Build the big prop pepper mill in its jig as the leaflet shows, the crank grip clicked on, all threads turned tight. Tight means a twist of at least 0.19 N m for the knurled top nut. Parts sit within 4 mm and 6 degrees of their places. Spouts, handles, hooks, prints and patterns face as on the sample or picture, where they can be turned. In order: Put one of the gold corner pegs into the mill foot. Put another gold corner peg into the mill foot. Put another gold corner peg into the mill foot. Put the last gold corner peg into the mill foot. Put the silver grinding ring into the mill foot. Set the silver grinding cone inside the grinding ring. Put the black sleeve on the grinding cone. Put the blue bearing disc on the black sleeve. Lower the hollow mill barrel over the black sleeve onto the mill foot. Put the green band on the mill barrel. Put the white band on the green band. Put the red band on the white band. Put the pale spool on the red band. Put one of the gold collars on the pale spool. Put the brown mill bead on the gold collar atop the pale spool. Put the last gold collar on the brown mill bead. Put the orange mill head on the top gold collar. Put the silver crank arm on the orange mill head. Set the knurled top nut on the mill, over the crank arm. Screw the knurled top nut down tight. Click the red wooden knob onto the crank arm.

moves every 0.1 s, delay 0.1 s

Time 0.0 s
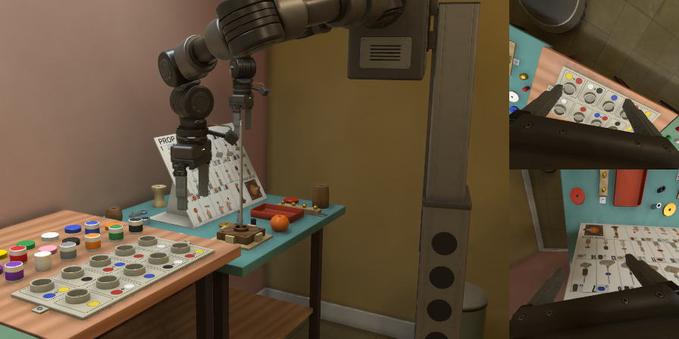C512 R489574773500600500471500404110e542481791 L466583571500600500471500404110e496489525

hold
R503504498500499499500 L500498504500503500500
R508509494499497496500 L500495510500507499500
R517519487498495492500 L499490520500515499500
R525529481497493488460e486509487 L498485531499524499500e478488522
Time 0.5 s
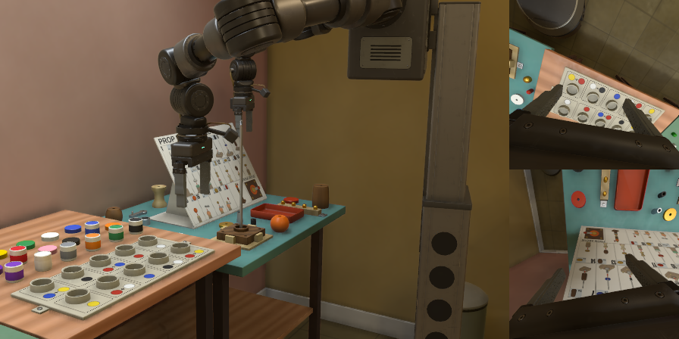C512 R491577771504600499474500403110e541482790 L466581574501600500465500406110e495489526

R531535477497491486460e482513482 L498482539498530498500e469479532
R533535476497489484460 L497480542498532498500e468472537
R534536476497489484460 L497480542498532498500e469468542
R535536475498489483464 L498479542498532498500e471470545
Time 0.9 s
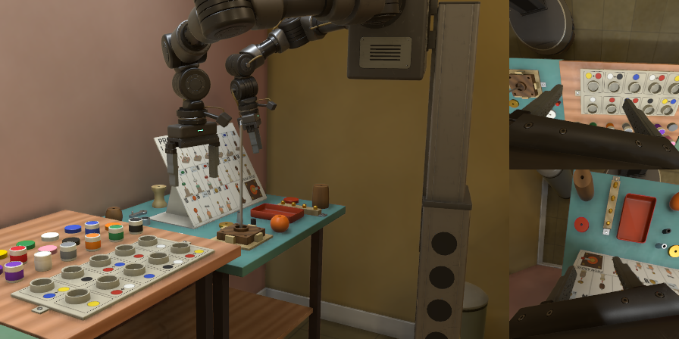C512 R504591761525597497487500401060e534488783 L465574590502600497429500430110e485482538

R535535475499490483500 L498479541498533498500e476474544
R534535476500490484500 L498480541498532499500e480474547
R531535478501490485500 L497480541498532499500e483474547
R527536481501491487500 L497479542498532499500e487477547
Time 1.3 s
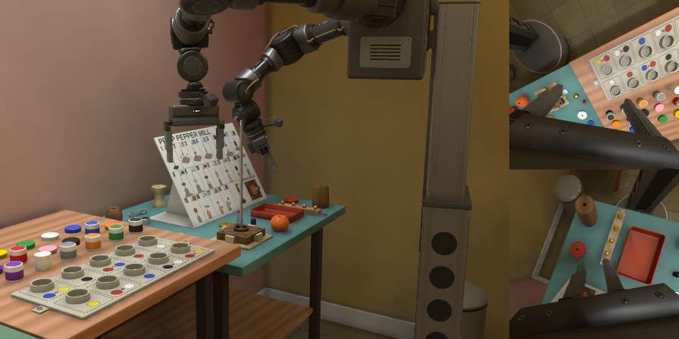C512 R519606751547588501502500400031e527501770 L464565607502600493405500470110e474470557

R520532487501494491500 L497479542497533500500e490474549
R510525494500497495500 L497479542497532500500e493475548
R503516498 L496479543498533500500e496478546
L497480542498532500500e499482542
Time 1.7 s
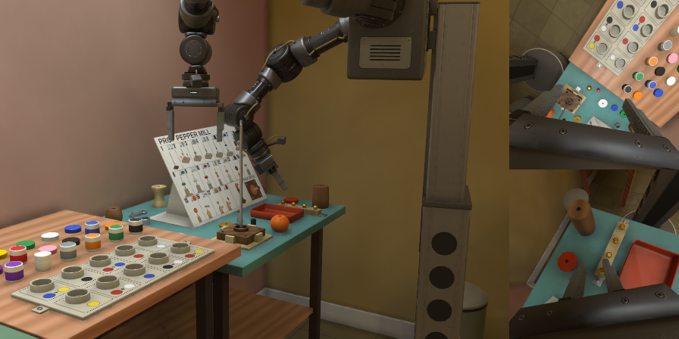C512 R525619746557582505510500401031e523514755 L462557625498599489402500518110e470459578

L496480541498532501500e502481542
L496480541498532502500
L496479543498533502500
L496479544498533502500
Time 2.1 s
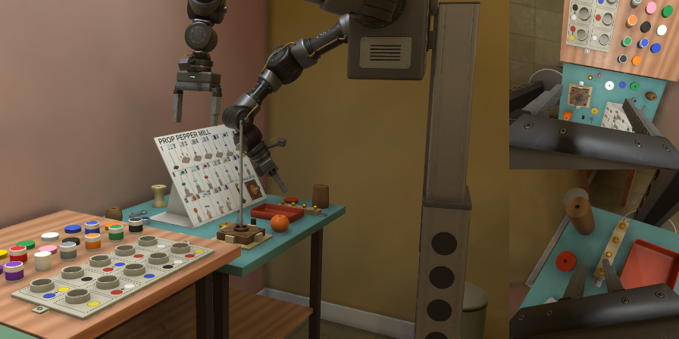C512 R525619746557582505510500401031e523516753 L461548642491599488421500561110e470451595

L497480543499532502500
L496479543499532502500
L496480543499532502500
L496479544500533502500e514482530
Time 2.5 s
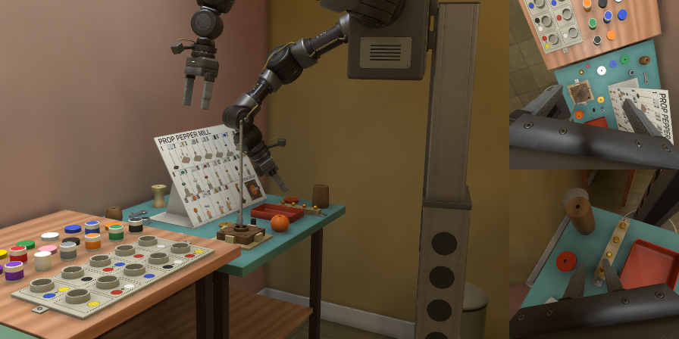C512 R525619746557582505510500401031e523515753 L459539661484598492457500590110e474445610

L497480544500533503500
L496479544500533503500e512489523
L497479544500533503500
L497480543501532502500
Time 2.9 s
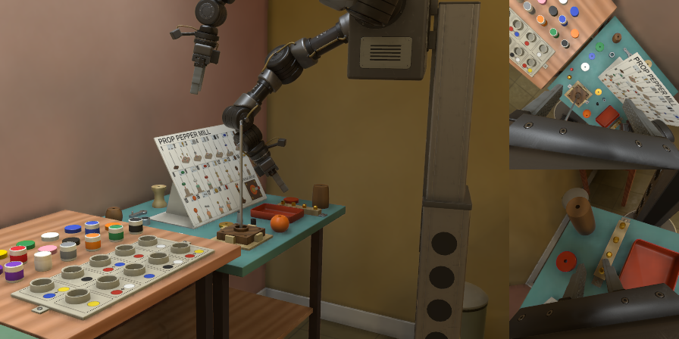C512 R525619746557582505510500401031e523515753 L457531679479598500504500600110e480438622

L497481543501532502500
L497480542501531503500
L498483535501526502500
L500489525501518501500
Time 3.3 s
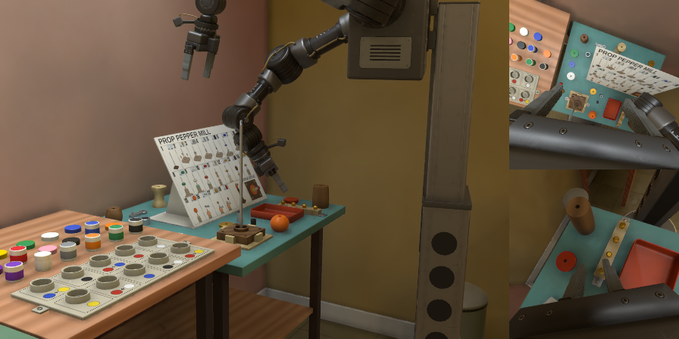C512 R525619746557582506510500401031e523515753 L456523697478597511547501588110e485435631

L499494513501510501500
R500500499 L499498504
hold
hold
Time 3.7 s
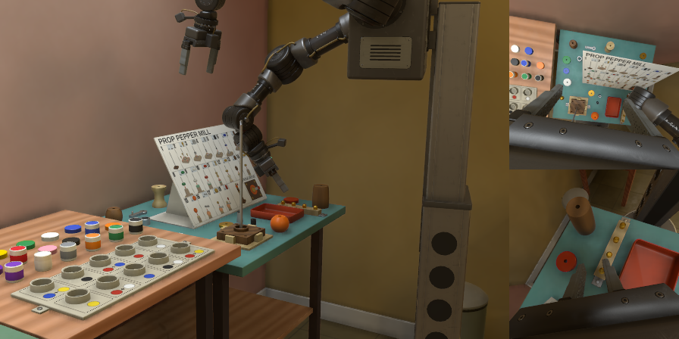C512 R525619746557582505510500400031e523515753 L456520702479597515558500581110e487434635

R500501499
R500507496
R500513492
R500517492
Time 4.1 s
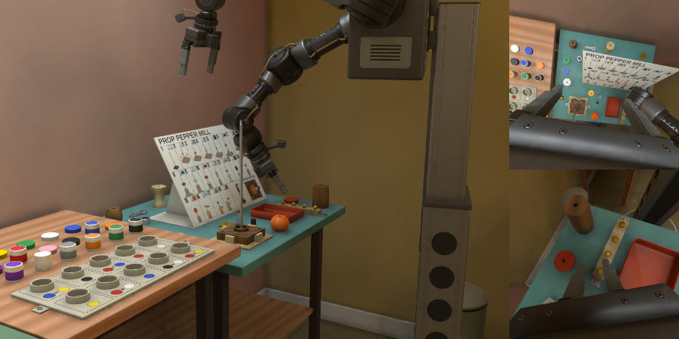C512 R525621745557582505510500400031e523516752 L456520702479597515558500581110e487434634

R500518495
R500515498
R500510500
R500505500
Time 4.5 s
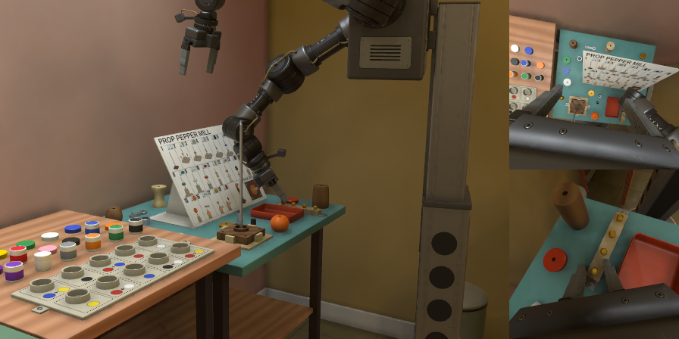C512 R525628743557582505510500400031e524523744 L456521702479597515558500581110e487434634

R500502500
R500501500
R500500500500500500479
hold
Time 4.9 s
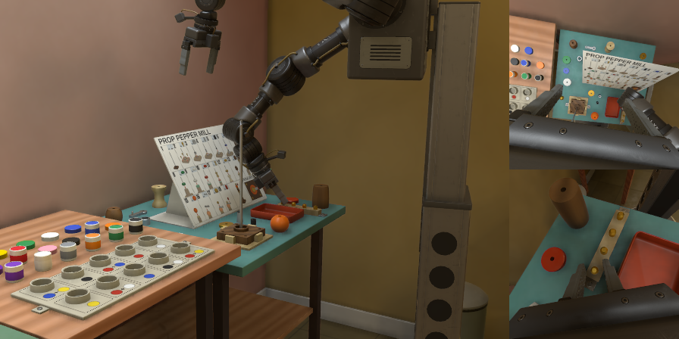C512 R525629743557582505510500401031e524524742 L456521702479597515558500581110e487434634

hold
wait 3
R500500500500500500497
hold
hold
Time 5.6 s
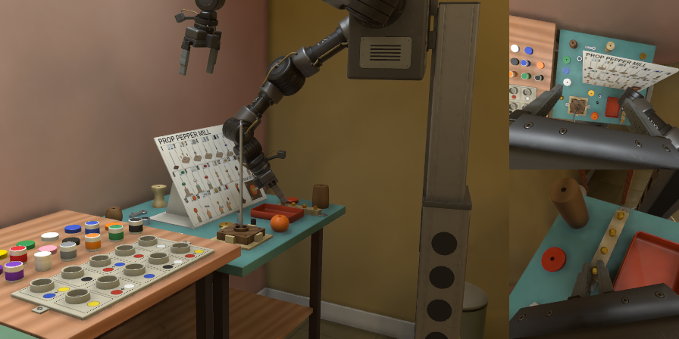C512 R525629743557582505510500400013e524524742 L456521702479597515558500581110e487434634

R500490500
R500480500
R500476500
R500478500
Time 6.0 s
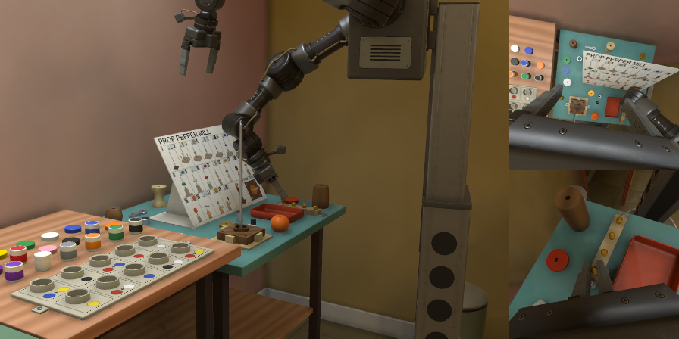C512 R525624743557582506510500401013e524521747 L456521702479597515558500581110e487434634

R501485500500500500500 L501499500
hold
hold
hold
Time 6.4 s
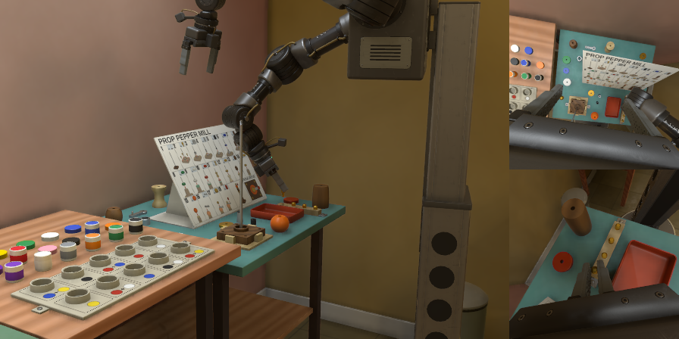C512 R525619743557582506510500401013e523516753 L456520702479597515558500581110e487434634

R499500498500495500500
R498500495500489500500
R496498492500481501500
R494497489500474502500
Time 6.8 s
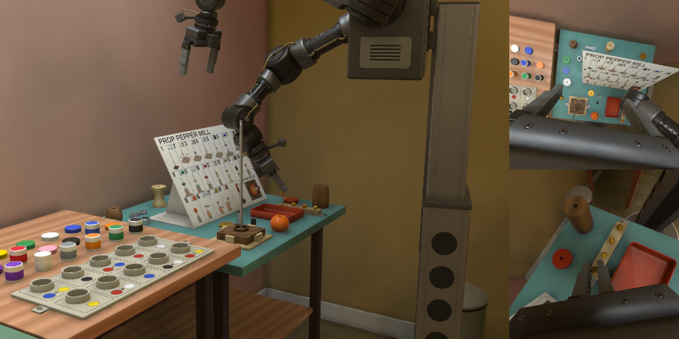C512 R525619742556582511520500402013e522516751 L456520702479597515558500581110e487434634

R492496488499469503500e487488482
R491496488498468504500
R489494489497468504500
R488494488496468504500
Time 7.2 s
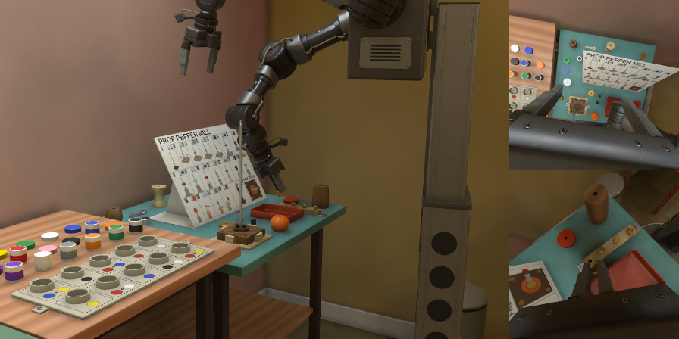C512 R521617737542585532561500421013e518512744 L456520702479597515558500581110e487434634

R487493488495468504500
R488493488495468504500
R488494487495468503500
R489495485496468502500
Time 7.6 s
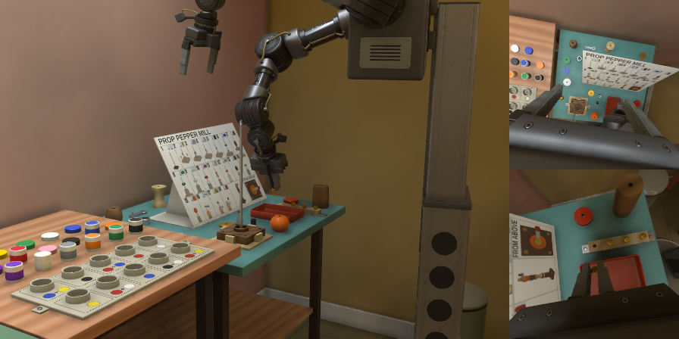C512 R516614732519589540590500457013e514506741 L456520702479597515558500581110e487434634

R489495484496468501500e497495495
R489496483497468500500
R490497483497467500500e499499497 L500500500
R490497482498468500500e500501499
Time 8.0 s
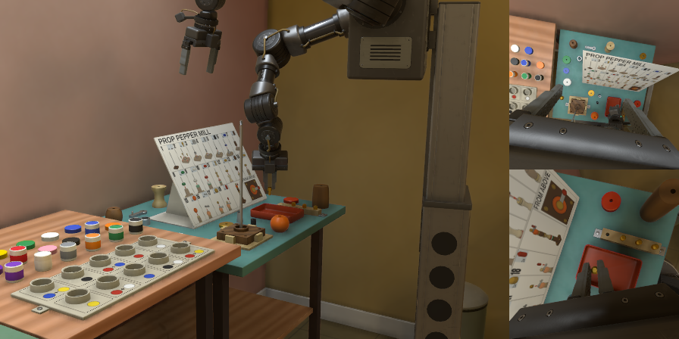C512 R511613726499592540600500502013e513504738 L456520702479597515558500581110e487434634

R491497482498468500500e502504502
R491498481499468500500e502505501
R492498480500467500500e502505502
R492499479500467500500e504507506
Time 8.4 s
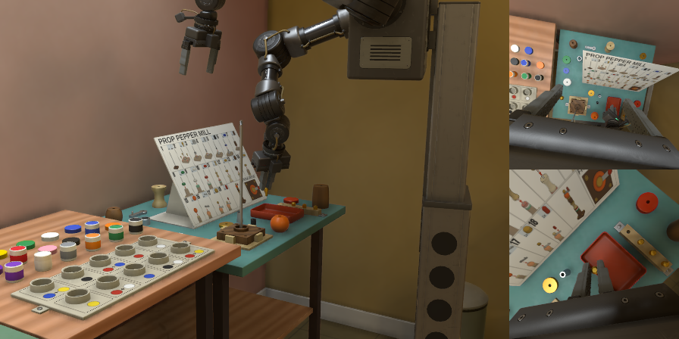C512 R507612718482592534588500548013e513505738 L456520702479597515558500581110e487434634

R492499478500467500500e507510512
R493499478500467501500e509512516
R494499478500467501500e510511517
R494499477500467501500e509508517
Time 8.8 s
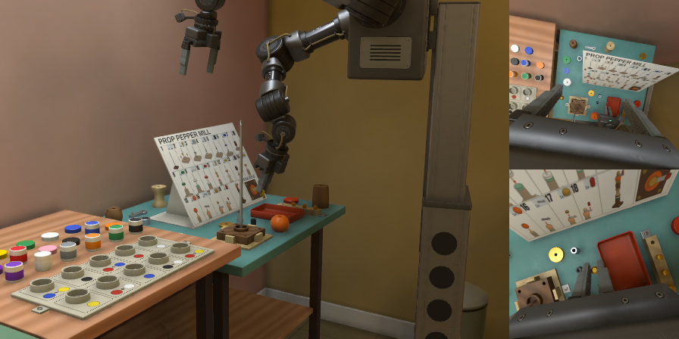C512 R504611709468592522556500583013e516508742 L456520702479597515558500581110e487434634

R495499477500467502500e509506518
R496499476500467502500e506501515
R497498475500467503500e508502517
R498498474500467503500e511505519
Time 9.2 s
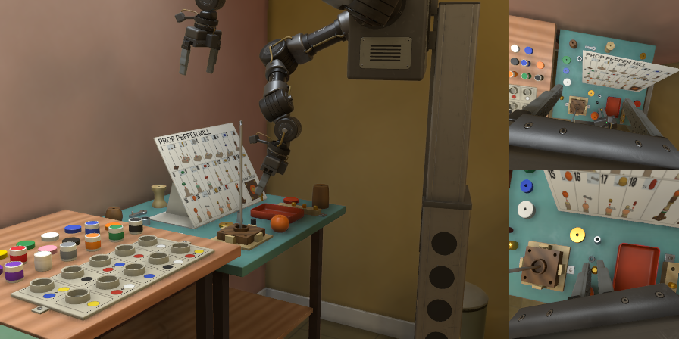C512 R502611699460591505511500599013e519511748 L456520702479597515558500581110e487434634

R500499473499467504500e512507519
R501499472498467504500e513508518
R503499471498467505500e513509516
R504499469497467506500e513510513
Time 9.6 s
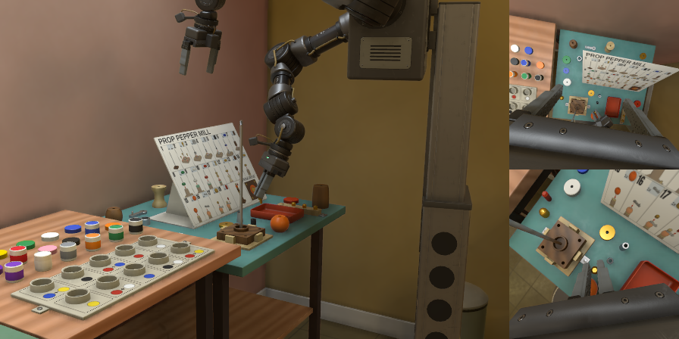C512 R502610688457589485465500594013e523514755 L456520702479597515558500581110e487434634

R506501468496467506500e513513510
R506504469495468505500e510512506
R506509473495472504500e508512501
R505514477495476503500e509515498
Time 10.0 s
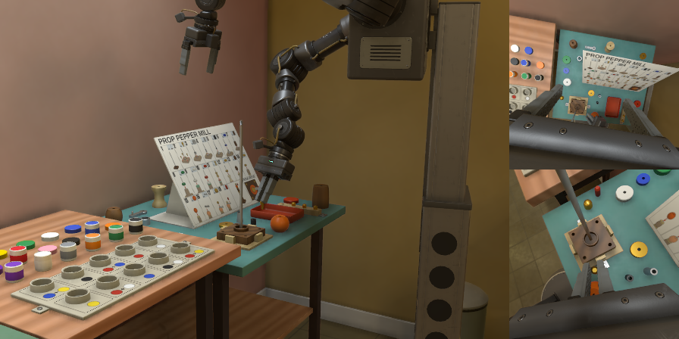C512 R504611675463585462427499569013e528518758 L456520702479597515558500581110e487434634

R504517485496484502500e508515496
R503517492498491501500e506512495
R501510497
hold
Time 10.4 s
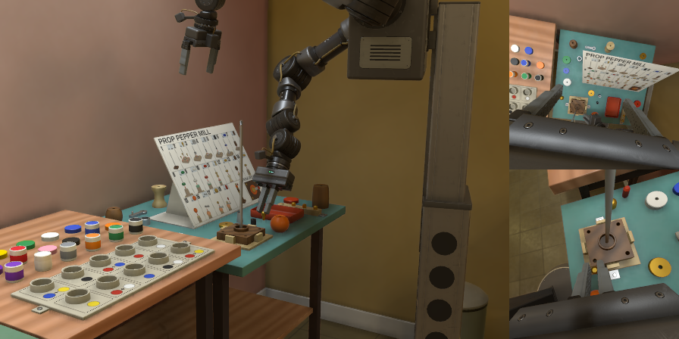C512 R505618670470582452415500553013e531524757 L456520702479597515558500581110e487434634

R500500500
hold
R500500499500500500494
R497501494500500500494
R493503488500500500494
R492505487
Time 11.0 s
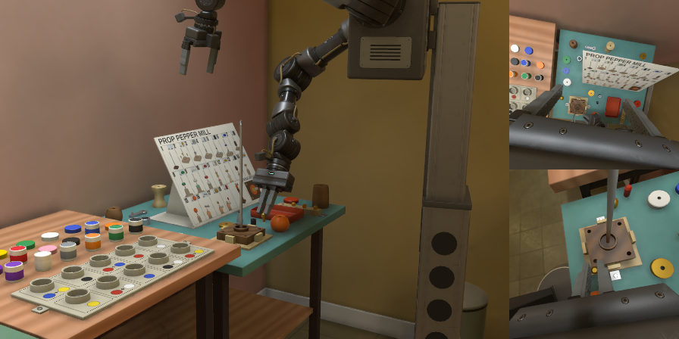C512 R505619669470582451415500553012e531525755 L456520702479597515558500581110e487434634

R494507490
R497507495
R500507499
R501507501
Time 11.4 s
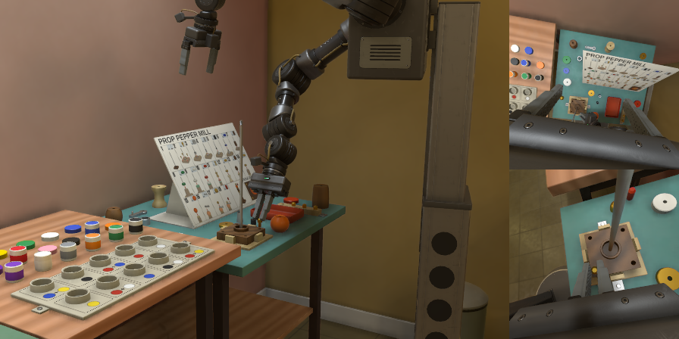C512 R502621664470582451415500552012e530527750 L456520702479597515558500581110e487434634

R501508500
R500510500
R500513500
R501515500
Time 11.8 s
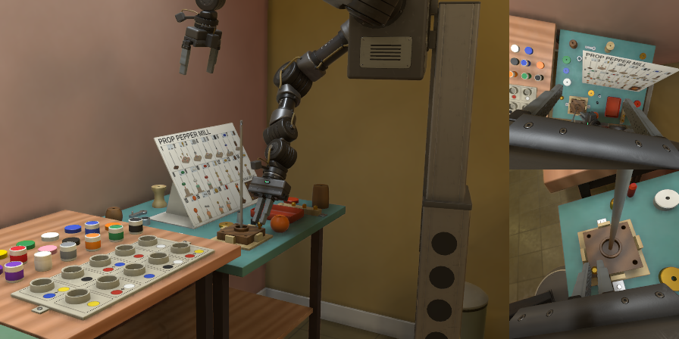C512 R502624665470582451415500553012e531529749 L456520702479597515558500581110e487434634

R501515500
R501513501
R501512501
R501507501
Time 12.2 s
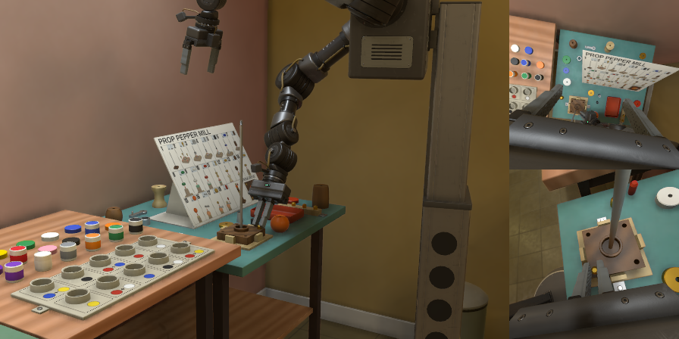C512 R502626664469581450415500553012e532530749 L457520702479597515558501581110e487434635

R501502501
R501501501
hold
hold
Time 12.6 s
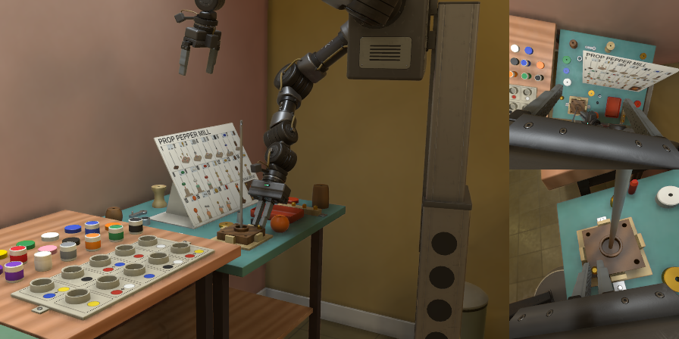C512 R502626665470582451415500553012e531530749 L456521702479597515558500581110e487434634

hold
R500501500500500500512
hold
hold
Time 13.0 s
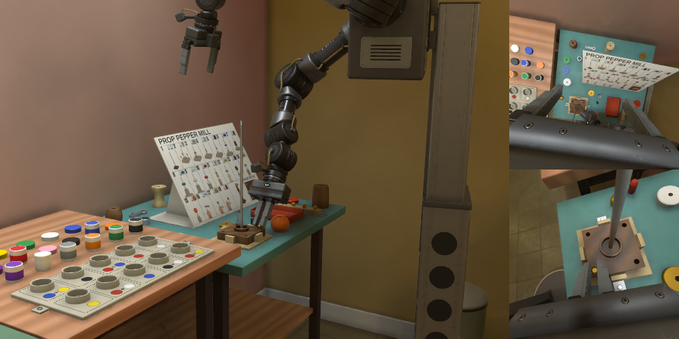C512 R502626665470582451415500553012e531530749 L456520702479597515558500581110e487434634

hold
R501499500
R502494503
R504487508
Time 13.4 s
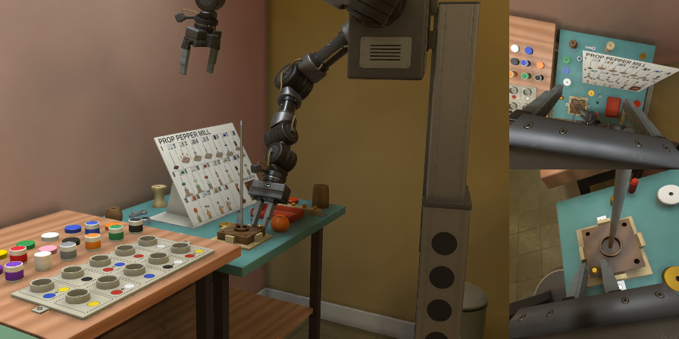C512 R502626665470582451415500553024e531530749 L456520702479597515558500581110e487434634

R508480516
R513475525500500500503
R517479536
R520487545e525490546
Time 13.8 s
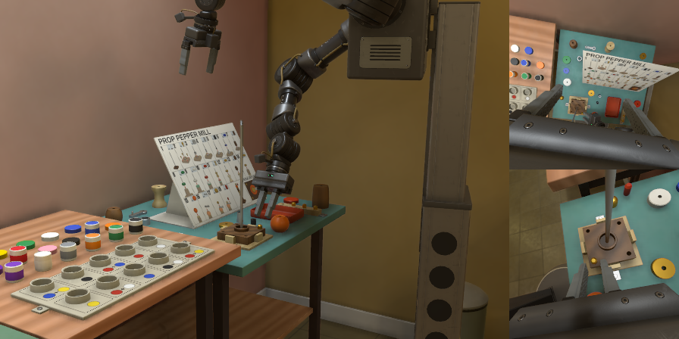C512 R505618671470582451415500553027e532525758 L456520702479597515558500581110e487434634

R520494551e532492547
R521497554
R521497554e536487542
R521498553e542489540
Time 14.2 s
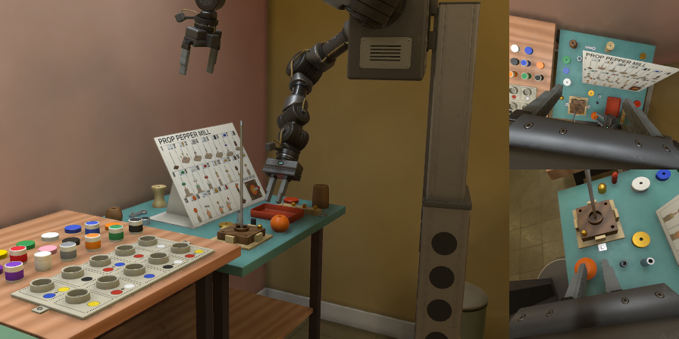C512 R514614692469582451415500553027e544520777 L456520702479597515558500581110e487434634

R520498554e543487537
R520498553
R521498554
R520499553
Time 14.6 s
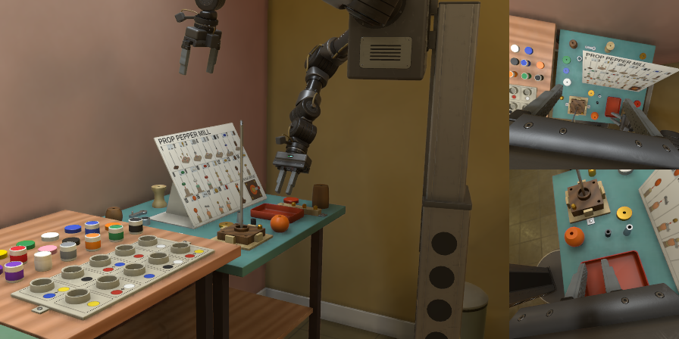C512 R523613714470582451415500553027e561514792 L456520702479597515558500581110e487434634

R517502547e535488519
R514508537e527496511
R509513523e514503503
R504515511
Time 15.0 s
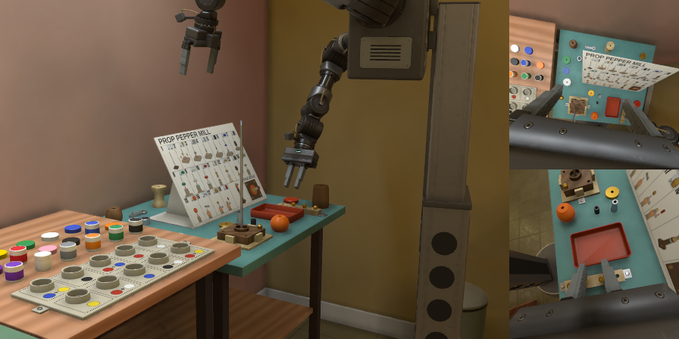C512 R530614734470582451415500552027e575509800 L456520702479597515558500581110e487434634

R501511503
hold
hold
hold
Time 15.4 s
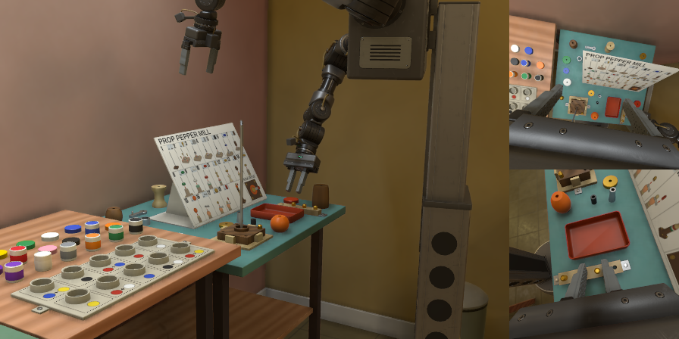C512 R531619737470582451415500552027e576511800 L456520702479597515558500581110e487434634

R500508500
R499516500
R499519500
R499518500
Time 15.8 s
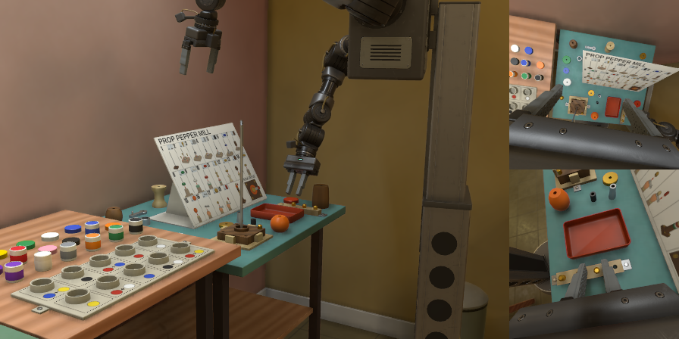C512 R531622737470582451415500552027e575513799 L456520702479597515558500581110e487434634

R500515500
R501510499
R501505500
hold
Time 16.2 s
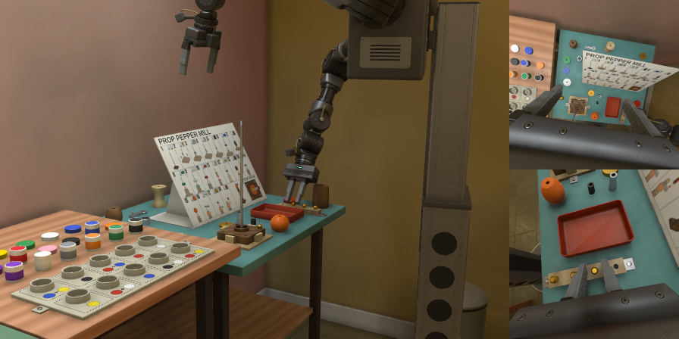C512 R531628737470582451415500552027e574517796 L456520702479597515558500581110e487434634

hold
R500500500500500500483
hold
hold
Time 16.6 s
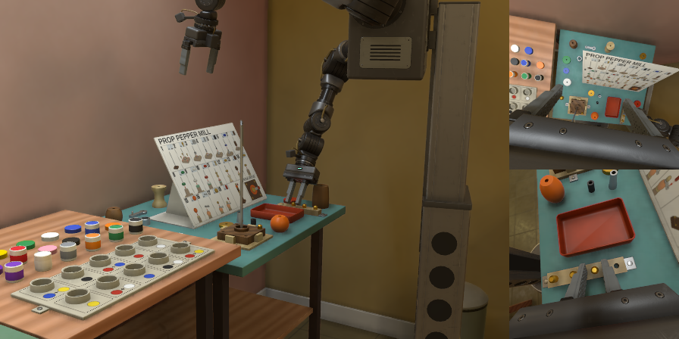C512 R531629737470582451415500553027e574518796 L456520702479597515558500581110e487434634

hold
hold
hold
R500490499500500500497
R500480499
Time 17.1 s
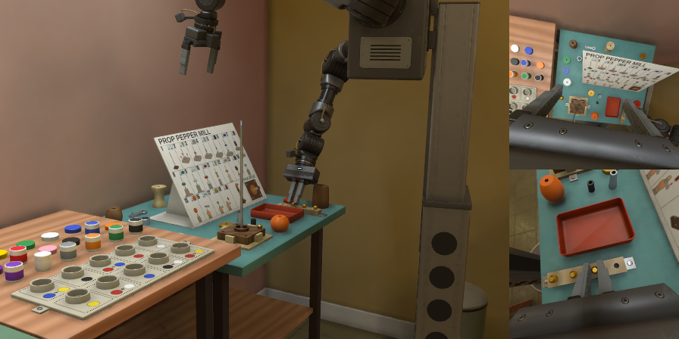C512 R531629737470582451415500552013e574518796 L456520702479597515558500581110e487434634

R500475500
R500477500
R500486500
hold
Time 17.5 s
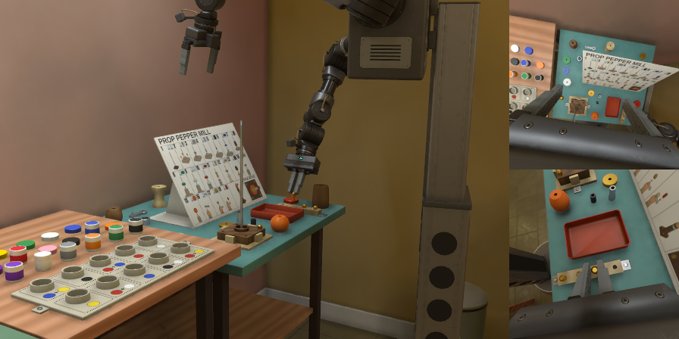C512 R531619737469582451415500553013e576512799 L456520702479597515558500581110e487434634

hold
hold
R496499494
R491497487
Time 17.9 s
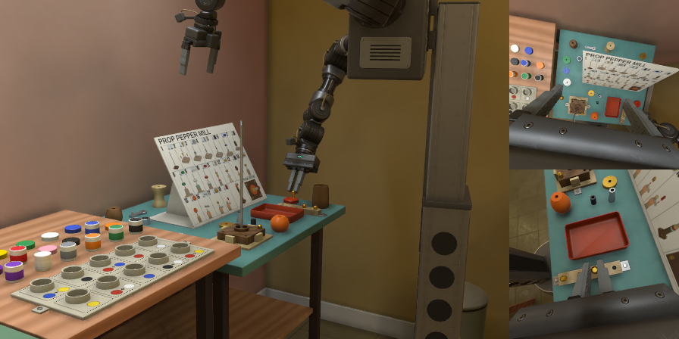C512 R531619737470582451415500553013e576511800 L456520702479597515558500581110e487434634

R483492476
R476487467
R472484462e468501487
R470484460
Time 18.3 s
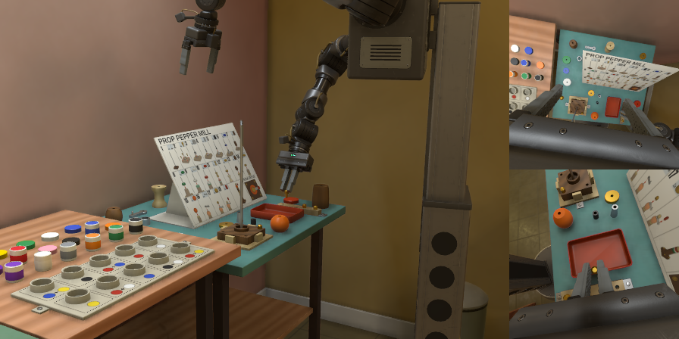C512 R523615726469582451415500553013e570513797 L456520702479597515558500581110e487434634

R470487459
R469491457
R469495458
R469497457
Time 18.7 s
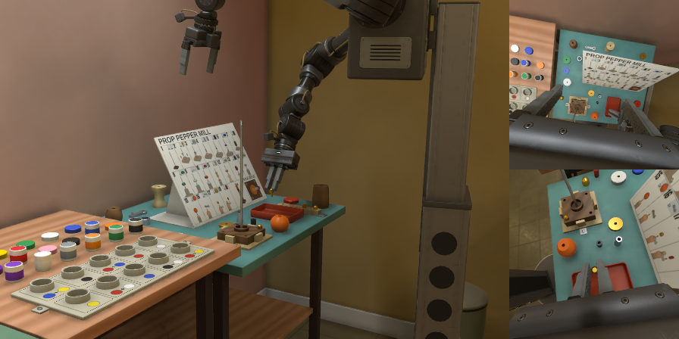C512 R510610708470582451415500553013e556514789 L456520702479597515558500581110e487434634

R469498457
R469499457
R471501460
R474503464e472505464
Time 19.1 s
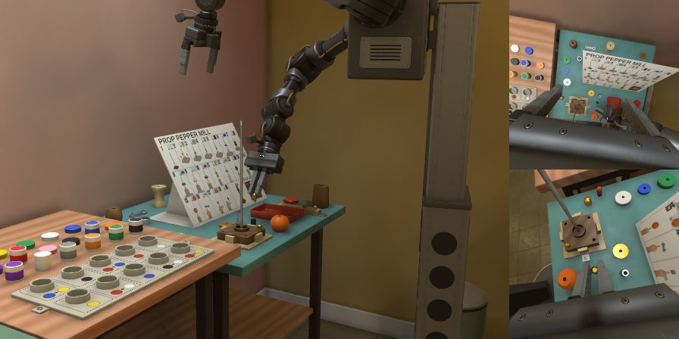C512 R499610693470582451415500553013e542518776 L456520702479597515558500581110e487434634

R480510472e480507469
R486516481e489511475
R493519490e497513483
R497516497e500510489
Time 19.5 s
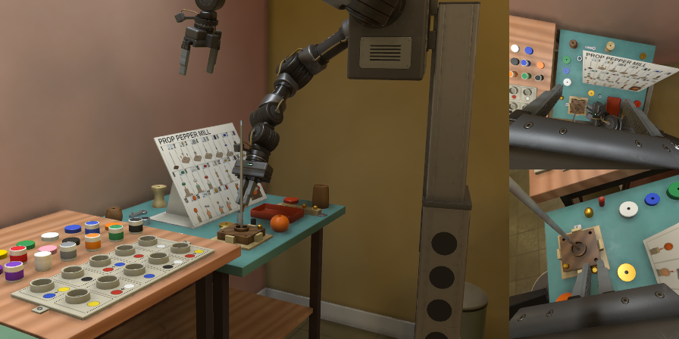C512 R489615680470582451415500552013e533522763 L456520702479597515558500581110e487434634

R500510500e501506495
Re501502499
hold
hold
R497501493500500500494
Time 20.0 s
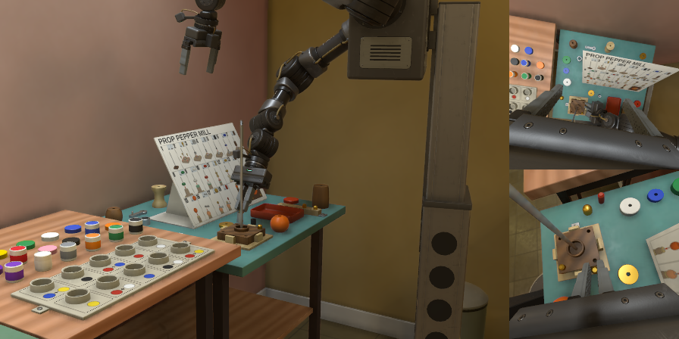C512 R489618680470582451415500553013e533525760 L456520702479597515558500581110e487434634

R493502487500500500494
R492505486500500500494
R494507490
R497507495
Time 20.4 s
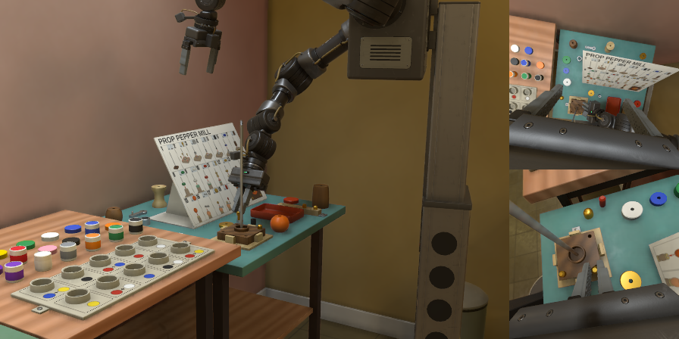C512 R487620676470582451415500552012e531526755 L456520702479597515558500581110e487434634

R499506498
R501507500
R501508501
R500511501
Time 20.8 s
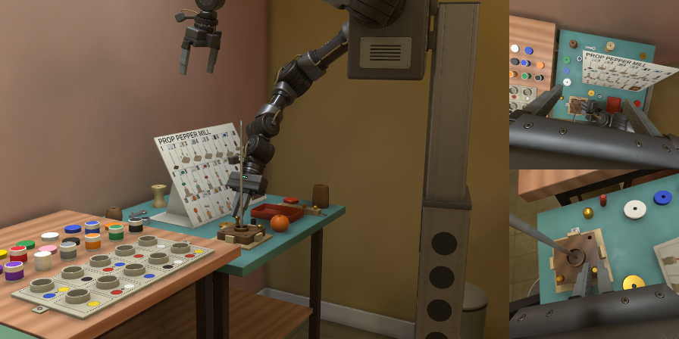C512 R486623674470582451415500553012e531528753 L456520702479597515558500581110e487434634

R500514500
R501515500501500499500
R501515500
R501513501
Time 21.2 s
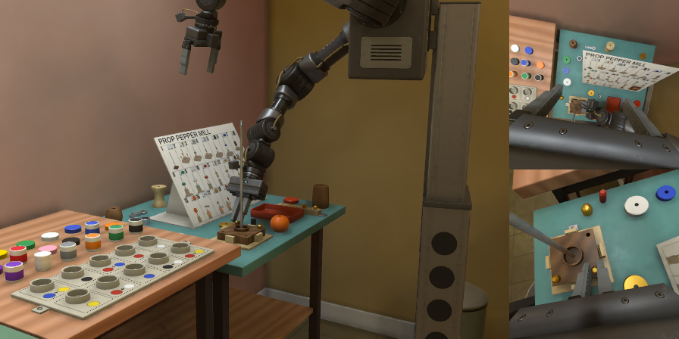C512 R486626674469581451415500553012e532530751 L457520702479597515558500581110e487434634

R501512501
R501507501
R501502501
R501501501
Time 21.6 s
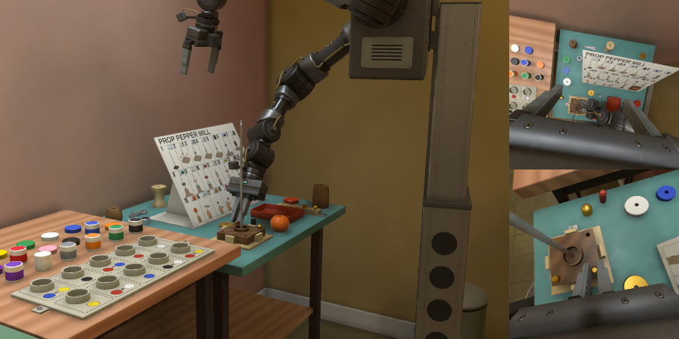C512 R486626674469581450415500553012e532530751 L457520702479597515558500581110e487434634

hold
hold
hold
R501501500500500500512
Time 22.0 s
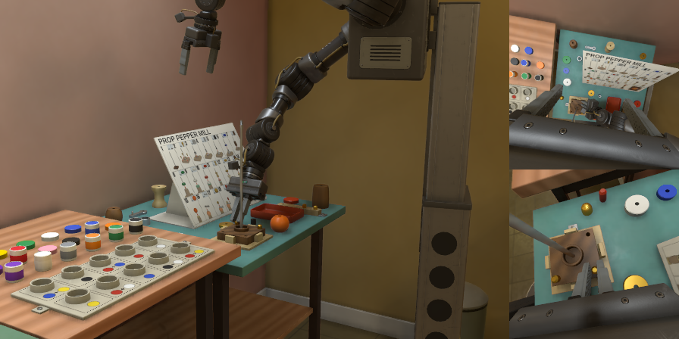C512 R486626674470582451415500552012e532530751 L456520702479597515558500581110e487434634

hold
hold
hold
R500499500
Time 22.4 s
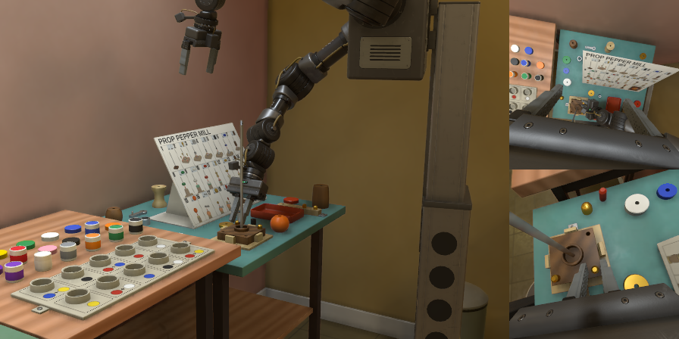C512 R486626674470582451415500553024e532530751 L456520702479597515558500581110e487434634

R502494503
R504487508
R510480515500502500500
R516475522500506500500
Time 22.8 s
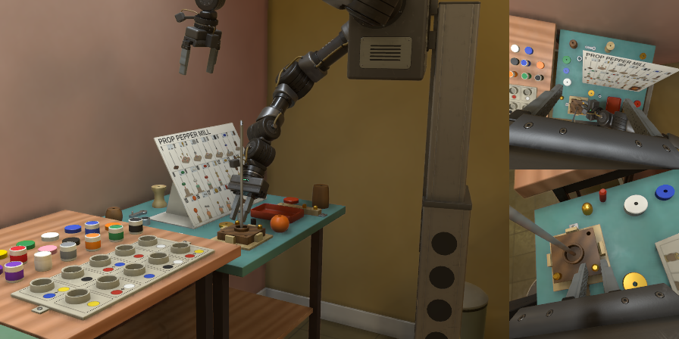C512 R487624676470582451415500553024e532528754 L456520702479597515558500581110e487434634

R525478531500514500500
R531486537500521500507
R537493542500527500500
R538497542500530500500
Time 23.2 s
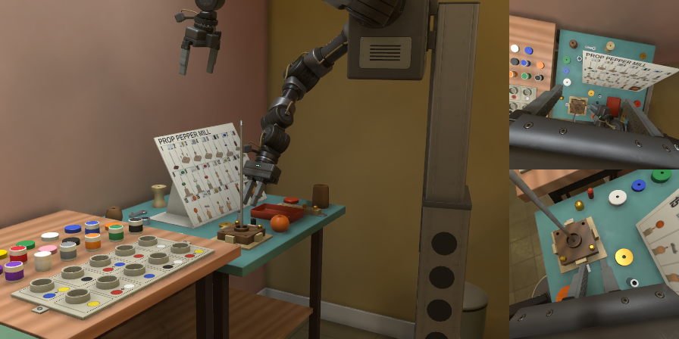C512 R496615688461582458426500567025e541525770 L456520702479597515558500581110e487434634

R539498543500531500500
R540499543500532500500
R540499544500532500500e550512518
R542499545500532500500e549512512
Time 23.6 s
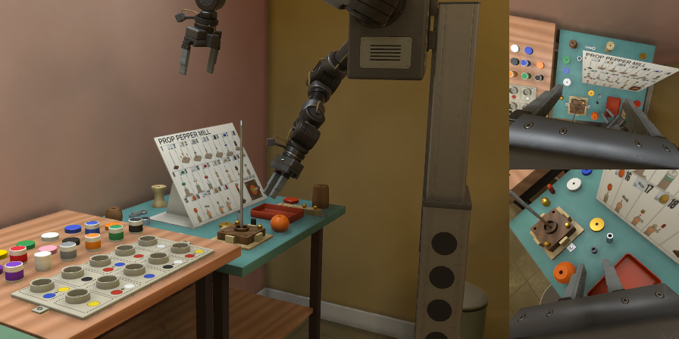C512 R512614706447582478461500592031e562530782 L456520702479597515558500581110e487434634

R542499545500532501500e547515505
R543500545500532500500
R539505541501528500500
R530510532501522500500
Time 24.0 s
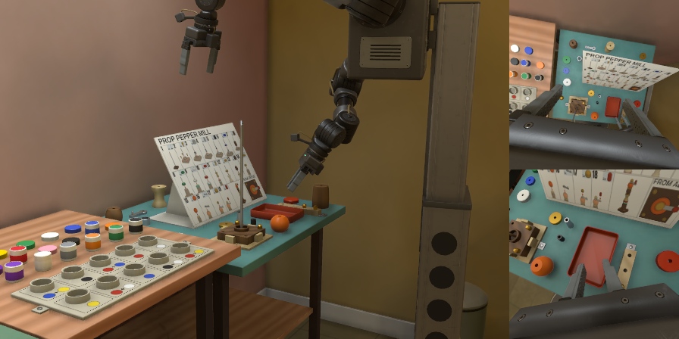C512 R530613724443582503506501600031e582535785 L456520702479597515558500581110e487434634

R519514521501514500500
R509516511501507501500
R503512504501503501500
R501505501
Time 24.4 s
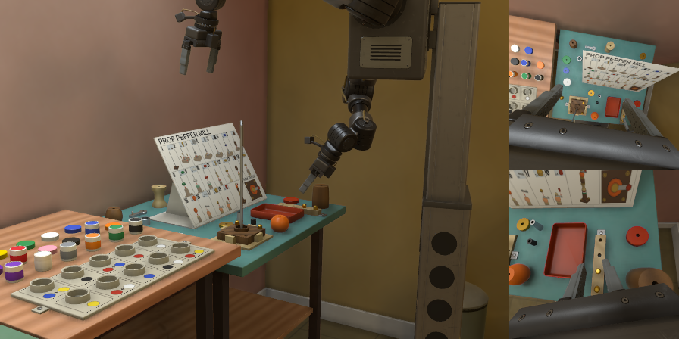C512 R539618734445582515527500596031e590540783 L456520702479597515558500581110e487434634

R500501500
hold
hold
R500507500
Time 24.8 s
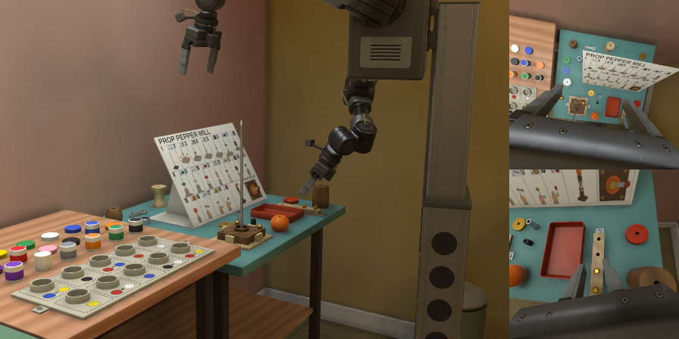C512 R539619734445582516528500596031e590540782 L456520702479597515558500581110e487434634

R500515499
R500519499
R500519499
R500515500
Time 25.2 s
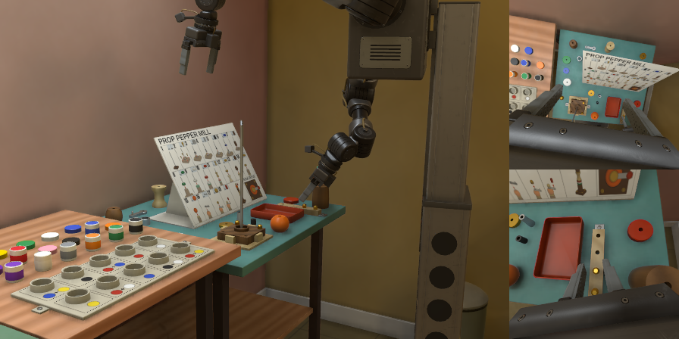C512 R539625734445582516528500596031e590541781 L456520702479597515558500581110e487434634

R500510500
R500505500
R501503500
hold
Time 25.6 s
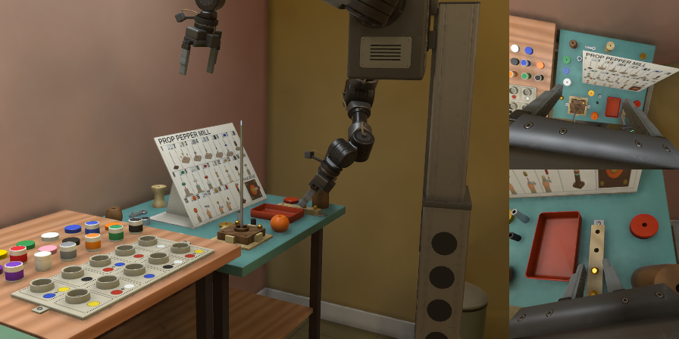C512 R539629734445582516528500596031e590543780 L456520702479597515558500581110e487434634

hold
R500500499500500500479
hold
R500500500
hold
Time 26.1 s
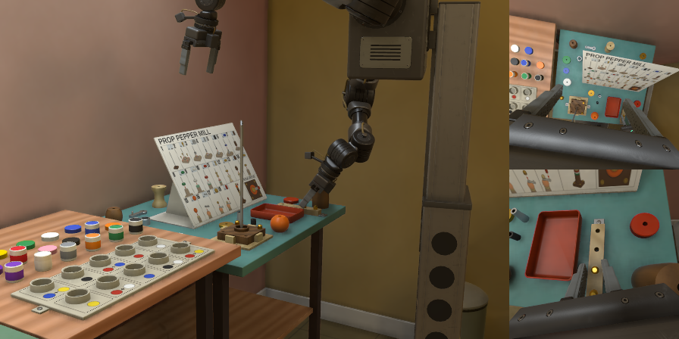C512 R539629733445582516528500596020e590543780 L456520702479597515558500581110e487434634

hold
hold
R500490500500500500497e496497503
R500480500
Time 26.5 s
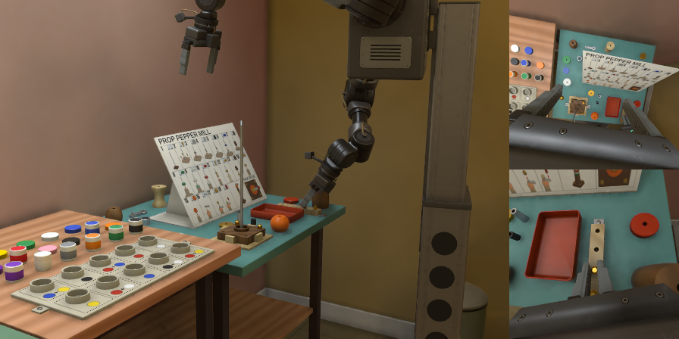C512 R539629734445582516528500596013e590543780 L456520702479597515558500581110e487434634

R500476500
R500478500
R500486500
hold
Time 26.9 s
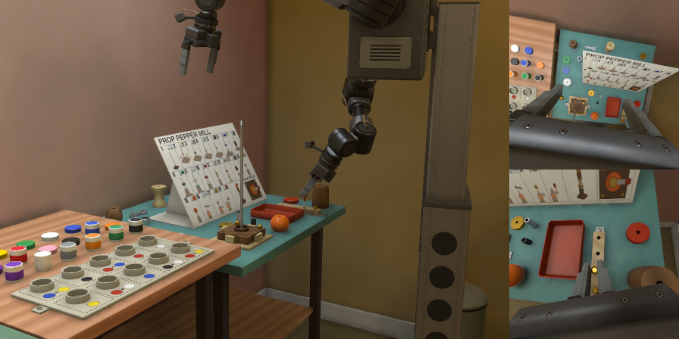C512 R539619734445582516528500596013e590541782 L456520702479597515558500581110e487434634

hold
hold
R496499492500499500500
R492497483500497500500
R485491471500494500500
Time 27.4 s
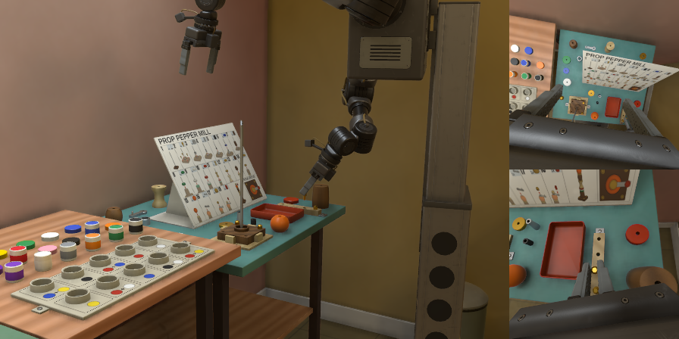C512 R539619733445582516528500596013e589541782 L456520702479597515558500581110e487434634

R479485462500491500500e477511482
R476482456500489500500
R474481453500489500500
R475486452500489500500
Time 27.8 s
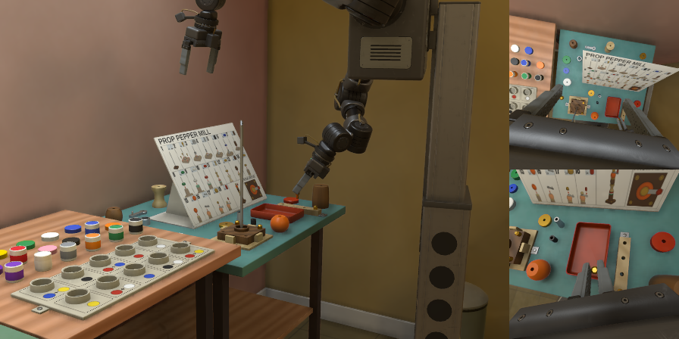C512 R531614718443582509516500599013e581545774 L456520702479597515558500581110e487434634

R474491451500488501500
R474496449500488501500
R474497449500488500500
R475498449500488500500
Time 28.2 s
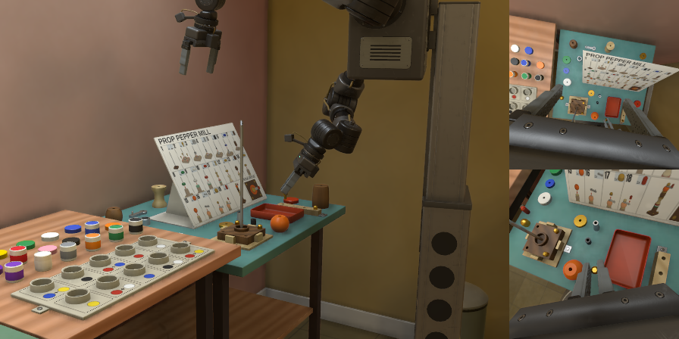C512 R520610698442581500500500600013e571550764 L456520702479597515558500581110e487434634

R476499450500488500500
R476500448499488500500
R477501448499488500500
R478503449499489500500e500515458
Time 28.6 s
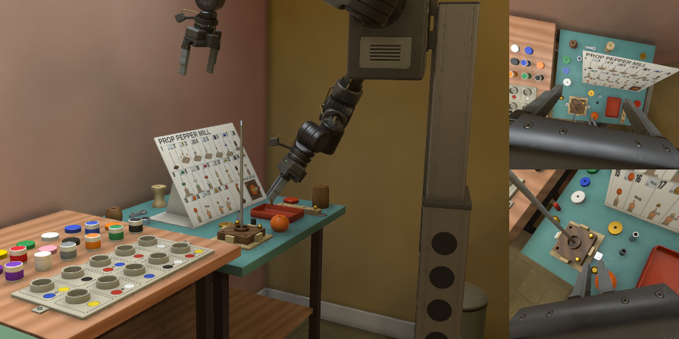C512 R509609676443582491483499599013e568555752 L456520702479597515558500581110e487434634

R478506451500489499500
R482512459500491499500
R486517469499493500500
R492519482499496500500
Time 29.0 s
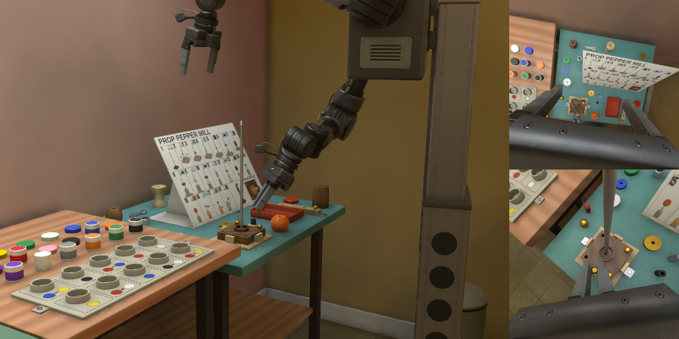C512 R500612656446582482468499595013e566560734 L456520702479597515558500581110e487434634

R497517492
R500510498500499500500
hold
hold
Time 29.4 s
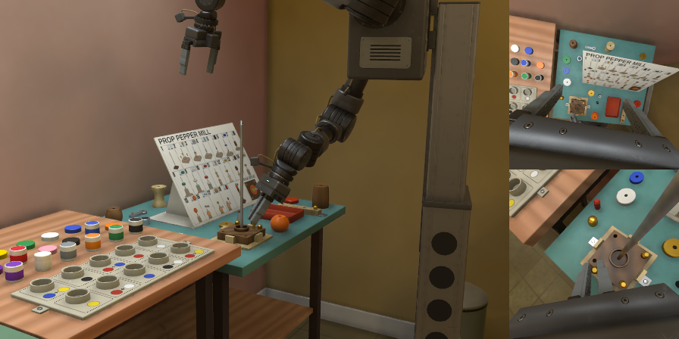C512 R497618651446582480465500594013e565560729 L456520702479597515558500581110e487434634

hold
R493502497500500500494
R487503495500500500494
R486505494500500500494
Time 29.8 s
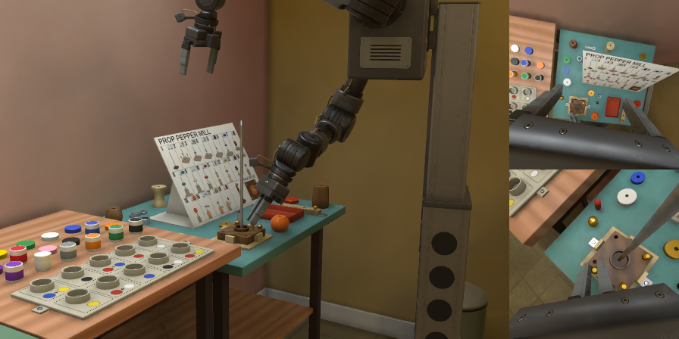C512 R496619651446582480464500593012e564560729 L456520702479597515558500581110e487434634

R490507496
R495507498
R498506499
R500507500
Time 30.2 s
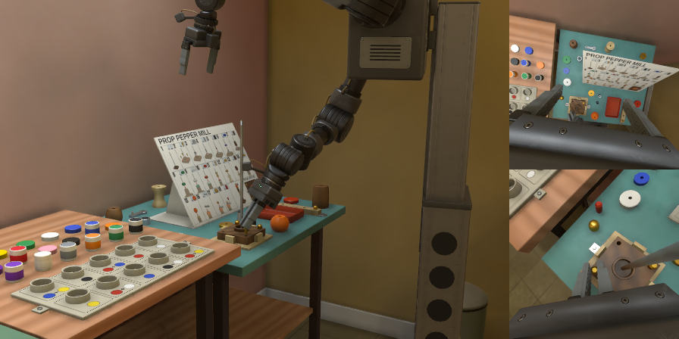C512 R492622649446582480464500593012e562560725 L456520702479597515558500581110e487434634

R501508500e504502496
R501511500
R501513501
R500515501
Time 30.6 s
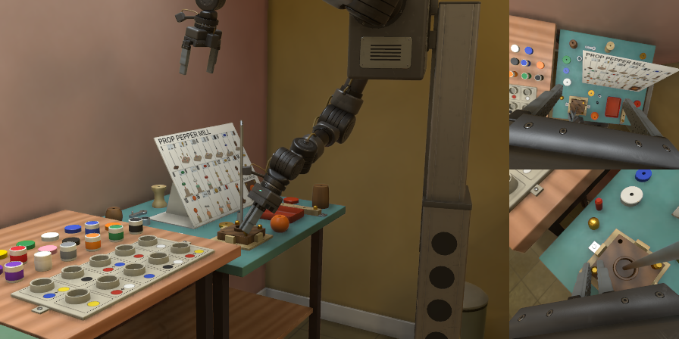C512 R492625649446582479464500593012e563560723 L456520702479597515558500581110e487434634

R500515501
R501512501
hold
R501507501
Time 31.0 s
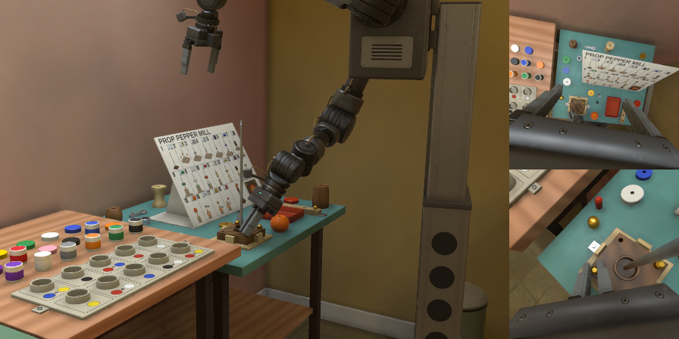C512 R492626649445581479465500594012e563560723 L457520702479597515558501581110e487434635

R501502501
R501501501
hold
R501500501
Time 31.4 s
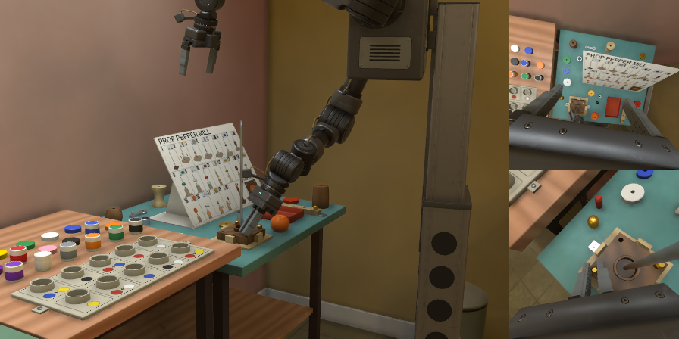C512 R492626649446582479464500593012e563560723 L456521702479597515558500581110e487434634

hold
R500500501500500499512
hold
hold
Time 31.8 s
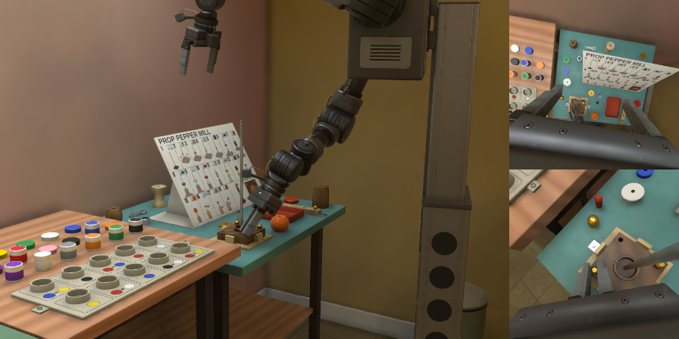C512 R492626649446582479464500593012e563560723 L456520702479597515558500581110e487434634

R501500500
hold
R504495501 L500497495
R508489502 L501492490
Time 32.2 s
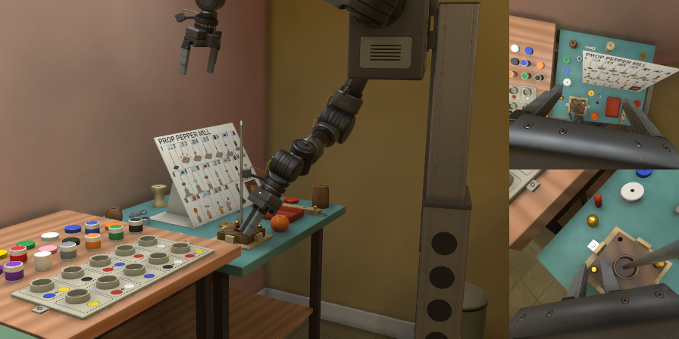C512 R492626649447582479464500593024e563560723 L456520702479597515558500581110e487434634

R514482507 L502483480
R519477512500501501500 L504475470
R524479523500502502500 L504469463
R529485533499503502507e516498540 L504467460
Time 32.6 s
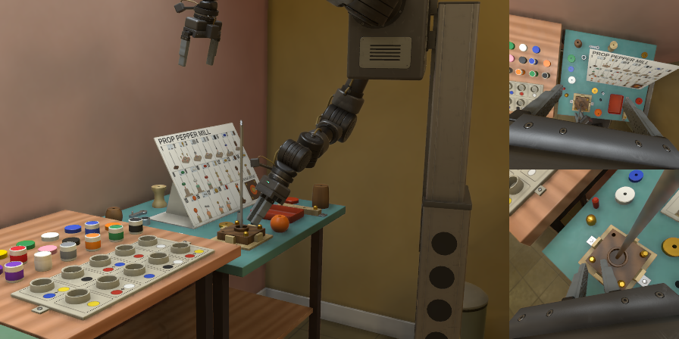C512 R499618653446582480465500594024e565560730 L457512692479597515558500581110e486428626

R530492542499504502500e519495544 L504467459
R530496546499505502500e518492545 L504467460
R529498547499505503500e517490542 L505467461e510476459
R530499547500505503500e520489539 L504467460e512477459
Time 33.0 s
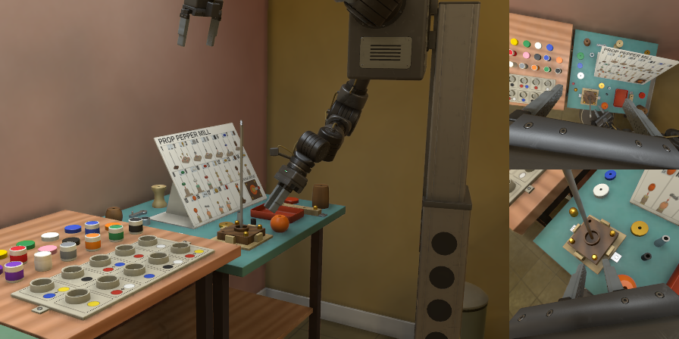C512 R511615671442580482471501596031e572558748 L459498675479596515558500581110e487418608

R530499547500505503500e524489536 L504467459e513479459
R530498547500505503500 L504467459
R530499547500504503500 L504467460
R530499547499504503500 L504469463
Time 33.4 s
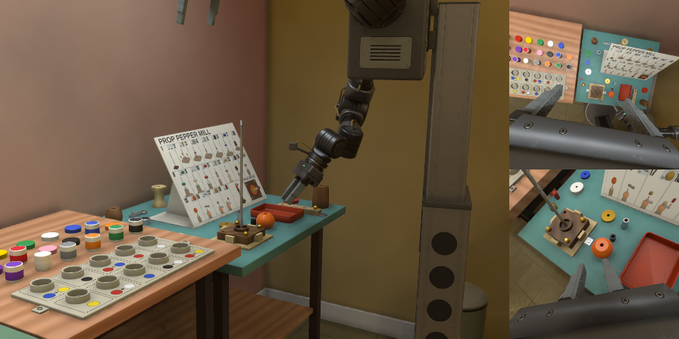C512 R524614691438577485477500597031e582554763 L460485658479596515558500581110e492409590

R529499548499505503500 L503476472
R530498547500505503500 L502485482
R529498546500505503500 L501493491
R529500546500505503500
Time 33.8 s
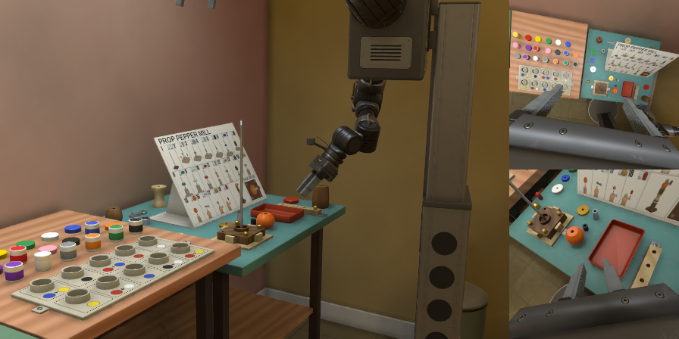C512 R537613710434575489483500599031e597546777 L461476647479597515558500581110e497405579

R526504542500504503500e522478522 L499500500
R521509534500503502500
R513513522500503501500
R507514510
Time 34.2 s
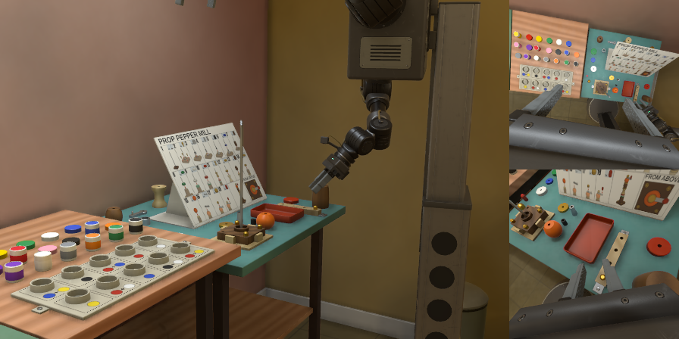C512 R547615727431572492489500599031e607537786 L461475647479597515558500581110e498405578

R502510503
R501504501500500500500
hold
hold
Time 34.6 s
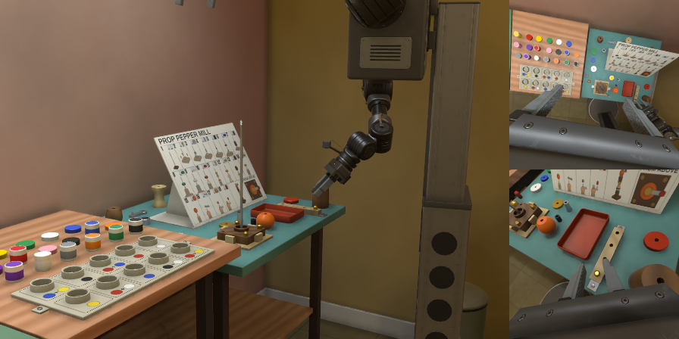C512 R548619728431572493490500599031e608537786 L461475647479597515558500581110e498405578

R500508499
R500516499
R500520499
R500519499
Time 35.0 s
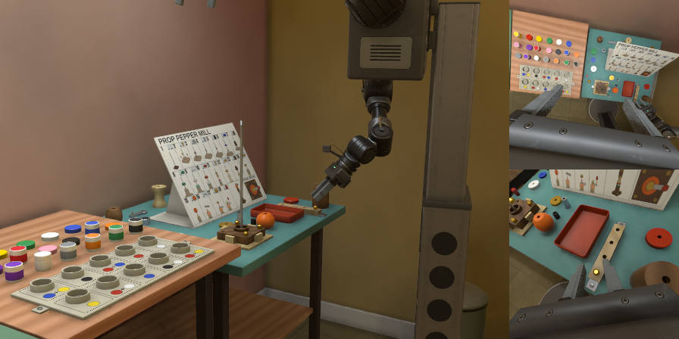C512 R548623728431572493490500599031e607538785 L461475647479597515558500581110e498405578

R500515500
R499509500
R500505500
hold
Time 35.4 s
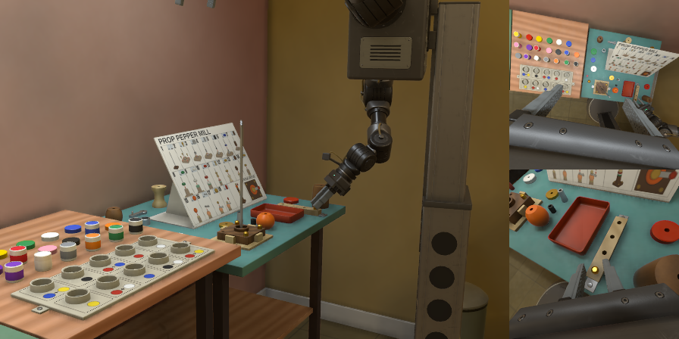C512 R548628728431572493490500599031e607541782 L461475647479597515558500581110e498405578

hold
R500500500500500500479
hold
hold
hold
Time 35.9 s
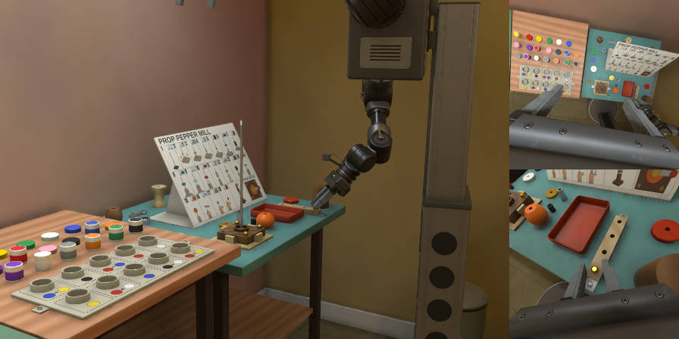C512 R548629728431572493490500599021e607541782 L461475647479597515558500581110e498405578

hold
hold
hold
R500500500500500500497
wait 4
R500490500
R500481500
R500476500
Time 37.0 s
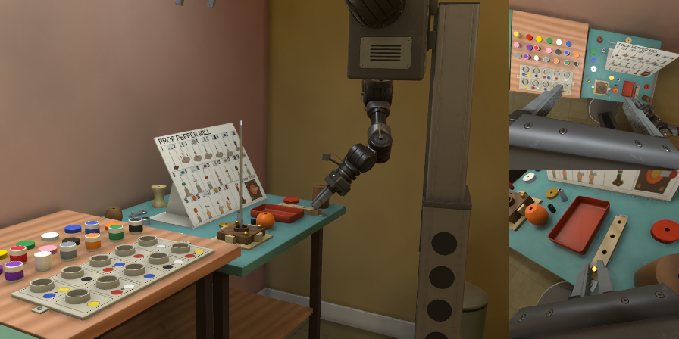C512 R548627728431572493490500599013e607541782 L461475647479597515558500581110e498405578

R500477499
R500486500
hold
hold
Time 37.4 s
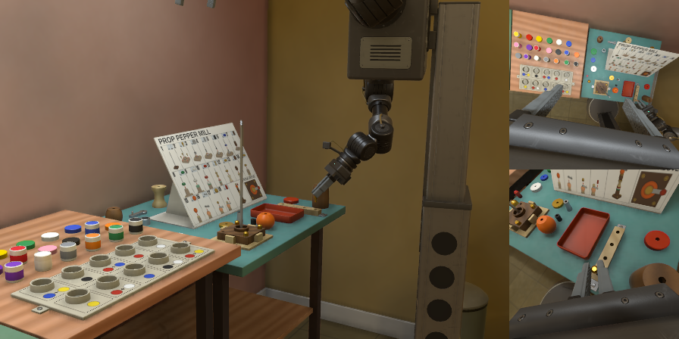C512 R548619728431572493490500599013e609537785 L461475647479597515558500581110e498405578

R495494495500495500500e492495505
R490486489500489500500e487489510
R482476481500481500500e480481518
R476468473500474500500e472473523
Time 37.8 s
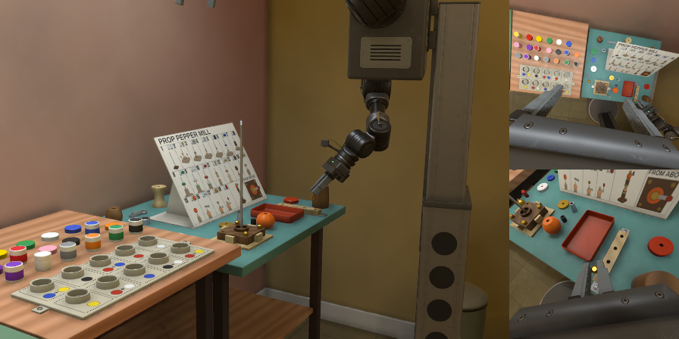C512 R546616726432572488483500598013e606535787 L461475647479597515558500581110e498405578

R472461469500469500500e464467524
R473459468499467500500e458464521
R473459468499466500500e451463517
R475460469500466500500
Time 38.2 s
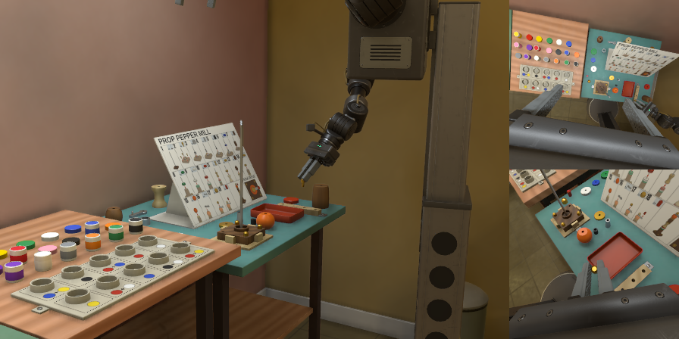C512 R535601714442572462445500583013e592523796 L461475647479597515558500581110e498405578

R475459469500466500500
R474459470500466499500
R474459470500466499500
R475460472501467499500e433461482
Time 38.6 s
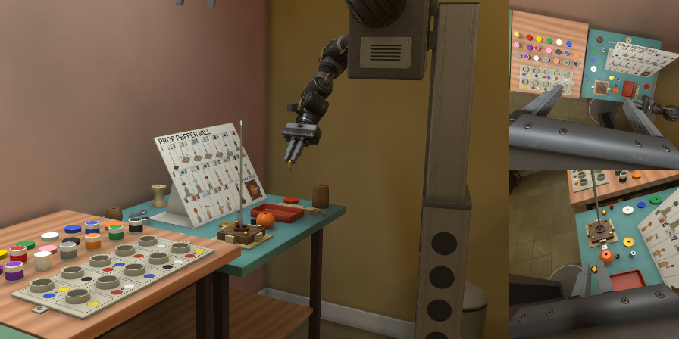C512 R524584701466571439412499548013e569509798 L461475647479597515558500581110e498405578

R476461473501468499500e436461476
R477462475501469499500e441460472
R483471480500477499500
R489480487500485500500
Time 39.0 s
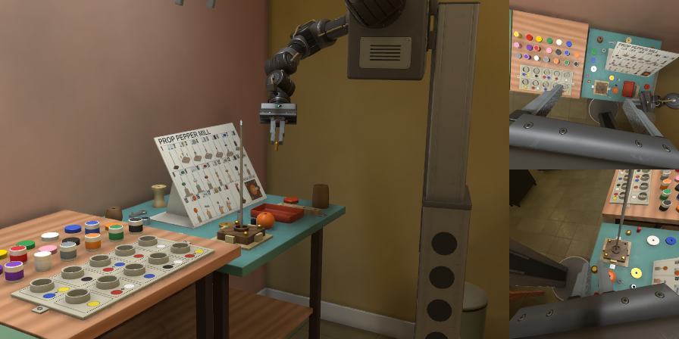C512 R514568690497572431400500504013e543494789 L461475647479597515558500581110e498405578

R495491494500492500500
hold
hold
hold
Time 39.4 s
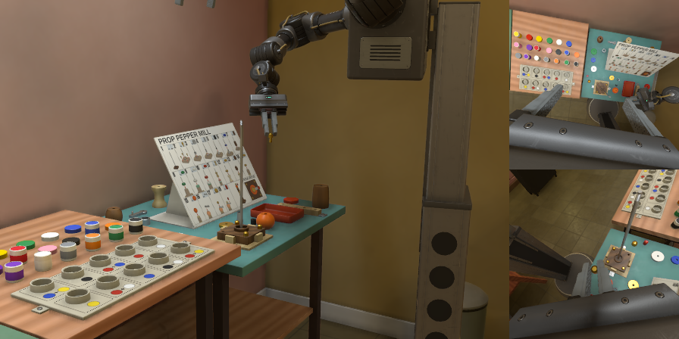C512 R511563686507572431401500489013e536488784 L461475647479597515558500581110e498405578

B500500499
B500500490
B500500473
R501500501 L501499502 B500500454
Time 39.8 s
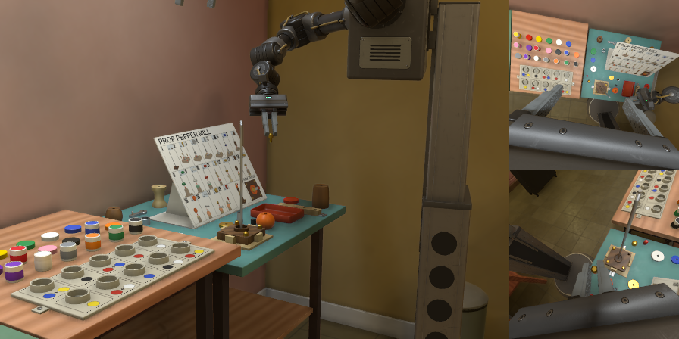C512 R511563687507572431400500490013e537488785 L461475648479597515559500581110e497405579

R502500504 L502499505500501500500 B500500441
B500500437
L501500503 B500500440
B500500452
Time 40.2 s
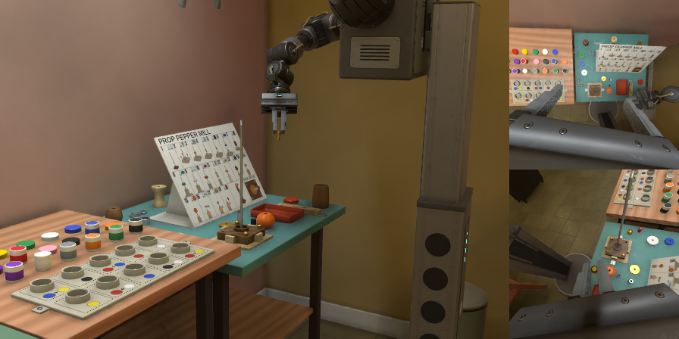C512 R519563701496572431400500506013e559488793 L463475670482597519571500570110e488405595

R499499497 L499500496 B500500469
B500500486
R498499497 L498500495
hold
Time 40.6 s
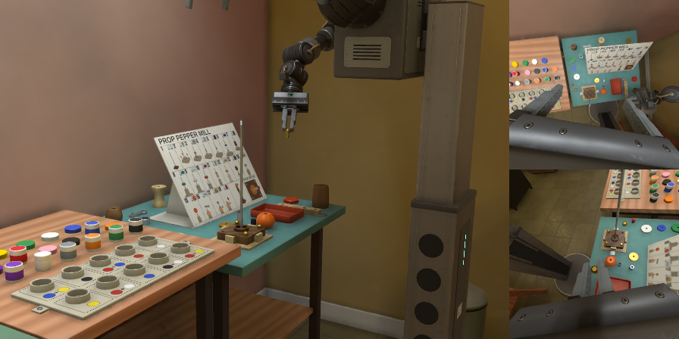C512 R524563708489572431401500516013e574488796 L466475684484597520578500563110e483405607

hold
hold
hold
R501501500 L501501500
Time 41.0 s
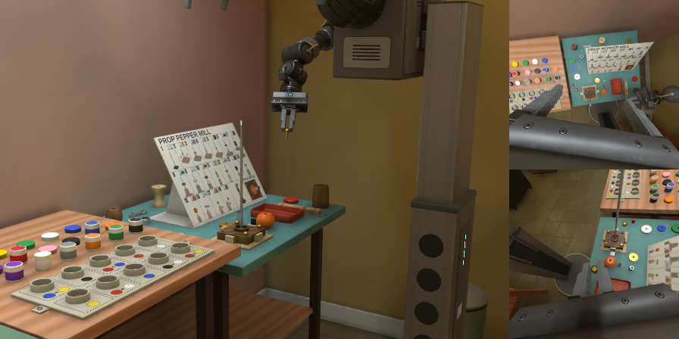C512 R524563708489572432401500516013e573488796 L465475683484597520578500563110e483405606

R500506499e500506500 L500506499e500506500
R499512499e500513500 L499512499e500513500
R500518500e500518500 L499518500e501519500
R500522501e500522500 L500522501e500522500
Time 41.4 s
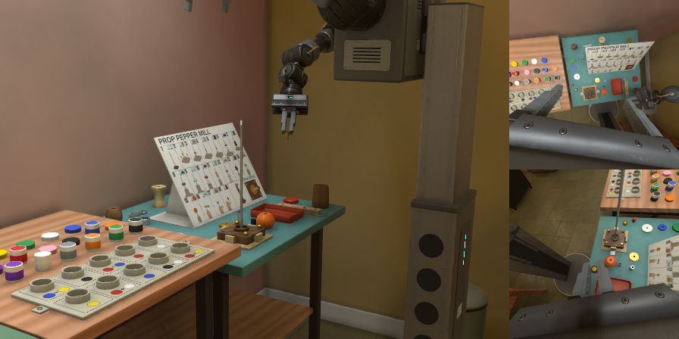C512 R524566708489572432401500516013e573491796 L466478683484597520578500563110e483408606

R500527501e500526499 L501527501e498525500
R500528500e500526499 L501528500e497525500
R500524499e500523499 L500525499e498523500
R500520499e500521500 L499521499e500521500
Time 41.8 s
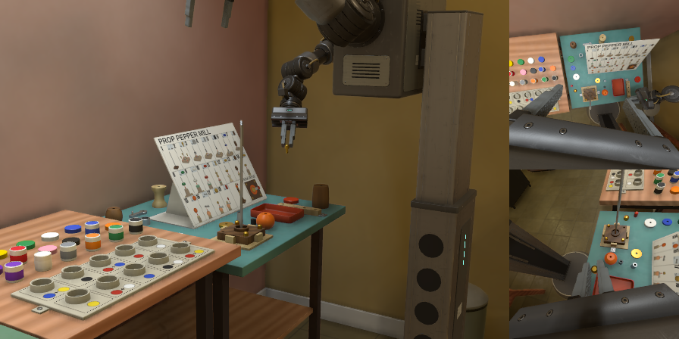C512 R524577708489572432401500516013e573501796 L466489683484597520578500563110e482418606

R500519500e500520500 L500519499e501520500
R501521501e500521500 L501520500e500521500
R501521501e500521500 L501520500e500521500
R500521500e500521500 L500521500e500521500
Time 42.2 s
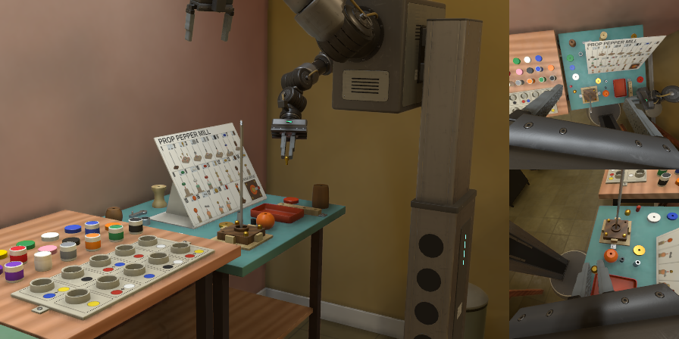C512 R524585708489572432401500516013e573510796 L466498683484597520578500563110e482426606

R499520500e500521500 L499521500e500521500
R500521499e500521500 L500521500e500521500
R500520499e500520500 L500520500e501521500
R501520500e500521500 L501520500e501521500
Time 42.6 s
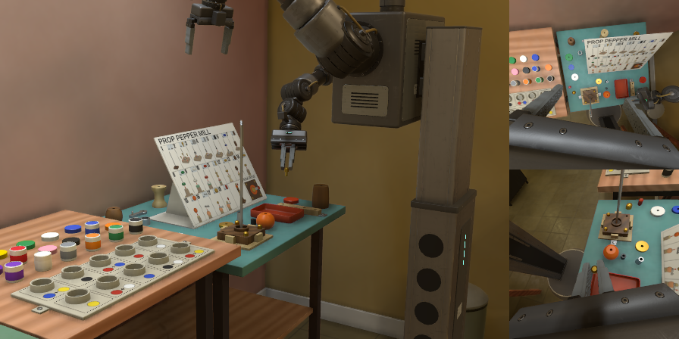C512 R524594708489572432401500516013e573519796 L465507683484597520578500563110e482435606

R500521500e500522500 L501521500e500522500
R500521500e500521500 L500521500e500521500
R500520500e500520500 L500521499e500521500
R500516500e501518501 L500517499e502519500
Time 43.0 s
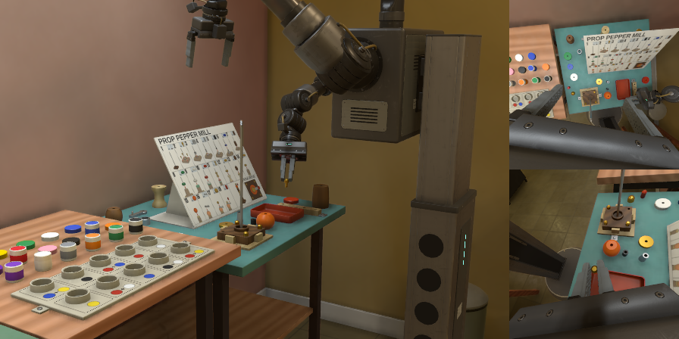C512 R524603708489572432401500516013e573528796 L466515683484597520578500563110e482444606

R500511500e500513501 L500510500e503514500
L500504500
hold
hold
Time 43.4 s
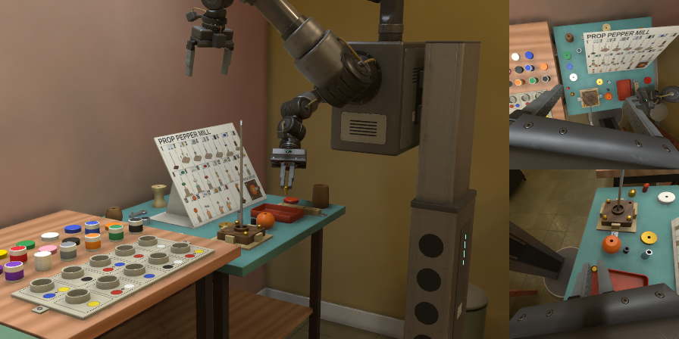C512 R524608708489572432401500516013e573533796 L465520683484597520578500563110e483450606

hold
L500500500
R499501499
R495501495
R488502489
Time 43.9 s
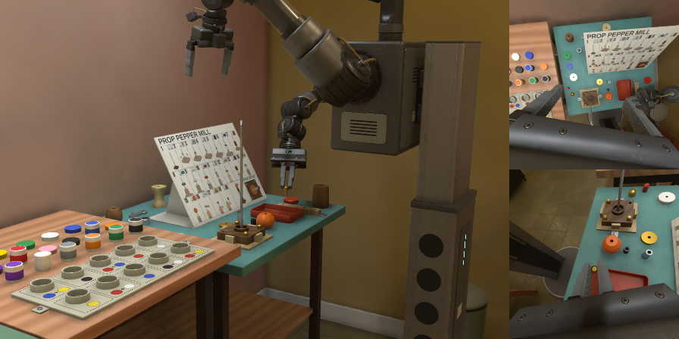C512 R524608708489572432401500516013e573533796 L465520683484597520578500563110e483450606

R477502479
R468502469
R462501464
R460501462
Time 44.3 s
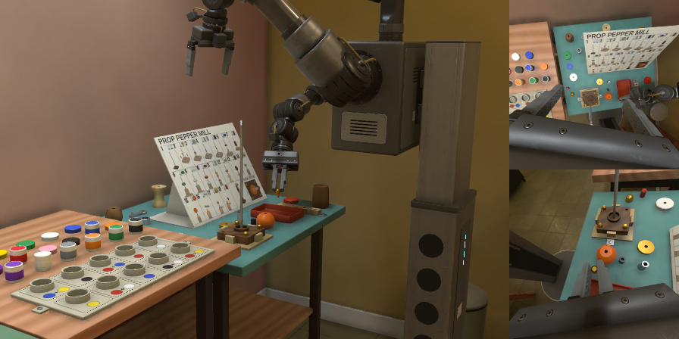C512 R515609700489572432401500516013e563535789 L466520683484597520578500563110e483450606

R461501463
R461501462
R460501462
R461501463
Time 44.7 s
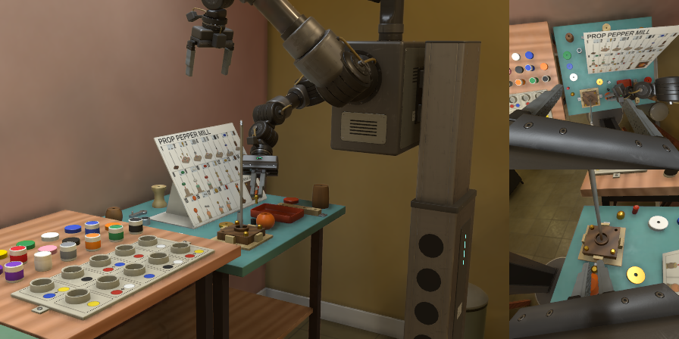C512 R498609684489572431401500515013e547538774 L465520683484597520578500563110e483450606

R464501466
R468503470
R475510477500501501500
R483517484
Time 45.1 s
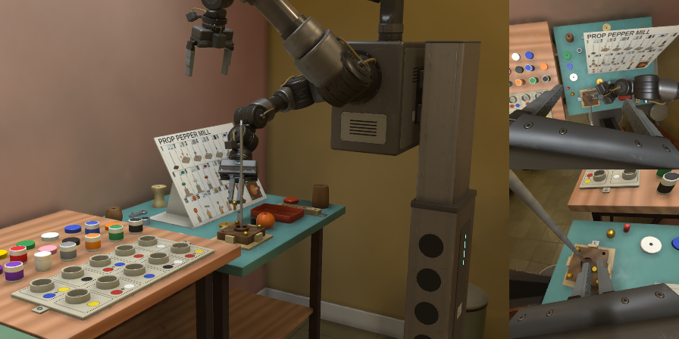C512 R483610669490572432401500516013e535539757 L465520683484597520578500563110e483450606

R491520492
R496518497
R499511500
hold
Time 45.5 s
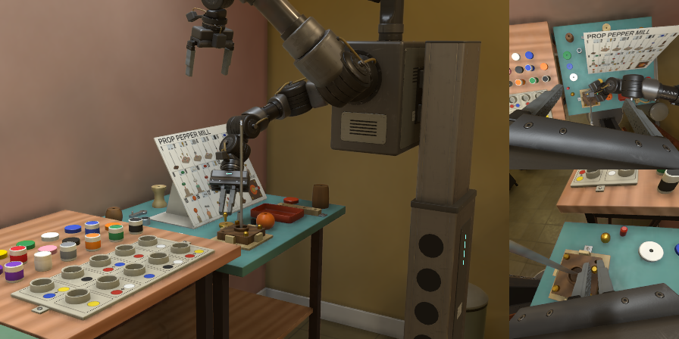C512 R478617665489572432401500516013e533543748 L465520683484597520578500563110e483450606

hold
hold
R499500496500500500494
R498501491500500500494
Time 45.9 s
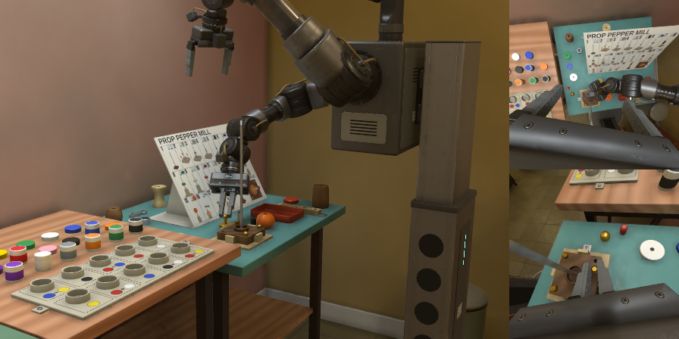C512 R478619665488572432401500516013e533544748 L465520683484597520578500563110e483450606

R498502486500500500494
R497503484
R498504488
R499505493
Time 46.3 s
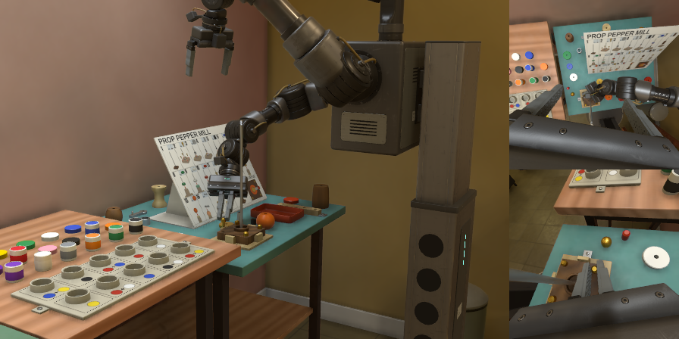C512 R477620659489572432401500516012e532545744 L465520683484597520578500563110e483450606

R500506498
R500507500
R500507500
R500508500
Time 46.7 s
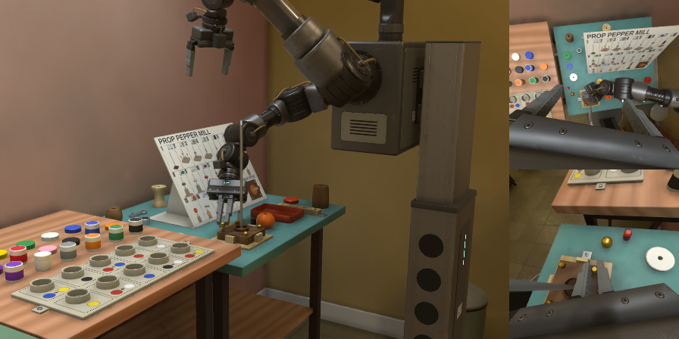C512 R477622658488572432401500516012e531546741 L465520683484597520578500563110e483450606

R501510500
R501513500
R500515500
R500516500
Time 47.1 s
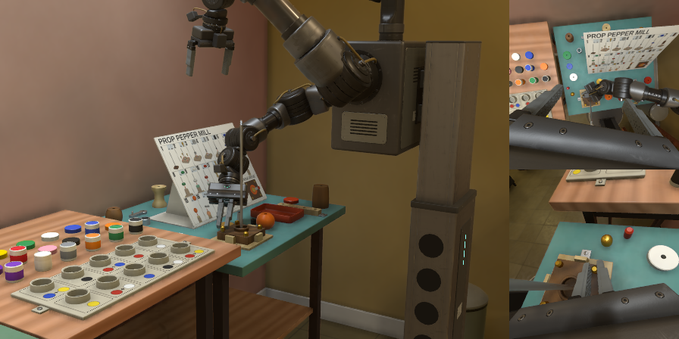C512 R477625658488571431401499516012e532548740 L466520683484597520578500563110e483450606

R501513501
R501512501
R501507501
R501502501
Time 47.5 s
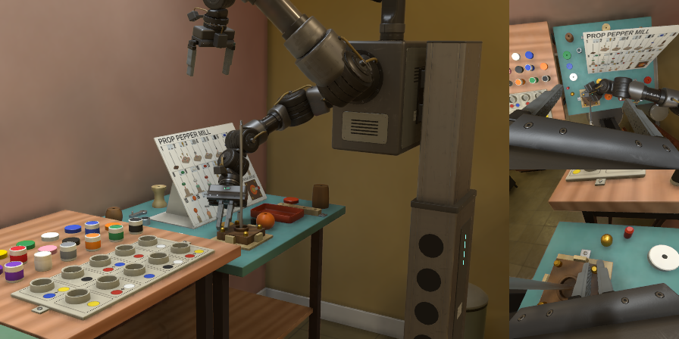C512 R477626658488570430401499516012e532550740 L466520683484597520578500563110e482450606

R501501501
hold
hold
hold
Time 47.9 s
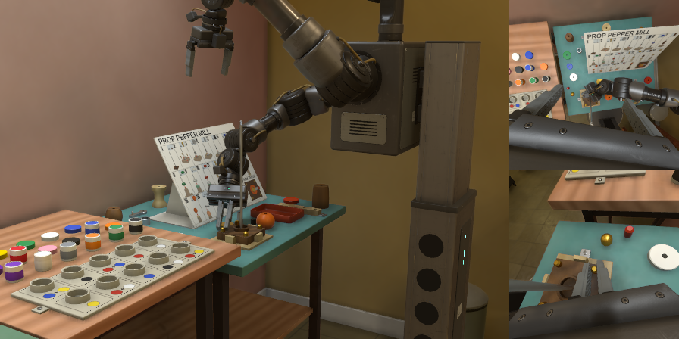C512 R477626658488572431401499516012e532549740 L465520683484597520578500563110e483450606

R501501500500500499513
R501500501 L499502501
R502495506 L496508502501501501500
R502488512 L492516503501503501500
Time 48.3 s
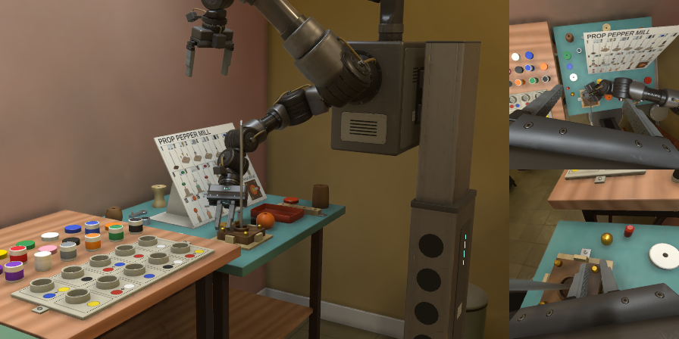C512 R477626658489572431401500516025e532549740 L465521683484597520578500563110e482450606

R505480522 L484530504502505502500
R510477531 L477541506504506503500
R517481537 L473549506505507503500
R525488538 L472550505505508503460e476533496
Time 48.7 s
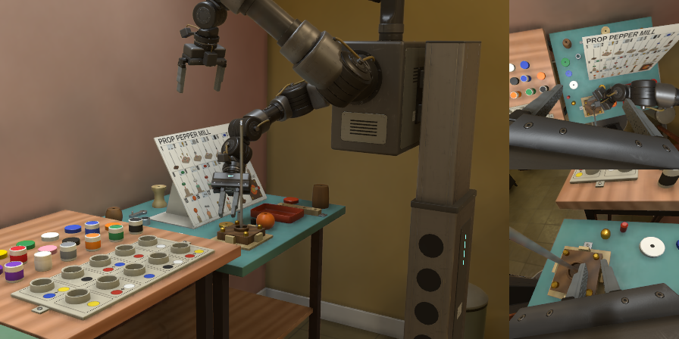C512 R480618669488572431401500517025e534544750 L458534685482595525582500557110e476457606

R531493539 L471549504505508503460e478533495
R534494543 L471549503506508503460e478536493
R535495543 L472549502506508503500
R535496543 L471549501507509504460
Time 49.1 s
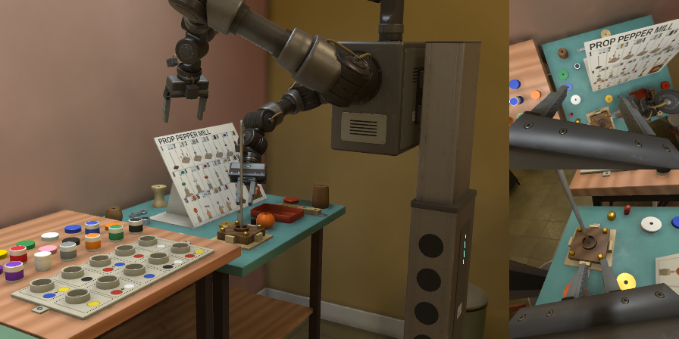C512 R493614686488572431401500517025e544541769 L446555687482592534588500547087e466472604

R535496543e534489538 L470550500507509504469
R532496540 L470549500507509503500
R524496530 L471549503508510503500
R515497520 L472549505508510503500
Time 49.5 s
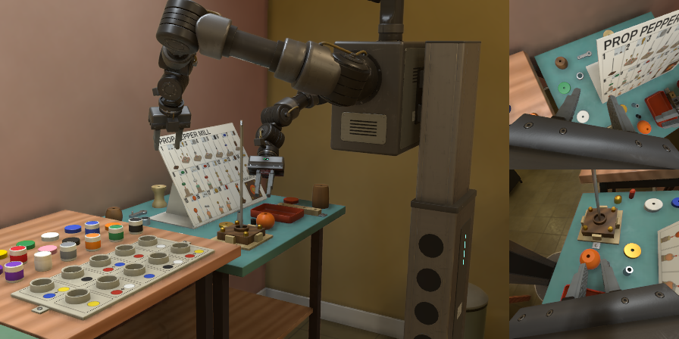C512 R507613703488572431401500517025e559537785 L434576687484588545594500535049e459489600

R507499509 L473549509508510503500
R502500503 L474549513508509502500
L476549519507509502500
L479547523507508502500
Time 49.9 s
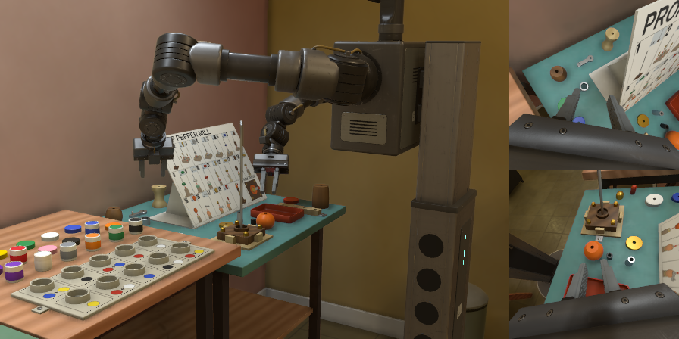C512 R510612707489572431401500517025e563535790 L423597691488582556598500521049e455508601

L483547525506508501500
L487546522506506501500
L492536515504504501500
L496524507502502501500
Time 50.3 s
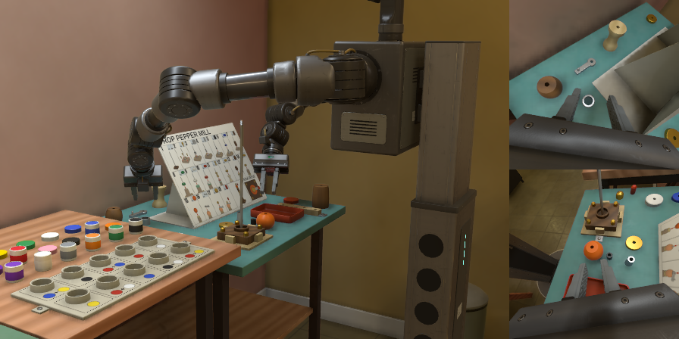C512 R510612707489572431401500516025e563535789 L416617701493577563599500511049e455527613

L498510503
hold
hold
hold
hold
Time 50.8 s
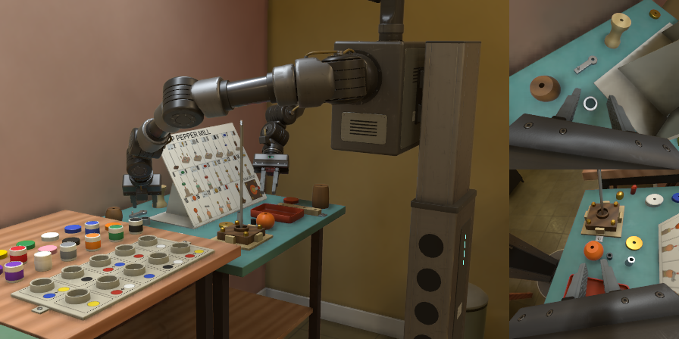C512 R510612707489572431401500516025e563535789 L415621702493577564600500510049e456533616

L500507500
L500515499
L500520499
L499519499
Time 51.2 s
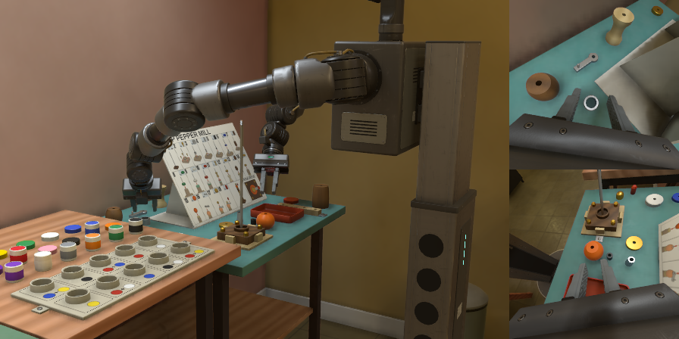C512 R510612706489572431401500516025e563535789 L415625701494577564600500510049e457536617

L500514500
L501509500
L500504500
hold
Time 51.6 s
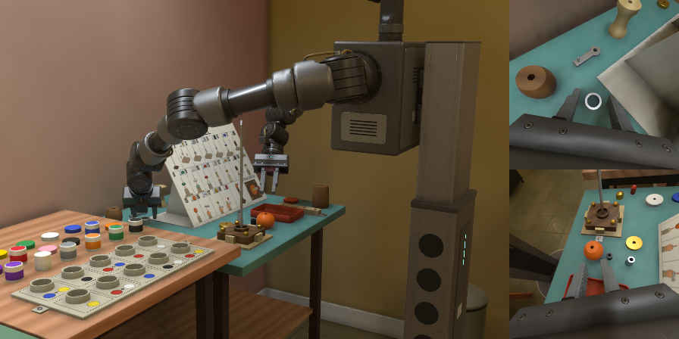C512 R510612707489572431401500516025e563535789 L415630701493577564600500510049e458540619

L500501500
L500500500500500500470
hold
hold
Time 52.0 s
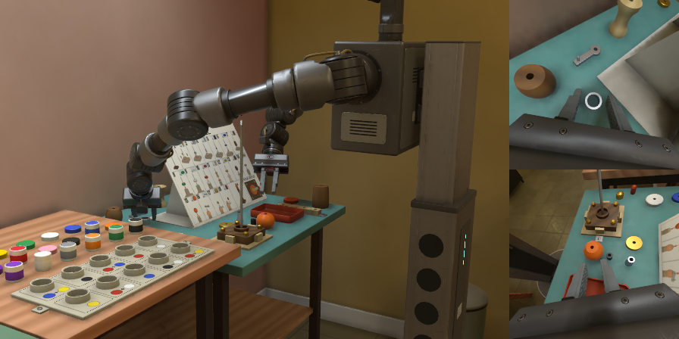C512 R510612707489572431401500516025e563535789 L415631701494577564600500510038e458541620

hold
hold
hold
L500490500
L500481500
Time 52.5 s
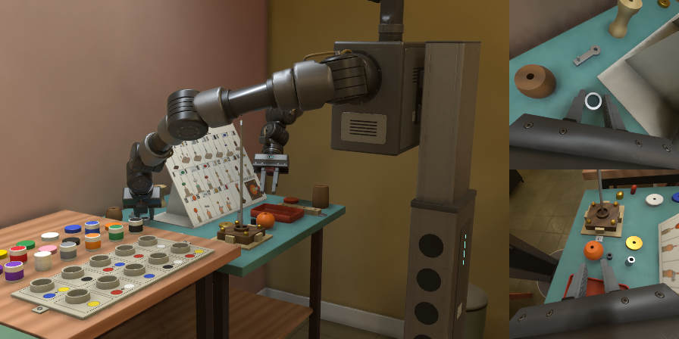C512 R510612707489572431401500516025e563535789 L415631701494577564600500510030e458541620

L500475500
L501477500
L500484500
hold
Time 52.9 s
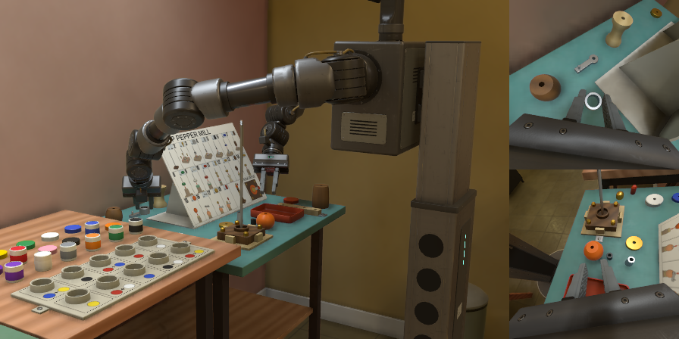C512 R510612706489572431401500516025e563535789 L415621701493577564599500510030e456534616

hold
hold
L506494497500503500500
L512486494500506500500
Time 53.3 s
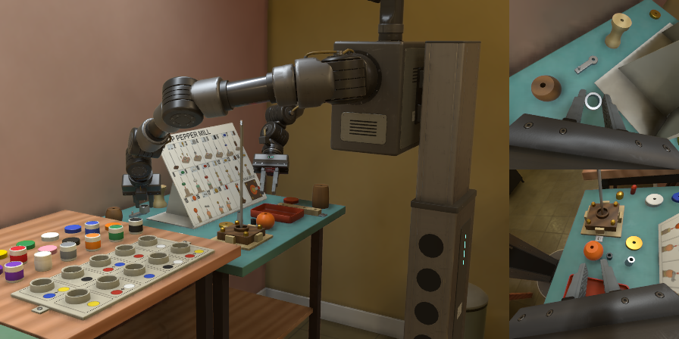C512 R510612707489572431401500516025e563535789 L415621701494577564600500510030e456533616

L520475488500511500500
L528466484500516500500
L533460480500519499500
L534459479500519499500e498470470
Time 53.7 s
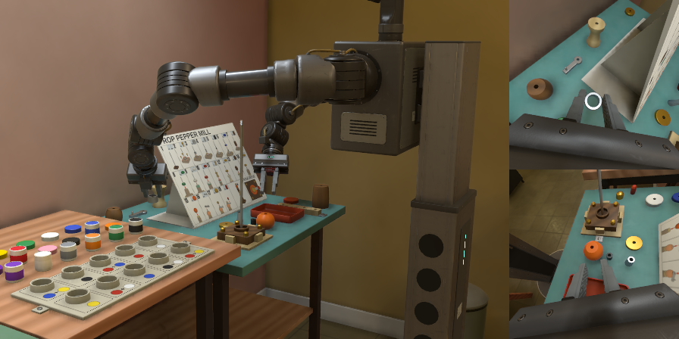C512 R510612706489572431401500516025e563535789 L424610696505577564600501492030e454524608

L535457479500520500500e501470472
L534458480500520500500
L534457479500520499500
L534458479500520499500e505471481
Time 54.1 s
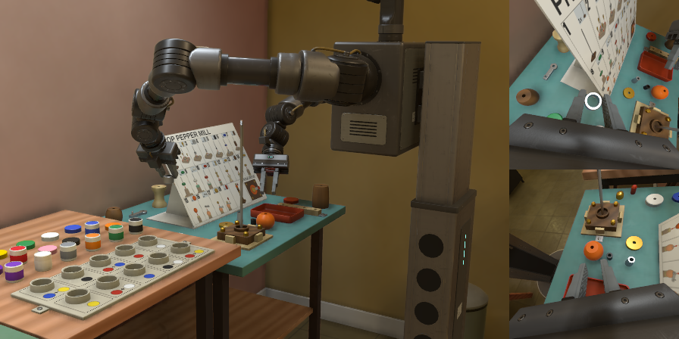C512 R510612706489572431401500516025e563536789 L439592687522577560594501465030e454511597

L534459478499520499500e505476482
L534458477499520500500e507473484
L534458478500520500500
L534457478500520499500
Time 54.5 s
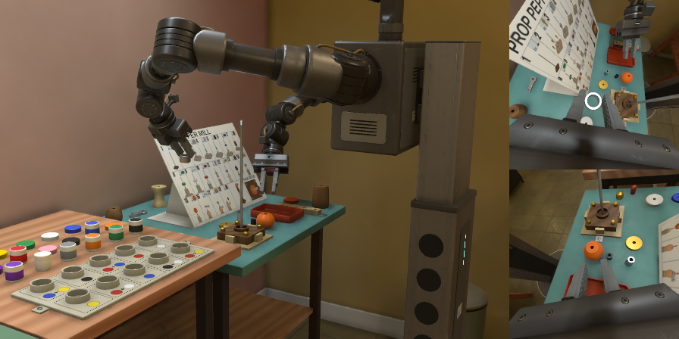C512 R510612706489572431401500516025e563535789 L452575678538577552580501441030e457499589

L534457478499520499500
L534458477499520499500
L533458478500520500500
L533458478500520500500
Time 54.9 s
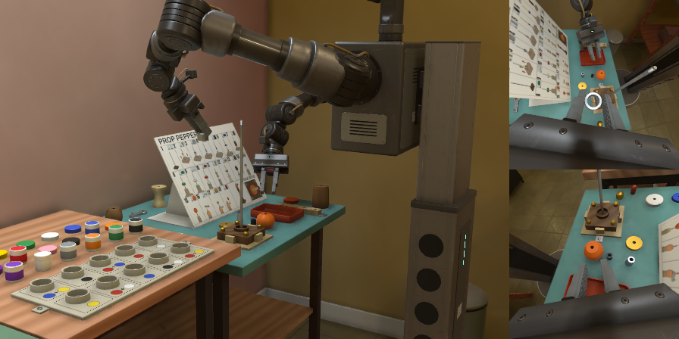C512 R510612707489572431401500516025e563535789 L466558669551577539561500421030e461487584

L534460479500519499500
L533464482499517499500
L527477489499512499500
L520488496500507500500
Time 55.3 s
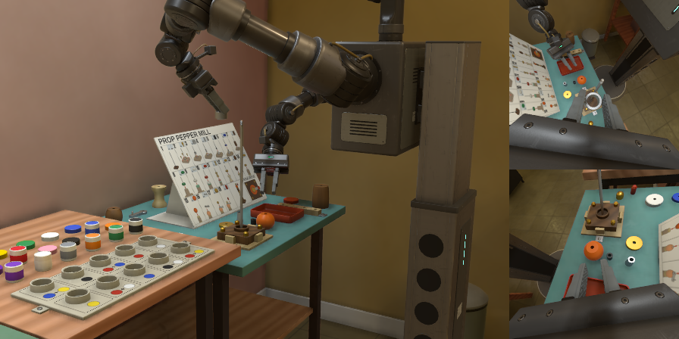C512 R510612706489572431401500516025e563535789 L480542661559577525539500408030e467476581

L510496499500503499500
L503498500
hold
hold
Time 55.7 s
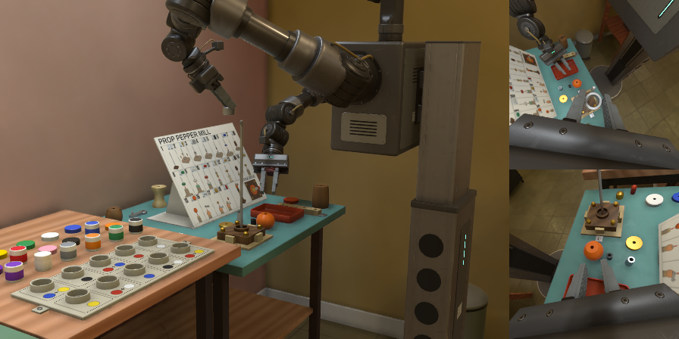C512 R510612706489572431401500516025e563535789 L483541661560576523535500406030e468474581

hold
L500500500
L502500501e501497500
L507500502
L514500504
L520501507
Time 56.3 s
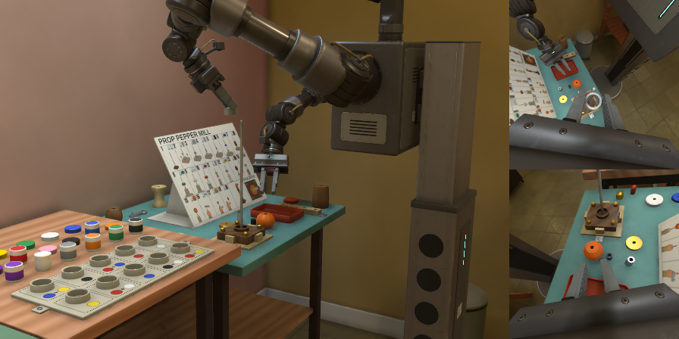C512 R510612706489572431401500516025e563535789 L485541661561576523535500406030e468473581

L519503507
L513504505
L506506502
L501509500
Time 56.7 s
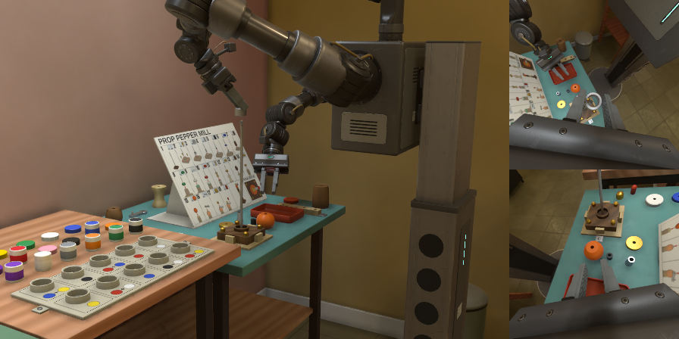C512 R510612707489572431401500516025e563535789 L492542664560576523535500406030e467475582

L500511500
L500511500
L500516500
L500525500
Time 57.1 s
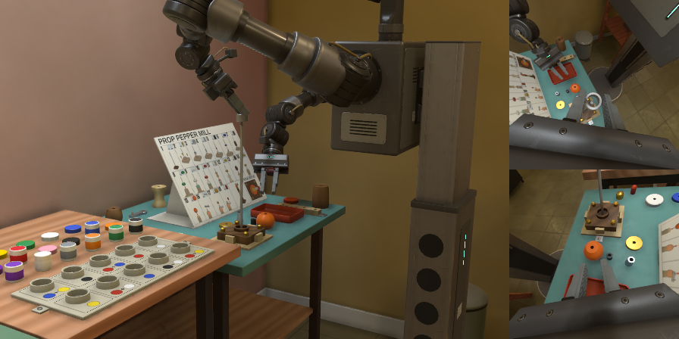C512 R510612706489572431401500516025e563535789 L492546664561576523535500406030e466477582

L500537500
L500547500e490519511
L500555500e487529512
L500557500e486537511
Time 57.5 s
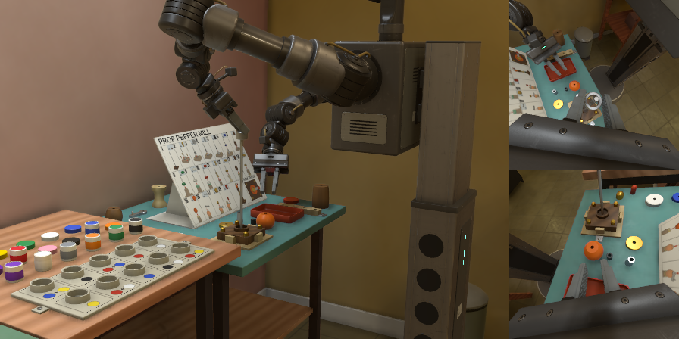C512 R510612706489572431401500516025e563535789 L492561664561576523535500406030e462484586

L499556500e487539510
L500557500e489536512
L500556500e491533513
L500556500e493539512
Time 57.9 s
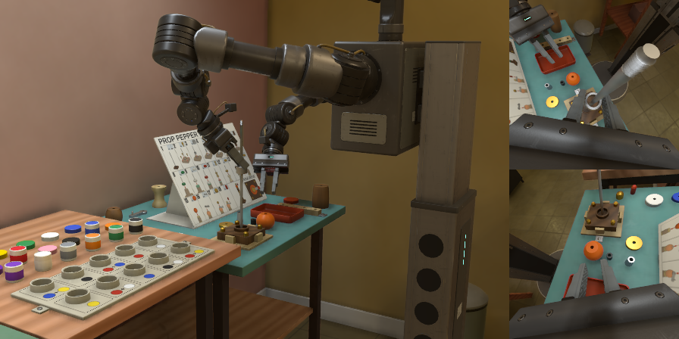C512 R510612706489572431401500516025e563535789 L492585664561576523535500406030e456500591

L500555500e495542511
L500552500e496540510
L500543500
L500532500
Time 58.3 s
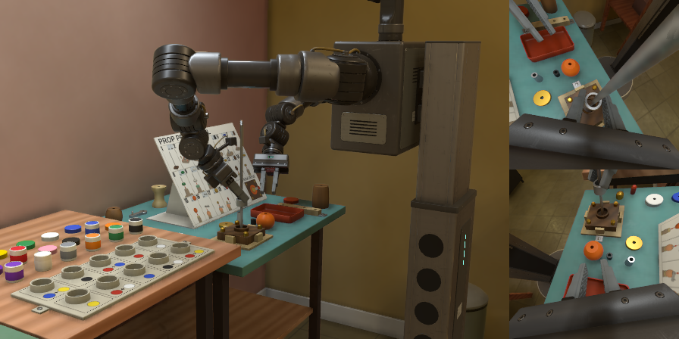C512 R510612707489572431401500516025e563535789 L492608664561576523535500406030e454516596

L500520500
L500515500
L500510500
hold
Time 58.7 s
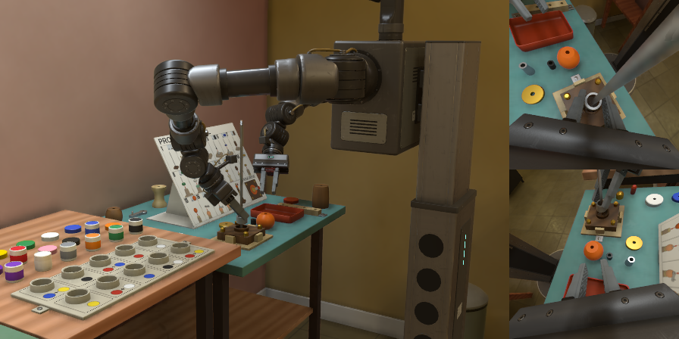C512 R510612707489572431401500516025e563535789 L492619664561576523535500406030e454523599

L500501500
hold
hold
L501502499
L501505498
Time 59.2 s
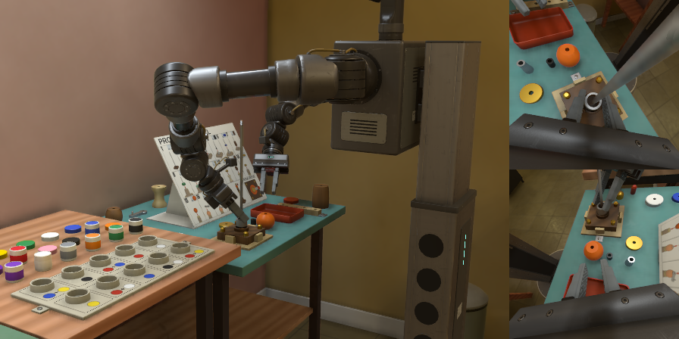C512 R510612707489572431401500516025e563535789 L492620664560576523535500406030e454524599

L500507498
L500508499
L500506500
hold
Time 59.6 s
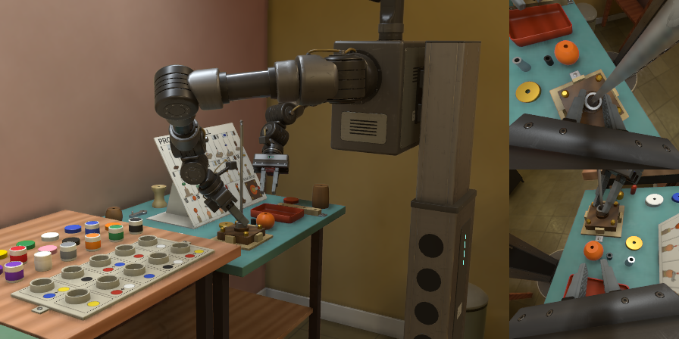C512 R510612706489572431401500516025e563535789 L492623663560576523535500406030e454526599

hold
hold
L501500500500500500517
hold
hold
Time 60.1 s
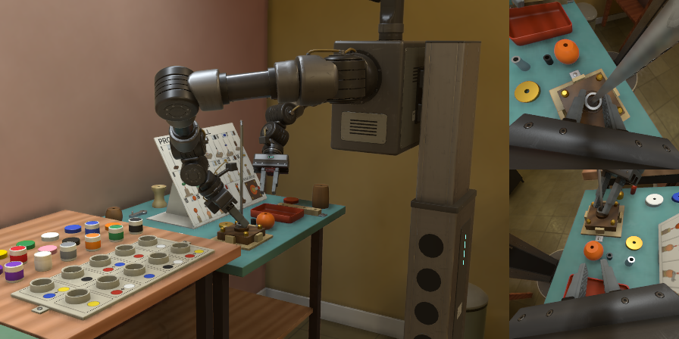C512 R510612707489572431401500516025e563535789 L492623663560576523535500406030e454526600

L500500500
hold
hold
R497500500501501500500 L497497499
R490501499501503500500 L493491497
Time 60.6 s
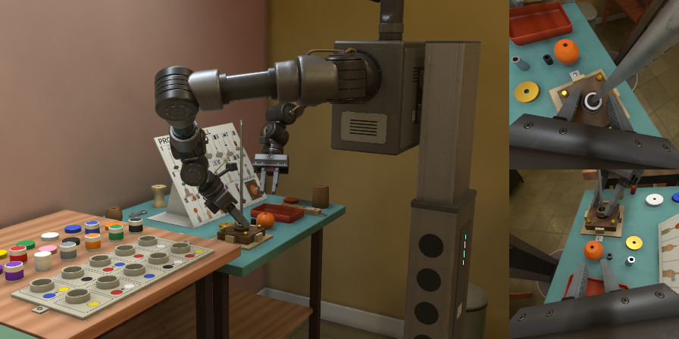C512 R510612707489572431401500516025e563535789 L492623663561576523535500406047e454527600

R479501498502507500509 L484481492500499501500
R467501497503512500500 L474472486499496502500
R461500496504513499500 L469471479499492503500
R463499496503512499500 L468476473498487504500
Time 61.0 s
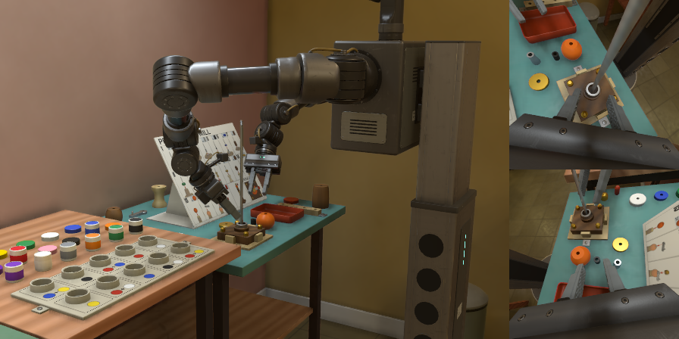C512 R499613706481574436404500528034e560536787 L484614659558578525539500408047e454520594

R471502497503510499500 L469481469497484505500e510488452
R481508498502507500500 L469483469496483506500e512491453
R489512500501505500500 L469483468495482506500
R495515500 L469483468495482506500
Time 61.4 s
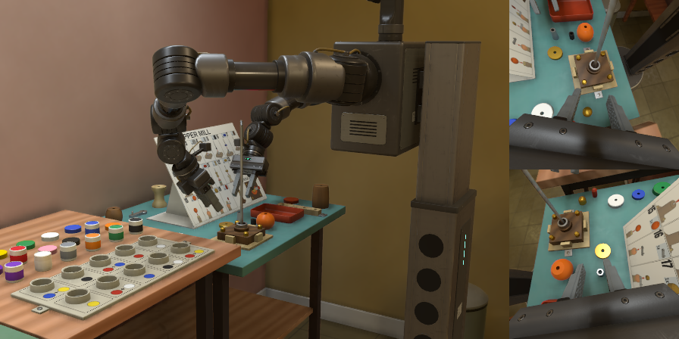C512 R488615704474576441408500540034e553537781 L470606646545583533559500419047e458514575

R498512500 L469483467495482506500
R500506500 L469483466495482505500
L468483466494482504500e516499469
L469484466493482504500e515498473
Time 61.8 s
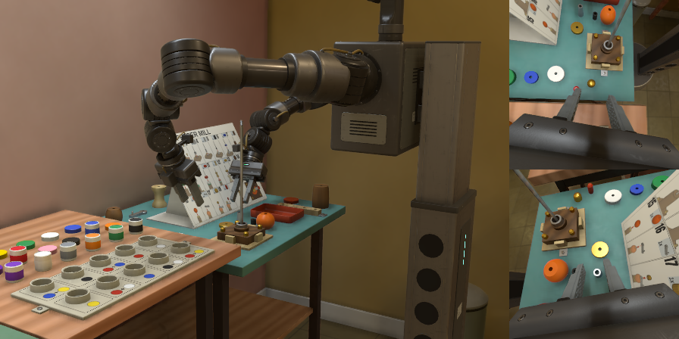C512 R487619705474577441409500541034e553540779 L457599632529588537578500438047e465510559

R500500500 L469484466493482504500
L470483468494483504500
L473485472494485503500
L481489479496490501500
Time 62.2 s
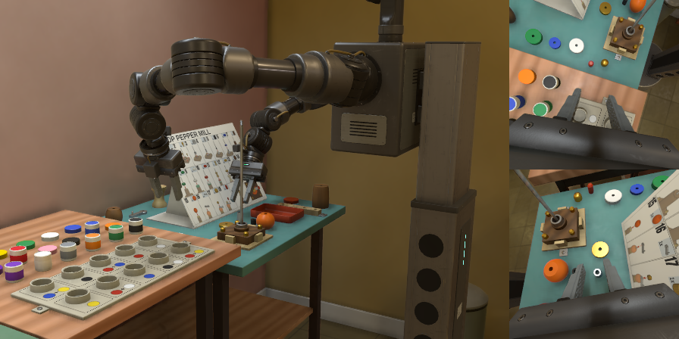C512 R487619705473577441409500541034e553540779 L444592618515593535592501460047e471509549

L489493488497494501500
hold
hold
hold
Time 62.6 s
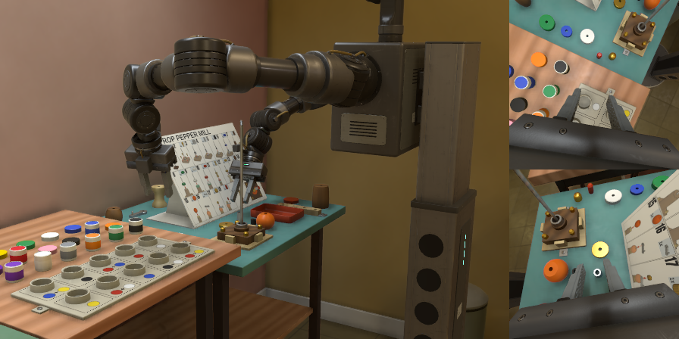C512 R487619705473577441409500541034e553540779 L440590614511594532594500467047e473509547

L500500500
R500501500
R500508500
R501515500
R501519500
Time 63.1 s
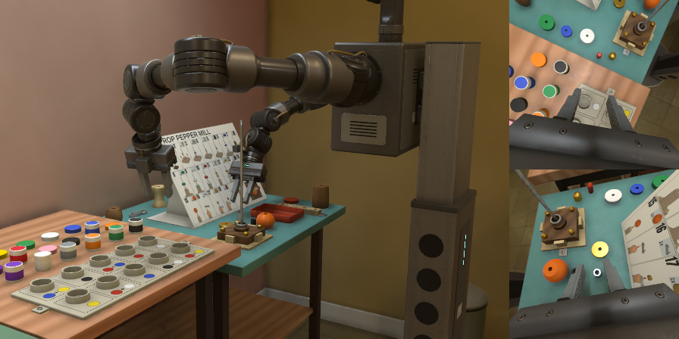C512 R487620705473577441409500541034e553541779 L440590614511594532594500467047e473508547

R500518501
R500514500
R500509500
R500504500
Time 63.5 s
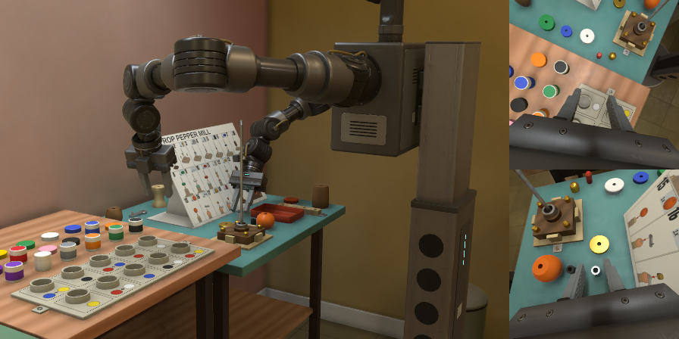C512 R487627705474577441409500541034e553546777 L440590614511594532594500467047e473508547

R500502501
R500501500
hold
R500500500500500500478
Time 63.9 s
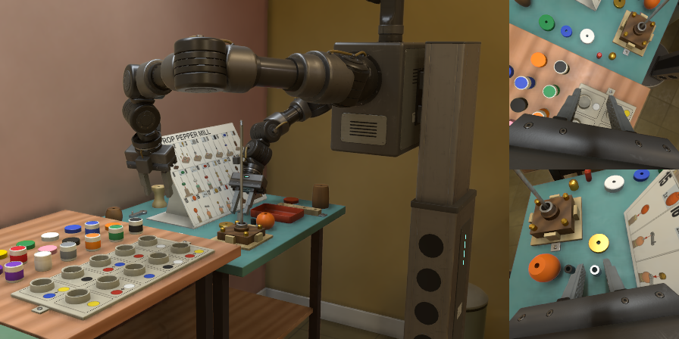C512 R487628705473577441409500541034e553547777 L440590614511594532594500467047e473508547

hold
hold
hold
hold
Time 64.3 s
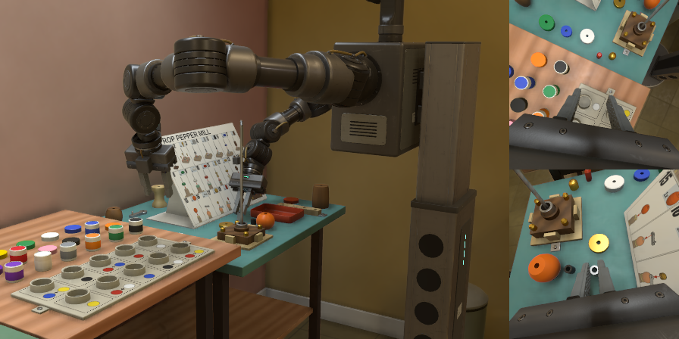C512 R487628705474577441409500541014e553547777 L440590614511594532594500467047e473508547

hold
R501490500 L500500500
R501480500
R500475500
R500477500
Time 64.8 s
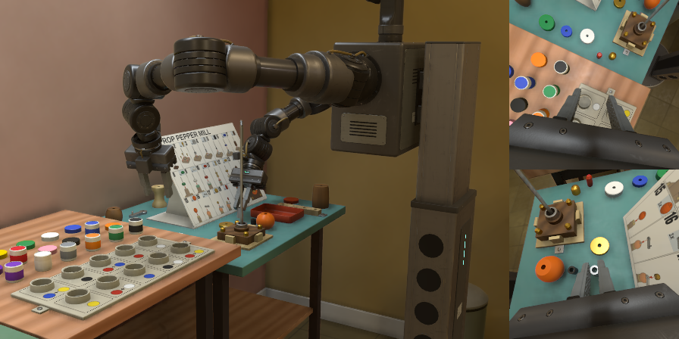C512 R487623705473576441409500541014e553544778 L440590614511594532594500467047e473508547

R500486500
hold
hold
R501492497500499500500
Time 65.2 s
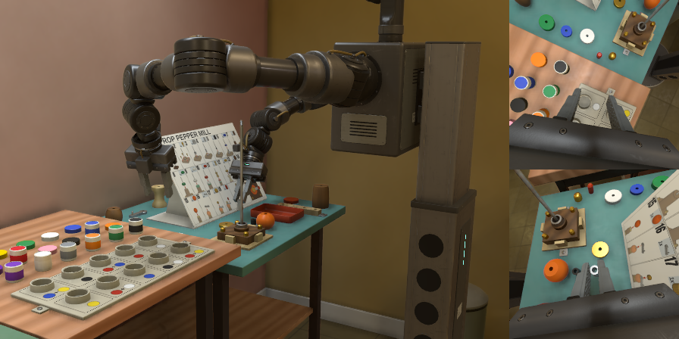C512 R487618705473577441409500541014e553540779 L440590614511594532594500467047e473508547

R501482492500498500500
R501468486500497500500e492477498
R502457481500496500500
R503450480500495500500
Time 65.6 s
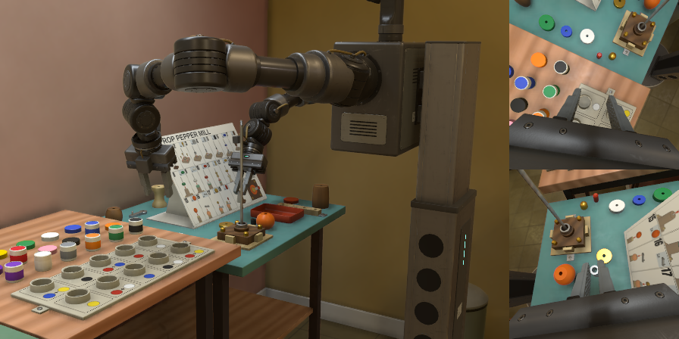C512 R488609701475577441408500538014e551536779 L440590614511594532594500467047e473508547

R504449479500495500500
R503447479500495500500
R503447479500495500500
R503446478500495500500
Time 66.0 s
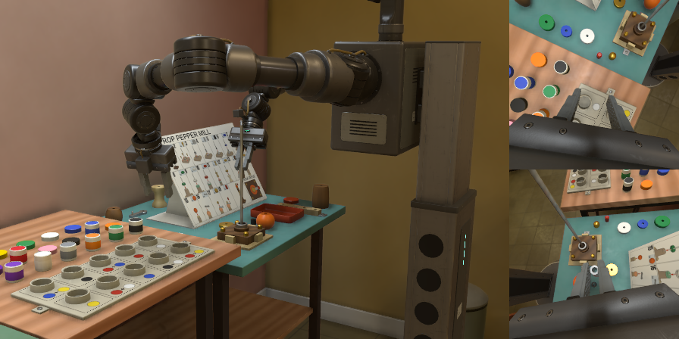C512 R489587692479577439405500532014e547522777 L440590614511594532594500467047e473508547

R503448479500495500500
R503446478500495500500
R503446479500495500500
R504447479500495500500
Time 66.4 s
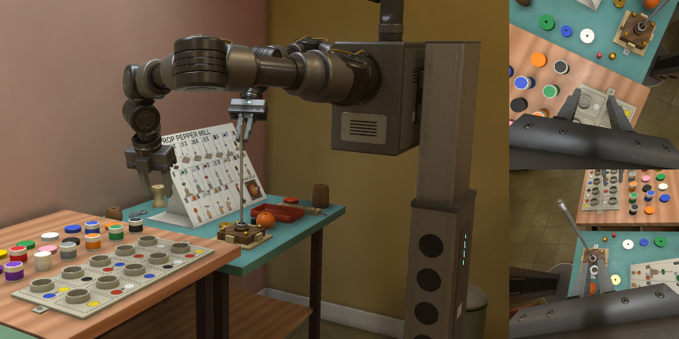C512 R490565683484577438403500525014e544507773 L440590614511594532594500467047e473508547

R503448479499495500500e497463483
R502451477499495500500e497466482
R501457477500496500500
R501472479500497500500
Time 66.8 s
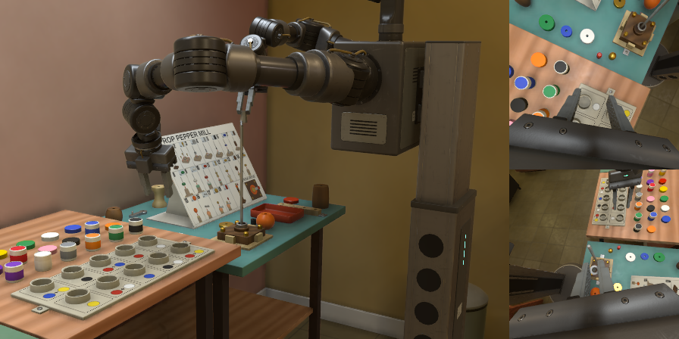C512 R491544673488576437402500518014e543492766 L440590614511594532594500467047e473508547

R500487484
R499496492
hold
hold
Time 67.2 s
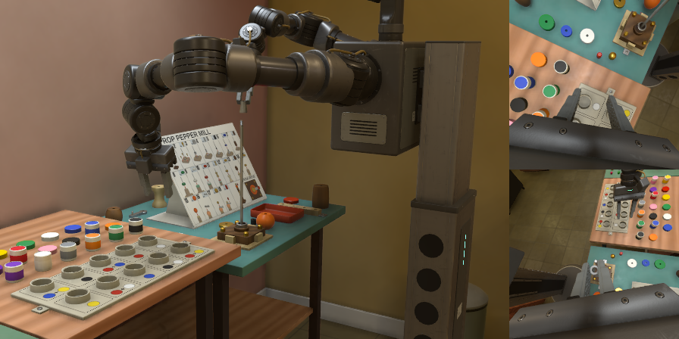C512 R491538668489577437401500517014e541487760 L440590614511594532594500467047e473508547

hold
R499501492
R497502484
R497504482
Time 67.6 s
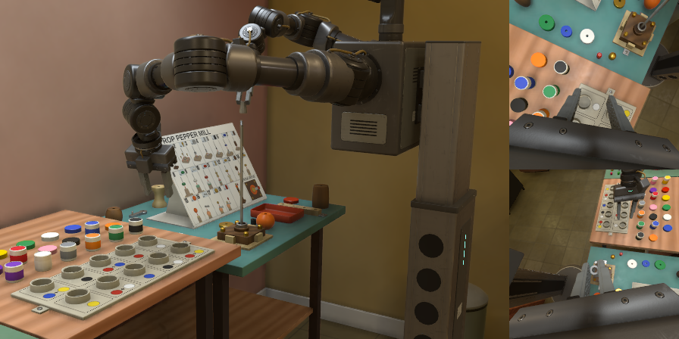C512 R491538666489576436401500517014e540487760 L440590614511594532594500467047e473508547

R498506485
R499508492
R500509498
R500511501
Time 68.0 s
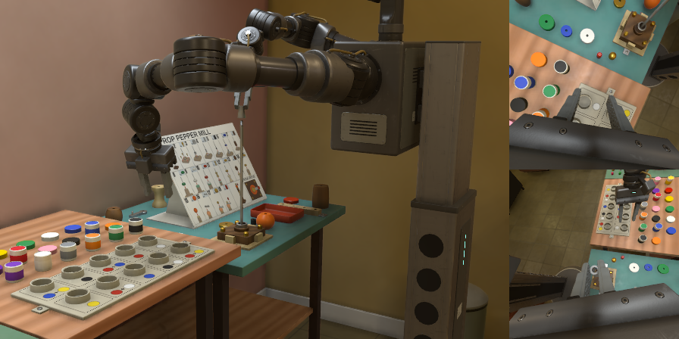C512 R490541661489577437401500517014e537489755 L440590614511594532594500467047e473508547

R500513501
R500519500
R501528500
R501541501
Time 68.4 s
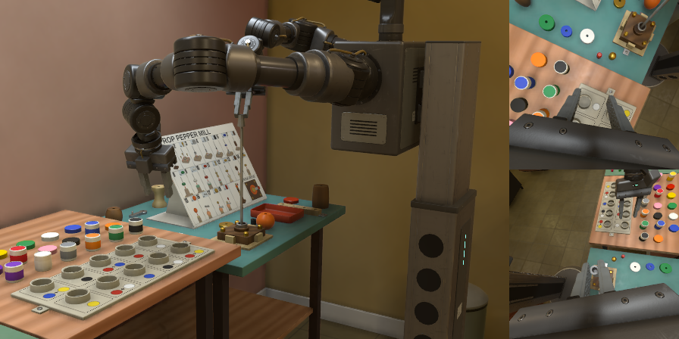C512 R490548661489576437401500517014e536493756 L440590614511594532594500467047e473508547

R500550501
R500554500
R500555500
R501555500500500500500
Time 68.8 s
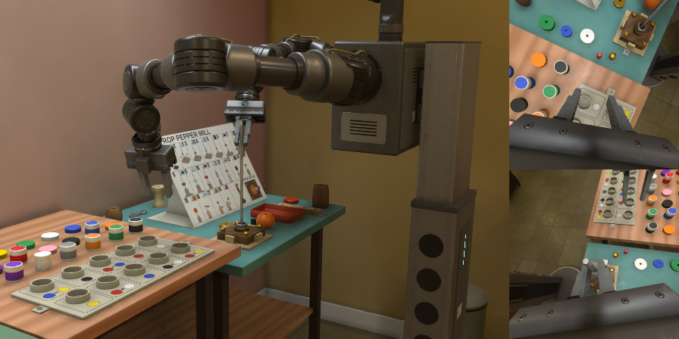C512 R490569661489576436401500517014e534506756 L440590614511594532594500467047e473508547

R501555500
R501555500
R500555501
R500552501
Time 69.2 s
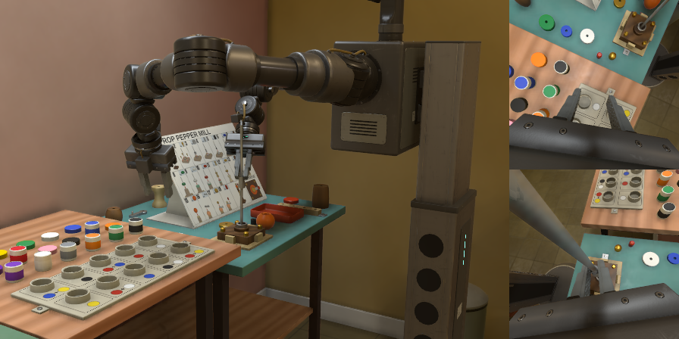C512 R490593661489576436401500516014e532522755 L440590614511594532594500467047e473508547

R500546500
R501535500
R501524500
R500516500
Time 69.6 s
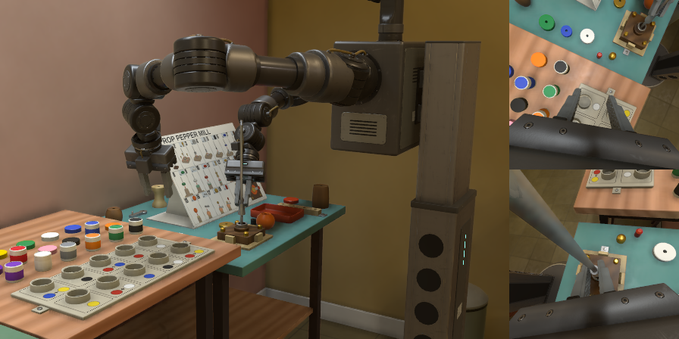C512 R490610661489576436401500516014e533535753 L440590614511594532594500467047e473508547

R500513500
R500507500
hold
R500500501
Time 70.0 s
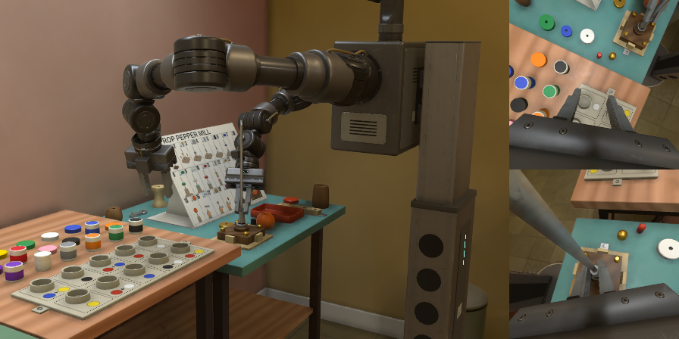C512 R490615661489577437401500516014e533539752 L440590614511594532594500467047e473508547

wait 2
R500500500
R500501500
R500504500
R500505500
R500506500
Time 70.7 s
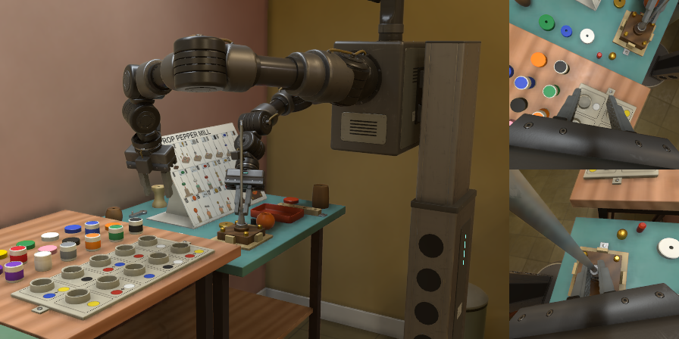C512 R490616661489577437401500516014e533539752 L440590614511594532594500467047e473508547

R500506500
R501506500
R501505501
R500505501
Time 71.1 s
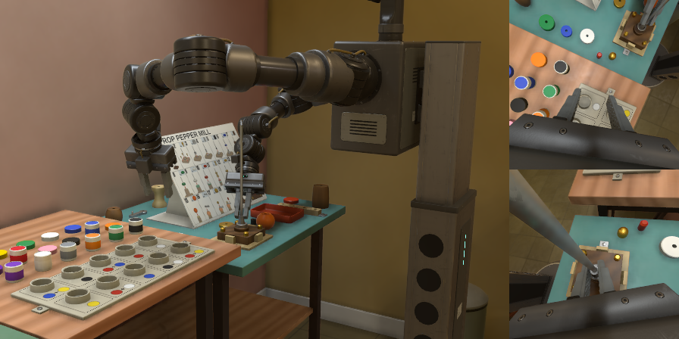C512 R490619661489577437401500516014e533541751 L440590614511594532594500467047e473508547

R500506500
R500506500
R500504500
hold
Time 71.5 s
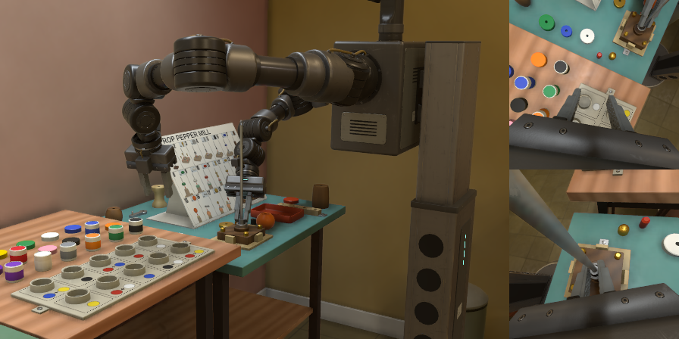C512 R490621661489576436401500516014e534543750 L440590614511594532594500467047e473508547

hold
R500501500500500500517
hold
hold
hold
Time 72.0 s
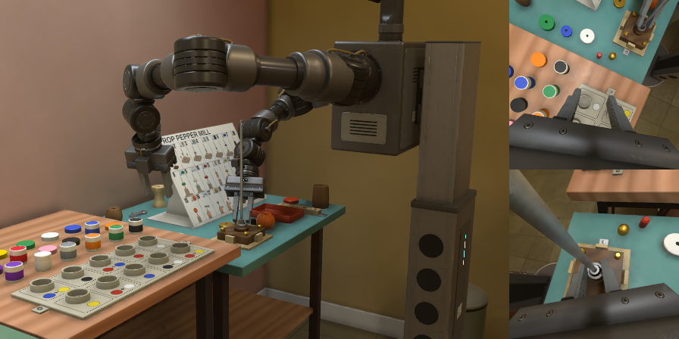C512 R490621661489576436401500516031e534543750 L440590614511594532594500467047e473508547

R501498501
R502493505
R502488511
R505482519
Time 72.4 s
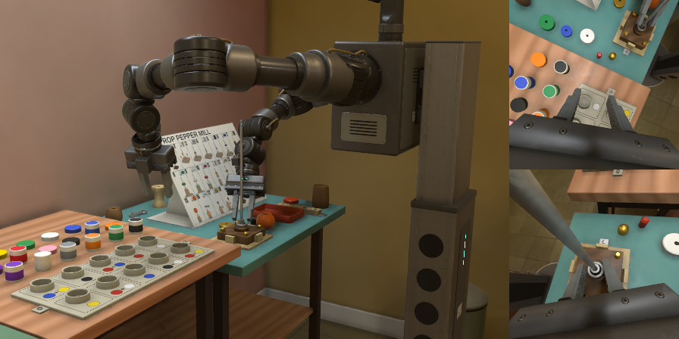C512 R490620662489576436401500516031e534542751 L440590614511594532594500467047e473508547

R511479526
R520483533e515483534
R528490536500499500503
R535497538
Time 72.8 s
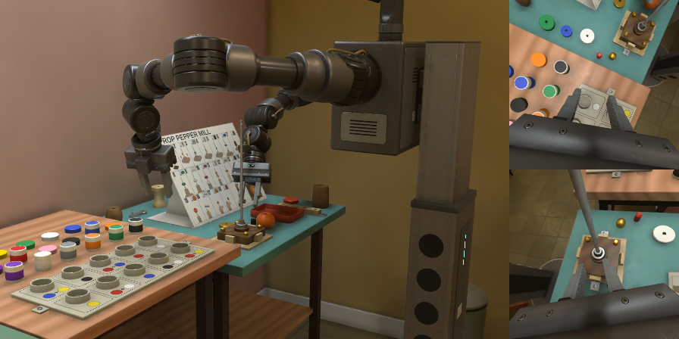C512 R496612674489577437401499517031e538536762 L440590614511594532594500467047e473508547

R537501538
R538502539500499499500
R538502539
R538503538
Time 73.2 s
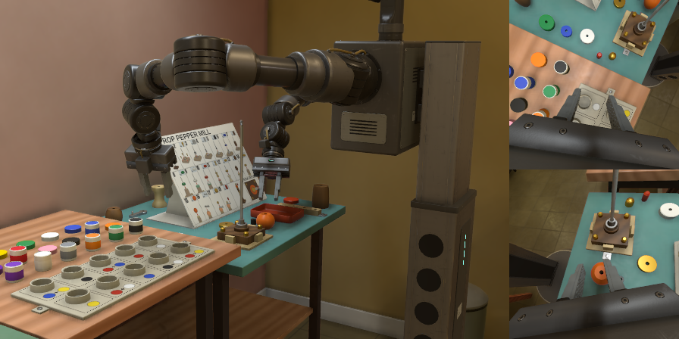C512 R512612690490577437401500515034e551534779 L440590614511594532594500467047e473508547

R539503538500499500500
R539502539e542493531
R539502539e542492527
R538502539500499499500
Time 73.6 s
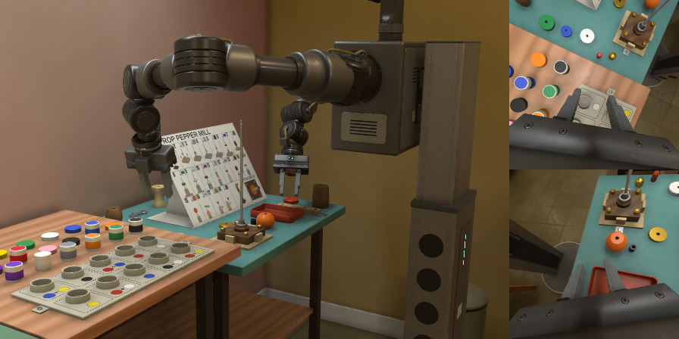C512 R528613706490577437401499515034e568533793 L440590614511594532594500467047e473508547

R538502538
R537502537500499500500
R534501535
R525501526500499500500
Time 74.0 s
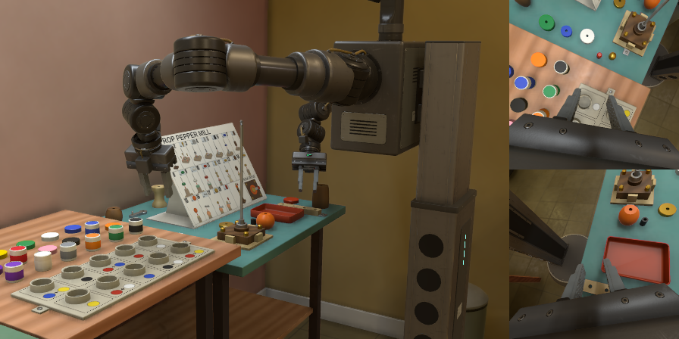C512 R543614722491577436401499514034e588530803 L440590614511594532594500467047e473508547

R516500516
R506500507
hold
hold
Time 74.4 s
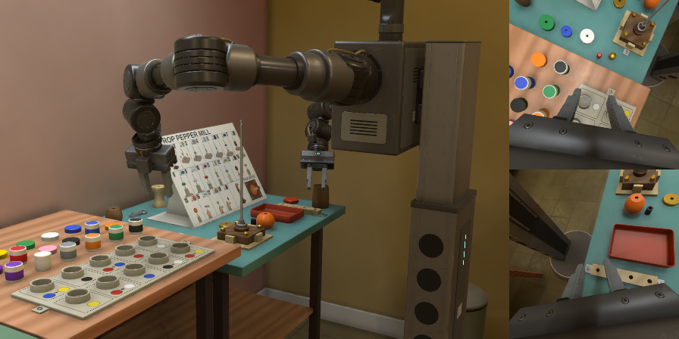C512 R549614728491577436401499513034e598529806 L440590614511594532594500467047e473508547

hold
R500499500e498496500
R500495500e497492500 L500495500e500495500
R500487500e499486500 L500487500e500487500
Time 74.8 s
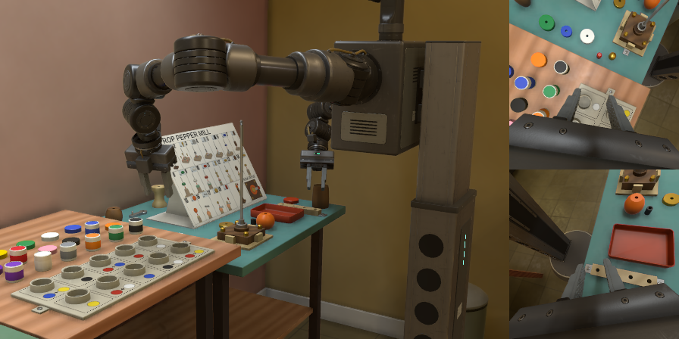C512 R549614729491577436401499513034e598528806 L440590614511594532594500467047e473508547

R500480500e500480500 L500479500e500480500
R501474500e501476500 L501474500e500477500
R501472500e501475500 L501472500e500476500
R500473500e500475500 L500473500e500475500
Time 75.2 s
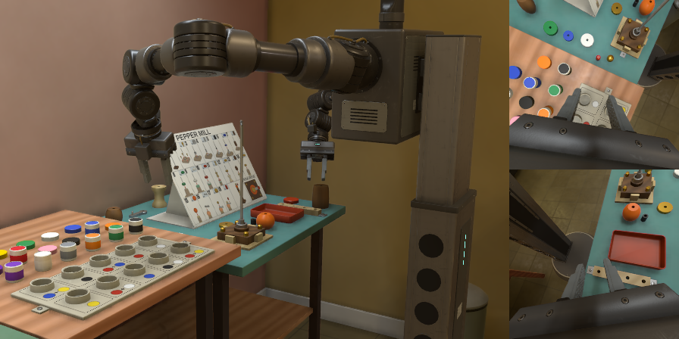C512 R549605728491577436401500513034e598520806 L440580614511594532594500467047e473501547

R500476500e499476500 L500476500e500476500
R500478500e499478500 L500478500e500478500
R500480500e499480500 L500480500e500480500
R500486500e498484499 L500485500e499482501
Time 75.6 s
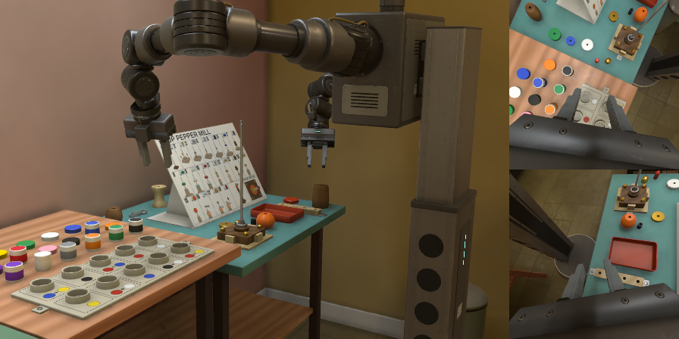C512 R549594728491577436401500513034e598510806 L440570614511594532594500467047e473491547

R500493500e498491499 Le499488501
hold
hold
L500499500
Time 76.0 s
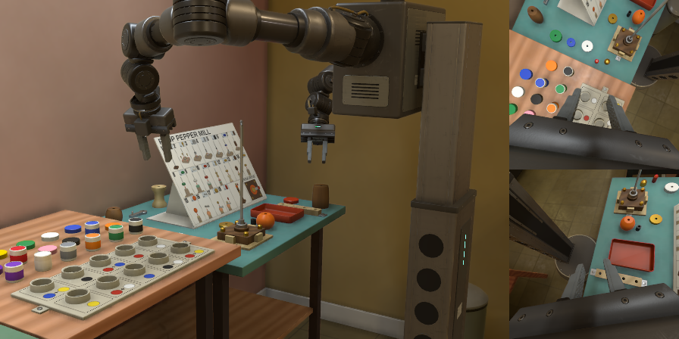C512 R549592728491577436401500513034e598505806 L440568614511594532594500467047e473486547

hold
B500500499
B500500490
R500500500 B500500473
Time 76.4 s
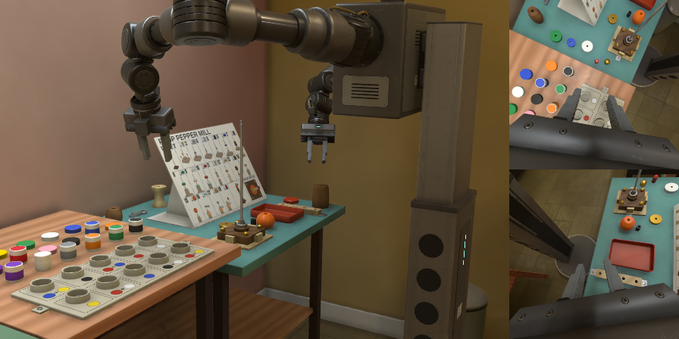C512 R549592729491577436401500513034e598505806 L440568614511594532594500467047e473486547

L500499502 B500500454
R502501502 B500500442
L501499503 B500500437
B500500439
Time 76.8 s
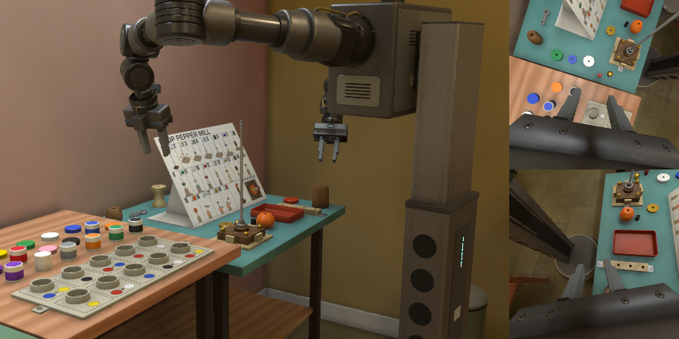C512 R561592734483577438404500527034e616505805 L437567636515594531589500454047e462486562

R500499499 L500500500 B500500449
B500500464
L499500498 B501500484
R498499499 L499500497 B508500497
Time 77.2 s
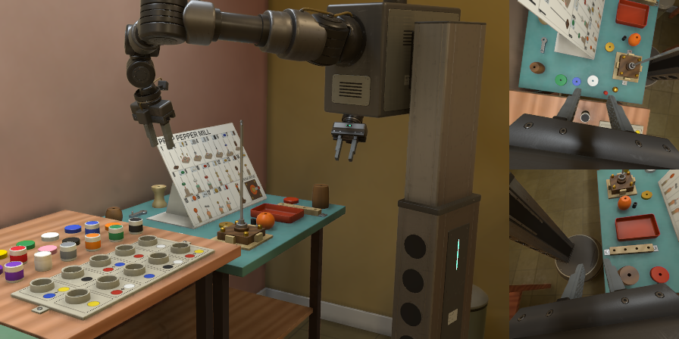C512 R573592739474577441408500539034e639505800 L437567658519594528582500443047e450485584

B523500502
B537500501
B544500501
B540500500
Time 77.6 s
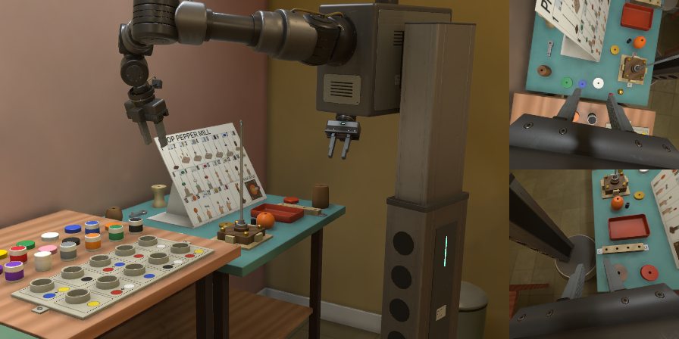C512 R565591746474577441408499539034e634505806 L430567664519594529582501443047e444486590

B527500500
L504497495 B511500501
B501500507
B498500516
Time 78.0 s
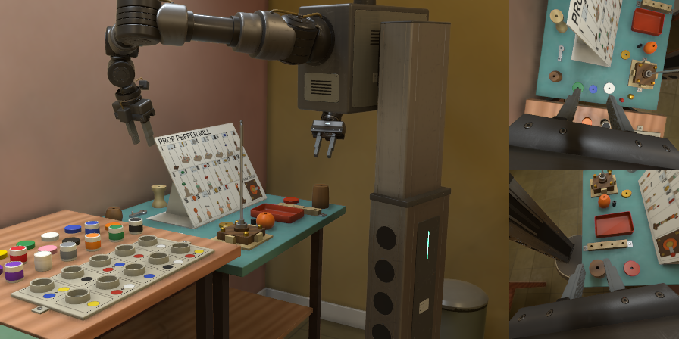C512 R557592755475576440408500539034e626505815 L422568673520594527582499443047e436486599

R503498497500500500500 B498500526
R497502502 L497502502 B500500536
B501500545
R497501501 L498502500 B501500553
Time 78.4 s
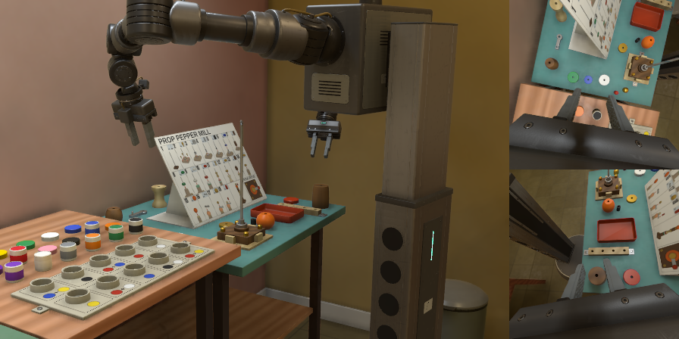C512 R551592751480576439405500531034e616505817 L423567658517594530587500450047e441486589

B500500560
B500500566
R501499499 B499500571
L499500501 B500500576
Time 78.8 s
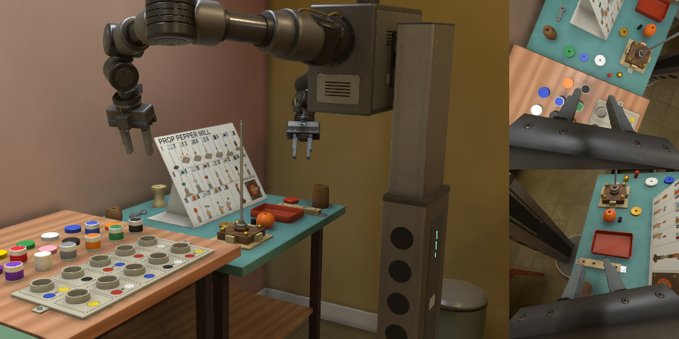C512 R536592743491577436401500513034e589506820 L427567629511594532594500467047e456486565

B500500580
L500500499 B500500583
B500500584
R501499498 B500500584
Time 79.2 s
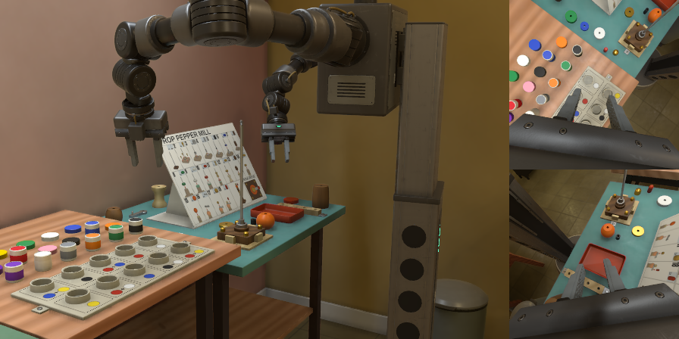C512 R518592730507576436401500490034e553506817 L439568593503594534599500490047e482486538

B500500582
B500500582
B500500579
B500500575
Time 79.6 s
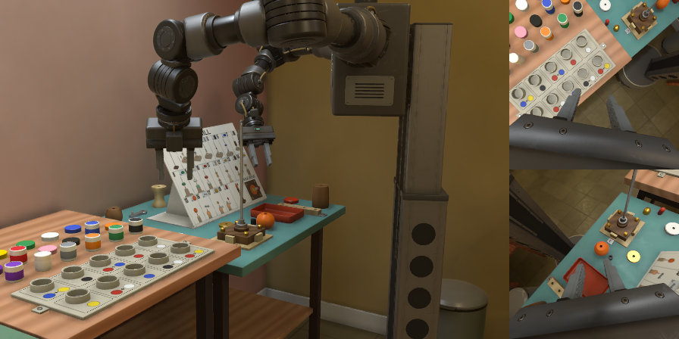C512 R504592712522576439406500466034e516506805 L460568560495594534599500514047e516486517

B500500569
B500500563
R500500502 B500500556
R500500502 L499499502 B500500547
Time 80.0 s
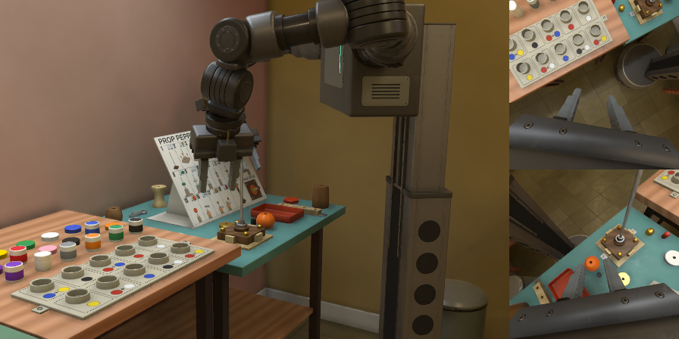C512 R497592695533577445414500449034e489506788 L483568538489594532594500533047e547486506

B500500538
B500500529
B500500520
R500500501 L499500501 B500500510
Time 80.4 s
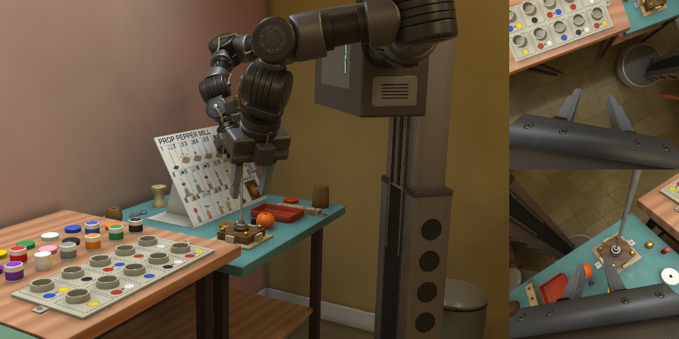C512 R494592686539577449420500440034e475506776 L497567528485594531590500543047e565486503

hold
hold
R500500501
L500500500
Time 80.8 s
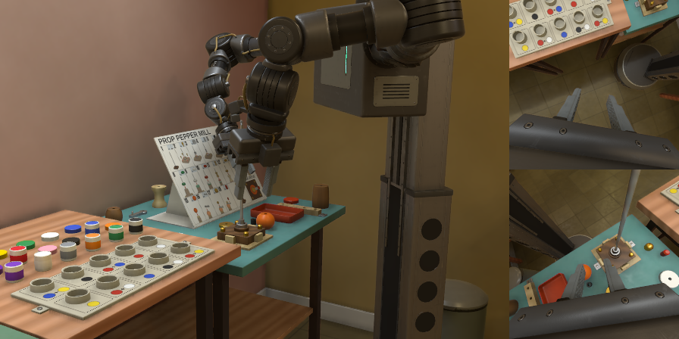C512 R494592685539577449421500439034e473506774 L498567527485594531590500544047e568486503

hold
hold
hold
R501506503
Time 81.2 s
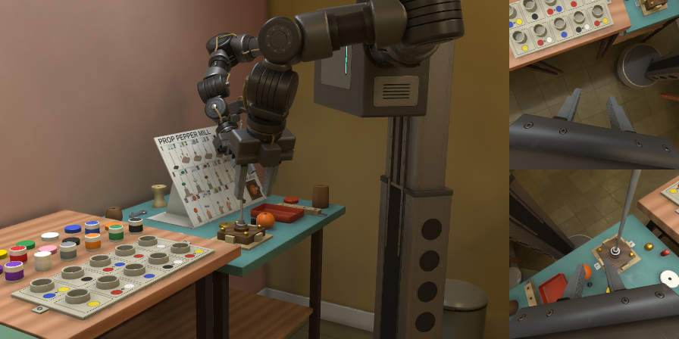C512 R494592685539577449421500439034e473506774 L498568527485594531590500543047e568486503

R503513506500499500500
R507525511500497500500
R509534516500496500500
R511540519500495500500
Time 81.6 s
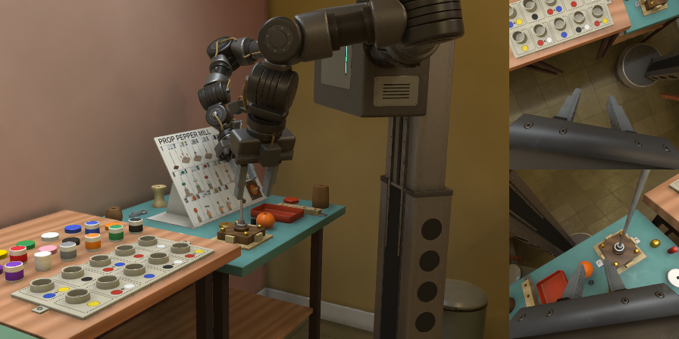C512 R496599688541576450422500437034e474509774 L498567527485594531590500543047e568486503

R510542520500495500500
R509540516500496500500
R507536511500497500500e501518494
R503527506
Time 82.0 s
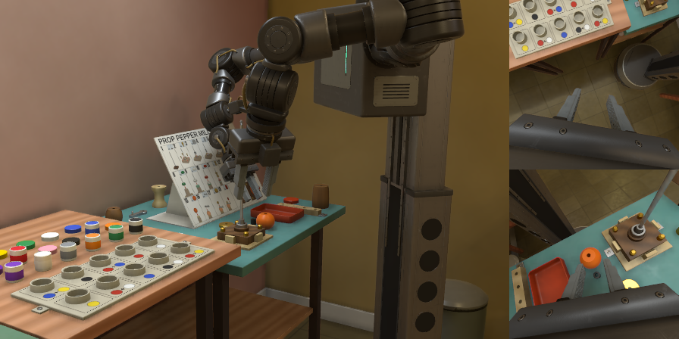C512 R500616696544576453427500432034e476518774 L498567527485594531590500543047e568486503

R501518502
R500509501
hold
hold
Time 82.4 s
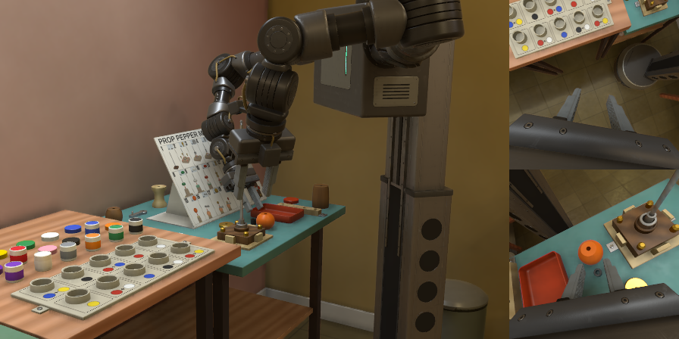C512 R500623697545576453427500431034e476523772 L498568527485594531590500543047e568486503

hold
R499508499
R499515499
R500519500
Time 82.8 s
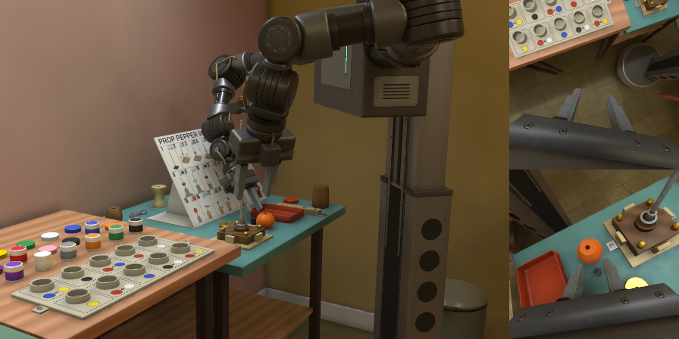C512 R500625697544576453427500431034e476524771 L498567527485594531590500543047e568486503

R500518500
R500514500
R500509500
R500505500
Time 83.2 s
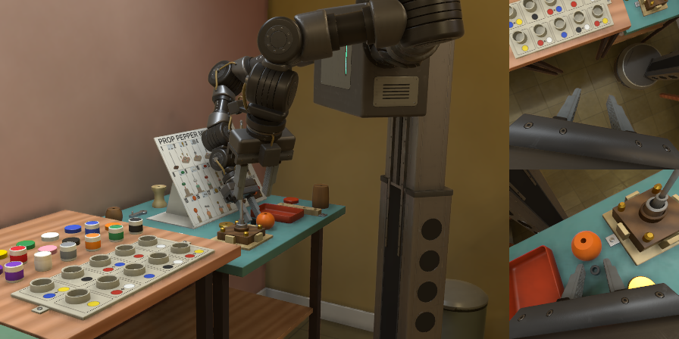C512 R500632697544576453427500431034e476529769 L498567527485594531590500543047e568486503

hold
hold
R500500500500500501478
hold
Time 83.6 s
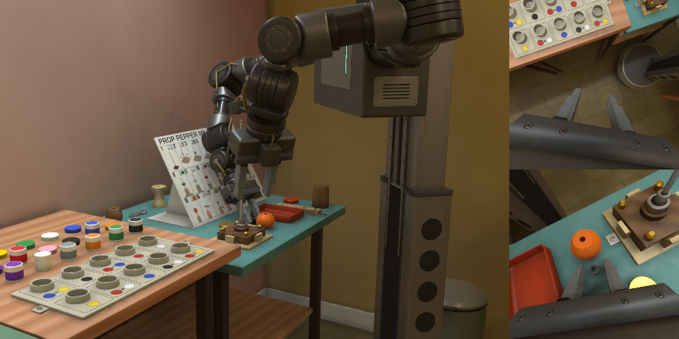C512 R500633696544576453427500431034e476530768 L498567527485594531590500543047e568486503

R500500500500500500500
hold
hold
hold
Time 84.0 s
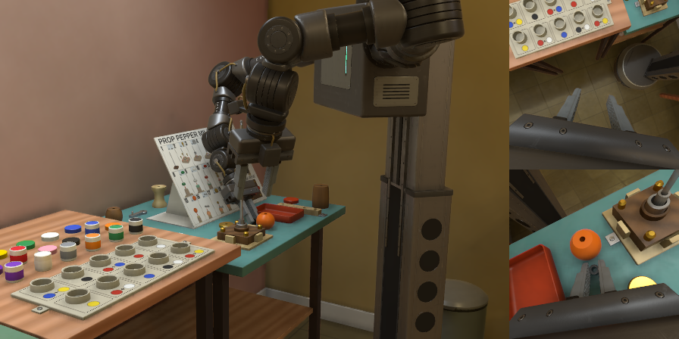C512 R500633696544577453427500431016e476530768 L498567527485594531590500543047e568486503

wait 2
R500490500
R500481500
R500476500
R501478500
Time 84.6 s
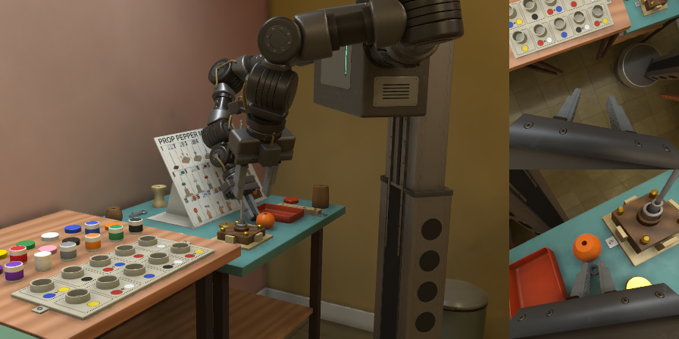C512 R500628696544577453427500431016e476527770 L498567527485594531590500543047e568486503

R500486500
R500494500
hold
hold
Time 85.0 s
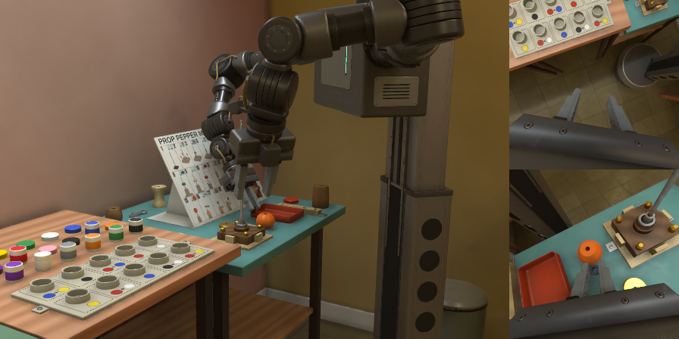C512 R500623696544577453427500431016e476523772 L498568527485594531590500543047e568486503

R499493498500499500500
R497483494500498500500
R494468488500497500500e490478495
R491456483500496500500
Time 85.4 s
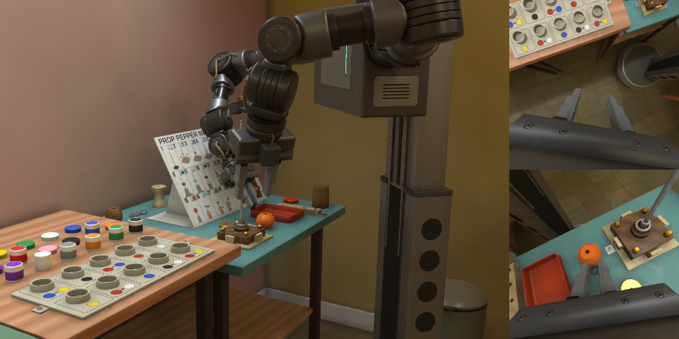C512 R499618695545577454428500430016e475521772 L498567527485594531590500543047e568486503

R490450482500495500500
R490447481500495500500
R490447481500495499500
R489446481500495499500
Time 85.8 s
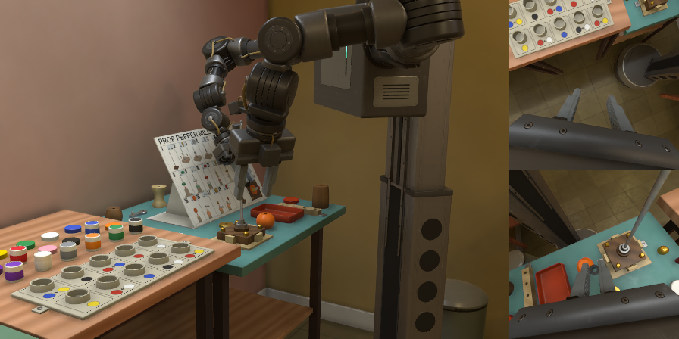C512 R495597687547577457433500426016e471509769 L498568527485594531590500543047e568486503

R489447482500495500500e490463486
R489447481500494500500 Le500499500
R489448481500494500500
R490449482500495499500e496467485
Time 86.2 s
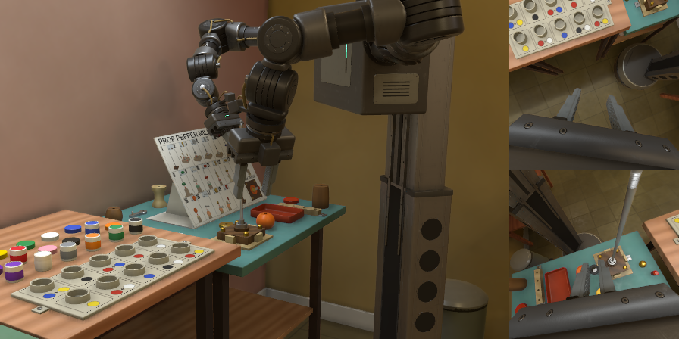C512 R490574679551577461439500421016e467493764 L498568527485594531590500543047e568485503

R488445481500495500500
R489448481500495500500
R493453481500496499500
R496459482500496499500
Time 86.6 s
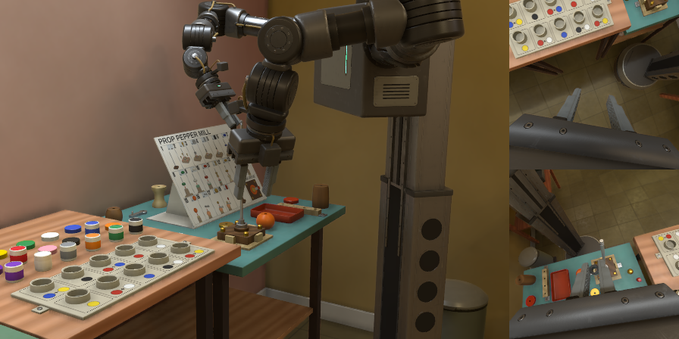C512 R485552671553577464445500417016e466479757 L498567527485594531590500543047e568486503

R501474486500497500500
R505487490
R505497495
hold
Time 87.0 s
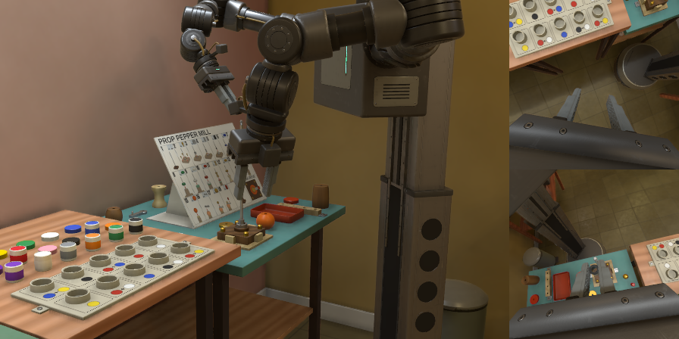C512 R486542666554577466447500415016e465473752 L498568527485594531590500543047e568486503

hold
hold
R507501495
R514502491
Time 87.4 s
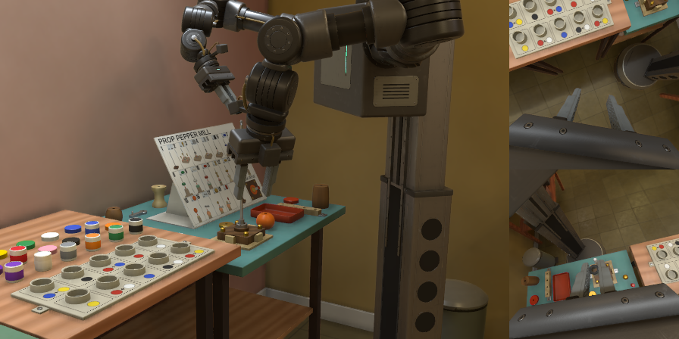C512 R486542666555577466447500415016e465473751 L498567527485594531590500543047e568486503

R515504491
R512506493
R506508496
R502510499
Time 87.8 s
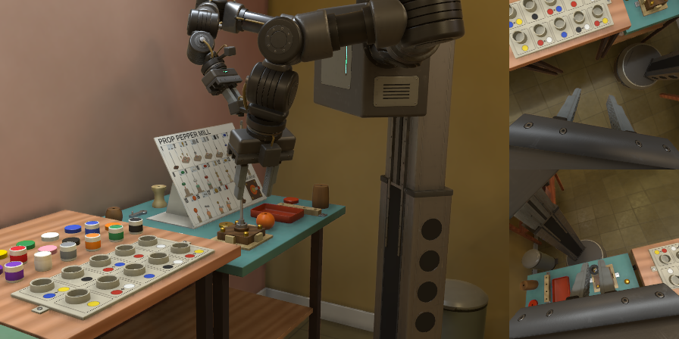C512 R492545662555577466447500415016e464474749 L498568527485594531590500543047e568486503

R500511500
R500513500e498504498
R500519501
R500527501
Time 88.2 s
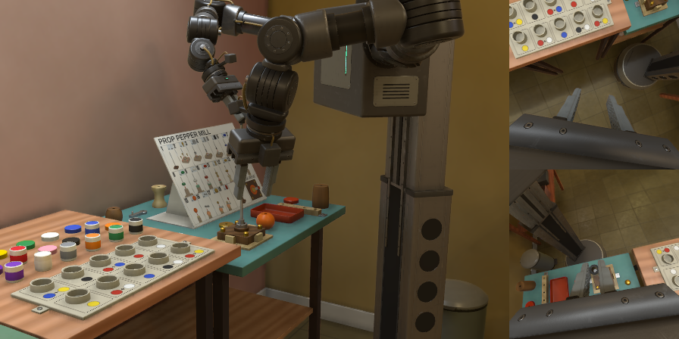C512 R492550662555577466447500415016e463477748 L498567527485594531590500543047e568486503

R501539500
R500549500
R500554500
R500555501
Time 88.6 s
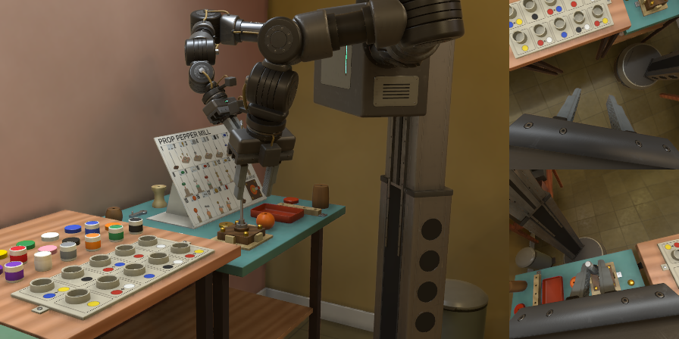C512 R492567662555576466447500415016e461487745 L498567527485594531590500543047e568486503

R501554501e496533489
R501555500e498533487
R500554500
R500554501
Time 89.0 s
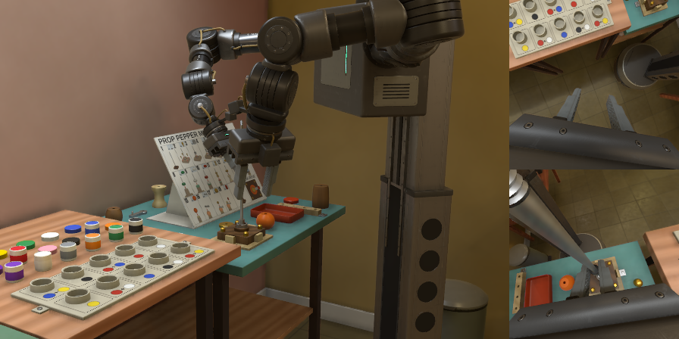C512 R492590662555577466447500415016e459501740 L498567527485594531590500543047e568486503

R501551501
R501546500
R501535500
R501524500
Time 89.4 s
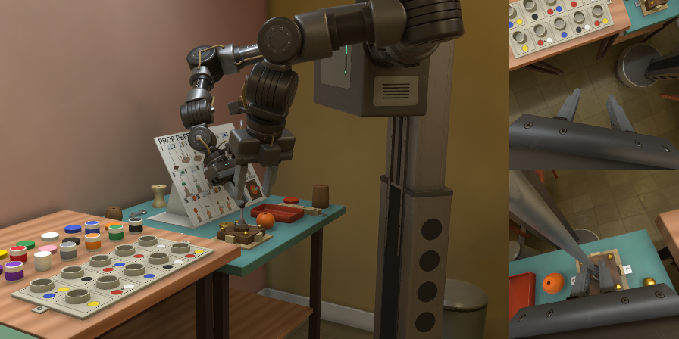C512 R492611662555577466447500415016e461516736 L498568527485594531590500543047e568486503

R501516501
R501512501
R501507501
hold
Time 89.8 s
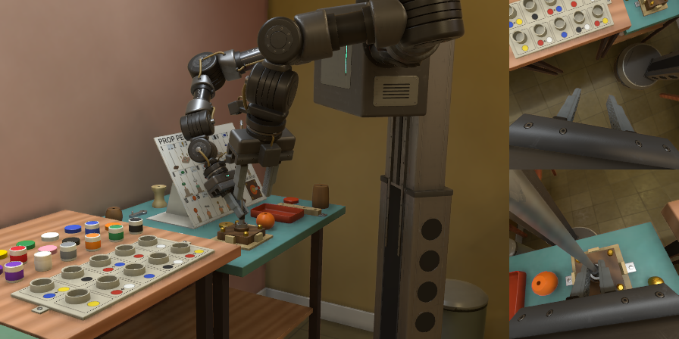C512 R492617662554577466447500415016e462521734 L498568527485594531590500543047e568486503

hold
R500500500500500500500
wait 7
R500500500500500500517
hold
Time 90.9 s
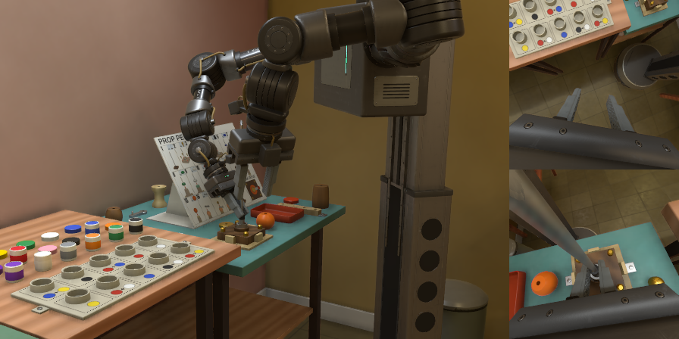C512 R492617662554577466447500415016e462521733 L498567527485594531590500543047e568486503

hold
hold
R499497501
R495493503
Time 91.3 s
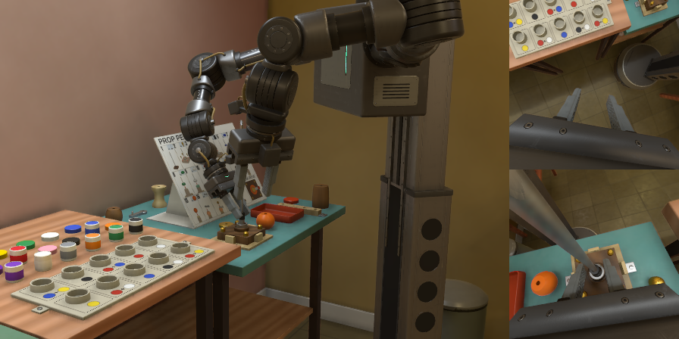C512 R492617662554577466447500415033e462522733 L498568527485594531590500543047e568486503

R490487506500501500500
R482481508500505500500
R476479508500511500500
R472484505500519500500
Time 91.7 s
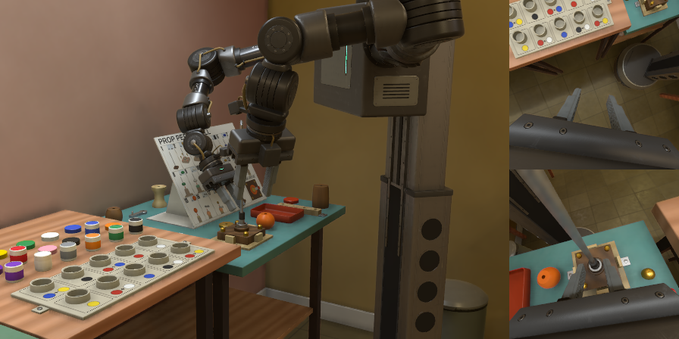C512 R486611664553577463443500418033e461518737 L498568527485594531590500543047e568486503

R470490502500526500526
R470496500500531499500
R471499498500533500500
R471501498500534500500
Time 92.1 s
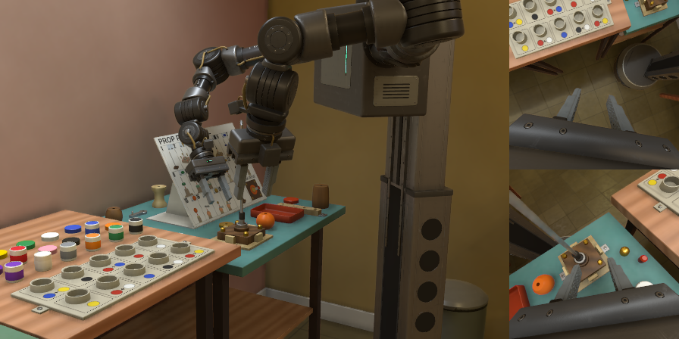C512 R474608665535577446416500445056e464517751 L498567527485594531590500543047e568486503

R470501498500534500500
R470501499500534500500
R470501499500534501500
R470502500500534501500e508510510
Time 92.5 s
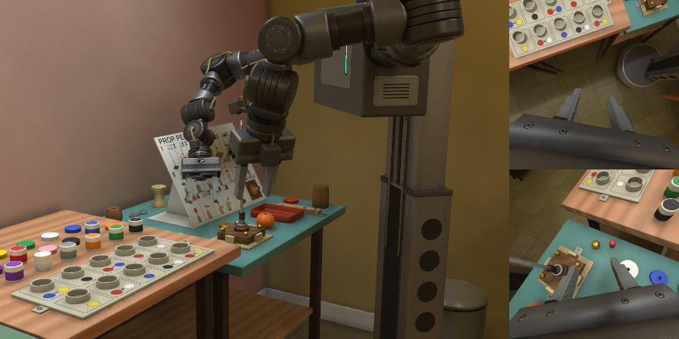C512 R462608665506577436400501492059e470522761 L498567527485594531590500543047e568486503

R471502501499533500500e506510505
R470502502499534500500
R471503503500533501500
R472503503500533501500
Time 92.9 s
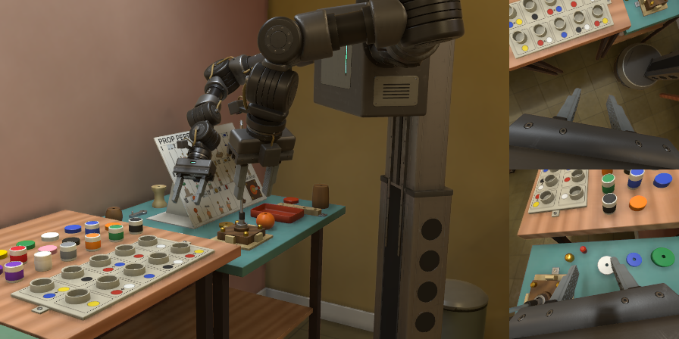C512 R449609665475577441408501540059e473527763 L498567527485594531590500543047e568486503

R471505504500534500500
R471506504500534500500
R471508505501534500500
R471511506501534500500
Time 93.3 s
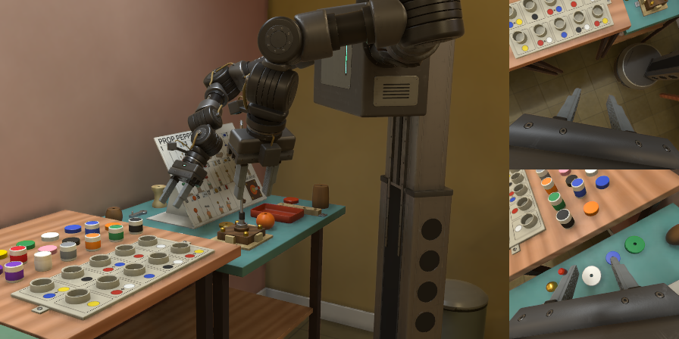C512 R437611667450577460438501578059e473533758 L498567527485594531590500543047e568486503

R472513506500533501500
R476517506500530501500
R480519505501525500500
R487521504501516500500
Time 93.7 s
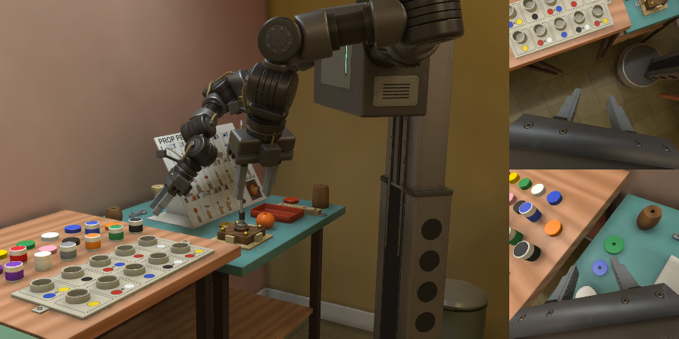C512 R426617670437576486478501598059e472541746 L498567527485594531590500543047e568486503

R494518502501508500500
R498511501500503500500
hold
hold
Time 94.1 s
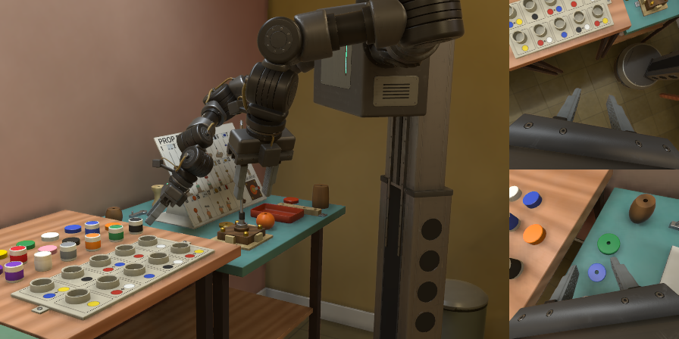C512 R423623671436577494490500600059e474546739 L498568527485594531590500543047e568486503

hold
R500507499
R500515498
R501520498
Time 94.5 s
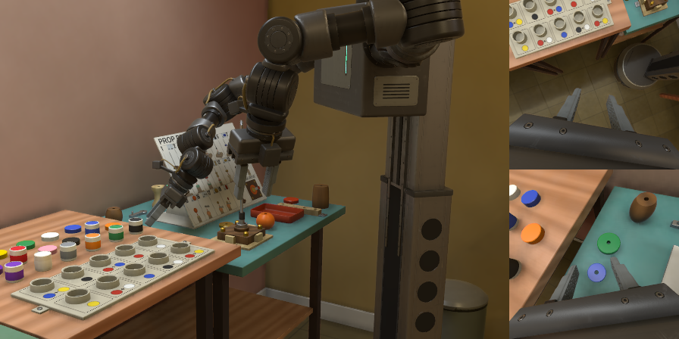C512 R423624670436577493490500599059e474546739 L498567527485594531590500543047e568486503

R500518499
R500514500
R500509500
R501505500
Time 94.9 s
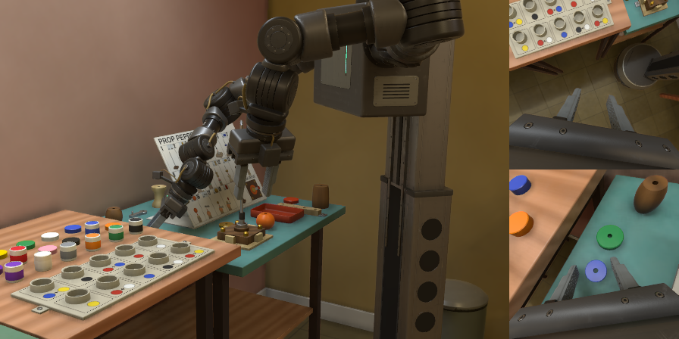C512 R423632670436577493490500599059e475548736 L498568527485594531590500543047e568486503

hold
R500501500
R500501500500500500469
hold
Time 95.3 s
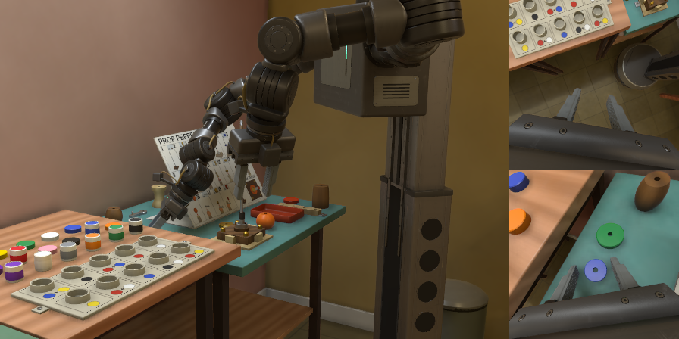C512 R423633670436577493490500599059e475549736 L498567527485594531590500543047e568486503

hold
hold
hold
hold
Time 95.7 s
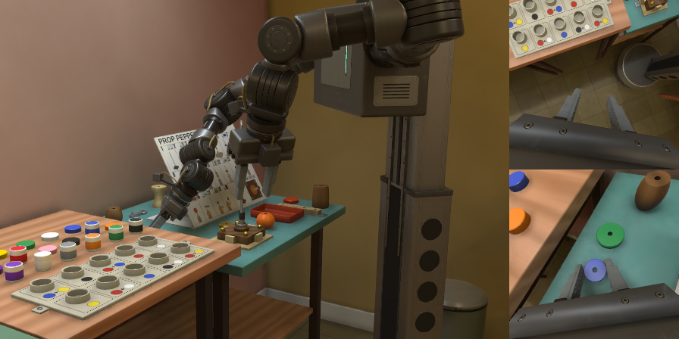C512 R423633670436577493490500599039e475549735 L498567527485594531590500543047e568486503

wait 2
R500490500
R500480500
R499474501
R500477501
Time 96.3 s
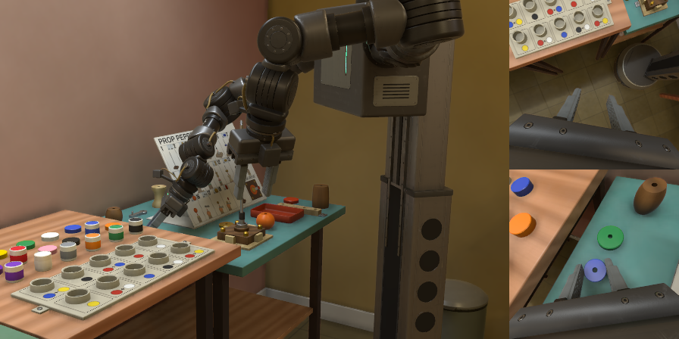C512 R423629670436577493490500599039e474548737 L498568527485594531590500543047e568486503

R499485500
hold
hold
hold
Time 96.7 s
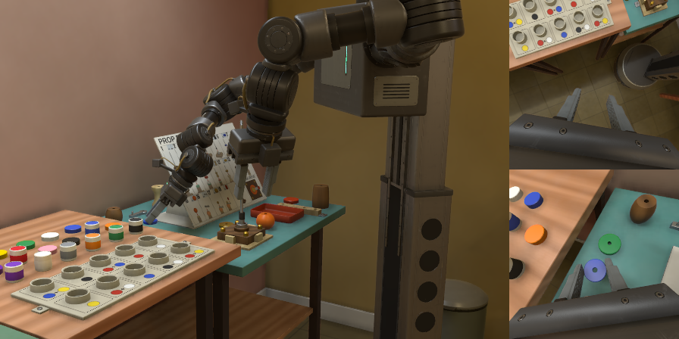C512 R423623670436577493490500599039e474546739 L498567527485594531590500543047e568486503

R504495500500496500500
R509488499500490500500e494486513
R515478497500481500500e492476524
R520470496500473500500
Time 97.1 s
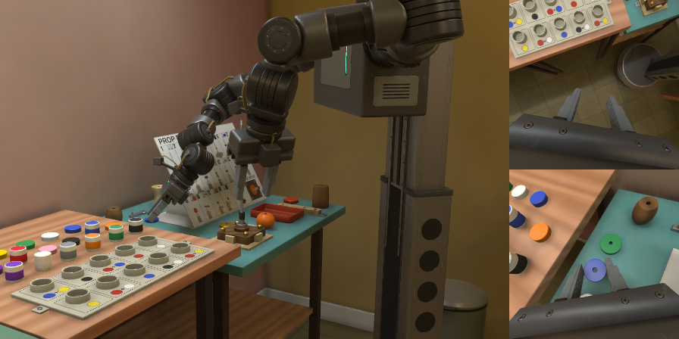C512 R424621670437576489483500599039e473544741 L498568527485594531590500543047e568486503

R523465496500468500500
R525463496500466500500
R526462496500467499500
R527462497500467499500
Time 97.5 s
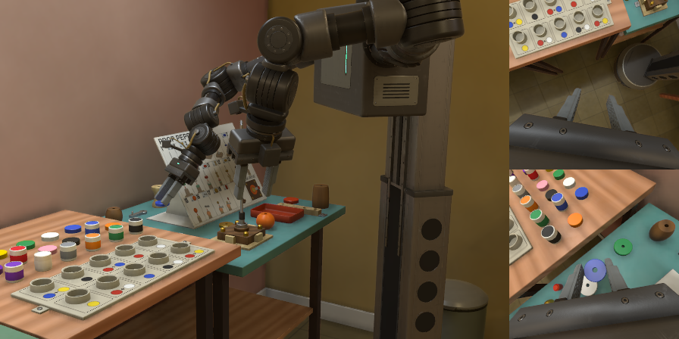C512 R434607668446576464444499583039e471531755 L498567527485594531590500543047e568485503

R527462497500466500500
R527463497500466500500
R527462498500466499500
R527462499500467499500
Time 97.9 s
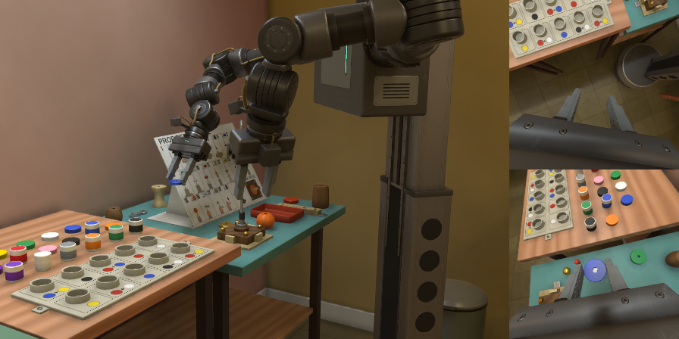C512 R445591667469577444412499548039e471518766 L498567527485594531590500543047e568485503

R528462499500466500500
R528462500500466500500e497467504
R528462501500466499500
R528461501500466499500
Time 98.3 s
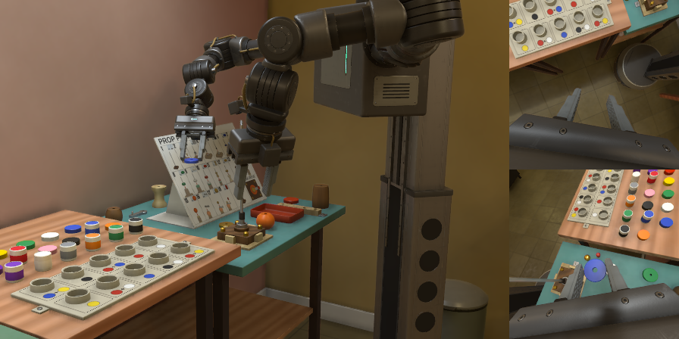C512 R456576666498577436400499502039e471506770 L498568527485594531590500543047e568486503

R528462501500466499500
R528462502500466500500
R527461503500466500500
R527462503500466499500
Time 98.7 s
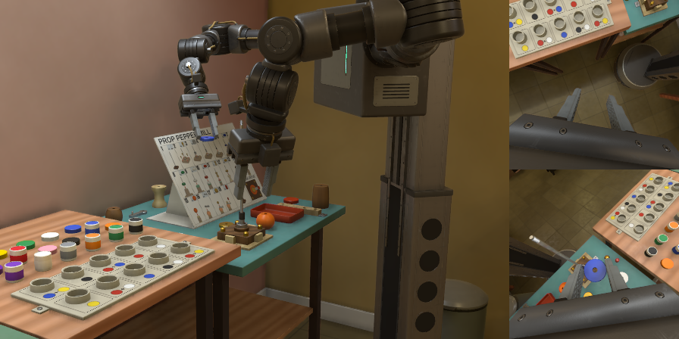C512 R468560667528577442410499456039e468494766 L498567527485594531590500543047e568486503

R527465502501468499500
R526470501501472500500
R523479498500480500500
R517489496500488499500
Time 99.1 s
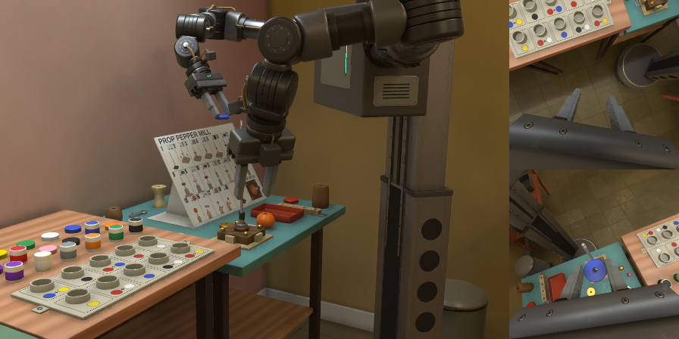C512 R479546668550577461438500421039e465482756 L498568527485594531590500543047e568486503

R510496498e498494493
Re500496497
hold
hold
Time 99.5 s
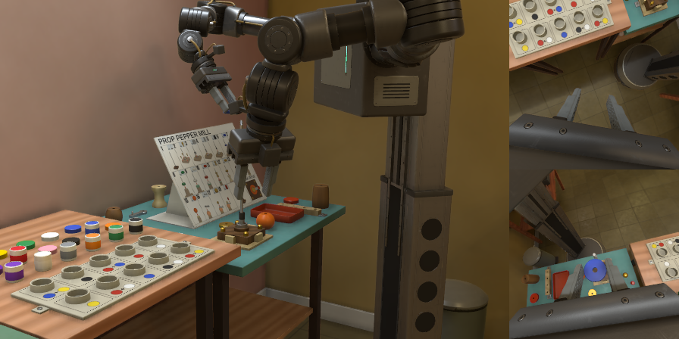C512 R484543667555577466447500415039e464478753 L498567527485594531590500543047e568485503

R504499496
R509500493
R516501490
R520502488
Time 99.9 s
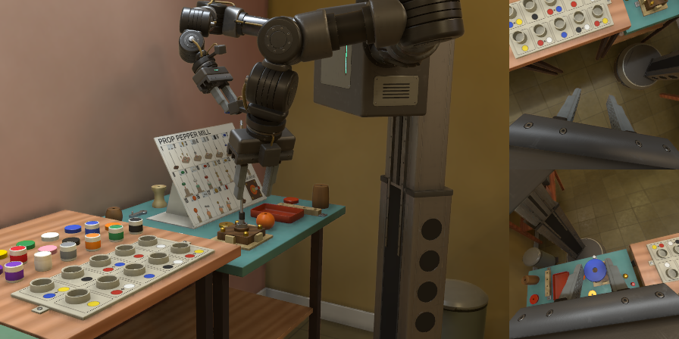C512 R485543666555577466447500415039e464479752 L498567527485594531590500543047e568485503

R516504490
R508505494
R503508498
R501510500
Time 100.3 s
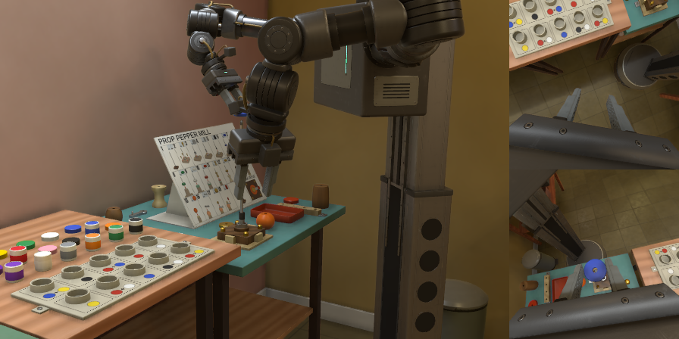C512 R492545662555577466447500415039e463481749 L498567527485594531590500543047e568485503

R500512501
R500514500
R500523500
R500533500
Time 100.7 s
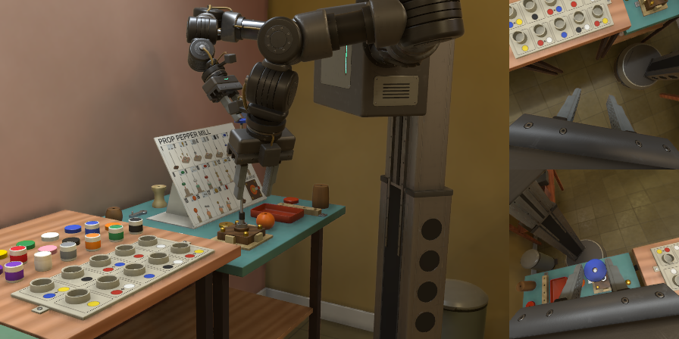C512 R492550662555576466447500415039e462484748 L498567527485594531590500543047e568485503

R500545500
R500553500e498530492
R500557501
R501558501
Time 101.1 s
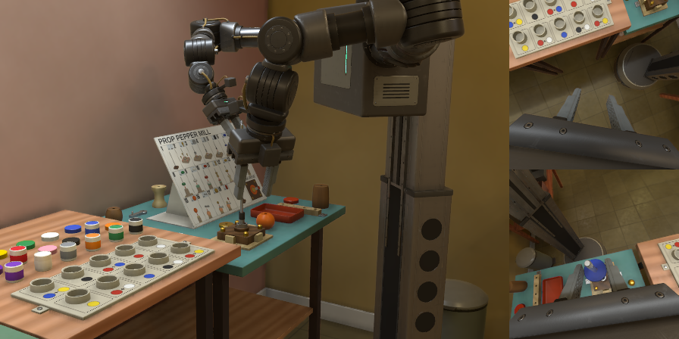C512 R492567662555576466447501415039e461495746 L498567527485594531590500543047e568485503

R501558500
R501558500
R500555500
R501551501
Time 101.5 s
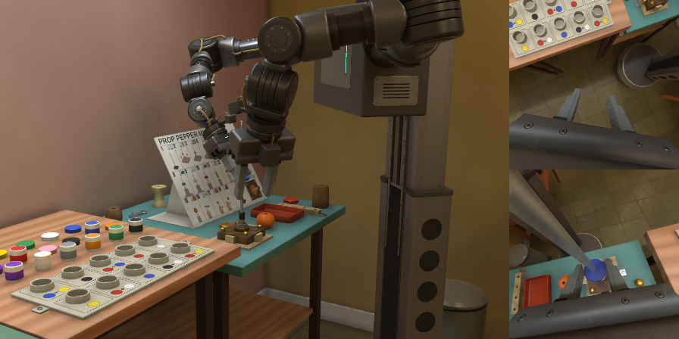C512 R492592662555576466447500415039e461510742 L498567527485594531590500543047e568485503

R501540501
R501528500
R501519500
R501514500
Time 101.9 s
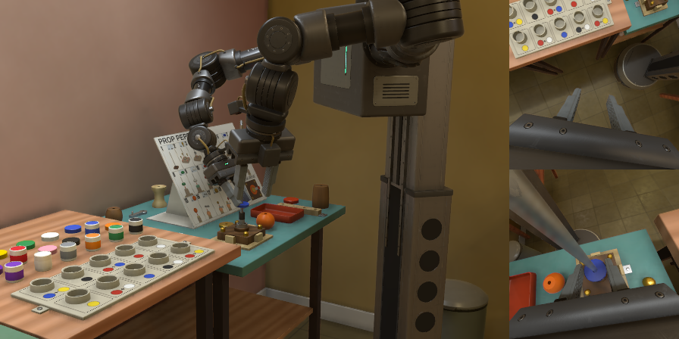C512 R492609662555577466447500415039e462521738 L498568527485594531590500543047e568485503

R501507500
hold
hold
R500500500
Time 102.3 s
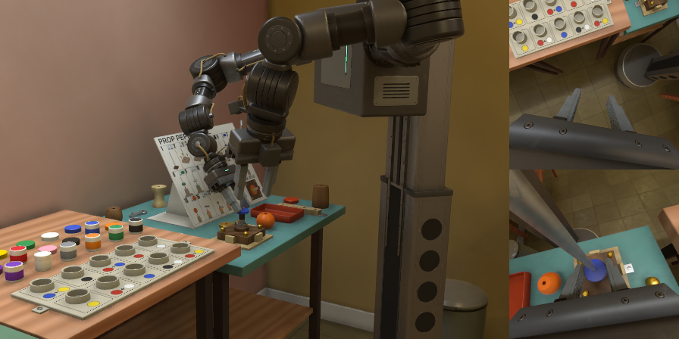C512 R492613662555577466447500415039e463523737 L498568527485594531590500543047e568485503

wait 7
R500500500500500500517
hold
hold
hold
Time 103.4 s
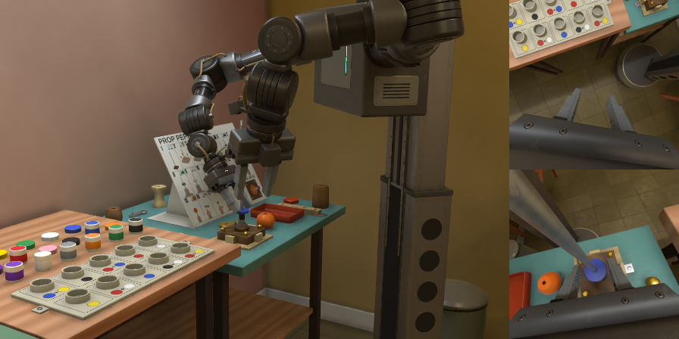C512 R492613662555576466447500415055e463524737 L498568527485594531590500543047e568485503

R499497501
R496493503
R492489506
R490486510500502500500
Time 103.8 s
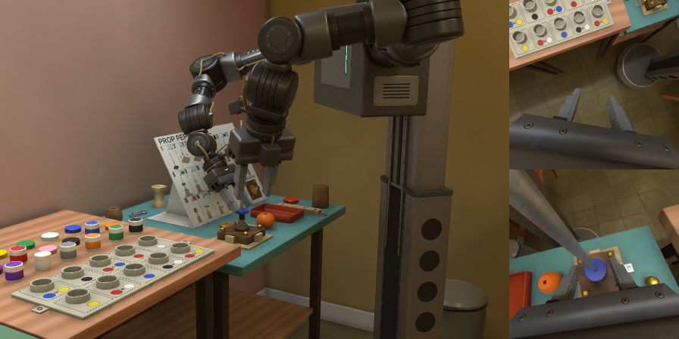C512 R491612663555577466447500415056e463523738 L498567527485594531590500543047e568485503

R489485516500505500500
R494491525499513499500
R499499534498521498500
R505507543497528497500
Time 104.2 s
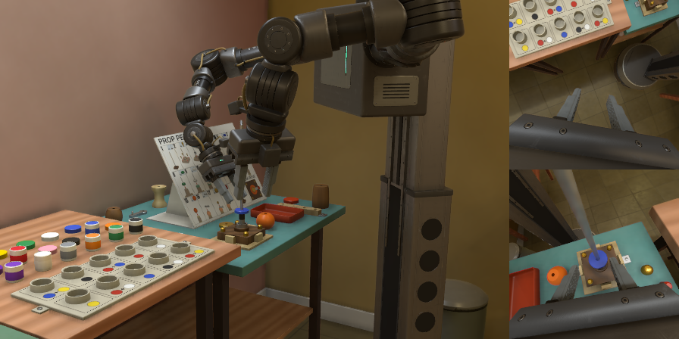C512 R487607669552576461440500420056e464519748 L498568527485594531590500543047e568485503

R508511545497531498519
R512514546497532498500
R516513543497532498500
R521511541496532499500
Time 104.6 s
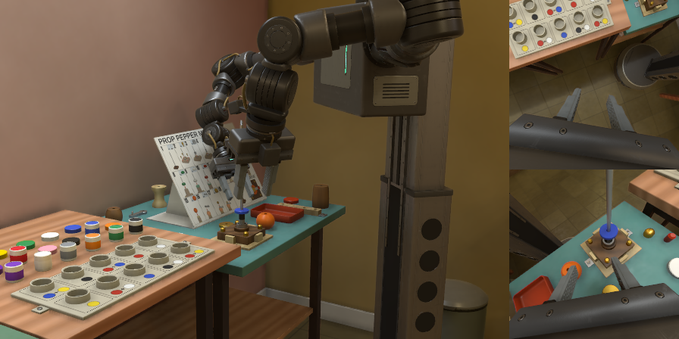C512 R490611687533573440412500452069e481524779 L498567528485594531590500543047e568485503

R525509542496532499500
R529507542496532500500
R531505540497531500500
R534504539497531500500
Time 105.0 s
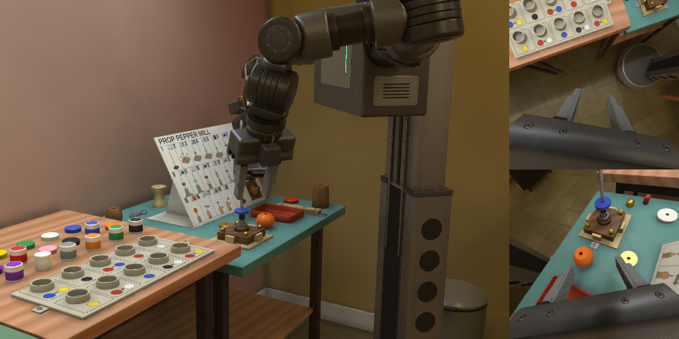C512 R500615704503569428400500496075e506524801 L498567527485594531590500543047e568485503

R535502536497530501500
R537501536497529501500e530507509
R538499536497528501500
R539497536498528502500
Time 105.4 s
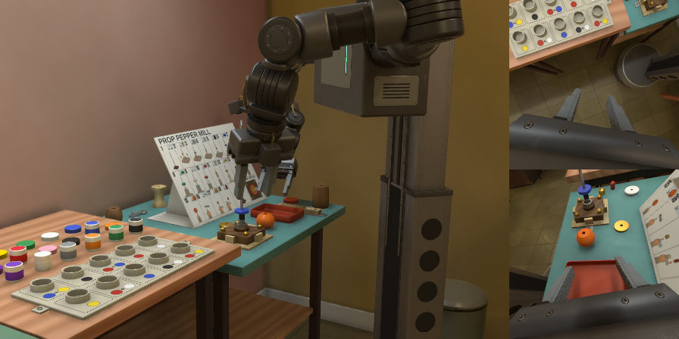C512 R515616720471567431408501539075e523523809 L498567527485594531590500543047e568485503

R540495535498528502500
R541493534499527502500
R540490531499525502500e545527496
R535489524499520501500e547515499
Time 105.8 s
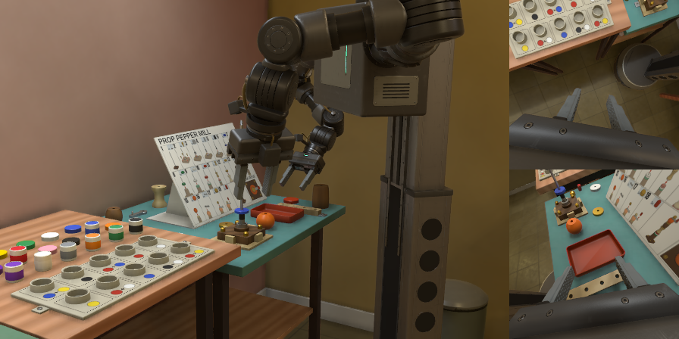C512 R532613736446565447430500572075e537533809 L498567527485594531590500543047e568485503

R529489518500516501500e548501503
R525490515500514501500e550491504
R526493517500514500500e552487503
R527498517500513500500e550488499
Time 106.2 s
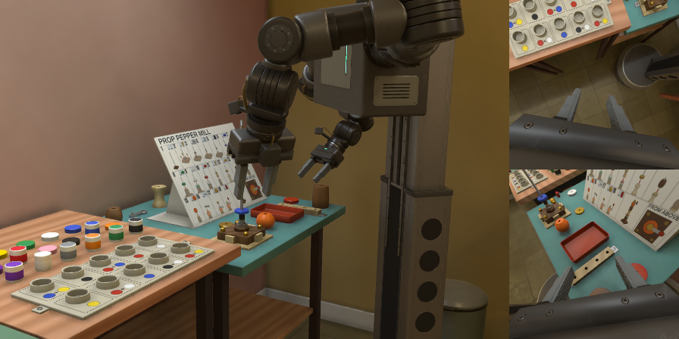C512 R545609745433564462451500587075e557534809 L498567527485594531590500543047e568485503

R522503514500510500500e539493497
R513508508500506500500e523499496
R504508503500503500500e511502497
hold
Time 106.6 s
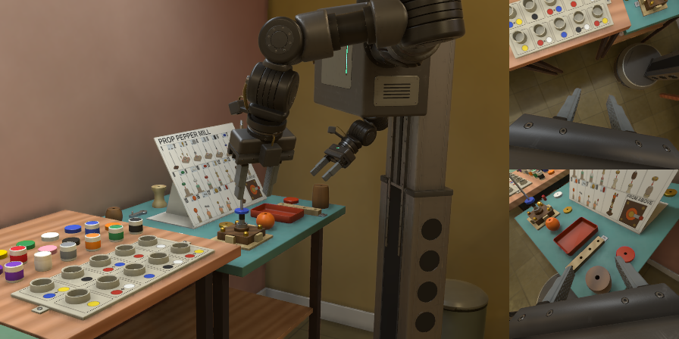C512 R554610751428564472464500593075e572531809 L498567527485594531590500543047e568486503

hold
hold
R501507500
R501515499e509504496
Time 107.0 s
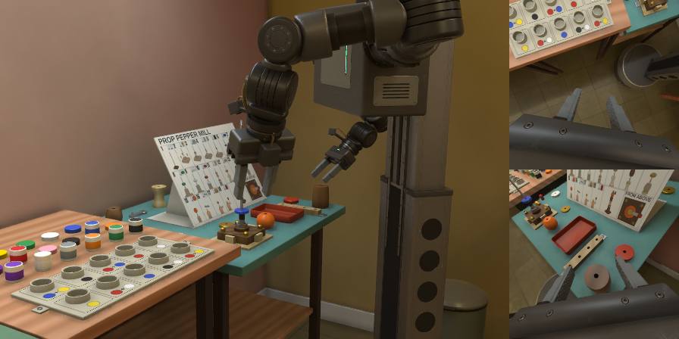C512 R554610751428564473465500594075e574531808 L498567527485594531590500543047e568485503

R500526499e516506493
R501532499e516510491
R501529500e510512491
R500521500
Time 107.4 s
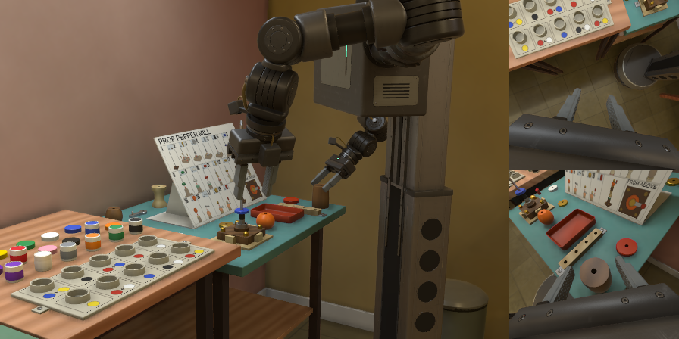C512 R554620751428564473465500594075e579534805 L498567527485594531590500543047e568485503

R500513500
R500509500
R500505500
R500503500
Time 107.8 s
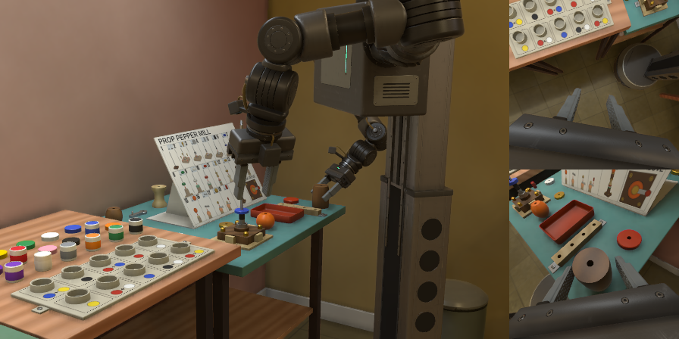C512 R554627751428564473465500594075e580538803 L498567527485594531590500543047e568485503

hold
hold
R500499500500500500469
hold
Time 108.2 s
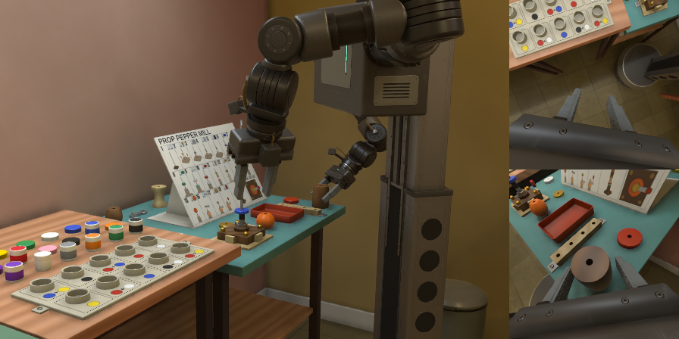C512 R554628751428564473465500594075e580538803 L498567527485594531590500543047e568485503

hold
hold
hold
hold
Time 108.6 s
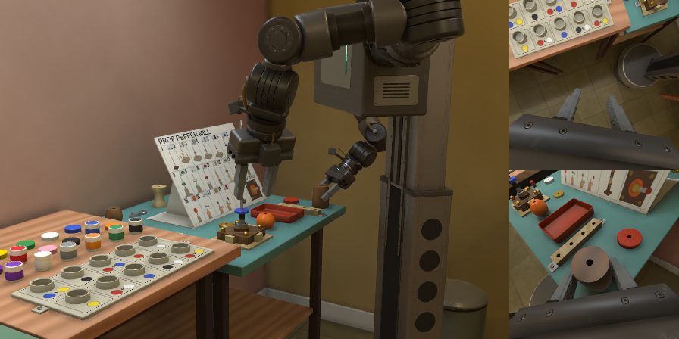C512 R554627751428564473465500594056e580538803 L498567527485594531590500543047e568485503

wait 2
R500491500
R500481500
R500476500
R500477500
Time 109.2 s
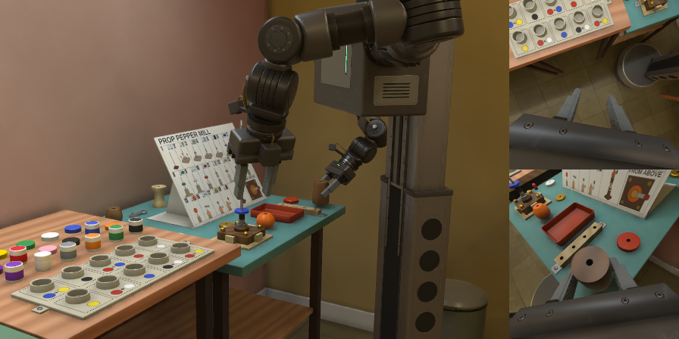C512 R554622751429565473465500594056e580536804 L498567527485594531590500543047e568485503

R500485500
hold
hold
hold
R495495495500496500500
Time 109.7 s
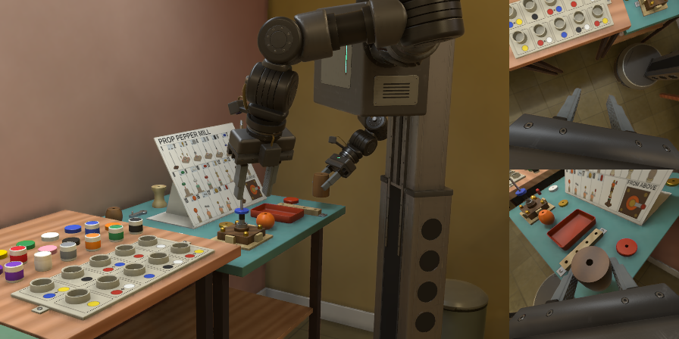C512 R554617751428564473465500594056e579532806 L498567527485594531590500543047e568485503

R488490488499492501500
R476485478498485504500
R465482470496479508500
R458483464492475511500
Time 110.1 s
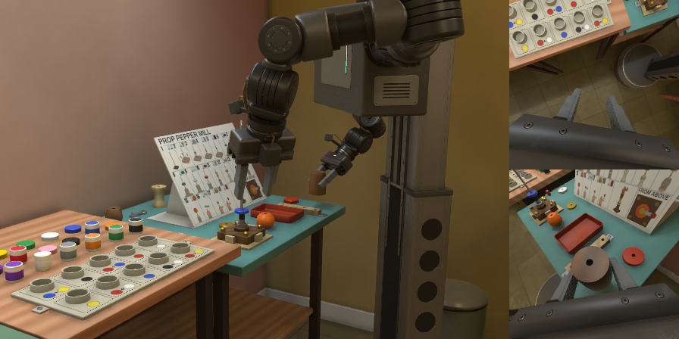C512 R549614746430562464454500589056e573530809 L498567527485594531590500543047e568485503

R457486462489473512500
R457488461488472511500
R458488461490470509500
R460488461492469505500
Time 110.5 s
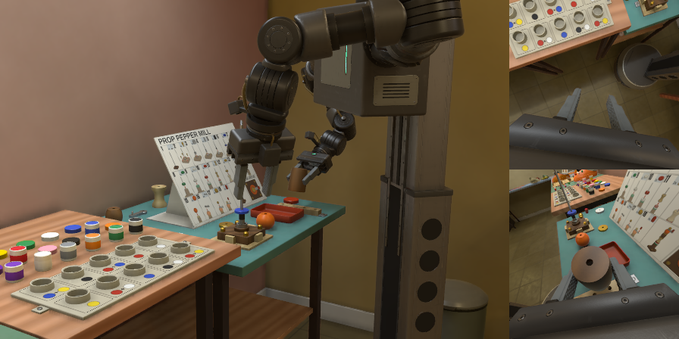C512 R531608730441545433425500566056e555528812 L498567527485594531590500543047e568485503

R462487461495468502500
R463486461498468501500
R465485463500468500500
R467481466503469500500
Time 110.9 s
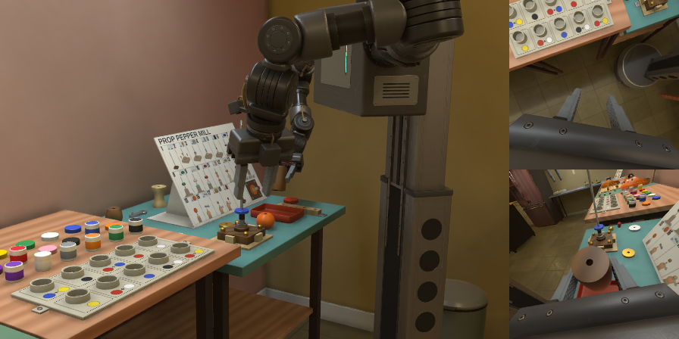C512 R515603714474536410404500528056e537524812 L498567527485594531590500543047e568485503

R467475469504471500500
R468469472505474500500
R469464475506476501500
R471460479506479502500
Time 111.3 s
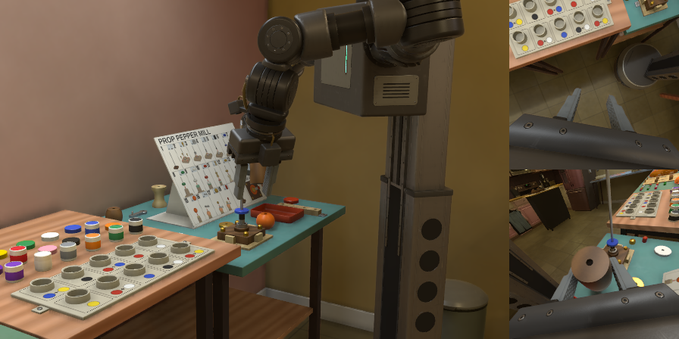C512 R502593700512540409401500487056e522527807 L498567527485594530590500543047e568485503

R472456481506481502500
R476455483506484502500
R476453484506485503500
R478452485506487503500
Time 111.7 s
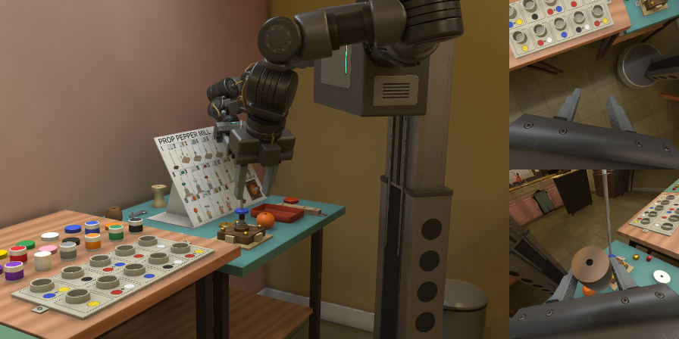C512 R490576692535548420408500460056e505529797 L498567527485594531590500543047e568485503

R478450486506488503500
R479450486506488503500e455475467
R480450485506488504500e456462467
R482453484505489504500e462452470
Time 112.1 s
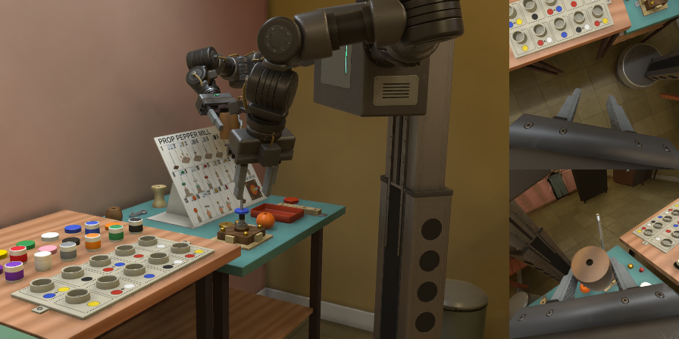C512 R481556687546557432417500444056e486522785 L498568527485594531590500543047e568485503

R485458485504490504500e470449473
R492470487503493503500e479462479
R498483490502496502500e488478486
R501493495e495492494
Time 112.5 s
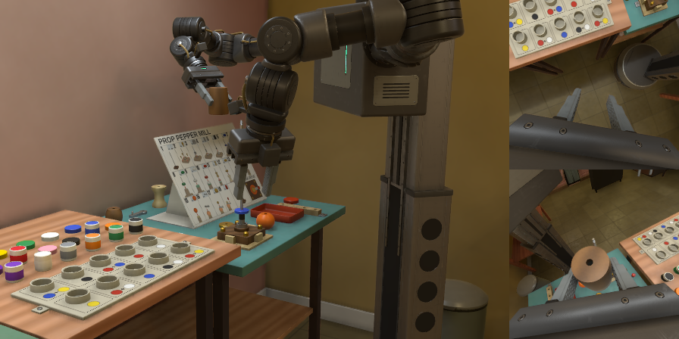C512 R475539681552564443426500433056e473503773 L498568527485594531590500543047e568485503

Re499497499
hold
hold
R504500495
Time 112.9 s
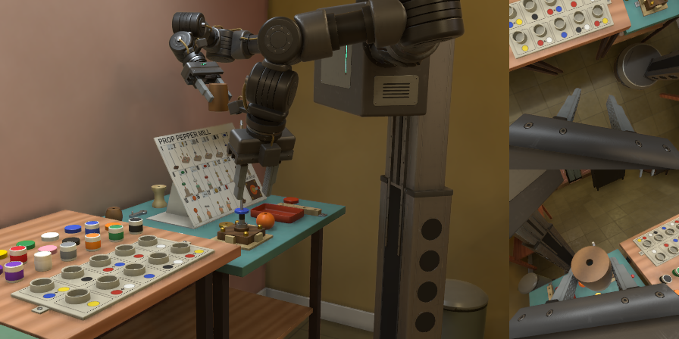C512 R475537679552564444427500432056e472501772 L498567527485594531590500543047e568485503

R509500490e498498498
R515500484e497496496
R520500479e494501492
R522500476e493504488
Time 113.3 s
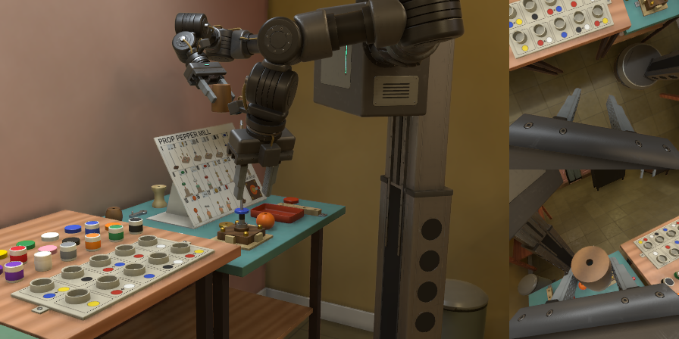C512 R479537675552564444427500432056e471500771 L498568527485594531590500543047e568485503

R522501476
R522501476
R521501478
R515503485
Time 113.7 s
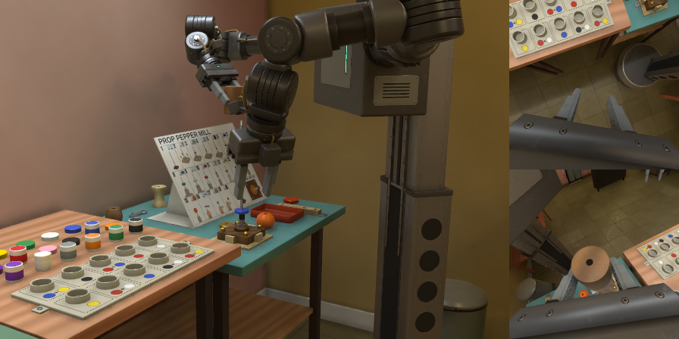C512 R488538665552565444427500432056e468503765 L498568527485594531590500543047e568485503

R509505492
R503509497
R501512500
R500518501
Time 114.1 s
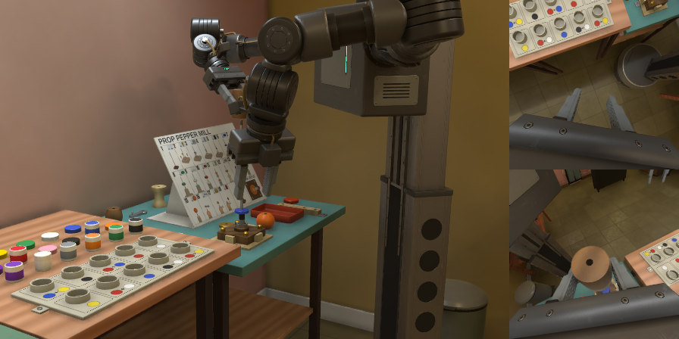C512 R492540660552564444427500432056e466505761 L498568527485594531590500543047e568485503

R500524500
R500531500
R500534500
R500528501
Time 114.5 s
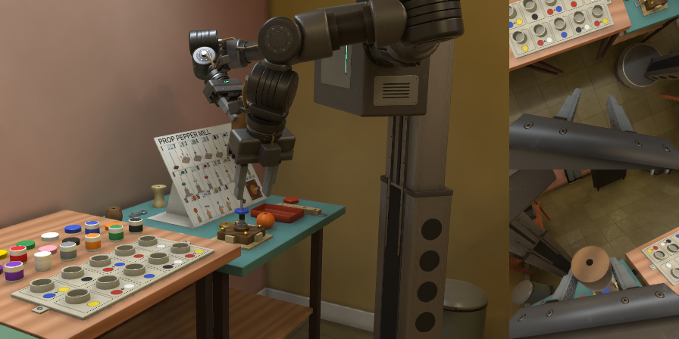C512 R492550661552564444427500432056e467511761 L498567527485594531590500543047e568485503

R500519501
R500517500
R501522500
R500535500
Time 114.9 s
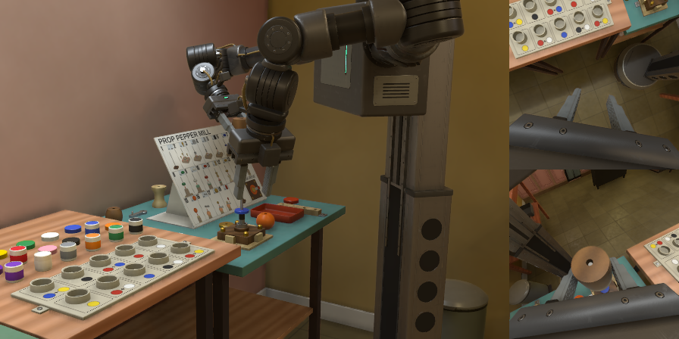C512 R492560661552564444427500432056e468517761 L498567527485594531590500543047e568485503

R500548500
R500554501
R500557501
R500558501
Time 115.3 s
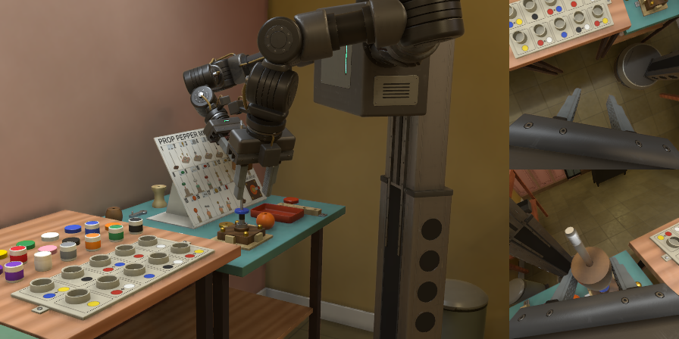C512 R492578661553564444427500432056e471527760 L498568527485594531590500543047e568485503

R501555500
R500547500
R500539500
R500533501
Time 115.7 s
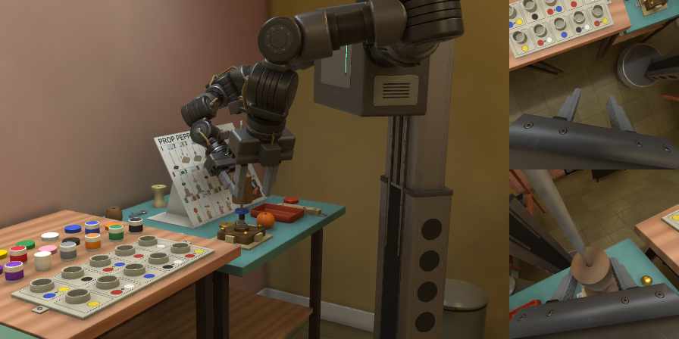C512 R492602661553564444427500432056e475538756 L498567527485594531590500543047e568485503

R500530501
R501525500
R500521500
R500517500
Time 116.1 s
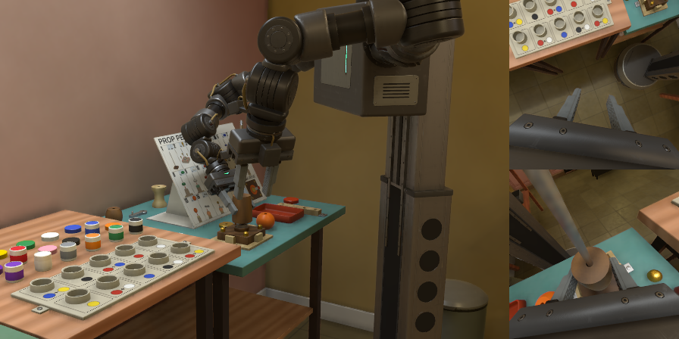C512 R492614661552564444427500432056e477544753 L498567527485594531590500543047e568485503

R500514501
R501508500
R501502500
R501501500
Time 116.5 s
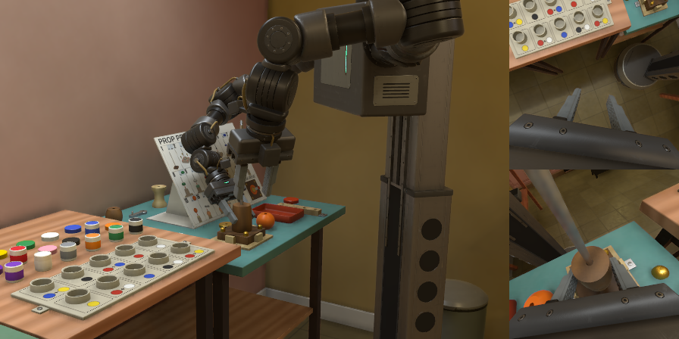C512 R492620661552564444427500432056e477546751 L498567527485594531590500543047e568485503

hold
R500500500
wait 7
R500500500500500500516
hold
hold
hold
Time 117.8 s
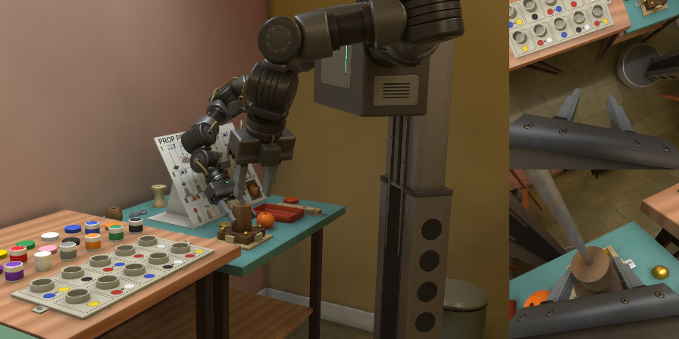C512 R492620661552564444427500432073e477546751 L498567527485594531590500543047e568485503

hold
R498497503
R494492507
R485483513500503501500
R476472517501507501500
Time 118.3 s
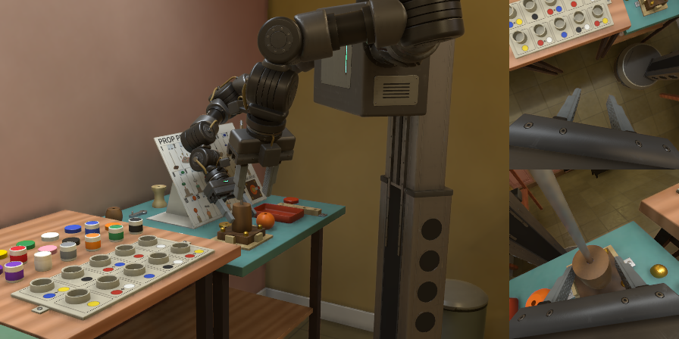C512 R491619662552564444427500432072e477545752 L498568527485594531590500543047e568485503

R469463516502515501500
R465458510503523502500
R464462505503529502500
R463468502503532501500
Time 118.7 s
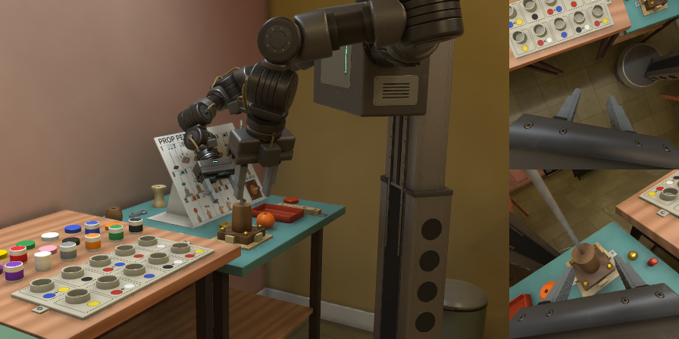C512 R479605668539567437415500448072e478537765 L498568527485594531590500543047e568485503

R462477501503533501500
R460483501502533501500
R458490501502533500500
R458494501501533500500
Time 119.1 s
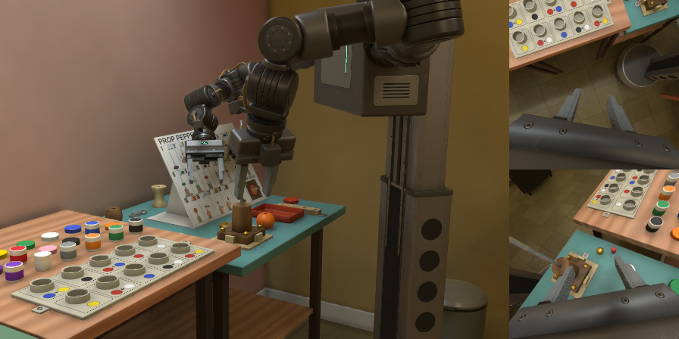C512 R463594669505571429400500492072e483534774 L498567527485594531590500543047e568485503

R458498501501533500500
R457501502501533500500
R458504502501533500500
R458505502501533500500
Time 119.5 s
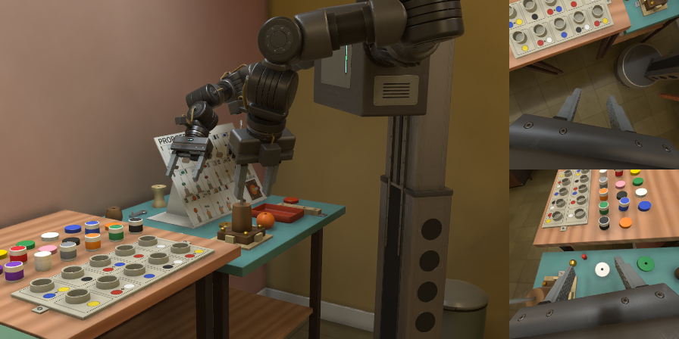C512 R445593670473572436408500539072e484536773 L498567527485594531590500543047e568485503

R459508503501533499500
R460511505502533499500
R461514506502533499500
R463518508501533499500
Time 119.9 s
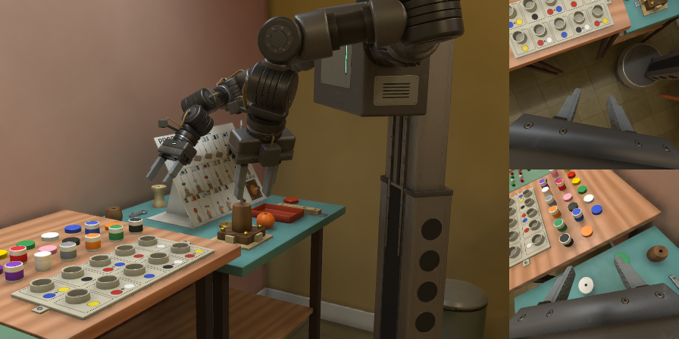C512 R428596671448573456436501577072e481541764 L498567527485594531590500543047e568485503

R466525510501532498500
R470533511501530498500
R475539512501527498500
R480546512501524498500
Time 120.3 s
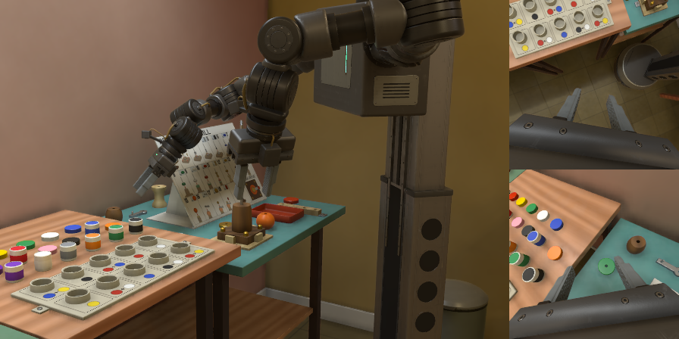C512 R415603675437575481472501596072e478548751 L498567527485594531590500543047e568485503

R487542509501516499500
R494532505501508499500
R498518502501503500500
hold
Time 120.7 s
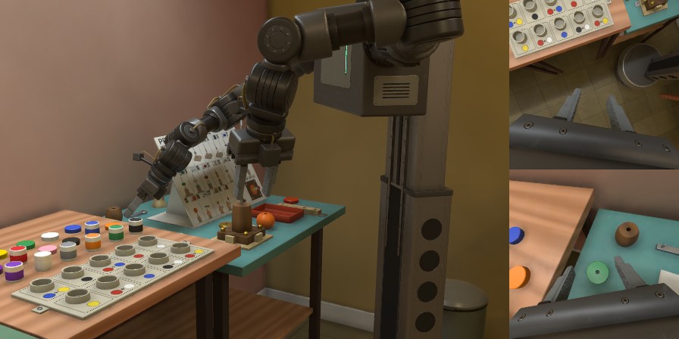C512 R407621679436577501502500600072e479553740 L498568527485594531590500543047e568485503

R500501499500500500500
hold
R500500500
R500506500
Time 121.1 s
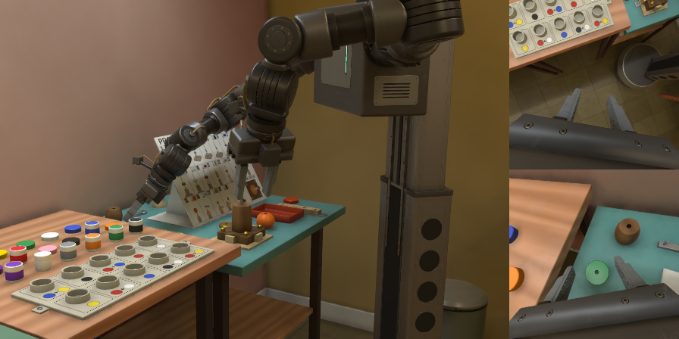C512 R407623679436577502503500600072e479553739 L498567527485594531590500543047e568485503

R500513500
R500518499
R500519499
R500517500
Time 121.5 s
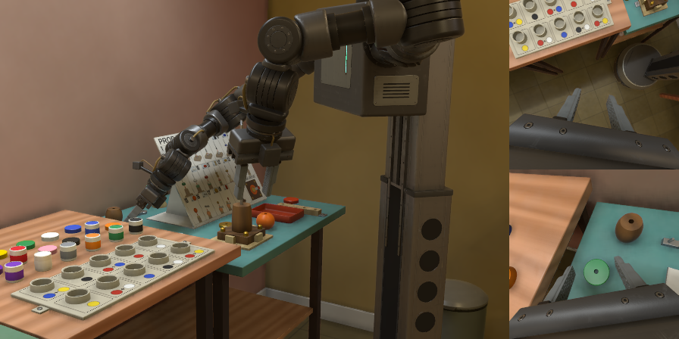C512 R407628679436577502503500600072e479554737 L498567527485594531590500543047e568485503

R500511500
R500506500
R501503500
hold
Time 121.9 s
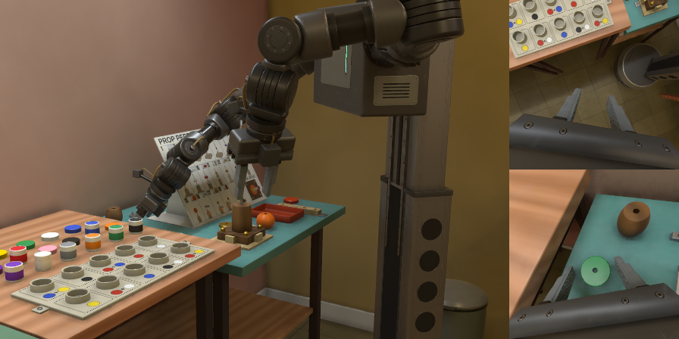C512 R407633679436577502503500600072e480555735 L498567527485594531590500543047e568485503

R500500500
R500500500500500500469
R500500500
hold
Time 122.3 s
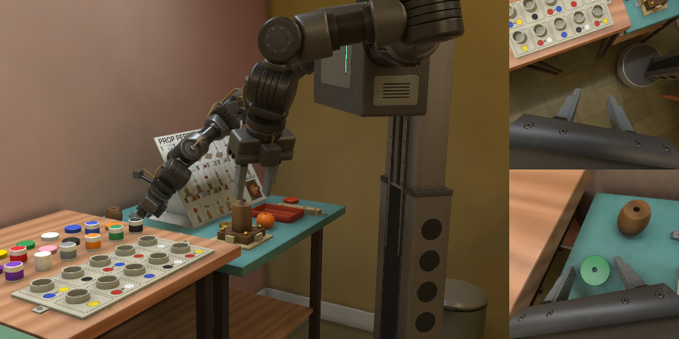C512 R407633679436577502503500600064e480555735 L498567527485594531590500543047e568485503

hold
hold
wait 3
R500490500
R500480500
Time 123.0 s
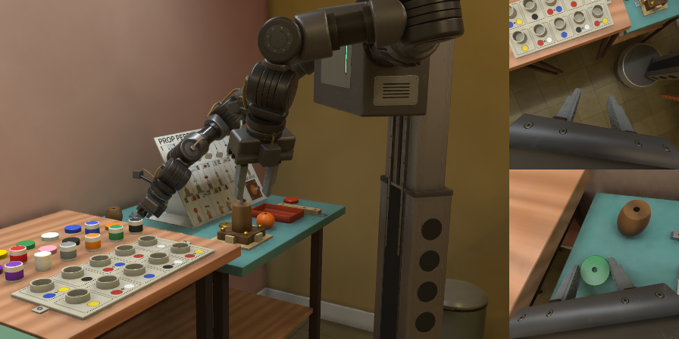C512 R407633679436577502503500600051e480555735 L498567527485594531590500543047e568485503

R500476501
R500478501
R500486500
R499494500
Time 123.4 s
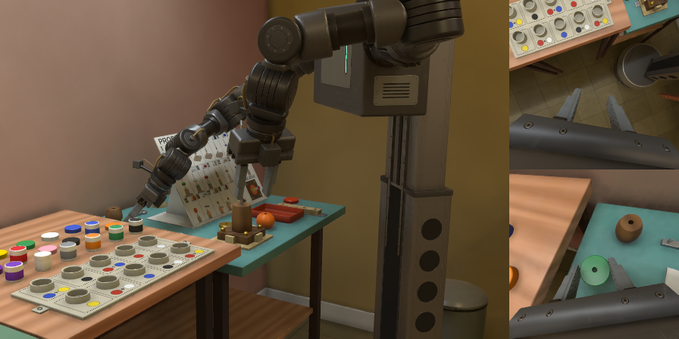C512 R407625679436577502503500600051e479553738 L498567527485594531590500543047e568485503

hold
hold
R505495498500495500500
R509488494500489500500
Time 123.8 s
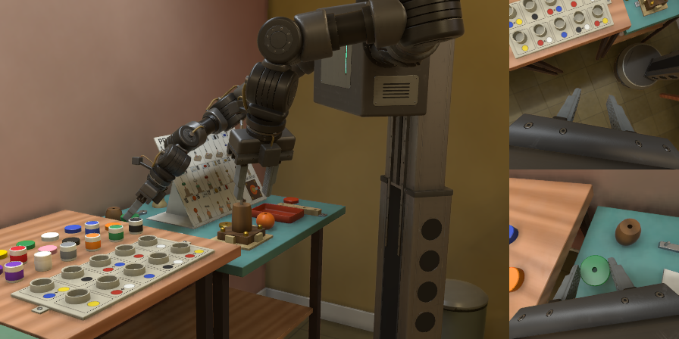C512 R407623679436577502503500600051e479553739 L498568527485594531590500543047e568485503

R512478486500479501500
R514470477500472501500
R513465468499467501500
R510463462499466501500
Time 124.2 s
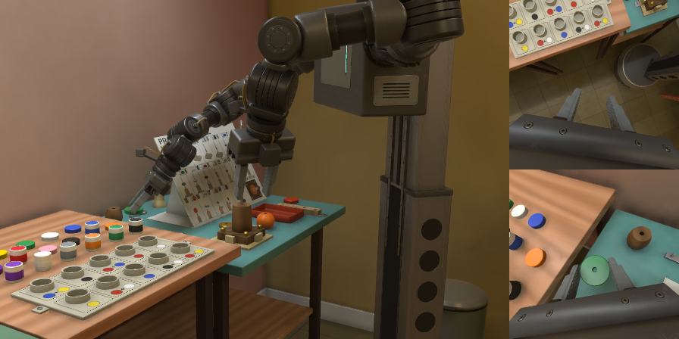C512 R411615673437576485476499597051e477548746 L498567527485594531590500543047e568485503

R512462462499465502500
R516463468498465502500
R522462477498465501500
R528461485498465501500
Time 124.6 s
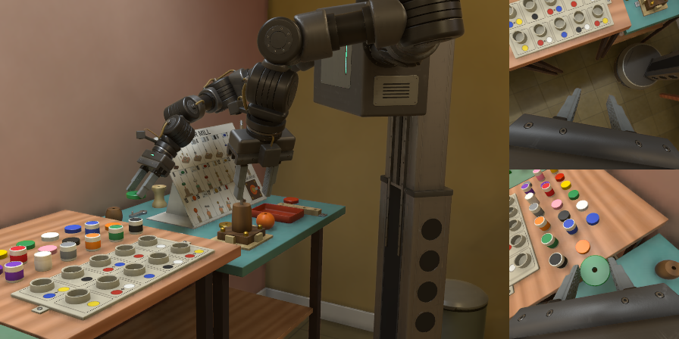C512 R416600659450574455433499574051e473539750 L498568527485594531590500543047e568485503

R534462493498465501500
R538462499498465500500
R541462505499465499500
R543463508499465499500
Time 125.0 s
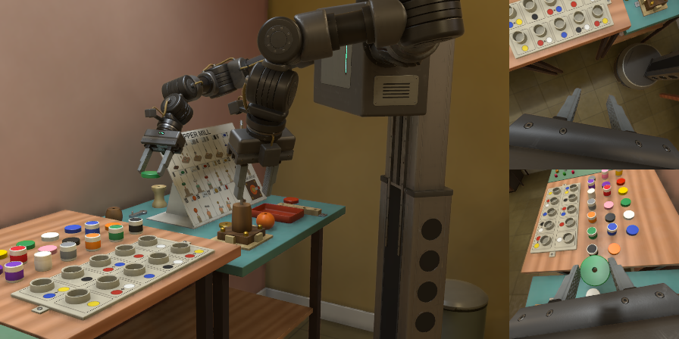C512 R428586655473572436408499539051e470528757 L498567527485594531590500543047e568485503

R544462511499465500500
R545462512500465500500
R545462513501465500500
R545462514502464500500
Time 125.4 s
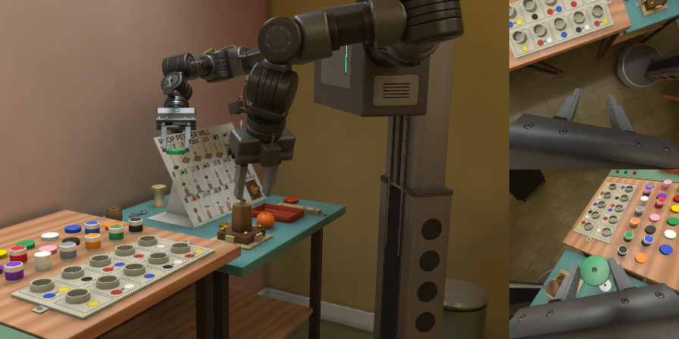C512 R448568659510572431401499485051e469516762 L498567527485594531590500543047e568485503

R544463515503465500500
R543464516504465501500
R544465515503466501500e490457484
R543468513503468502500e492455483
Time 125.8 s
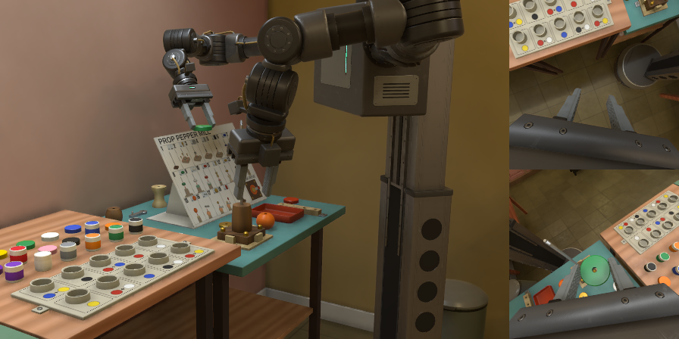C512 R466553665540574447421499439051e465503759 L498568527485594531590500543047e568485503

R535477507502477501500e495467485
R524487502502486501500e497479487
R512496500501494500500e498492494
R504499500e500498497
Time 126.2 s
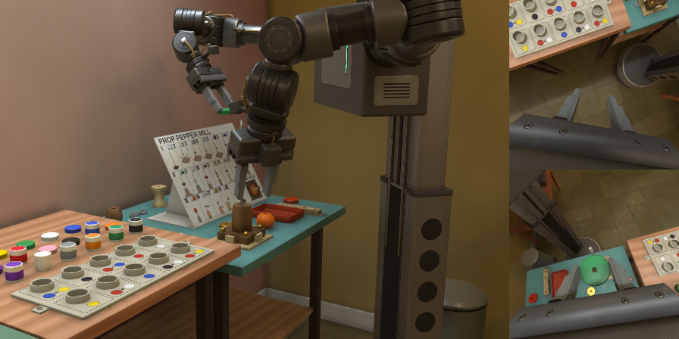C512 R481543668554577465446500416051e463489753 L498567527485594531590500543047e568485503

Re500498501
hold
hold
R506500496
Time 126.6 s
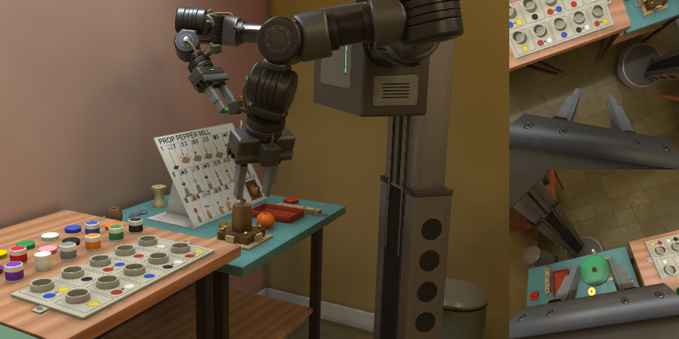C512 R482543668554577466447500415051e463487753 L498567527485594531590500543047e568485503

R512500492
R519501488
R523502485
R520503488
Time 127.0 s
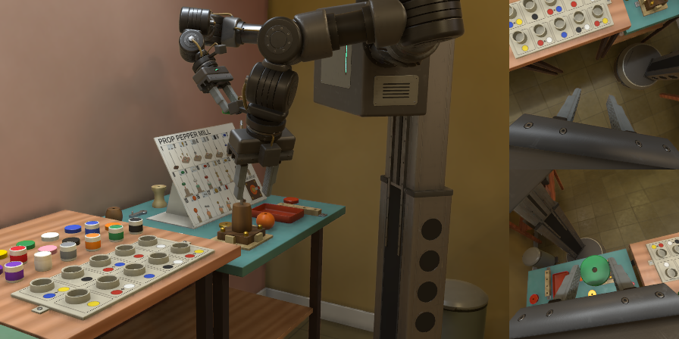C512 R486543665554577466447500415051e462489751 L498567527485594531590500543047e568485503

R513505493
R505508497
R501510500
R500511501
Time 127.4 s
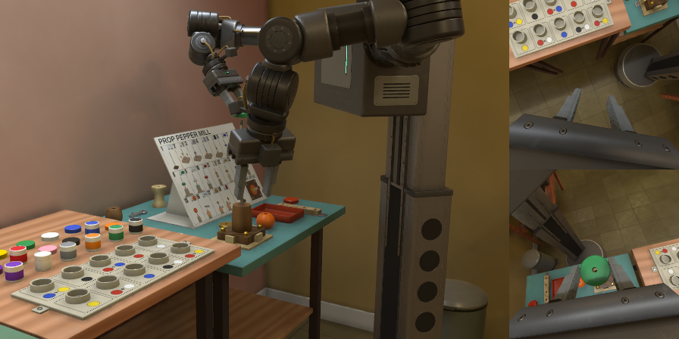C512 R492545662554577466447500415051e461492748 L498568527485594531590500543047e568485503

R500513500
R500520500
R500529500
R500540500
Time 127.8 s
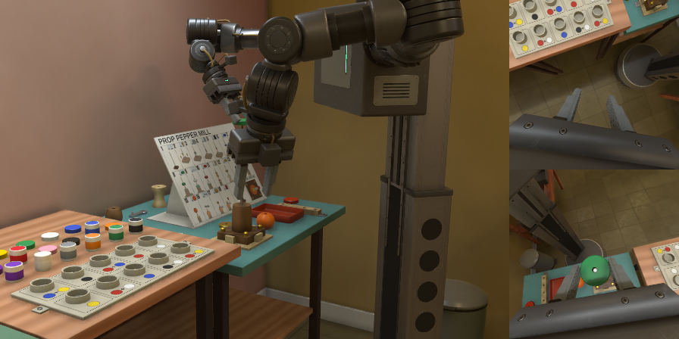C512 R492551662554577466447500415051e461495748 L498567527485594531590500543047e568485503

R500549501
R501554501
R500555500
R501555500
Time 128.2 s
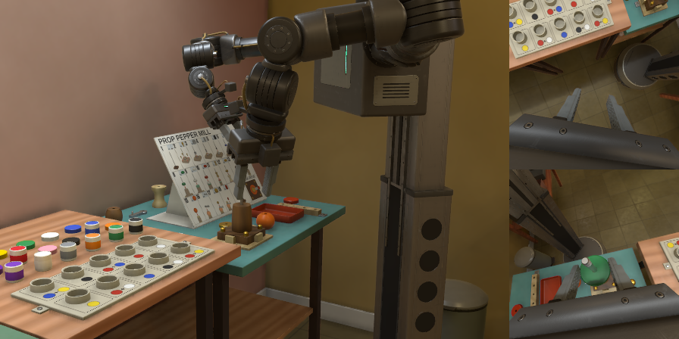C512 R492571662555577466447500415051e462507747 L498567527485594531590500543047e568485503

R501554500
R500551501
R501546501
R501536500
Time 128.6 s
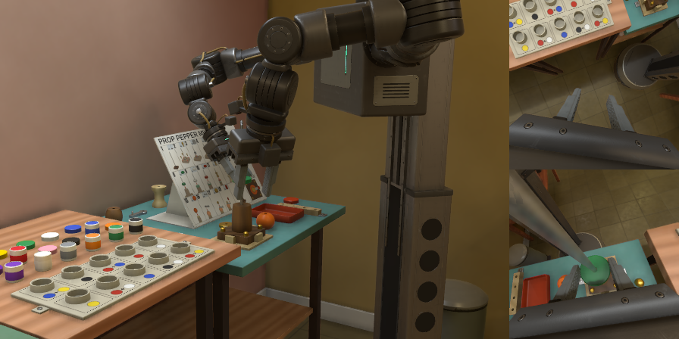C512 R492593662555577466447500415051e464521744 L498568527485594531590500543047e568485503

R501525500
R501517500
R501512500
R501507500
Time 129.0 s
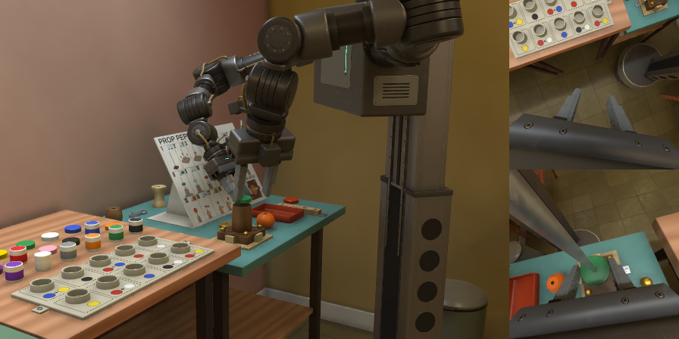C512 R492605662554577466447500415051e465527742 L498568527485594531590500543047e568485503

hold
hold
R500500500
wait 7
R500500500500500500519
hold
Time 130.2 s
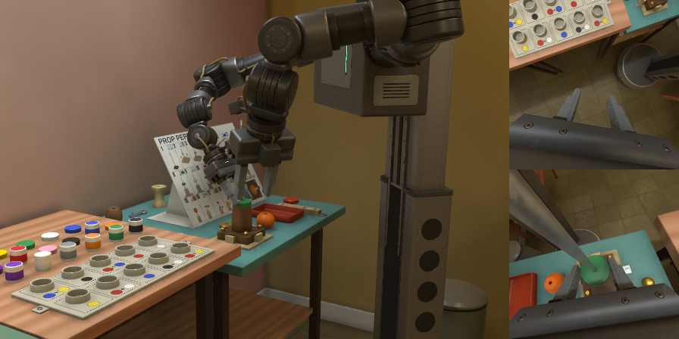C512 R492607662555577466447500415051e465528741 L498567527485594531590500543047e568485503

hold
hold
R499498501
R496493503
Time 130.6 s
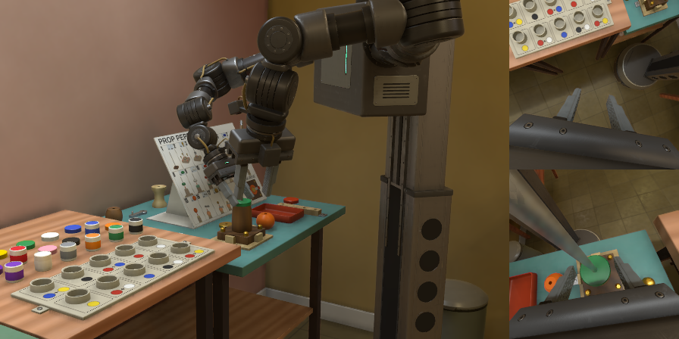C512 R492607662555577466447500415070e466528741 L498567527485594531590500543047e568485503

R491487506
R484481508500503500500
R478480508500508500500
R475486506500515500500
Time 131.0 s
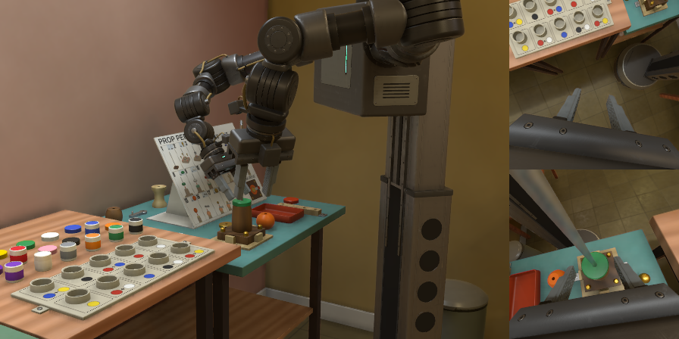C512 R488602664554577465446500416070e465525744 L498567527485594531590500543047e568485503

R475494502500522500503
R475501499500528500500
R475506497500531500500
R474509496500532500500
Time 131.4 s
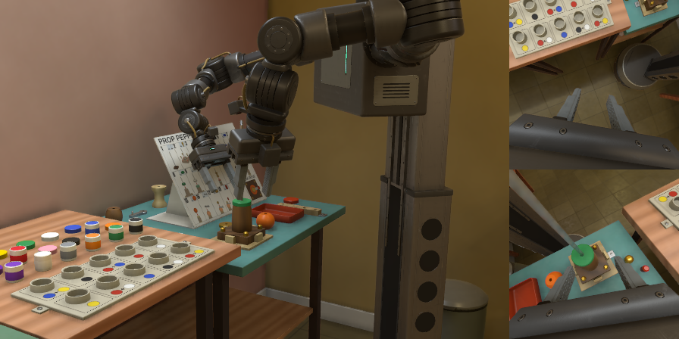C512 R478599665541577451424500435073e468525755 L498567527485594531590500543047e568485503

R474510496499532500500
R473511496499532501500
R473513497500533501500
R473513497500533500500
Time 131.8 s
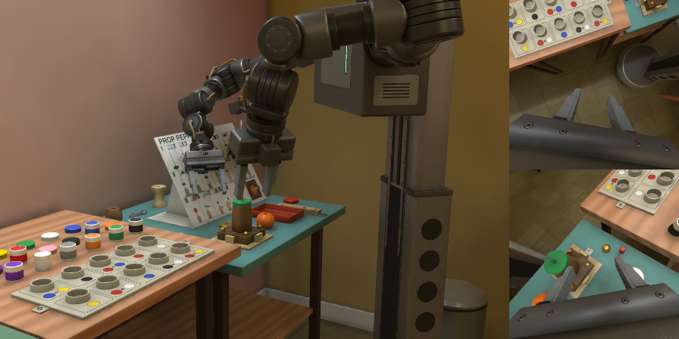C512 R467603664516577438403500476073e475531763 L498567527485594531590500543047e568485503

R474513498500532500500
R474514498500533501500
R474515498500533501500
R474516499500532501500
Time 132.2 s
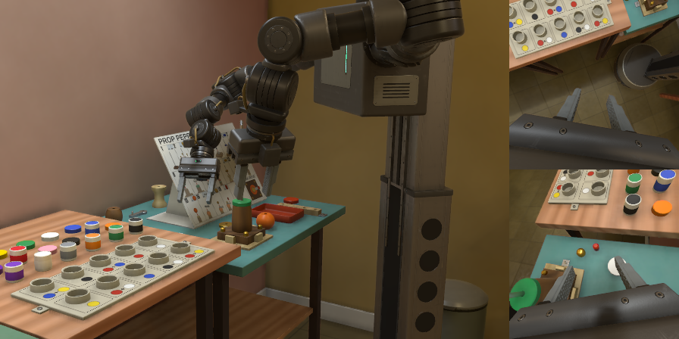C512 R455609663485577438403500524073e480539765 L498567527485594531590500543047e568485503

R475517500500531501500
R479520500500528500500
R483522500500522500500
R489521500500514501500
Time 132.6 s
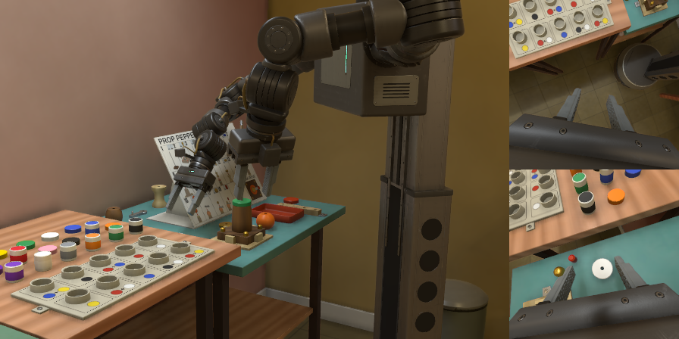C512 R445616663460577450422501563073e483548760 L498567527485594531590500543047e568485503

R495518499500507501500
R499510500
hold
R500500500500500500500
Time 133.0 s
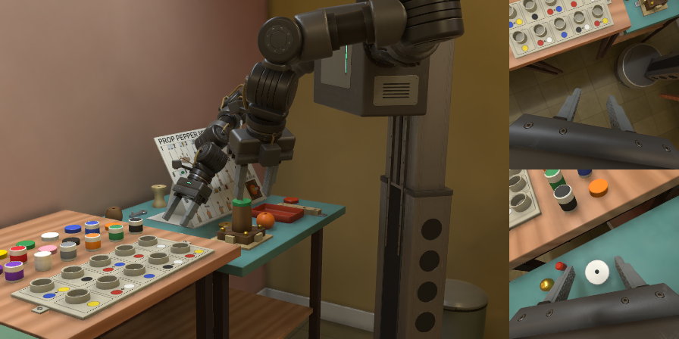C512 R442623663453577456431500573073e485553757 L498567527485594531590500543047e568485503

hold
hold
R500507499
R500515499
R500521499
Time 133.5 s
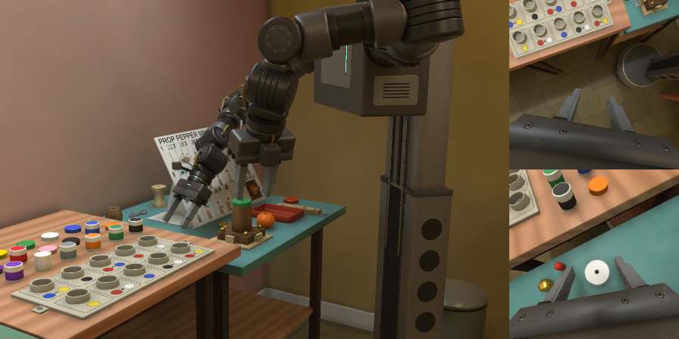C512 R442625663453577456431500573073e485553756 L498567527485594531590500543047e568485503

R500519500
R501515500
R500509500
R500505500
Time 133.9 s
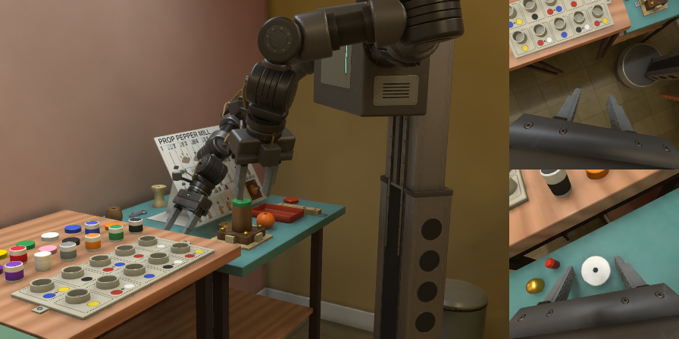C512 R442632662453577456431500573073e487556754 L498567527485594531590500543047e568485503

hold
hold
R500500500500500500469
hold
hold
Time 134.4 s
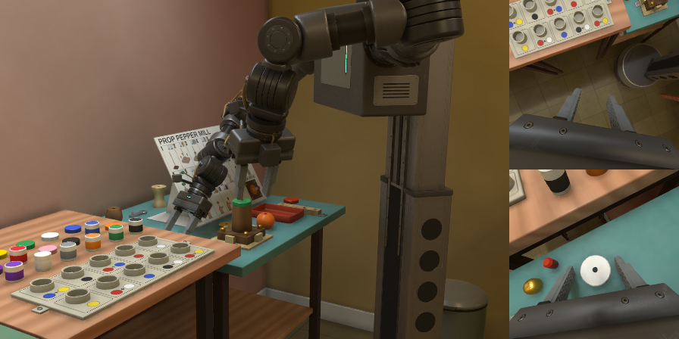C512 R442633662453577456431500573072e487557754 L498567527485594531590500543047e568485503

hold
hold
hold
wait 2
R500490500e495493503
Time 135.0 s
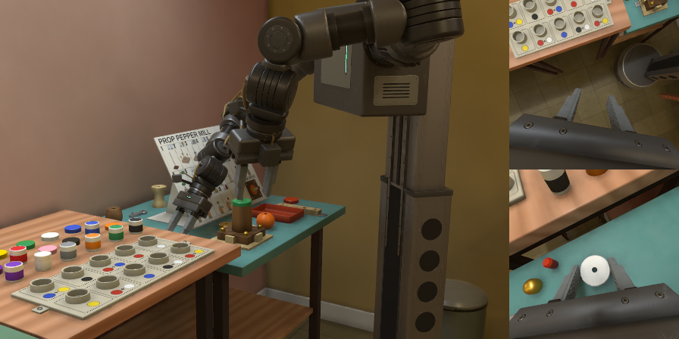C512 R442633662453577456431500573052e487557754 L498567527485594531590500543047e568485503

R500480500
R500475501
R501478500
R499485500
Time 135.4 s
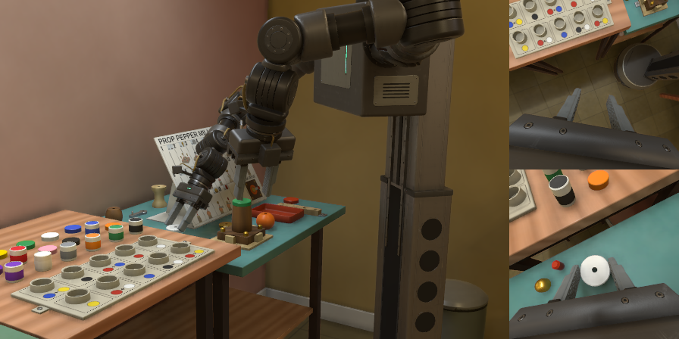C512 R442626662453577456431500573052e485554756 L498568527485594531590500543047e568485503

hold
hold
hold
R505493500500495500500
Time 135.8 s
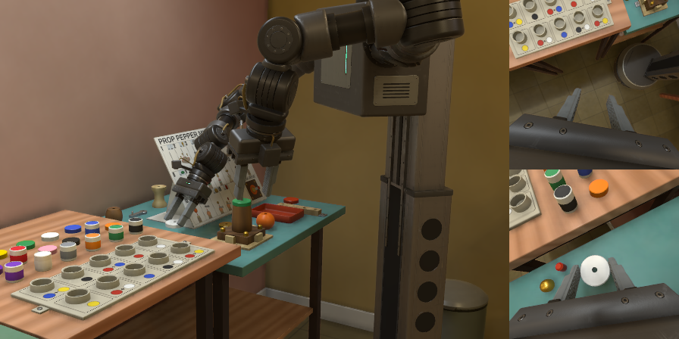C512 R442623662453577456431500573052e484552756 L498568527485594531590500543047e568485503

R509483500500489500500
R514468500500480500500
R519456500500472500500
R523449502500467500500
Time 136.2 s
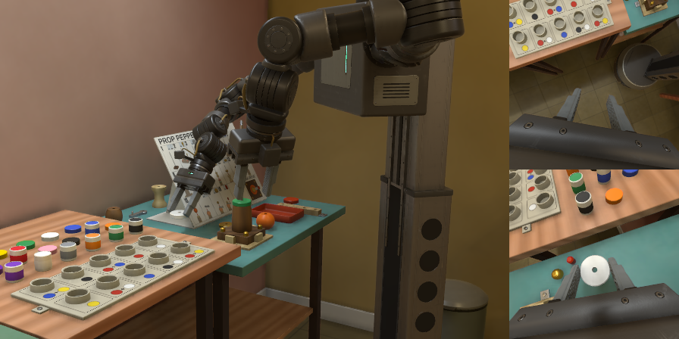C512 R446614662463577447418500557052e482547760 L498567527485594531590500543047e568485503

R524448503500465499500
R525447503500465499500
R525446504500465499500
R525447505500465499500
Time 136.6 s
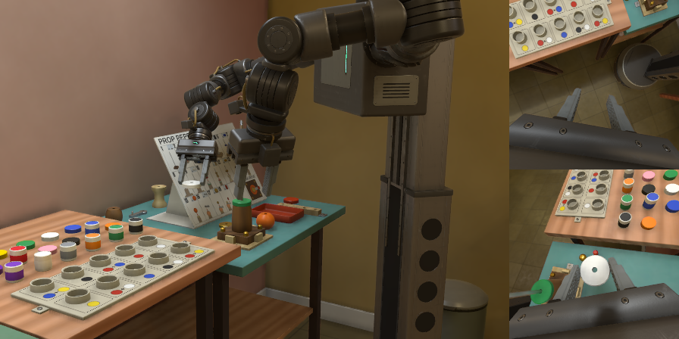C512 R457592664492576436401500511052e477531767 L498567527485594531590500543047e568485503

R524447505500465500500
R525445506500464500500
R525446507501464499500e483455486
R524446507501464499500e483455480
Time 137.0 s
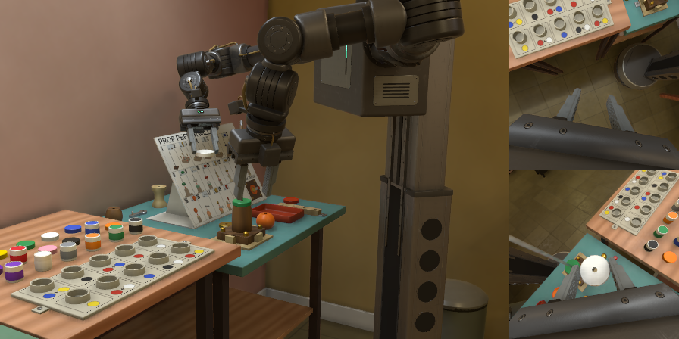C512 R467570666524576440407499462052e471515767 L498567527485594531590500543047e568485503

R523447507501465499500
R524450506500467500500
R524457504500471500500e490456476
R520471501500480499500e494464482
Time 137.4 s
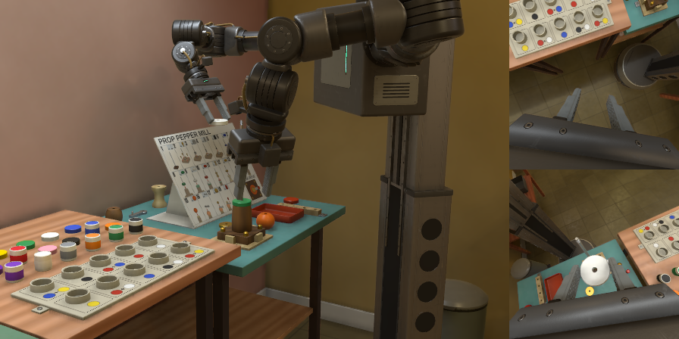C512 R476549669548577458435499424052e465497758 L498568527485594531590500543047e568485503

R515485498500489499500e497482487
R509495498500495499500
R503498499
hold
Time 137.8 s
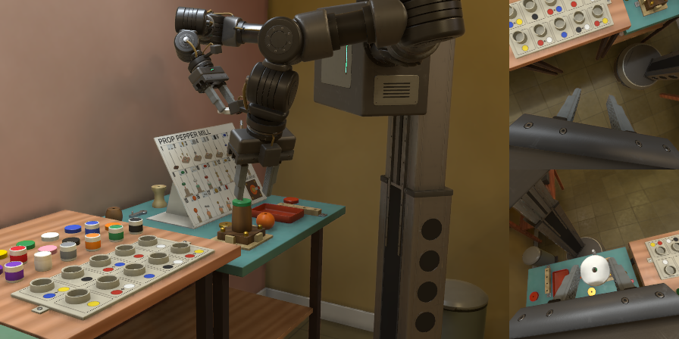C512 R482543668555577466447500415052e463488753 L498567527485594531590500543047e568485503

hold
R506500496
R512500492
R520501488
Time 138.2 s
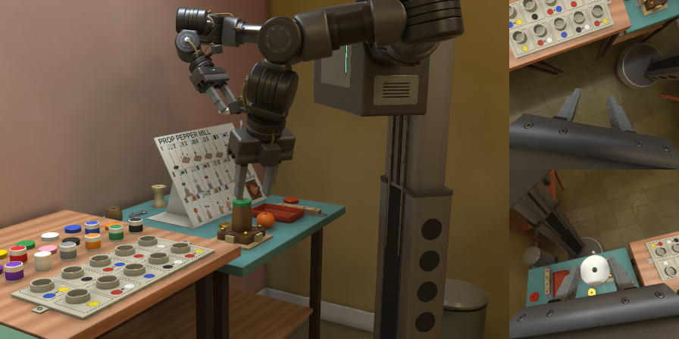C512 R483543667555576466447500415052e463488753 L498567527485594531590500543047e568485503

R523501485
R519503488
R512505493
R505508497
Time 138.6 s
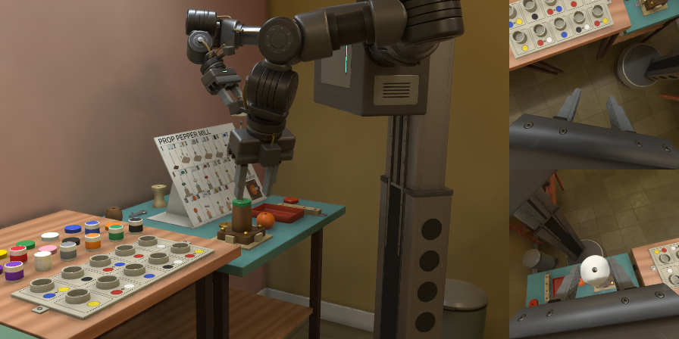C512 R491544662555577466447500415052e461491749 L498568527485594531590500543047e568485503

R501509499
R500511500
R500512501
R500518501
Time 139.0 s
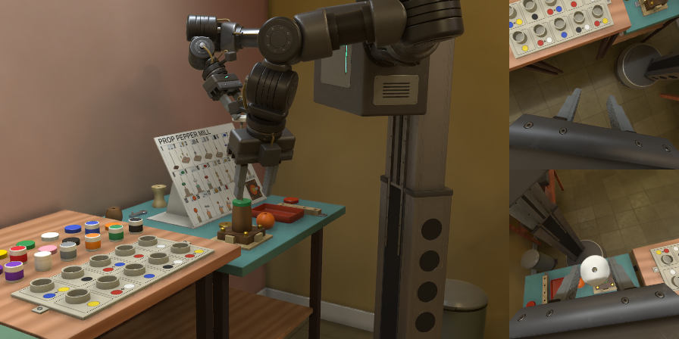C512 R492548662555576466447500415052e461494748 L498567527485594531590500543047e568485503

R501528500
R500538500
R500547500
R501552500
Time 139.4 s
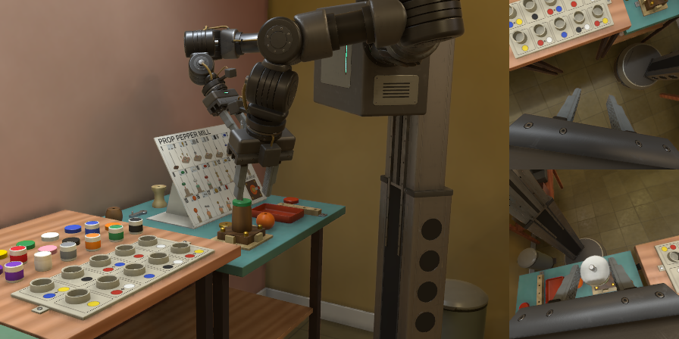C512 R492561662555576466447500415052e461500748 L498568527485594531590500543047e568485503

R501552500
R501554501
R501553500
R501549500e504524493
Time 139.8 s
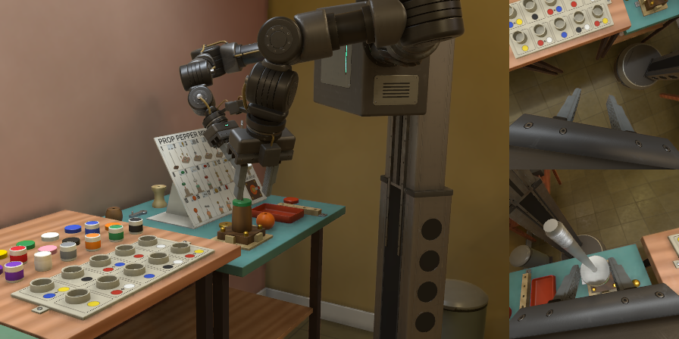C512 R492583662555576466447500415052e462514746 L498567527485594531590500543047e568485503

R501545501
R500533501
R501523500
R502515500
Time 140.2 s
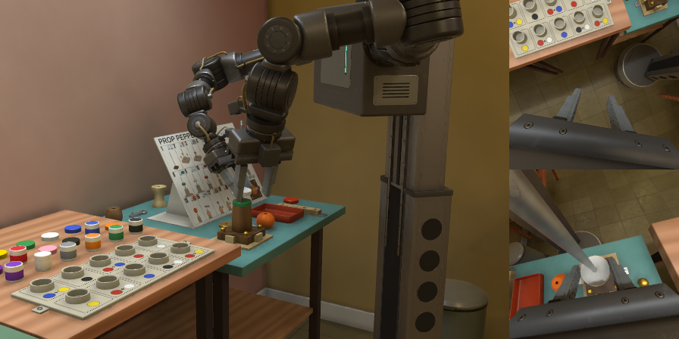C512 R492600662555577466447500415052e464523743 L498568527485594531590500543047e568485503

R502512500
R502507500
hold
hold
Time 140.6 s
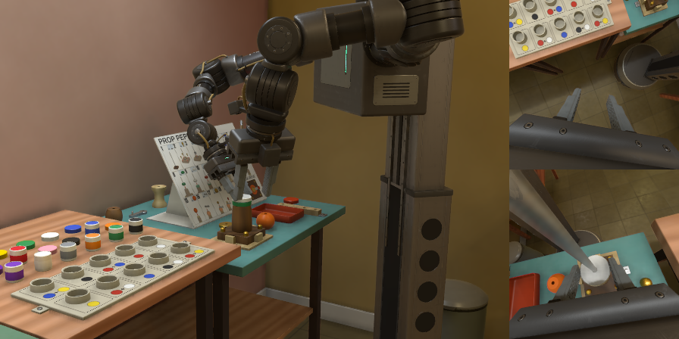C512 R492604662555576466447500415052e465526742 L498567527485594531590500543047e568485503

R500500500
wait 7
R500500500500500500519
hold
hold
hold
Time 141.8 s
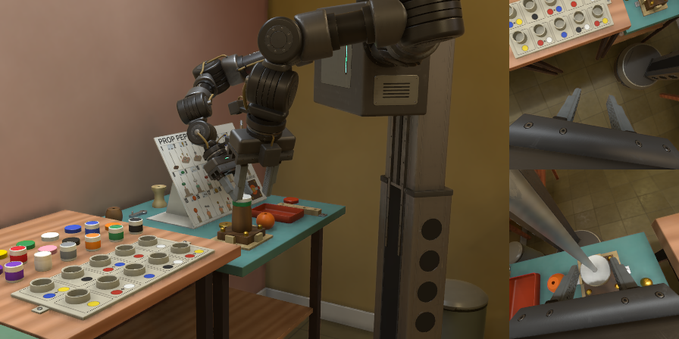C512 R492604662555576466447500415064e465526742 L498568527485594531590500543047e568485503

hold
hold
R499498501
R496493503
R493488506
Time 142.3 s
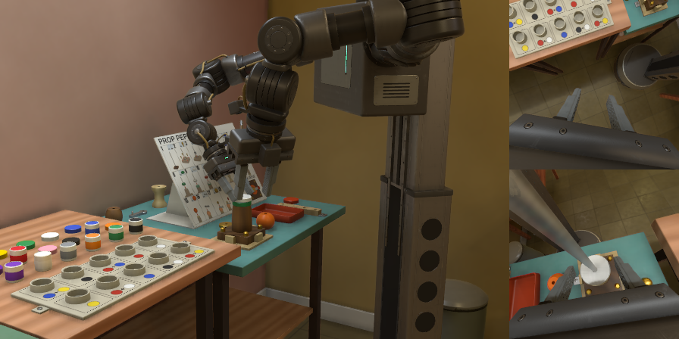C512 R492604662555576466447500415071e465526742 L498567527485594531590500543047e568485503

R490484510500502501500
R491484516500505500500
R498489525500511500500
R506495534500518500500
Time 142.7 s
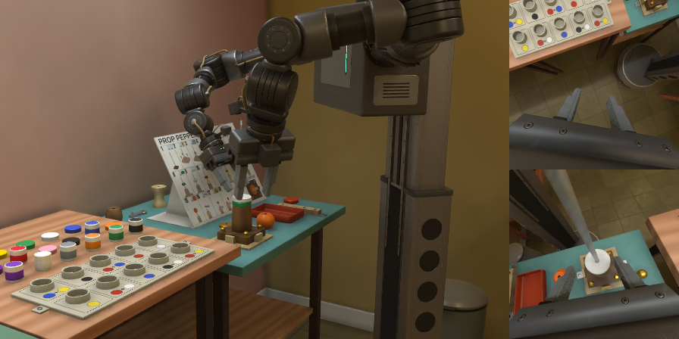C512 R488597667553577463443500418071e465522748 L498568527485594531590500543047e568485503

R515502541500524500500
R520507545500528500500
R522510546499530500500
R523511547499530500500
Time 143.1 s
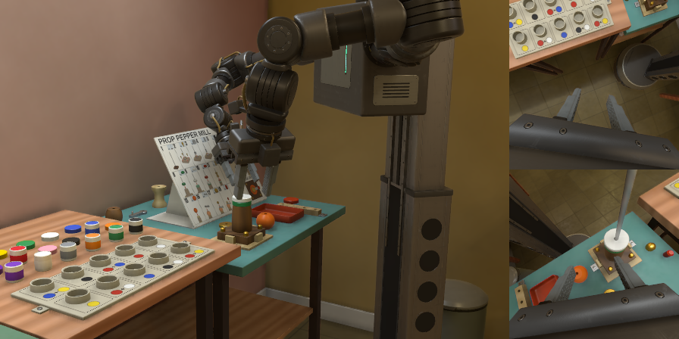C512 R494599684536577448418500443071e478523774 L498567528485594531590500543047e568485503

R522511546500530500500
R522511546500529499500
R521511546499529499500
R521511547499529500500
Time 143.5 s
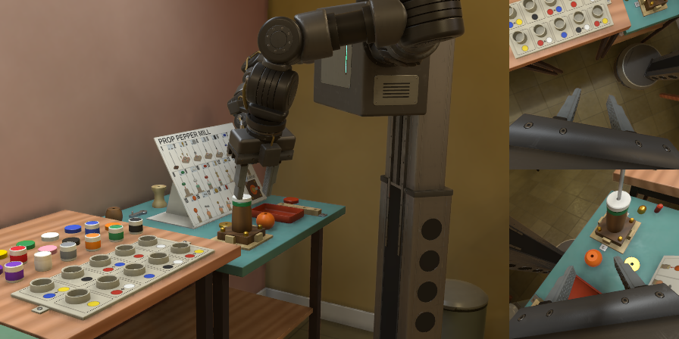C512 R504603704511577437401500483071e503521800 L498567527485594531590500543047e568485503

R522512548500530500500
R521511548500529500500
R520511549500529500500
R520512550500530501500
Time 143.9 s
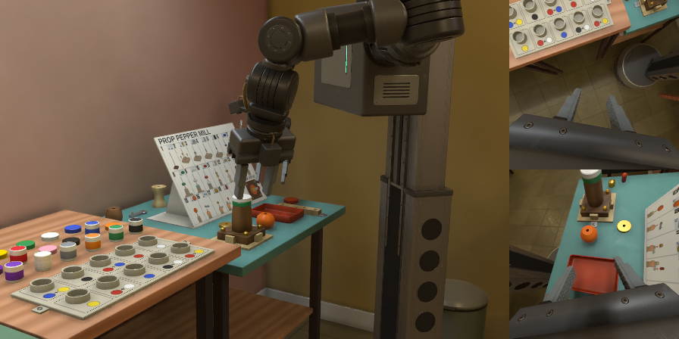C512 R513608724484577438403501525071e524511812 L498567527485594531590500543047e568485503

R521512550500530501500
R521512551500530501500
R522513552500530501500
R522514550500530501500
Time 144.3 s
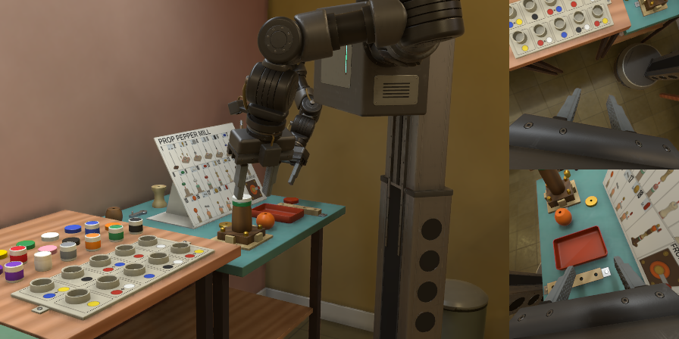C512 R522613746460577451423500563071e531510814 L498567527485594531590500543047e568485503

R520517545500527500500
R517520537500523500500
R510520522499514501500
R505518510499507501500
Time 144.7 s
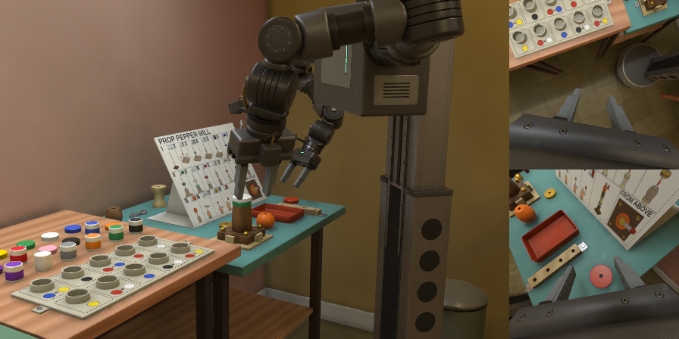C512 R530619764445577468449500586071e536520813 L498567527485594531590500543047e568485503

R500511502500503501500
hold
R500501498
hold
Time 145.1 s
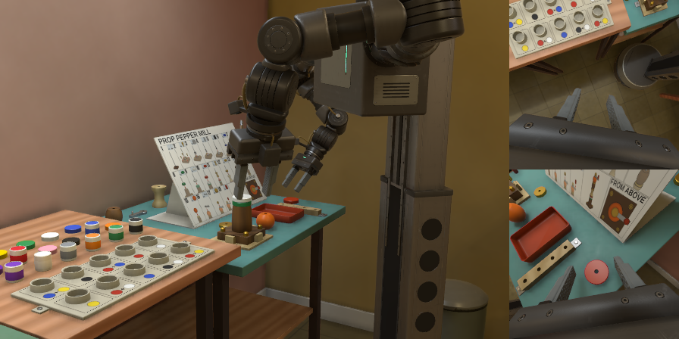C512 R531623765443576470453500588071e538526811 L498567527485594531590500543047e568485503

hold
R500501500
R499508500
R499516499
R499519499
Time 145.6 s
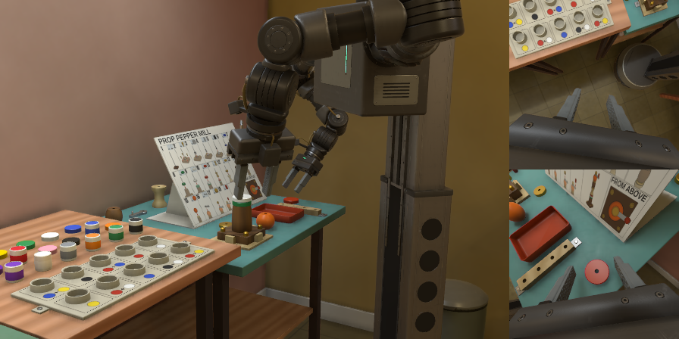C512 R531625765443576470453500588071e538527811 L498567527485594531590500543047e568485503

R499519500
R500514500
R501509500
R501505500
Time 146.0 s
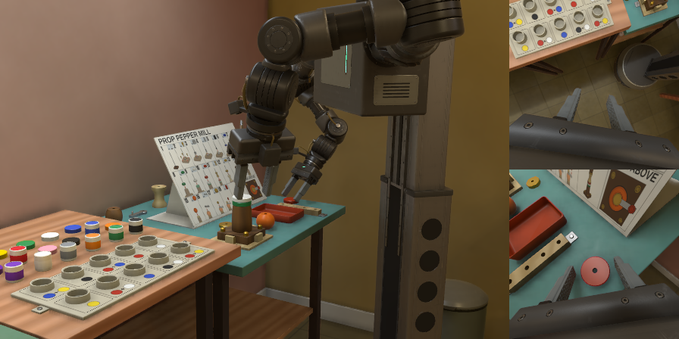C512 R530632765443576469453500588071e539533809 L498567527485594531590500543047e568485503

hold
R500501500
R500500500500500499471
hold
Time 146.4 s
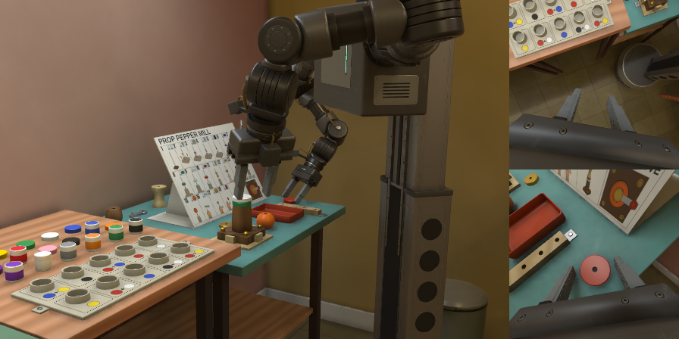C512 R531633765443576470453500588071e539534808 L498567527485594531590500543047e568485503

R500500500500500500500
hold
hold
hold
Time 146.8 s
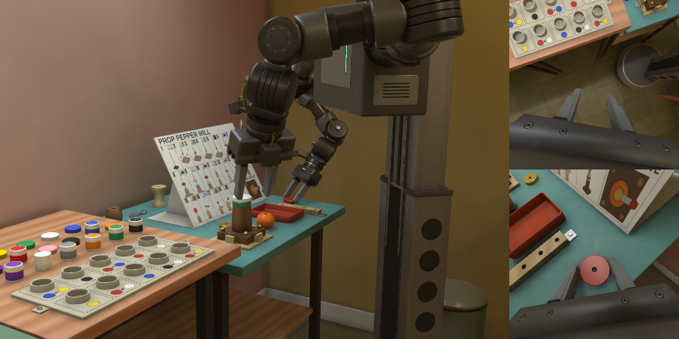C512 R531633765444577470453500588053e539533809 L498567527485594531590500543047e568485503

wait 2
R500490500
R500480500
R500476500
R500478500
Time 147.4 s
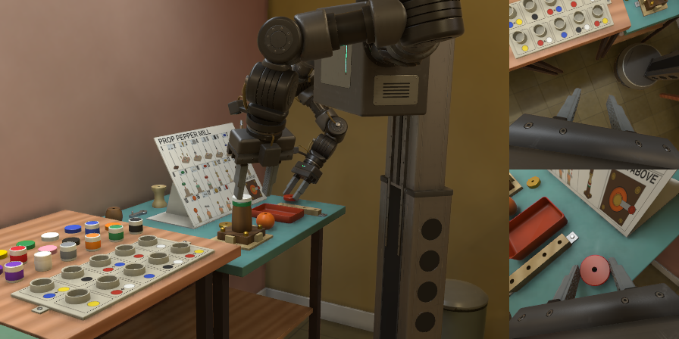C512 R531629765444577470453500588053e539530810 L498567527485594531590500543047e568485503

R500485500
hold
hold
hold
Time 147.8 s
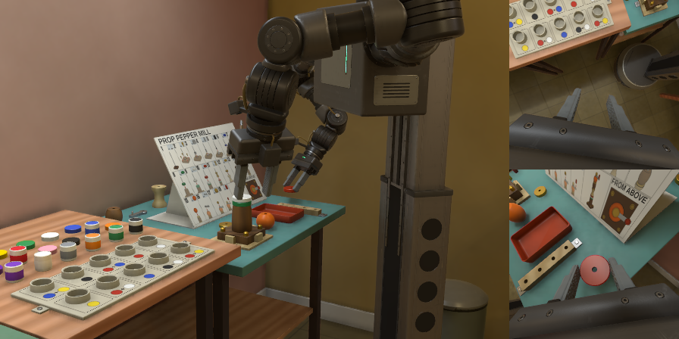C512 R531623765444577470453500588053e538525812 L498568527485594531590500543047e568485503

R497495494500496500500
R493489485500492500500
R486480474500485500500
R481472465500479500500
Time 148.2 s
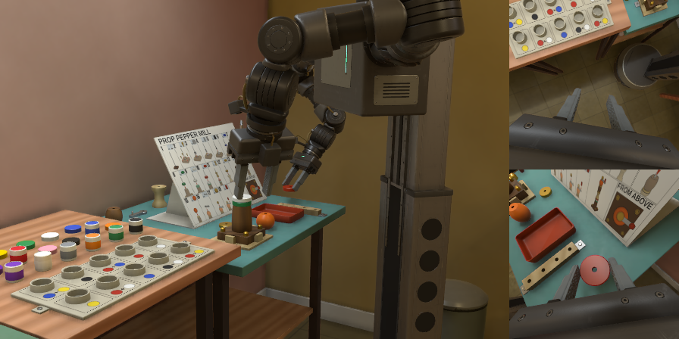C512 R529621762445577467448500585053e537523812 L498567527485594531590500543047e568485503

R479467459499476500500
R478466457499475500500
R479465457499474500500
R479464457499473500500
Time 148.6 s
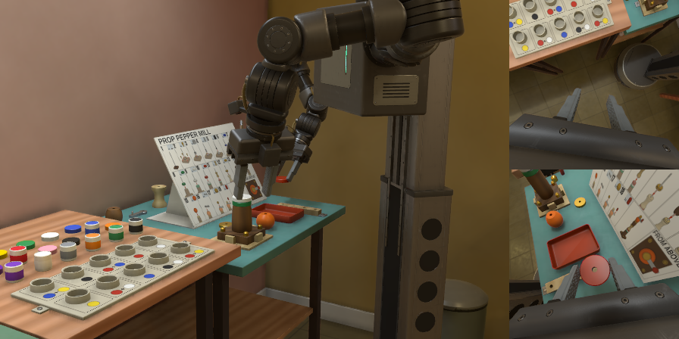C512 R521609746458577451424500565053e532507815 L498568527485594531590500543047e568485503

R479465458500474500500
R479465458500474499500
R479465459500474499500
R479466461500474500500
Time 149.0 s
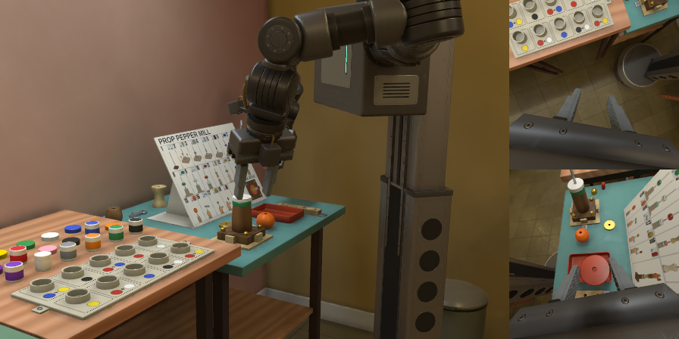C512 R512594728479576439406500533053e531496815 L498567527485594531590500543047e568485503

R478466461500474500500
R478466462500474500500
R478466461501474500500e448533477
R478467462501475500500e439526468
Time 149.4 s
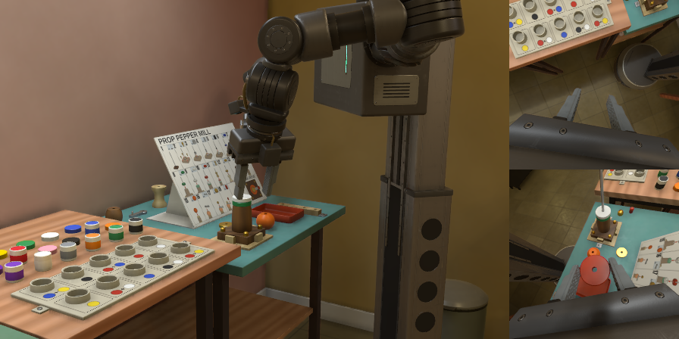C512 R503580712503576435400500496053e521504812 L498567527485594531590500543047e568485503

R478466461501475500500
R478466462501475500500
R478466461500474500500
R478466462500475500500
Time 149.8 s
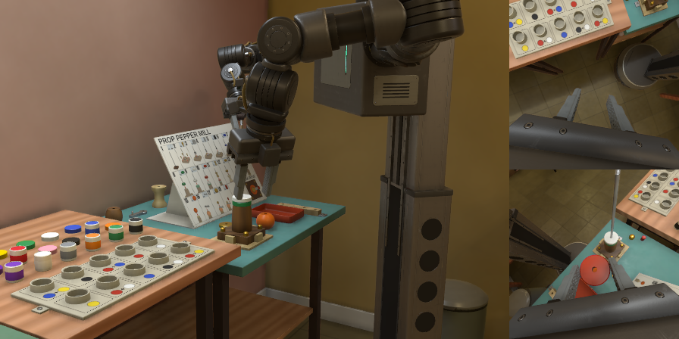C512 R494566696525577441408500460053e495513796 L498567527485594531590500543047e568485503

R479466462500475500500e446475441
R480467463500475500500e452457441
R482468463500476500500e460448441
R487472466500479500500e472450445
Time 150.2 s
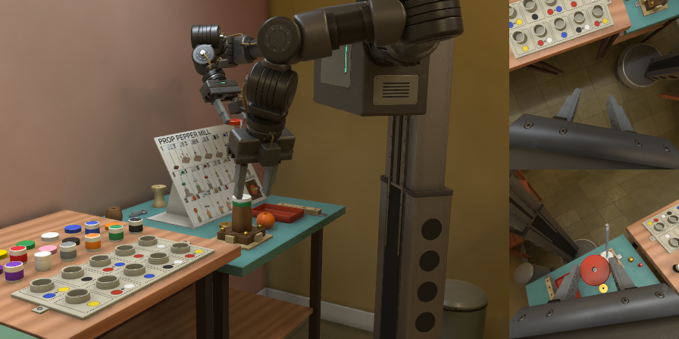C512 R485551680546576454429500429053e471503771 L498567527485594530590500543047e568485503

R494481474500486501500e483466460
R500492484500492501500
R502498494
hold
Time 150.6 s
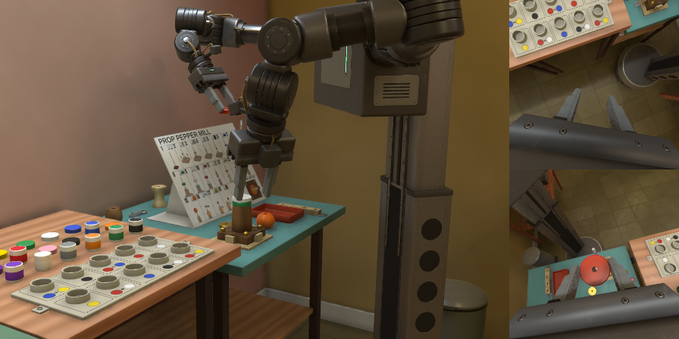C512 R482543668554577466447500415053e463489753 L498568527485594531590500543047e568485503

hold
hold
R506500496
R512500492
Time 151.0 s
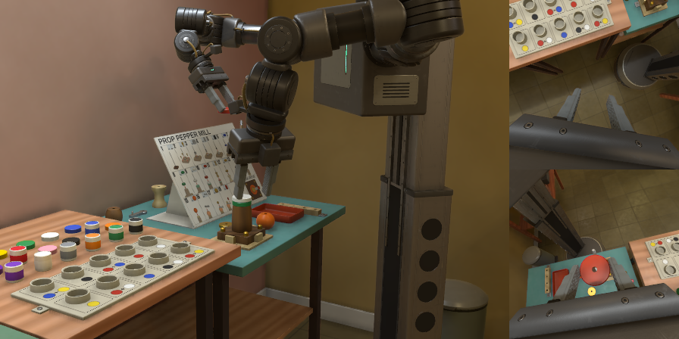C512 R482543668554577466447500415053e463489753 L498567528485594531590500543047e568485503

R520500488
R523501486
R519503489
R511505493
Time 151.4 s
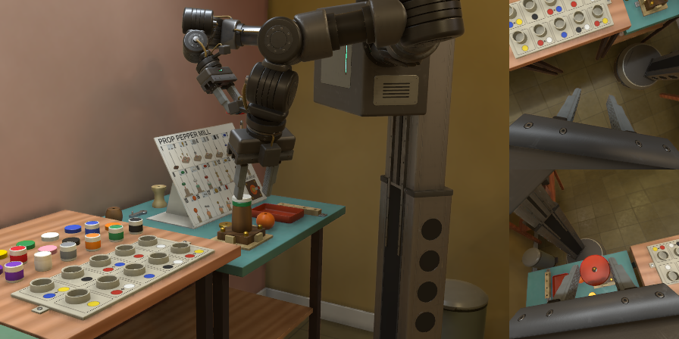C512 R489543664554577466447500415053e462491750 L498567527485594531590500543047e568485503

R505508497
R501510500
R500512501
R500515500
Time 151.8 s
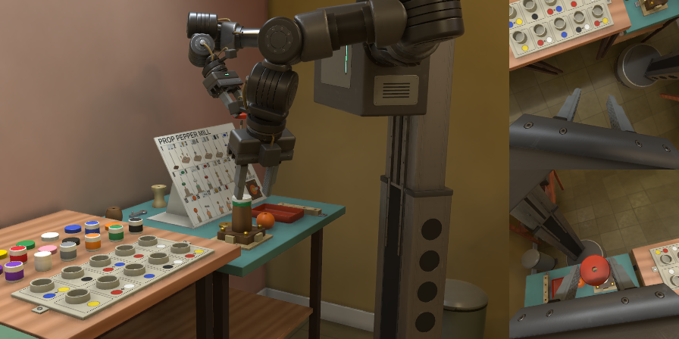C512 R492546662554577466447500415053e461494748 L498568527485594531590500543047e568485503

R500523500
R500534500
R501546501
R500554501
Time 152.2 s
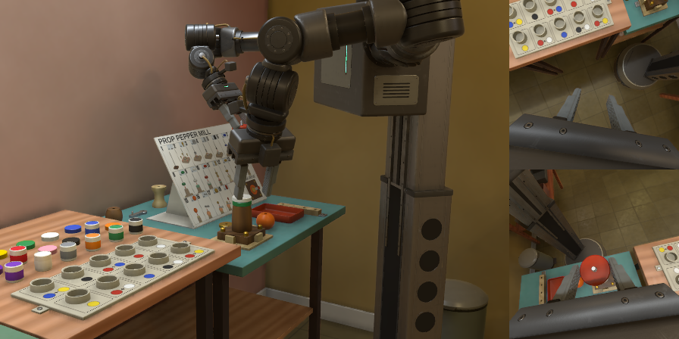C512 R492556662554577466447500415053e461500748 L498568527485594531590500543047e568485503

R500558501
R501558500
R501556500
R501552501500500500500
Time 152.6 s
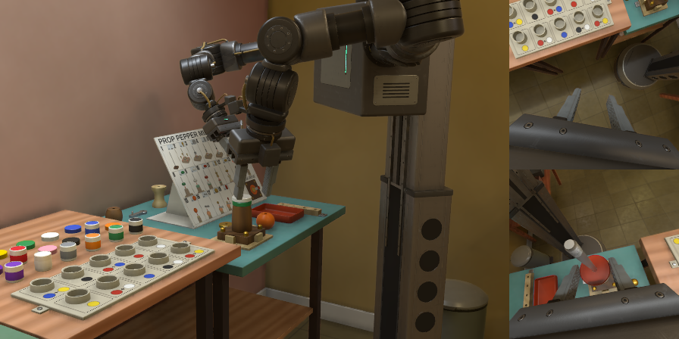C512 R492580662555577466447500415053e462514746 L498567527485594531590500543047e568485503

R501540501e504519494
R501528501
R501519500
R501514501
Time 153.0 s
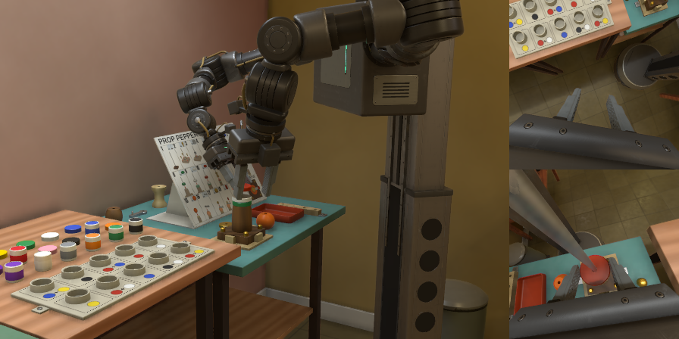C512 R492597662555576466447500415053e464523743 L498567527485594531590500543047e568485503

R501508501
hold
hold
R500500500500500500500
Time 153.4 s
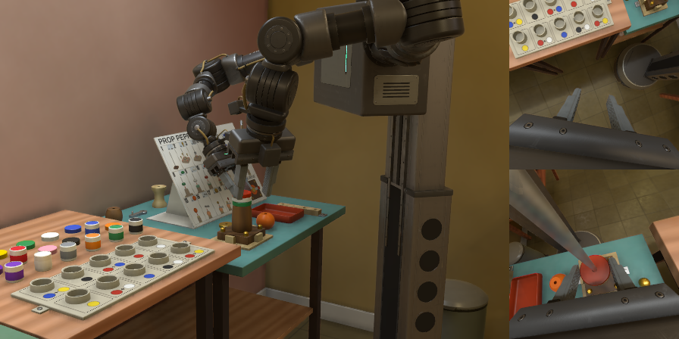C512 R492601662555576466447500415053e465525743 L498568527485594531590500543047e568485503

hold
hold
hold
R500500500500500500500
hold
hold
hold
R500500500500500500518
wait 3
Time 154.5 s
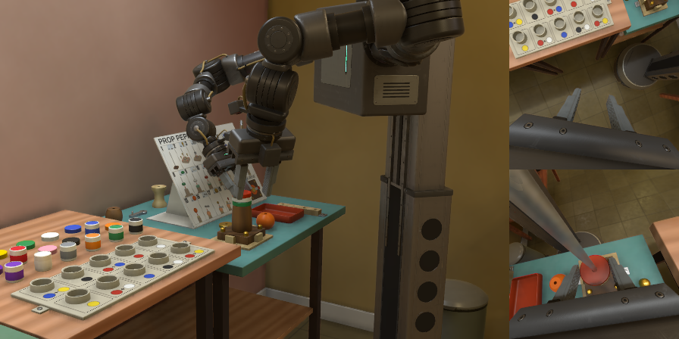C512 R492601662556576466447500415053e465525743 L498567527485594531590500543047e568485503

hold
hold
R499498501
R495493504501500501500
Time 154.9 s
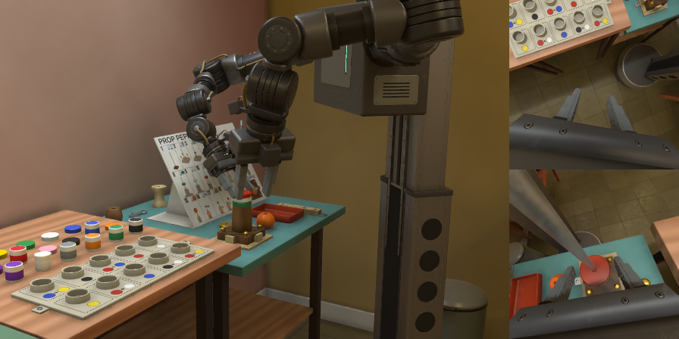C512 R492601662556576466447500415071e465525743 L498567527485594531590500543047e568485503

R490486507501501501500
R480475513500504500500
R471467518499508499500
R465463522498512498500
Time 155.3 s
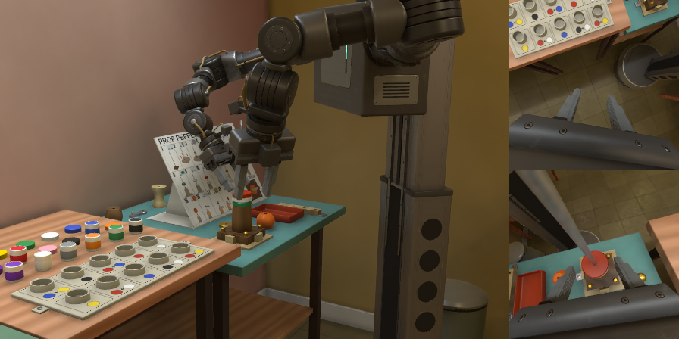C512 R487596665554576465445500416071e464521746 L498568527485594531590500543047e568485503

R463464523498515497500
R461465523498518497500
R462467523497519497500
R463469523497519498500
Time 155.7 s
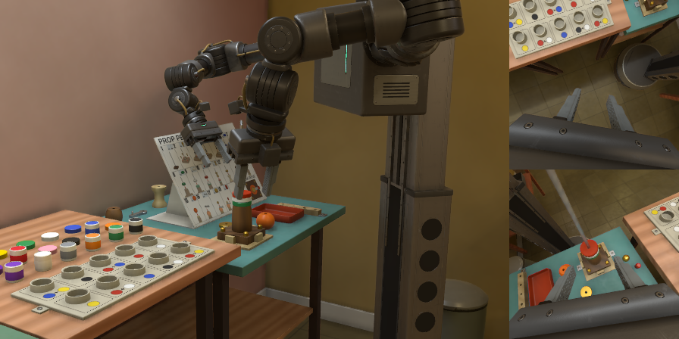C512 R472580674548574452429500429071e467512761 L498567527485594531590500543047e568485503

R464470524497519498500
R466473525498519498500
R466475526498520499500
R467477527499520500500
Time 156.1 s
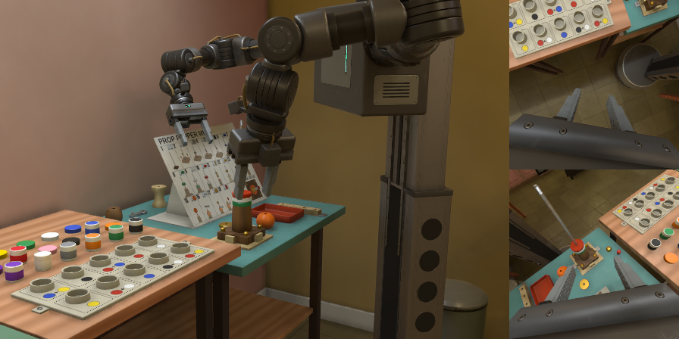C512 R457568684535570438412500452071e474507775 L498567527485594531590500543047e568485503

R469480528499519500500
R471482530500519500500
R473485531501519500500
R473486532501519500500
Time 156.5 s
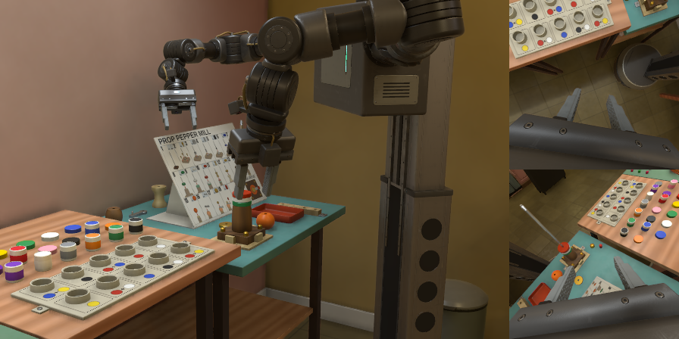C512 R445560695518569430403500475071e482504785 L498567527485594531590500543047e568485503

R474489533502520500500
R475492535502520500500
R477496535503519500500
R478503537503519500500
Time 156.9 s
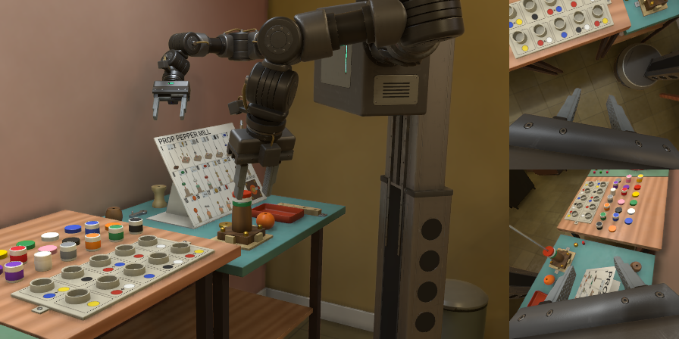C512 R433554711496571430400501507071e489502793 L498567527485594531590500543047e568485503

R478512538503518500500
R480524540503517500500
R483533538502516500500
R487542534502513499500
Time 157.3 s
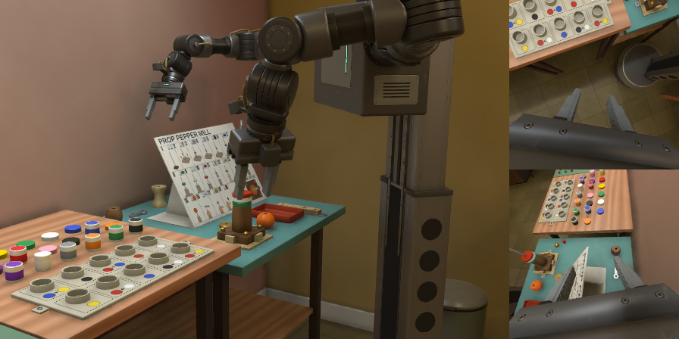C512 R423559727478574436405500533071e495502798 L498567527485594531590500543047e568485503

R490549530502509499500
R493552524501506500500e501513499
R496553521501505500500
R497553520501505500500
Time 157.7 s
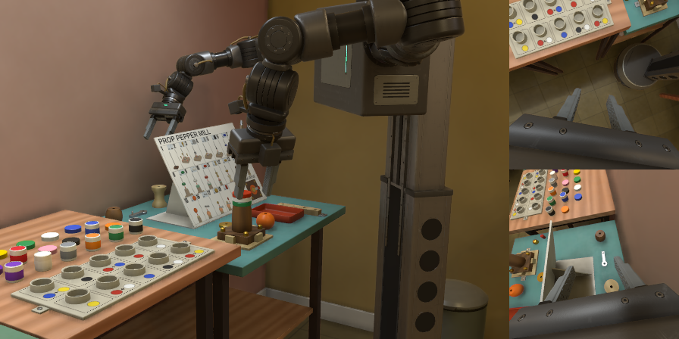C512 R419578739470575442411500546071e497508799 L498567527485594531590500543047e568485503

R497553518501504500500
R497553516501503500500
R498549514501503500500
R499538509
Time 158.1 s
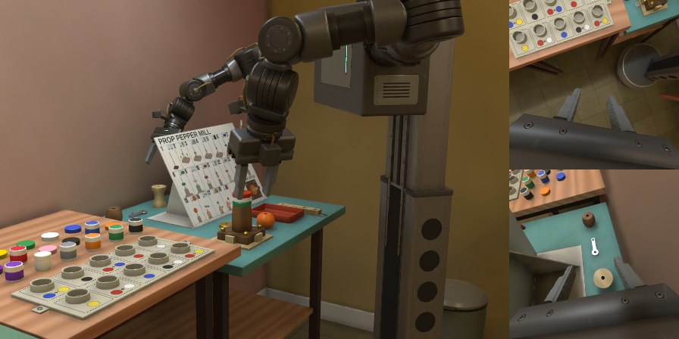C512 R418601747467576444414500551071e496516796 L498567527485594531590500543047e568485503

R499524505
R500510501
hold
R500499500
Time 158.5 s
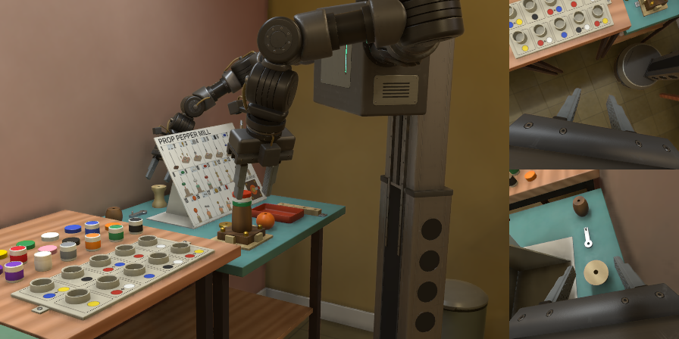C512 R417612750466577445415500552071e494523792 L498567527485594531590500543047e568485503

hold
R500502500
R500510499
R500517499
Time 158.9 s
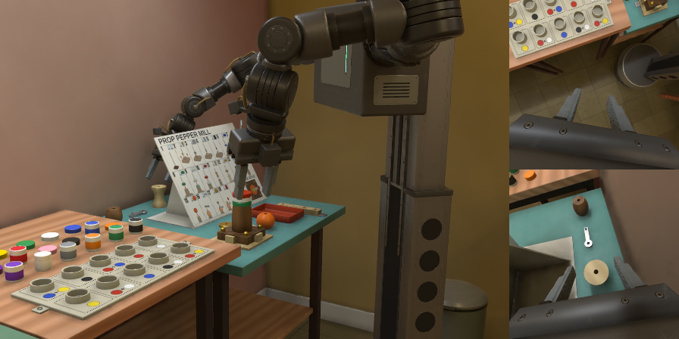C512 R417613750466577445415500552071e494523792 L498567527485594531590500543047e568485503

R500521499
R500520500
R500515499
R500509500
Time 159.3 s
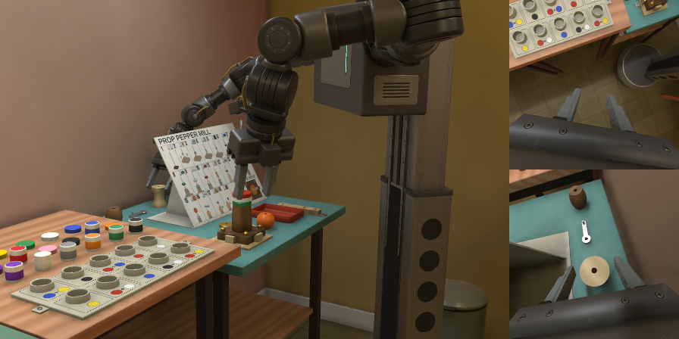C512 R417621750466577445415500552071e493528789 L498567527485594531590500543047e568485503

hold
R500501500
R500500500500501500467
hold
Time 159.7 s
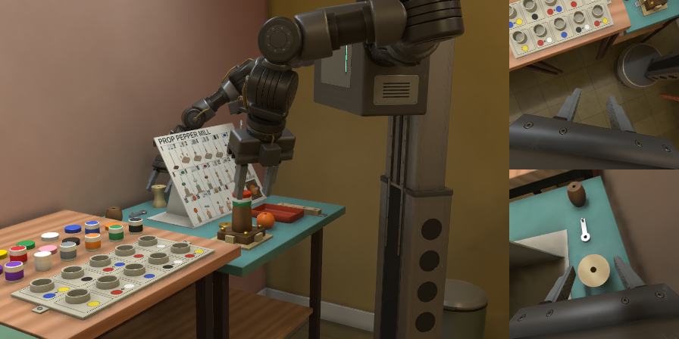C512 R417623750466577445415500552071e492529788 L498567527485594531590500543047e568485503

R500500500500500500500
hold
hold
hold
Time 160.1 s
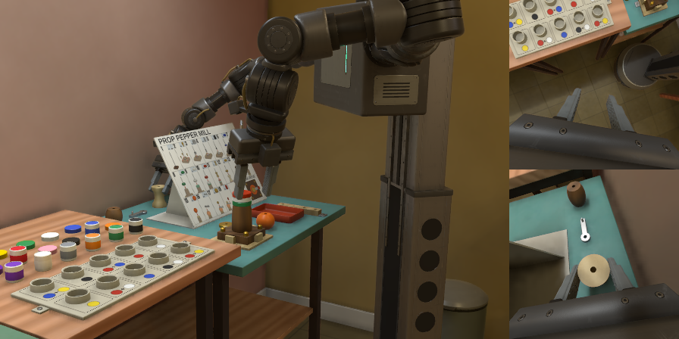C512 R417623750466577445415500553049e492529788 L498567527485594531590500543047e568485503

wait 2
R500490500
R500480500
R500475501
R501477500
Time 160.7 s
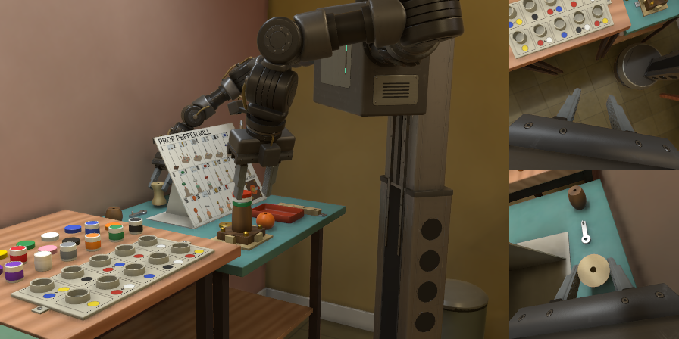C512 R417619750466577446415500553049e493527790 L498567527485594531590500543047e568485503

R500485500
R500494500
hold
hold
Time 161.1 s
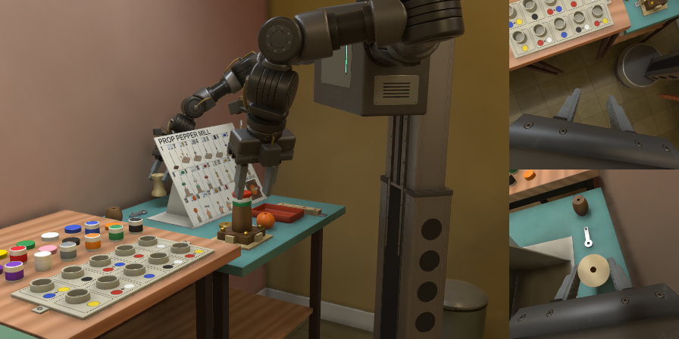C512 R417613750466577445415500553049e494523792 L498567527485594531590500543047e568485503

R503494495500497500500
R505485488500494500500
R504471479500492500500
R500460473500492500500
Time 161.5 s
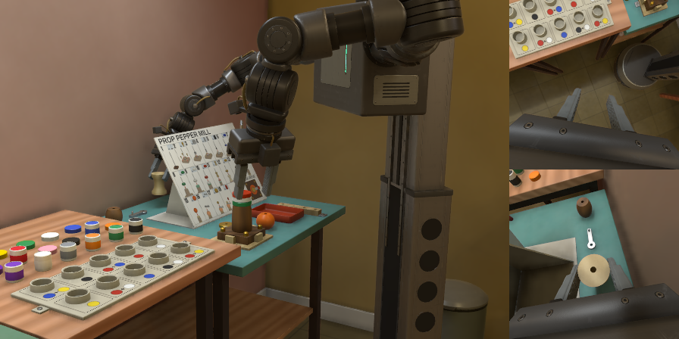C512 R418610747468577444413500549049e494521793 L498567527485594531590500543047e568485503

R495452470499492500500
R492451471499493500500
R489450472499495500500
R487449473500496500500
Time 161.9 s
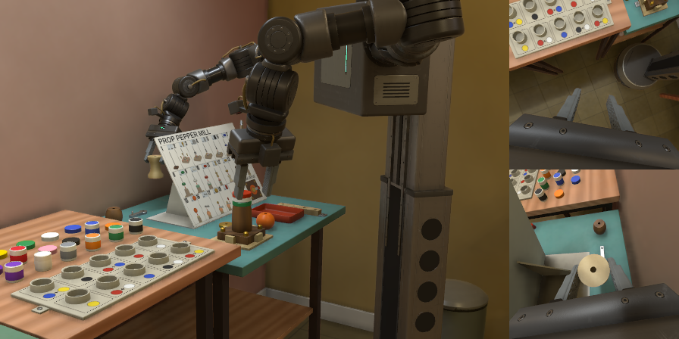C512 R417592736474576441408500540049e491514793 L498567527485594531590500543047e568485503

R486448473500496500500
R486449473499496500500
R490450471499494500500
R495451470499492500500
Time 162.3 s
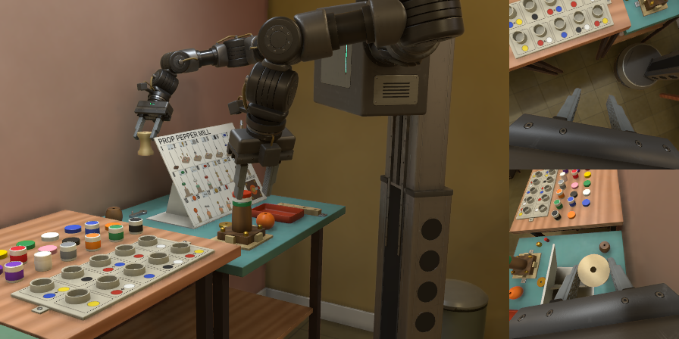C512 R411571724478576439406500534049e485506788 L498567527485594531590500543047e568485503

R503452467499489500500
R512455465499485500500
R525463465500481500500
R535470465499477500500
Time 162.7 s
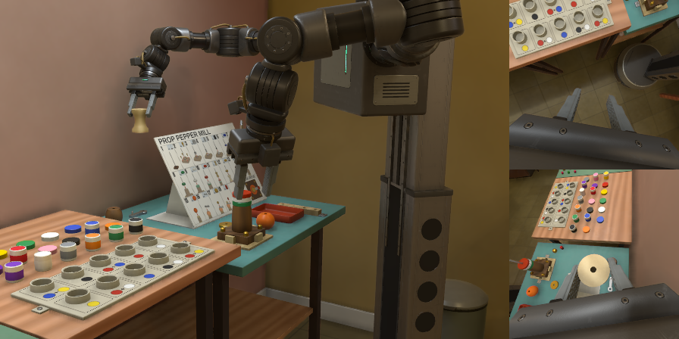C512 R412551711487575435402500519049e478497781 L498567527485594531590500543047e568485503

R544479467499475500500e493486491
R550486469499473500500e494487491
R554490470499471500500
R554490471500470499500
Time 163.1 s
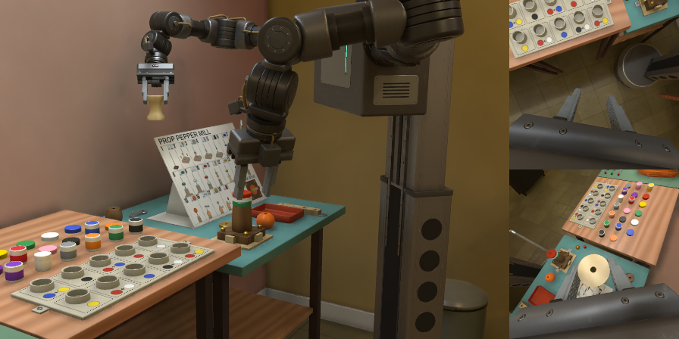C512 R429541697510575434401499484049e475490777 L498567527485594531590500543047e568485503

R553490470500469499500e487483477
R552490470501469500500e487477473
R552490469501467500500e486471466
R551489470501467501500e486471460
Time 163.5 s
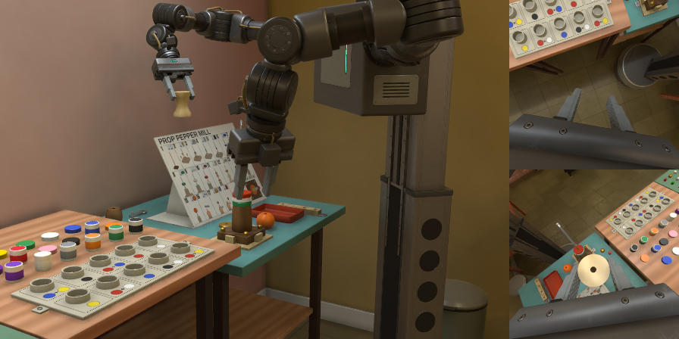C512 R451537684537575445417500444049e470484768 L498568527485594531590500543047e568485503

R549490471501468501500e488470457
R545493474501472501500e491474460
R535496480500480500500e493487469
R523498488500490500500e496497484
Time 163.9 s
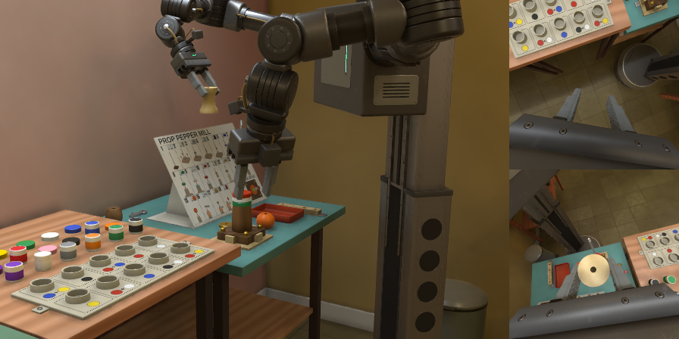C512 R471533672556577468450500413049e465472751 L498568527485594531590500543047e568485503

R512500495500496500500
hold
hold
hold
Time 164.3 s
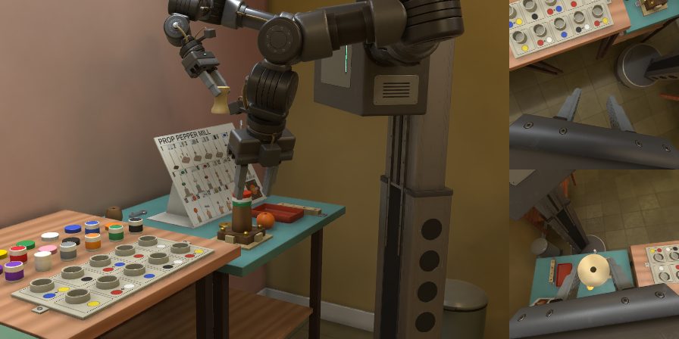C512 R478533669558577474459500409049e464471746 L498567527485594531590500543047e568485503

R505500497
R511500495
R518500492
R524500489
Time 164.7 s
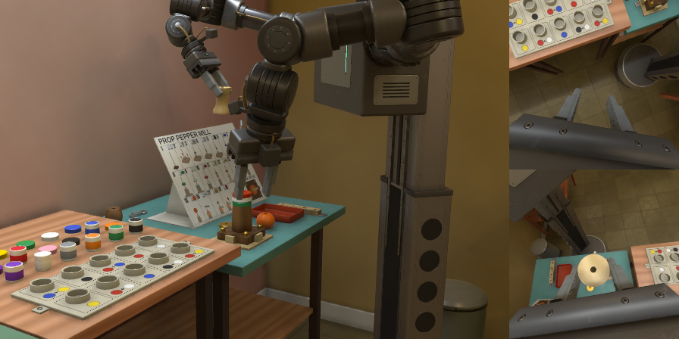C512 R480533668558577474459500409049e464471747 L498568527485594531590500543047e568485503

R527501488
R525502489
R518503492
R510505496
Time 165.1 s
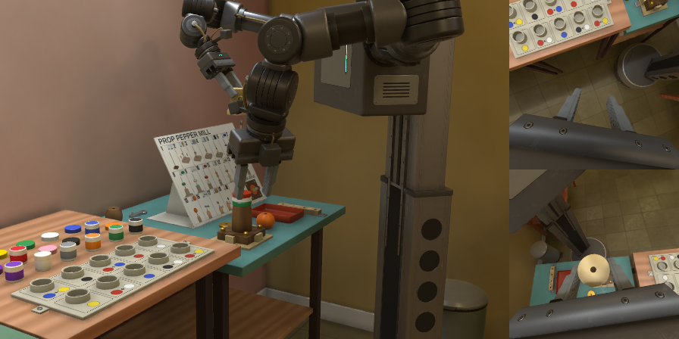C512 R490533663558577474459500409049e463474745 L498567527485594531590500543047e568485503

R503507499
R501510500
R500512500
R500513500
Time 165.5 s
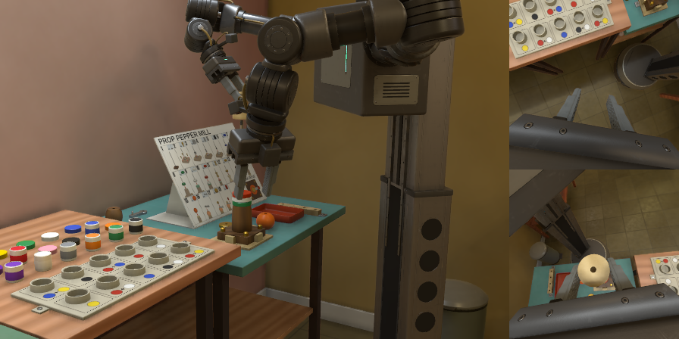C512 R492536662558577474459500409049e462477744 L498567527485594531590500543047e568485503

R500521500
R500531500
R500543501
R500551501
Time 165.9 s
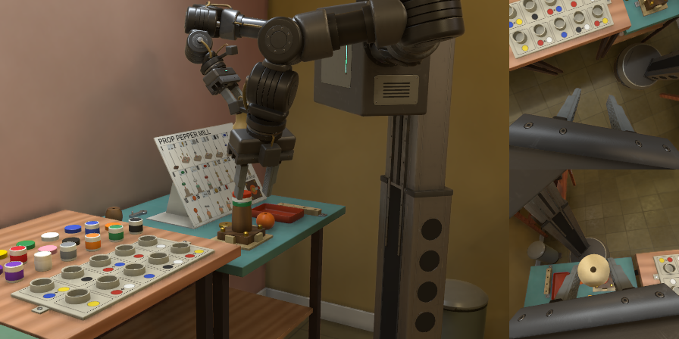C512 R492545662558577474459500409049e461483744 L498567527485594531590500543047e568485503

R501556501
R500556500e497532492
R501554501e498530492
R501550501e500529493
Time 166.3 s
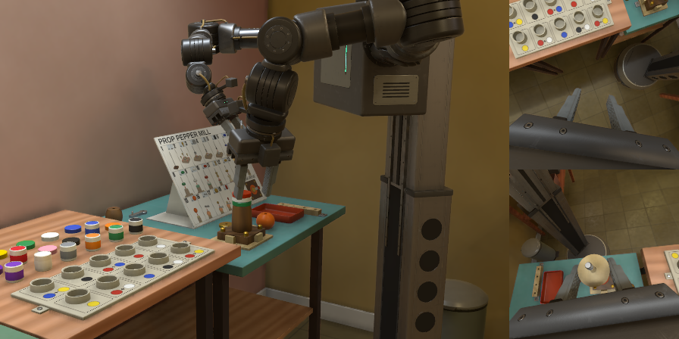C512 R492568662559577474459500409049e459496741 L498567527485594531590500543047e568485503

R501538501e501523495
R500525500
R500517500
R501514501
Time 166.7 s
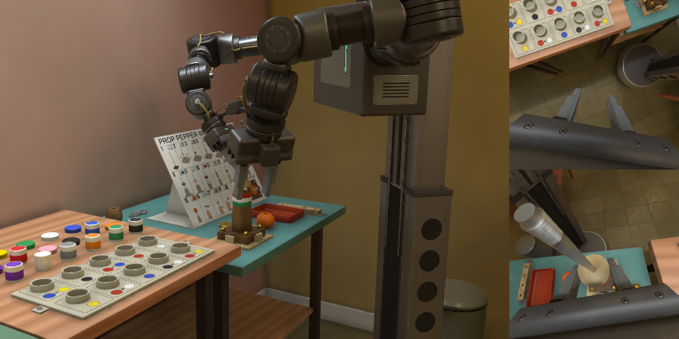C512 R492584662559577474459500409049e460506738 L498567527485594531590500543047e568485503

hold
R501502501
R501502501500500500500
hold
R500500500
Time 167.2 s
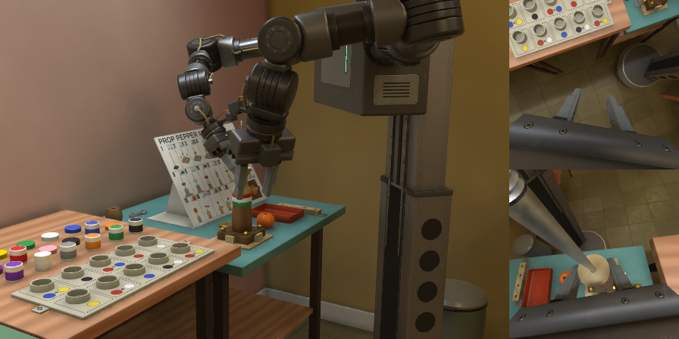C512 R492588662559577473459500409049e460508738 L498568527485594531590500543047e568485503

hold
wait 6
R500500500500500500517
hold
hold
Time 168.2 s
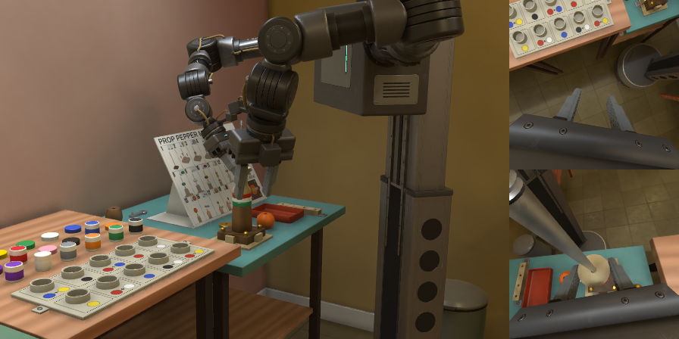C512 R492588662559576474459500409058e460508738 L498567527485594531590500543047e568485503

hold
hold
R497496502
R493490504
R487485508500502500500
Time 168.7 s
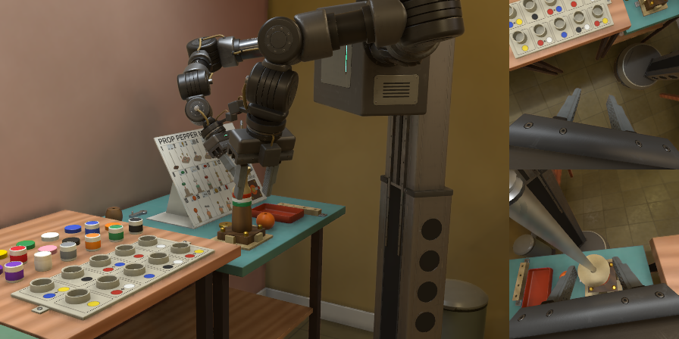C512 R492587662559577474459500409066e460508738 L498567527485594531590500543047e568485503

R483484511500504500500
R484491513500511500500
R489504515500518500500
R492517518500525500500
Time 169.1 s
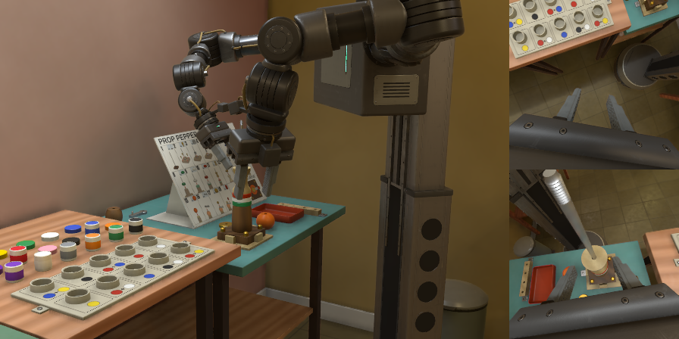C512 R486582666557577469452500412066e461504745 L498568527485594531590500543047e568485503

R494527520500531500500
R495532521500534500500
R495532521499534500500
R494532522500534500500
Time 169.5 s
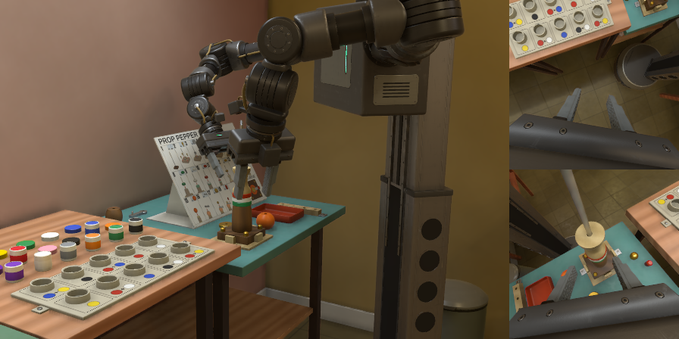C512 R483592674539577449421500439066e470514765 L498567527485594531590500543047e568485503

R494532523500534500500
R493532523500535501500e534518535
R493532524500535501500
R494533522499532501500
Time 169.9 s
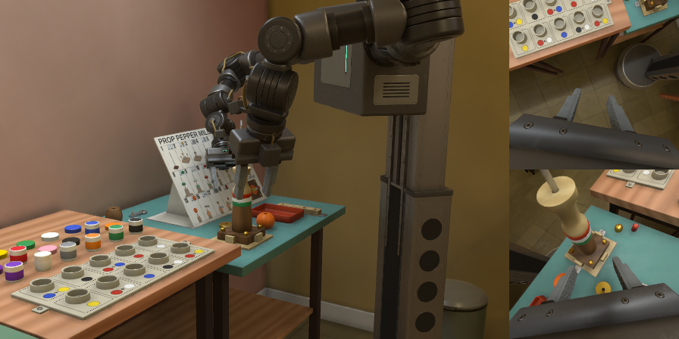C512 R480605684510577437401500485066e484523782 L498567527485594531590500543047e568485503

R495535521499528500500
R496533516500521500500
R498526508500511500500
R499517503500505501500
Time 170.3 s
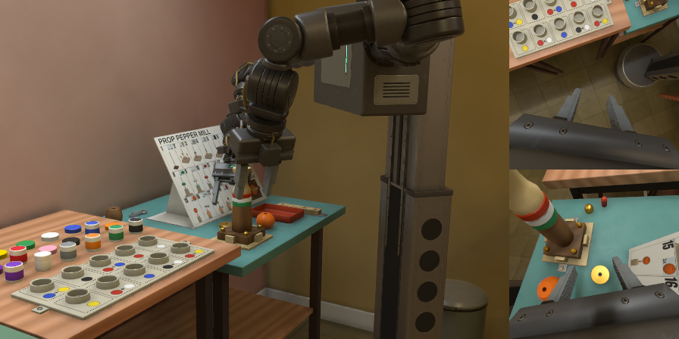C512 R478619692484577438403500525066e495532789 L498567527485594531590500543047e568485503

R500507500
hold
R500500500
hold
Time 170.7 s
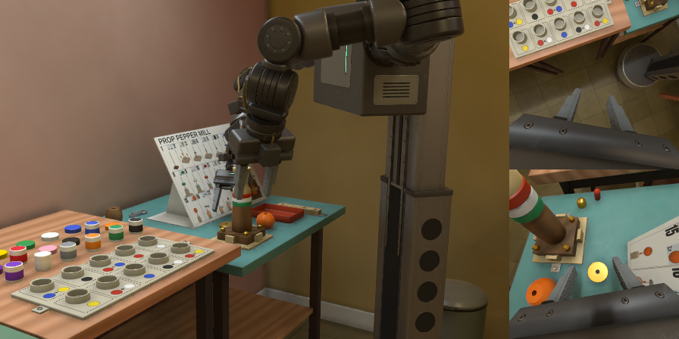C512 R478624693481576438404500529066e497535788 L498567527485594531590500543047e568485503

R499505500
R499512499
R500517499
R500519499
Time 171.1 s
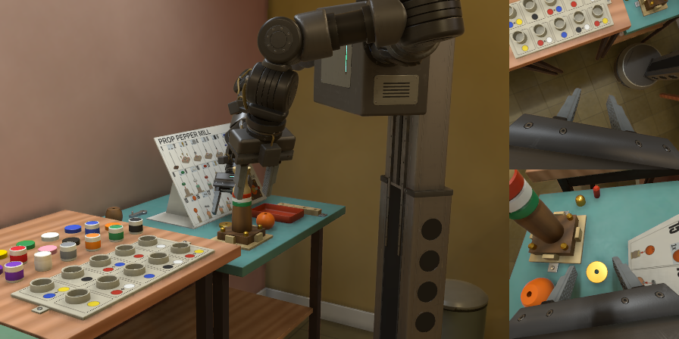C512 R478627693481576438404500529066e497536788 L498567527485594531590500543047e568485503

R500516500
R500511500
R501506500
R500503500
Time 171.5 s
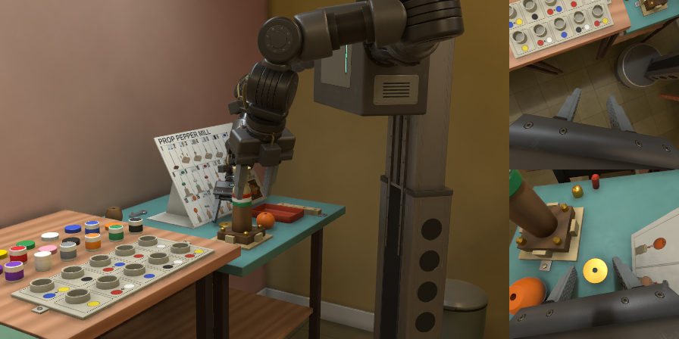C512 R478633693481576438404500529066e497540785 L498567527485594531590500543047e568485503

hold
hold
R500500500500500500468
hold
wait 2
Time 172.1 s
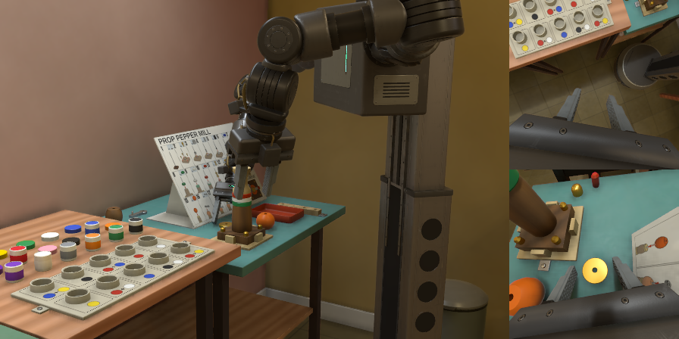C512 R478633693481576438404500529065e497541785 L498567527485594531590500543047e568485503

hold
hold
hold
hold
R500490500
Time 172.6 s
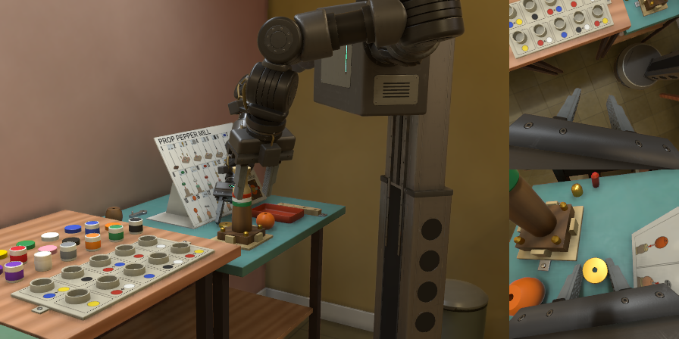C512 R478633693481576438404500529043e497541785 L498567527485594531590500543047e568485503

R500480500
R500476500
R501478500
R500486500
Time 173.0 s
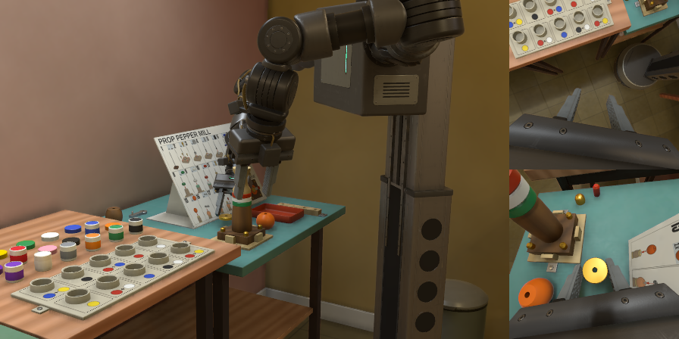C512 R478626693481576438404499529043e497537787 L498567527485594531590500543047e568485503

R500495500
hold
hold
R501492498500497500500
R501481495500493500500
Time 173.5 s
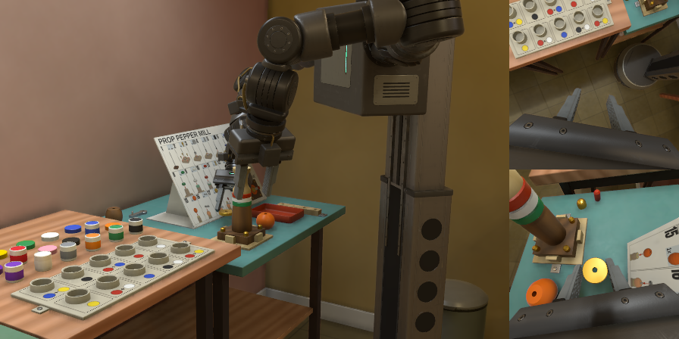C512 R478623693481576438404500529043e497535788 L498567527485594531590500543047e568485503

R501466491500487500500e485477499
R503454487500481499500
R503447485500478499500
R503444484501477500500
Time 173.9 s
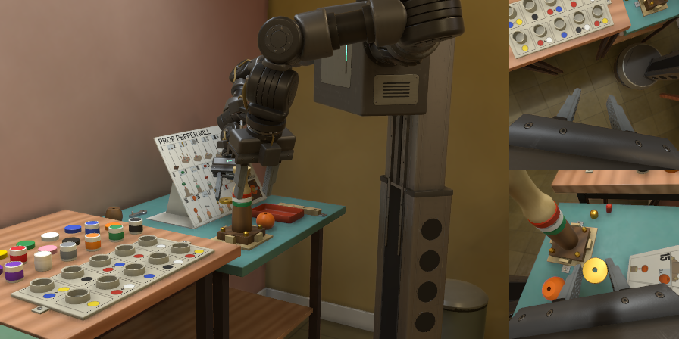C512 R478610689492576436401500512043e492527789 L498567527485594531590500543047e568485503

R504444485501477500500
R504444486500477500500
R503443486500477499500e476466482
R503443485500477499500e475464478
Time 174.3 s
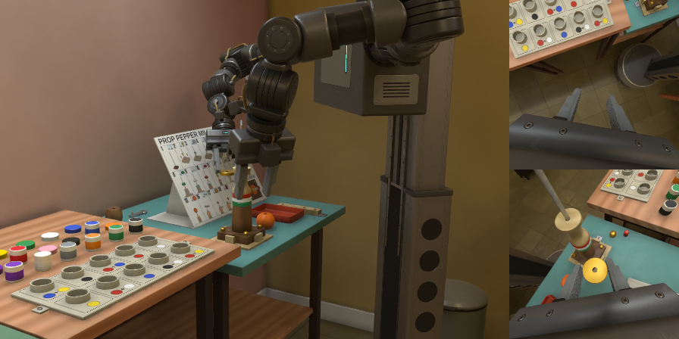C512 R480587683512577437402499480043e483514785 L498568527485594531590500543047e568485503

R503444485500477499500e478463477
R504443486500477500500
R503443487500477500500
R503443487500477500500
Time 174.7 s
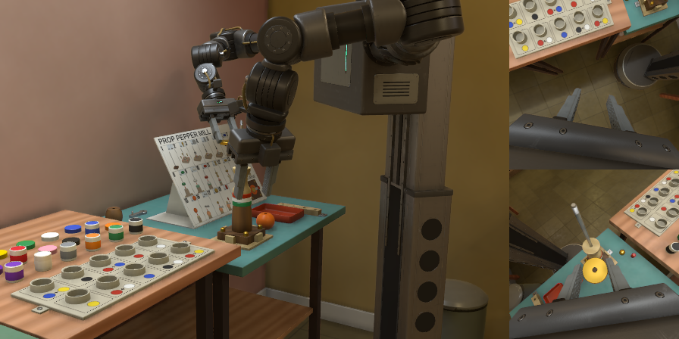C512 R481564677532577444414500450043e474499776 L498567527485594531590500543047e568485503

R503444487500477499500
R503443486500477500500
R502444487500477500500e490455463
R502444488501478500500e494452460
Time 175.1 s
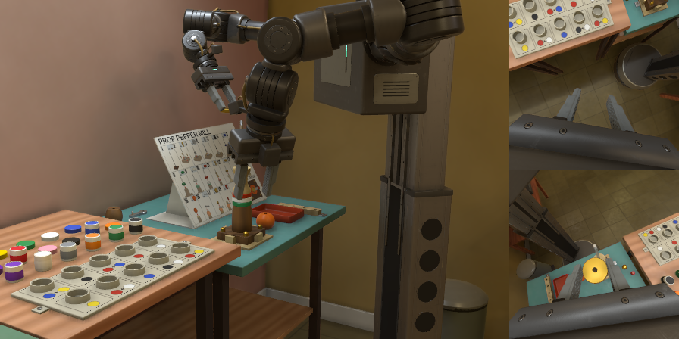C512 R482540672549577458435500424043e467483763 L498568527485594531590500543047e568485503

R502445488501478500500e498451458
R502448488500479499500e504448457
R501460491500484499500e510451466
R501474495500490500500
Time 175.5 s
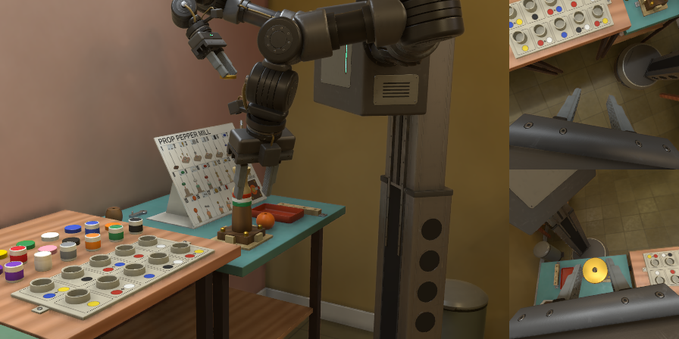C512 R482517667559577475462500408043e466462745 L498567527485594531590500543047e568485503

R500488498500495500500
hold
hold
R500501501
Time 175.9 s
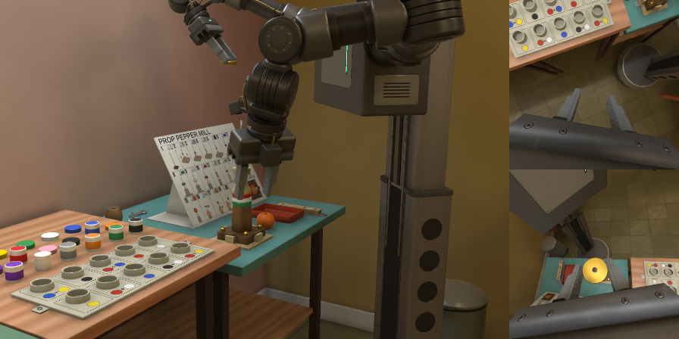C512 R483510665562577481471500404043e469453739 L498567527485594531590500543047e568485503

hold
R501504500e500504501 L501504500e500504500
R500511500e500511501 L501512500e500512500
R500520501e500519501 L500520500e500519500
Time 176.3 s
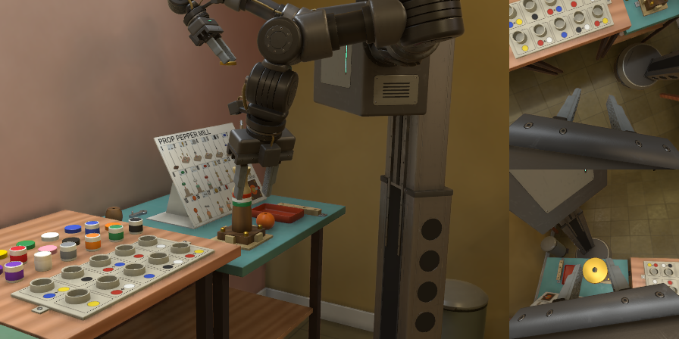C512 R483511665562577481471500404043e469454739 L498568527485594531590500543047e568486503

R499526500e499524501 L499525500e499523500
R499526500e499525500 L499525500e499523500
R500523500e500523500 L500523500e500522500
R501523500e500523500 L500523500e500523500
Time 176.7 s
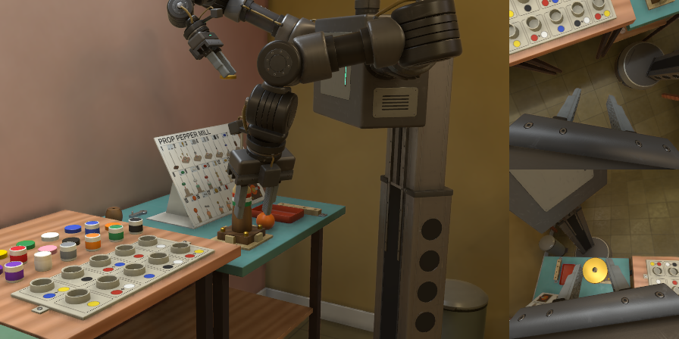C512 R482521665562576481471500404043e469463739 L498578527485594531590500543047e567494503

R501522500e500522500 L500522501e500523500
R500521500e500521500 L500521500e500522500
R500518501e501520500 L500518500e501520500
R500511500e502515500 L500512500e502516500
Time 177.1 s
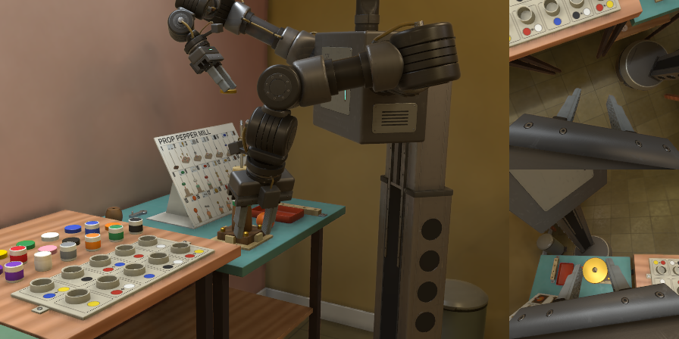C512 R483530665562577481471500404043e469472739 L498587527485594531590500543047e567504503

R500504500
hold
hold
hold
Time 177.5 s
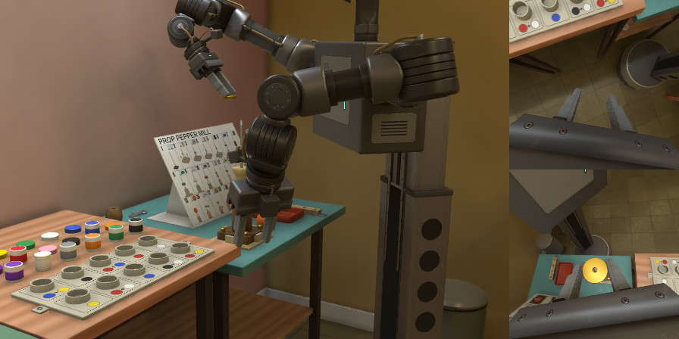C512 R483533665562577481471500404043e469476739 L498590527485594531590500543047e568508503

hold
R498505501
R497511502
R494517502
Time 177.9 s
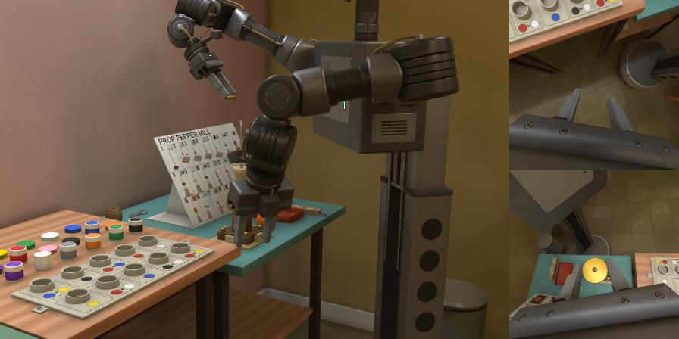C512 R482534666562577481471500404043e469476739 L498590527485594531590500543047e568508503

R491520503
R494517502
R500512500
R506507498
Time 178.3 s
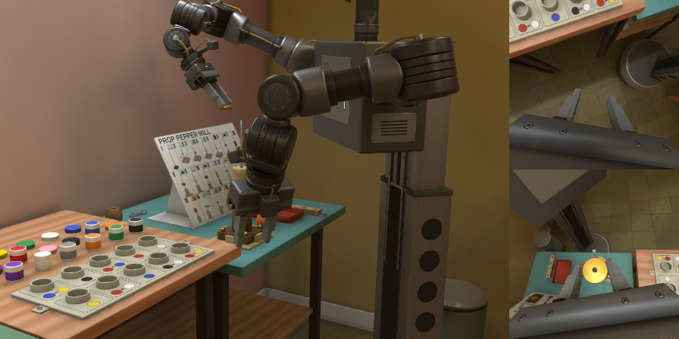C512 R480541666562576481471500404043e467480739 L498591527485594531590500543047e568508503

R509504498
R507502499
hold
hold
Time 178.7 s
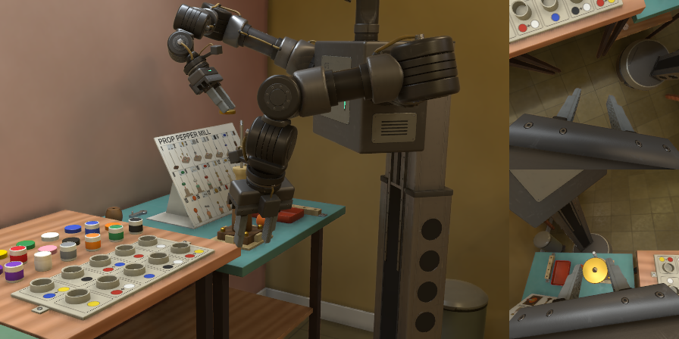C512 R482543666562577481471500404043e466482740 L498590527485594531590500543047e568508503

hold
R505500498
R511500496
R519500494
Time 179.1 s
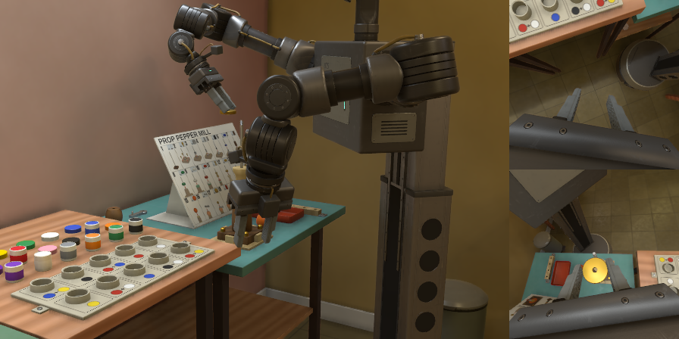C512 R483543665562576481471500404043e466483740 L498591527485594531590500543047e568508503

R523501492
R519503494499499500500
R510505497
R504507499
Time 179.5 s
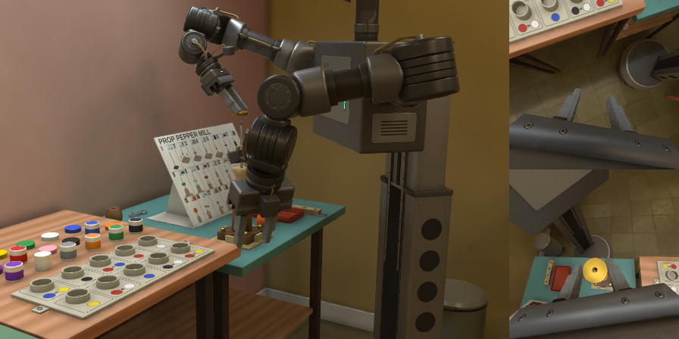C512 R491544663561577482471500404043e465486740 L498590527485594531590500543047e568508503

R501510500
R500511500
R500512500
R500517500
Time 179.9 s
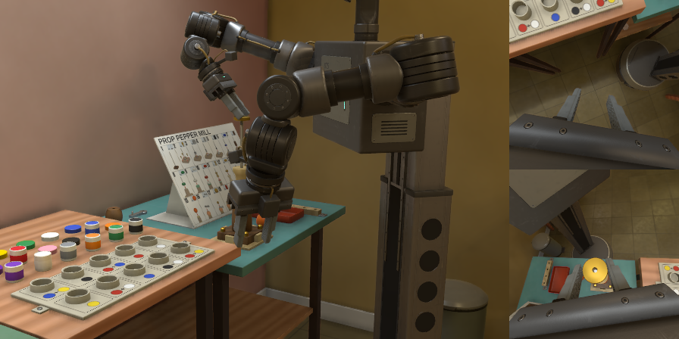C512 R492548662562576481472500404043e464488740 L498591527485594531590500543047e568508503

R500524500
R500536501
R501546501
R501547501
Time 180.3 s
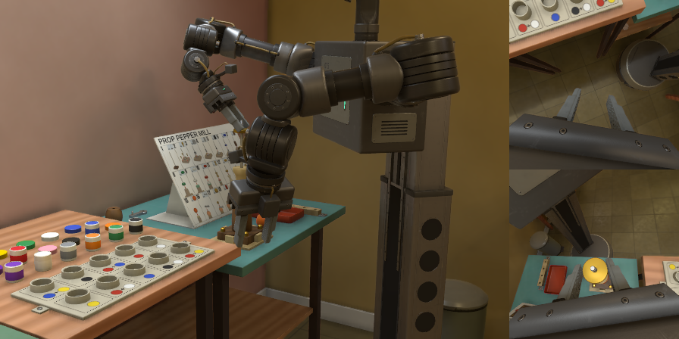C512 R492558662562576481472500404043e462495739 L498590527485594531590500543047e568508503

R501542501
R501533500
R501523500
R501516500
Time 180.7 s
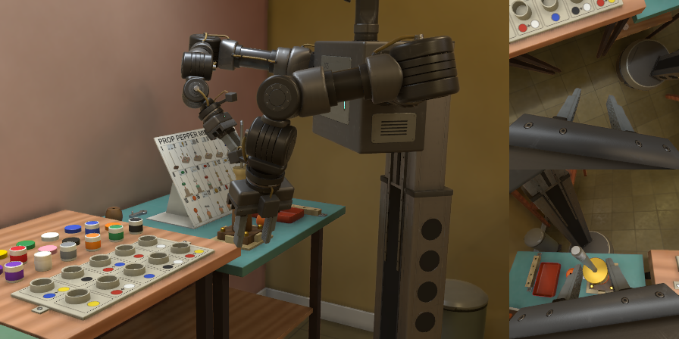C512 R492576662562576481472500404043e460506738 L498591527485594531590500543047e568508503

R501512501
R501507501
hold
hold
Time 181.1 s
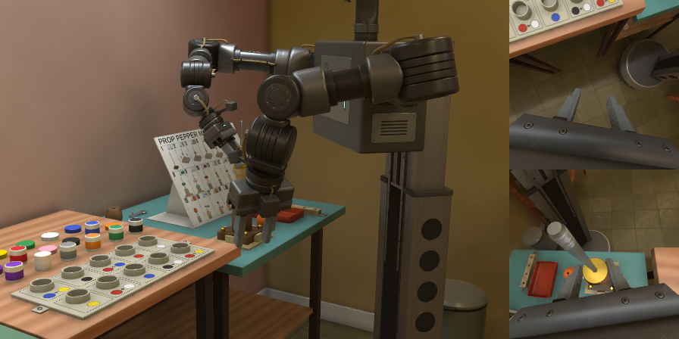C512 R492581662562576481472500404043e459509737 L498591527485594531590500543047e568508503

R500500500
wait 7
R500500500500500500519
hold
hold
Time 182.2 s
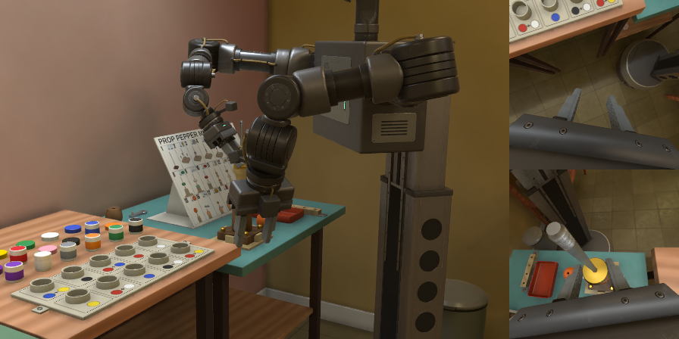C512 R492581662562576482472500404043e459509737 L498591527485594531590500543047e568508503

hold
R499498501
R495494502
R490489503500501500500
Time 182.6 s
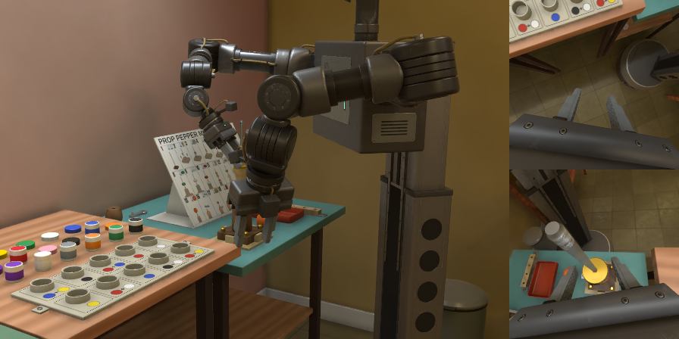C512 R492580662562576482472500404062e459509737 L498591527485594531590500543047e568508503

R483485504500505500500
R476484504500510500500
R470490502500518500500
R467498500500525500500
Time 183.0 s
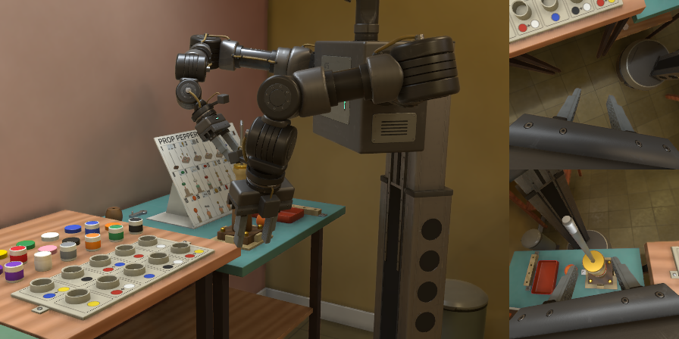C512 R485575664560576477465500406062e460505741 L498591527485594531590500543047e568508503

R465504499500531500500
R466508498500532500500
R467510498499533500500
R467511498499533500508
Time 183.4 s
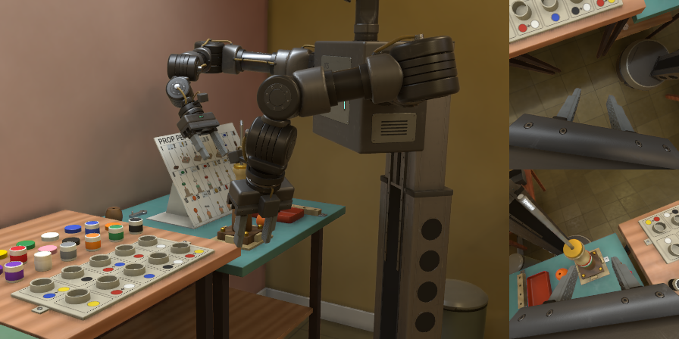C512 R471576663546576455430500428062e463511753 L498590527485594531590500543047e568508503

R467511500500533500500
R466511500500533500500
R466511501499533500500
R465511502499533501500e507511514
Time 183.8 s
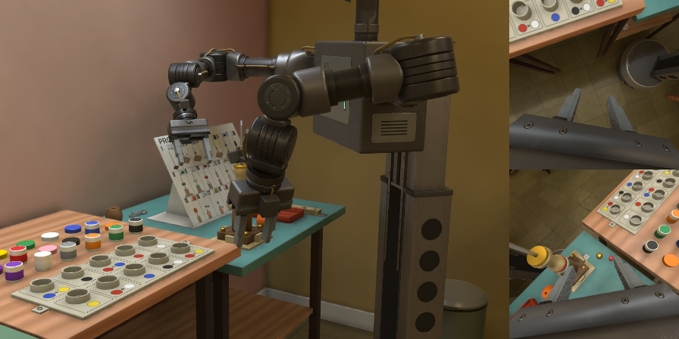C512 R457581663521576439405500469070e467518763 L498590527485594531590500543047e568508503

R466512504500533501500
R467512505500533500500
R466512506500534500500
R466512507500533501500
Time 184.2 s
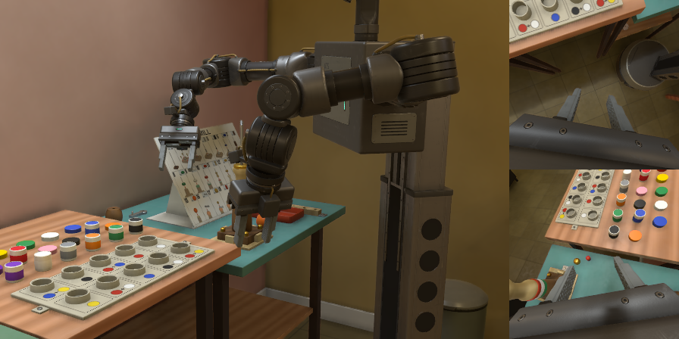C512 R442585665490576436401500516070e469523767 L498590527485594531590500543047e568508503

R466512507501533501500
R467513508501533500500
R468512508500533500500
R468513510500533500500e490502476
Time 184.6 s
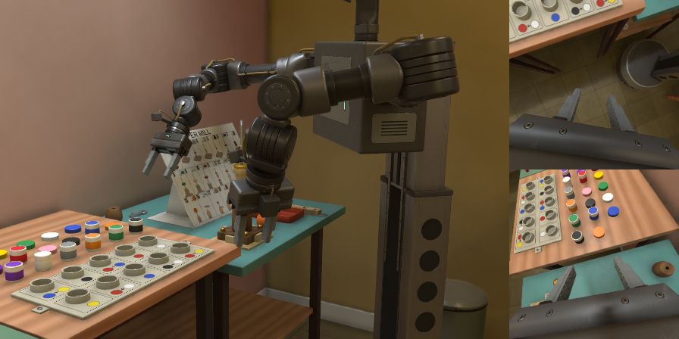C512 R428591668461576449421500561070e468527764 L498590527485594531590500543047e568508503

R469513512501533500500
R470513514501533500500
R471513515501533500500
R472513518501534500500
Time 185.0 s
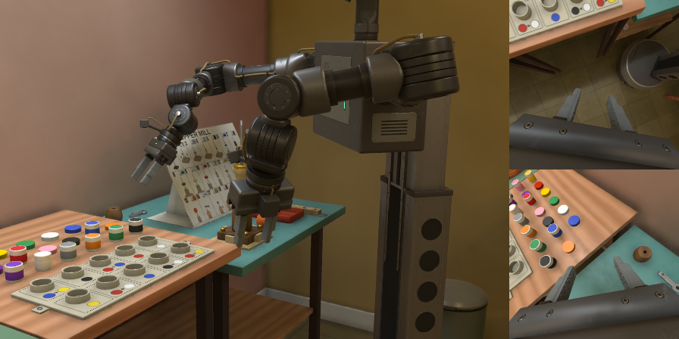C512 R415596673442577472457500590070e463528753 L498591527485594531590500543047e568508503

R474513520501533500500
R475513522501533500500
R476514525501533500500
R478515528501534500500
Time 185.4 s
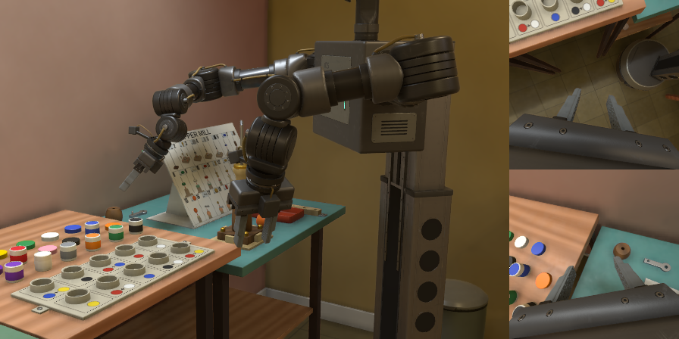C512 R403602681436577502504500600070e460531738 L498591527485594531590500543047e568508503

R481515530501533500500
R482516531500533500500
R484520530500531500500
R487523527500527499500
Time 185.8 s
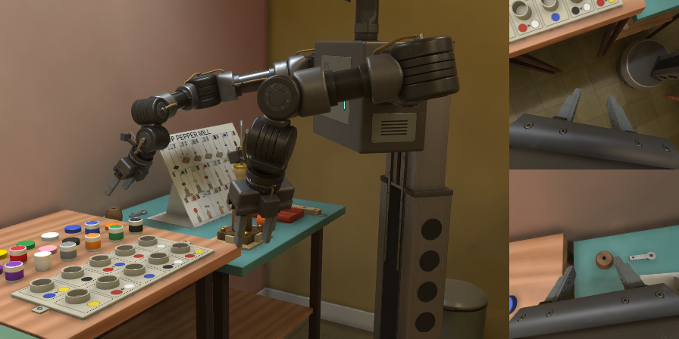C512 R394608693444576532550500587070e459536723 L498591527485594531590500543047e568508503

R492521517501518499500
R496517509501510500500
R499510503
hold
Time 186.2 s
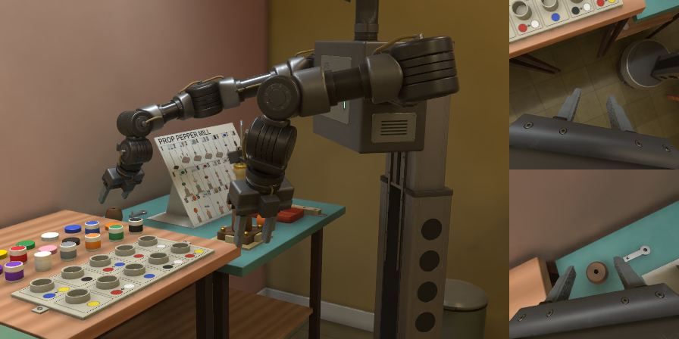C512 R390617702456576547572500569070e461541710 L498591527485594531590500543047e568508503

hold
hold
R499505500
R499512499
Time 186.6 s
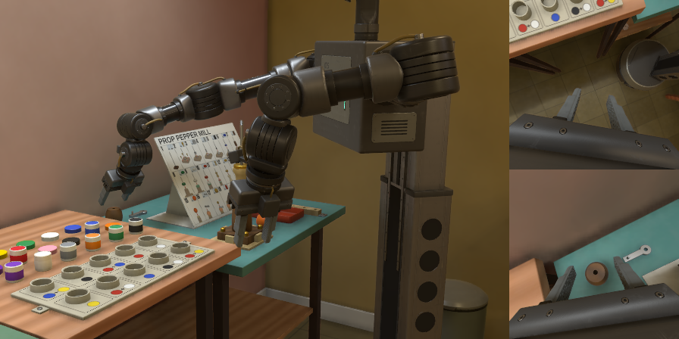C512 R390617702456576547573500569070e462541709 L498590527485594531590500543047e568508503

R500522499
R500527499
R500524500
R500516499
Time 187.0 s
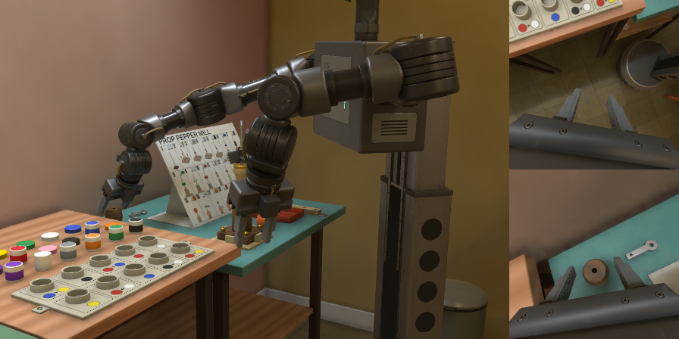C512 R390625702456576547573500569070e464546705 L498591527485594531590500543047e568508503

R500510500
R500508500
R500505500
hold
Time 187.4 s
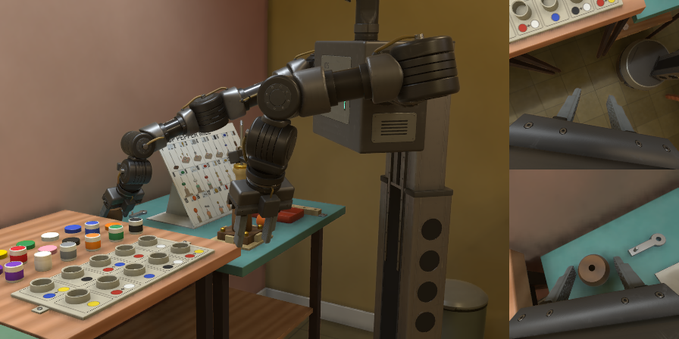C512 R390631702456576547573500569070e465550703 L498591527485594531590500543047e568508503

R500501500
hold
R500500500499500500476
hold
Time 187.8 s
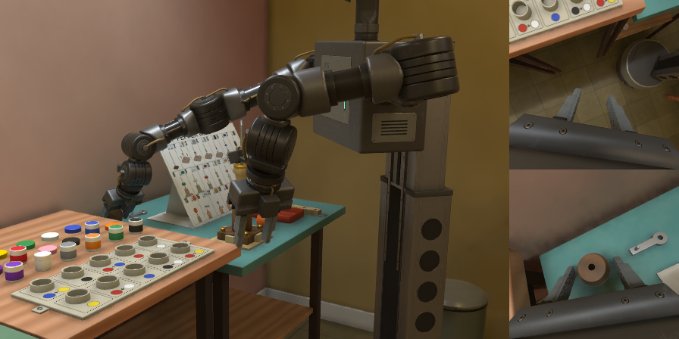C512 R390632701456576547572500569070e466550702 L498591527485594531590500543047e568508503

hold
hold
hold
hold
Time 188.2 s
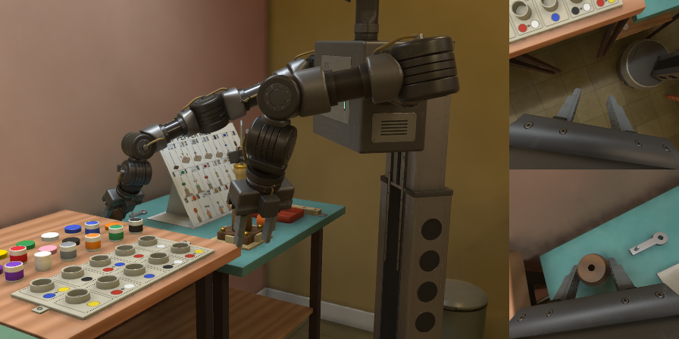C512 R390632702456577546573500569051e465550703 L498591527485594531590500543047e568508503

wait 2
R500490500
R500480500
R500475501
R501477501
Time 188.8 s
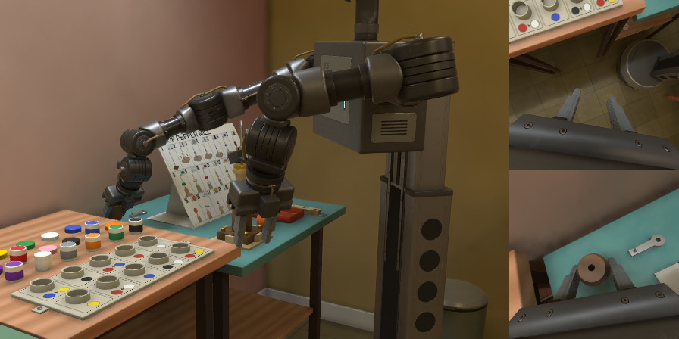C512 R390628701455577546572500569051e464547705 L498591527485594531590500543047e568508503

R500485500
hold
R500500500
hold
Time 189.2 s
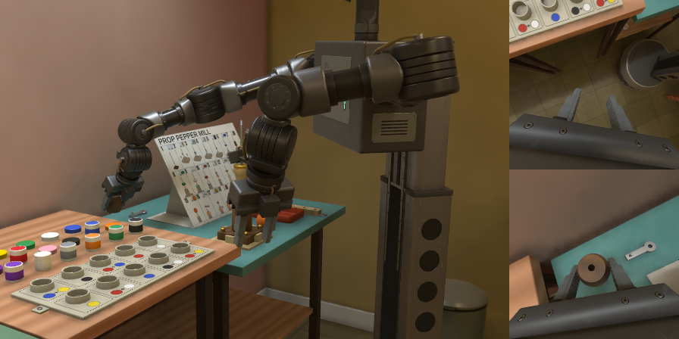C512 R390622701456577546573500569051e462544708 L498591527485594531590500543047e568508503

R501499500
R503496498500496500500
R505492495500490500500
R508486490500481499500
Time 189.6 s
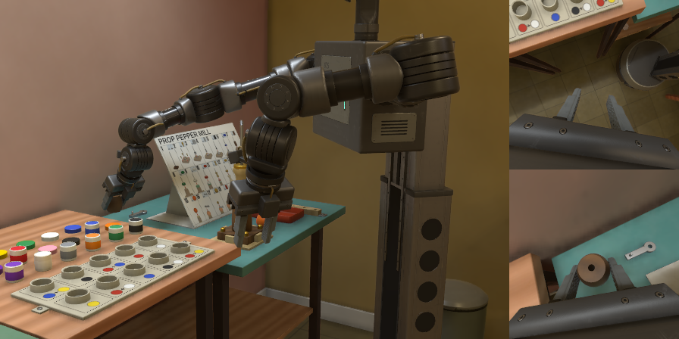C512 R391621701454577545570500572051e462543709 L498591527485594531590500543047e568508503

R511481484500474499500
R512478479499469499500e495479545
R510477475499468498500
R508477471499467497500
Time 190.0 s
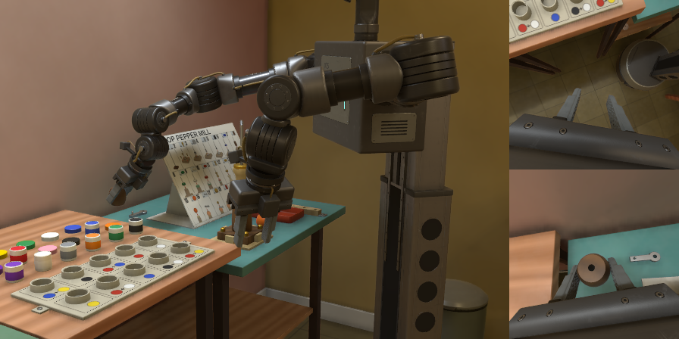C512 R395613693441577524538500592051e460538727 L498591527485594531590500543047e568508503

R507478469500467497500
R507478469500467498500
R507477469499467498500
R510477472499467498500
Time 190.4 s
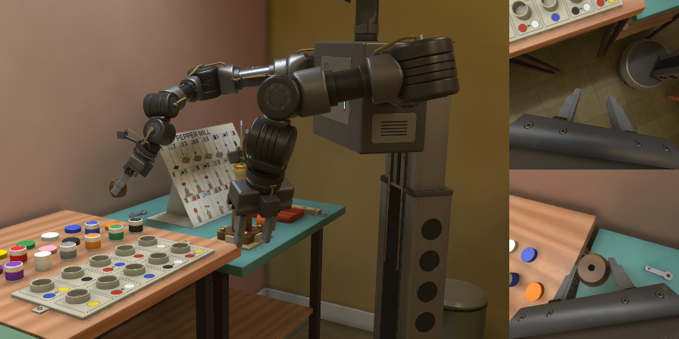C512 R398604681440580496492499600051e460529739 L498591527485594531590500543047e568508503

R513476475500467499500
R518475479500467499500
R521475482500467499500
R524475485499467500500
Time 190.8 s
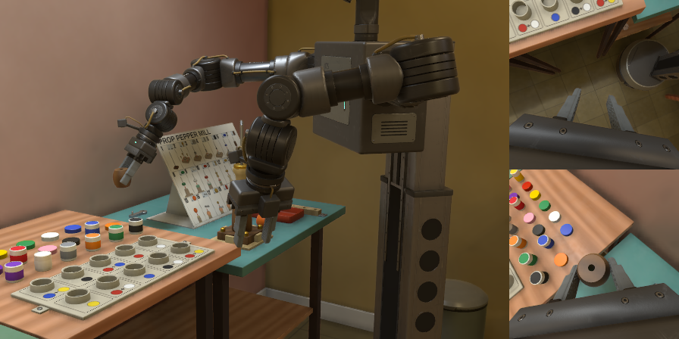C512 R404594671449581470448499585051e461523747 L498591527485594531590500543047e568508503

R527474487499466500500
R529473490499467500500e506482517
R532473492499467501500
R535473495498467501500
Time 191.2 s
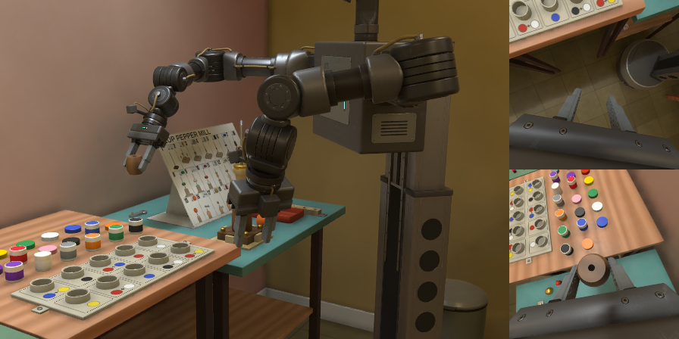C512 R416583666469580449414499552051e464517756 L498590527485594531590500543047e568508503

R537472497498467500500
R537473499498467499500
R538472499498467500500
R538473499498467500500
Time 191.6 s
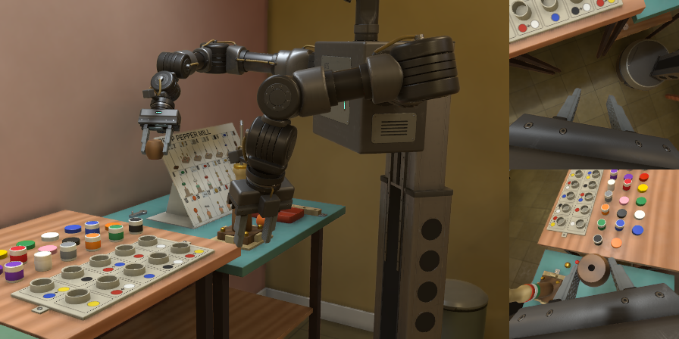C512 R431572665495579438400500507051e466510761 L498590527485594531590500543047e568508503

R538472500498467499500
R538473501499467499500
R538472501499466499500e498473483
R538473501500467499500e498470480
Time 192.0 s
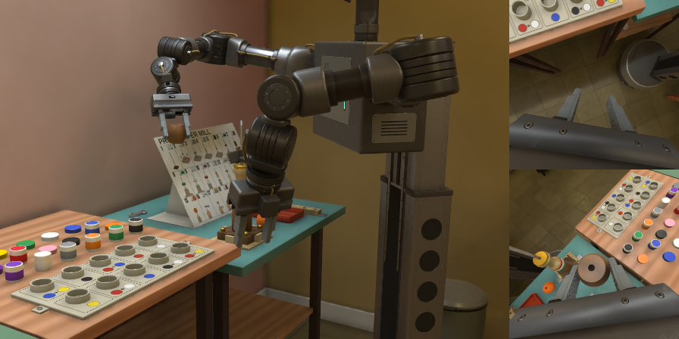C512 R448561665525577442408499460051e467503760 L498590527485594531590500543047e568508503

R537473502500467499500e499469476
R538473502500467499500
R538473502500467499500
R538474502500468499500
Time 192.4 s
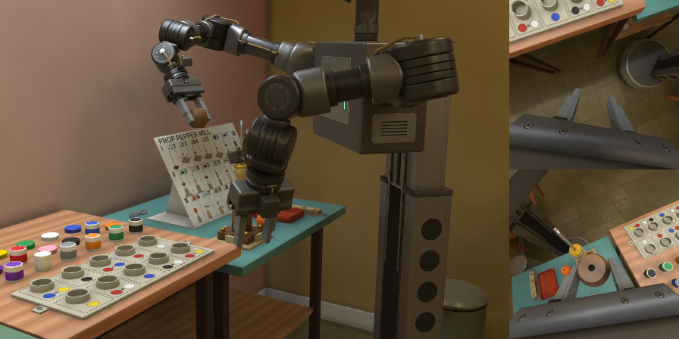C512 R463550666549577459436499423051e466491751 L498591527485594531590500543047e568508503

R538476502500470500500
R531484500500478500500
R523491498500487500500
R511497499500494499500
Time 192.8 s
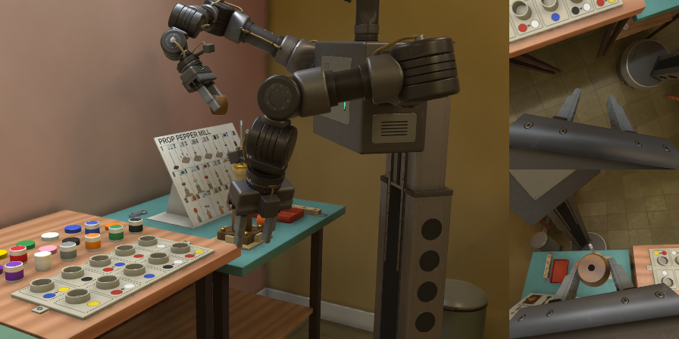C512 R478542667561577479469499405051e468478740 L498591527485594531590500543047e568508503

hold
hold
hold
R508500498
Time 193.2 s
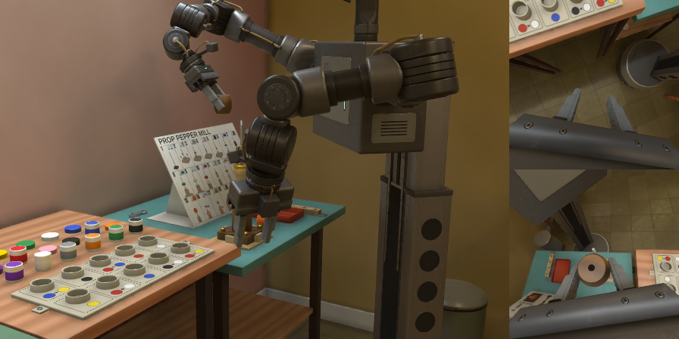C512 R479542666562576481472499404051e468477739 L498591527485594531590500543047e568508503

R516500495
R525500492
R529501491
R524503493
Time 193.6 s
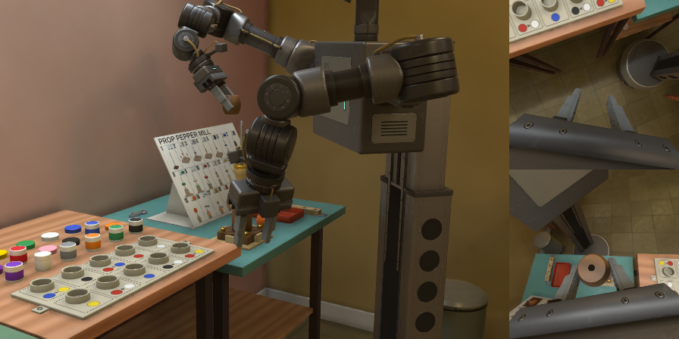C512 R487542664561577482472500404051e468480740 L498591527485594531590500543047e568508503

R516505495
R507507498
R501509499
R499510500
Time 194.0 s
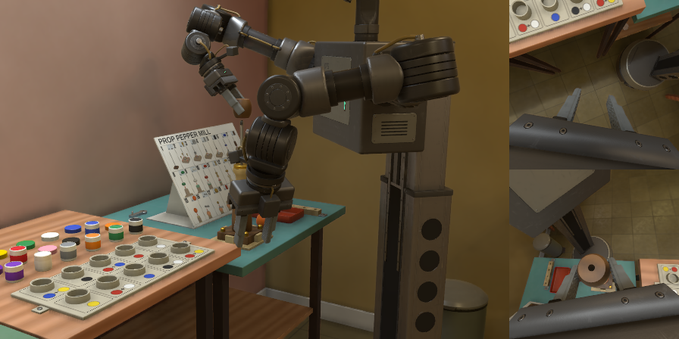C512 R493544662562576481472500404051e466483740 L498591527485594531590500543047e568508503

R500512500
R501516501
R501522501
R500533500
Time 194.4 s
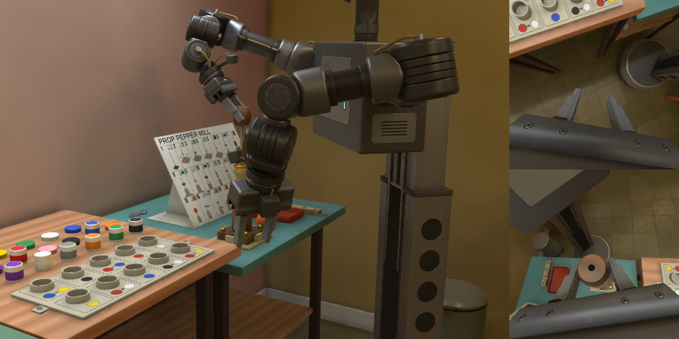C512 R493550662562577481472500404051e465486740 L498591527485594531590500543047e568508503

R500543500
R500545501
R501540500
R501530500e496515495
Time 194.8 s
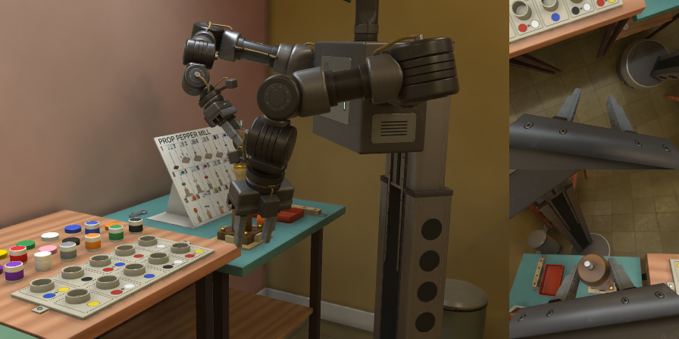C512 R492567662562576482472500404051e462496738 L497591527485594531590500543047e568508503

R501521500
R501514501
R501512501
hold
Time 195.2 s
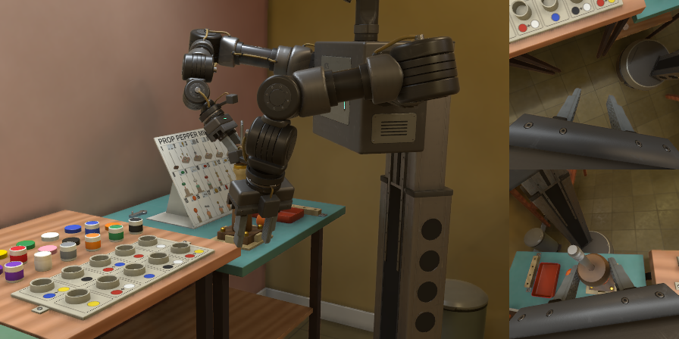C512 R493576662562576481472500404051e460502737 L498591527485594531590500543047e568508503

hold
R501502500
hold
R500500500500500500500
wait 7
R500500500500500500517
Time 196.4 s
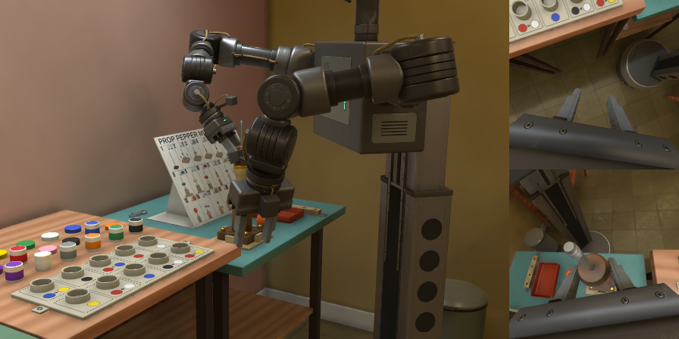C512 R492577662562576482472500404051e460502736 L498591527485594531590500543047e568508503

hold
hold
hold
hold
R497496501
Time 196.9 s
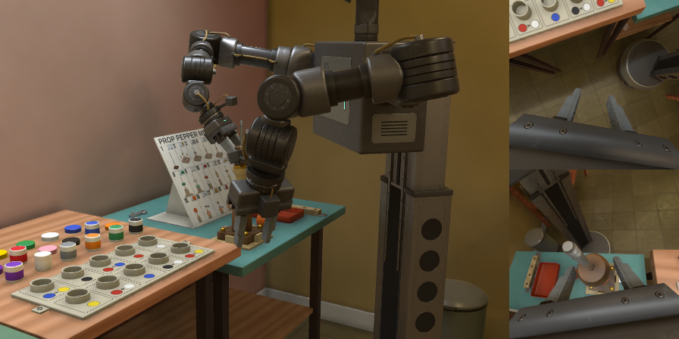C512 R492577662562576482472500404068e460503736 L498591527485594531590500543047e568508503

R493491503500500501500
R486485508500503501500
R479480513500507501500
R472478522500514500500
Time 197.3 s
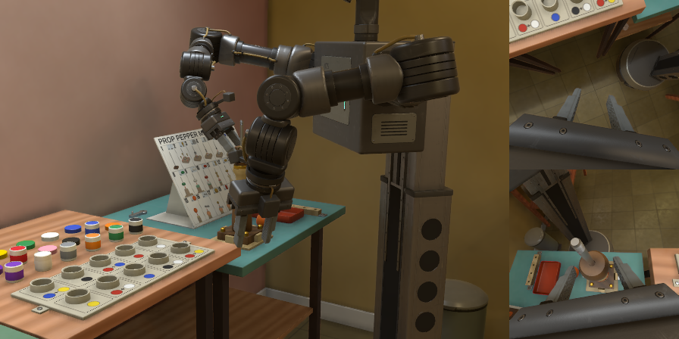C512 R489573664561577481470500405068e461500738 L498591527485594531590500543047e568508503

R466479532500523500500
R465482539500529500500
R465485542501532501496
R465487542501533501500
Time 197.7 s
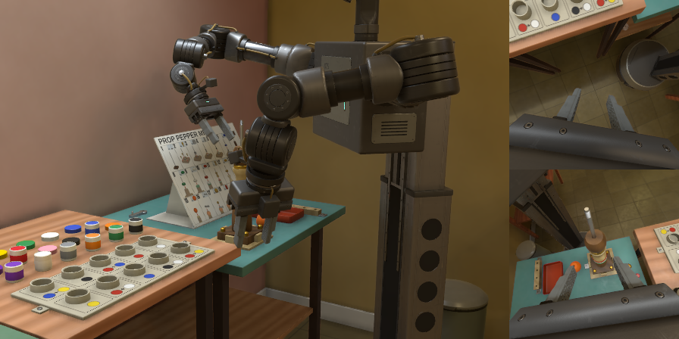C512 R476565675553577464444500417068e467498759 L498591527485594531590500543047e568508503

R465489543501533501500
R465490544501532500500
R464491545501531500500e534504541
R464493546501528501500
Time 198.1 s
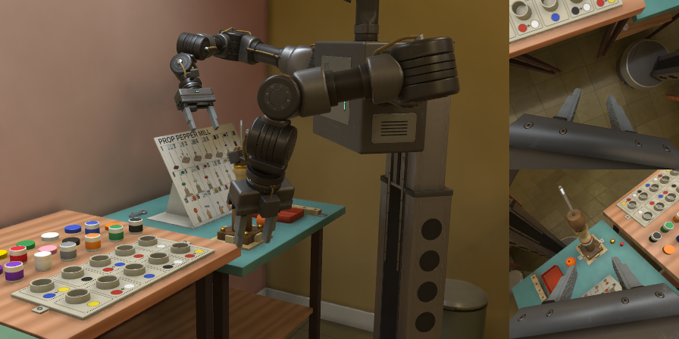C512 R461560694529578444412500453064e481501783 L498591527485594531590500543047e568508503

R465494547501526501500
R465495547501525500500
R465496548501523500500
R467500549501520500500
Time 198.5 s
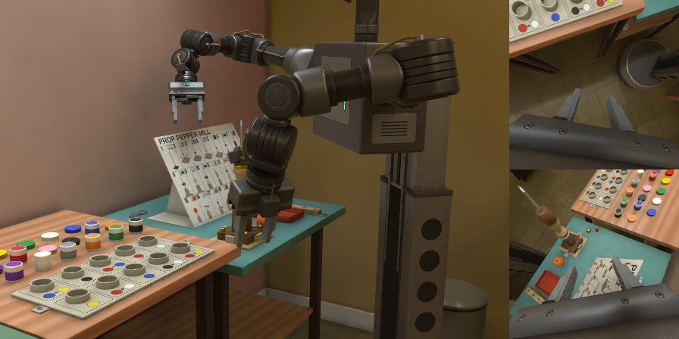C512 R446557714506578438400500490064e493503795 L498590527485594531590500543047e568508503

R470504550501518500500
R476511551501516500500
R484518551501514500500e518508514
R492524551501513500500
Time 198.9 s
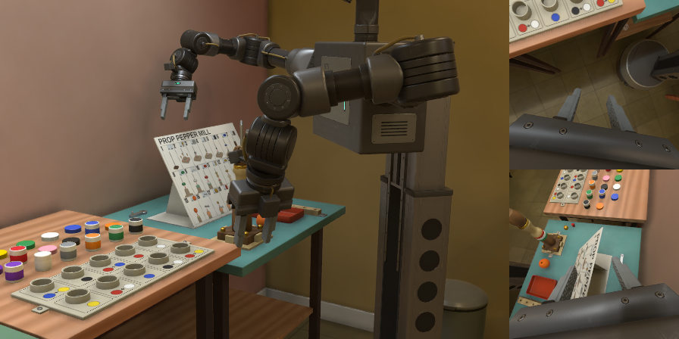C512 R434558735489579439402500518064e500506801 L498591527485594531590500543047e568508503

R498528550500511501500
R504533548500509501500
R508535545500508501500
R511536542500507500500
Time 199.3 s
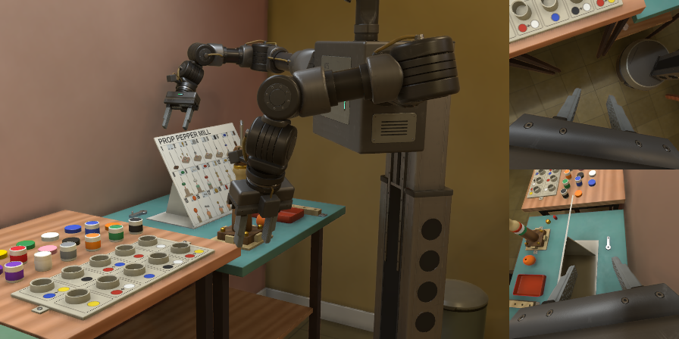C512 R433570756479579442406500533064e510512807 L498591527485594531590500543047e568508503

R514537540499506500500
R516538539499505500500
R517539539500505501500
R517539538500504501500
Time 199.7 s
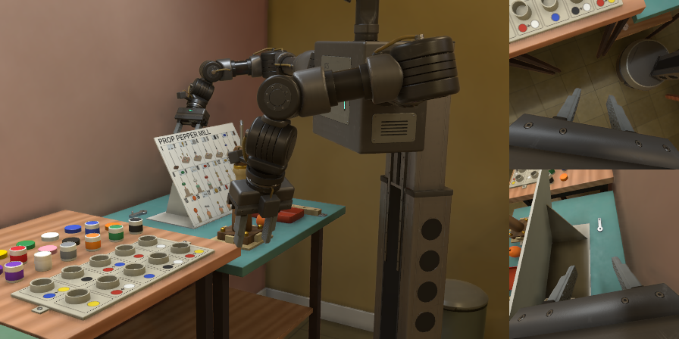C512 R438586773474578443409500542064e519518811 L498591527485594531590500543047e568508503

R517540537499504500500
R517540537499504500500
R517541536500505501500 L500500500
R517542535500505501500
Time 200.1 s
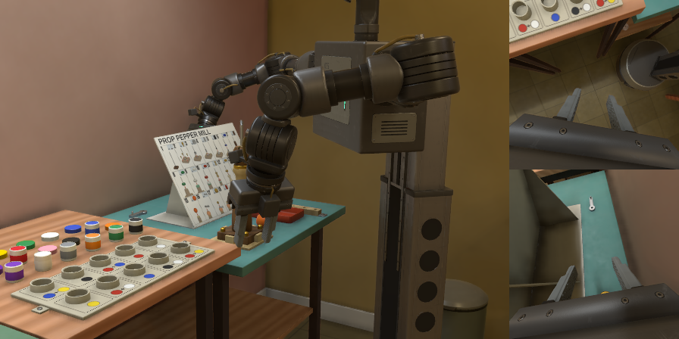C512 R445603789470577444412500547064e524521813 L498590527485594531590500543047e568508503

R514541532499504501500
R511536525
R507526514500502500500
R503515505
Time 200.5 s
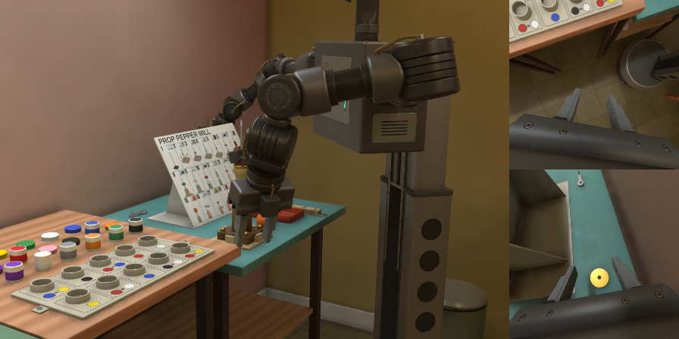C512 R452619802467576445414500551064e522524812 L498590527485594531590500543047e568508503

R501506501
hold
hold
hold
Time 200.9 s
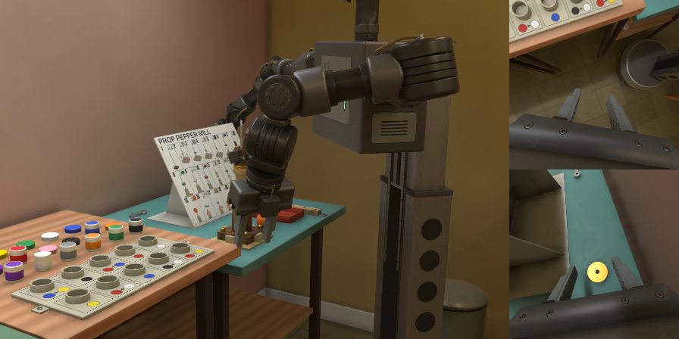C512 R453624804466577445415500552064e520526812 L498590527485594531590500543047e568508503

hold
R500507500
R499515500
R500520500
R499518500
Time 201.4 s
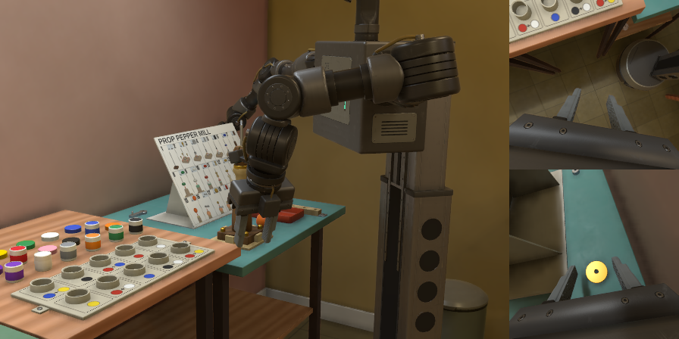C512 R452628804466577445415500552064e518527811 L498590527485594531590500543047e568508503

R500514500
R500509500
hold
R500502500
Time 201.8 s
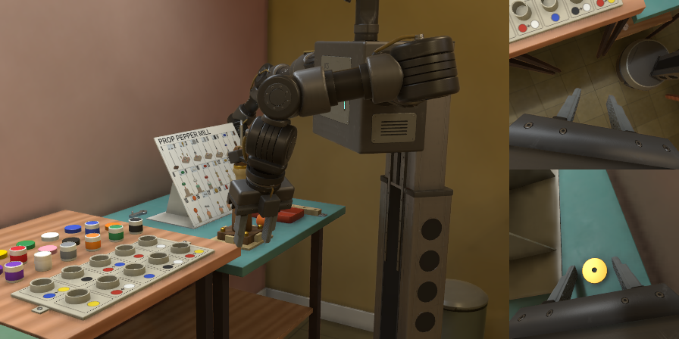C512 R452633804466577445415500552064e515532809 L498590527485594531590500543047e568508503

hold
R500501500500500500469
hold
hold
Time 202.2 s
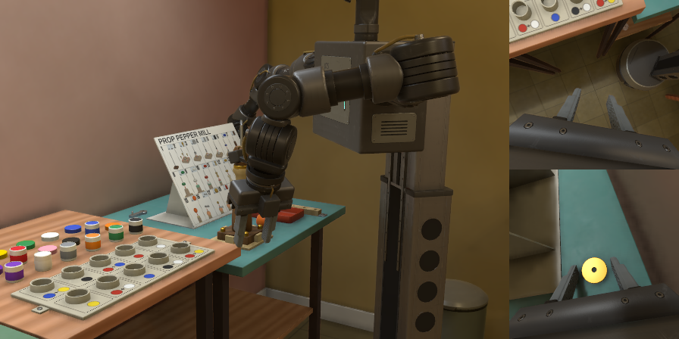C512 R452633804466577445415500552051e515532809 L498590527485594531590500543047e568508503

hold
hold
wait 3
R500490500
R500480500
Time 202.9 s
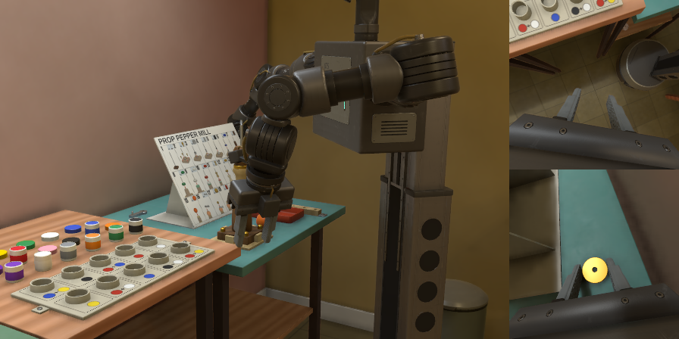C512 R452633804466577445415500552044e515532809 L498590527485594531590500543047e568508503

R501475500
R501477500
R501485500
hold
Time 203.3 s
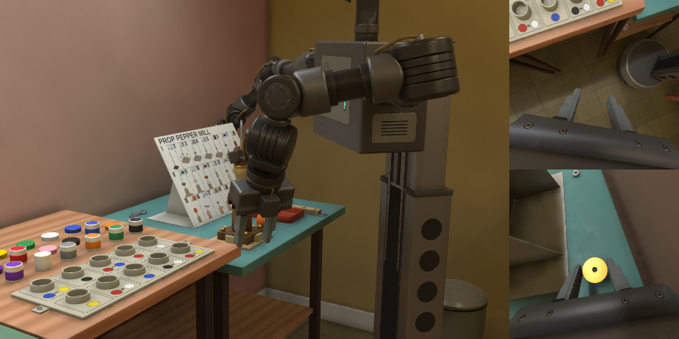C512 R452624804466577446415499553044e520526811 L498590527485594531590500543047e568508503

hold
hold
R501495493500497500500
R501489485500495500500
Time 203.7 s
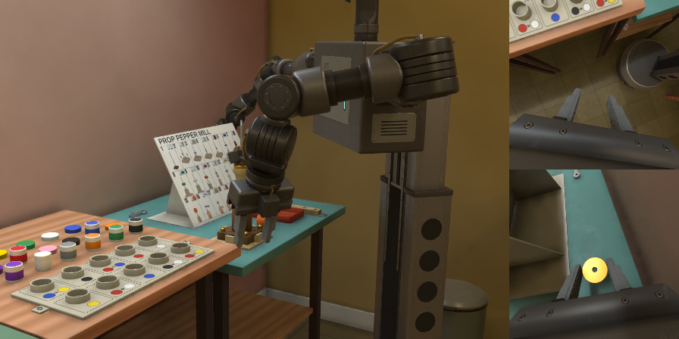C512 R452623804466577445415500552044e521525812 L498590527485594531590500543047e568508503

R498478474501492500500
R496468466501490499500
R492461463502489499500
R489458465502490499500
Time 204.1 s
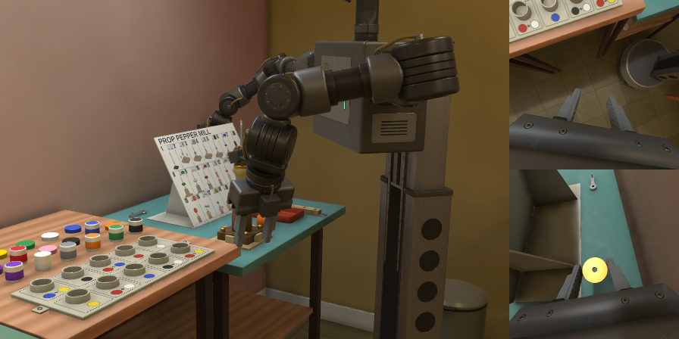C512 R451613792473577443409500542044e523523813 L498590527485594531590500543047e568508503

R486457467502491499500
R484456468502492499500
R482455469503493498500
R482456470503494498500
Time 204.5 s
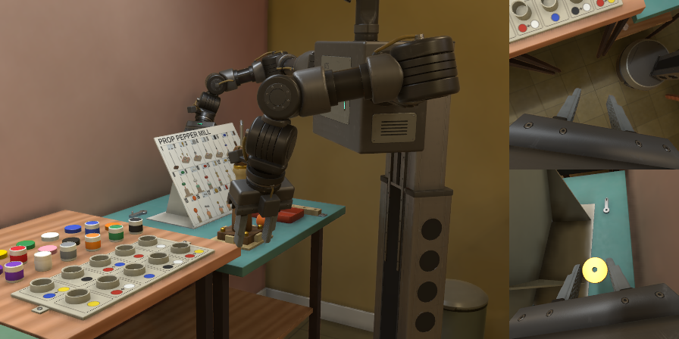C512 R445595779481580443405499531044e520520812 L498590527485594531590500543047e568508503

R482456469502493499500
R484457468502492500500
R488458465503490500500
R493459461503488499500
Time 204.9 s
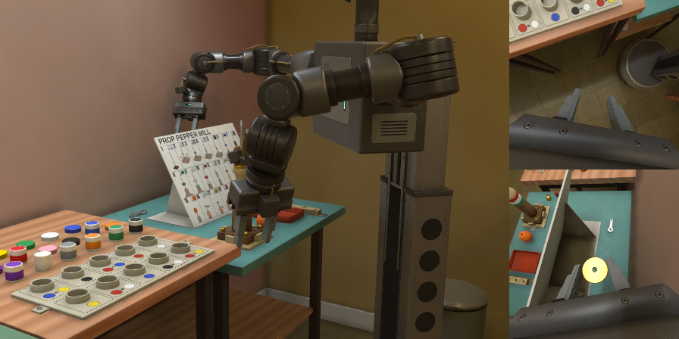C512 R438577766488582444402499520044e511515808 L498590527485594531590500543047e568508503

R498463457502485499500e474476483
R503467455502483499500e478469482
R509472456502482500500e482466481
R514476457501481500500e485470482
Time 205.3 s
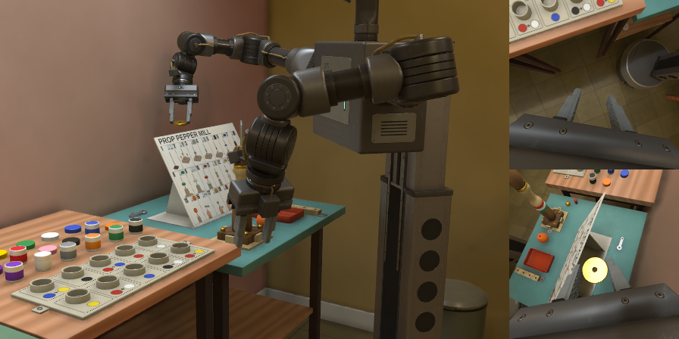C512 R438562747501584446400500498044e500505800 L498591527485594531590500543047e568508503

R518482459500481500500e486479484
R520487460500481500500e487481484
R522491461500481500500e488481483
R523492462500481500500
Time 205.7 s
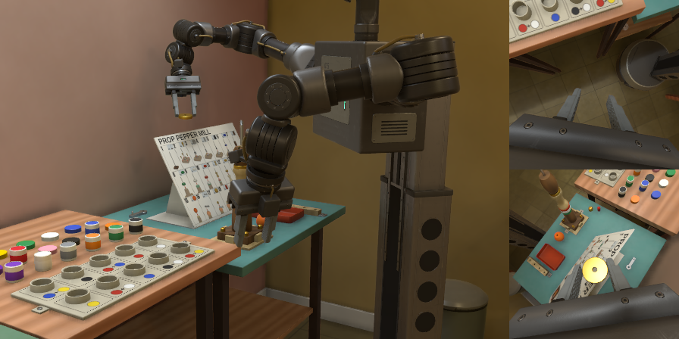C512 R444555732513585449403500474044e494494793 L498590527485594531590500543047e568508503

R524492461500481500500
R524492461499481499500
R523492461499481499500
R523492460498480499500
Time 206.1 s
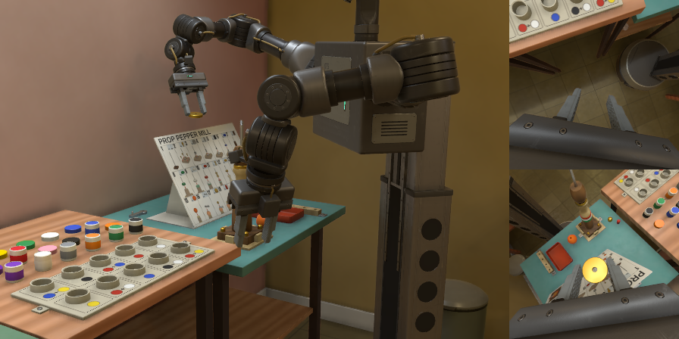C512 R456552714529585456416500446044e488488785 L498590527485594531590500543047e568508503

R523492459498481499500
R523492458498481498500
R522491458498481498500e482486463
R522491457498481497500
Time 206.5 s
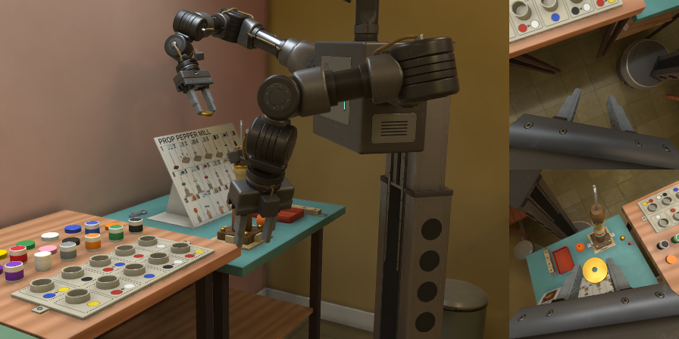C512 R465548696542583464435500424044e480484773 L498590527485594531590500543047e568508503

R521491455497482496500
R522491454497482495500
R523492455497482495500
R524493457498484495500
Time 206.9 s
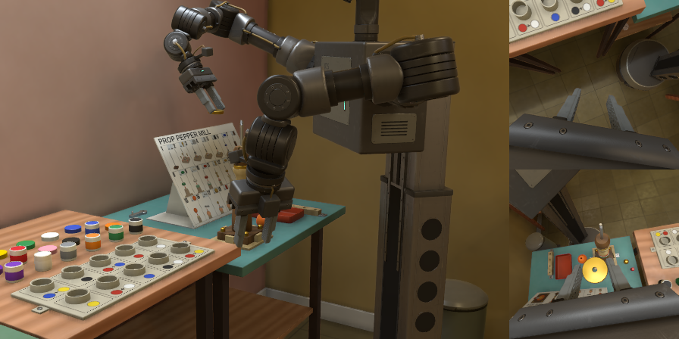C512 R474545677555580474458500409044e472479755 L498590527485594531590500543047e568508503

R521496469498489496500
R516498482499494498500
R508500494
hold
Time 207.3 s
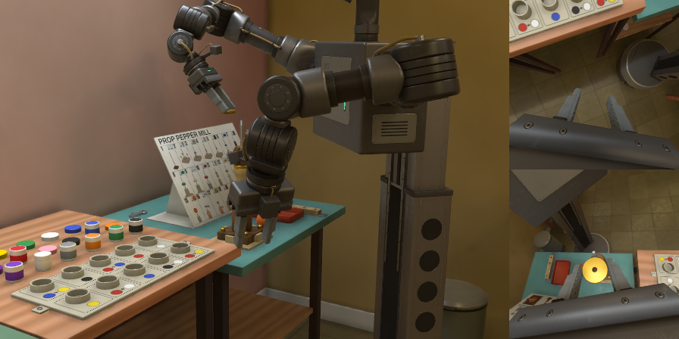C512 R482543665562577482471500404044e468479740 L498591527485594531590500543047e568508503

R500500501499500500500
hold
R501500499
R505500498
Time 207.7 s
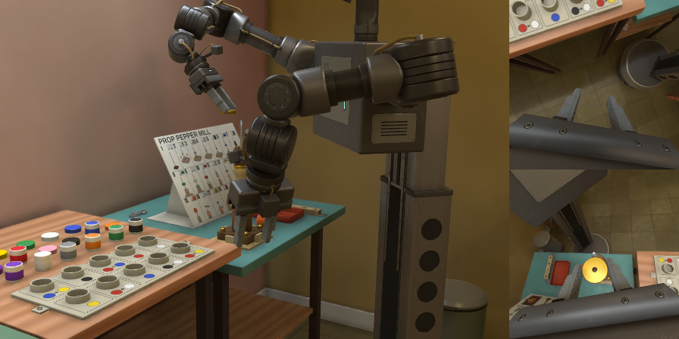C512 R482543665562577481471499404044e468479740 L498590527485594531590500543047e568508503

R511500497
R518500495
R522500493
R518502494
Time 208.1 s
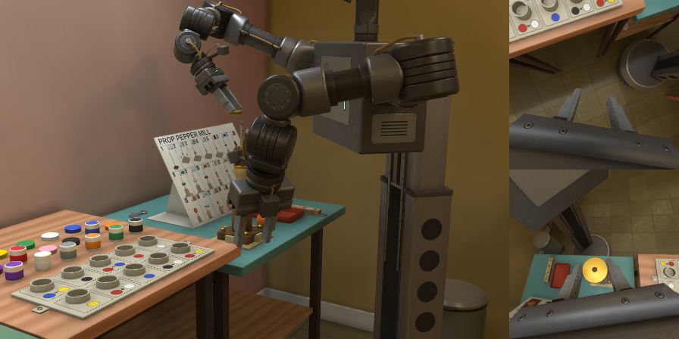C512 R488543664561577481472499404044e467480740 L498590527485594531590500543047e568508503

R510505496
R504508499
R501509500
R500509501
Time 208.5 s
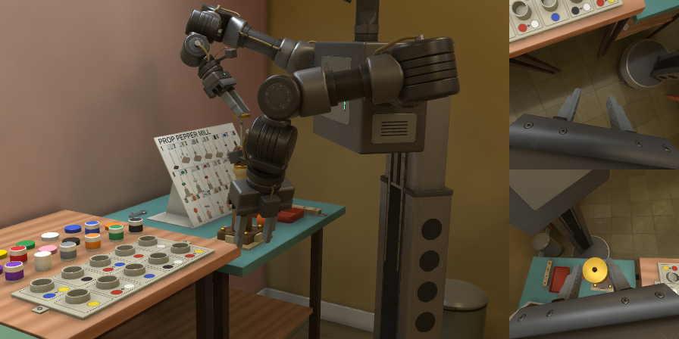C512 R492546662562577481471499404044e466483740 L498591527485594531590500543047e568508503

R500511500
R500515500
R501519501
R500525501
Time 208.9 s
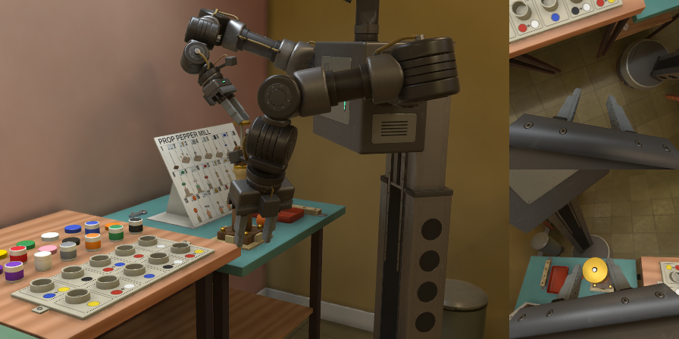C512 R492551662562577481471499404044e465486740 L498590527485594531590500543047e568508503

R500530501
R501526501
R501520501
R501515500
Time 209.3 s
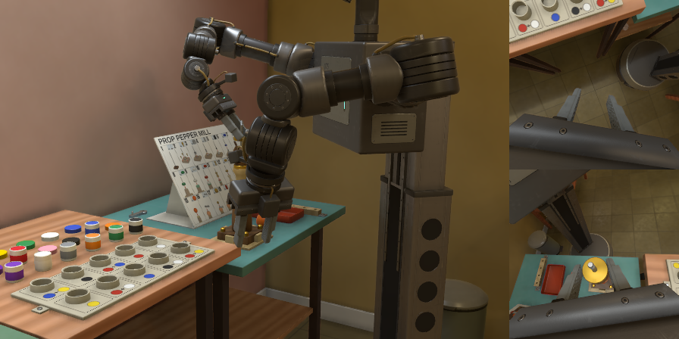C512 R492562663562576481471499404044e463493739 L498591527485594531590500543047e568508503

R501511501
R501506501e500500498
hold
hold
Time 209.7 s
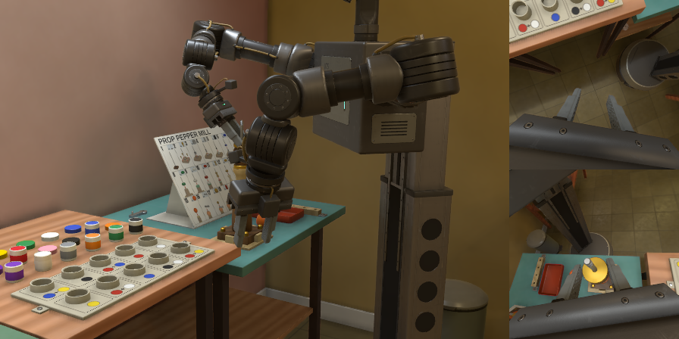C512 R492566663562576481471499404044e462495739 L498590527485594531590500543047e568508503

R500500500
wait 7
R500500500500500500517
hold
R499499501 L500500502
R496495502 L501499508
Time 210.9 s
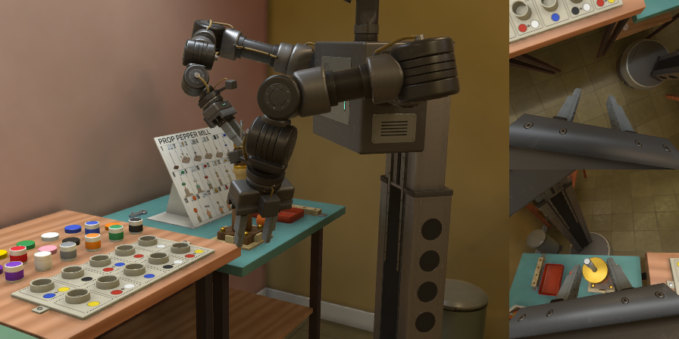C512 R492566663562576481471500404054e462495738 L498590527485594531590500543047e568508503

R491489504 L501498518501500500500
R484482508500501501500 L502490531502500501500
R478479513501504502500 L502479542502500501500
R476484522502509503500 L502469545502499501500
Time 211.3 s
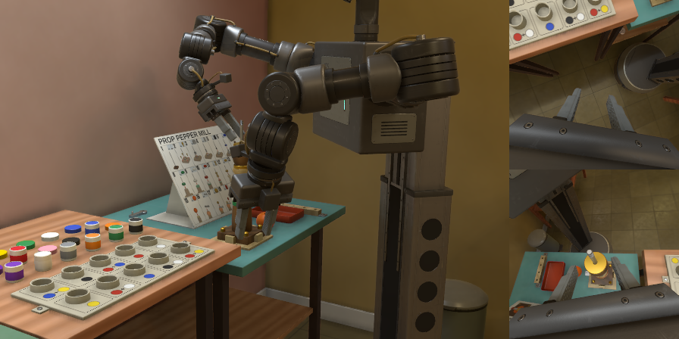C512 R487561665561577481470499405061e463491740 L498588537484593532590500544047e568508503

R476493531502513504500 L501462544
R475502540503518506500 L502458541502500500500
R472506546504522508500 L501456540e492476505
R472507548505523508500 L501456536502500500500
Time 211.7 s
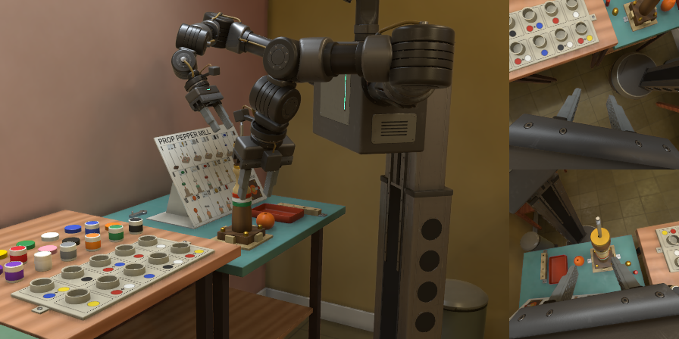C512 R476558679550582471450500413061e468488754 L499572554483593534590500544047e566503504

R473506549506523508500 L501455535501500501527
R473506549507524507500 L502455536501500501500
R473507549508523507500e524501535 L503457538502500500500
R472507549508523506500e522500529 L503460542502500500500
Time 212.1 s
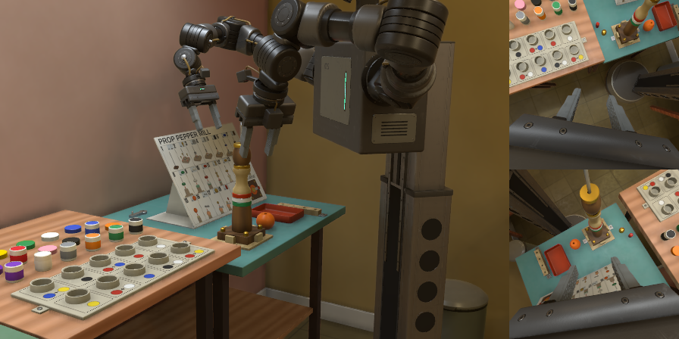C512 R465561699530589465424500435061e478490774 L500553570482592535589501545056e562492507

R474505546507521505500 L504464544502501501500
R480503535506516503500 L506468547502502501500
R487502522505510502500 L507472549503502500500e483472519
R493500510503505501500 L508476551503502500500e482471522
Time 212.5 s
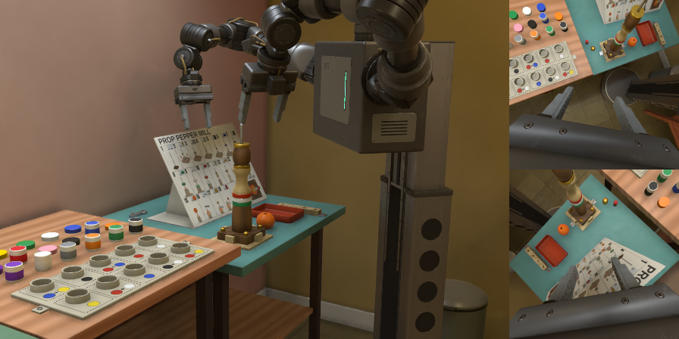C512 R455563716515593467409500458061e486491785 L502539589482591537590501543074e556481513

L509480553503502501500e479473524
L511485555503502501500e476475526
L511488556503503501500
L511492557503503501500
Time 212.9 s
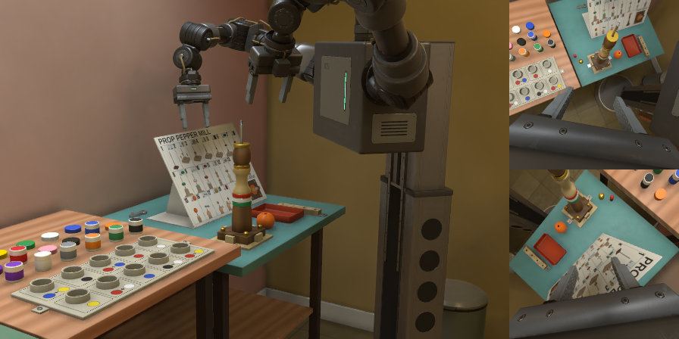C512 R454563718514594469408500460061e487491786 L506531611482590540591500541074e547469523

L511496558503503501500
L512500557503503501500e470479542
L512503556504503501500e471481546
L511507556504503502500e470484550
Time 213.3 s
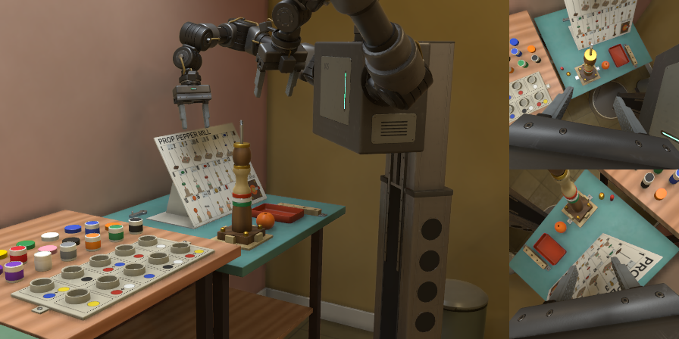C512 R454563718514594469408500460061e487491785 L511530635482588544593500537074e534459540

R500500500 L509513556504502502500e467489555
L507520553504501501500e467496558
L505525550504501501500e467502559
L503532547504500501500
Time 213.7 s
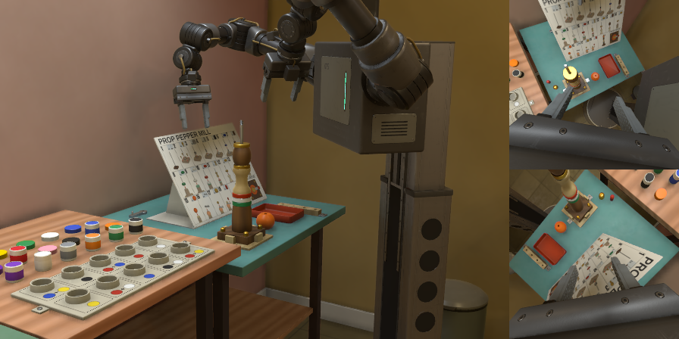C512 R454563718514594469408500460061e487491785 L515536657482585549594500535074e521454563

L500537542504499502500
L498544537504499502500
L496547531503498502500
L494551525503497501500e472540547
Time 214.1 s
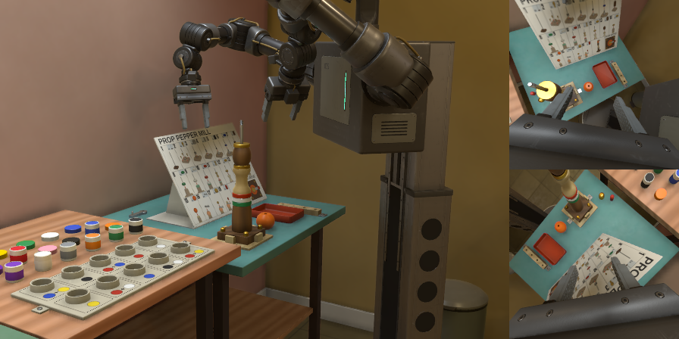C512 R454563718514594469408500460061e487491785 L516553674481583553594500535074e507461587

L492553521503497502500
L491555517503497502500
L491555515502496502500
L490555513502496502500e482558520
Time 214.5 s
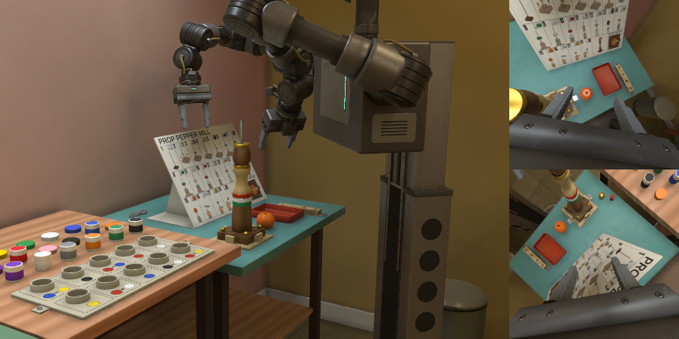C512 R454563718514594469408500460061e487491785 L513575683477580555592499539074e496480605

L490556512502496502500e485564514
L491556512502496502500e486581501
L491555511502496502500e491594488
L492556510502497501500e498591482
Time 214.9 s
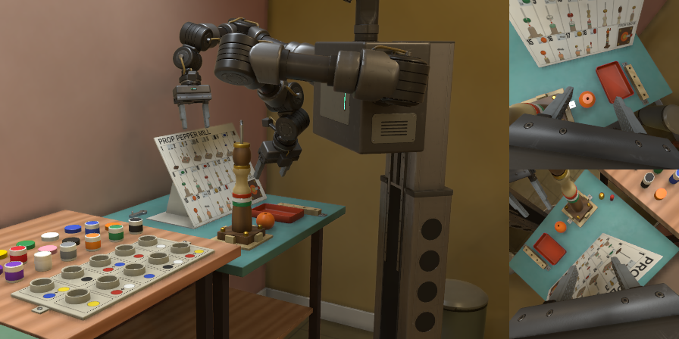C512 R454563718514594469408500460061e487491785 L510597690473578556590500544074e489508610

L493552508502497501500e507583480
L495540505e509561483
L497527502500499501500e508536490
L498514500e504516495
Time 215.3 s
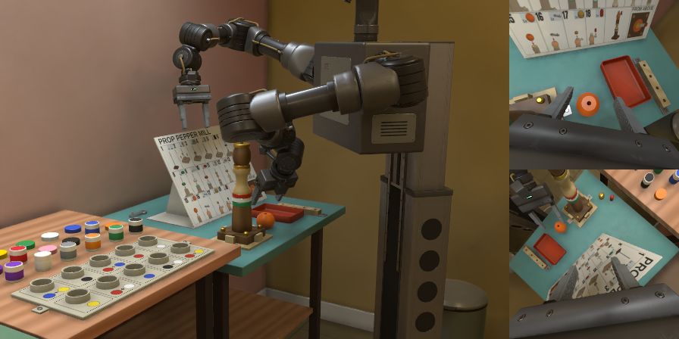C512 R454563718514594469408500460061e487492785 L507616693470577557588499547074e490541603

hold
hold
L500500499
L500501499
L500505499
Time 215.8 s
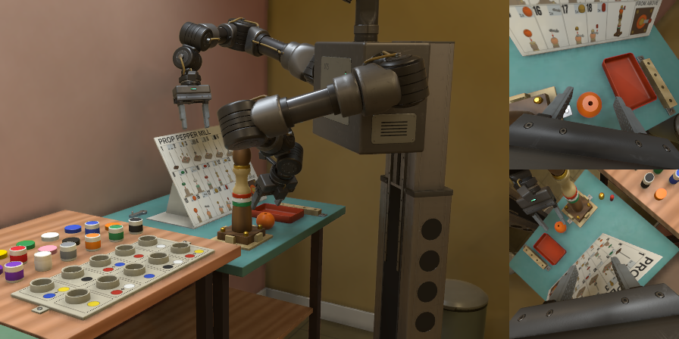C512 R454563718514594469408500460061e487492785 L507618693470577556588500547074e491545602

L500512499
L499521499
L499527498e510527489
L499523498e511528488
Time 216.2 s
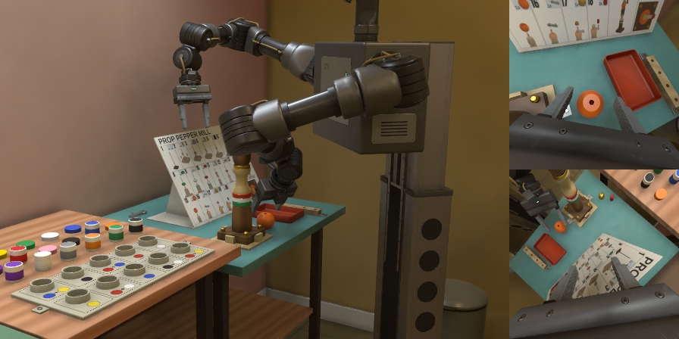C512 R454563718514594469408500460061e487492785 L507623693470577556588500547074e493549601

L500517499e509523490
L500511500
L500507500
L501504500
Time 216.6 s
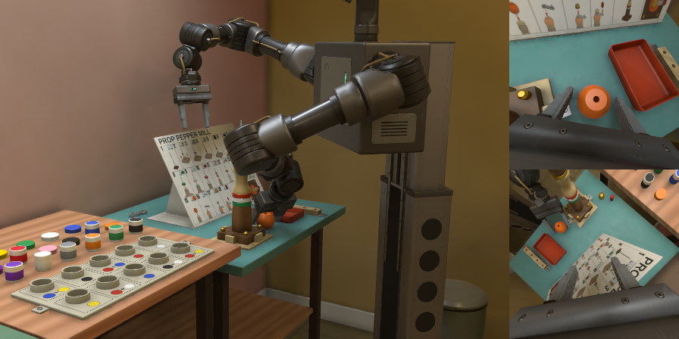C512 R454563718514594469408500460061e487492785 L507631692470577556588500547074e496558597

L501502500
hold
hold
L500500500500500500476
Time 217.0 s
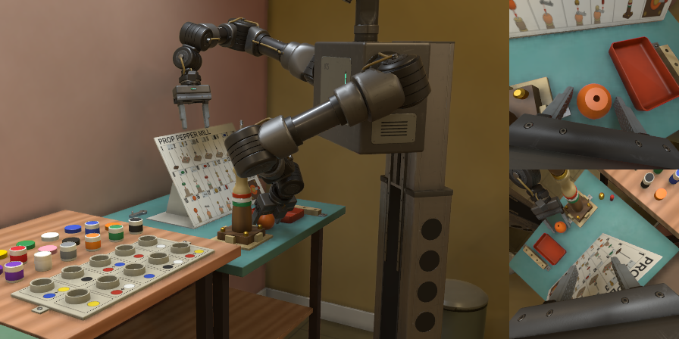C512 R454563718514594469408500460061e487492785 L507632692470577556588500547074e497559597

hold
hold
hold
hold
hold
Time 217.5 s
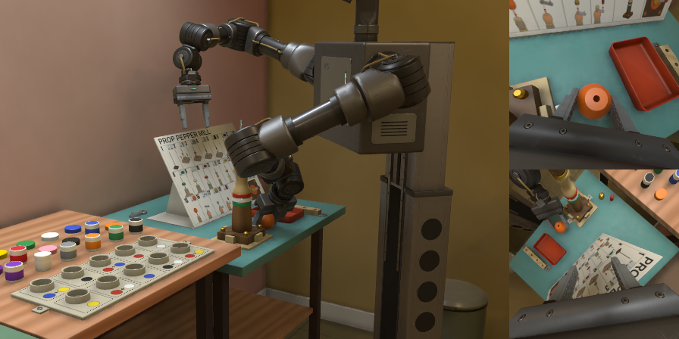C512 R454563718514594469408500460061e487492785 L507632692470577556588500547054e497559597

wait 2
L500490500
L500480500
L500475500
L500478500
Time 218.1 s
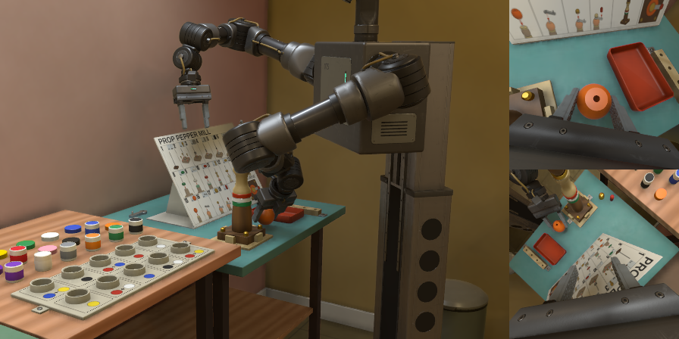C512 R454563718514594469408500460061e487492785 L507627692470577556588500547054e496557597

L500486500
hold
hold
hold
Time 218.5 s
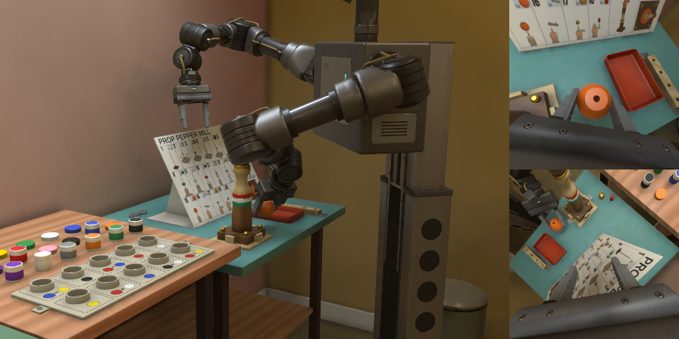C512 R454563718514594469408500460061e487492785 L507622692470577556588500547054e494553598

L500492499500503500500
L501482499500506500500
L504469503501512501500
L509460509502517501500
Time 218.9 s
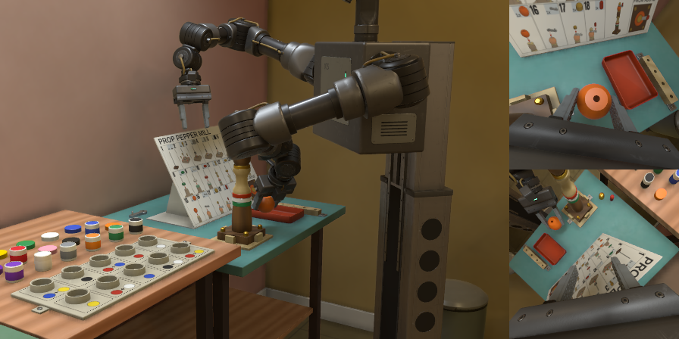C512 R454563718514594469408500460061e487492785 L507617692473577558591500542054e493549597

L513455515502519500500
L516453519502520500500
L518454521502520500500e494461512
L519454521502520500500e496464512
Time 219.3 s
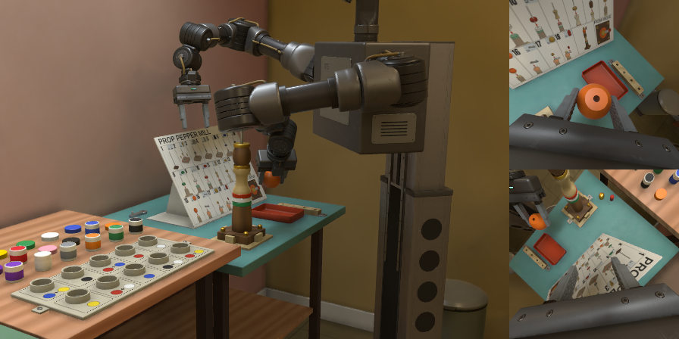C512 R454563718514594469408500460061e487492785 L512599699490575566599500516054e489535599

L519453521503520500500e498466511
L517453518503520500500e498467508
L515452511502520500500e500465504
L511451503502519500500e501466497
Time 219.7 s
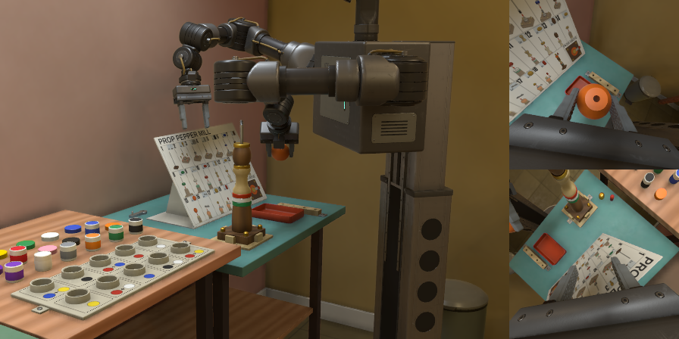C512 R454563718514594469408500460061e487491785 L520579707509573568599500486054e488520603

L504452491501517500500e501466484
L498456479500514499500e502469474
L491461467499511500500e504471465
L485466458499508500500e506474455
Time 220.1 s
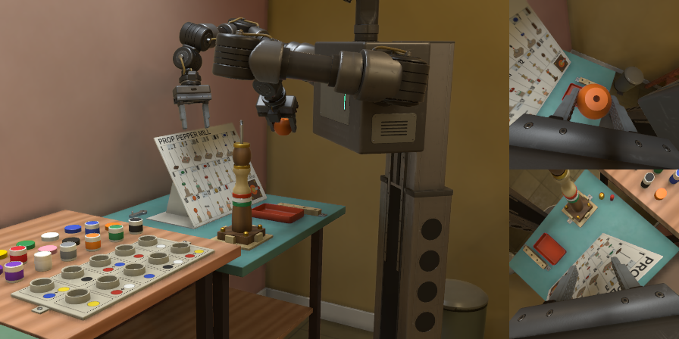C512 R454563718514594469408500460061e487491785 L521560702525572565593500464054e488505598

L481473452498505500500
L478478449498503501500
L476481449498502501500
L474483449497501501500
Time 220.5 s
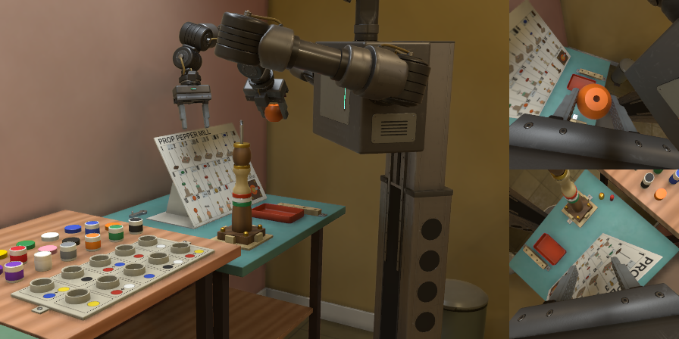C512 R454563718514594469408500460061e487491785 L513548682528574561591501458054e492496579

L472484449
L470486451498500500500
L466490456498499500500
L463494462
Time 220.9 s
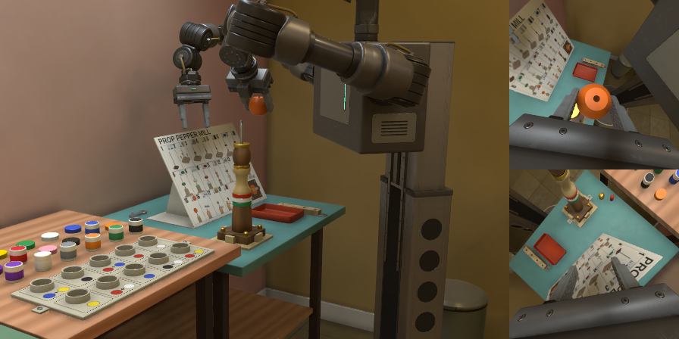C512 R454563718514594469408500460061e487491785 L501542662528576559590500457054e499491560

L464499473499498501500
L467503483499498501500
L478505495
L490505503499499500500
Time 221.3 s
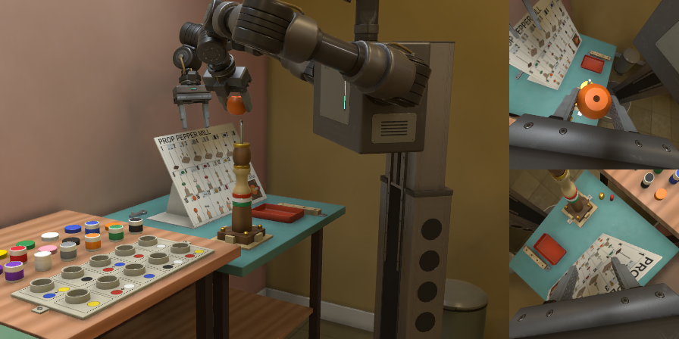C512 R454563718514594469408500460061e487491785 L487541651527577559591500458054e502489554

L498503505
L500501502
hold
hold
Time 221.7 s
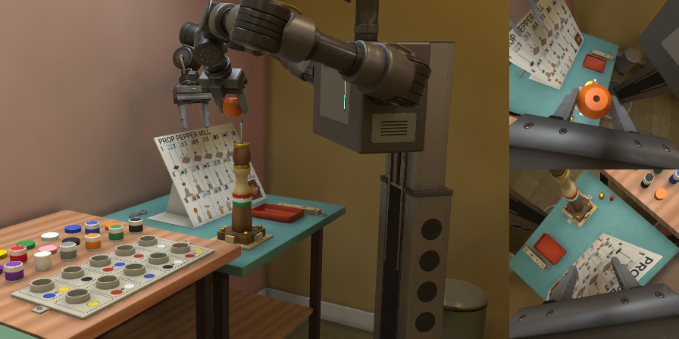C512 R454563718514594469408500460061e487491785 L486542653526577558591500459054e501489556

hold
L503500507
L506500514
L510501523
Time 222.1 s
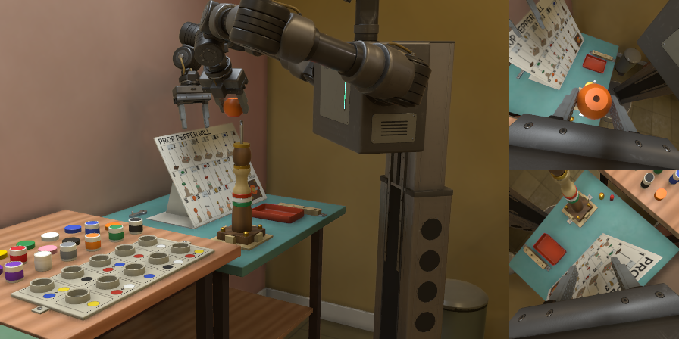C512 R454563718514594469408500460061e487491785 L487542654526577558591500459054e501489557

L512501528
L510503523
L507505514
L503508505
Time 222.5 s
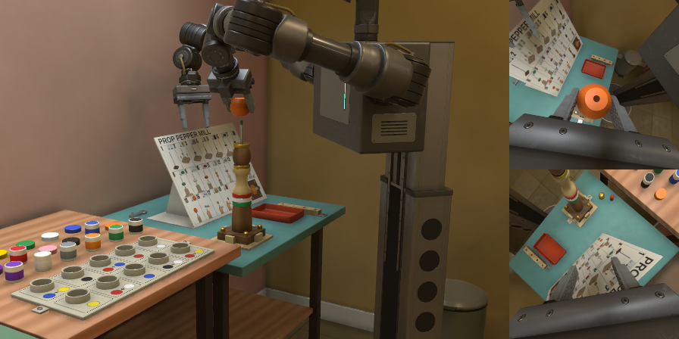C512 R454563718514594469408500460061e487491785 L491543664526577558591500459054e498490563

L501510500
L500512499
L500513500
L500520501e497510500
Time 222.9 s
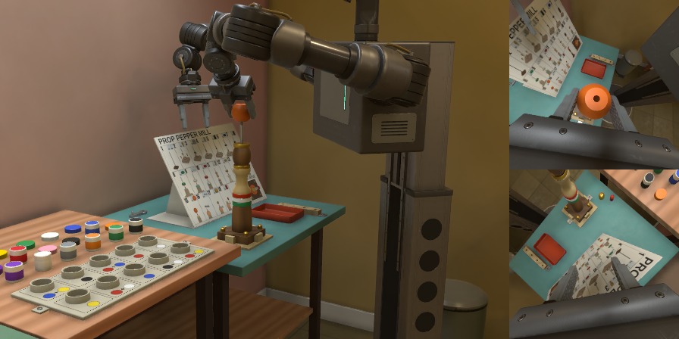C512 R454563718514594469408500460061e487491785 L491548665526577558591500459054e497493564

L500527500e496515500
L500528500e496516500
L500523500
L501518500
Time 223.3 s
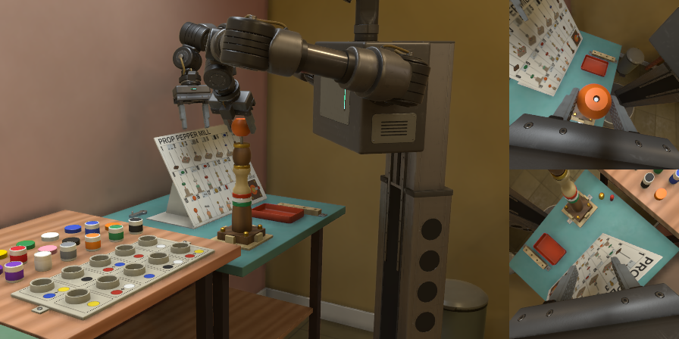C512 R454563718514594469408500460061e487491785 L491558665526577558591500459054e495498564

L501514500
L501508500
hold
hold
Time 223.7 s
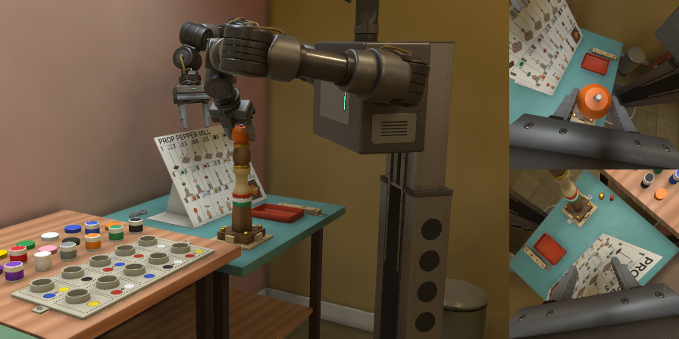C512 R454563718514594469408500460061e487491785 L491563665526577559591500459054e494502564

L500500500500500500500
hold
hold
hold
L500500500500500500518
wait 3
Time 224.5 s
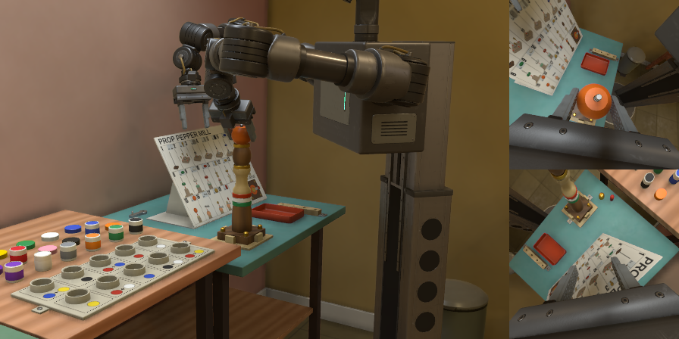C512 R454563718514594469408500460061e487491785 L491563665527577558591500459063e494502565

hold
R496503501500502501500 L499496496
R491507504501504501500 L497491492
R484505510501505500500 L494484484
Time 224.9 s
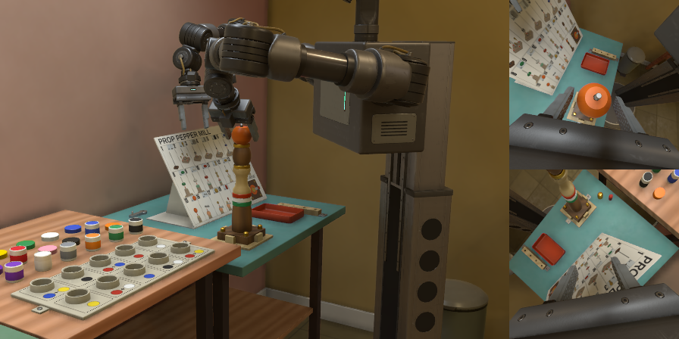C512 R453564718513594468408500462061e487492786 L491562664526577558591500459072e495502564

R478499516502506500482 L492479476
R471492522502508501500 L493483466
R467486526503510501500e499489494 L496491458
R466488525503513501500e499484491 L499500452
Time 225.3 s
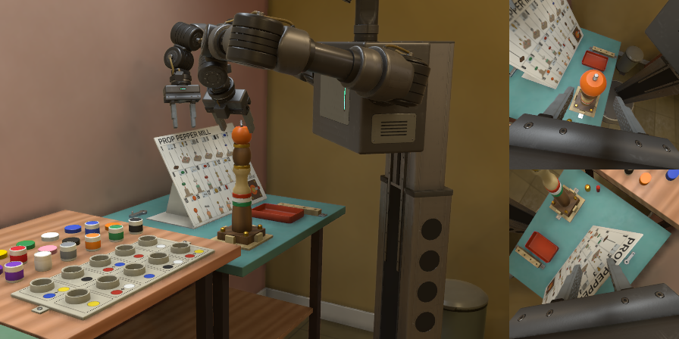C512 R442563726509595470404500471043e486492785 L488555653526577559591500459072e499497556

R465495519503516501500e496489490 L499504449
R467506514502516501500 L499506446
R471516509502515501500 L500507445
R474530504502514500500 L500508446
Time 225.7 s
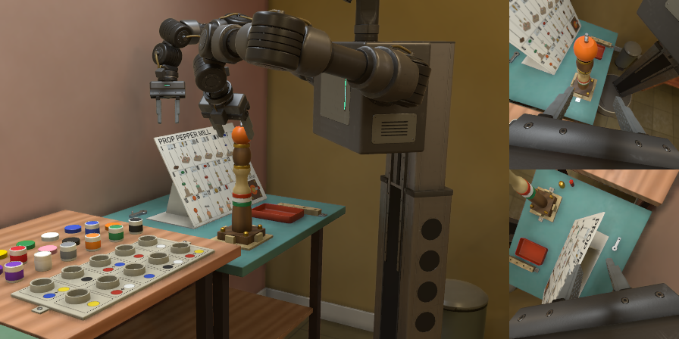C512 R430561733503596471401500490043e484488781 L488556634526576559591500459072e508497541

R475541501501513500500 L500507447
R477550497501511501500 L500507446
R480553495501509501500 L500507447
R484554494500508501500 L500506448
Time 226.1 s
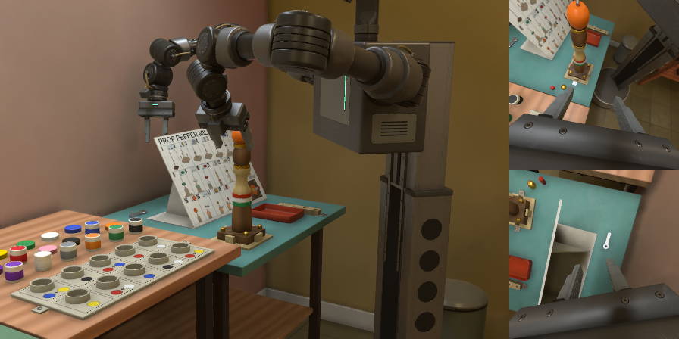C512 R419580734498596474400500510043e477496776 L487559609526576559591500459072e519498528

R486555493500508501500 L500506450e520493486
R487555492500507500500 L499504461
R487555492500506500500 L499502474
R488555493500506501500 L499501487
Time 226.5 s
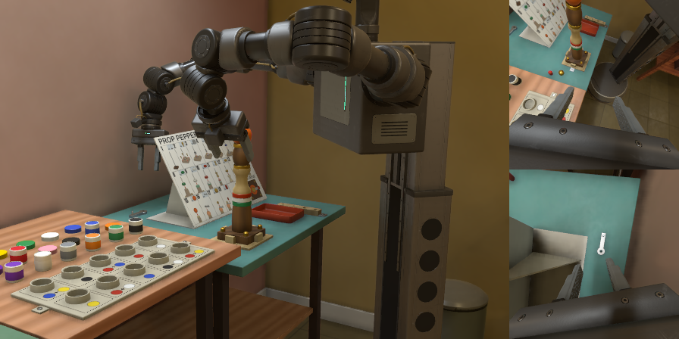C512 R413603731495597474402501520043e471510771 L487561590526576559591500459072e527496522

R489552494500505501500 L500500496499500500500
R493541496500503500500
R497529497500502500500
R499515498500501501500
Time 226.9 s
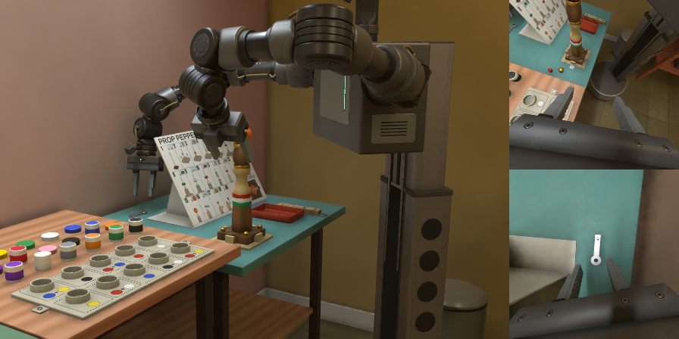C512 R409622729494597475403501526043e467523763 L487561588526577558591500459072e529495521

hold
hold
hold
R500507499
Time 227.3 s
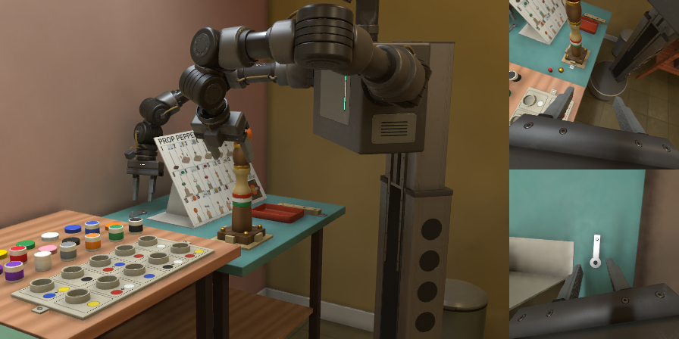C512 R409625729493597475404500527043e466526762 L487561588526577558591500459072e528495522

R499515499
R500519499
R500518499500501500500
R500514500 L500500500
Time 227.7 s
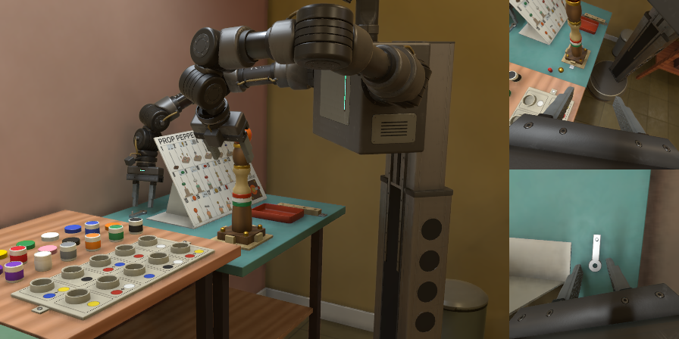C512 R408631728493597475404500527043e466529760 L487562588526577558591500459072e528495522

R500509500
R500504500
R500502500
hold
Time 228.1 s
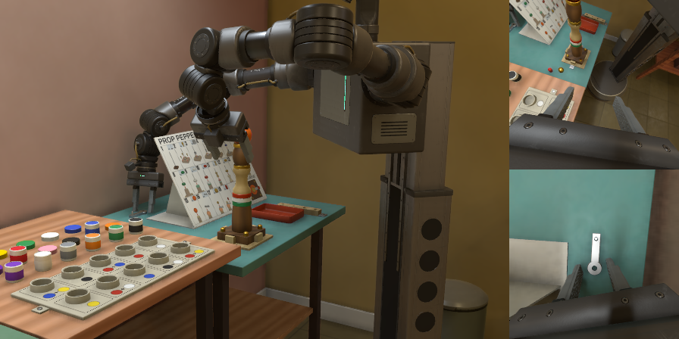C512 R408634728493597475404500527043e466533758 L487562588526577558591500459072e528495522

R500500500500500500469
hold
hold
hold
hold
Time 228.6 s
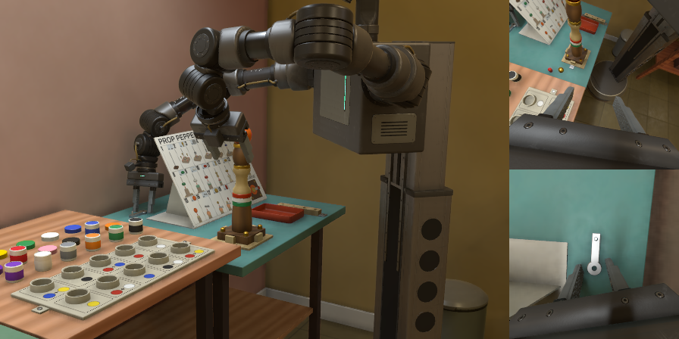C512 R408634728493597475404500527034e466533758 L487562588526577558591500459072e528495522

hold
hold
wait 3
R501490500
R501480500
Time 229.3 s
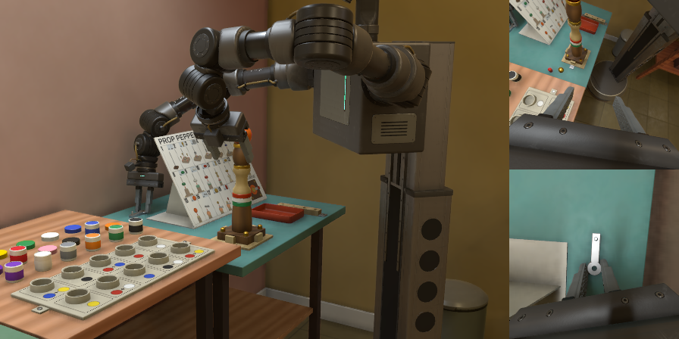C512 R408634728493597475404500527024e466533758 L487562588526577558591500459072e528495522

R500475500
R500477500
R500486500
hold
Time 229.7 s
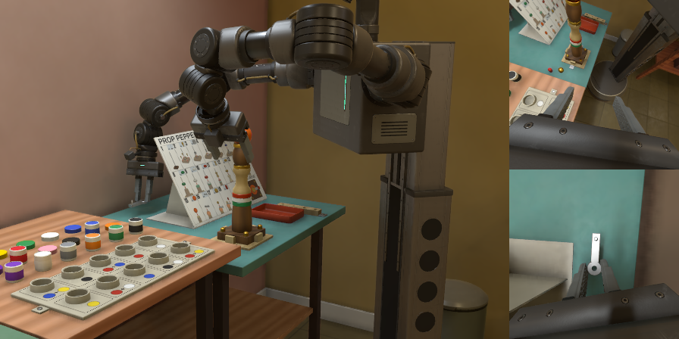C512 R408625728492597475404500528024e466527762 L487562588526577558591500459072e528495522

hold
R504494495500504500500
R507485490500507500500
R505471485501506500500
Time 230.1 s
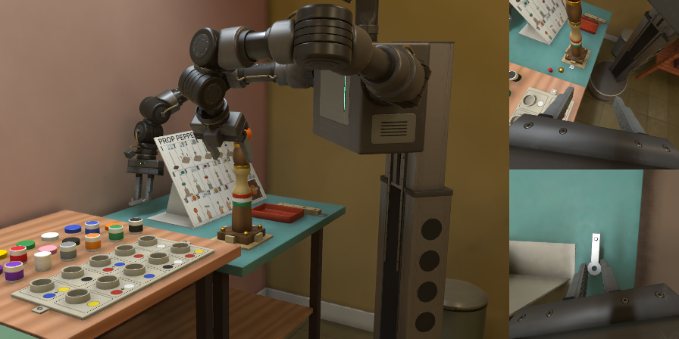C512 R409623727492597475405500531024e467525763 L487562588526577558591500459072e528495522

R500460481501501500500
R490452479501491500500
R484450481501482499500
R482447483501482499500
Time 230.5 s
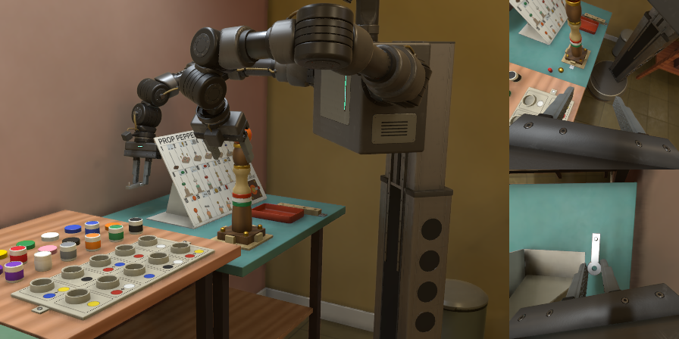C512 R408606720493597476403499526024e466516762 L487561588526577558591500459072e528495522

R486446483501489499500
R496445484501502500500
R507446484501515500500
R516450486500526500500
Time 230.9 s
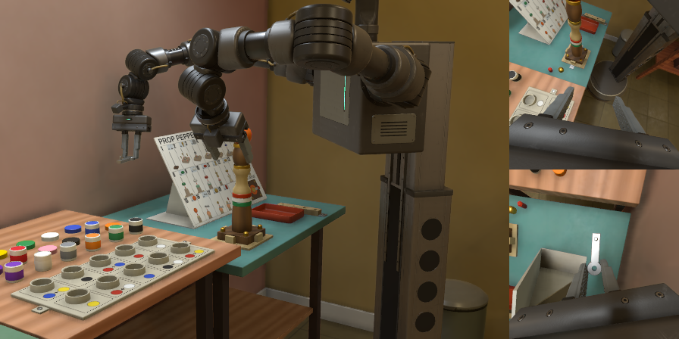C512 R403583712495597477402500519024e463503751 L487562588526577558591500459072e528495522

R520455487499532500500
R522461489499534500500
R522465490499534500500e512476512
R523469491499534500500e513468505
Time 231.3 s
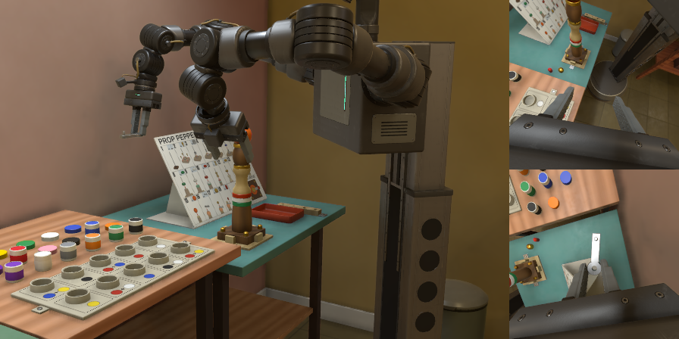C512 R412565707485597481420499560024e468494759 L487561588526577558591500459072e528495522

R524471491500535500500e513466499
R526474491500535500500e511469494
R526474490500535500500e511466489
R526476489499535500500e511465484
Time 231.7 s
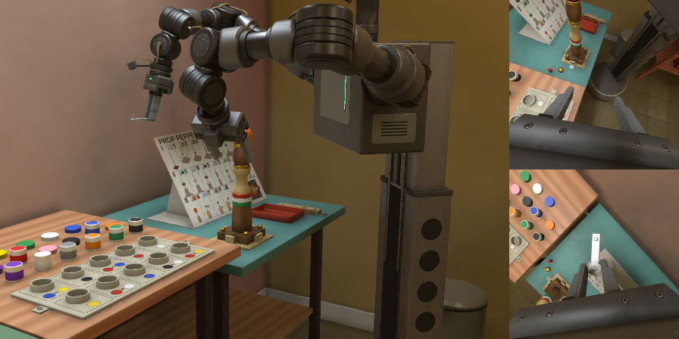C512 R422553703477597490458499591024e474481760 L487561588526577558591500459072e528495522

R527478488499535500500e512464478
R529480486500535500500e513464473
R530482485500535500500e512468469
R532484483500535500500e513469466
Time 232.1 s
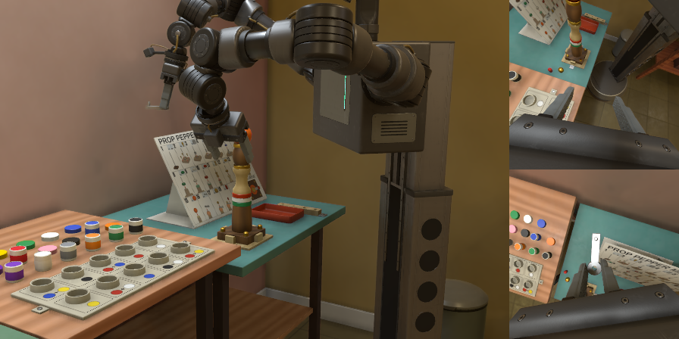C512 R434544698474596502507500600024e479466751 L487562588526577558591500459072e528495522

R533486481500535500500e514471463
R535489478500535500500e516471459
R537492476500535499500e513478459
R538495473500535499500e512483459
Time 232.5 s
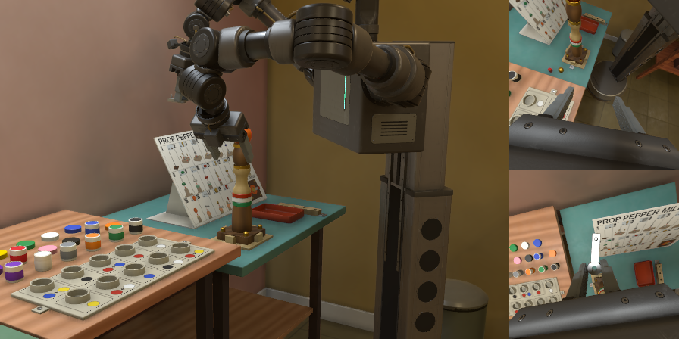C512 R448539690477596515555500584024e485453736 L487561588526577558591500459072e528495522

R539499470500535500500e512487458
R542503466500535500500e508494459
R544506463499534499500e501502461
R545508463499534499500e503502463
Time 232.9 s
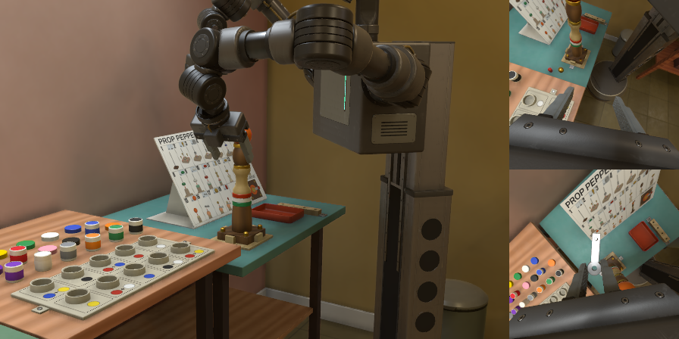C512 R465539676487596524588500547024e489448718 L487562588526577558591500459072e528495522

R545509463499535499500e506501464
R543509467499533500500
R539508471499529500500
R528507483499521499500
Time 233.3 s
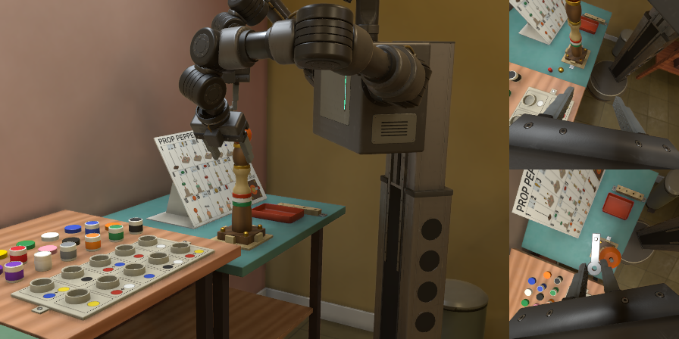C512 R483543662499596527600501501024e491449703 L487562588526577558591500459072e528495522

R517505494499513499500
hold
hold
hold
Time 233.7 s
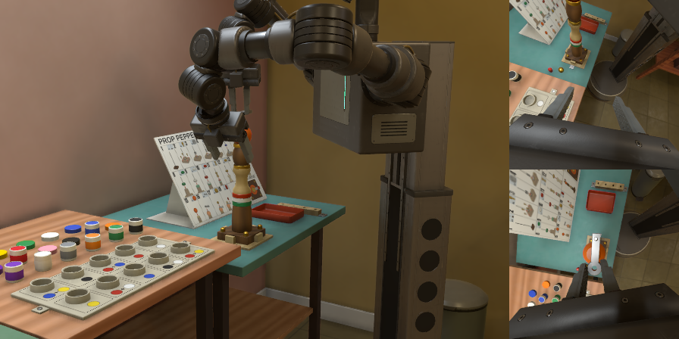C512 R490544659504597526599500485024e489452701 L487562588526577558591500459072e528495522

hold
R501500505500501500500
R502501512
R502504513
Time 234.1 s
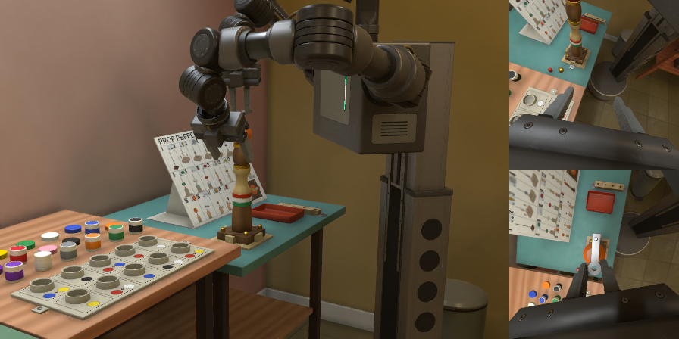C512 R490544660504597526599500484024e488452701 L487562588526577558591500459072e528495522

R502506510
R501508505
R500510502
R500513501
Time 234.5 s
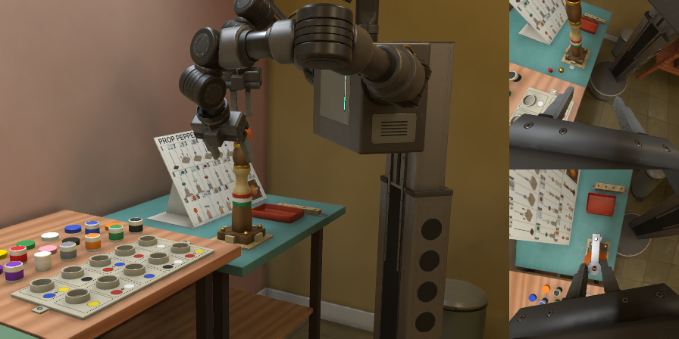C512 R490547664504597525599500484024e486453705 L487561588526577558591500459072e528495522

R500513501
R501513501e496505496
R501511501
hold
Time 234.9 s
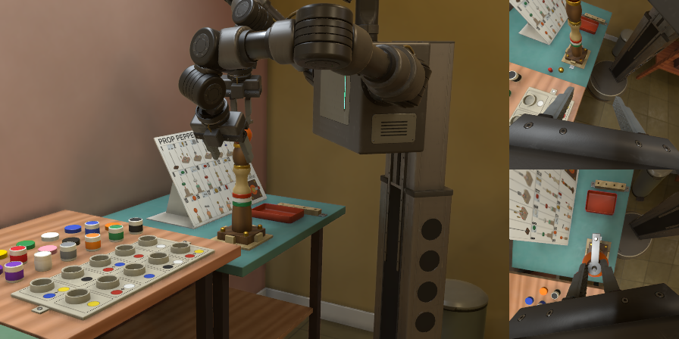C512 R490553664505597525599500484024e484456704 L487562588526577558591500459072e528495522

R500503501
hold
hold
R500500501
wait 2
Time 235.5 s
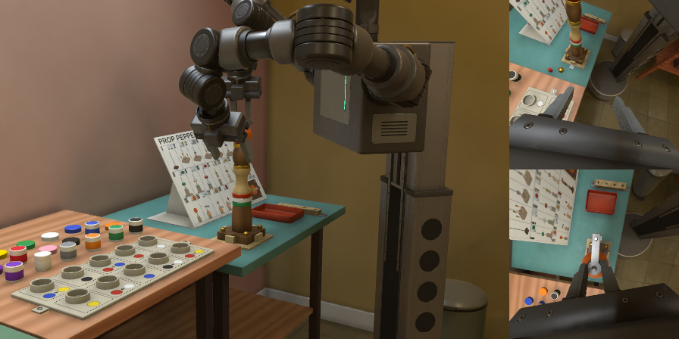C512 R490553664505597526599500484024e483456703 L487562588526577558591500459072e528495522

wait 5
R500500500500500500517
hold
hold
hold
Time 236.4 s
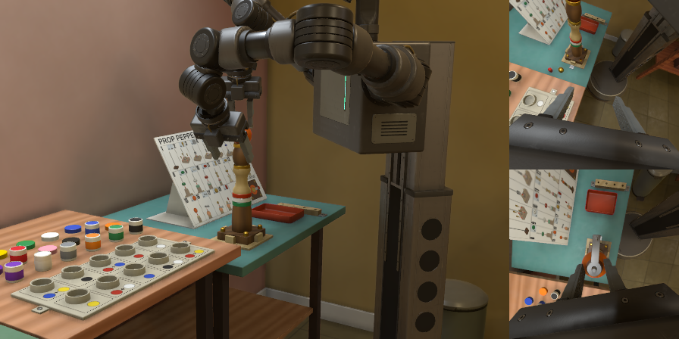C512 R490553664505597525599500484041e483456703 L487562588526577558591500459072e528495522

R500498500 L500501501
R500492498 L498506506498500501500
R499485497 L495514513496501502500
R497480498500502500500 L492524522493502503500
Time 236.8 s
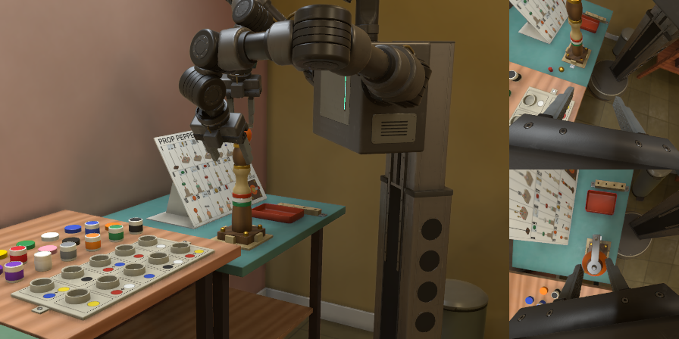C512 R490551663505597525599500484041e484456703 L487563589526578557591500459072e528495522

R494479502500504500500 L489532530490502505474
R489486513501507500500 L486536536488502506500
R484497525501511500500 L485537538488502506500
R479508536501515499500e488507531 L485537538488502506500
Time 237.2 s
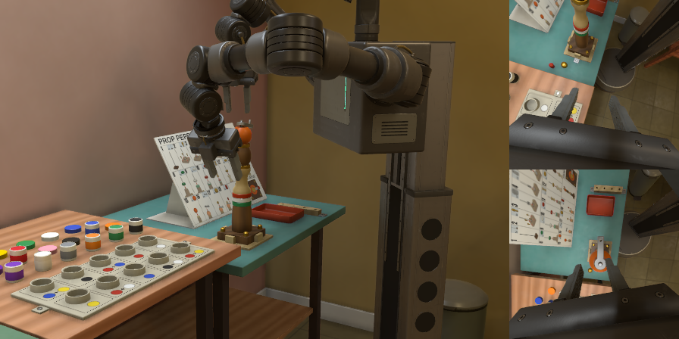C512 R487544666506596526597500476041e487452707 L482577602522587544590500456049e516499531

R474515545502518499500e485512537 L485538538488503506500
R473518548502519499500e484515539 L485537537488503507500
R473518548502519499500e485516540 L485537537488502507500
R474517547502519500500e488517539 L485536537488502507500
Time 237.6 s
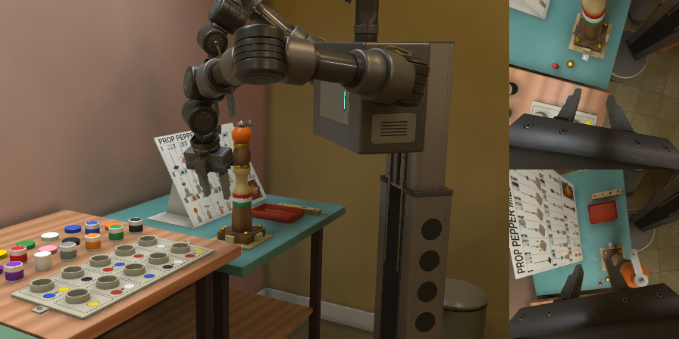C512 R476550684515596525588499452041e481457722 L476593618515595527588499452046e501503549

R474517547502520500500e491518538 L485537537488502507500
R473518547502520499500e493518536 L485537537488502507500
R473518547502519499500e494518533 L485536536489503507500
R473516546502519499500e495517530 L487538532490503507500
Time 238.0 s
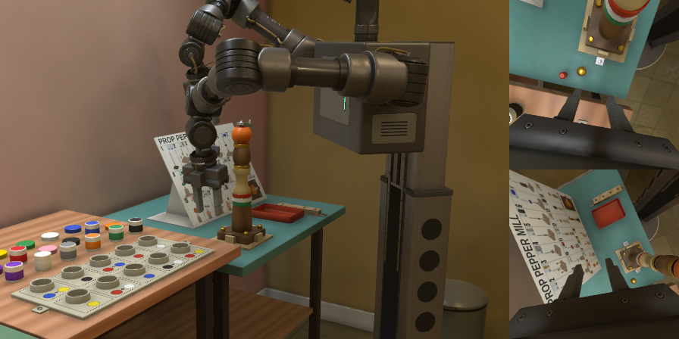C512 R465558704523595522570499429041e476464738 L469608634507599510586499450046e490510574

R475514542501518499500e497516526 L489538526492502506500
R481510531501513499500 L493531516495501504500
R488506519501508500500 L497521506498500502500
R495502507501504500500 L500510500
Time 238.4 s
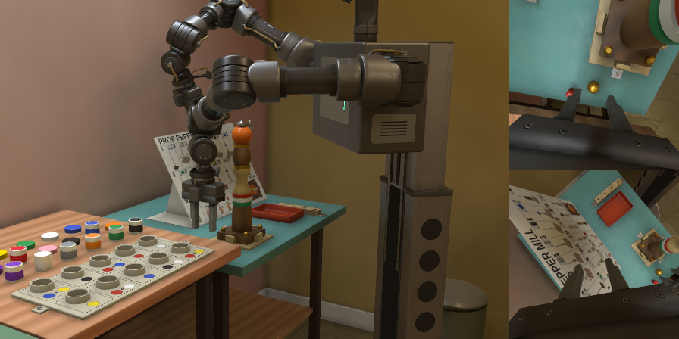C512 R456563720530594517553499415041e475471749 L465623643501600500585499447046e487520595

hold
R501499499
hold
L499501500
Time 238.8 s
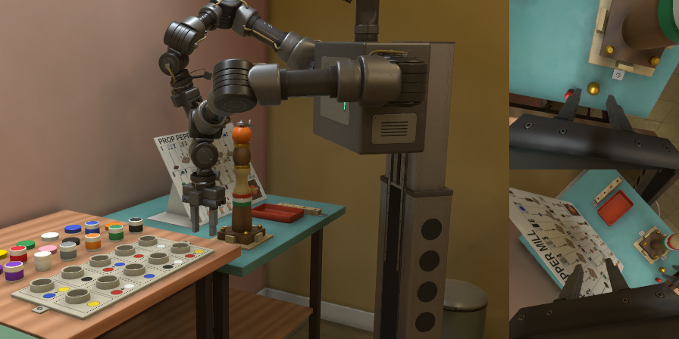C512 R455563721530594517551500414041e475472750 L465624643500600500585500448046e488522596

L499508500
L500515499
L500518499
L499517499
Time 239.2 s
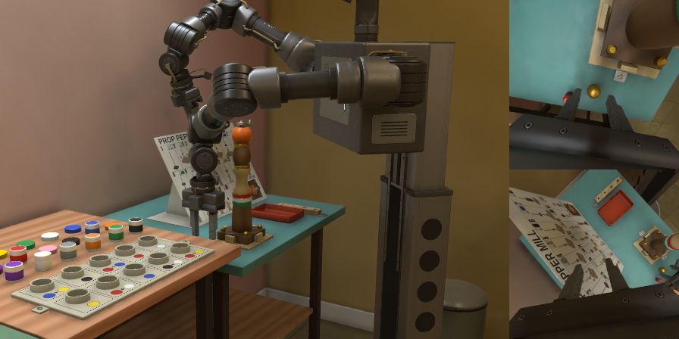C512 R455563721530594517551500414041e475472750 L465628643500600500585500448046e488524597

L500513500
L500509500
L500505500
hold
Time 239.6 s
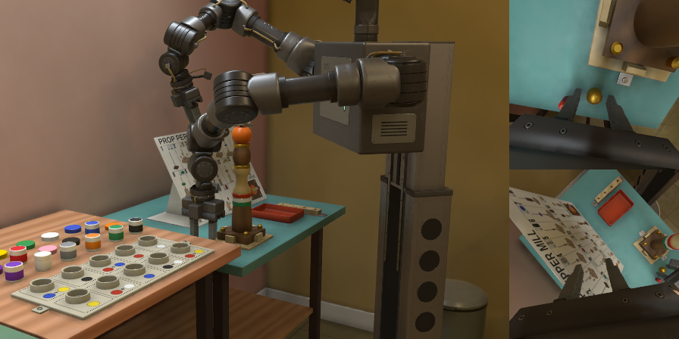C512 R455563721530594517551500414041e475472750 L465634643500600500585500448046e488528598

L500500500
L500500500500500500477
hold
hold
hold
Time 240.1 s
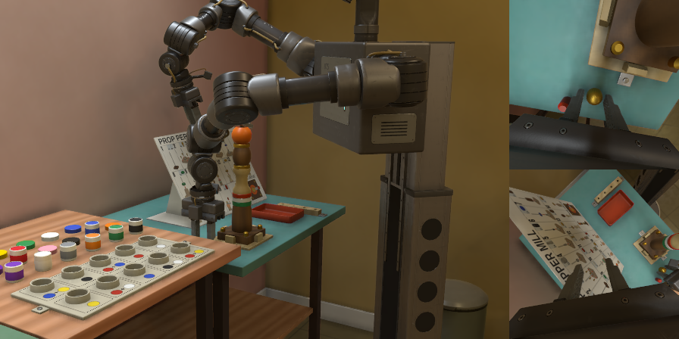C512 R455563721530594517551500414041e475472750 L465634643500600500585500448029e488529598

hold
hold
L500490500
L500480500
L501476500
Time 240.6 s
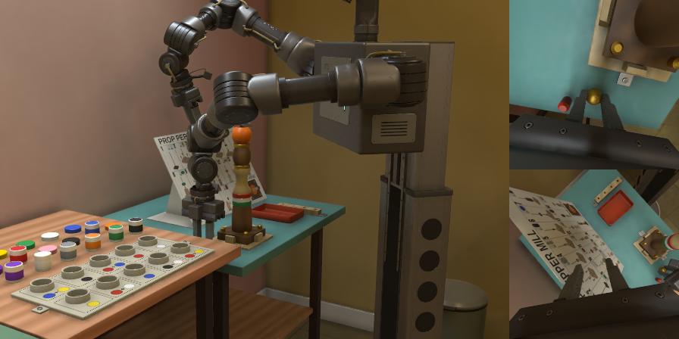C512 R455563721530594517551500414041e475472750 L465632643500600500585500448026e488528598

L501478500
L500485500
hold
hold
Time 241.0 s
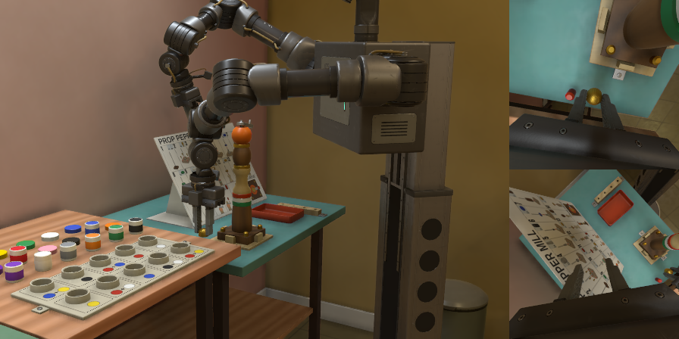C512 R455563721530594517551500414041e475472750 L465624643500600500585500448026e488521596

hold
L502495501500496500500
L503488502500490500500
L503476502500481500500
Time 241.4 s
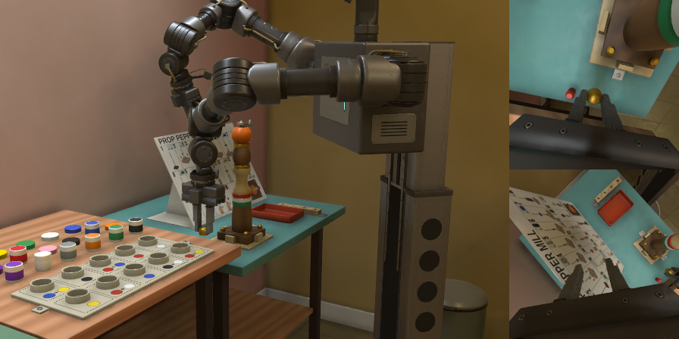C512 R455563721530594517551500414041e475472750 L465622643500600500587500451026e487521596

L503466501501473499500
L500458499502469499500
L498457498503468499500
L498456498503468500500e503475483
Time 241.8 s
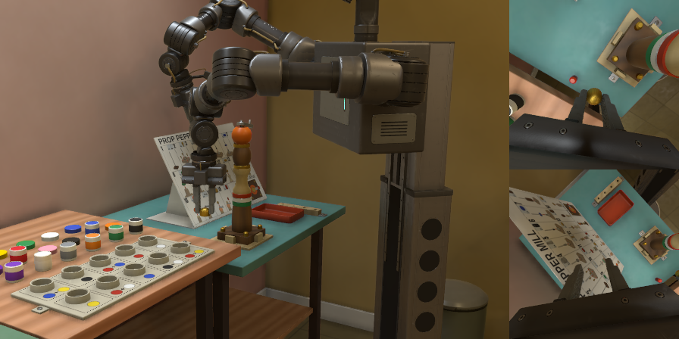C512 R455563721530594517551500414041e475472750 L466610644500600502598500483026e488515592

L500455498503467500500e505466485
L502455499503467500500e506465488
L505455501503467501500e508462492
L507457502502467501500e508467495
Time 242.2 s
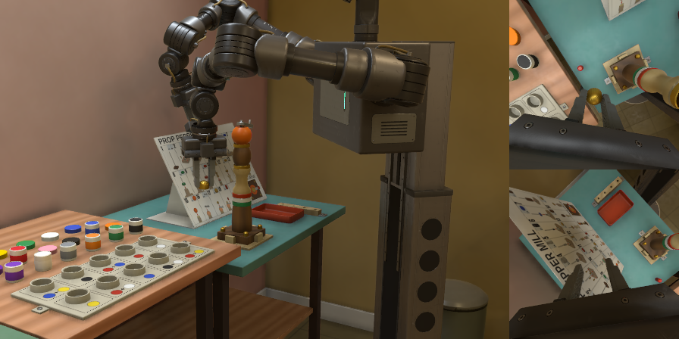C512 R455563721530594517551500414041e475471750 L466589643498600507594500535026e489502585

L509457503502467501500e510465497
L511458504501467501500e511464500
L512458505501467500500e514460505
L514459507501467500500e515462509
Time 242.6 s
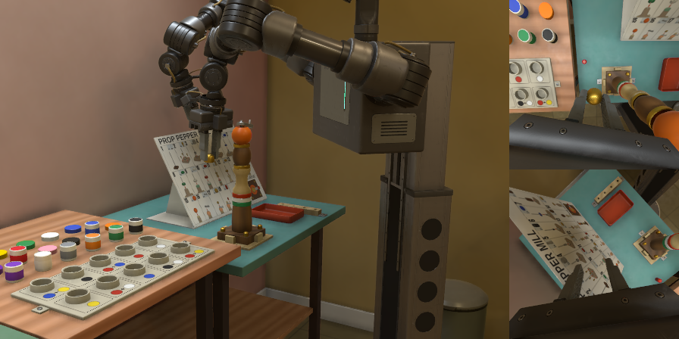C512 R455563721530594517551500414041e475471750 L470571644492599506567500574026e494487584

L515460510500467500500e517461514
L517461513499466499500e517463519
L518463515499467498500e519465522
L519465518500467497500e519469522
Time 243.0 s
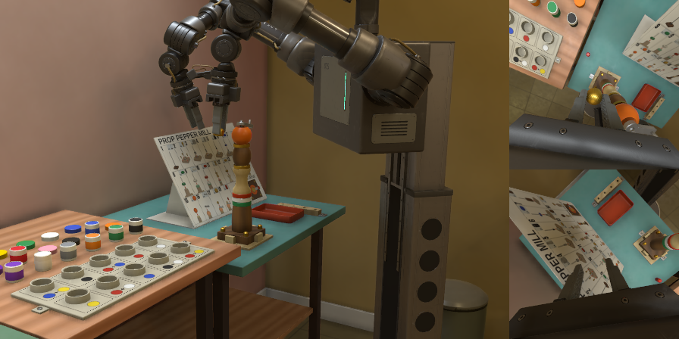C512 R455563721530594517551500414041e475471750 L477554649491600502525500597026e500471589

L520466520500467496500e520471523
L522468521500468495500e519475523
L522473522501469495500e514483520
L519483520501473496500e509490515
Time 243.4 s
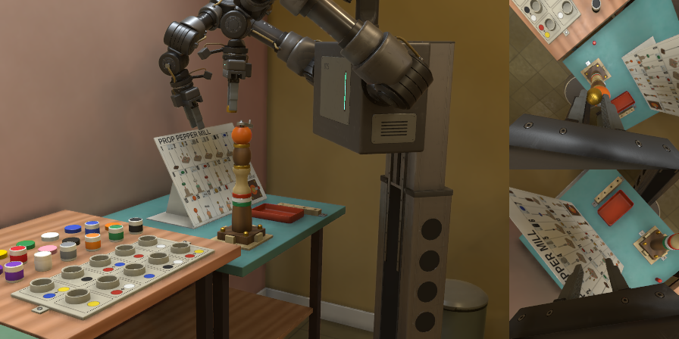C512 R455563721530594517551500414041e475472750 L485540657496600499479500598026e509459599

L514494515501479497500e506494511
L508505509501487498500e501500506
L504510504501494499500e496505501
L502509501501498499500e495505499
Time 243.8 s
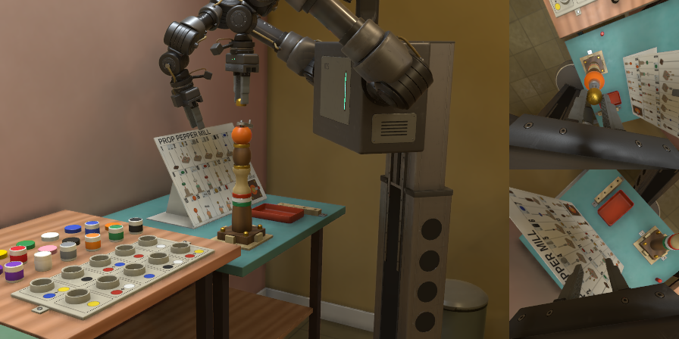C512 R455563721530594517551500414041e475472750 L490539663500600500453500588026e512456604

hold
hold
hold
L500505500500500500490
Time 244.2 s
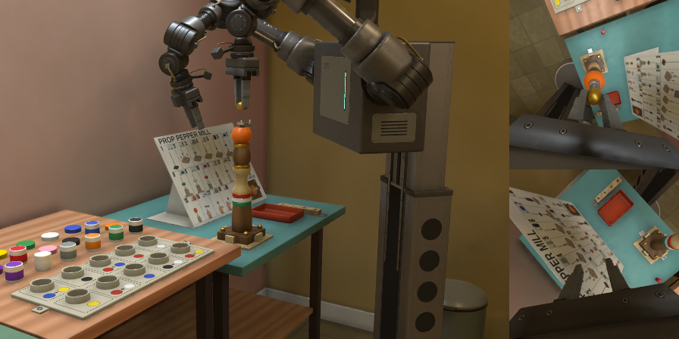C512 R455563721530594517551500414041e475471750 L491541663500600500453500588026e510457604

L499511500
L499516500
L499517500
L500514499
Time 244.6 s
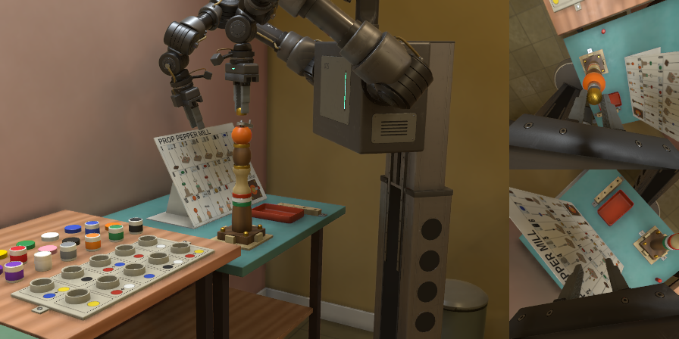C512 R455563721530594517551500414041e475471750 L490545663500600500452500588026e508459604

L501510499
L501506500
L500505500
L500503500
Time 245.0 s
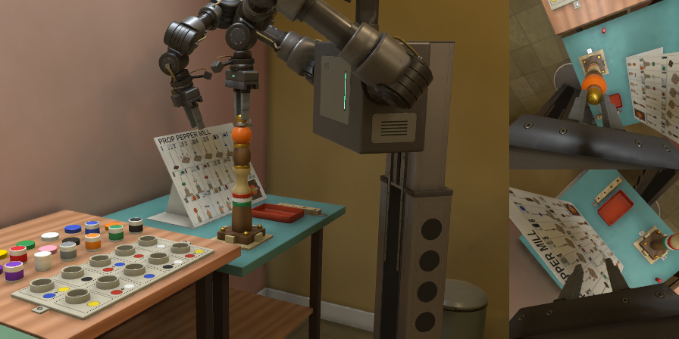C512 R455563721530594517551500414041e475471750 L490549663500600500453500588026e506462604

hold
hold
L500504500500515500500
L500504500500531500500
L500504500500544500500
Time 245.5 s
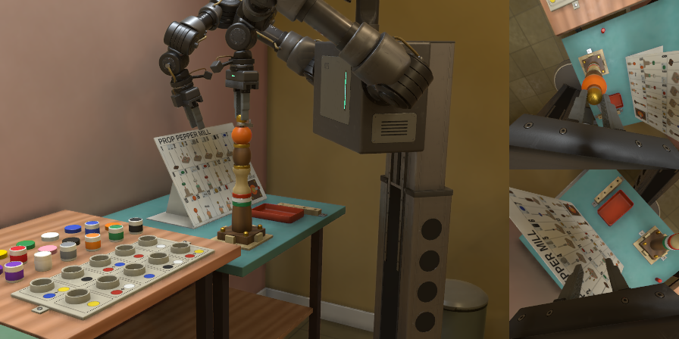C512 R455563721530594517551500414041e475471750 L490549663500600500459500591026e506462604

L500504500500551500500
L500504500500554500500e509490505
L500504500500555500500
L500504500500555500500
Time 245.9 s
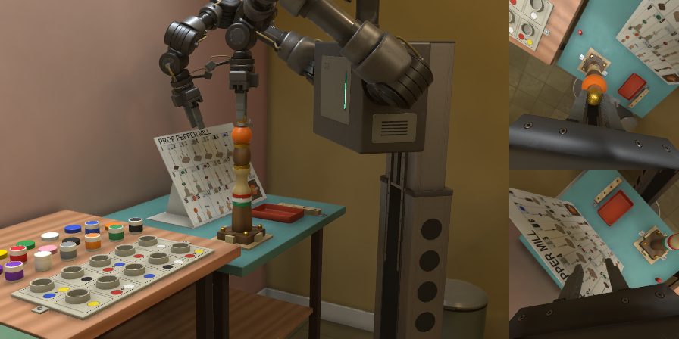C512 R455563721530594517551500414041e475471750 L490549663500600500526500597026e509458605

L500504500500555500500
L500504501500555500500
L500504501500554500500
L500504501500555500500e509491507
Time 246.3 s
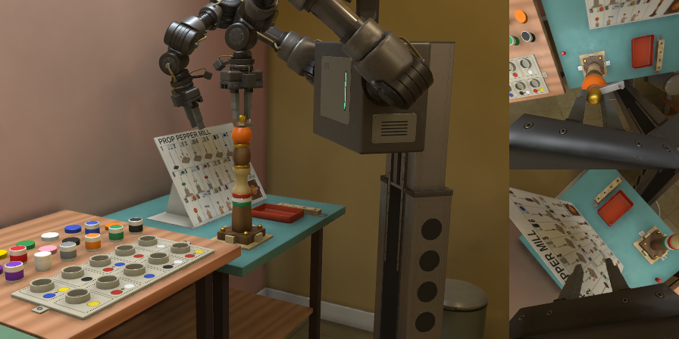C512 R455563721530594517551500414041e475471750 L490549663500600500586500550026e513455607

L500504501500555500500e510491507
L501504501500554500500e509492507
L501504501500554500500e509494506
L501504500500555500500e509494507
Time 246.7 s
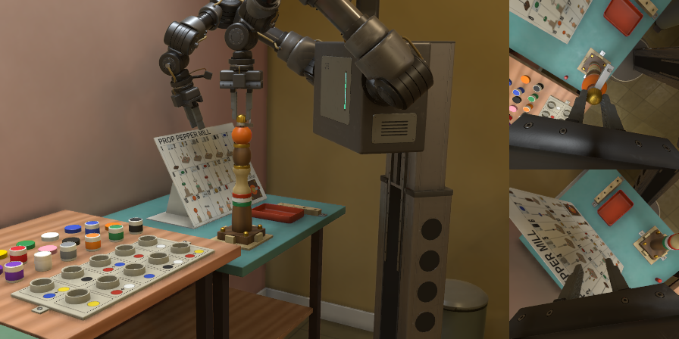C512 R455563721530594517551500414041e475471750 L490549663500600499597500475026e517451610

L501504500501555500500e508494507
L501504500500555500500
L501504501500554500500e504498505
L501504500500549500500e499501500
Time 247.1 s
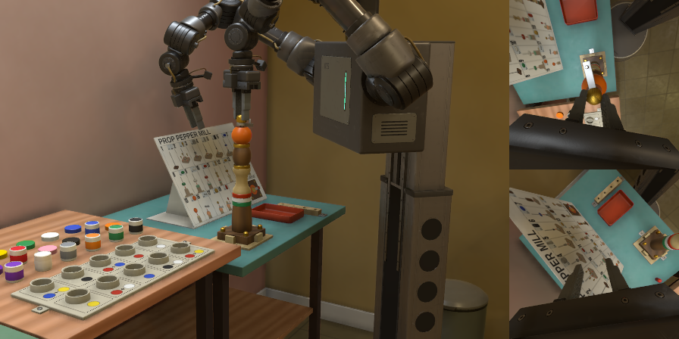C512 R455563721530594517551500414041e475471750 L490549663500600500552500415026e521448613

L501504500500540500500
L501504500500524500500
L501504500500510500500
hold
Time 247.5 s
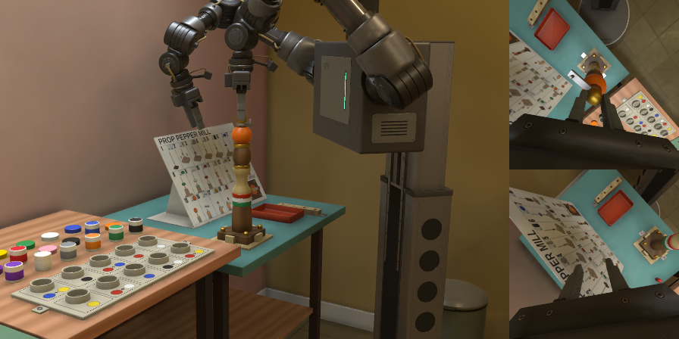C512 R455563721530594517551500414041e475471750 L490549663499600500499500400026e522447614

hold
L501502500500501500511
L501500500500498500500
L501500500500485500500
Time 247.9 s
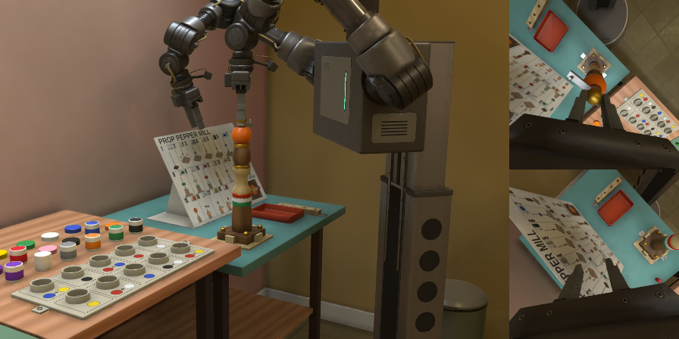C512 R455563721530594517551500414041e475471750 L490549663500600500497500400031e522447614

L501499500500470500500
L501499500501458500500
L500500500501450500500
L500500500500447500500
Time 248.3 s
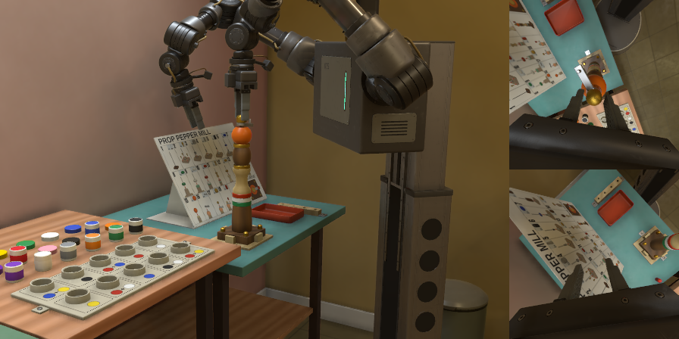C512 R455563721530594517551500414041e475471750 L490549663500600500543500410037e520448612

L500500500500445500500
L500500500500446500500e492507495
L500500500500445500500
L500500499500446500500
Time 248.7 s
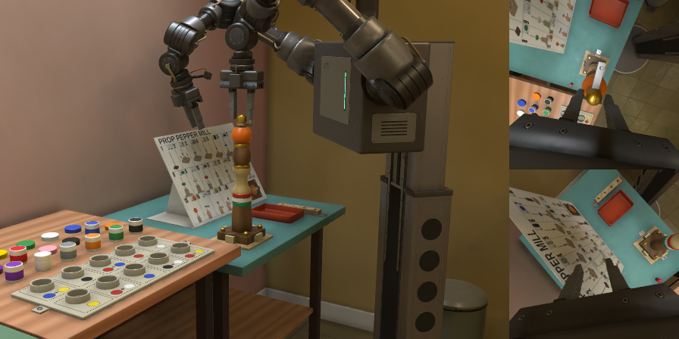C512 R455563721530594517551500414041e475471750 L490549663500600500594500467037e516452609

L500500500500446500500
L500500500500446500500
L500500500500446500500
L500500500500446500500e493508496
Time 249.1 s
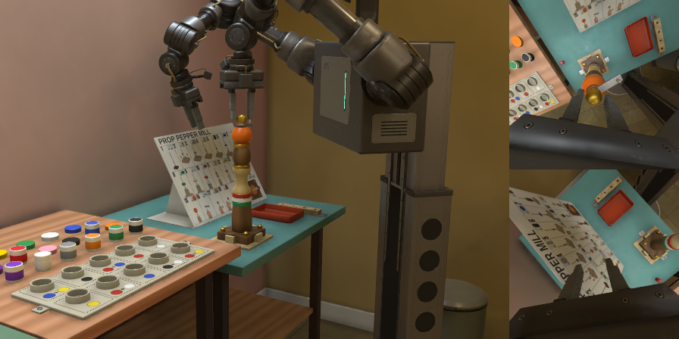C512 R455563721530594517551500414041e475471750 L490549663500600500590500543037e512456607

L501500500500446500500
L501500500500447500500
L500500500500446500500
L500500500500446500500
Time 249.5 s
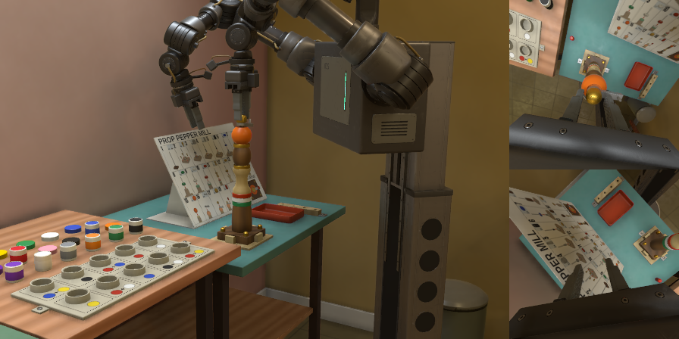C512 R455563721530594517551500414041e475471750 L490549663500600500534500594037e508460605

L500501500500446500500e494508498
L500500500500446500500
L501500500500446500500
L501500500500446500500e499502500
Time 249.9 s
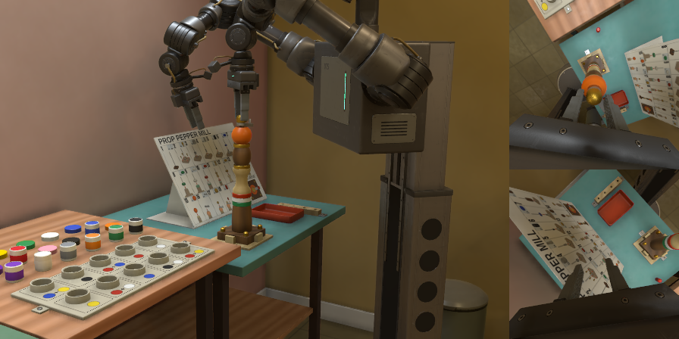C512 R455563721530594517551500414041e475472750 L490549663500600500457500590037e505464604

L500500500500446500500
L500500500500446500500e499500501
L500500500500446499500e501498501
R500500500 L500500500500445500500
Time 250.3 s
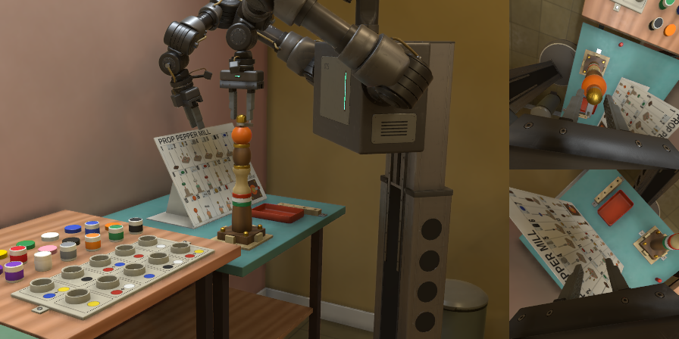C512 R455563721530594517551500414041e475471750 L490549663500600500406500534037e504465603

L501500500500446500500e501500500
L501500500500445500500e501498500
L500500499500446500500
L500500499500452500500e497504499
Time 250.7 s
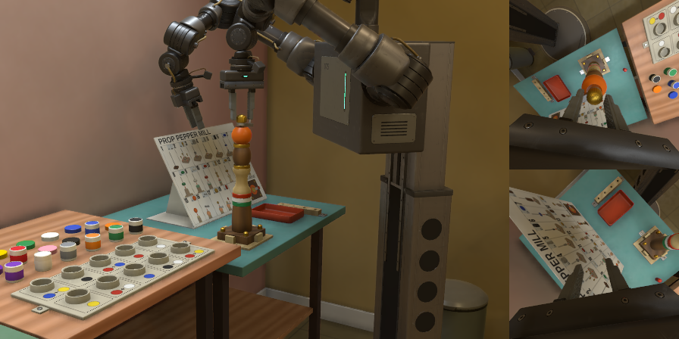C512 R455563721530594517551500414041e475471750 L490549663500600500409500458037e505464604

L500500500500461500500e502497500
L500499500500477500500
hold
hold
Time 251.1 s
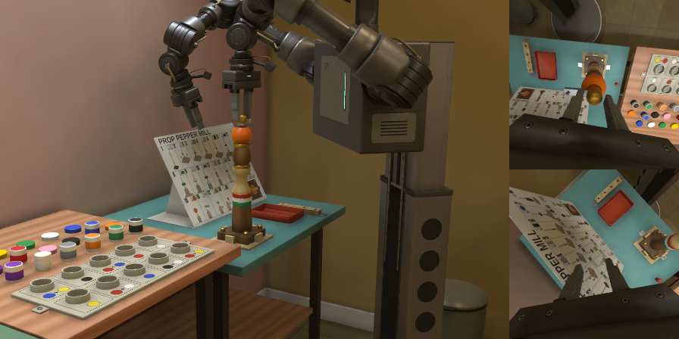C512 R455563721530594517551500414041e475471750 L490549663500600500438500421037e505464604

L500500500500500500478
hold
hold
L500500500
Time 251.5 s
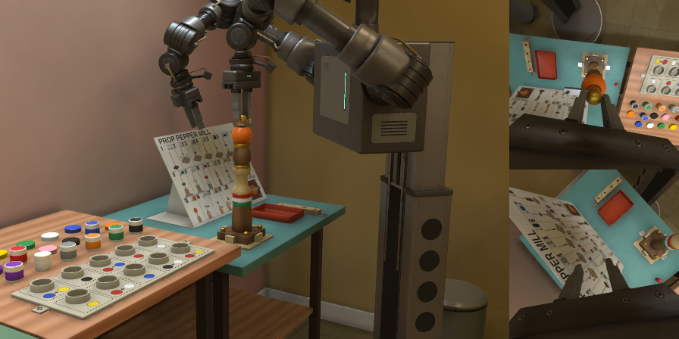C512 R455563721530594517551500414041e475471750 L490549663500600500439500421027e505464604

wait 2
L500500500500515500500e504495500
L500500500500532500500
L501500500500544500500
L501500500500550500500
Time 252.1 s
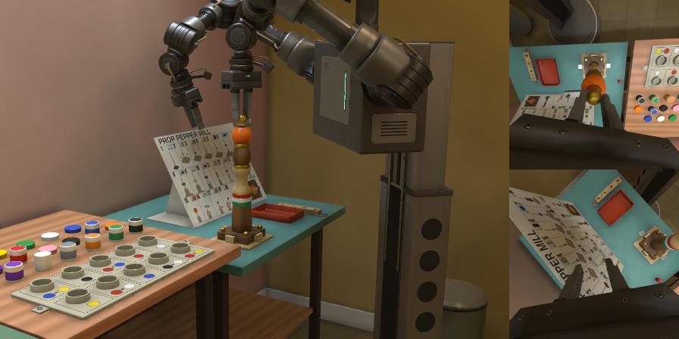C512 R455563721530594517551500414041e475472750 L490549663500600500423500437026e506463604

L500500500500554500500e508490503
L501500500500554500500
L501500500500554500500
L501500500500555500500e509490505
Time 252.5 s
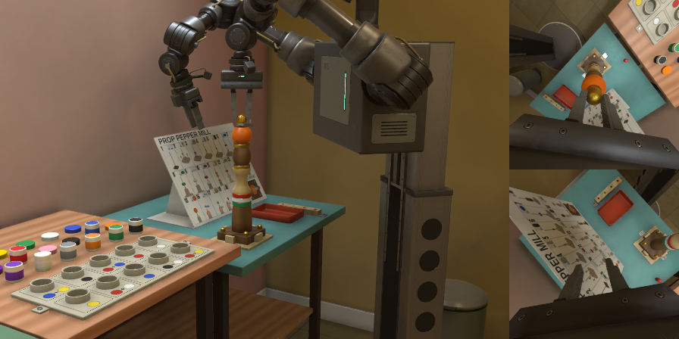C512 R455563721530594517551500414041e475471750 L490549663500600500400500505026e509459605

L500501500500553500500
L501501500500553500500
L501501500500554500500e509490506
L501501500500554500500
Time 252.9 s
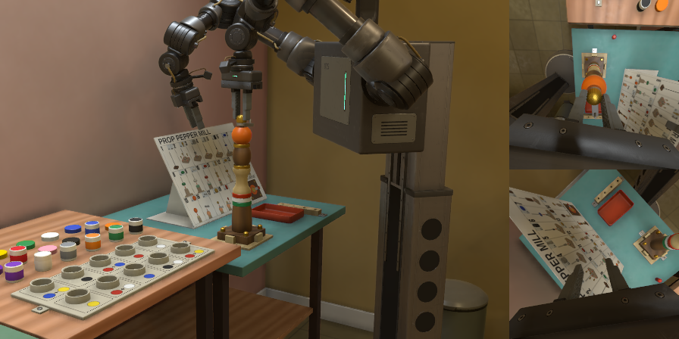C512 R455563721530594517551500414041e475471750 L490549663500600500433500574026e512455607

L501501500500554500500
L501501500500555500500
L501501500500555500500e511492508
L501501500500554500500
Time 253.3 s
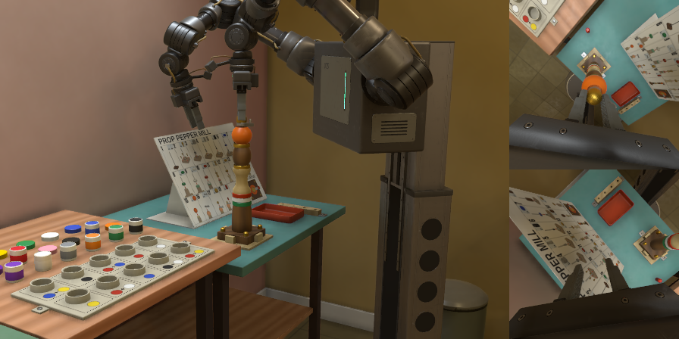C512 R455563721530594517551500414041e475471750 L490549663500600500505500600026e516452609

L501501500500554500500
L501501500500554500500
L501501500500554500500e511492509
L501501500500554500500e507495506
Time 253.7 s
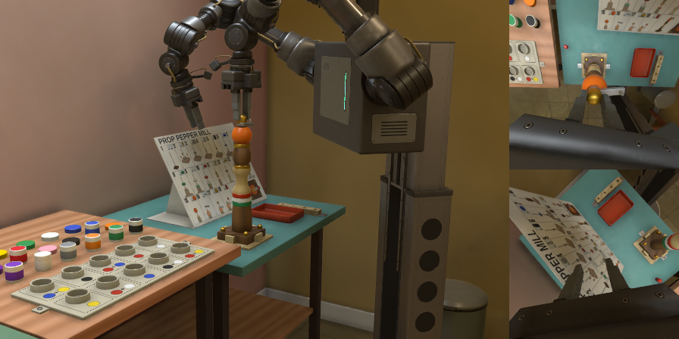C512 R455563721530594517551500414041e475472750 L490549663500600500574500567026e520449612

L501501500500554500500
L500501500500553500500e499501500
L500501500500554500500e498501499
L500501500500554500500e498501499
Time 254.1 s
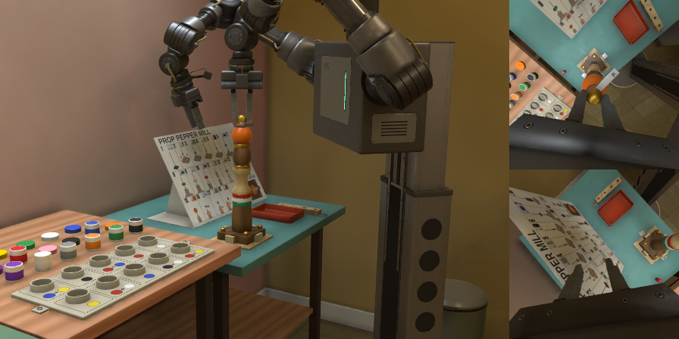C512 R455563721530594517551500414041e475471750 L490549663500600500600500495026e522447614

L501501500500554500500e499500500
L501501500500554500500
L500501500500554500500e500501500
L501501500500553500500
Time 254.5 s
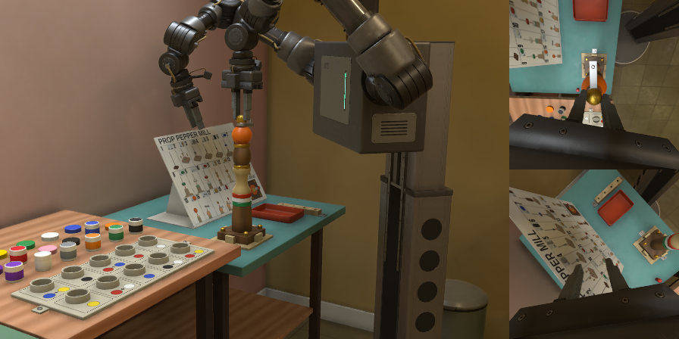C512 R455563721530594517551500414041e475471750 L490549663500600500567500426026e523447614

L501501500500547500500e497502498
L501501500500539500500
L500501500500522500500
L500501500500508500500
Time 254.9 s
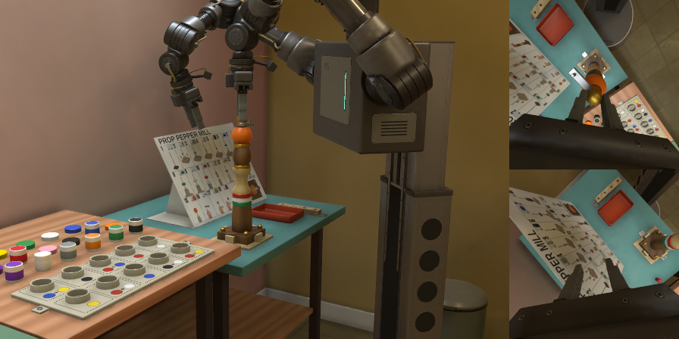C512 R455563721530594517551500414041e475471750 L490549663500600500506500400026e522447614

hold
L501501500500500500500
L500500500
hold
hold
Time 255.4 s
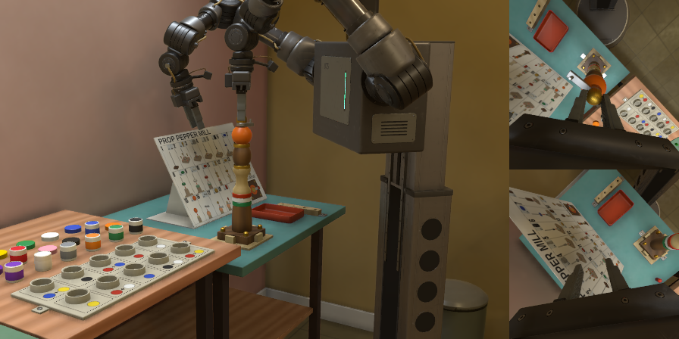C512 R455563721530594517551500414041e475471750 L490549663500600500498500400026e523447614

hold
L500500500500500500511
hold
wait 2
L501500500500498500500
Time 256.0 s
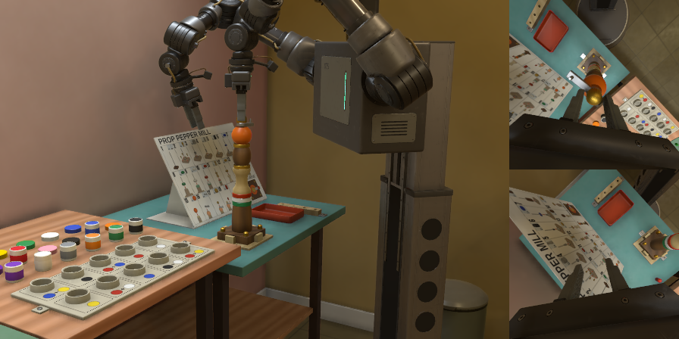C512 R455563721530594517551500414041e475471750 L490549663500600500498500400037e523447614

L501500500500487500500
L500499500500473500500
L500499500500460500500
L500500500500451500500
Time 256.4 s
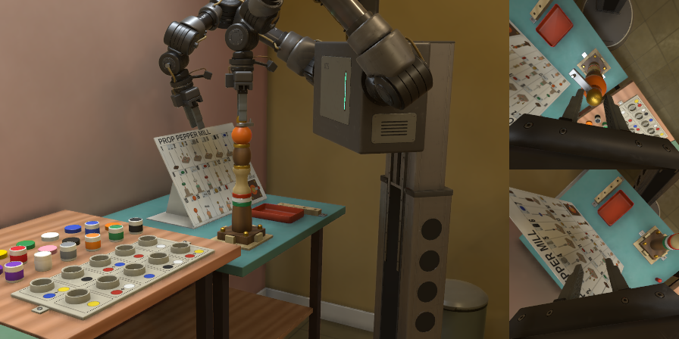C512 R455563721530594517551500414041e475471750 L490549663500600500517500401037e522447613

L500501500500447500500
L500500500500446500500
L500500499500446500500e492506494
L500500499500446500500
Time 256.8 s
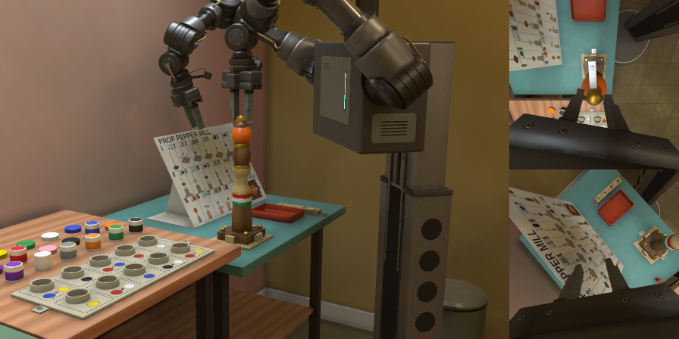C512 R455563721530594517551500414041e475471750 L490549663500600500579500438037e517451610

L501500500500446500500
L501500500500445500500
L500500500500445500500
L500500500500446500500
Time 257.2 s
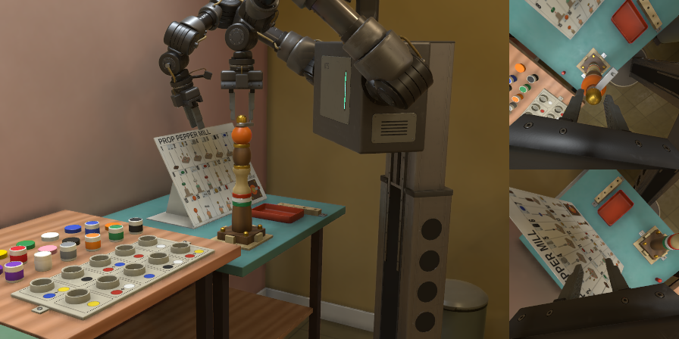C512 R455563721530594517551500414041e475471750 L490549663500600500599500512037e513454607

L500500500500447500500
L500500500499447500500e494507498
L500500500499447500500
L501500500500446500500
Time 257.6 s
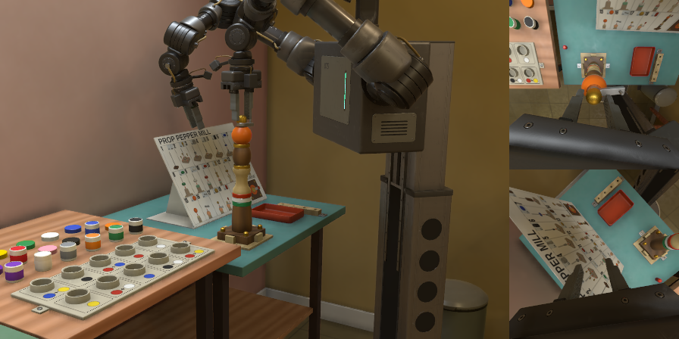C512 R455563721530594517551500414041e475471750 L490549663501600500562500579037e509458605

L500500500500445500500
L500500499500446500500
L500500500500447500500e494508499
L500500500500447500500
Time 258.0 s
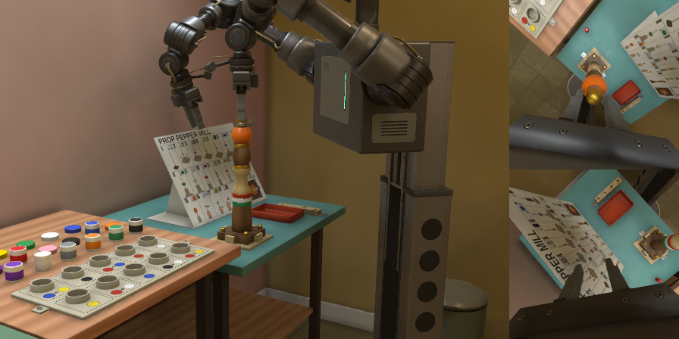C512 R455563721530594517551500414041e475471750 L490549663501600500488500599037e506463604

L501500501500446500500
L501500500500445500500e500500501
L500500500499446500500
L500499500500446500500e501499501
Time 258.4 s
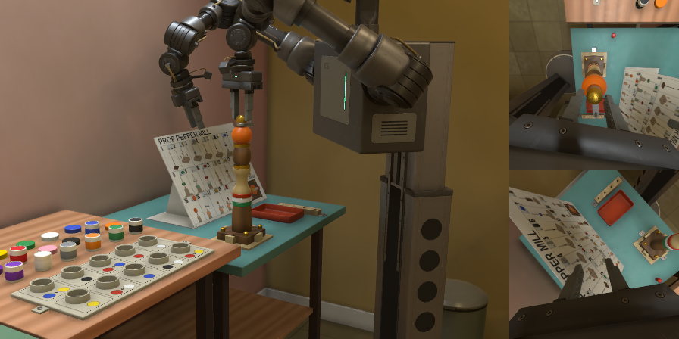C512 R455563721530594517551500414041e475471750 L490550663500600501422500562037e504465603

L500500500500446500500e501499500
L500500499500446500500e500500500
L500500499500446500500e502498501
L500500500500446500500
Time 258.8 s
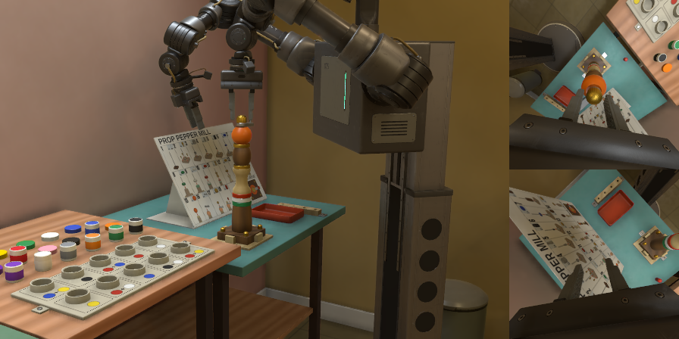C512 R455563721530594517551500414041e475471750 L490549663500600500401500489037e504465604

L500500500500451500500e498503499
L501500500500459500500
L500500500500474500500
L500500500500489500500
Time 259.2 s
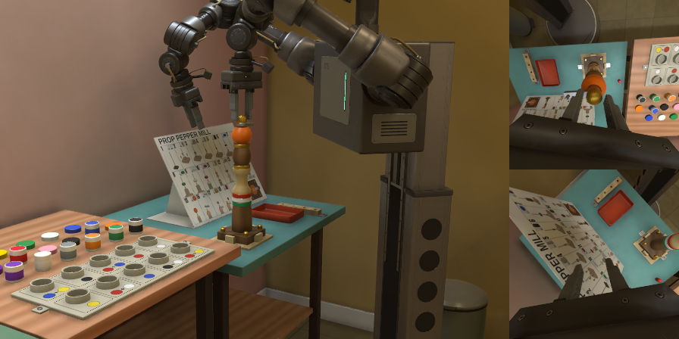C512 R455563721530594517551500414041e475471750 L490549663500600500431500427037e504466604

hold
L501500500500500500478
hold
hold
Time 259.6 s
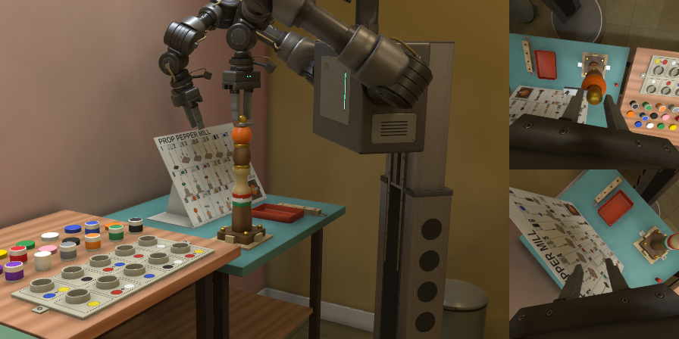C512 R455563721530594517551500414041e475471750 L490549663500600500439499421037e503466604

hold
hold
hold
L500500500500516500500
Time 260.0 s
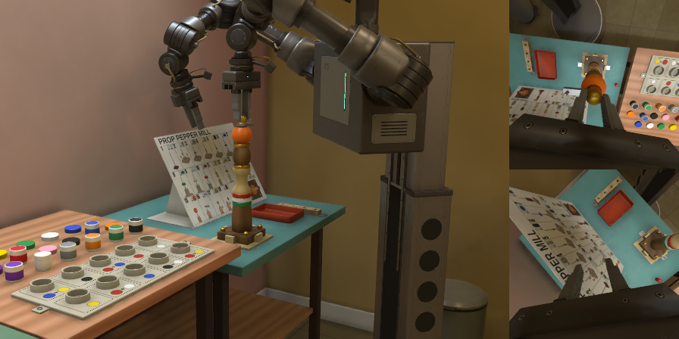C512 R455563721530594517551500414041e475471750 L490549663500600500439500421027e503466604

L500500500500532500500
L500500500500544500500e506491500
L501500500500549500500
L501500500500553500500
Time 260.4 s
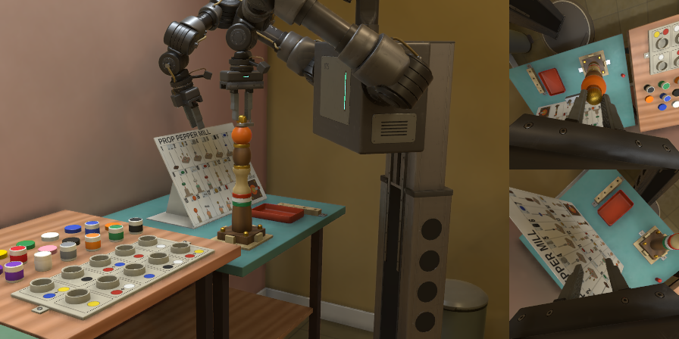C512 R455563721530594517551500414041e475471750 L490549663500600500414500450027e505464604

L501500500500555500500e508490503
L500500500500554500500
L501500500500554500500
L501500500500554500500e508490504
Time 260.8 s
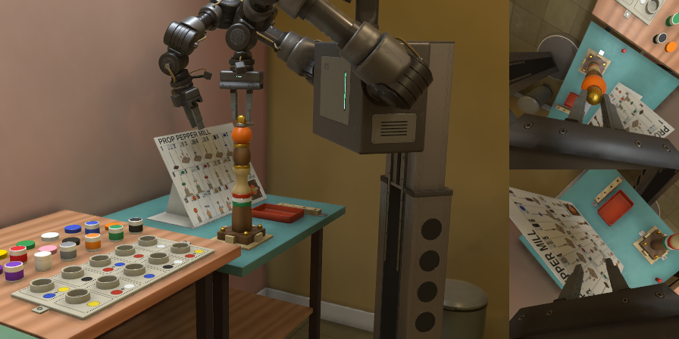C512 R455563721530594517551500414041e475472750 L490550663500600500406500534027e508460605

L501500500500554500500
L501500500500553500500
L501500500500554500500e509491506
L501500500500555500500
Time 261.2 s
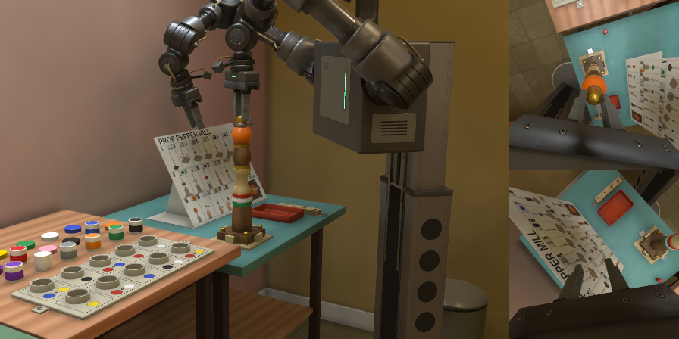C512 R455563721530594517551500414041e475471750 L490550663500600500457500590027e511456606

L501500500500554500500
L500500500500553500500
L500500500500554500500e511490508
L501500500500553500500
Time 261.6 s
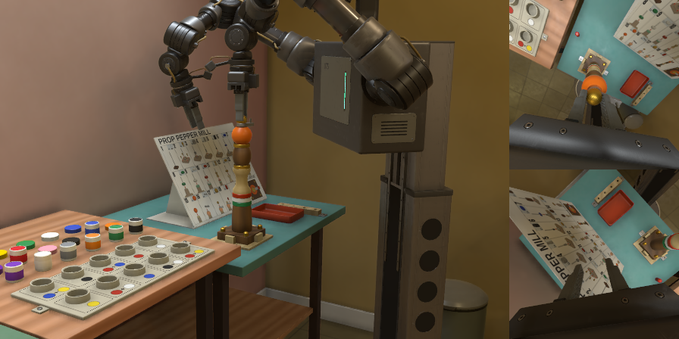C512 R455563721530594517551500414041e475471750 L490550663500600500533500594027e515453608

L501500500500554500500
L501500500500554500500
L500500500500555500500
L501500500500554500500e512492509
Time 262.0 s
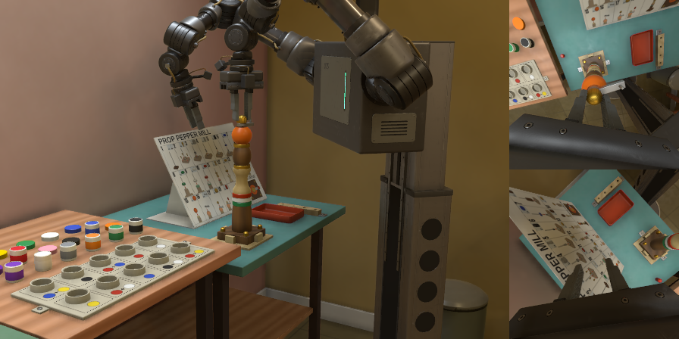C512 R455563721530594517551500414041e475471750 L490550663500600500590500544027e519449611

L501500500500554500500e508495506
L501500500500555500500
L500500500500554500500e499500499
L500500500500554500500
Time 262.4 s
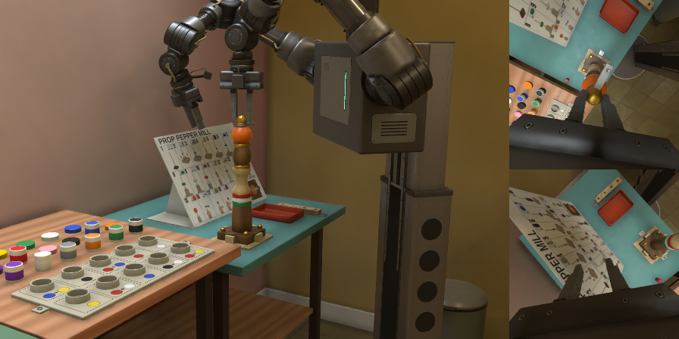C512 R455563721530594517551500414041e475471750 L490550663500600500594500467027e522447614

L500500500500554500500e498501498
L501500500500553500500
L501500500500553500500e501499500
L500500500500547500500e498501497
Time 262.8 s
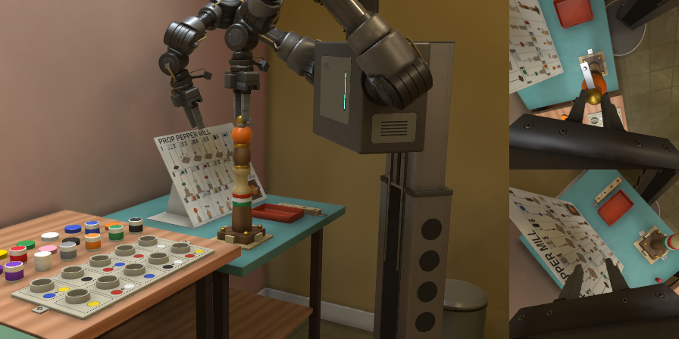C512 R455563721530594517551500414041e475471750 L490550663500600499544500410027e522447614

L500500500500540500500
L500500500500523500500
L501500500500508500500
hold
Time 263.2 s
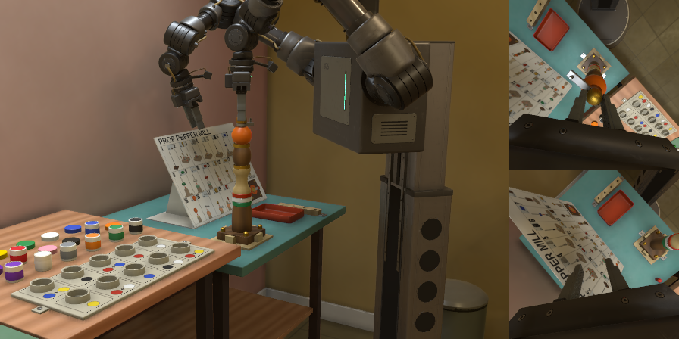C512 R455563721530594517551500414041e475471750 L490550663500600500500500400027e522447614

hold
L501500500500500500510
hold
hold
hold
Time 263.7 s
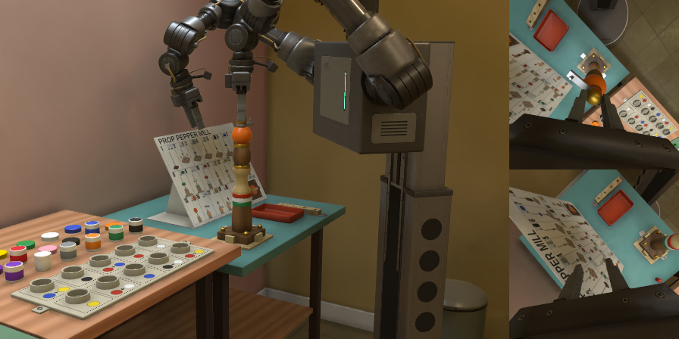C512 R455563721530594517551500414041e475471750 L490550663500600500499500400027e522447614

L500499500500497500500
L499499500500485500500
L499500500501470500500
L500500499500458500500
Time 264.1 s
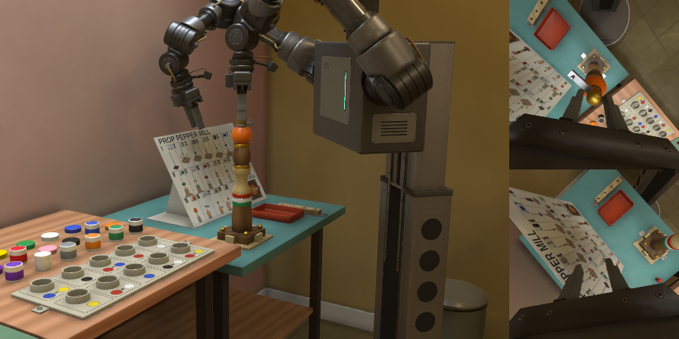C512 R455563721530594517551500414041e475471750 L490549663500600500508500400037e522447614

L501500499500450500500
L500500500500446500500
L500500500500446500500
L500500500500446500500
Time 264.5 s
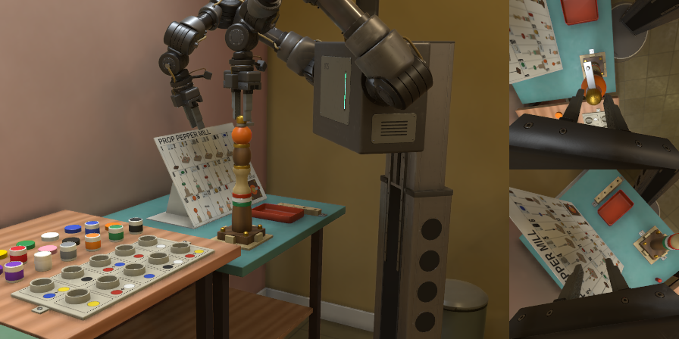C512 R455563721530594517551500414041e475471750 L490550663500600500569500427037e518450610

L500500500500446500500
L500500500500447500500e492507496
L500500500500447500500
L501500500500446500500
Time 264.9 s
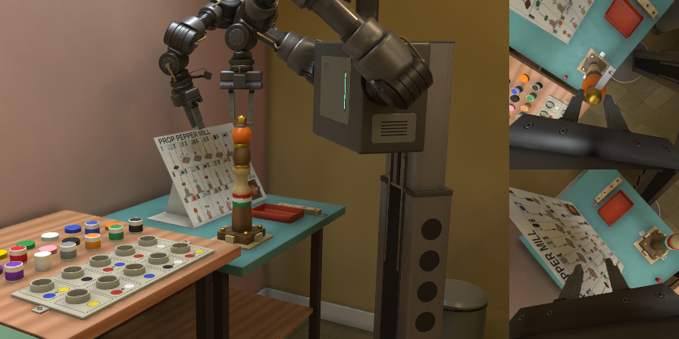C512 R455563721530594517551500414041e475471750 L490550663500600500600500497037e514454608

L501500500500446500500
L500500499500446500500
L500500499500446500500
L500500500500446500500e494507498
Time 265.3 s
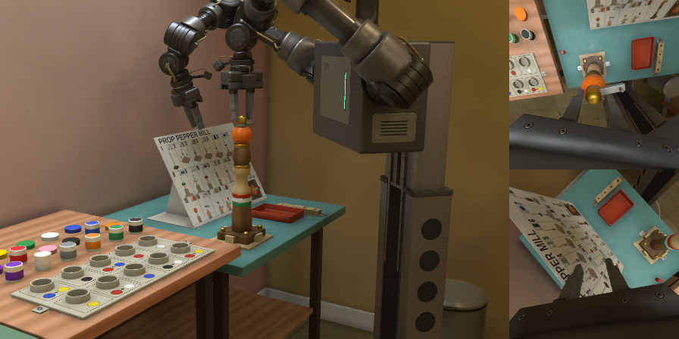C512 R455563721530594517551500414041e475471750 L490550663500600500573500568037e510458605

L500500501500446500500
L501500500499446500500
L501500500500446500500
L500500500500447500500
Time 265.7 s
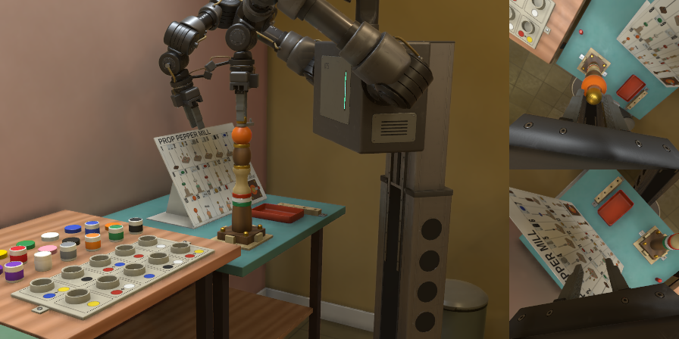C512 R455563721530594517551500414041e475471750 L490550663500600500503500600037e507462604

L500500499500447500500
L500500500500447500500e499502501
L500500500500445500500e502498501
L500500500500446500500
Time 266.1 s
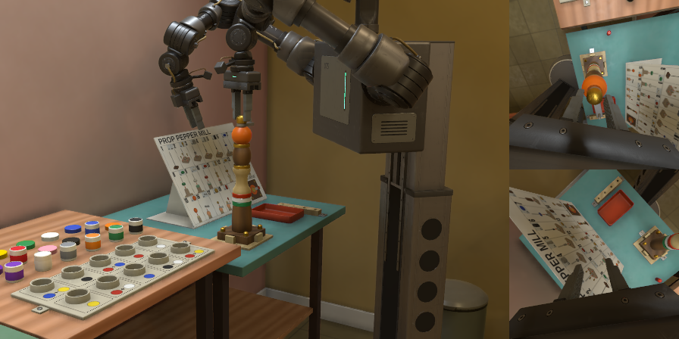C512 R455563721530594517551500414041e475471750 L490550663500600500440500580037e504465603

L501500500500447500500e501499500
L500500500500447500500e501498501
L500499500500446500500e500500500
L500500500500446499500e500499500
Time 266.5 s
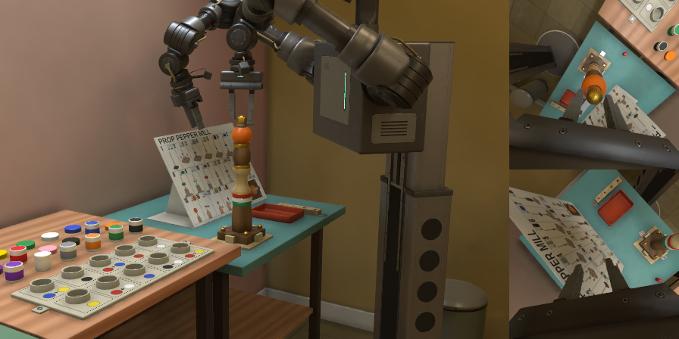C512 R455563721530594517551500414041e475471750 L490550663499600500400499505037e505465604

L500500500500446499500
L500500500500452500500
L500501500500461500500e497506499
L500500499500476500500
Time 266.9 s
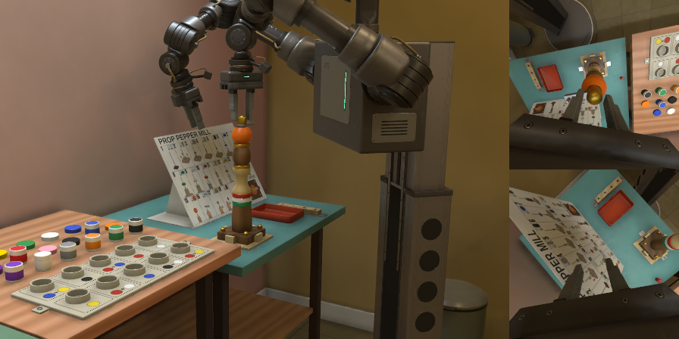C512 R455563721530594517551500414041e475471750 L490550663500600500423500436037e503466603

hold
hold
L500500500500501500479
L500500500
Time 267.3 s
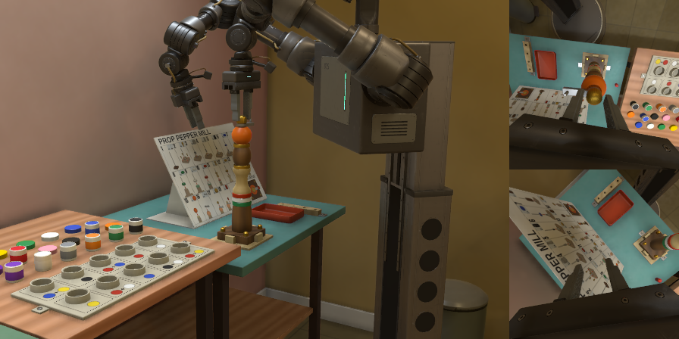C512 R455563721530594517551500414041e475471750 L490550663500600500439500421037e503466603

hold
hold
hold
hold
L501500500500515500500
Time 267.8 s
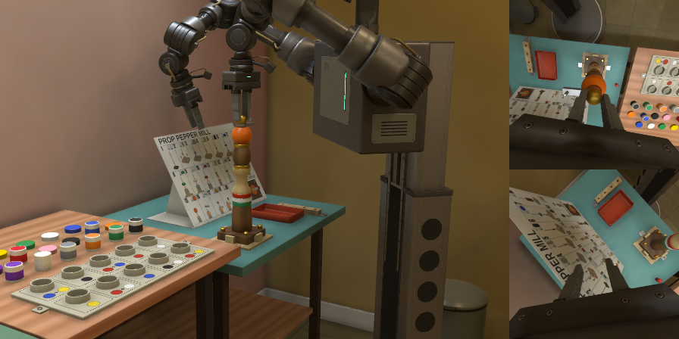C512 R455563721530594517551500414041e475471750 L490550663500600500438500421026e503466603

L501500500500531500500
L500500500500544500500
L501500500500550500500
L501500500500553500500e508489502
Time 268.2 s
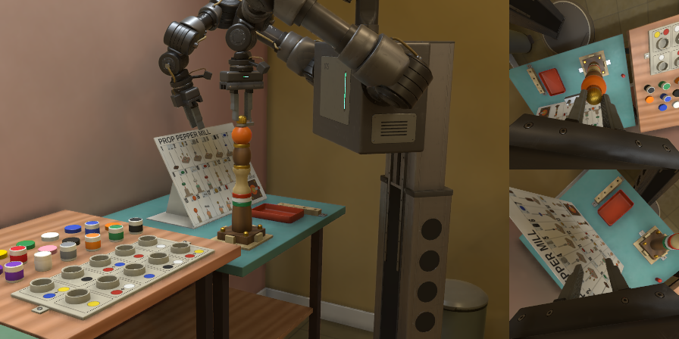C512 R455563721530594517551500414041e475471750 L490550663500600500409500459026e504465604

L500500500500553500500
L501500500500554500500
L501500500500554500500e508490503
L500500500500554500500
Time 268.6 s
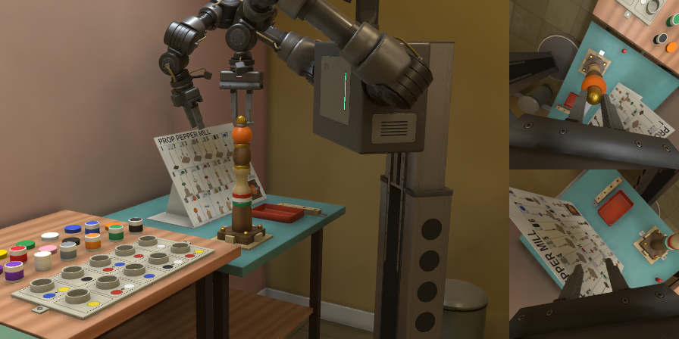C512 R455563721530594517551500414041e475472750 L490550663500600500406500534026e507461605

L501500500500554500500
L501500500500554500500e509490504
L501500500500554500500
L501500500500554500500
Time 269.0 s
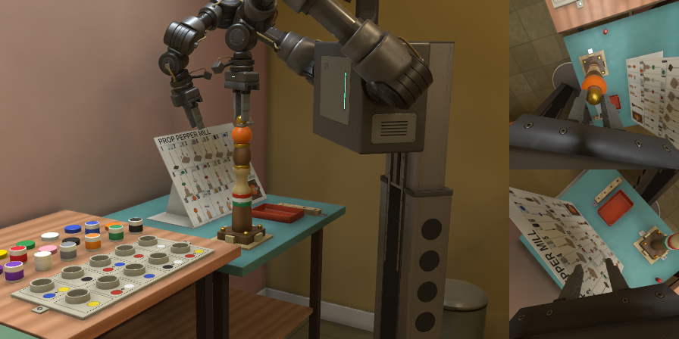C512 R455563721530594517551500414041e475471750 L490550663500600500457500590026e511457606

L501500500500554500500
L500500500500554500500e510490506
L501500500500553500500
L501500500500554500500
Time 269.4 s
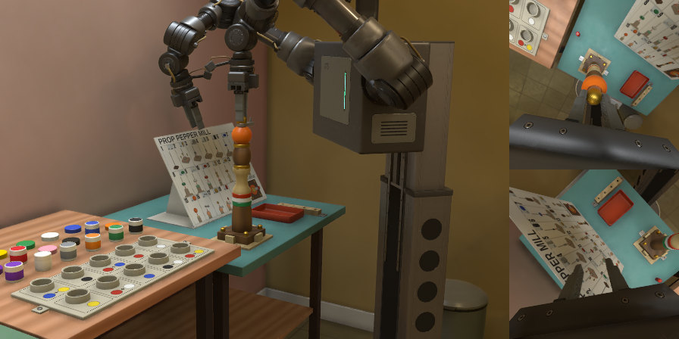C512 R455563721530594517551500414041e475471750 L490550663500600500533500595026e515453608

L501500500500555500500
L500500500500554500500e511492508
L501500500500553500500
L501500500500553500500
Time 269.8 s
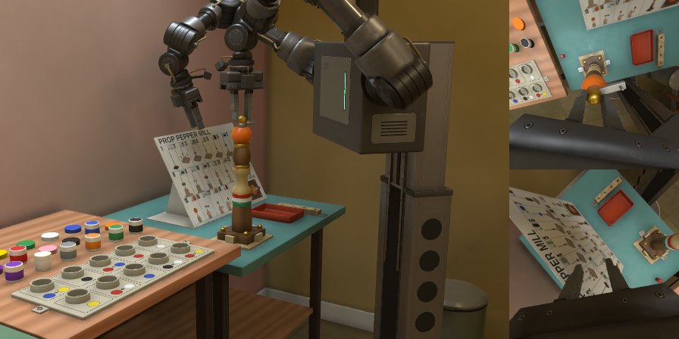C512 R455563721530594517551500414041e475471750 L490550663500600500590500543026e519450611

L501500500500553500500
L500500500500554500500e503497503
L500500500500554500500
L500500500500554500500e499501500
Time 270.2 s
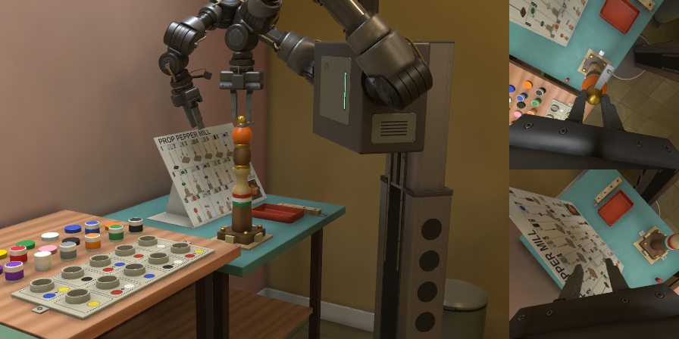C512 R455563721530594517551500414041e475471750 L490550663500600500595500468026e522447613

L501500500500554500500
L500500500500554500500e498502498
L500500500500553500500
L501500500500547500500e499500500
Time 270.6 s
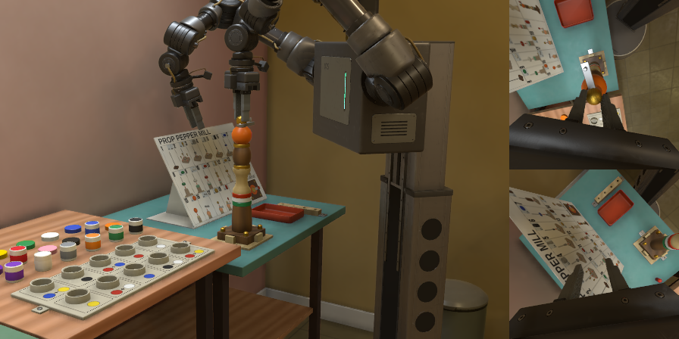C512 R455563721530594517551500414041e475471750 L490550663500600500545500411026e522447614

L501500500500540500500e498501499
L500500500500523500500
L500500500500508500500
hold
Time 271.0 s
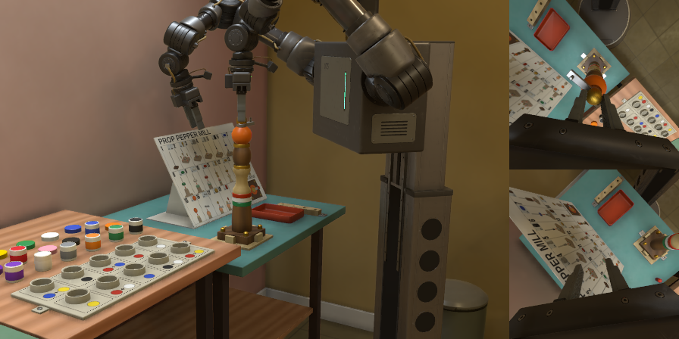C512 R455563721530594517551500414041e475471750 L490550663500600500501500400026e522447613

L501500500500500500500
L501500500500500500510
hold
hold
L500499500
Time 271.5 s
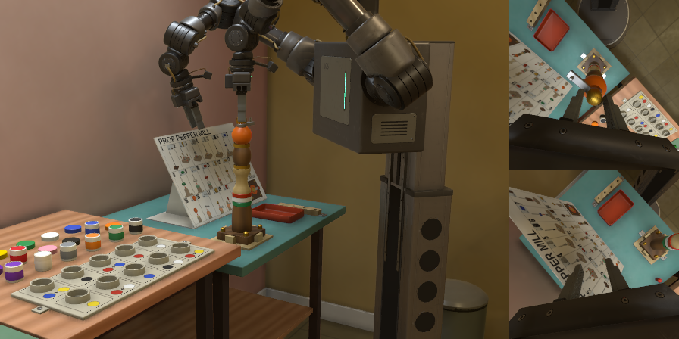C512 R455563721530594517551500414041e475471750 L490550663500600500500500400036e522447613

L500499500500498500500
L500500500500485500500
L500500500500470500500
L500500500500457500500
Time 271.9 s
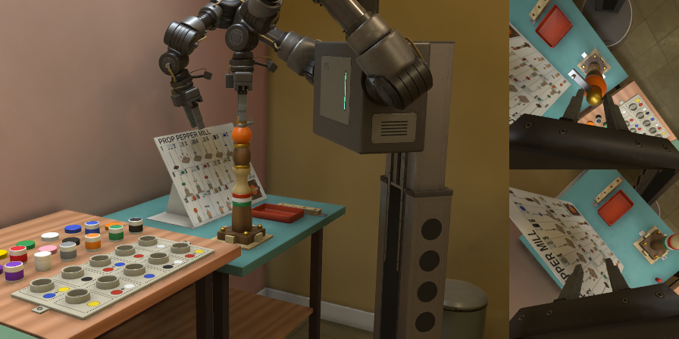C512 R455563721530594517551500414041e475471750 L490550663500600500515500401036e521448613

L500500499500450500500
L500500500500448500500
L500500500500446500500
L500500500500445500500
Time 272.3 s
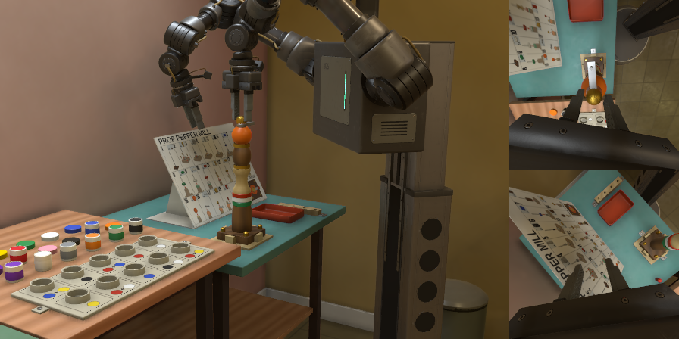C512 R455563721530594517551500414041e475471750 L490550663500600500576500435036e517451610

L500500500500446500500e492507495
L500500500500447500500
L501500500500447500500
L500500500500446500500
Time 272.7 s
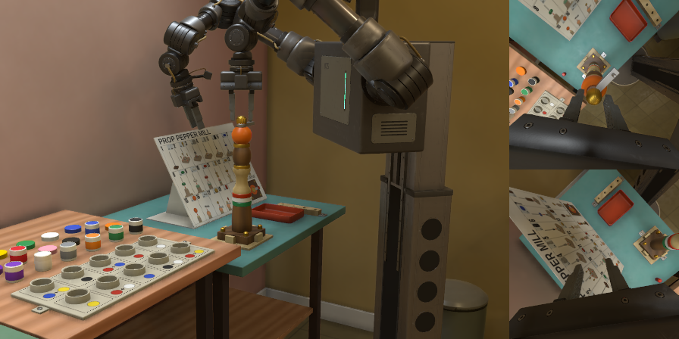C512 R455563721530594517551500414041e475471750 L490550663500600500600500507036e513454608

L500500500500446500500
L500500500500446500500
L500500500500446500500e494507497
L500500499500446500500
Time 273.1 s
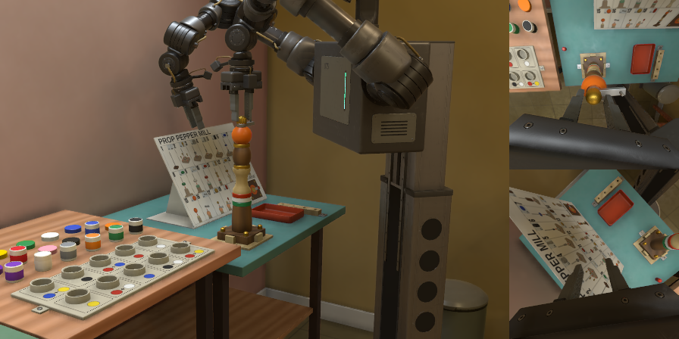C512 R455563721530594517551500414041e475471750 L490550663500600500566500575036e509459605

L501499500499446500500
L501500500499446500500
L500500500500446500500
L500500500500446500500
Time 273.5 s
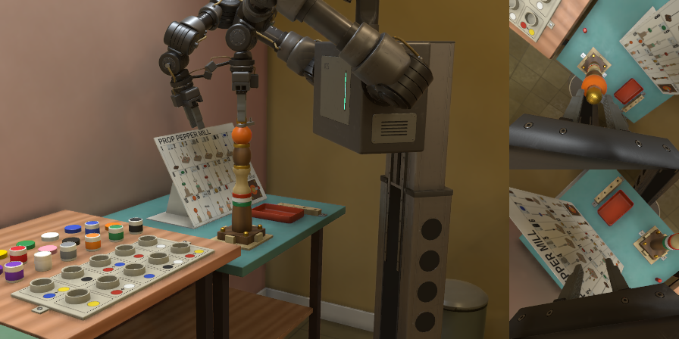C512 R455563721530594517551500414041e475471750 L490550663500600500493500600036e506462604

L500500500500446500500e495507498
L501500500500446500500e500500501
L500500500500446500500e501498500
L500500500500446500500
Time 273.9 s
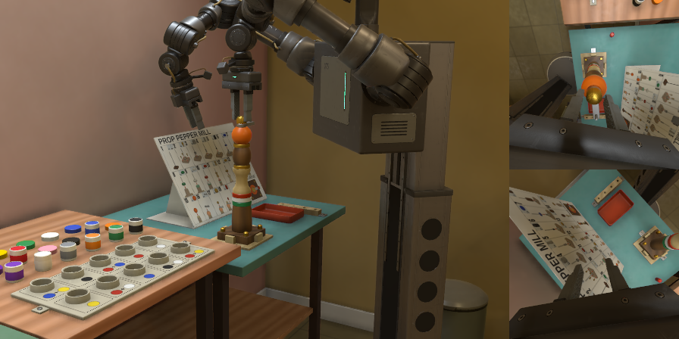C512 R455563721530594517551500414041e475471750 L490550663500600500425500567036e504465603

L500500500500446500500e501499500
L500500500500446500500
L501500500500446500500e502498501
L501500500500446500500e501498500
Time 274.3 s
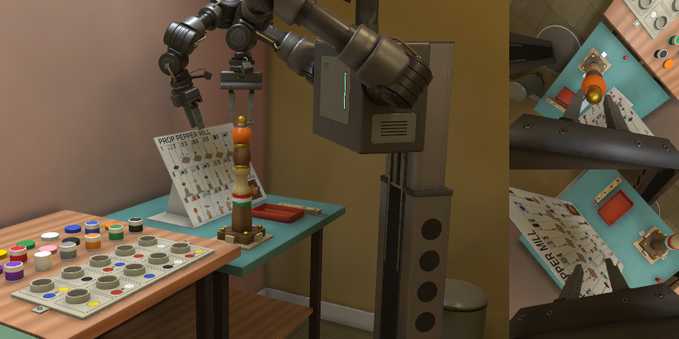C512 R455563721530594517551500414041e475471750 L490550663500600500400500494036e504465603

L500499500500448500500
L500500500500453500500e497504499
L500500499500461500500e502498500
L500500499500477500500
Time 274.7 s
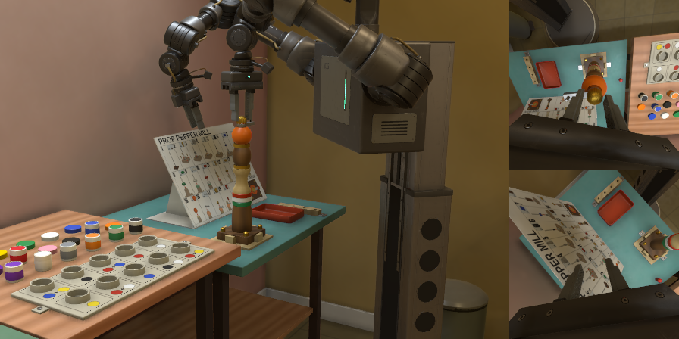C512 R455563721530594517551500414041e475471750 L490550663500600500428500430036e504466604

L501499500500491500500e502496500
hold
L500500500500500500479
hold
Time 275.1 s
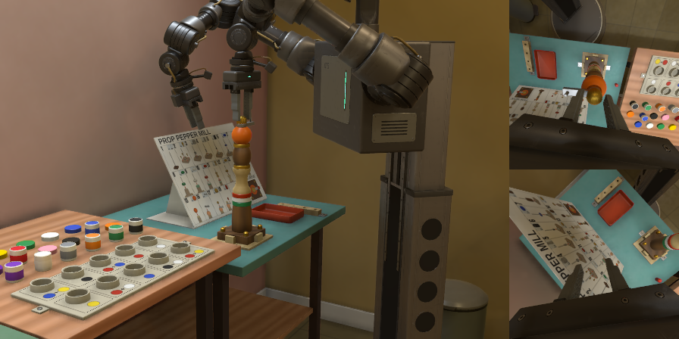C512 R455563721530594517551500414041e475471750 L490550663499600500439499421036e505464604

hold
hold
hold
hold
L500500500500515500500
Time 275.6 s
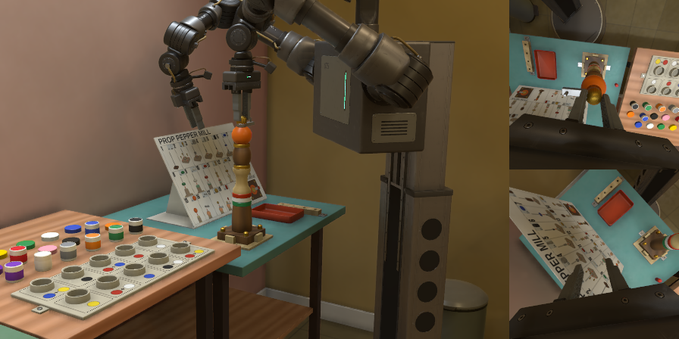C512 R455563721530594517551500414041e475471750 L490550663500600500439500421026e505464604

L500500500500532500500
L500500500500545500500e507491502
L500500501500550500500
L500500501500553500500
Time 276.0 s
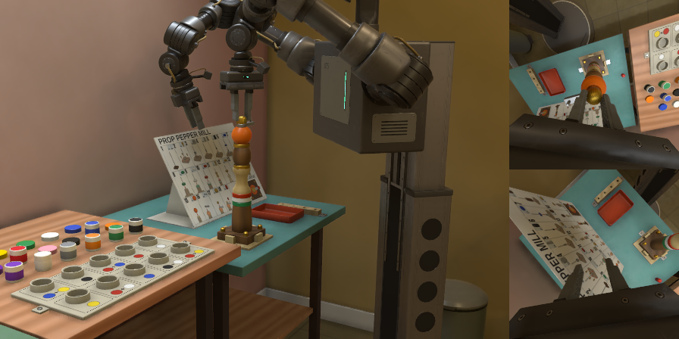C512 R455563721530594517551500414041e475471750 L490550663500600500409500459026e506462604

L501500501500553500500e508490503
L500500500500554500500
L500500500500554500500
L501500500500554500500e509491504
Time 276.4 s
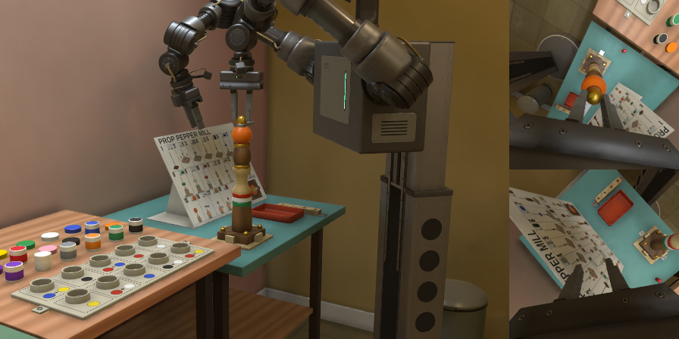C512 R455563721530594517551500414041e475471750 L490550663500600500406500534026e509458605

L501500500500554500500
L501500500500555500500
L501500500500555500500e510490507
L501501500500554500500
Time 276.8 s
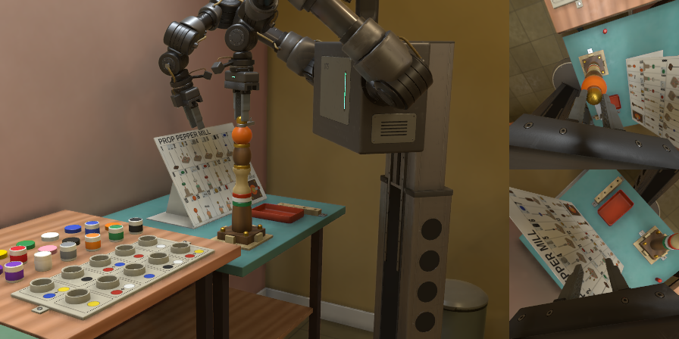C512 R455563721530594517551500414041e475471750 L490550663500600500457500591026e513455607

L501500500500554500500
L501500500500554500500
L501501500500554500500e511491508
L501501500500554500500
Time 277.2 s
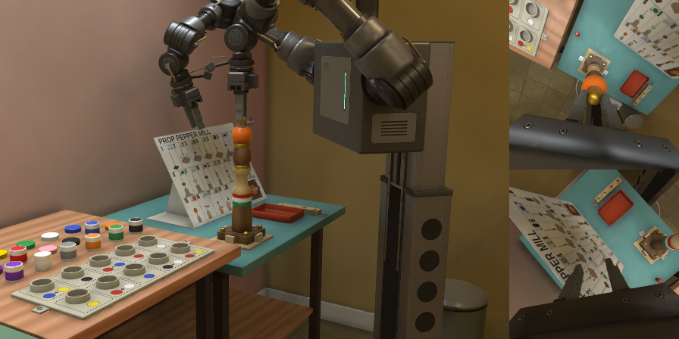C512 R455563721530594517551500414041e475471750 L490550663500600500534500594026e517451610

L501501500500554500500
L501501500500555500500
L501501500500553500500
L501501500500553500500e503498502
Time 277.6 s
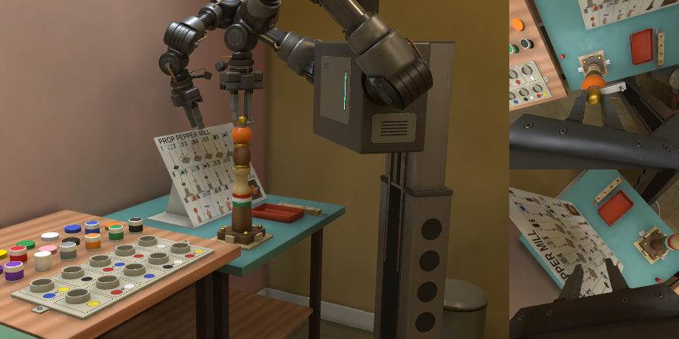C512 R455563721530594517551500414041e475471750 L490550663500600500590500543026e521448613

L501501500500555500500e497502497
L501501500500555500500
L500501499500554500500e500500499
L501501500500555500500
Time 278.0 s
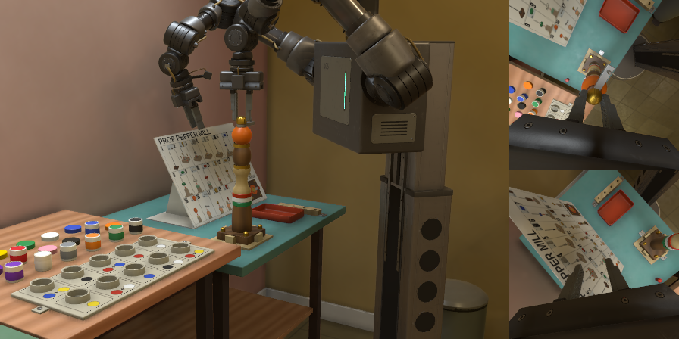C512 R455563721530594517551500414041e475471750 L490550663500600499594500466026e522448614

L500501500500552500500e499500499
L500501500500541500500e496502497
L500501500500528500500
L501500500500487500500e502499501
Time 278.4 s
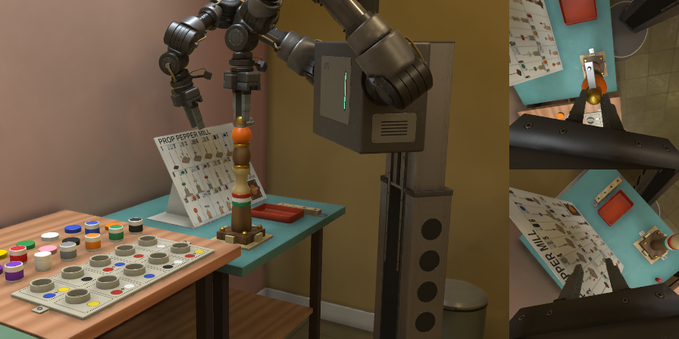C512 R455563721530594517551500414041e475471750 L490550663500600499555500417026e521448614

L501500500
hold
hold
hold
L500500500500499500518
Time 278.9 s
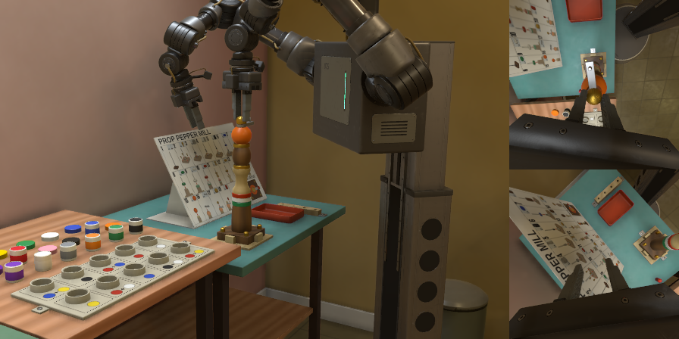C512 R455563721530594517551500414041e475471750 L490550663500600499567500426026e522447614

L501499500
L501491500
L500483500
L496478499500497500500
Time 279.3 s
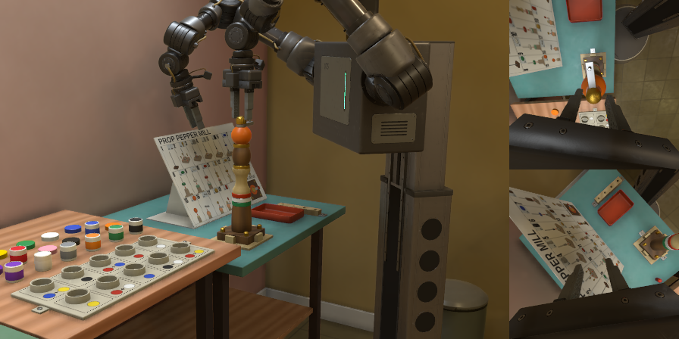C512 R455563721530594517551500414041e475471750 L490548663500600499567500426044e523447614

L492480498500493500500
L482486496500484501500
L471495494499476501500
L463504493499470501500
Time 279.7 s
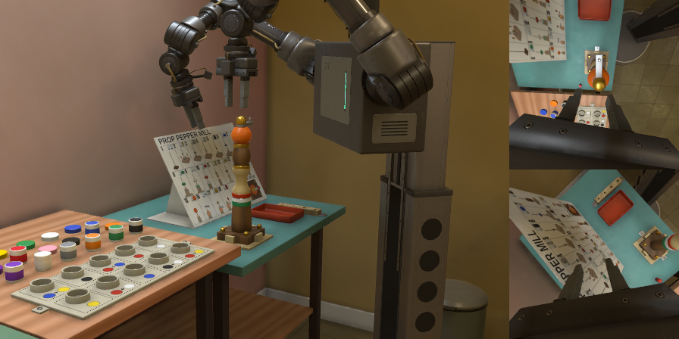C512 R455563721530594517551500414041e475471750 L485540662499600499578500438044e525445612

L461510493499467501488e471526502
L461514492499465500500e465534499
L463517491499465500500e470534502
L466520491499466500500
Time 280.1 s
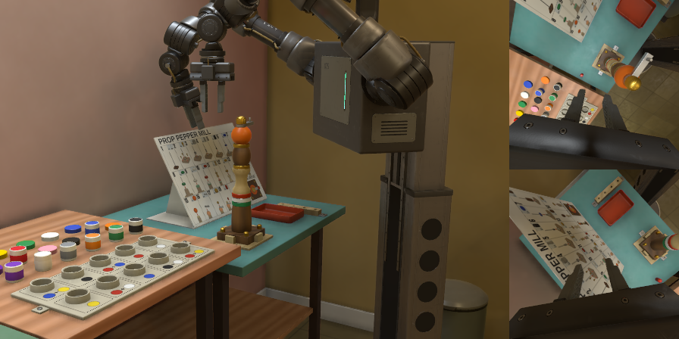C512 R455563721530594517551500414041e475471750 L469545659500600497598499481032e514455613

L470522492500466501500
L474525492502466501500
L477529492503466502500
L481533492503466502500
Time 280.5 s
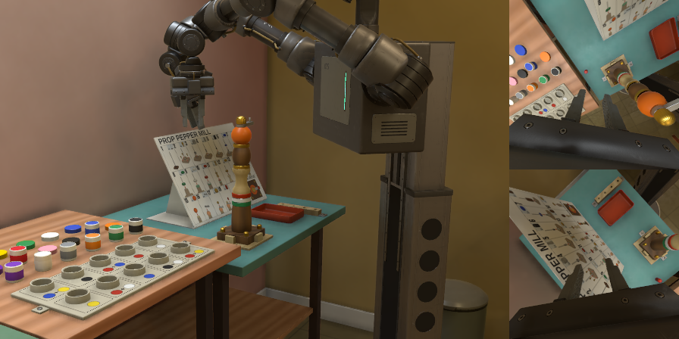C512 R455563722530594517551500414041e475471750 L457555655501600499595499531032e504467614

L486536492504466503500
L491537493504467504500
L494538494503467504500
L496538494503466504500
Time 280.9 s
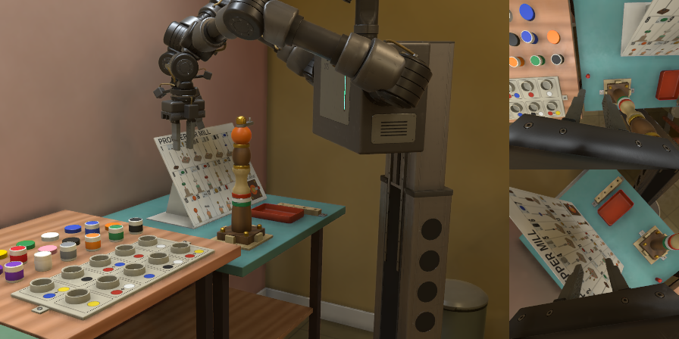C512 R455563721530594517551500414041e475472750 L451570652496600503569500572032e496480606

L498539494502465504500
L499539493502466504500
L500539493502466504500
L501539493501466504500
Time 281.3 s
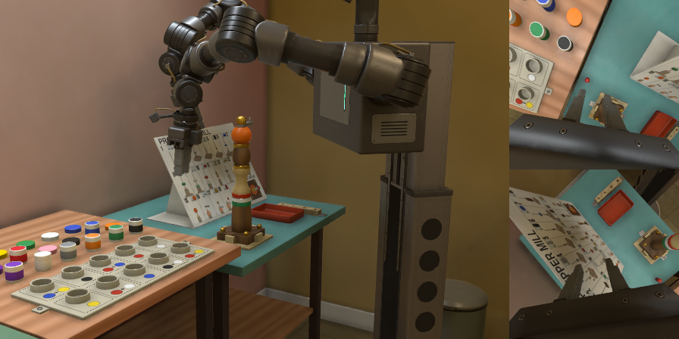C512 R455563721530594517551500414041e475472750 L450587650489599503526500597032e491493601

L502540493500466504500
L502541493499466504500
L502542492499466503500
L503545492499466503500
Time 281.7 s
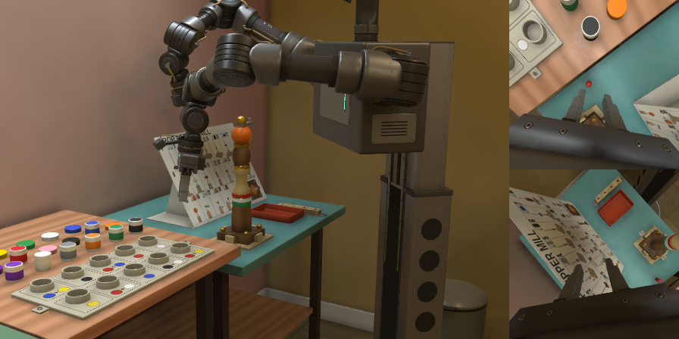C512 R455563721530594517551500414041e475472750 L451604647484599496477500597032e488508600

L503546493499469504500
L502538496499478503500e502528512
L501525497499488501500
L501511499
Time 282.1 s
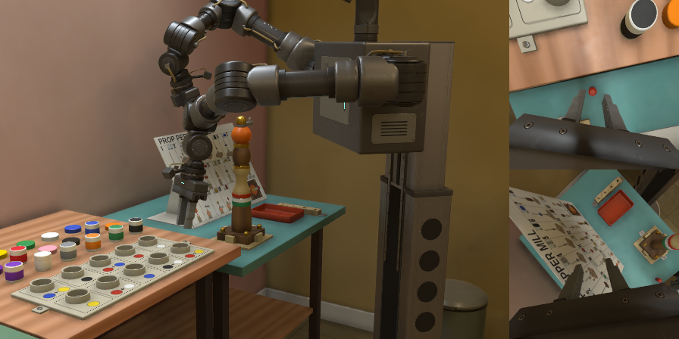C512 R455563721530594517551500414041e475471750 L451621644483598488442500582032e488523605

L501504500
hold
hold
L500507500
L500515499
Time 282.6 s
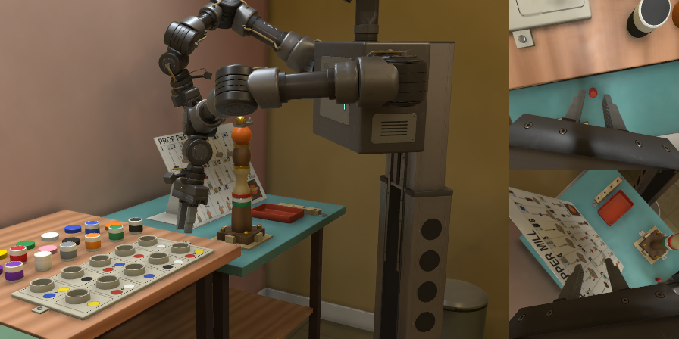C512 R455563721530594517551500414041e475471750 L452623644483598488441500581032e488525606

L500519500
L500518500
L500514500500500501500e502516500
L500509500e502514497
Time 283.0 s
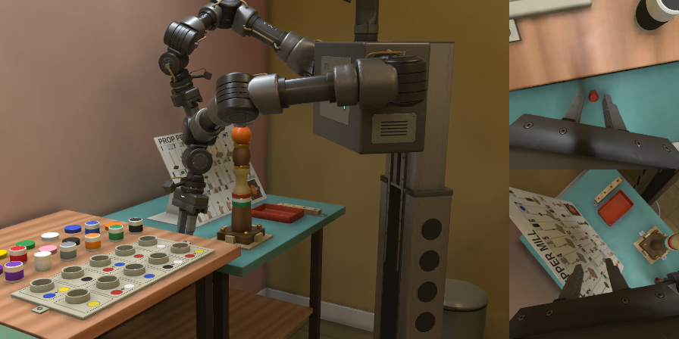C512 R455563721530594517551500414041e475471750 L451630644484598488441500581032e489530608

L500505500
L500502500
hold
L501500500500500500483
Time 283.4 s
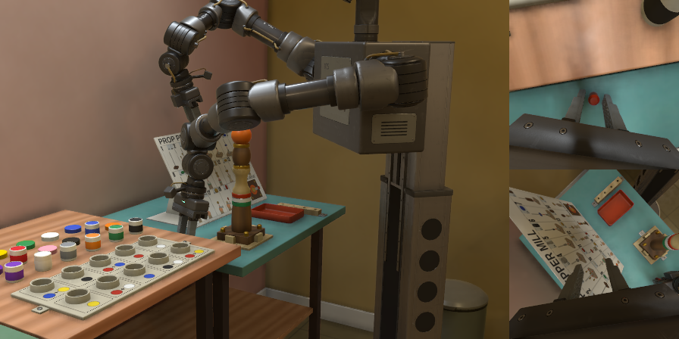C512 R455563721530594517551500414041e475471750 L451632644483598488441500581032e489534607

hold
hold
hold
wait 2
L500490500
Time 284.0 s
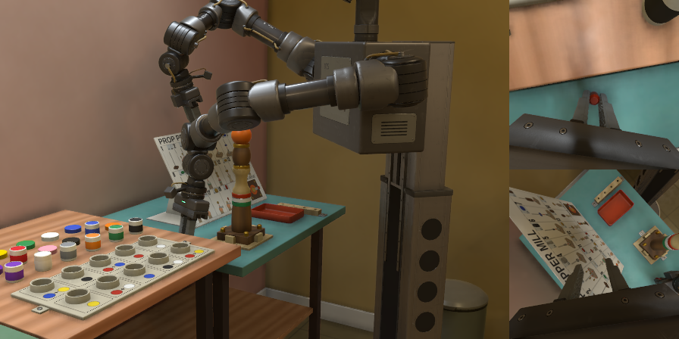C512 R455563721530594517551500414041e475471750 L452633644483598488441500580017e489534607

L500480500
L500475499
L500478500
L500486500
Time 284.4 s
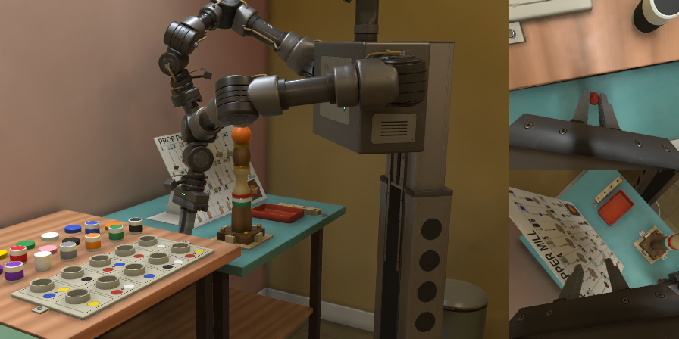C512 R455563721530594517551500414041e475472750 L452626644483598488441500580017e489530605

hold
hold
hold
L503494502500505500500
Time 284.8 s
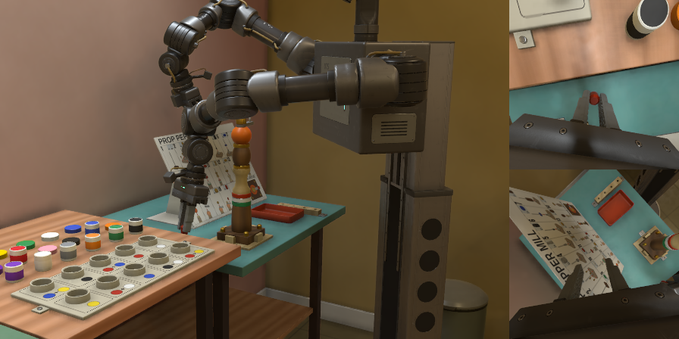C512 R455563721530594517551500414041e475472750 L451622644483598488441500580017e488527605

L505486505500510500500
L507473509500519500500
L507462512500526499500
L505454515500531499500
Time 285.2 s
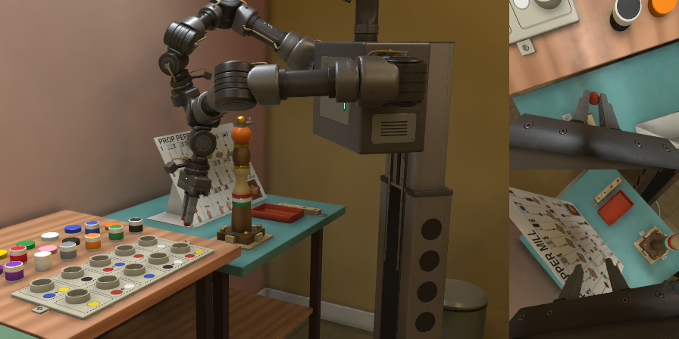C512 R455563721530594517551500414041e475472750 L454615647481598491458500591017e488522603

L503451517500532499500
L505449518500532499500
L508449518500532499500
L511449518500533500500
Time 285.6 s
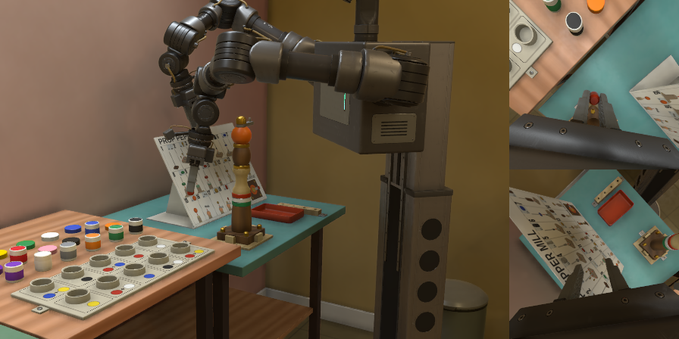C512 R455563721530594517551500414041e475472750 L456594654480598500503500600017e488506601

L513451518501533500500e509460497
L516451519501533500500
L518452519501532500500
L520454517500532501500
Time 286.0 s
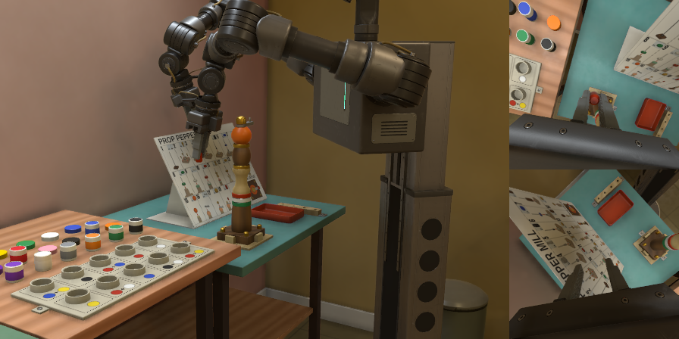C512 R455563721530594517551500414041e475471750 L462573662482598510549500587017e492489599

L522455516500533500500
L527456515500533500500
L530459514501532500500
L533461512500532500500
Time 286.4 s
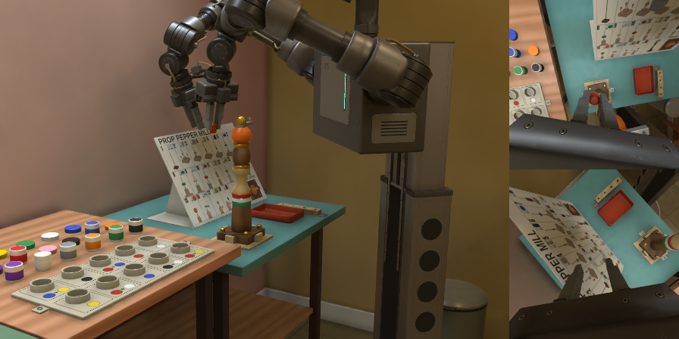C512 R455563721530594517551500414041e475471750 L472554668488598518583500555017e498476598

L536462510500533499500
L538465509500533499500
L538471508500531499500
L533483507500526500500
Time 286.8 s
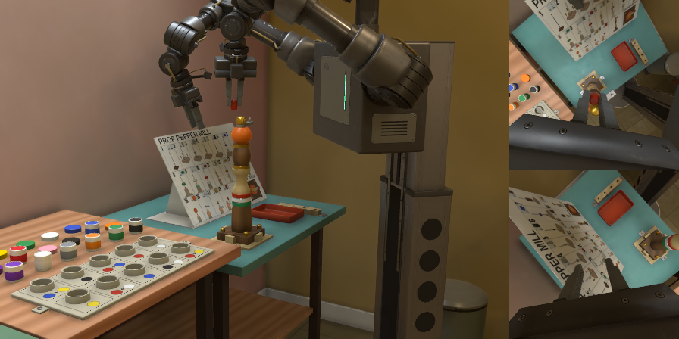C512 R455563721530594517551500414041e475471750 L487539672497598521599500511017e504465597

L524494505500519500500
L514505503500512499500
L507510502500506499500
L503509500
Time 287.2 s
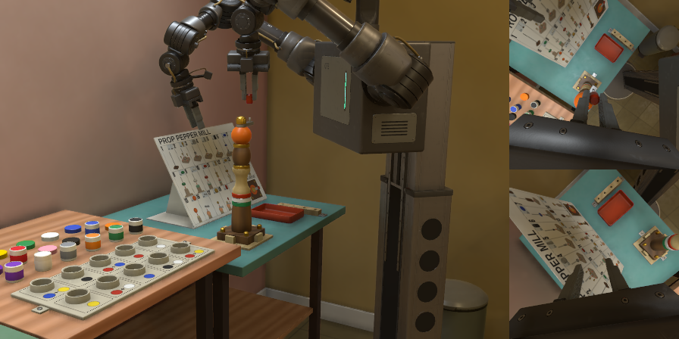C512 R455563721530594517551500414041e475471750 L496537674503598521599500486017e507461598

hold
L500500500
hold
L500501500500500500491
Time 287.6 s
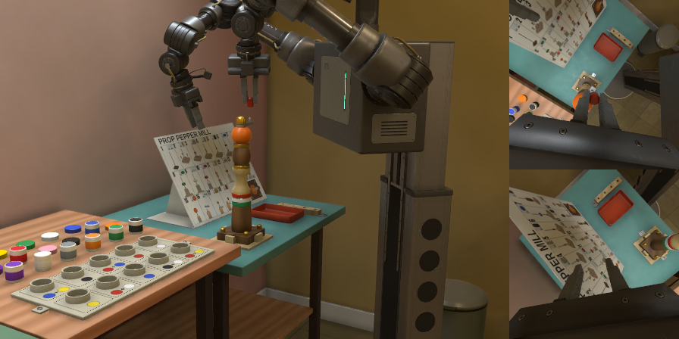C512 R455563721530594517551500414041e475471750 L496539674503598521599500485017e506462598

L499508500
L499515500
L499517500
L499515500
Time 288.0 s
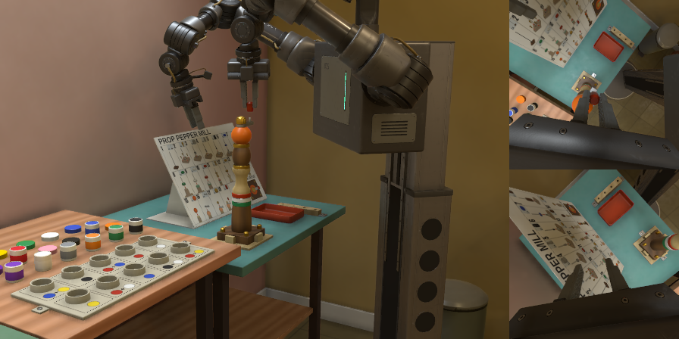C512 R455563721530594517551500414041e475471750 L496543675503598521599500485017e504464598

L500512500
L501509500
hold
L500501500
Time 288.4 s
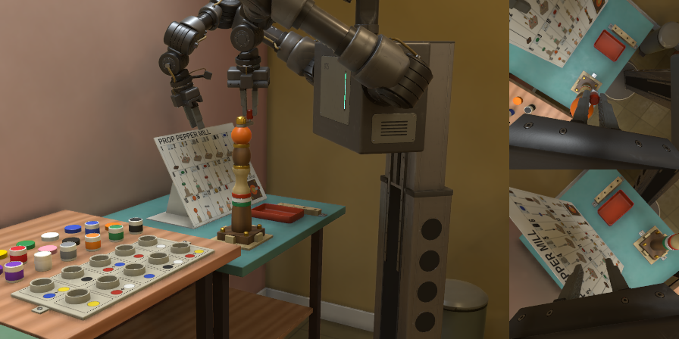C512 R455563721530594517551500414041e475471750 L496548675503598521599500485017e502467598

hold
hold
L500502500
L500504500
L500505500
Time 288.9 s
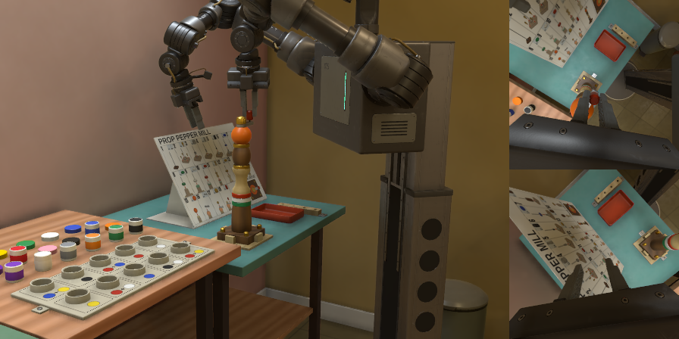C512 R455563721530594517551500414041e475471750 L496548675503598521599500485017e502468599

L500506500
L500507500e500500501
L500510500e499502502
L500511500
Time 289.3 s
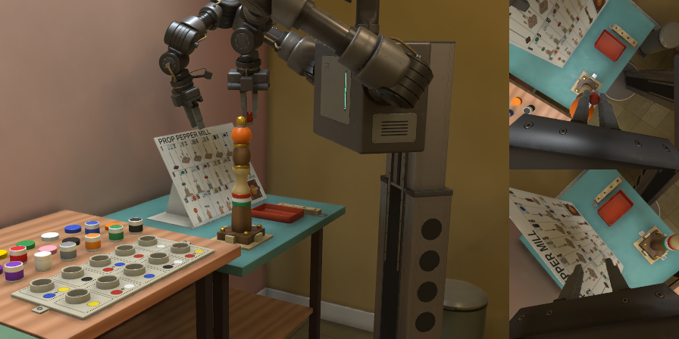C512 R455563721530594517551500414041e475471750 L496549675503598522599500485017e502468599

L500512500
L499513499
hold
hold
L500513500
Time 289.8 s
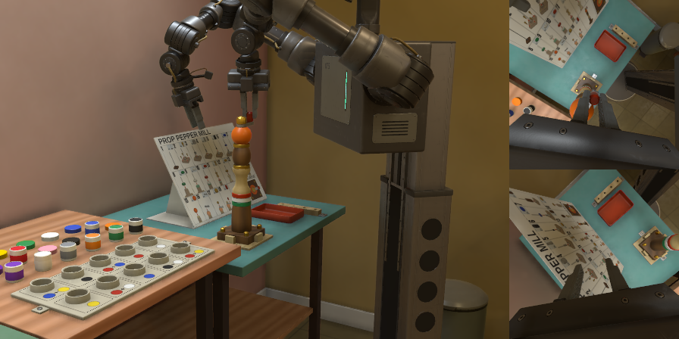C512 R456563721530594517551500414041e475472750 L496549675503598522599500485017e502468598

L500512500
L500510500
L500507500
L500504500
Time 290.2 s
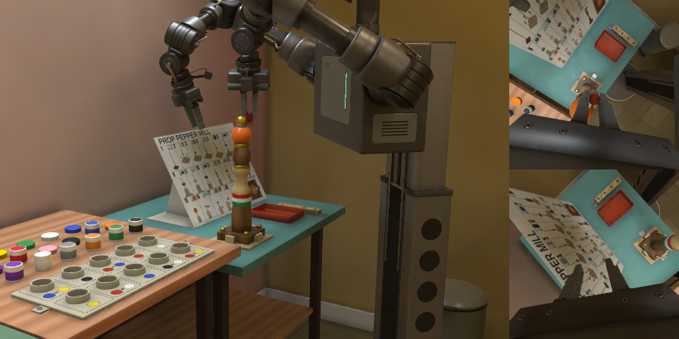C512 R456563721530594517551500414041e475472750 L496549675503598522599500485017e502468598

L500501500
L500501500
hold
hold
L500500500500500500518
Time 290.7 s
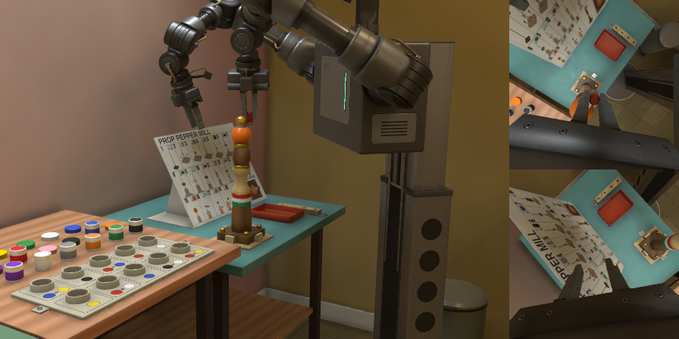C512 R455563721530594517551500414041e475471750 L496549675503598521599500485017e502468599

hold
hold
hold
L500497499
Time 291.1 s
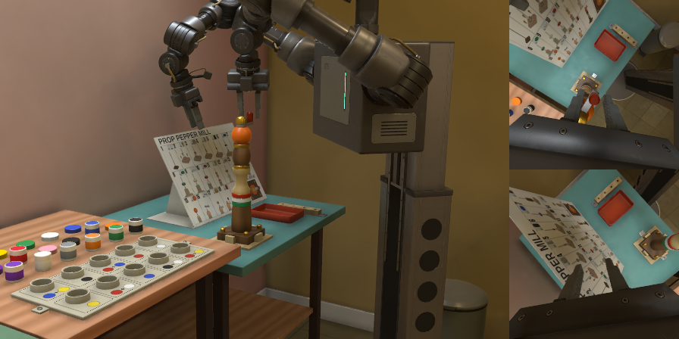C512 R455563721530594517551500414041e475471750 L496549675503598521599500485035e502468599

L500491498
L500480495
L500467492
L502462490500500500535
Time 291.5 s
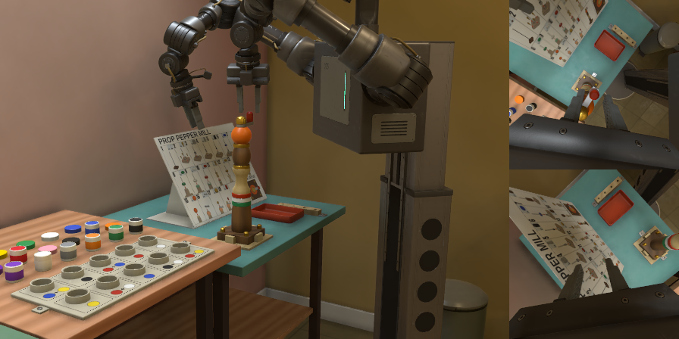C512 R455563721530594517551500414041e475471750 L496543673503598521599500485035e504465597

L504465489
L507467487
L509464485
L509466485
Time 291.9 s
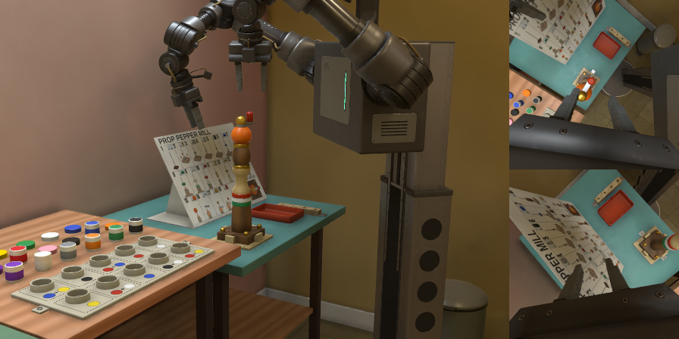C512 R455563721530594517551500414041e475471750 L497528668503598521599500485060e510457592

L506475489
L504486494
hold
hold
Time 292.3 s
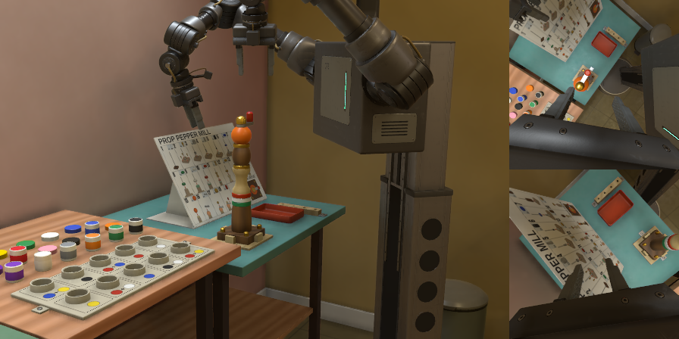C512 R455563721530594517551500414041e475471750 L500519664503598521599500485070e516451587

hold
L500500500
hold
hold
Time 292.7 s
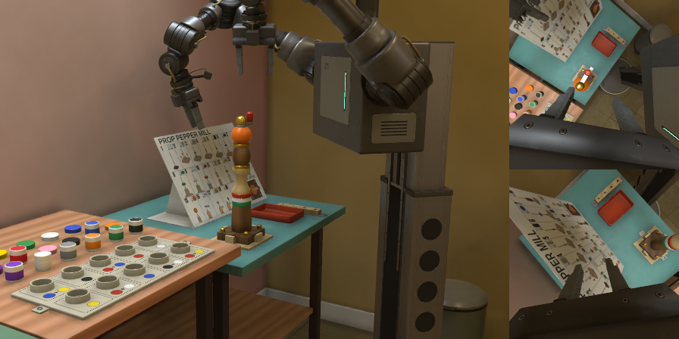C512 R455563721530594517551500414041e475471750 L500519664503598521599500485070e516451587

hold
hold
hold
hold
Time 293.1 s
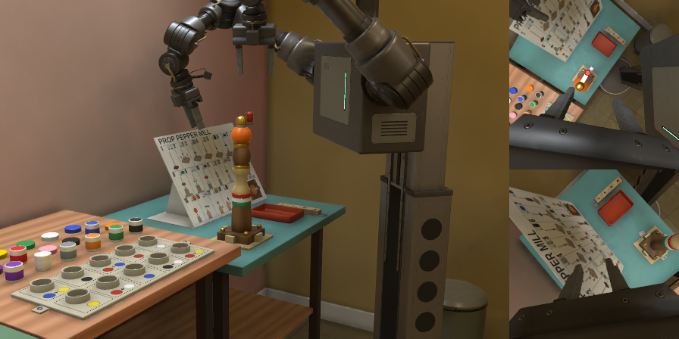C512 R455563721530594517551500414041e475471750 L500519664503598521599500485070e516451587

hold
hold
hold
hold
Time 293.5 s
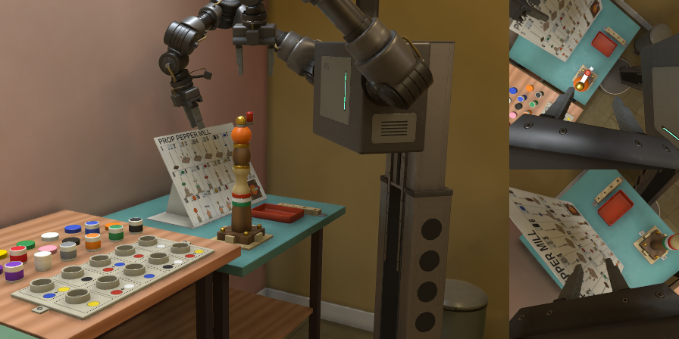C512 R455563721530594517551500414041e475471750 L500519664503598521599500485070e516451587

done
